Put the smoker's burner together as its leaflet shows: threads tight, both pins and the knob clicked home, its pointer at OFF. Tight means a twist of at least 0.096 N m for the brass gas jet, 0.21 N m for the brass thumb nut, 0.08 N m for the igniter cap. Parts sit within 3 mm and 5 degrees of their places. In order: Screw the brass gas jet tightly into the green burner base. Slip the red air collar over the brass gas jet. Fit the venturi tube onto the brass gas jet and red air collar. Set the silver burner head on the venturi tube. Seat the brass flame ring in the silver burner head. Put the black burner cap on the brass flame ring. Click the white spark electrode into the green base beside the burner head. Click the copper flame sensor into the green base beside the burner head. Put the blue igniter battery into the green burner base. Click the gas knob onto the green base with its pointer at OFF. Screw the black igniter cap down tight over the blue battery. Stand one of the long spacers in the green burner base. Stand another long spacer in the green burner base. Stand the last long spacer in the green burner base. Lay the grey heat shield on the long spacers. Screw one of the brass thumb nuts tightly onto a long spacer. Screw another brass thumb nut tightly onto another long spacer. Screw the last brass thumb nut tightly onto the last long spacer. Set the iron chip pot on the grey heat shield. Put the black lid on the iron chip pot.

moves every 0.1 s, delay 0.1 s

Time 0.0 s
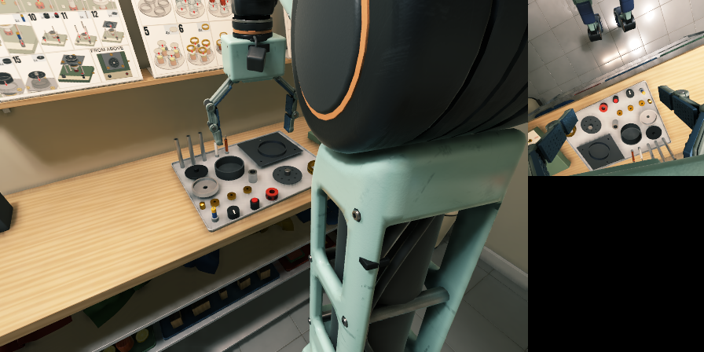C538 R496564364500600501407500464138e517505279 E479538

hold
B500499500
B502497501
B504494502
B505490502
B506487502
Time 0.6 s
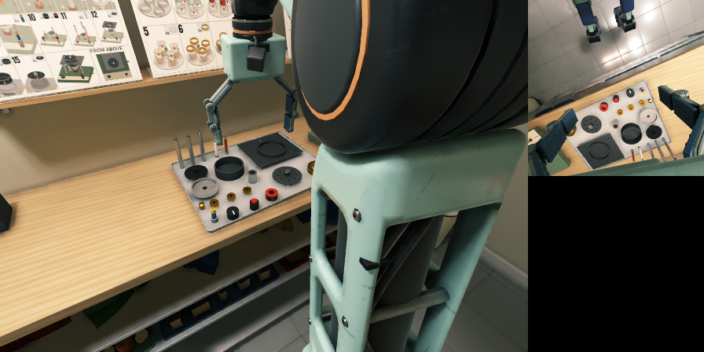C538 R496564364500600501407500464138e517505279 E479538

B508484503
B510481504
B512479505
B513477506
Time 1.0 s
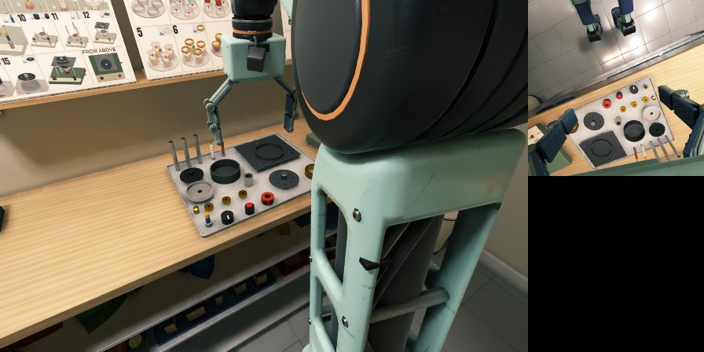C538 R496564364500600501407500464138e517505279 E479538

B514474506
B515471506
B516469507
B517468508
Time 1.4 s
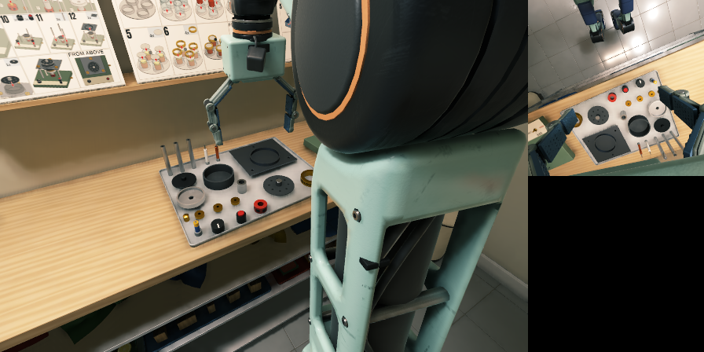C538 R496564364500600501407500464138e517505279 E479538

B518466508
B519464508
B520463508
B520463508
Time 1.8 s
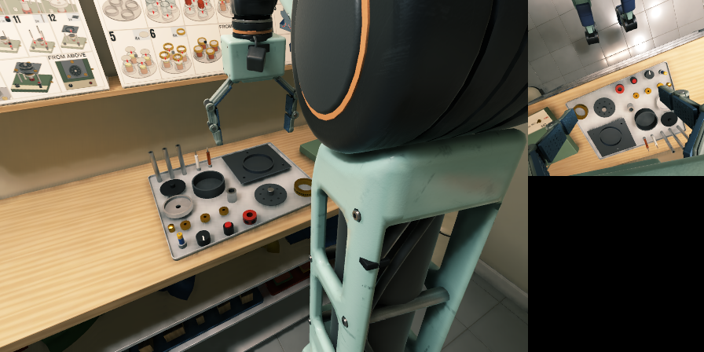C538 R496564364500600501407500464138e517505279 E479538

B520462508
B520461509
B521461509
B521462509
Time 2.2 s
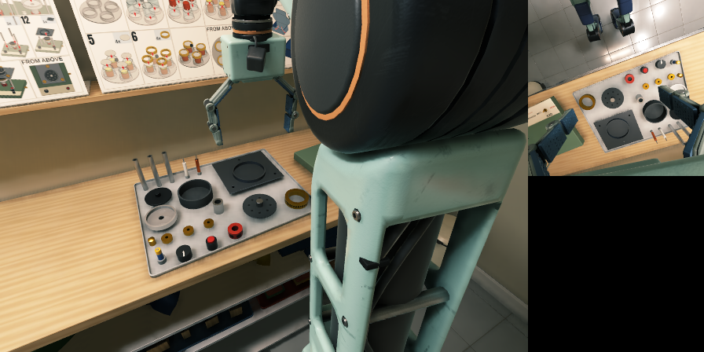C538 R496564363500600501407500464138e517505279 E479538

B520462508
B520462508
B519463508
B519465508
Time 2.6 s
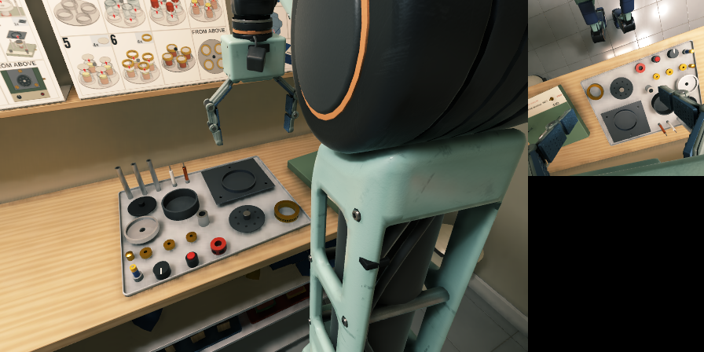C538 R496564364500600501407500464138e517505279 E479538

B518466508
B517468507
B516469507
B515472506
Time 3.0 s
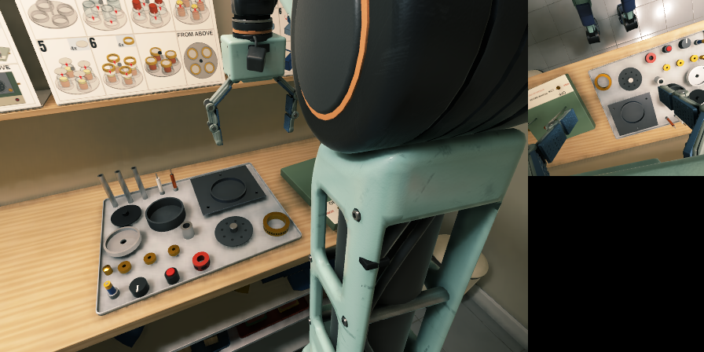C538 R496564363500600501407500464138e517505279 E479538

B514474506
B513477506
B511479505
B510482504
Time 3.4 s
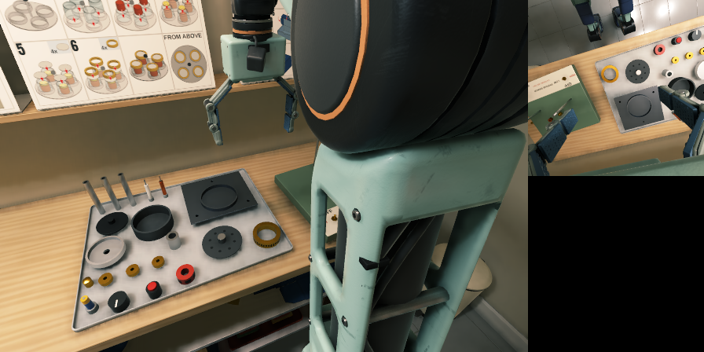C538 R496564363499600500407500464138e517505279 E479538

B508485503
B506488503
B504491502
B503494501
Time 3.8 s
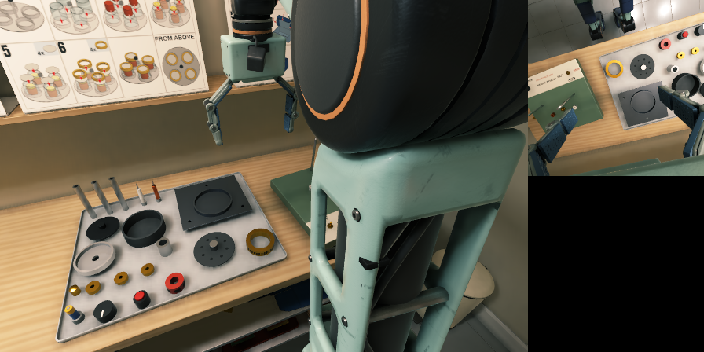C538 R496564363500600500407500464138e517505279 E479538

hold
hold
hold
hold
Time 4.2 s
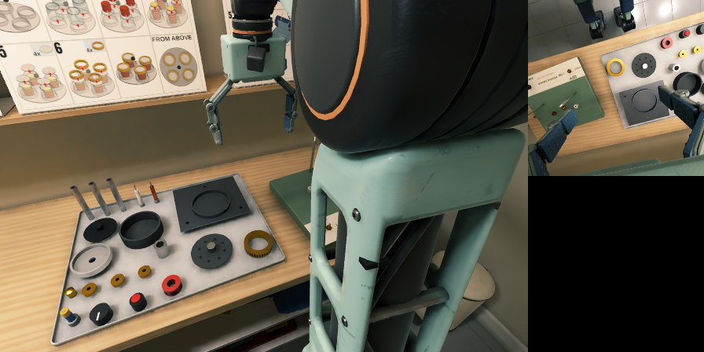C538 R496564363499600500407500464138e517505279 E479538

hold
R500499500
R500494500e500494500
R500487500e500486500
R500480500e500481500
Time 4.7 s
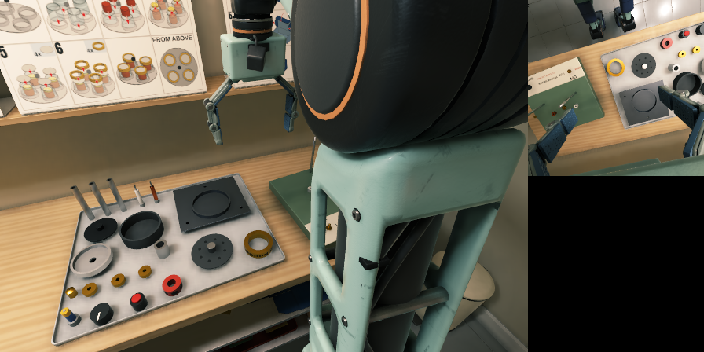C538 R496563363500600500407500464138e517505279 E479538

R500475500e500480501
R500475500e500480501
R500479500e499480500
R500481500e499480500
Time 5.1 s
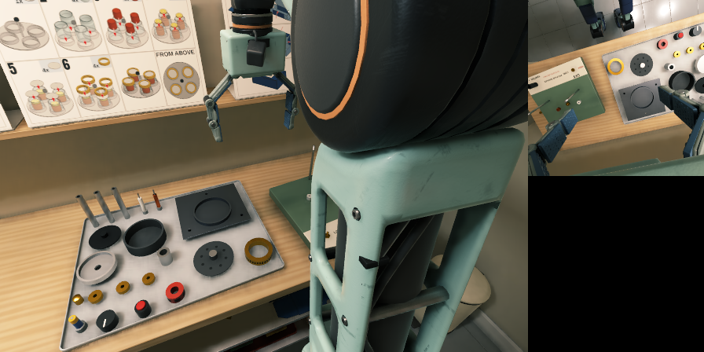C538 R496562363500600501407500464138e517505279 E479538

R500480500e500480500
R500481500e501480500
R500484500e501480500
R500491500e500484499
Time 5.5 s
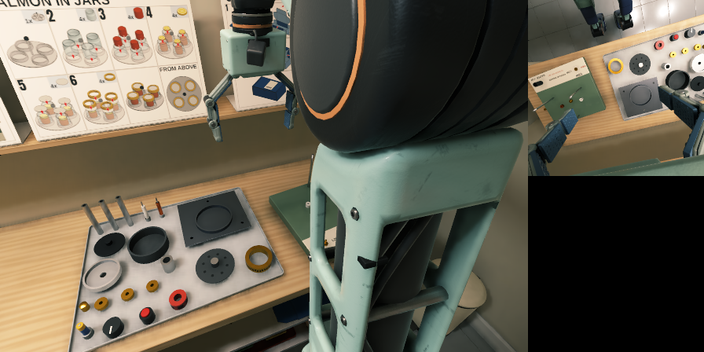C538 R496562363500600501407500464138e517505279 E479538

hold
hold
hold
hold
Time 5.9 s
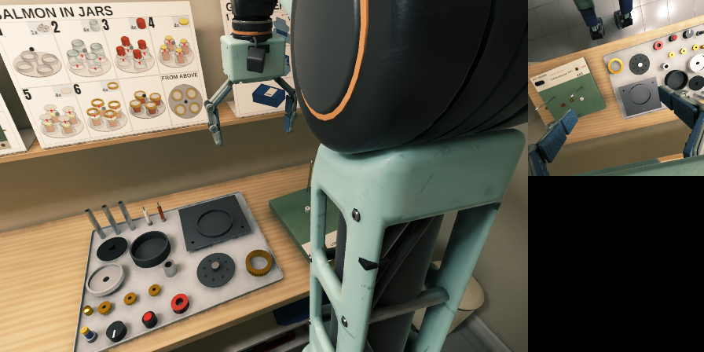C538 R496564363500600500407500464138e517505279 E479538

hold
E508505
E527518
E547532
E554537
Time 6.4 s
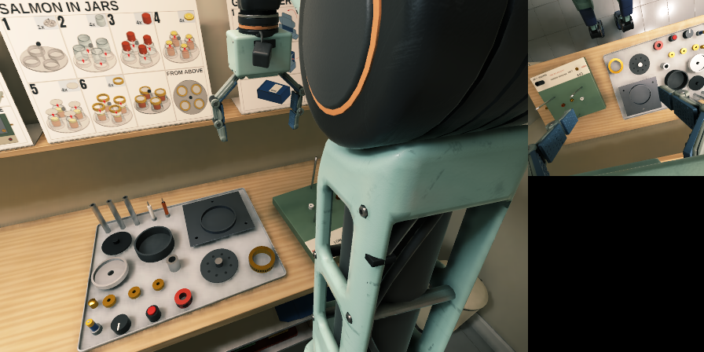C539 R501563364500600501406500467138e518505279 E481539

E541528
hold
hold
hold
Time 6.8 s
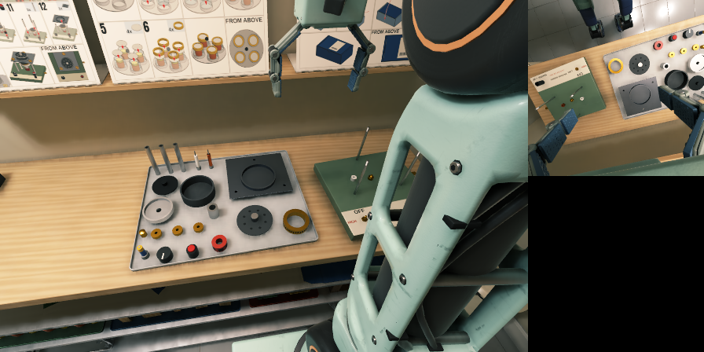C546 R526560363500600501401500485138e528502276 E492547

hold
hold
hold
R490494499500496500500
R478491497500492500495
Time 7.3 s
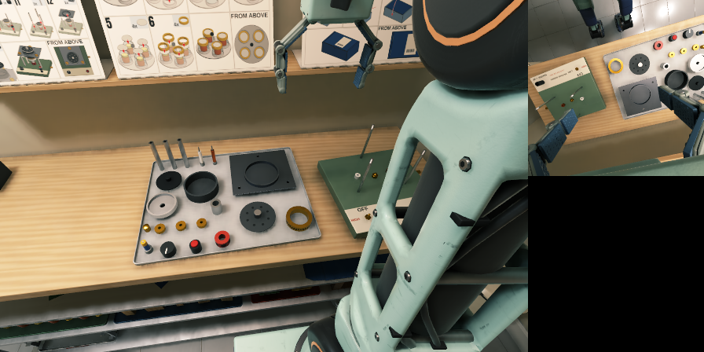C547 R527560362500600501401500486138e528502275 E493547

R466501495500488500500
R458515494500485500482
R455524494500484500500
R457527494500484500478
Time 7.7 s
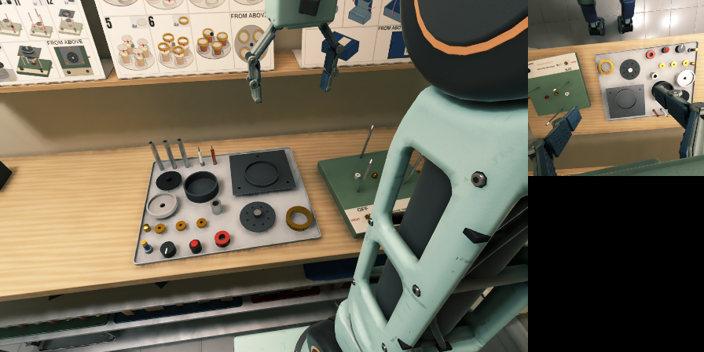C547 R511562360500600501406500467122e527502274 E493547

R459529494500484500500
R459531494500484501478
R460532494500484501500
R461532495500484501479
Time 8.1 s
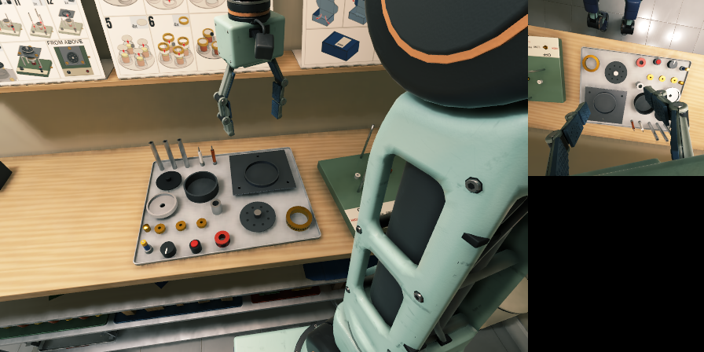C547 R493576358500600500417500444094e524502275 E493547

R462533495500484501500
R461534494500484500479
R462534494500484500500
R462534495500484501478
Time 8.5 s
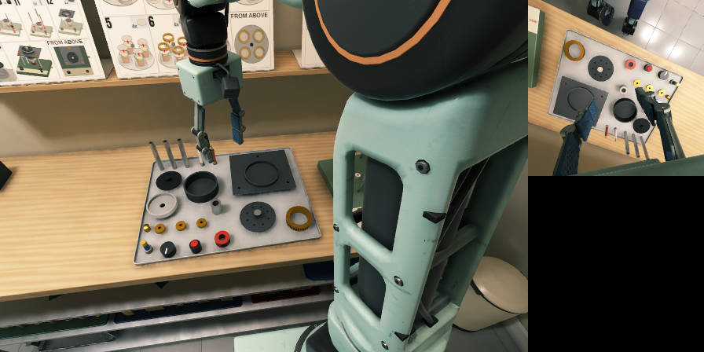C547 R476591355501600500433500426067e519504280 E493547

R462535495500484501500
R463534495500485501479
R463534494500485501500
R463535494501484501488
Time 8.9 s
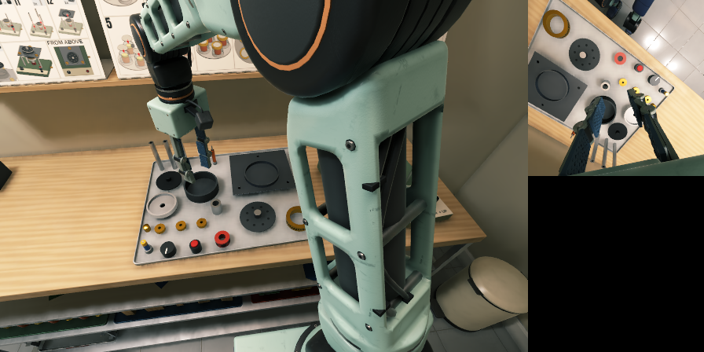C547 R459606353500600499453500412040e510507287 E493547

R463535495501484501500
R463534495500484501500
R462535495500484501500
R463535495500484501500
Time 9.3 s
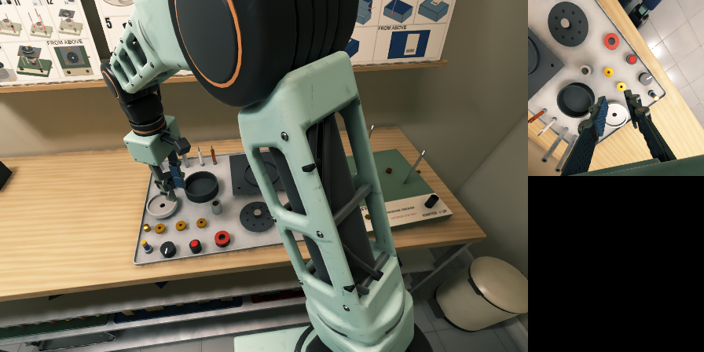C547 R442621351500600500476500403033e500513295 E493547

R462534494500484501500
R463534495501484500500
R462534495501484501500
R464533495500485501500
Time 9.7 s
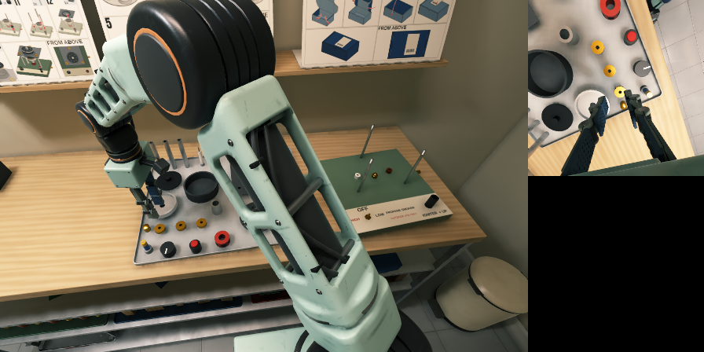C547 R426637348501600500501500400033e488523302 E493547

R472529496500487501500
R482523498501491501500
R491512499501495501500
hold
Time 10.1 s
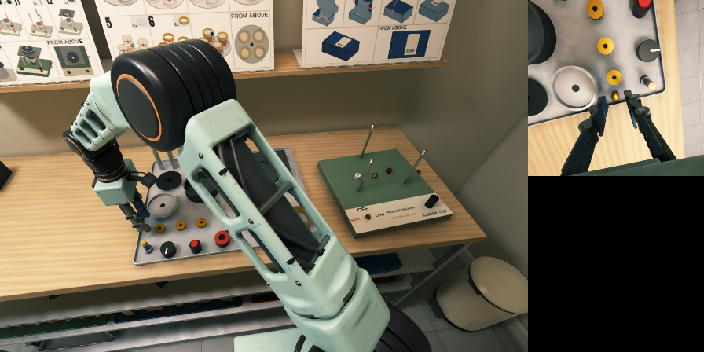C547 R415649347501600500518500402033e479533307 E493547

hold
hold
R499509501
R498519502
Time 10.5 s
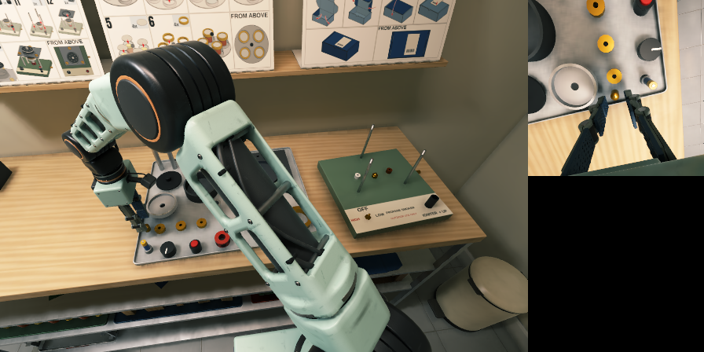C547 R414649347500600500518500402033e478534307 E493547

R498522502
R499517501e492508501
R500509500
R500502500500500500500
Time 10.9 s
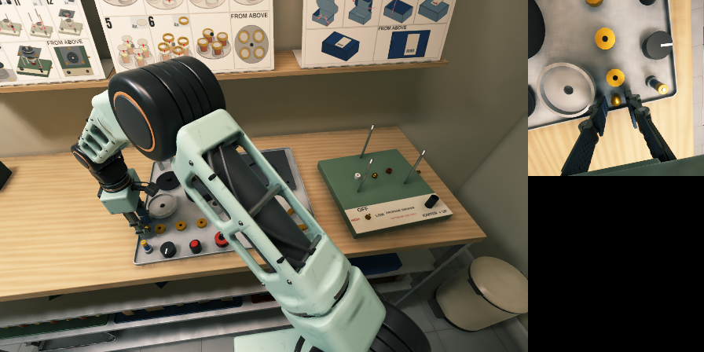C547 R414657347500600500518500402033e475538309 E493547

hold
R500500500500500500467
hold
hold
hold
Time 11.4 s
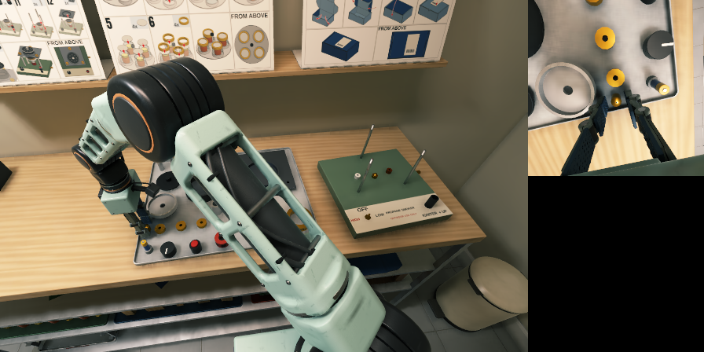C547 R414657347500600500518500402033e475539309 E493547

hold
hold
hold
hold
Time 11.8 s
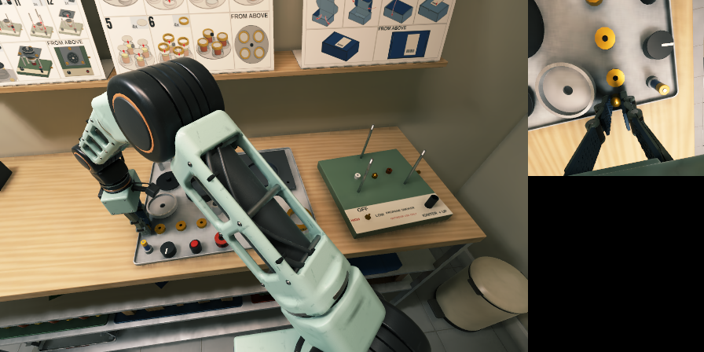C547 R414658347500600500518500402017e475539309 E493547

hold
hold
R509490501
R521481503
R534480507
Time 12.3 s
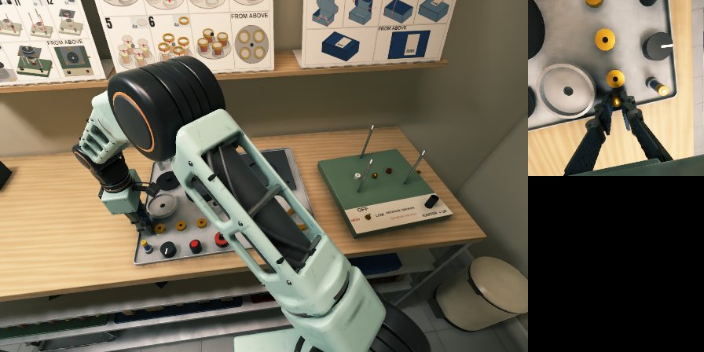C547 R416656347500600500518500402016e476537308 E493547

R545484510
R550487512
R551488513499499500500
R549490514499495499500
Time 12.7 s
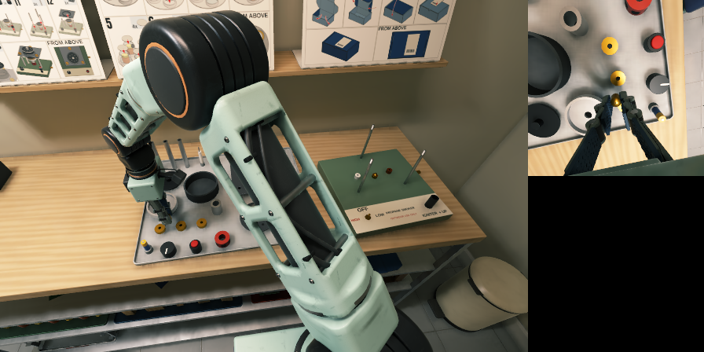C547 R434649351499600500518500402016e489526308 E493547

R550491514500491499500
R550491514500490499500
R551491514500490500500
R551492515500490500500
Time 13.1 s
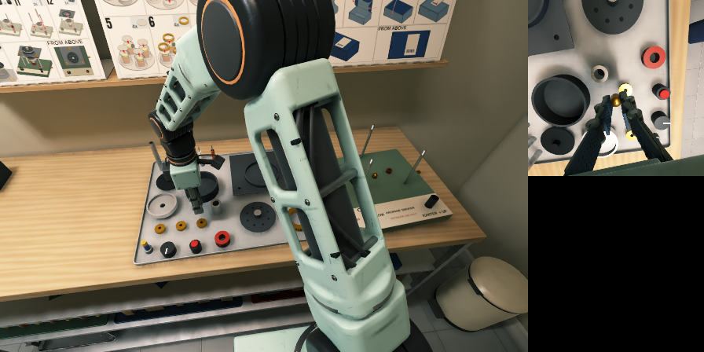C547 R455644358499600500529500404016e502520308 E493547

R550493515500490499500
R549493515499490499500
R550493515499490499500
R550493515500490500500
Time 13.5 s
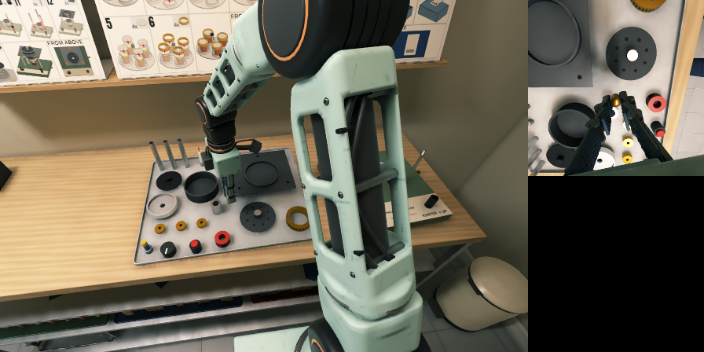C547 R478641364500600500544500410016e515516308 E493547

R550494515501489500500
R550495515500490500500e518498498
R550495515500490499500e518499500
R550495515500490499500e520500501
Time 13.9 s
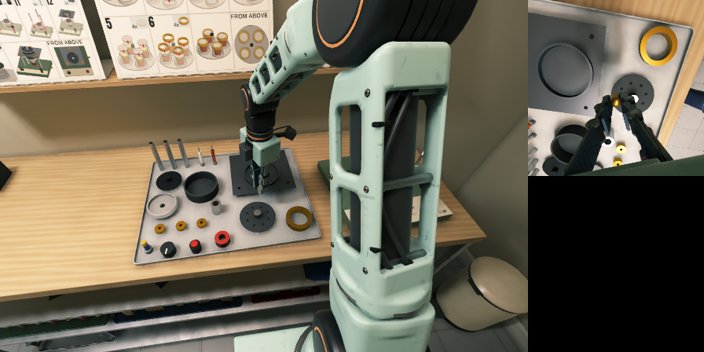C547 R500638371499600500557500418016e525514307 E493547

R551495514500490500500
R550496514500490500500
R550496514500490500500
R550497514500489500500
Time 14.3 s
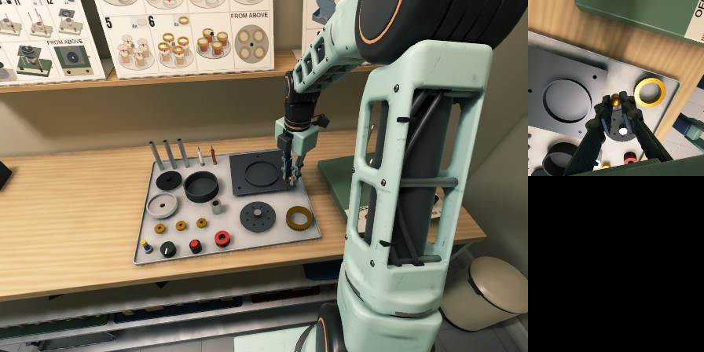C547 R523636378499600500569500428016e535514308 E493547

R552497514501489499500
R551498513501490499500
R551499513500490500500
R551500513500490500500
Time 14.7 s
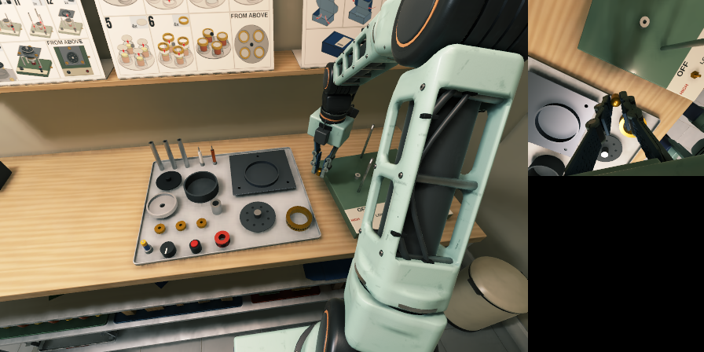C547 R545635384500600500580500440016e545517311 E493547

R552500513501490500500
R552501511501490499500
R551503510500490499500
R550506510500490500500e531518507
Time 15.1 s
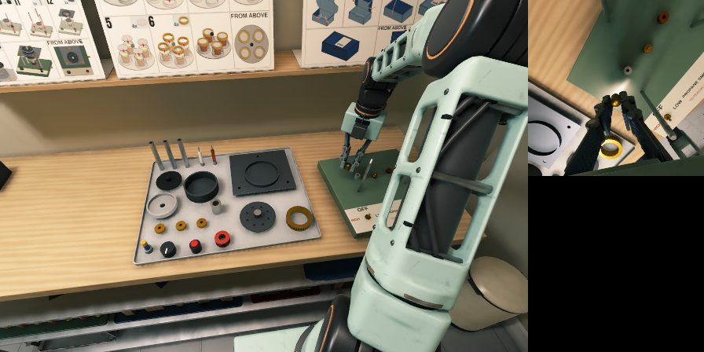C547 R568635389499600500588500453016e556522314 E493547

R548509509501490500500e538521503
R540512506501492500500e536521500
R527513503501494500500e528518498
R513509502e516510498
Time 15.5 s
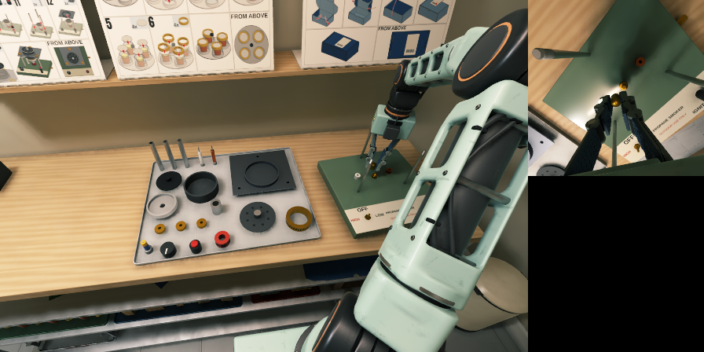C547 R589639393499600499594501466016e570532316 E493547

Re505503499
R499499500500500499500
R499499500
hold
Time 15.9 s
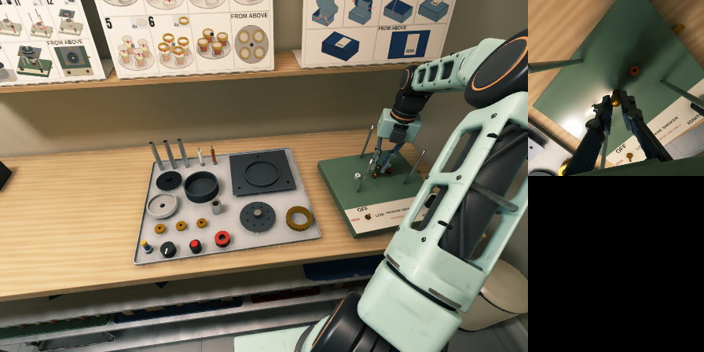C547 R592641393500600500595500469016e575535316 E493547

R500503500
R500504499e506503498
R501505499e508504497
R501505499e507504498
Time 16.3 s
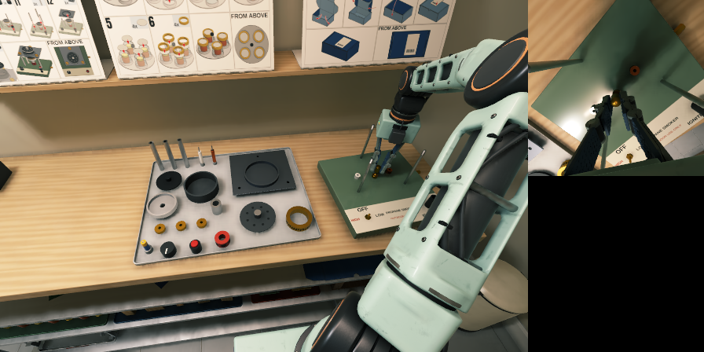C547 R592642393500600500595500469016e576535316 E493547

R499505500e506504499
R500505500e506504499
R500504500e506504499
R500505500e505504499
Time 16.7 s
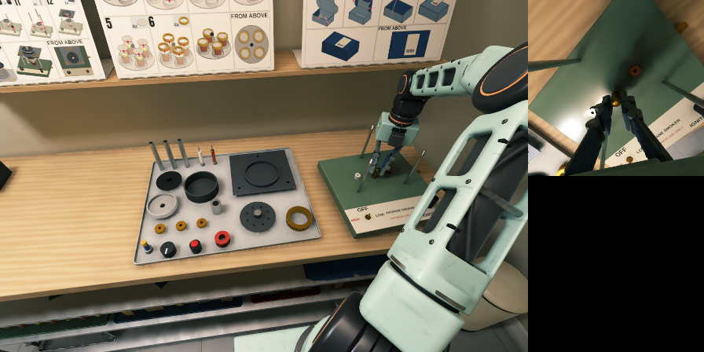C547 R592644393500600500595500469016e579537315 E493547

R500505500
R500500500
hold
hold
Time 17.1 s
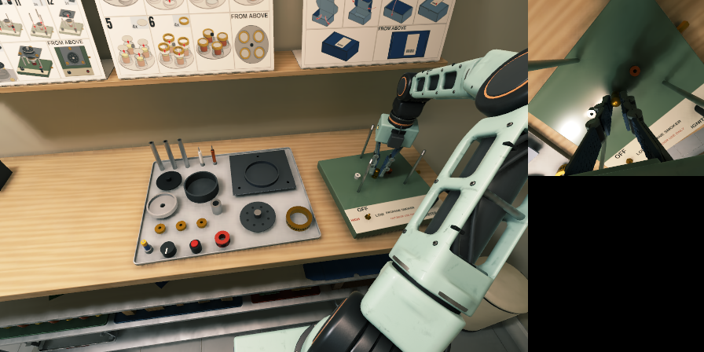C547 R593645393500600500595500469016e580538315 E493547

hold
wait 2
R499501501500524500500
R499502501500549500500
R500502501500557500500
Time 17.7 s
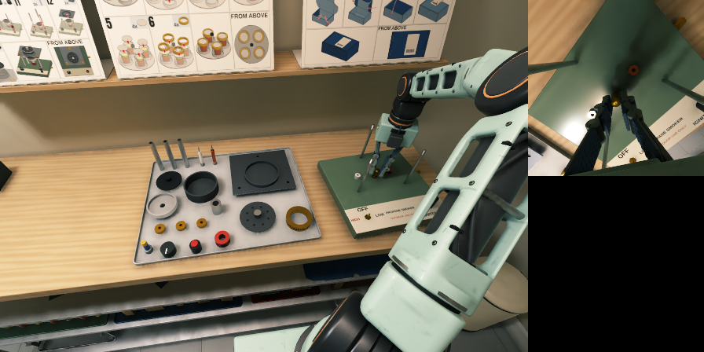C547 R592645393500600500590500456016e579537315 E493547

R500502500500557500500
R500502500499558499500
R500502500499558499500
R500502500499558499500
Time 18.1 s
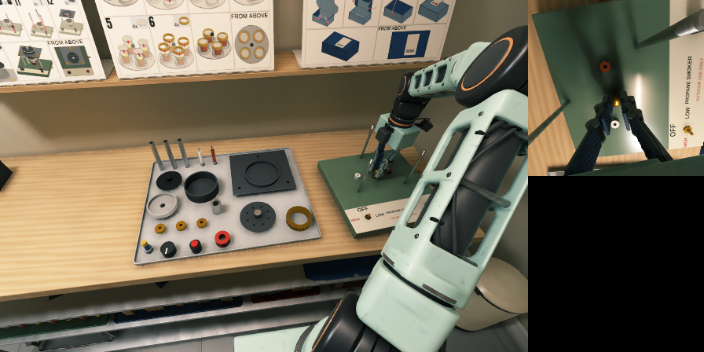C547 R592645393500600500523500403016e572535318 E493547

R501502499499558500500
R501502499499558499500
R501502499499558499500
R500502499499558500500
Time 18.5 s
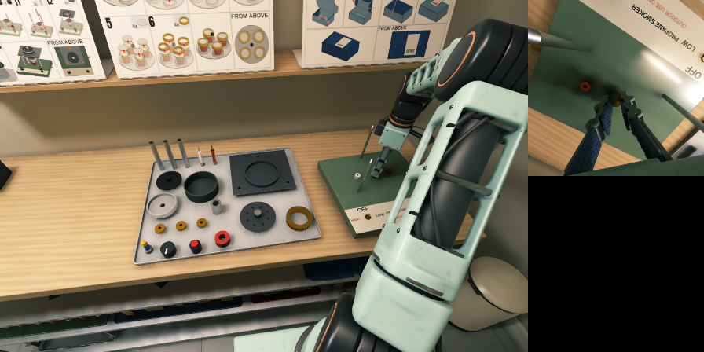C547 R592645393500600501440500420016e566533321 E493547

R500502498499558500500
R500502498499558499500
R500502498499558500500
R500502498499559500500
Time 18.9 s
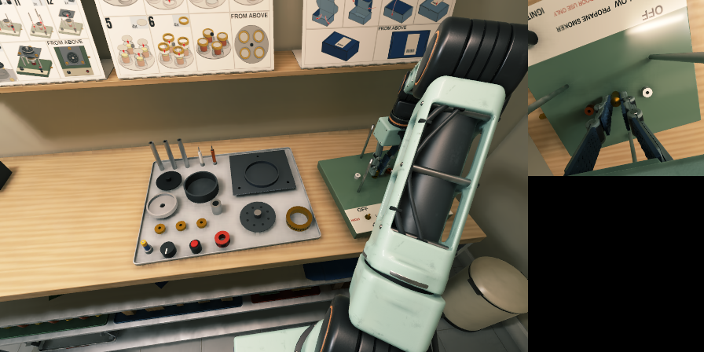C547 R592645393500600501400500495016e559533324 E493547

R500502498498558500500
R500502498499557500500
R499502498499558500500
R499502498499558500500
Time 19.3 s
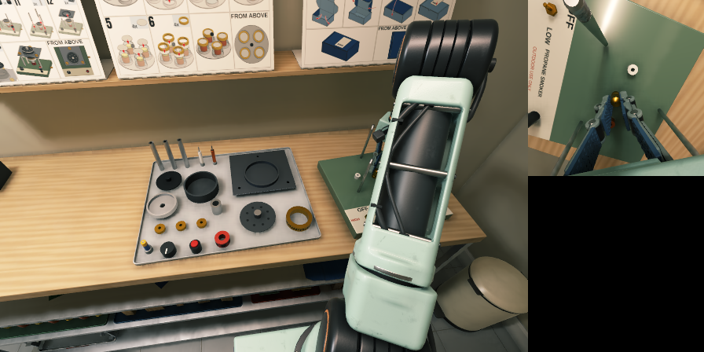C547 R593645393500600501433499574016e553534327 E493547

R499502498499558500500
R499502499499558500500
R499501499499557500500
R499501499499558500500
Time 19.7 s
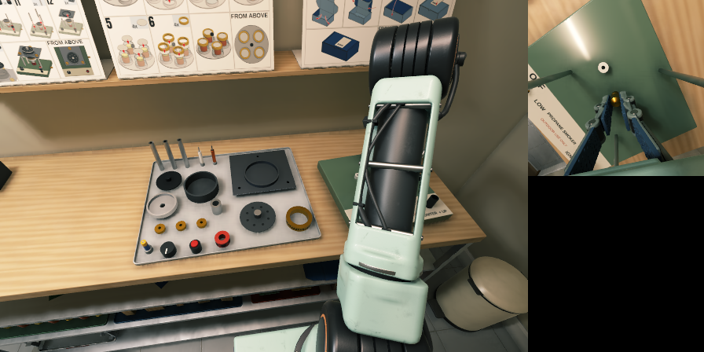C547 R593645393500600501515499599016e546535330 E493547

R499501499499558500500
R500501500499557500500
R500501500499557500500
R500500500499558499500
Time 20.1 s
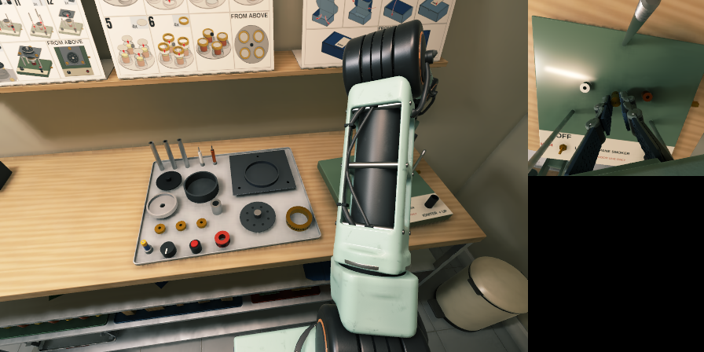C547 R592645393500600501586500551016e540538333 E493547

R500500500499554499500
R501500500499534500500
R501500500500511500500
hold
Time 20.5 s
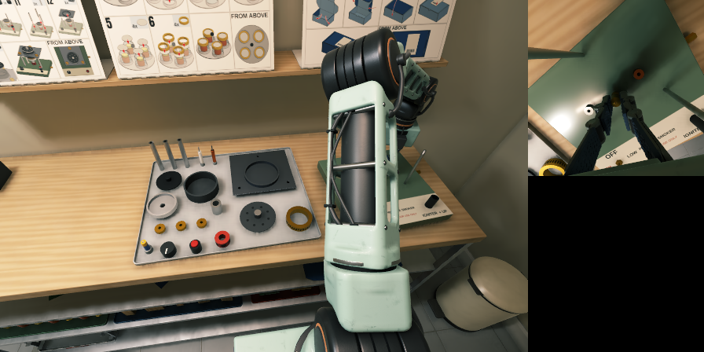C547 R592645393499600500598501481016e535542336 E493547

hold
R501500500500500499510
R501500500500500499508
hold
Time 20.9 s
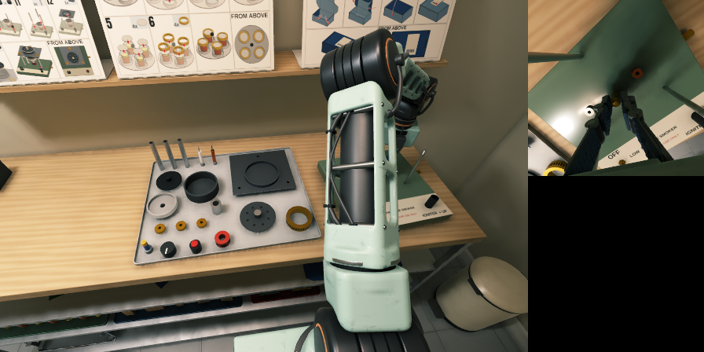C547 R592645393500600500598500479021e535542336 E493547

hold
R499500500500487500500
R499500500500464501500
R500500500500449501500
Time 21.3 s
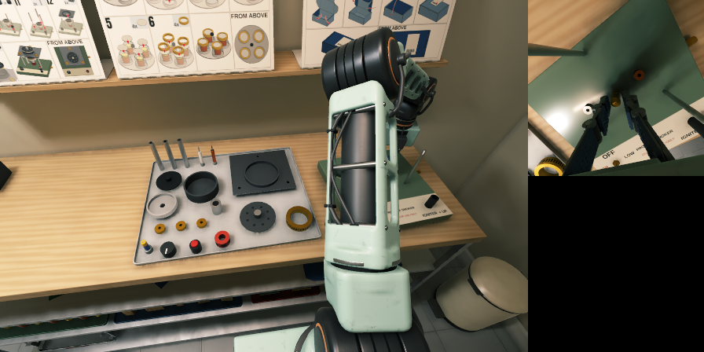C547 R592645393500600500600500495024e535541336 E493547

R501500501500445500500
R500500500500445500500
R500500500500443501500
R500500500500444501500
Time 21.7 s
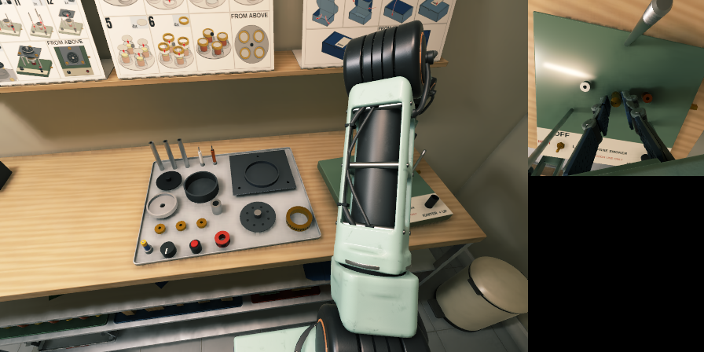C547 R592645393500600500571500571024e541538333 E493547

R500500500500444501500
R499500500500444500500
R500500500500444500500
R500500500500444501500
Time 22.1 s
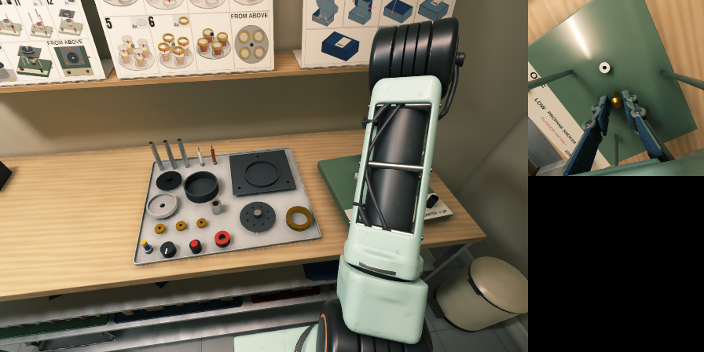C547 R592646393501600500492500600024e547535330 E493547

R500500500500444501500
R500500500500444501500
R500500500500444501500
R500500500500444501500
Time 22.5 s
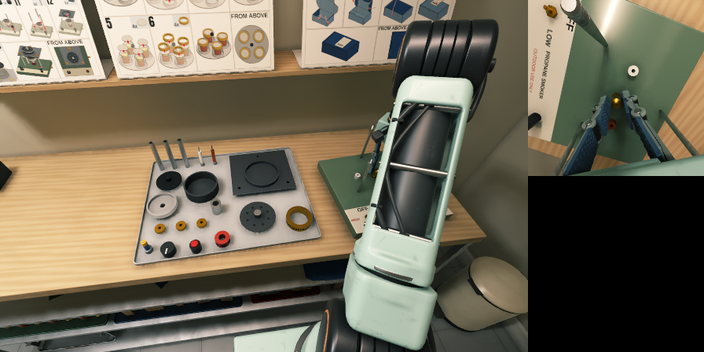C547 R592645393500600500419500559024e553534327 E493547

R500500500500444500500
R500500500500444500500
R500500500500445501500
R500500500500445501500
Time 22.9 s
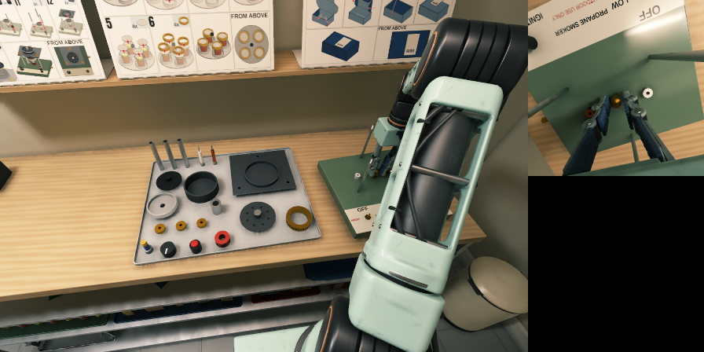C547 R592645393500600500402500478024e560533324 E493547

R499500500500444501500
R499500500500444501500
R500500500501445501500
R500500500501457500475
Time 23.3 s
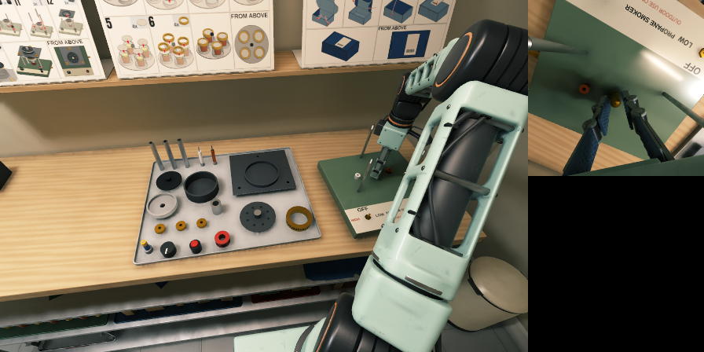C547 R592645393500600500453500412024e566534321 E493547

R500500500500480500500
hold
hold
hold
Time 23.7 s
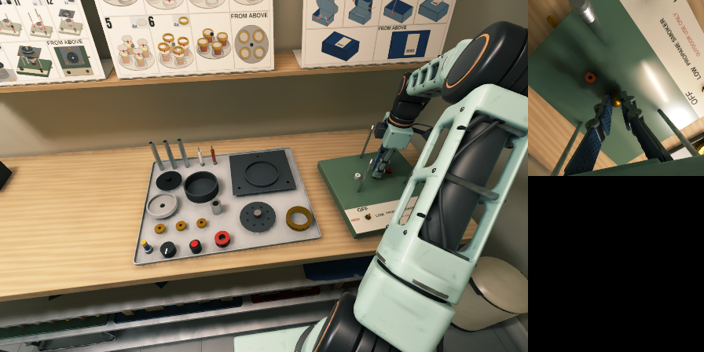C547 R592645393500600500480500402017e569534319 E493547

R500500499500500500500
R500501499500513500500
R500501499500536500500
R500501499500551500500
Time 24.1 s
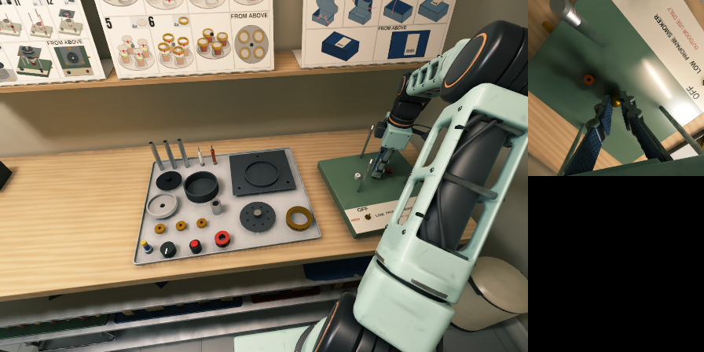C547 R592645393500600500465500406016e569534320 E493547

R500501499499556500500
R500501499499557499500
R500501499499557499500
R500501499499557500500
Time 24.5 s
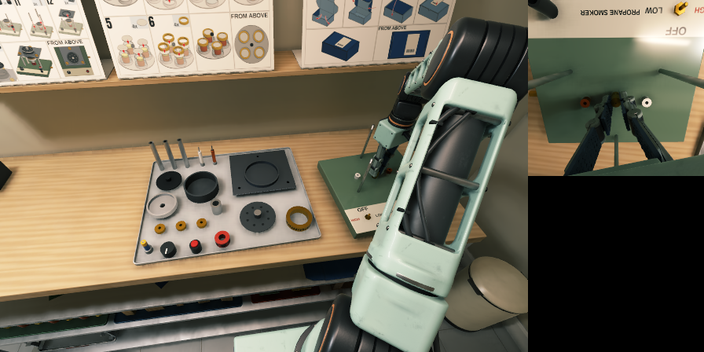C547 R592645393500600501407500463016e563533322 E493547

R500501499499558500500
R500501499499557499500
R500501498499557499500
R500501498499557500500
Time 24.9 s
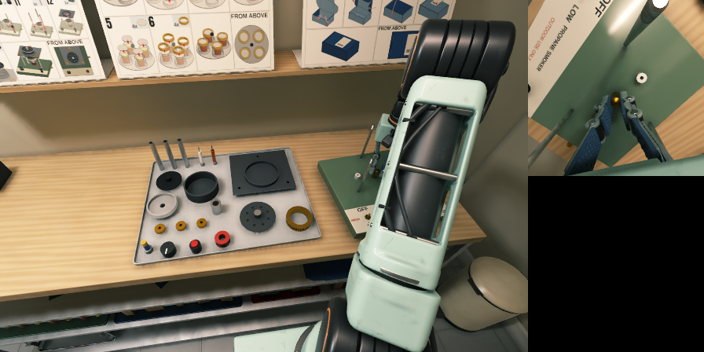C547 R592645393500600501411500546016e556533325 E493547

R500501499499557500500
R500501499499556499500
R500501499499556499500
R500501499499556500500
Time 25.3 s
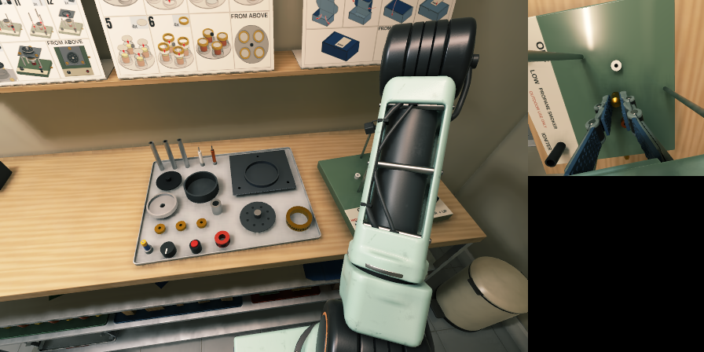C547 R593645393500600501477499597016e550534328 E493547

R500500499499556500500
R500500499499555499500
R500500499499557499500
R500500499499557500500
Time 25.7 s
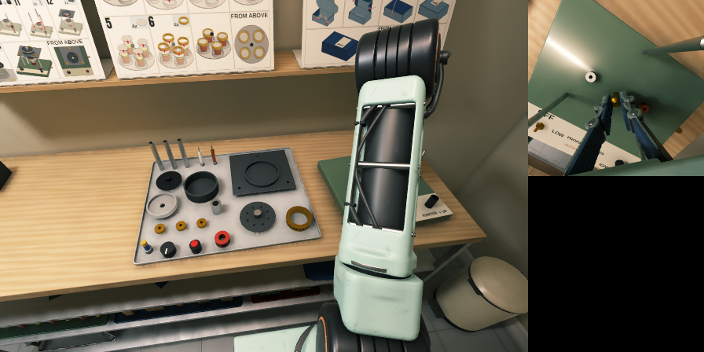C547 R592646393500600501559500581016e544536331 E493547

R500500499499556500500
R500500500499556499500
R500500500499556499500
R501500500499543499500
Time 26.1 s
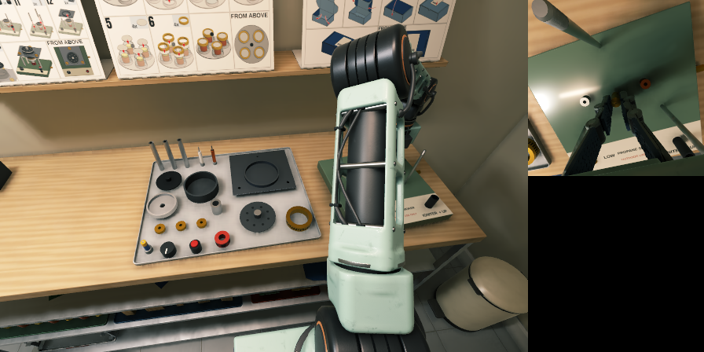C547 R592646393500600500600500508016e538540335 E493547

R501500500500521499500
hold
hold
R501500500500499500510
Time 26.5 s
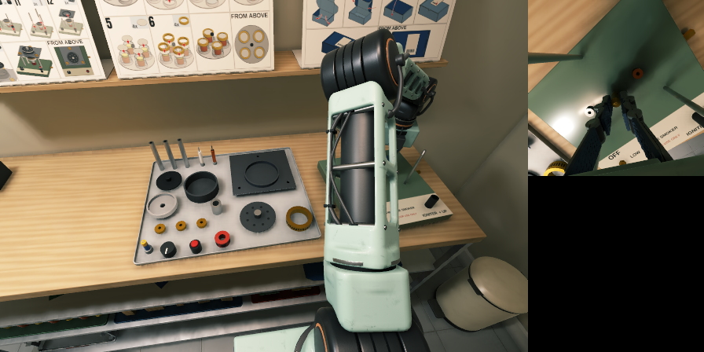C547 R592646393500600500598500479016e535542336 E493547

R501500500500500500508
hold
hold
R499500500500495500500
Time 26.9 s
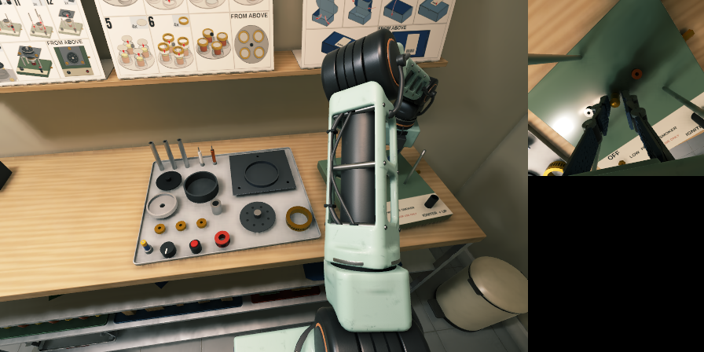C547 R592646393500600500598500479024e535542336 E493547

R500500499500476500500
R500500500500455500500
R500500500500446500500
R500500500500444500500
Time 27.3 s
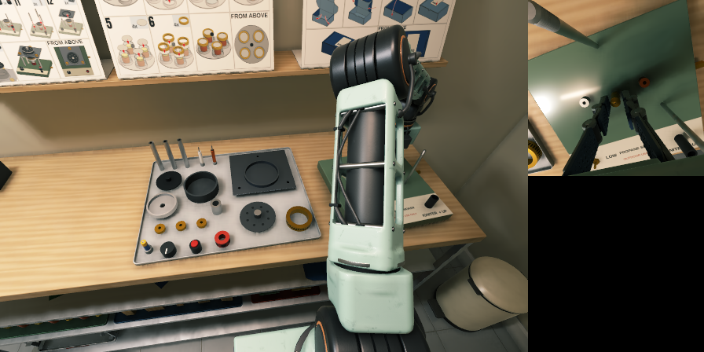C547 R592646393500600500597500525024e537540335 E493547

R499500500500444501500
R499500500500444501500
R500500500500444501500
R500500500500445500500
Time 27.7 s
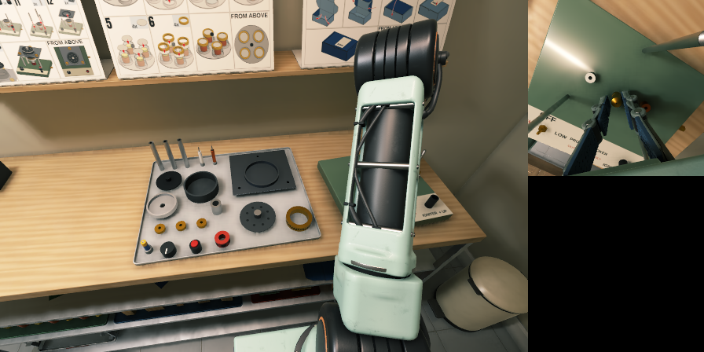C547 R592646393500600500544500590024e543537332 E493547

R500500500500445500500
R500500500500444501500
R500500501500444501500
R500500500500444501500
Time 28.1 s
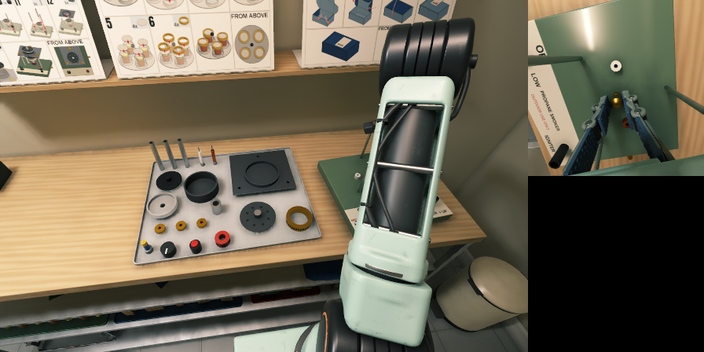C547 R592646393500600500461500592024e550535329 E493547

R500500500500444501500
R500500500500444501500
R500500500500444500500
R500500500500444500500
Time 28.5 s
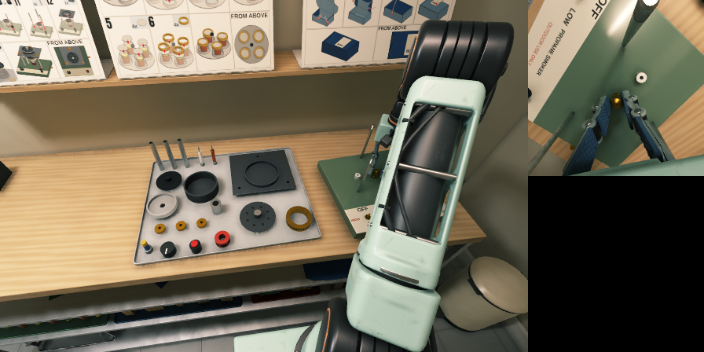C547 R592646393500600500405500531024e556534326 E493547

R499500500500444501500
R500500500500445501500
R500500500500444501500
R500500500500444501500
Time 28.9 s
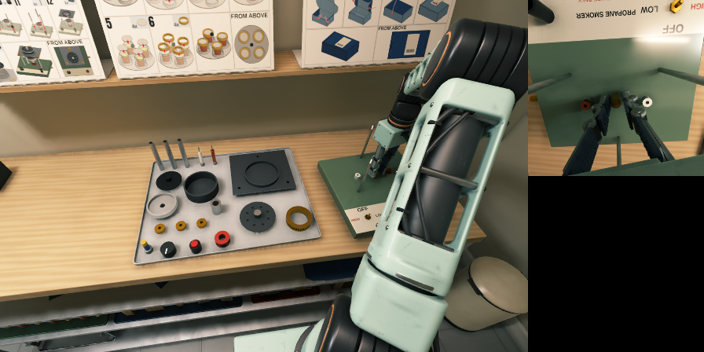C547 R592646393500600500414500449024e562533323 E493547

R500500500501444501500
R499500500501448500475
R499500500500468500500
R500500500500489500500
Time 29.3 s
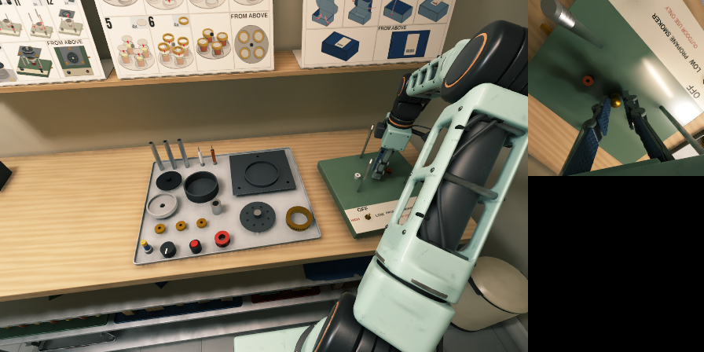C547 R592646393500600500476500403022e569534320 E493547

hold
hold
hold
R500501499500505500500
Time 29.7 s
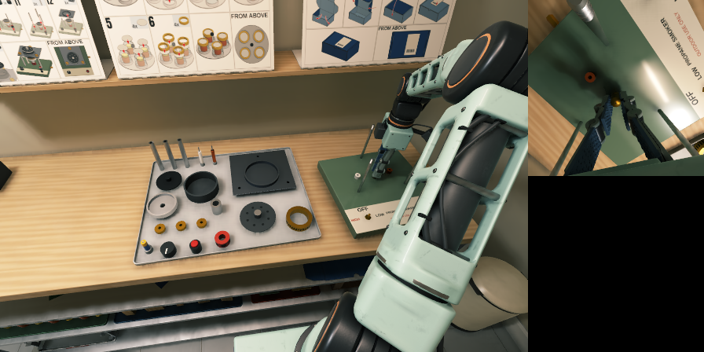C547 R592646393500600500480500402016e569534319 E493547

R500501499500524500500
R501501499499545500500
R501501499499555500500
R500501499499557499500
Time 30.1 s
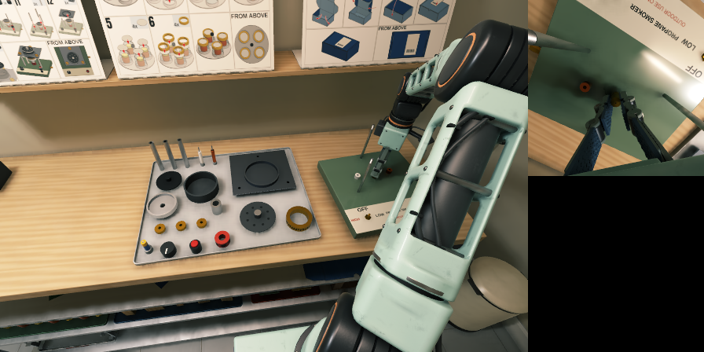C547 R592646393500600500439500421016e567534321 E493547

R500501498499557499500
R500501498499557500500
R500501498499557500500
R500501498499557499500
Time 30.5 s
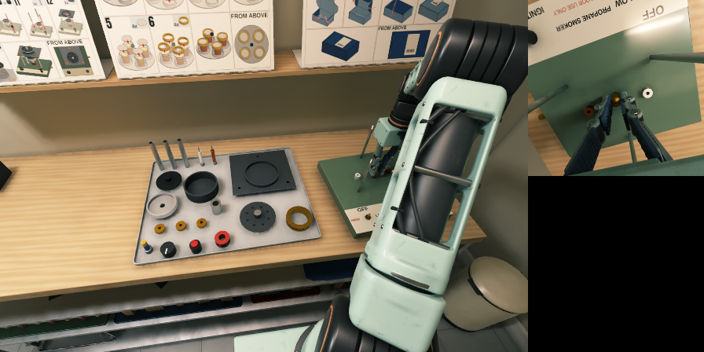C547 R592646393500600501400500494016e560533323 E493547

R500501498499557500500
R500501498499557500500
R500501498499557499500
R499501498499557499500
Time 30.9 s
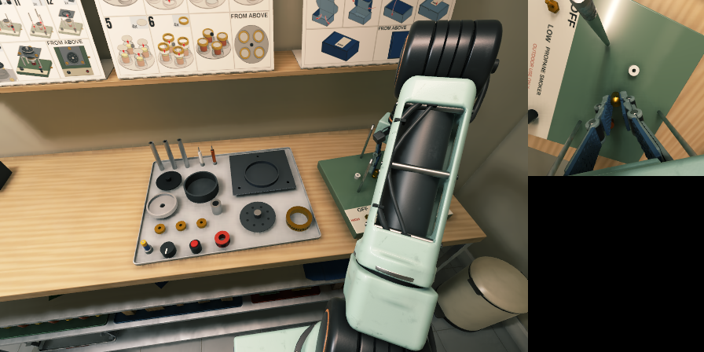C547 R593646393500600501431499572016e554534326 E493547

R499501498499557500500
R499501499499557500500
R499501499499556500500
R499501499499556500500
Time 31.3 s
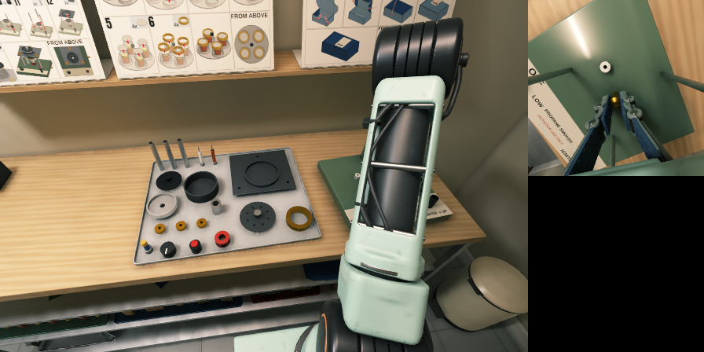C547 R593646393500600501509499600016e548535329 E493547

R499501499499557500500
R500500499499556499500
R500500500499555499500
R500500500499556500500
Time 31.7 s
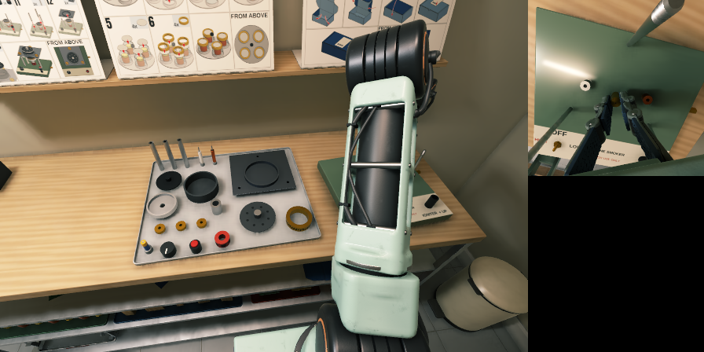C547 R592646393500600501581500558016e541537332 E493547

R500500500499557500500
R500500500500552499500
R501500500500532499500
R501500500
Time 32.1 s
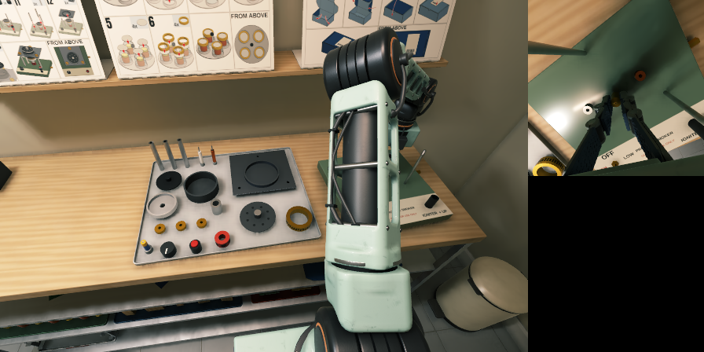C547 R592646393500600500599500484016e536541336 E493547

R501500500500502500500
hold
R501500500500500499510
R501500500500500499508
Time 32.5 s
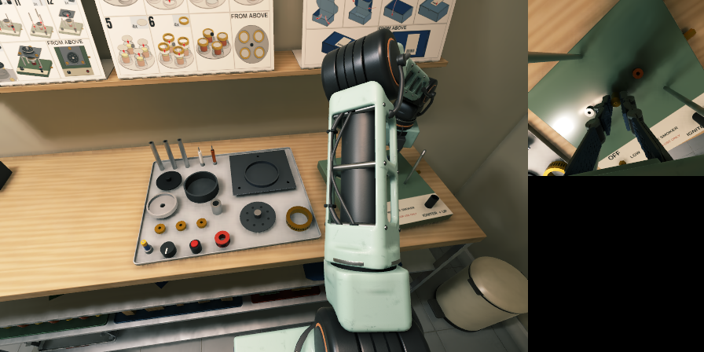C547 R592646393500600500598500479016e535542336 E493547

hold
hold
R499500500500496501500
R500500500500476501500
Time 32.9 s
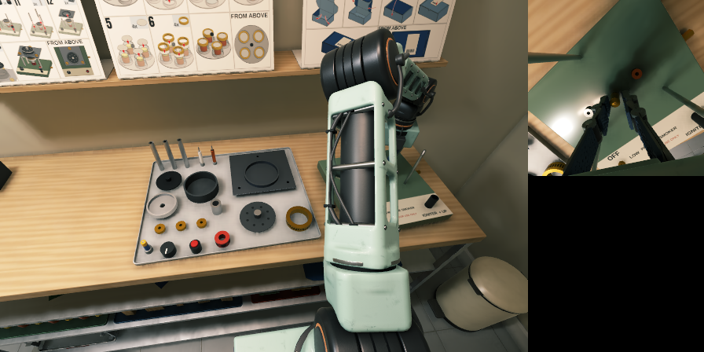C547 R592646393500600500598500480024e535542336 E493547

R500500500500456500500
R500500500500447500500
R499500500500445500500
R500500501500445501500
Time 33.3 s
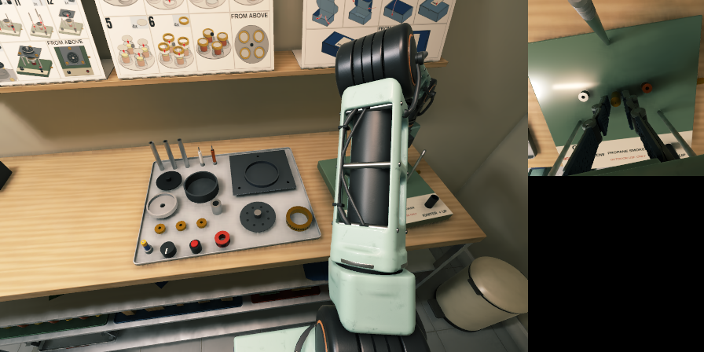C547 R592646393500600500590500544024e539539334 E493547

R500500500500446501500
R500500500500446500500
R500500500500445500500
R500500500500446501500
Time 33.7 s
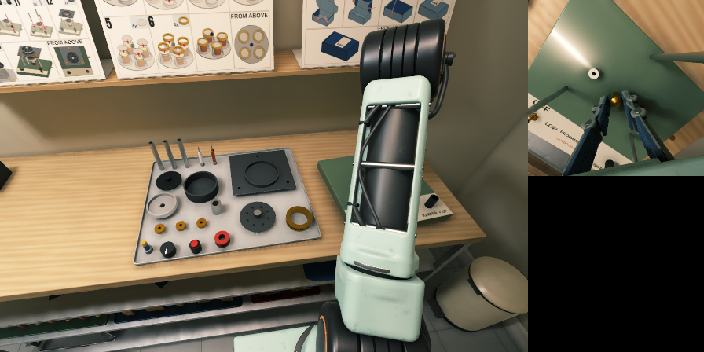C547 R592646393500600500527500596024e545536331 E493547

R500500500500446501500
R500500500500446500500
R499500500500446500500
R499500500500446501500
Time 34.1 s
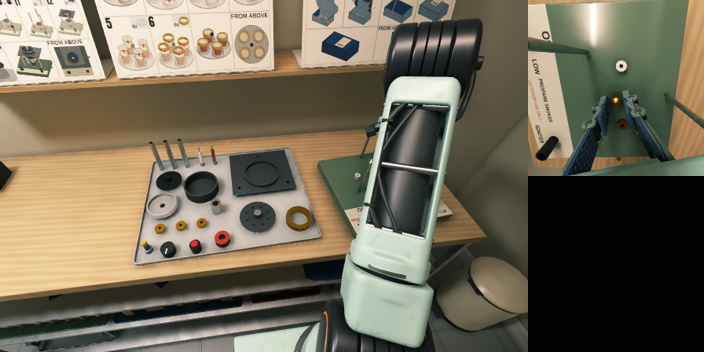C547 R592646393501600500447500585024e551534328 E493547

R500500500500445501500
R500500500500445501500
R500500500500446501500
R500500500500446500500
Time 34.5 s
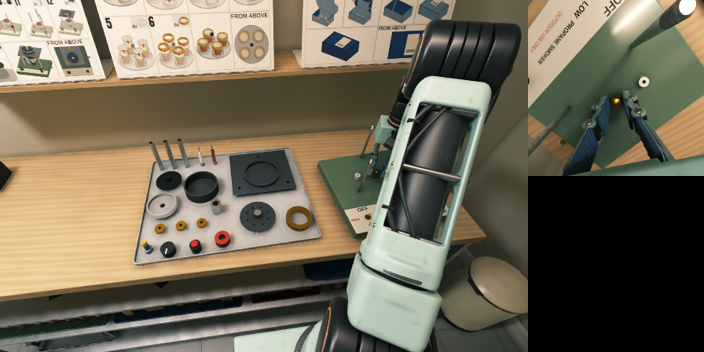C547 R592646393500600500401500517024e557534325 E493547

R500500500500445500500
R500500500500446501500
R500500500500449501475
R500500500500468500500
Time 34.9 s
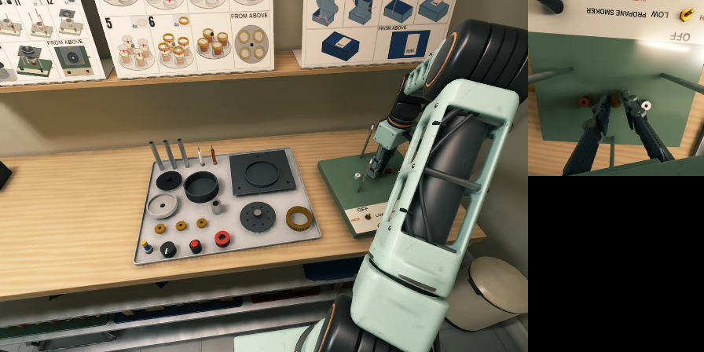C547 R592646393500600500421500439024e564534322 E493547

hold
hold
hold
R499500500500500500500
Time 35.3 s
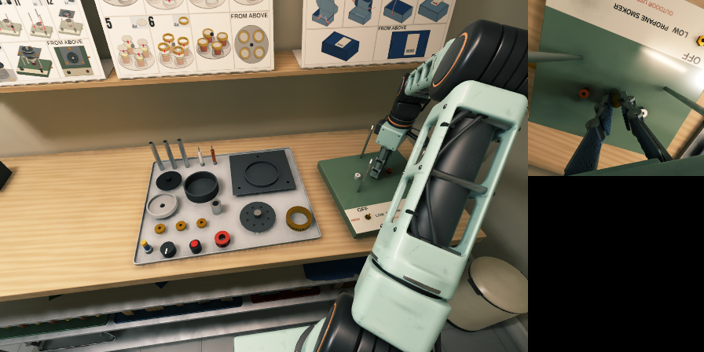C547 R593646393500600500433500426016e565534321 E493547

R499500500500503500500
R499500499500523500500
R499500499500543500500
R500500499500552500500
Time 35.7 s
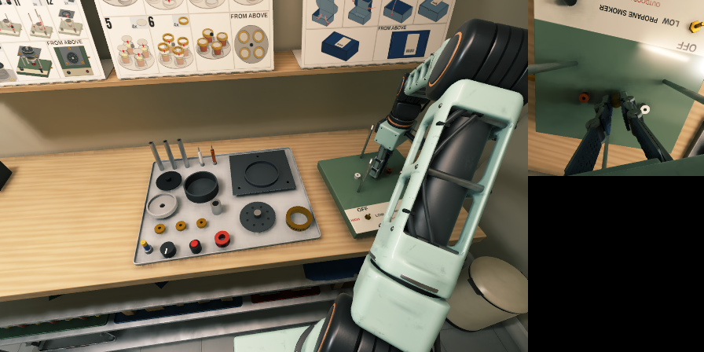C547 R592646393500600500418500443016e564534322 E493547

R500500500500554500500
R500500500500554499500
R500500500500554499500
R500500499500553499500
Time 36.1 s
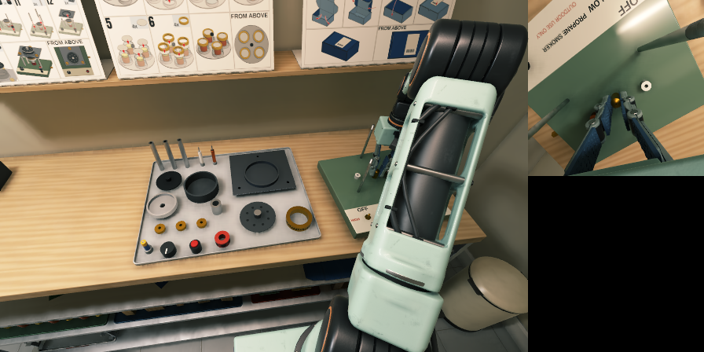C547 R592646393500600500402500521016e558533324 E493547

R500500499499553499500
R500500499499553499500
R500500499500553499500
R501500499500553499500
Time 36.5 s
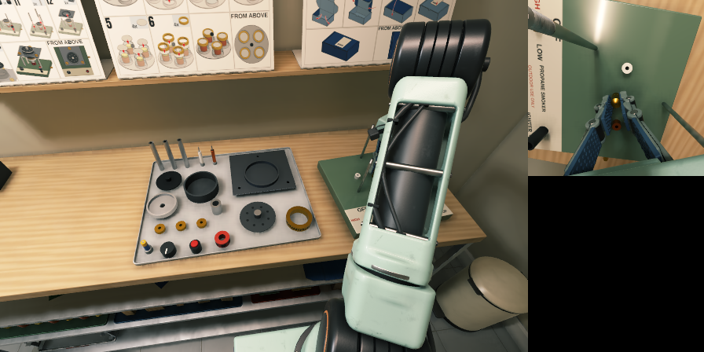C547 R592646393500600500448500586016e552534327 E493547

R501500499499554499500
R501500499499554499500
R501500499499552499500
R501500499499543499500
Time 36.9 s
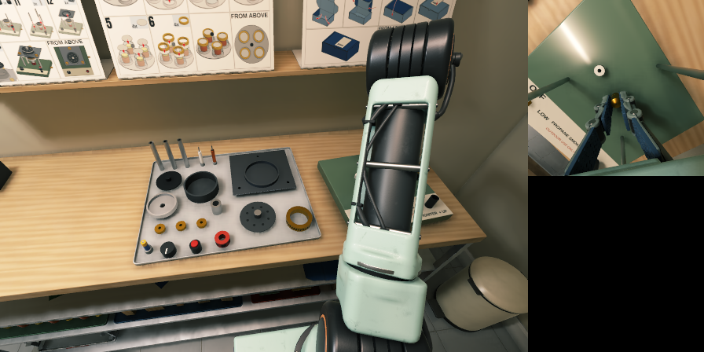C547 R592646393500600500527500596016e546536330 E493547

R501500499499534499500
R501500499500531500500
R501500499500530500500
R501500499499530499500
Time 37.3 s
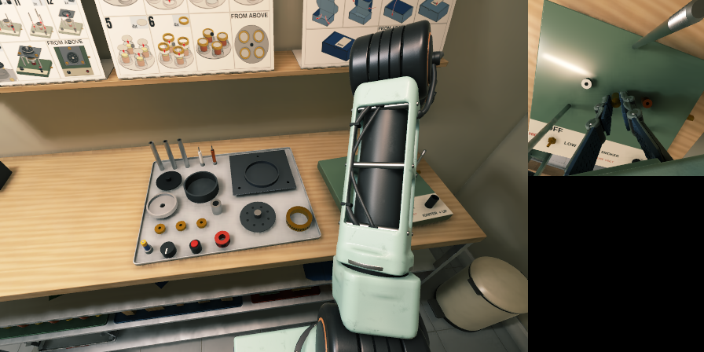C547 R592646393499600501572500569016e542537332 E493547

R500500500500500500500
hold
hold
hold
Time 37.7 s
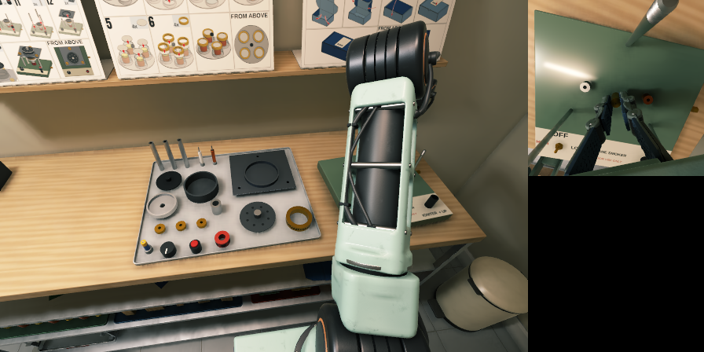C547 R592646393500600501576500565016e542538333 E493547

hold
R500500500500499500515
hold
hold
hold
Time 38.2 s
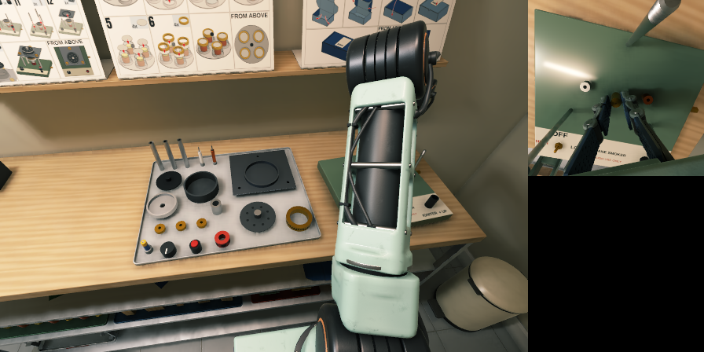C547 R592646393500600501576500565027e542538333 E493547

hold
hold
R500488497500498500500
R500476491500494500500
R498473475500486500500
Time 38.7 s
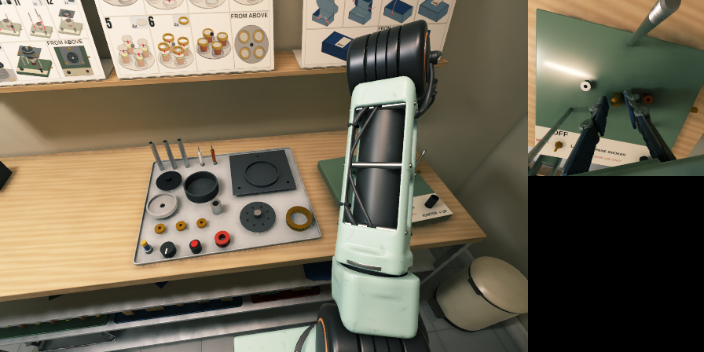C547 R592644392500600501575500566031e541537332 E493547

R496479460500478500503
R491485453500475501500
R485489453499475501506
R478492455499475500500
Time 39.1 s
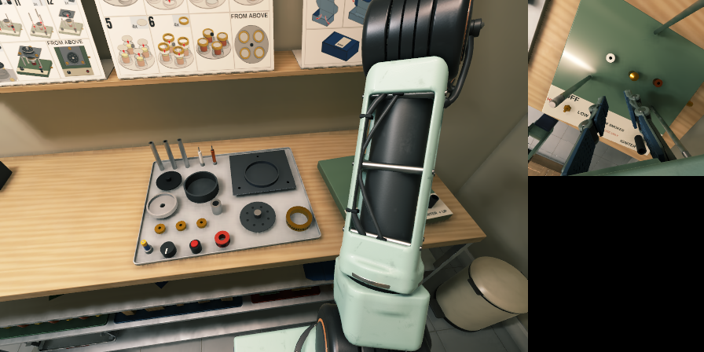C547 R590635378499600501553499585034e540523319 E493547

R472494458499475500504
R466496463499475500500
R462498468499475500503
R458500474499475500500
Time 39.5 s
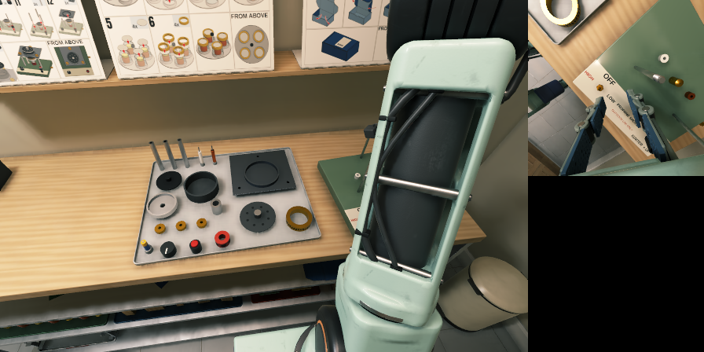C547 R579632359500600501517499598041e536511302 E493547

R455501478498475501503
R452502483498475501500
R452503487499475500503
R450504489500475500500
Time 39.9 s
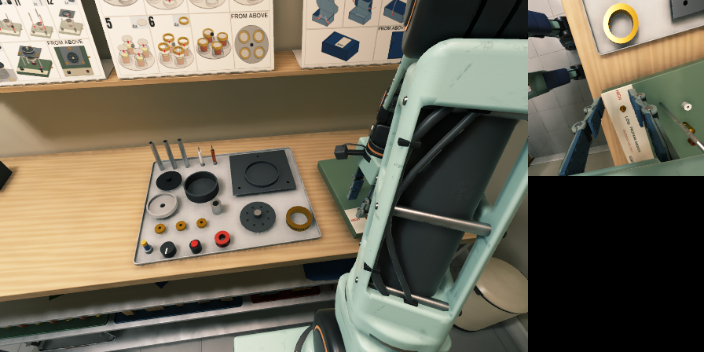C547 R559633349500600500479500598048e532505289 E493547

R450505492500476501503
R451505495499476501500
R450506496499475501504
R450506497500475501500
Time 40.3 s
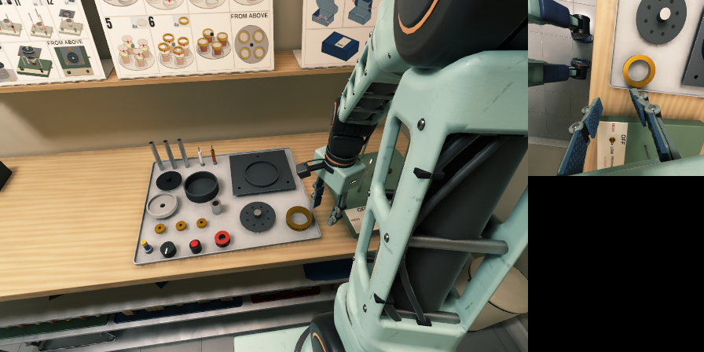C547 R537635345500600500444500583054e528504283 E493547

R449507497500475501500
R451507499500476501500
R451507500500476501500
R450507499500475501500
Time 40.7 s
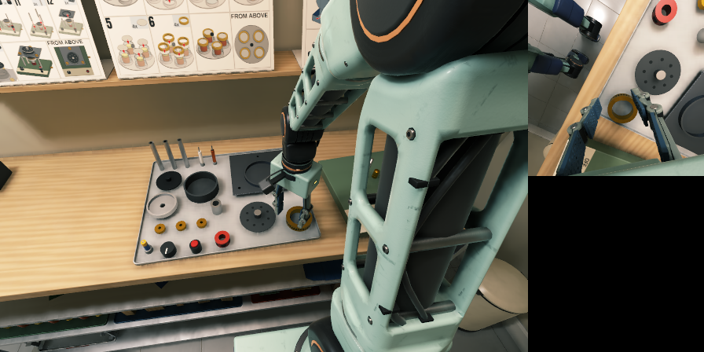C547 R515638344500600500417500556058e523504285 E493547

R450508498500475501500
R451509498500475501500
R451510496500475501500
R451511494500476501500
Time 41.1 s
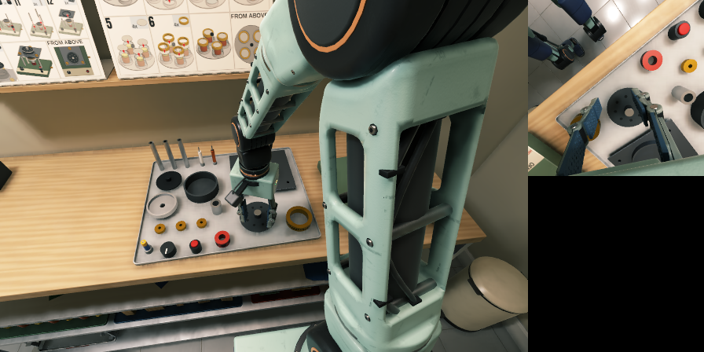C547 R493641343500600500402500520058e516507290 E493547

R454512493500477501500
R464514492500480501500
R477513492500485501500
R489508496500492501500
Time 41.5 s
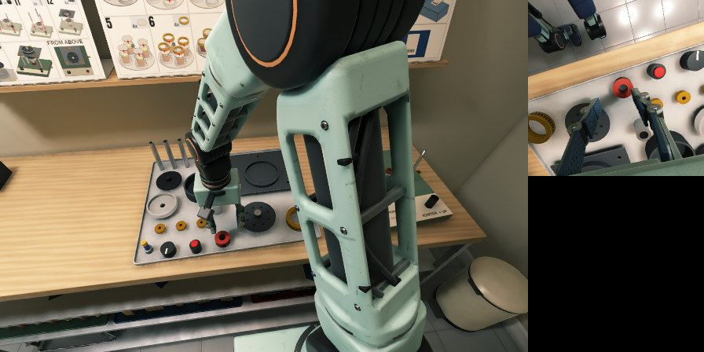C547 R474647340501600500401501486058e508511295 E493547

hold
R500500500
hold
R501501500
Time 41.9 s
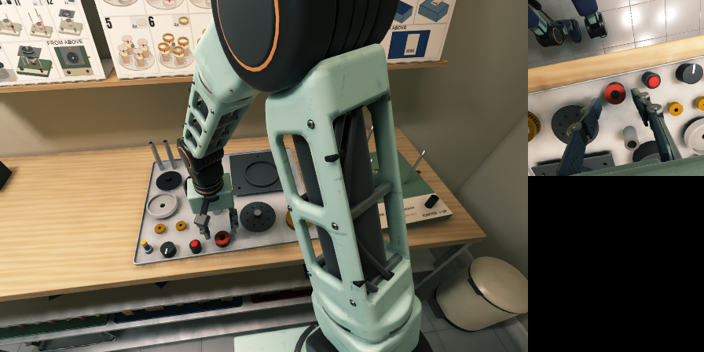C547 R470649339500600500402500478058e506512296 E493547

R501509500
R501517499
R501518499
R501515499
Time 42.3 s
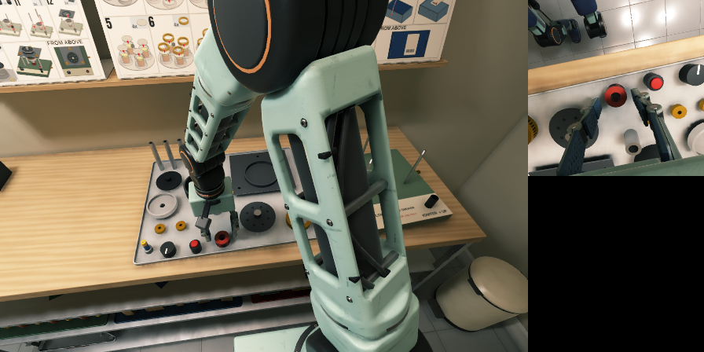C547 R471653339500600500402500479058e505513299 E493547

R500509500
hold
hold
R500500500501500500460
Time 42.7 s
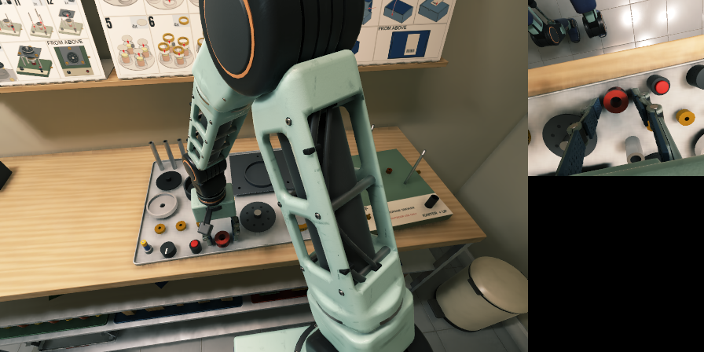C547 R471657339500600500402500479058e503515301 E493547

R500500500500500500460
R500500499500499500460
R500500500500500500460
R500500500500500500460
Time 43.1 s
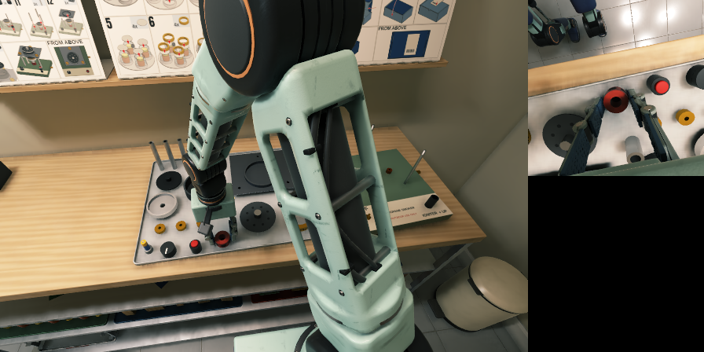C547 R471657339500600500402500478041e503515301 E493547

hold
hold
hold
R506488503500502500500
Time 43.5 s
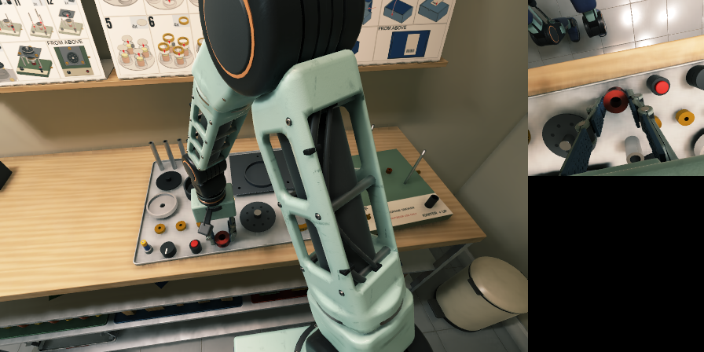C547 R471657339500600500402500478040e503515301 E493547

R514476506500504500500
R525470511500505500500
R534471515500506500500
R539471518499507500500
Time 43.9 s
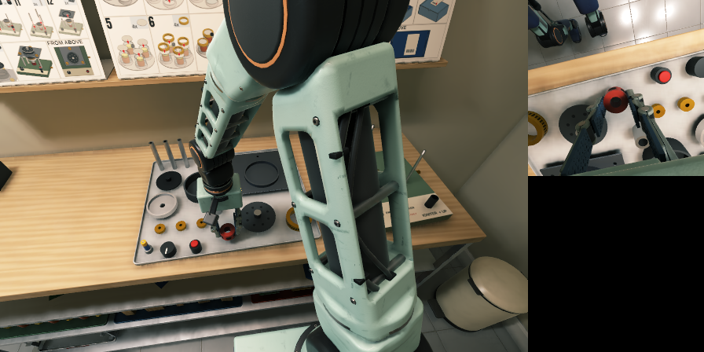C547 R477648341500600501401500483040e509511296 E493547

R541473519499508499500
R541474520500507499500
R541475519500507499500
R542475519500508499500
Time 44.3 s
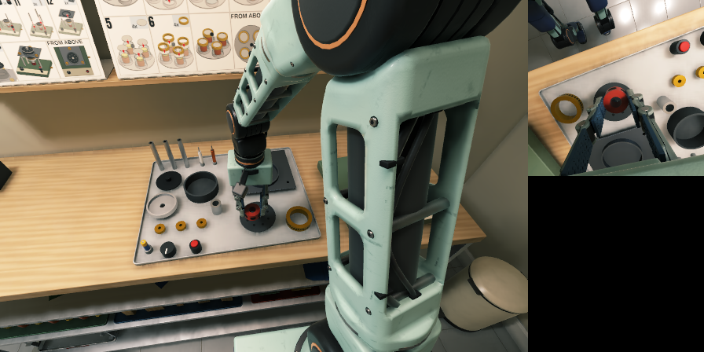C547 R495636349499600500400499494040e519506290 E493547

R542477519500507499500
R543477520500507499500
R543478519500507500500
R543479520500507500500
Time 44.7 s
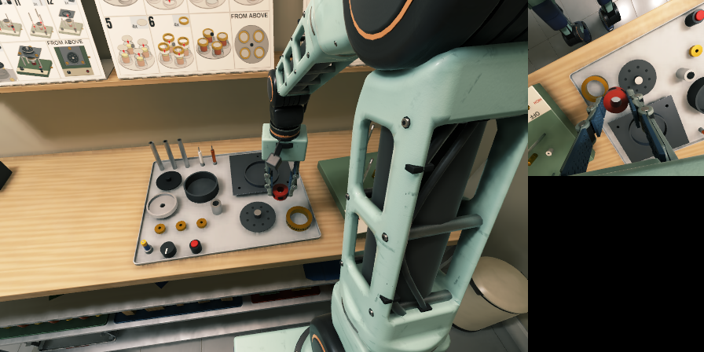C547 R514625358500600500400500505040e525505288 E493547

R544480520500507499500
R544482520500507499500
R544483520500507499500
R546485521500508499500
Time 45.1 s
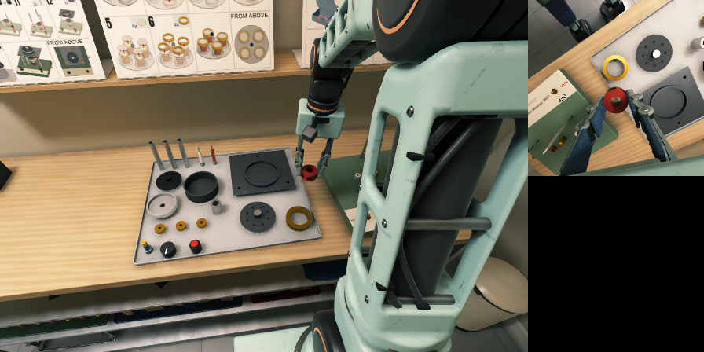C547 R533616367499600500401500516040e529505290 E493547

R547486521501508500500
R547489521501507500500
R547491521501507499500
R548495521500507499500
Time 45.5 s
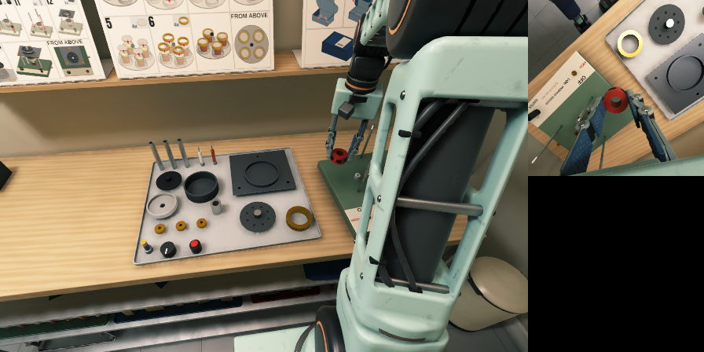C547 R553610376499600500404499527040e534508297 E493547

R547500520500507500500
R546507520501507500500
R546514520501507499500
R541525517501507499500
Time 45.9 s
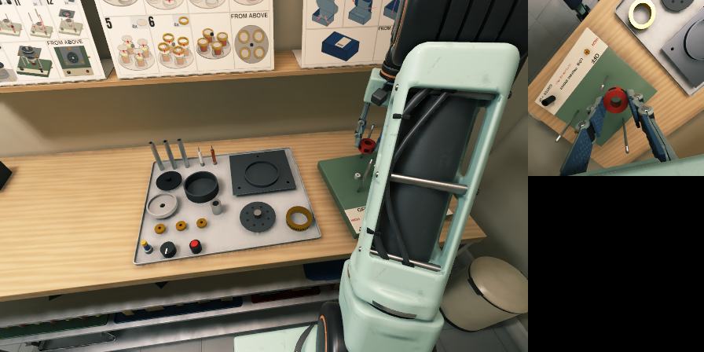C547 R574610385499600500407499537040e541515309 E493547

R535534515501507499500
R526540511501507499500
R518544507501507499500
R510541503501506499500
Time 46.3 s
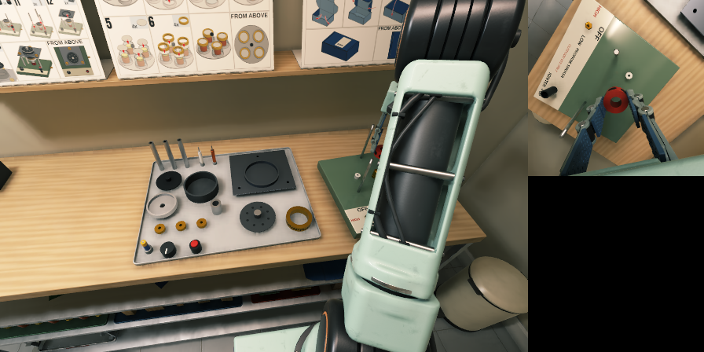C547 R590624392500600500412500547040e549526320 E493547

R504531501500505500500
R500516500
R499505500
hold
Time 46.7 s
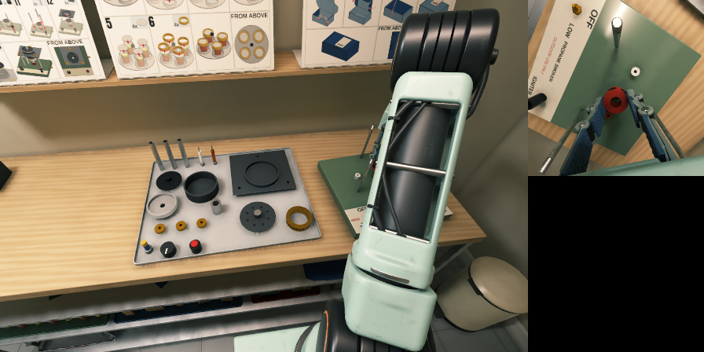C547 R593637393500600499415500553040e551531325 E493547

hold
hold
R500502501
R500504501
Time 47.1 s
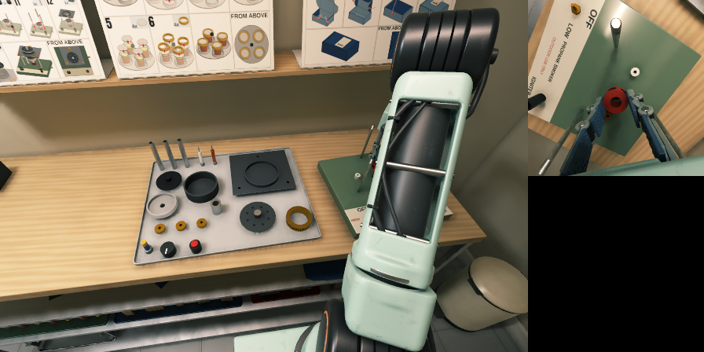C547 R592637393500600500415500553040e551531325 E493547

R500505501
R500505501
R500505501
R500505500
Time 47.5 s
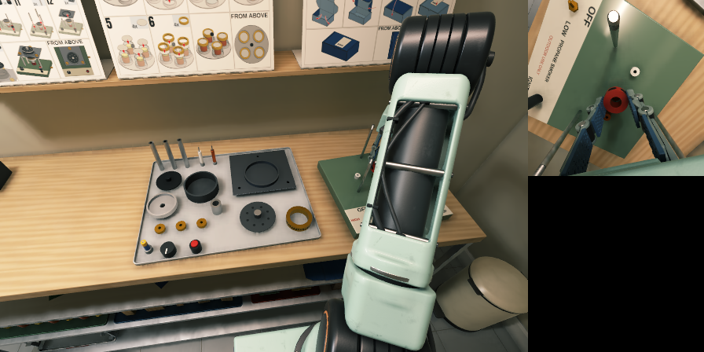C547 R592640393500600500415500553040e551532326 E493547

R500505500
R500505500
R500505500
R500505500
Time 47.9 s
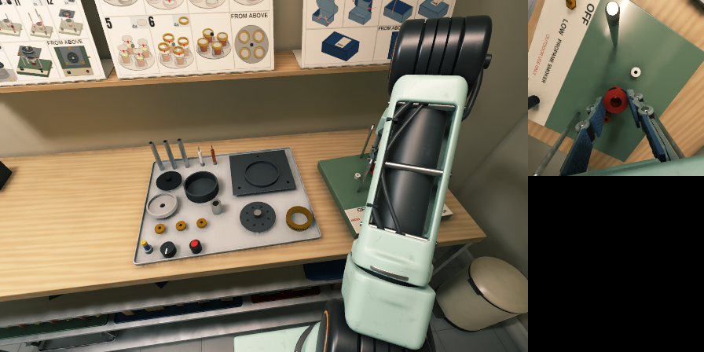C547 R592642393500600500415500553040e552533327 E493547

R500505500
R500505500
R500505500
R500505499
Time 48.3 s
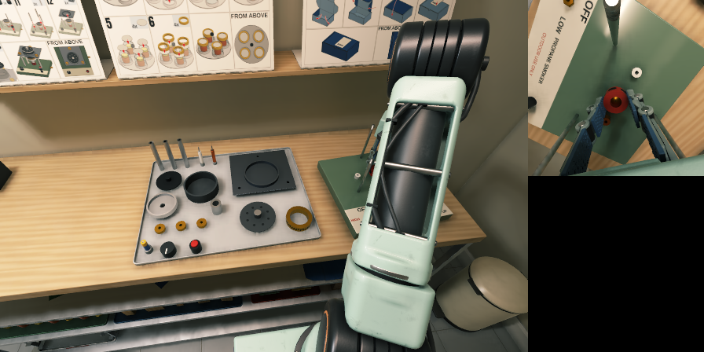C547 R593644393500600500415500553040e552534327 E493547

R500505499
R500505500
R500505500
R500505500
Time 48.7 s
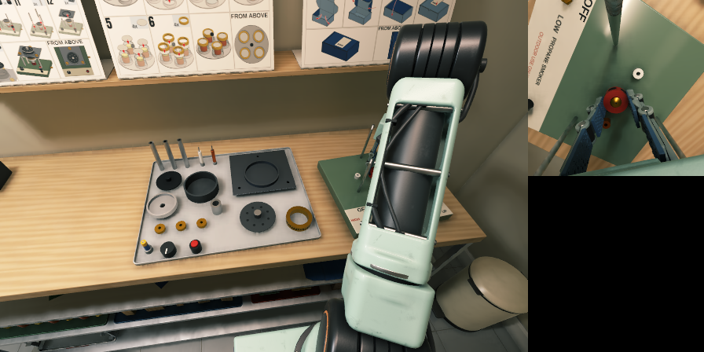C547 R593646393500600500415500553040e552535328 E493547

R500505500
R500505500
hold
R500500501
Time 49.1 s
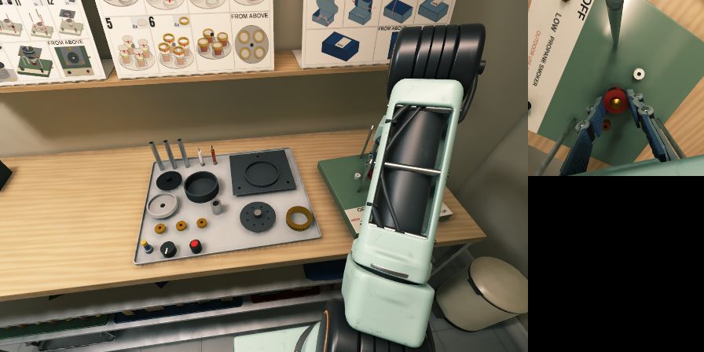C547 R593648393500600500415500553040e553536329 E493547

hold
hold
hold
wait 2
R500501500500500500515
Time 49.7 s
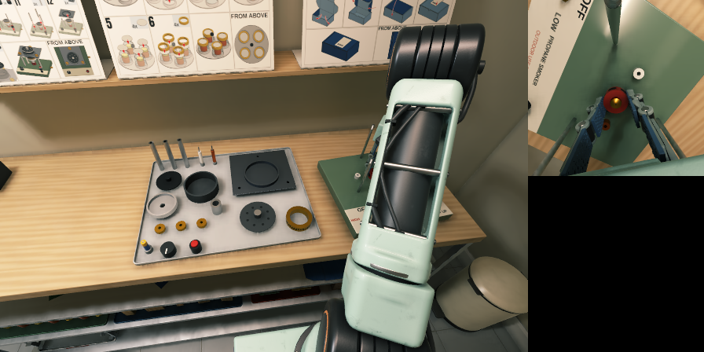C547 R593648393500600500415500553040e552536329 E493547

hold
hold
R499500500
R499499499
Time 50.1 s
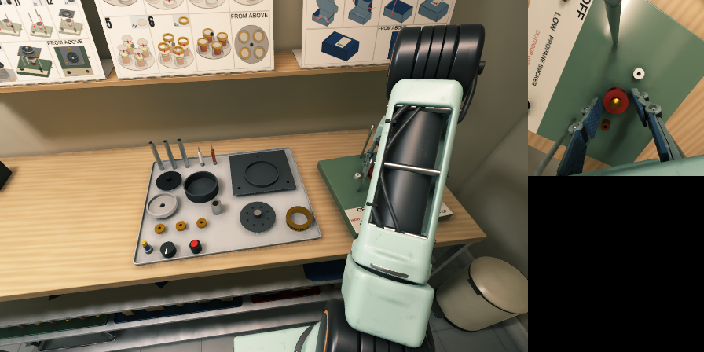C547 R593648393500600500415500553055e553536329 E493547

R498490500500499500500
R495477500500498500500
R480473499500495500500
R462479497500492500500
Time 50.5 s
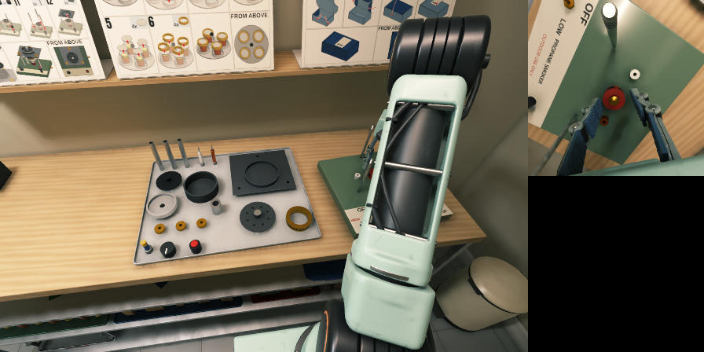C547 R590641393500600500414500551055e551533327 E493547

R451485497500491499500
R448489495500490500500
R448492494500490500500
R448494493499490500497
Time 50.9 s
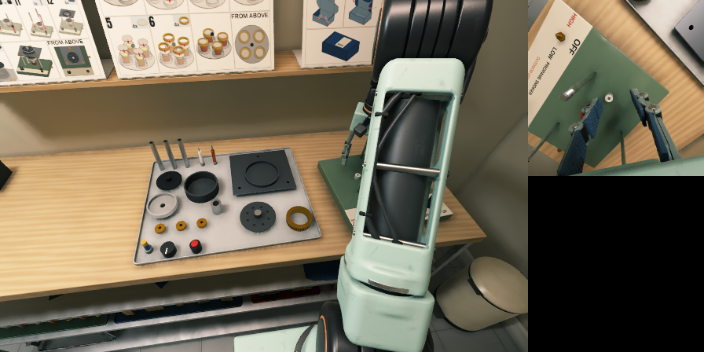C547 R569635391500600501407500538055e542524320 E493547

R448495493499490500500
R448496492499490501497
R448497491500490501500
R448498491500490500500
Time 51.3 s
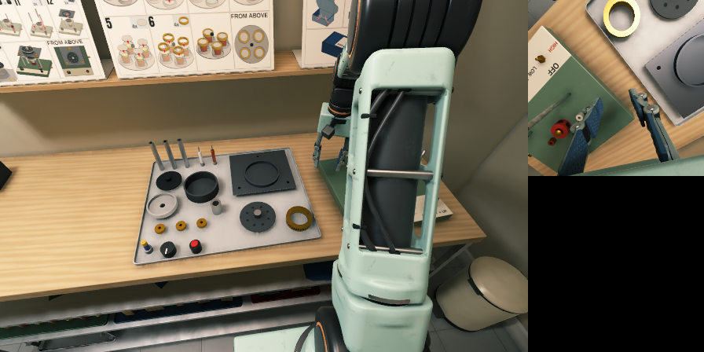C547 R546633388500600500403500524051e532519315 E493547

R448498491500490500500
R448499490499490501497
R448500489499490501500
R448501489500490500500
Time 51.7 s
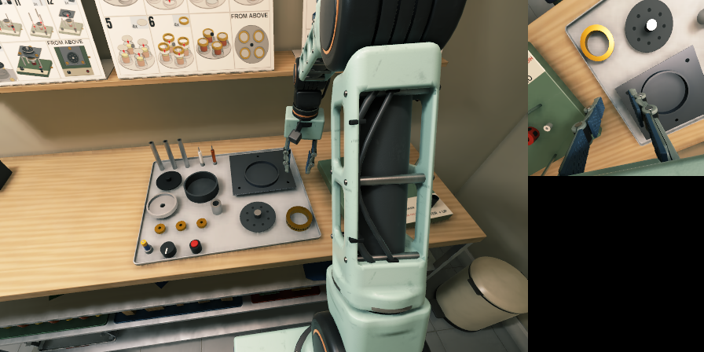C547 R523633383500600500400500508048e525516310 E493547

R447502488500490500500
R449502487500491501500
R449503486500490501500
R450504486500490500500
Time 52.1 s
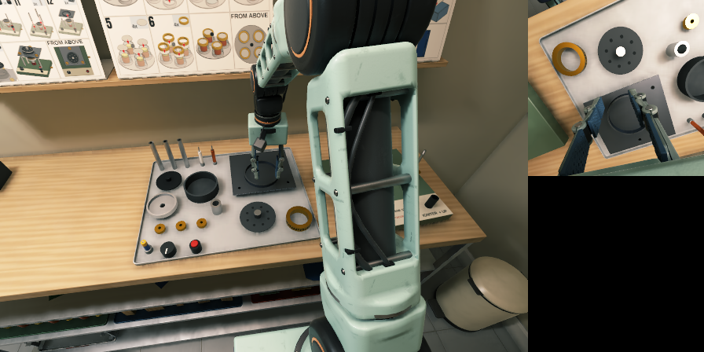C547 R500634378500600501400500493048e517515307 E493547

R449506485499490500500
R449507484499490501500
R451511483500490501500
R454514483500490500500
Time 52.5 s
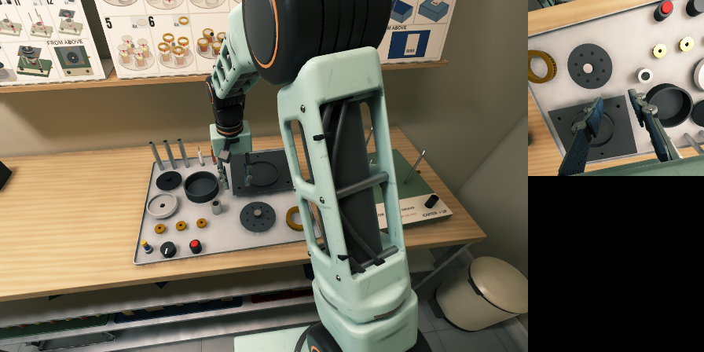C547 R477636371500600500402500478048e510516306 E493547

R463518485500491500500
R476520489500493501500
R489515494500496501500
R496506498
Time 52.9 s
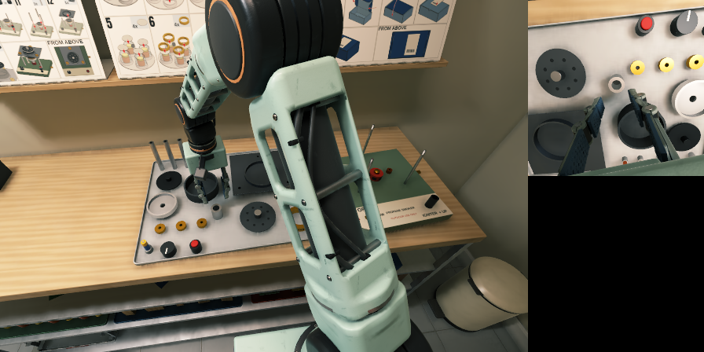C547 R464644365500600500406500466048e502520308 E493547

hold
hold
R502495492500496500500
R504491482500492500500
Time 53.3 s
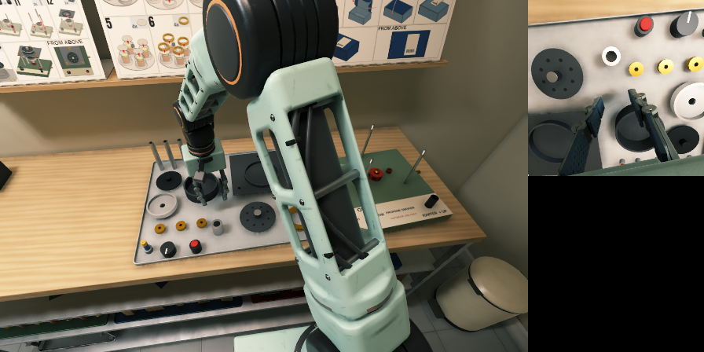C547 R463645364500600500406500465048e501520308 E493547

R506493473500488501500
R507499469500486500500
R505504472500487500500
R503506479500490500500
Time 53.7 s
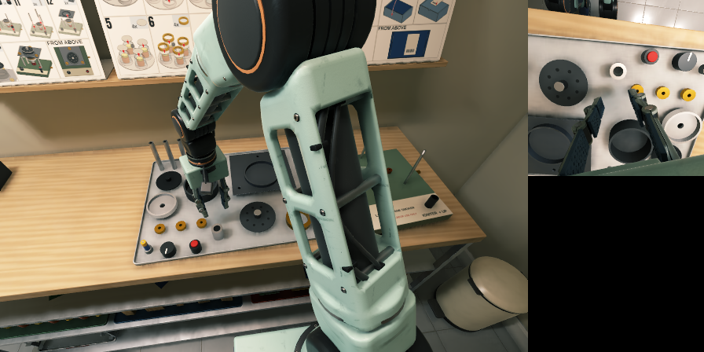C547 R466643353500600501414500448048e505515302 E493547

R503505489499494500500
hold
R500500500
hold
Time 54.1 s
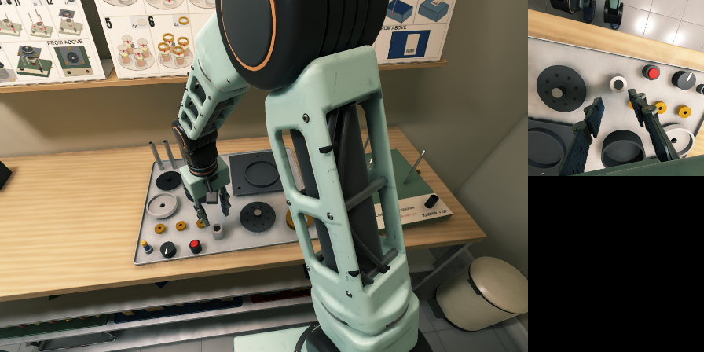C547 R466645348500600500419500442048e506513300 E493547

R500499499
R501497495
R501495490500499500500
R502499488500498500500
R502504489
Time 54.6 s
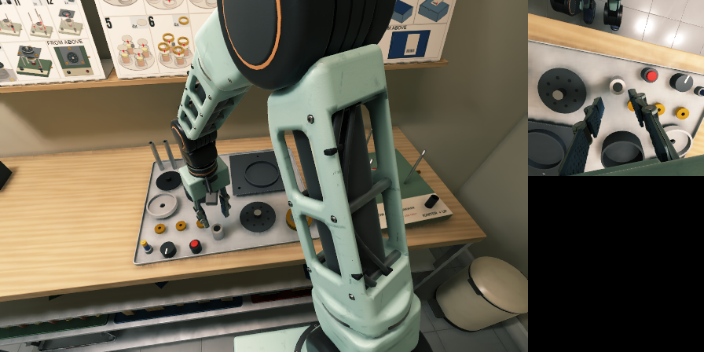C547 R467643346500600500419500442048e507512298 E493547

R501505493
hold
R500500499
hold
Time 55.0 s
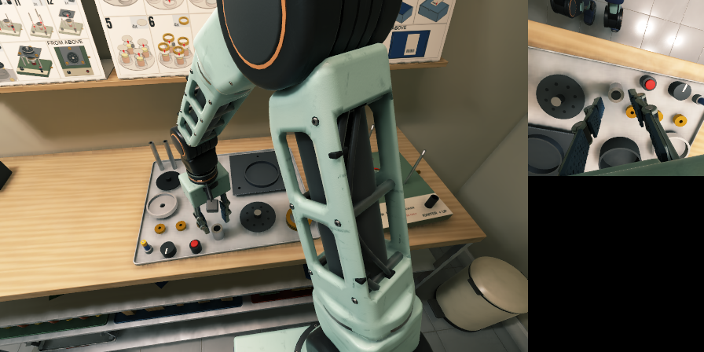C547 R467645343500600500419500441048e507512297 E493547

R500501500
R500511500
R500520500
R500522500
R500518500
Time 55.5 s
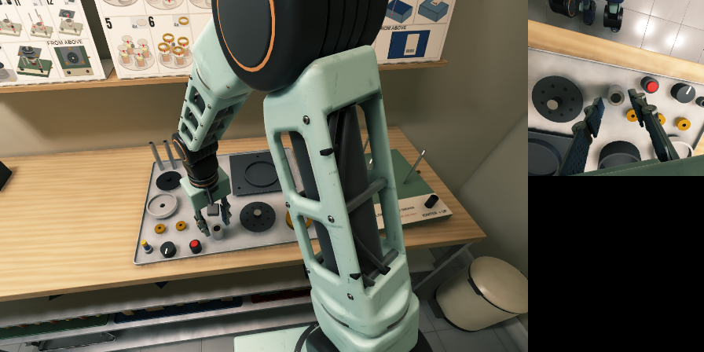C547 R467649343500600500419500441048e505514300 E493547

R501511499
hold
hold
R499499501500500500460
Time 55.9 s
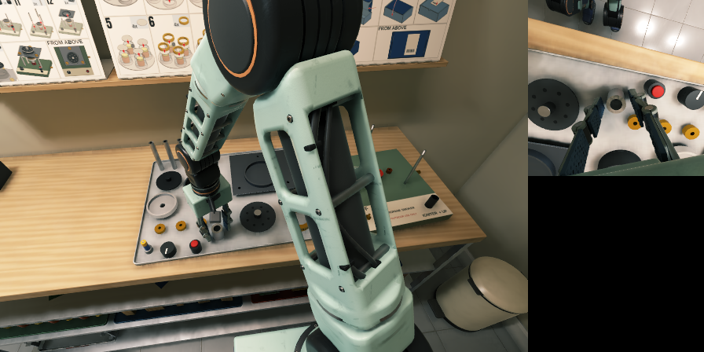C547 R467654343500600500419500441048e503516303 E493547

R499500501500500500460
R500500500500500500460
R500500499500500500460
hold
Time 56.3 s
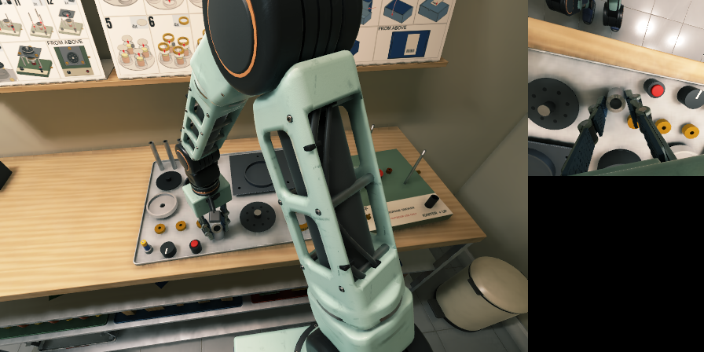C547 R467654343500600500419500441031e503516303 E493547

hold
hold
hold
R507488503
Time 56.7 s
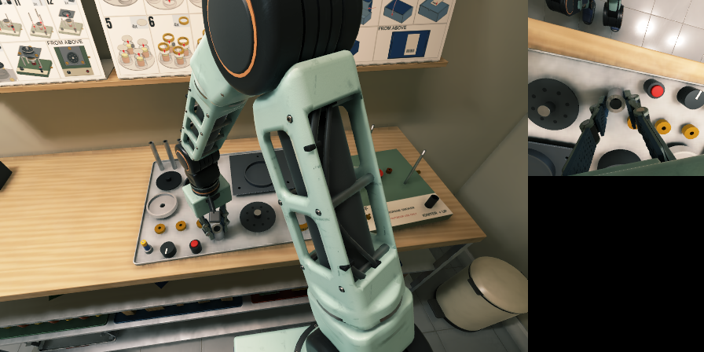C547 R467654343500600500419500441030e503516302 E493547

R516477507
R529475512
R540479517
R545482520500502499500
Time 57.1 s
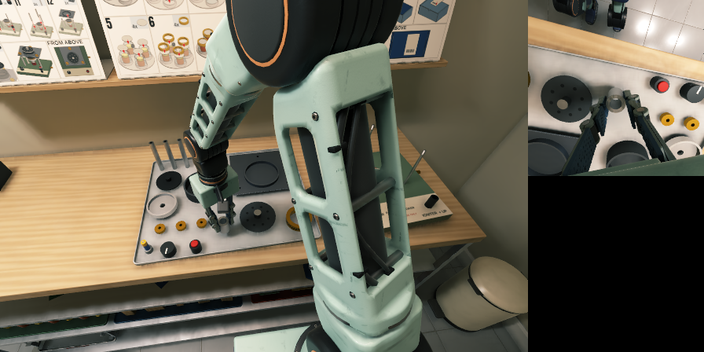C547 R474647346499600500419500441030e510512299 E493547

R546485520500505499500
R547487520500507499500
R547488520500507500500
R547489520500507500500
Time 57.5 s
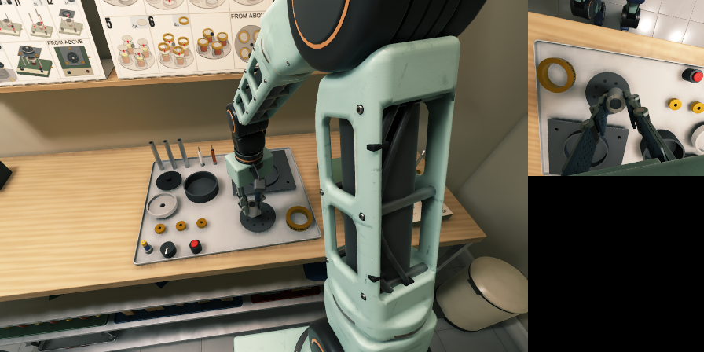C547 R495640355500600500416500446030e519509297 E493547

R548490520500507499500
R547491521500507499500
R547491520500507499500
R548492520500507500500
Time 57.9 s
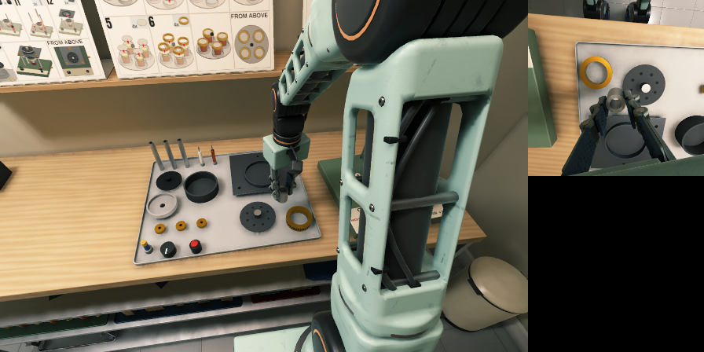C547 R516635364500600500411500455030e526509298 E493547

R548493520501507500500
R549493520501507499500
R549494520500507499500
R549494520500507499500
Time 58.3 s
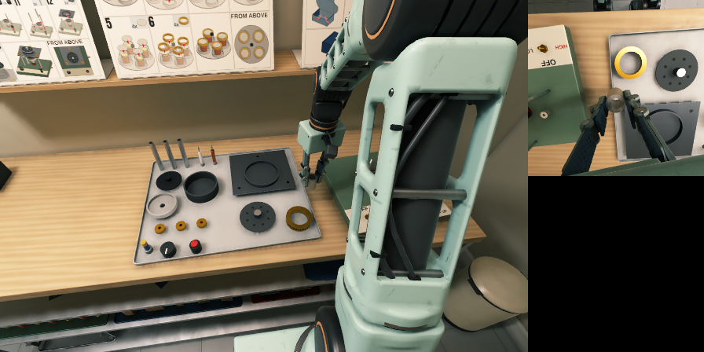C547 R537632373500600500406500465030e532511302 E493547

R549496519500507500500
R549496519501507500500
R549497519501507499500
R549498519501507499500
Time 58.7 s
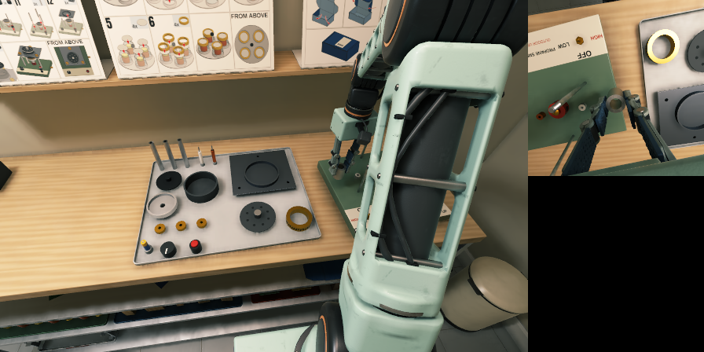C547 R559630381499600500403499475030e539515309 E493547

R549501519500507500500
R550504518500507500500
R548507516501507499500
R537511512501506499500
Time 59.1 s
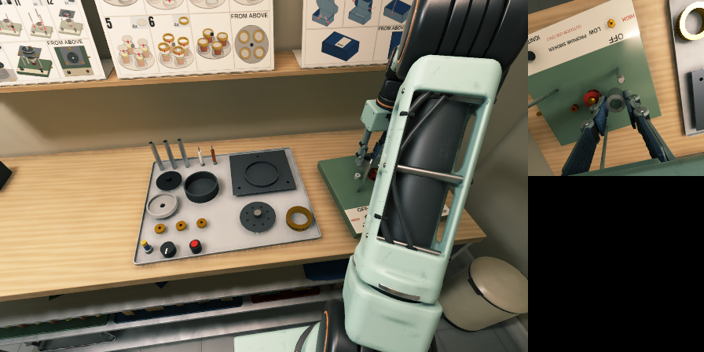C547 R580630389499600499401499486030e549523318 E493547

R525513507501504499500
R513509504501502499500
hold
hold
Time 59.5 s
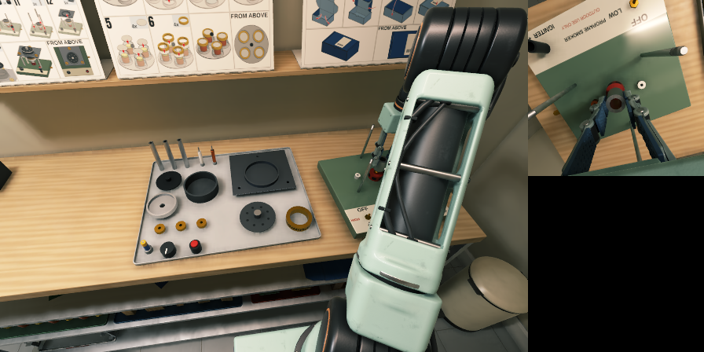C547 R593635393500600500400500492030e554530322 E493547

hold
hold
R499502500
R499504500
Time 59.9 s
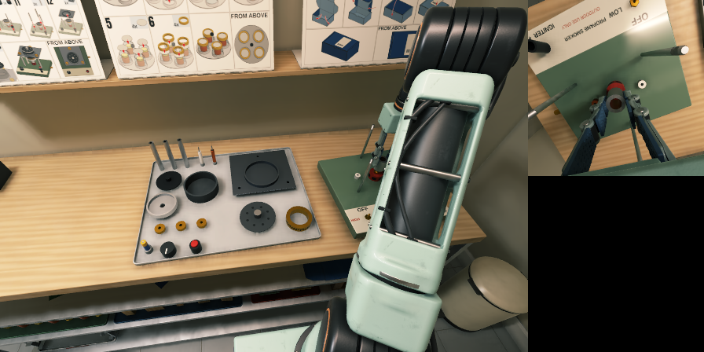C547 R593635393500600500400500492030e554530323 E493547

R499505500
R500504500
R500504500
R500505500
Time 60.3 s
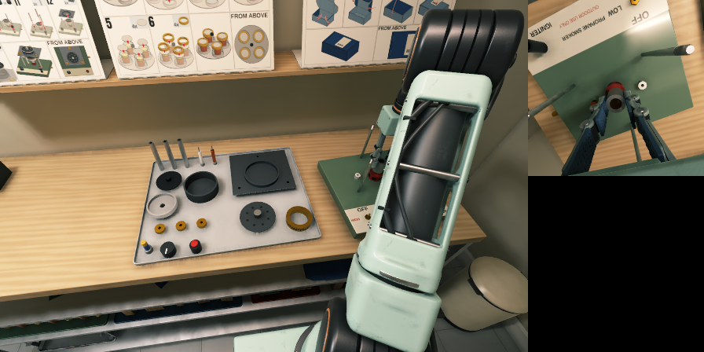C547 R592637393500600500400500492030e555530323 E493547

R500505500
R500504500
R500504499
R500505500
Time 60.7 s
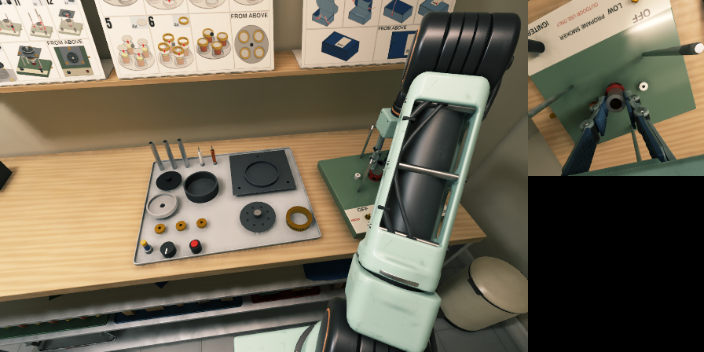C547 R592639393500600500400500492030e555531324 E493547

R500503500
hold
hold
R500500500
hold
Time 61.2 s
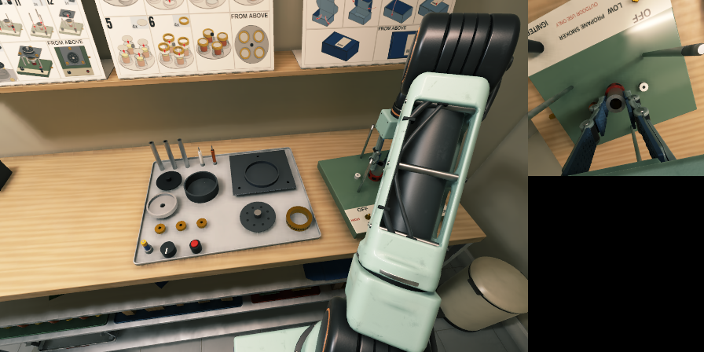C547 R592639393500600500400500492030e555531324 E493547

hold
hold
R500500500500500500514
hold
hold
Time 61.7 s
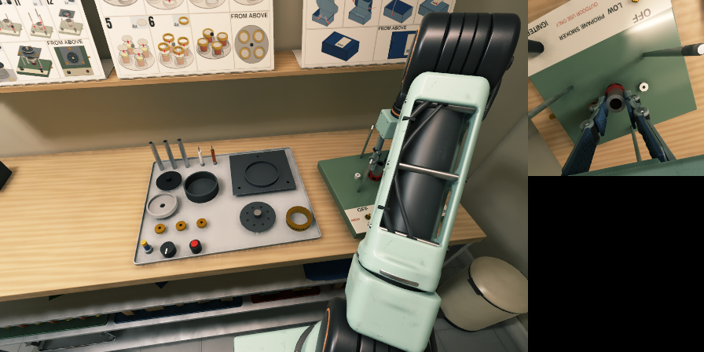C547 R592639393500600500400500492032e555531324 E493547

hold
R500496500
R499484500
R491475499500498500500
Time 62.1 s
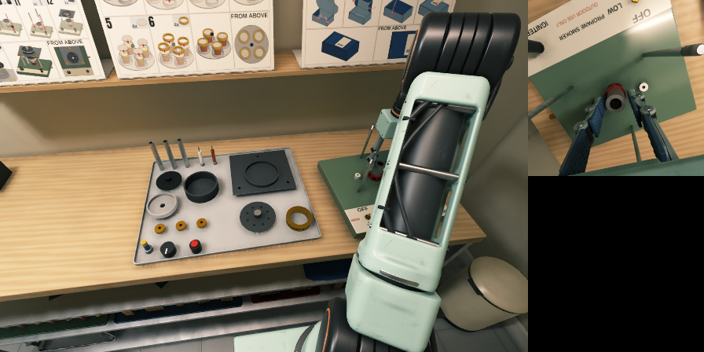C547 R592639393500600500400500492044e555531324 E493547

R473477496500495500500
R457485494500492500505
R451492493499491500500
R450496492499490500511
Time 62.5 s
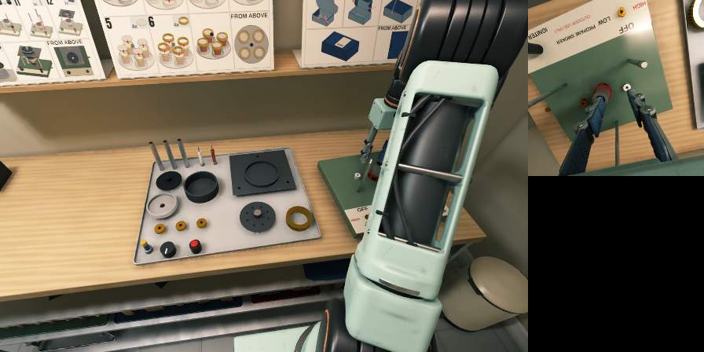C547 R582630392500600501401500485045e549524318 E493547

R449498492500490500500
R449499492500491501507
R449501492499491501500
R450502493499490500507
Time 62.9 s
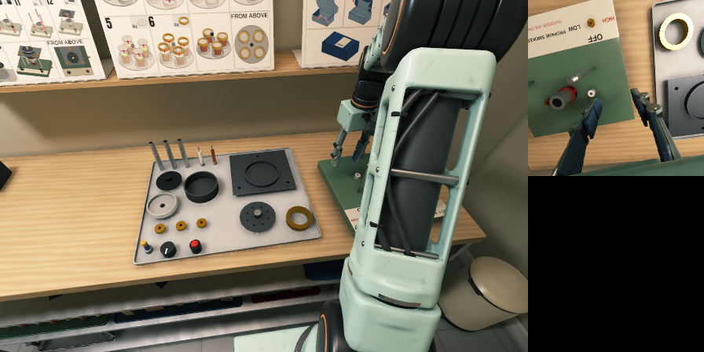C547 R559629388500600501404500471061e540518313 E493547

R450502493500490500500
R448502492500491501507
R449503492499491501500
R449504493499490500508
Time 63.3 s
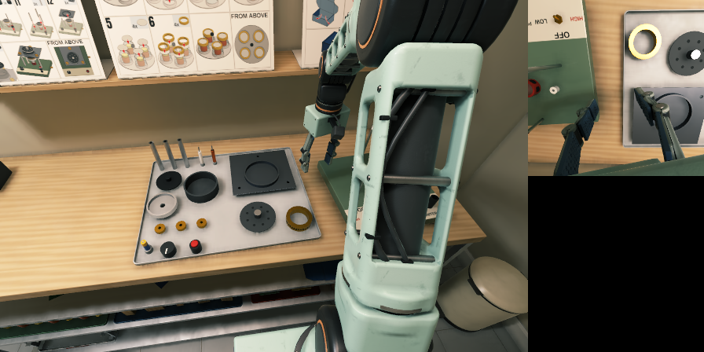C547 R537630385500600501409501458074e532515309 E493547

R450504493500491500500
R450504492500491501508
R450505492500490501500
R450506492500491500507
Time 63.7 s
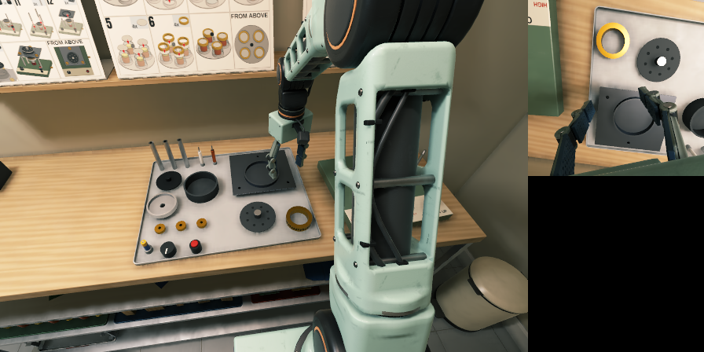C547 R514632381500600500417500445088e525515308 E493547

R449506492500491500500
R449505493500490501506
R450506493500491501500
R450506492500491500504
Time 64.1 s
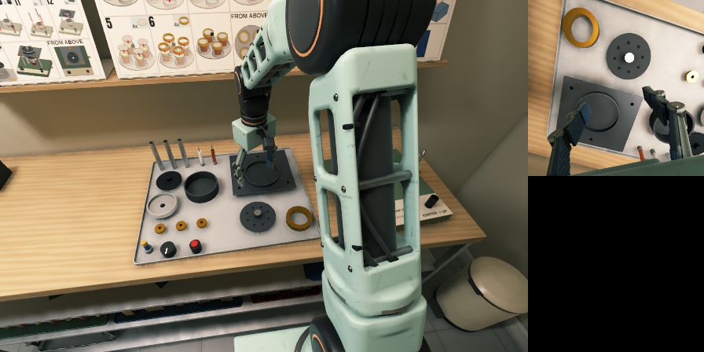C547 R492634378500600500426500433100e518516309 E493547

R450506492500490500500
R450507492500490501500
R449508493500491501500
R450507493500491500500
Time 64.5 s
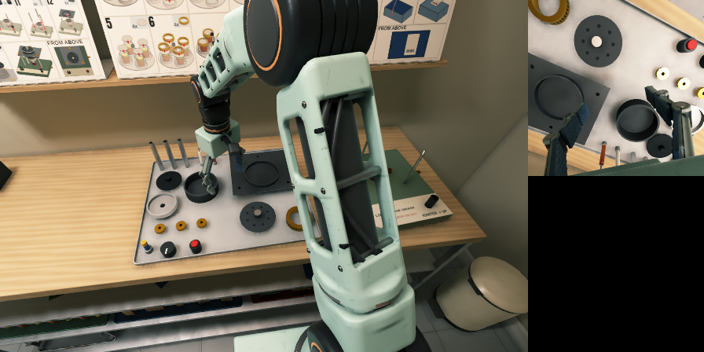C547 R469637374500600500436500423104e509520312 E493547

R450508492500490500500
R450509492501491501500
R450509493501491501500
R451510493500491501500
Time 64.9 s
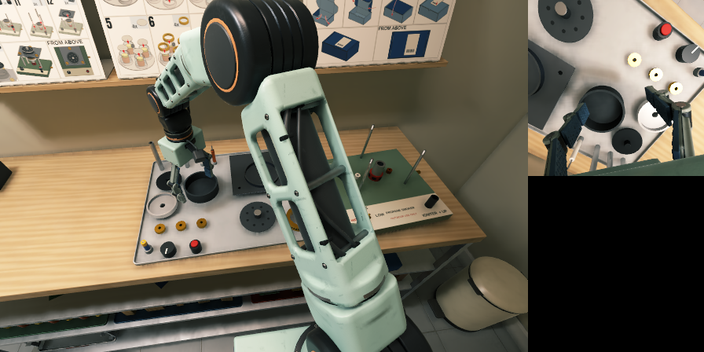C547 R447640371501600500448500415104e498527315 E493547

R452512492500491501500
R456514493500491501500
R467515495500493500500
R479514497501495501500
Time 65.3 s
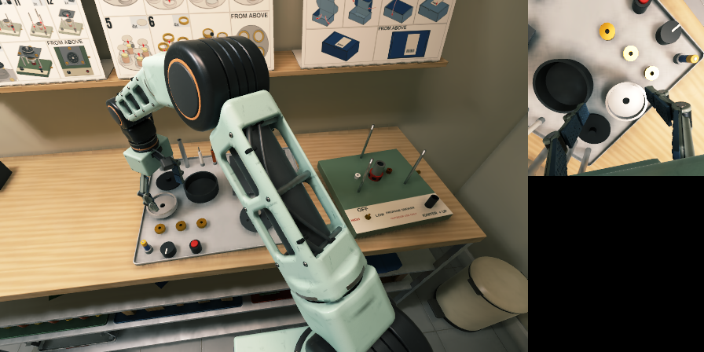C547 R426645367500600500460500408104e486537317 E493547

R491507498
hold
R500500501500500500500
R500500501
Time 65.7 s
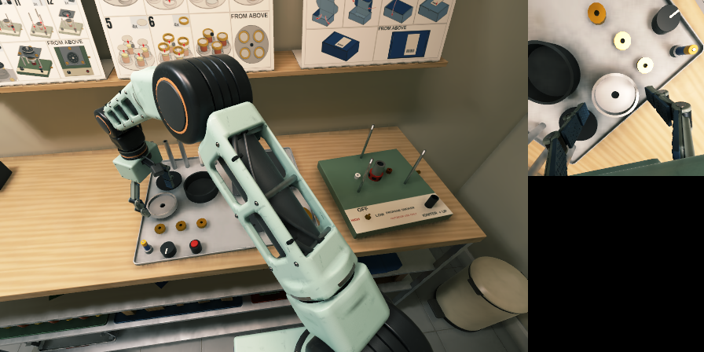C547 R420649366500600500464500407104e482540318 E493547

hold
R501503500
R501510500
R500516501
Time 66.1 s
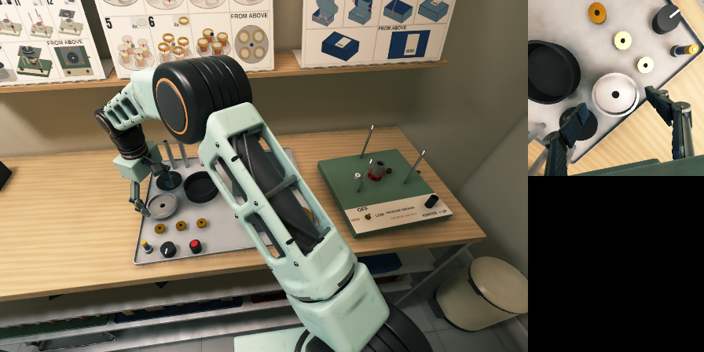C547 R420649367500600500464500407104e482541318 E493547

R500516500
R500512500
R500506500
hold
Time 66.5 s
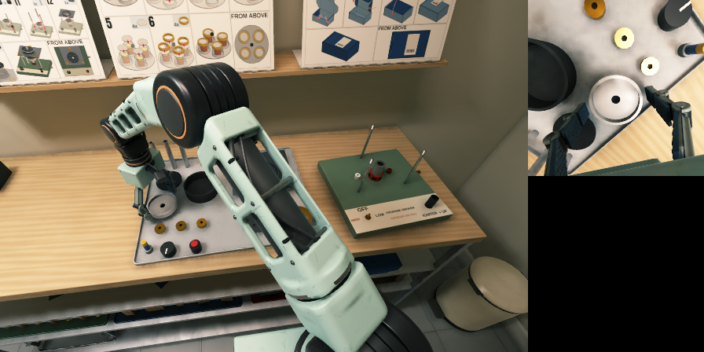C547 R421656367500600500464500407104e481544319 E493547

hold
R501500500500500500460
R501500500500500500460
R500500500500500500460
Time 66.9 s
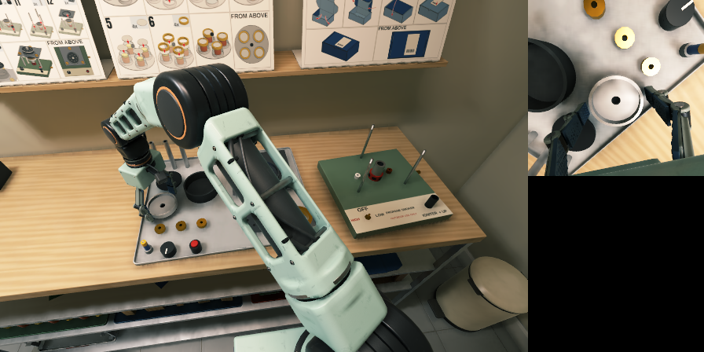C547 R421656367500600500464500407098e481544319 E493547

R500500500500500500460
R500500500500500500490
R500500500500500500490
R500500500500500500490
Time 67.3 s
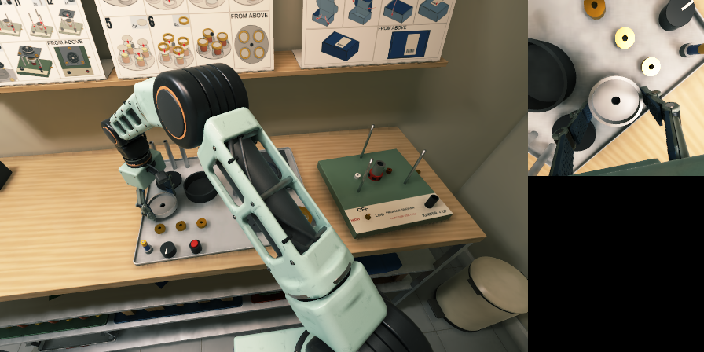C547 R421656367500600500464500407088e481544319 E493547

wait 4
R505488501500501500500
R512476502500503500500
R526471504500505501500
R539474506499506500500
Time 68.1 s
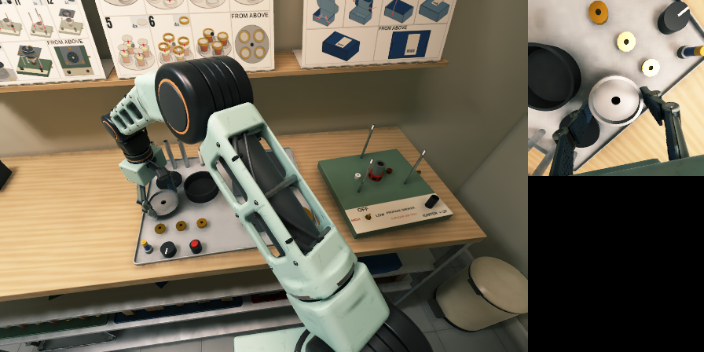C547 R423651367500600501462501407088e483540318 E493547

R546475507499506500500
R546478507499506499500
R546480507500506499500
R547481507500506499500
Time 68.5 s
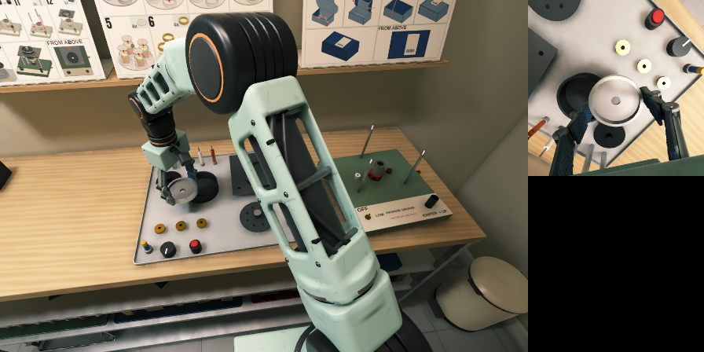C547 R442641370499600500454500411088e496528315 E493547

R548481507500506500500
R547481507499506500500
R547482508499506499500
R547483508499507499500
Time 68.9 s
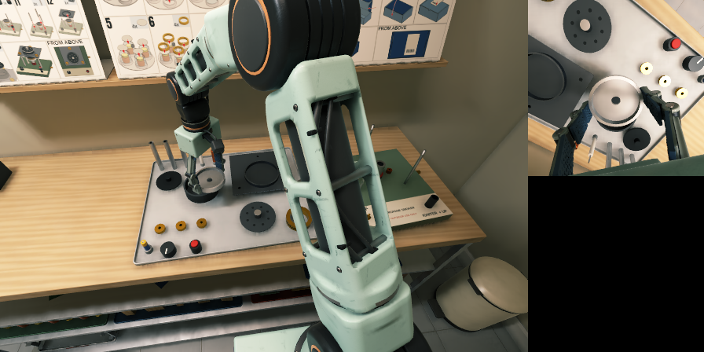C547 R463632373499600500446500416088e508519311 E493547

R548484507500507499500
R549484507500506499500
R548484507500506500500
R547485507500506500500
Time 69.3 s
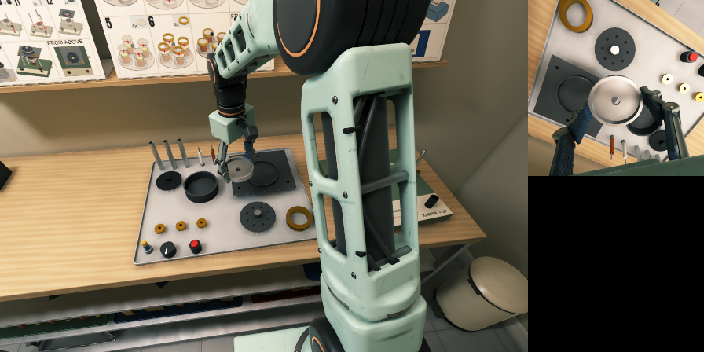C547 R484625377500600500438500422088e517514306 E493547

R548485508500506499500
R549486508499506499500
R549487508500506500500
R549487507500507500500
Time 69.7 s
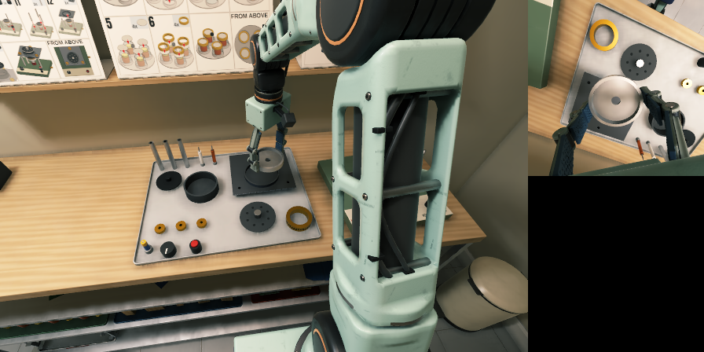C547 R506619380500600500431500428088e525512303 E493547

R549488507500507499500
R549489508500506499500
R549490508500506500500
R550491507500506500500
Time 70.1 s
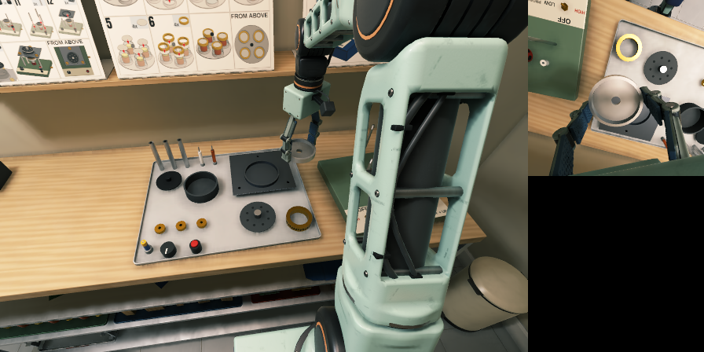C547 R528613383500600500424500435088e531511302 E493547

R551493507500506499500
R550495508500506499500
R550496508500507500500
R551498508500507500500
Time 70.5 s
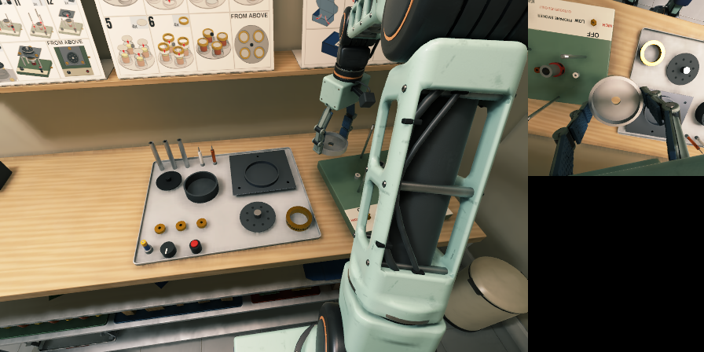C547 R549610386500600500418500442088e537512305 E493547

R551502507500506499500
R550506507500506499500
R548511507501506500500
R547517507501506500500
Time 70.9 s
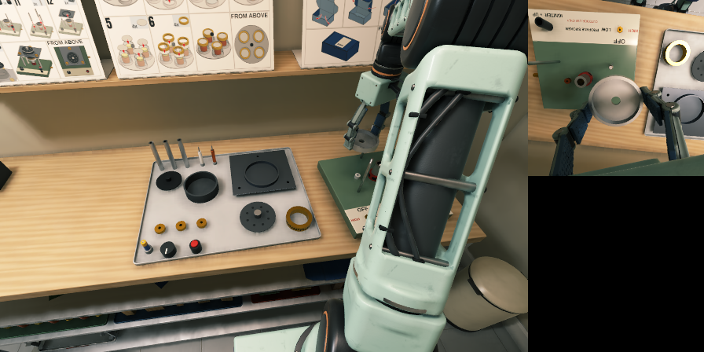C547 R572611390500600499413499451088e545517311 E493547

R541526506501506499500
R533533505500506499500
R520532503500505499500
R509527502501504499500
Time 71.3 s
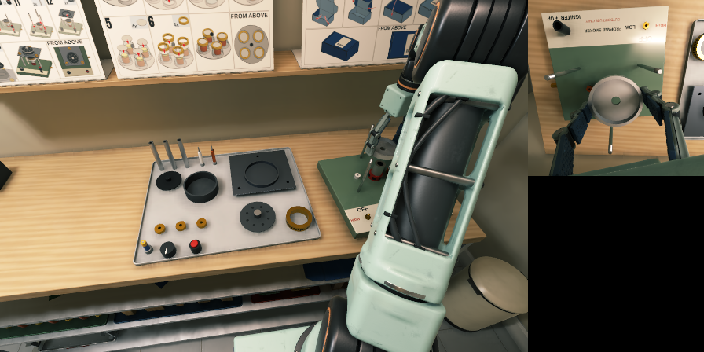C547 R590622393499600499409499459088e554525318 E493547

R502515500
hold
R499499500
hold
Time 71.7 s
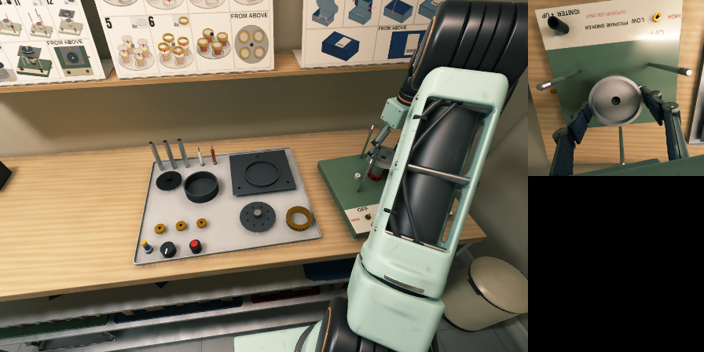C547 R593629393500600500407500462088e556528320 E493547

hold
hold
R500501500
R500503500
R499505499
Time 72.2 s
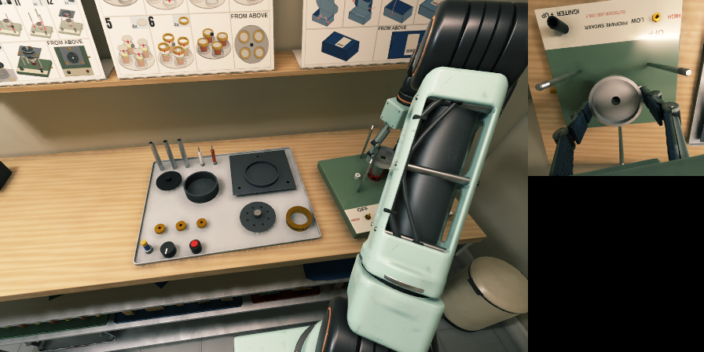C547 R592630393500600500407500462088e555528320 E493547

R499506499
R499505500
R500505500
R500505500
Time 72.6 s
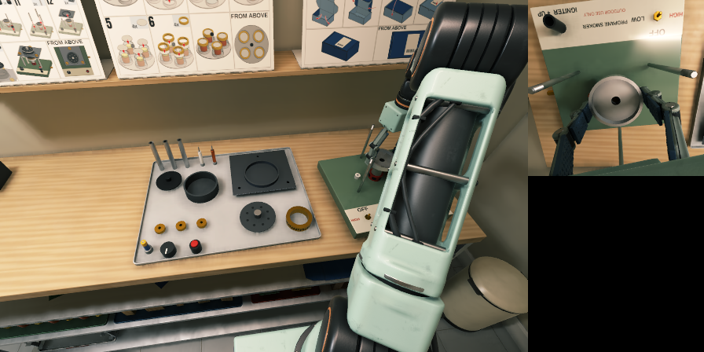C547 R592632393500600500407500462088e556529321 E493547

R500505500
R500505500
R500505500
R500503500
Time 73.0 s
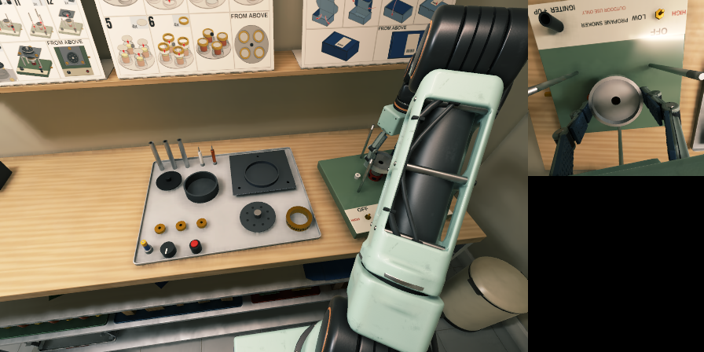C547 R592635393500600500407500462088e556529322 E493547

R500503500
hold
R500500500
hold
hold
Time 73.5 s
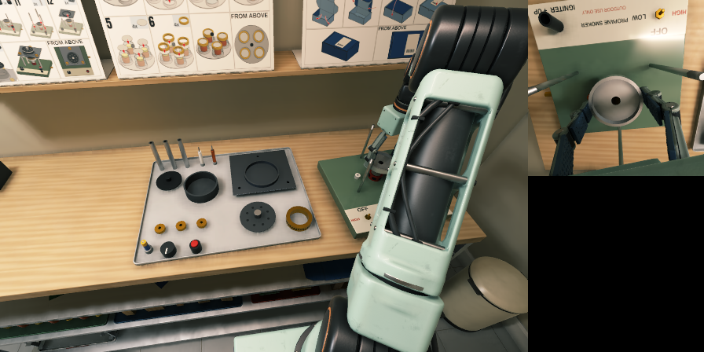C547 R592635393500600500407500462088e556529322 E493547

hold
hold
hold
R500500500500500500515
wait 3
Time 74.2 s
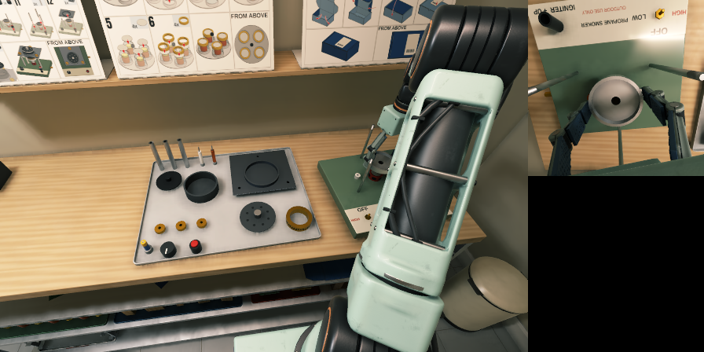C547 R592635393500600500407500462100e556529322 E493547

R500498500
R498488499
R494478498
R479479491500498500500
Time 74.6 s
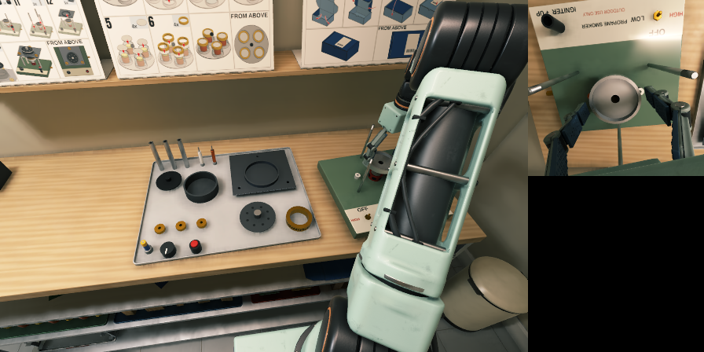C547 R591631393500600500407500462103e555528321 E493547

R464487485500496500496
R456495481499496500500
R455501480499496500494
R455506480499495501500
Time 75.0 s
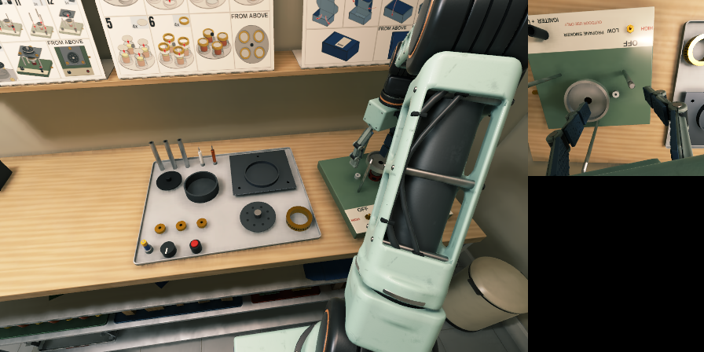C547 R576627386501600500409501458097e548520313 E493547

R456509480500495501500
R457511480500495500500
R458512479499495500495
R458514478499495501500
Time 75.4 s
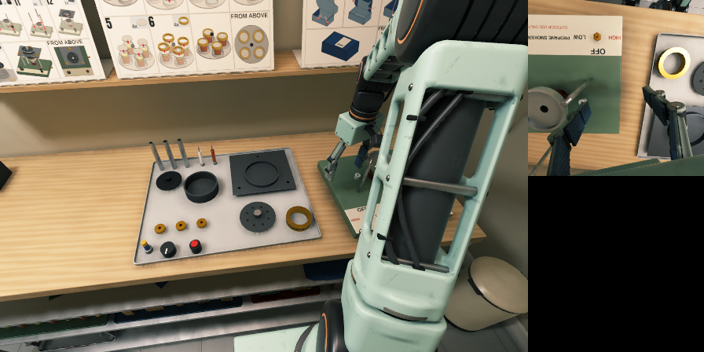C547 R556631377501600501413501451095e540514306 E493547

R459516478499496501500
R460517477499496500500
R461518477500495500500
R464521476500495501500
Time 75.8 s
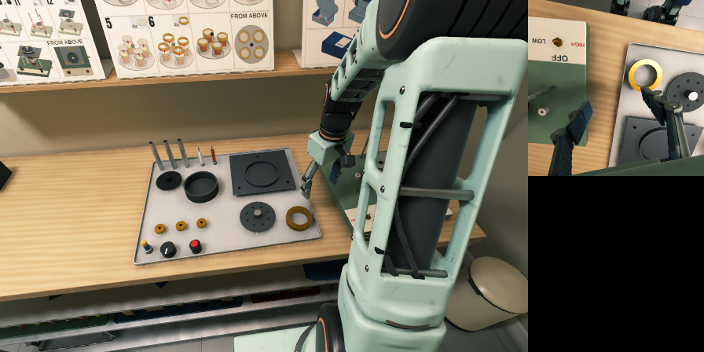C547 R539638367501600500417501445092e535511302 E493547

R469523476500495501500
R479523480500496500500
R488520487
R495512494499499501500
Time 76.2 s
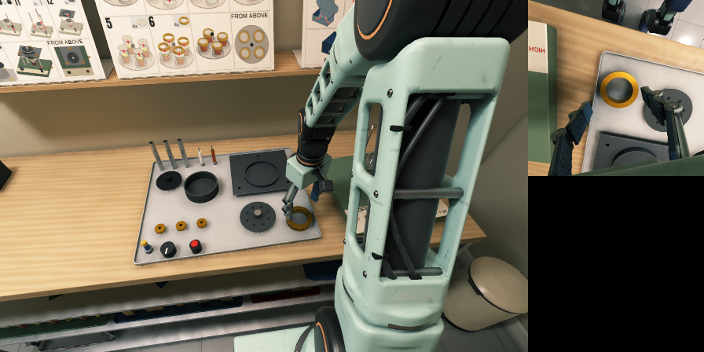C547 R527648358501600501420501440092e530510302 E493547

hold
hold
R500500500
R500501500
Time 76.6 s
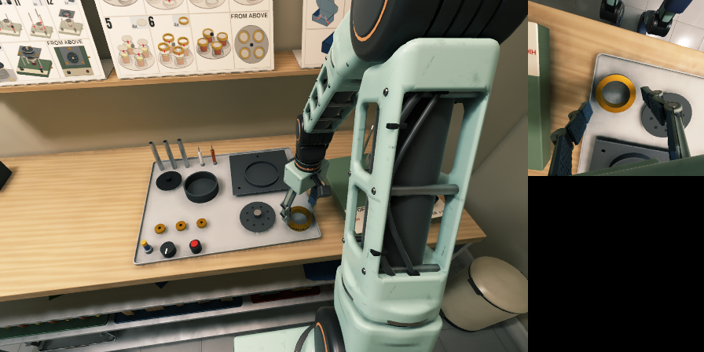C547 R526650357500600500421500439091e530511303 E493547

R500507499
R501513499
R501515499
R501513499
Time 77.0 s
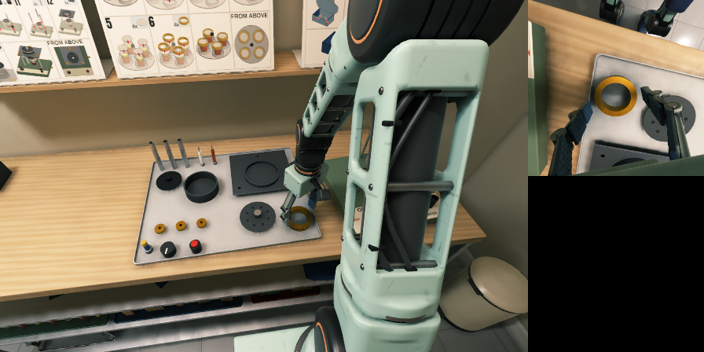C547 R526654357500600500421500439092e530513305 E493547

R500507500
hold
hold
R500499500501500500460
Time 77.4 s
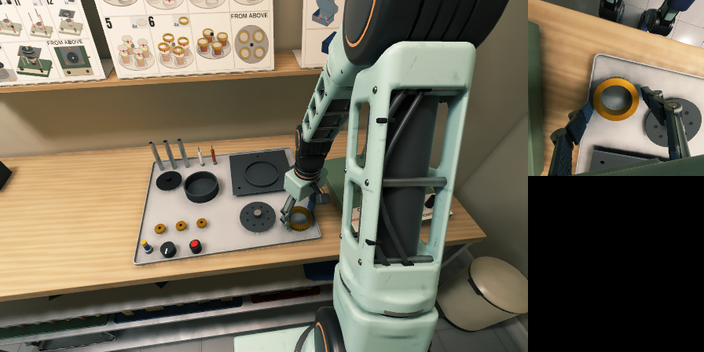C547 R527657357500600500421500439092e530514308 E493547

R500500500500500500460
R500500499500500500460
R500500500500500500460
R500500500500500500490
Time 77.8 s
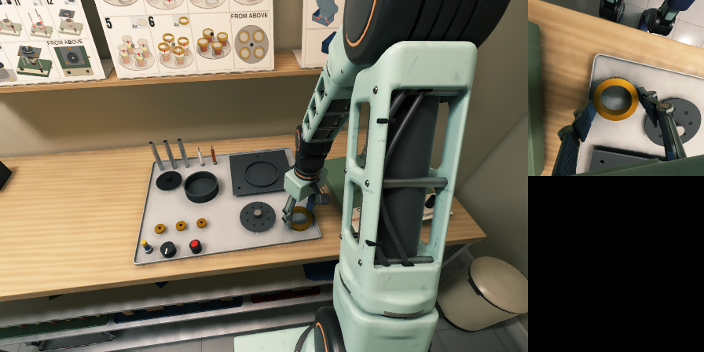C547 R526657357500600500421500439077e530514308 E493547

R500500500500500500490
R500500500500500500490
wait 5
R501487500
R503472501500501500500
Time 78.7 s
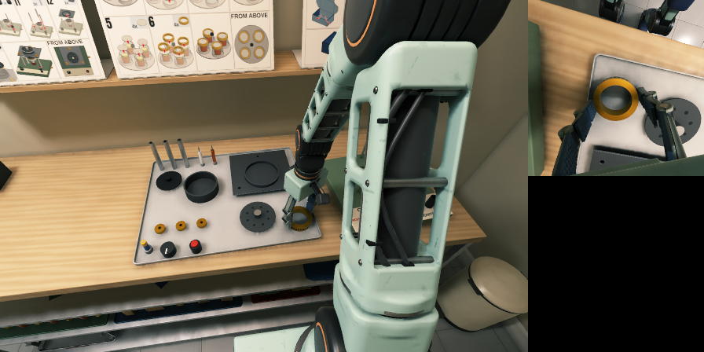C547 R526657357500600500421500439077e530514308 E493547

R508460504500503500500
R514454507500504500500
R520454510500504500500
R524457513500503500500
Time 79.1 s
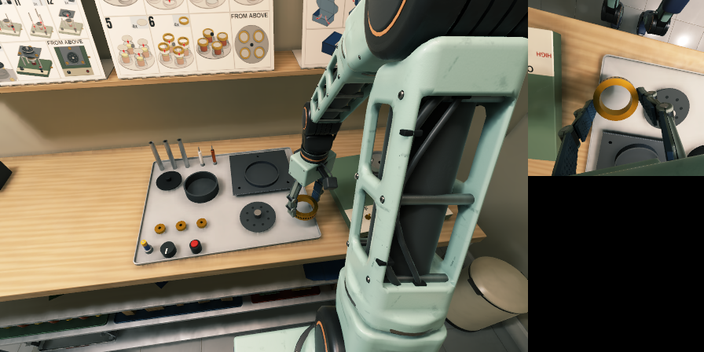C547 R530641358500600500418500442077e531508297 E493547

R527462515500503500500
R530464517500504499500
R532466519500504499500
R534469521500503500500
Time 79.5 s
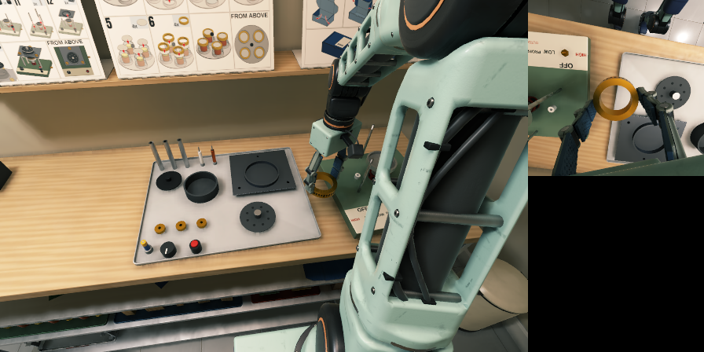C547 R542623364500600500416500446077e534506291 E493547

R536473521500503500500
R538476523500504500500
R539480524501504499500
R541485525501503499500
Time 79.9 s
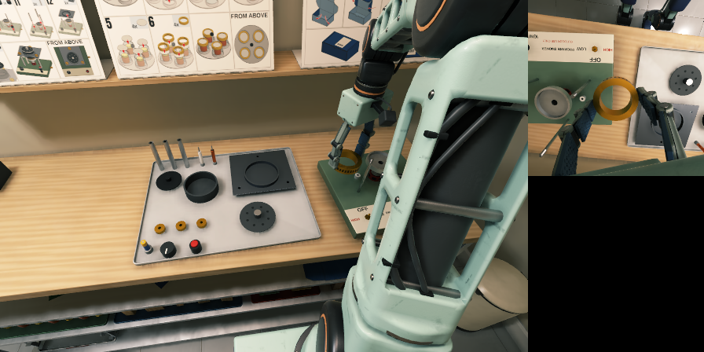C547 R557611374499600499413499451077e538508295 E493547

R542490525500503500500
R543497525500504500500
R542508524501504499500
R539517521501503499500
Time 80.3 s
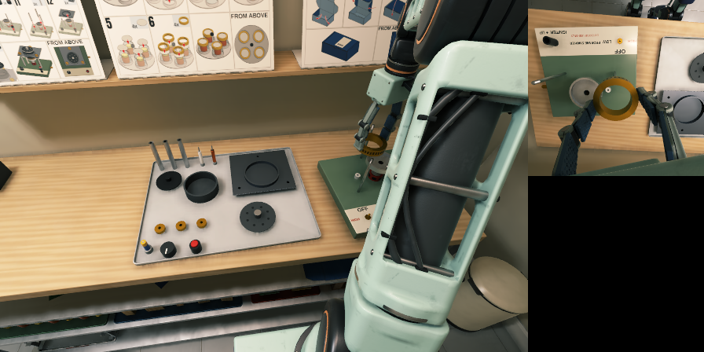C547 R576607385499600499410499456077e545515306 E493547

R533527517501503499500
R526535513501504499500
R515534508501503500500
R506527503501502500500
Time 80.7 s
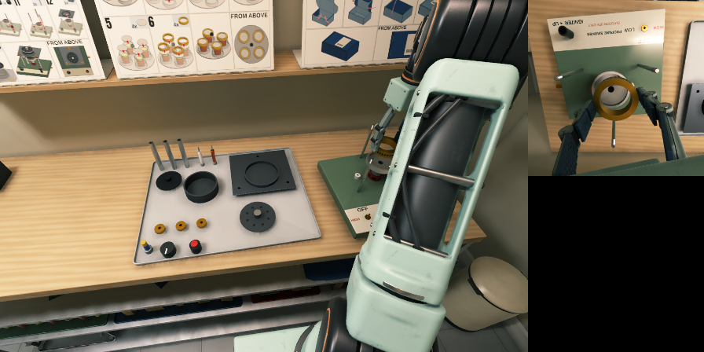C547 R590618392500600499408499461077e553524317 E493547

R501514500
hold
hold
R500499499
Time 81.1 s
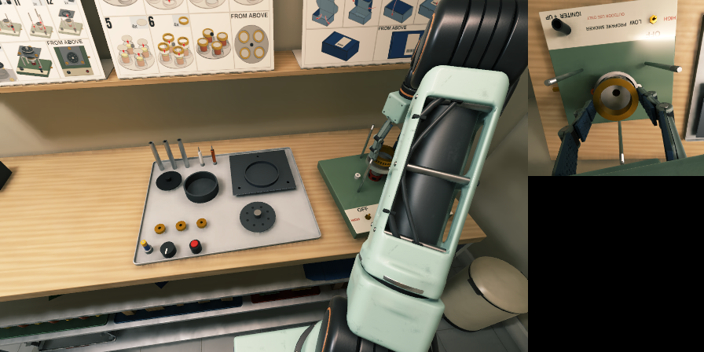C547 R592625393500600500407500462077e555527320 E493547

R500500500
R500502500
R500503499
R500504499
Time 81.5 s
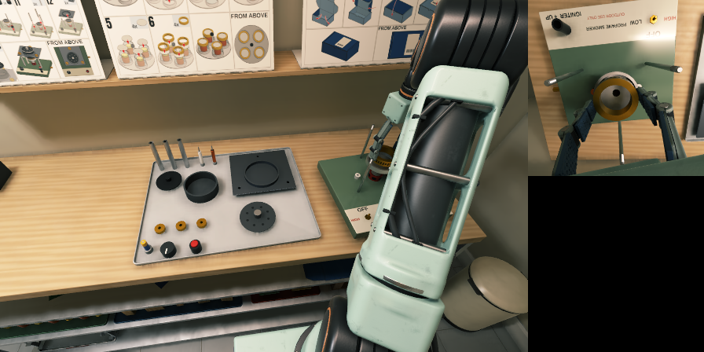C547 R592626393500600500407500462077e555527320 E493547

R500504499
R499504499
R499504500
R500504500
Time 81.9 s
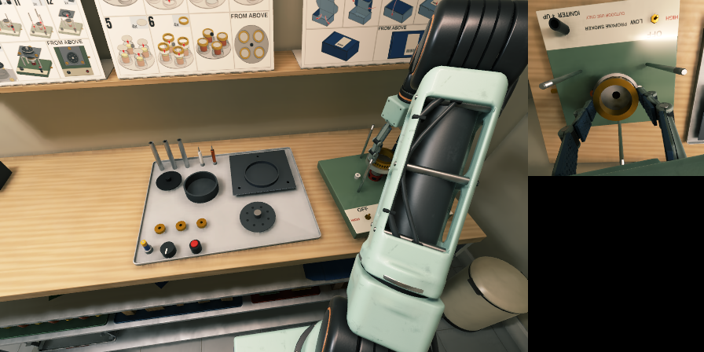C547 R592628393500600500407500462077e555528320 E493547

R500504500
R500504500
R500504500
hold
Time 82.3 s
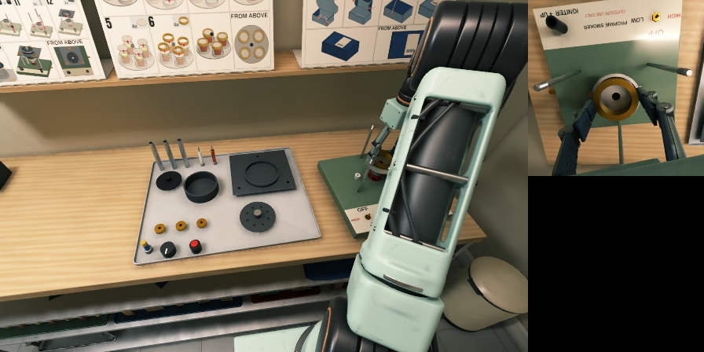C547 R592630393500600500407500462077e555528321 E493547

hold
R500499500
hold
hold
hold
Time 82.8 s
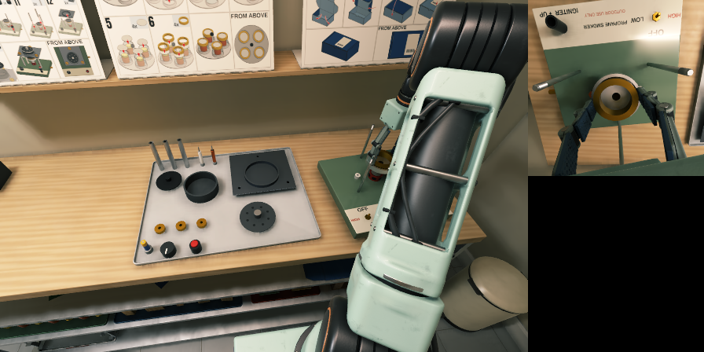C547 R592630393500600500407500462077e555528321 E493547

R500500500500500500514
hold
hold
hold
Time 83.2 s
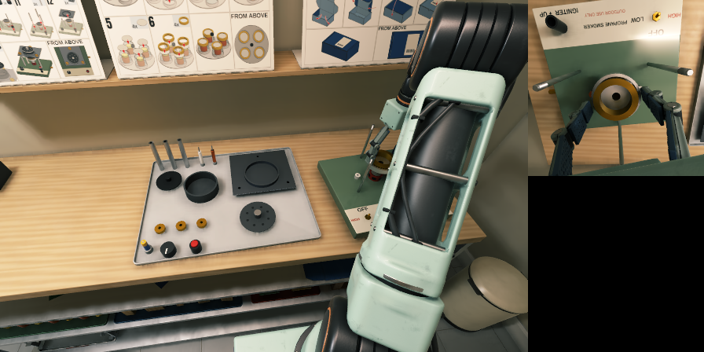C547 R592630393500600500407500462091e555528321 E493547

R497497500
R491488500500498500500
R479482500501496500500
R463485500501494500500
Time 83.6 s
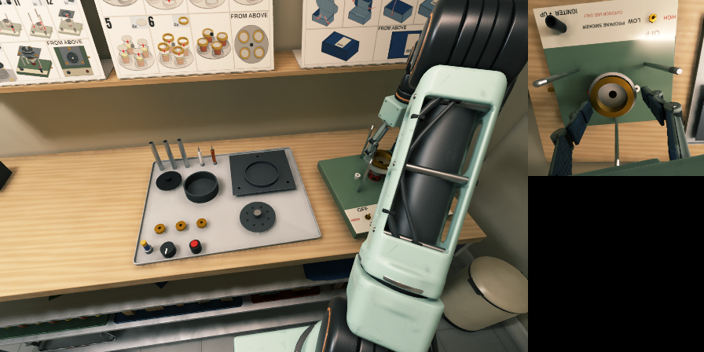C547 R589627393500600500408500460091e554527320 E493547

R451492500501493500493
R445497500501492501500
R446499500501492501486
R447501500501492501500
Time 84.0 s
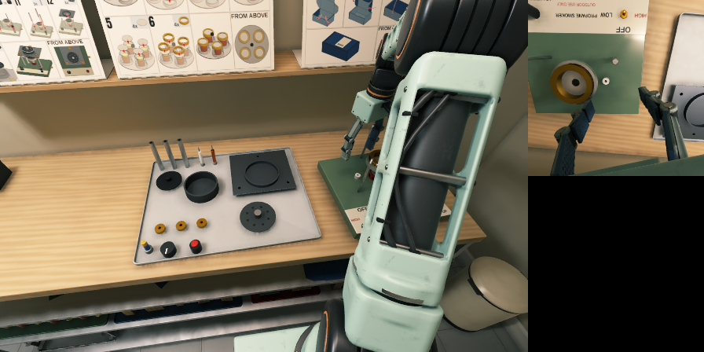C547 R568624393499600503413500450081e546520315 E493547

R447502501501492501494
R446503501501492502500
R445504501501492502493
R447505500501492501500
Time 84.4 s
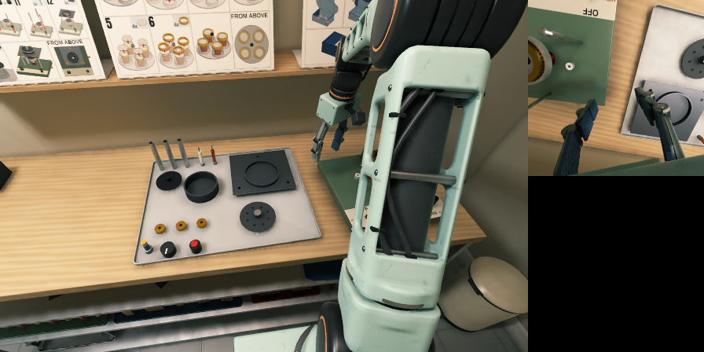C547 R544625393497600504420500440069e538517312 E493547

R446505500501492501492
R447505500501492501500
R446506500501492502493
R447507500501492502500
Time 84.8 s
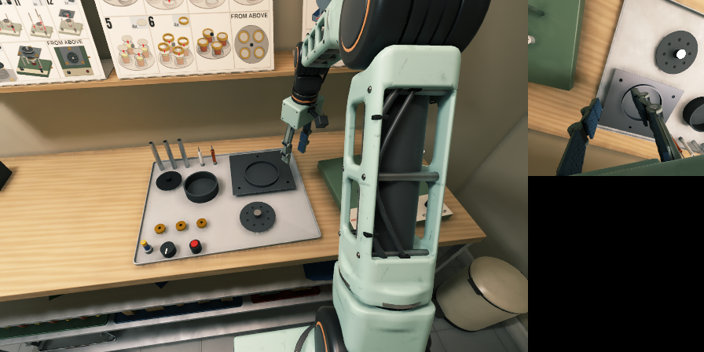C547 R520627393496600505428501431056e531517312 E493547

R446507501501492502493
R447507501501492501500
R447507501501492501492
R446508500501492502500
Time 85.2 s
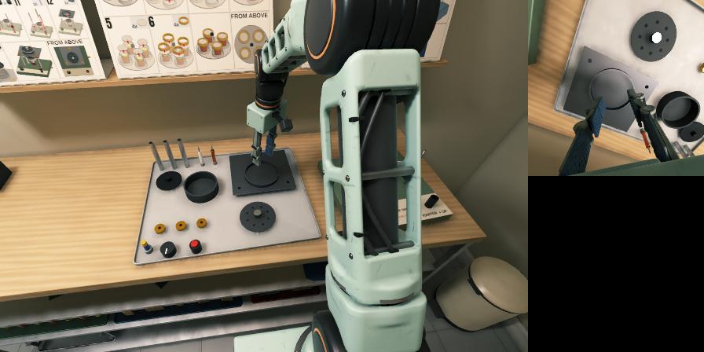C547 R496630394493600506437500422043e523519315 E493547

R447508500501492502494
R447508500501492502500
R446509501501492502500
R448509501501492502500
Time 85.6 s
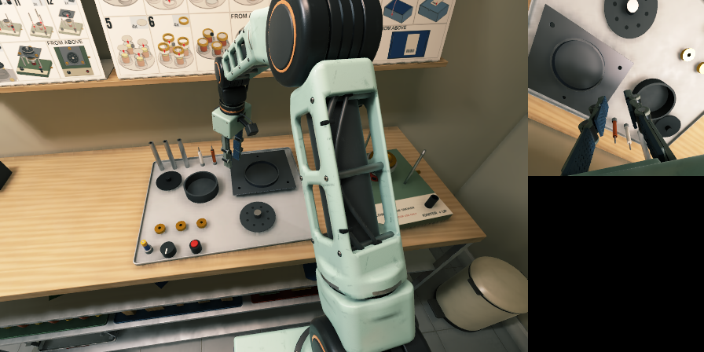C547 R473634394490599506447500415033e515524319 E493547

R448509500501492502500
R447509500502492502500
R446510500502492502500
R446511500501492502500
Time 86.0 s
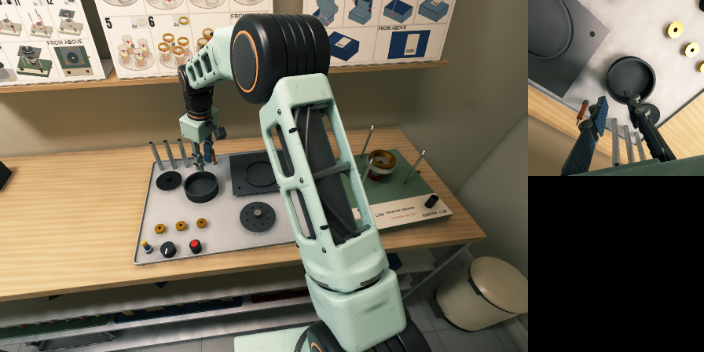C547 R449638394488599506458500409033e504531323 E493547

R448512501501492502500
R448514501501492502500
R454515500501493502500
R464517500501494502500
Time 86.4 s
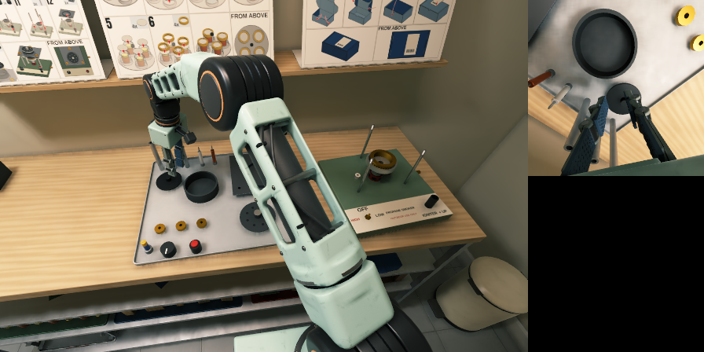C547 R426644394485599504469500405033e492544327 E493547

R478514501501496502500
R490508501501498501500
hold
R500499500
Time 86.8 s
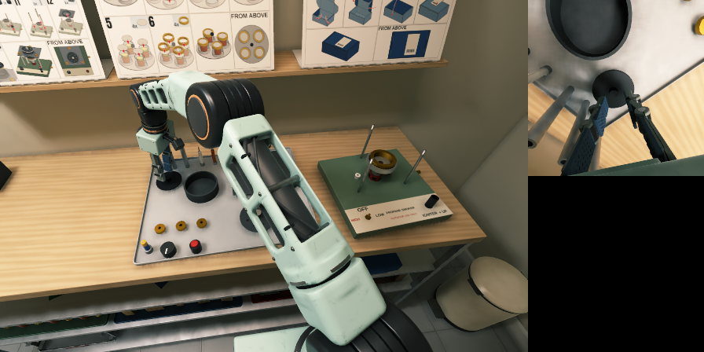C547 R418649394484599504474500403033e486553329 E493547

hold
R500502501
R500509502
R500514502
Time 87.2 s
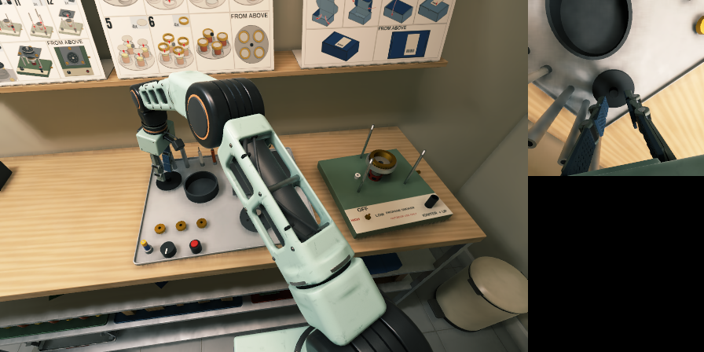C547 R418649394483598505474500403033e486553329 E493547

R500515502
R500511501
hold
hold
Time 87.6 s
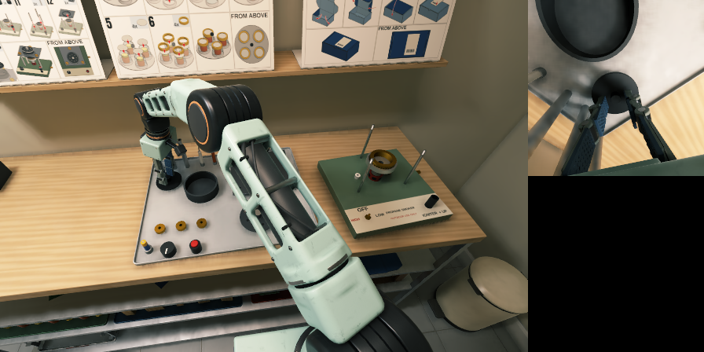C547 R418655394483599505474500403033e485556330 E493547

hold
R500500500500500500467
hold
hold
hold
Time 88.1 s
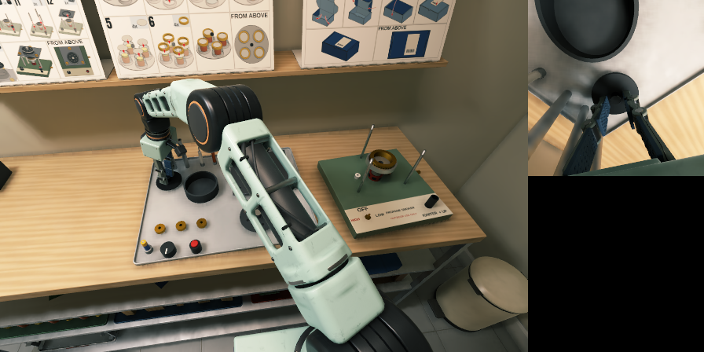C547 R418655394483599505474500403022e485556330 E493547

hold
hold
hold
hold
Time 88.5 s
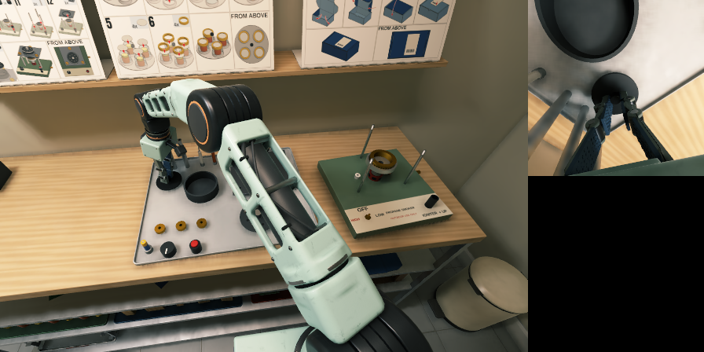C547 R418655394483599505474500403017e485556330 E493547

R504487500
R510473500500501500500
R522465500500503501500
R535467499500504500500
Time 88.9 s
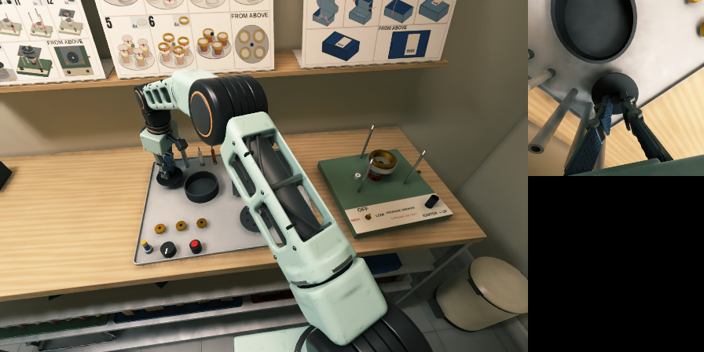C547 R421647394483598505473500404017e487552329 E493547

R544471500499505500500
R548475499499505500500
R549480499499505500500
R549483499499506499500
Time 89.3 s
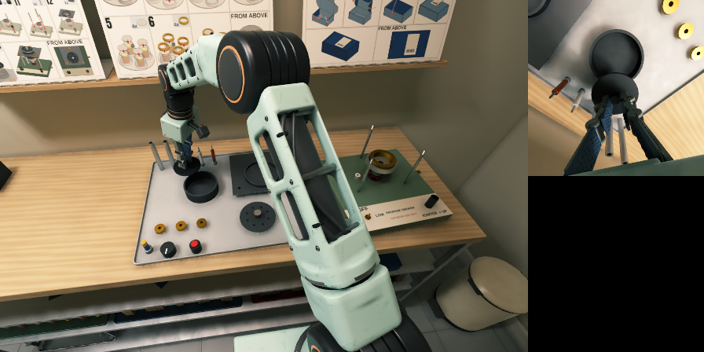C547 R440636394483598507466500406017e500536325 E493547

R550485499499506499500
R551486500500505499500
R551487500500505499500
R550488499499505499500
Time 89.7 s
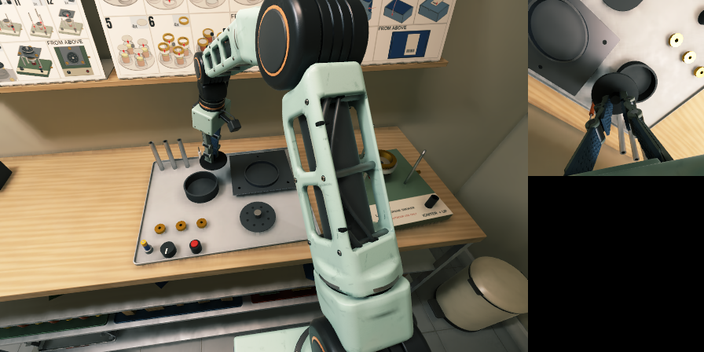C547 R463629394484598508458500409017e512525320 E493547

R551488499499505500500
R551489499500505500500
R552490500500506499500
R551491500499506499500
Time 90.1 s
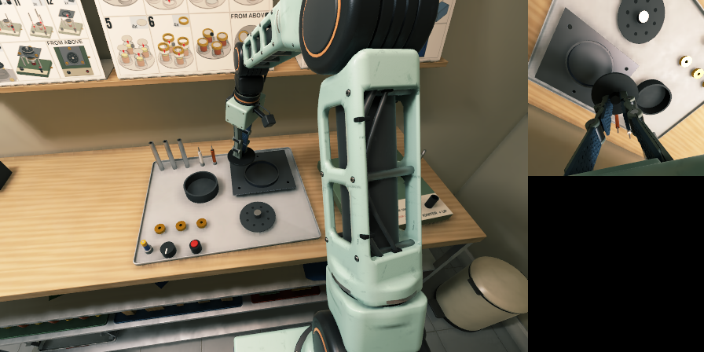C547 R485625394484598509451500413017e522519314 E493547

R551491499499505500500
R551491499500505500500
R551492499500505500500
R552493500500505499500
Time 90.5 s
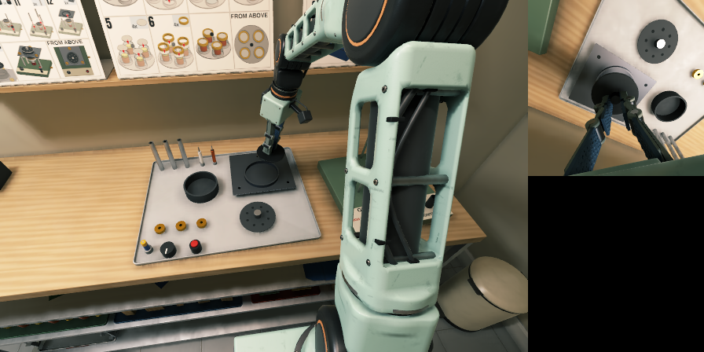C547 R508621394485598510444500417017e531515309 E493547

R552493500500506499500
R552494499500506500500
R551495499499505500500
R552495499499505500500
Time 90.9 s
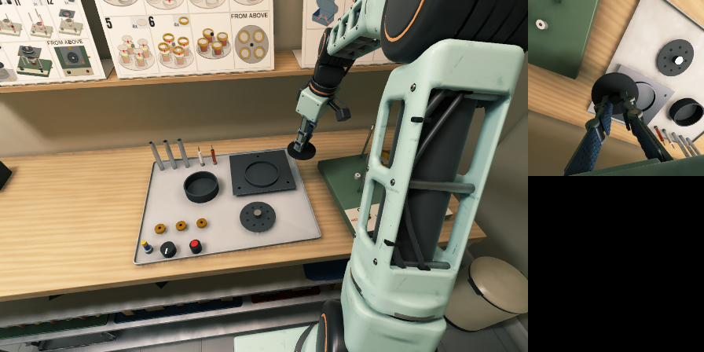C547 R531619393486598511437500422017e538513306 E493547

R552495499500505499500
R551496500500505499500
R551497500500506500500
R552498500500506500500
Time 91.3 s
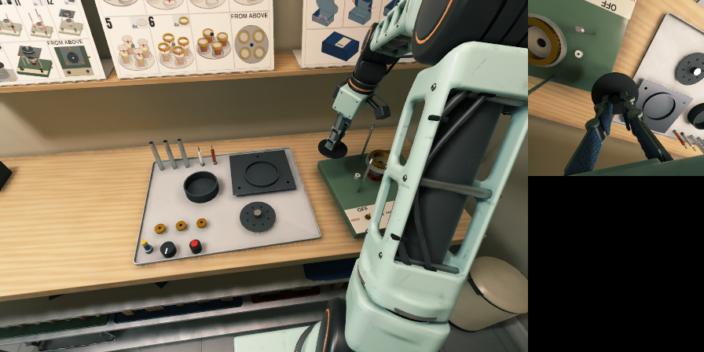C547 R554617393487598512431500427017e545514306 E493547

R553499499500505499500
R551501499501505499500
R550503499501505500500
R549505499500505500500
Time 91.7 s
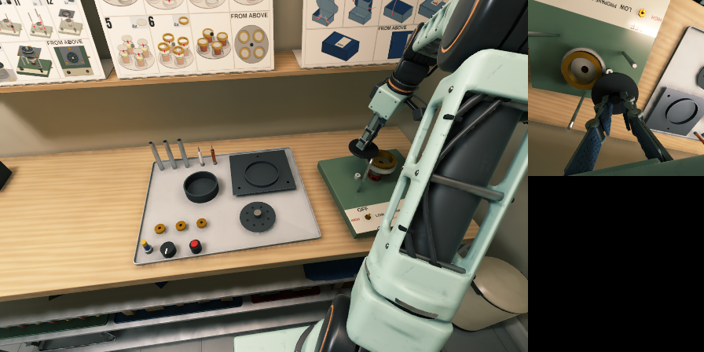C547 R577617393488598513425500433017e553517308 E493547

R539509500
R526512500
R513508500
hold
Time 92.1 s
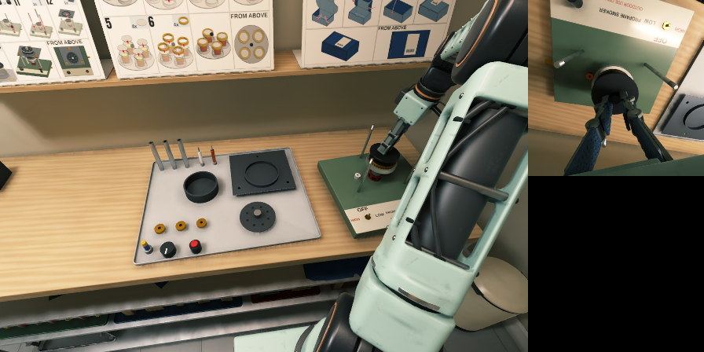C547 R592621393488598513423499436017e561523311 E493547

hold
hold
hold
hold
R500501499
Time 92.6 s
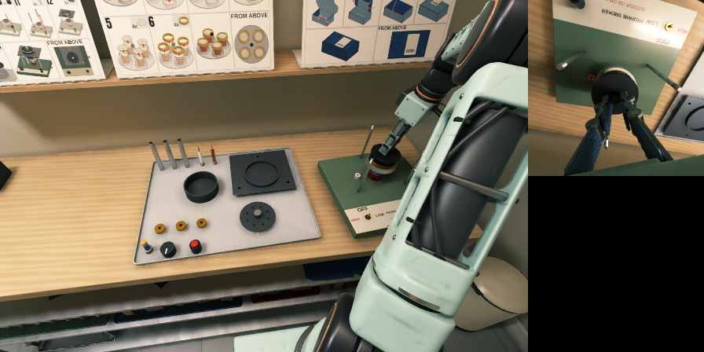C547 R592621393489598513423500436017e561523311 E493547

R500503500
R500504500e497501503
R499504500
R499504500
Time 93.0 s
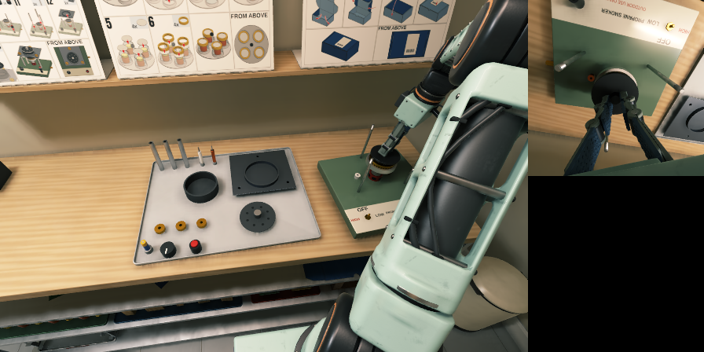C547 R592623393489598513423500436017e561523312 E493547

R500505500
R500505499
R500504499
R500503500
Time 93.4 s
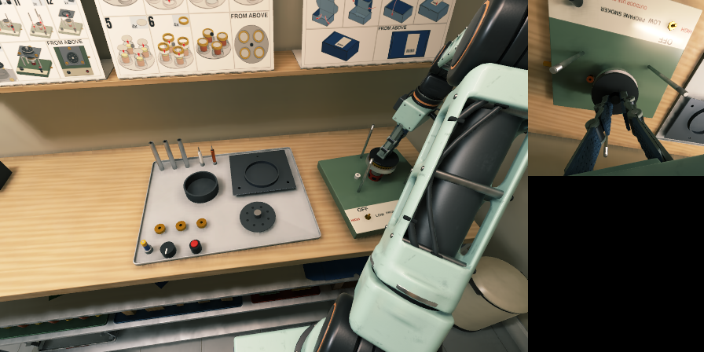C547 R592625393489598513423500436017e561524312 E493547

hold
hold
R500500500
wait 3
R500499500
hold
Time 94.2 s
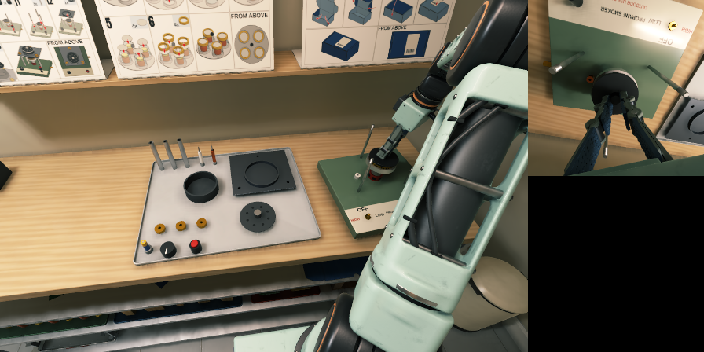C547 R592625393489598513423500436017e561524313 E493547

hold
hold
R500500500500500500513
hold
hold
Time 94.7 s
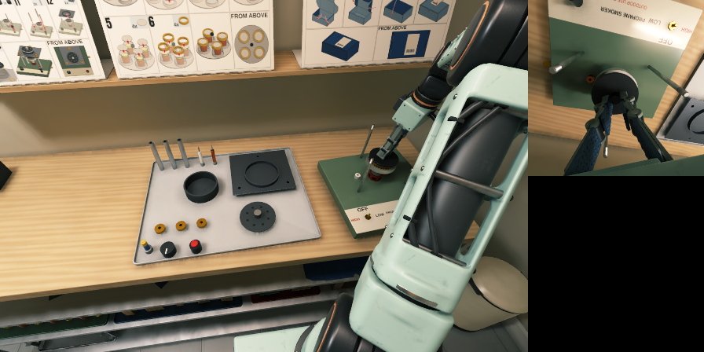C547 R592625393489598513423500436018e561524313 E493547

hold
R499498500
R494488501500501500500
R485480502501502500500
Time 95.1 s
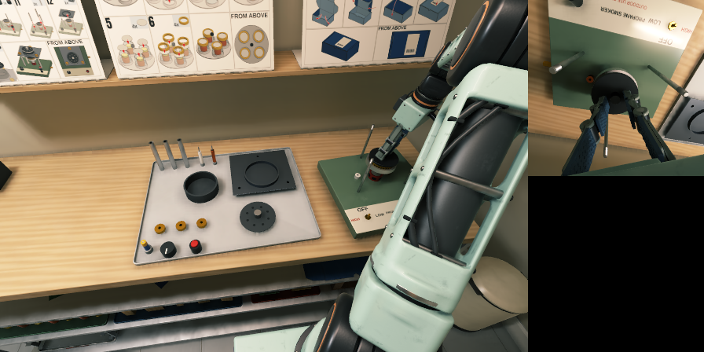C547 R592625393489598513423500436030e561524313 E493547

R468481504501503501500
R454487506501504501500
R447493508501505501500
R446496508501506501500
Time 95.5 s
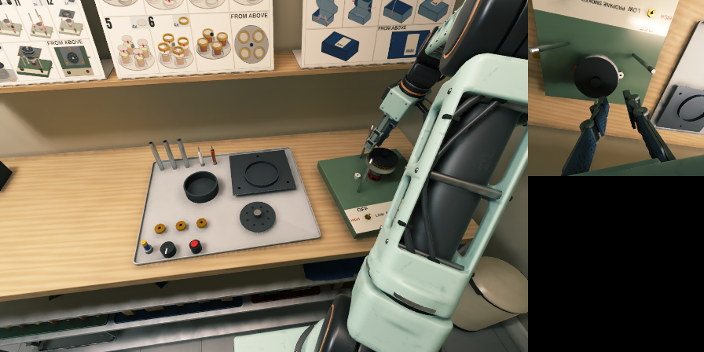C547 R579618395489598515420500439030e554518309 E493547

R446498508502506502500
R446500508502505502500
R447501508501505501500
R447501508501505501497
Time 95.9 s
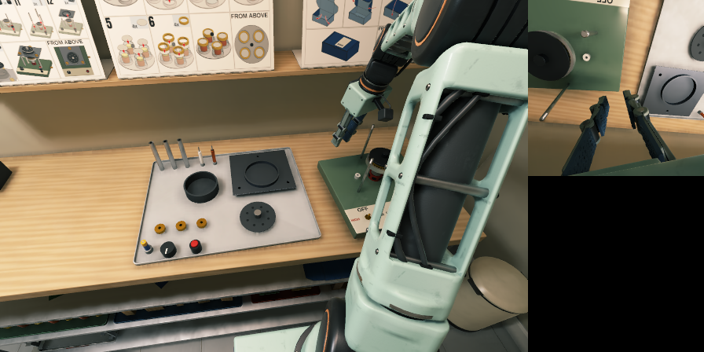C547 R555617398488597519416500446030e544515307 E493547

R447502508502505501497
R448503507502505501500
R447503508502505501500
R446503508502505501500
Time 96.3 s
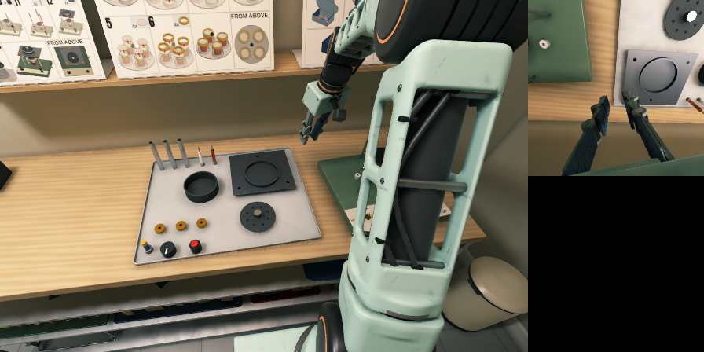C547 R532618402489597522411500453027e535514307 E493547

R447504507502505501500
R448505508502505501500
R447505508502505501500
R447505508502505501500
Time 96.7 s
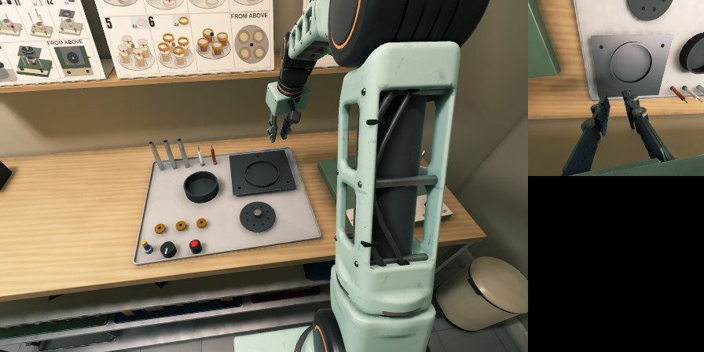C547 R508620405490596525408500461027e526515309 E493547

R447506507502505501500
R447506508502505501500
R448507508502505501500
R447507508503505501500
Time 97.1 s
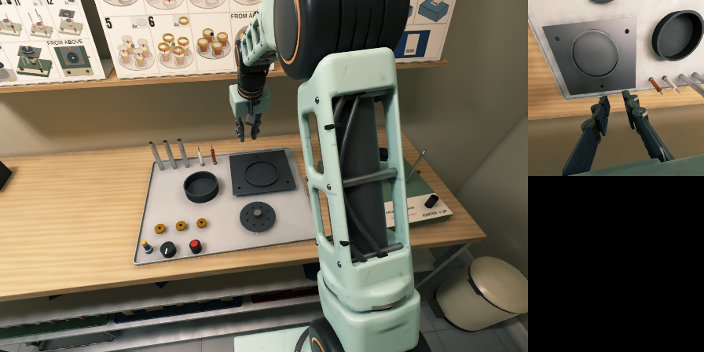C547 R485622408491595529405500468027e514519312 E493547

R447508508503505501500
R448509508503505501500
R449512508502505501500
R452513507502505500500
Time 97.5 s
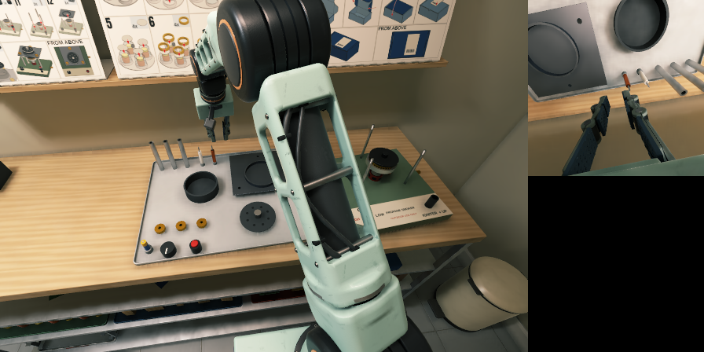C547 R461626412492594532403500476027e500526316 E493547

R462516505502504500500
R474515503502502501500
R489509502502501501500
hold
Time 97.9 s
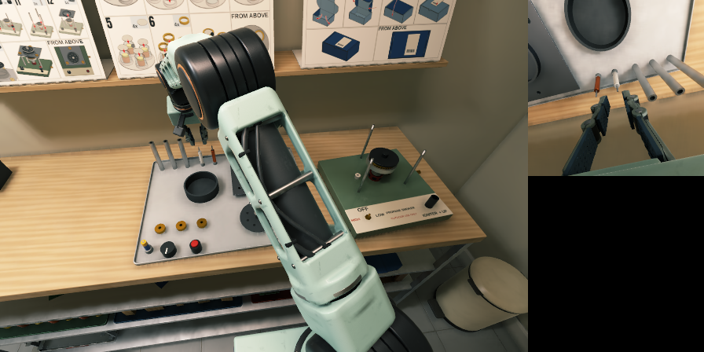C547 R444632414494594534402500482027e489536318 E493547

hold
hold
R500502500
R500509500
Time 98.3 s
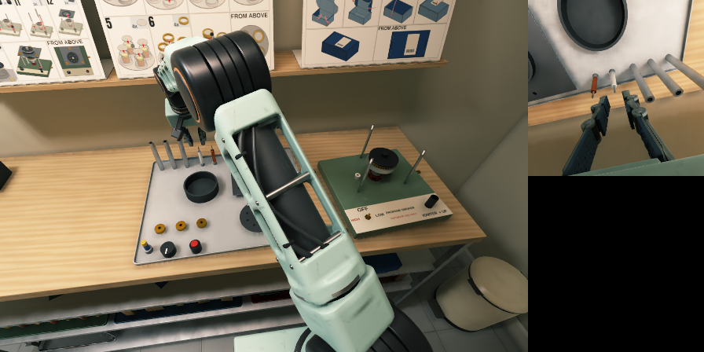C547 R443633414494593536402500482027e488536318 E493547

R501518499
R501525499
R500527500
R500523500
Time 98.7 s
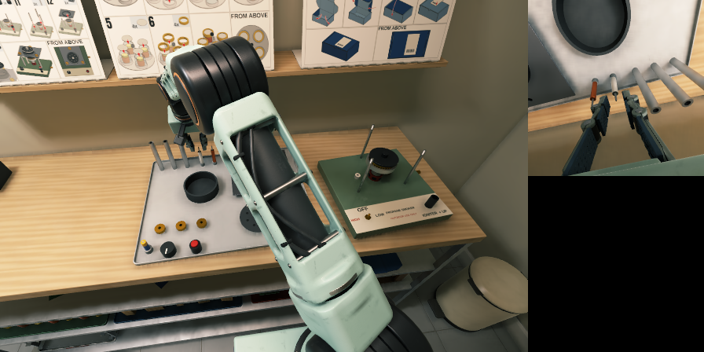C547 R444640414494593535402500482027e487538320 E493547

R501517499
R500508500500500500500
R500503500
hold
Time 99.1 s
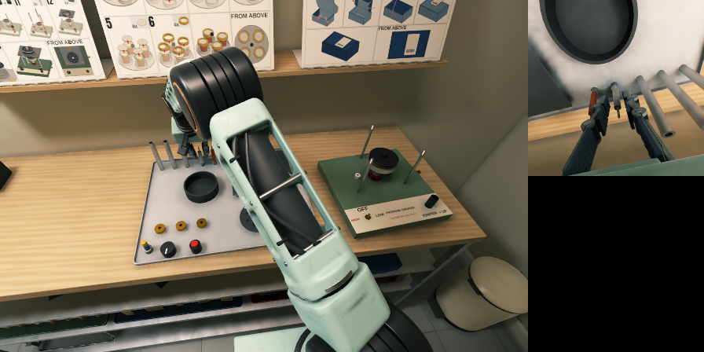C547 R444647414494593535402500482027e486541321 E493547

R500500500500500500473
hold
hold
hold
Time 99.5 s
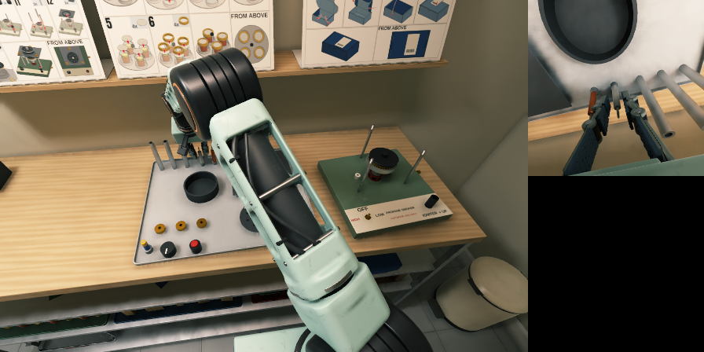C547 R444647414494593535402500482020e486542321 E493547

hold
hold
hold
hold
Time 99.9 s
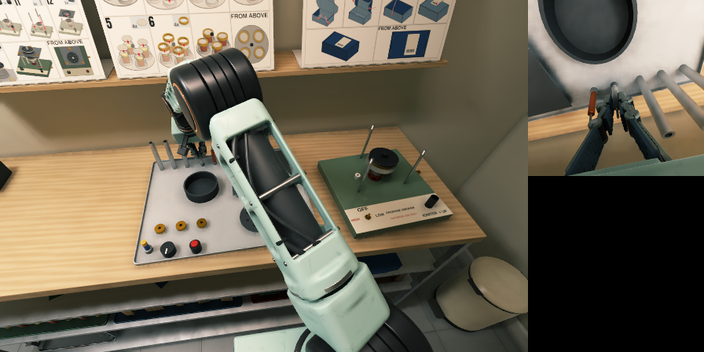C547 R444647414494593535402500482010e486542321 E493547

R502485499500503500500
R506470497500506500500
R520464490500511500500
R533468485500515500500
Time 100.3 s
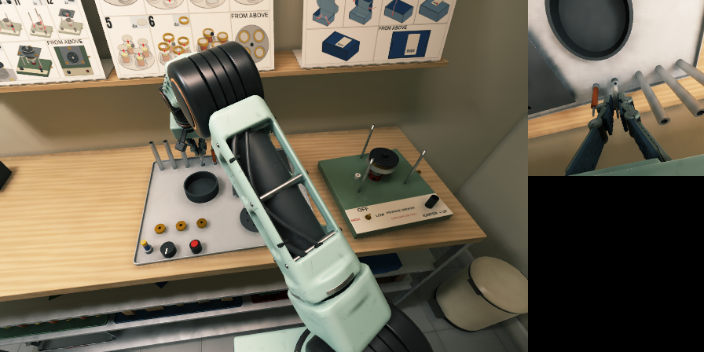C547 R445641413495593536401500487010e487538319 E493547

R543474483499517499500
R548481483499518499500
R550487485499518499500
R552489485499518499500
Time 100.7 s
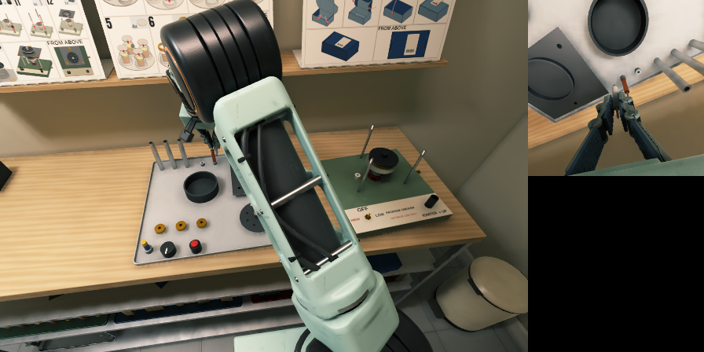C547 R462629406503593536401499511010e491526309 E493547

R552491486500518499500
R553493487500518499500
R554495488499518499500
R554496490499518500500
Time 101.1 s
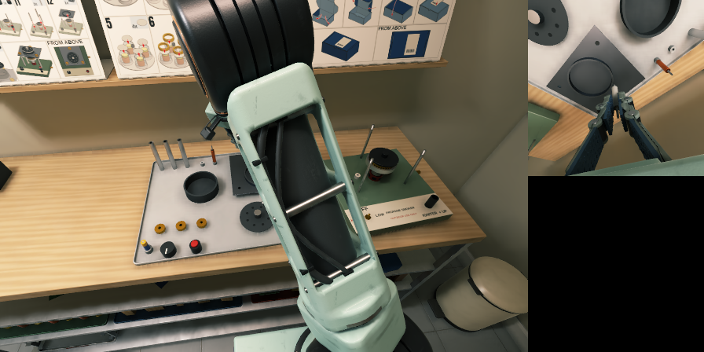C547 R485625400513593534407499538010e497519303 E493547

R553497490500518500500
R554498490500518499500
R554499492500517499500
R554500493500517499500
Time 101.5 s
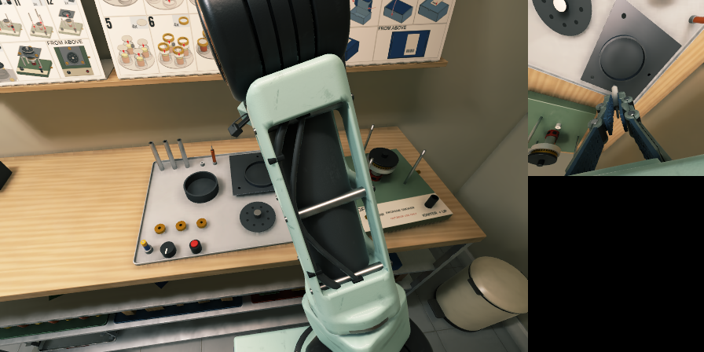C547 R509624396521593529421499561010e502515300 E493547

R554501493500518499500
R554502493500518499500
R553503495499518500500
R555504496500518500500
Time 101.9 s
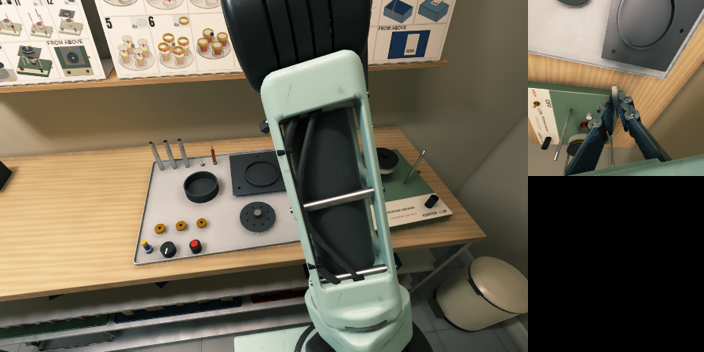C547 R533624393529593522440500580010e506515302 E493547

R555504497500517500500
R553506497500517499500
R553509499500518499500
R550512501500517499500
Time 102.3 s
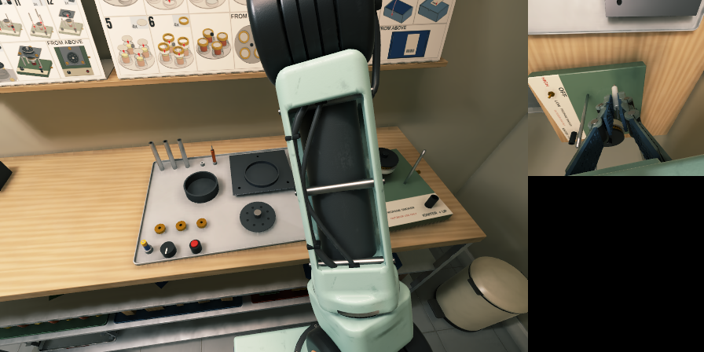C547 R557627391533594513464500593010e511518310 E493547

R539515501500514500500
R526516501501510500500
R513510501501505499500
hold
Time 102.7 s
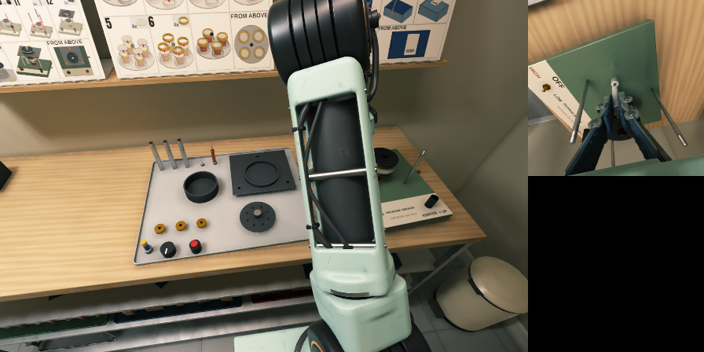C547 R575633392535594505485500599010e515525320 E493547

hold
hold
hold
R499502501
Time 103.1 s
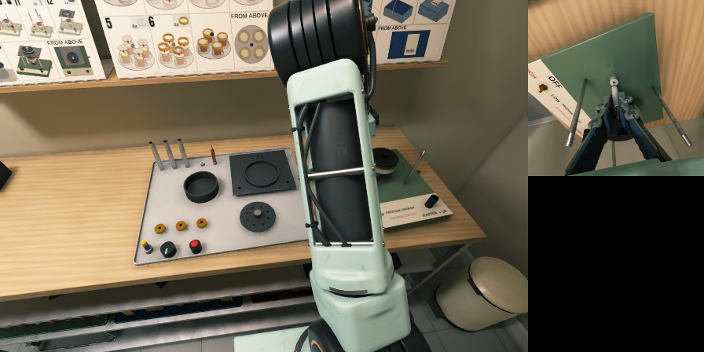C547 R576634392536593505486500599010e515525321 E493547

R499504501
R500506500
R500506499
R500505500
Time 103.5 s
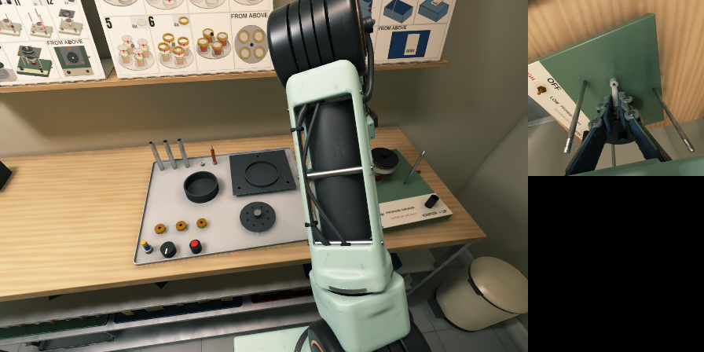C547 R575636392536593505486500599010e515526322 E493547

R500505500
R500505500
R499505500
R499503500
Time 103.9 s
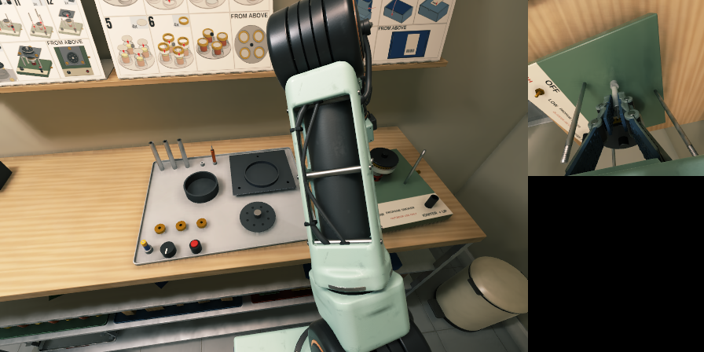C547 R575638392536593505486500599010e515527322 E493547

hold
hold
hold
R500502500
R500505500
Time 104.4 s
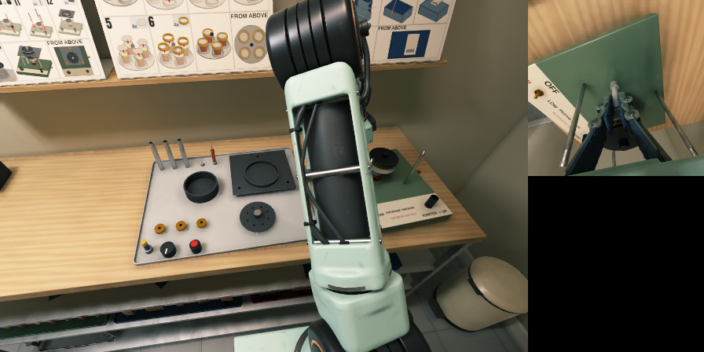C547 R575638392536593505486500599010e515527323 E493547

R499506500
R499509500
R500511500
R500501501500500500500
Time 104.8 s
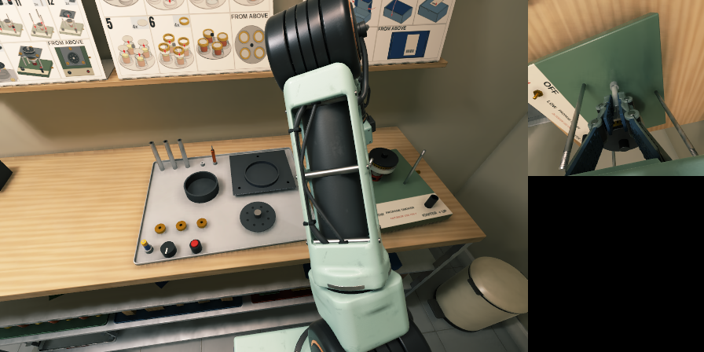C547 R576639393536593505486500599010e515528324 E493547

hold
R500501500500500501500
hold
R499501500
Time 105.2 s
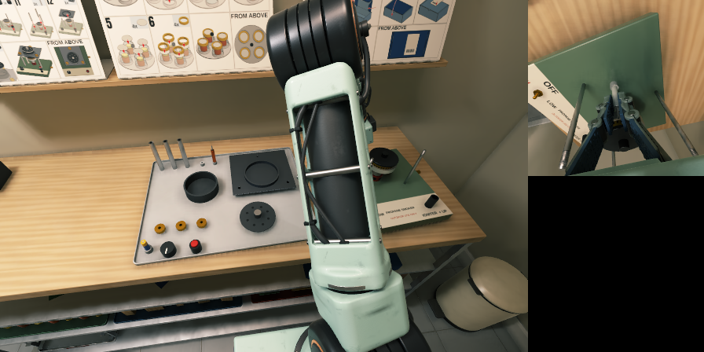C547 R576639392536593505486500599010e515528323 E493547

hold
R500500500
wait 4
R500500500500500500514
hold
hold
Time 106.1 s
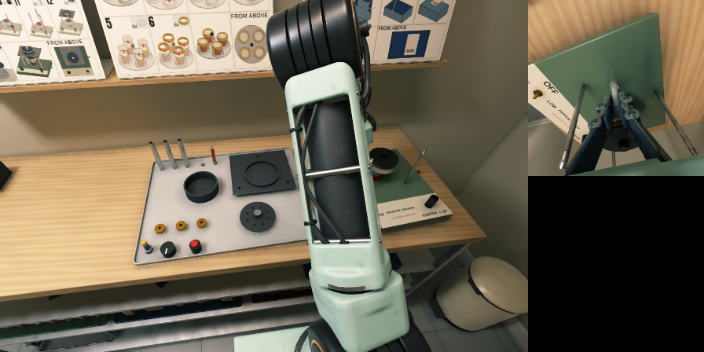C547 R576639392536593505486500599014e515528323 E493547

hold
hold
hold
R500493500
R499479500
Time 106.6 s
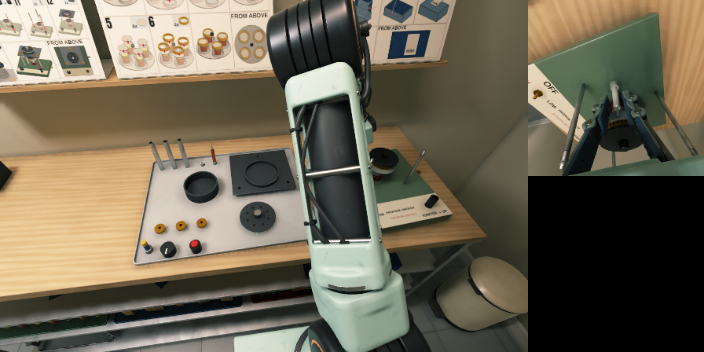C547 R576639392536593505486500599024e515528323 E493547

R492469501500497501500
R481466504500492501500
R469473507499487500500
R459484509499484499500
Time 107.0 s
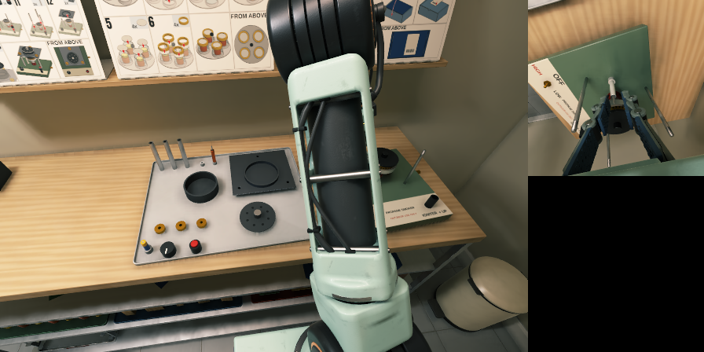C547 R570625393535593509478499597024e515522317 E493547

R452492510500483500500
R450495510500483500500
R450497510500482500500
R450499511500482500500
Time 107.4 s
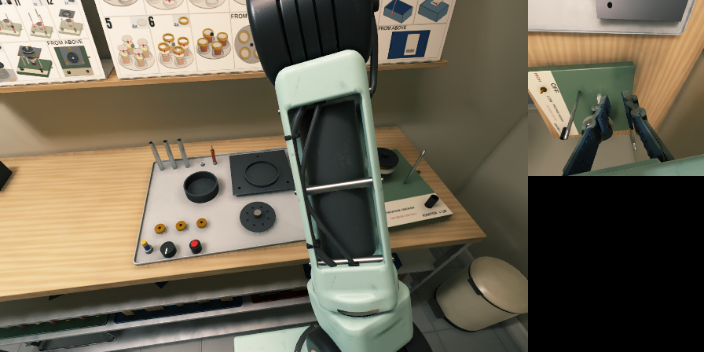C547 R549622397532593517453500588024e510518310 E493547

R451500511500482500500
R450501510499482501500
R450501510499482501500
R451502510500482501500
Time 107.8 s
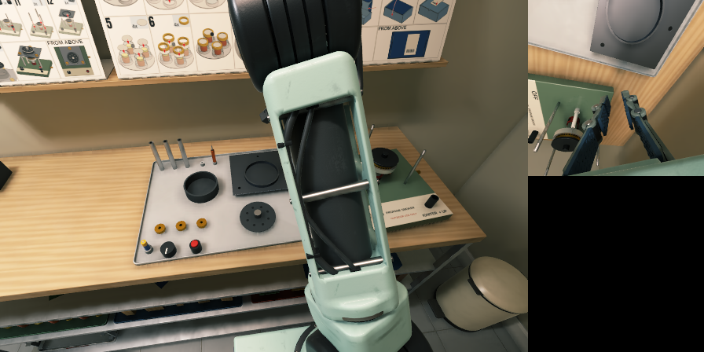C547 R527622402526593524431501572024e506517307 E493547

R450502510501482500500
R451503510500483500500
R450504510500483501500
R451504510500482501500
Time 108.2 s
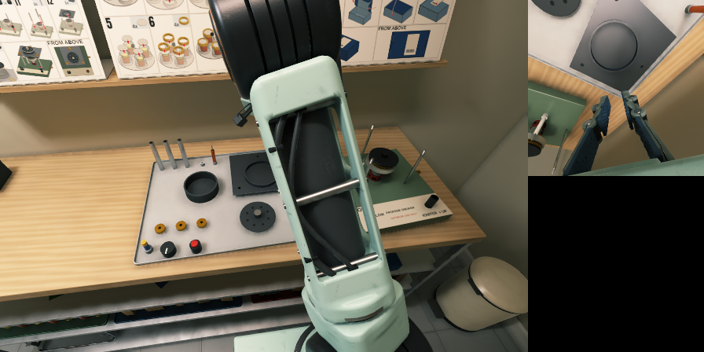C547 R505623406519593531414501551024e502519307 E493547

R450504509500482501500
R450505509500482501500
R450507510500482501500
R451507510500482500500
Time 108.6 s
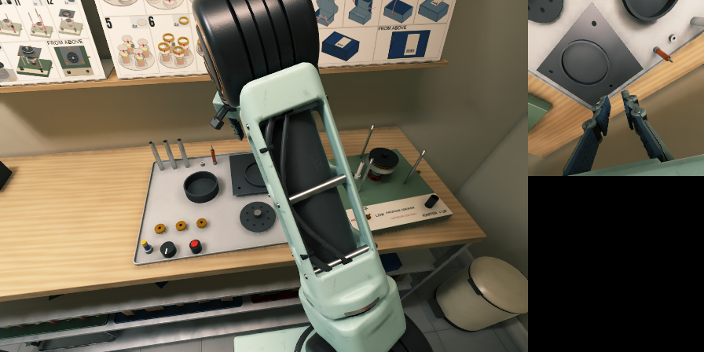C547 R483624410509593534403500525024e499522309 E493547

R451508510500482500500
R452510509501482501500
R458513508501484501500
R470516506500487501500
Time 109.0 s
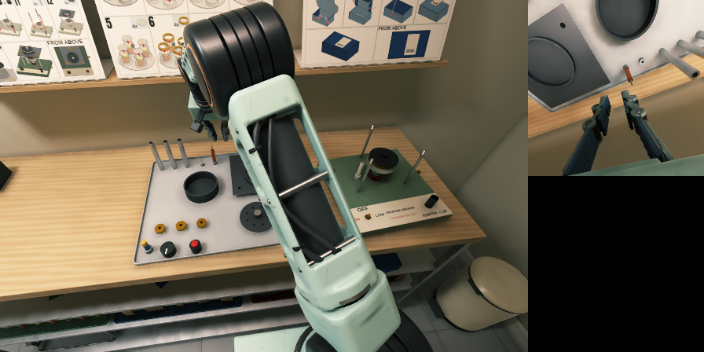C547 R461629414500593536400501498024e494529315 E493547

R482513503500491501500
R493506501
hold
hold
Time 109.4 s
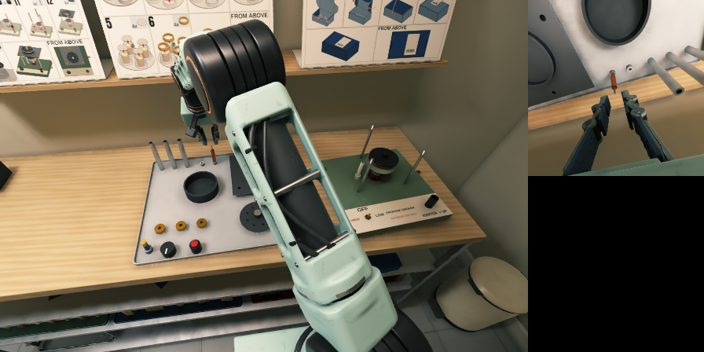C547 R454633416496593535401501488024e492533318 E493547

hold
R501508501
R501518501
R500526501
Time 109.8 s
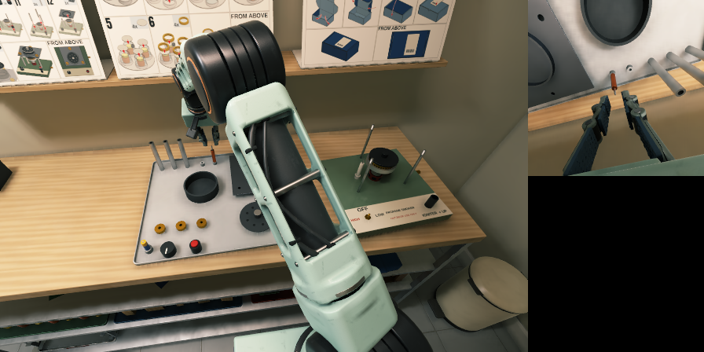C547 R455635416496593535401500488024e492534319 E493547

R500528500
R501524500
R501517500
R500508500
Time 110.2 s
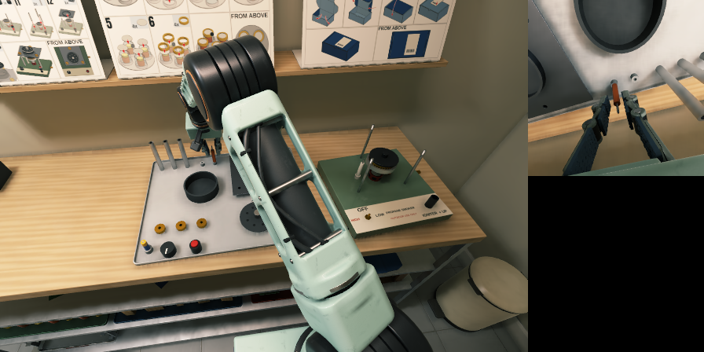C547 R455646416496593535401500488024e490538322 E493547

hold
hold
R500499500500500500475
hold
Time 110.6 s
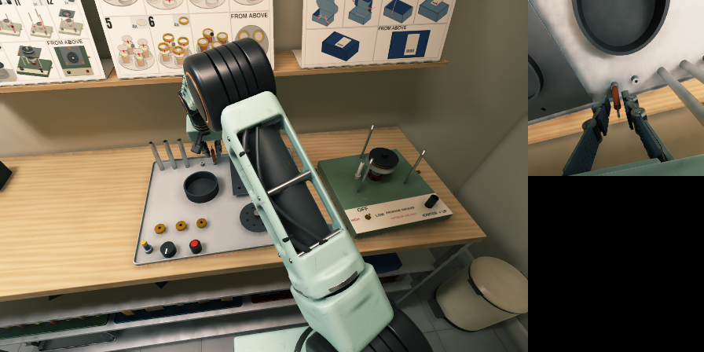C547 R455647416496593536401500488024e490539322 E493547

hold
hold
hold
hold
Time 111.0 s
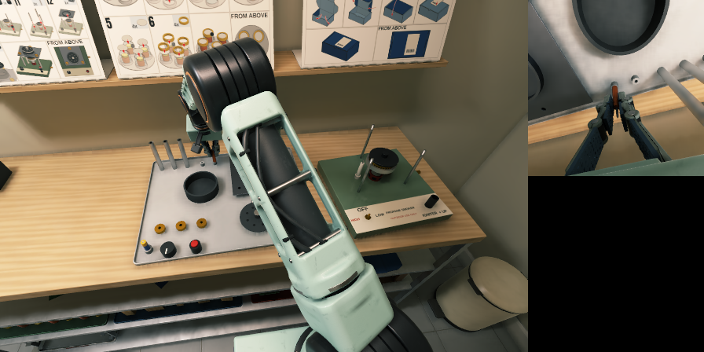C547 R455647416496593535401500488010e490539322 E493547

hold
hold
R500489498
R500478494
R501474481
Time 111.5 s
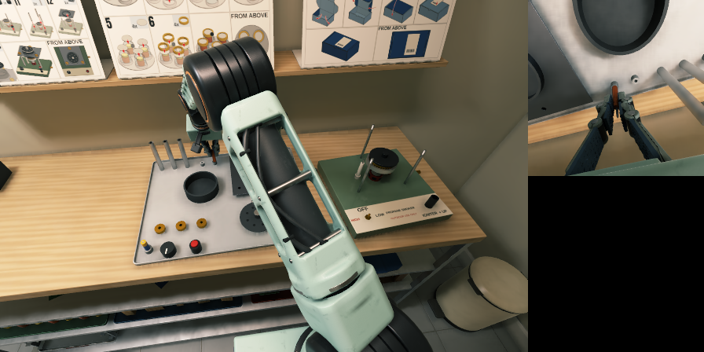C547 R455646416496593536401500488010e490538321 E493547

R503476468
R504478461500500500500
R505480459
R506483459
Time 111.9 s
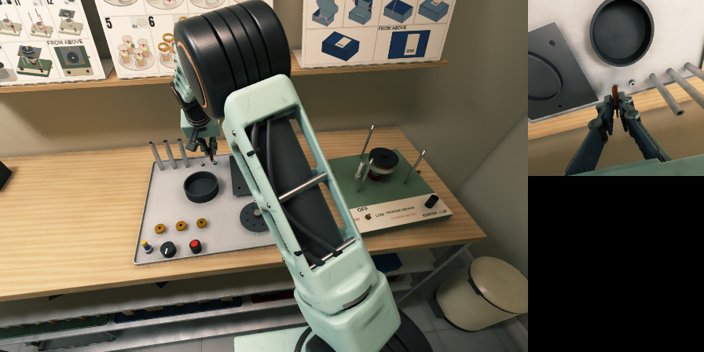C547 R456635404495593536401499488010e493526311 E493547

R507484458
R507487458499500499500
R507491459
R506500469
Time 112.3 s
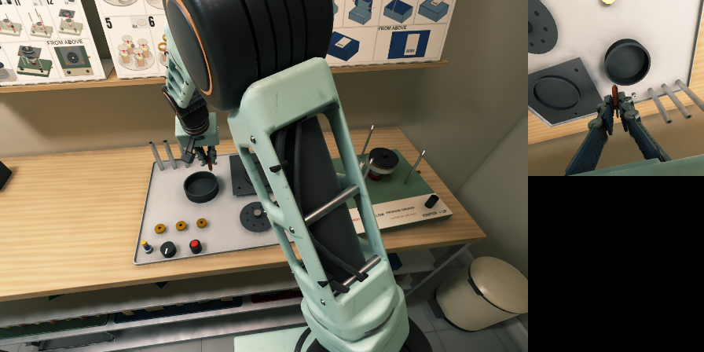C547 R459628385495593536401500487010e498515296 E493547

R504507480
R501507490
R500503497
hold
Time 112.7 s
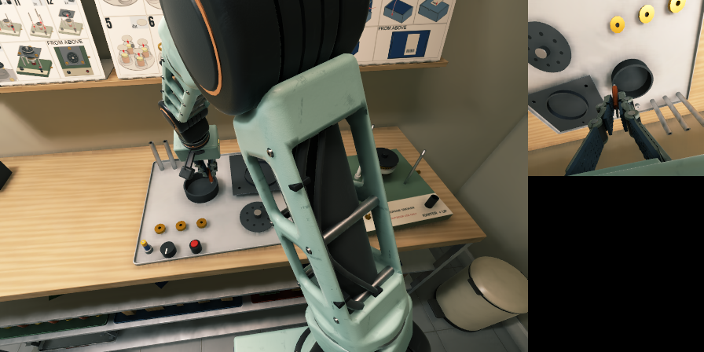C547 R460629375496593536401500488010e500511290 E493547

hold
hold
B500496500
B500490500
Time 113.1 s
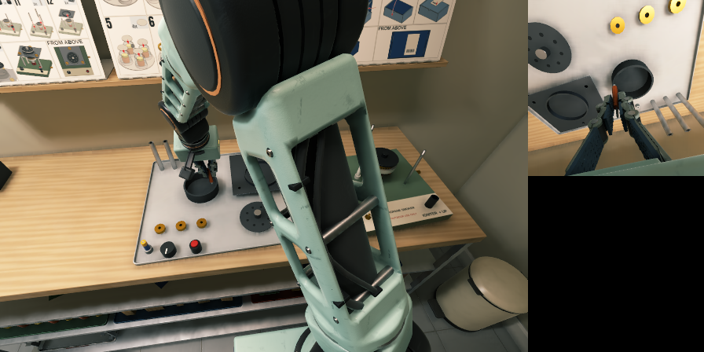C547 R460629375496593535401500488010e500512290 E493547

R501499500 B499483500
B499477500
B499472500
B498469500
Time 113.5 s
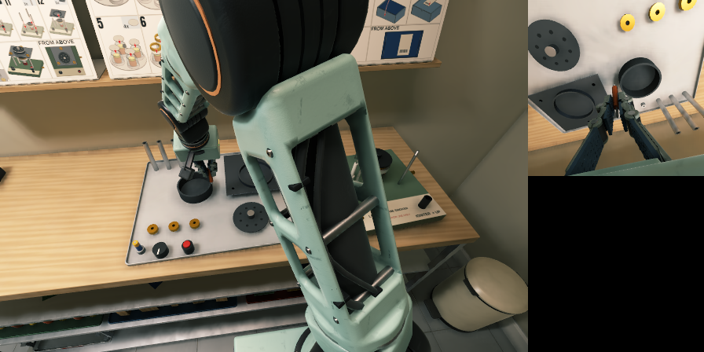C547 R461629375496593536401500488010e500511290 E493547

B498467500
B499467500
B499469500
B499473500
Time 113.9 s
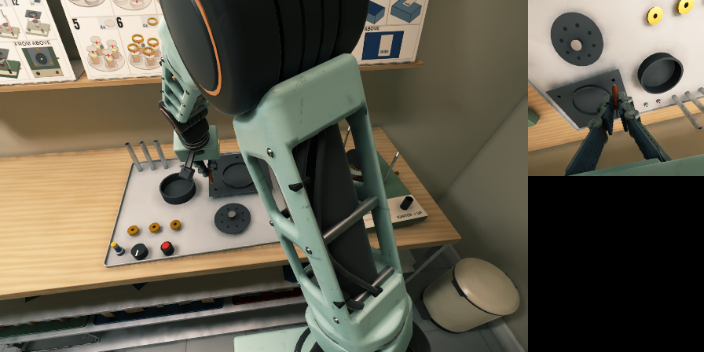C547 R460629375496593536401500488010e500511290 E493547

B499478500
B499483501
B499490501
hold
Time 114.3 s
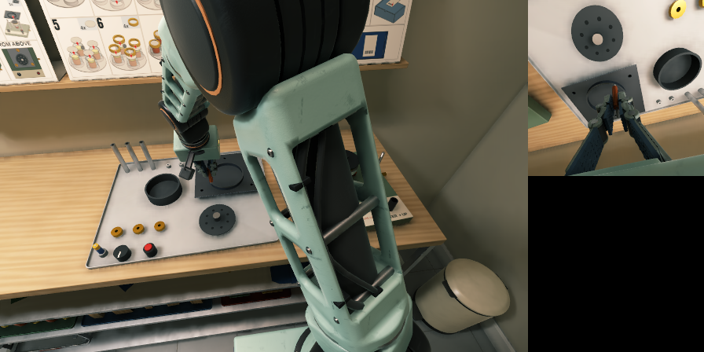C547 R460629375495593535401500487010e500511290 E493547

hold
hold
hold
hold
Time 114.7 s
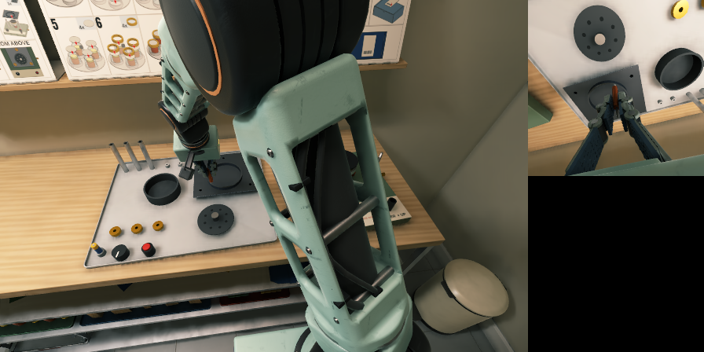C547 R460629375496593535401500488010e500511290 E493547

hold
R509491501500496500500
R520483502500491500500
R533480504500487501500
R542483506499484501500
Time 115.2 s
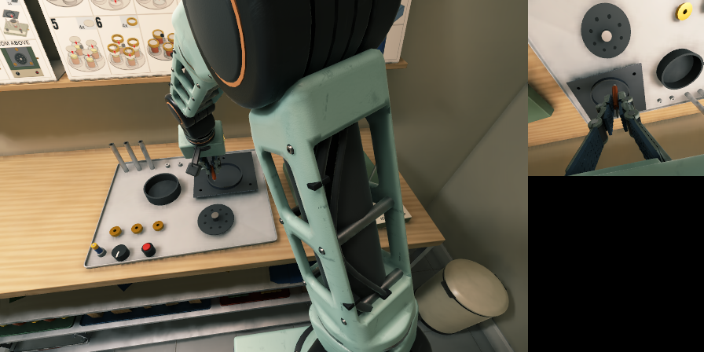C547 R465625375493593536402500481010e505509289 E493547

R546484507499483500500
R548485507499482500500
R548486506500482500500
R547487507500483500500
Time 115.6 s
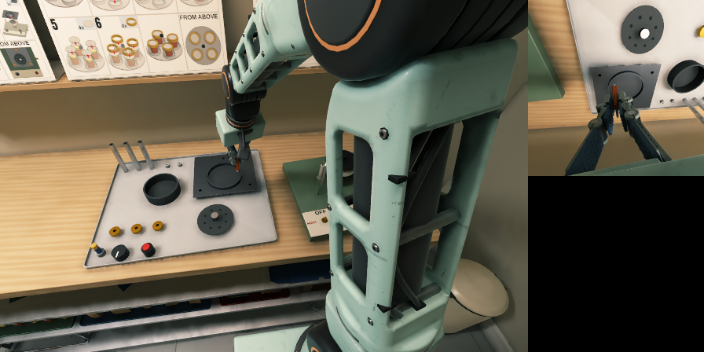C547 R484618378484593532410500457010e520505287 E493547

R547487508500482500500
R547488508500482500500
R548489508500482499500
R549489508500482499500
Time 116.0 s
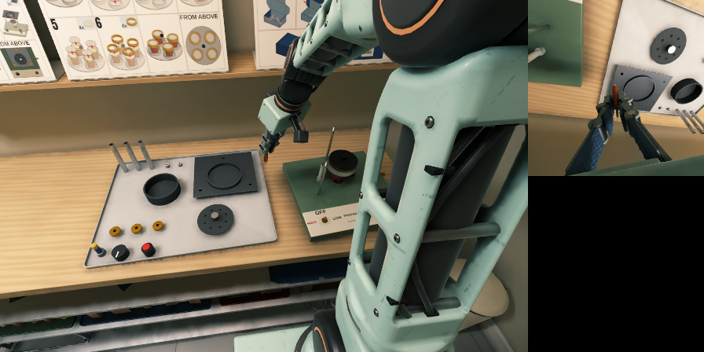C547 R505612381476593527424499435010e529504287 E493547

R548489508500483500500
R548490508500483500500
R548491509500482500500
R548492510500482500500
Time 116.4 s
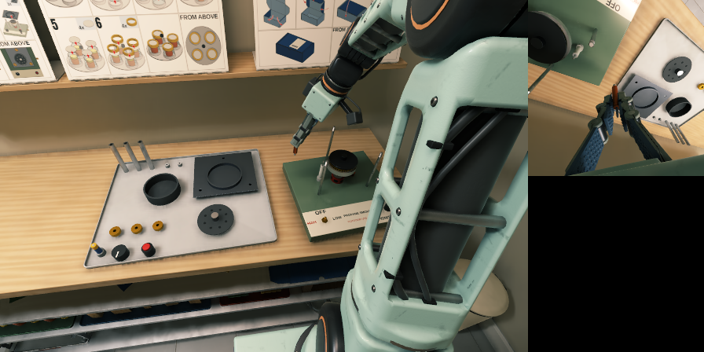C547 R527607385470593520444500417010e536507292 E493547

R549493509500483500500
R549495509500483500500e519516526
R549498510501483500500
R548501511501483500500
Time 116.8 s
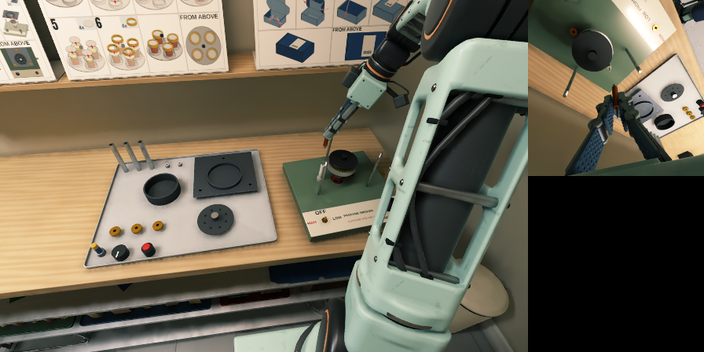C547 R549604389465593511469499405010e545513303 E493547

R548507511500483500500
R545516511500483500500
R535529510501483500500
R525539508501483499500
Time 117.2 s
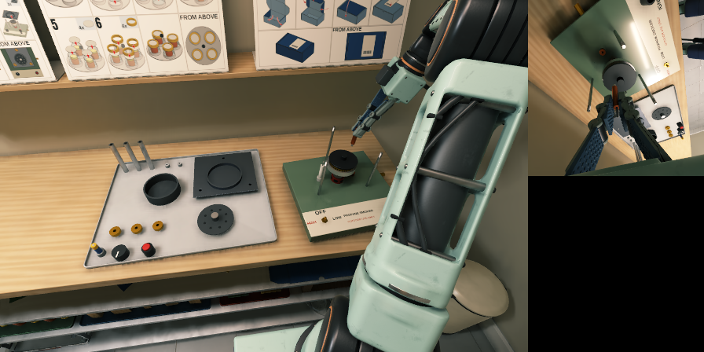C547 R569607394463593501495499400010e557525316 E493547

R514545506501483499500
R505546504500484499500
R500540501500487499500
R499530500501490500500
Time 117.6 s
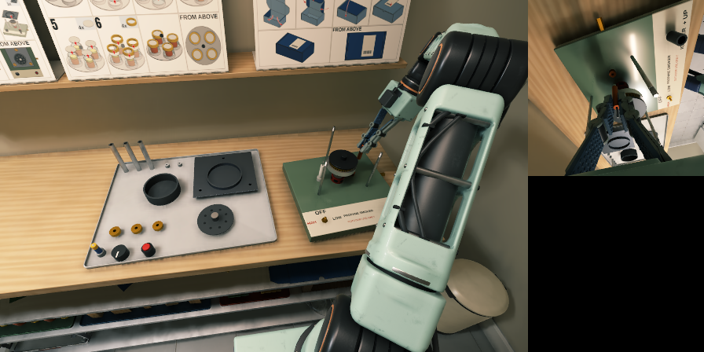C547 R577626397465593492521499402010e564539326 E493547

R500515500501494500500
R500505500
hold
hold
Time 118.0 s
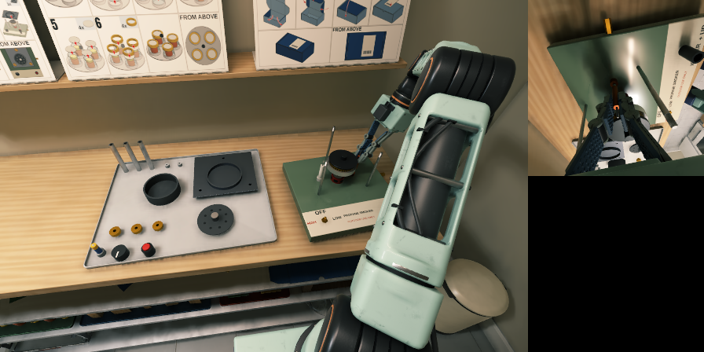C547 R577634397466593489531500405010e565543329 E493547

hold
R499501499
R498503498
R498504499
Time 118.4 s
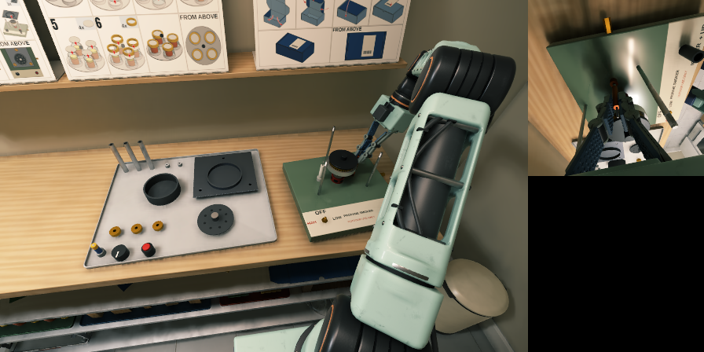C547 R576634396466593489531500405010e565543329 E493547

R499504500
R499504500
R500505499
R500505499
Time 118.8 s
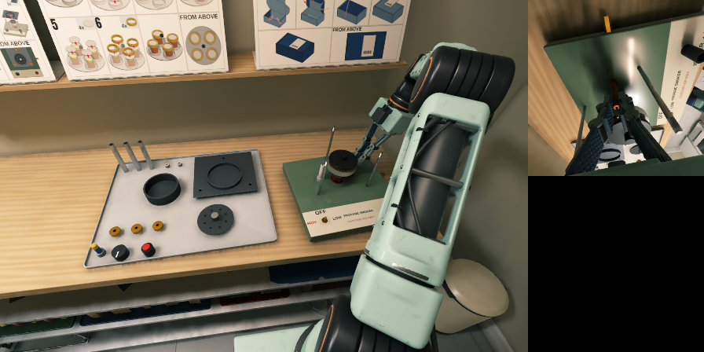C547 R576636396466593489531500405010e565543329 E493547

R500505499
hold
hold
hold
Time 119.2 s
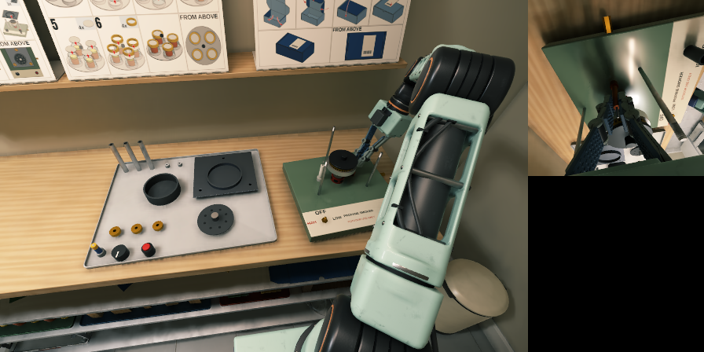C547 R576638396466593489531500405010e565543329 E493547

R500501500
R500504500
R500506500
R500508499
R500510499
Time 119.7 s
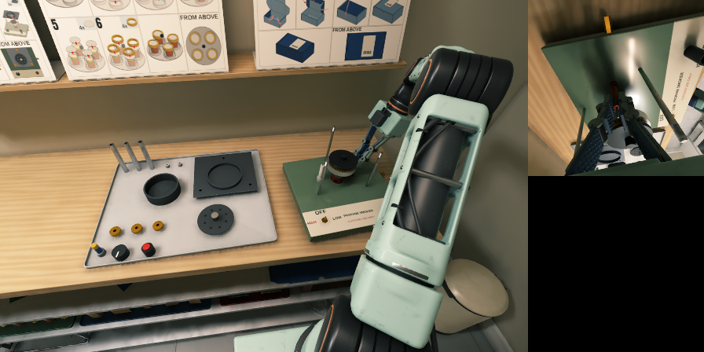C547 R576638397465593489531500405010e565544330 E493547

R500512500
R500501501500500500500
hold
hold
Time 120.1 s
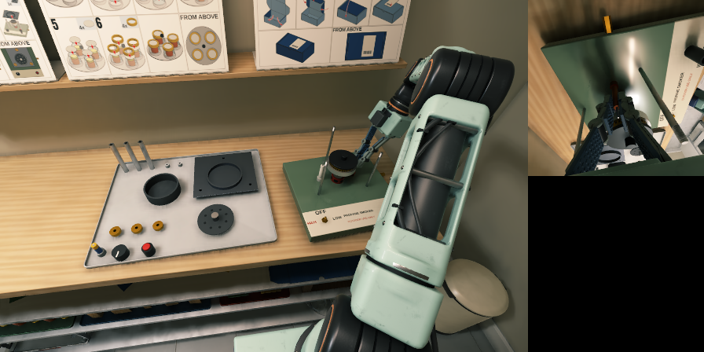C547 R576638396465593489531501405010e566544329 E493547

hold
hold
hold
R500500500500500499514
hold
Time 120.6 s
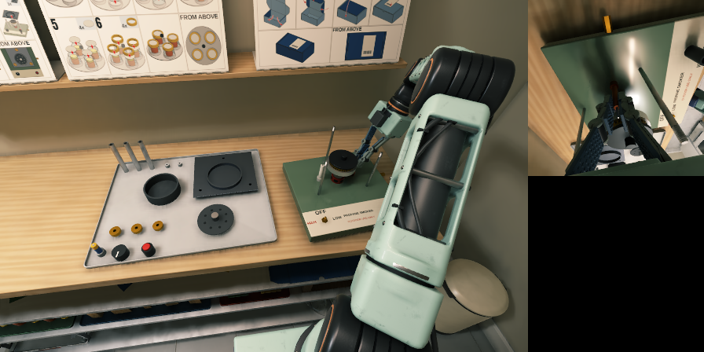C547 R576638396465593489531501405010e565544329 E493547

hold
hold
hold
R500491500
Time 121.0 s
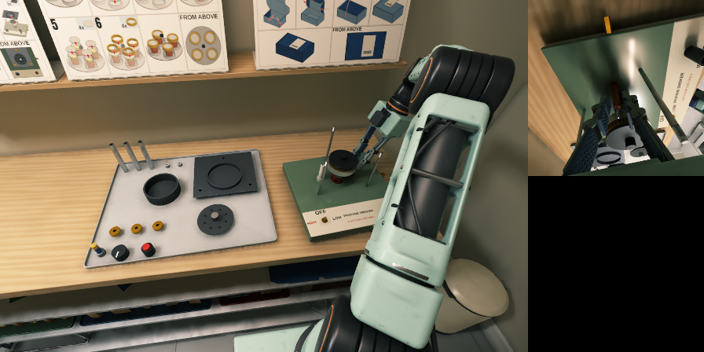C547 R576638396466593489531500405024e565543329 E493547

R500477500
R497464499
R491457497500500499500
R480458493500499498500
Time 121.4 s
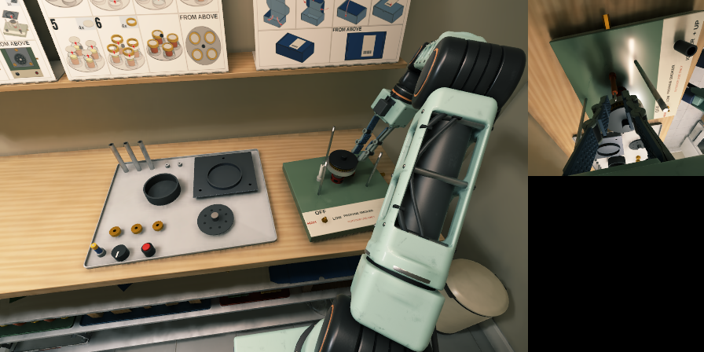C547 R575627396466594490530501405024e564539327 E493547

R467466488500499498500
R459476485500499498500
R454483484501498498500
R453490483501498497500
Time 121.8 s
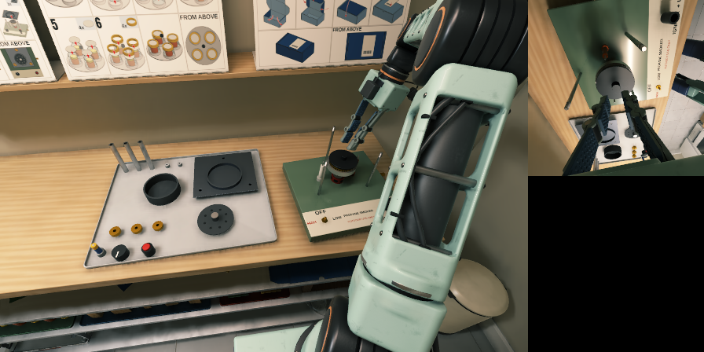C547 R560613390470595490532500405024e555526319 E493547

R452494483
R451496483500499498500
R452499483500499498503
R451500482500499498500
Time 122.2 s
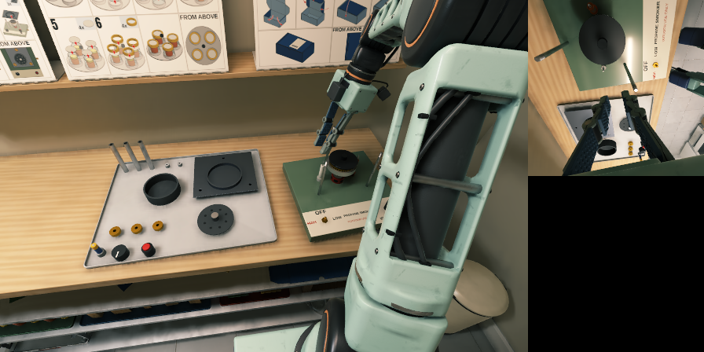C547 R539611383474596491534500406024e544516309 E493547

R451502483501498498500
R452503483501498497500
R452504483
R451504483501499498500
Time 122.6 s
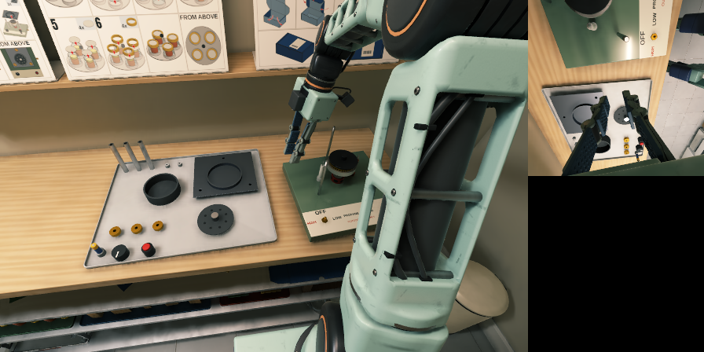C547 R517612375478597492536500407027e536510301 E493547

R452505483501499498500
R452506482501499498500
R452508482500499498500
R451507483501498498500
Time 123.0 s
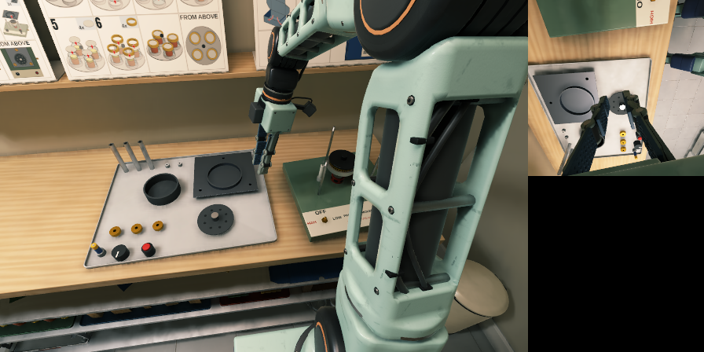C547 R495615367481598493537500407027e529508296 E493547

R451508483501498498500
R451508483501499498500
R453509483501499498500
R452509483501499498500
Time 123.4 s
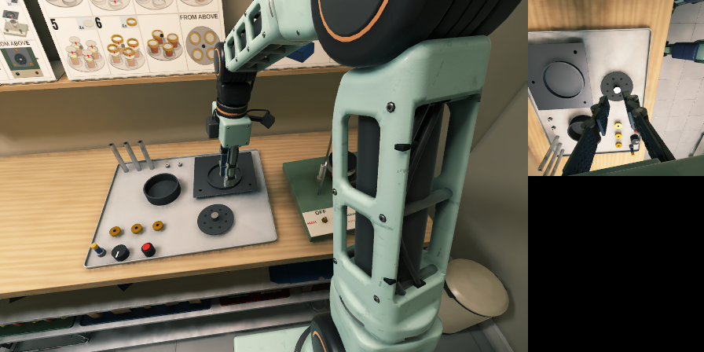C547 R474618359485599494539500408027e522508296 E493547

R452510483501499498500e477505504
R452510483501499498500
R452510483501499498500
R453510483501499498500
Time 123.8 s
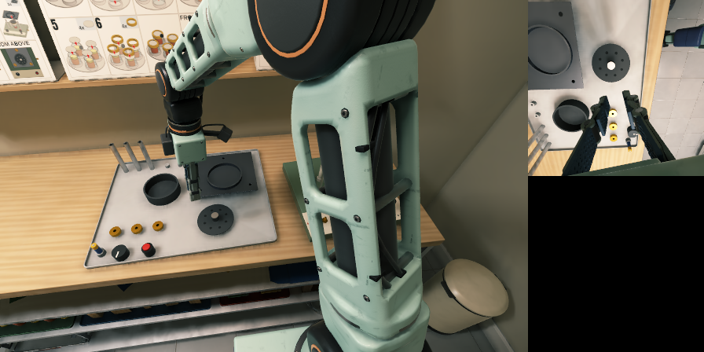C547 R453623352489599495540500409027e512511298 E493547

R453511483501498498500
R452512483502498498500
R452512483
R453512483501499499500
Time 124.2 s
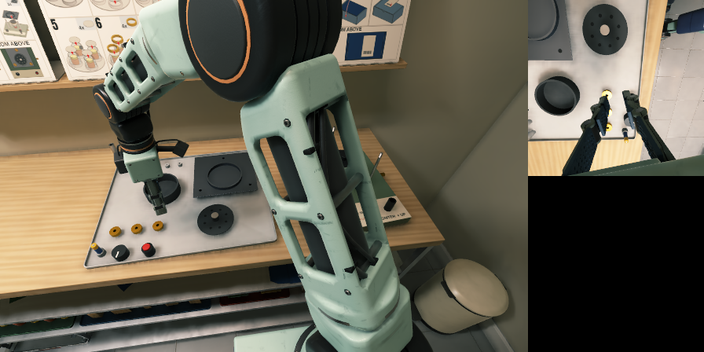C547 R432628344493600497543500409027e500516301 E493547

R453512483501499498500
R452513483502499498500
R453514483502499498500
R454514483501499498500
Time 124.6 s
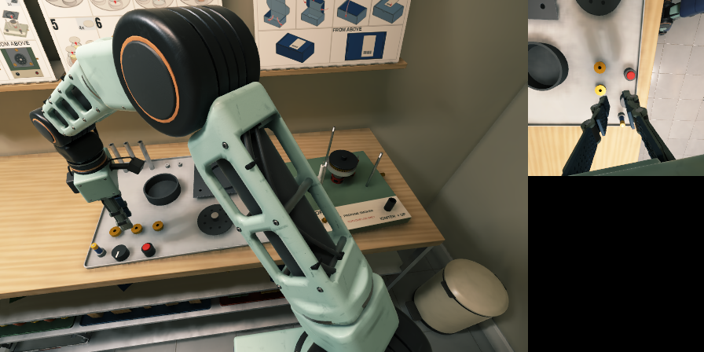C547 R410633336497600498544500410027e485525302 E493547

R454515484501499499500
R461516487502499499500
R471517490
R483512495501499500500
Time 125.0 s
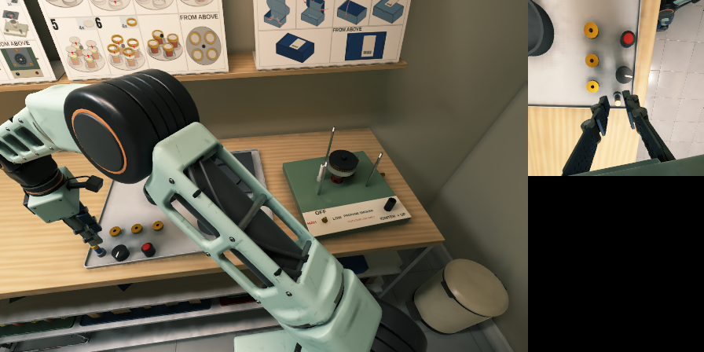C547 R392640330500600500545500411027e470538301 E493547

R494505499
hold
hold
R500501499
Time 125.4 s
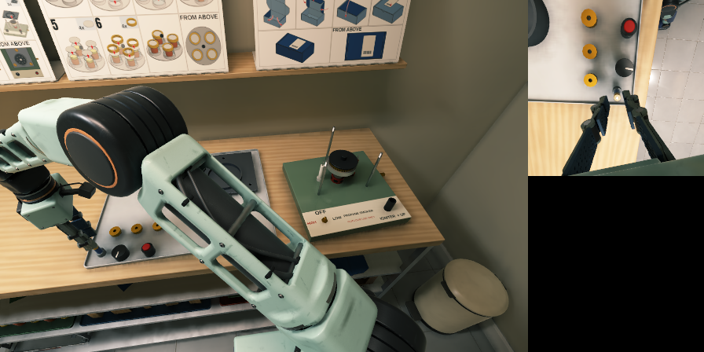C547 R389642329501600501546500411027e466542300 E493547

R499506498
R498512498
R498514499
R498512499
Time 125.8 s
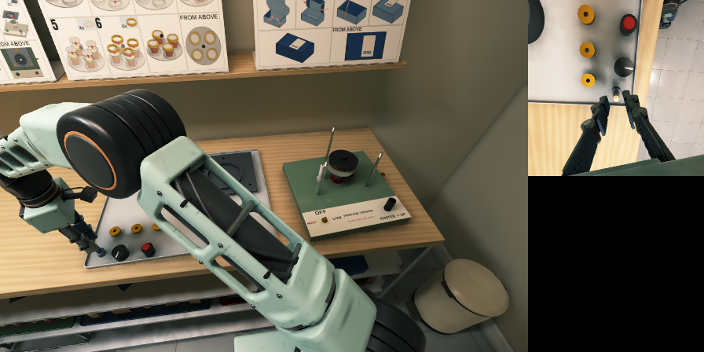C547 R389646328500600500546500411027e465543300 E493547

hold
hold
R500500500500500501472
hold
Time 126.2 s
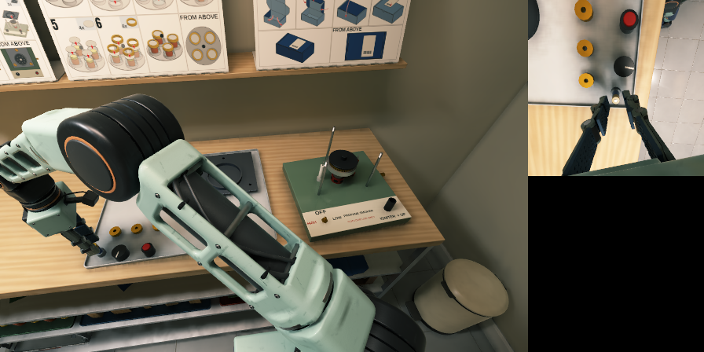C547 R388648328500600500546500411027e464545300 E493547

hold
hold
hold
hold
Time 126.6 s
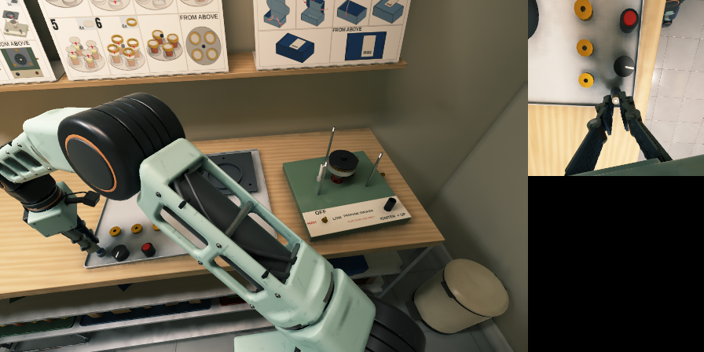C547 R388648328500600500546501411013e464544301 E493547

hold
hold
R504486501
R511474502499502500500
R528473504499504499500
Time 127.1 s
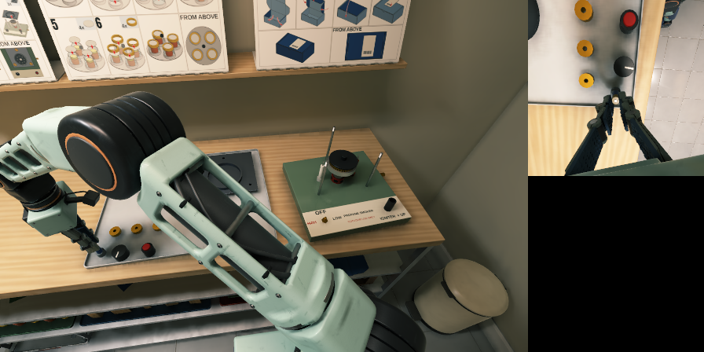C547 R389646328499600500546501411012e466543300 E493547

R542480507500505499500
R550485508500506500500
R552487508499506500500
R552489508499506499500e531473492
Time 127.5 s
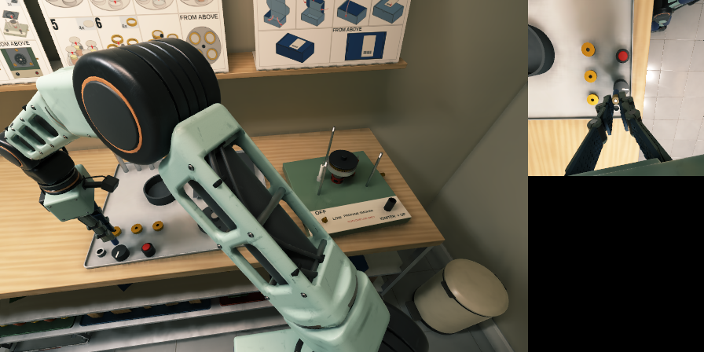C547 R405637331499600500539501408012e478529299 E493547

R551491508500506498500
R551491508500506499500
R553492509500506499500
R552492508499506499500
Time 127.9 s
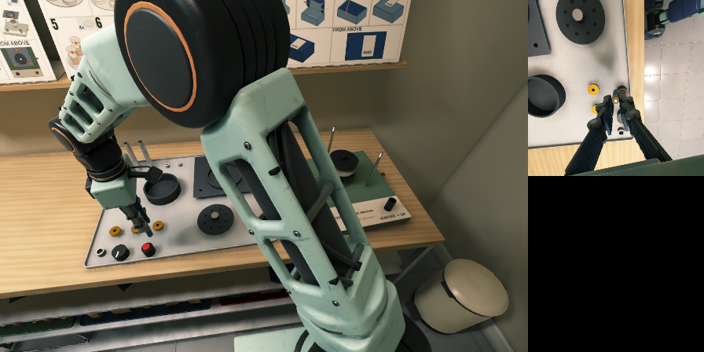C547 R428632335499600500530501405012e493517296 E493547

R552493508499506499500
R552493508500506499500
R552494508500506499500
R552494508500506499500
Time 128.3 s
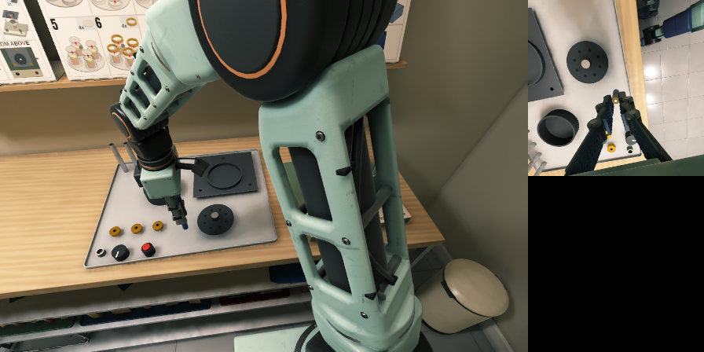C547 R452629338499600500521500402012e506509291 E493547

R551494508499506499500
R552494508499506499500
R553495508500506499500
R552495508500506499500
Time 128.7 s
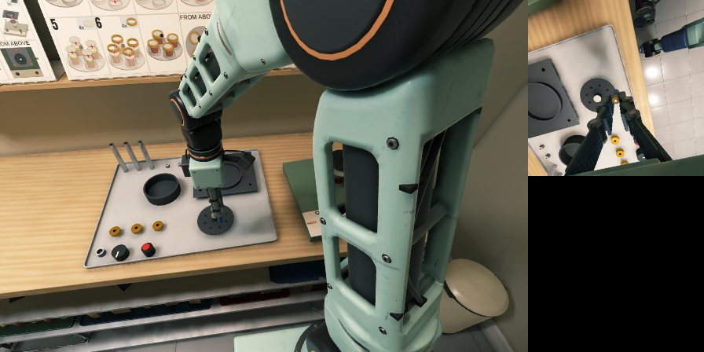C547 R475627342499600500512500401012e517505285 E493547

R553495509500506499500
R552496509500506499500
R552496508500506499500
R553496508500506499500
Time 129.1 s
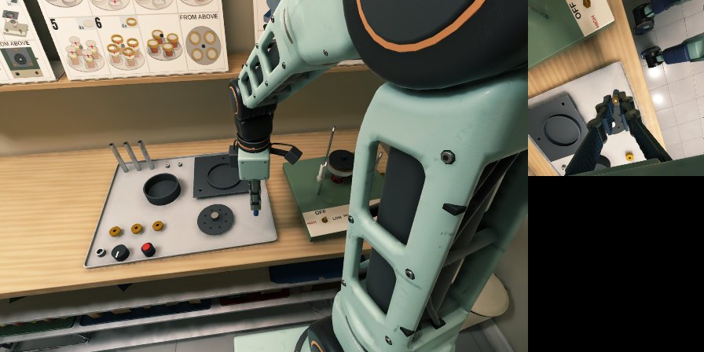C547 R498625346499600500503500400012e524503280 E493547

R553496508500506499500
R553497508500506499500
R552497509500506499500
R552497509500506499500
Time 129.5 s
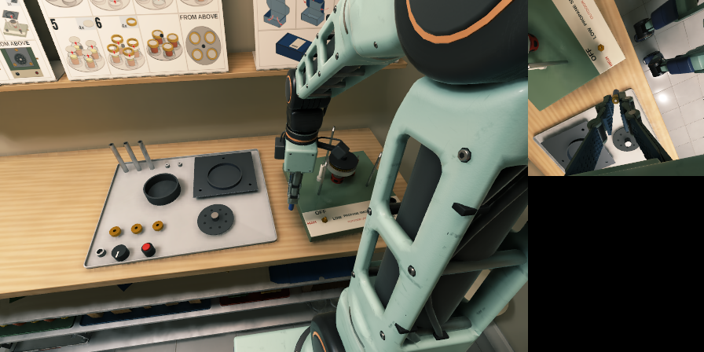C547 R521623349499600500493500400012e528502278 E493547

R553498508500507499500
R552499508500506499500
R552499508500506499500
R553499509500506499500
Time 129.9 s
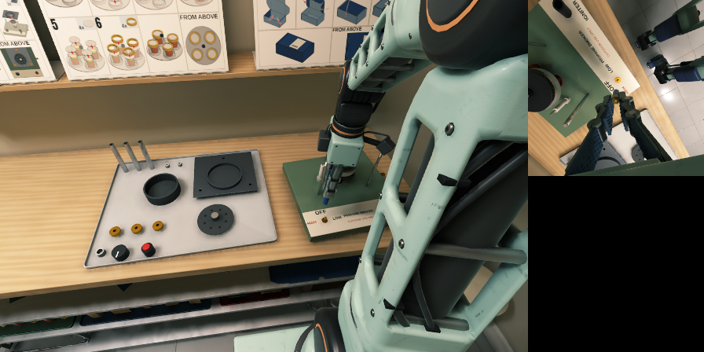C547 R545622353499600500484500401012e532503282 E493547

R553500509500506499500
R552501508500506500500
R552502508501506500500
R552504508501506499500e513510523
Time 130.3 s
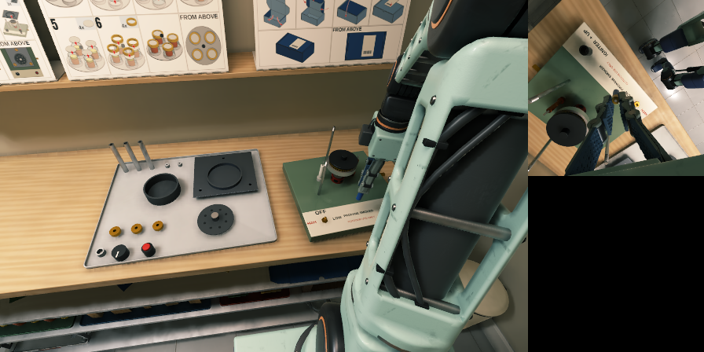C547 R568622357499600499475499403012e537506290 E493547

R550507508500506499500
R539511506500505499500
R529513504501504499500
R514508502501502499500
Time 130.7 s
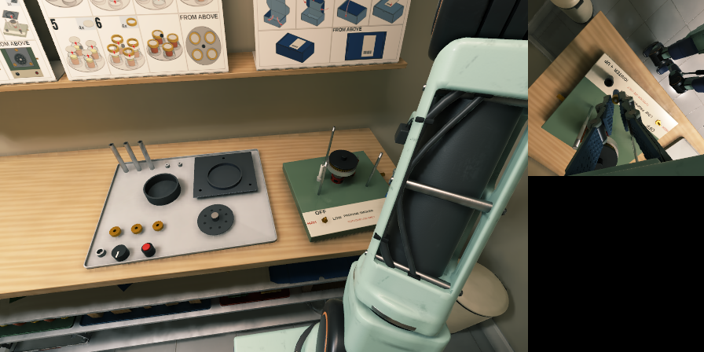C547 R589625360499600499467499406012e544511300 E493547

hold
hold
hold
hold
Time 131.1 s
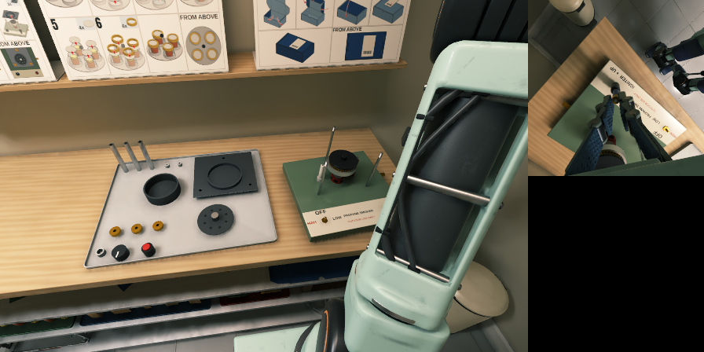C547 R593627361500600500465500406012e546512302 E493547

R500501501
R501503501
R501505501
R501505501
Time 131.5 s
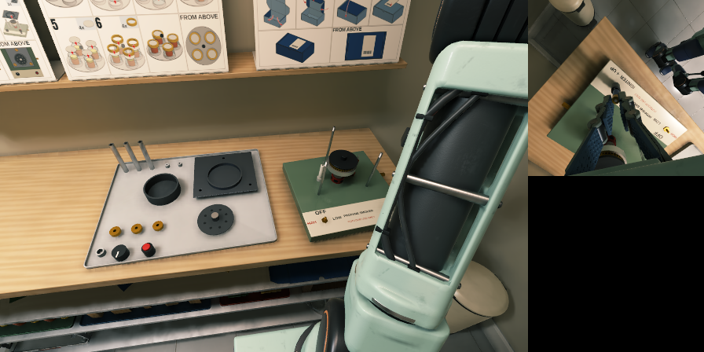C547 R593628361500600500465500406012e546513303 E493547

R500505501
R500505500
R500505500
R500506500
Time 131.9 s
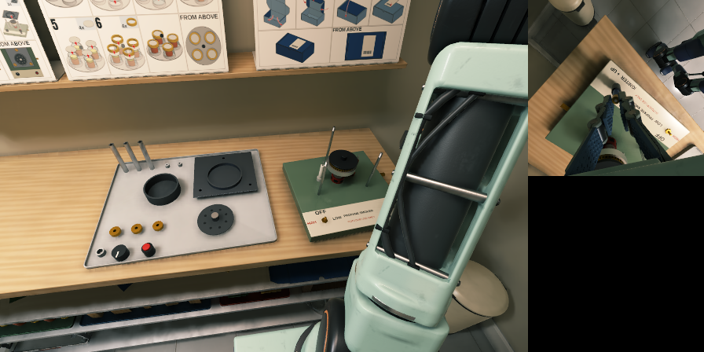C547 R593630361500600500465500406012e547513304 E493547

R500506500
R500505500
R500505500
R500505500
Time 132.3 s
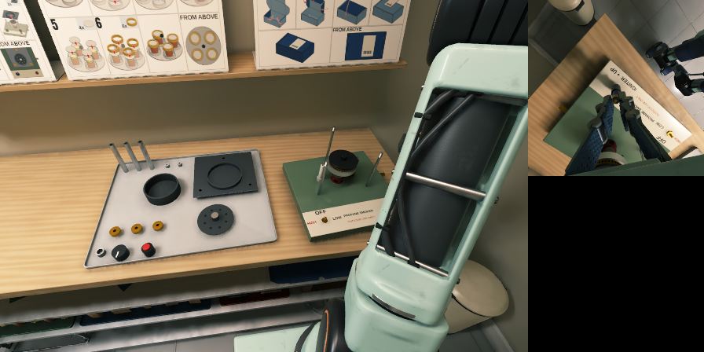C547 R593633361500600500465500406012e547514305 E493547

R500505500
R501505500
R501505500
R500505500
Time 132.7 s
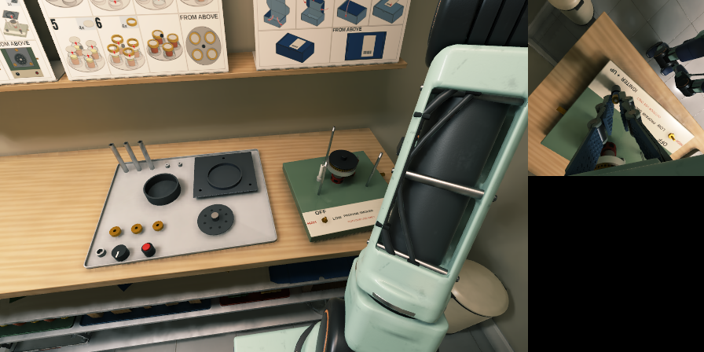C547 R593635361500600500465500406012e548515306 E493547

R500506500
R501506500
R501505500
R501505500
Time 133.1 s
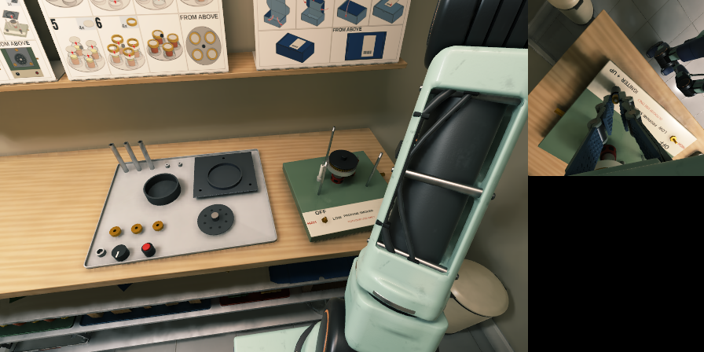C547 R593638361499600500465500406012e548516307 E493547

R501505500
R501505501
R501505501
hold
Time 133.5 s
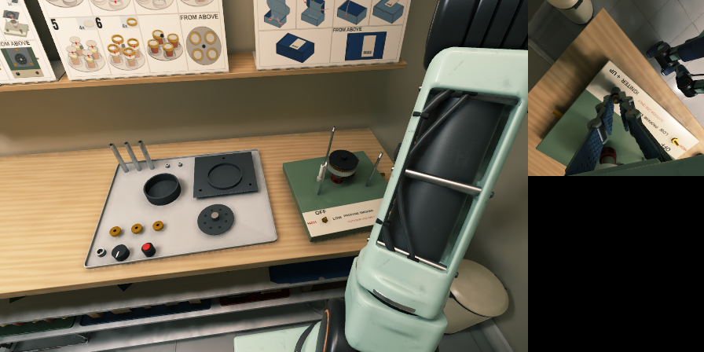C547 R593640361500600500465500406012e549516308 E493547

R500500500
R501500500
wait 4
R501500500500500500515
hold
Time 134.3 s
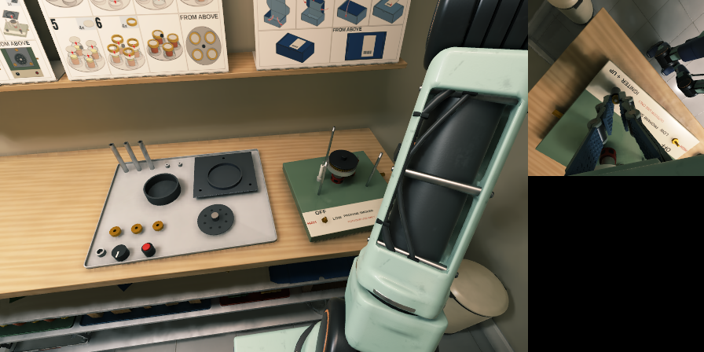C547 R593640361500600500465500406013e549516308 E493547

hold
hold
hold
R495491500500498500500
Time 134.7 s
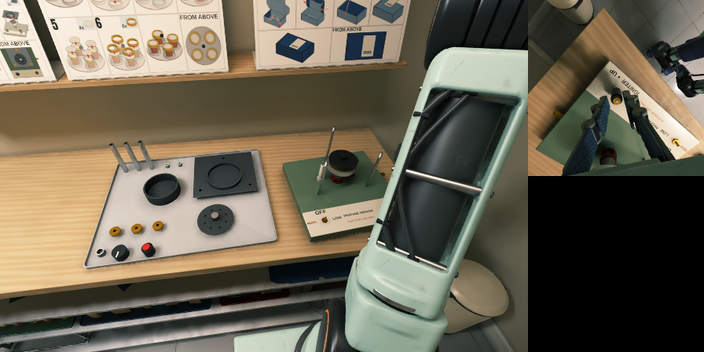C547 R593640361500600500465500406027e549516308 E493547

R488481499500495500500
R473480495500491500500
R458487492500488500500
R449492492500486500500
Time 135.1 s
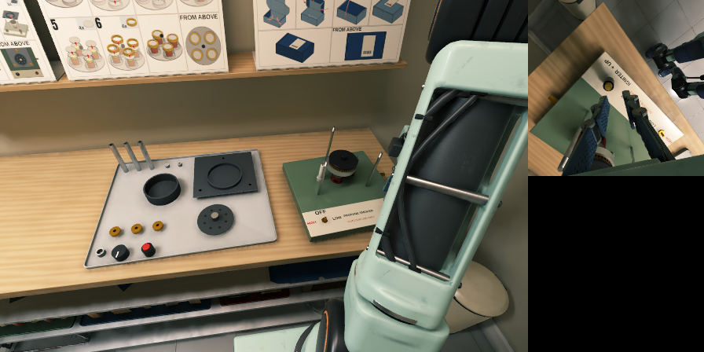C547 R584633360500600500475500403027e545513303 E493547

R448495491499485500504
R449498491499485500500
R448499491500485501507
R448499491500485501500
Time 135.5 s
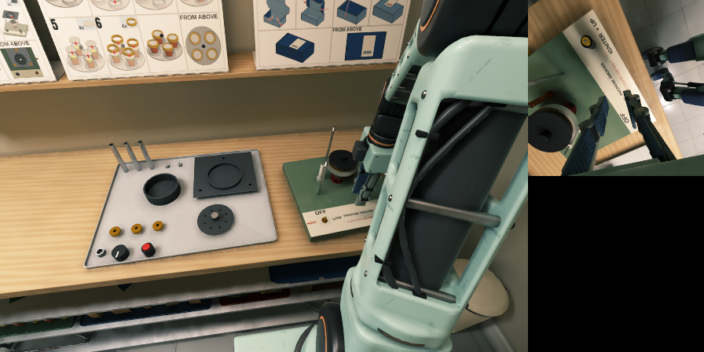C547 R562631356501600500497500400033e537507293 E493547

R448500491499485501500
R449501491499485501500
R449501491500485500505
R449502491500485500500
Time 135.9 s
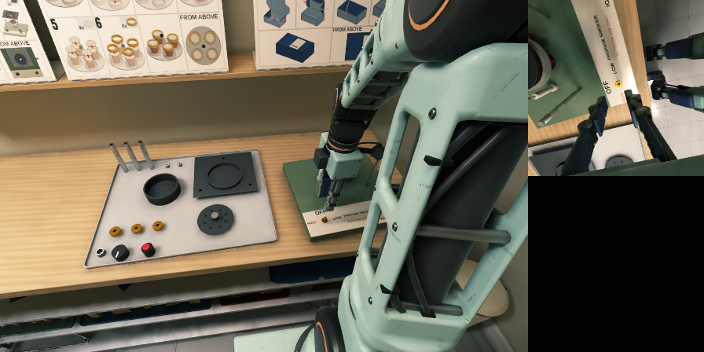C547 R539631351501600500520500402037e532504286 E493547

R449502491500485501503
R449503491499485501500
R449503491499486501500
R449503491500485501500
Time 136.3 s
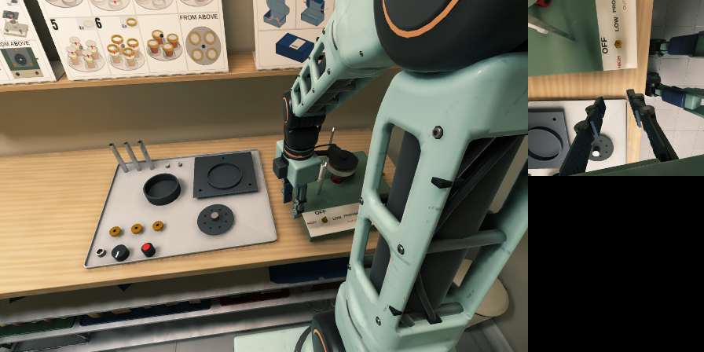C547 R516632347501600500542499409043e527504284 E493547

R449503491500485501505
R448504491500485501500
R448504492500485501503
R449504492500485501500
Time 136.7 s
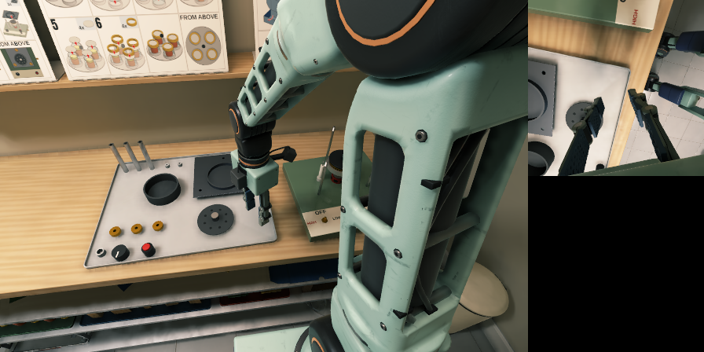C547 R493634343501600500562499421050e522505285 E493547

R449504491500485501500
R449504491500485501500
R449505491500486501500e478508511
R449505491500486501500e476509511
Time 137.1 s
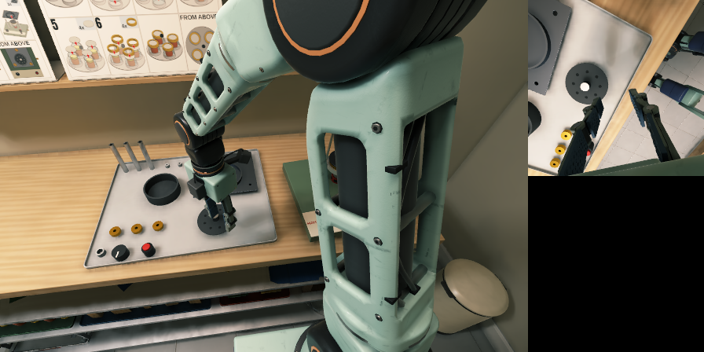C547 R470636339501600500578499438051e515507290 E493547

R449505491500485501503e477511512
R449506491500485501500e476513512
R448507491500485501500
R448507491500485501500
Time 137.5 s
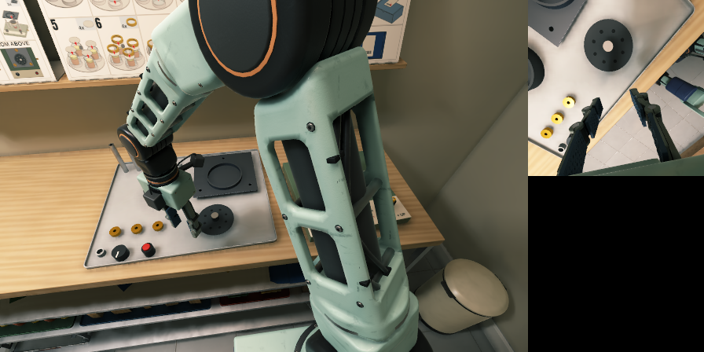C547 R447638335501600500590499457054e504512296 E493547

R449507491500485501500
R450507492500485501500
R449508491500485501500
R449510491500485501500
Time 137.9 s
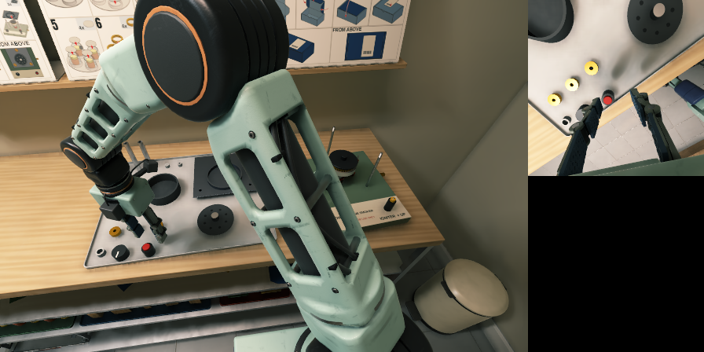C547 R425641331501600500598499479054e491521301 E493547

R451512491500485501500
R461514494500488501500
R471515495500491501500
R484510498501494501500
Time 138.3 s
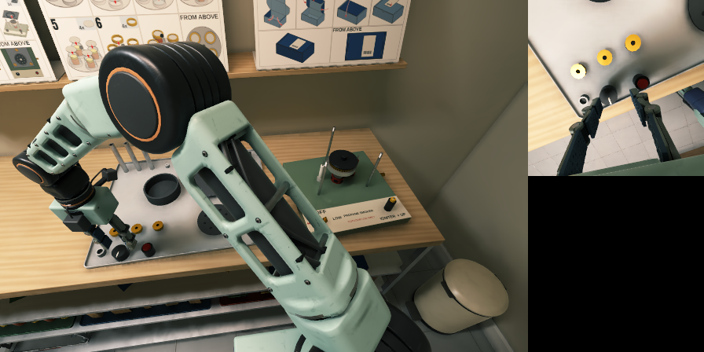C547 R405647328501600499600499499054e478532304 E493547

hold
R500500500
hold
hold
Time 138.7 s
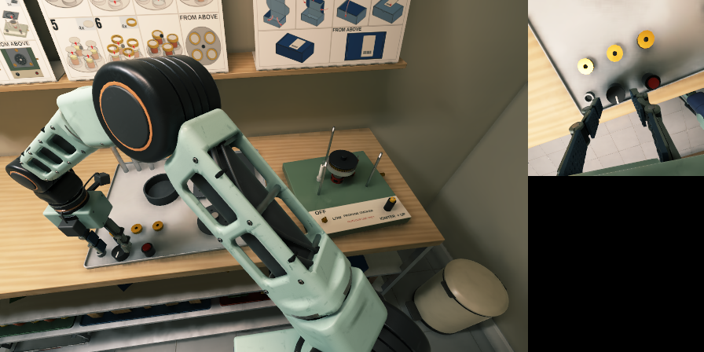C547 R403649327501600500600499503054e475535305 E493547

R500507501
R501516500
R500520500
R500517500
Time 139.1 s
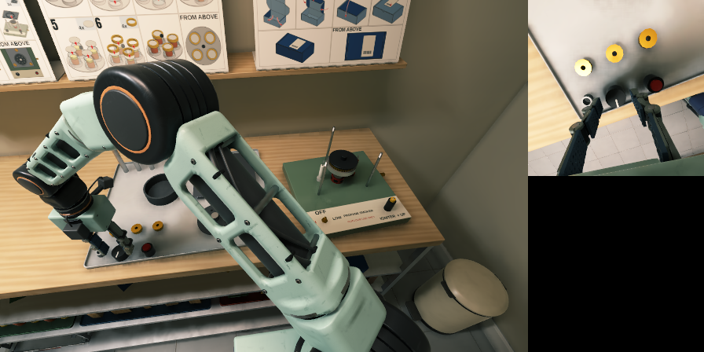C547 R403653327501600500600499503054e474537305 E493547

R500510500500500501500
hold
hold
R500500500500500500460
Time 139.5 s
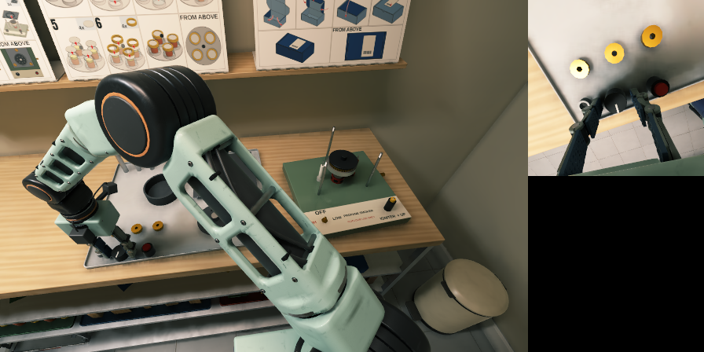C547 R403657327500600500600500503054e473539306 E493547

R500500500500500500460
R500500500500500500460
R500500499500500500460
R500500499500500500490
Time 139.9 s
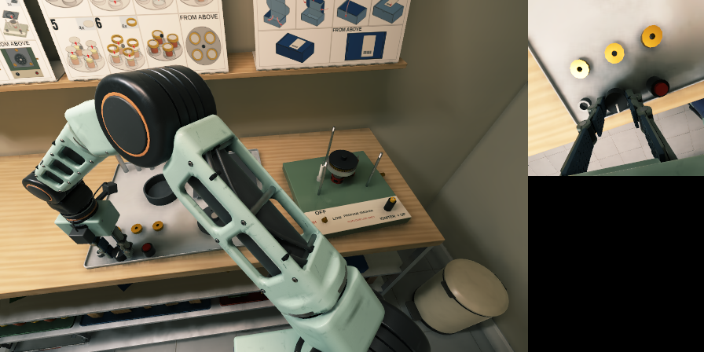C547 R403657327500600500600500503037e473539306 E493547

R500500500500500500490
R500500500500500500490
hold
R500500500
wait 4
R506488501500507500500
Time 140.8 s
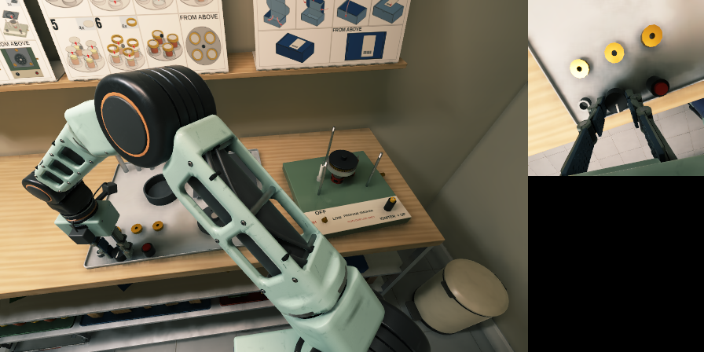C547 R403657327500600500600500503036e473539306 E493547

R514477503500515500500
R528473505500522500500e520472488
R541478506500526499500
R547482508499528499500
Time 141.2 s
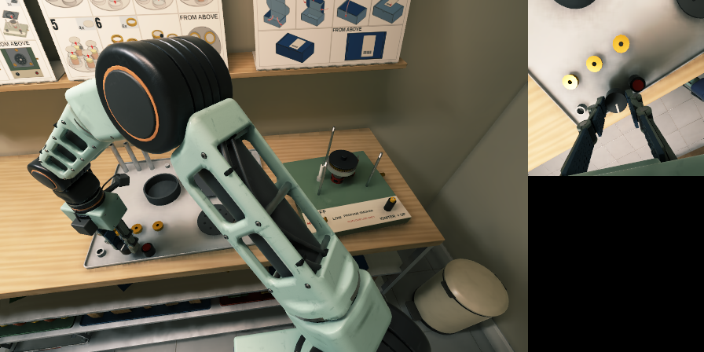C547 R412648329499600500597501477036e479531303 E493547

R549486509499529499500
R550488509500530499500
R549490508500529499500
R550491508499529499500
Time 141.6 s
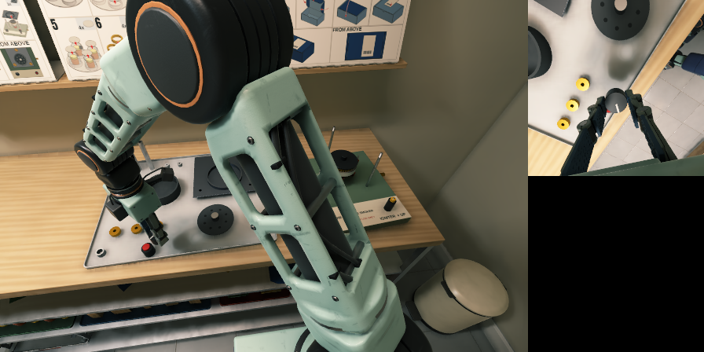C547 R434642333499600500578501437036e492519298 E493547

R551492509499529499500
R551493509500529499500
R550493508500528499500
R550494508500529499500
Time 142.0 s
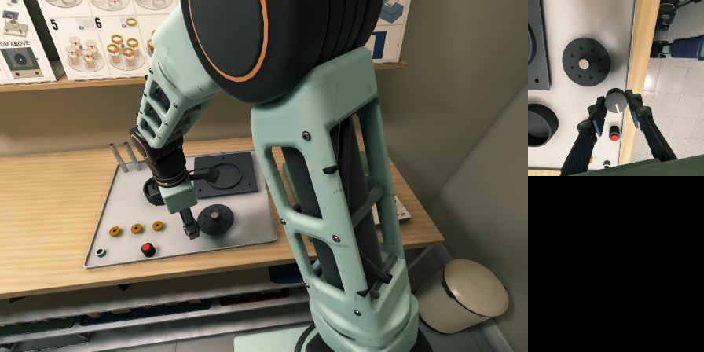C547 R456639336499600500543501410036e503511293 E493547

R551495509500529499500
R551496508499529499500
R550496508499529499500
R550496509500529499500
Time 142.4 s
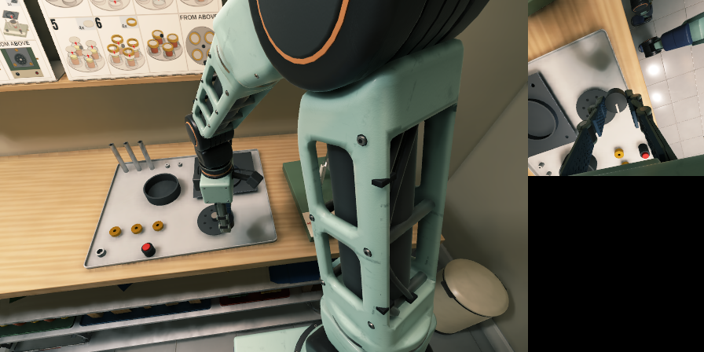C547 R479636340499600500499500400036e513507288 E493547

R551497508500528498500
R551498508500528499500
R550498508500529499500
R551499508500530499500
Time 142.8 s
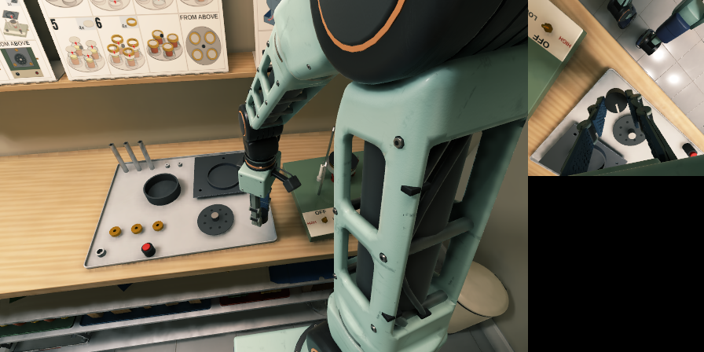C547 R501635344499600500456500410036e520504284 E493547

R551500508500529499500
R551501508500528499500
R550503507500529499500
R550505507500529499500e503503511
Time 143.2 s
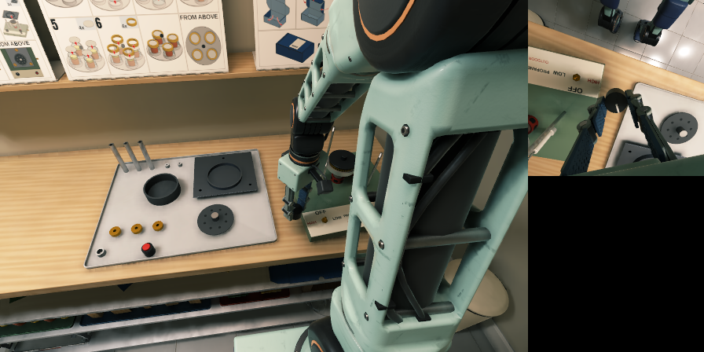C547 R524635347499600500422499438036e524504285 E493547

R547507507500527499500
R538511505500523499500
R526514503500517499500
R513509501500509499500
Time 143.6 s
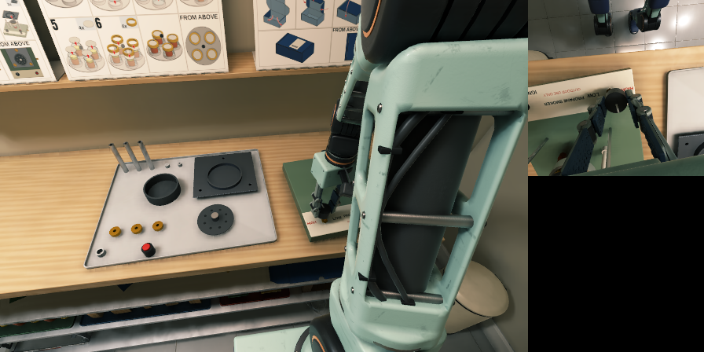C547 R542640350499600500404499472036e526506291 E493547

R503503501500503499500
hold
hold
hold
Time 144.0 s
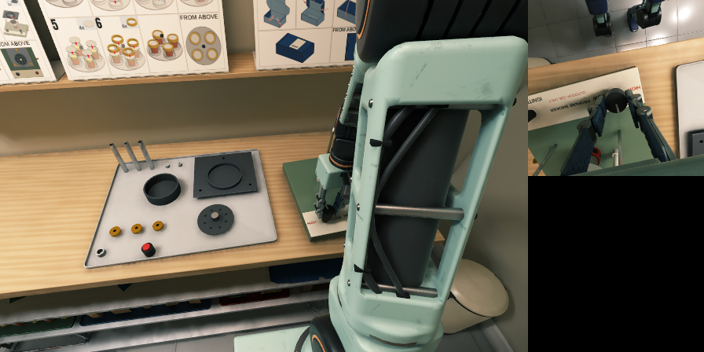C547 R544641350500600500403500477036e526507294 E493547

R500500499
R500501499
R499503499
R499504499
R499505500
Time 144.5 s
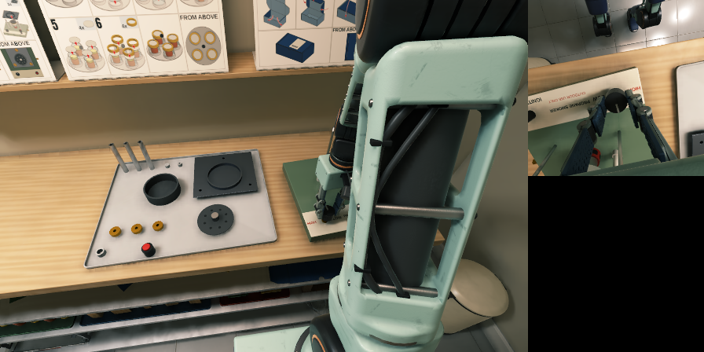C547 R544642350500600500403500477036e526507294 E493547

R500505500
R500505500
R500504500501501500500
R500500500500500500500
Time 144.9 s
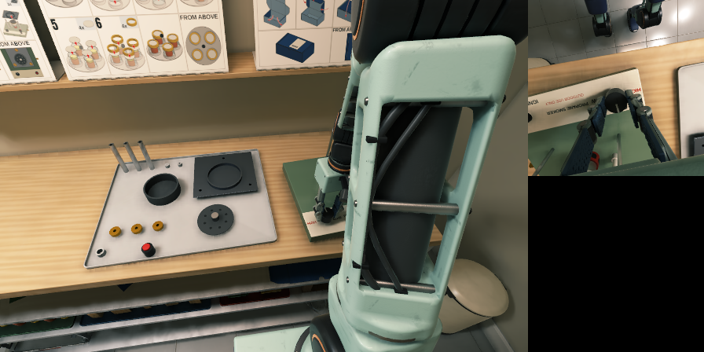C547 R544644350500600500403500477036e526508296 E493547

hold
hold
hold
hold
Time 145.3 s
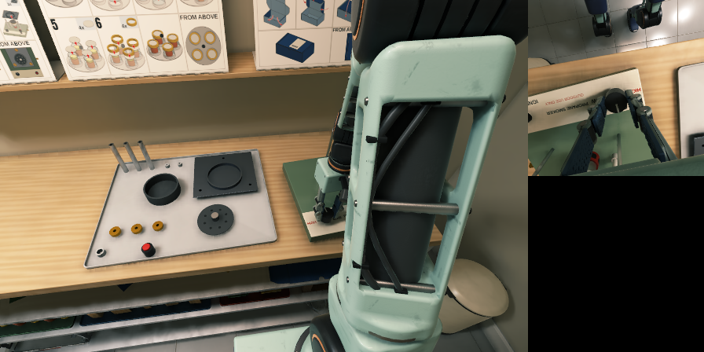C547 R544644350500600500403500477036e526508296 E493547

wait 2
R500500501500501500500
R499501501
R499502501
R500502501
hold
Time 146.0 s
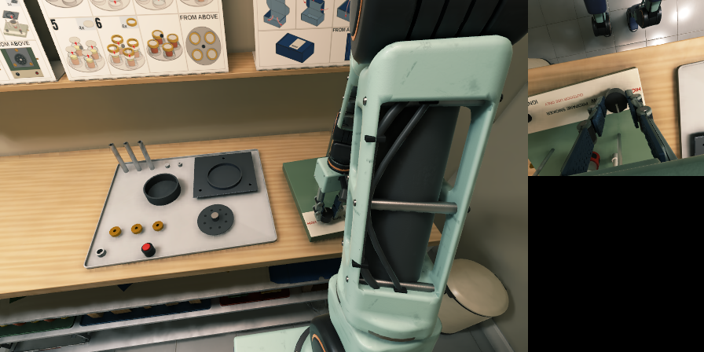C547 R544644350500600500402500478036e526508296 E493547

R501501500
R501501499
R500501499
hold
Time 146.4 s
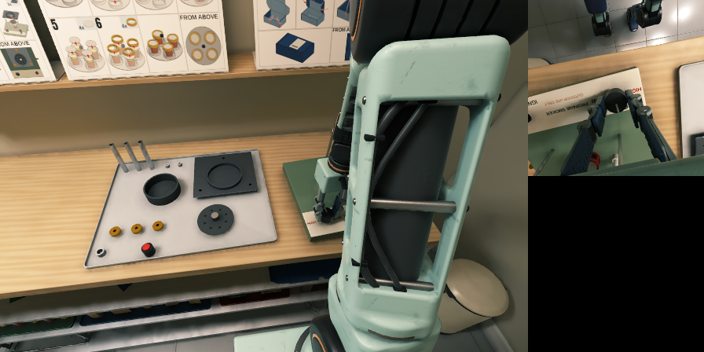C547 R544645350500600500403500478036e526508296 E493547

hold
hold
R500502499
R500504499
R500506500500500500500
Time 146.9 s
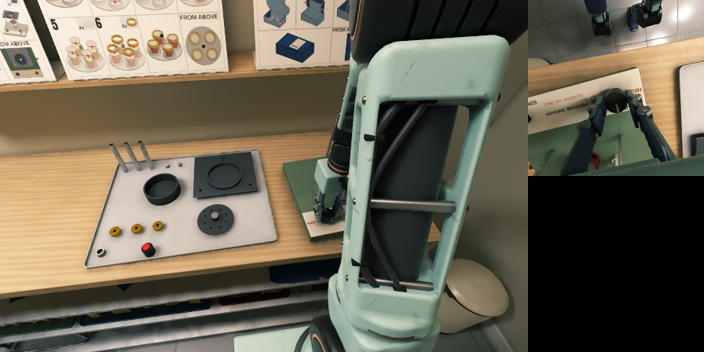C547 R544645350500600500402500478036e526508296 E493547

R500506500
R500503500
hold
hold
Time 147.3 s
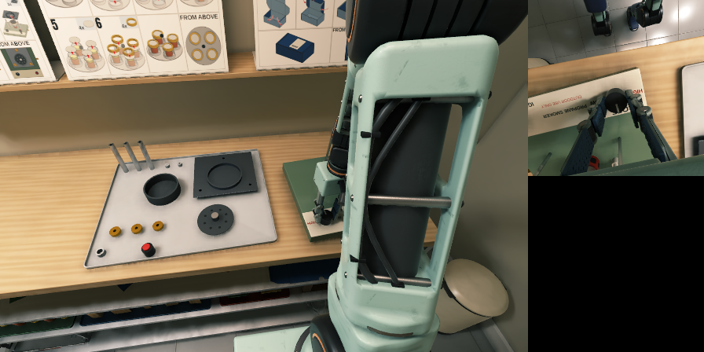C547 R544647350500600500402500478036e526509298 E493547

R500502500
R500504500
R500506500
R500508500
R500511500
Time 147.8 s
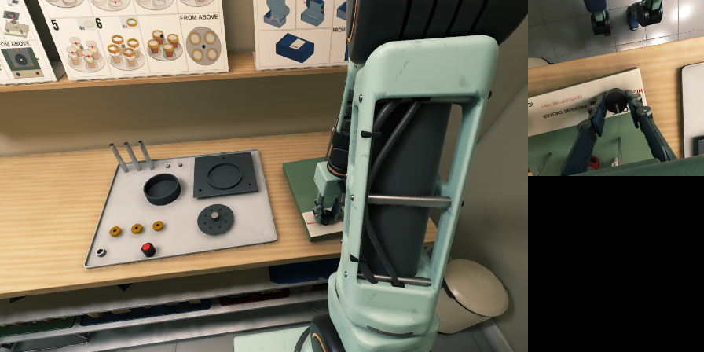C547 R544647350500600500402500478036e526509299 E493547

R500500501
R500500500
hold
hold
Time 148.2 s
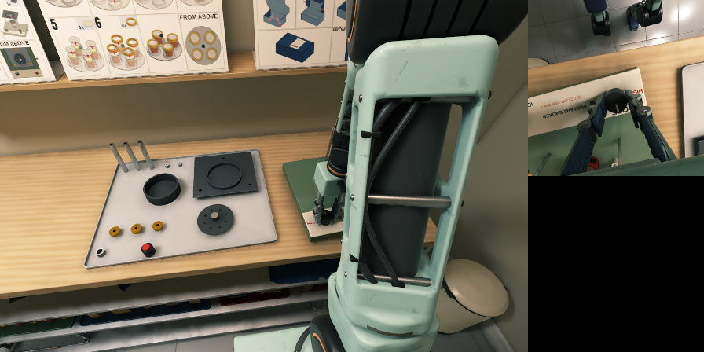C547 R544647350500600500402500478036e526509298 E493547

hold
hold
R500500500500500500514
hold
hold
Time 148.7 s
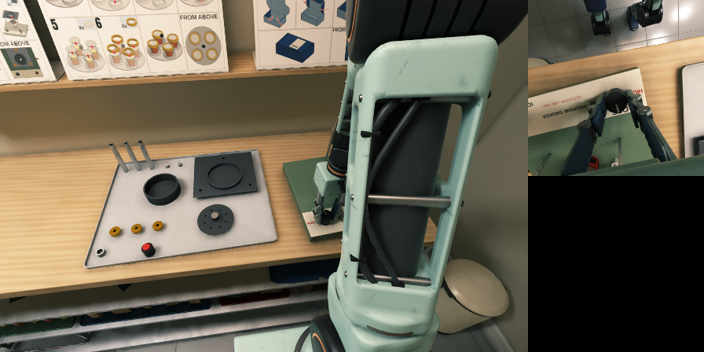C547 R544647350500600500402500478038e526509298 E493547

hold
hold
R498490499
R495477499
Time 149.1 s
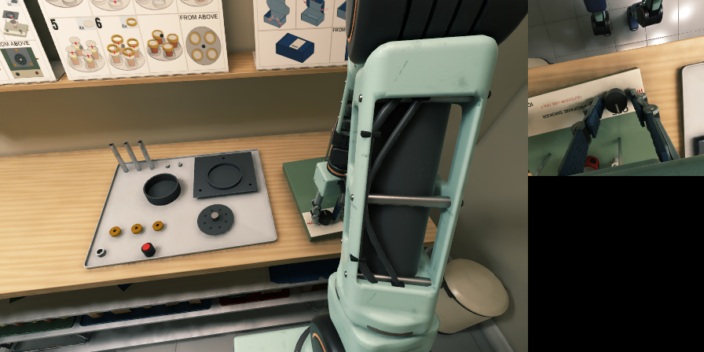C547 R544647350500600500402500478051e526509298 E493547

R481473497
R463479494
R451487492500501499500
R448493491500501500497
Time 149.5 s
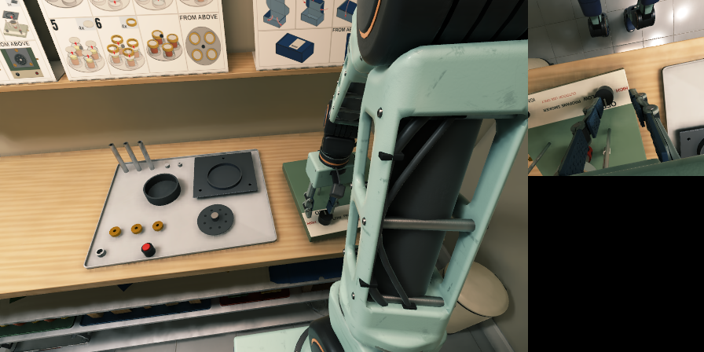C547 R535637349500600500403500478051e525505288 E493547

R446496491499501501500
R446497492499501501500
R446499492
R447500491500501501500
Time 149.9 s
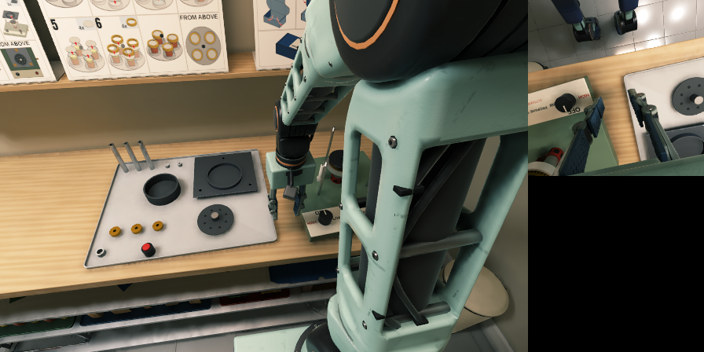C547 R512635345501600500402501480048e520504283 E493547

R448501491
R447501491500501501500
R447502491500501501497
R447502492
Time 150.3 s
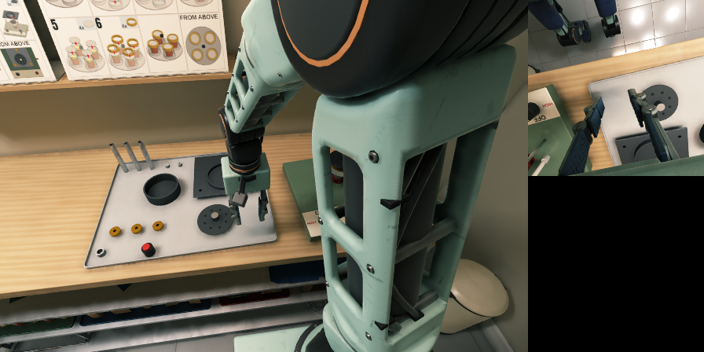C547 R488635341501600500402501481048e514505283 E493547

R447504492
R446504491500501501500
R446505491
R447505491500501500500
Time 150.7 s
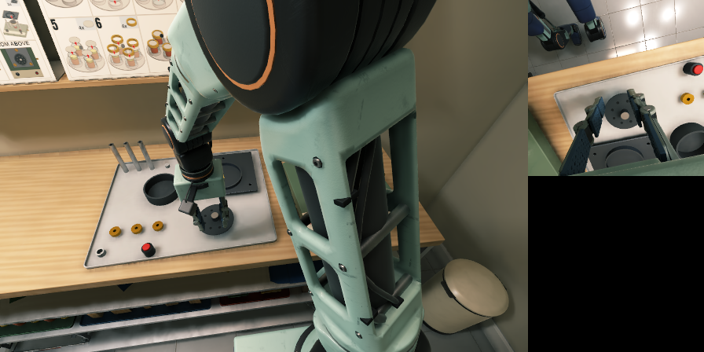C547 R464636337500600500402500482045e504508285 E493547

R447506492e469513502
R448508492500501501500
R449510492
R449512492
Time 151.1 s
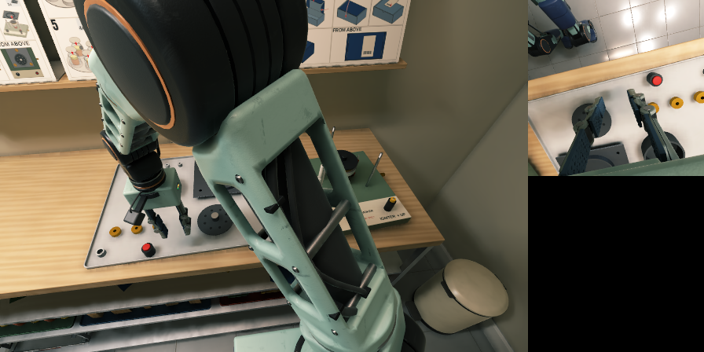C547 R441639333501600500401501484045e490515287 E493547

R457515493
R470517495501501501500
R484513498
R495505499
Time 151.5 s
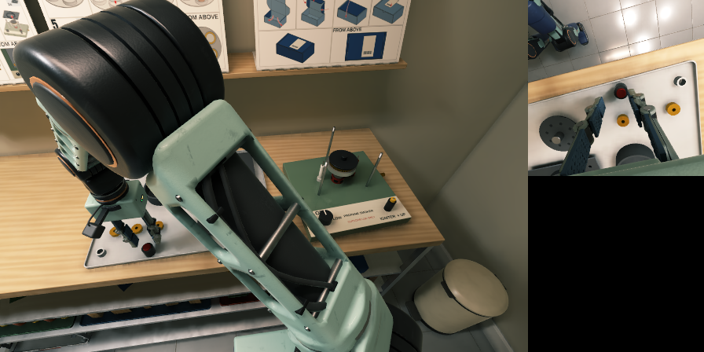C547 R423646330501600500401501485045e478523288 E493547

hold
hold
R500511501
R500521502
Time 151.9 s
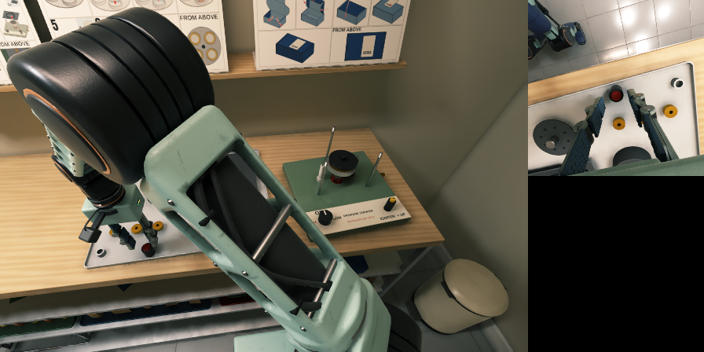C547 R421647329500600500401500485045e477524288 E493547

R500524502
R500519501
R500510500
hold
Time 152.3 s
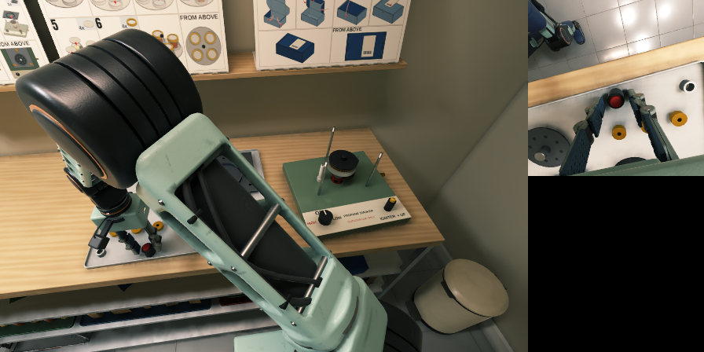C547 R421656330500600500401500485045e473528291 E493547

hold
R500500500500500500460
R500500500500500500460
R500500500500500500460
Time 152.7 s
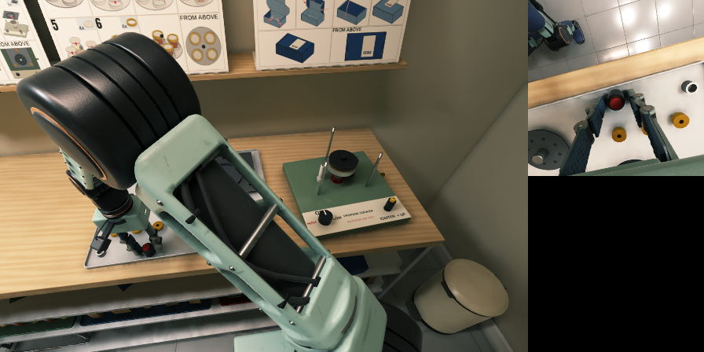C547 R421657330500600500401500485040e473528291 E493547

R500500500500500500465
hold
hold
hold
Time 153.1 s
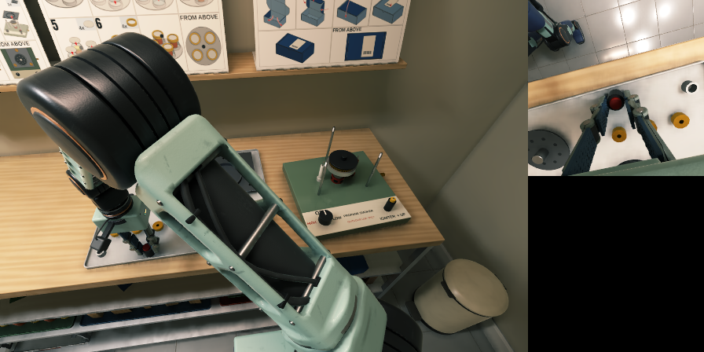C547 R421657330500600500401500485029e473528291 E493547

hold
R510491502500494500500
R521481504499488500500
R535479506499484501500
R546483508499480500500
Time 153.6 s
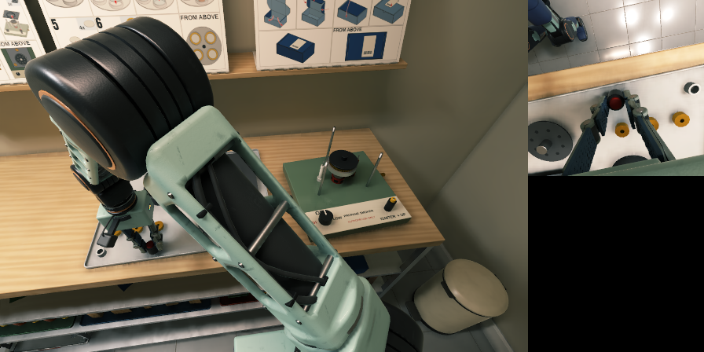C547 R426653331500600500403500476028e478525291 E493547

R550486509500478500500
R551487509500479499500
R551488509499478499500
R552489509499478499500
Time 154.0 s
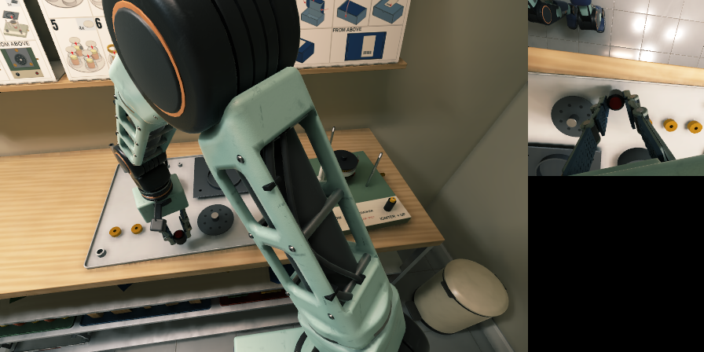C547 R447646335499600501415499447028e493515292 E493547

R552490509500478499500
R551490509500478499500
R551490509499478499500
R552490509499478500500
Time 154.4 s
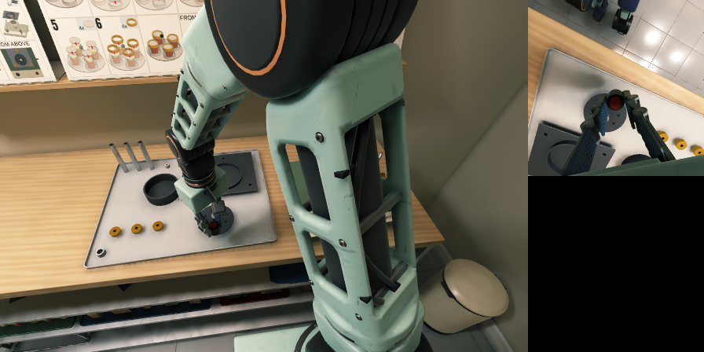C547 R470641339499600500438500422028e508509291 E493547

R552491509500478500500
R552491509500478499500
R552492509500478499500
R551492510500478499500
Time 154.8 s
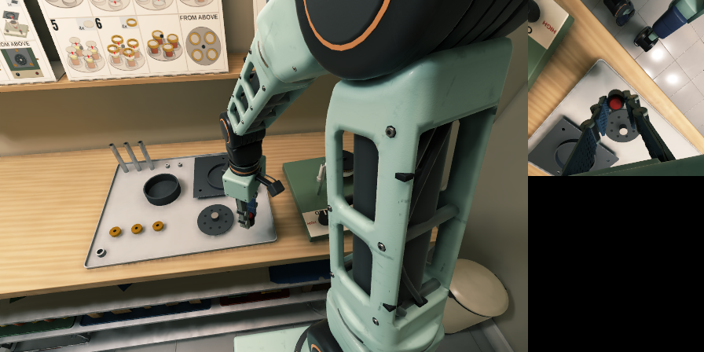C547 R493637343499600500467500406028e520505287 E493547

R552492510500478499500
R552492509500478500500
R552492509500477500500
R552493510500477499500
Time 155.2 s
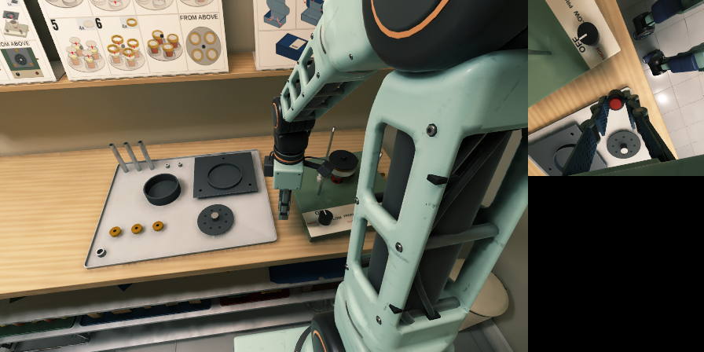C547 R516634347499600500500500400028e527504285 E493547

R552494510500478499500
R552494509500478499500
R552494509501478500500e509502506
R552495509501478500500
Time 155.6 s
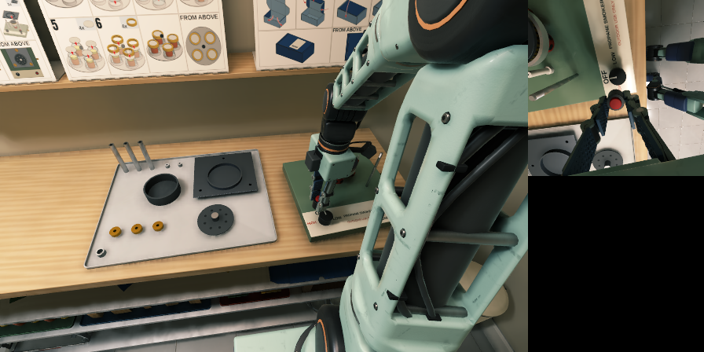C547 R539631351499600499533500406028e533504285 E493547

R552496510500478499500
R553497510500478499500
R552498510500478500500
R550499509501479499500
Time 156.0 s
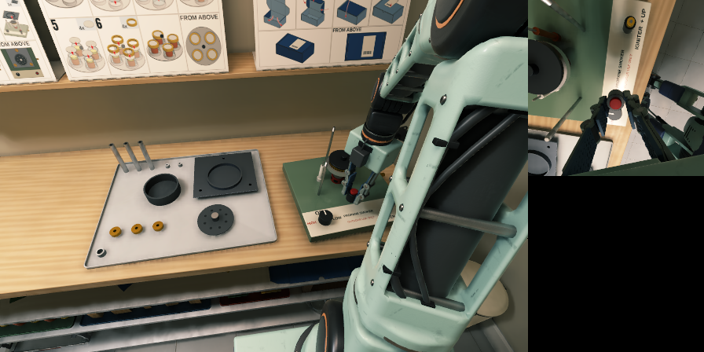C547 R562629356499600499563500422028e539506291 E493547

R541501507501482499500
R529502505501487499500e519506505
R523502504500490499500e528506498
R524502504500490500500e537507493
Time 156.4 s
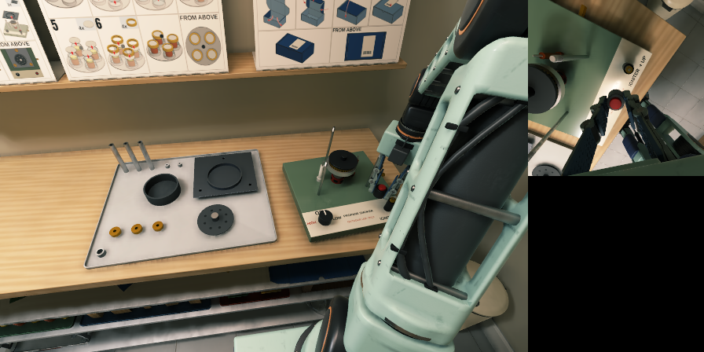C547 R580629359500600500581500441028e547509295 E493547

R524506504501489501500e543510492
R523511505501488500500e546514491
R516509504501492500500e533512493
R506504502
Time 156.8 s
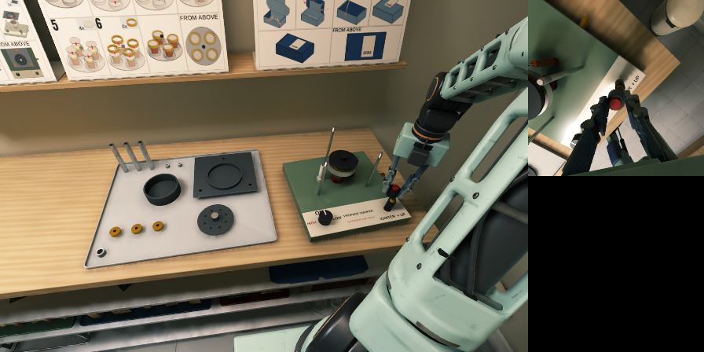C547 R591632361500600499590500456028e566514293 E493547

hold
hold
hold
R501501499
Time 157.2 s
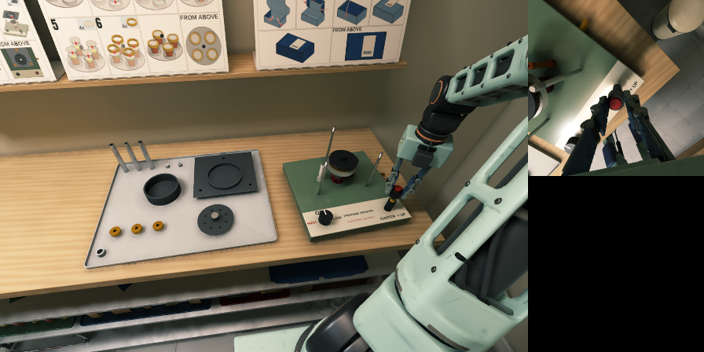C547 R593633361500600500591500458028e569515292 E493547

R501503498e505502498
R501505498e507503497
R501505499e506503498
R500505500e506502499
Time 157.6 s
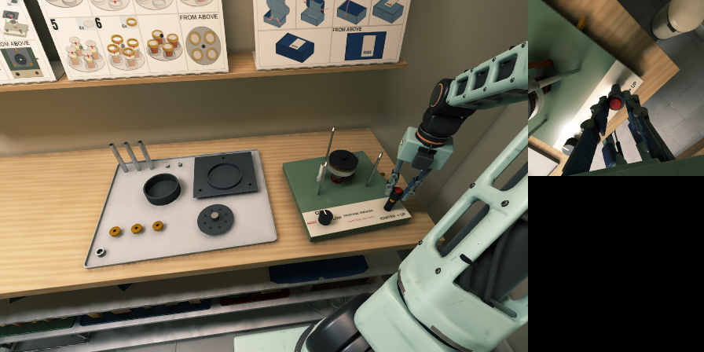C547 R593634360500600500591500458028e570516291 E493547

R500505500e507503499
R500506499e507503499
R499505500e506503499
R500505500e506503499
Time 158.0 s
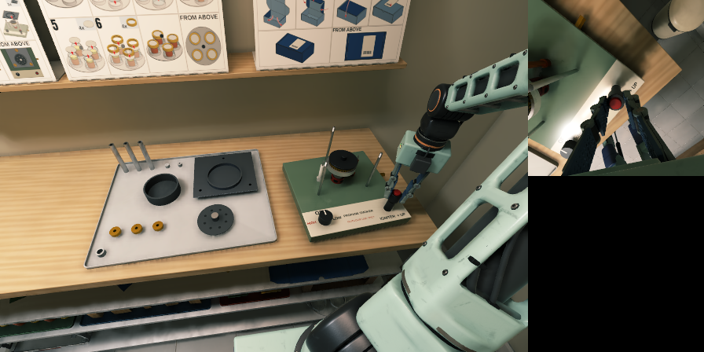C547 R593637360500600500591500458028e573517291 E493547

R500505500e507504499
R500506500e507504499
R500500500
hold
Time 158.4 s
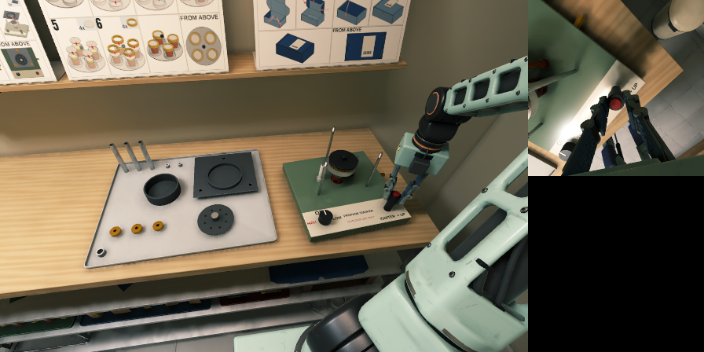C547 R593638361500600500591500458028e576519291 E493547

hold
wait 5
R500501501
R500502501
R499503501
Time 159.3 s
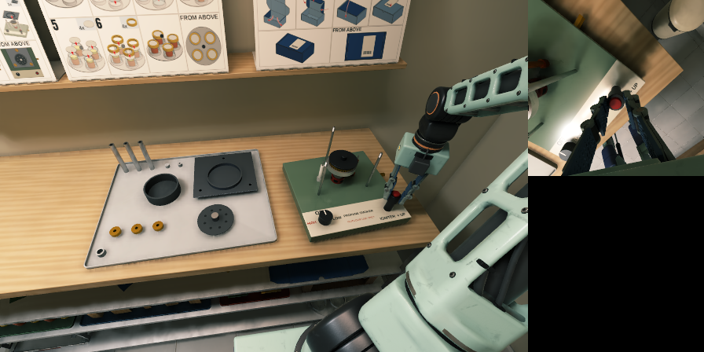C547 R593638361500600500591500458028e576519290 E493547

R499502500
hold
R499502499
hold
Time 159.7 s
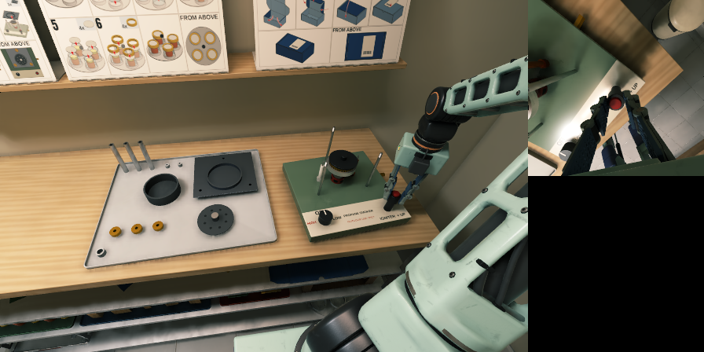C547 R593638361500600500591500458028e576519290 E493547

R499502498
R500502498
hold
R501502499
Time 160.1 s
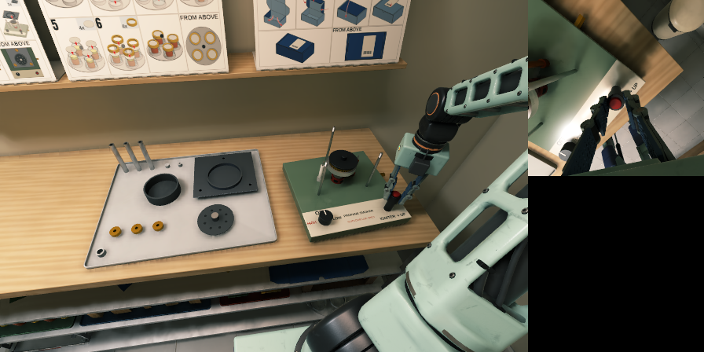C547 R593638360500600500591500458028e576518290 E493547

R501501500
R501501501
R501501501
R501501501
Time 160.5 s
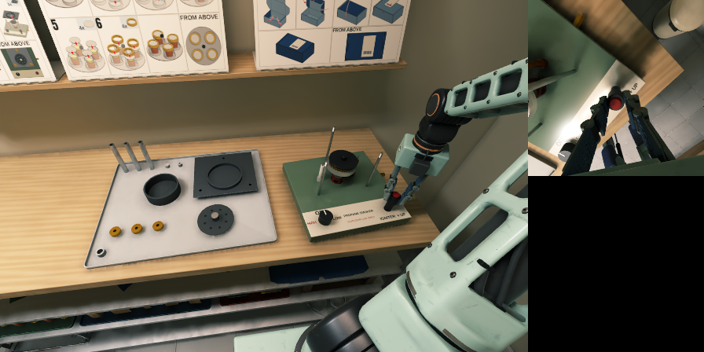C547 R593639360500600500591500458028e577519290 E493547

R500502501
R500502502
R500501501
R500501501
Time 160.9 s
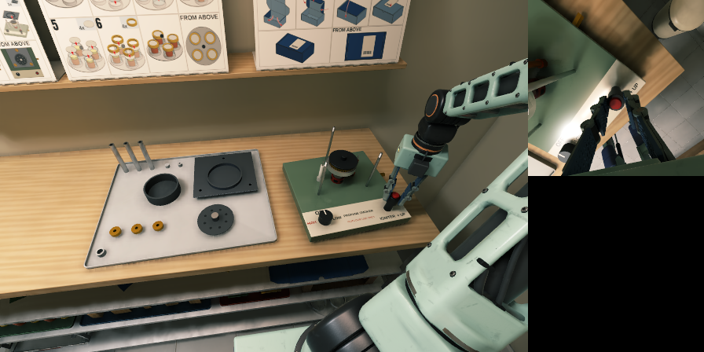C547 R593639360500600500591500458028e577519291 E493547

R500501500
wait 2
R500502500500524500500
R500502500500548500500
R500502500499557499500
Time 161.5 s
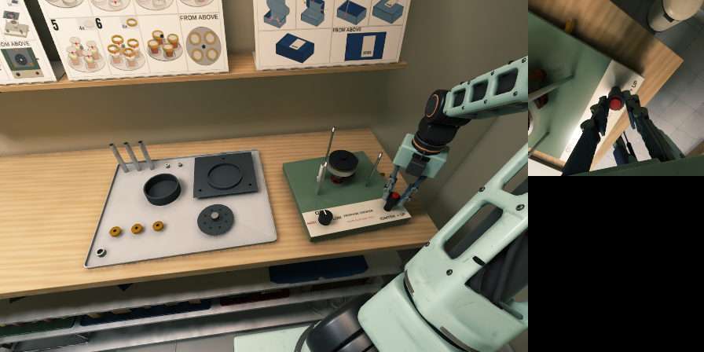C547 R593639360499600500578500437028e576519291 E493547

R501502500499558499500
R501502500499559499500
R501502499499559499500
R501503499499559499500
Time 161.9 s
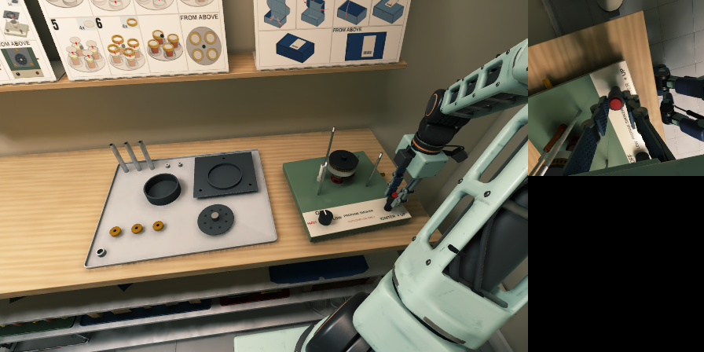C547 R593639361500600501502501400028e569517295 E493547

R501503498498559500500
R501503498498559500500
R501503497498558500500
R501503497498559500500
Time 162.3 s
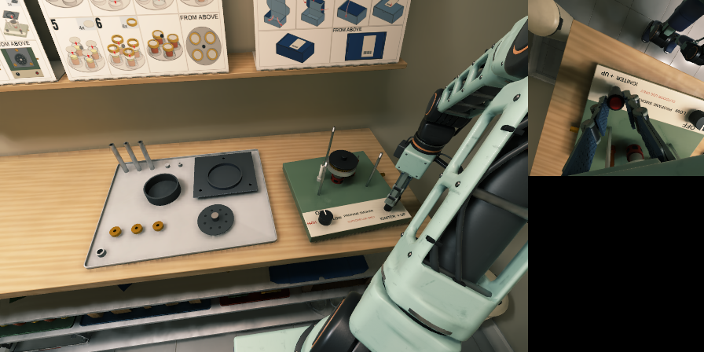C547 R593639361500600501423501436028e563515298 E493547

R501503497498558500500
R501503497498559500500
R500503496498559500500
R500503496498559500500
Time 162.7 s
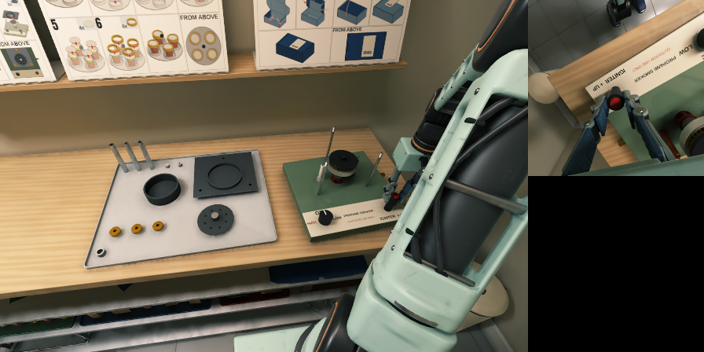C547 R593639361501600501402500518028e557515302 E493547

R500502496499558501500
R499502496499558501500
R499502497499559500500e491502508
R499502497499559500500
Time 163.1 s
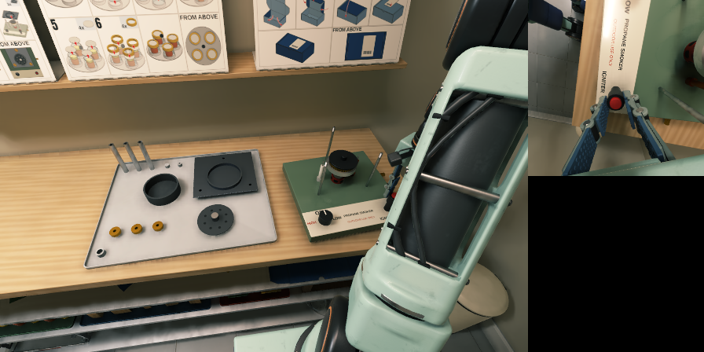C547 R593639361501600501452500588028e552515305 E493547

R499502497499558501500
R499502498499559500500
R499502498499559500500
R499502498499558500500
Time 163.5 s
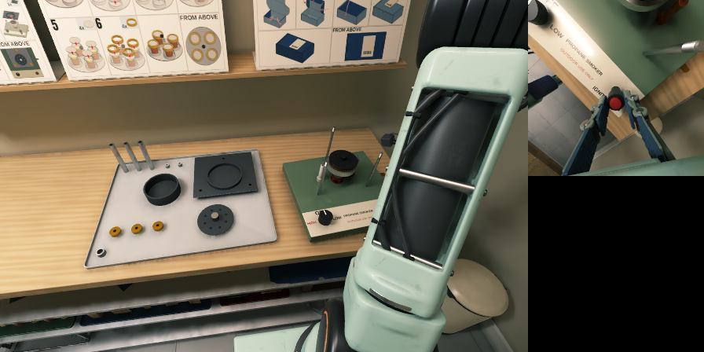C547 R593639361500600500537500593028e547516309 E493547

R499502499499559500500
R499501499499558500500
R500501499499558500500
R500501500499559500500
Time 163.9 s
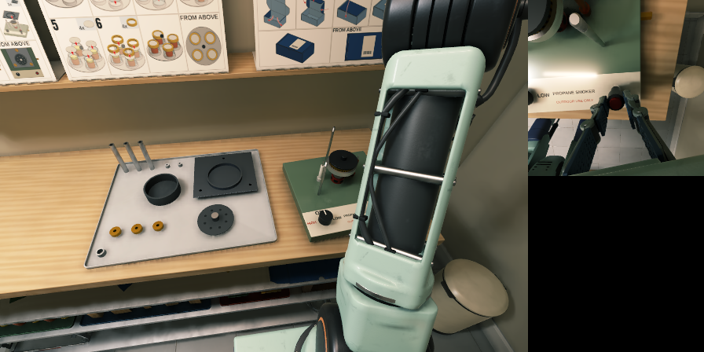C547 R593640360500600501595500531028e541518313 E493547

R500501500499555499500
R501501500499534500500
R501501500500512500500
hold
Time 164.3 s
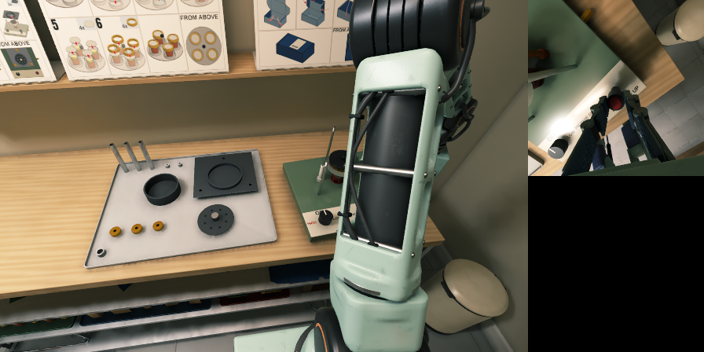C547 R593640360499600500595501468028e536520317 E493547

hold
R501501500500500500510
R501501500500500499507
hold
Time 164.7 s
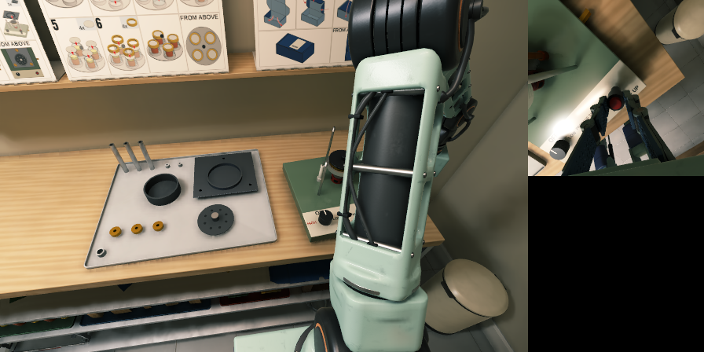C547 R593640360500600500595500467031e535520317 E493547

R500500500500499500500
R500499500500495500500
R500500500500476500500
R500500500500456501500
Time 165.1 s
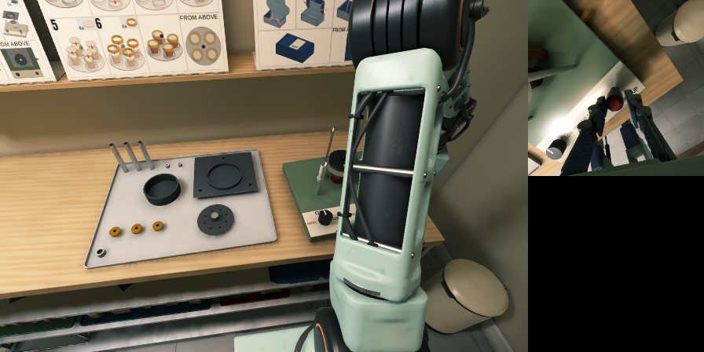C547 R593640360500600500597500476036e535520317 E493547

R500500500500446501500
R500500500500444500500
R500500500500444500500
R500500500500444501500
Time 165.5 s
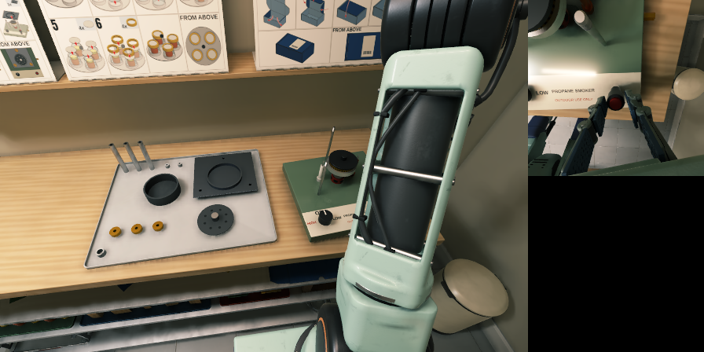C547 R593640360500600500584500553036e541518313 E493547

R500500500500444501500
R500500500500445501500
R499500500500444501500
R500500500500443501500
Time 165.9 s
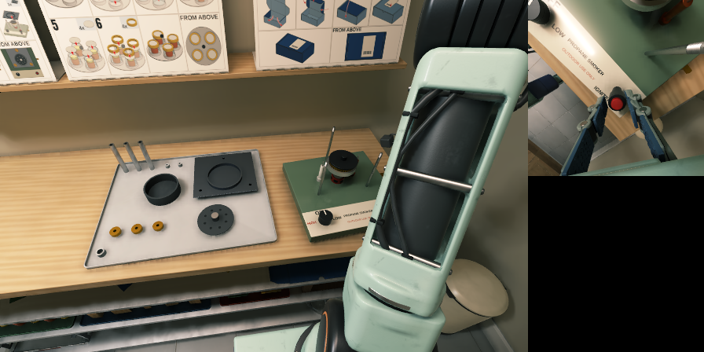C547 R593640360500600500515500599036e547516309 E493547

R500500500500444501500
R500500500501445501500
R500500500501445501500
R500500500500444500500
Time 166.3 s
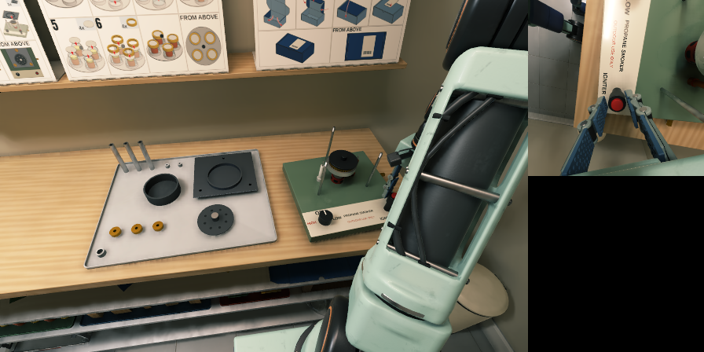C547 R593640360500600500435500576036e552516306 E493547

R499500501500444500500
R499500500500444501500
R500500500500444501500
R500500500501445501500
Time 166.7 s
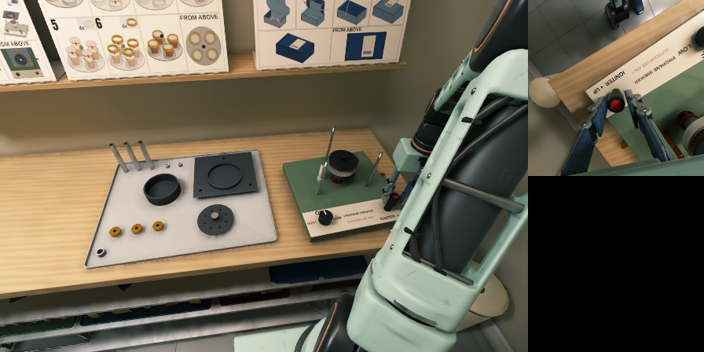C547 R593640360500600500400500500036e557515302 E493547

R500501500501445501500e515501490
R500500500500444500500
R500500500500444500500
R499500500500448501464
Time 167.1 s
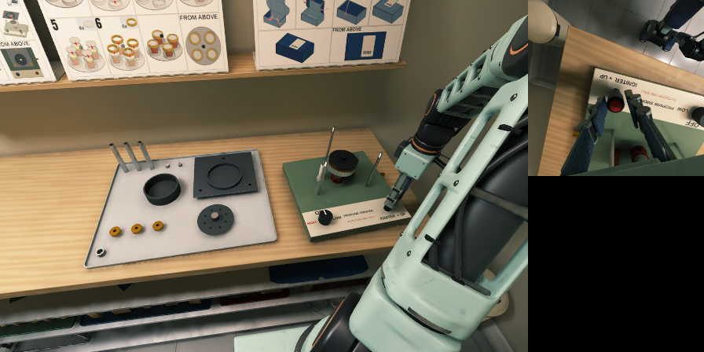C547 R593640360500600500434500425036e563516299 E493547

R500500500500468501500
R500500500500489500500
hold
hold
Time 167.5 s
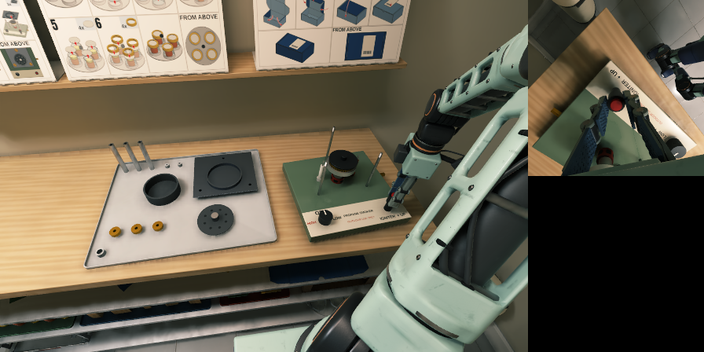C547 R593640361500600500469500405029e566516297 E493547

hold
R499500498500505500500
R499500498500524500500
R499500498500545500500
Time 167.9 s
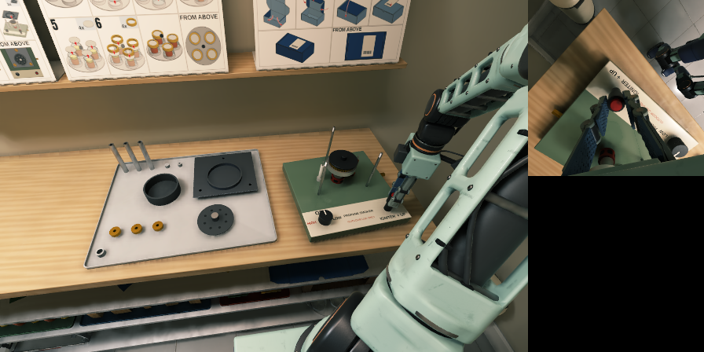C547 R593640361500600500462500408028e566516297 E493547

R499500498500555500500
R499500498499558500500
R500500498499558499500
R500500498499558499500
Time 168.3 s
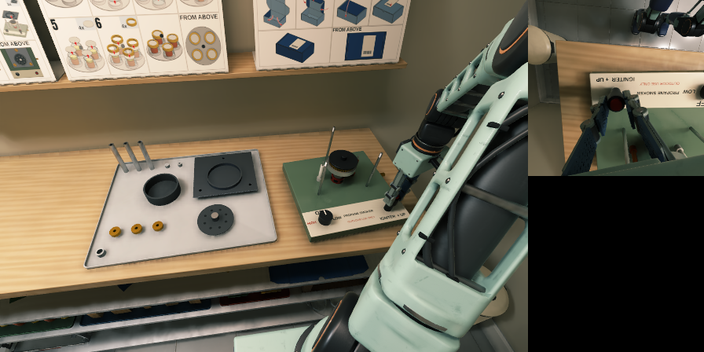C547 R593640361500600500407500464028e561516300 E493547

R500500498499557499500
R500500498499557499500
R500500498499558499500
R500500498499558499500
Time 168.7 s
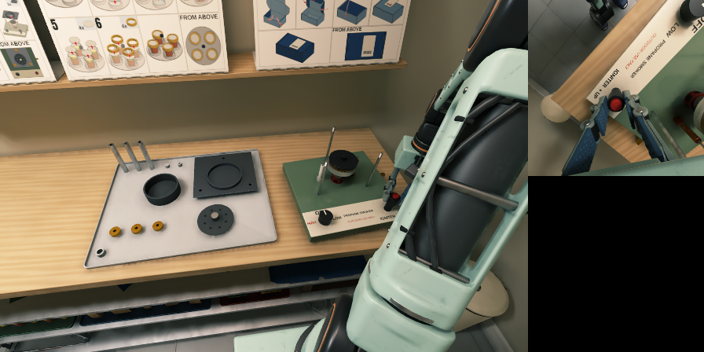C547 R593640361500600501412499547028e556515303 E493547

R500500498499558499500
R500500498499557500500
R500500498498557500500e490502508
R501500498498558499500
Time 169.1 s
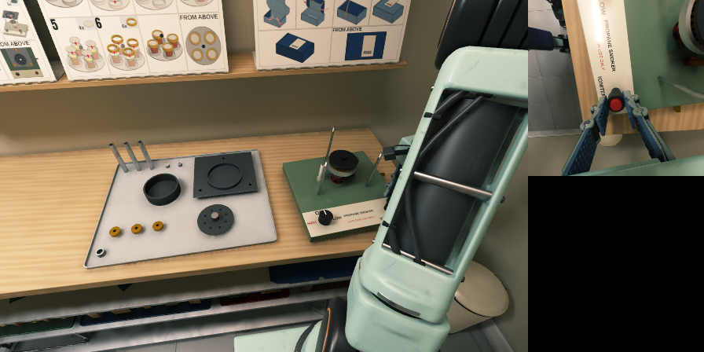C547 R593640361500600501477499597028e550516306 E493547

R501500498499558499500
R501500498499557500500
R501500498498557500500
R501500498498557500500
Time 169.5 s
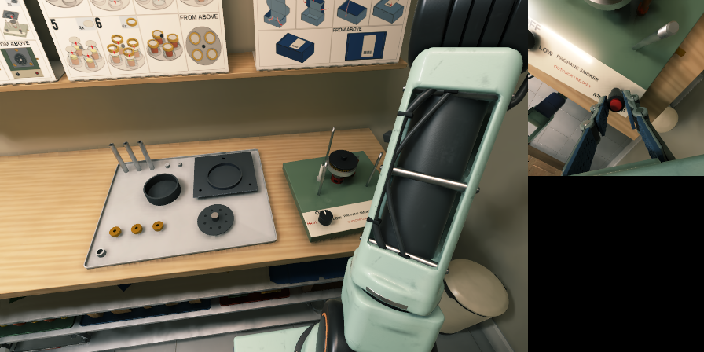C547 R593640361500600501558499581028e545516309 E493547

R501500498499558500500
R501500498499558500500
R501500498498558500500
R501500498499554500500
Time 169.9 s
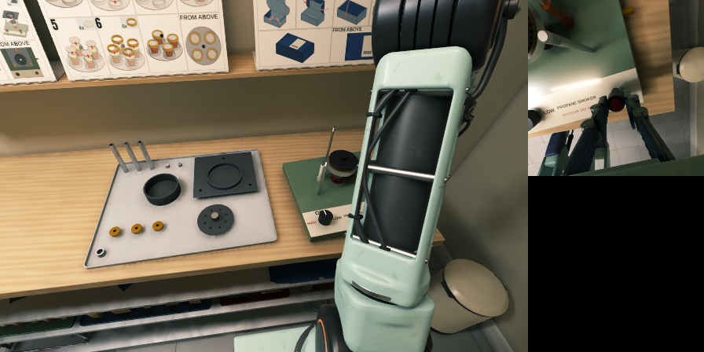C547 R593640361500600501600500508028e539518314 E493547

R501500498499534500500
R501500498499513500500
hold
hold
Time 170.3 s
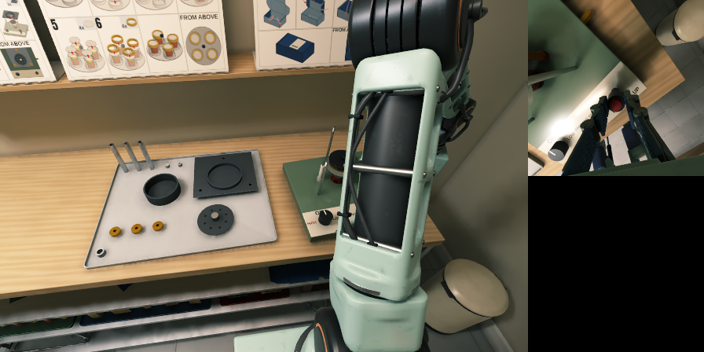C547 R593640361500600501595500469028e535521317 E493547

R500500500500500500500
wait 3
R500500500500500500510
R500500500500500500507
hold
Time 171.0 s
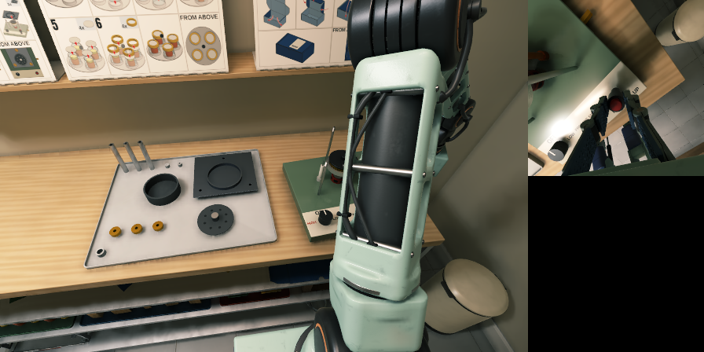C547 R593640361500600501595500469029e535521317 E493547

hold
R500500499500492500500
R501500498499471500500
R501499498499452501500
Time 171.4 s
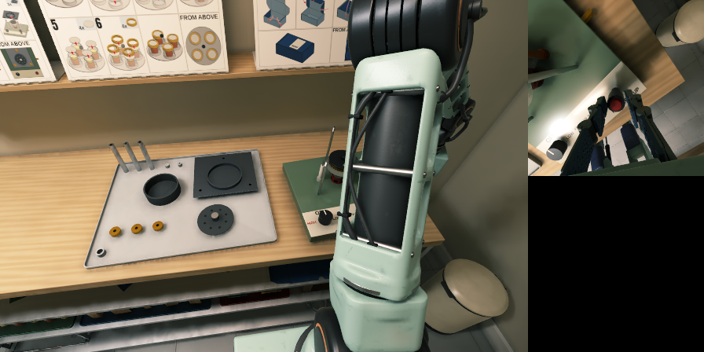C547 R593640361500600500597500474036e535520317 E493547

R501499500500445501500
R500500500500444501500
R499500500500445501500
R500500500501444501500
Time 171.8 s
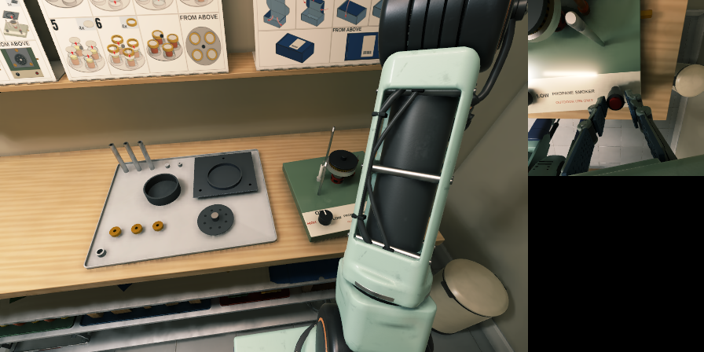C547 R593640360500600499587500550036e541518313 E493547

R500500500501444501500
R500500500500444500500
R500500500500444500500
R500500500500444501500
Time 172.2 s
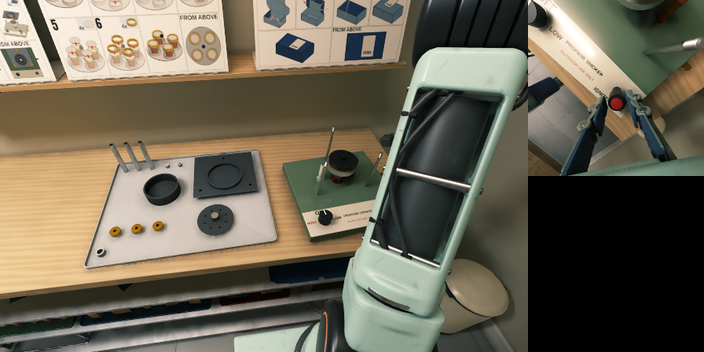C547 R593640360500600500519500598036e547516309 E493547

R500500500500444501500
R500500500500444501500
R499500500500444501500
R500500500501443501500
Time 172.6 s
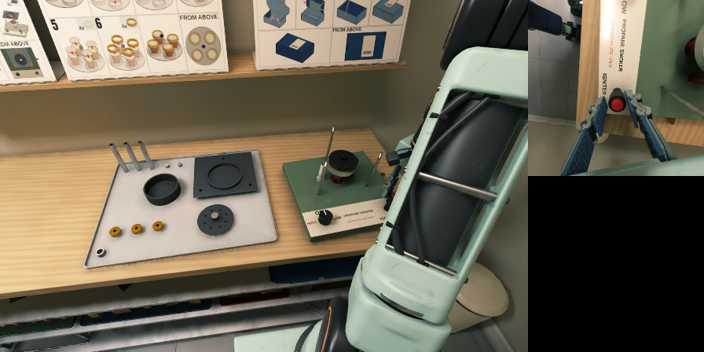C547 R593640360500600500439500579036e552516306 E493547

R500500500501443501500
R500500500500444500500
R500500501500445500500
R500500501500444501500
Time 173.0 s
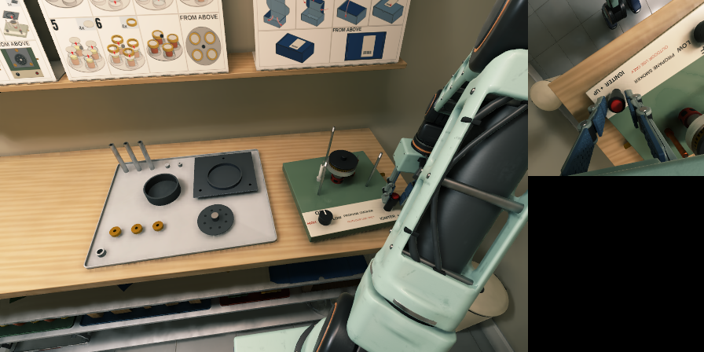C547 R593640360500600500400500505036e557515302 E493547

R500500500500444501500
R499500499501444501500
R499500499501444500500
R500500500500453500464
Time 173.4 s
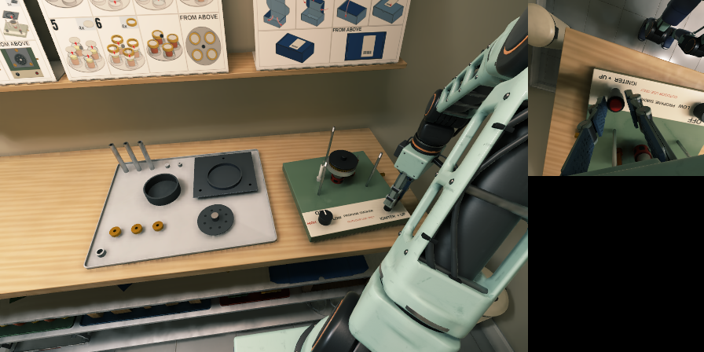C547 R593640360500600500431500428036e563516299 E493547

R500500501500475500500
hold
hold
hold
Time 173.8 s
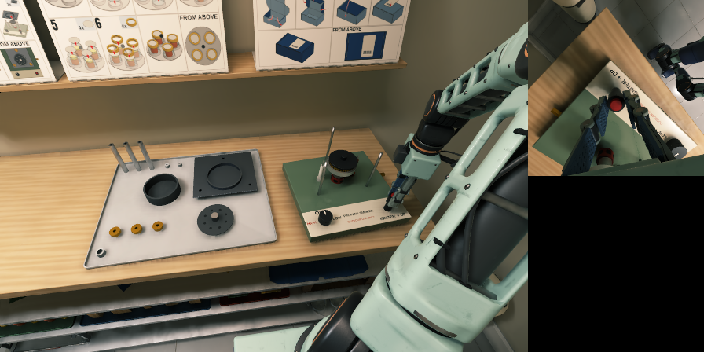C547 R593640361500600500469500405029e565516297 E493547

hold
R500500498500509500500
R500500498500531500500
R500500498499550500500
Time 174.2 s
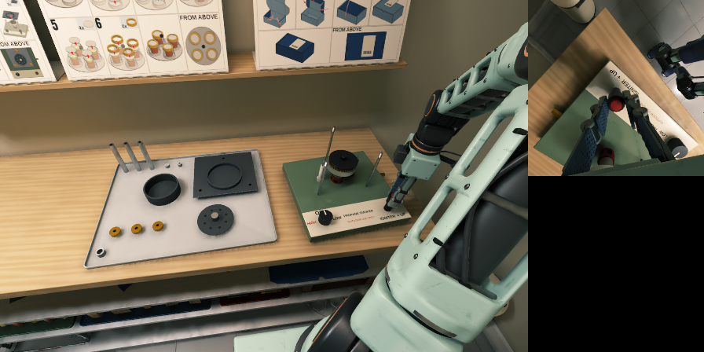C547 R593640361500600500464500407028e565516298 E493547

R500500498499557500500
R500500498499558500500
R500500498499558500500
R500500498499557499500
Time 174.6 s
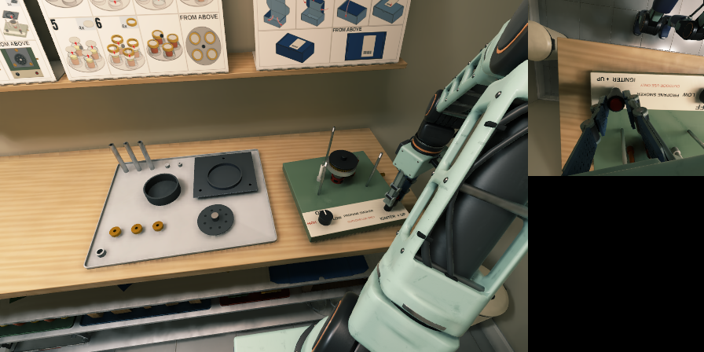C547 R593640361500600500408500460028e560515301 E493547

R500500498499557499500
R500500498499558500500e491501507
R500500498499558500500
R500500498499558500500
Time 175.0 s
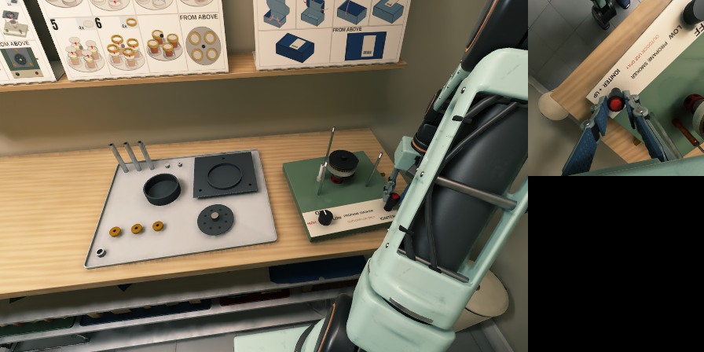C547 R593640361500600501410500543028e555515303 E493547

R500500498499558499500
R500500498499557499500
R500500498499557500500
R501500498499557500500
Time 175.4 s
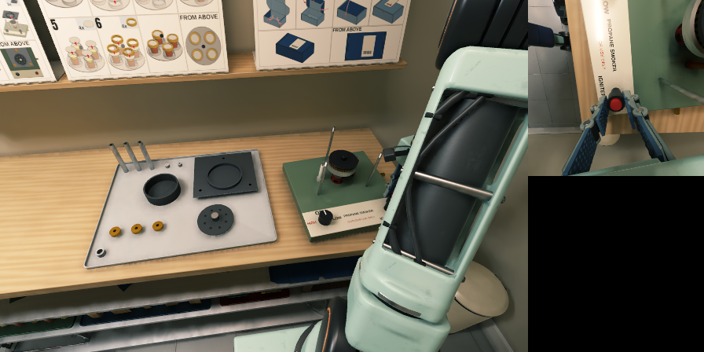C547 R593640361500600501474499596028e550516307 E493547

R501500498498557500500
R501500498498558500500
R501500498499558500500
R501500498499557500500
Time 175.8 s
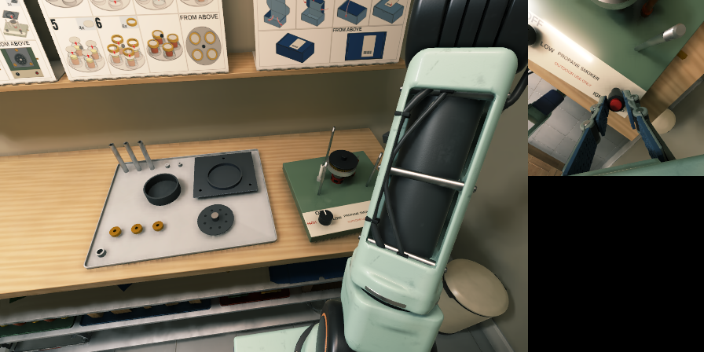C547 R593640361500600501556499583028e544517310 E493547

R501500498498558500500
R501500498498558500500
R501500498499558500500e487506510
R501500498499548500500
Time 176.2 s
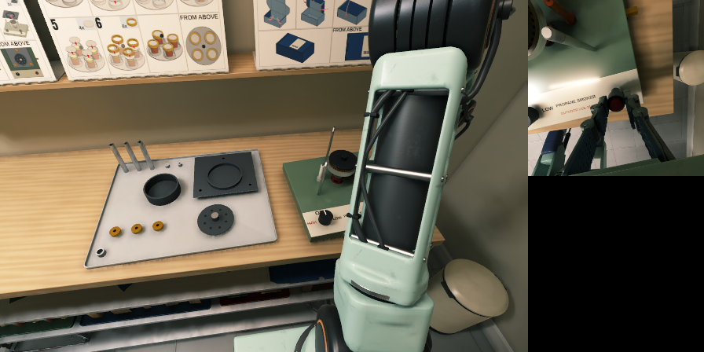C547 R593640361500600501599500512028e538519315 E493547

R501500498499527500500
hold
R501500498499502500500
hold
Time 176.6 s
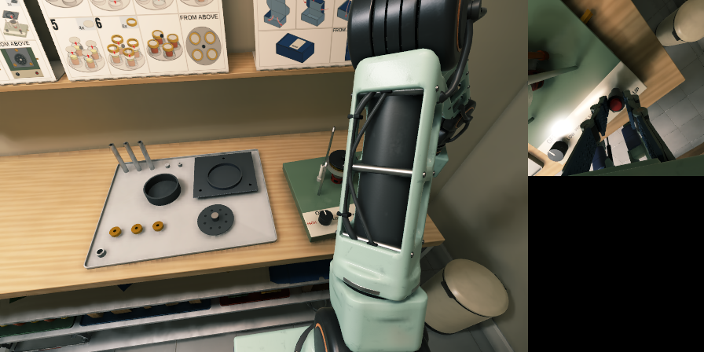C547 R593640361500600501595500469028e535521317 E493547

R500500500500500500500
hold
hold
hold
R500500500500500500510
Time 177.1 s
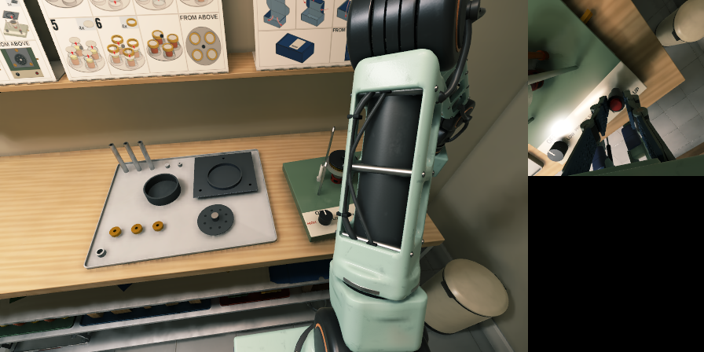C547 R593640361500600501595500469028e535521317 E493547

R500500500500500500507
hold
hold
R500500500500496500500
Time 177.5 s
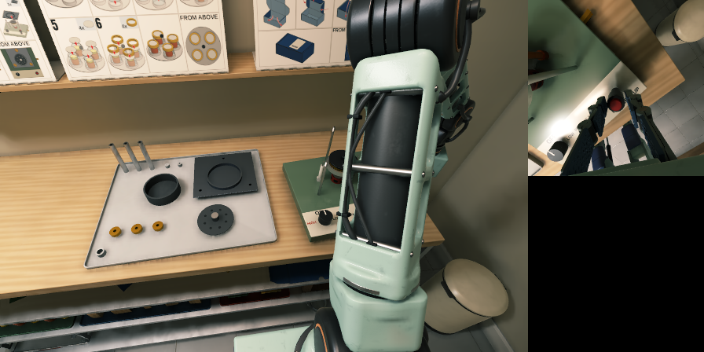C547 R593640361500600501595500469036e535521317 E493547

R501500499499476500500
R501500498499456500500
R501499499500447501500
R500499499500446501500
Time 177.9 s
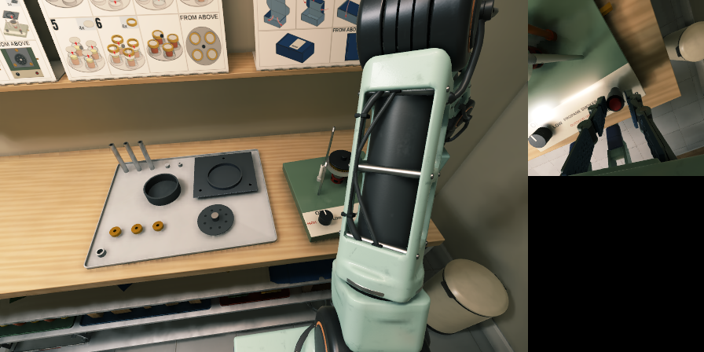C547 R593640360500600500600500504036e537520316 E493547

R500500500500445501500
R499500500500444501500
R500500500500445501500
R500500500501446500500
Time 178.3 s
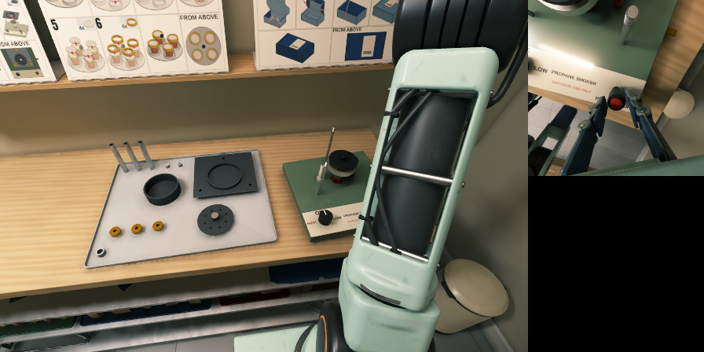C547 R593640360500600500564500577036e544517311 E493547

R500500500501446500500
R500500500500445501500
R500500500500446501500
R500500500500446501500
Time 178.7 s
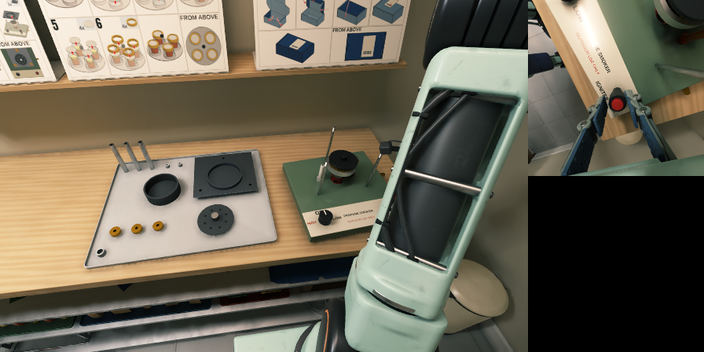C547 R593640360500600500485500599036e549516308 E493547

R500500500500445500500
R500500501500446500500
R500500500500446501500
R500500500500445501500
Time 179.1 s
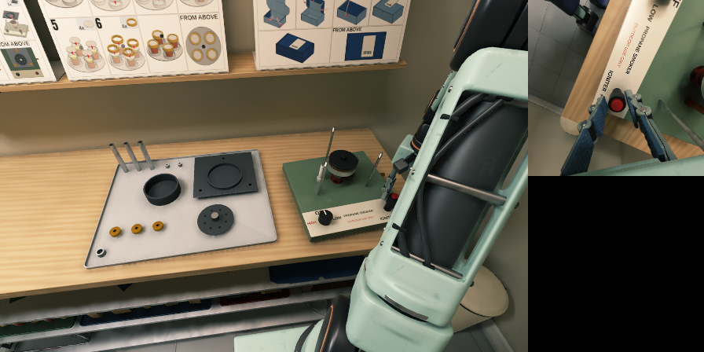C547 R593640360500600500417501556036e554516304 E493547

R500500500500446501500
R499500500500446501500
R500501500501445501500
R500501500501450500464
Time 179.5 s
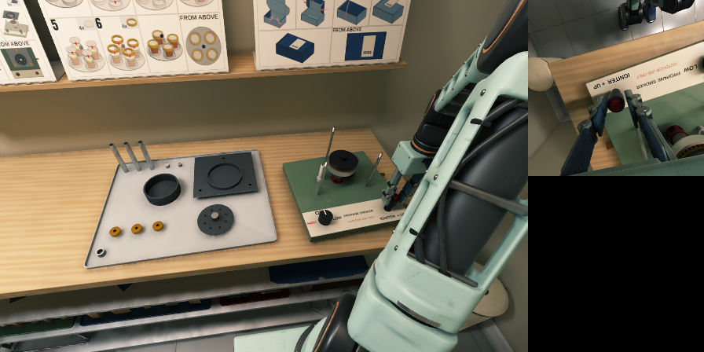C547 R593640360500600500403500475036e559516301 E493547

R500500500500471500500
R500499500500491500500
hold
hold
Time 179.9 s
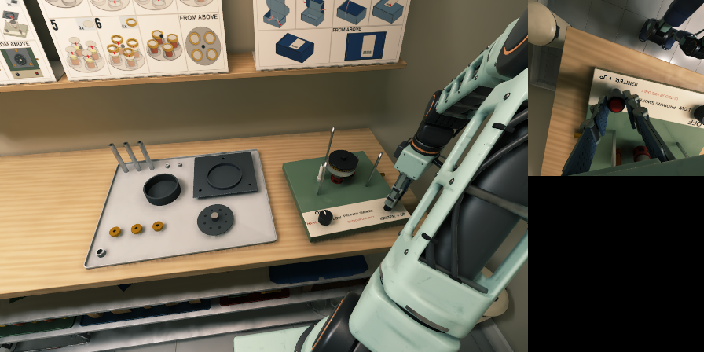C547 R593640360500600500425500434029e562516299 E493547

hold
R499500499500506500500
R499500499500526500500
R499500499499545500500
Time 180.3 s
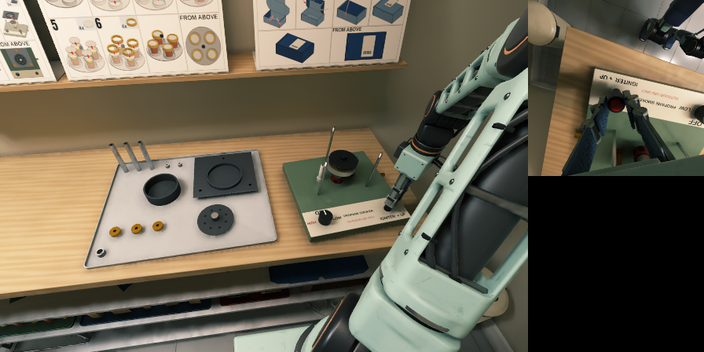C547 R593640360500600500423500436028e562516300 E493547

R499500499499554500500
R499500499500555500500
R500500499499555500500
R500500499499554500500
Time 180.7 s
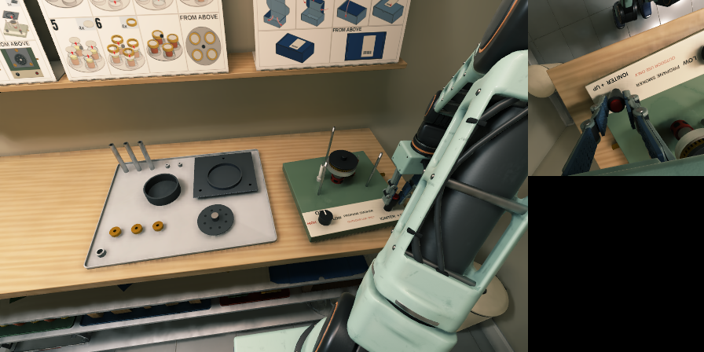C547 R593640360500600500400500506028e557515302 E493547

R500500499499554499500
R501500499499554499500
R501500499499555499500e491501506
R501500499499554499500
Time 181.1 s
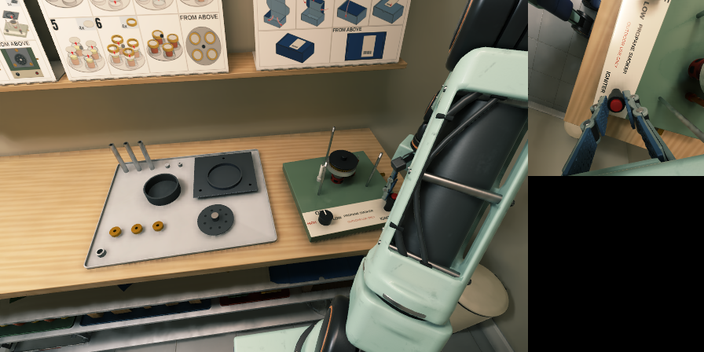C547 R593641360499600500436499577028e552516306 E493547

R501500499499554499500
R501500498499554499500
R502500498499554499500
R502499498498551499500
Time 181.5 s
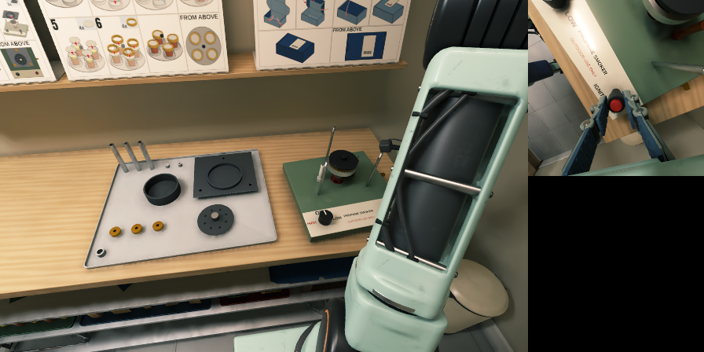C547 R593641361499600501514499599028e548516308 E493547

R502499498498543499500
R502499497498535500500
R502499497499530500500
R502499497499529500500
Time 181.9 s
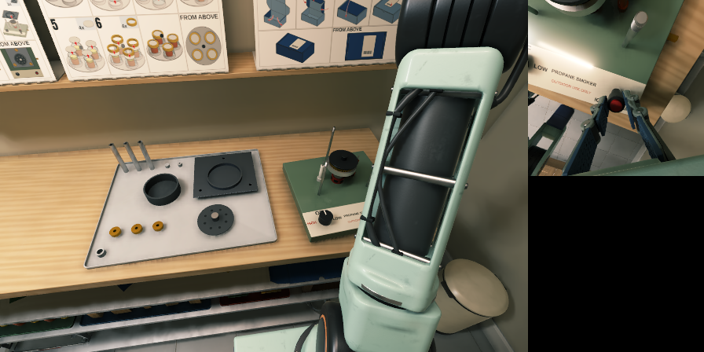C547 R593641361500600501572499569028e543517311 E493547

R501499497498530500500
R501499497498528500500
R501499497499521500500
R500500500500491500500
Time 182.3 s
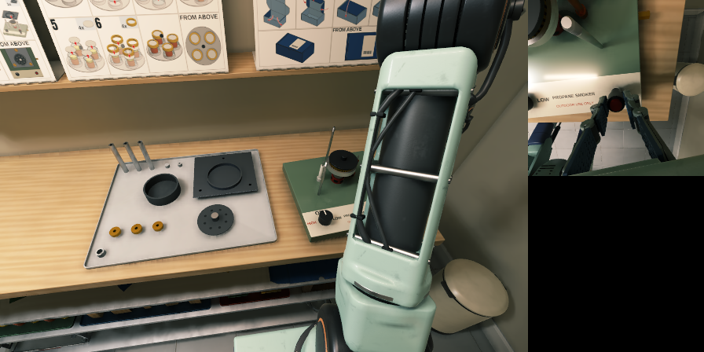C547 R593641361500600501594500533028e540519314 E493547

hold
hold
hold
hold
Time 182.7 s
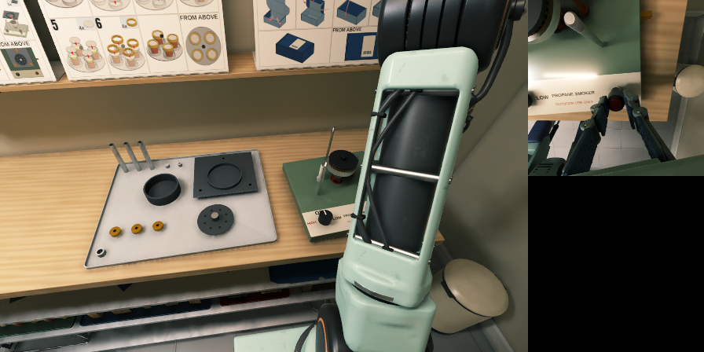C547 R593641361500600501592500540028e540518314 E493547

R499500501500499500514
hold
hold
hold
hold
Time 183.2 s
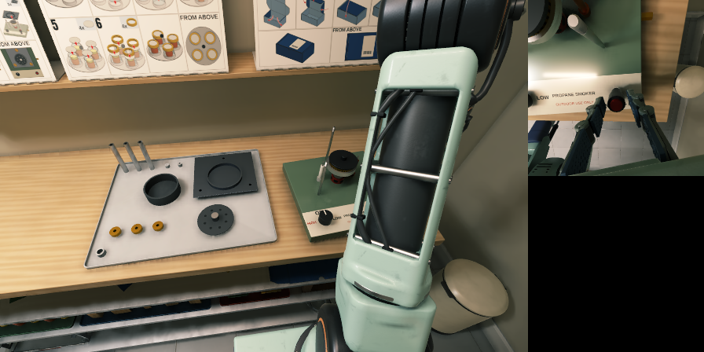C547 R593641361500600501591500540042e540518314 E493547

hold
R500485500
R497472499500498500500
R482470493499490499500
R466475489497481499500
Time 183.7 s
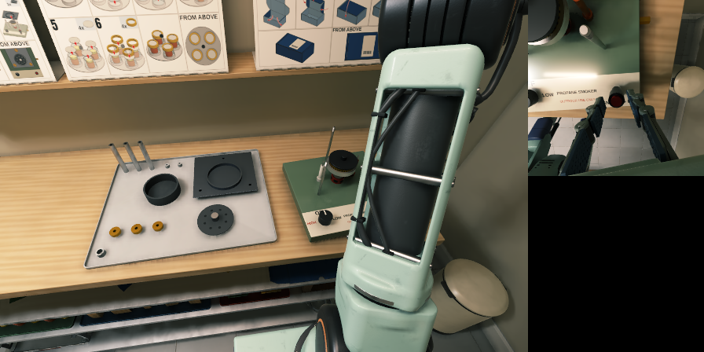C547 R592635361500600501591500542042e539516310 E493547

R455482491496477498500
R451488493496476497497
R449491496496476497500
R449492499497476498500
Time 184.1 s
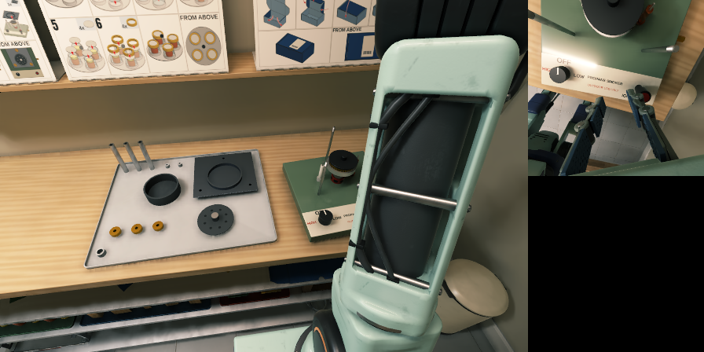C547 R574626357504600497573499568040e531508297 E493547

R450493501497476498500
R449494502497476497500
R449495504497477497500
R449496506498477497497
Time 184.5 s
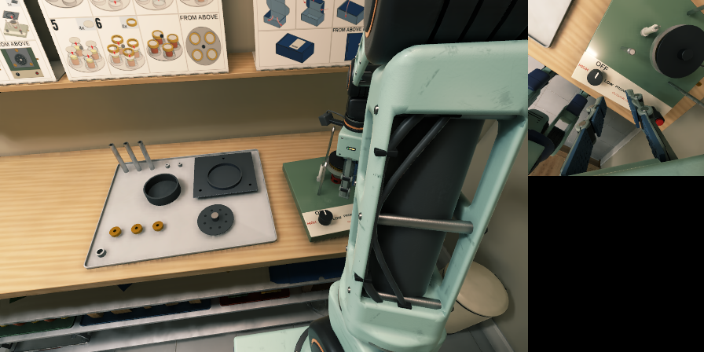C547 R552623357511599496543499590039e525505289 E493547

R450496507499477497500
R450496507499476497496
R449496508499476497500
R449497509500477497500
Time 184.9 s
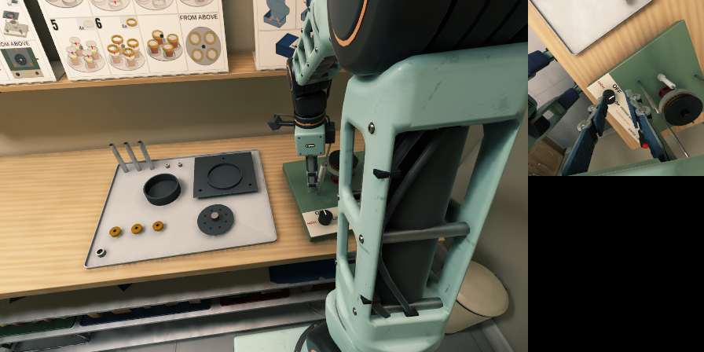C547 R529621359518598499508500600035e520505287 E493547

R449497511500476497500
R450497511501476497497
R450498512501476497500
R449498512501476497500
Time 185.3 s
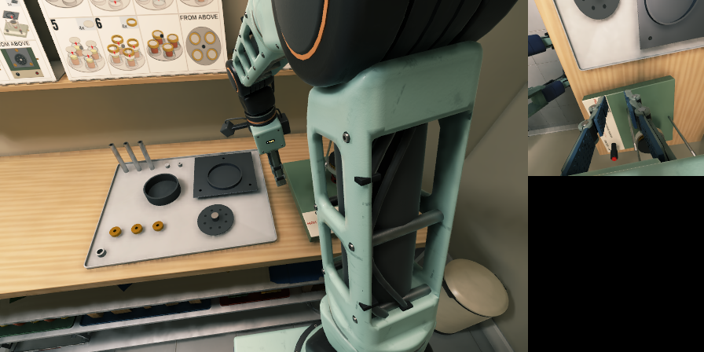C547 R507619364522597506472500596032e514506288 E493547

R450498514502476497500
R451498514503477497500
R451499514503477498500
R450499515503476498497
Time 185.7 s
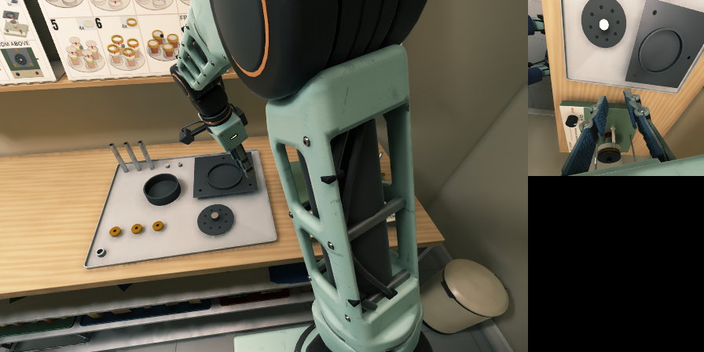C547 R484618370524596517440501580032e505510291 E493547

R450499516503476498500
R450499516503476498500
R450500517504476499500
R450500518504476499500
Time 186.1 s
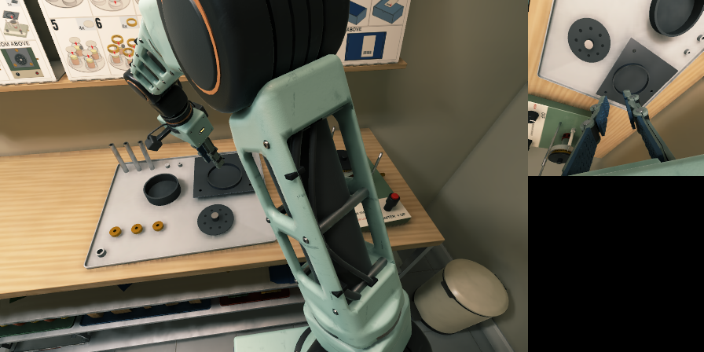C547 R462618376519594529415501553029e498514294 E493547

R452501519504476499500
R452501519504476500500
R451501520504476501500
R451502521504476501500
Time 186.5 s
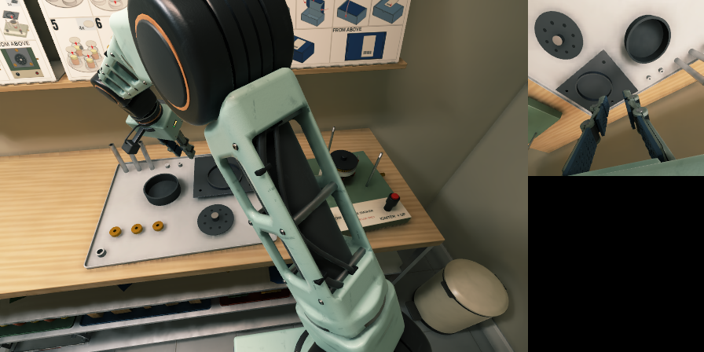C547 R440618384509592539402501519029e491520299 E493547

R452504522504475501500
R453504523504475501500
R454505524505476502500
R457508524504477503500
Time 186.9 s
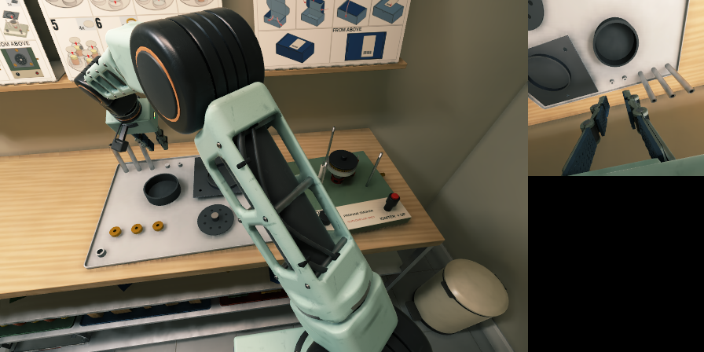C547 R419619393493590544402501482029e485528307 E493547

R466511520503481503500
R478512516503486502500
R489507509502492502500
R497502503501497501500
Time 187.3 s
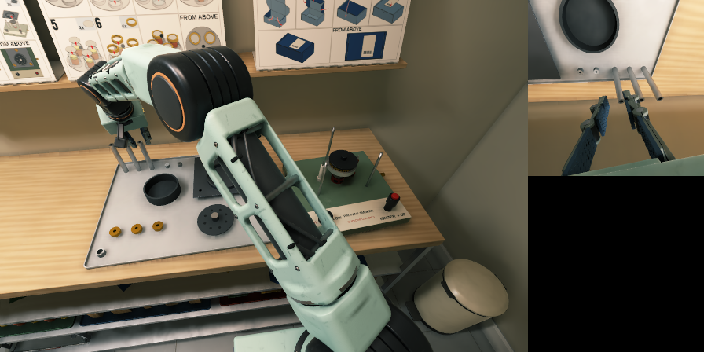C547 R404623402478587544411501455029e482539316 E493547

hold
hold
R498506505
R495512511
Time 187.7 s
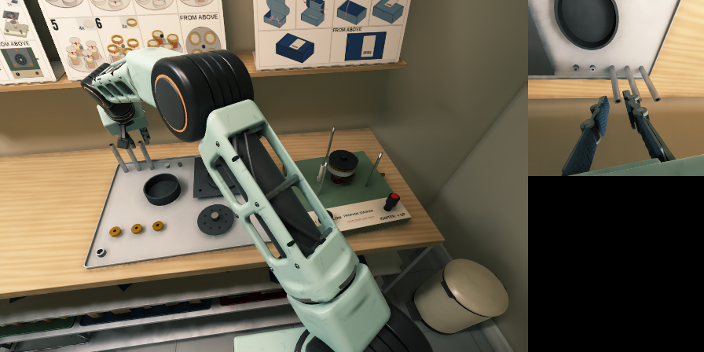C547 R403624403476587544412500452029e483539317 E493547

R493517515
R492518516
R493516513
R495512509
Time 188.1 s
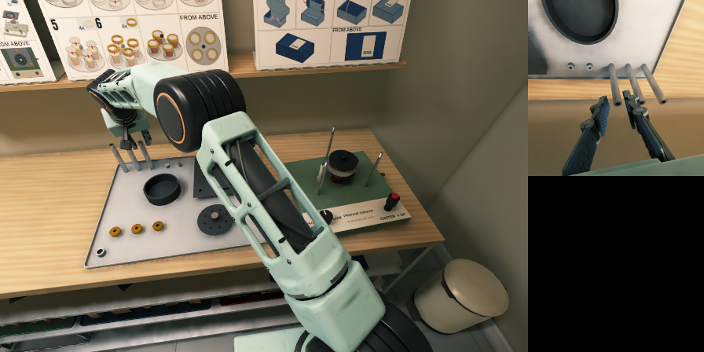C547 R400630408477587544412500452029e479548321 E493547

R497505504
R499502501
hold
R501500500500500500471
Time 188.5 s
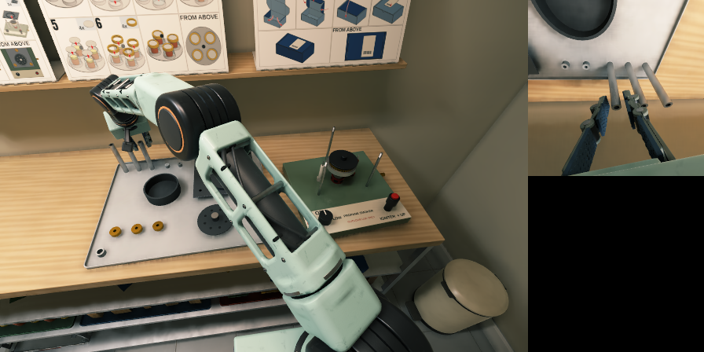C547 R398634411477587544412500452029e478552323 E493547

hold
R500499500
hold
hold
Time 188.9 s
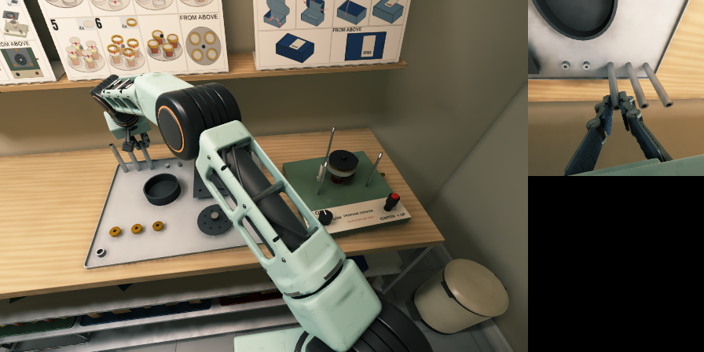C547 R399634411477587544412500452014e478552323 E493547

hold
hold
hold
hold
Re495498494
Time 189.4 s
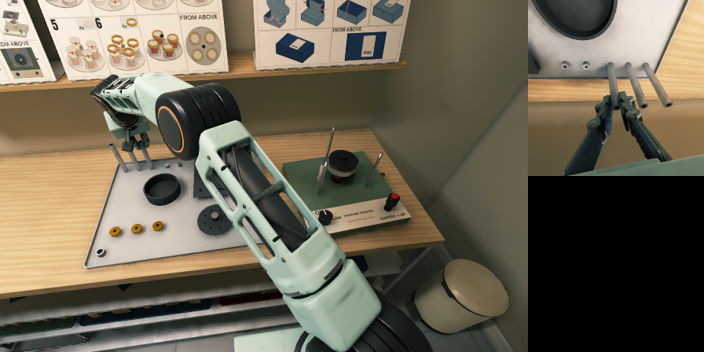C547 R398634411477587544412500452014e478552323 E493547

Re490498490
Re488499488
Re488500488
Re488500489
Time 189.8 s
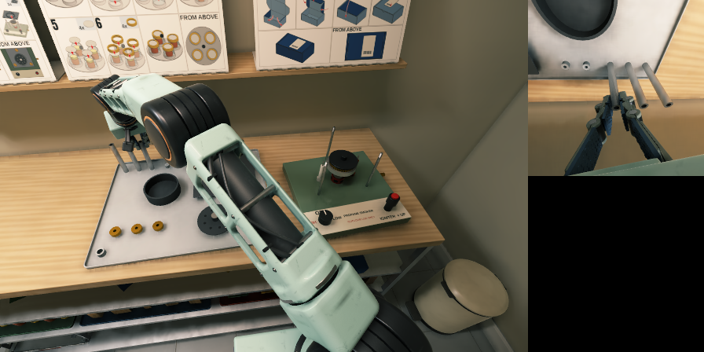C547 R398634411476587544412500452014e474552319 E493547

R500500501e488502489
Re489503489
R500493500
R500479500
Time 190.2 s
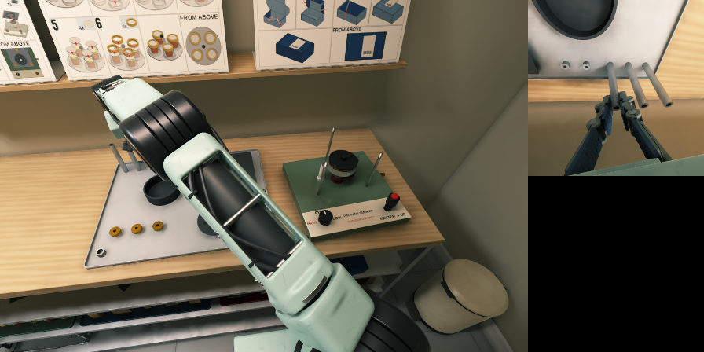C547 R398634411476587543412500452014e470553315 E493547

R507468496
R520467488
R534471481500502500500
R542475478500503500500
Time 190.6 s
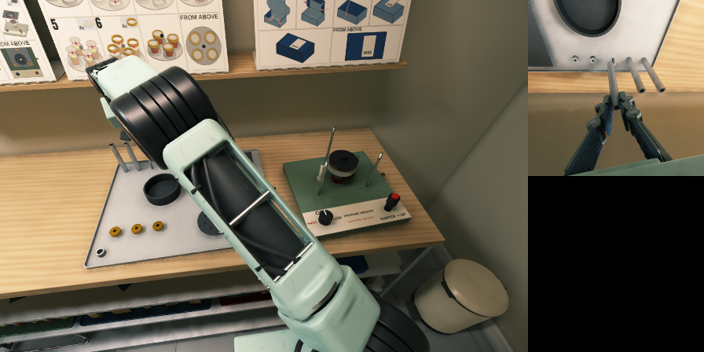C547 R404621407476586544412500453014e473543311 E493547

R546481479499503499500
R547483481499503499500
R548482483499503499500
R548482484499503499500
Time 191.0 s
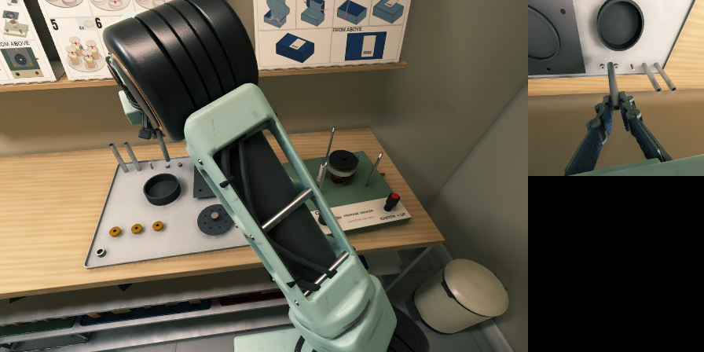C547 R424612398477586546410499456014e485524300 E493547

R549483486499504499500
R549483487499504499500
R549483487499503499500
R550483488499503499500
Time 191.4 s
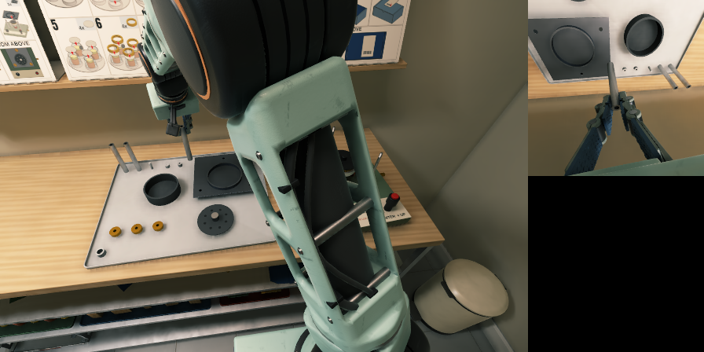C547 R446605392480586547408500461014e498512290 E493547

R551483489499504499500
R550483489500504499500
R550483489500503499500
R551483490499503500500
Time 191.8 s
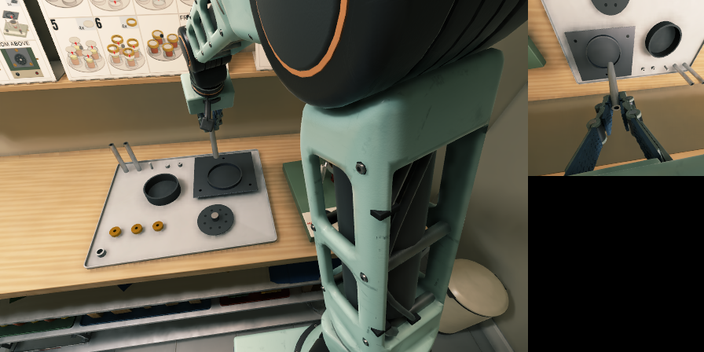C547 R468597387483586548406500466014e513505281 E493547

R550483490499503500500
R550484491500503499500
R551484491500504499500
R551485491499504499500
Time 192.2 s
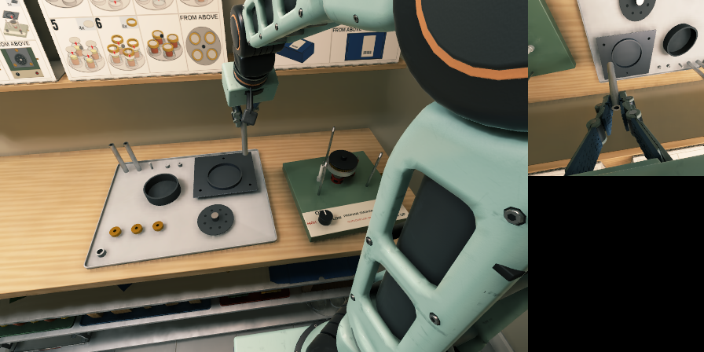C547 R490590382485586548405500470014e525501271 E493547

R551486491499503499500
R551487491500503500500
R552488491500504500500e520501482
R552489491500504499500
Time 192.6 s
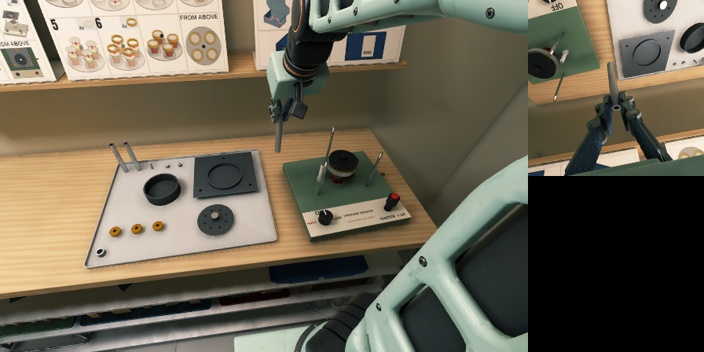C547 R513584378487586549403500475014e535501262 E493547

R551493491499503499500
R551496490499503500500
R545501490500503500500
R535507492500503499500
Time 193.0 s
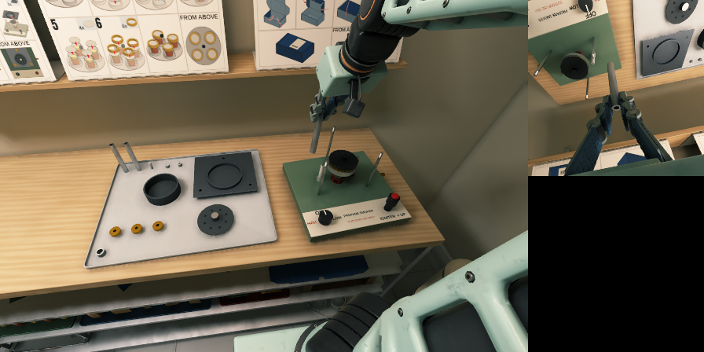C547 R536582374489587549402499479014e541501255 E493547

R522509495500502499500
R509506499
hold
hold
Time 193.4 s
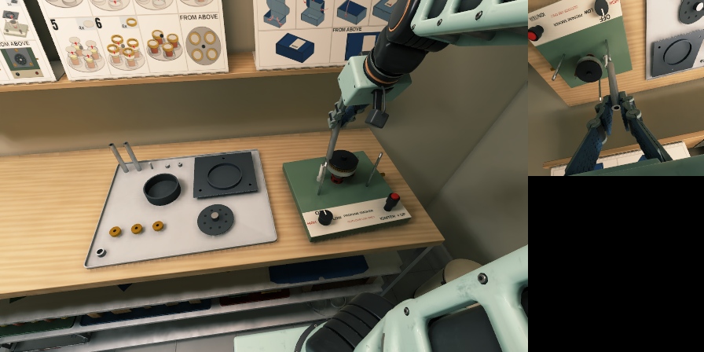C547 R544585372491587549402500481014e543502253 E493547

hold
R500501500
R500503500
R500505500
R500505501
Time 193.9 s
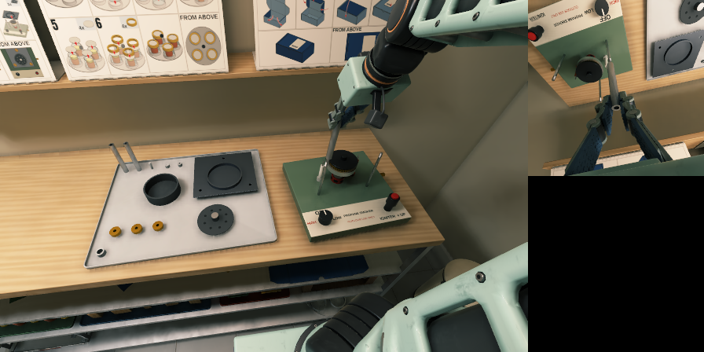C547 R544585372491587549402500481014e543502254 E493547

R500505501
R500505500
R500504500
R500504500
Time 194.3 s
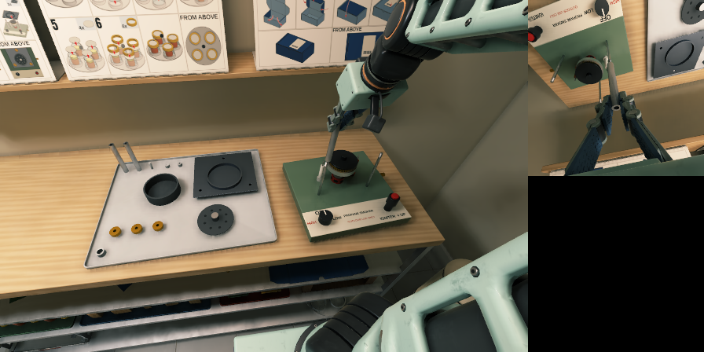C547 R544588372491587549402500481014e542501255 E493547

R500504500
R500504500
R500504500
R500500500
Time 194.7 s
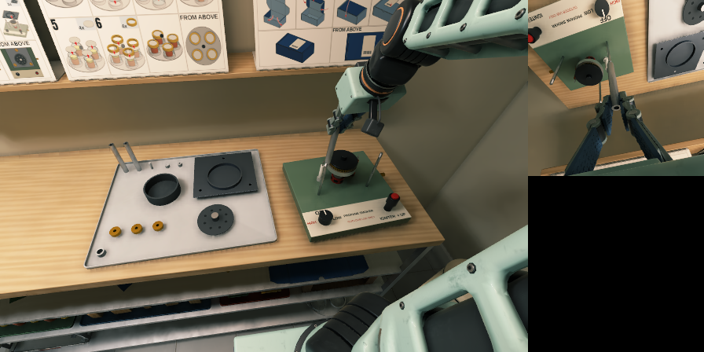C547 R544589373491587549402500481014e542501255 E493547

hold
hold
hold
hold
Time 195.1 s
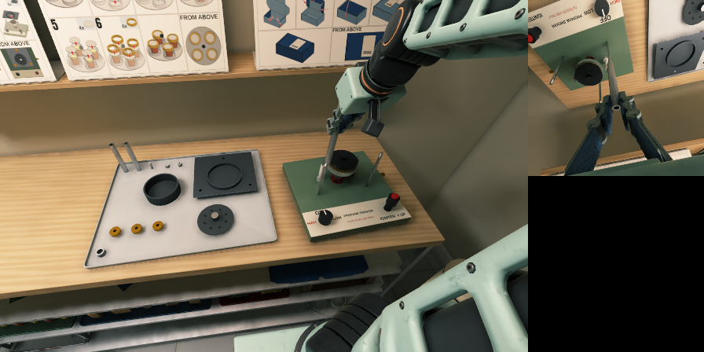C547 R544589373491587549402500481014e542501255 E493547

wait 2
R500498500
R500497500
R500497501
hold
R499501501
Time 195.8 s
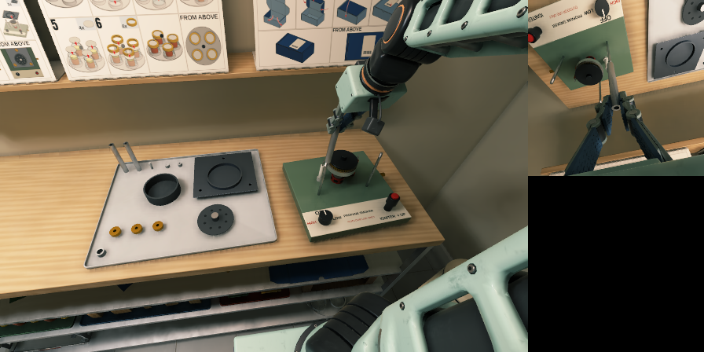C547 R544589373491587549402500481014e542501255 E493547

R499504501
R500505500
R500504500
R500504499
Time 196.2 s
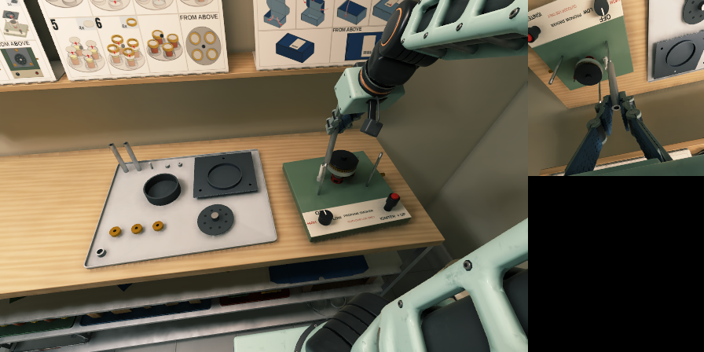C547 R544590373491586549402500481014e541501256 E493547

R500505499
R501504500
hold
hold
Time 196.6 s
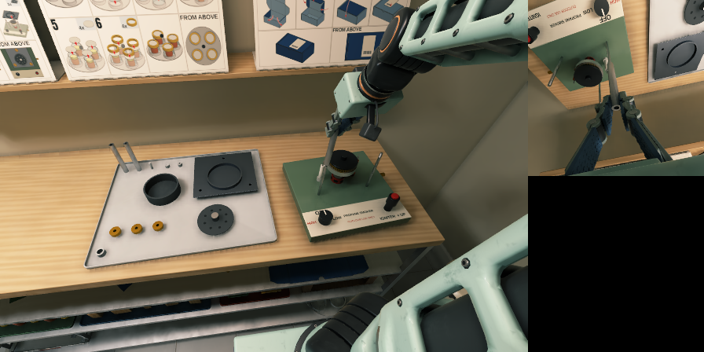C547 R544592373491586550402500481014e541501257 E493547

hold
R500510499
R500521499
R500531499
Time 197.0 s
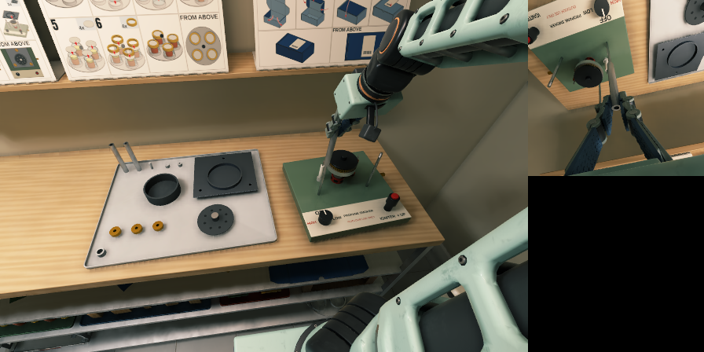C547 R544593373490586550402500481014e541501258 E493547

R500536500
R500536500
R500536499
R501537499
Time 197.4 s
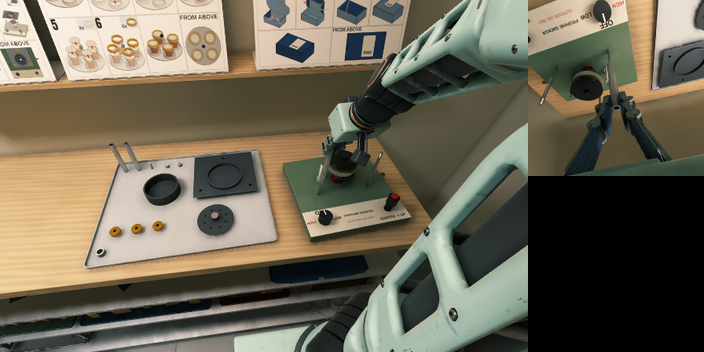C547 R543608373490586550402500481014e535501266 E493547

R501536499
R502529498
R502521498
R502511498
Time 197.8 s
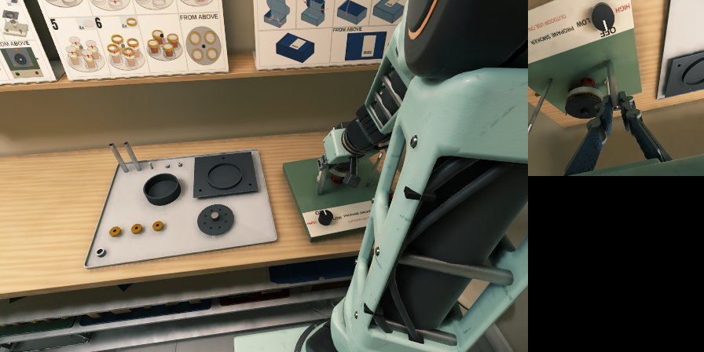C547 R543623373490586550402500481014e527503278 E493547

R502504498
hold
hold
R500499500500500500500
hold
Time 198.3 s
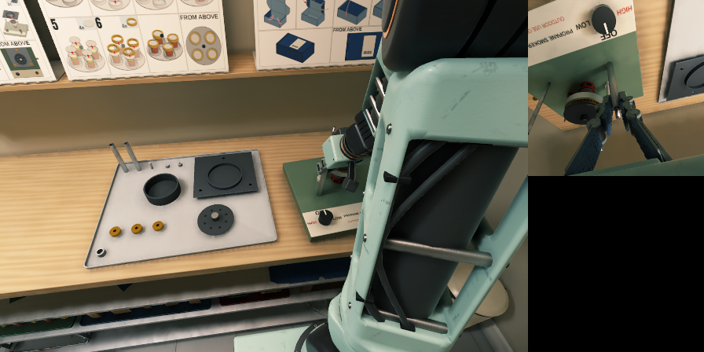C547 R543625373490586550402500481014e526503281 E493547

hold
hold
R501500500500500500515
hold
hold
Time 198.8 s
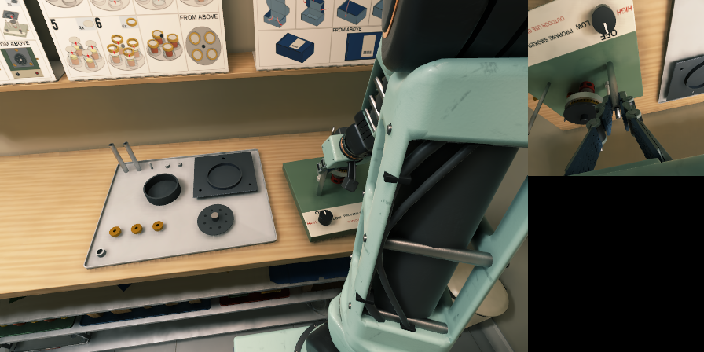C547 R543625374490586550402500481015e525503281 E493547

hold
R499495499
R500482499499500500500
R497469499
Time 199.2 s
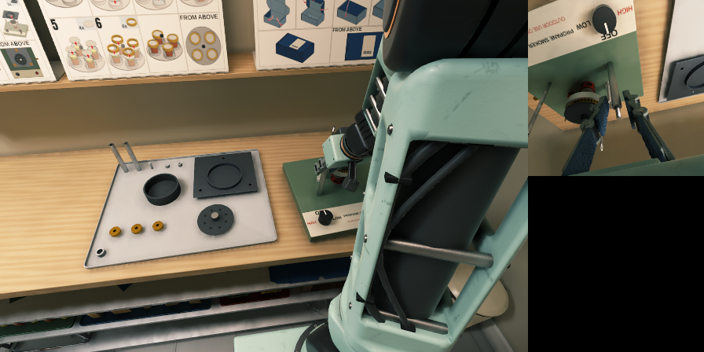C547 R543624373490586550402500481029e526503280 E493547

R488462501
R477463504
R464472508500499500500
R454483511501498500500
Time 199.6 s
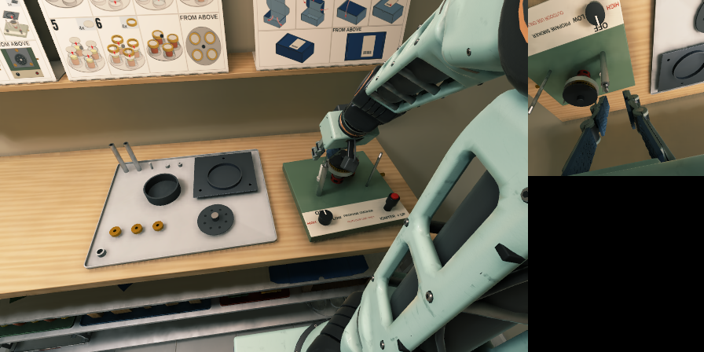C547 R538609374490586549402500481029e534501267 E493547

R449491511501497500500
R449494510
R447496510501498501500
R448499511501497501500
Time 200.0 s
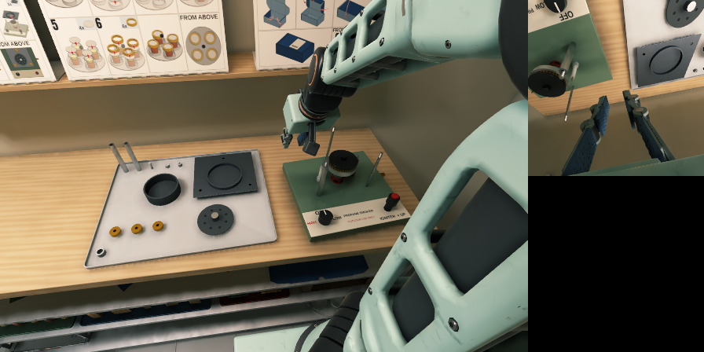C547 R517604378489586550402501478029e531501268 E493547

R448500511501497501500
R449501511501497501500
R448502511502497501500
R449503512502497500500
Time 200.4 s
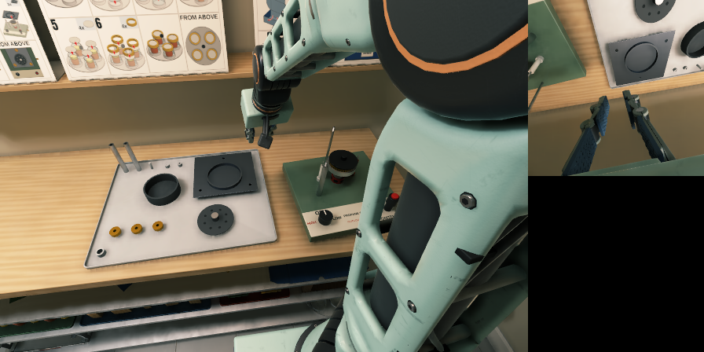C547 R494604383487585550403500474029e522502274 E493547

R449504512501497500500
R449504512501497501500
R449505511501497501500
R449505511501497501500
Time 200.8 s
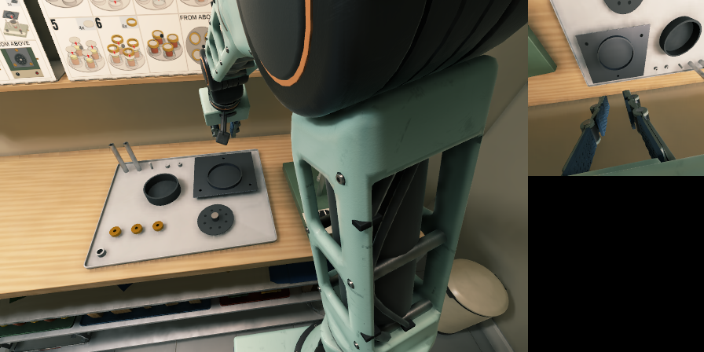C547 R471605389485585551405501470029e509505280 E493547

R448506512501497501500
R449507513502498501500e467517512
R450507512502497501500e467519511
R450507512e470520512
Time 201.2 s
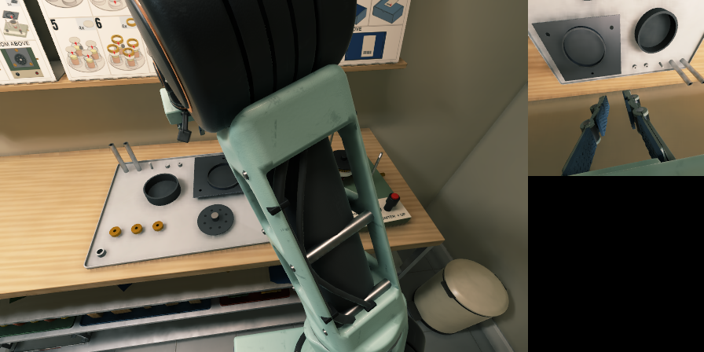C547 R448608394482584551406501467029e495512286 E493547

R450507513501497501500e471522514
R450509512502497501500e472524513
R450509512502497501500e473526513
R450509512502497501500
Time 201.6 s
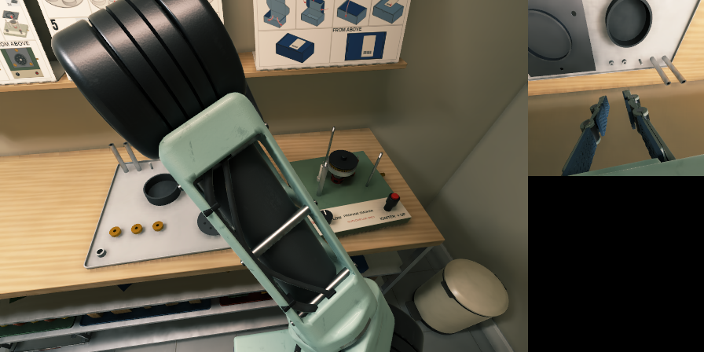C547 R426611399480583551407500463029e481522292 E493547

R449510513501497501500
R450512512501497501500
R451513512
R456514511502498501500
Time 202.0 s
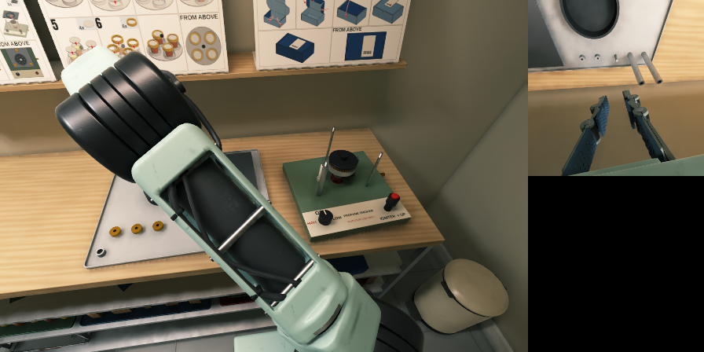C547 R403616404478583551409501459029e469537300 E493547

R467517509
R479515506
R491507503
hold
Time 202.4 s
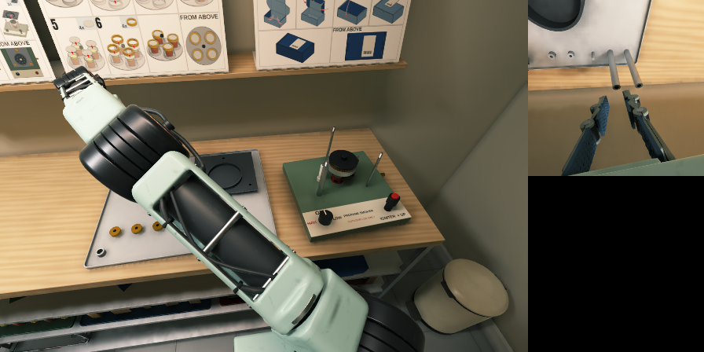C547 R388622408477582552409501458029e462554306 E493547

R501499500500500501500
hold
R500504501
R499514502
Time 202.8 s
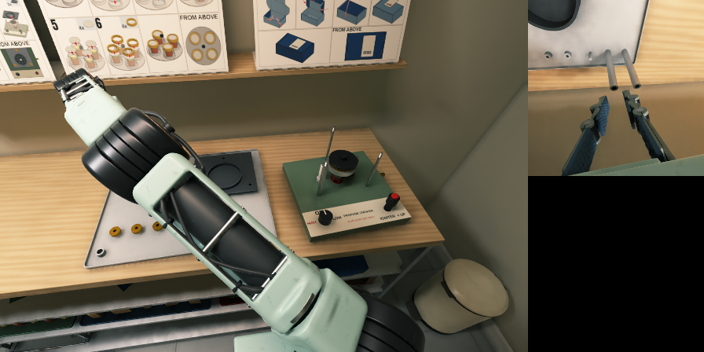C547 R388623408476582552409500458029e462554306 E493547

R499524502
R499525501
R500518500
R500509500
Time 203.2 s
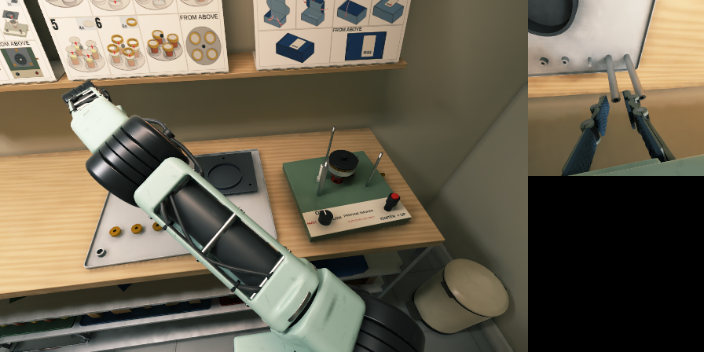C547 R387631409476582552409500458029e461558307 E493547

R500503500
hold
R500500500500500500471
R500500500
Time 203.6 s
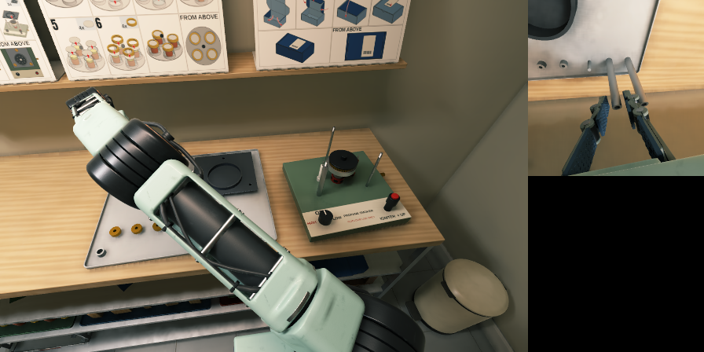C547 R387633409476582552409500458029e461559307 E493547

hold
hold
hold
hold
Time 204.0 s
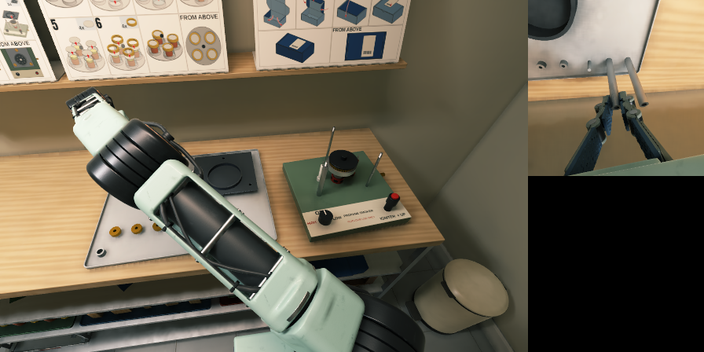C547 R387634409476582552409500458015e461559307 E493547

hold
hold
R500485500
R503470500
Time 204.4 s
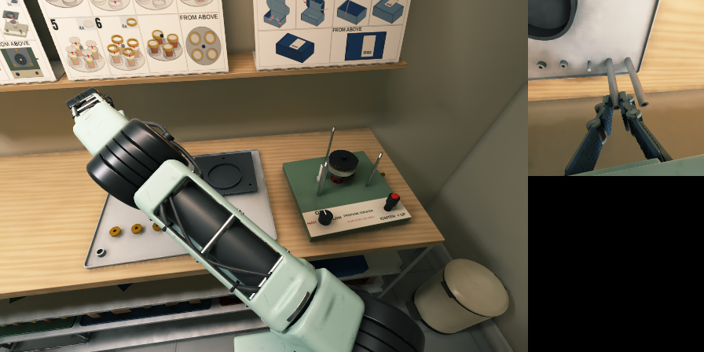C547 R387633408476582552409500458014e461559307 E493547

R516465497500501500500
R532469496500502500500
R543474494500502500500
R548480492499502500500
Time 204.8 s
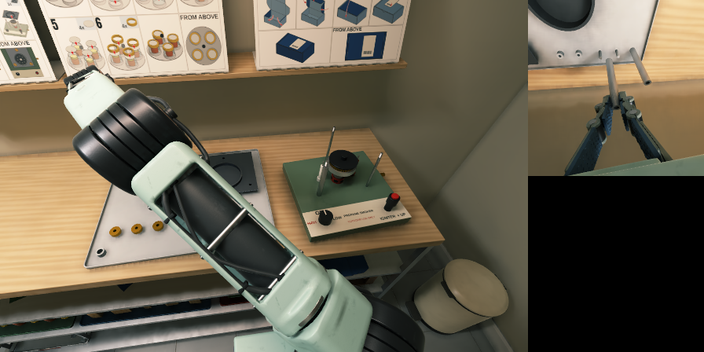C547 R397619408476581553409500459014e465547304 E493547

R549485492499503499500
R551485493499503499500
R551485493499503499500
R552486493500503499500
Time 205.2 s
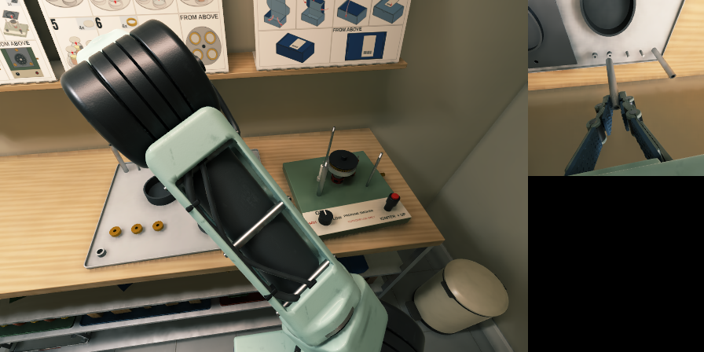C547 R419612404478582553407499463014e477529297 E493547

R551486493500503499500
R551486493499503500500e526478486
R552486494499503499500e527479487
R551487493499503499500e529481488
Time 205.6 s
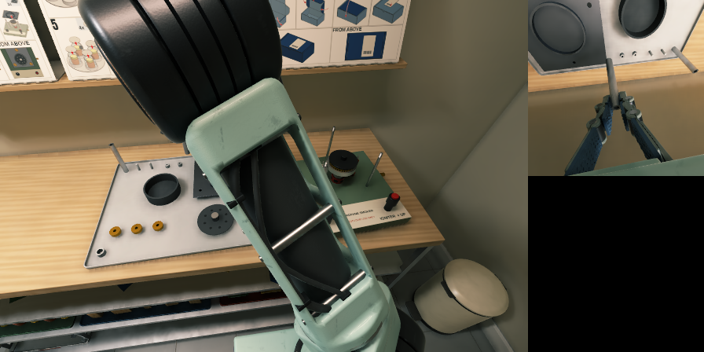C547 R441606401480582554406499466014e489517291 E493547

R551487493e529483487
R551487493500503500500e530484487
R551486494500503500500e530486487
R552487493499503499500
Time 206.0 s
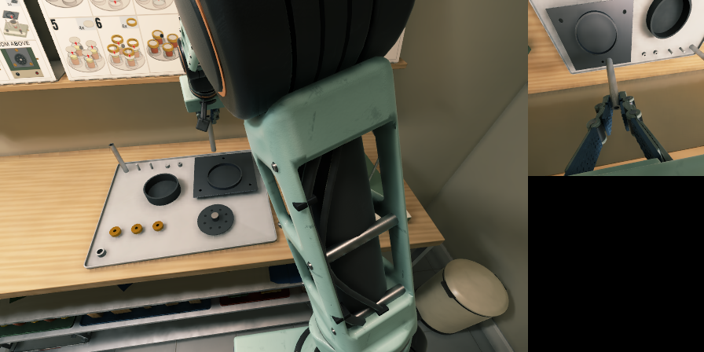C547 R464601398482581555405499470014e503509285 E493547

R551488493499503499500
R551488493500503500500
R551488493500503500500
R551488493
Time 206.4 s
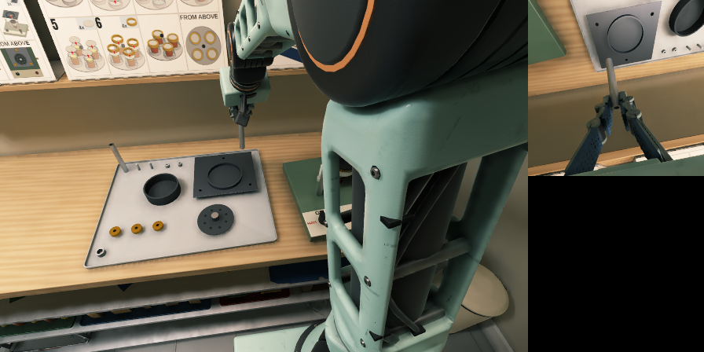C547 R487595395484582556403499474014e516504279 E493547

R551488494499502499500
R552488494500503499500
R552489493500503500500
R551490492500503500500
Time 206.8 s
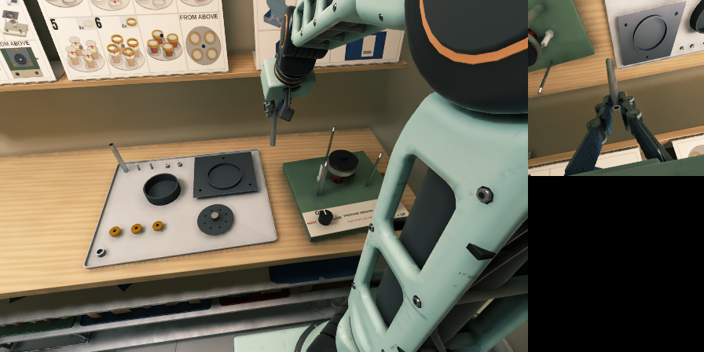C547 R510590392487582556403500477014e526501272 E493547

R551490493500503500500
R551490494500503499500
R552491493499503499500
R552491493499503500500
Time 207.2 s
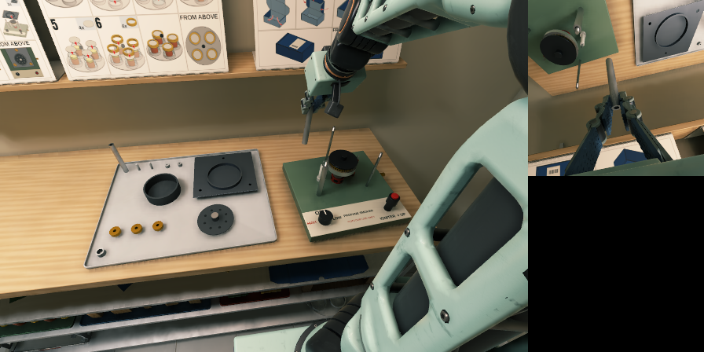C547 R532586389489582557402500481014e533501267 E493547

R552492493500503500500
R552493493
R553494493500503499500
R552496493500503500500
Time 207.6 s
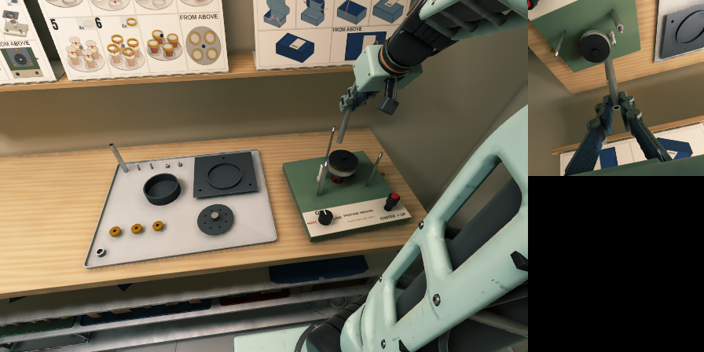C547 R556582385491582557401500484014e535501266 E493547

R552499493500503500500
R551502493500503499500
R540507495e493503525
R529511496500502500500
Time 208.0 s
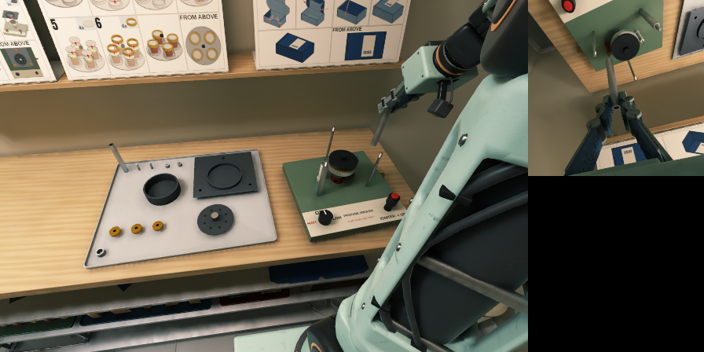C547 R578582382493582557401500489014e533501273 E493547

R514508499
R505502499500501499500
hold
hold
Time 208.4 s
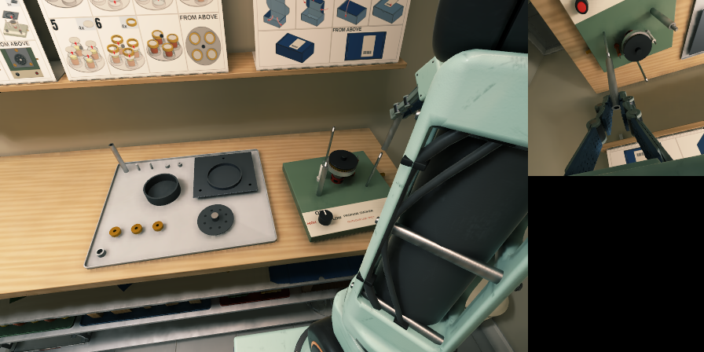C547 R583585382494582557401500490014e532503279 E493547

hold
R500502500
R500504500
R500505501
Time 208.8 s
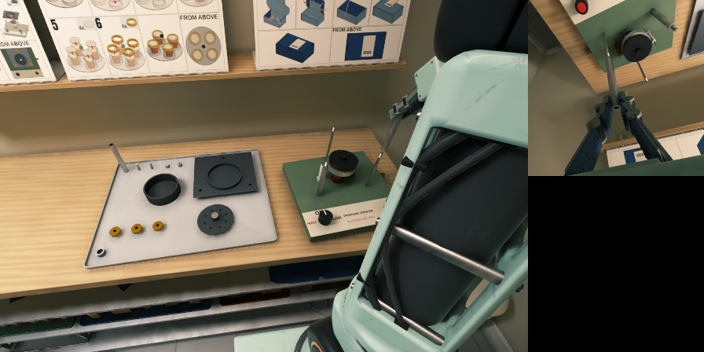C547 R583586382494582557401500490014e532502279 E493547

R500504501
R500504500
R500504500
R500505500
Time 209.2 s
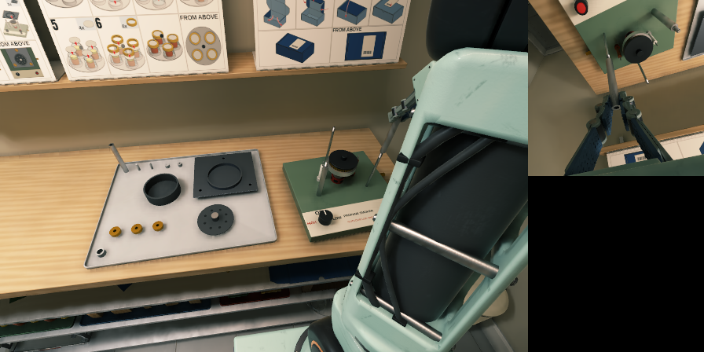C547 R583588382494582557401500490014e531503280 E493547

R500505500
R500505500
R500504499
R500504499
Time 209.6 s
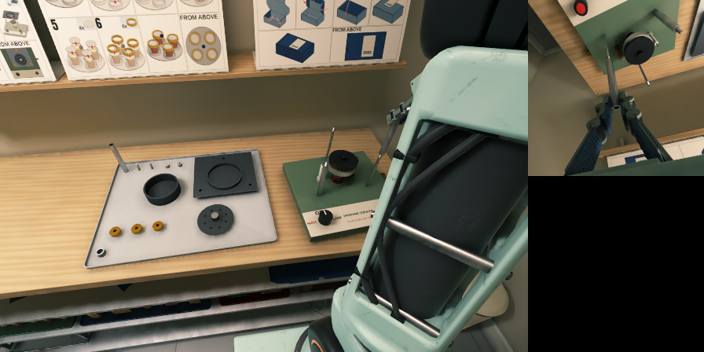C547 R583590382494582557401500490014e531503281 E493547

R500504500
R500503500
hold
hold
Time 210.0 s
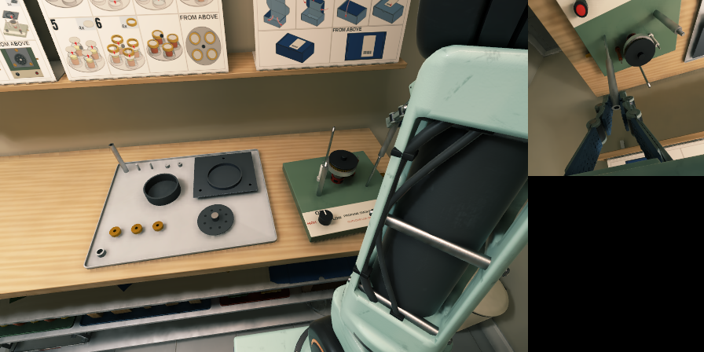C547 R583591382494582557401500490014e531503282 E493547

R500510500
R500522500
R500530500
R500535499
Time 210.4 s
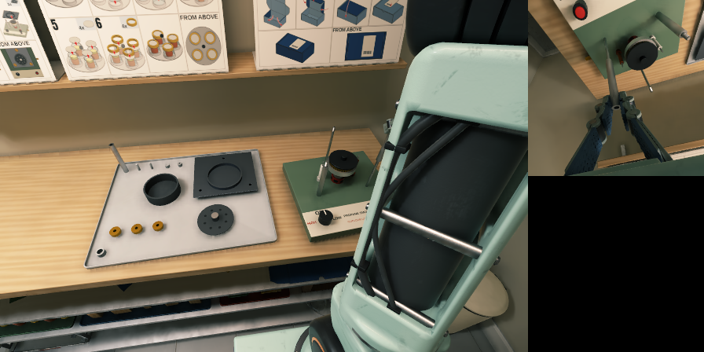C547 R583598382494582557401500490014e531504285 E493547

R501537499
R500537499e500509525
R500536499
R500535499
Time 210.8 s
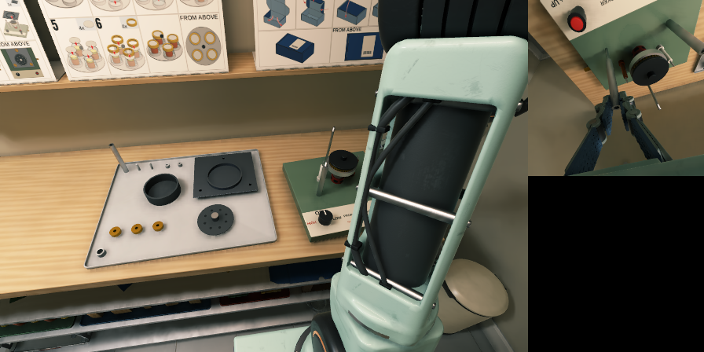C547 R583614382494581558401500490014e532507294 E493547

R500528498
R500519498
R500509498
hold
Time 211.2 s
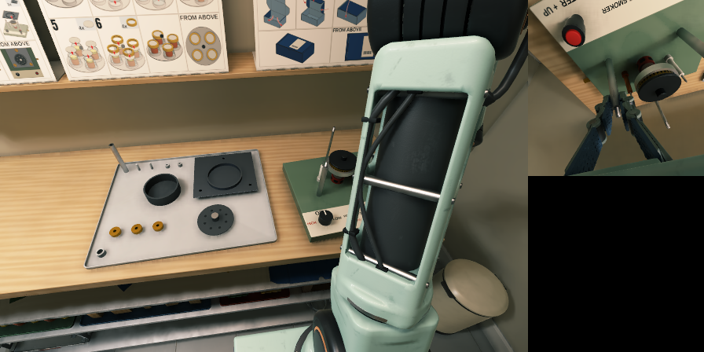C547 R583625382494582558401500490014e533511302 E493547

hold
R500499499500500500500
hold
hold
hold
R500500500
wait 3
R500500500500500500515
hold
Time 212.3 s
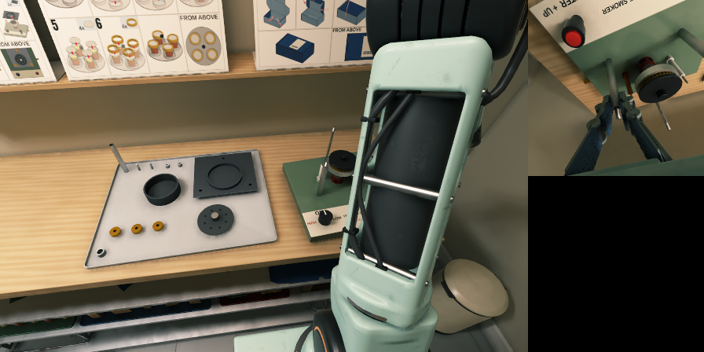C547 R583625382494582558401500490014e533511303 E493547

hold
hold
hold
R500490499
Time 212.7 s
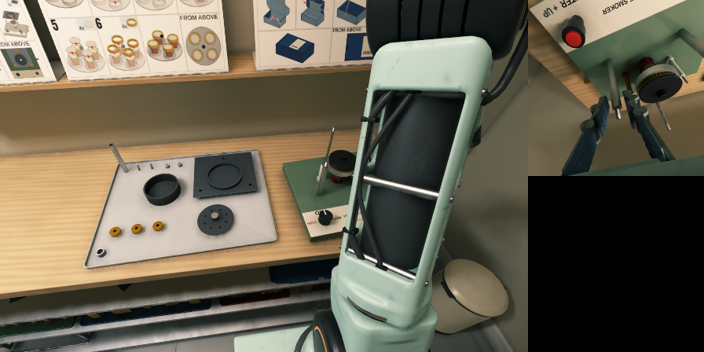C547 R583625382494582558401500490029e533511303 E493547

R500476499
R494465500
R484460502
R470466504499499500500
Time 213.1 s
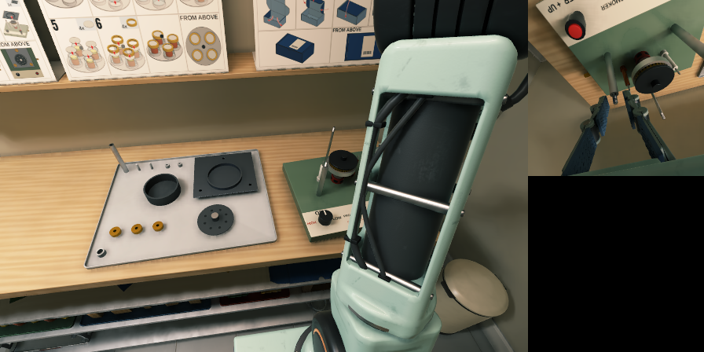C547 R582616382494582558401500490029e532508296 E493547

R458477505500498500500
R450486506501497500500
R447490506501497501500
R448493507500497501500
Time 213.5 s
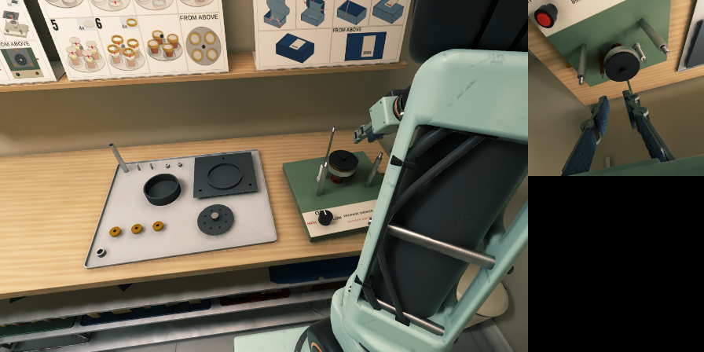C547 R565605384493581558401501487029e530503280 E493547

R448496507500497500500
R447498506501496500500
R447498506501496501500
R448499506501497501500
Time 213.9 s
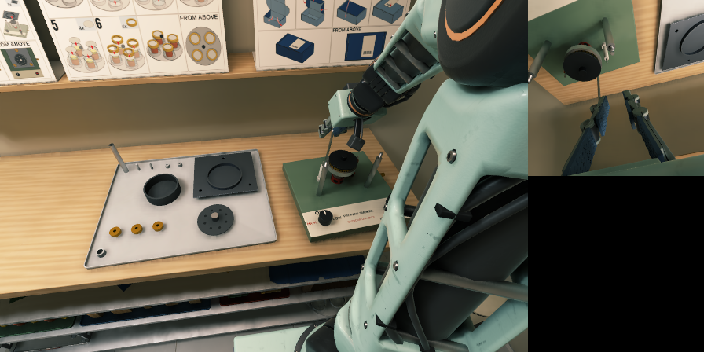C547 R542603387490581558401501483029e529502273 E493547

R447500507501497501500
R447501506501497500500
R447501506501497500500
R447501506501497501500
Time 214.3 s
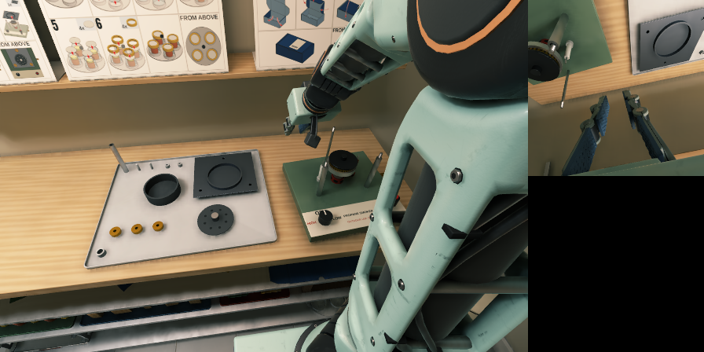C547 R519603390488580558402501478029e526502274 E493547

R446502506501496501500e478504507
R447503506501496501500
R447503506501497501500
R448503506501497500500
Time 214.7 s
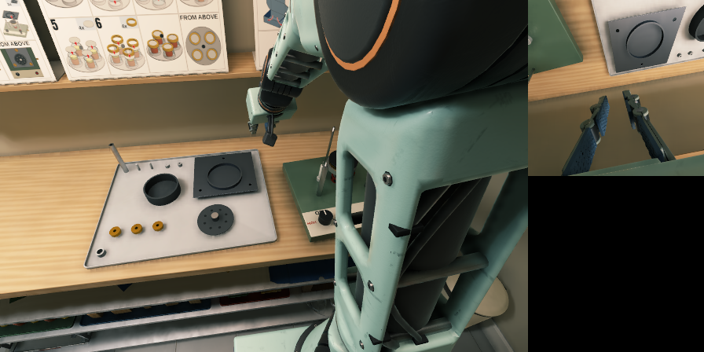C547 R495604392484580558404500474029e517503277 E493547

R448504506501497500500
R447504506501497501500
R447505506501496501500
R448505506501496501500
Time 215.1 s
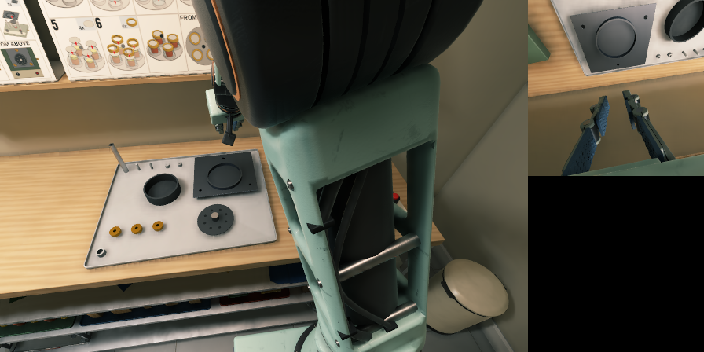C547 R472606395482579558405500470029e504507280 E493547

R448505506501497501500
R448505506501497501500
R448506506501497500500e468518505
R448506506501497500500e468520505
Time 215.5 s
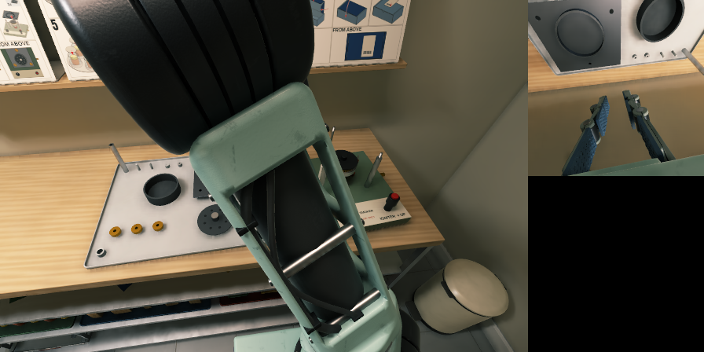C547 R449608398478578558406500465029e491513284 E493547

R447506507501496501500e470521506
R449507507501496501500e473523507
R449507507501497501500
R448507506501497501500
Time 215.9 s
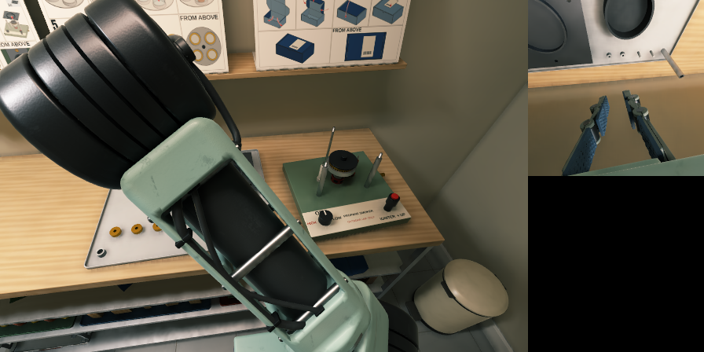C547 R425611400476578557408500460029e476524286 E493547

R448508506501497501500
R449509507502497501500
R448509507502496501500
R449510507501497501500
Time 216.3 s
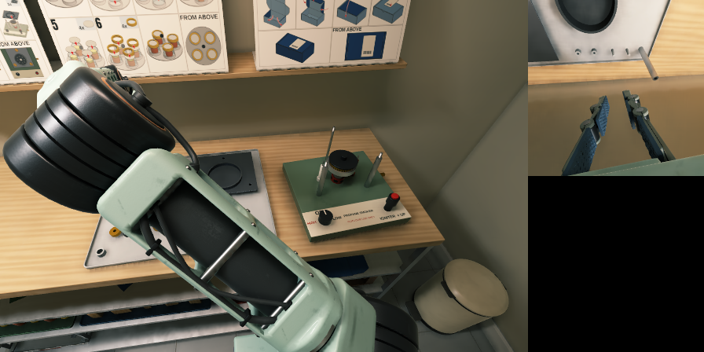C547 R402614403473577557410500457029e465537291 E493547

R450511507501498501500
R457513506
R468515504
R482511503
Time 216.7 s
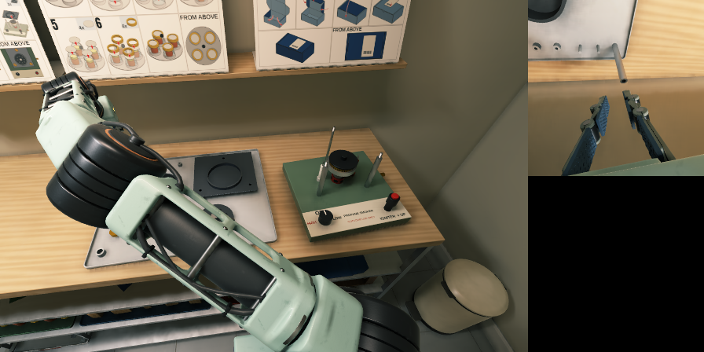C547 R381619405471577557411501454029e457556298 E493547

R493505502
hold
hold
R500501500
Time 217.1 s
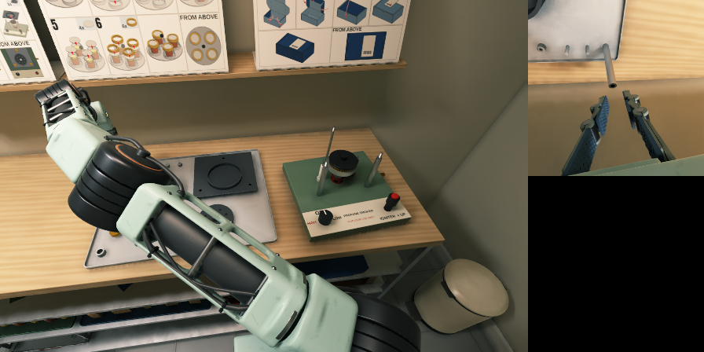C547 R376622406471577557411501454029e455562301 E493547

R500512501
R500523501
R500527501
R500522500
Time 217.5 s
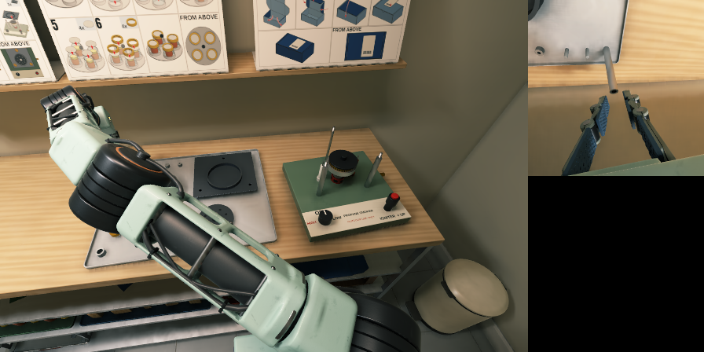C547 R376627407471576557411500454029e455564302 E493547

R500512500
hold
R500500500
R501500500499500500471
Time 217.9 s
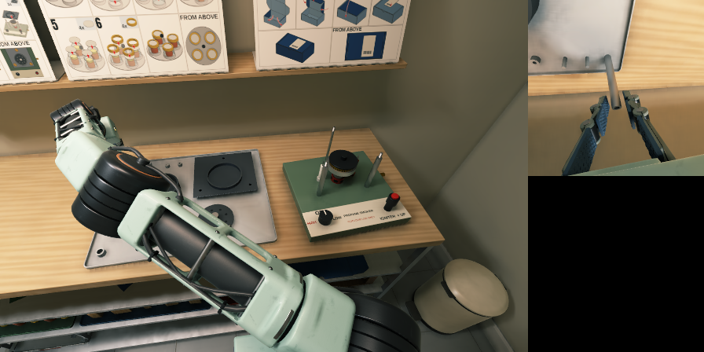C547 R376634407471576557411500454029e454566302 E493547

R500500500
hold
hold
hold
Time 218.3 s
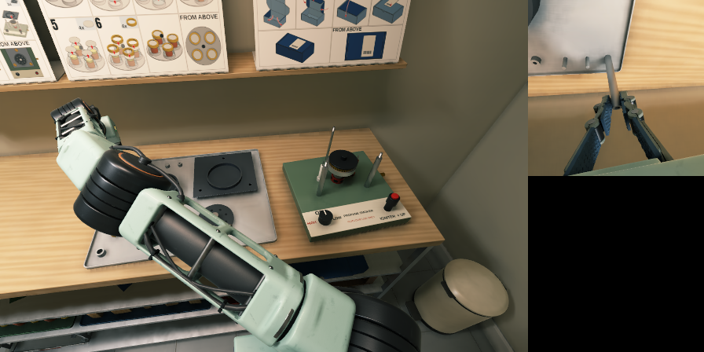C547 R376634407471577557411500454015e454566302 E493547

hold
hold
hold
R500485500
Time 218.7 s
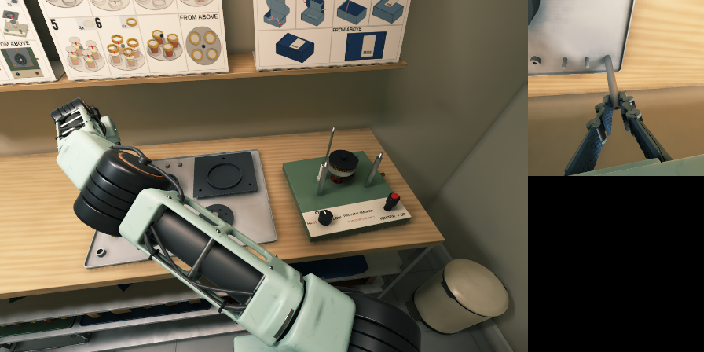C547 R376634407471577557411500454014e454566302 E493547

R503471500
R515465500500501500500
R530469501501502500500e506463484
R540474501500502500500e510459482
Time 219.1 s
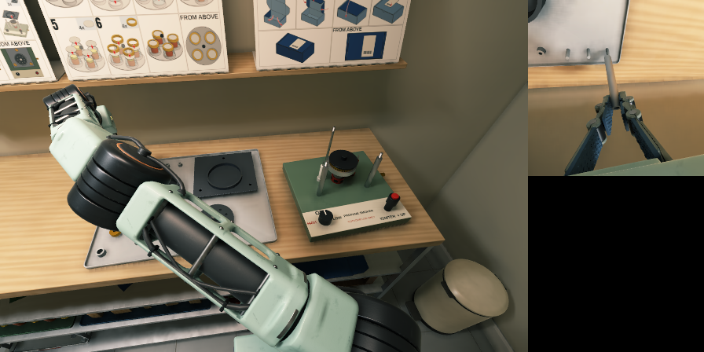C547 R379624407471577557411500455014e456560301 E493547

R547479501500503500500
R550483502500503499500
R549484501499503499500
R549485501499503499500
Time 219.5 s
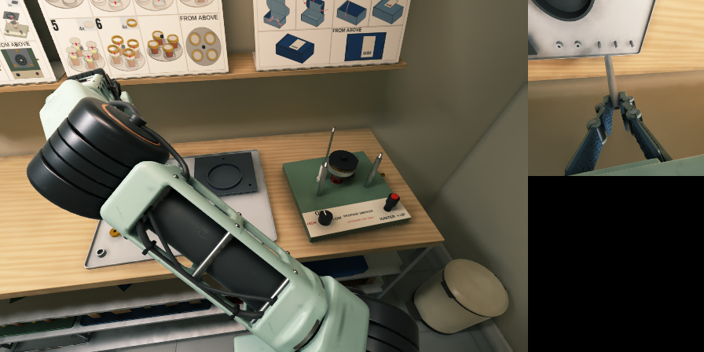C547 R398615407472576559410500457014e463542294 E493547

R550486501500503499500
R549485501500503499500
R550485501499504499500
R550486502499504500500
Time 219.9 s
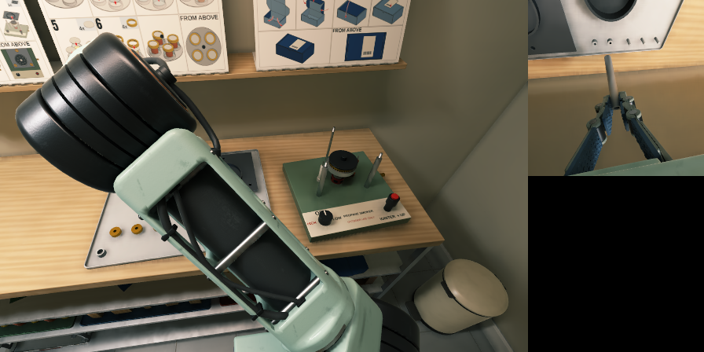C547 R420608408475576560408500461014e474528291 E493547

R549486502500503500500
R550486501500503499500
R550486501500503499500
R550486502500503500500e525485495
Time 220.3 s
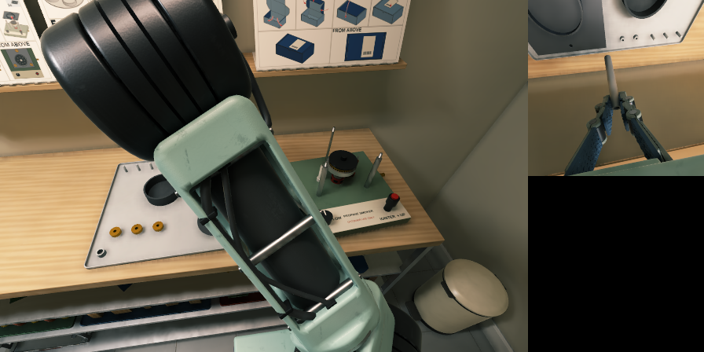C547 R442602408478576561406500466014e485518289 E493547

R550487502499503500500
R549487501499503500500
R550487501500503500500
R551487501500503499500
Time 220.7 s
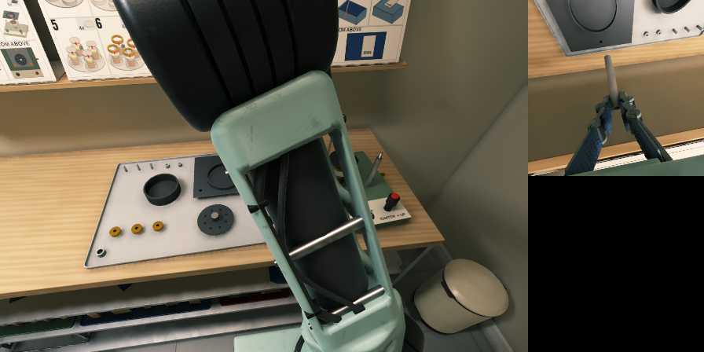C547 R464596409480576561405499470014e498511287 E493547

R550488502500503499500
R550488502500503500500
R551489501499503500500
R551489501499503500500
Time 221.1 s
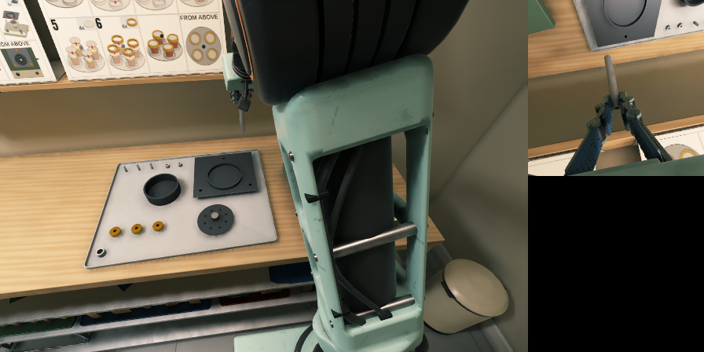C547 R487591410483576562404500474014e509507285 E493547

R549490501500503500500
R550490501500503500500
R551490502500503499500e511498499
R552490502500503499500e509499501
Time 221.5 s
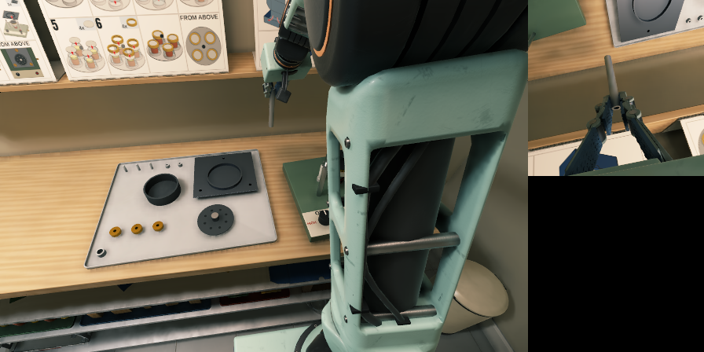C547 R509586410485577563403499478014e518505284 E493547

R550492502500503500500e509500503
R551494501500503500500
R551496501500503500500
R551498502500503500500
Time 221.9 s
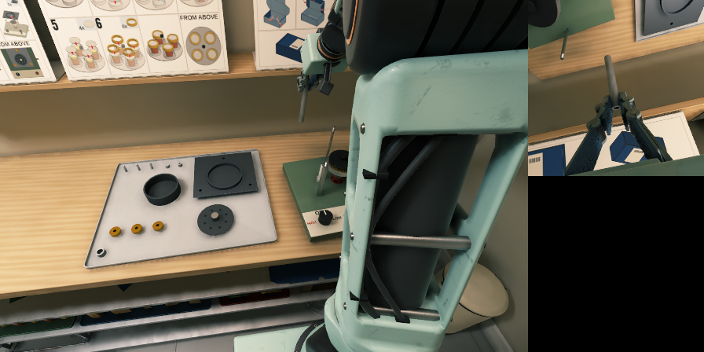C547 R532583411488577563402500482014e522504285 E493547

R549501502500503499500
R539507501501503499500
R526511500
R514507500
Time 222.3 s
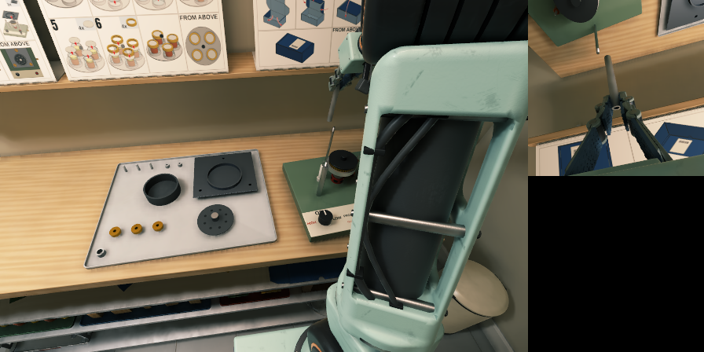C547 R552583412491577564401500485014e525506290 E493547

hold
hold
hold
R500501500
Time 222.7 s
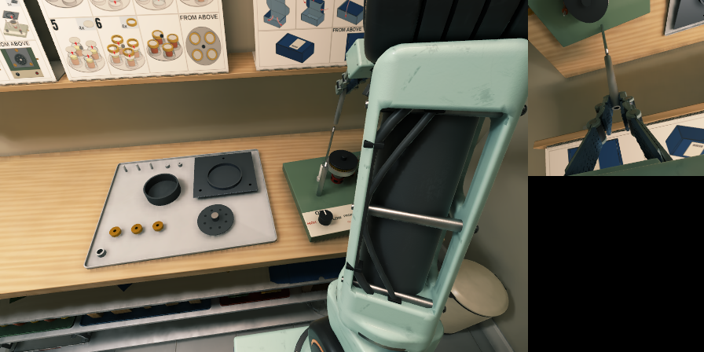C547 R556585412491576564401500486014e526506291 E493547

R501503500
R500504500
R500505500
R500505500
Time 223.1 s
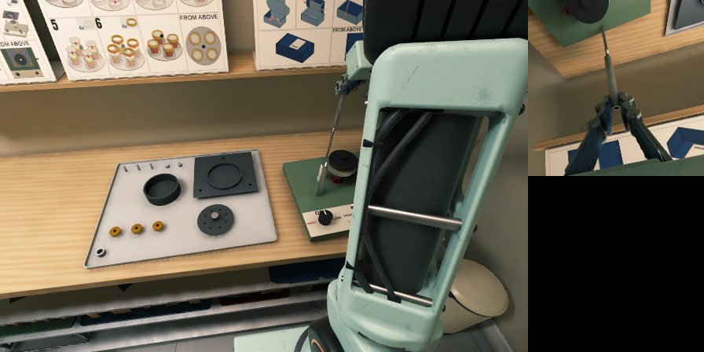C547 R556586412491576564401500486014e526506291 E493547

R500505501
R501505500
R501506500499500501500
R500505500
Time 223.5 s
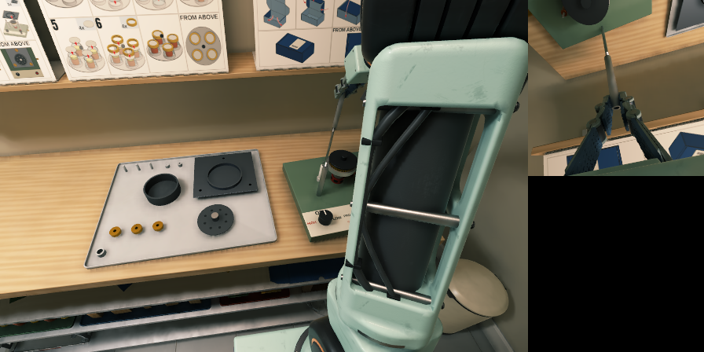C547 R556589412491576564401501486014e526507292 E493547

R500506499
R500505499
R500503499
hold
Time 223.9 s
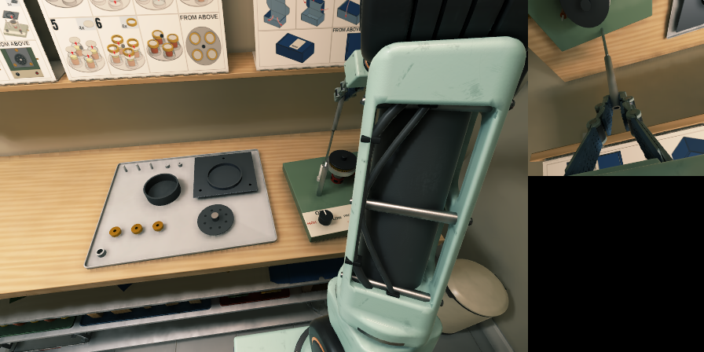C547 R556591412491576564401500486014e527507294 E493547

hold
R500510500
R500522500
R500531500e498505512
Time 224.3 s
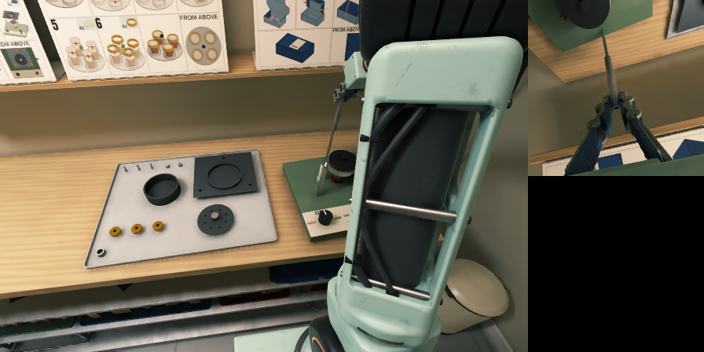C547 R556593412491577563401499486014e527507295 E493547

R500535499
R500537499
R501536499
R500537498
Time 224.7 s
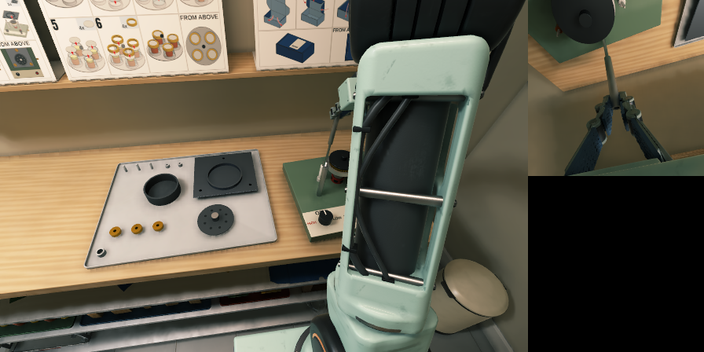C547 R556608412491576564401500486014e527510301 E493547

R500536498
R500528497
R501519497
R501510497
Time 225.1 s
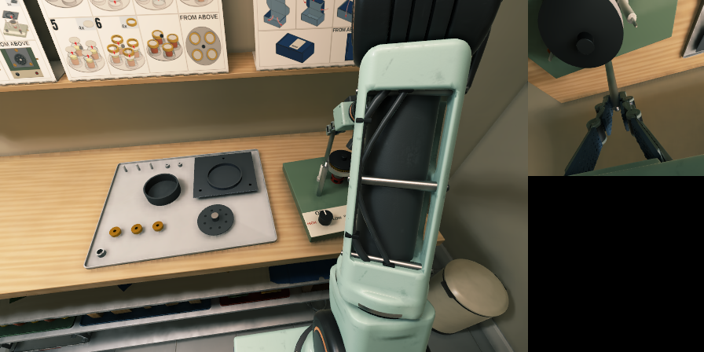C547 R555622412491576564401500486014e530514307 E493547

R501504497
hold
hold
R500499499500500500500
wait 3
R500500500
hold
hold
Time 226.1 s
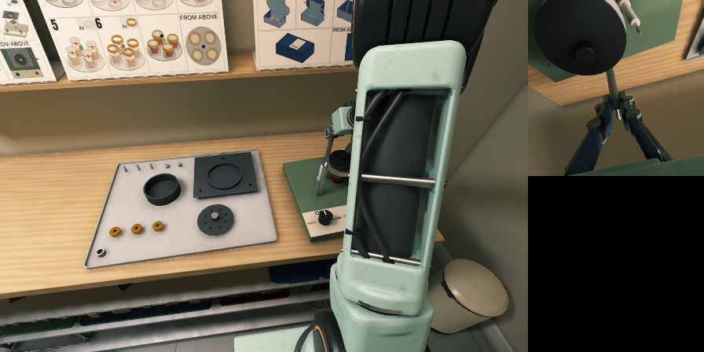C547 R555625413491576564401500486014e531515309 E493547

hold
R500500500500500500515
hold
hold
hold
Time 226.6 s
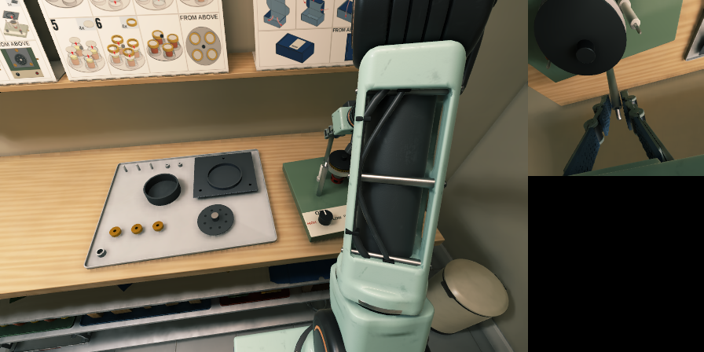C547 R555625413491576564401500486026e531515309 E493547

R500497500
R500485499
R498471497499499500500
R490463495497494499500
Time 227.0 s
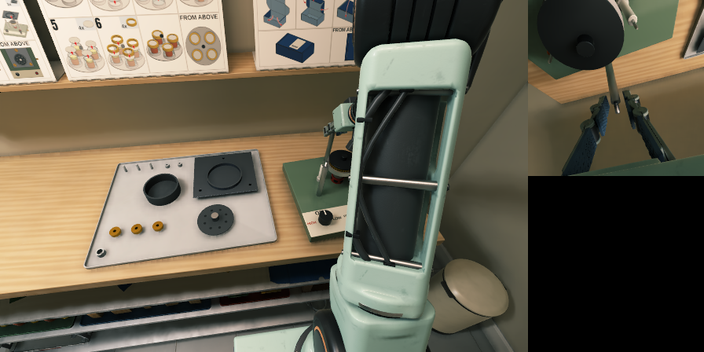C547 R555621412491576564401500486029e530514307 E493547

R479464493495488499518
R465479491492482498500
R454496489490478497537
R450508490490477496500
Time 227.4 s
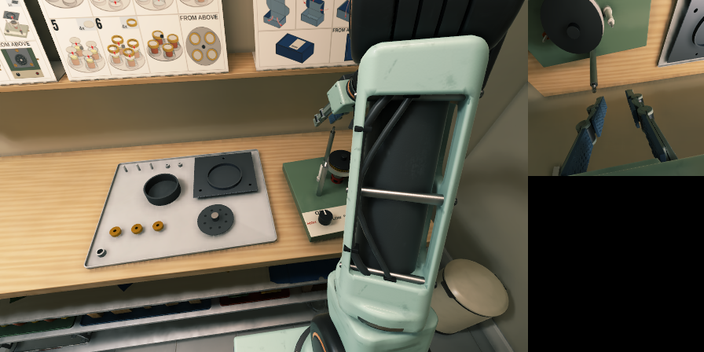C547 R544609409481582554406500466045e527510301 E493547

R450513491491477496535
R450517491492477495500e484510515
R451519493492477494527e481512516
R452521493493477494500e481513517
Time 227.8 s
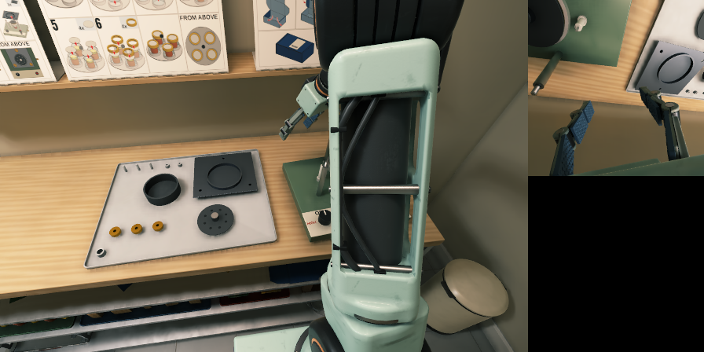C547 R522615404472590533424500435088e521513305 E493547

R453522494493477493535
R454522494494478492500
R454524495495477492521
R455525495496477492500
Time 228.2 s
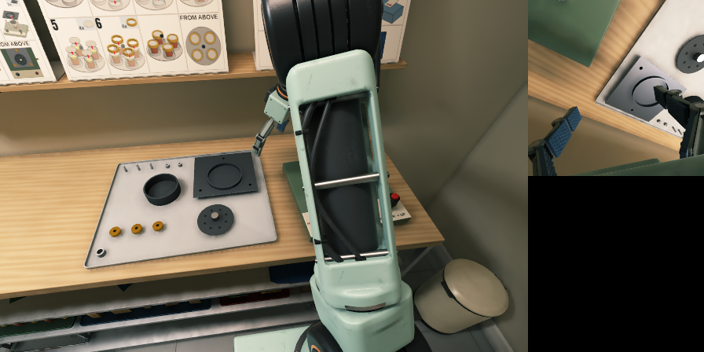C547 R501625402475596515451500413129e512519312 E493547

R455525495496478491500
R455526495497478491500
R456527496498477491500
R459528497499478491500e468526508
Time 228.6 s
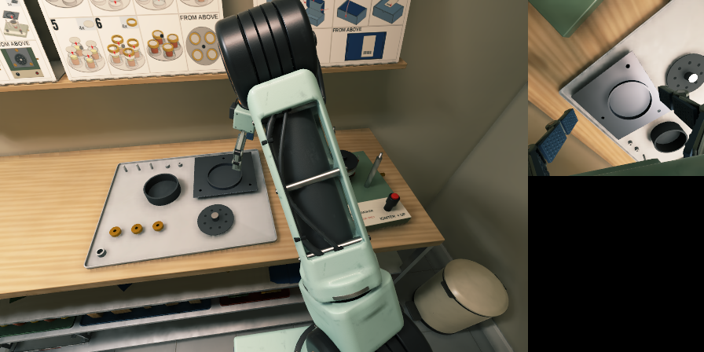C547 R481636399486599502484500401138e501528319 E493547

R461529497500479491500
R471527497501482492500
R483522498501487495500
R493512499501494498500
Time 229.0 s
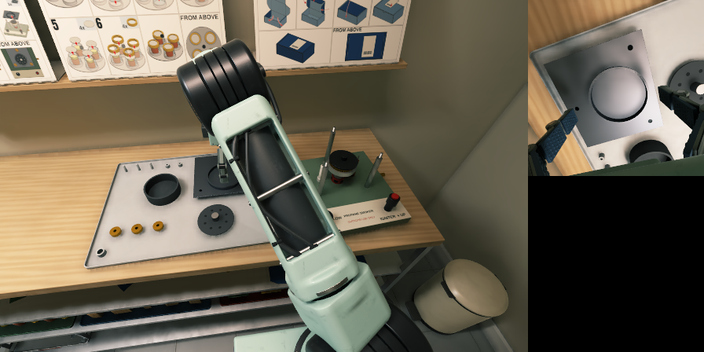C547 R467648398499600499513499401138e489540322 E493547

hold
hold
hold
R500507499
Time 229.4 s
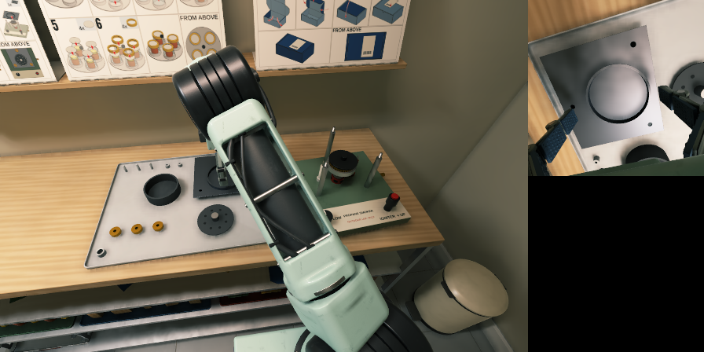C547 R466650398500600500516500401138e486542322 E493547

R501514497
R501516497
R500512498
R500507499
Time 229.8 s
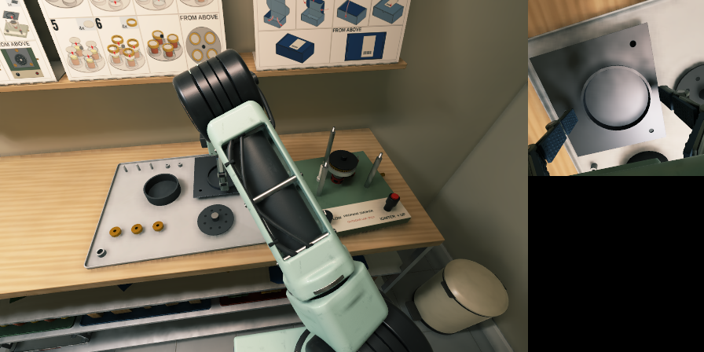C547 R466655397500600500516500401138e486543323 E493547

hold
hold
R500500500500500500460
R500500500500500500460
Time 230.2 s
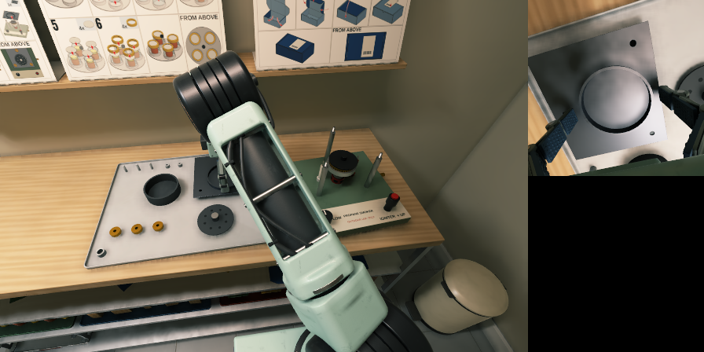C547 R466657397500600500516500401138e486544323 E493547

R500500500500500500460
R500500500500500500460
R500500500500500500490
R500500500500500500490
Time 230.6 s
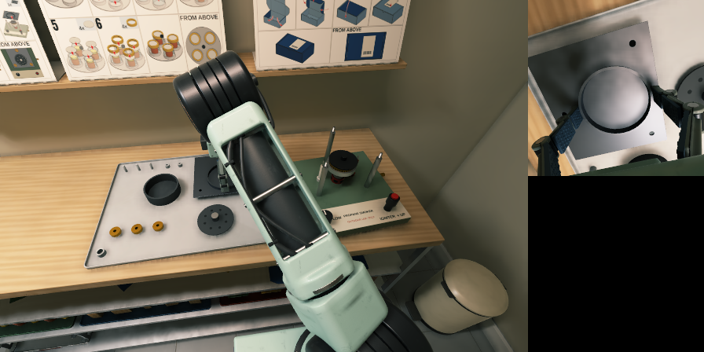C547 R466657397500600500516500401119e486544323 E493547

R500500500500500500490
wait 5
R503486501
R508472501500499500500
R520461502
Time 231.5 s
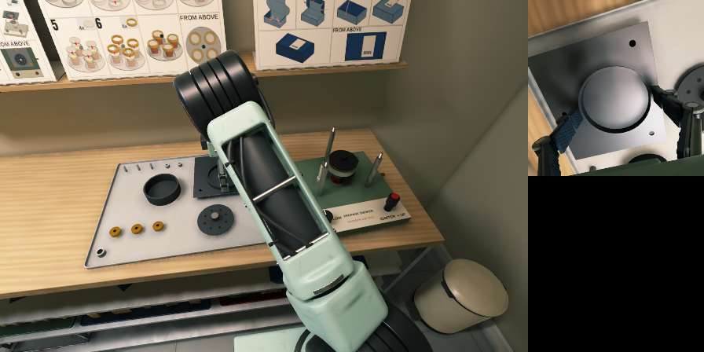C547 R467655396500600499516499401119e487543323 E493547

R531458502
R539461503e519477491
R541465502500499500500e518480491
R543468502
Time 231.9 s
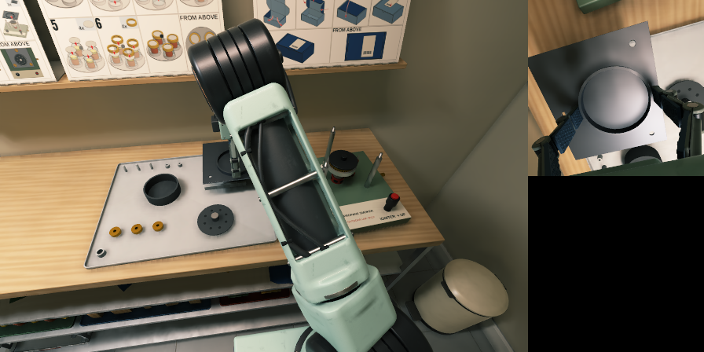C547 R479639397500600500517500402119e494533319 E493547

R543469502
R544470502500499500500
R545470503
R546472502
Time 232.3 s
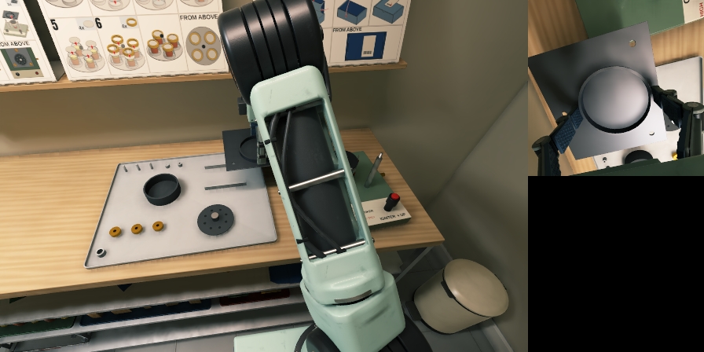C547 R498626398499600500519500402119e504526317 E493547

R546473502
R547474502501499499500
R547476503e516495499
R548479502e516498502
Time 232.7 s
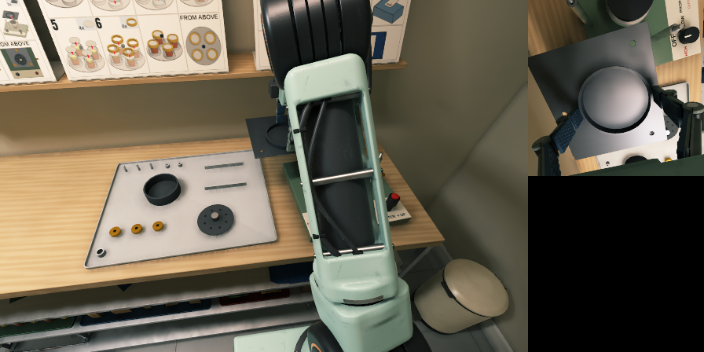C547 R519614399500600500520500402119e513521315 E493547

R550481502500500500500e518499503
R551484502
R551490503501499500500
R550499503
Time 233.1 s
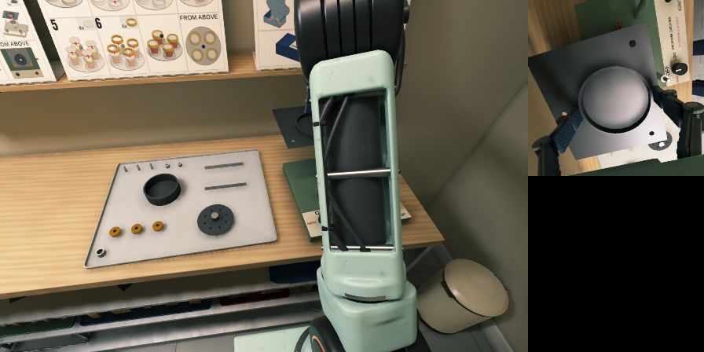C547 R540607401499600499521500402119e521521317 E493547

R547507502
R534515501
R519519501
R507513500
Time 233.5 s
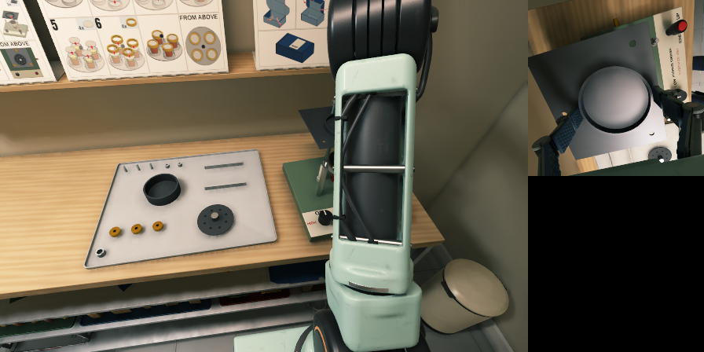C547 R560610402499600500522500402119e530524321 E493547

hold
hold
hold
R498498487
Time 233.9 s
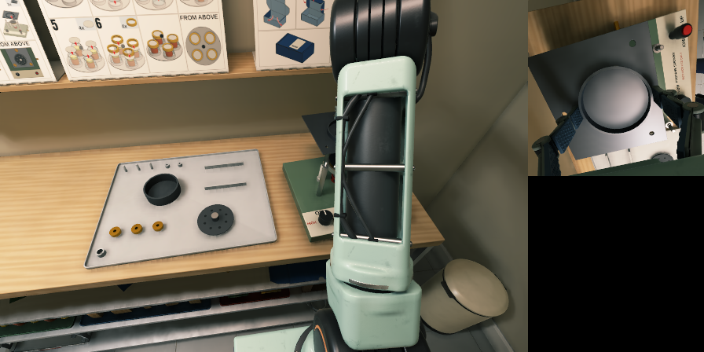C547 R562613402500600500522500402119e531525322 E493547

R496499474
R495497471
R496497476500499500500e494487483
R498499486
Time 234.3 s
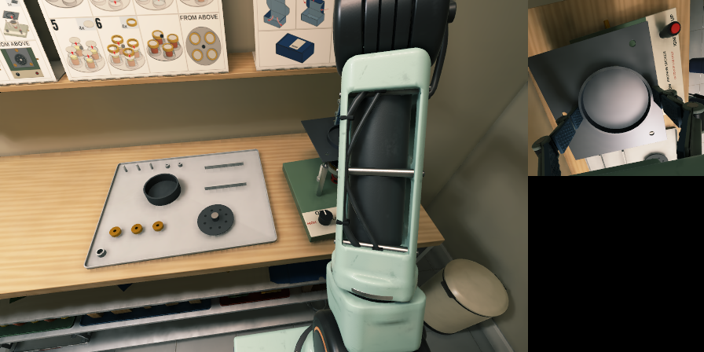C547 R561614394500600501522501402119e529519315 E493547

hold
hold
hold
hold
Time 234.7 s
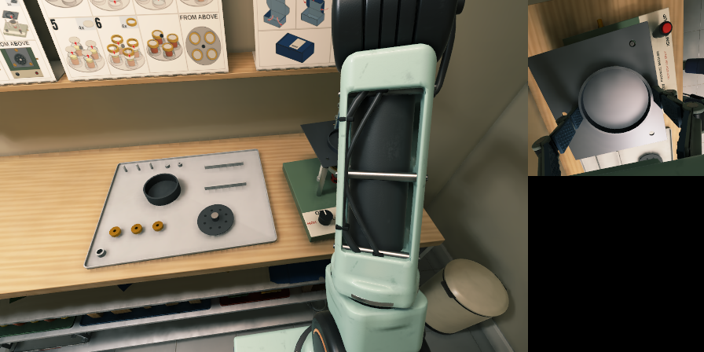C547 R560614390500600500523500403119e528518313 E493547

R500500499
R500502499
R500503499
R500504500
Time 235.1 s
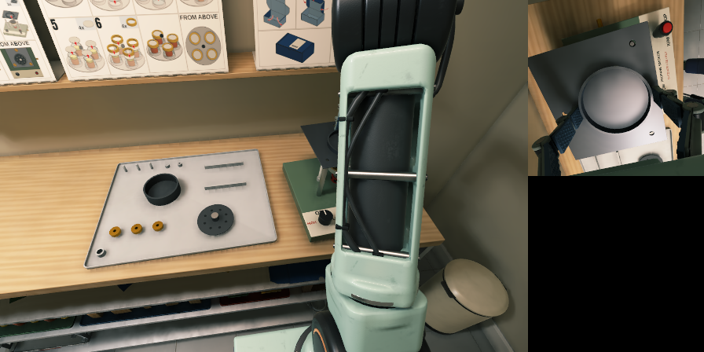C547 R560615390500600500523500403119e528518313 E493547

R500504500
R500503500
R500503500
R500503500
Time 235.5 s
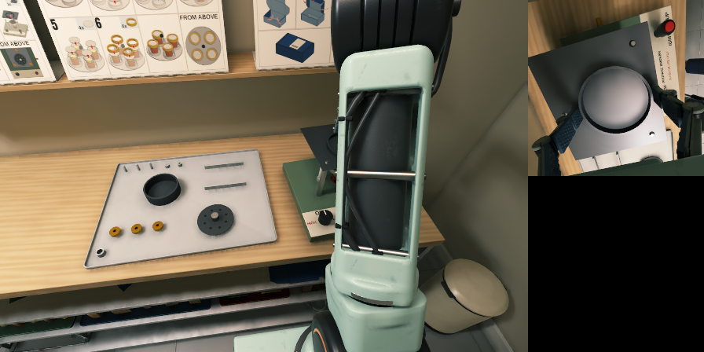C547 R560618390500600500523500403119e528518314 E493547

R500504499
R500503499
R500503499
R500503500
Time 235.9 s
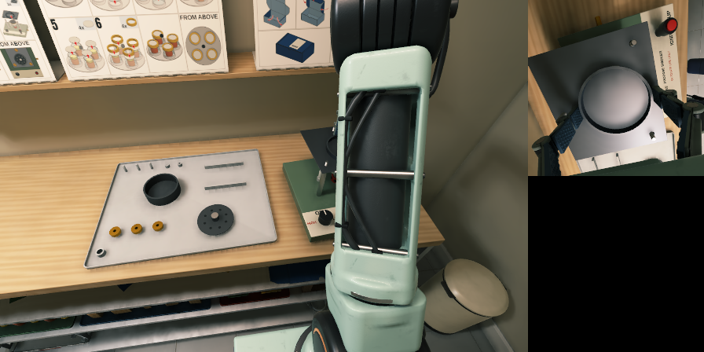C547 R560620390500600500522500403119e528519315 E493547

R500503500
hold
hold
R500498500501500500500
hold
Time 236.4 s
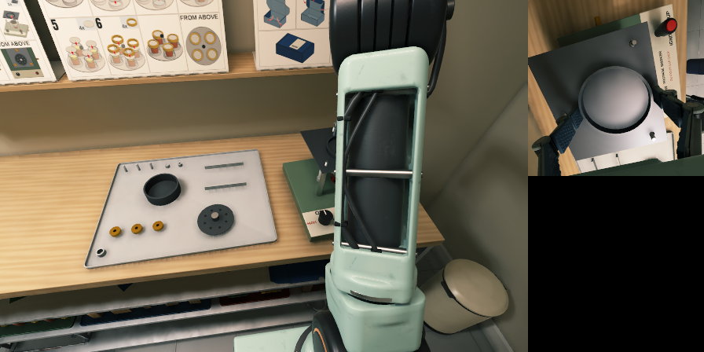C547 R560620390500600499522499403119e528519316 E493547

hold
hold
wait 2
R500500500501500500514
hold
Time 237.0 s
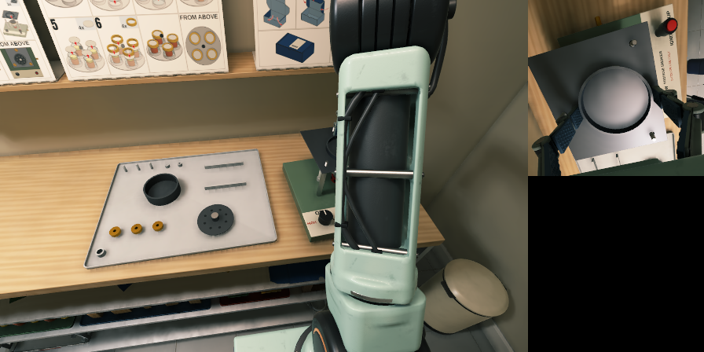C547 R560620390500600500522499403119e528519315 E493547

hold
hold
R497494498
R491483497500501500500
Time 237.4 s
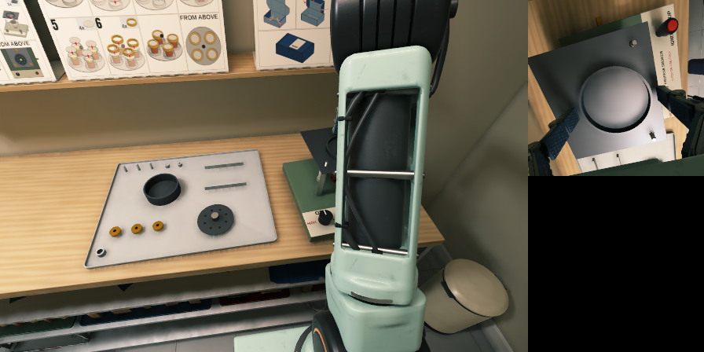C547 R560620390500600500522500403133e528519315 E493547

R479480494500502500497
R463487489499503500500
R451497486499504500485
R448503485500504500500
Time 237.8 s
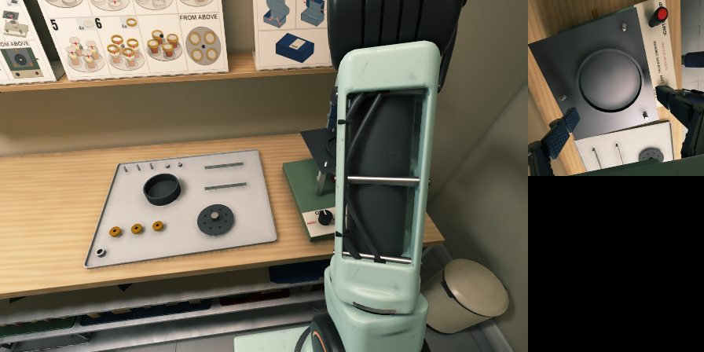C547 R551613387500600500520500402130e525515309 E493547

R449506485500504500482
R450507485500504500500
R450509485499504500482e483496488
R449510485499504501500e483498490
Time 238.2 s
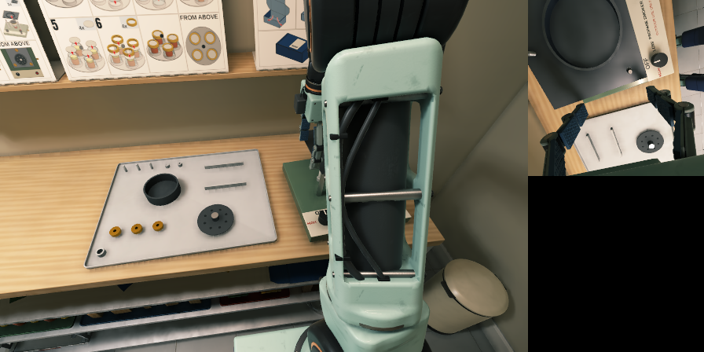C547 R529616381501600501513501401107e518511300 E493547

R450511486500504501482
R451512485500504500500
R451513485500504500483
R450513486500503501500
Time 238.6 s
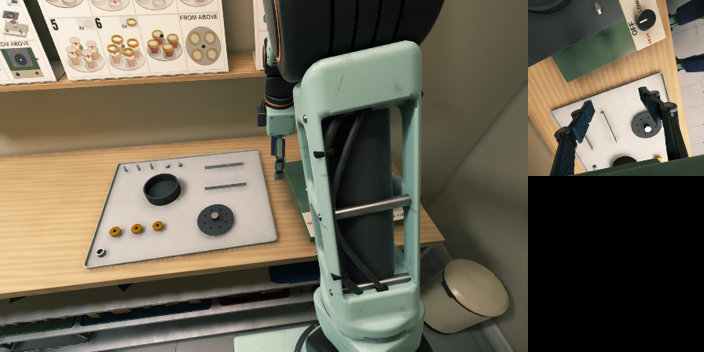C547 R506621374501600500507500400083e511510296 E493547

R451513486500503501482
R451514486500504500500
R451515485500504500481e477507498
R451514486500504501500e476508498
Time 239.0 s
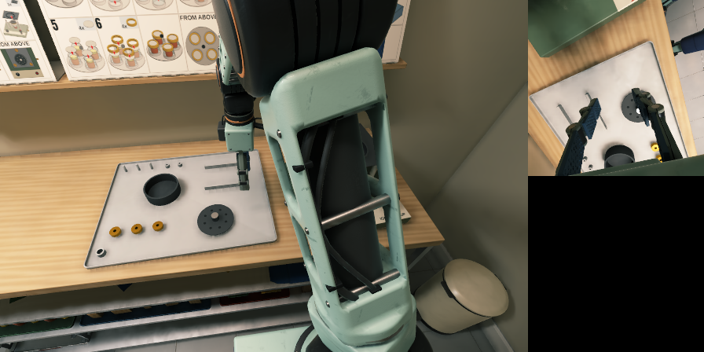C547 R484627367501600500501500400060e504512295 E493547

R452514486500504501490
R451515486500504501500
R451516486500504500500
R452516485500504500500
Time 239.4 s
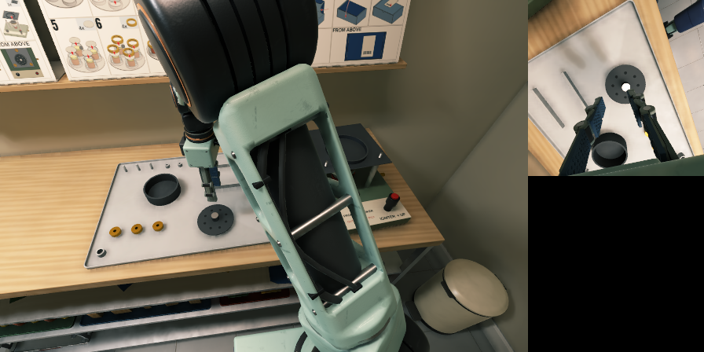C547 R462633361500600500495500400044e493516294 E493547

R451517486500504501500
R452517486500504501500
R453518486500503501500e472519496
R452519486500503501500
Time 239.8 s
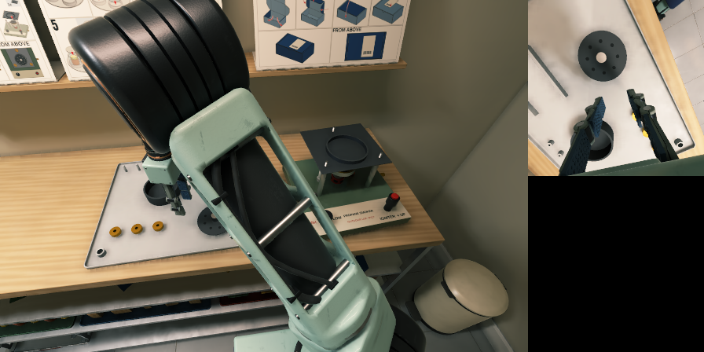C547 R441641355501600500488500401044e482523294 E493547

R459519488501504500500
R470519491
R483515495500502501500
hold
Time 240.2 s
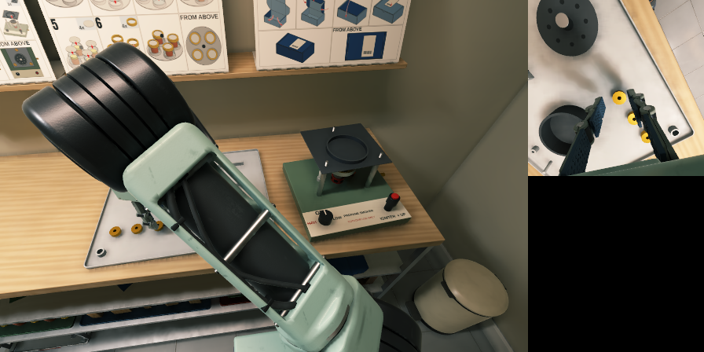C547 R423649349501600500484500401044e470532293 E493547

hold
R500499500
R500500500
R500504500
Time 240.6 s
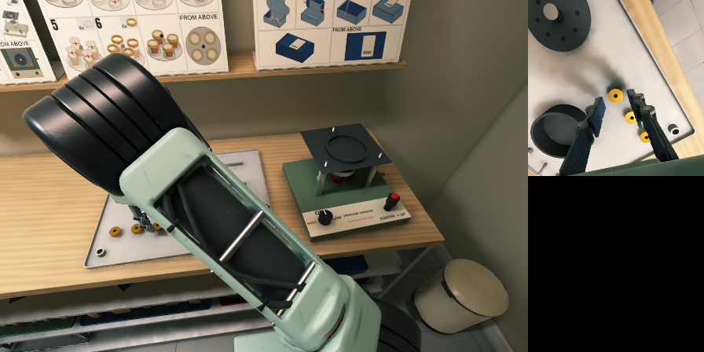C547 R422651349500600500482500402044e469533293 E493547

R500511501
R500516501
R500515500
R500510500
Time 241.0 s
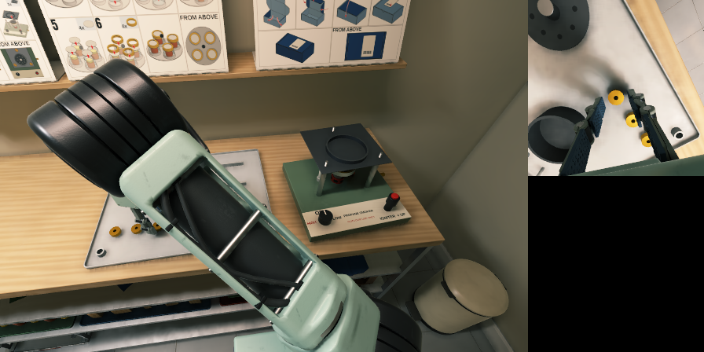C547 R422655349500600500482500402044e468535294 E493547

R500504500
hold
R500500500501500500460
R500500500500500500460
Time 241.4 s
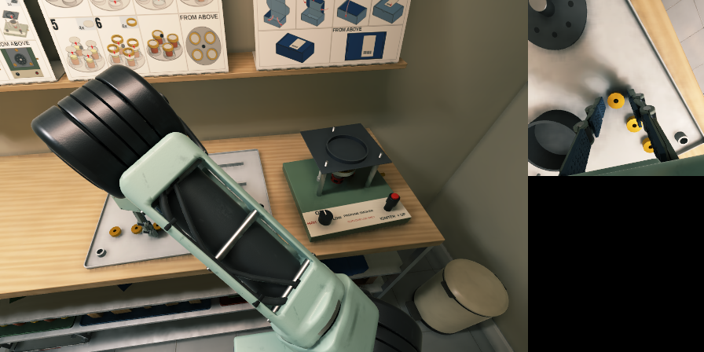C547 R422657349500600500482500402044e467536295 E493547

R500500500500500500460
R500500500500500500467
hold
hold
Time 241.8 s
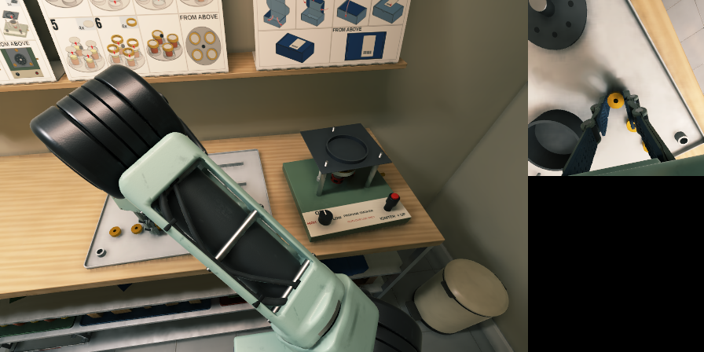C547 R421657349500600500482500402027e467536295 E493547

hold
hold
R508490502500495500500
R517479503500490500500
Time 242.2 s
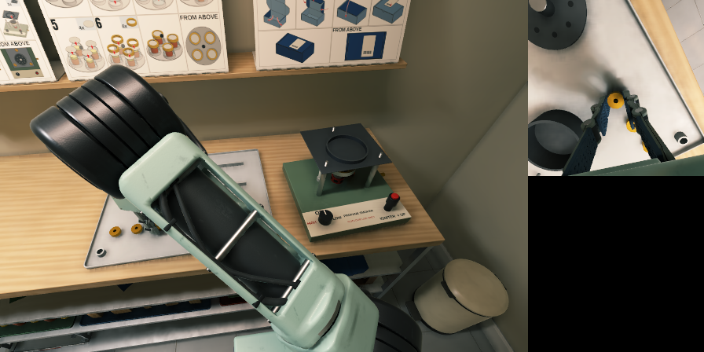C547 R422657349500600500484500401027e468536295 E493547

R527474506500487501500
R536476507500485500500
R540478508499483499500
R541478508499482499500e526480500
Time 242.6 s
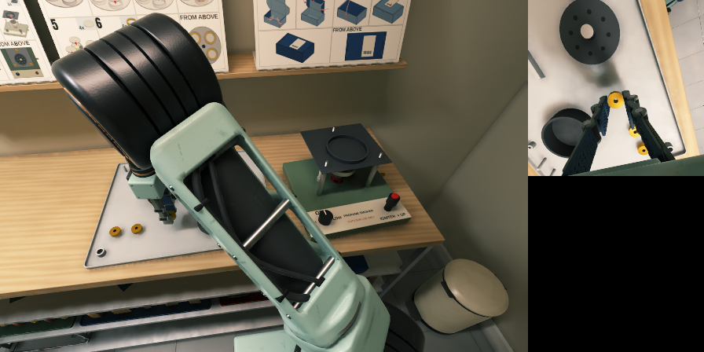C547 R435647352499600501505501400027e477527295 E493547

R541479509499483499500
R541480508500483500500
R542480508500483500500
R542479508499483499500
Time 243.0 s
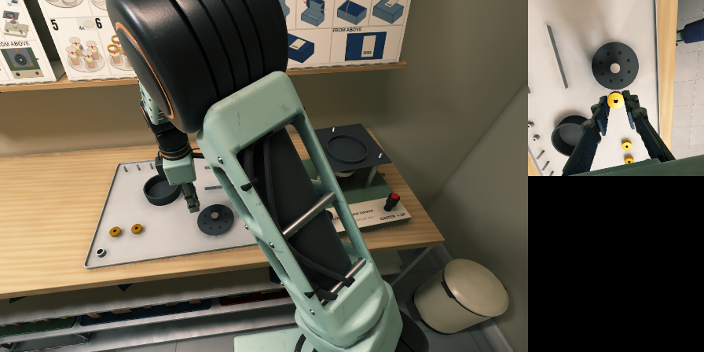C547 R453638355499600501531501405027e490518295 E493547

R541480509499483499500
R541481509500483499500
R542481508500482500500
R542481508500482500500
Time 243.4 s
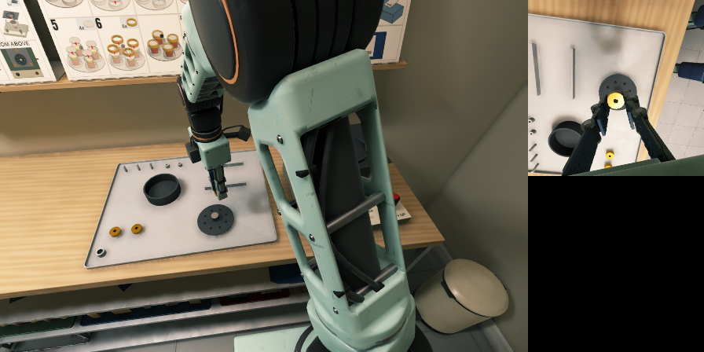C547 R472629359500600500555500417027e503512293 E493547

R542481509500483499500
R542481508500483499500e516494493
R542481509500483500500
R542482509499483500500
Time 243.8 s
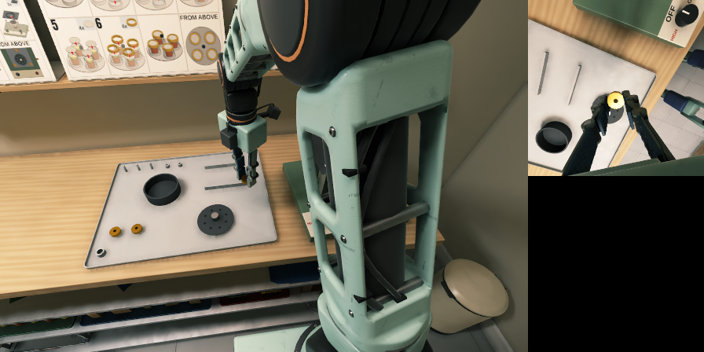C547 R491620363499600500575501434027e513508290 E493547

R543483509500482499500
R543484509500483499500
R544484508500483499500
R544485509500482500500
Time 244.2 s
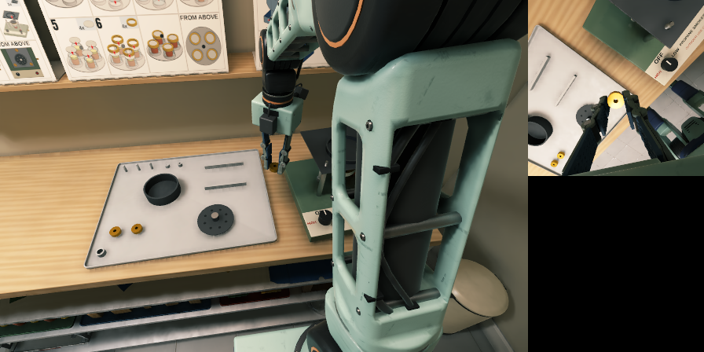C547 R510613367500600500590500456027e520506289 E493547

R544487509500482500500
R541490509500484500500
R531494507500488499500e513501505
R519498504500492499500e518501504
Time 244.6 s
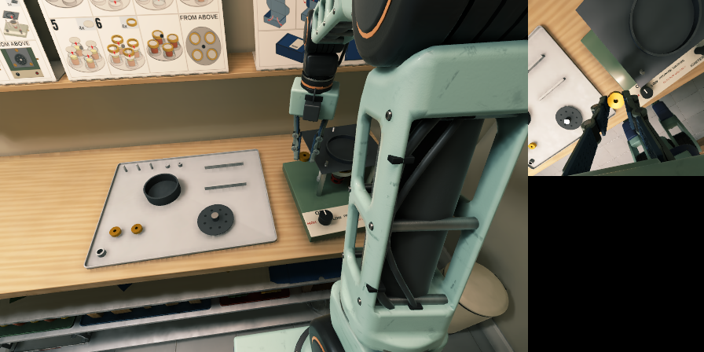C547 R528607371499600500598501480027e525505289 E493547

R514499503500494500500e523500502
R514499503500495500500e527501502
R514499503500495500500e528502501
R514498503500495501500e528503501
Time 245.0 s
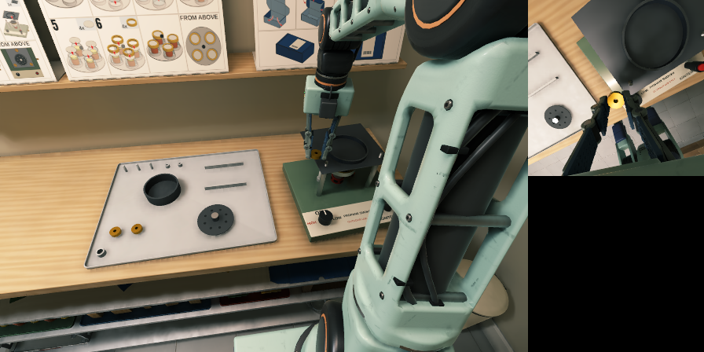C547 R535607372501600500599499489027e535506291 E493547

R515502503500494501500e533505502
R518509504500492501500e540509505
R515509504501493501500e533509503
Re515504500
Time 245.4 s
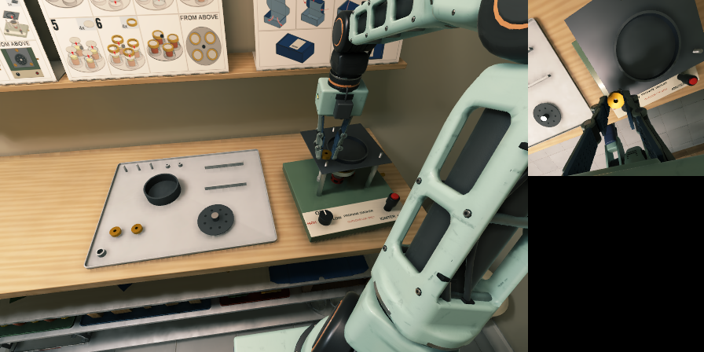C547 R542609374500600500600500500027e550508292 E493547

hold
R499499500500499499500
R501500500
hold
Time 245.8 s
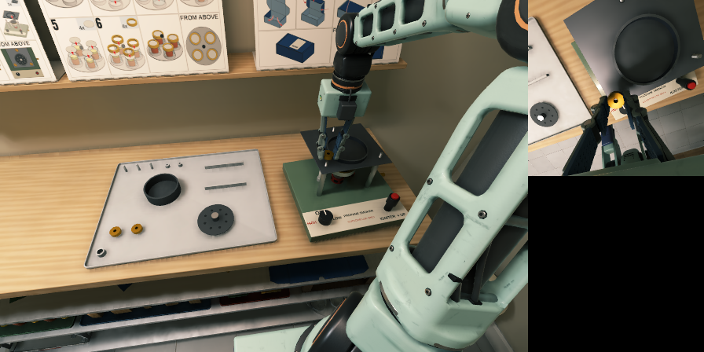C547 R543610374500600500600500502027e553509292 E493547

R500501499
R500503500
R500505500
R500506500
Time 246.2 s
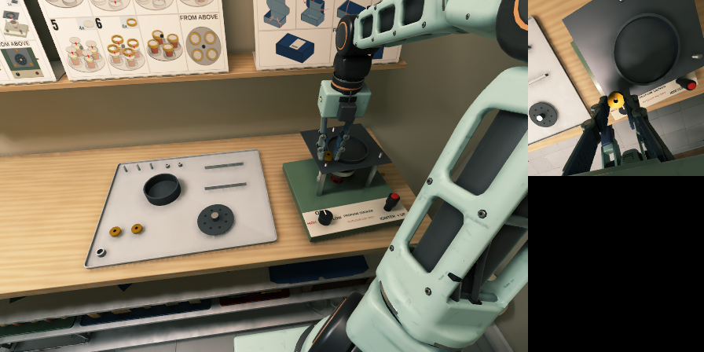C547 R543611374500600500600500502027e553510292 E493547

R500505500
R500505500
R500505500
R500505500
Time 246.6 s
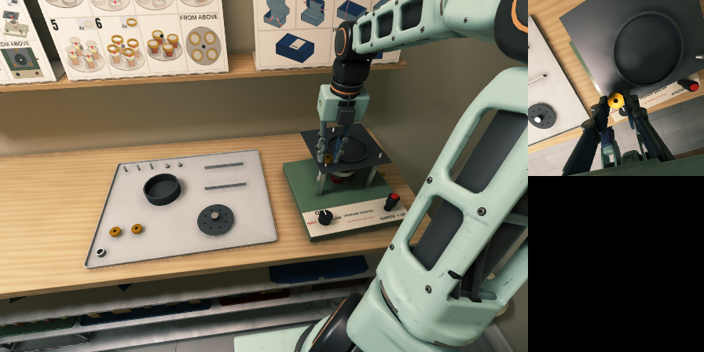C547 R543613374500600500600500502027e554510293 E493547

R500505500
R500505500
R500505500
R500505501
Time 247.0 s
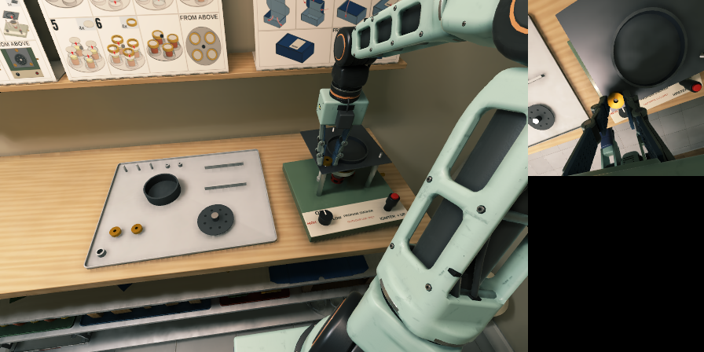C547 R543615374500600500600500502027e555511294 E493547

R500500500
hold
hold
hold
hold
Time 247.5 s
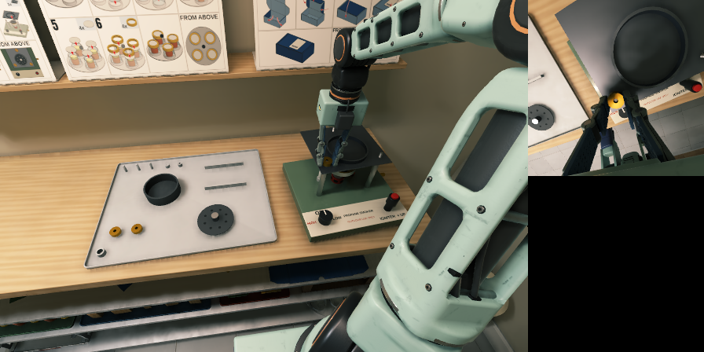C547 R543615374500600500600500502027e555511294 E493547

hold
R500501501500525500500
R500502501500549500500
R500502501500557500500
R501502501499558500500
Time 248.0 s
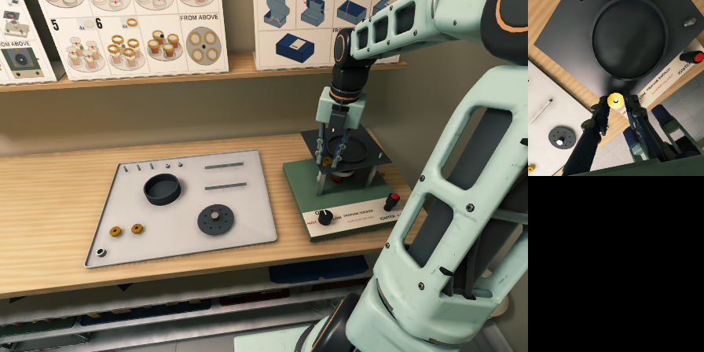C547 R543615374500600500590500456027e552510294 E493547

R501502501499557500500
R501503500499558499500
R501503500499558499500
R501503500499558499500
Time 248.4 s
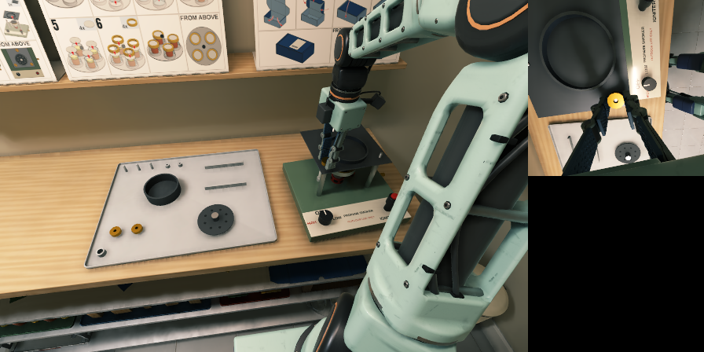C547 R543615374500600501523501403027e547509295 E493547

R501503500499558499500
R501503500499559500500
R501503499499558500500
R501503499499558500500
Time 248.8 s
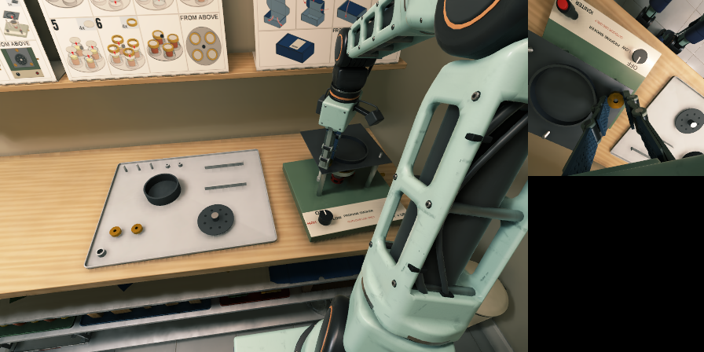C547 R543615374500600501439501421027e543508295 E493547

R501503499498558500500
R501503499498558500500
R501503499499558500500
R501503498499558500500e497500502
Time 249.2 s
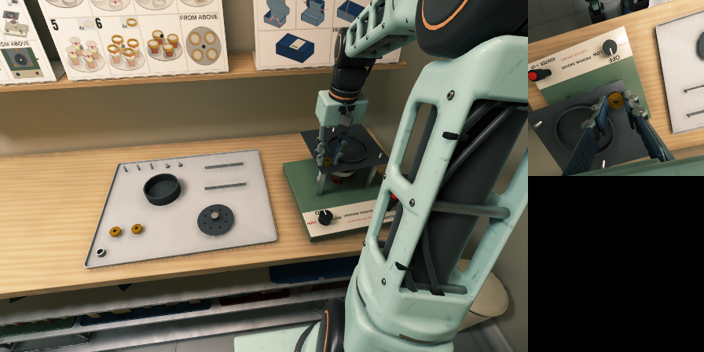C547 R543615374500600501400500497027e539508295 E493547

R501503498499558500500
R500503498499557500500
R500503499499557500500
R500503499499558500500
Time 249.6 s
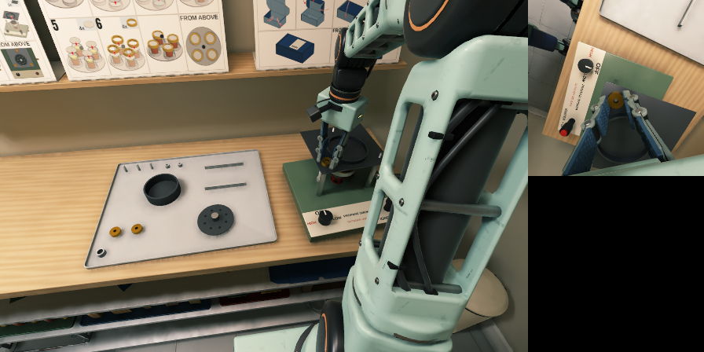C547 R543616374500600501433500574027e537508295 E493547

R500503499499559500500
R500502499499558500500
R500502499499558500500
R500502499499559500500
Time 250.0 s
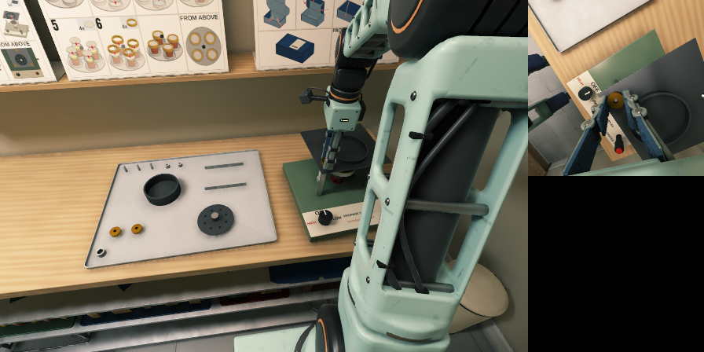C547 R543616374500600501516499599027e534508296 E493547

R500502500499558500500
R500501500499558500500
R500501500500558500500
R500501500500554500500e497501501
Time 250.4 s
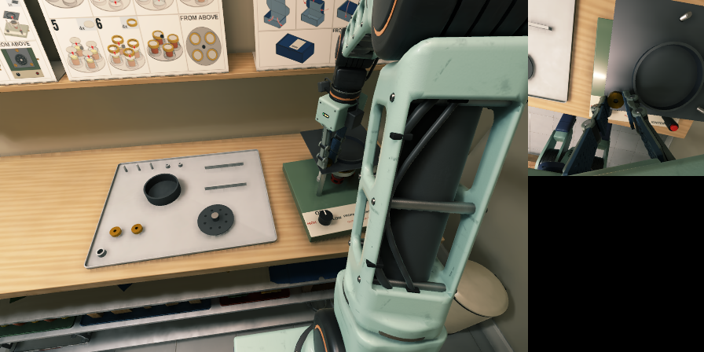C547 R543616374500600501586500550027e530508296 E493547

R500501501499534500500
hold
hold
R501501501500500500500
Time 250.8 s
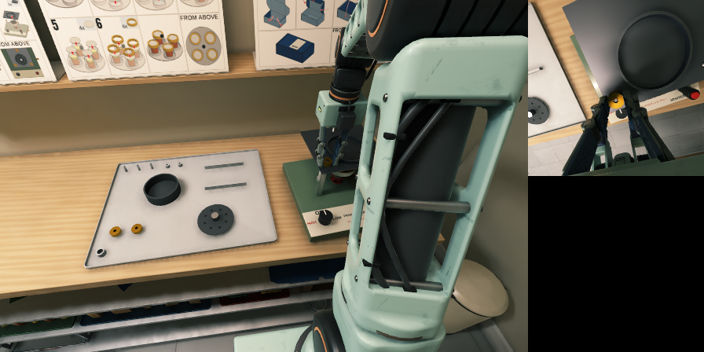C547 R543616374500600500599500511027e529508296 E493547

hold
R500500500
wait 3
R500500500500500500510
hold
hold
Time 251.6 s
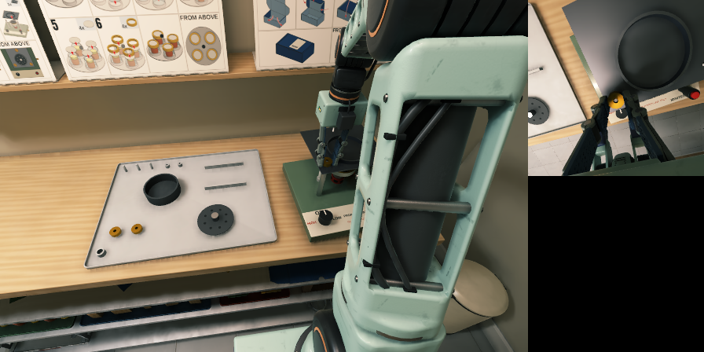C547 R543616374500600500599500511027e529508296 E493547

hold
R500500500500498500500
R500501501500480500500
R501501501500456500500
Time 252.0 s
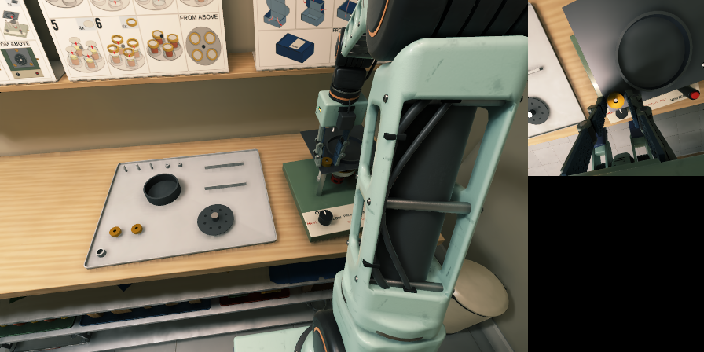C547 R543616374500600500599500512037e529508296 E493547

R501500500500445500500
R500500500500442501500
R500500500500442501500
R500500500500442500500
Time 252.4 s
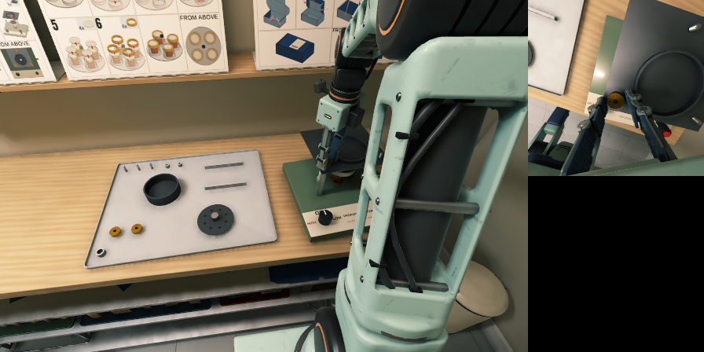C547 R543616374500600500563500577037e532508296 E493547

R500500500500441500500
R500500500500442501500
R500500500500443501500
R500500500500443500500
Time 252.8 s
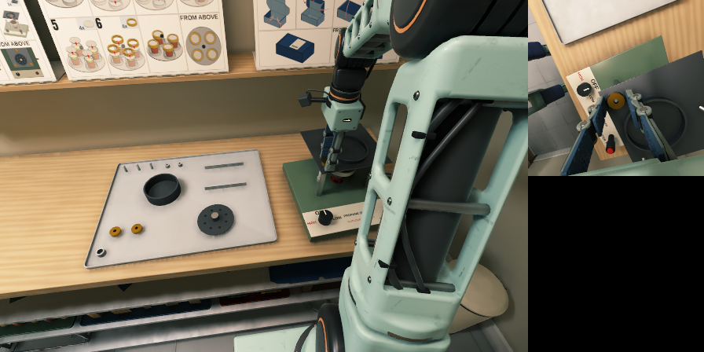C547 R544616374500600500480500598037e535508296 E493547

R499500500500442500500
R500500500500442501500
R500500500500442501500
R500500500500442500500
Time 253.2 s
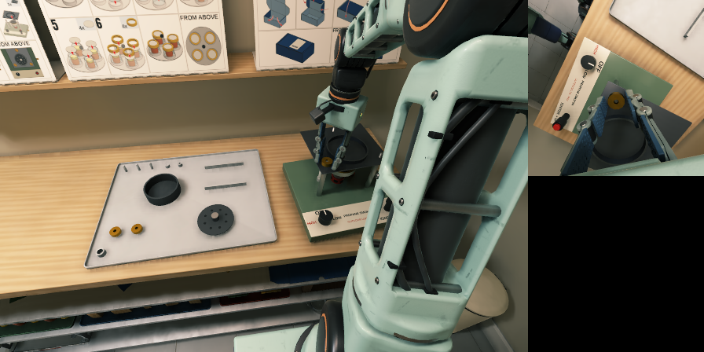C547 R543616374500600500412500547037e537508295 E493547

R500500500500442500500
R500500500500442501500
R500500500500442501500
R500500500500442500500e511501499
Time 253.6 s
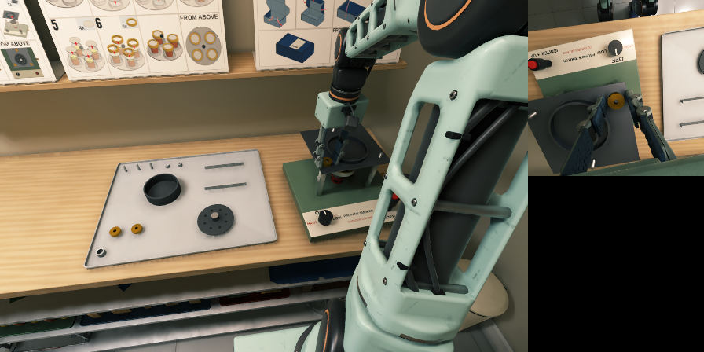C547 R543616374500600500408500461037e540508295 E493547

R500500500500442500500
R501500500500442501500
R500500500500442501500
R499500500501442500500
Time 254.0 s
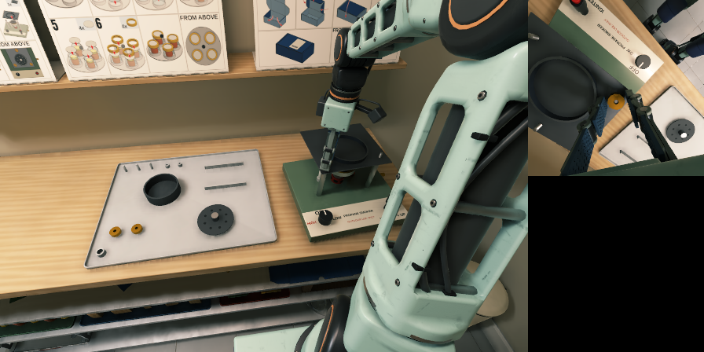C547 R543616374500600500472500404037e545509295 E493547

R500500500501442500500
R500500500500442501500
R500500500500442501500
R500500500500444500463
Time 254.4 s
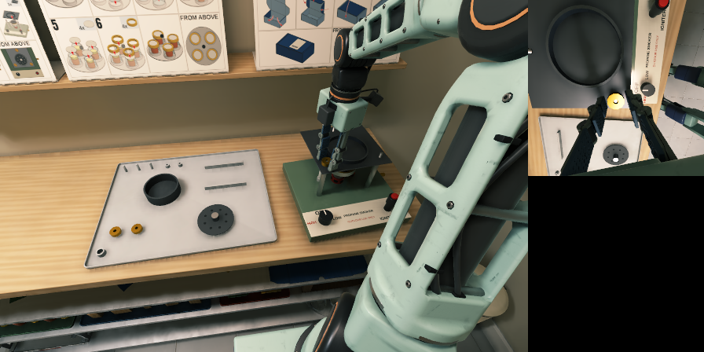C547 R543616374500600500557500418037e548509295 E493547

R500500500501462500500
R500500500500485500500
hold
R500500500500500500500
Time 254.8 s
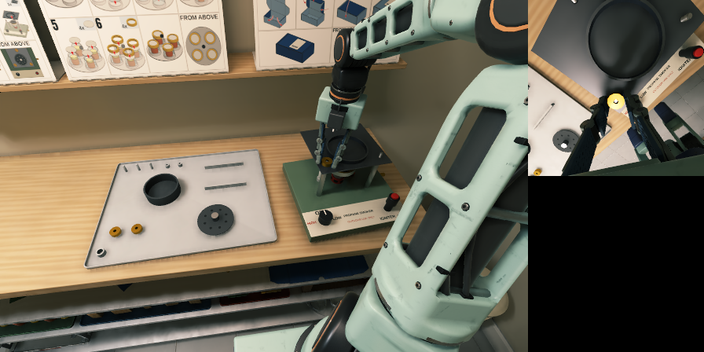C547 R543616374500600500592500461029e551510295 E493547

hold
R500500500500502500500
R500500500500520500500
R500500500500543500500
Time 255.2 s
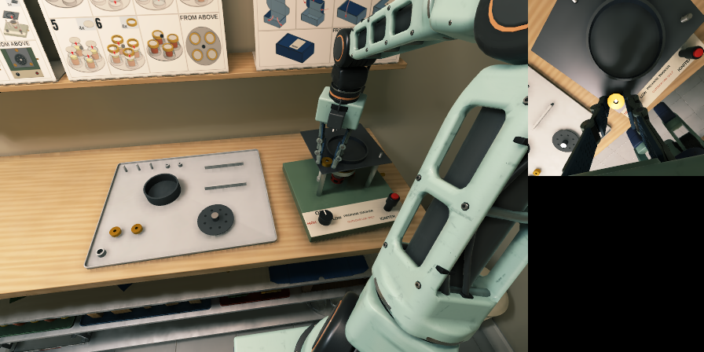C547 R543616374500600500592500460028e551510295 E493547

R500501500500556500500
R500501500500558499500
R500501500499558499500
R500501500499558500500
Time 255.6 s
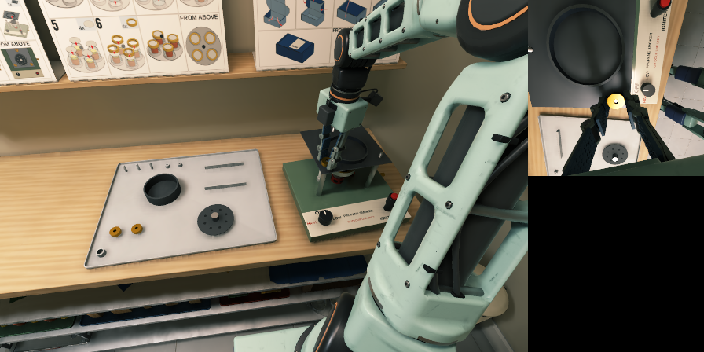C547 R543616374500600500539500408028e547509295 E493547

R501501500499558500500
R501501500499558499500
R500501500499558499500
R500501500499558500500
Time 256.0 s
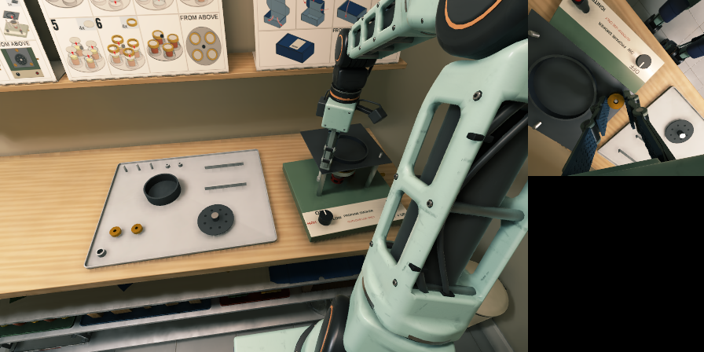C547 R543616374500600501453500412028e543508295 E493547

R501501499499558500500e497500501
R501501499499558500500
R501501499499558500500
R501501500499558500500
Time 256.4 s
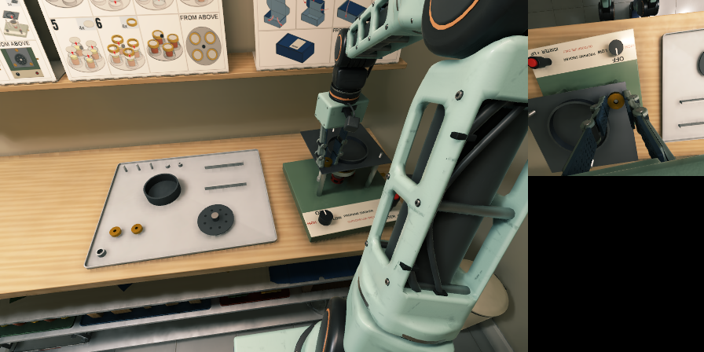C547 R543616374500600500402500480028e540508295 E493547

R501501499500559500500
R501501499500558499500
R501501499499558499500
R501501499499558500500
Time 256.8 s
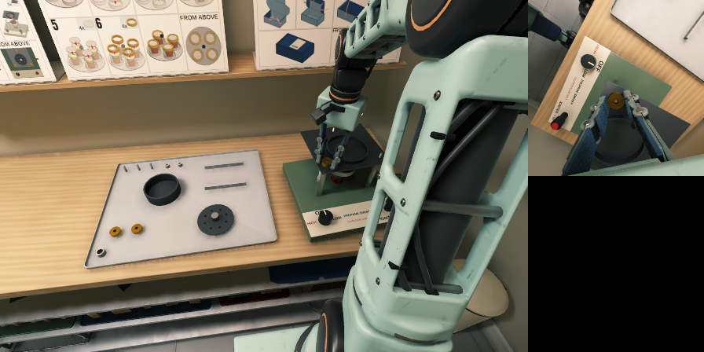C547 R543616374500600501423500563028e537508295 E493547

R501501499500558499500
R501501499499558499500
R501501500499558499500
R501501499499558499500
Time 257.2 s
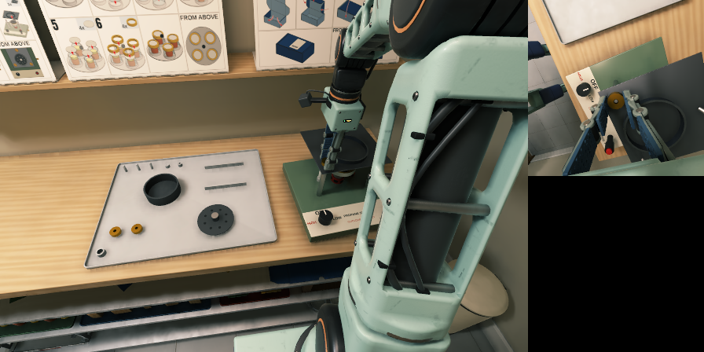C547 R543616374500600501500499600028e534508296 E493547

R501501499500558499500
R501501499500558500500
R501501500499558500500e497501502
R501501500499557499500
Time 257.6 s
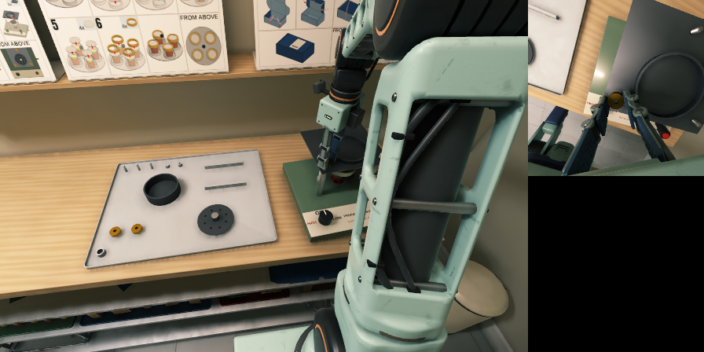C547 R543616374499600501577500563028e530508296 E493547

R501501500499538499500
R501501500500515500500
hold
hold
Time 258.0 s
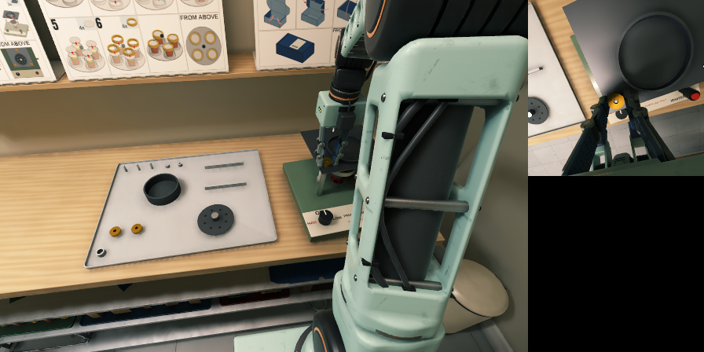C547 R543616374500600500599500512028e529508296 E493547

R500500500500500500500
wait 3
R500500500500500500510
R500500500500500500508
hold
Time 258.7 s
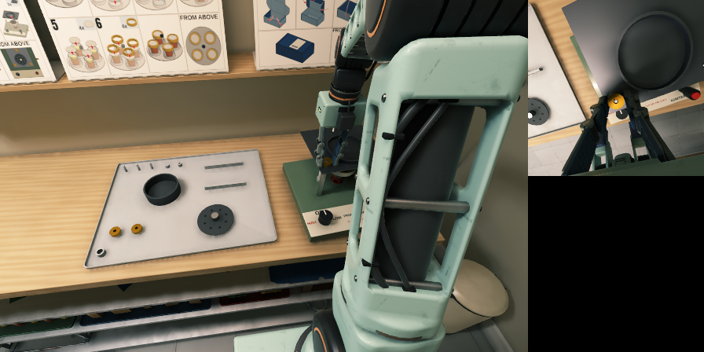C547 R543616374500600500599500511033e529508296 E493547

hold
R500500500500494500500
R501500500500473500500
R501501500500453500500
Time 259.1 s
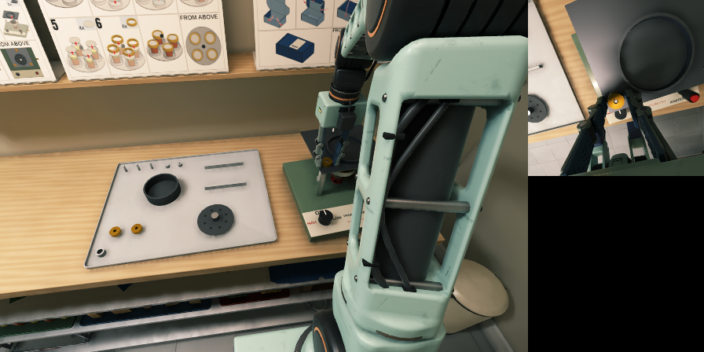C547 R543616374500600500598500521036e529508296 E493547

R500500500500444500500
R500500500500442500500
R500500500500444501500
R500500500500443501500
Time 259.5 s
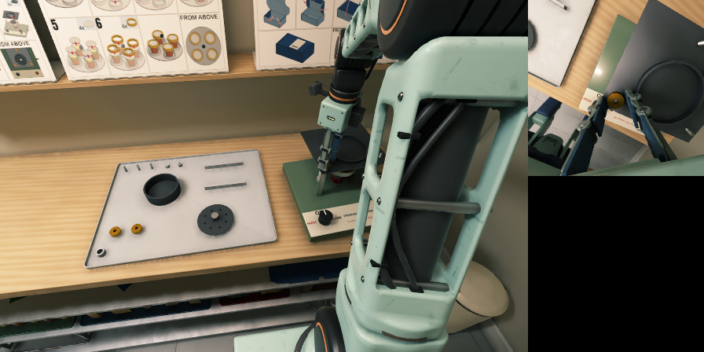C547 R543616374500600500550500587036e532508296 E493547

R500500500500443500500
R499500500500443500500
R500500500500442501500
R500500500500443501500
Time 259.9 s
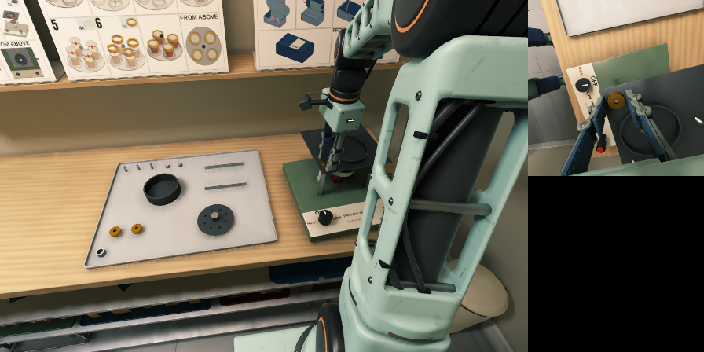C547 R543616374500600500466500594036e534508296 E493547

R500500500500443500500
R500500500500443500500
R500500500500443501500
R500500500500443501500
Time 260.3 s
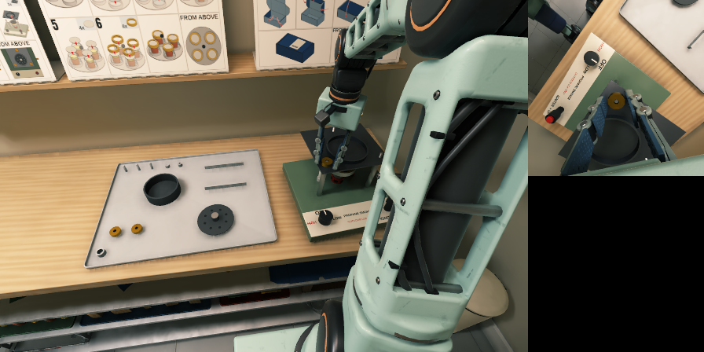C547 R543616374500600500406500534036e537508295 E493547

R500500500500443500500
R500500500500444500500
R500500500500443500500
R500500500500442501500e511501499
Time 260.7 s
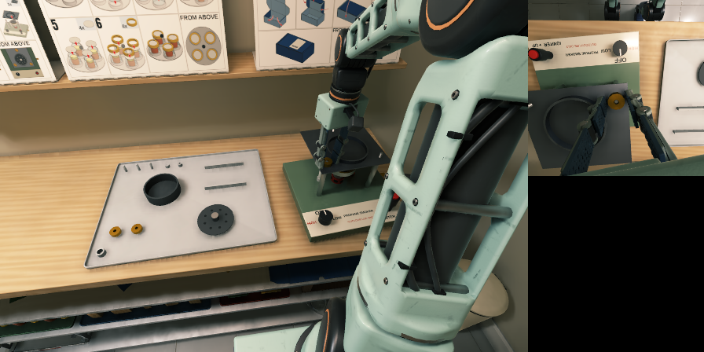C547 R543616374500600500413500451036e540508295 E493547

R500500500500442501500
R500500500501443500500
R499500500501443500500
R500500500500443500500
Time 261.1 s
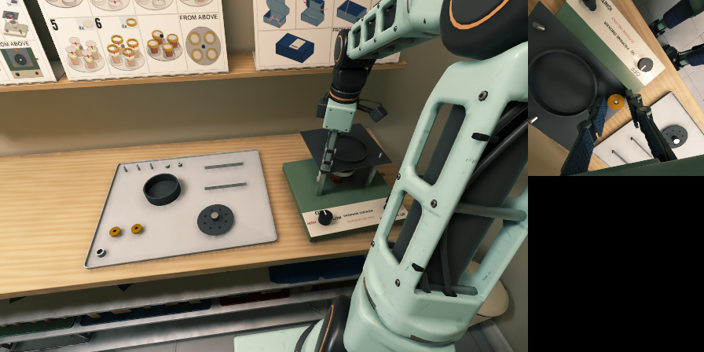C547 R543616374500600500483500402036e544508295 E493547

R501501500500443500500
R500500500500449501464
R500500500500470500500
R500500500500490500500
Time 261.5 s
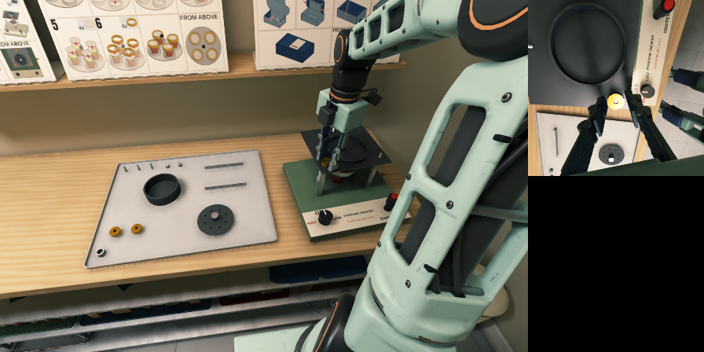C547 R543616374500600500557500418032e548509295 E493547

hold
hold
hold
R500500499500506500500
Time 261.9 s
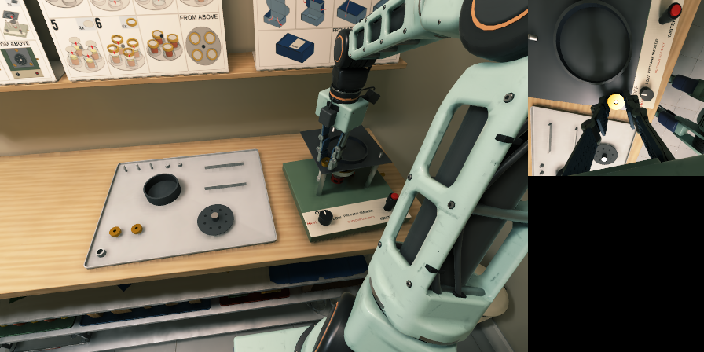C547 R543616374500600500560500420027e548509295 E493547

R500500499500526500500
R500500499499547500500
R500500499499556500500
R500500499500558500500
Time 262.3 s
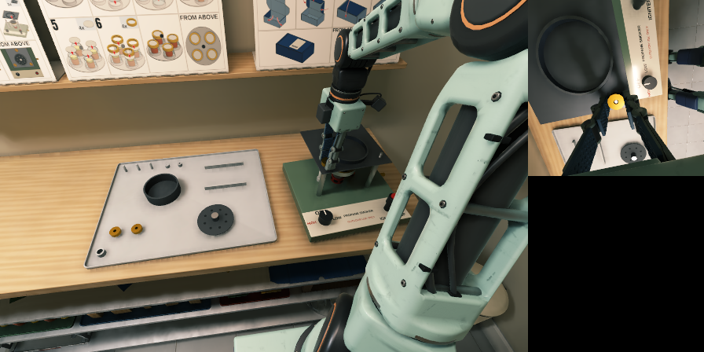C547 R543616374500600500515500401027e546509295 E493547

R500501500499557499500
R500501500499557500500
R500501500500557500500
R500501500499558500500
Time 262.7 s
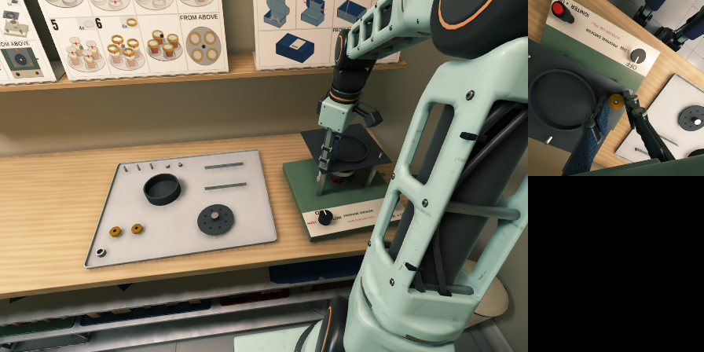C547 R543616374500600501434500425027e542508295 E493547

R500501500499557500500
R500501500499557499500e496500501
R500501500499558500500
R501501500500557500500
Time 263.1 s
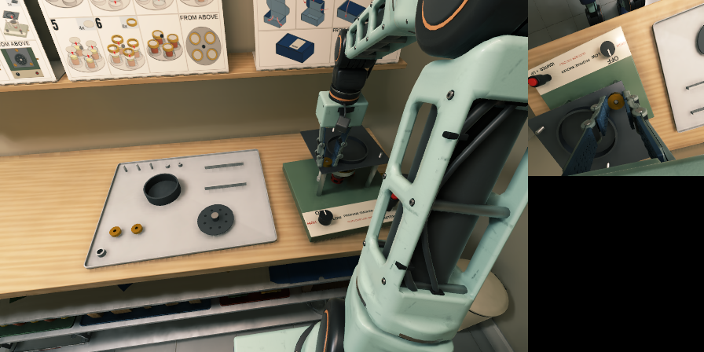C547 R543616374500600500400500502027e539508295 E493547

R501501500500557499500
R501501500499556499500
R501501500499557499500
R501501500499557499500
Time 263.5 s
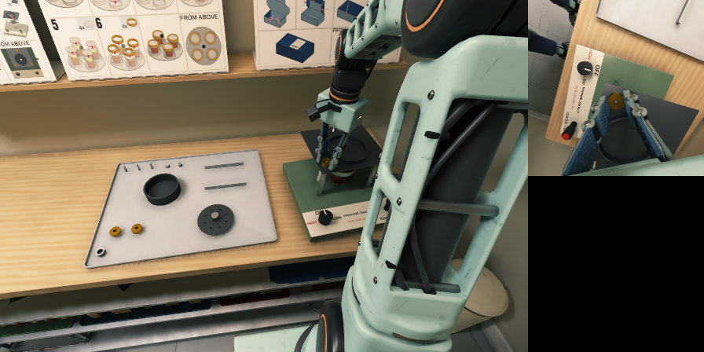C547 R543616374499600500437499578027e536508296 E493547

R501501500499557499500
R501501500499557499500
R501501500499557499500
R501501499499557499500
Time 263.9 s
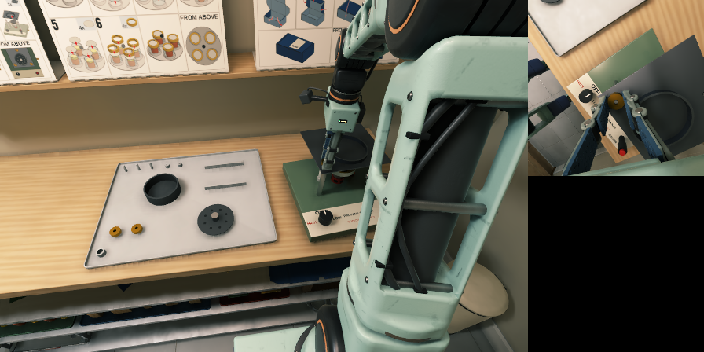C547 R543616374499600501520499598027e533508296 E493547

R501501499499557499500
R501501499499557500500
R501501499499558500500e496501503
R501501499499552500500
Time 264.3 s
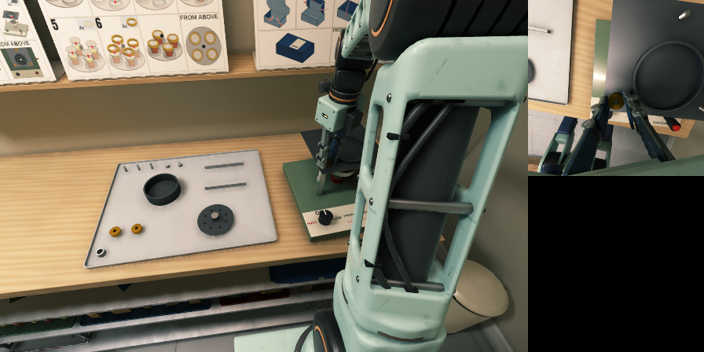C547 R543616374500600501588500548027e530508296 E493547

R501501499499530500500
R501501499499509500500
hold
R501501499499500500500
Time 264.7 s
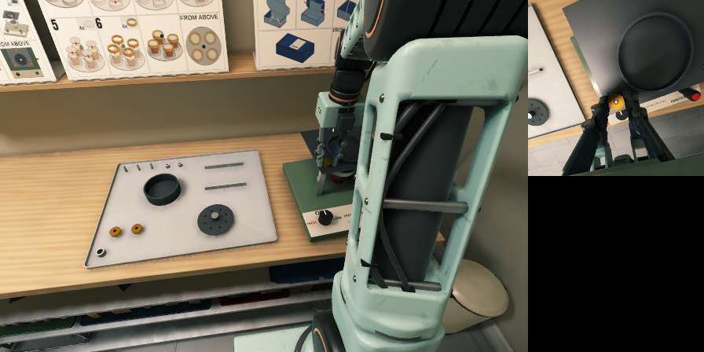C547 R543616374500600501599500512027e529508296 E493547

hold
hold
R500500500500500500500
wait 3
R500500500500499500510
hold
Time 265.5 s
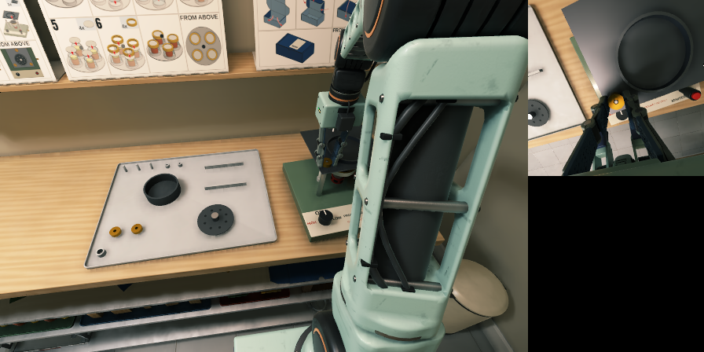C547 R543616374500600501599500511027e529508296 E493547

R500500500500500500500
hold
R500500500500497500500
R500500500499477500500
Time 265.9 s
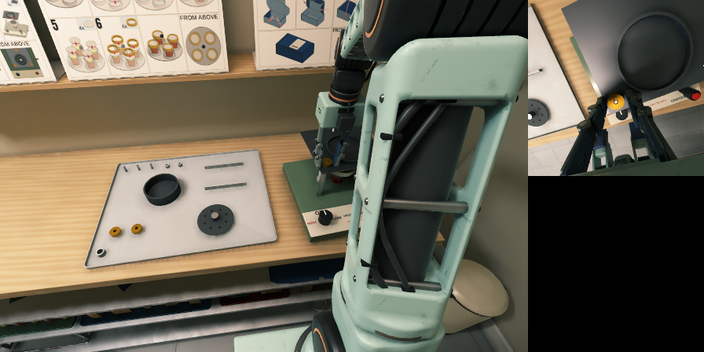C547 R543616374500600501599500511037e529508296 E493547

R501500499499455500500
R501501499500446500500
R500500500500444501500
R500500500500443501500
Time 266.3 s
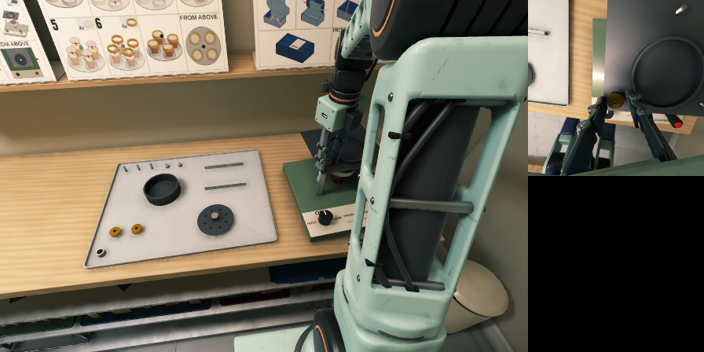C547 R543617374500600500578500562037e531508296 E493547

R500500500500443500500
R500500500500442500500
R500500500500442501500
R500500500500443501500
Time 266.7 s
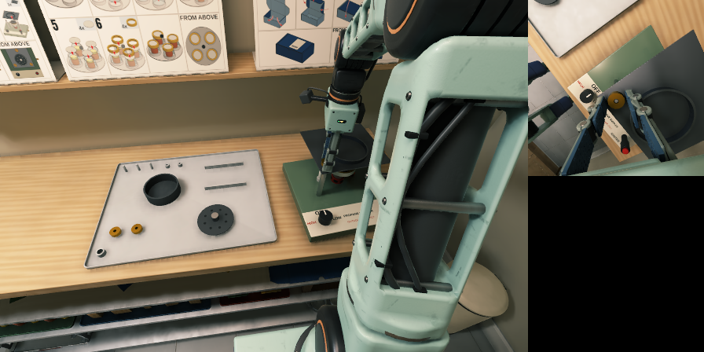C547 R543616374500600500502500600037e533508296 E493547

R500500500500444500500
R500500500500444500500
R500500500500443500500
R500500500500442501500
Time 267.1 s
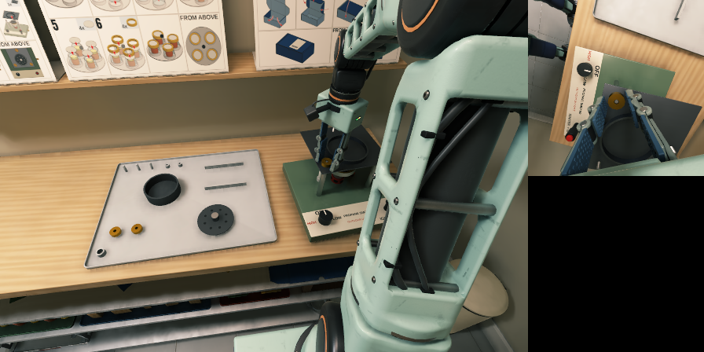C547 R543617374500600500425500566037e536508296 E493547

R500500500500443501500
R500500500500444500500
R500500500500443500500
R500500500500442501500
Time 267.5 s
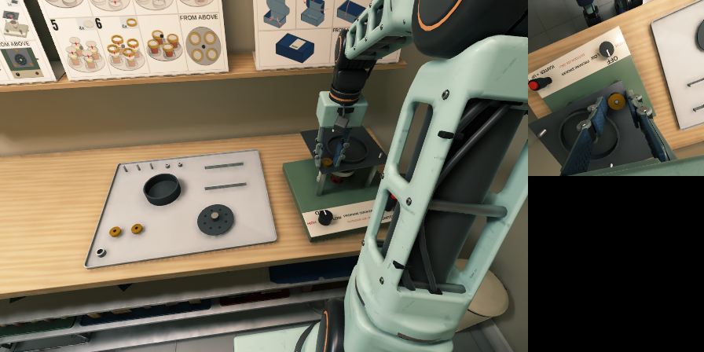C547 R543616374500600500401500485037e539508295 E493547

R500500500500443501500
R500500500500443500500e511501499
R500500500501443500500
R500500500500444501500
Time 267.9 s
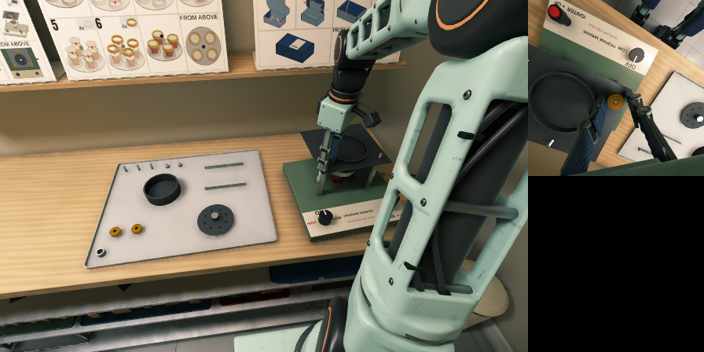C547 R543616374500600500449500414037e543508295 E493547

R500500500500444501500
R500501500500443500500
R500500500501445500463
R500500500500464500500
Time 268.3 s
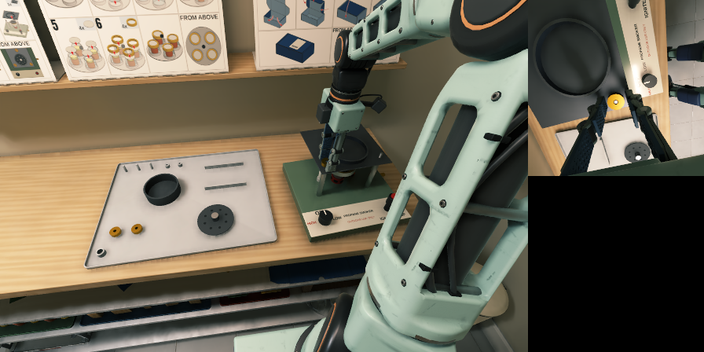C547 R543617374500600500532500405037e547509295 E493547

R500500500500487500500
hold
hold
hold
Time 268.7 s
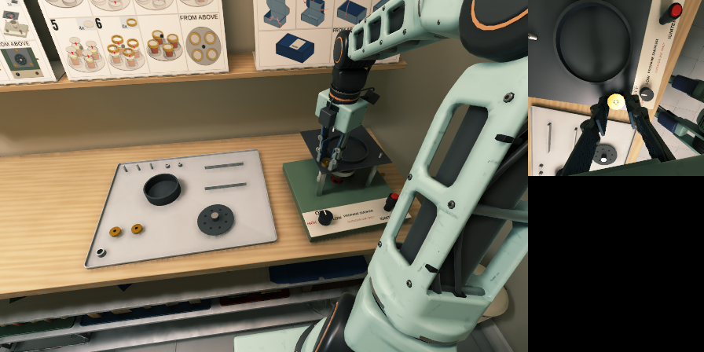C547 R543616374500600500560500420029e548509295 E493547

R500500499500503500500
R500500499500522500500
R500500499500545500500
R500501499500555500500
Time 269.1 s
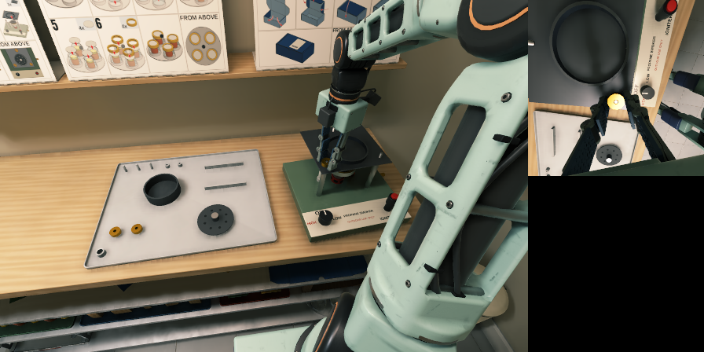C547 R543616374500600500548500412028e547509295 E493547

R500501499499557500500
R500501500499558500500
R500501500499558500500
R500501500499557500500
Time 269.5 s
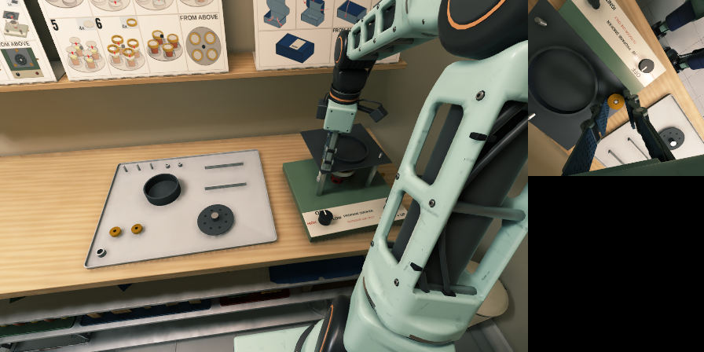C547 R543617374500600501466500406028e543508295 E493547

R500501500499557500500
R500501500499557500500
R500501500499557500500
R500501500499557500500
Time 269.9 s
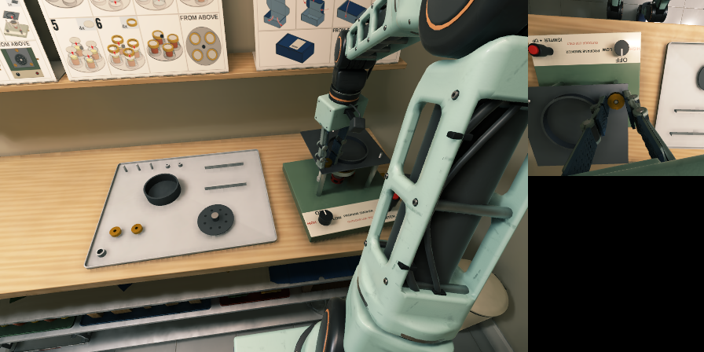C547 R543617374500600501406500466028e540508295 E493547

R501501500499557500500
R501501500500557499500
R501501500500557499500e496500500
R501501500500557499500
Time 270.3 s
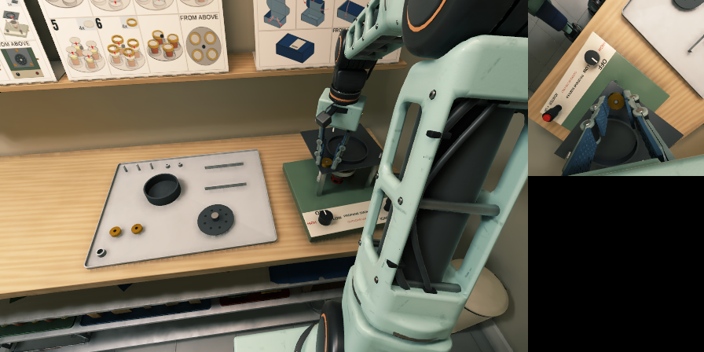C547 R543617374500600500413499550028e536508296 E493547

R501501500499557499500
R501501500499557499500
R501501500499558499500
R501501500499557499500
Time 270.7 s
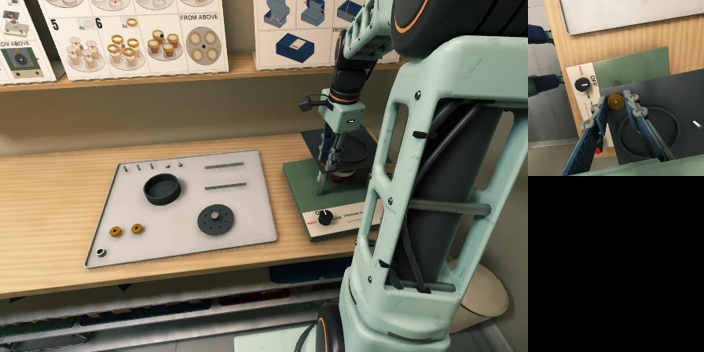C547 R543617374500600501483499599028e534508296 E493547

R501501499499557499500
R501501499499557500500
R501501499499557500500
R501501499499557500500
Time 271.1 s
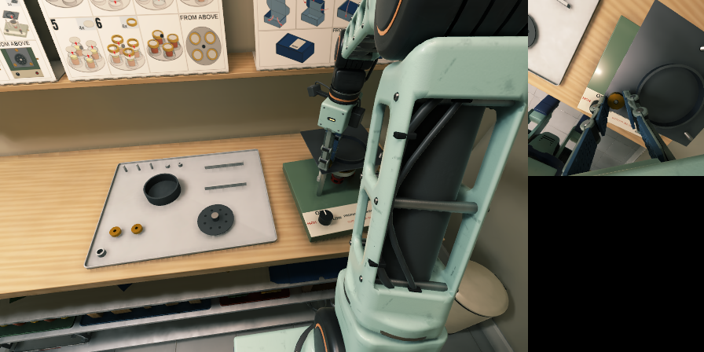C547 R543617374500600501564500577028e531508296 E493547

R501501499499555500500
R501501499499535500500
R501501499499513500500
hold
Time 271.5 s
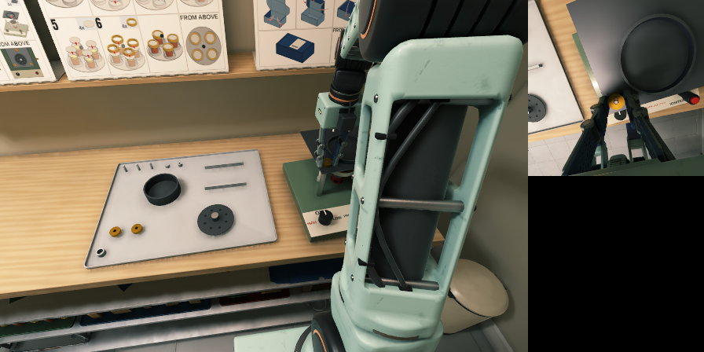C547 R543617374500600501599500514028e528508297 E493547

hold
R500500500500500500500
hold
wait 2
R500500500500500500510
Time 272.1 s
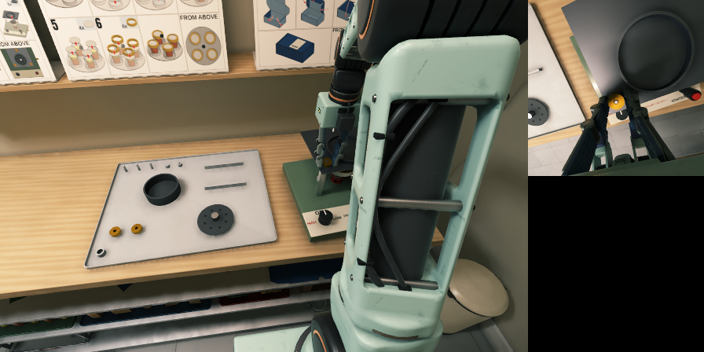C547 R543617374500600500599500511028e528508297 E493547

R500500500500500500508
hold
R500500500
R500500500500499500500
R500500500500482500500
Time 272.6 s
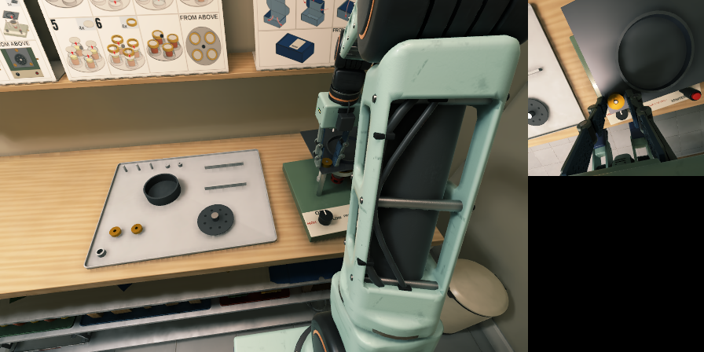C547 R543617374500600500599500511037e528508297 E493547

R501500500500459500500
R501500499500446500500
R500500499500443500500
R500500500500443500500
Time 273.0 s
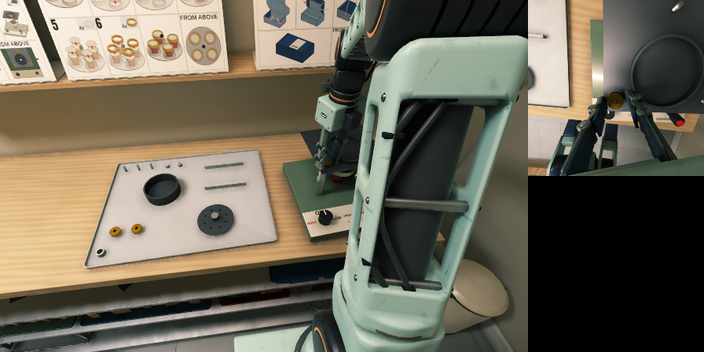C547 R543617374500600500580500559037e529508296 E493547

R500500500500444501500
R500500500500444501500
R500500500500443500500
R500500500500443500500
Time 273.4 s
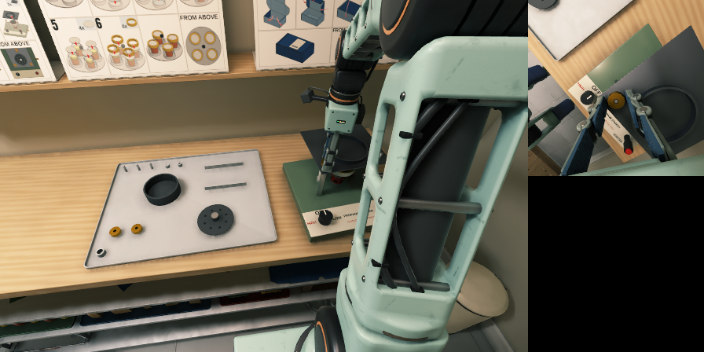C547 R543617374500600500507500600037e532508296 E493547

R500500500500443500500
R500500500500443500500
R499500500500443501500
R500500500499443501500
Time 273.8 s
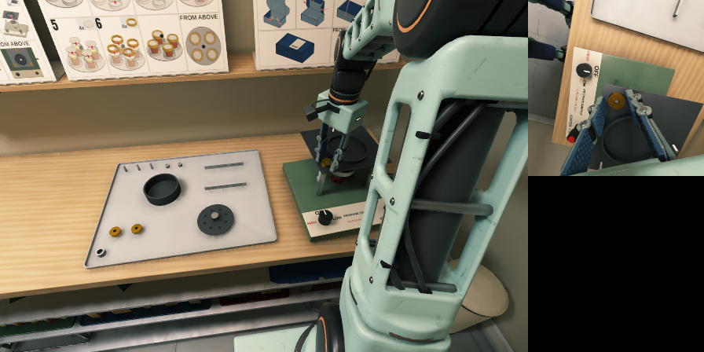C547 R543617374500600501428500569037e535508296 E493547

R500500500500443500500
R500501500500443500500
R500500500500443500500
R500500501500443501500
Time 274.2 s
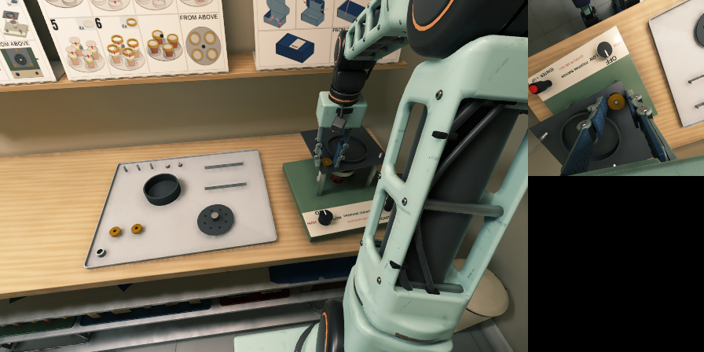C547 R543617374500600500401500489037e538508296 E493547

R500500500500443501500
R500500500500442500500
R500500500500443500500
R500500500500444501500
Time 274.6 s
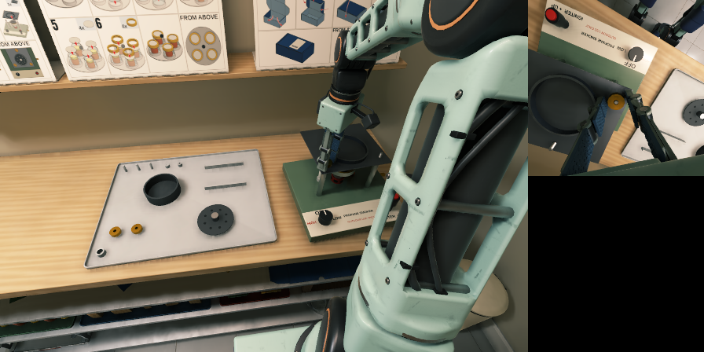C547 R543617374500600500445500416037e541508296 E493547

R500500500500443501500e512501499
R500500500501443500500
R500500500501444500463
R500500500500460500500
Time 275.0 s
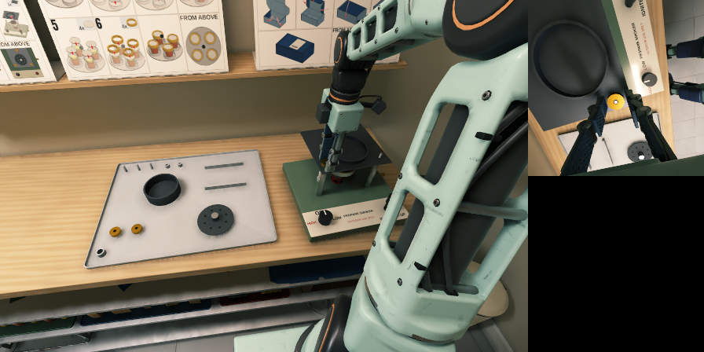C547 R543617374500600500528500404037e545509295 E493547

R500500500500483500500
hold
hold
hold
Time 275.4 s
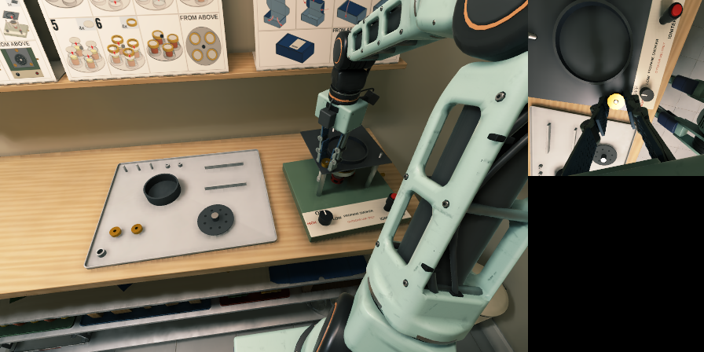C547 R543617374500600500560500420029e547509295 E493547

R500500500500501500500
R500500500500518500500
R500500499500541500500
R500500499500554500500
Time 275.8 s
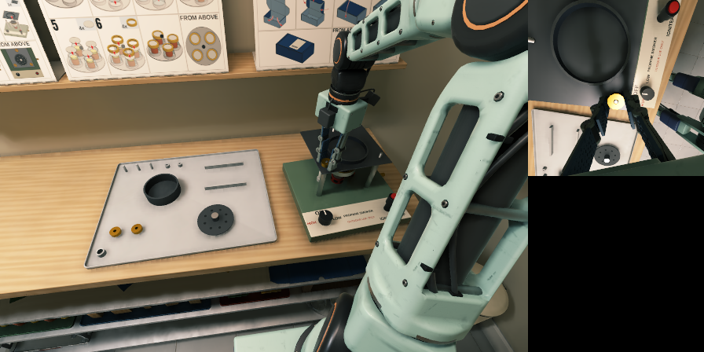C547 R543617374500600500551500414028e546509295 E493547

R500500499499558500500
R500500500499558500500
R500500500499558500500
R500501499499558500500
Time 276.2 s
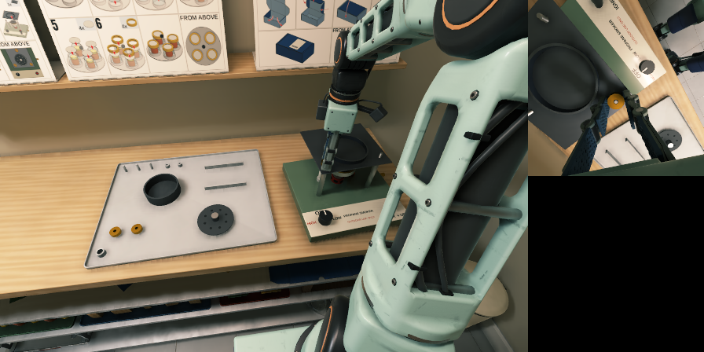C547 R543617374500600500470500405028e542508295 E493547

R500501499499557499500
R501501499499558499500
R501501499499557500500
R501501499500558500500
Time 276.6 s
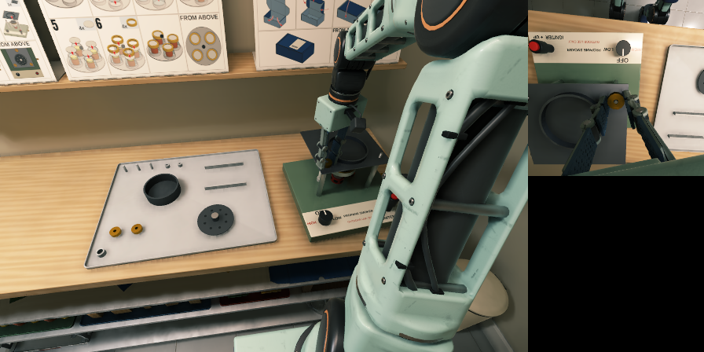C547 R543617374500600500407500463028e539508295 E493547

R501501500500557500500
R501501500499557500500
R501501500499558500500
R501501499500549499500
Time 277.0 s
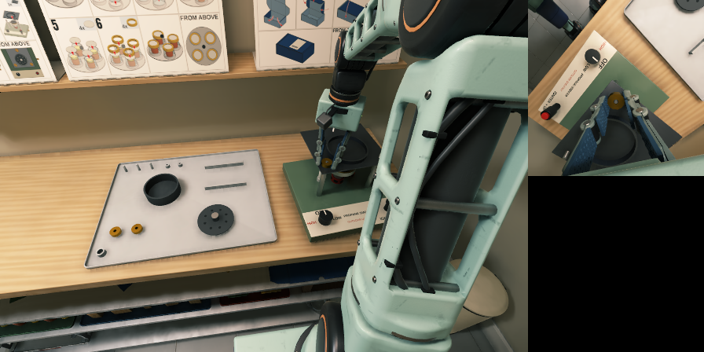C547 R543617374500600500412500547028e536508296 E493547

R501500499500537499500
R501500499500530500500e500500500
R501500499500529500500
R501500499499529500500
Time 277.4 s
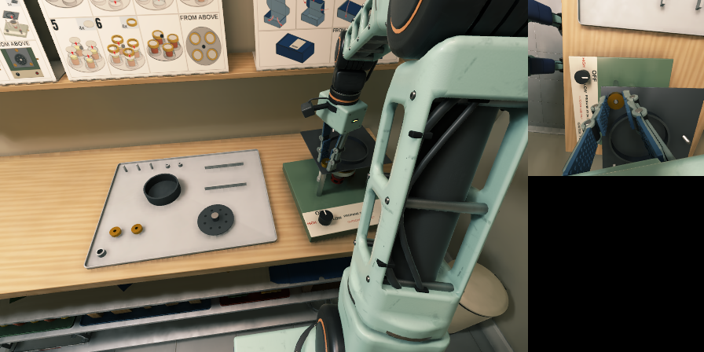C547 R543617374500600500455499589027e534508296 E493547

R501500499499529500500
R500500500500495500500
hold
hold
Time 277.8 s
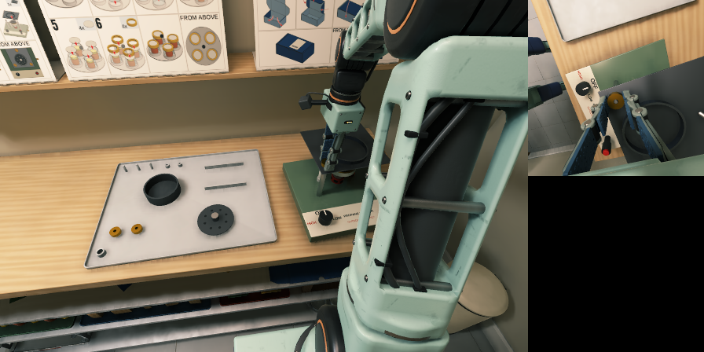C547 R543617374499600500478500597027e533508296 E493547

hold
hold
R500500500500499500511
hold
hold
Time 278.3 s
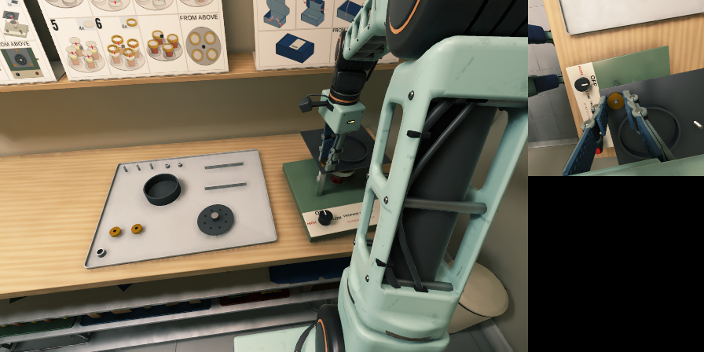C547 R543617374499600500472500596029e534508296 E493547

hold
hold
hold
R495488499500496500500
R487478497500491500500
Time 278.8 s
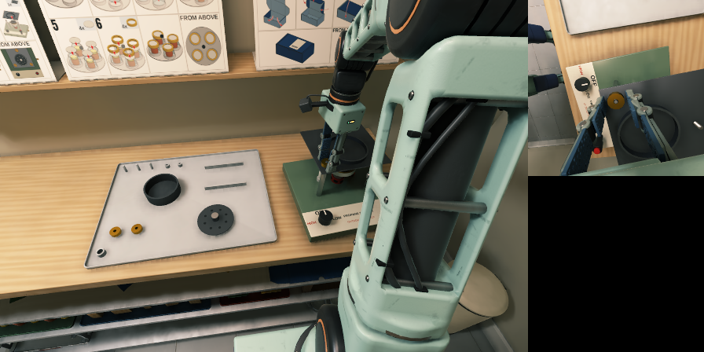C547 R543617374500600500471500596038e534508296 E493547

R471482494500483500500
R457493492500476500500
R450501490499473499500
R449505489499472500500
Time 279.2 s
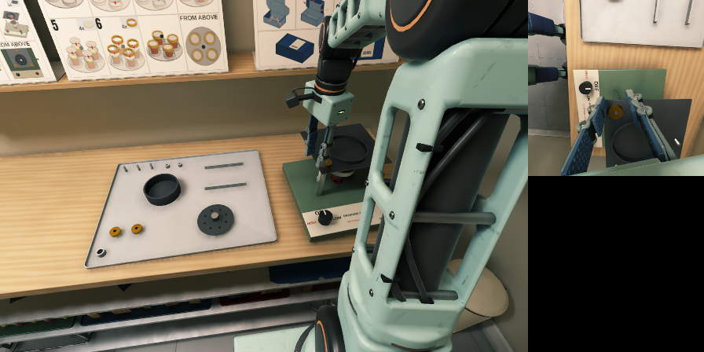C547 R531610372500600500449499586038e531506291 E493547

R450508490500472501500
R450511490500472501503
R451512490500473500500
R451512490500472500500
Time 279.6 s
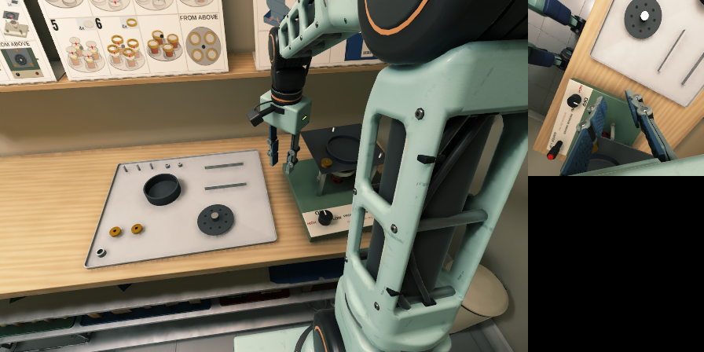C547 R509614367500600500418500557038e527506290 E493547

R451513490500472501500
R450514489500472501500
R451514490500473501500
R451515490500472501500
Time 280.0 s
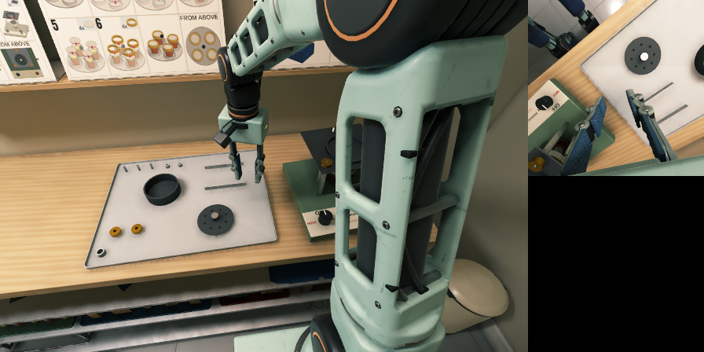C547 R487620362501600500402501517041e522507294 E493547

R452516490500472501500
R451516490500473501503
R451516490500473500500
R452516491500473500500
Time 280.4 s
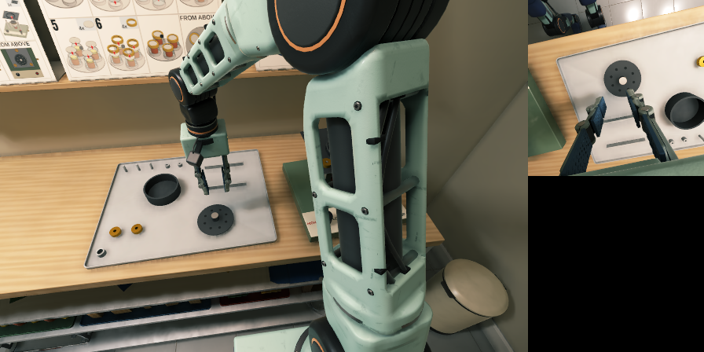C547 R465626358500600500403500475041e514512301 E493547

R451517490500472501500
R453517490500472501500
R453517490500472501500
R451518490500472501500e477523518
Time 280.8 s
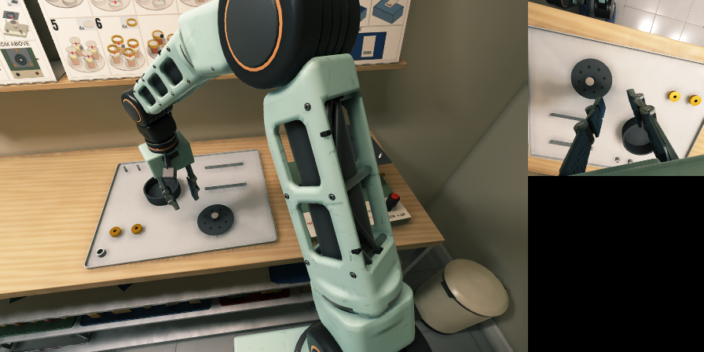C547 R444634353501600500422501437044e504519309 E493547

R453518491500473501500
R454518491500473501500
R453519490501473501500
R455521490501474501500
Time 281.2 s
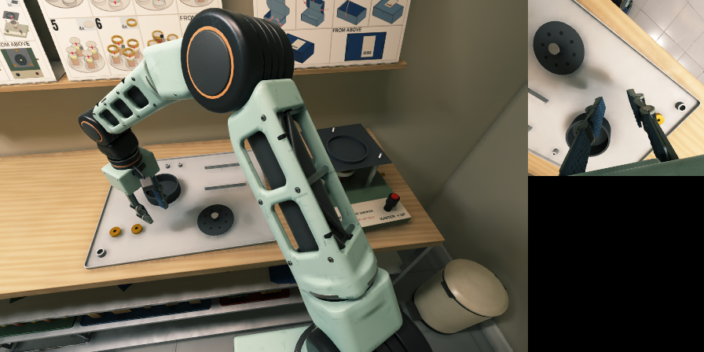C547 R423642349501600499456500410044e492531316 E493547

R466521493500478501500
R478518496500483501500
R489510499
R497503499500498501500
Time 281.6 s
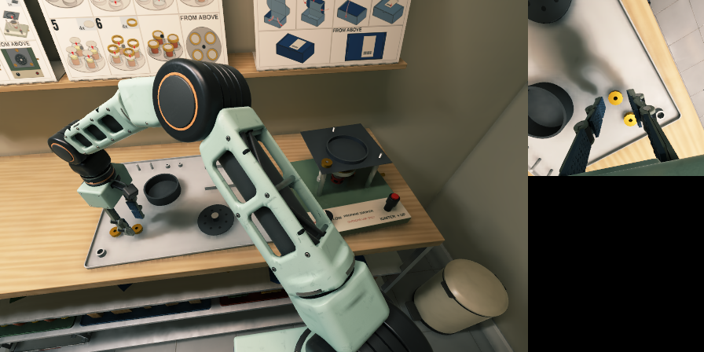C547 R408651346501600500489500401044e481543319 E493547

hold
hold
R500500501
hold
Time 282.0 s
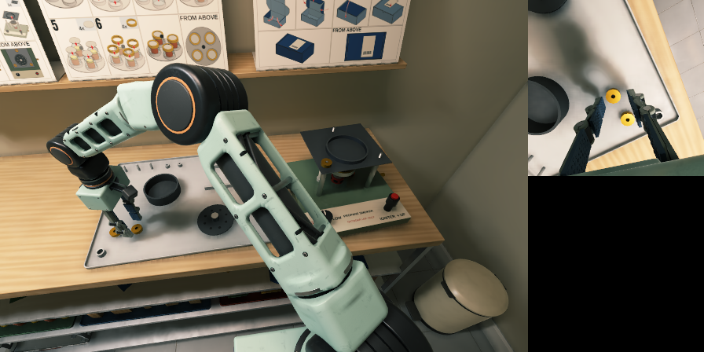C547 R407651345500600500491500400044e481544319 E493547

R500504501
R500510503
R500514504501500500500
R501514502
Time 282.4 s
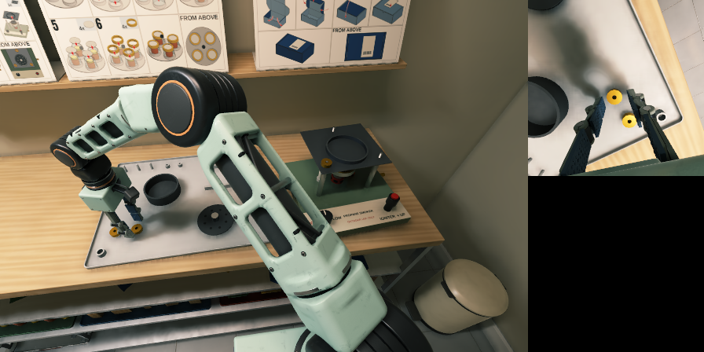C547 R407654346500600500490500400044e480545320 E493547

R500509500
R500504500
hold
hold
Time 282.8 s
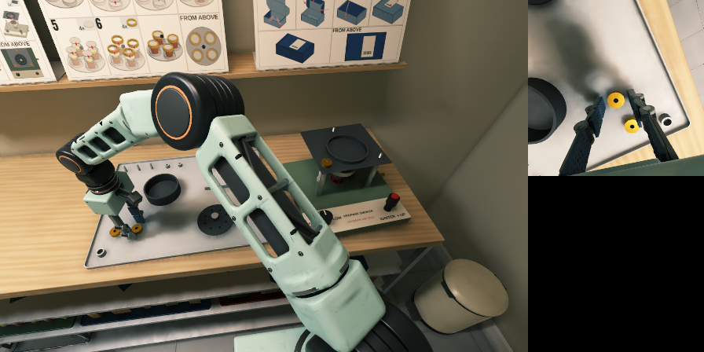C547 R407658347500600501490501400044e479547320 E493547

R500500500500500500460
R500500500500500500460
R500500500500500500460
R500500500500500500467
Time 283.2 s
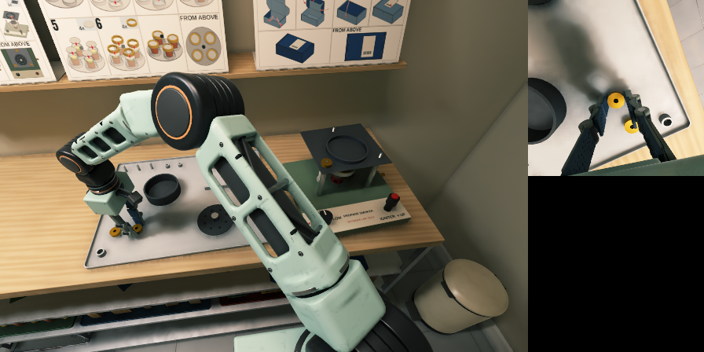C547 R407658347500600501490501400028e479547320 E493547

hold
hold
hold
hold
R509490502500498501500
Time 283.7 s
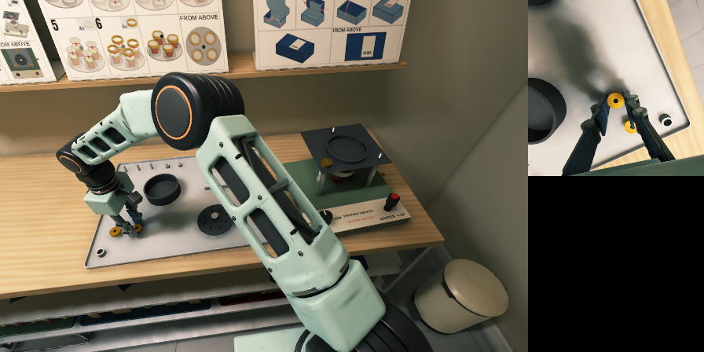C547 R407658347500600501490501400027e479547320 E493547

R521480504499495501500
R534475507499492500500
R544478509500490499500
R549480510500489499500
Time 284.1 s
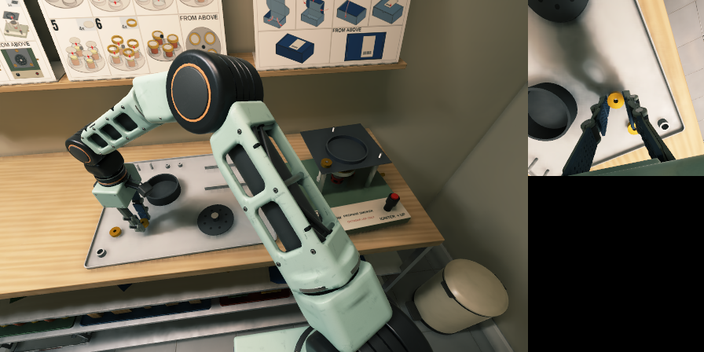C547 R415651349499600501498501400027e487539321 E493547

R549480510499489500500
R549481510499489500500e541480499
R550482510499489499500
R550481510499488499500
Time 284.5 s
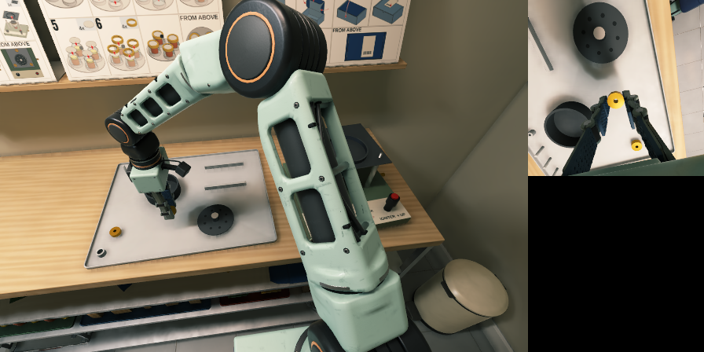C547 R437642353499600501514501401027e506527320 E493547

R550481510499488499500
R549482510500489499500
R549482510500489499500
R550482510499489499500
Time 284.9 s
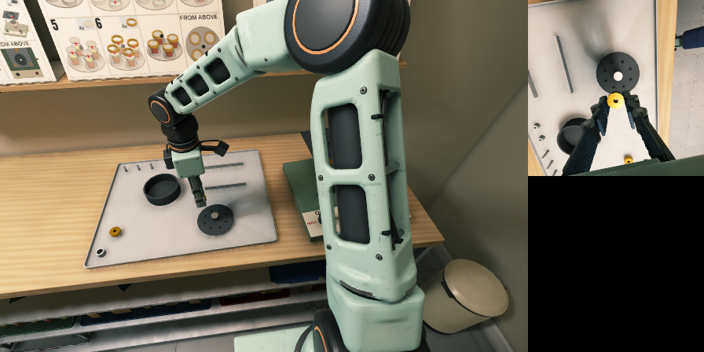C547 R459634357499600501532501405027e522519315 E493547

R550482510499489500500
R549483511500489500500
R549483511500489500500
R549484510500489499500
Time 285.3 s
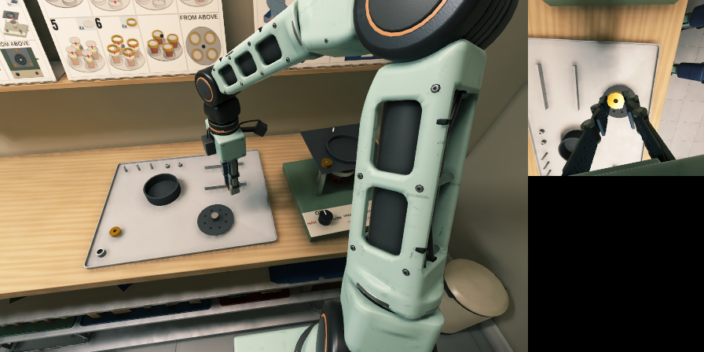C547 R481626362499600501548501412027e535513307 E493547

R550484510500489499500
R550483510500489499500
R550484510500489500500e521497487
R551485511500489500500e520499489
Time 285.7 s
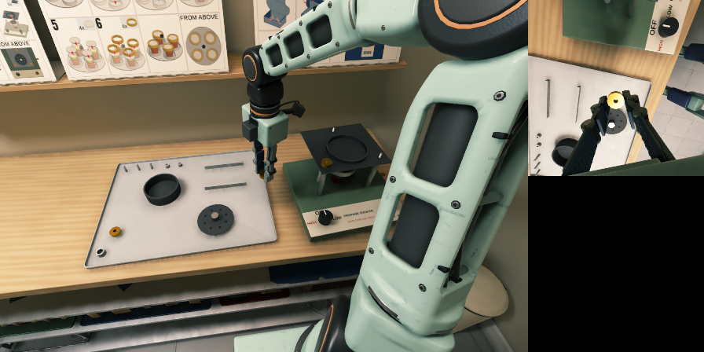C547 R503619366500600501562501421027e544510299 E493547

R551485511499489500500e517500490
R550486510500489499500e516500492
R550487510500489499500
R551487510500489499500
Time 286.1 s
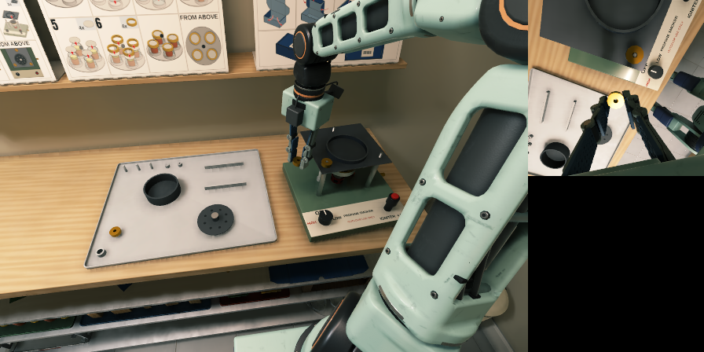C547 R526612371499600500574501433027e552510294 E493547

R552488511500489499500
R552489510500489500500
R551491510500489500500
R552493511501489499500
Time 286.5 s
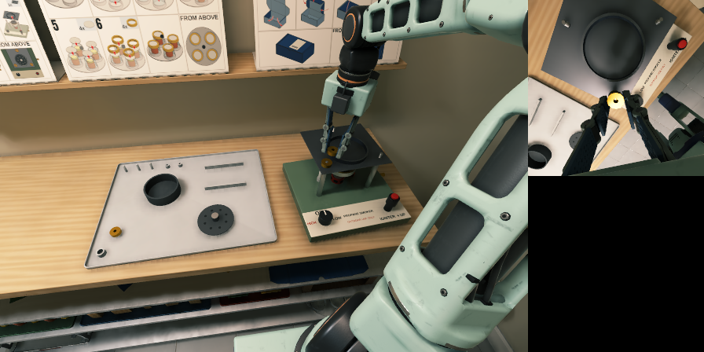C547 R549607376499600500585501447027e561512293 E493547

R553495511501489499500
R552500510500489500500
R549505510500489500500
R537513508500491499500
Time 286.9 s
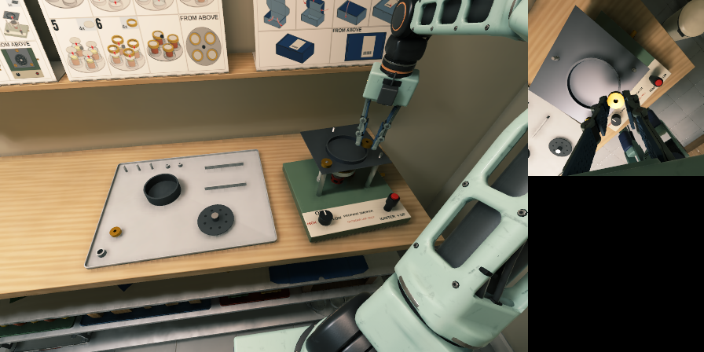C547 R572605380499600500592501462027e571517295 E493547

R523517505501493499500
R511511503
R503503500
R500500499500500499500
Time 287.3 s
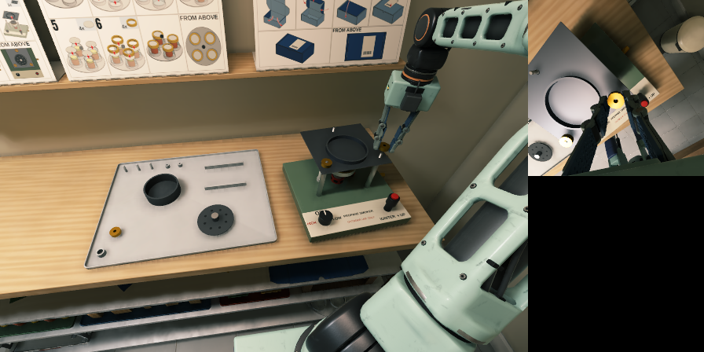C547 R583610383499600500596501472027e577523297 E493547

hold
hold
R499502500
R499504500
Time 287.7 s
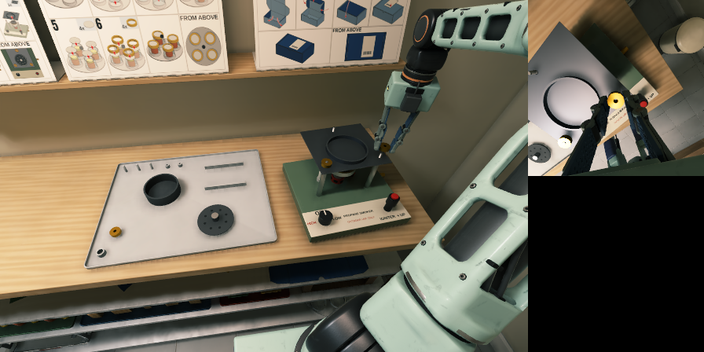C547 R584610383500600500596500472027e577522297 E493547

R499505499
R500504499
R500504499
R500505500
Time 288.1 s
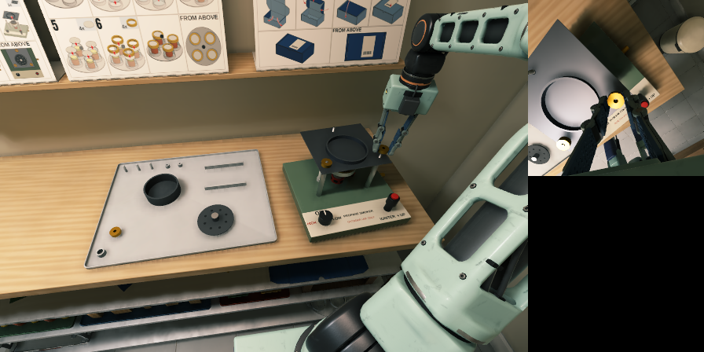C547 R583612382500600500596500472027e577523297 E493547

R500505500
R499505500
R499505500
R500505500
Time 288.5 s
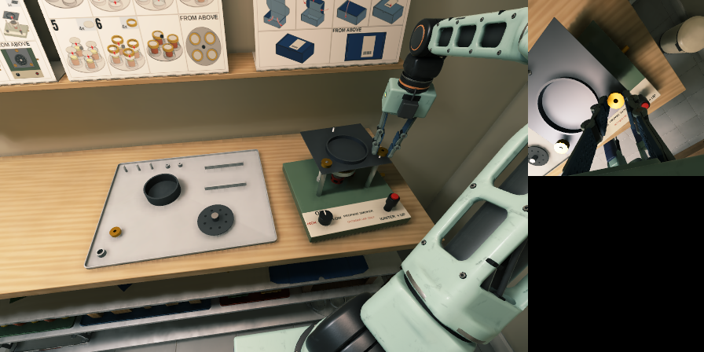C547 R583615382500600500596500472027e578523298 E493547

R500505500
R500505500
R500500500
hold
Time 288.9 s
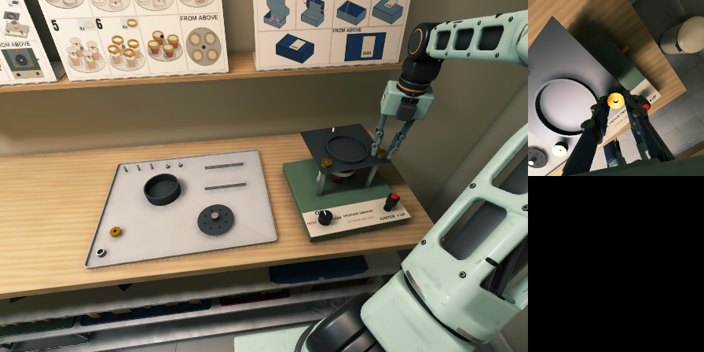C547 R583616383500600501596500472027e578523298 E493547

hold
hold
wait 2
R499501500500524500500
R499503500499549500500
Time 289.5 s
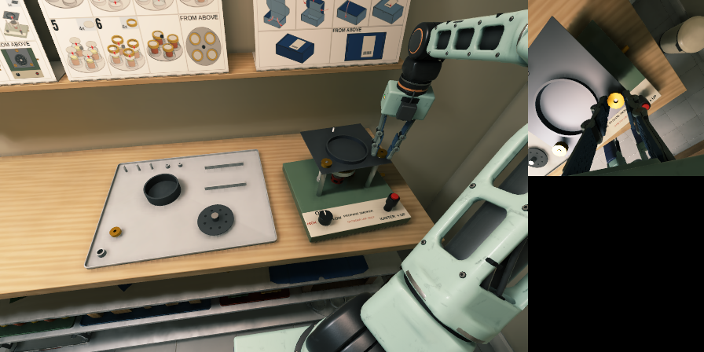C547 R583616382500600500596500472027e578523298 E493547

R500503500499557500500
R500503500499558500500
R500503499499558500500
R500503499499558500500
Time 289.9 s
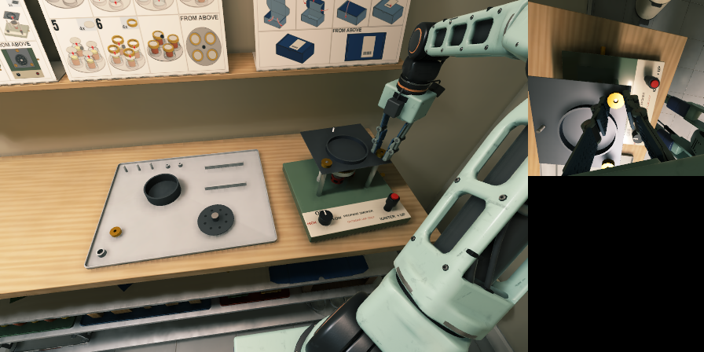C547 R583616383500600500546500411027e571520300 E493547

R500503499499557500500
R500503499499558500500
R501503498499559500500e491498504
R501503498499558500500
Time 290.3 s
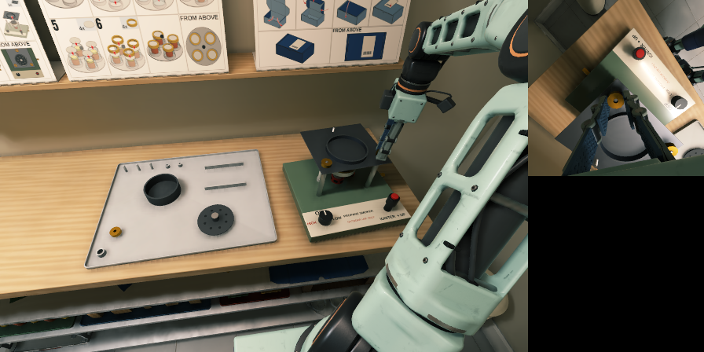C547 R583616383500600501461501408027e565518302 E493547

R500503498499557500500
R500503498499559500500
R500503497499558500500
R500503497499558500500
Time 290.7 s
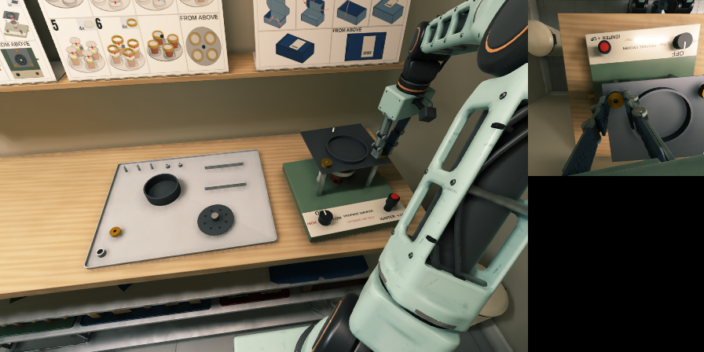C547 R583616383500600501404501471027e560517303 E493547

R500504497499558501500
R499504497499559501500
R499504497499558501500
R499504497499558501500e493501505
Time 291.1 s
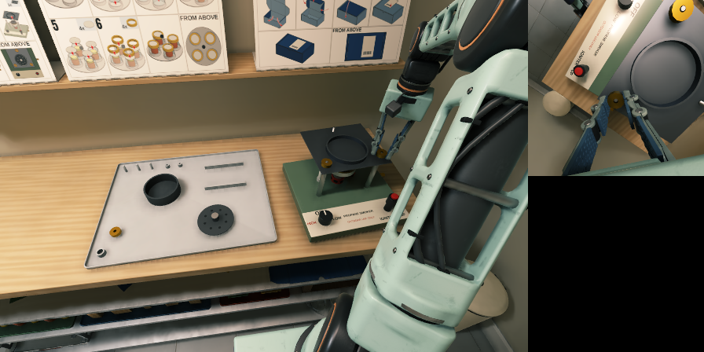C547 R583616383500600501417500556027e555516305 E493547

R499504498499558501500e494501505
R499503498499558501500
R499503498499558501500
R499503498499558500500
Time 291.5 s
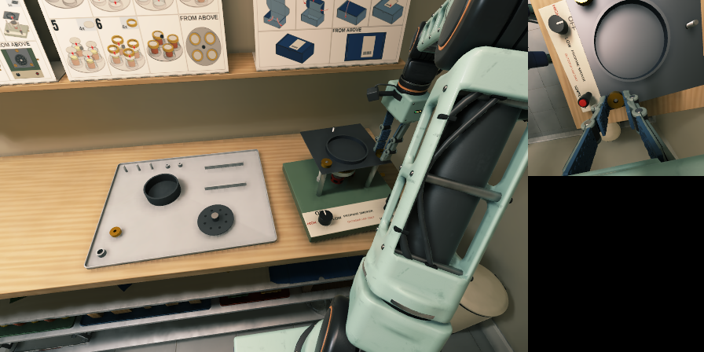C547 R584616383500600501491499600027e551516307 E493547

R499502498499558500500
R499502499499558500500
R499502499499558500500
R499501499499558500500
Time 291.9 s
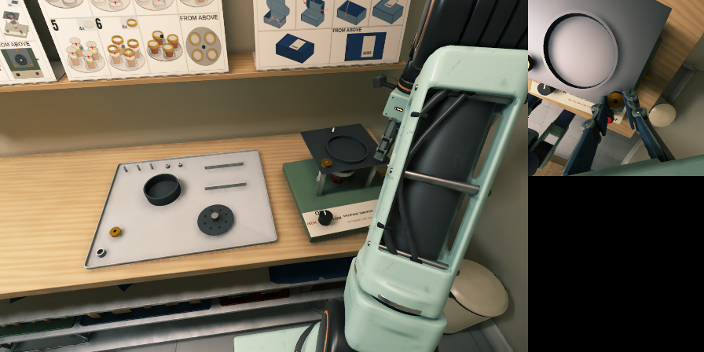C547 R583616383500600501571499570027e546516309 E493547

R499501499499557500500e493502505
R500501499499554500500
R500501499499534500500
hold
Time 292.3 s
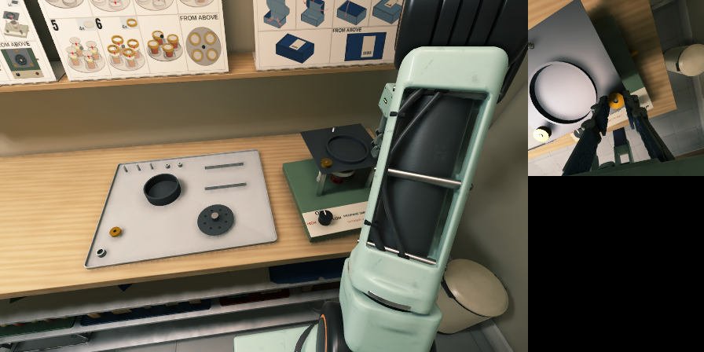C547 R583616383500600501600500492027e542517311 E493547

hold
R500500500500500500500
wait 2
R500501499499500500510
hold
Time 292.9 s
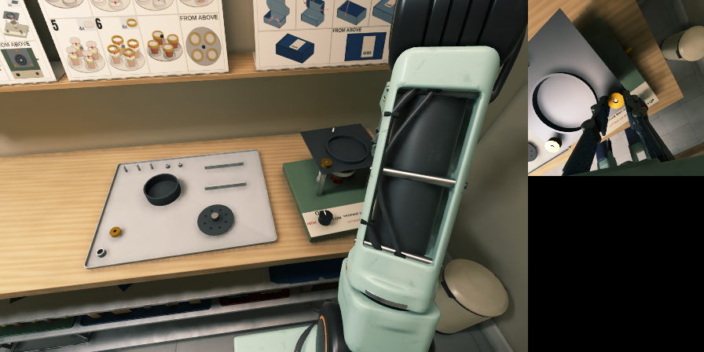C547 R583616382500600501598500482027e541517311 E493547

hold
R500499501
R500499501501496500500
R500500500501475501500
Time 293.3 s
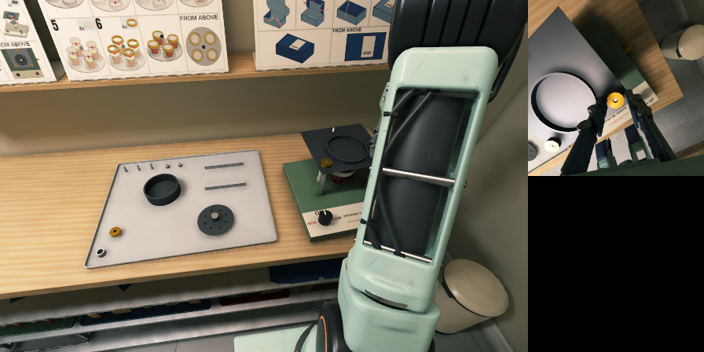C547 R583616382500600500598500482037e541517312 E493547

R500500500500453501500
R501500500500444500500
R500500500500442500500
R500500500500442500500
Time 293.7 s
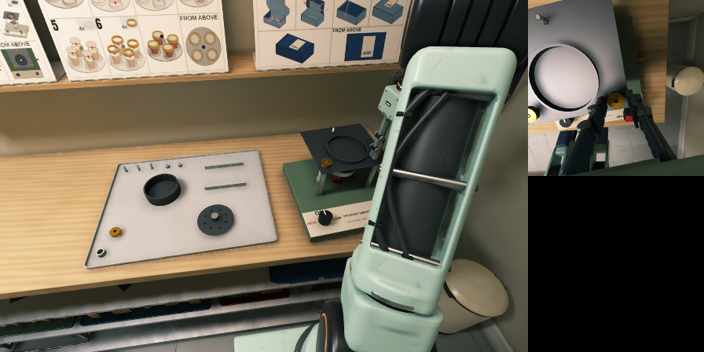C547 R583616382500600500592500539037e544517310 E493547

R500500500500443501500
R500500500500442501500
R500500500500442500500
R500500500500442500500
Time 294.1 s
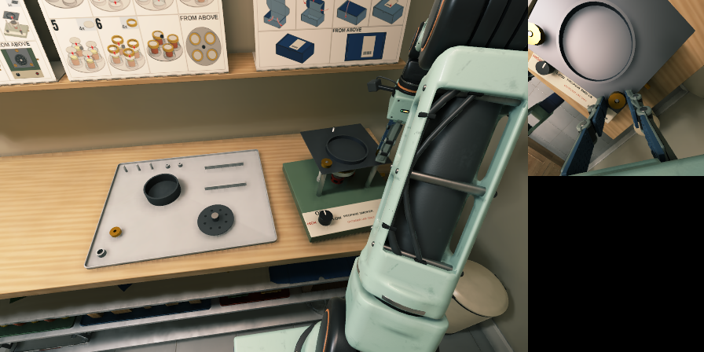C547 R583616382500600500528500596037e548516308 E493547

R500500500500442501500
R500500500500442501500e514500494
R500500500500442501500
R500500500500442501500
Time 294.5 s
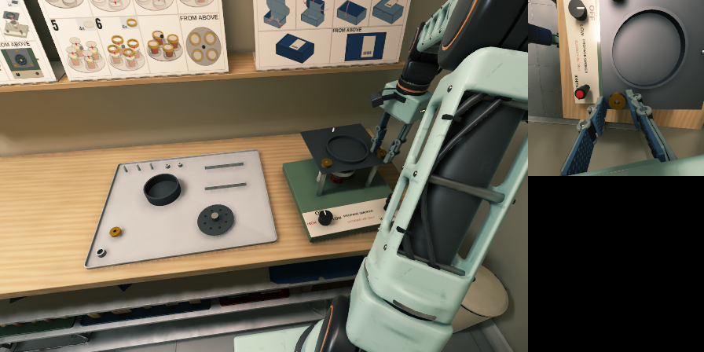C547 R583616382500600500443500582037e553516306 E493547

R500500500501442501500
R500500500501442501500
R500500500500442500500
R499500501500442500500
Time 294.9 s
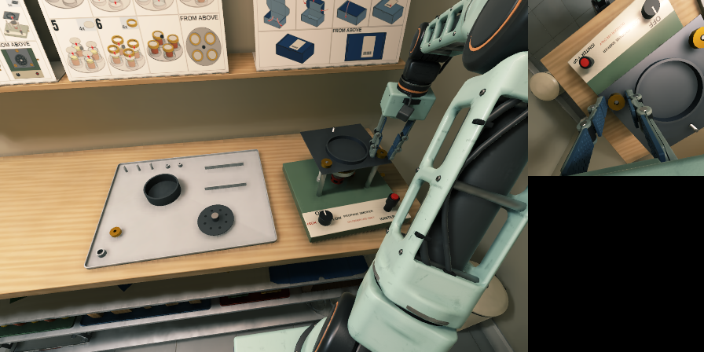C547 R583616382500600500400500508037e558517304 E493547

R499500500500442500500
R500500500500442500500
R500500500500442501500e515504495
R501500500501442501500
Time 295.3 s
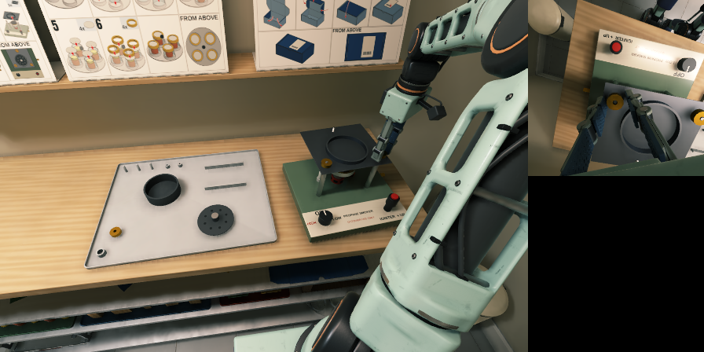C547 R583616382500600500431500427037e562517303 E493547

R501500500501442500500
R499500500500443500500
R499500500500442500500
R501501500500442501500
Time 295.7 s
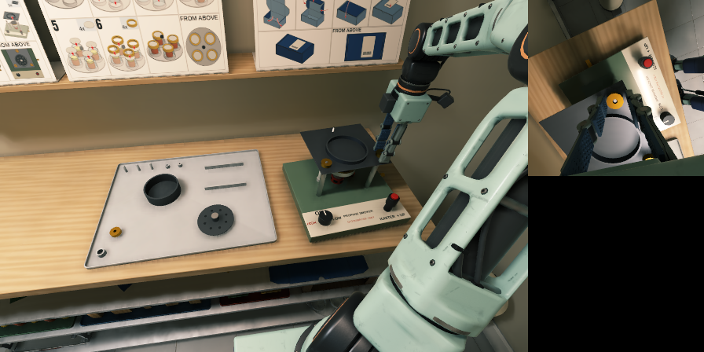C547 R583616382500600500512500401037e569519301 E493547

R500500500500446501463
R500500501501466500500e511505496
hold
hold
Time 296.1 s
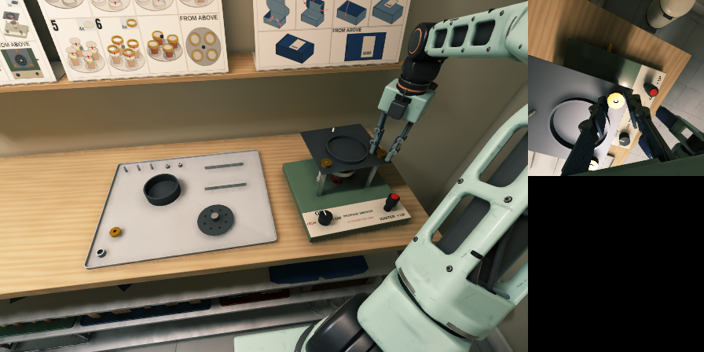C547 R583616382500600500575500434029e574522299 E493547

hold
hold
R500500500500504500500
R500500500500524500500
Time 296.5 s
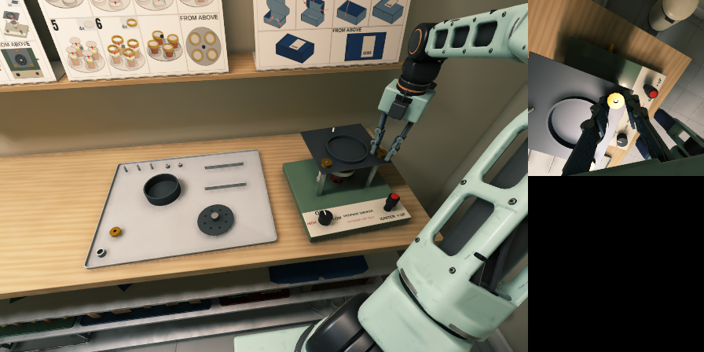C547 R583616383500600500576500435028e574522299 E493547

R500500499499546500500
R500501499499557500500
R500501499499558500500
R500501499499558500500
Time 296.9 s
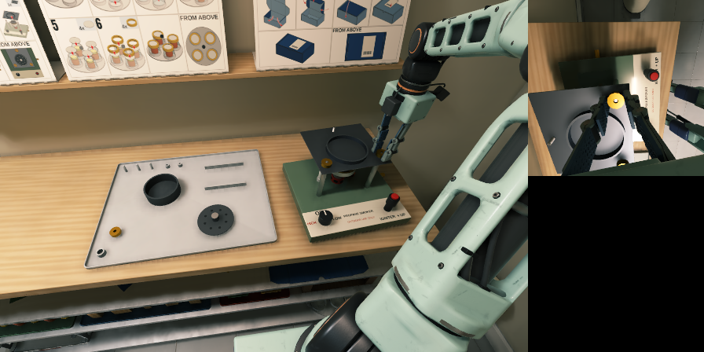C547 R583616383500600500527500404028e570520300 E493547

R500501499499558500500
R500501498499558499500
R500501498499558500500
R500501498499558500500e492499504
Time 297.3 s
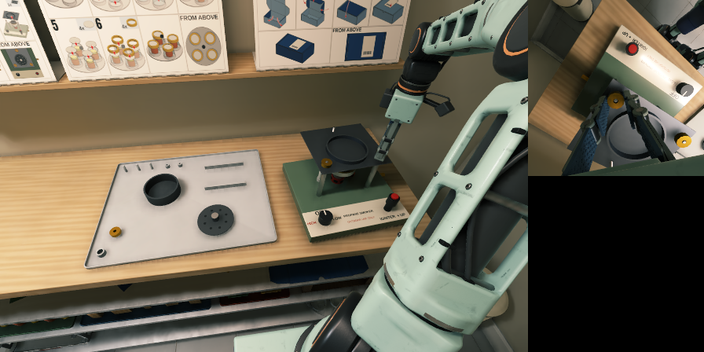C547 R583616383500600501443501418028e563517302 E493547

R500501498498558500500
R500501498498557500500
R500501497499558500500
R500501497499558500500
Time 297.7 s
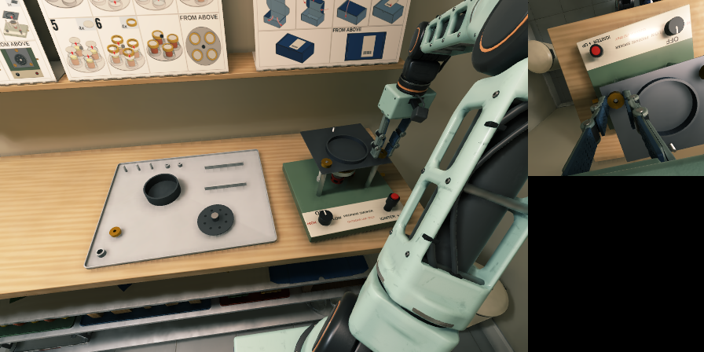C547 R583616383500600501400500492028e559517303 E493547

R499501497499558500500
R499501497499558500500
R499501497499558501500
R499501498499558501500
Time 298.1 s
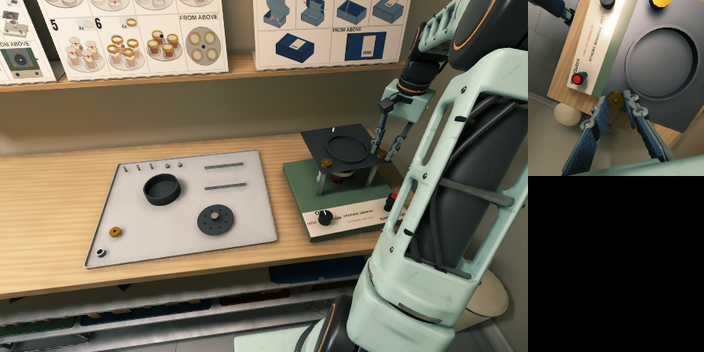C547 R583616383501600501431500572028e553516305 E493547

R499501498499558500500
R499501498499558500500e492500504
R499501498499557500500
R499501498499558500500
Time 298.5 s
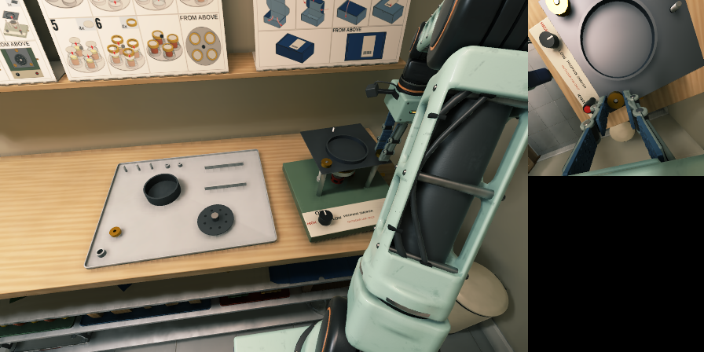C547 R584616383500600501513499599028e549516307 E493547

R499501499499559500500
R499501499499558500500
R499501499499558500500
R499501499499558500500
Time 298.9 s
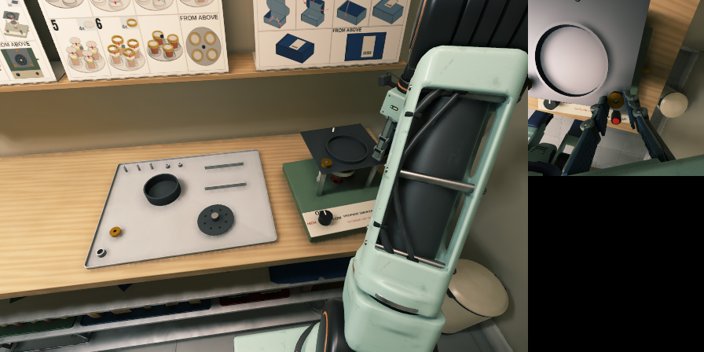C547 R583616383500600501585499553028e544516310 E493547

R500501499499554500500
R500501499499533500500
Re502501501
hold
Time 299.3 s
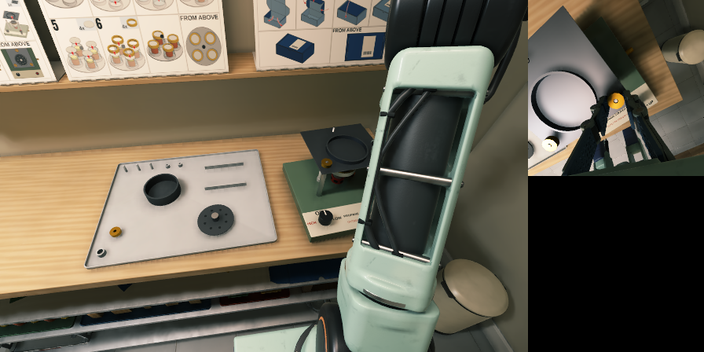C547 R583616382500600501599500483028e540517312 E493547

hold
R500501499500500500510
R500501499500500500508
hold
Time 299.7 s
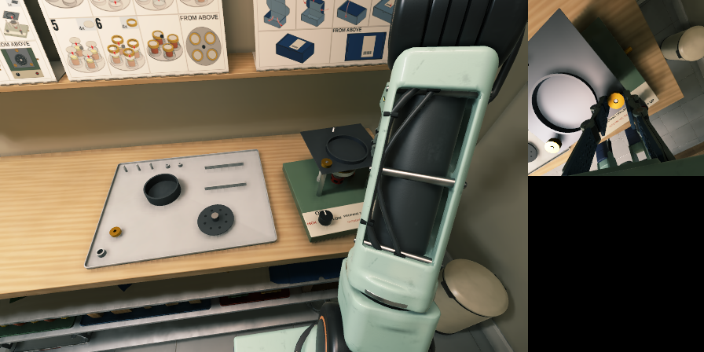C547 R583616382500600501598500482029e541517311 E493547

hold
R500500501500495500500
R500500500500475501500
R500500500500454501500
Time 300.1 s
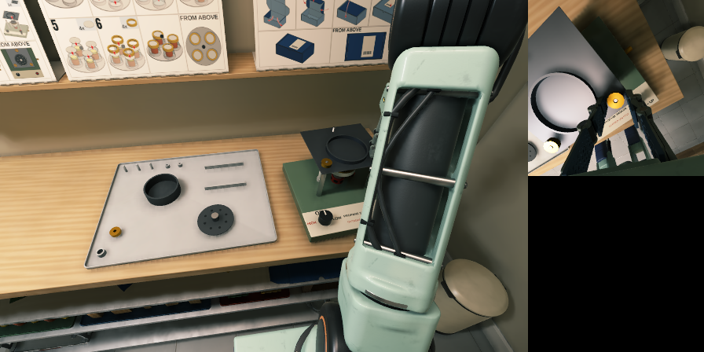C547 R583616382500600500599500484036e541517311 E493547

R501499500500445500500
R500499500500443500500
R500500501500443500500
R500500501500443501500
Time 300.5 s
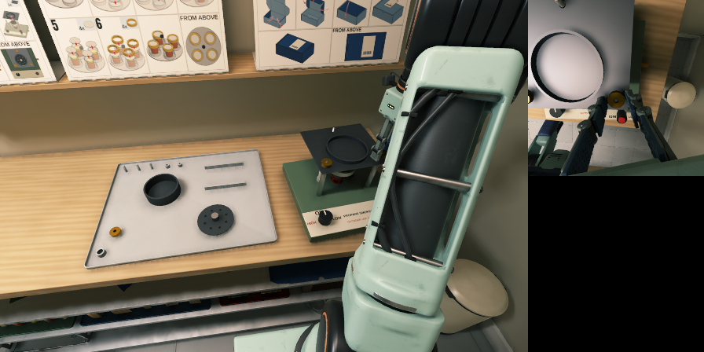C547 R583616382500600500581500558036e545516310 E493547

R500500500500443501500
R500500499500444500500
R500500500501443501500
R500500501501442501500
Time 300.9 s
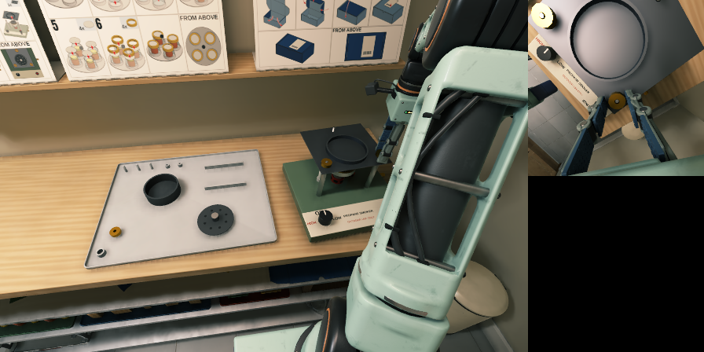C547 R583616382500600500509500600036e549516308 E493547

R501500500500443500500e513500495
R499500500500444500500
R500500500500443501500
R500500500500442501500
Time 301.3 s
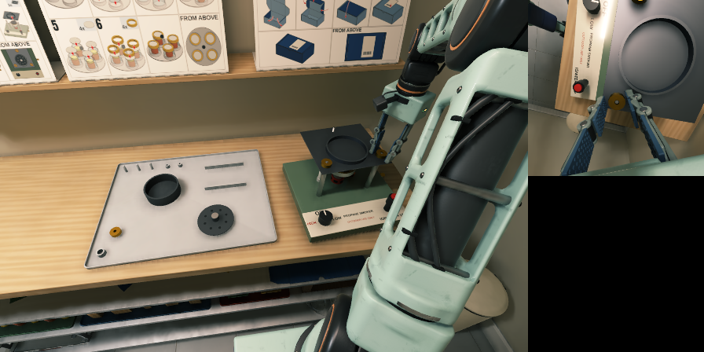C547 R583617382500600500429500571036e554516306 E493547

R500500500500443500500
R500500500500443500500
R500500500500444501500
R500500500500444501500
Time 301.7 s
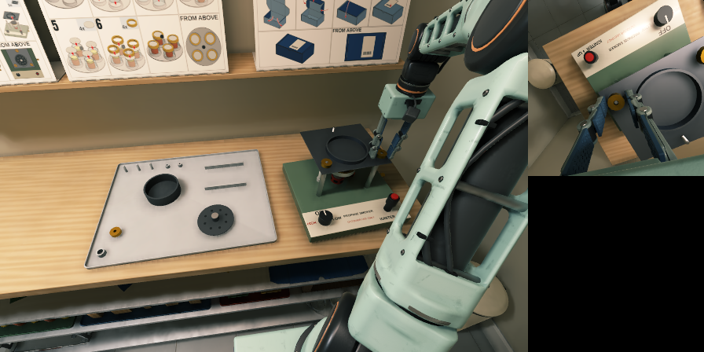C547 R583616382500600500400500490036e559517304 E493547

R500500500501443500500
R500500500501443500500e514503494
R500500500500443500500
R500500500500444500500
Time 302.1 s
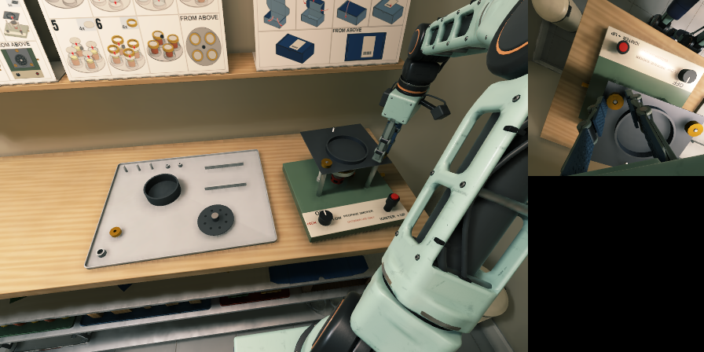C547 R583616382500600500444500417036e564518302 E493547

R499500500500444501500
R500500500500447501463
R501500500500467500500
R500500500500489500500
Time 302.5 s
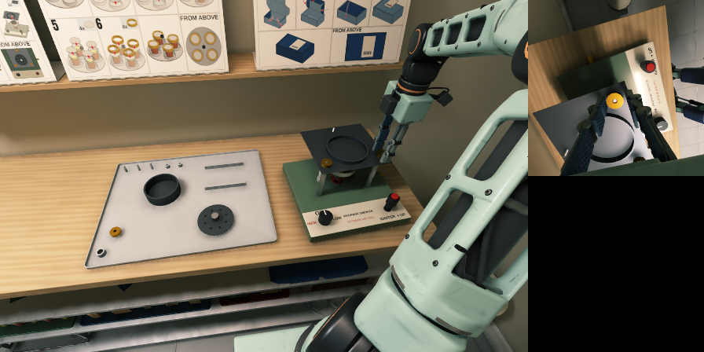C547 R583616382500600500524500403036e569520300 E493547

R499500499500498500500
hold
R500500499
R500500499500505500500
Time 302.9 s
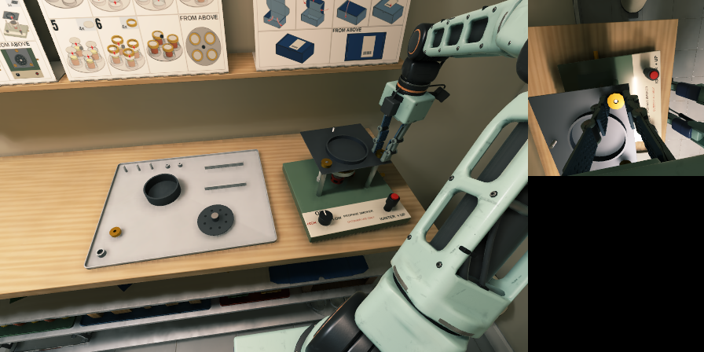C547 R583616383500600500534500406027e570520300 E493547

R500500499500525500500
R500500499500546500500
R500500499500556500500
R500500498499558500500
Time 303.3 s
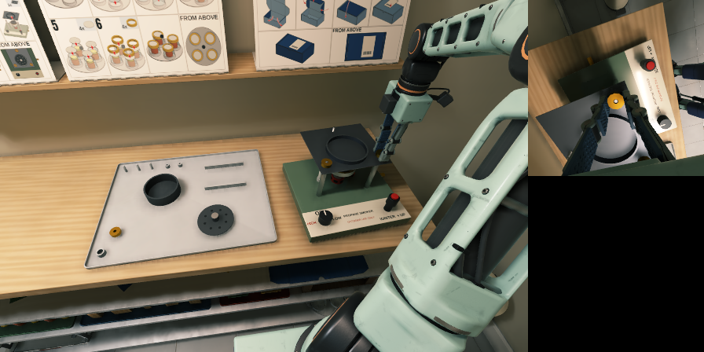C547 R583616383500600500499500400027e568519301 E493547

R500500498499558500500e490497503
R500500498499559500500
R500500498499559500500
R500500498499558500500
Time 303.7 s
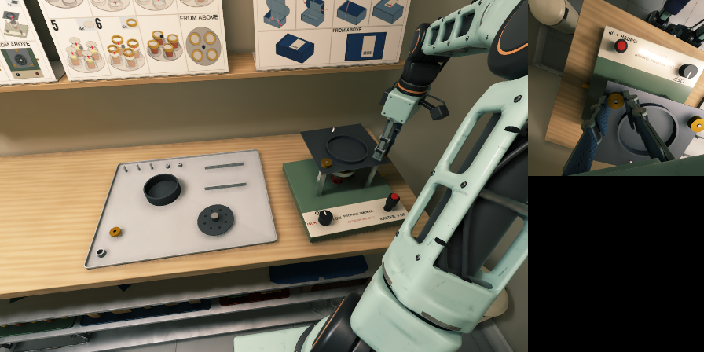C547 R583616383500600501423500436027e562518302 E493547

R500501498499557500500
R500501498499558500500
R500501498499559500500
R499501498498559500500
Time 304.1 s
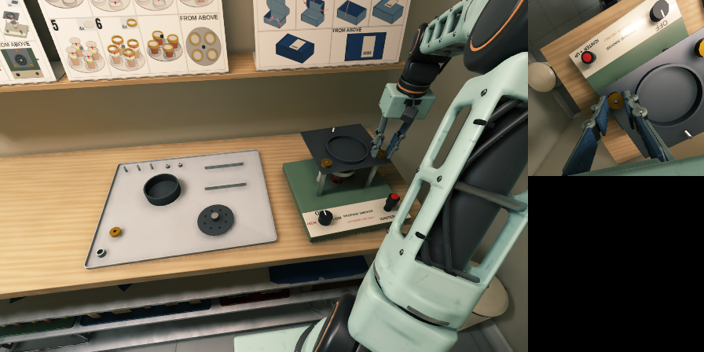C547 R583616383500600501402500518027e557516304 E493547

R499501498498559500500e492500505
R499501498499558500500
R499501498499557500500
R499501498499558500500
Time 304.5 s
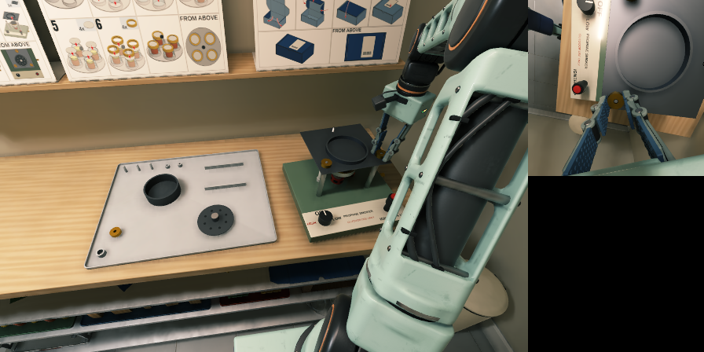C547 R583617383500600501451499587027e553516306 E493547

R499501498499558500500
R499501498499558500500
R499501498499558500500
R499501499499558500500
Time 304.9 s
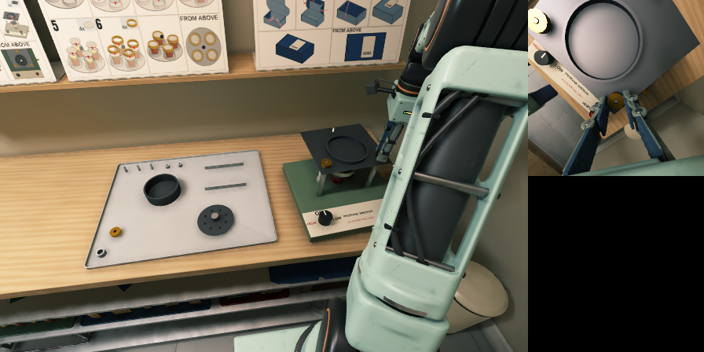C547 R583617383500600501535499594027e548516308 E493547

R499501499499558500500
R500501499499557500500e493502504
R500501499499557500500
R500500499499553500500
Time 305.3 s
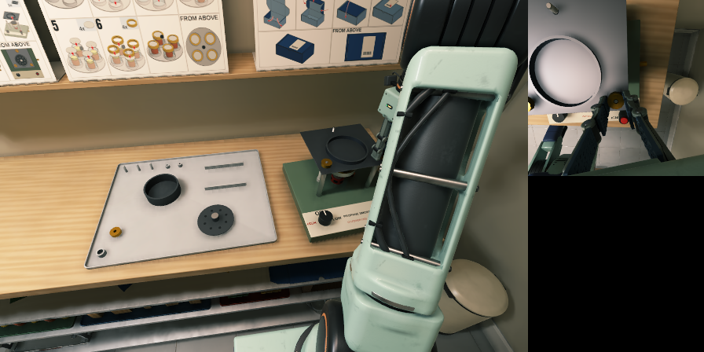C547 R583617383500600501595499532027e544517310 E493547

R500500499499533500500
R500500499499511500500
hold
hold
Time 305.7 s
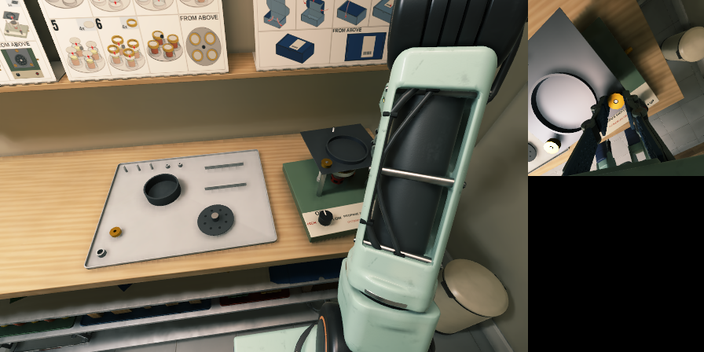C547 R583617383500600501598500482027e541517312 E493547

R500500499500500500510
hold
hold
hold
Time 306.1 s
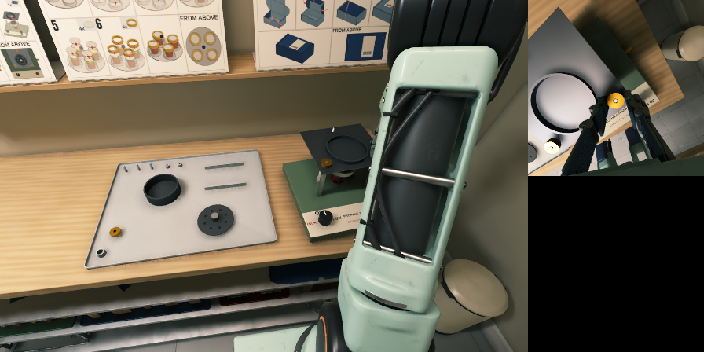C547 R583617382500600501598500482037e541517311 E493547

R500500500499496500500
R500500500499476500500
R500500500500454501500
R500500500501444501500
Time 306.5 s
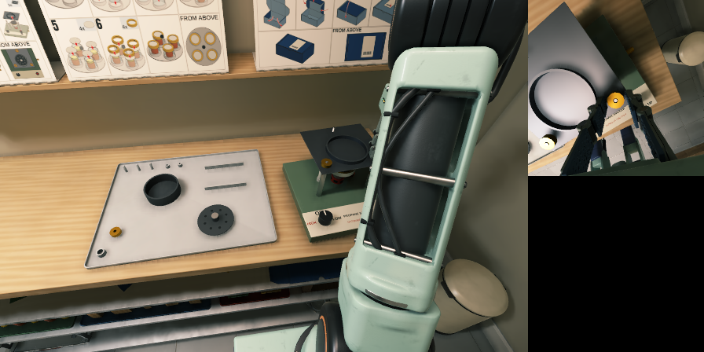C547 R583617382500600500600500497037e542517311 E493547

R501500500500443501500
R500500501500443500500
R500500501500443500500
R500500499500442501500
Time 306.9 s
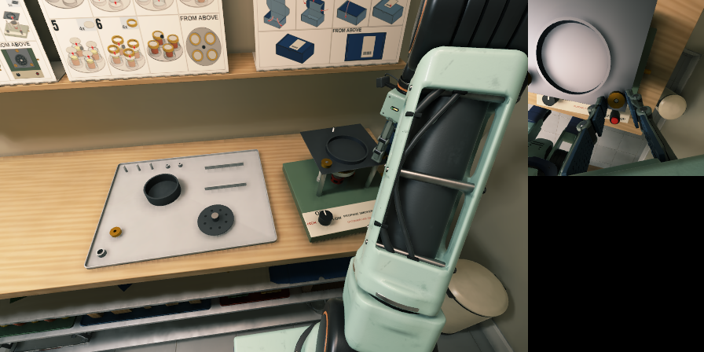C547 R583617382500600500568500574037e546517309 E493547

R500500500500443501500
R500500501501444501500
R499500500501444501500e513500493
R500500499500442500500
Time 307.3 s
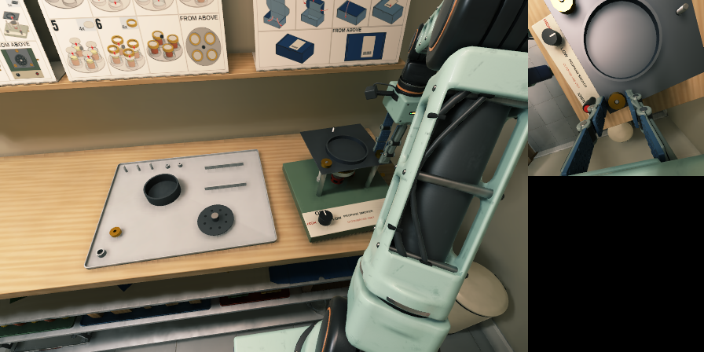C547 R583617382500600500487500599037e550516307 E493547

R501500500500442500500
R500500501500444501500
R500500500500444501500
R500500500500443500500
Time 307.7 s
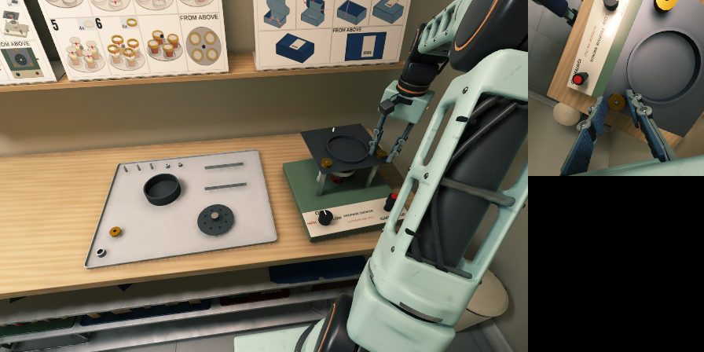C547 R583617382500600500415500553037e555516305 E493547

R499500500500442500500
R499500500500443501500
R500500500500444501500
R501500500501443500500e515502494
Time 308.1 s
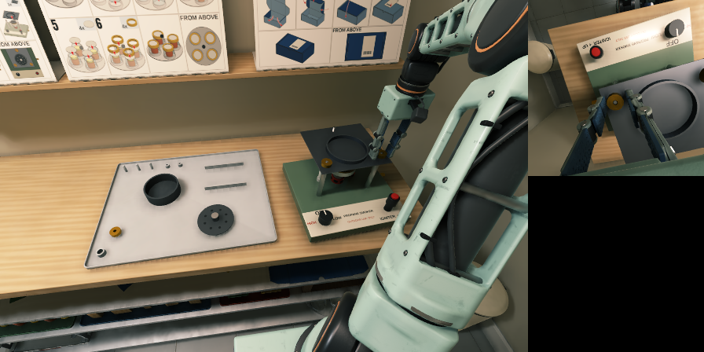C547 R583617382500600500405500470037e560517304 E493547

R500500500501442500500
R500500500500443501500
R499500500500443501500
R500500500501443500500
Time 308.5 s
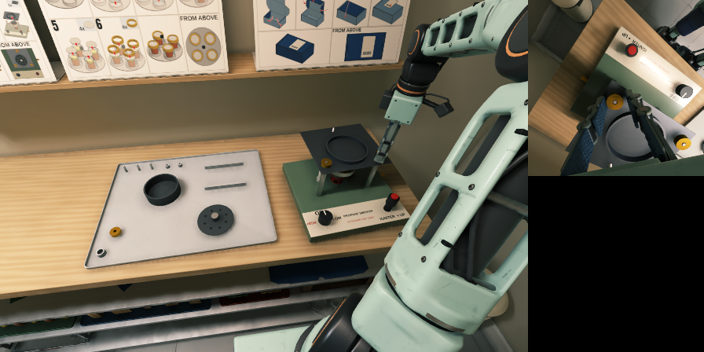C547 R583617382500600500463500407037e566519302 E493547

R500500499501447500463
R500500500500468500500
R500501500500489500500
hold
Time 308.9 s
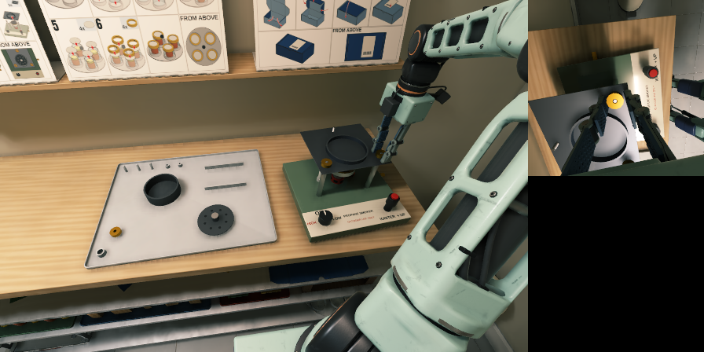C547 R583617383500600501532501405029e570520300 E493547

hold
R500500499
R500500499499504500500
R500500499499525500500
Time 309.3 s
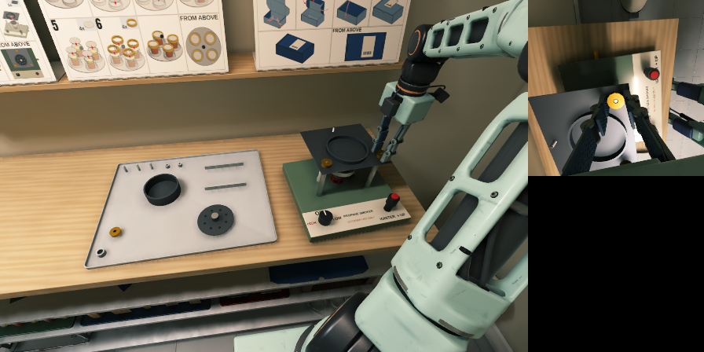C547 R583617383500600501534501406028e570520300 E493547

R500501499499546500500
R500501499499556500500
R500501499499558500500
R500501498499558500500e490498504
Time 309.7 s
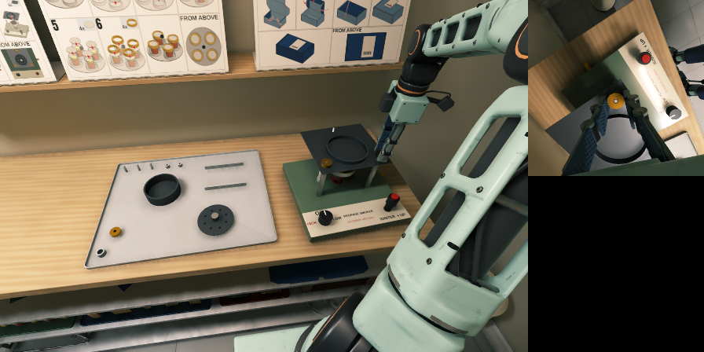C547 R583617383500600501478501402028e566518301 E493547

R500501498499558500500
R500501498499559500500
R500501498499558500500
R500501498498558501500
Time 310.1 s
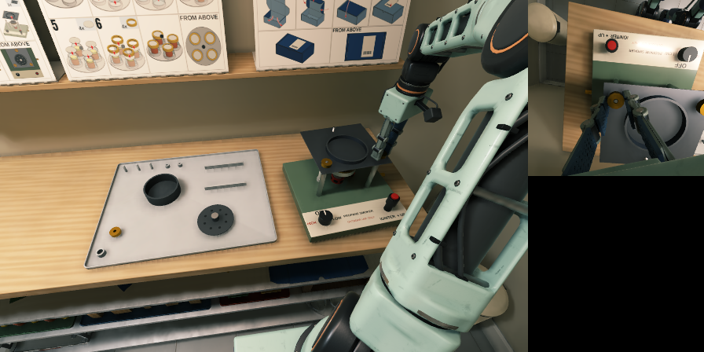C547 R583617383500600501411501455028e561517303 E493547

R500501497499559501500
R500501497499559500500
R499501497499558500500
R499501497499558501500
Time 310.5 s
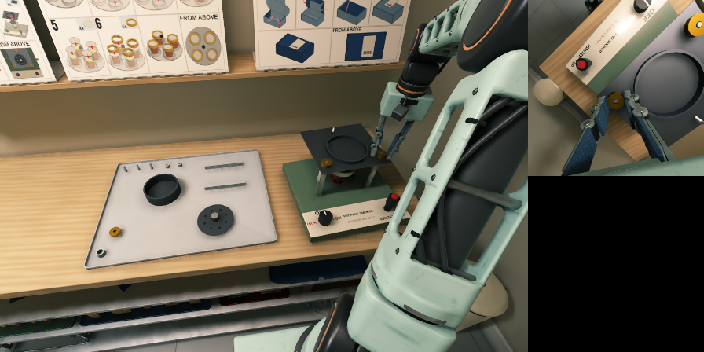C547 R583617383500600501408500539028e556516305 E493547

R499501497499557501500e493500504
R499501498499559500500
R499501498499558500500
R499501498499557500500
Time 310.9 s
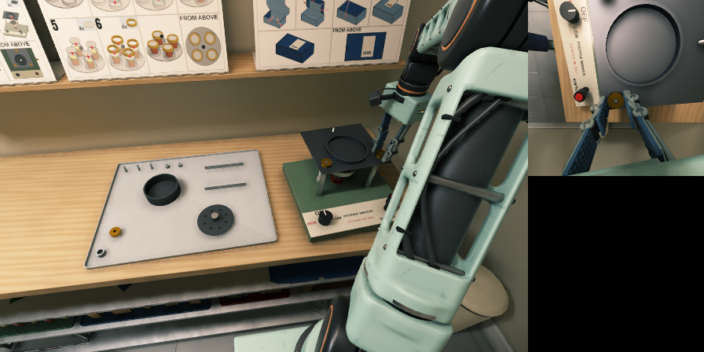C547 R583617383500600501471499596028e551516307 E493547

R499501498499558500500
R499501498499558500500
R499501499499558500500
R499501499499558500500e492502505
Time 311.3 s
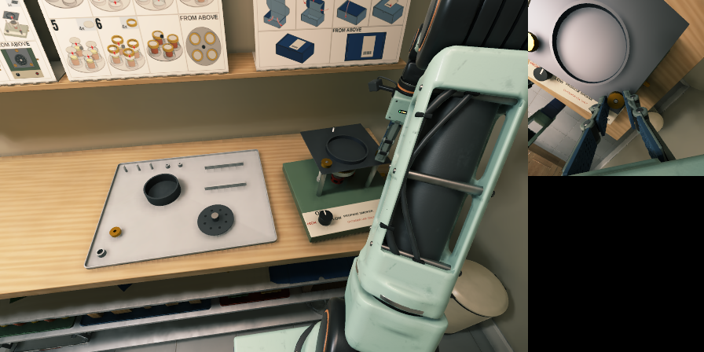C547 R583617383500600501554499584028e547516309 E493547

R499501499499557500500
R499501499499558500500
R500501499499553500500
R500501499500533500500
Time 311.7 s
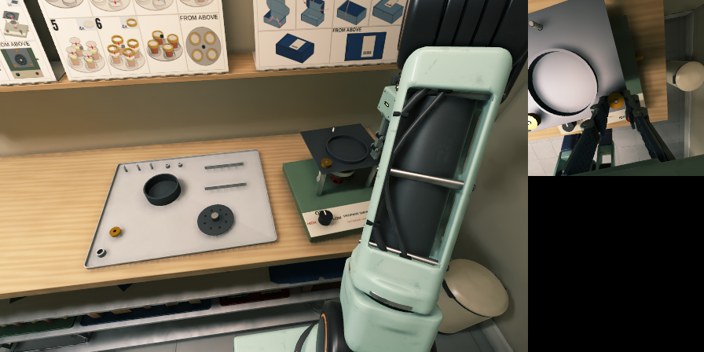C547 R583617382500600500599500511028e542517311 E493547

R500501499500512500500
hold
hold
R500501499499499500510
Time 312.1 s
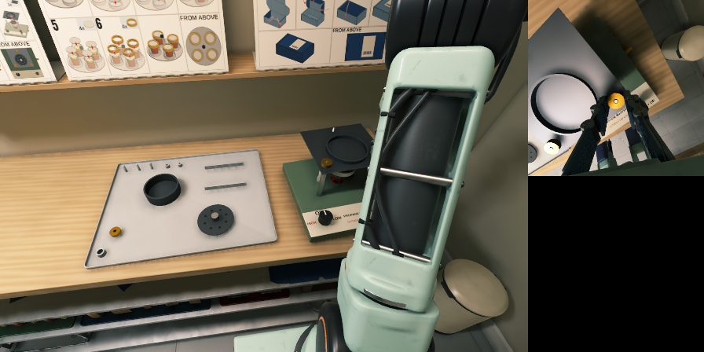C547 R583617382500600501598500482028e540517312 E493547

R500501499499499500508
hold
R500499501
R500499501500496500500
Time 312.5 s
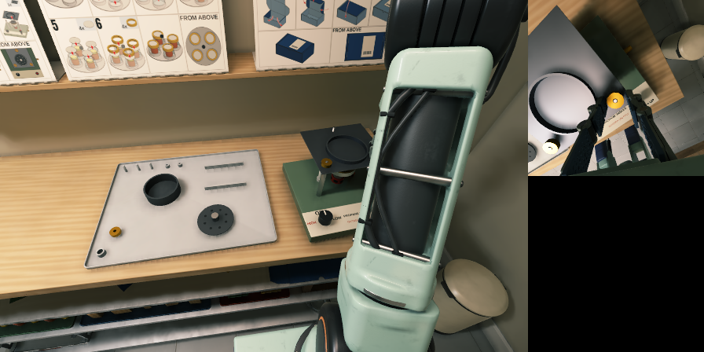C547 R583617382500600500598500482037e540517312 E493547

R500500500500476501500
R500500500501454501500
R501500500501445500500
R500500500500443500500
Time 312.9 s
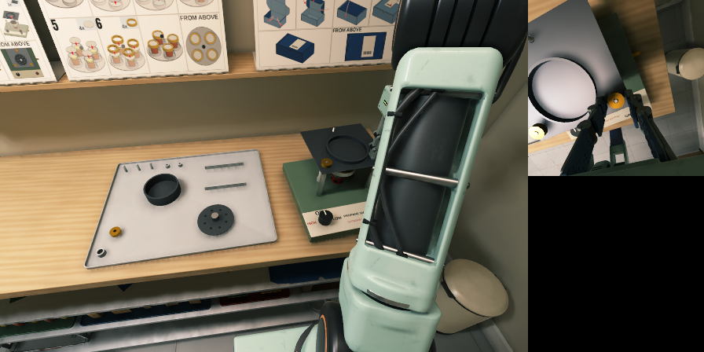C547 R583617382500600500598500518037e542517311 E493547

R500500500500443501500
R500500500500443501500
R500500500500443500500e513499494
R499500501500443500500
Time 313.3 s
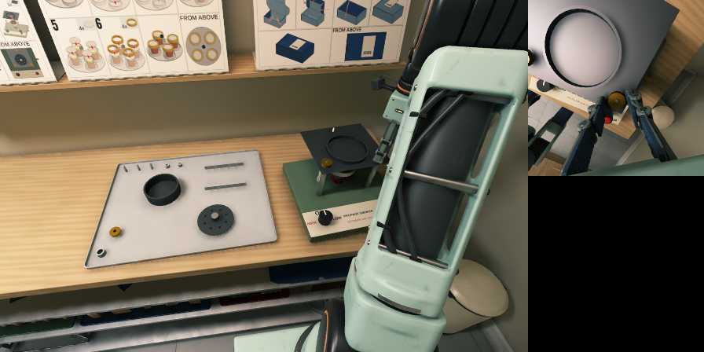C547 R583617382500600500550500587037e547516309 E493547

R500500500500443501500
R500500500500443501500
R500500500500443501500
R500500500500443501500
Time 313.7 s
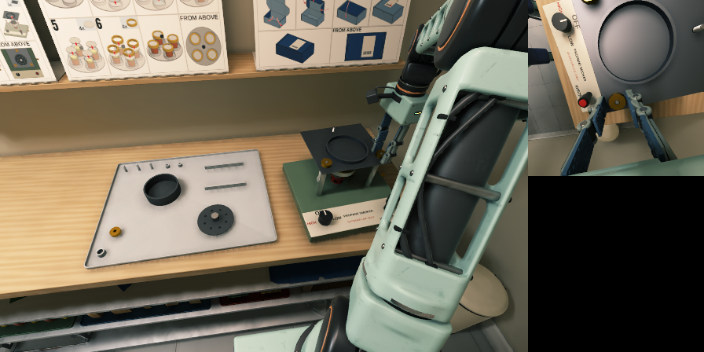C547 R583617382500600500465500594037e552516307 E493547

R500500500501443501500
R500500500501443500500
R500500500500443500500
R500500500500443500500
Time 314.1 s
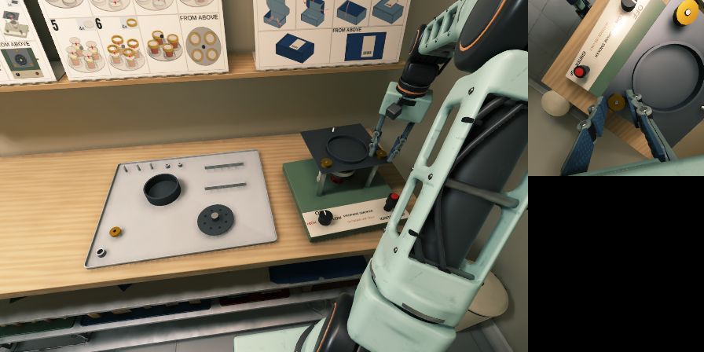C547 R583617382500600500406500534037e556516305 E493547

R500500500500443501500
R500500500500443501500e515503495
R500500500500443500500
R501500500501444500500
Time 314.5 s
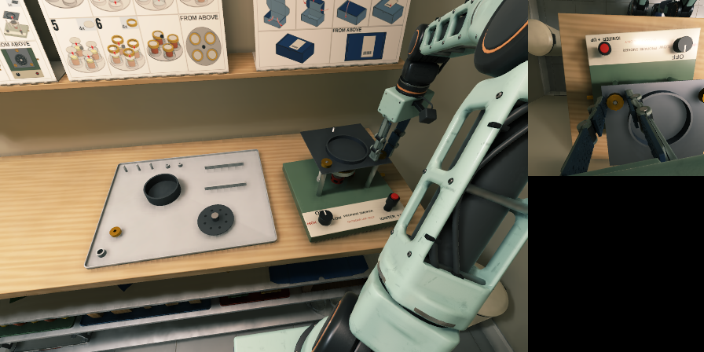C547 R583617382500600500414500449037e562517303 E493547

R500500500501443501500
R500500500500443500500
R500500500500443500500
R499500500500447500463
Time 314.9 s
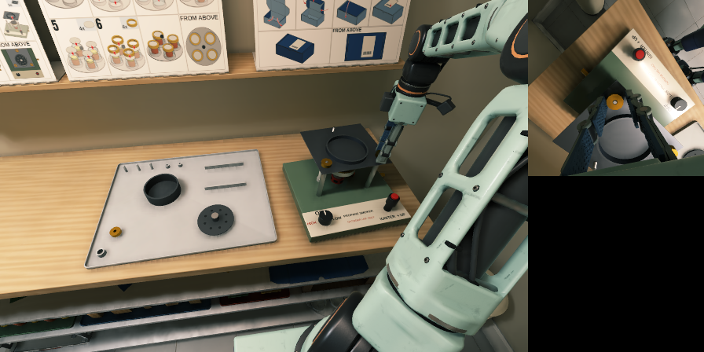C547 R583617382500600500483500401037e567519301 E493547

R500500500500468500500
R500501500500489500500
hold
R500500499500500500500
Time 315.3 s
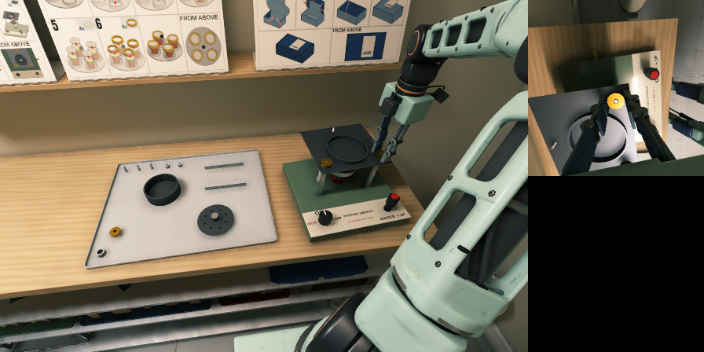C547 R583617383500600500534500406029e570520300 E493547

hold
R500500499500504500500
R500500499500525500500e498499501
R500500499500547500500
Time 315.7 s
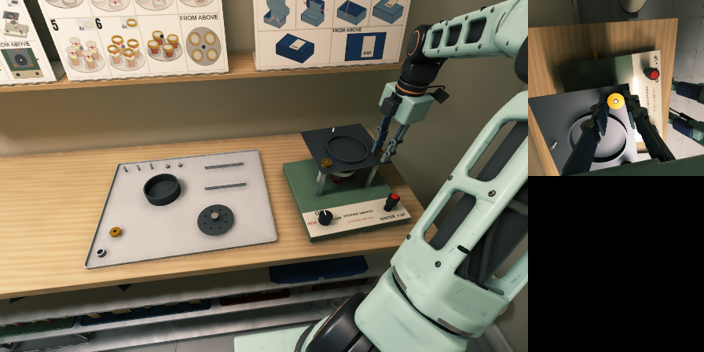C547 R583617383500600500532500405028e570520300 E493547

R500500499500556500500
R500501498499558500500
R500501498499559500500
R500501498499559500500
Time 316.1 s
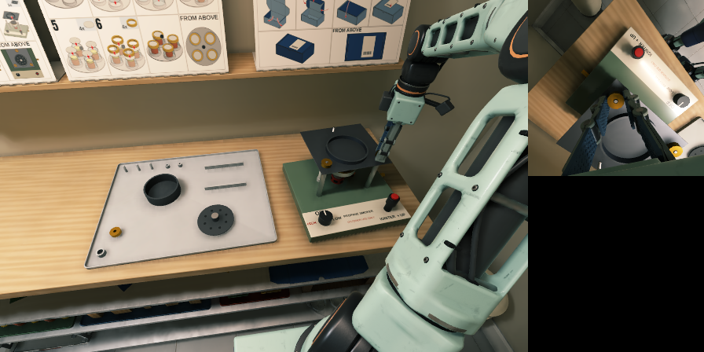C547 R583617383500600501457500410028e565518302 E493547

R500501498499559500500
R500501498499559500500
R500501497499559500500
R500501497498558500500
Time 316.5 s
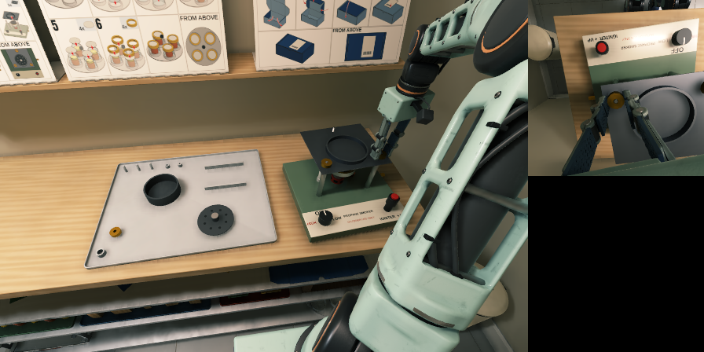C547 R583617383500600501403500476028e559517304 E493547

R500501497498559500500e492500505
R499501497499558500500
R499501497499558500500
R499501497499557500500
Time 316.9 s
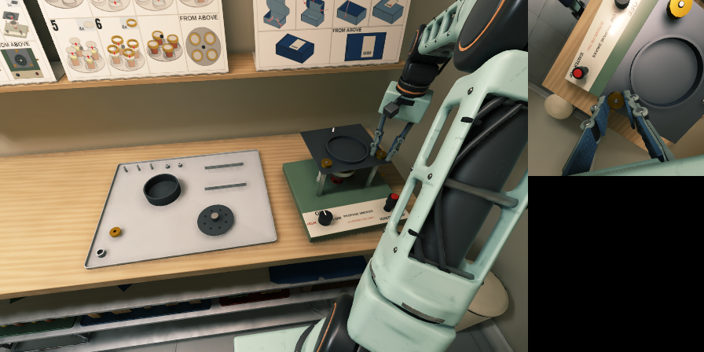C547 R583617383500600501419500559028e555516305 E493547

R499501498499547500500
R500501498499535500500
R501501499500530500500
R501501499500530500500
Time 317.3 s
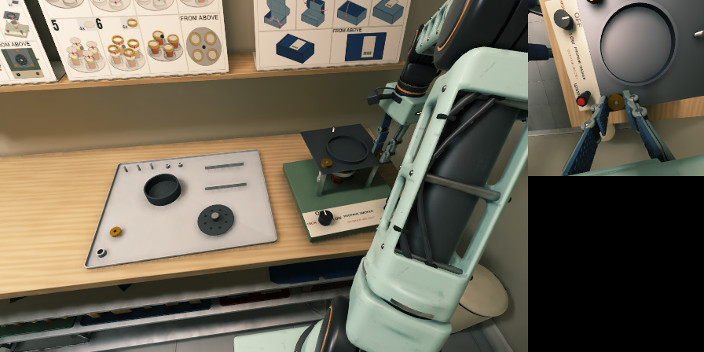C547 R583617383500600500476500597027e551516307 E493547

R501501499499530500500
R501501498499529500500
R501501498500522500500
R500500500500496500500
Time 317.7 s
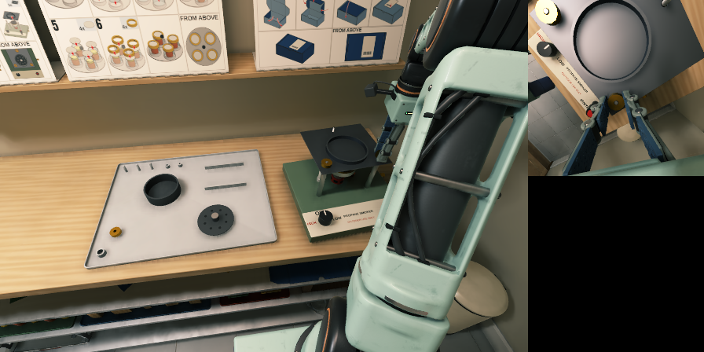C547 R583617383500600500517500599027e549516308 E493547

hold
hold
hold
hold
R500500500500498500511
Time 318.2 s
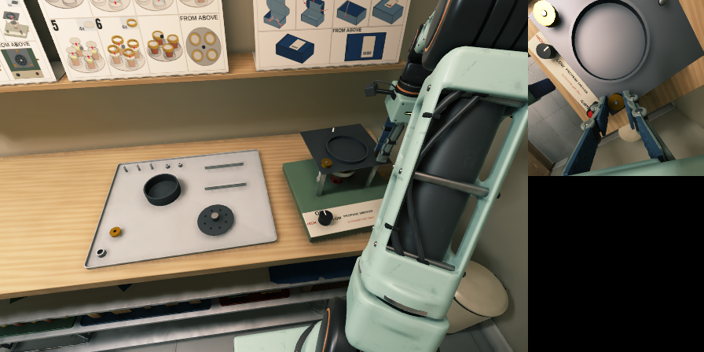C547 R583617383499600501515500599027e549516308 E493547

hold
hold
hold
hold
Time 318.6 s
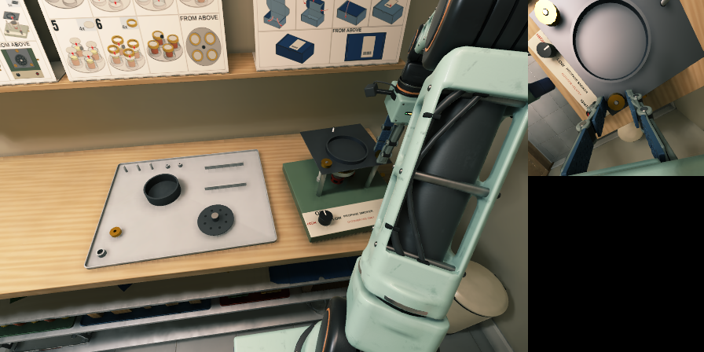C547 R583617383499600501513500599038e549516308 E493547

hold
R497487499500498500500
R490475498499496499500
R474476495499490498500
R459485492500485499500
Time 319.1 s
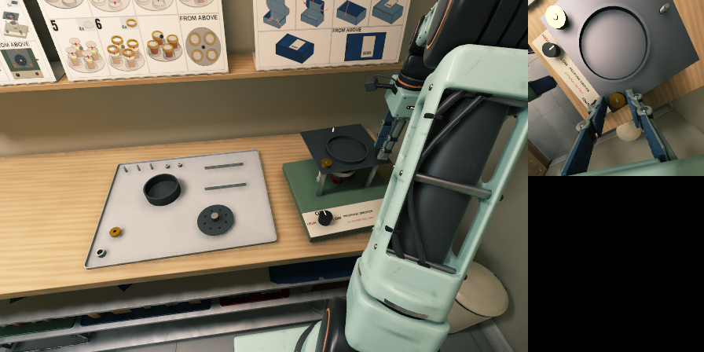C547 R581612382500600500510500599038e547515306 E493547

R452492490500483499500
R451497489500483498500
R450502490500483498500
R449504490499482499500
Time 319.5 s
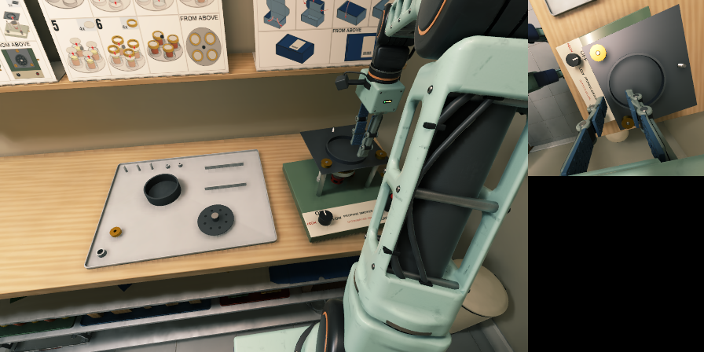C547 R561607378503600501486499599038e539509298 E493547

R451505490500483499500
R450507490500483499503
R450508490500482499503
R451509491500482499503
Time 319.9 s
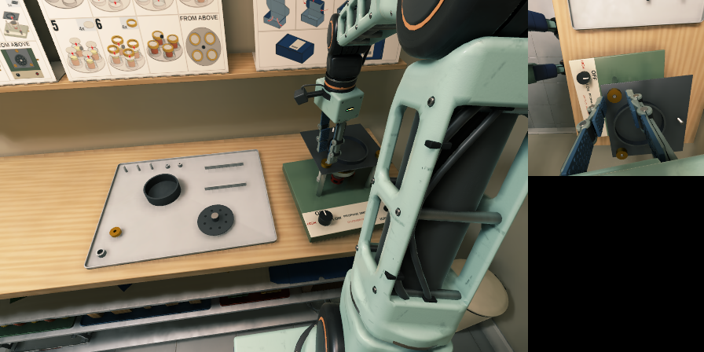C547 R539610374505600502460500592038e533506292 E493547

R450509490501482499500
R451509490501483499500
R452510490501483499500
R451511491501483499500
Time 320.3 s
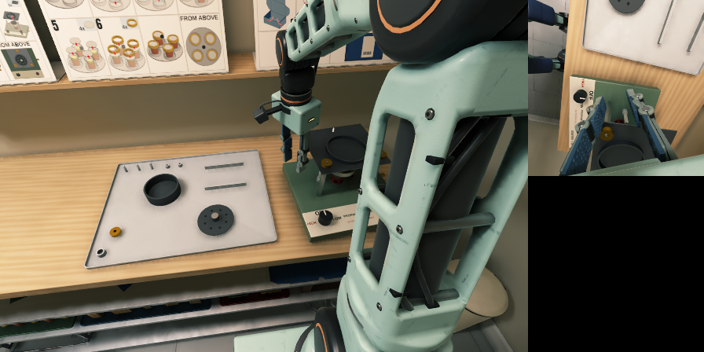C547 R517614369507600505437501577041e528505289 E493547

R451511490501483500500
R450511490501482500500
R451511490501482500500
R451512490502483500500e490504509
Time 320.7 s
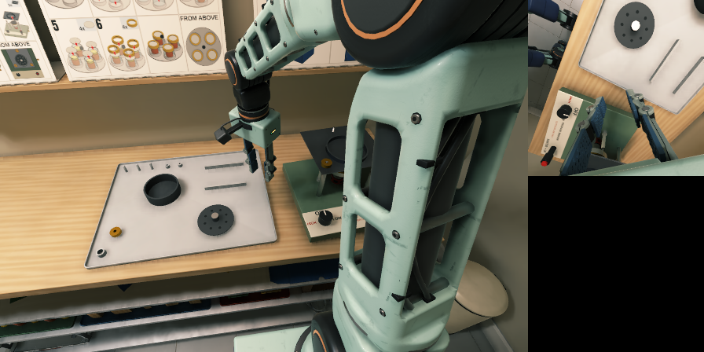C547 R496619365507599509418501558041e523506291 E493547

R452513490502483500500
R452513490502482500503
R451513490501482500500
R451512491501483500500
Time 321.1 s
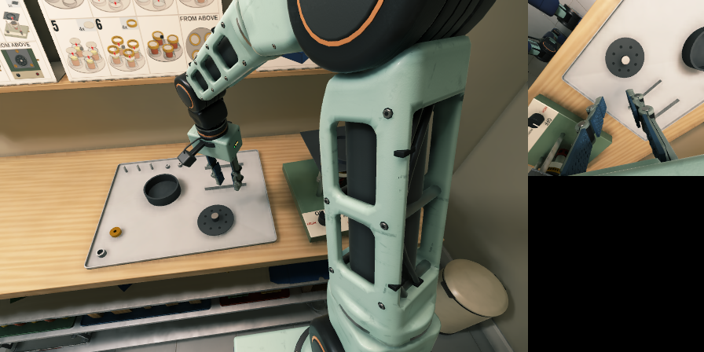C547 R474625360505599513406501534042e517508295 E493547

R452513491502483500500
R452513490502483501500
R451513490502482501500
R452513491502482501500
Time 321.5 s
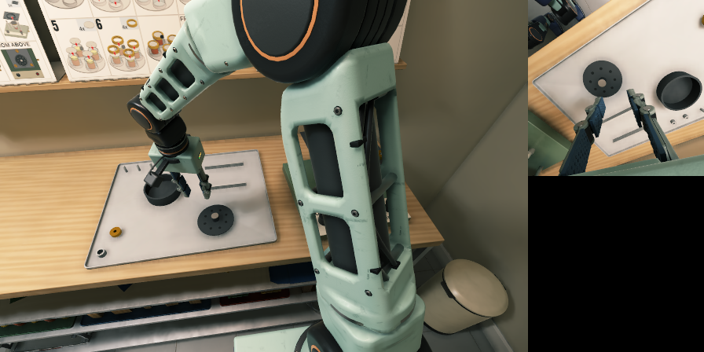C547 R452630356502599516400501508044e509513301 E493547

R452514490502483501500
R452514490502483501500
R452514490502482501500e478519512
R451515490502482502500
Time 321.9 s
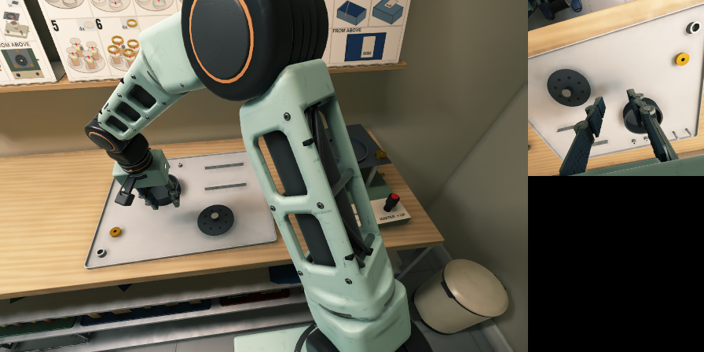C547 R431636352497598518402501481044e498520305 E493547

R452515491502483502500
R452515490502483501500
R452516490501482502500
R455517491501483502500
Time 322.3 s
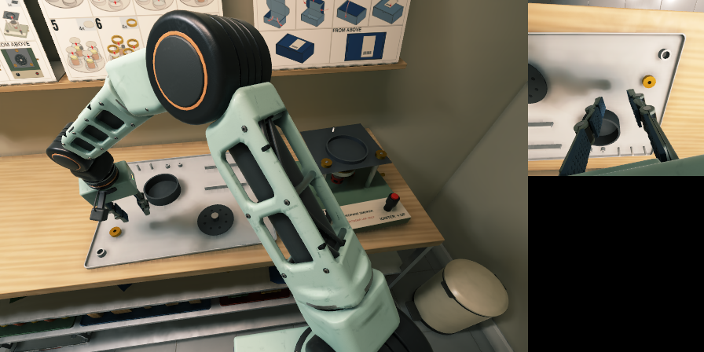C547 R409642347491598519410501456044e486529310 E493547

R465517493502486502500
R476516495502489502500
R488509498
hold
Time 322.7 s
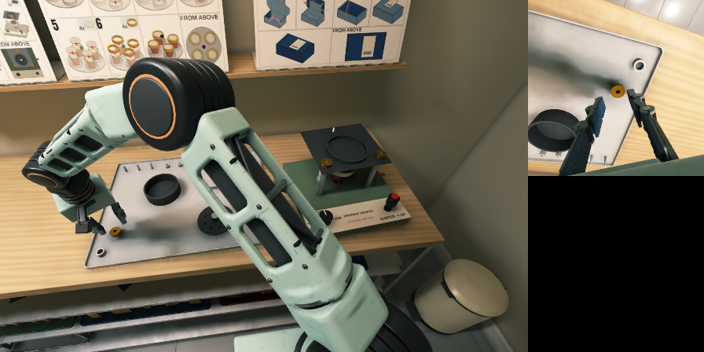C547 R393650344486597519422501437044e477539312 E493547

hold
hold
R501508500
R501515501
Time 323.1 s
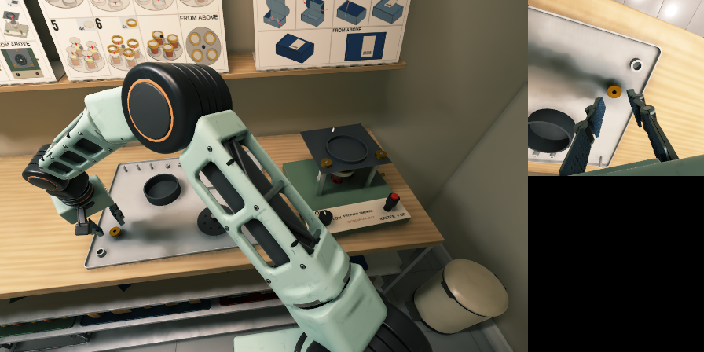C547 R392651344485597519423500436044e477540312 E493547

R500516500
R500512500
R500506500
hold
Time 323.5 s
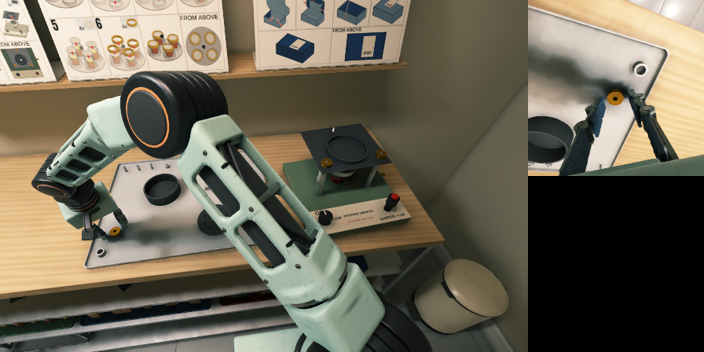C547 R392657344485597519423500436044e475542313 E493547

hold
R500500500500500500460
R501500500500500500460
R501500500500500500460
R500500500500500500464
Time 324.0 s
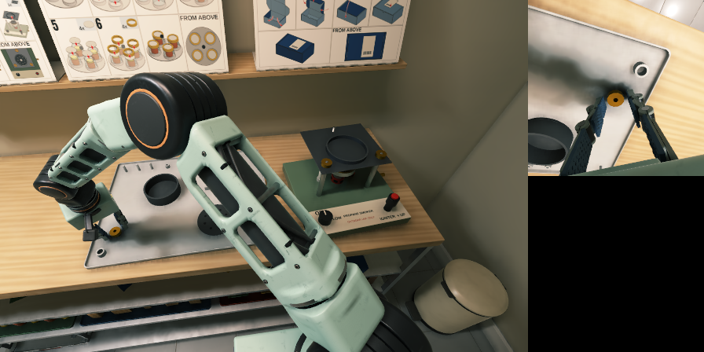C547 R393657344485597519423500436036e475543313 E493547

hold
hold
hold
hold
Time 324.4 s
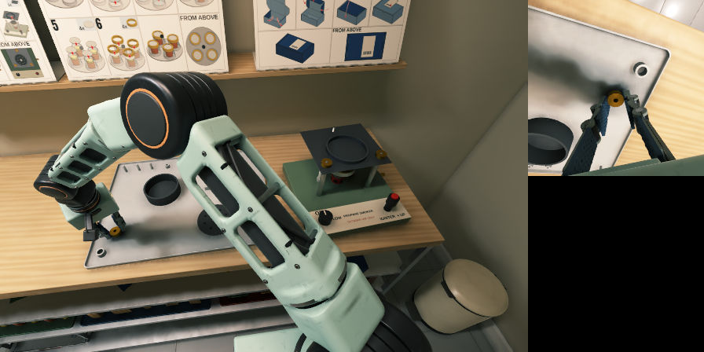C547 R393657344485597519423500436028e475543313 E493547

R508490504500501500500
R518481508500502500500
R531477513500503500500e527478505
R541479517500504500500
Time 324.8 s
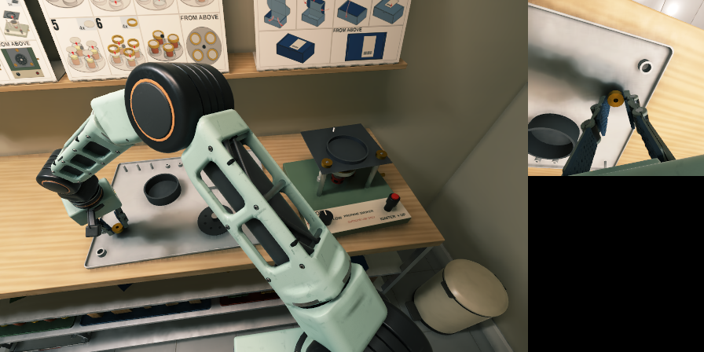C547 R396653346485597519422500437027e478539313 E493547

R545481519499505500500
R545482518499505499500
R545483518500504499500
R545483519500504499500
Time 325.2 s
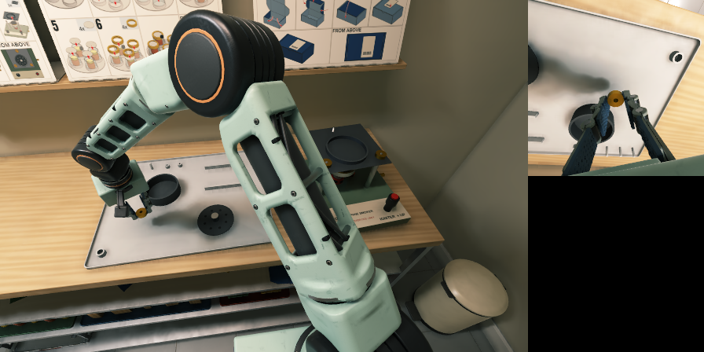C547 R415645354486597520418500443027e493528313 E493547

R546482520499505499500
R546483520499505499500
R546484519500504500500
R545484519500504500500
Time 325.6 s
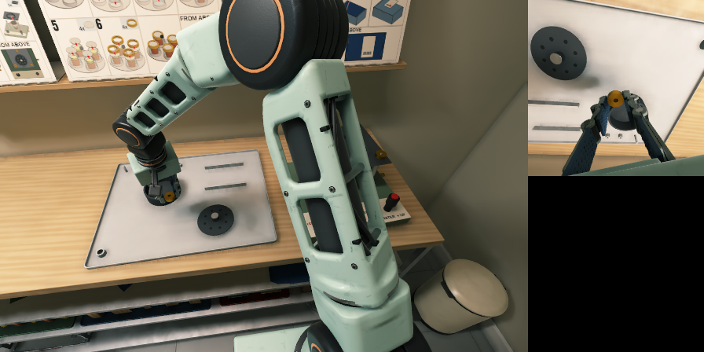C547 R436637362487597521414500449027e507520311 E493547

R545483519500505499500
R546484519500505499500
R546484519500505500500e526492493
R546485519500505500500
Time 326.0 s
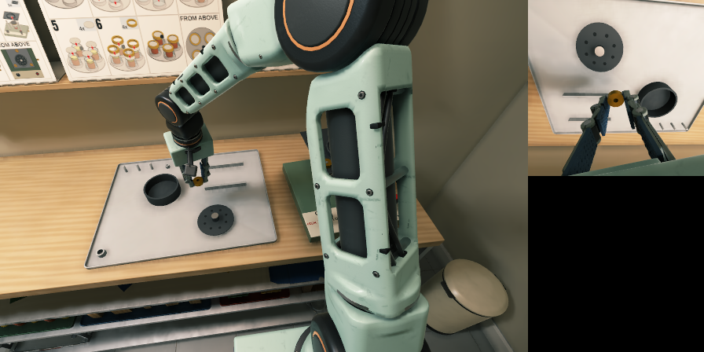C547 R456630371489597522411500454027e519514307 E493547

R546485520500504499500
R545485519500504499500
R546485520500505500500
R547485519500505500500
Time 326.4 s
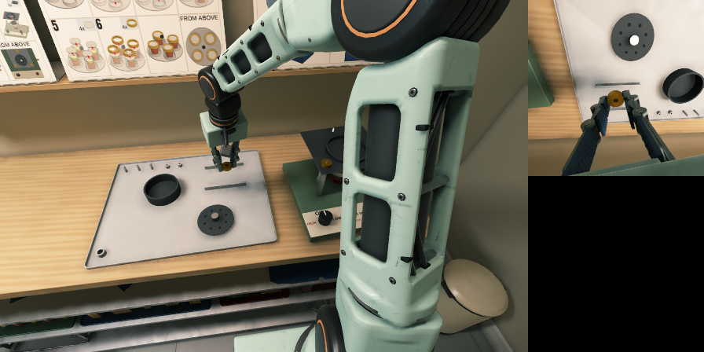C547 R476623379490597522408500460027e529511303 E493547

R547485519500505499500
R546486519500504499500
R546487520500504500500
R547487520500505500500
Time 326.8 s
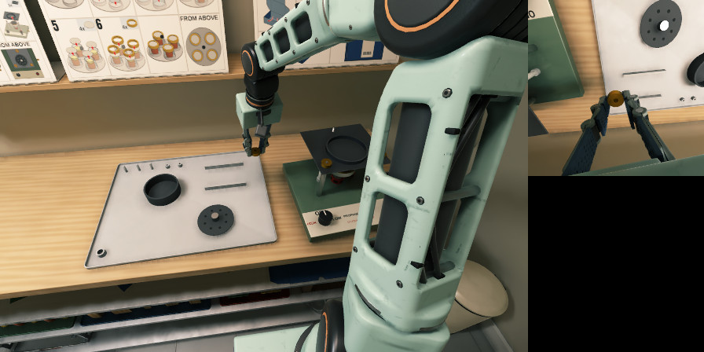C547 R497617388492597523406500467027e536510301 E493547

R547488520500505500500
R547488520500505499500e517505504
R547489520500505499500
R547490520500505500500
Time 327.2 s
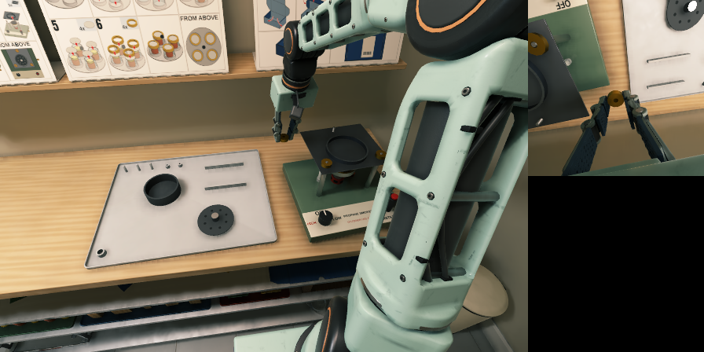C547 R518611396494597523404500474027e543511302 E493547

R548492520500504500500
R549493520501504500500
R547496520501505500500
R545499519501505499500
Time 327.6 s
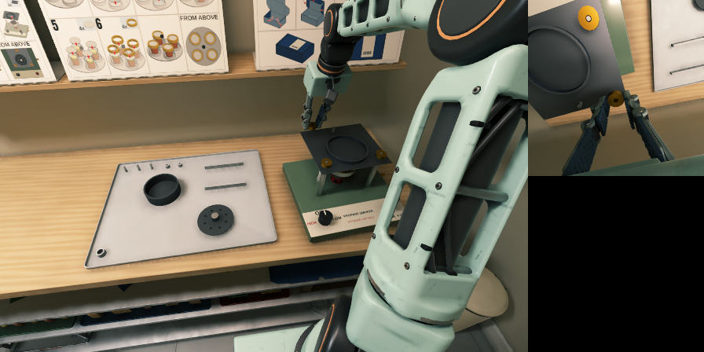C547 R539607405495597523402499480027e550515305 E493547

R536506515500504499500
R525510510
R513508505
R504502501501501500500
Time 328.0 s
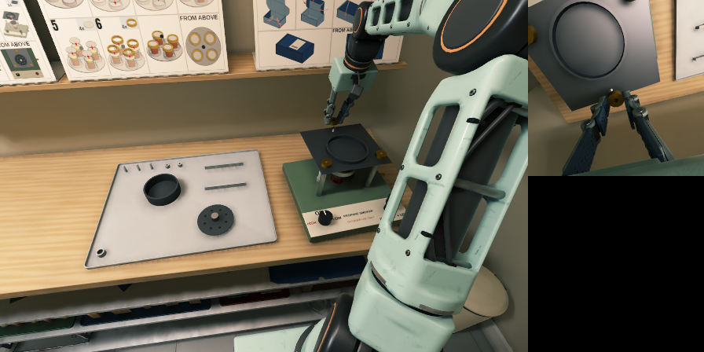C547 R555609412496597523401500486027e556520311 E493547

R500499500
hold
hold
R499502501
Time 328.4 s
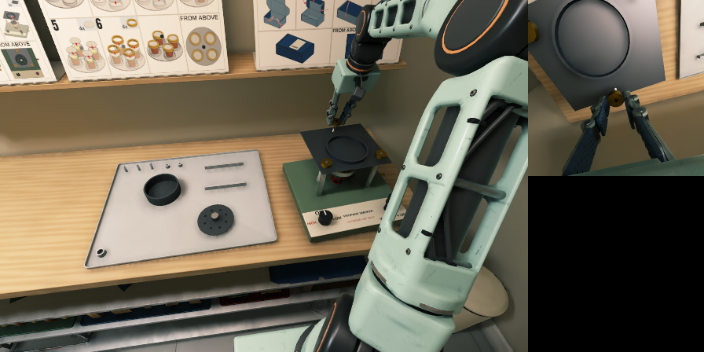C547 R556610412496597524401500486027e556520311 E493547

R499504501
R499506502
R499506501
R499505500
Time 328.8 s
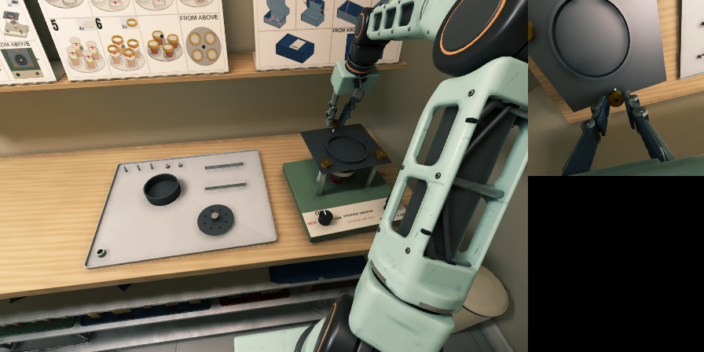C547 R555611413496597524401500486027e556521312 E493547

R500505500
R500506500
R500507500
R499506500
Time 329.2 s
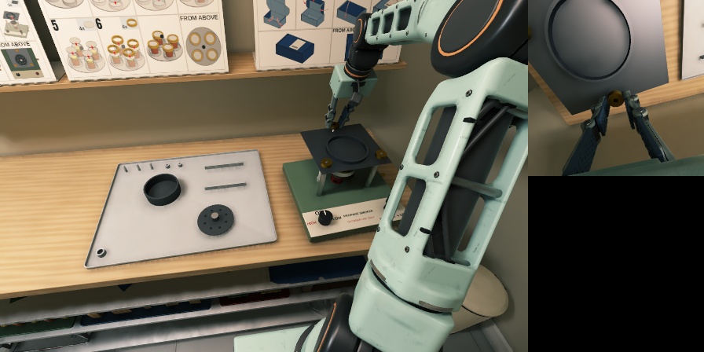C547 R555614413496597524401500486027e556521312 E493547

R499505500
R500500500
R499500500
hold
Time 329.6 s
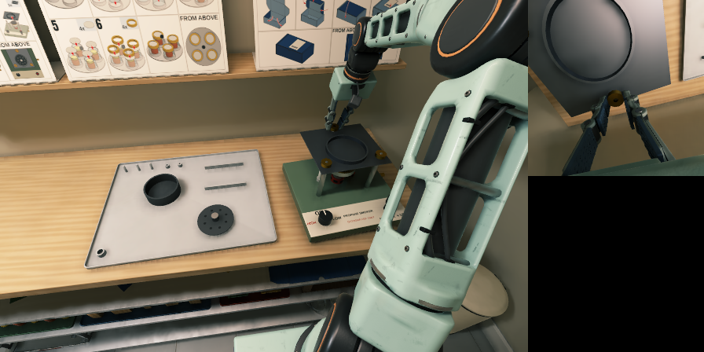C547 R556615413496597524401500486027e557522313 E493547

hold
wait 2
R499500500500500500510
hold
hold
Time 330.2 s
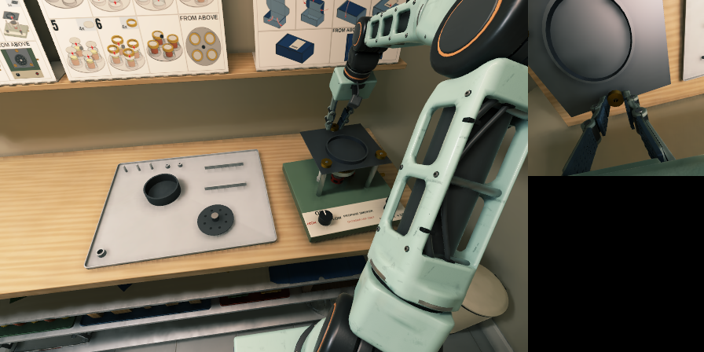C547 R555615413496597524401500486029e556522312 E493547

hold
R500500501
R495502504
R490505507
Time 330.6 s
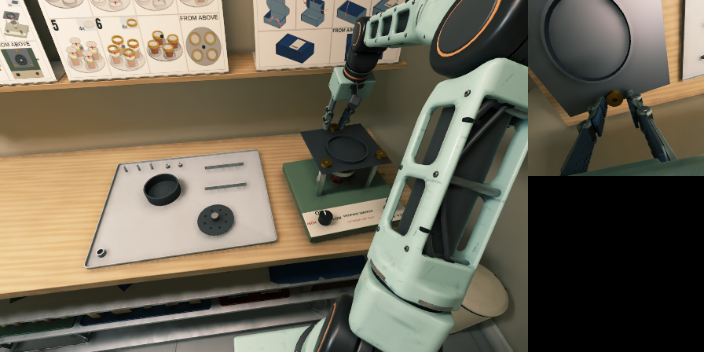C547 R555615413496597524401500486037e556522313 E493547

R493504501
R495503493
R496502487
R498501485
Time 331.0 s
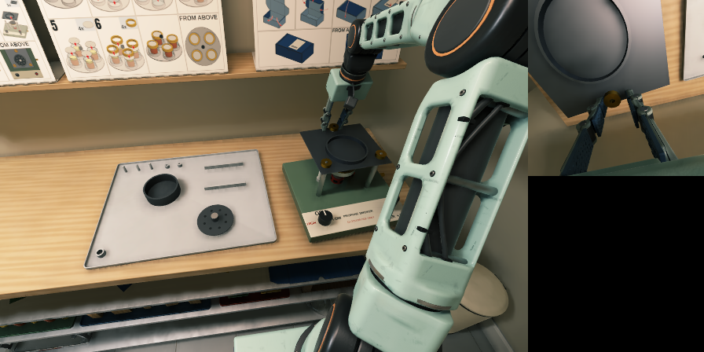C547 R554616413498597525401501487038e555522313 E493547

R505500490
R513499497
R513500506
R506501511499500500500
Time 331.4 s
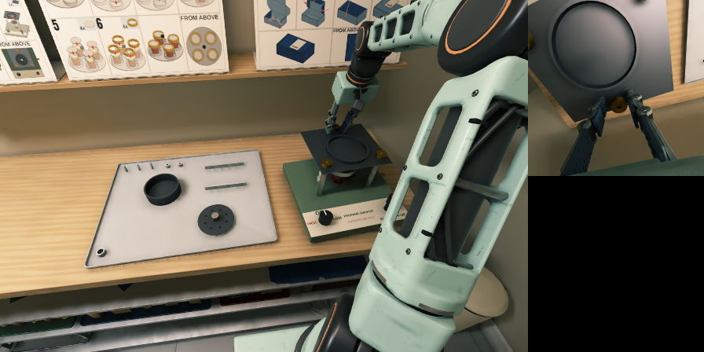C547 R557616410496597524401500486038e557520310 E493547

R503501515
R502501514
R494500509
R486500502
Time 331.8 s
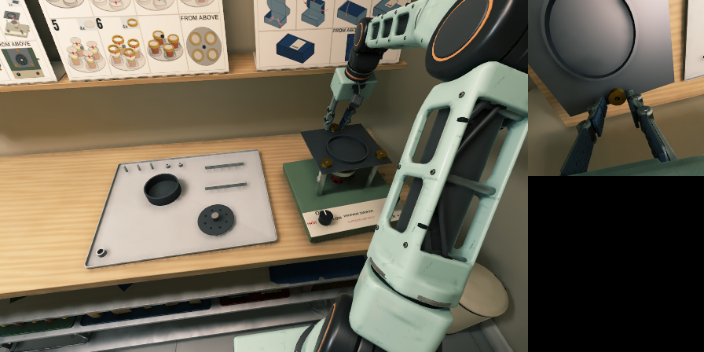C547 R557616415496597523401499486037e557524315 E493547

R487500494
R495499488
R496499485
R497499485
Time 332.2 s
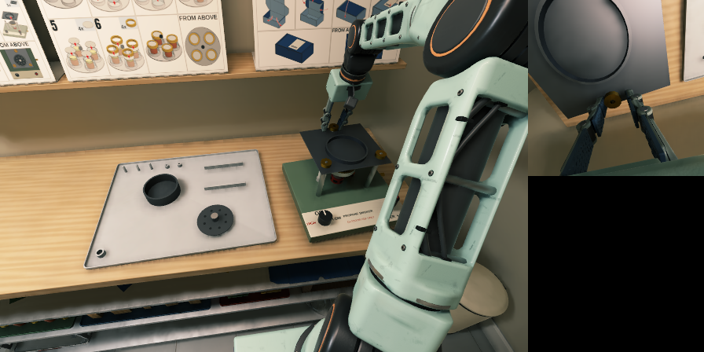C547 R554616412497597524401501487038e555522313 E493547

R505499491
R513499499
R513500507
R505501511
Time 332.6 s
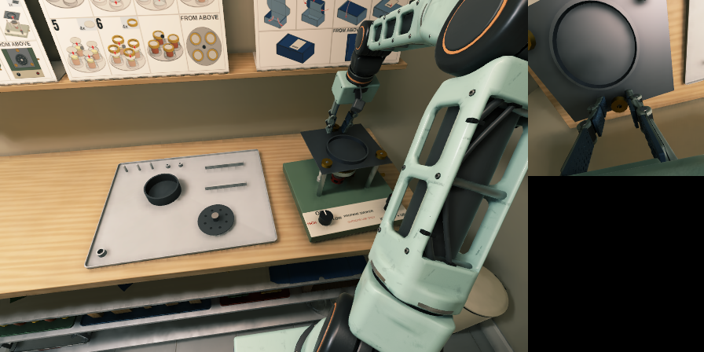C547 R557616410497597524401500486038e556520311 E493547

R503501515
R502501515
R494500508
R486500501
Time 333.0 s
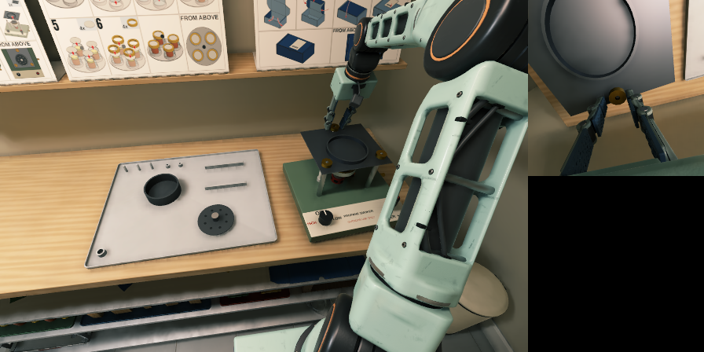C547 R557616415496597523401500486037e557524315 E493547

R486500494
R495500489
R496500484
R497499484
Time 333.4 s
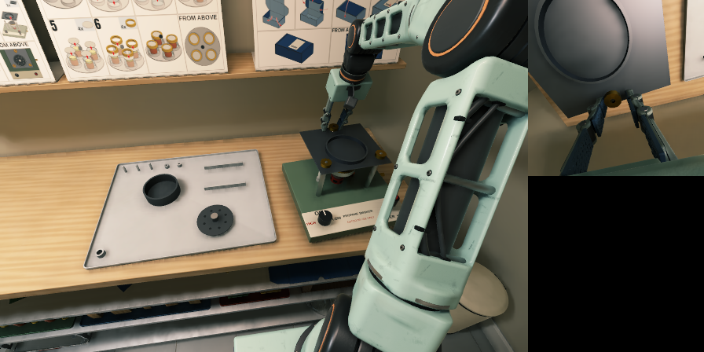C547 R554616413498597524401501487038e554522313 E493547

R505499491
R513500498
R513500506
R505501512e507509509
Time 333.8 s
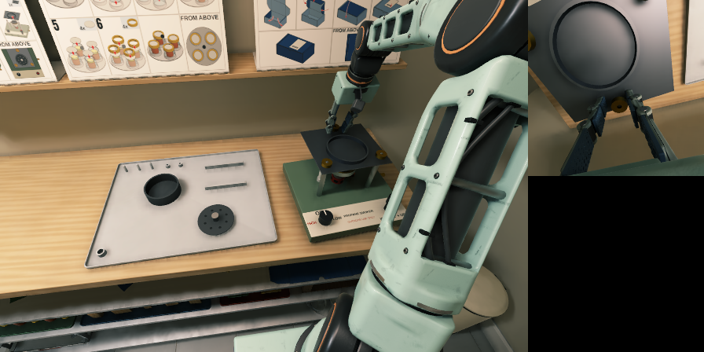C547 R557616410497597524401500486038e556520311 E493547

R503501515
R502500515
R494500508
R486500502
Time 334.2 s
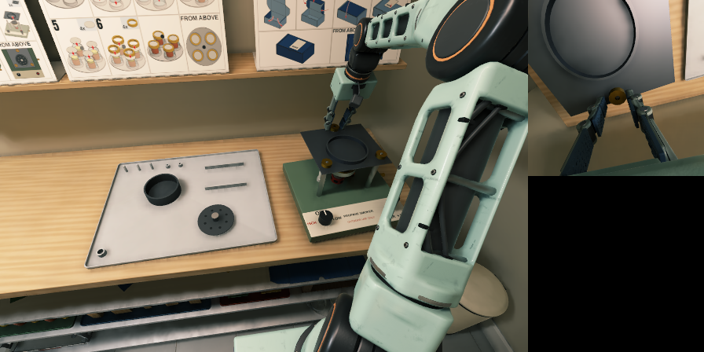C547 R557616415496597523401499486037e558524315 E493547

R487500494
R494499488
R496499484
R497499485
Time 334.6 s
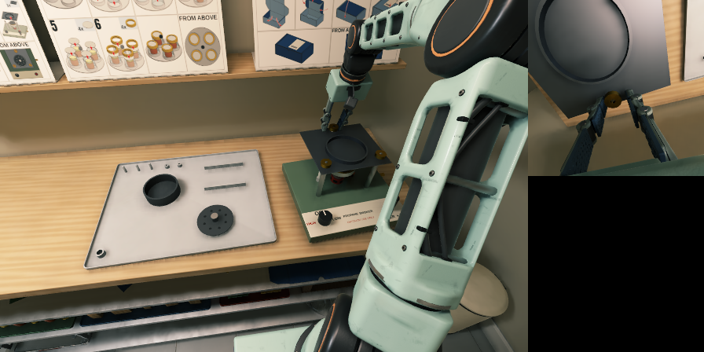C547 R554617412498597524401501487038e555522313 E493547

R505499492
R513500498
R513500506
R505501511
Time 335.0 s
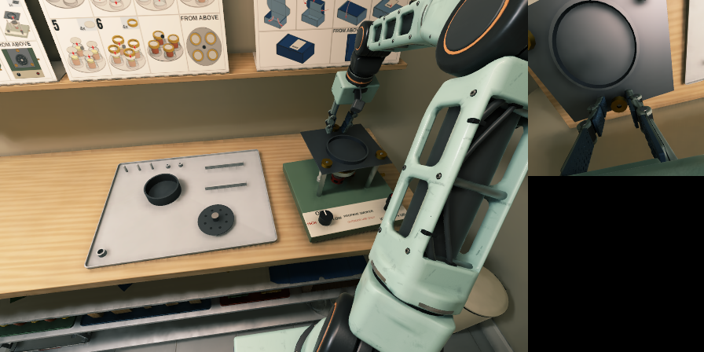C547 R557616410497597524401500486038e557520311 E493547

R503500515
R502501514
R494500509
R486500502
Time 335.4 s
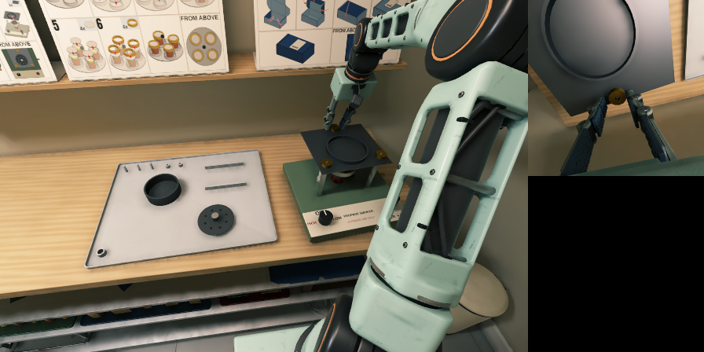C547 R557616415496597523401500486037e557524315 E493547

R487500494
R494500488
R496499484
R498499486
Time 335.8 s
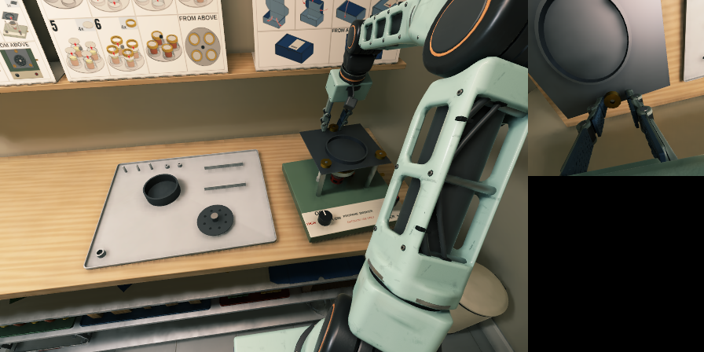C547 R554616413498597524401501487038e555522313 E493547

R505500491
R512500498
R512500506
R505501511
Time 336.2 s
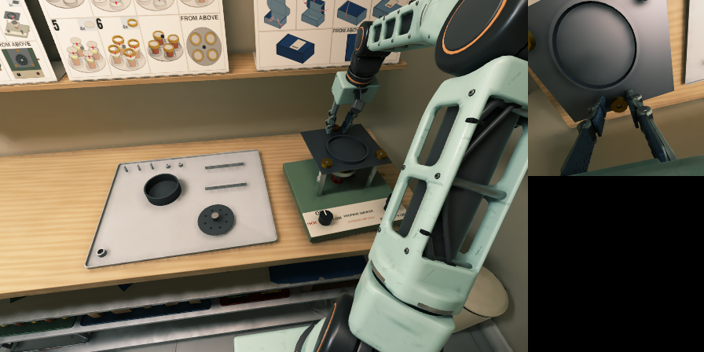C547 R557616410497597524401500486037e556520311 E493547

R503500514
R501500515
R494500510
R486500502
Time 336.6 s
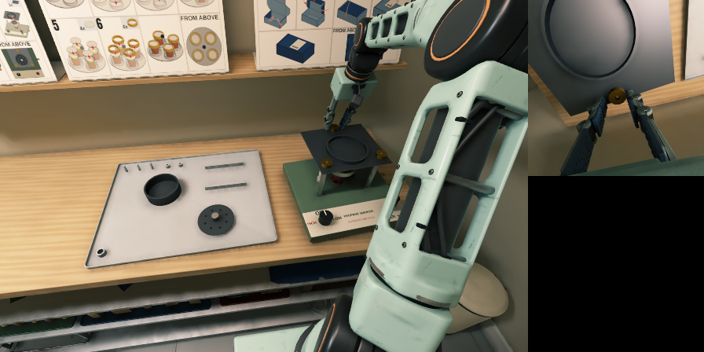C547 R557616415496597523401500486037e557524315 E493547

R486500493
R495500488
R496500484
R497499485
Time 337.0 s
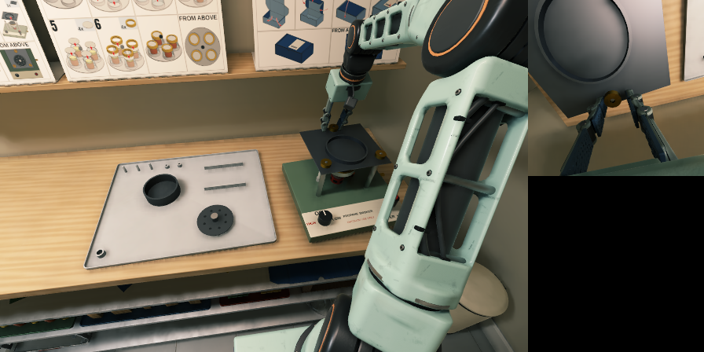C547 R554617413498597524401501487038e554522313 E493547

R505499491
R513500498
R513500506e510507504
R505501511
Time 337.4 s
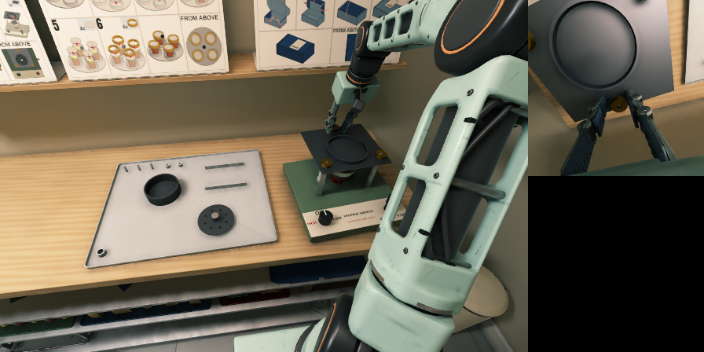C547 R557616410497597524401500486038e556520311 E493547

R503501515
R503501515
R503500509
R504500505
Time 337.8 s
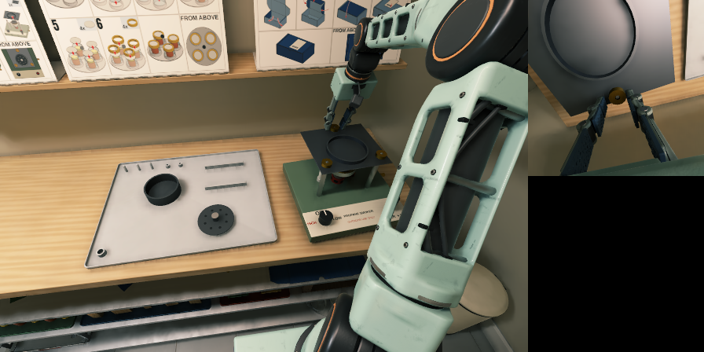C547 R557616415496597523401499486038e558524315 E493547

hold
hold
R494500499
R486500497
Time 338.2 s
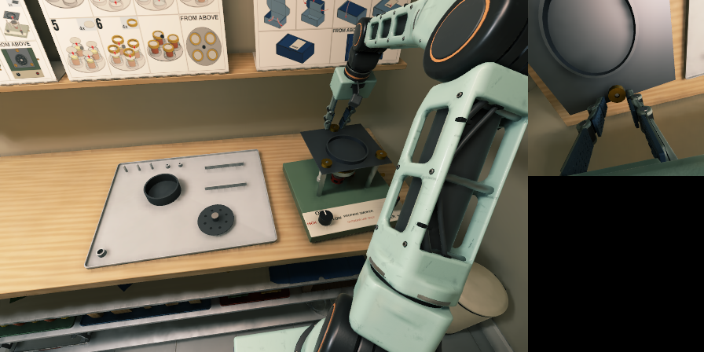C547 R557616416496597523401500486037e557524316 E493547

R487499493
R495499488
R496499484
R498499486
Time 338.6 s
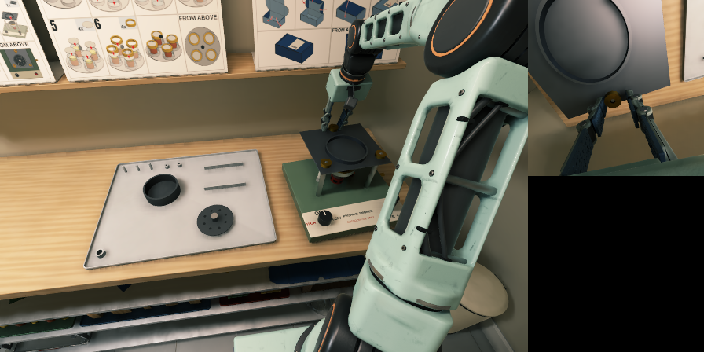C547 R554616412498597524401501487038e555522313 E493547

R506500492
R513500498
R512500507
R505501512
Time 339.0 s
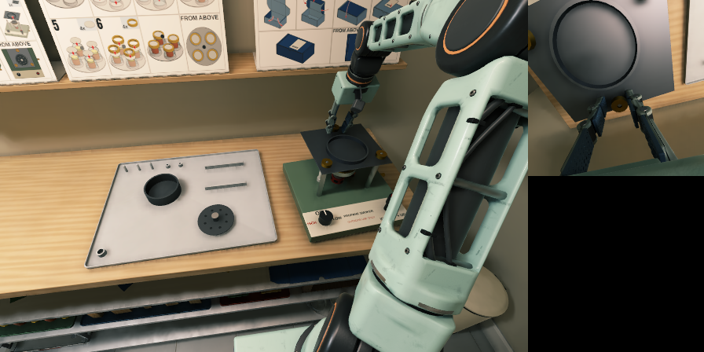C547 R557616410496597524401500486038e557520311 E493547

R503500515
R501500513
R493500508
R486500501
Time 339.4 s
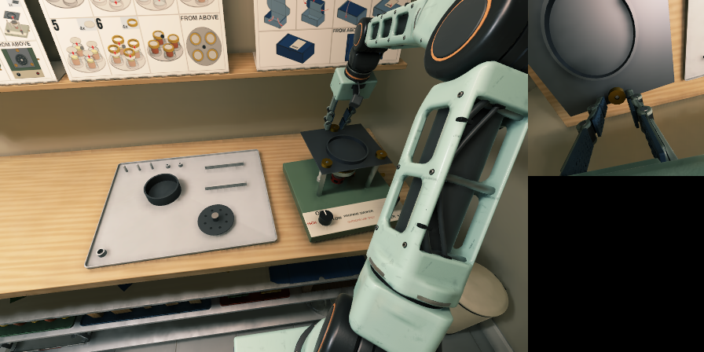C547 R556616415496597523401499486037e557524315 E493547

R487500493
R495500488
R496499485
R498499486
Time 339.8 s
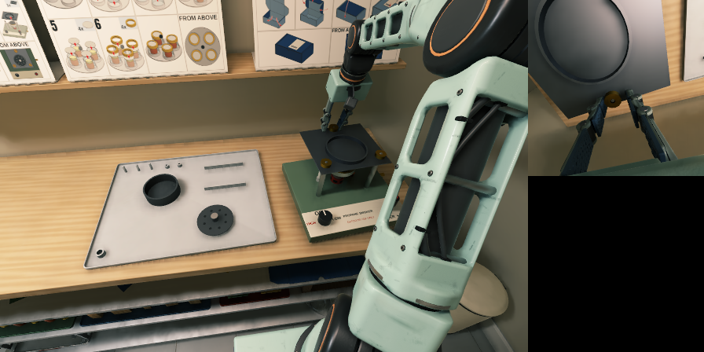C547 R554617412498597524401501487038e554522313 E493547

R505499491
R513499500
R513500507
R505501511
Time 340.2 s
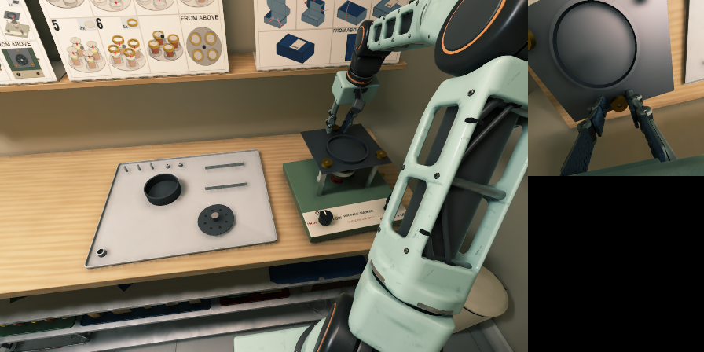C547 R557616411497597524401500486038e556520311 E493547

R502501515
R501501515
R494500508
R486500501
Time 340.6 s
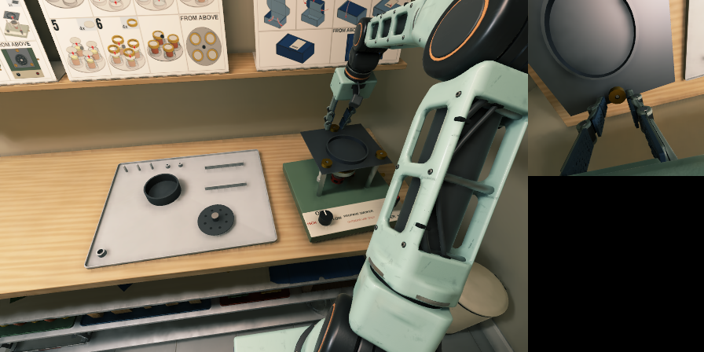C547 R557616415496597523401500486037e557524315 E493547

R487500493
R495500488
R496500484
R498499486e504493489
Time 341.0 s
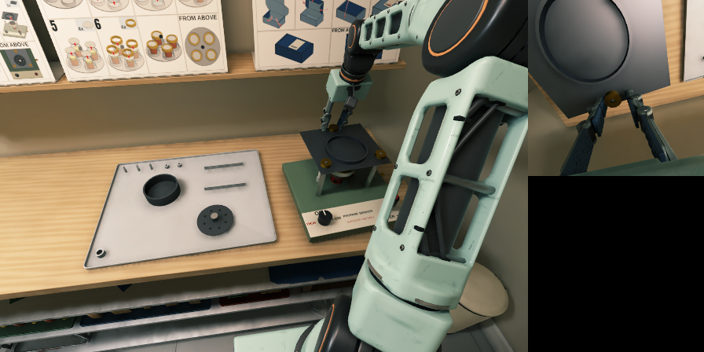C547 R554616412498597524401501486038e554522313 E493547

R506499491
R513500498
R512500507
R505501512
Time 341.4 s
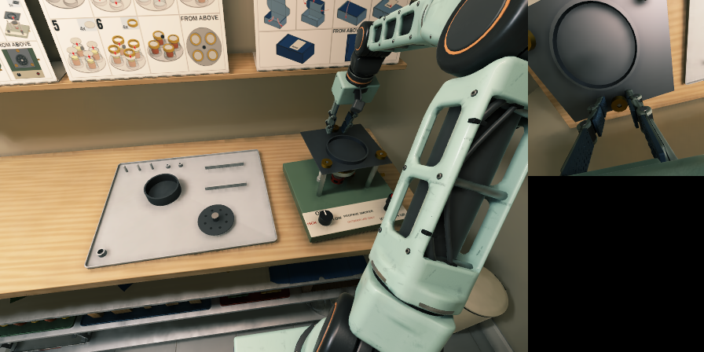C547 R557616410497597524401500486038e557520311 E493547

R503501515
R501501513
R493500509
R486500502
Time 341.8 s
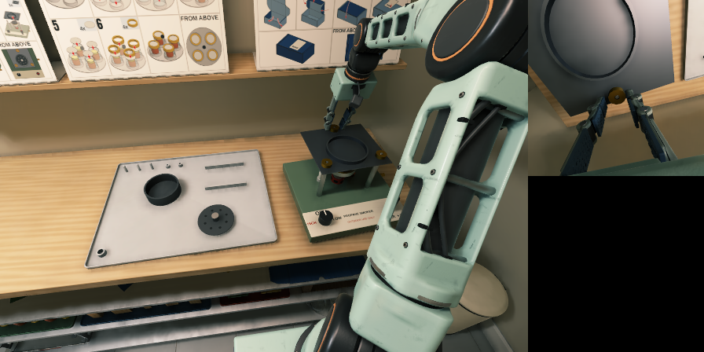C547 R556616415496597523401499486037e557524315 E493547

R488499493
R496499488
R497499484
R497499485
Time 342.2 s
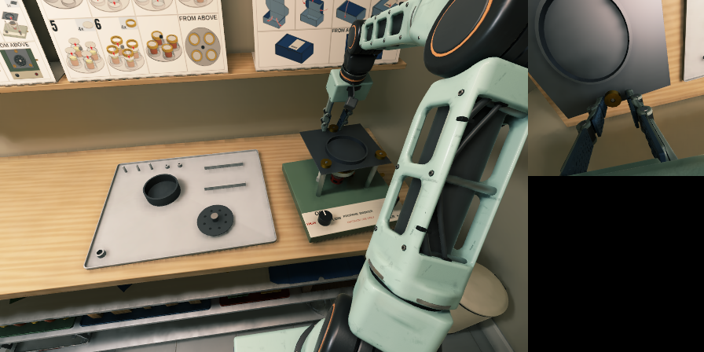C547 R554617412497597524401501487038e555522313 E493547

R505499492
R513500499
R513500507
R505501512
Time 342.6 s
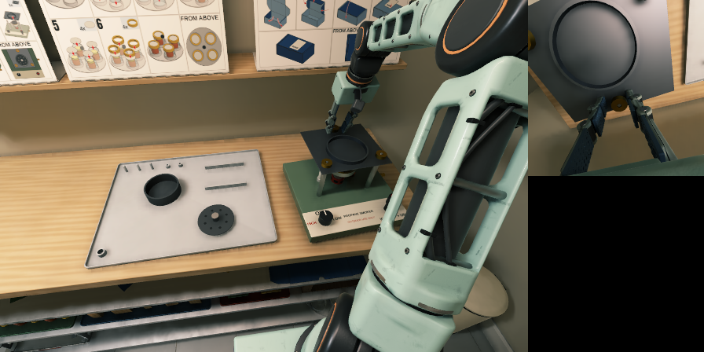C547 R557616410497597524401500486038e556520311 E493547

R503500515
R502501514
R493500507
R485500501
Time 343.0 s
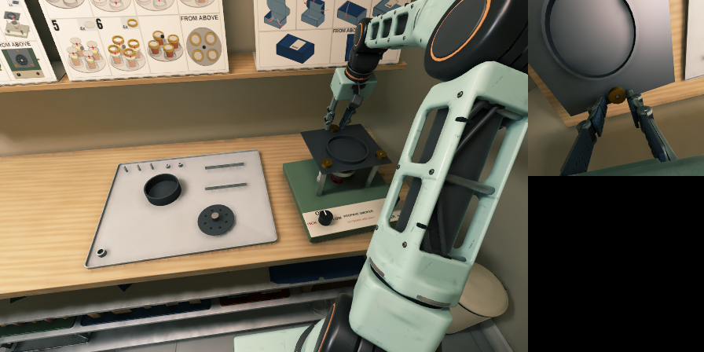C547 R557616415496597523401499486037e557524315 E493547

R486500494
R495500488
R496499484
R498499486
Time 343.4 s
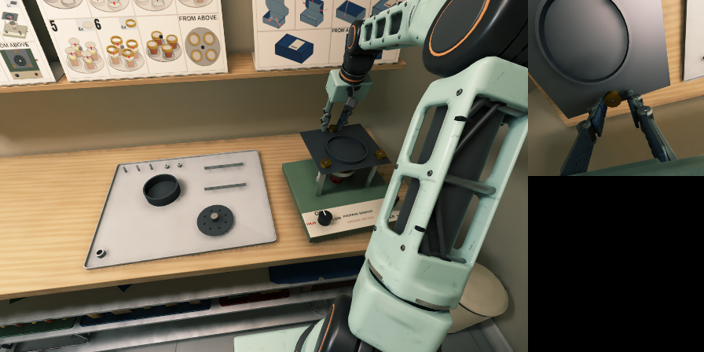C547 R554617412498597524401501487038e554522313 E493547

R506500492
R513500498
R512500506
R504501512
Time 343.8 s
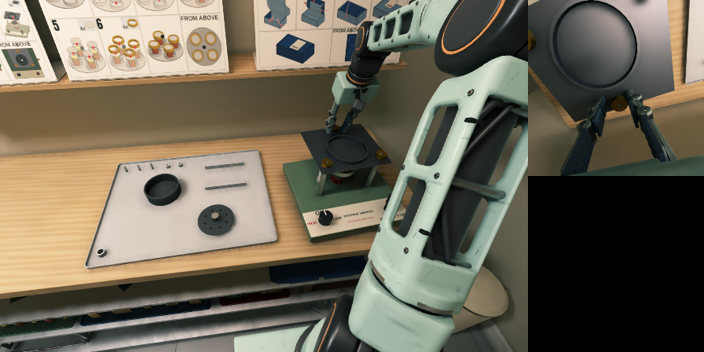C547 R557616410497597524401500486038e556520311 E493547

R503500515
R501500514
R493500508
R486500501
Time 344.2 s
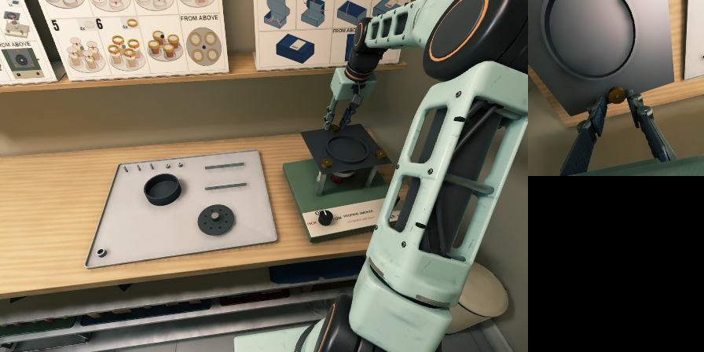C547 R556616415496597523401499486037e557524315 E493547

R487500493e497494493
R495500488
R496499485
R498499486
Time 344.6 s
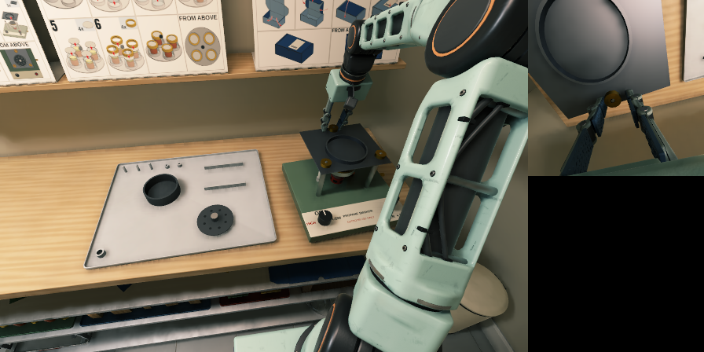C547 R554616412498597524401501487038e555522313 E493547

R506500491
R513500499
R512500507
R505501511
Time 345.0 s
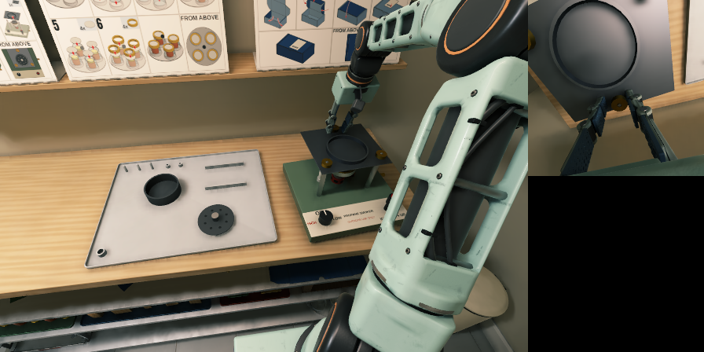C547 R557616411497597524401500486038e557520311 E493547

R502500514
R503500515
R504500510
hold
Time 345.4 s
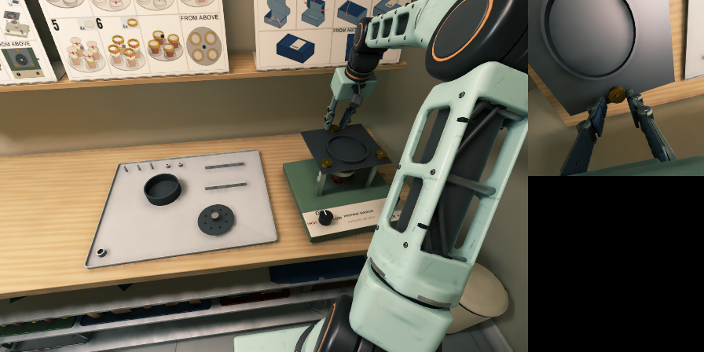C547 R557616416496597523401499486038e558524315 E493547

hold
R494500500
R486500497
R486500492
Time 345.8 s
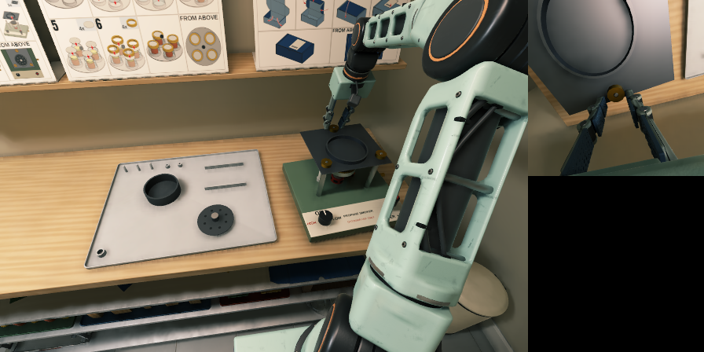C547 R555616416496597524401500486037e556524315 E493547

R495500488
R496500485
R497499486
R506499492
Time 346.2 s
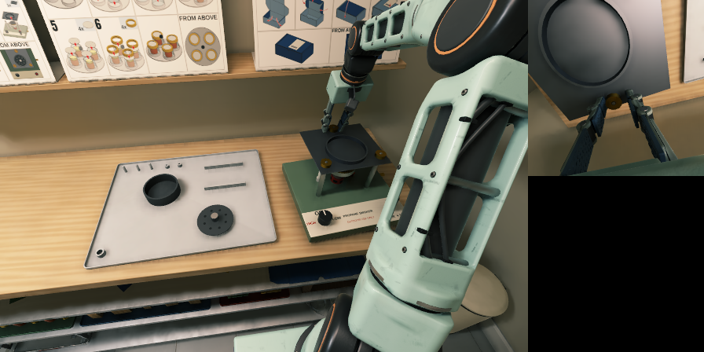C547 R554616411498597524401501487038e555521312 E493547

R514500499
R512500507
R504501511
R503501515
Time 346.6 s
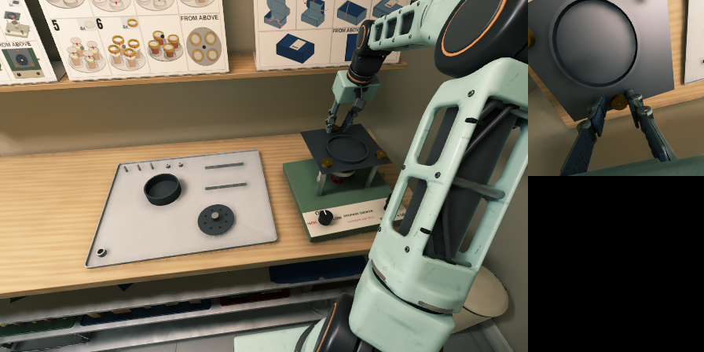C547 R557616412496597523401499486038e557521312 E493547

R502501514
R493500508
R486500501
R487500493
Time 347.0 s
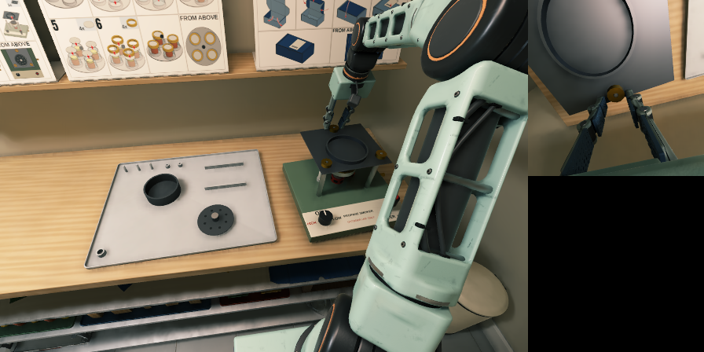C547 R555616415497597523401500486037e556524315 E493547

R495500488
R496500485
R498500486
R506499491
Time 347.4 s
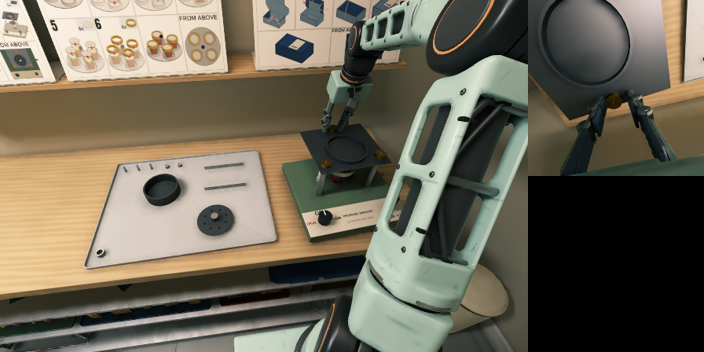C547 R554616411498597524401501487038e554521312 E493547

R513499499
R512500507
R504501511
R503501515
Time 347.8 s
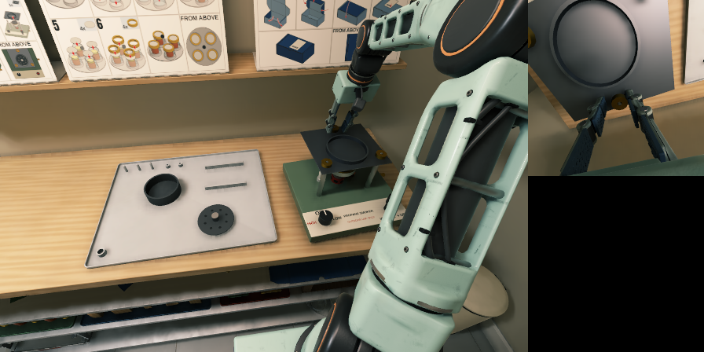C547 R557616411496597523401499486038e557521312 E493547

R500501516
R493501509
R485501502
R487500493
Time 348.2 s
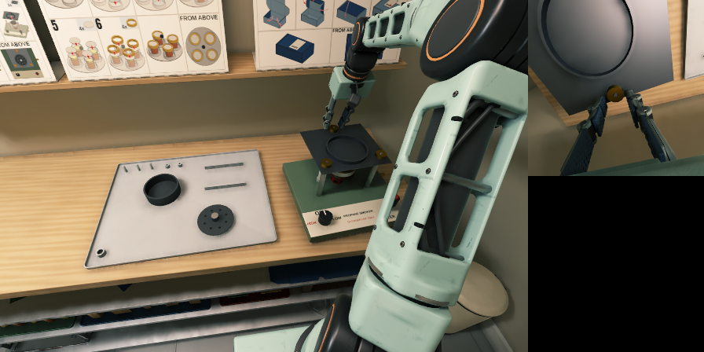C547 R555616415496597523401499486037e556524315 E493547

R495499488e501492489
R496499484
R498499484
R506499489
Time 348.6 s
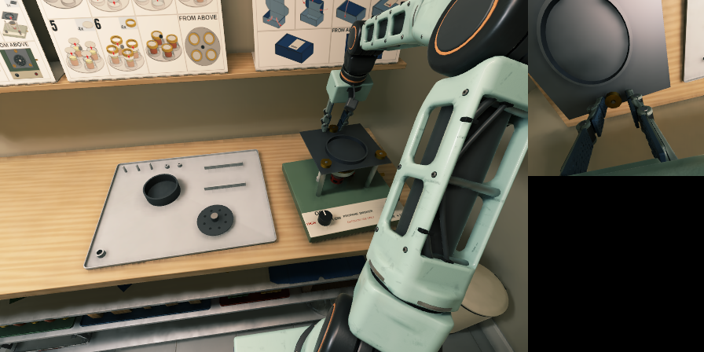C547 R554617411498597524401501487038e555521312 E493547

R513499497
R512500507
R505501512
R503501515
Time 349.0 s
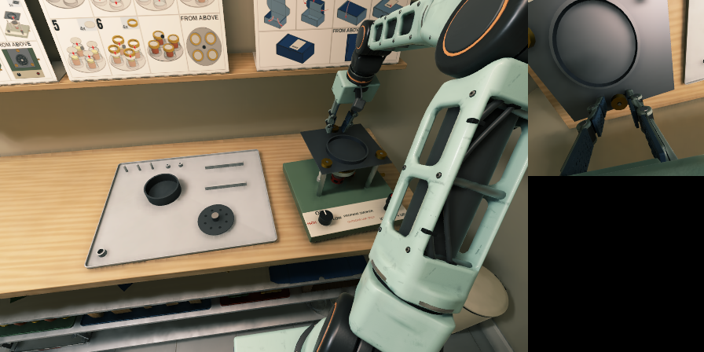C547 R557616412496597523401500486038e557521312 E493547

R501501514
R493500509
R486500503
R487500493
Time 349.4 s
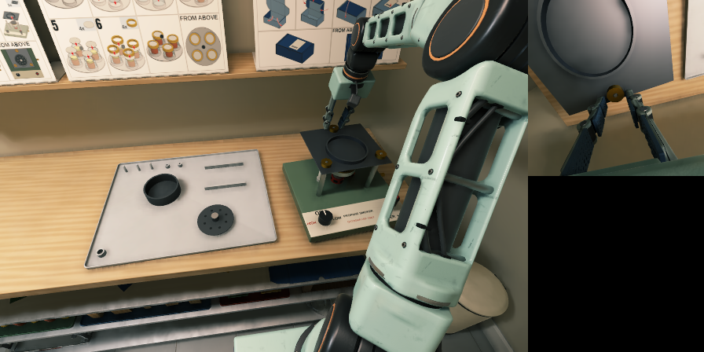C547 R555616415496597524401500486037e556524315 E493547

R495500488
R496500484
R498499484
R506499489
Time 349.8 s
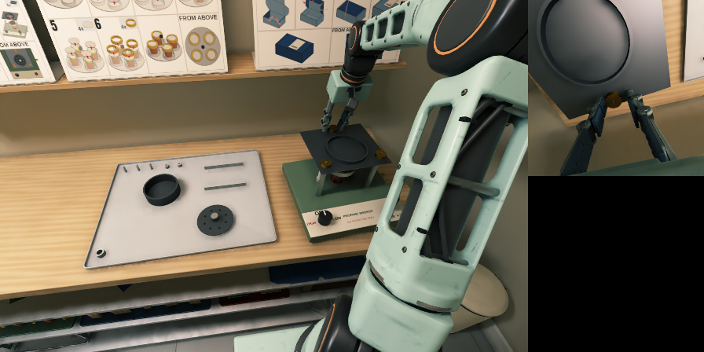C547 R554617411498597525401501487038e555521312 E493547

R513499497
R512500507
R504501512
R503501515
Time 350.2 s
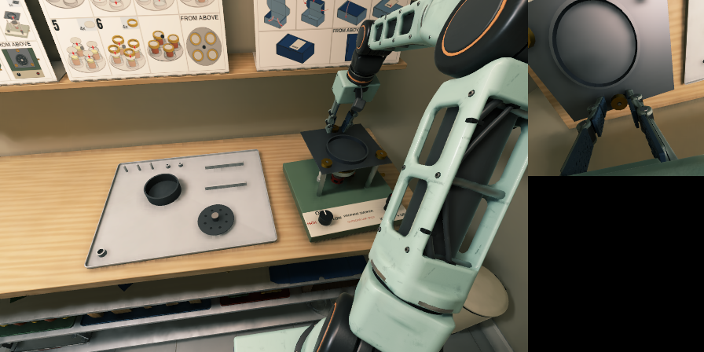C547 R557616412496597523401499486038e557521312 E493547

R501501515
R493501510
R486501502
R487500493
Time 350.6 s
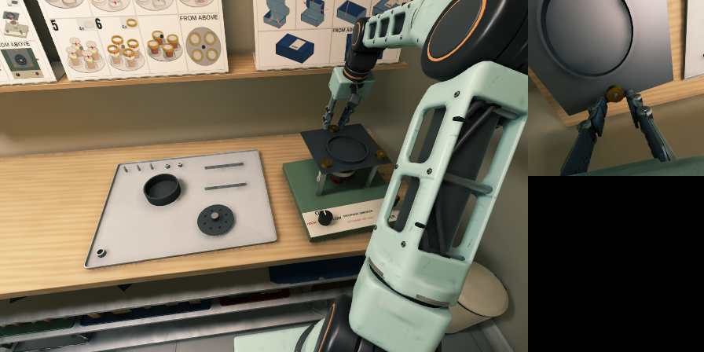C547 R555617415496597523401499486037e556524315 E493547

R495499488
R496499484
R498498484
R506499490
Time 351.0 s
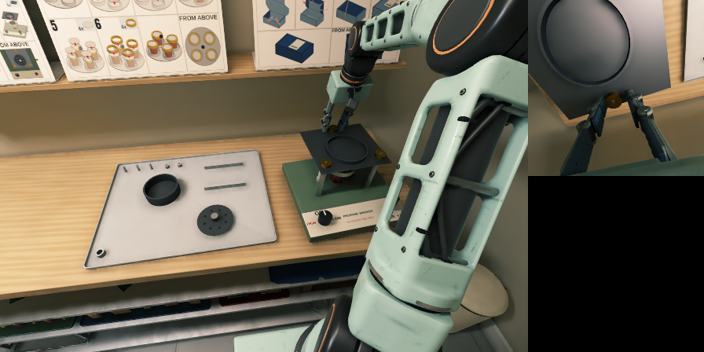C547 R554617411498597525401501487038e554521312 E493547

R513499497
R512500506
R504501512
R503501516
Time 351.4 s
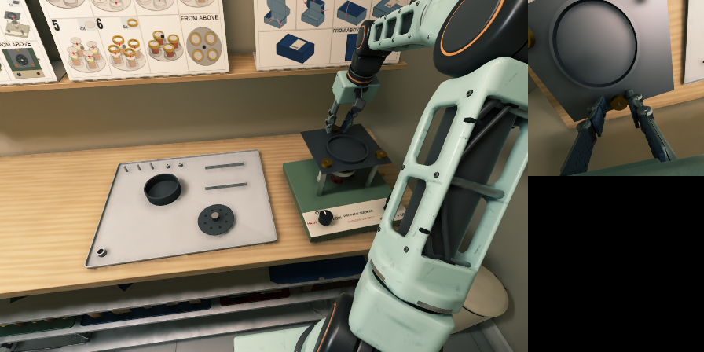C547 R557616411496597523401499486038e557521312 E493547

R501501516
R494500509
R486500501
R487500493
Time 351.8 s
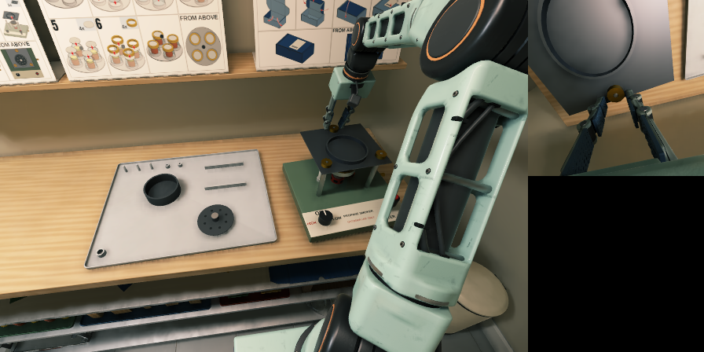C547 R555616415496597523401500486037e556524315 E493547

R495500488e501493490
R496500483
R498500482
R506499490
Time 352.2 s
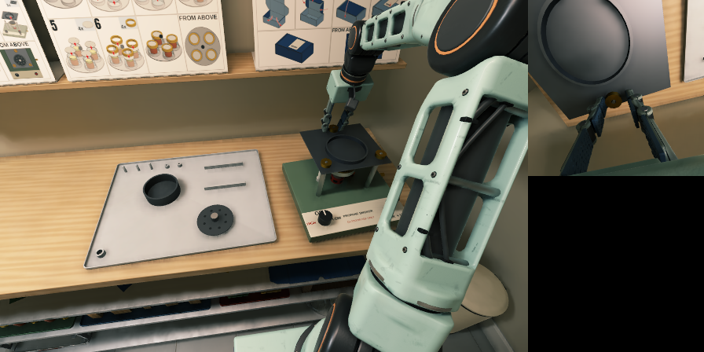C547 R554616411498597525401501487038e555521312 E493547

R513499497
R512500506
R505502511
R503501515
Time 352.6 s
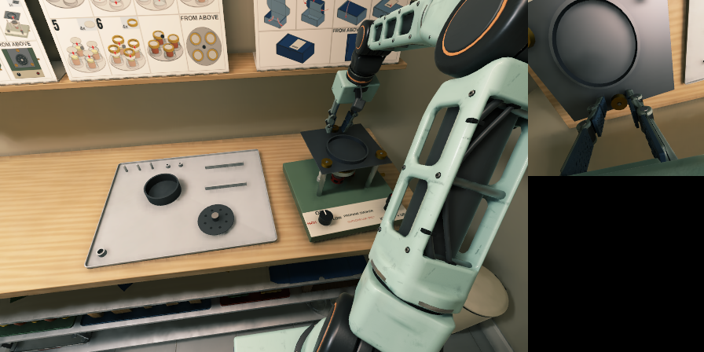C547 R557616411496597523401500486038e557521312 E493547

R503501516
R503501513
hold
hold
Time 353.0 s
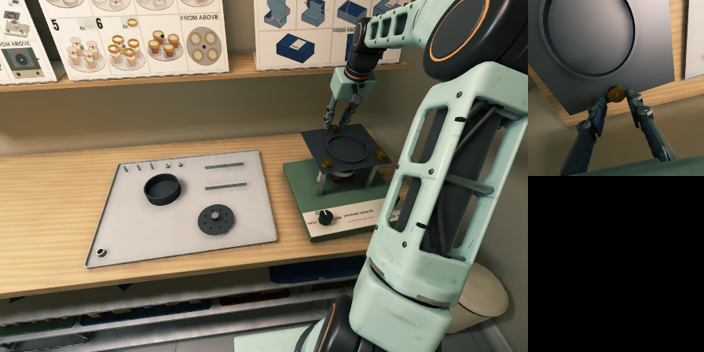C547 R557616416496597523401499486038e557524315 E493547

R505500501
R503500500
R495500499
R486500497
R487499493
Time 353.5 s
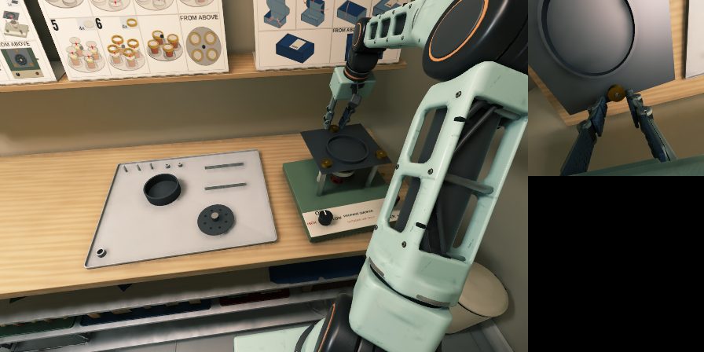C547 R556616416497597524401500487037e556524315 E493547

R495499488
R496499483
R497499483
R506499490
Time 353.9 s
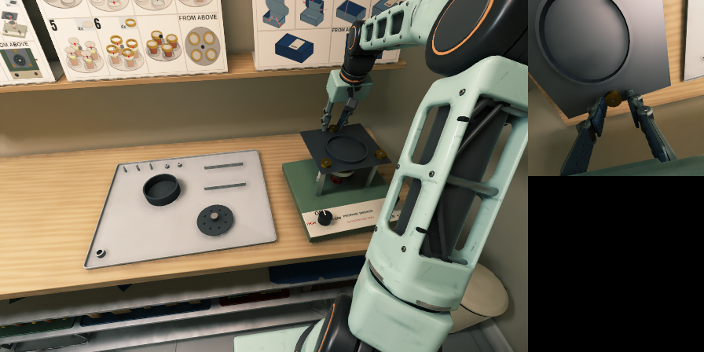C547 R554616412498597525401501486038e554521311 E493547

R513499498
R512500506
R504501512
R503501515
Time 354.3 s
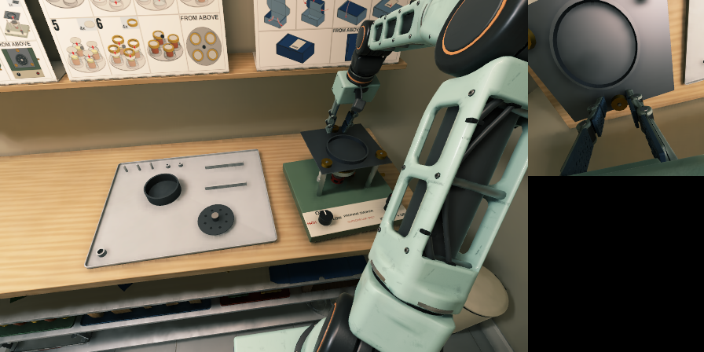C547 R557616411496597524401500486038e557521312 E493547

R502501515
R499500505
R497500496502500499500
R496500494502494499500
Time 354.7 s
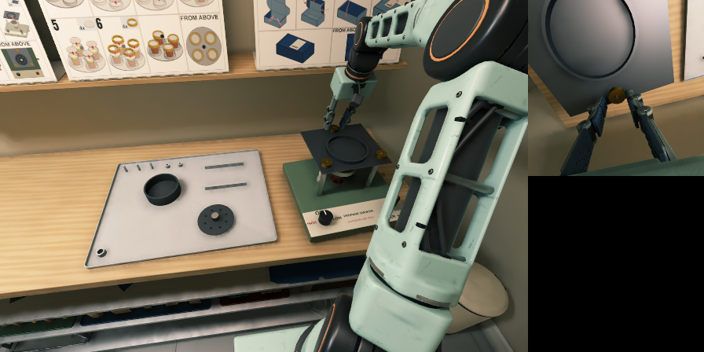C547 R556616414496597522401499486037e557524315 E493547

R497498499501487499500
R500499502500484500500
R501500501500484500500
R501500500500484500500
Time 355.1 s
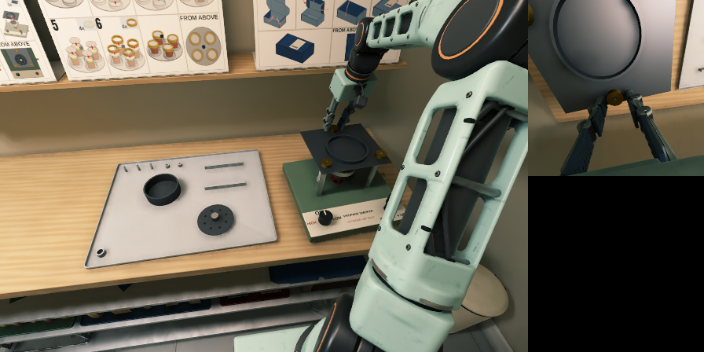C547 R555616413493597523405500470037e558523313 E493547

R499500500500484500500
R500501500500485501500e513508502
R500500500500486501500
R501500500500491500500
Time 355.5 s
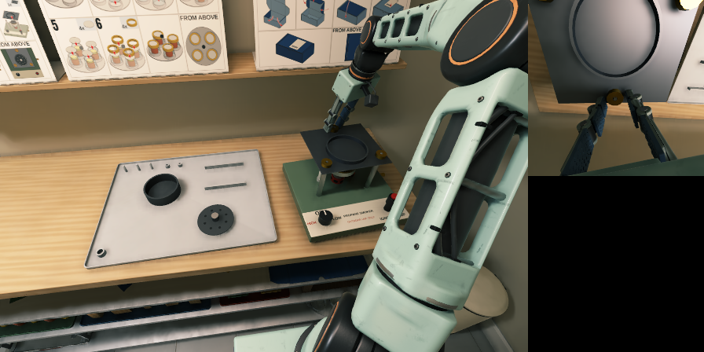C547 R555616413488597520415500448037e563526314 E493547

hold
hold
R500500500500500500463
hold
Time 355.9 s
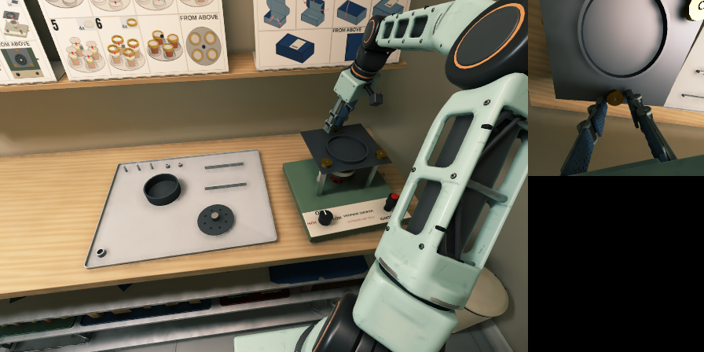C547 R556616413486597519419500441037e565527315 E493547

hold
hold
R500500500
hold
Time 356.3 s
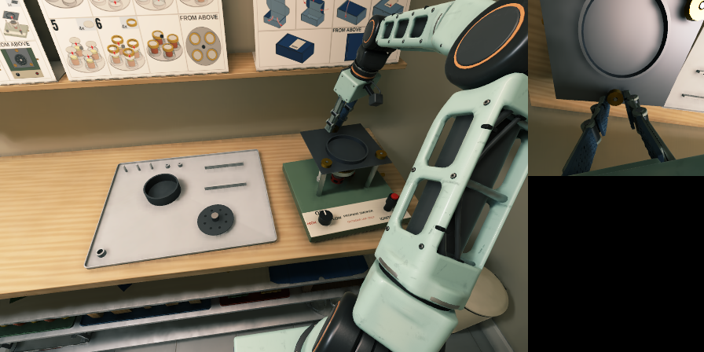C547 R556616413486597519419500441027e564527315 E493547

hold
hold
R500500500500508500500
R500500500500516500500
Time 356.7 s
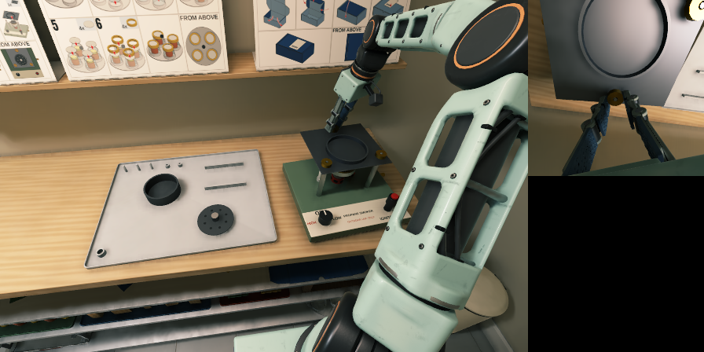C547 R556616413486597519418500442027e564527315 E493547

R500500500500519500500
R500500500500518500500
R500500500500514500500
R500500500500494500500
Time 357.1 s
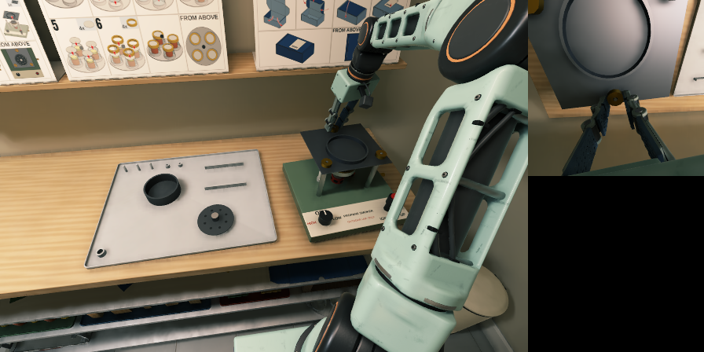C547 R556616413492597523407500464027e561524314 E493547

hold
hold
hold
hold
R500500500500499500511
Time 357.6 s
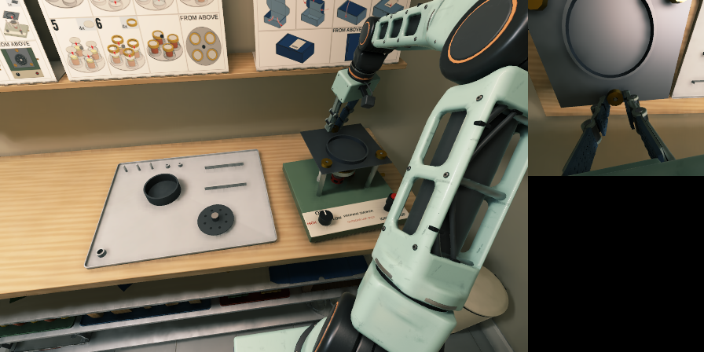C547 R556616413490597522409500458027e561525314 E493547

hold
hold
hold
hold
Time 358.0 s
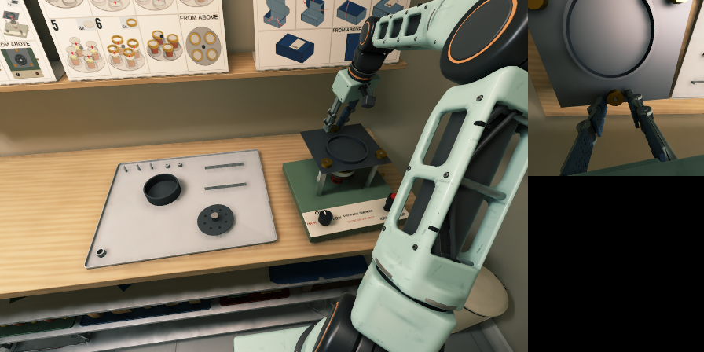C547 R556616413490597522409500458038e561525314 E493547

hold
R495488499500499500500
R487478497499498500503
R470481494498496499500
R456493491498494499514
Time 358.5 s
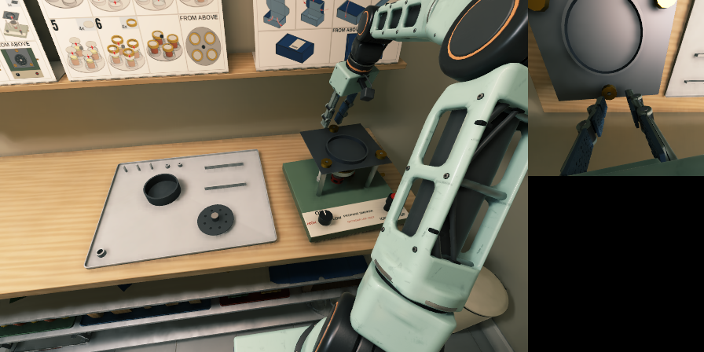C547 R551610412489597521410500456040e560523313 E493547

R449501490498493499500
R448504488498493499517
R448507489497492498500
R449509489497492498518
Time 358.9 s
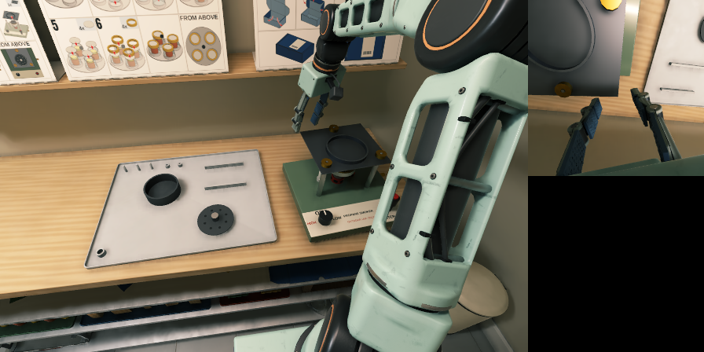C547 R529610408490598517416500446063e552520312 E493547

R450512489498493499500e486502507
R450512489498493499517
R451512489498493499500
R449513489498492499517
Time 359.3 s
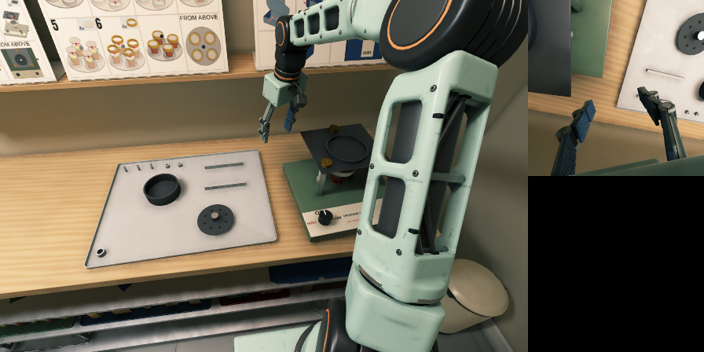C547 R507615403491599512422500437086e544520315 E493547

R450514489498492499500
R451514490498493499518
R450514489498493499500
R450515489499493498518
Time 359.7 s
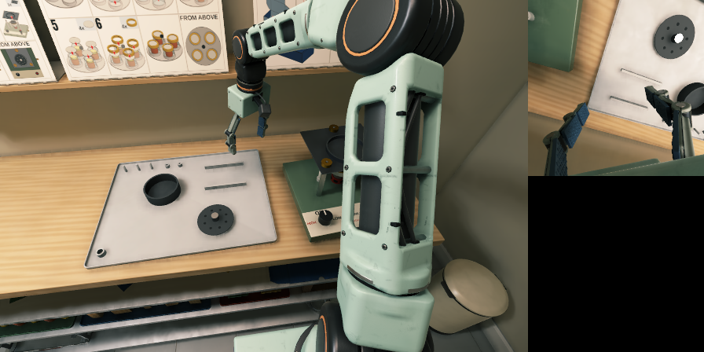C547 R485622398492599508430500429109e534523320 E493547

R451515490499493498500
R451516489498493499511
R451517489498493499500e475518514
R451517490499492499500
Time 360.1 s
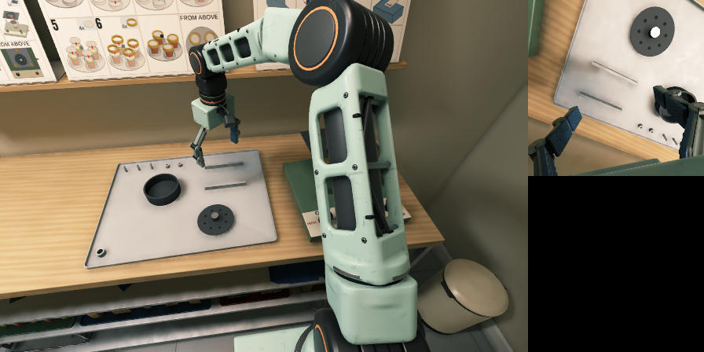C547 R463629393494600504438500422126e522529326 E493547

R451517490499492499500
R450517489499493498500
R451517490500493498500
R452518490499493498500
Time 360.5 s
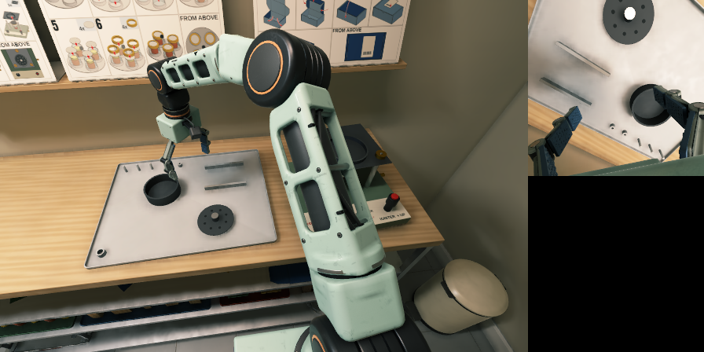C547 R441636388497600502447500415126e508540331 E493547

R453519490499493499500
R455520490500493499500
R465519492500494499500
R476518495500495499500
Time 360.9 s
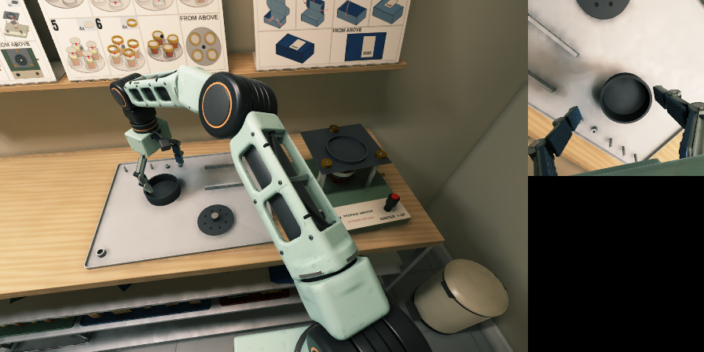C547 R421645384499600500457500410126e491553332 E493547

R489511499
R496504499
hold
hold
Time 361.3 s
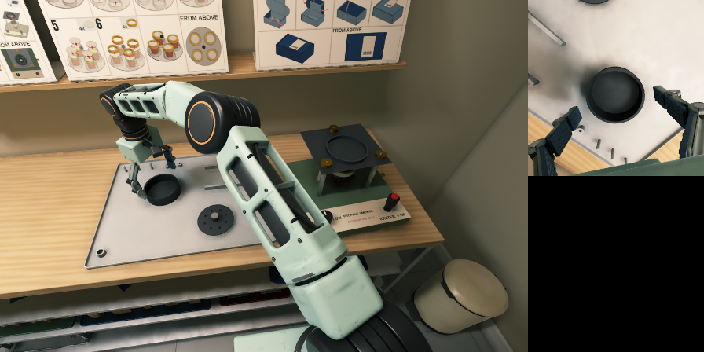C547 R416649383500600500460500409126e484560332 E493547

R500509502
R500519502
R500522501
R500517500
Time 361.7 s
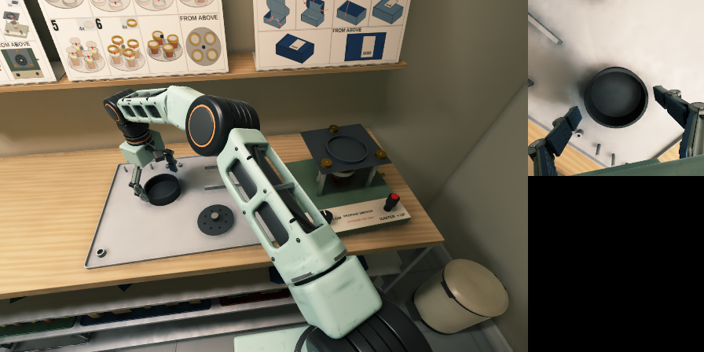C547 R416654383500600500460500409126e484562332 E493547

R500509500
hold
hold
R501499500500501500460
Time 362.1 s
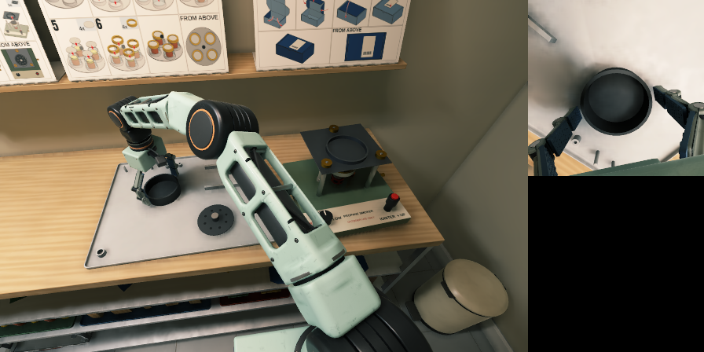C547 R416657383500600500460500409126e484564333 E493547

R501500500500501500460
R500500500500500500460
R500500500500500500460
R500500500500500500460
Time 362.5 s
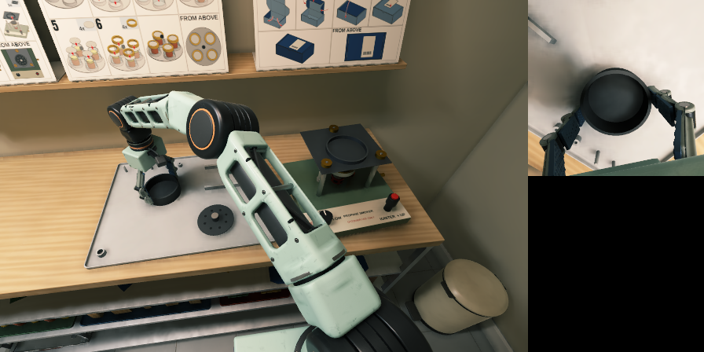C547 R416657383500600500459500409108e484564333 E493547

R500500500500500500490
R500500500500500500490
R500500500500500500490
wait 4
R509489501500502500500
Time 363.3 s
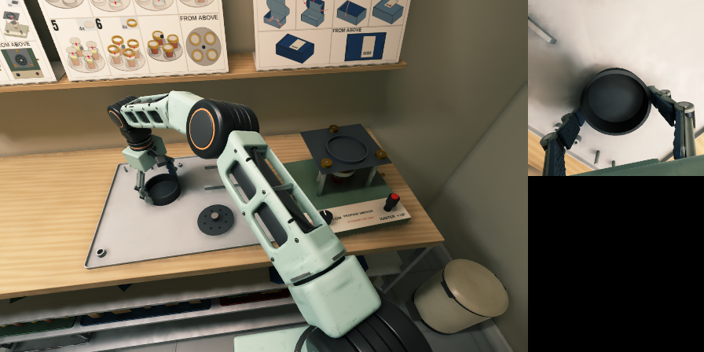C547 R416657383500600500459500409108e484564333 E493547

R520478501500504500500e520477503
R533470503501505501500
R543468502500507500500
R548471502499508500500
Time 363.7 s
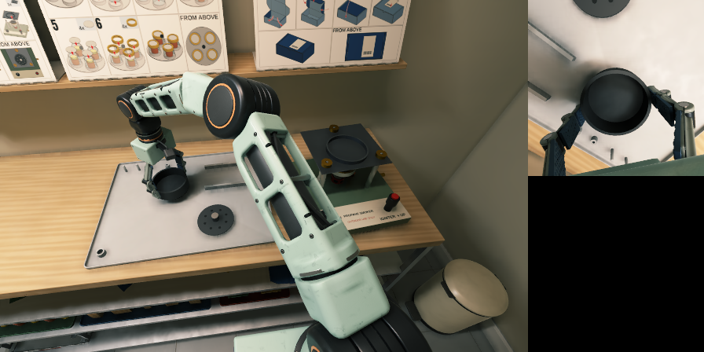C547 R427649384500600501453501412108e492554333 E493547

R550473502499507500500
R549476502499507499500
R549476503500508499500
R550476503500508499500
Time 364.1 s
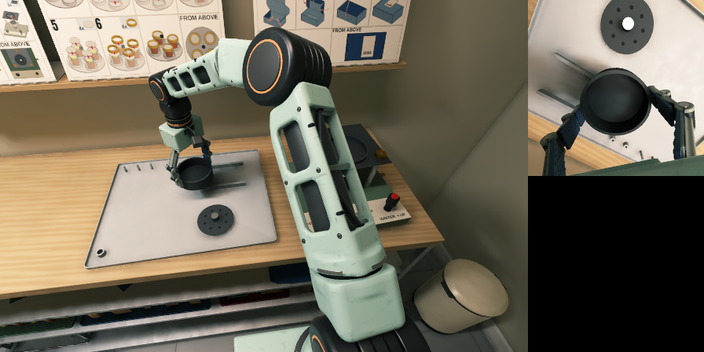C547 R449639385500600500443500418108e508539330 E493547

R550476502499507500500
R550477502499508500500e531481487
R550478503500508499500e529483486
R550477503500507499500e526483485
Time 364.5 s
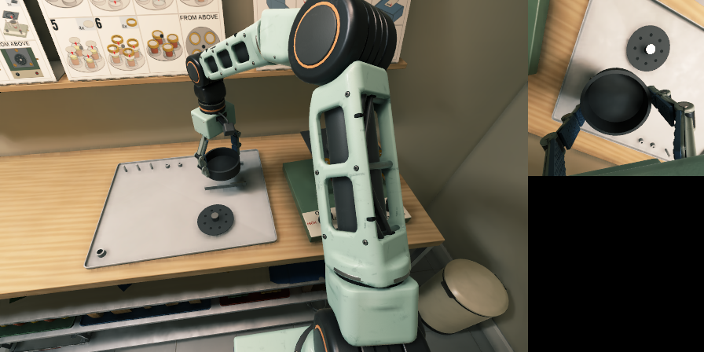C547 R471629386499600500434500425108e522528324 E493547

R550478502499507500500e523484484
R551479502499508500500e521486483
R551480503500508499500e519487484
R550480503500507499500
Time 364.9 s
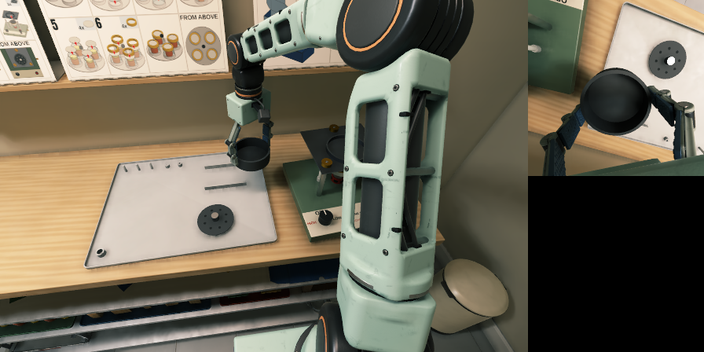C547 R493621387499600500425499433108e533521317 E493547

R551480503500507500500
R552481502500508500500
R552482502500508499500
R552483502500508499500
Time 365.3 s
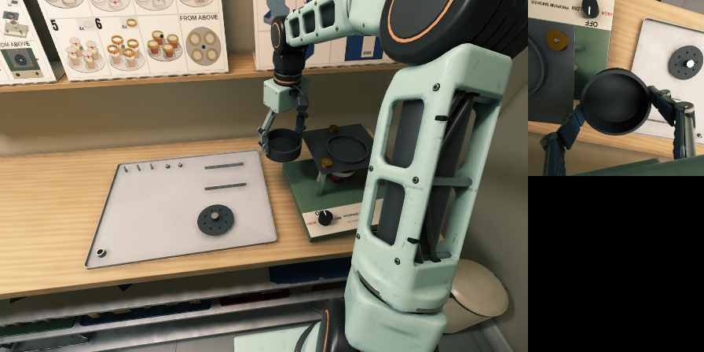C547 R516613389499600500418499442108e541516310 E493547

R552484502500508499500
R552486502500507500500
R553488502500507500500
R553493502500508500500
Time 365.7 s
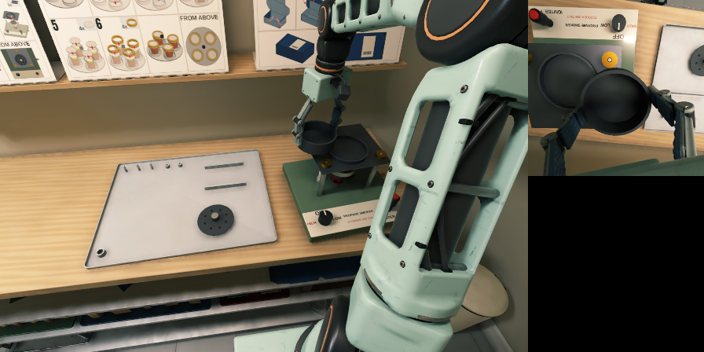C547 R539608390499600500412499452108e547515306 E493547

R551498501500508499500e518505500
R540506500500506499500
R526511500500504499500
R511508500500503499500
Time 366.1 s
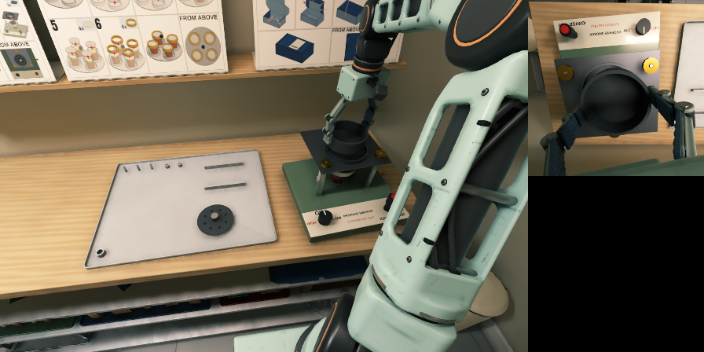C547 R559609390500600500408499461108e554517306 E493547

R503501500
hold
hold
hold
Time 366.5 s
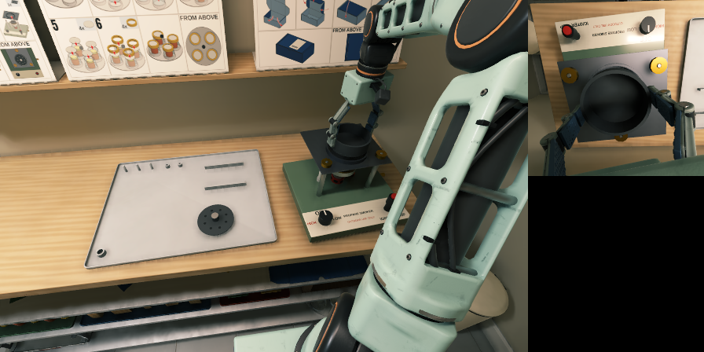C547 R561611390500600500407500463108e556517306 E493547

R500500499
R500502498
R500503498
R500502499
R500502499
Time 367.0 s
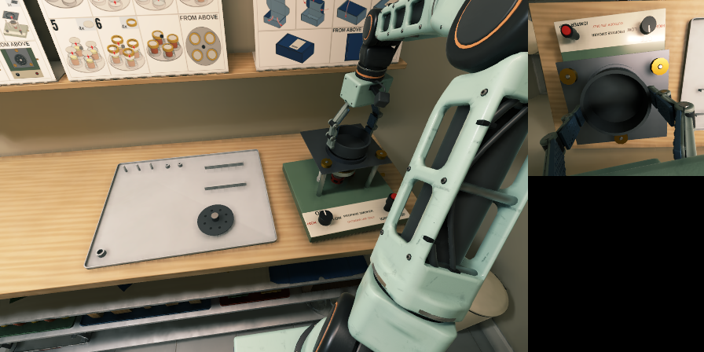C547 R561612390500600500407500463108e556517306 E493547

R500502499
R500503500
R500503500
R500503499
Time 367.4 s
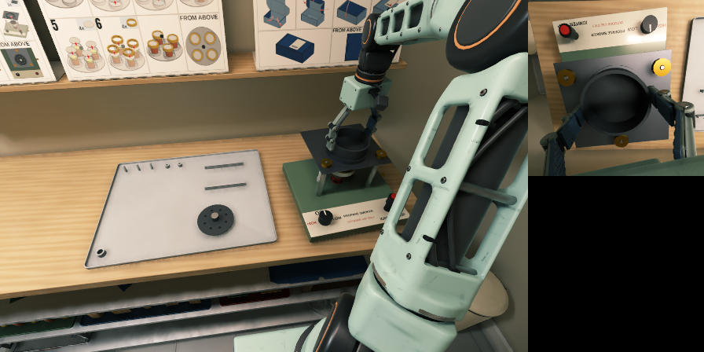C547 R561614390500600500407500463108e556518307 E493547

R499502499
R500502499
R500502500
R500502500
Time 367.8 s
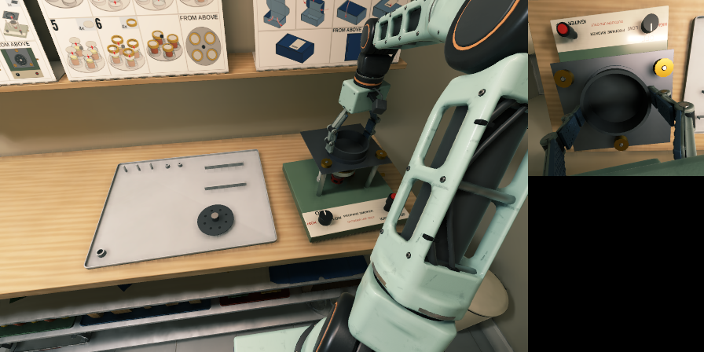C547 R561616390500600500407500463108e556518307 E493547

R500498500
hold
hold
hold
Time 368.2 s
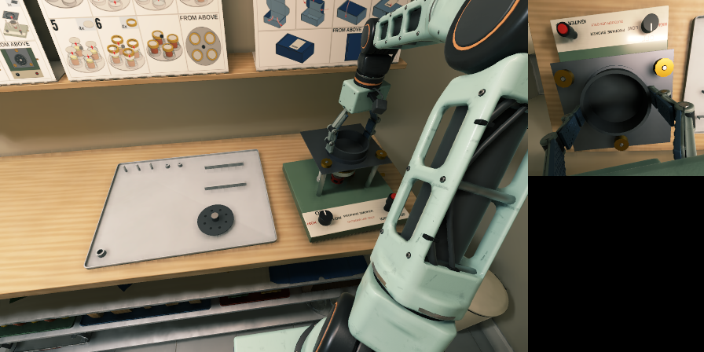C547 R561616390500600500407500463108e556518307 E493547

hold
hold
R500500500500500500514
hold
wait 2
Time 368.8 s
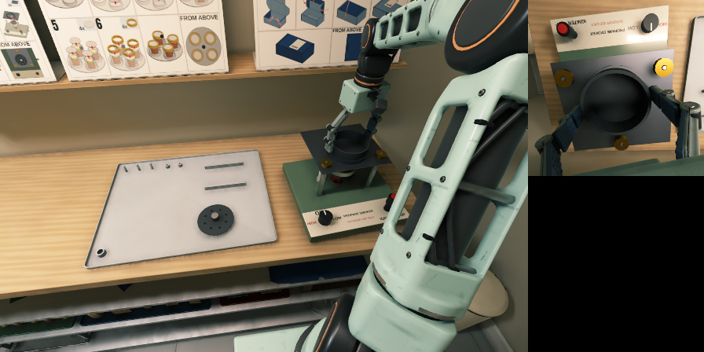C547 R561616390500600500407500463121e556518308 E493547

R500500499
R500491499
R499477499
R488472493500497500500
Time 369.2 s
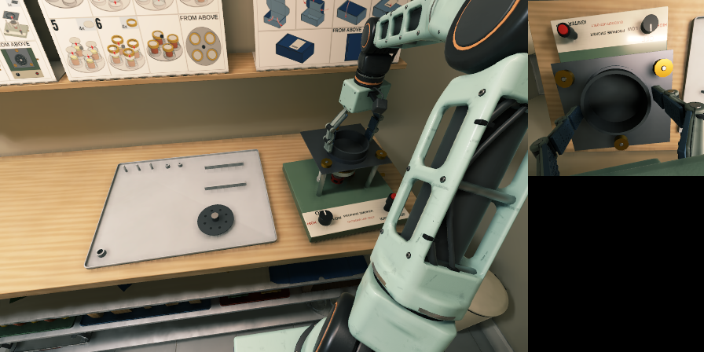C547 R561615390500600500407500463122e556518307 E493547

R473475485500494500485
R461485480500493500500
R456496479500492500472
R455505480500492500500
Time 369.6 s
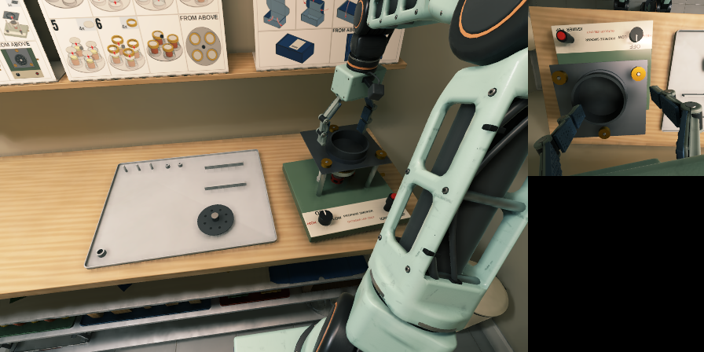C547 R551605384500600500410500456112e550512300 E493547

R454509481499492500481
R454512483499492500500
R455514485500492501479
R455516485500493501500
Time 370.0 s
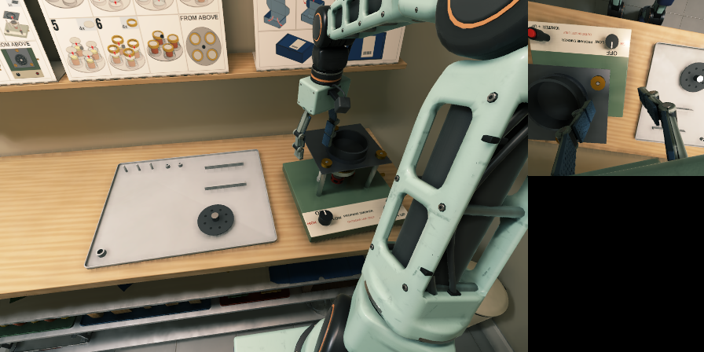C547 R530608376501600500416501445080e543508295 E493547

R456518485500493501478
R455519486500492500500
R456520487500492500478e494504511
R456521488499492501500
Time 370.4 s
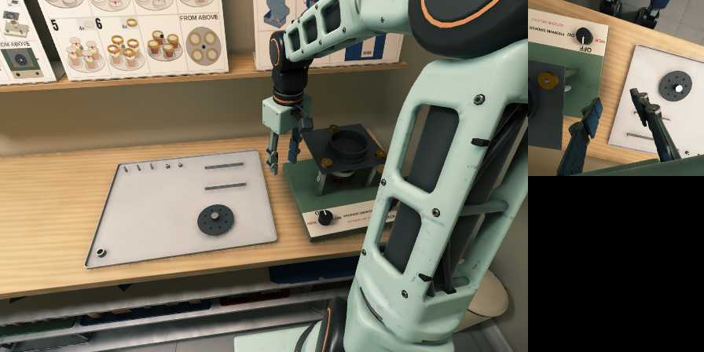C547 R510616369501600501423501436052e538508296 E493547

R457521488499493501491
R456522488500492501500
R457523488501492500500
R457525489500492500500
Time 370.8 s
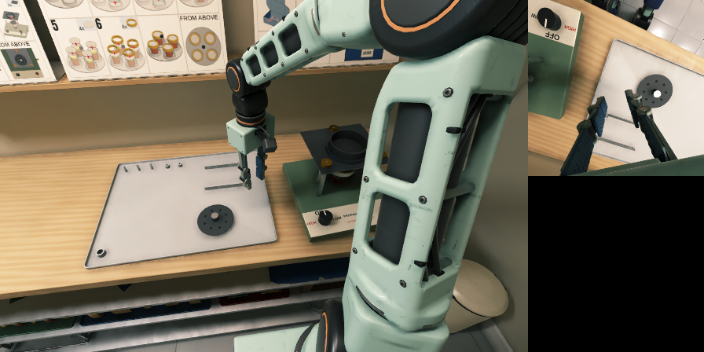C547 R491626364500600500431500427037e534511303 E493547

R458526489500493501500
R460527489500493501500
R463529490500492501500
R471529492500493501500
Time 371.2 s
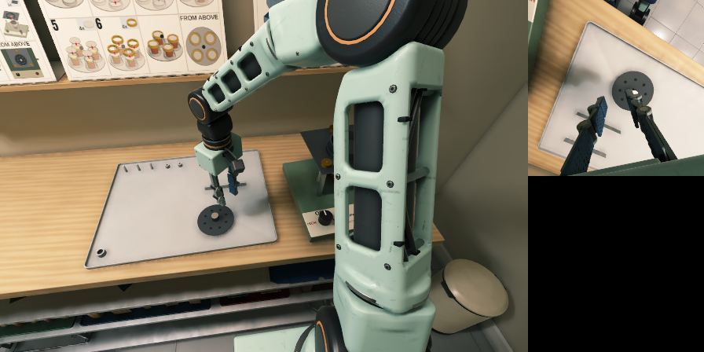C547 R473637359501600500440500420037e525517312 E493547

R483526495501495501500
R492516497501497501500
R497506498
R500500500500500500500
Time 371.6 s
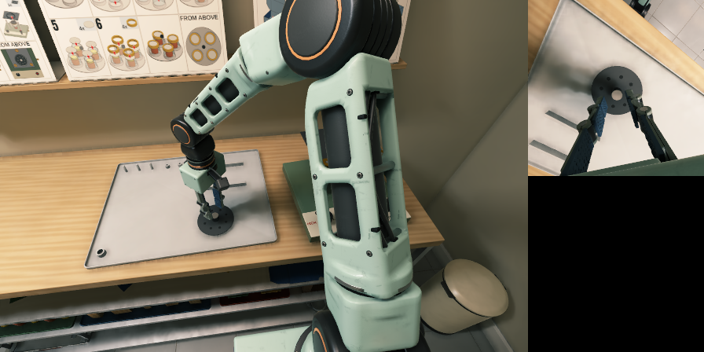C547 R464648356500600500447500415037e519522318 E493547

hold
hold
R500506500
R501515499
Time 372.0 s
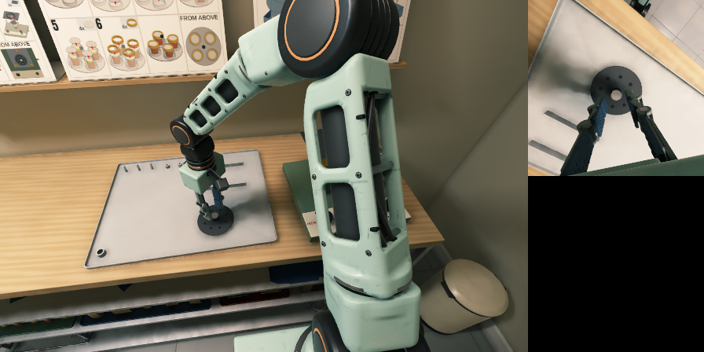C547 R463648356500600500447500415037e519523318 E493547

R501519499
R500516500
R500510500
hold
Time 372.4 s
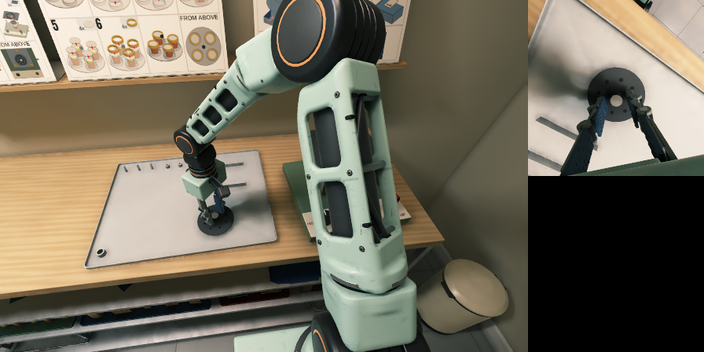C547 R464655356500600500447500415037e517525321 E493547

hold
R500499500500500500463
hold
hold
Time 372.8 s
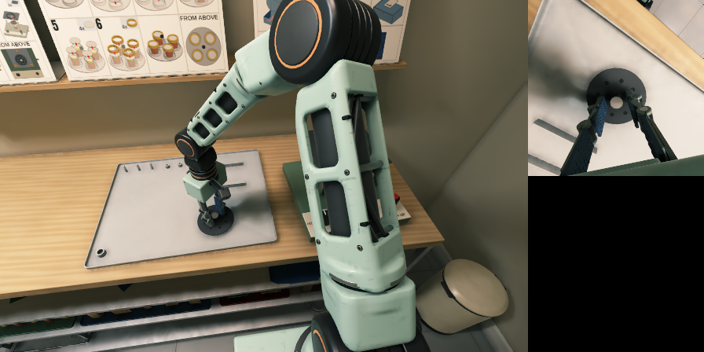C547 R464656356500600500447500415037e516526322 E493547

hold
hold
hold
hold
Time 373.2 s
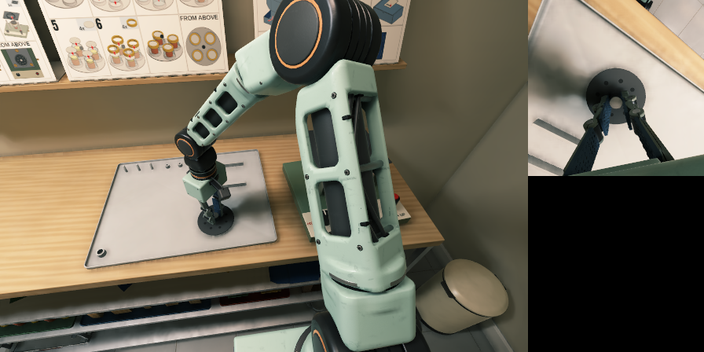C547 R464656356500600500447500415021e517526322 E493547

hold
R505488502500501500500e509494496
R512476505501503500500e516488489
R523468508501504500500e521483484
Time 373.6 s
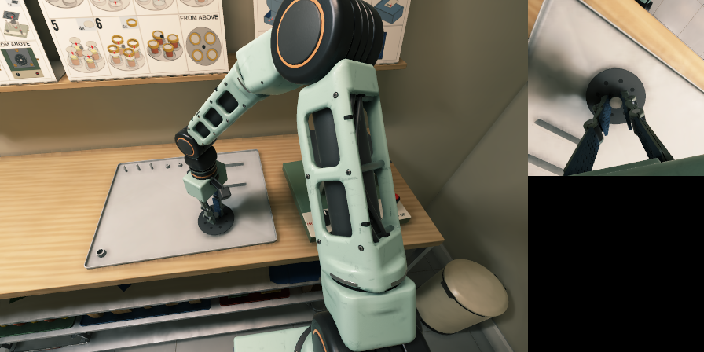C547 R465655356500600500447500415021e518525321 E493547

R532466511500504500500e524482482
R537467513499505500500e524484481
R539469514499505500500
R539470513500505500500
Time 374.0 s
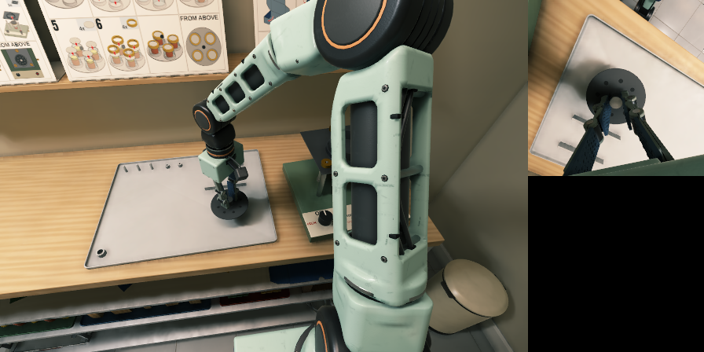C547 R478641361500600500441500419021e528518313 E493547

R539470513500505500500
R540471514500505500500
R540472515500505499500
R540472514500505499500
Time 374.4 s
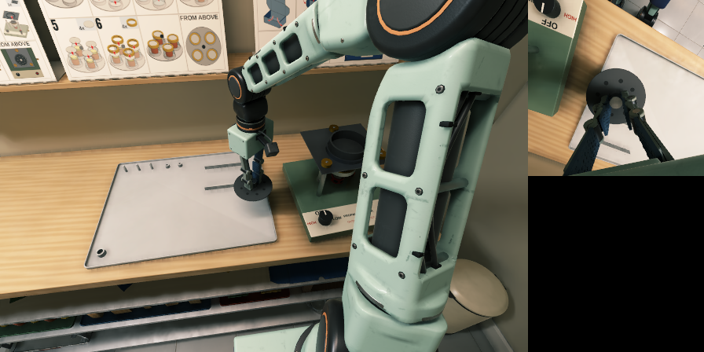C547 R495628367499600500435500424021e536512304 E493547

R540472514500505500500
R541473514500505500500
R541475514500505499500
R541475514501505499500
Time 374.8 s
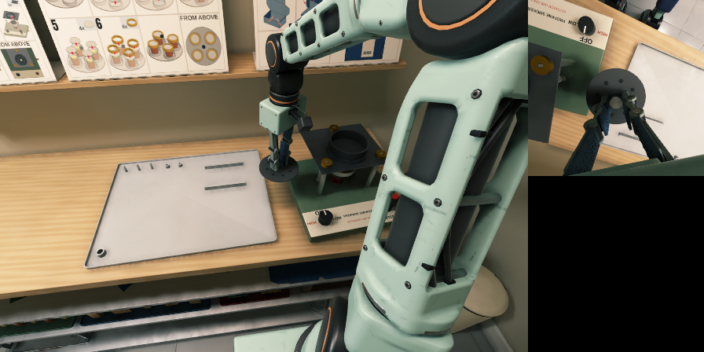C547 R513616373499600500429499429021e541510299 E493547

R542475515501505500500
R543476514500505500500
R544478515499505499500
R544480516500505499500e516506506
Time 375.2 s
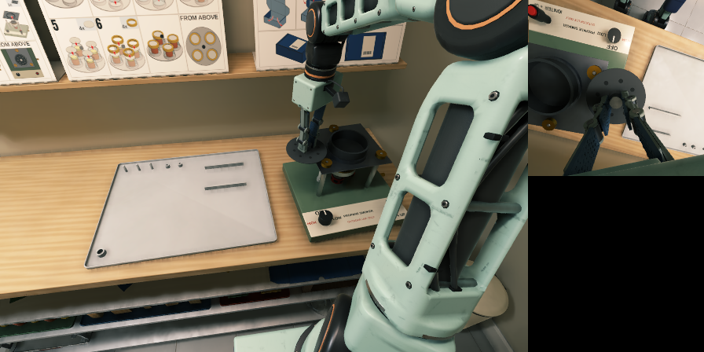C547 R531605380499600500424500435021e545510297 E493547

R544484516501505500500
R546490515501505500500
R543498515500505500500
R532509511500504499500
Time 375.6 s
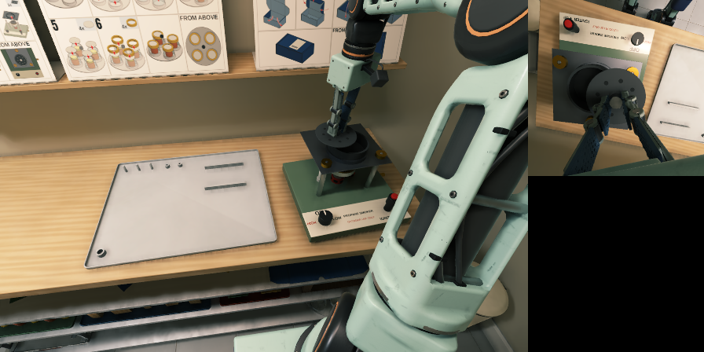C547 R551599387499600500419500441021e552513300 E493547

R518516506
R507510502501501499500
hold
hold
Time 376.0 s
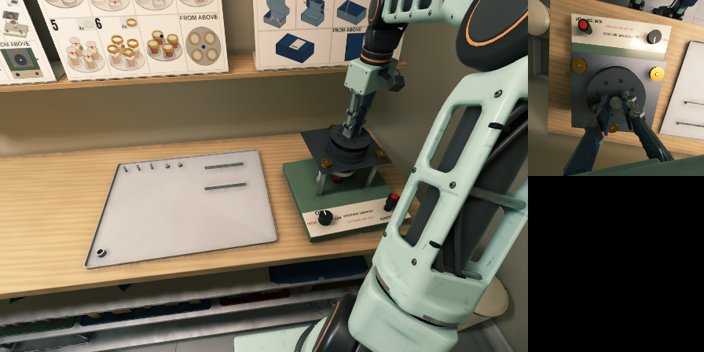C547 R561604390500600500417500444021e556516304 E493547

hold
R499500500
R499501499
R500503499
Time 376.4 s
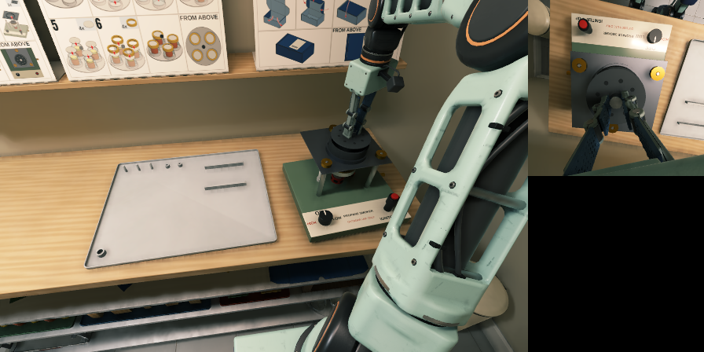C547 R561604390500600500417500444021e556516304 E493547

R500504499
R500504499
R500504500
R500504500
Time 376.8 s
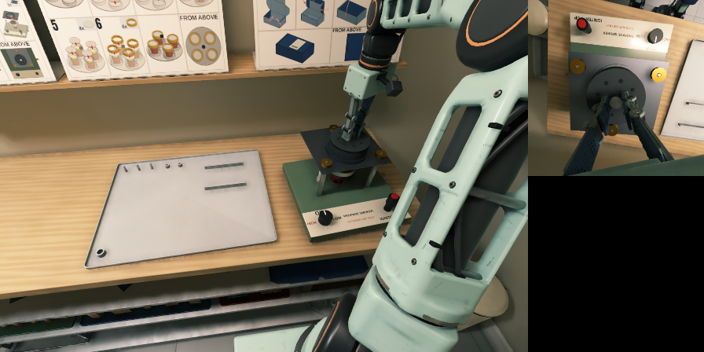C547 R561606390500600500417500444021e556516304 E493547

R499504500
R499503500
R500502500
hold
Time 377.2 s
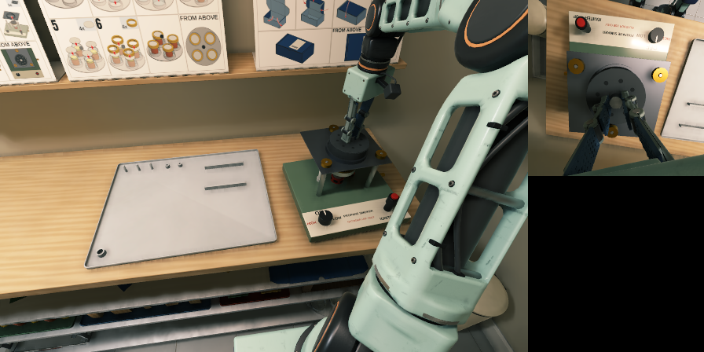C547 R561608390500600500417500444021e557517305 E493547

R500499500
hold
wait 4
R500500500500500500513
hold
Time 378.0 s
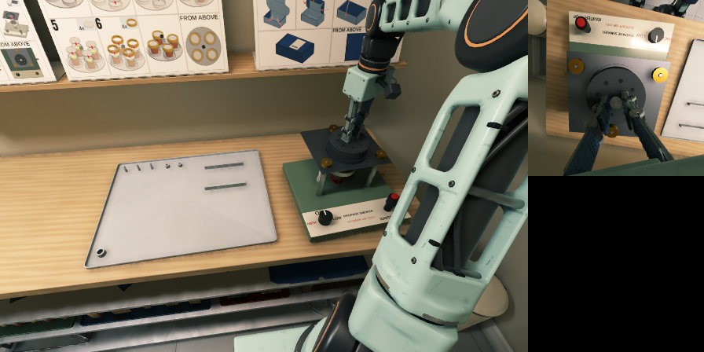C547 R561607390500600500417500444021e557517305 E493547

hold
hold
hold
hold
R500493498
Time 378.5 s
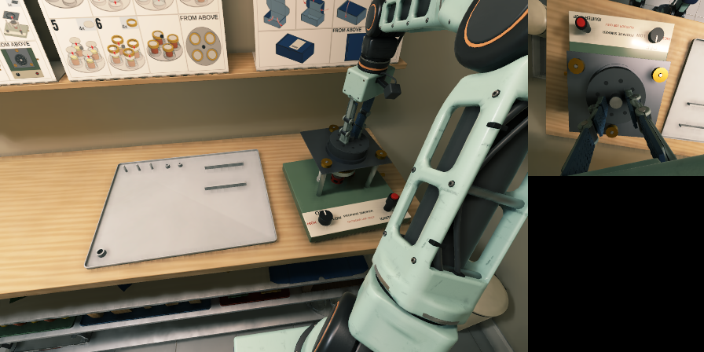C547 R561607390500600500417500444034e557517305 E493547

R500480495
R501472484500500500522
R503471469
R504472458500500500535
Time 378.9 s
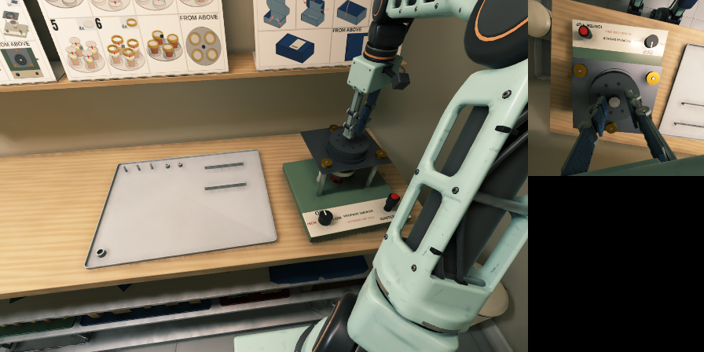C547 R561599385500600500417500444038e555514301 E493547

R506474454
R506481459
R506490466
R504497478
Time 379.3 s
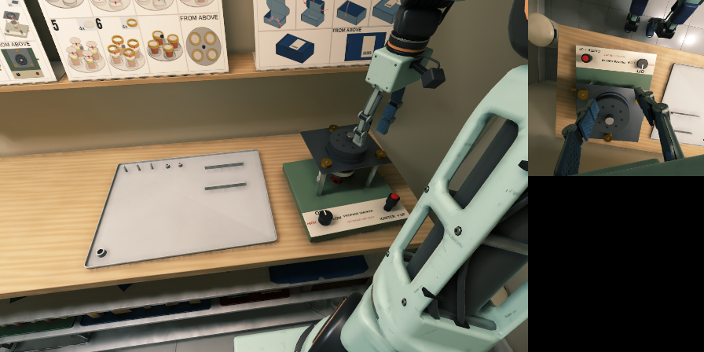C547 R564589367500600502417501444070e546505283 E493547

hold
hold
hold
R500500500
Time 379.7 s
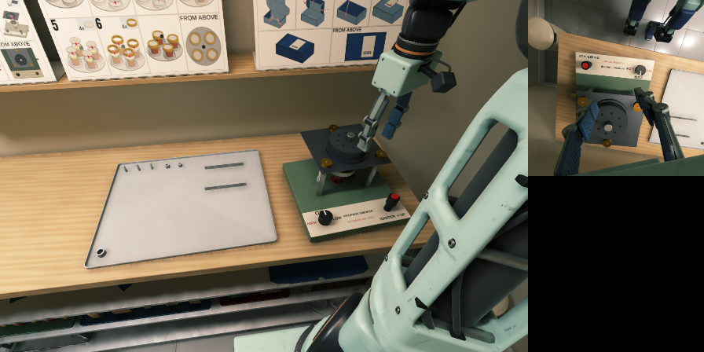C547 R564589363500600501417501444070e543503279 E493547

hold
hold
hold
hold
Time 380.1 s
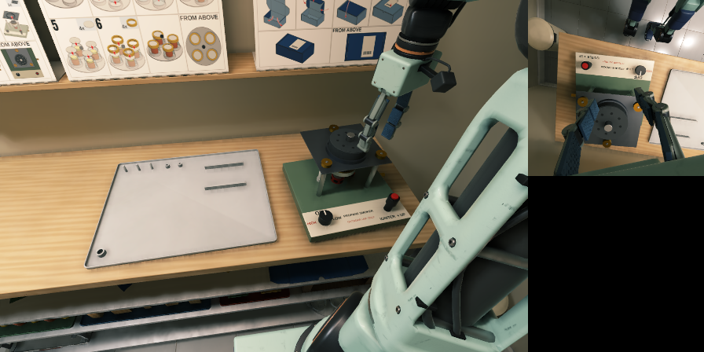C547 R564589363500600500417500444070e544503279 E493547

hold
hold
hold
hold
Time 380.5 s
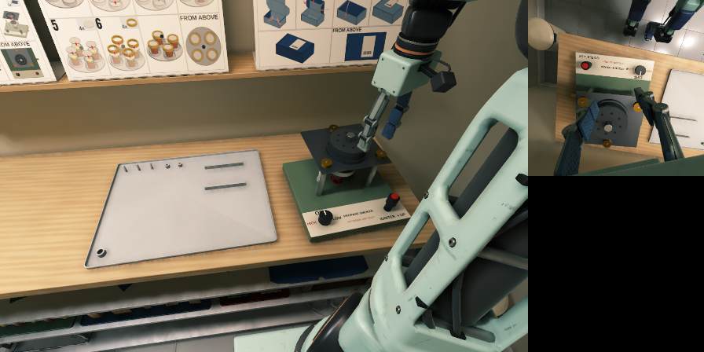C547 R564589363500600500417500444070e544503279 E493547

done
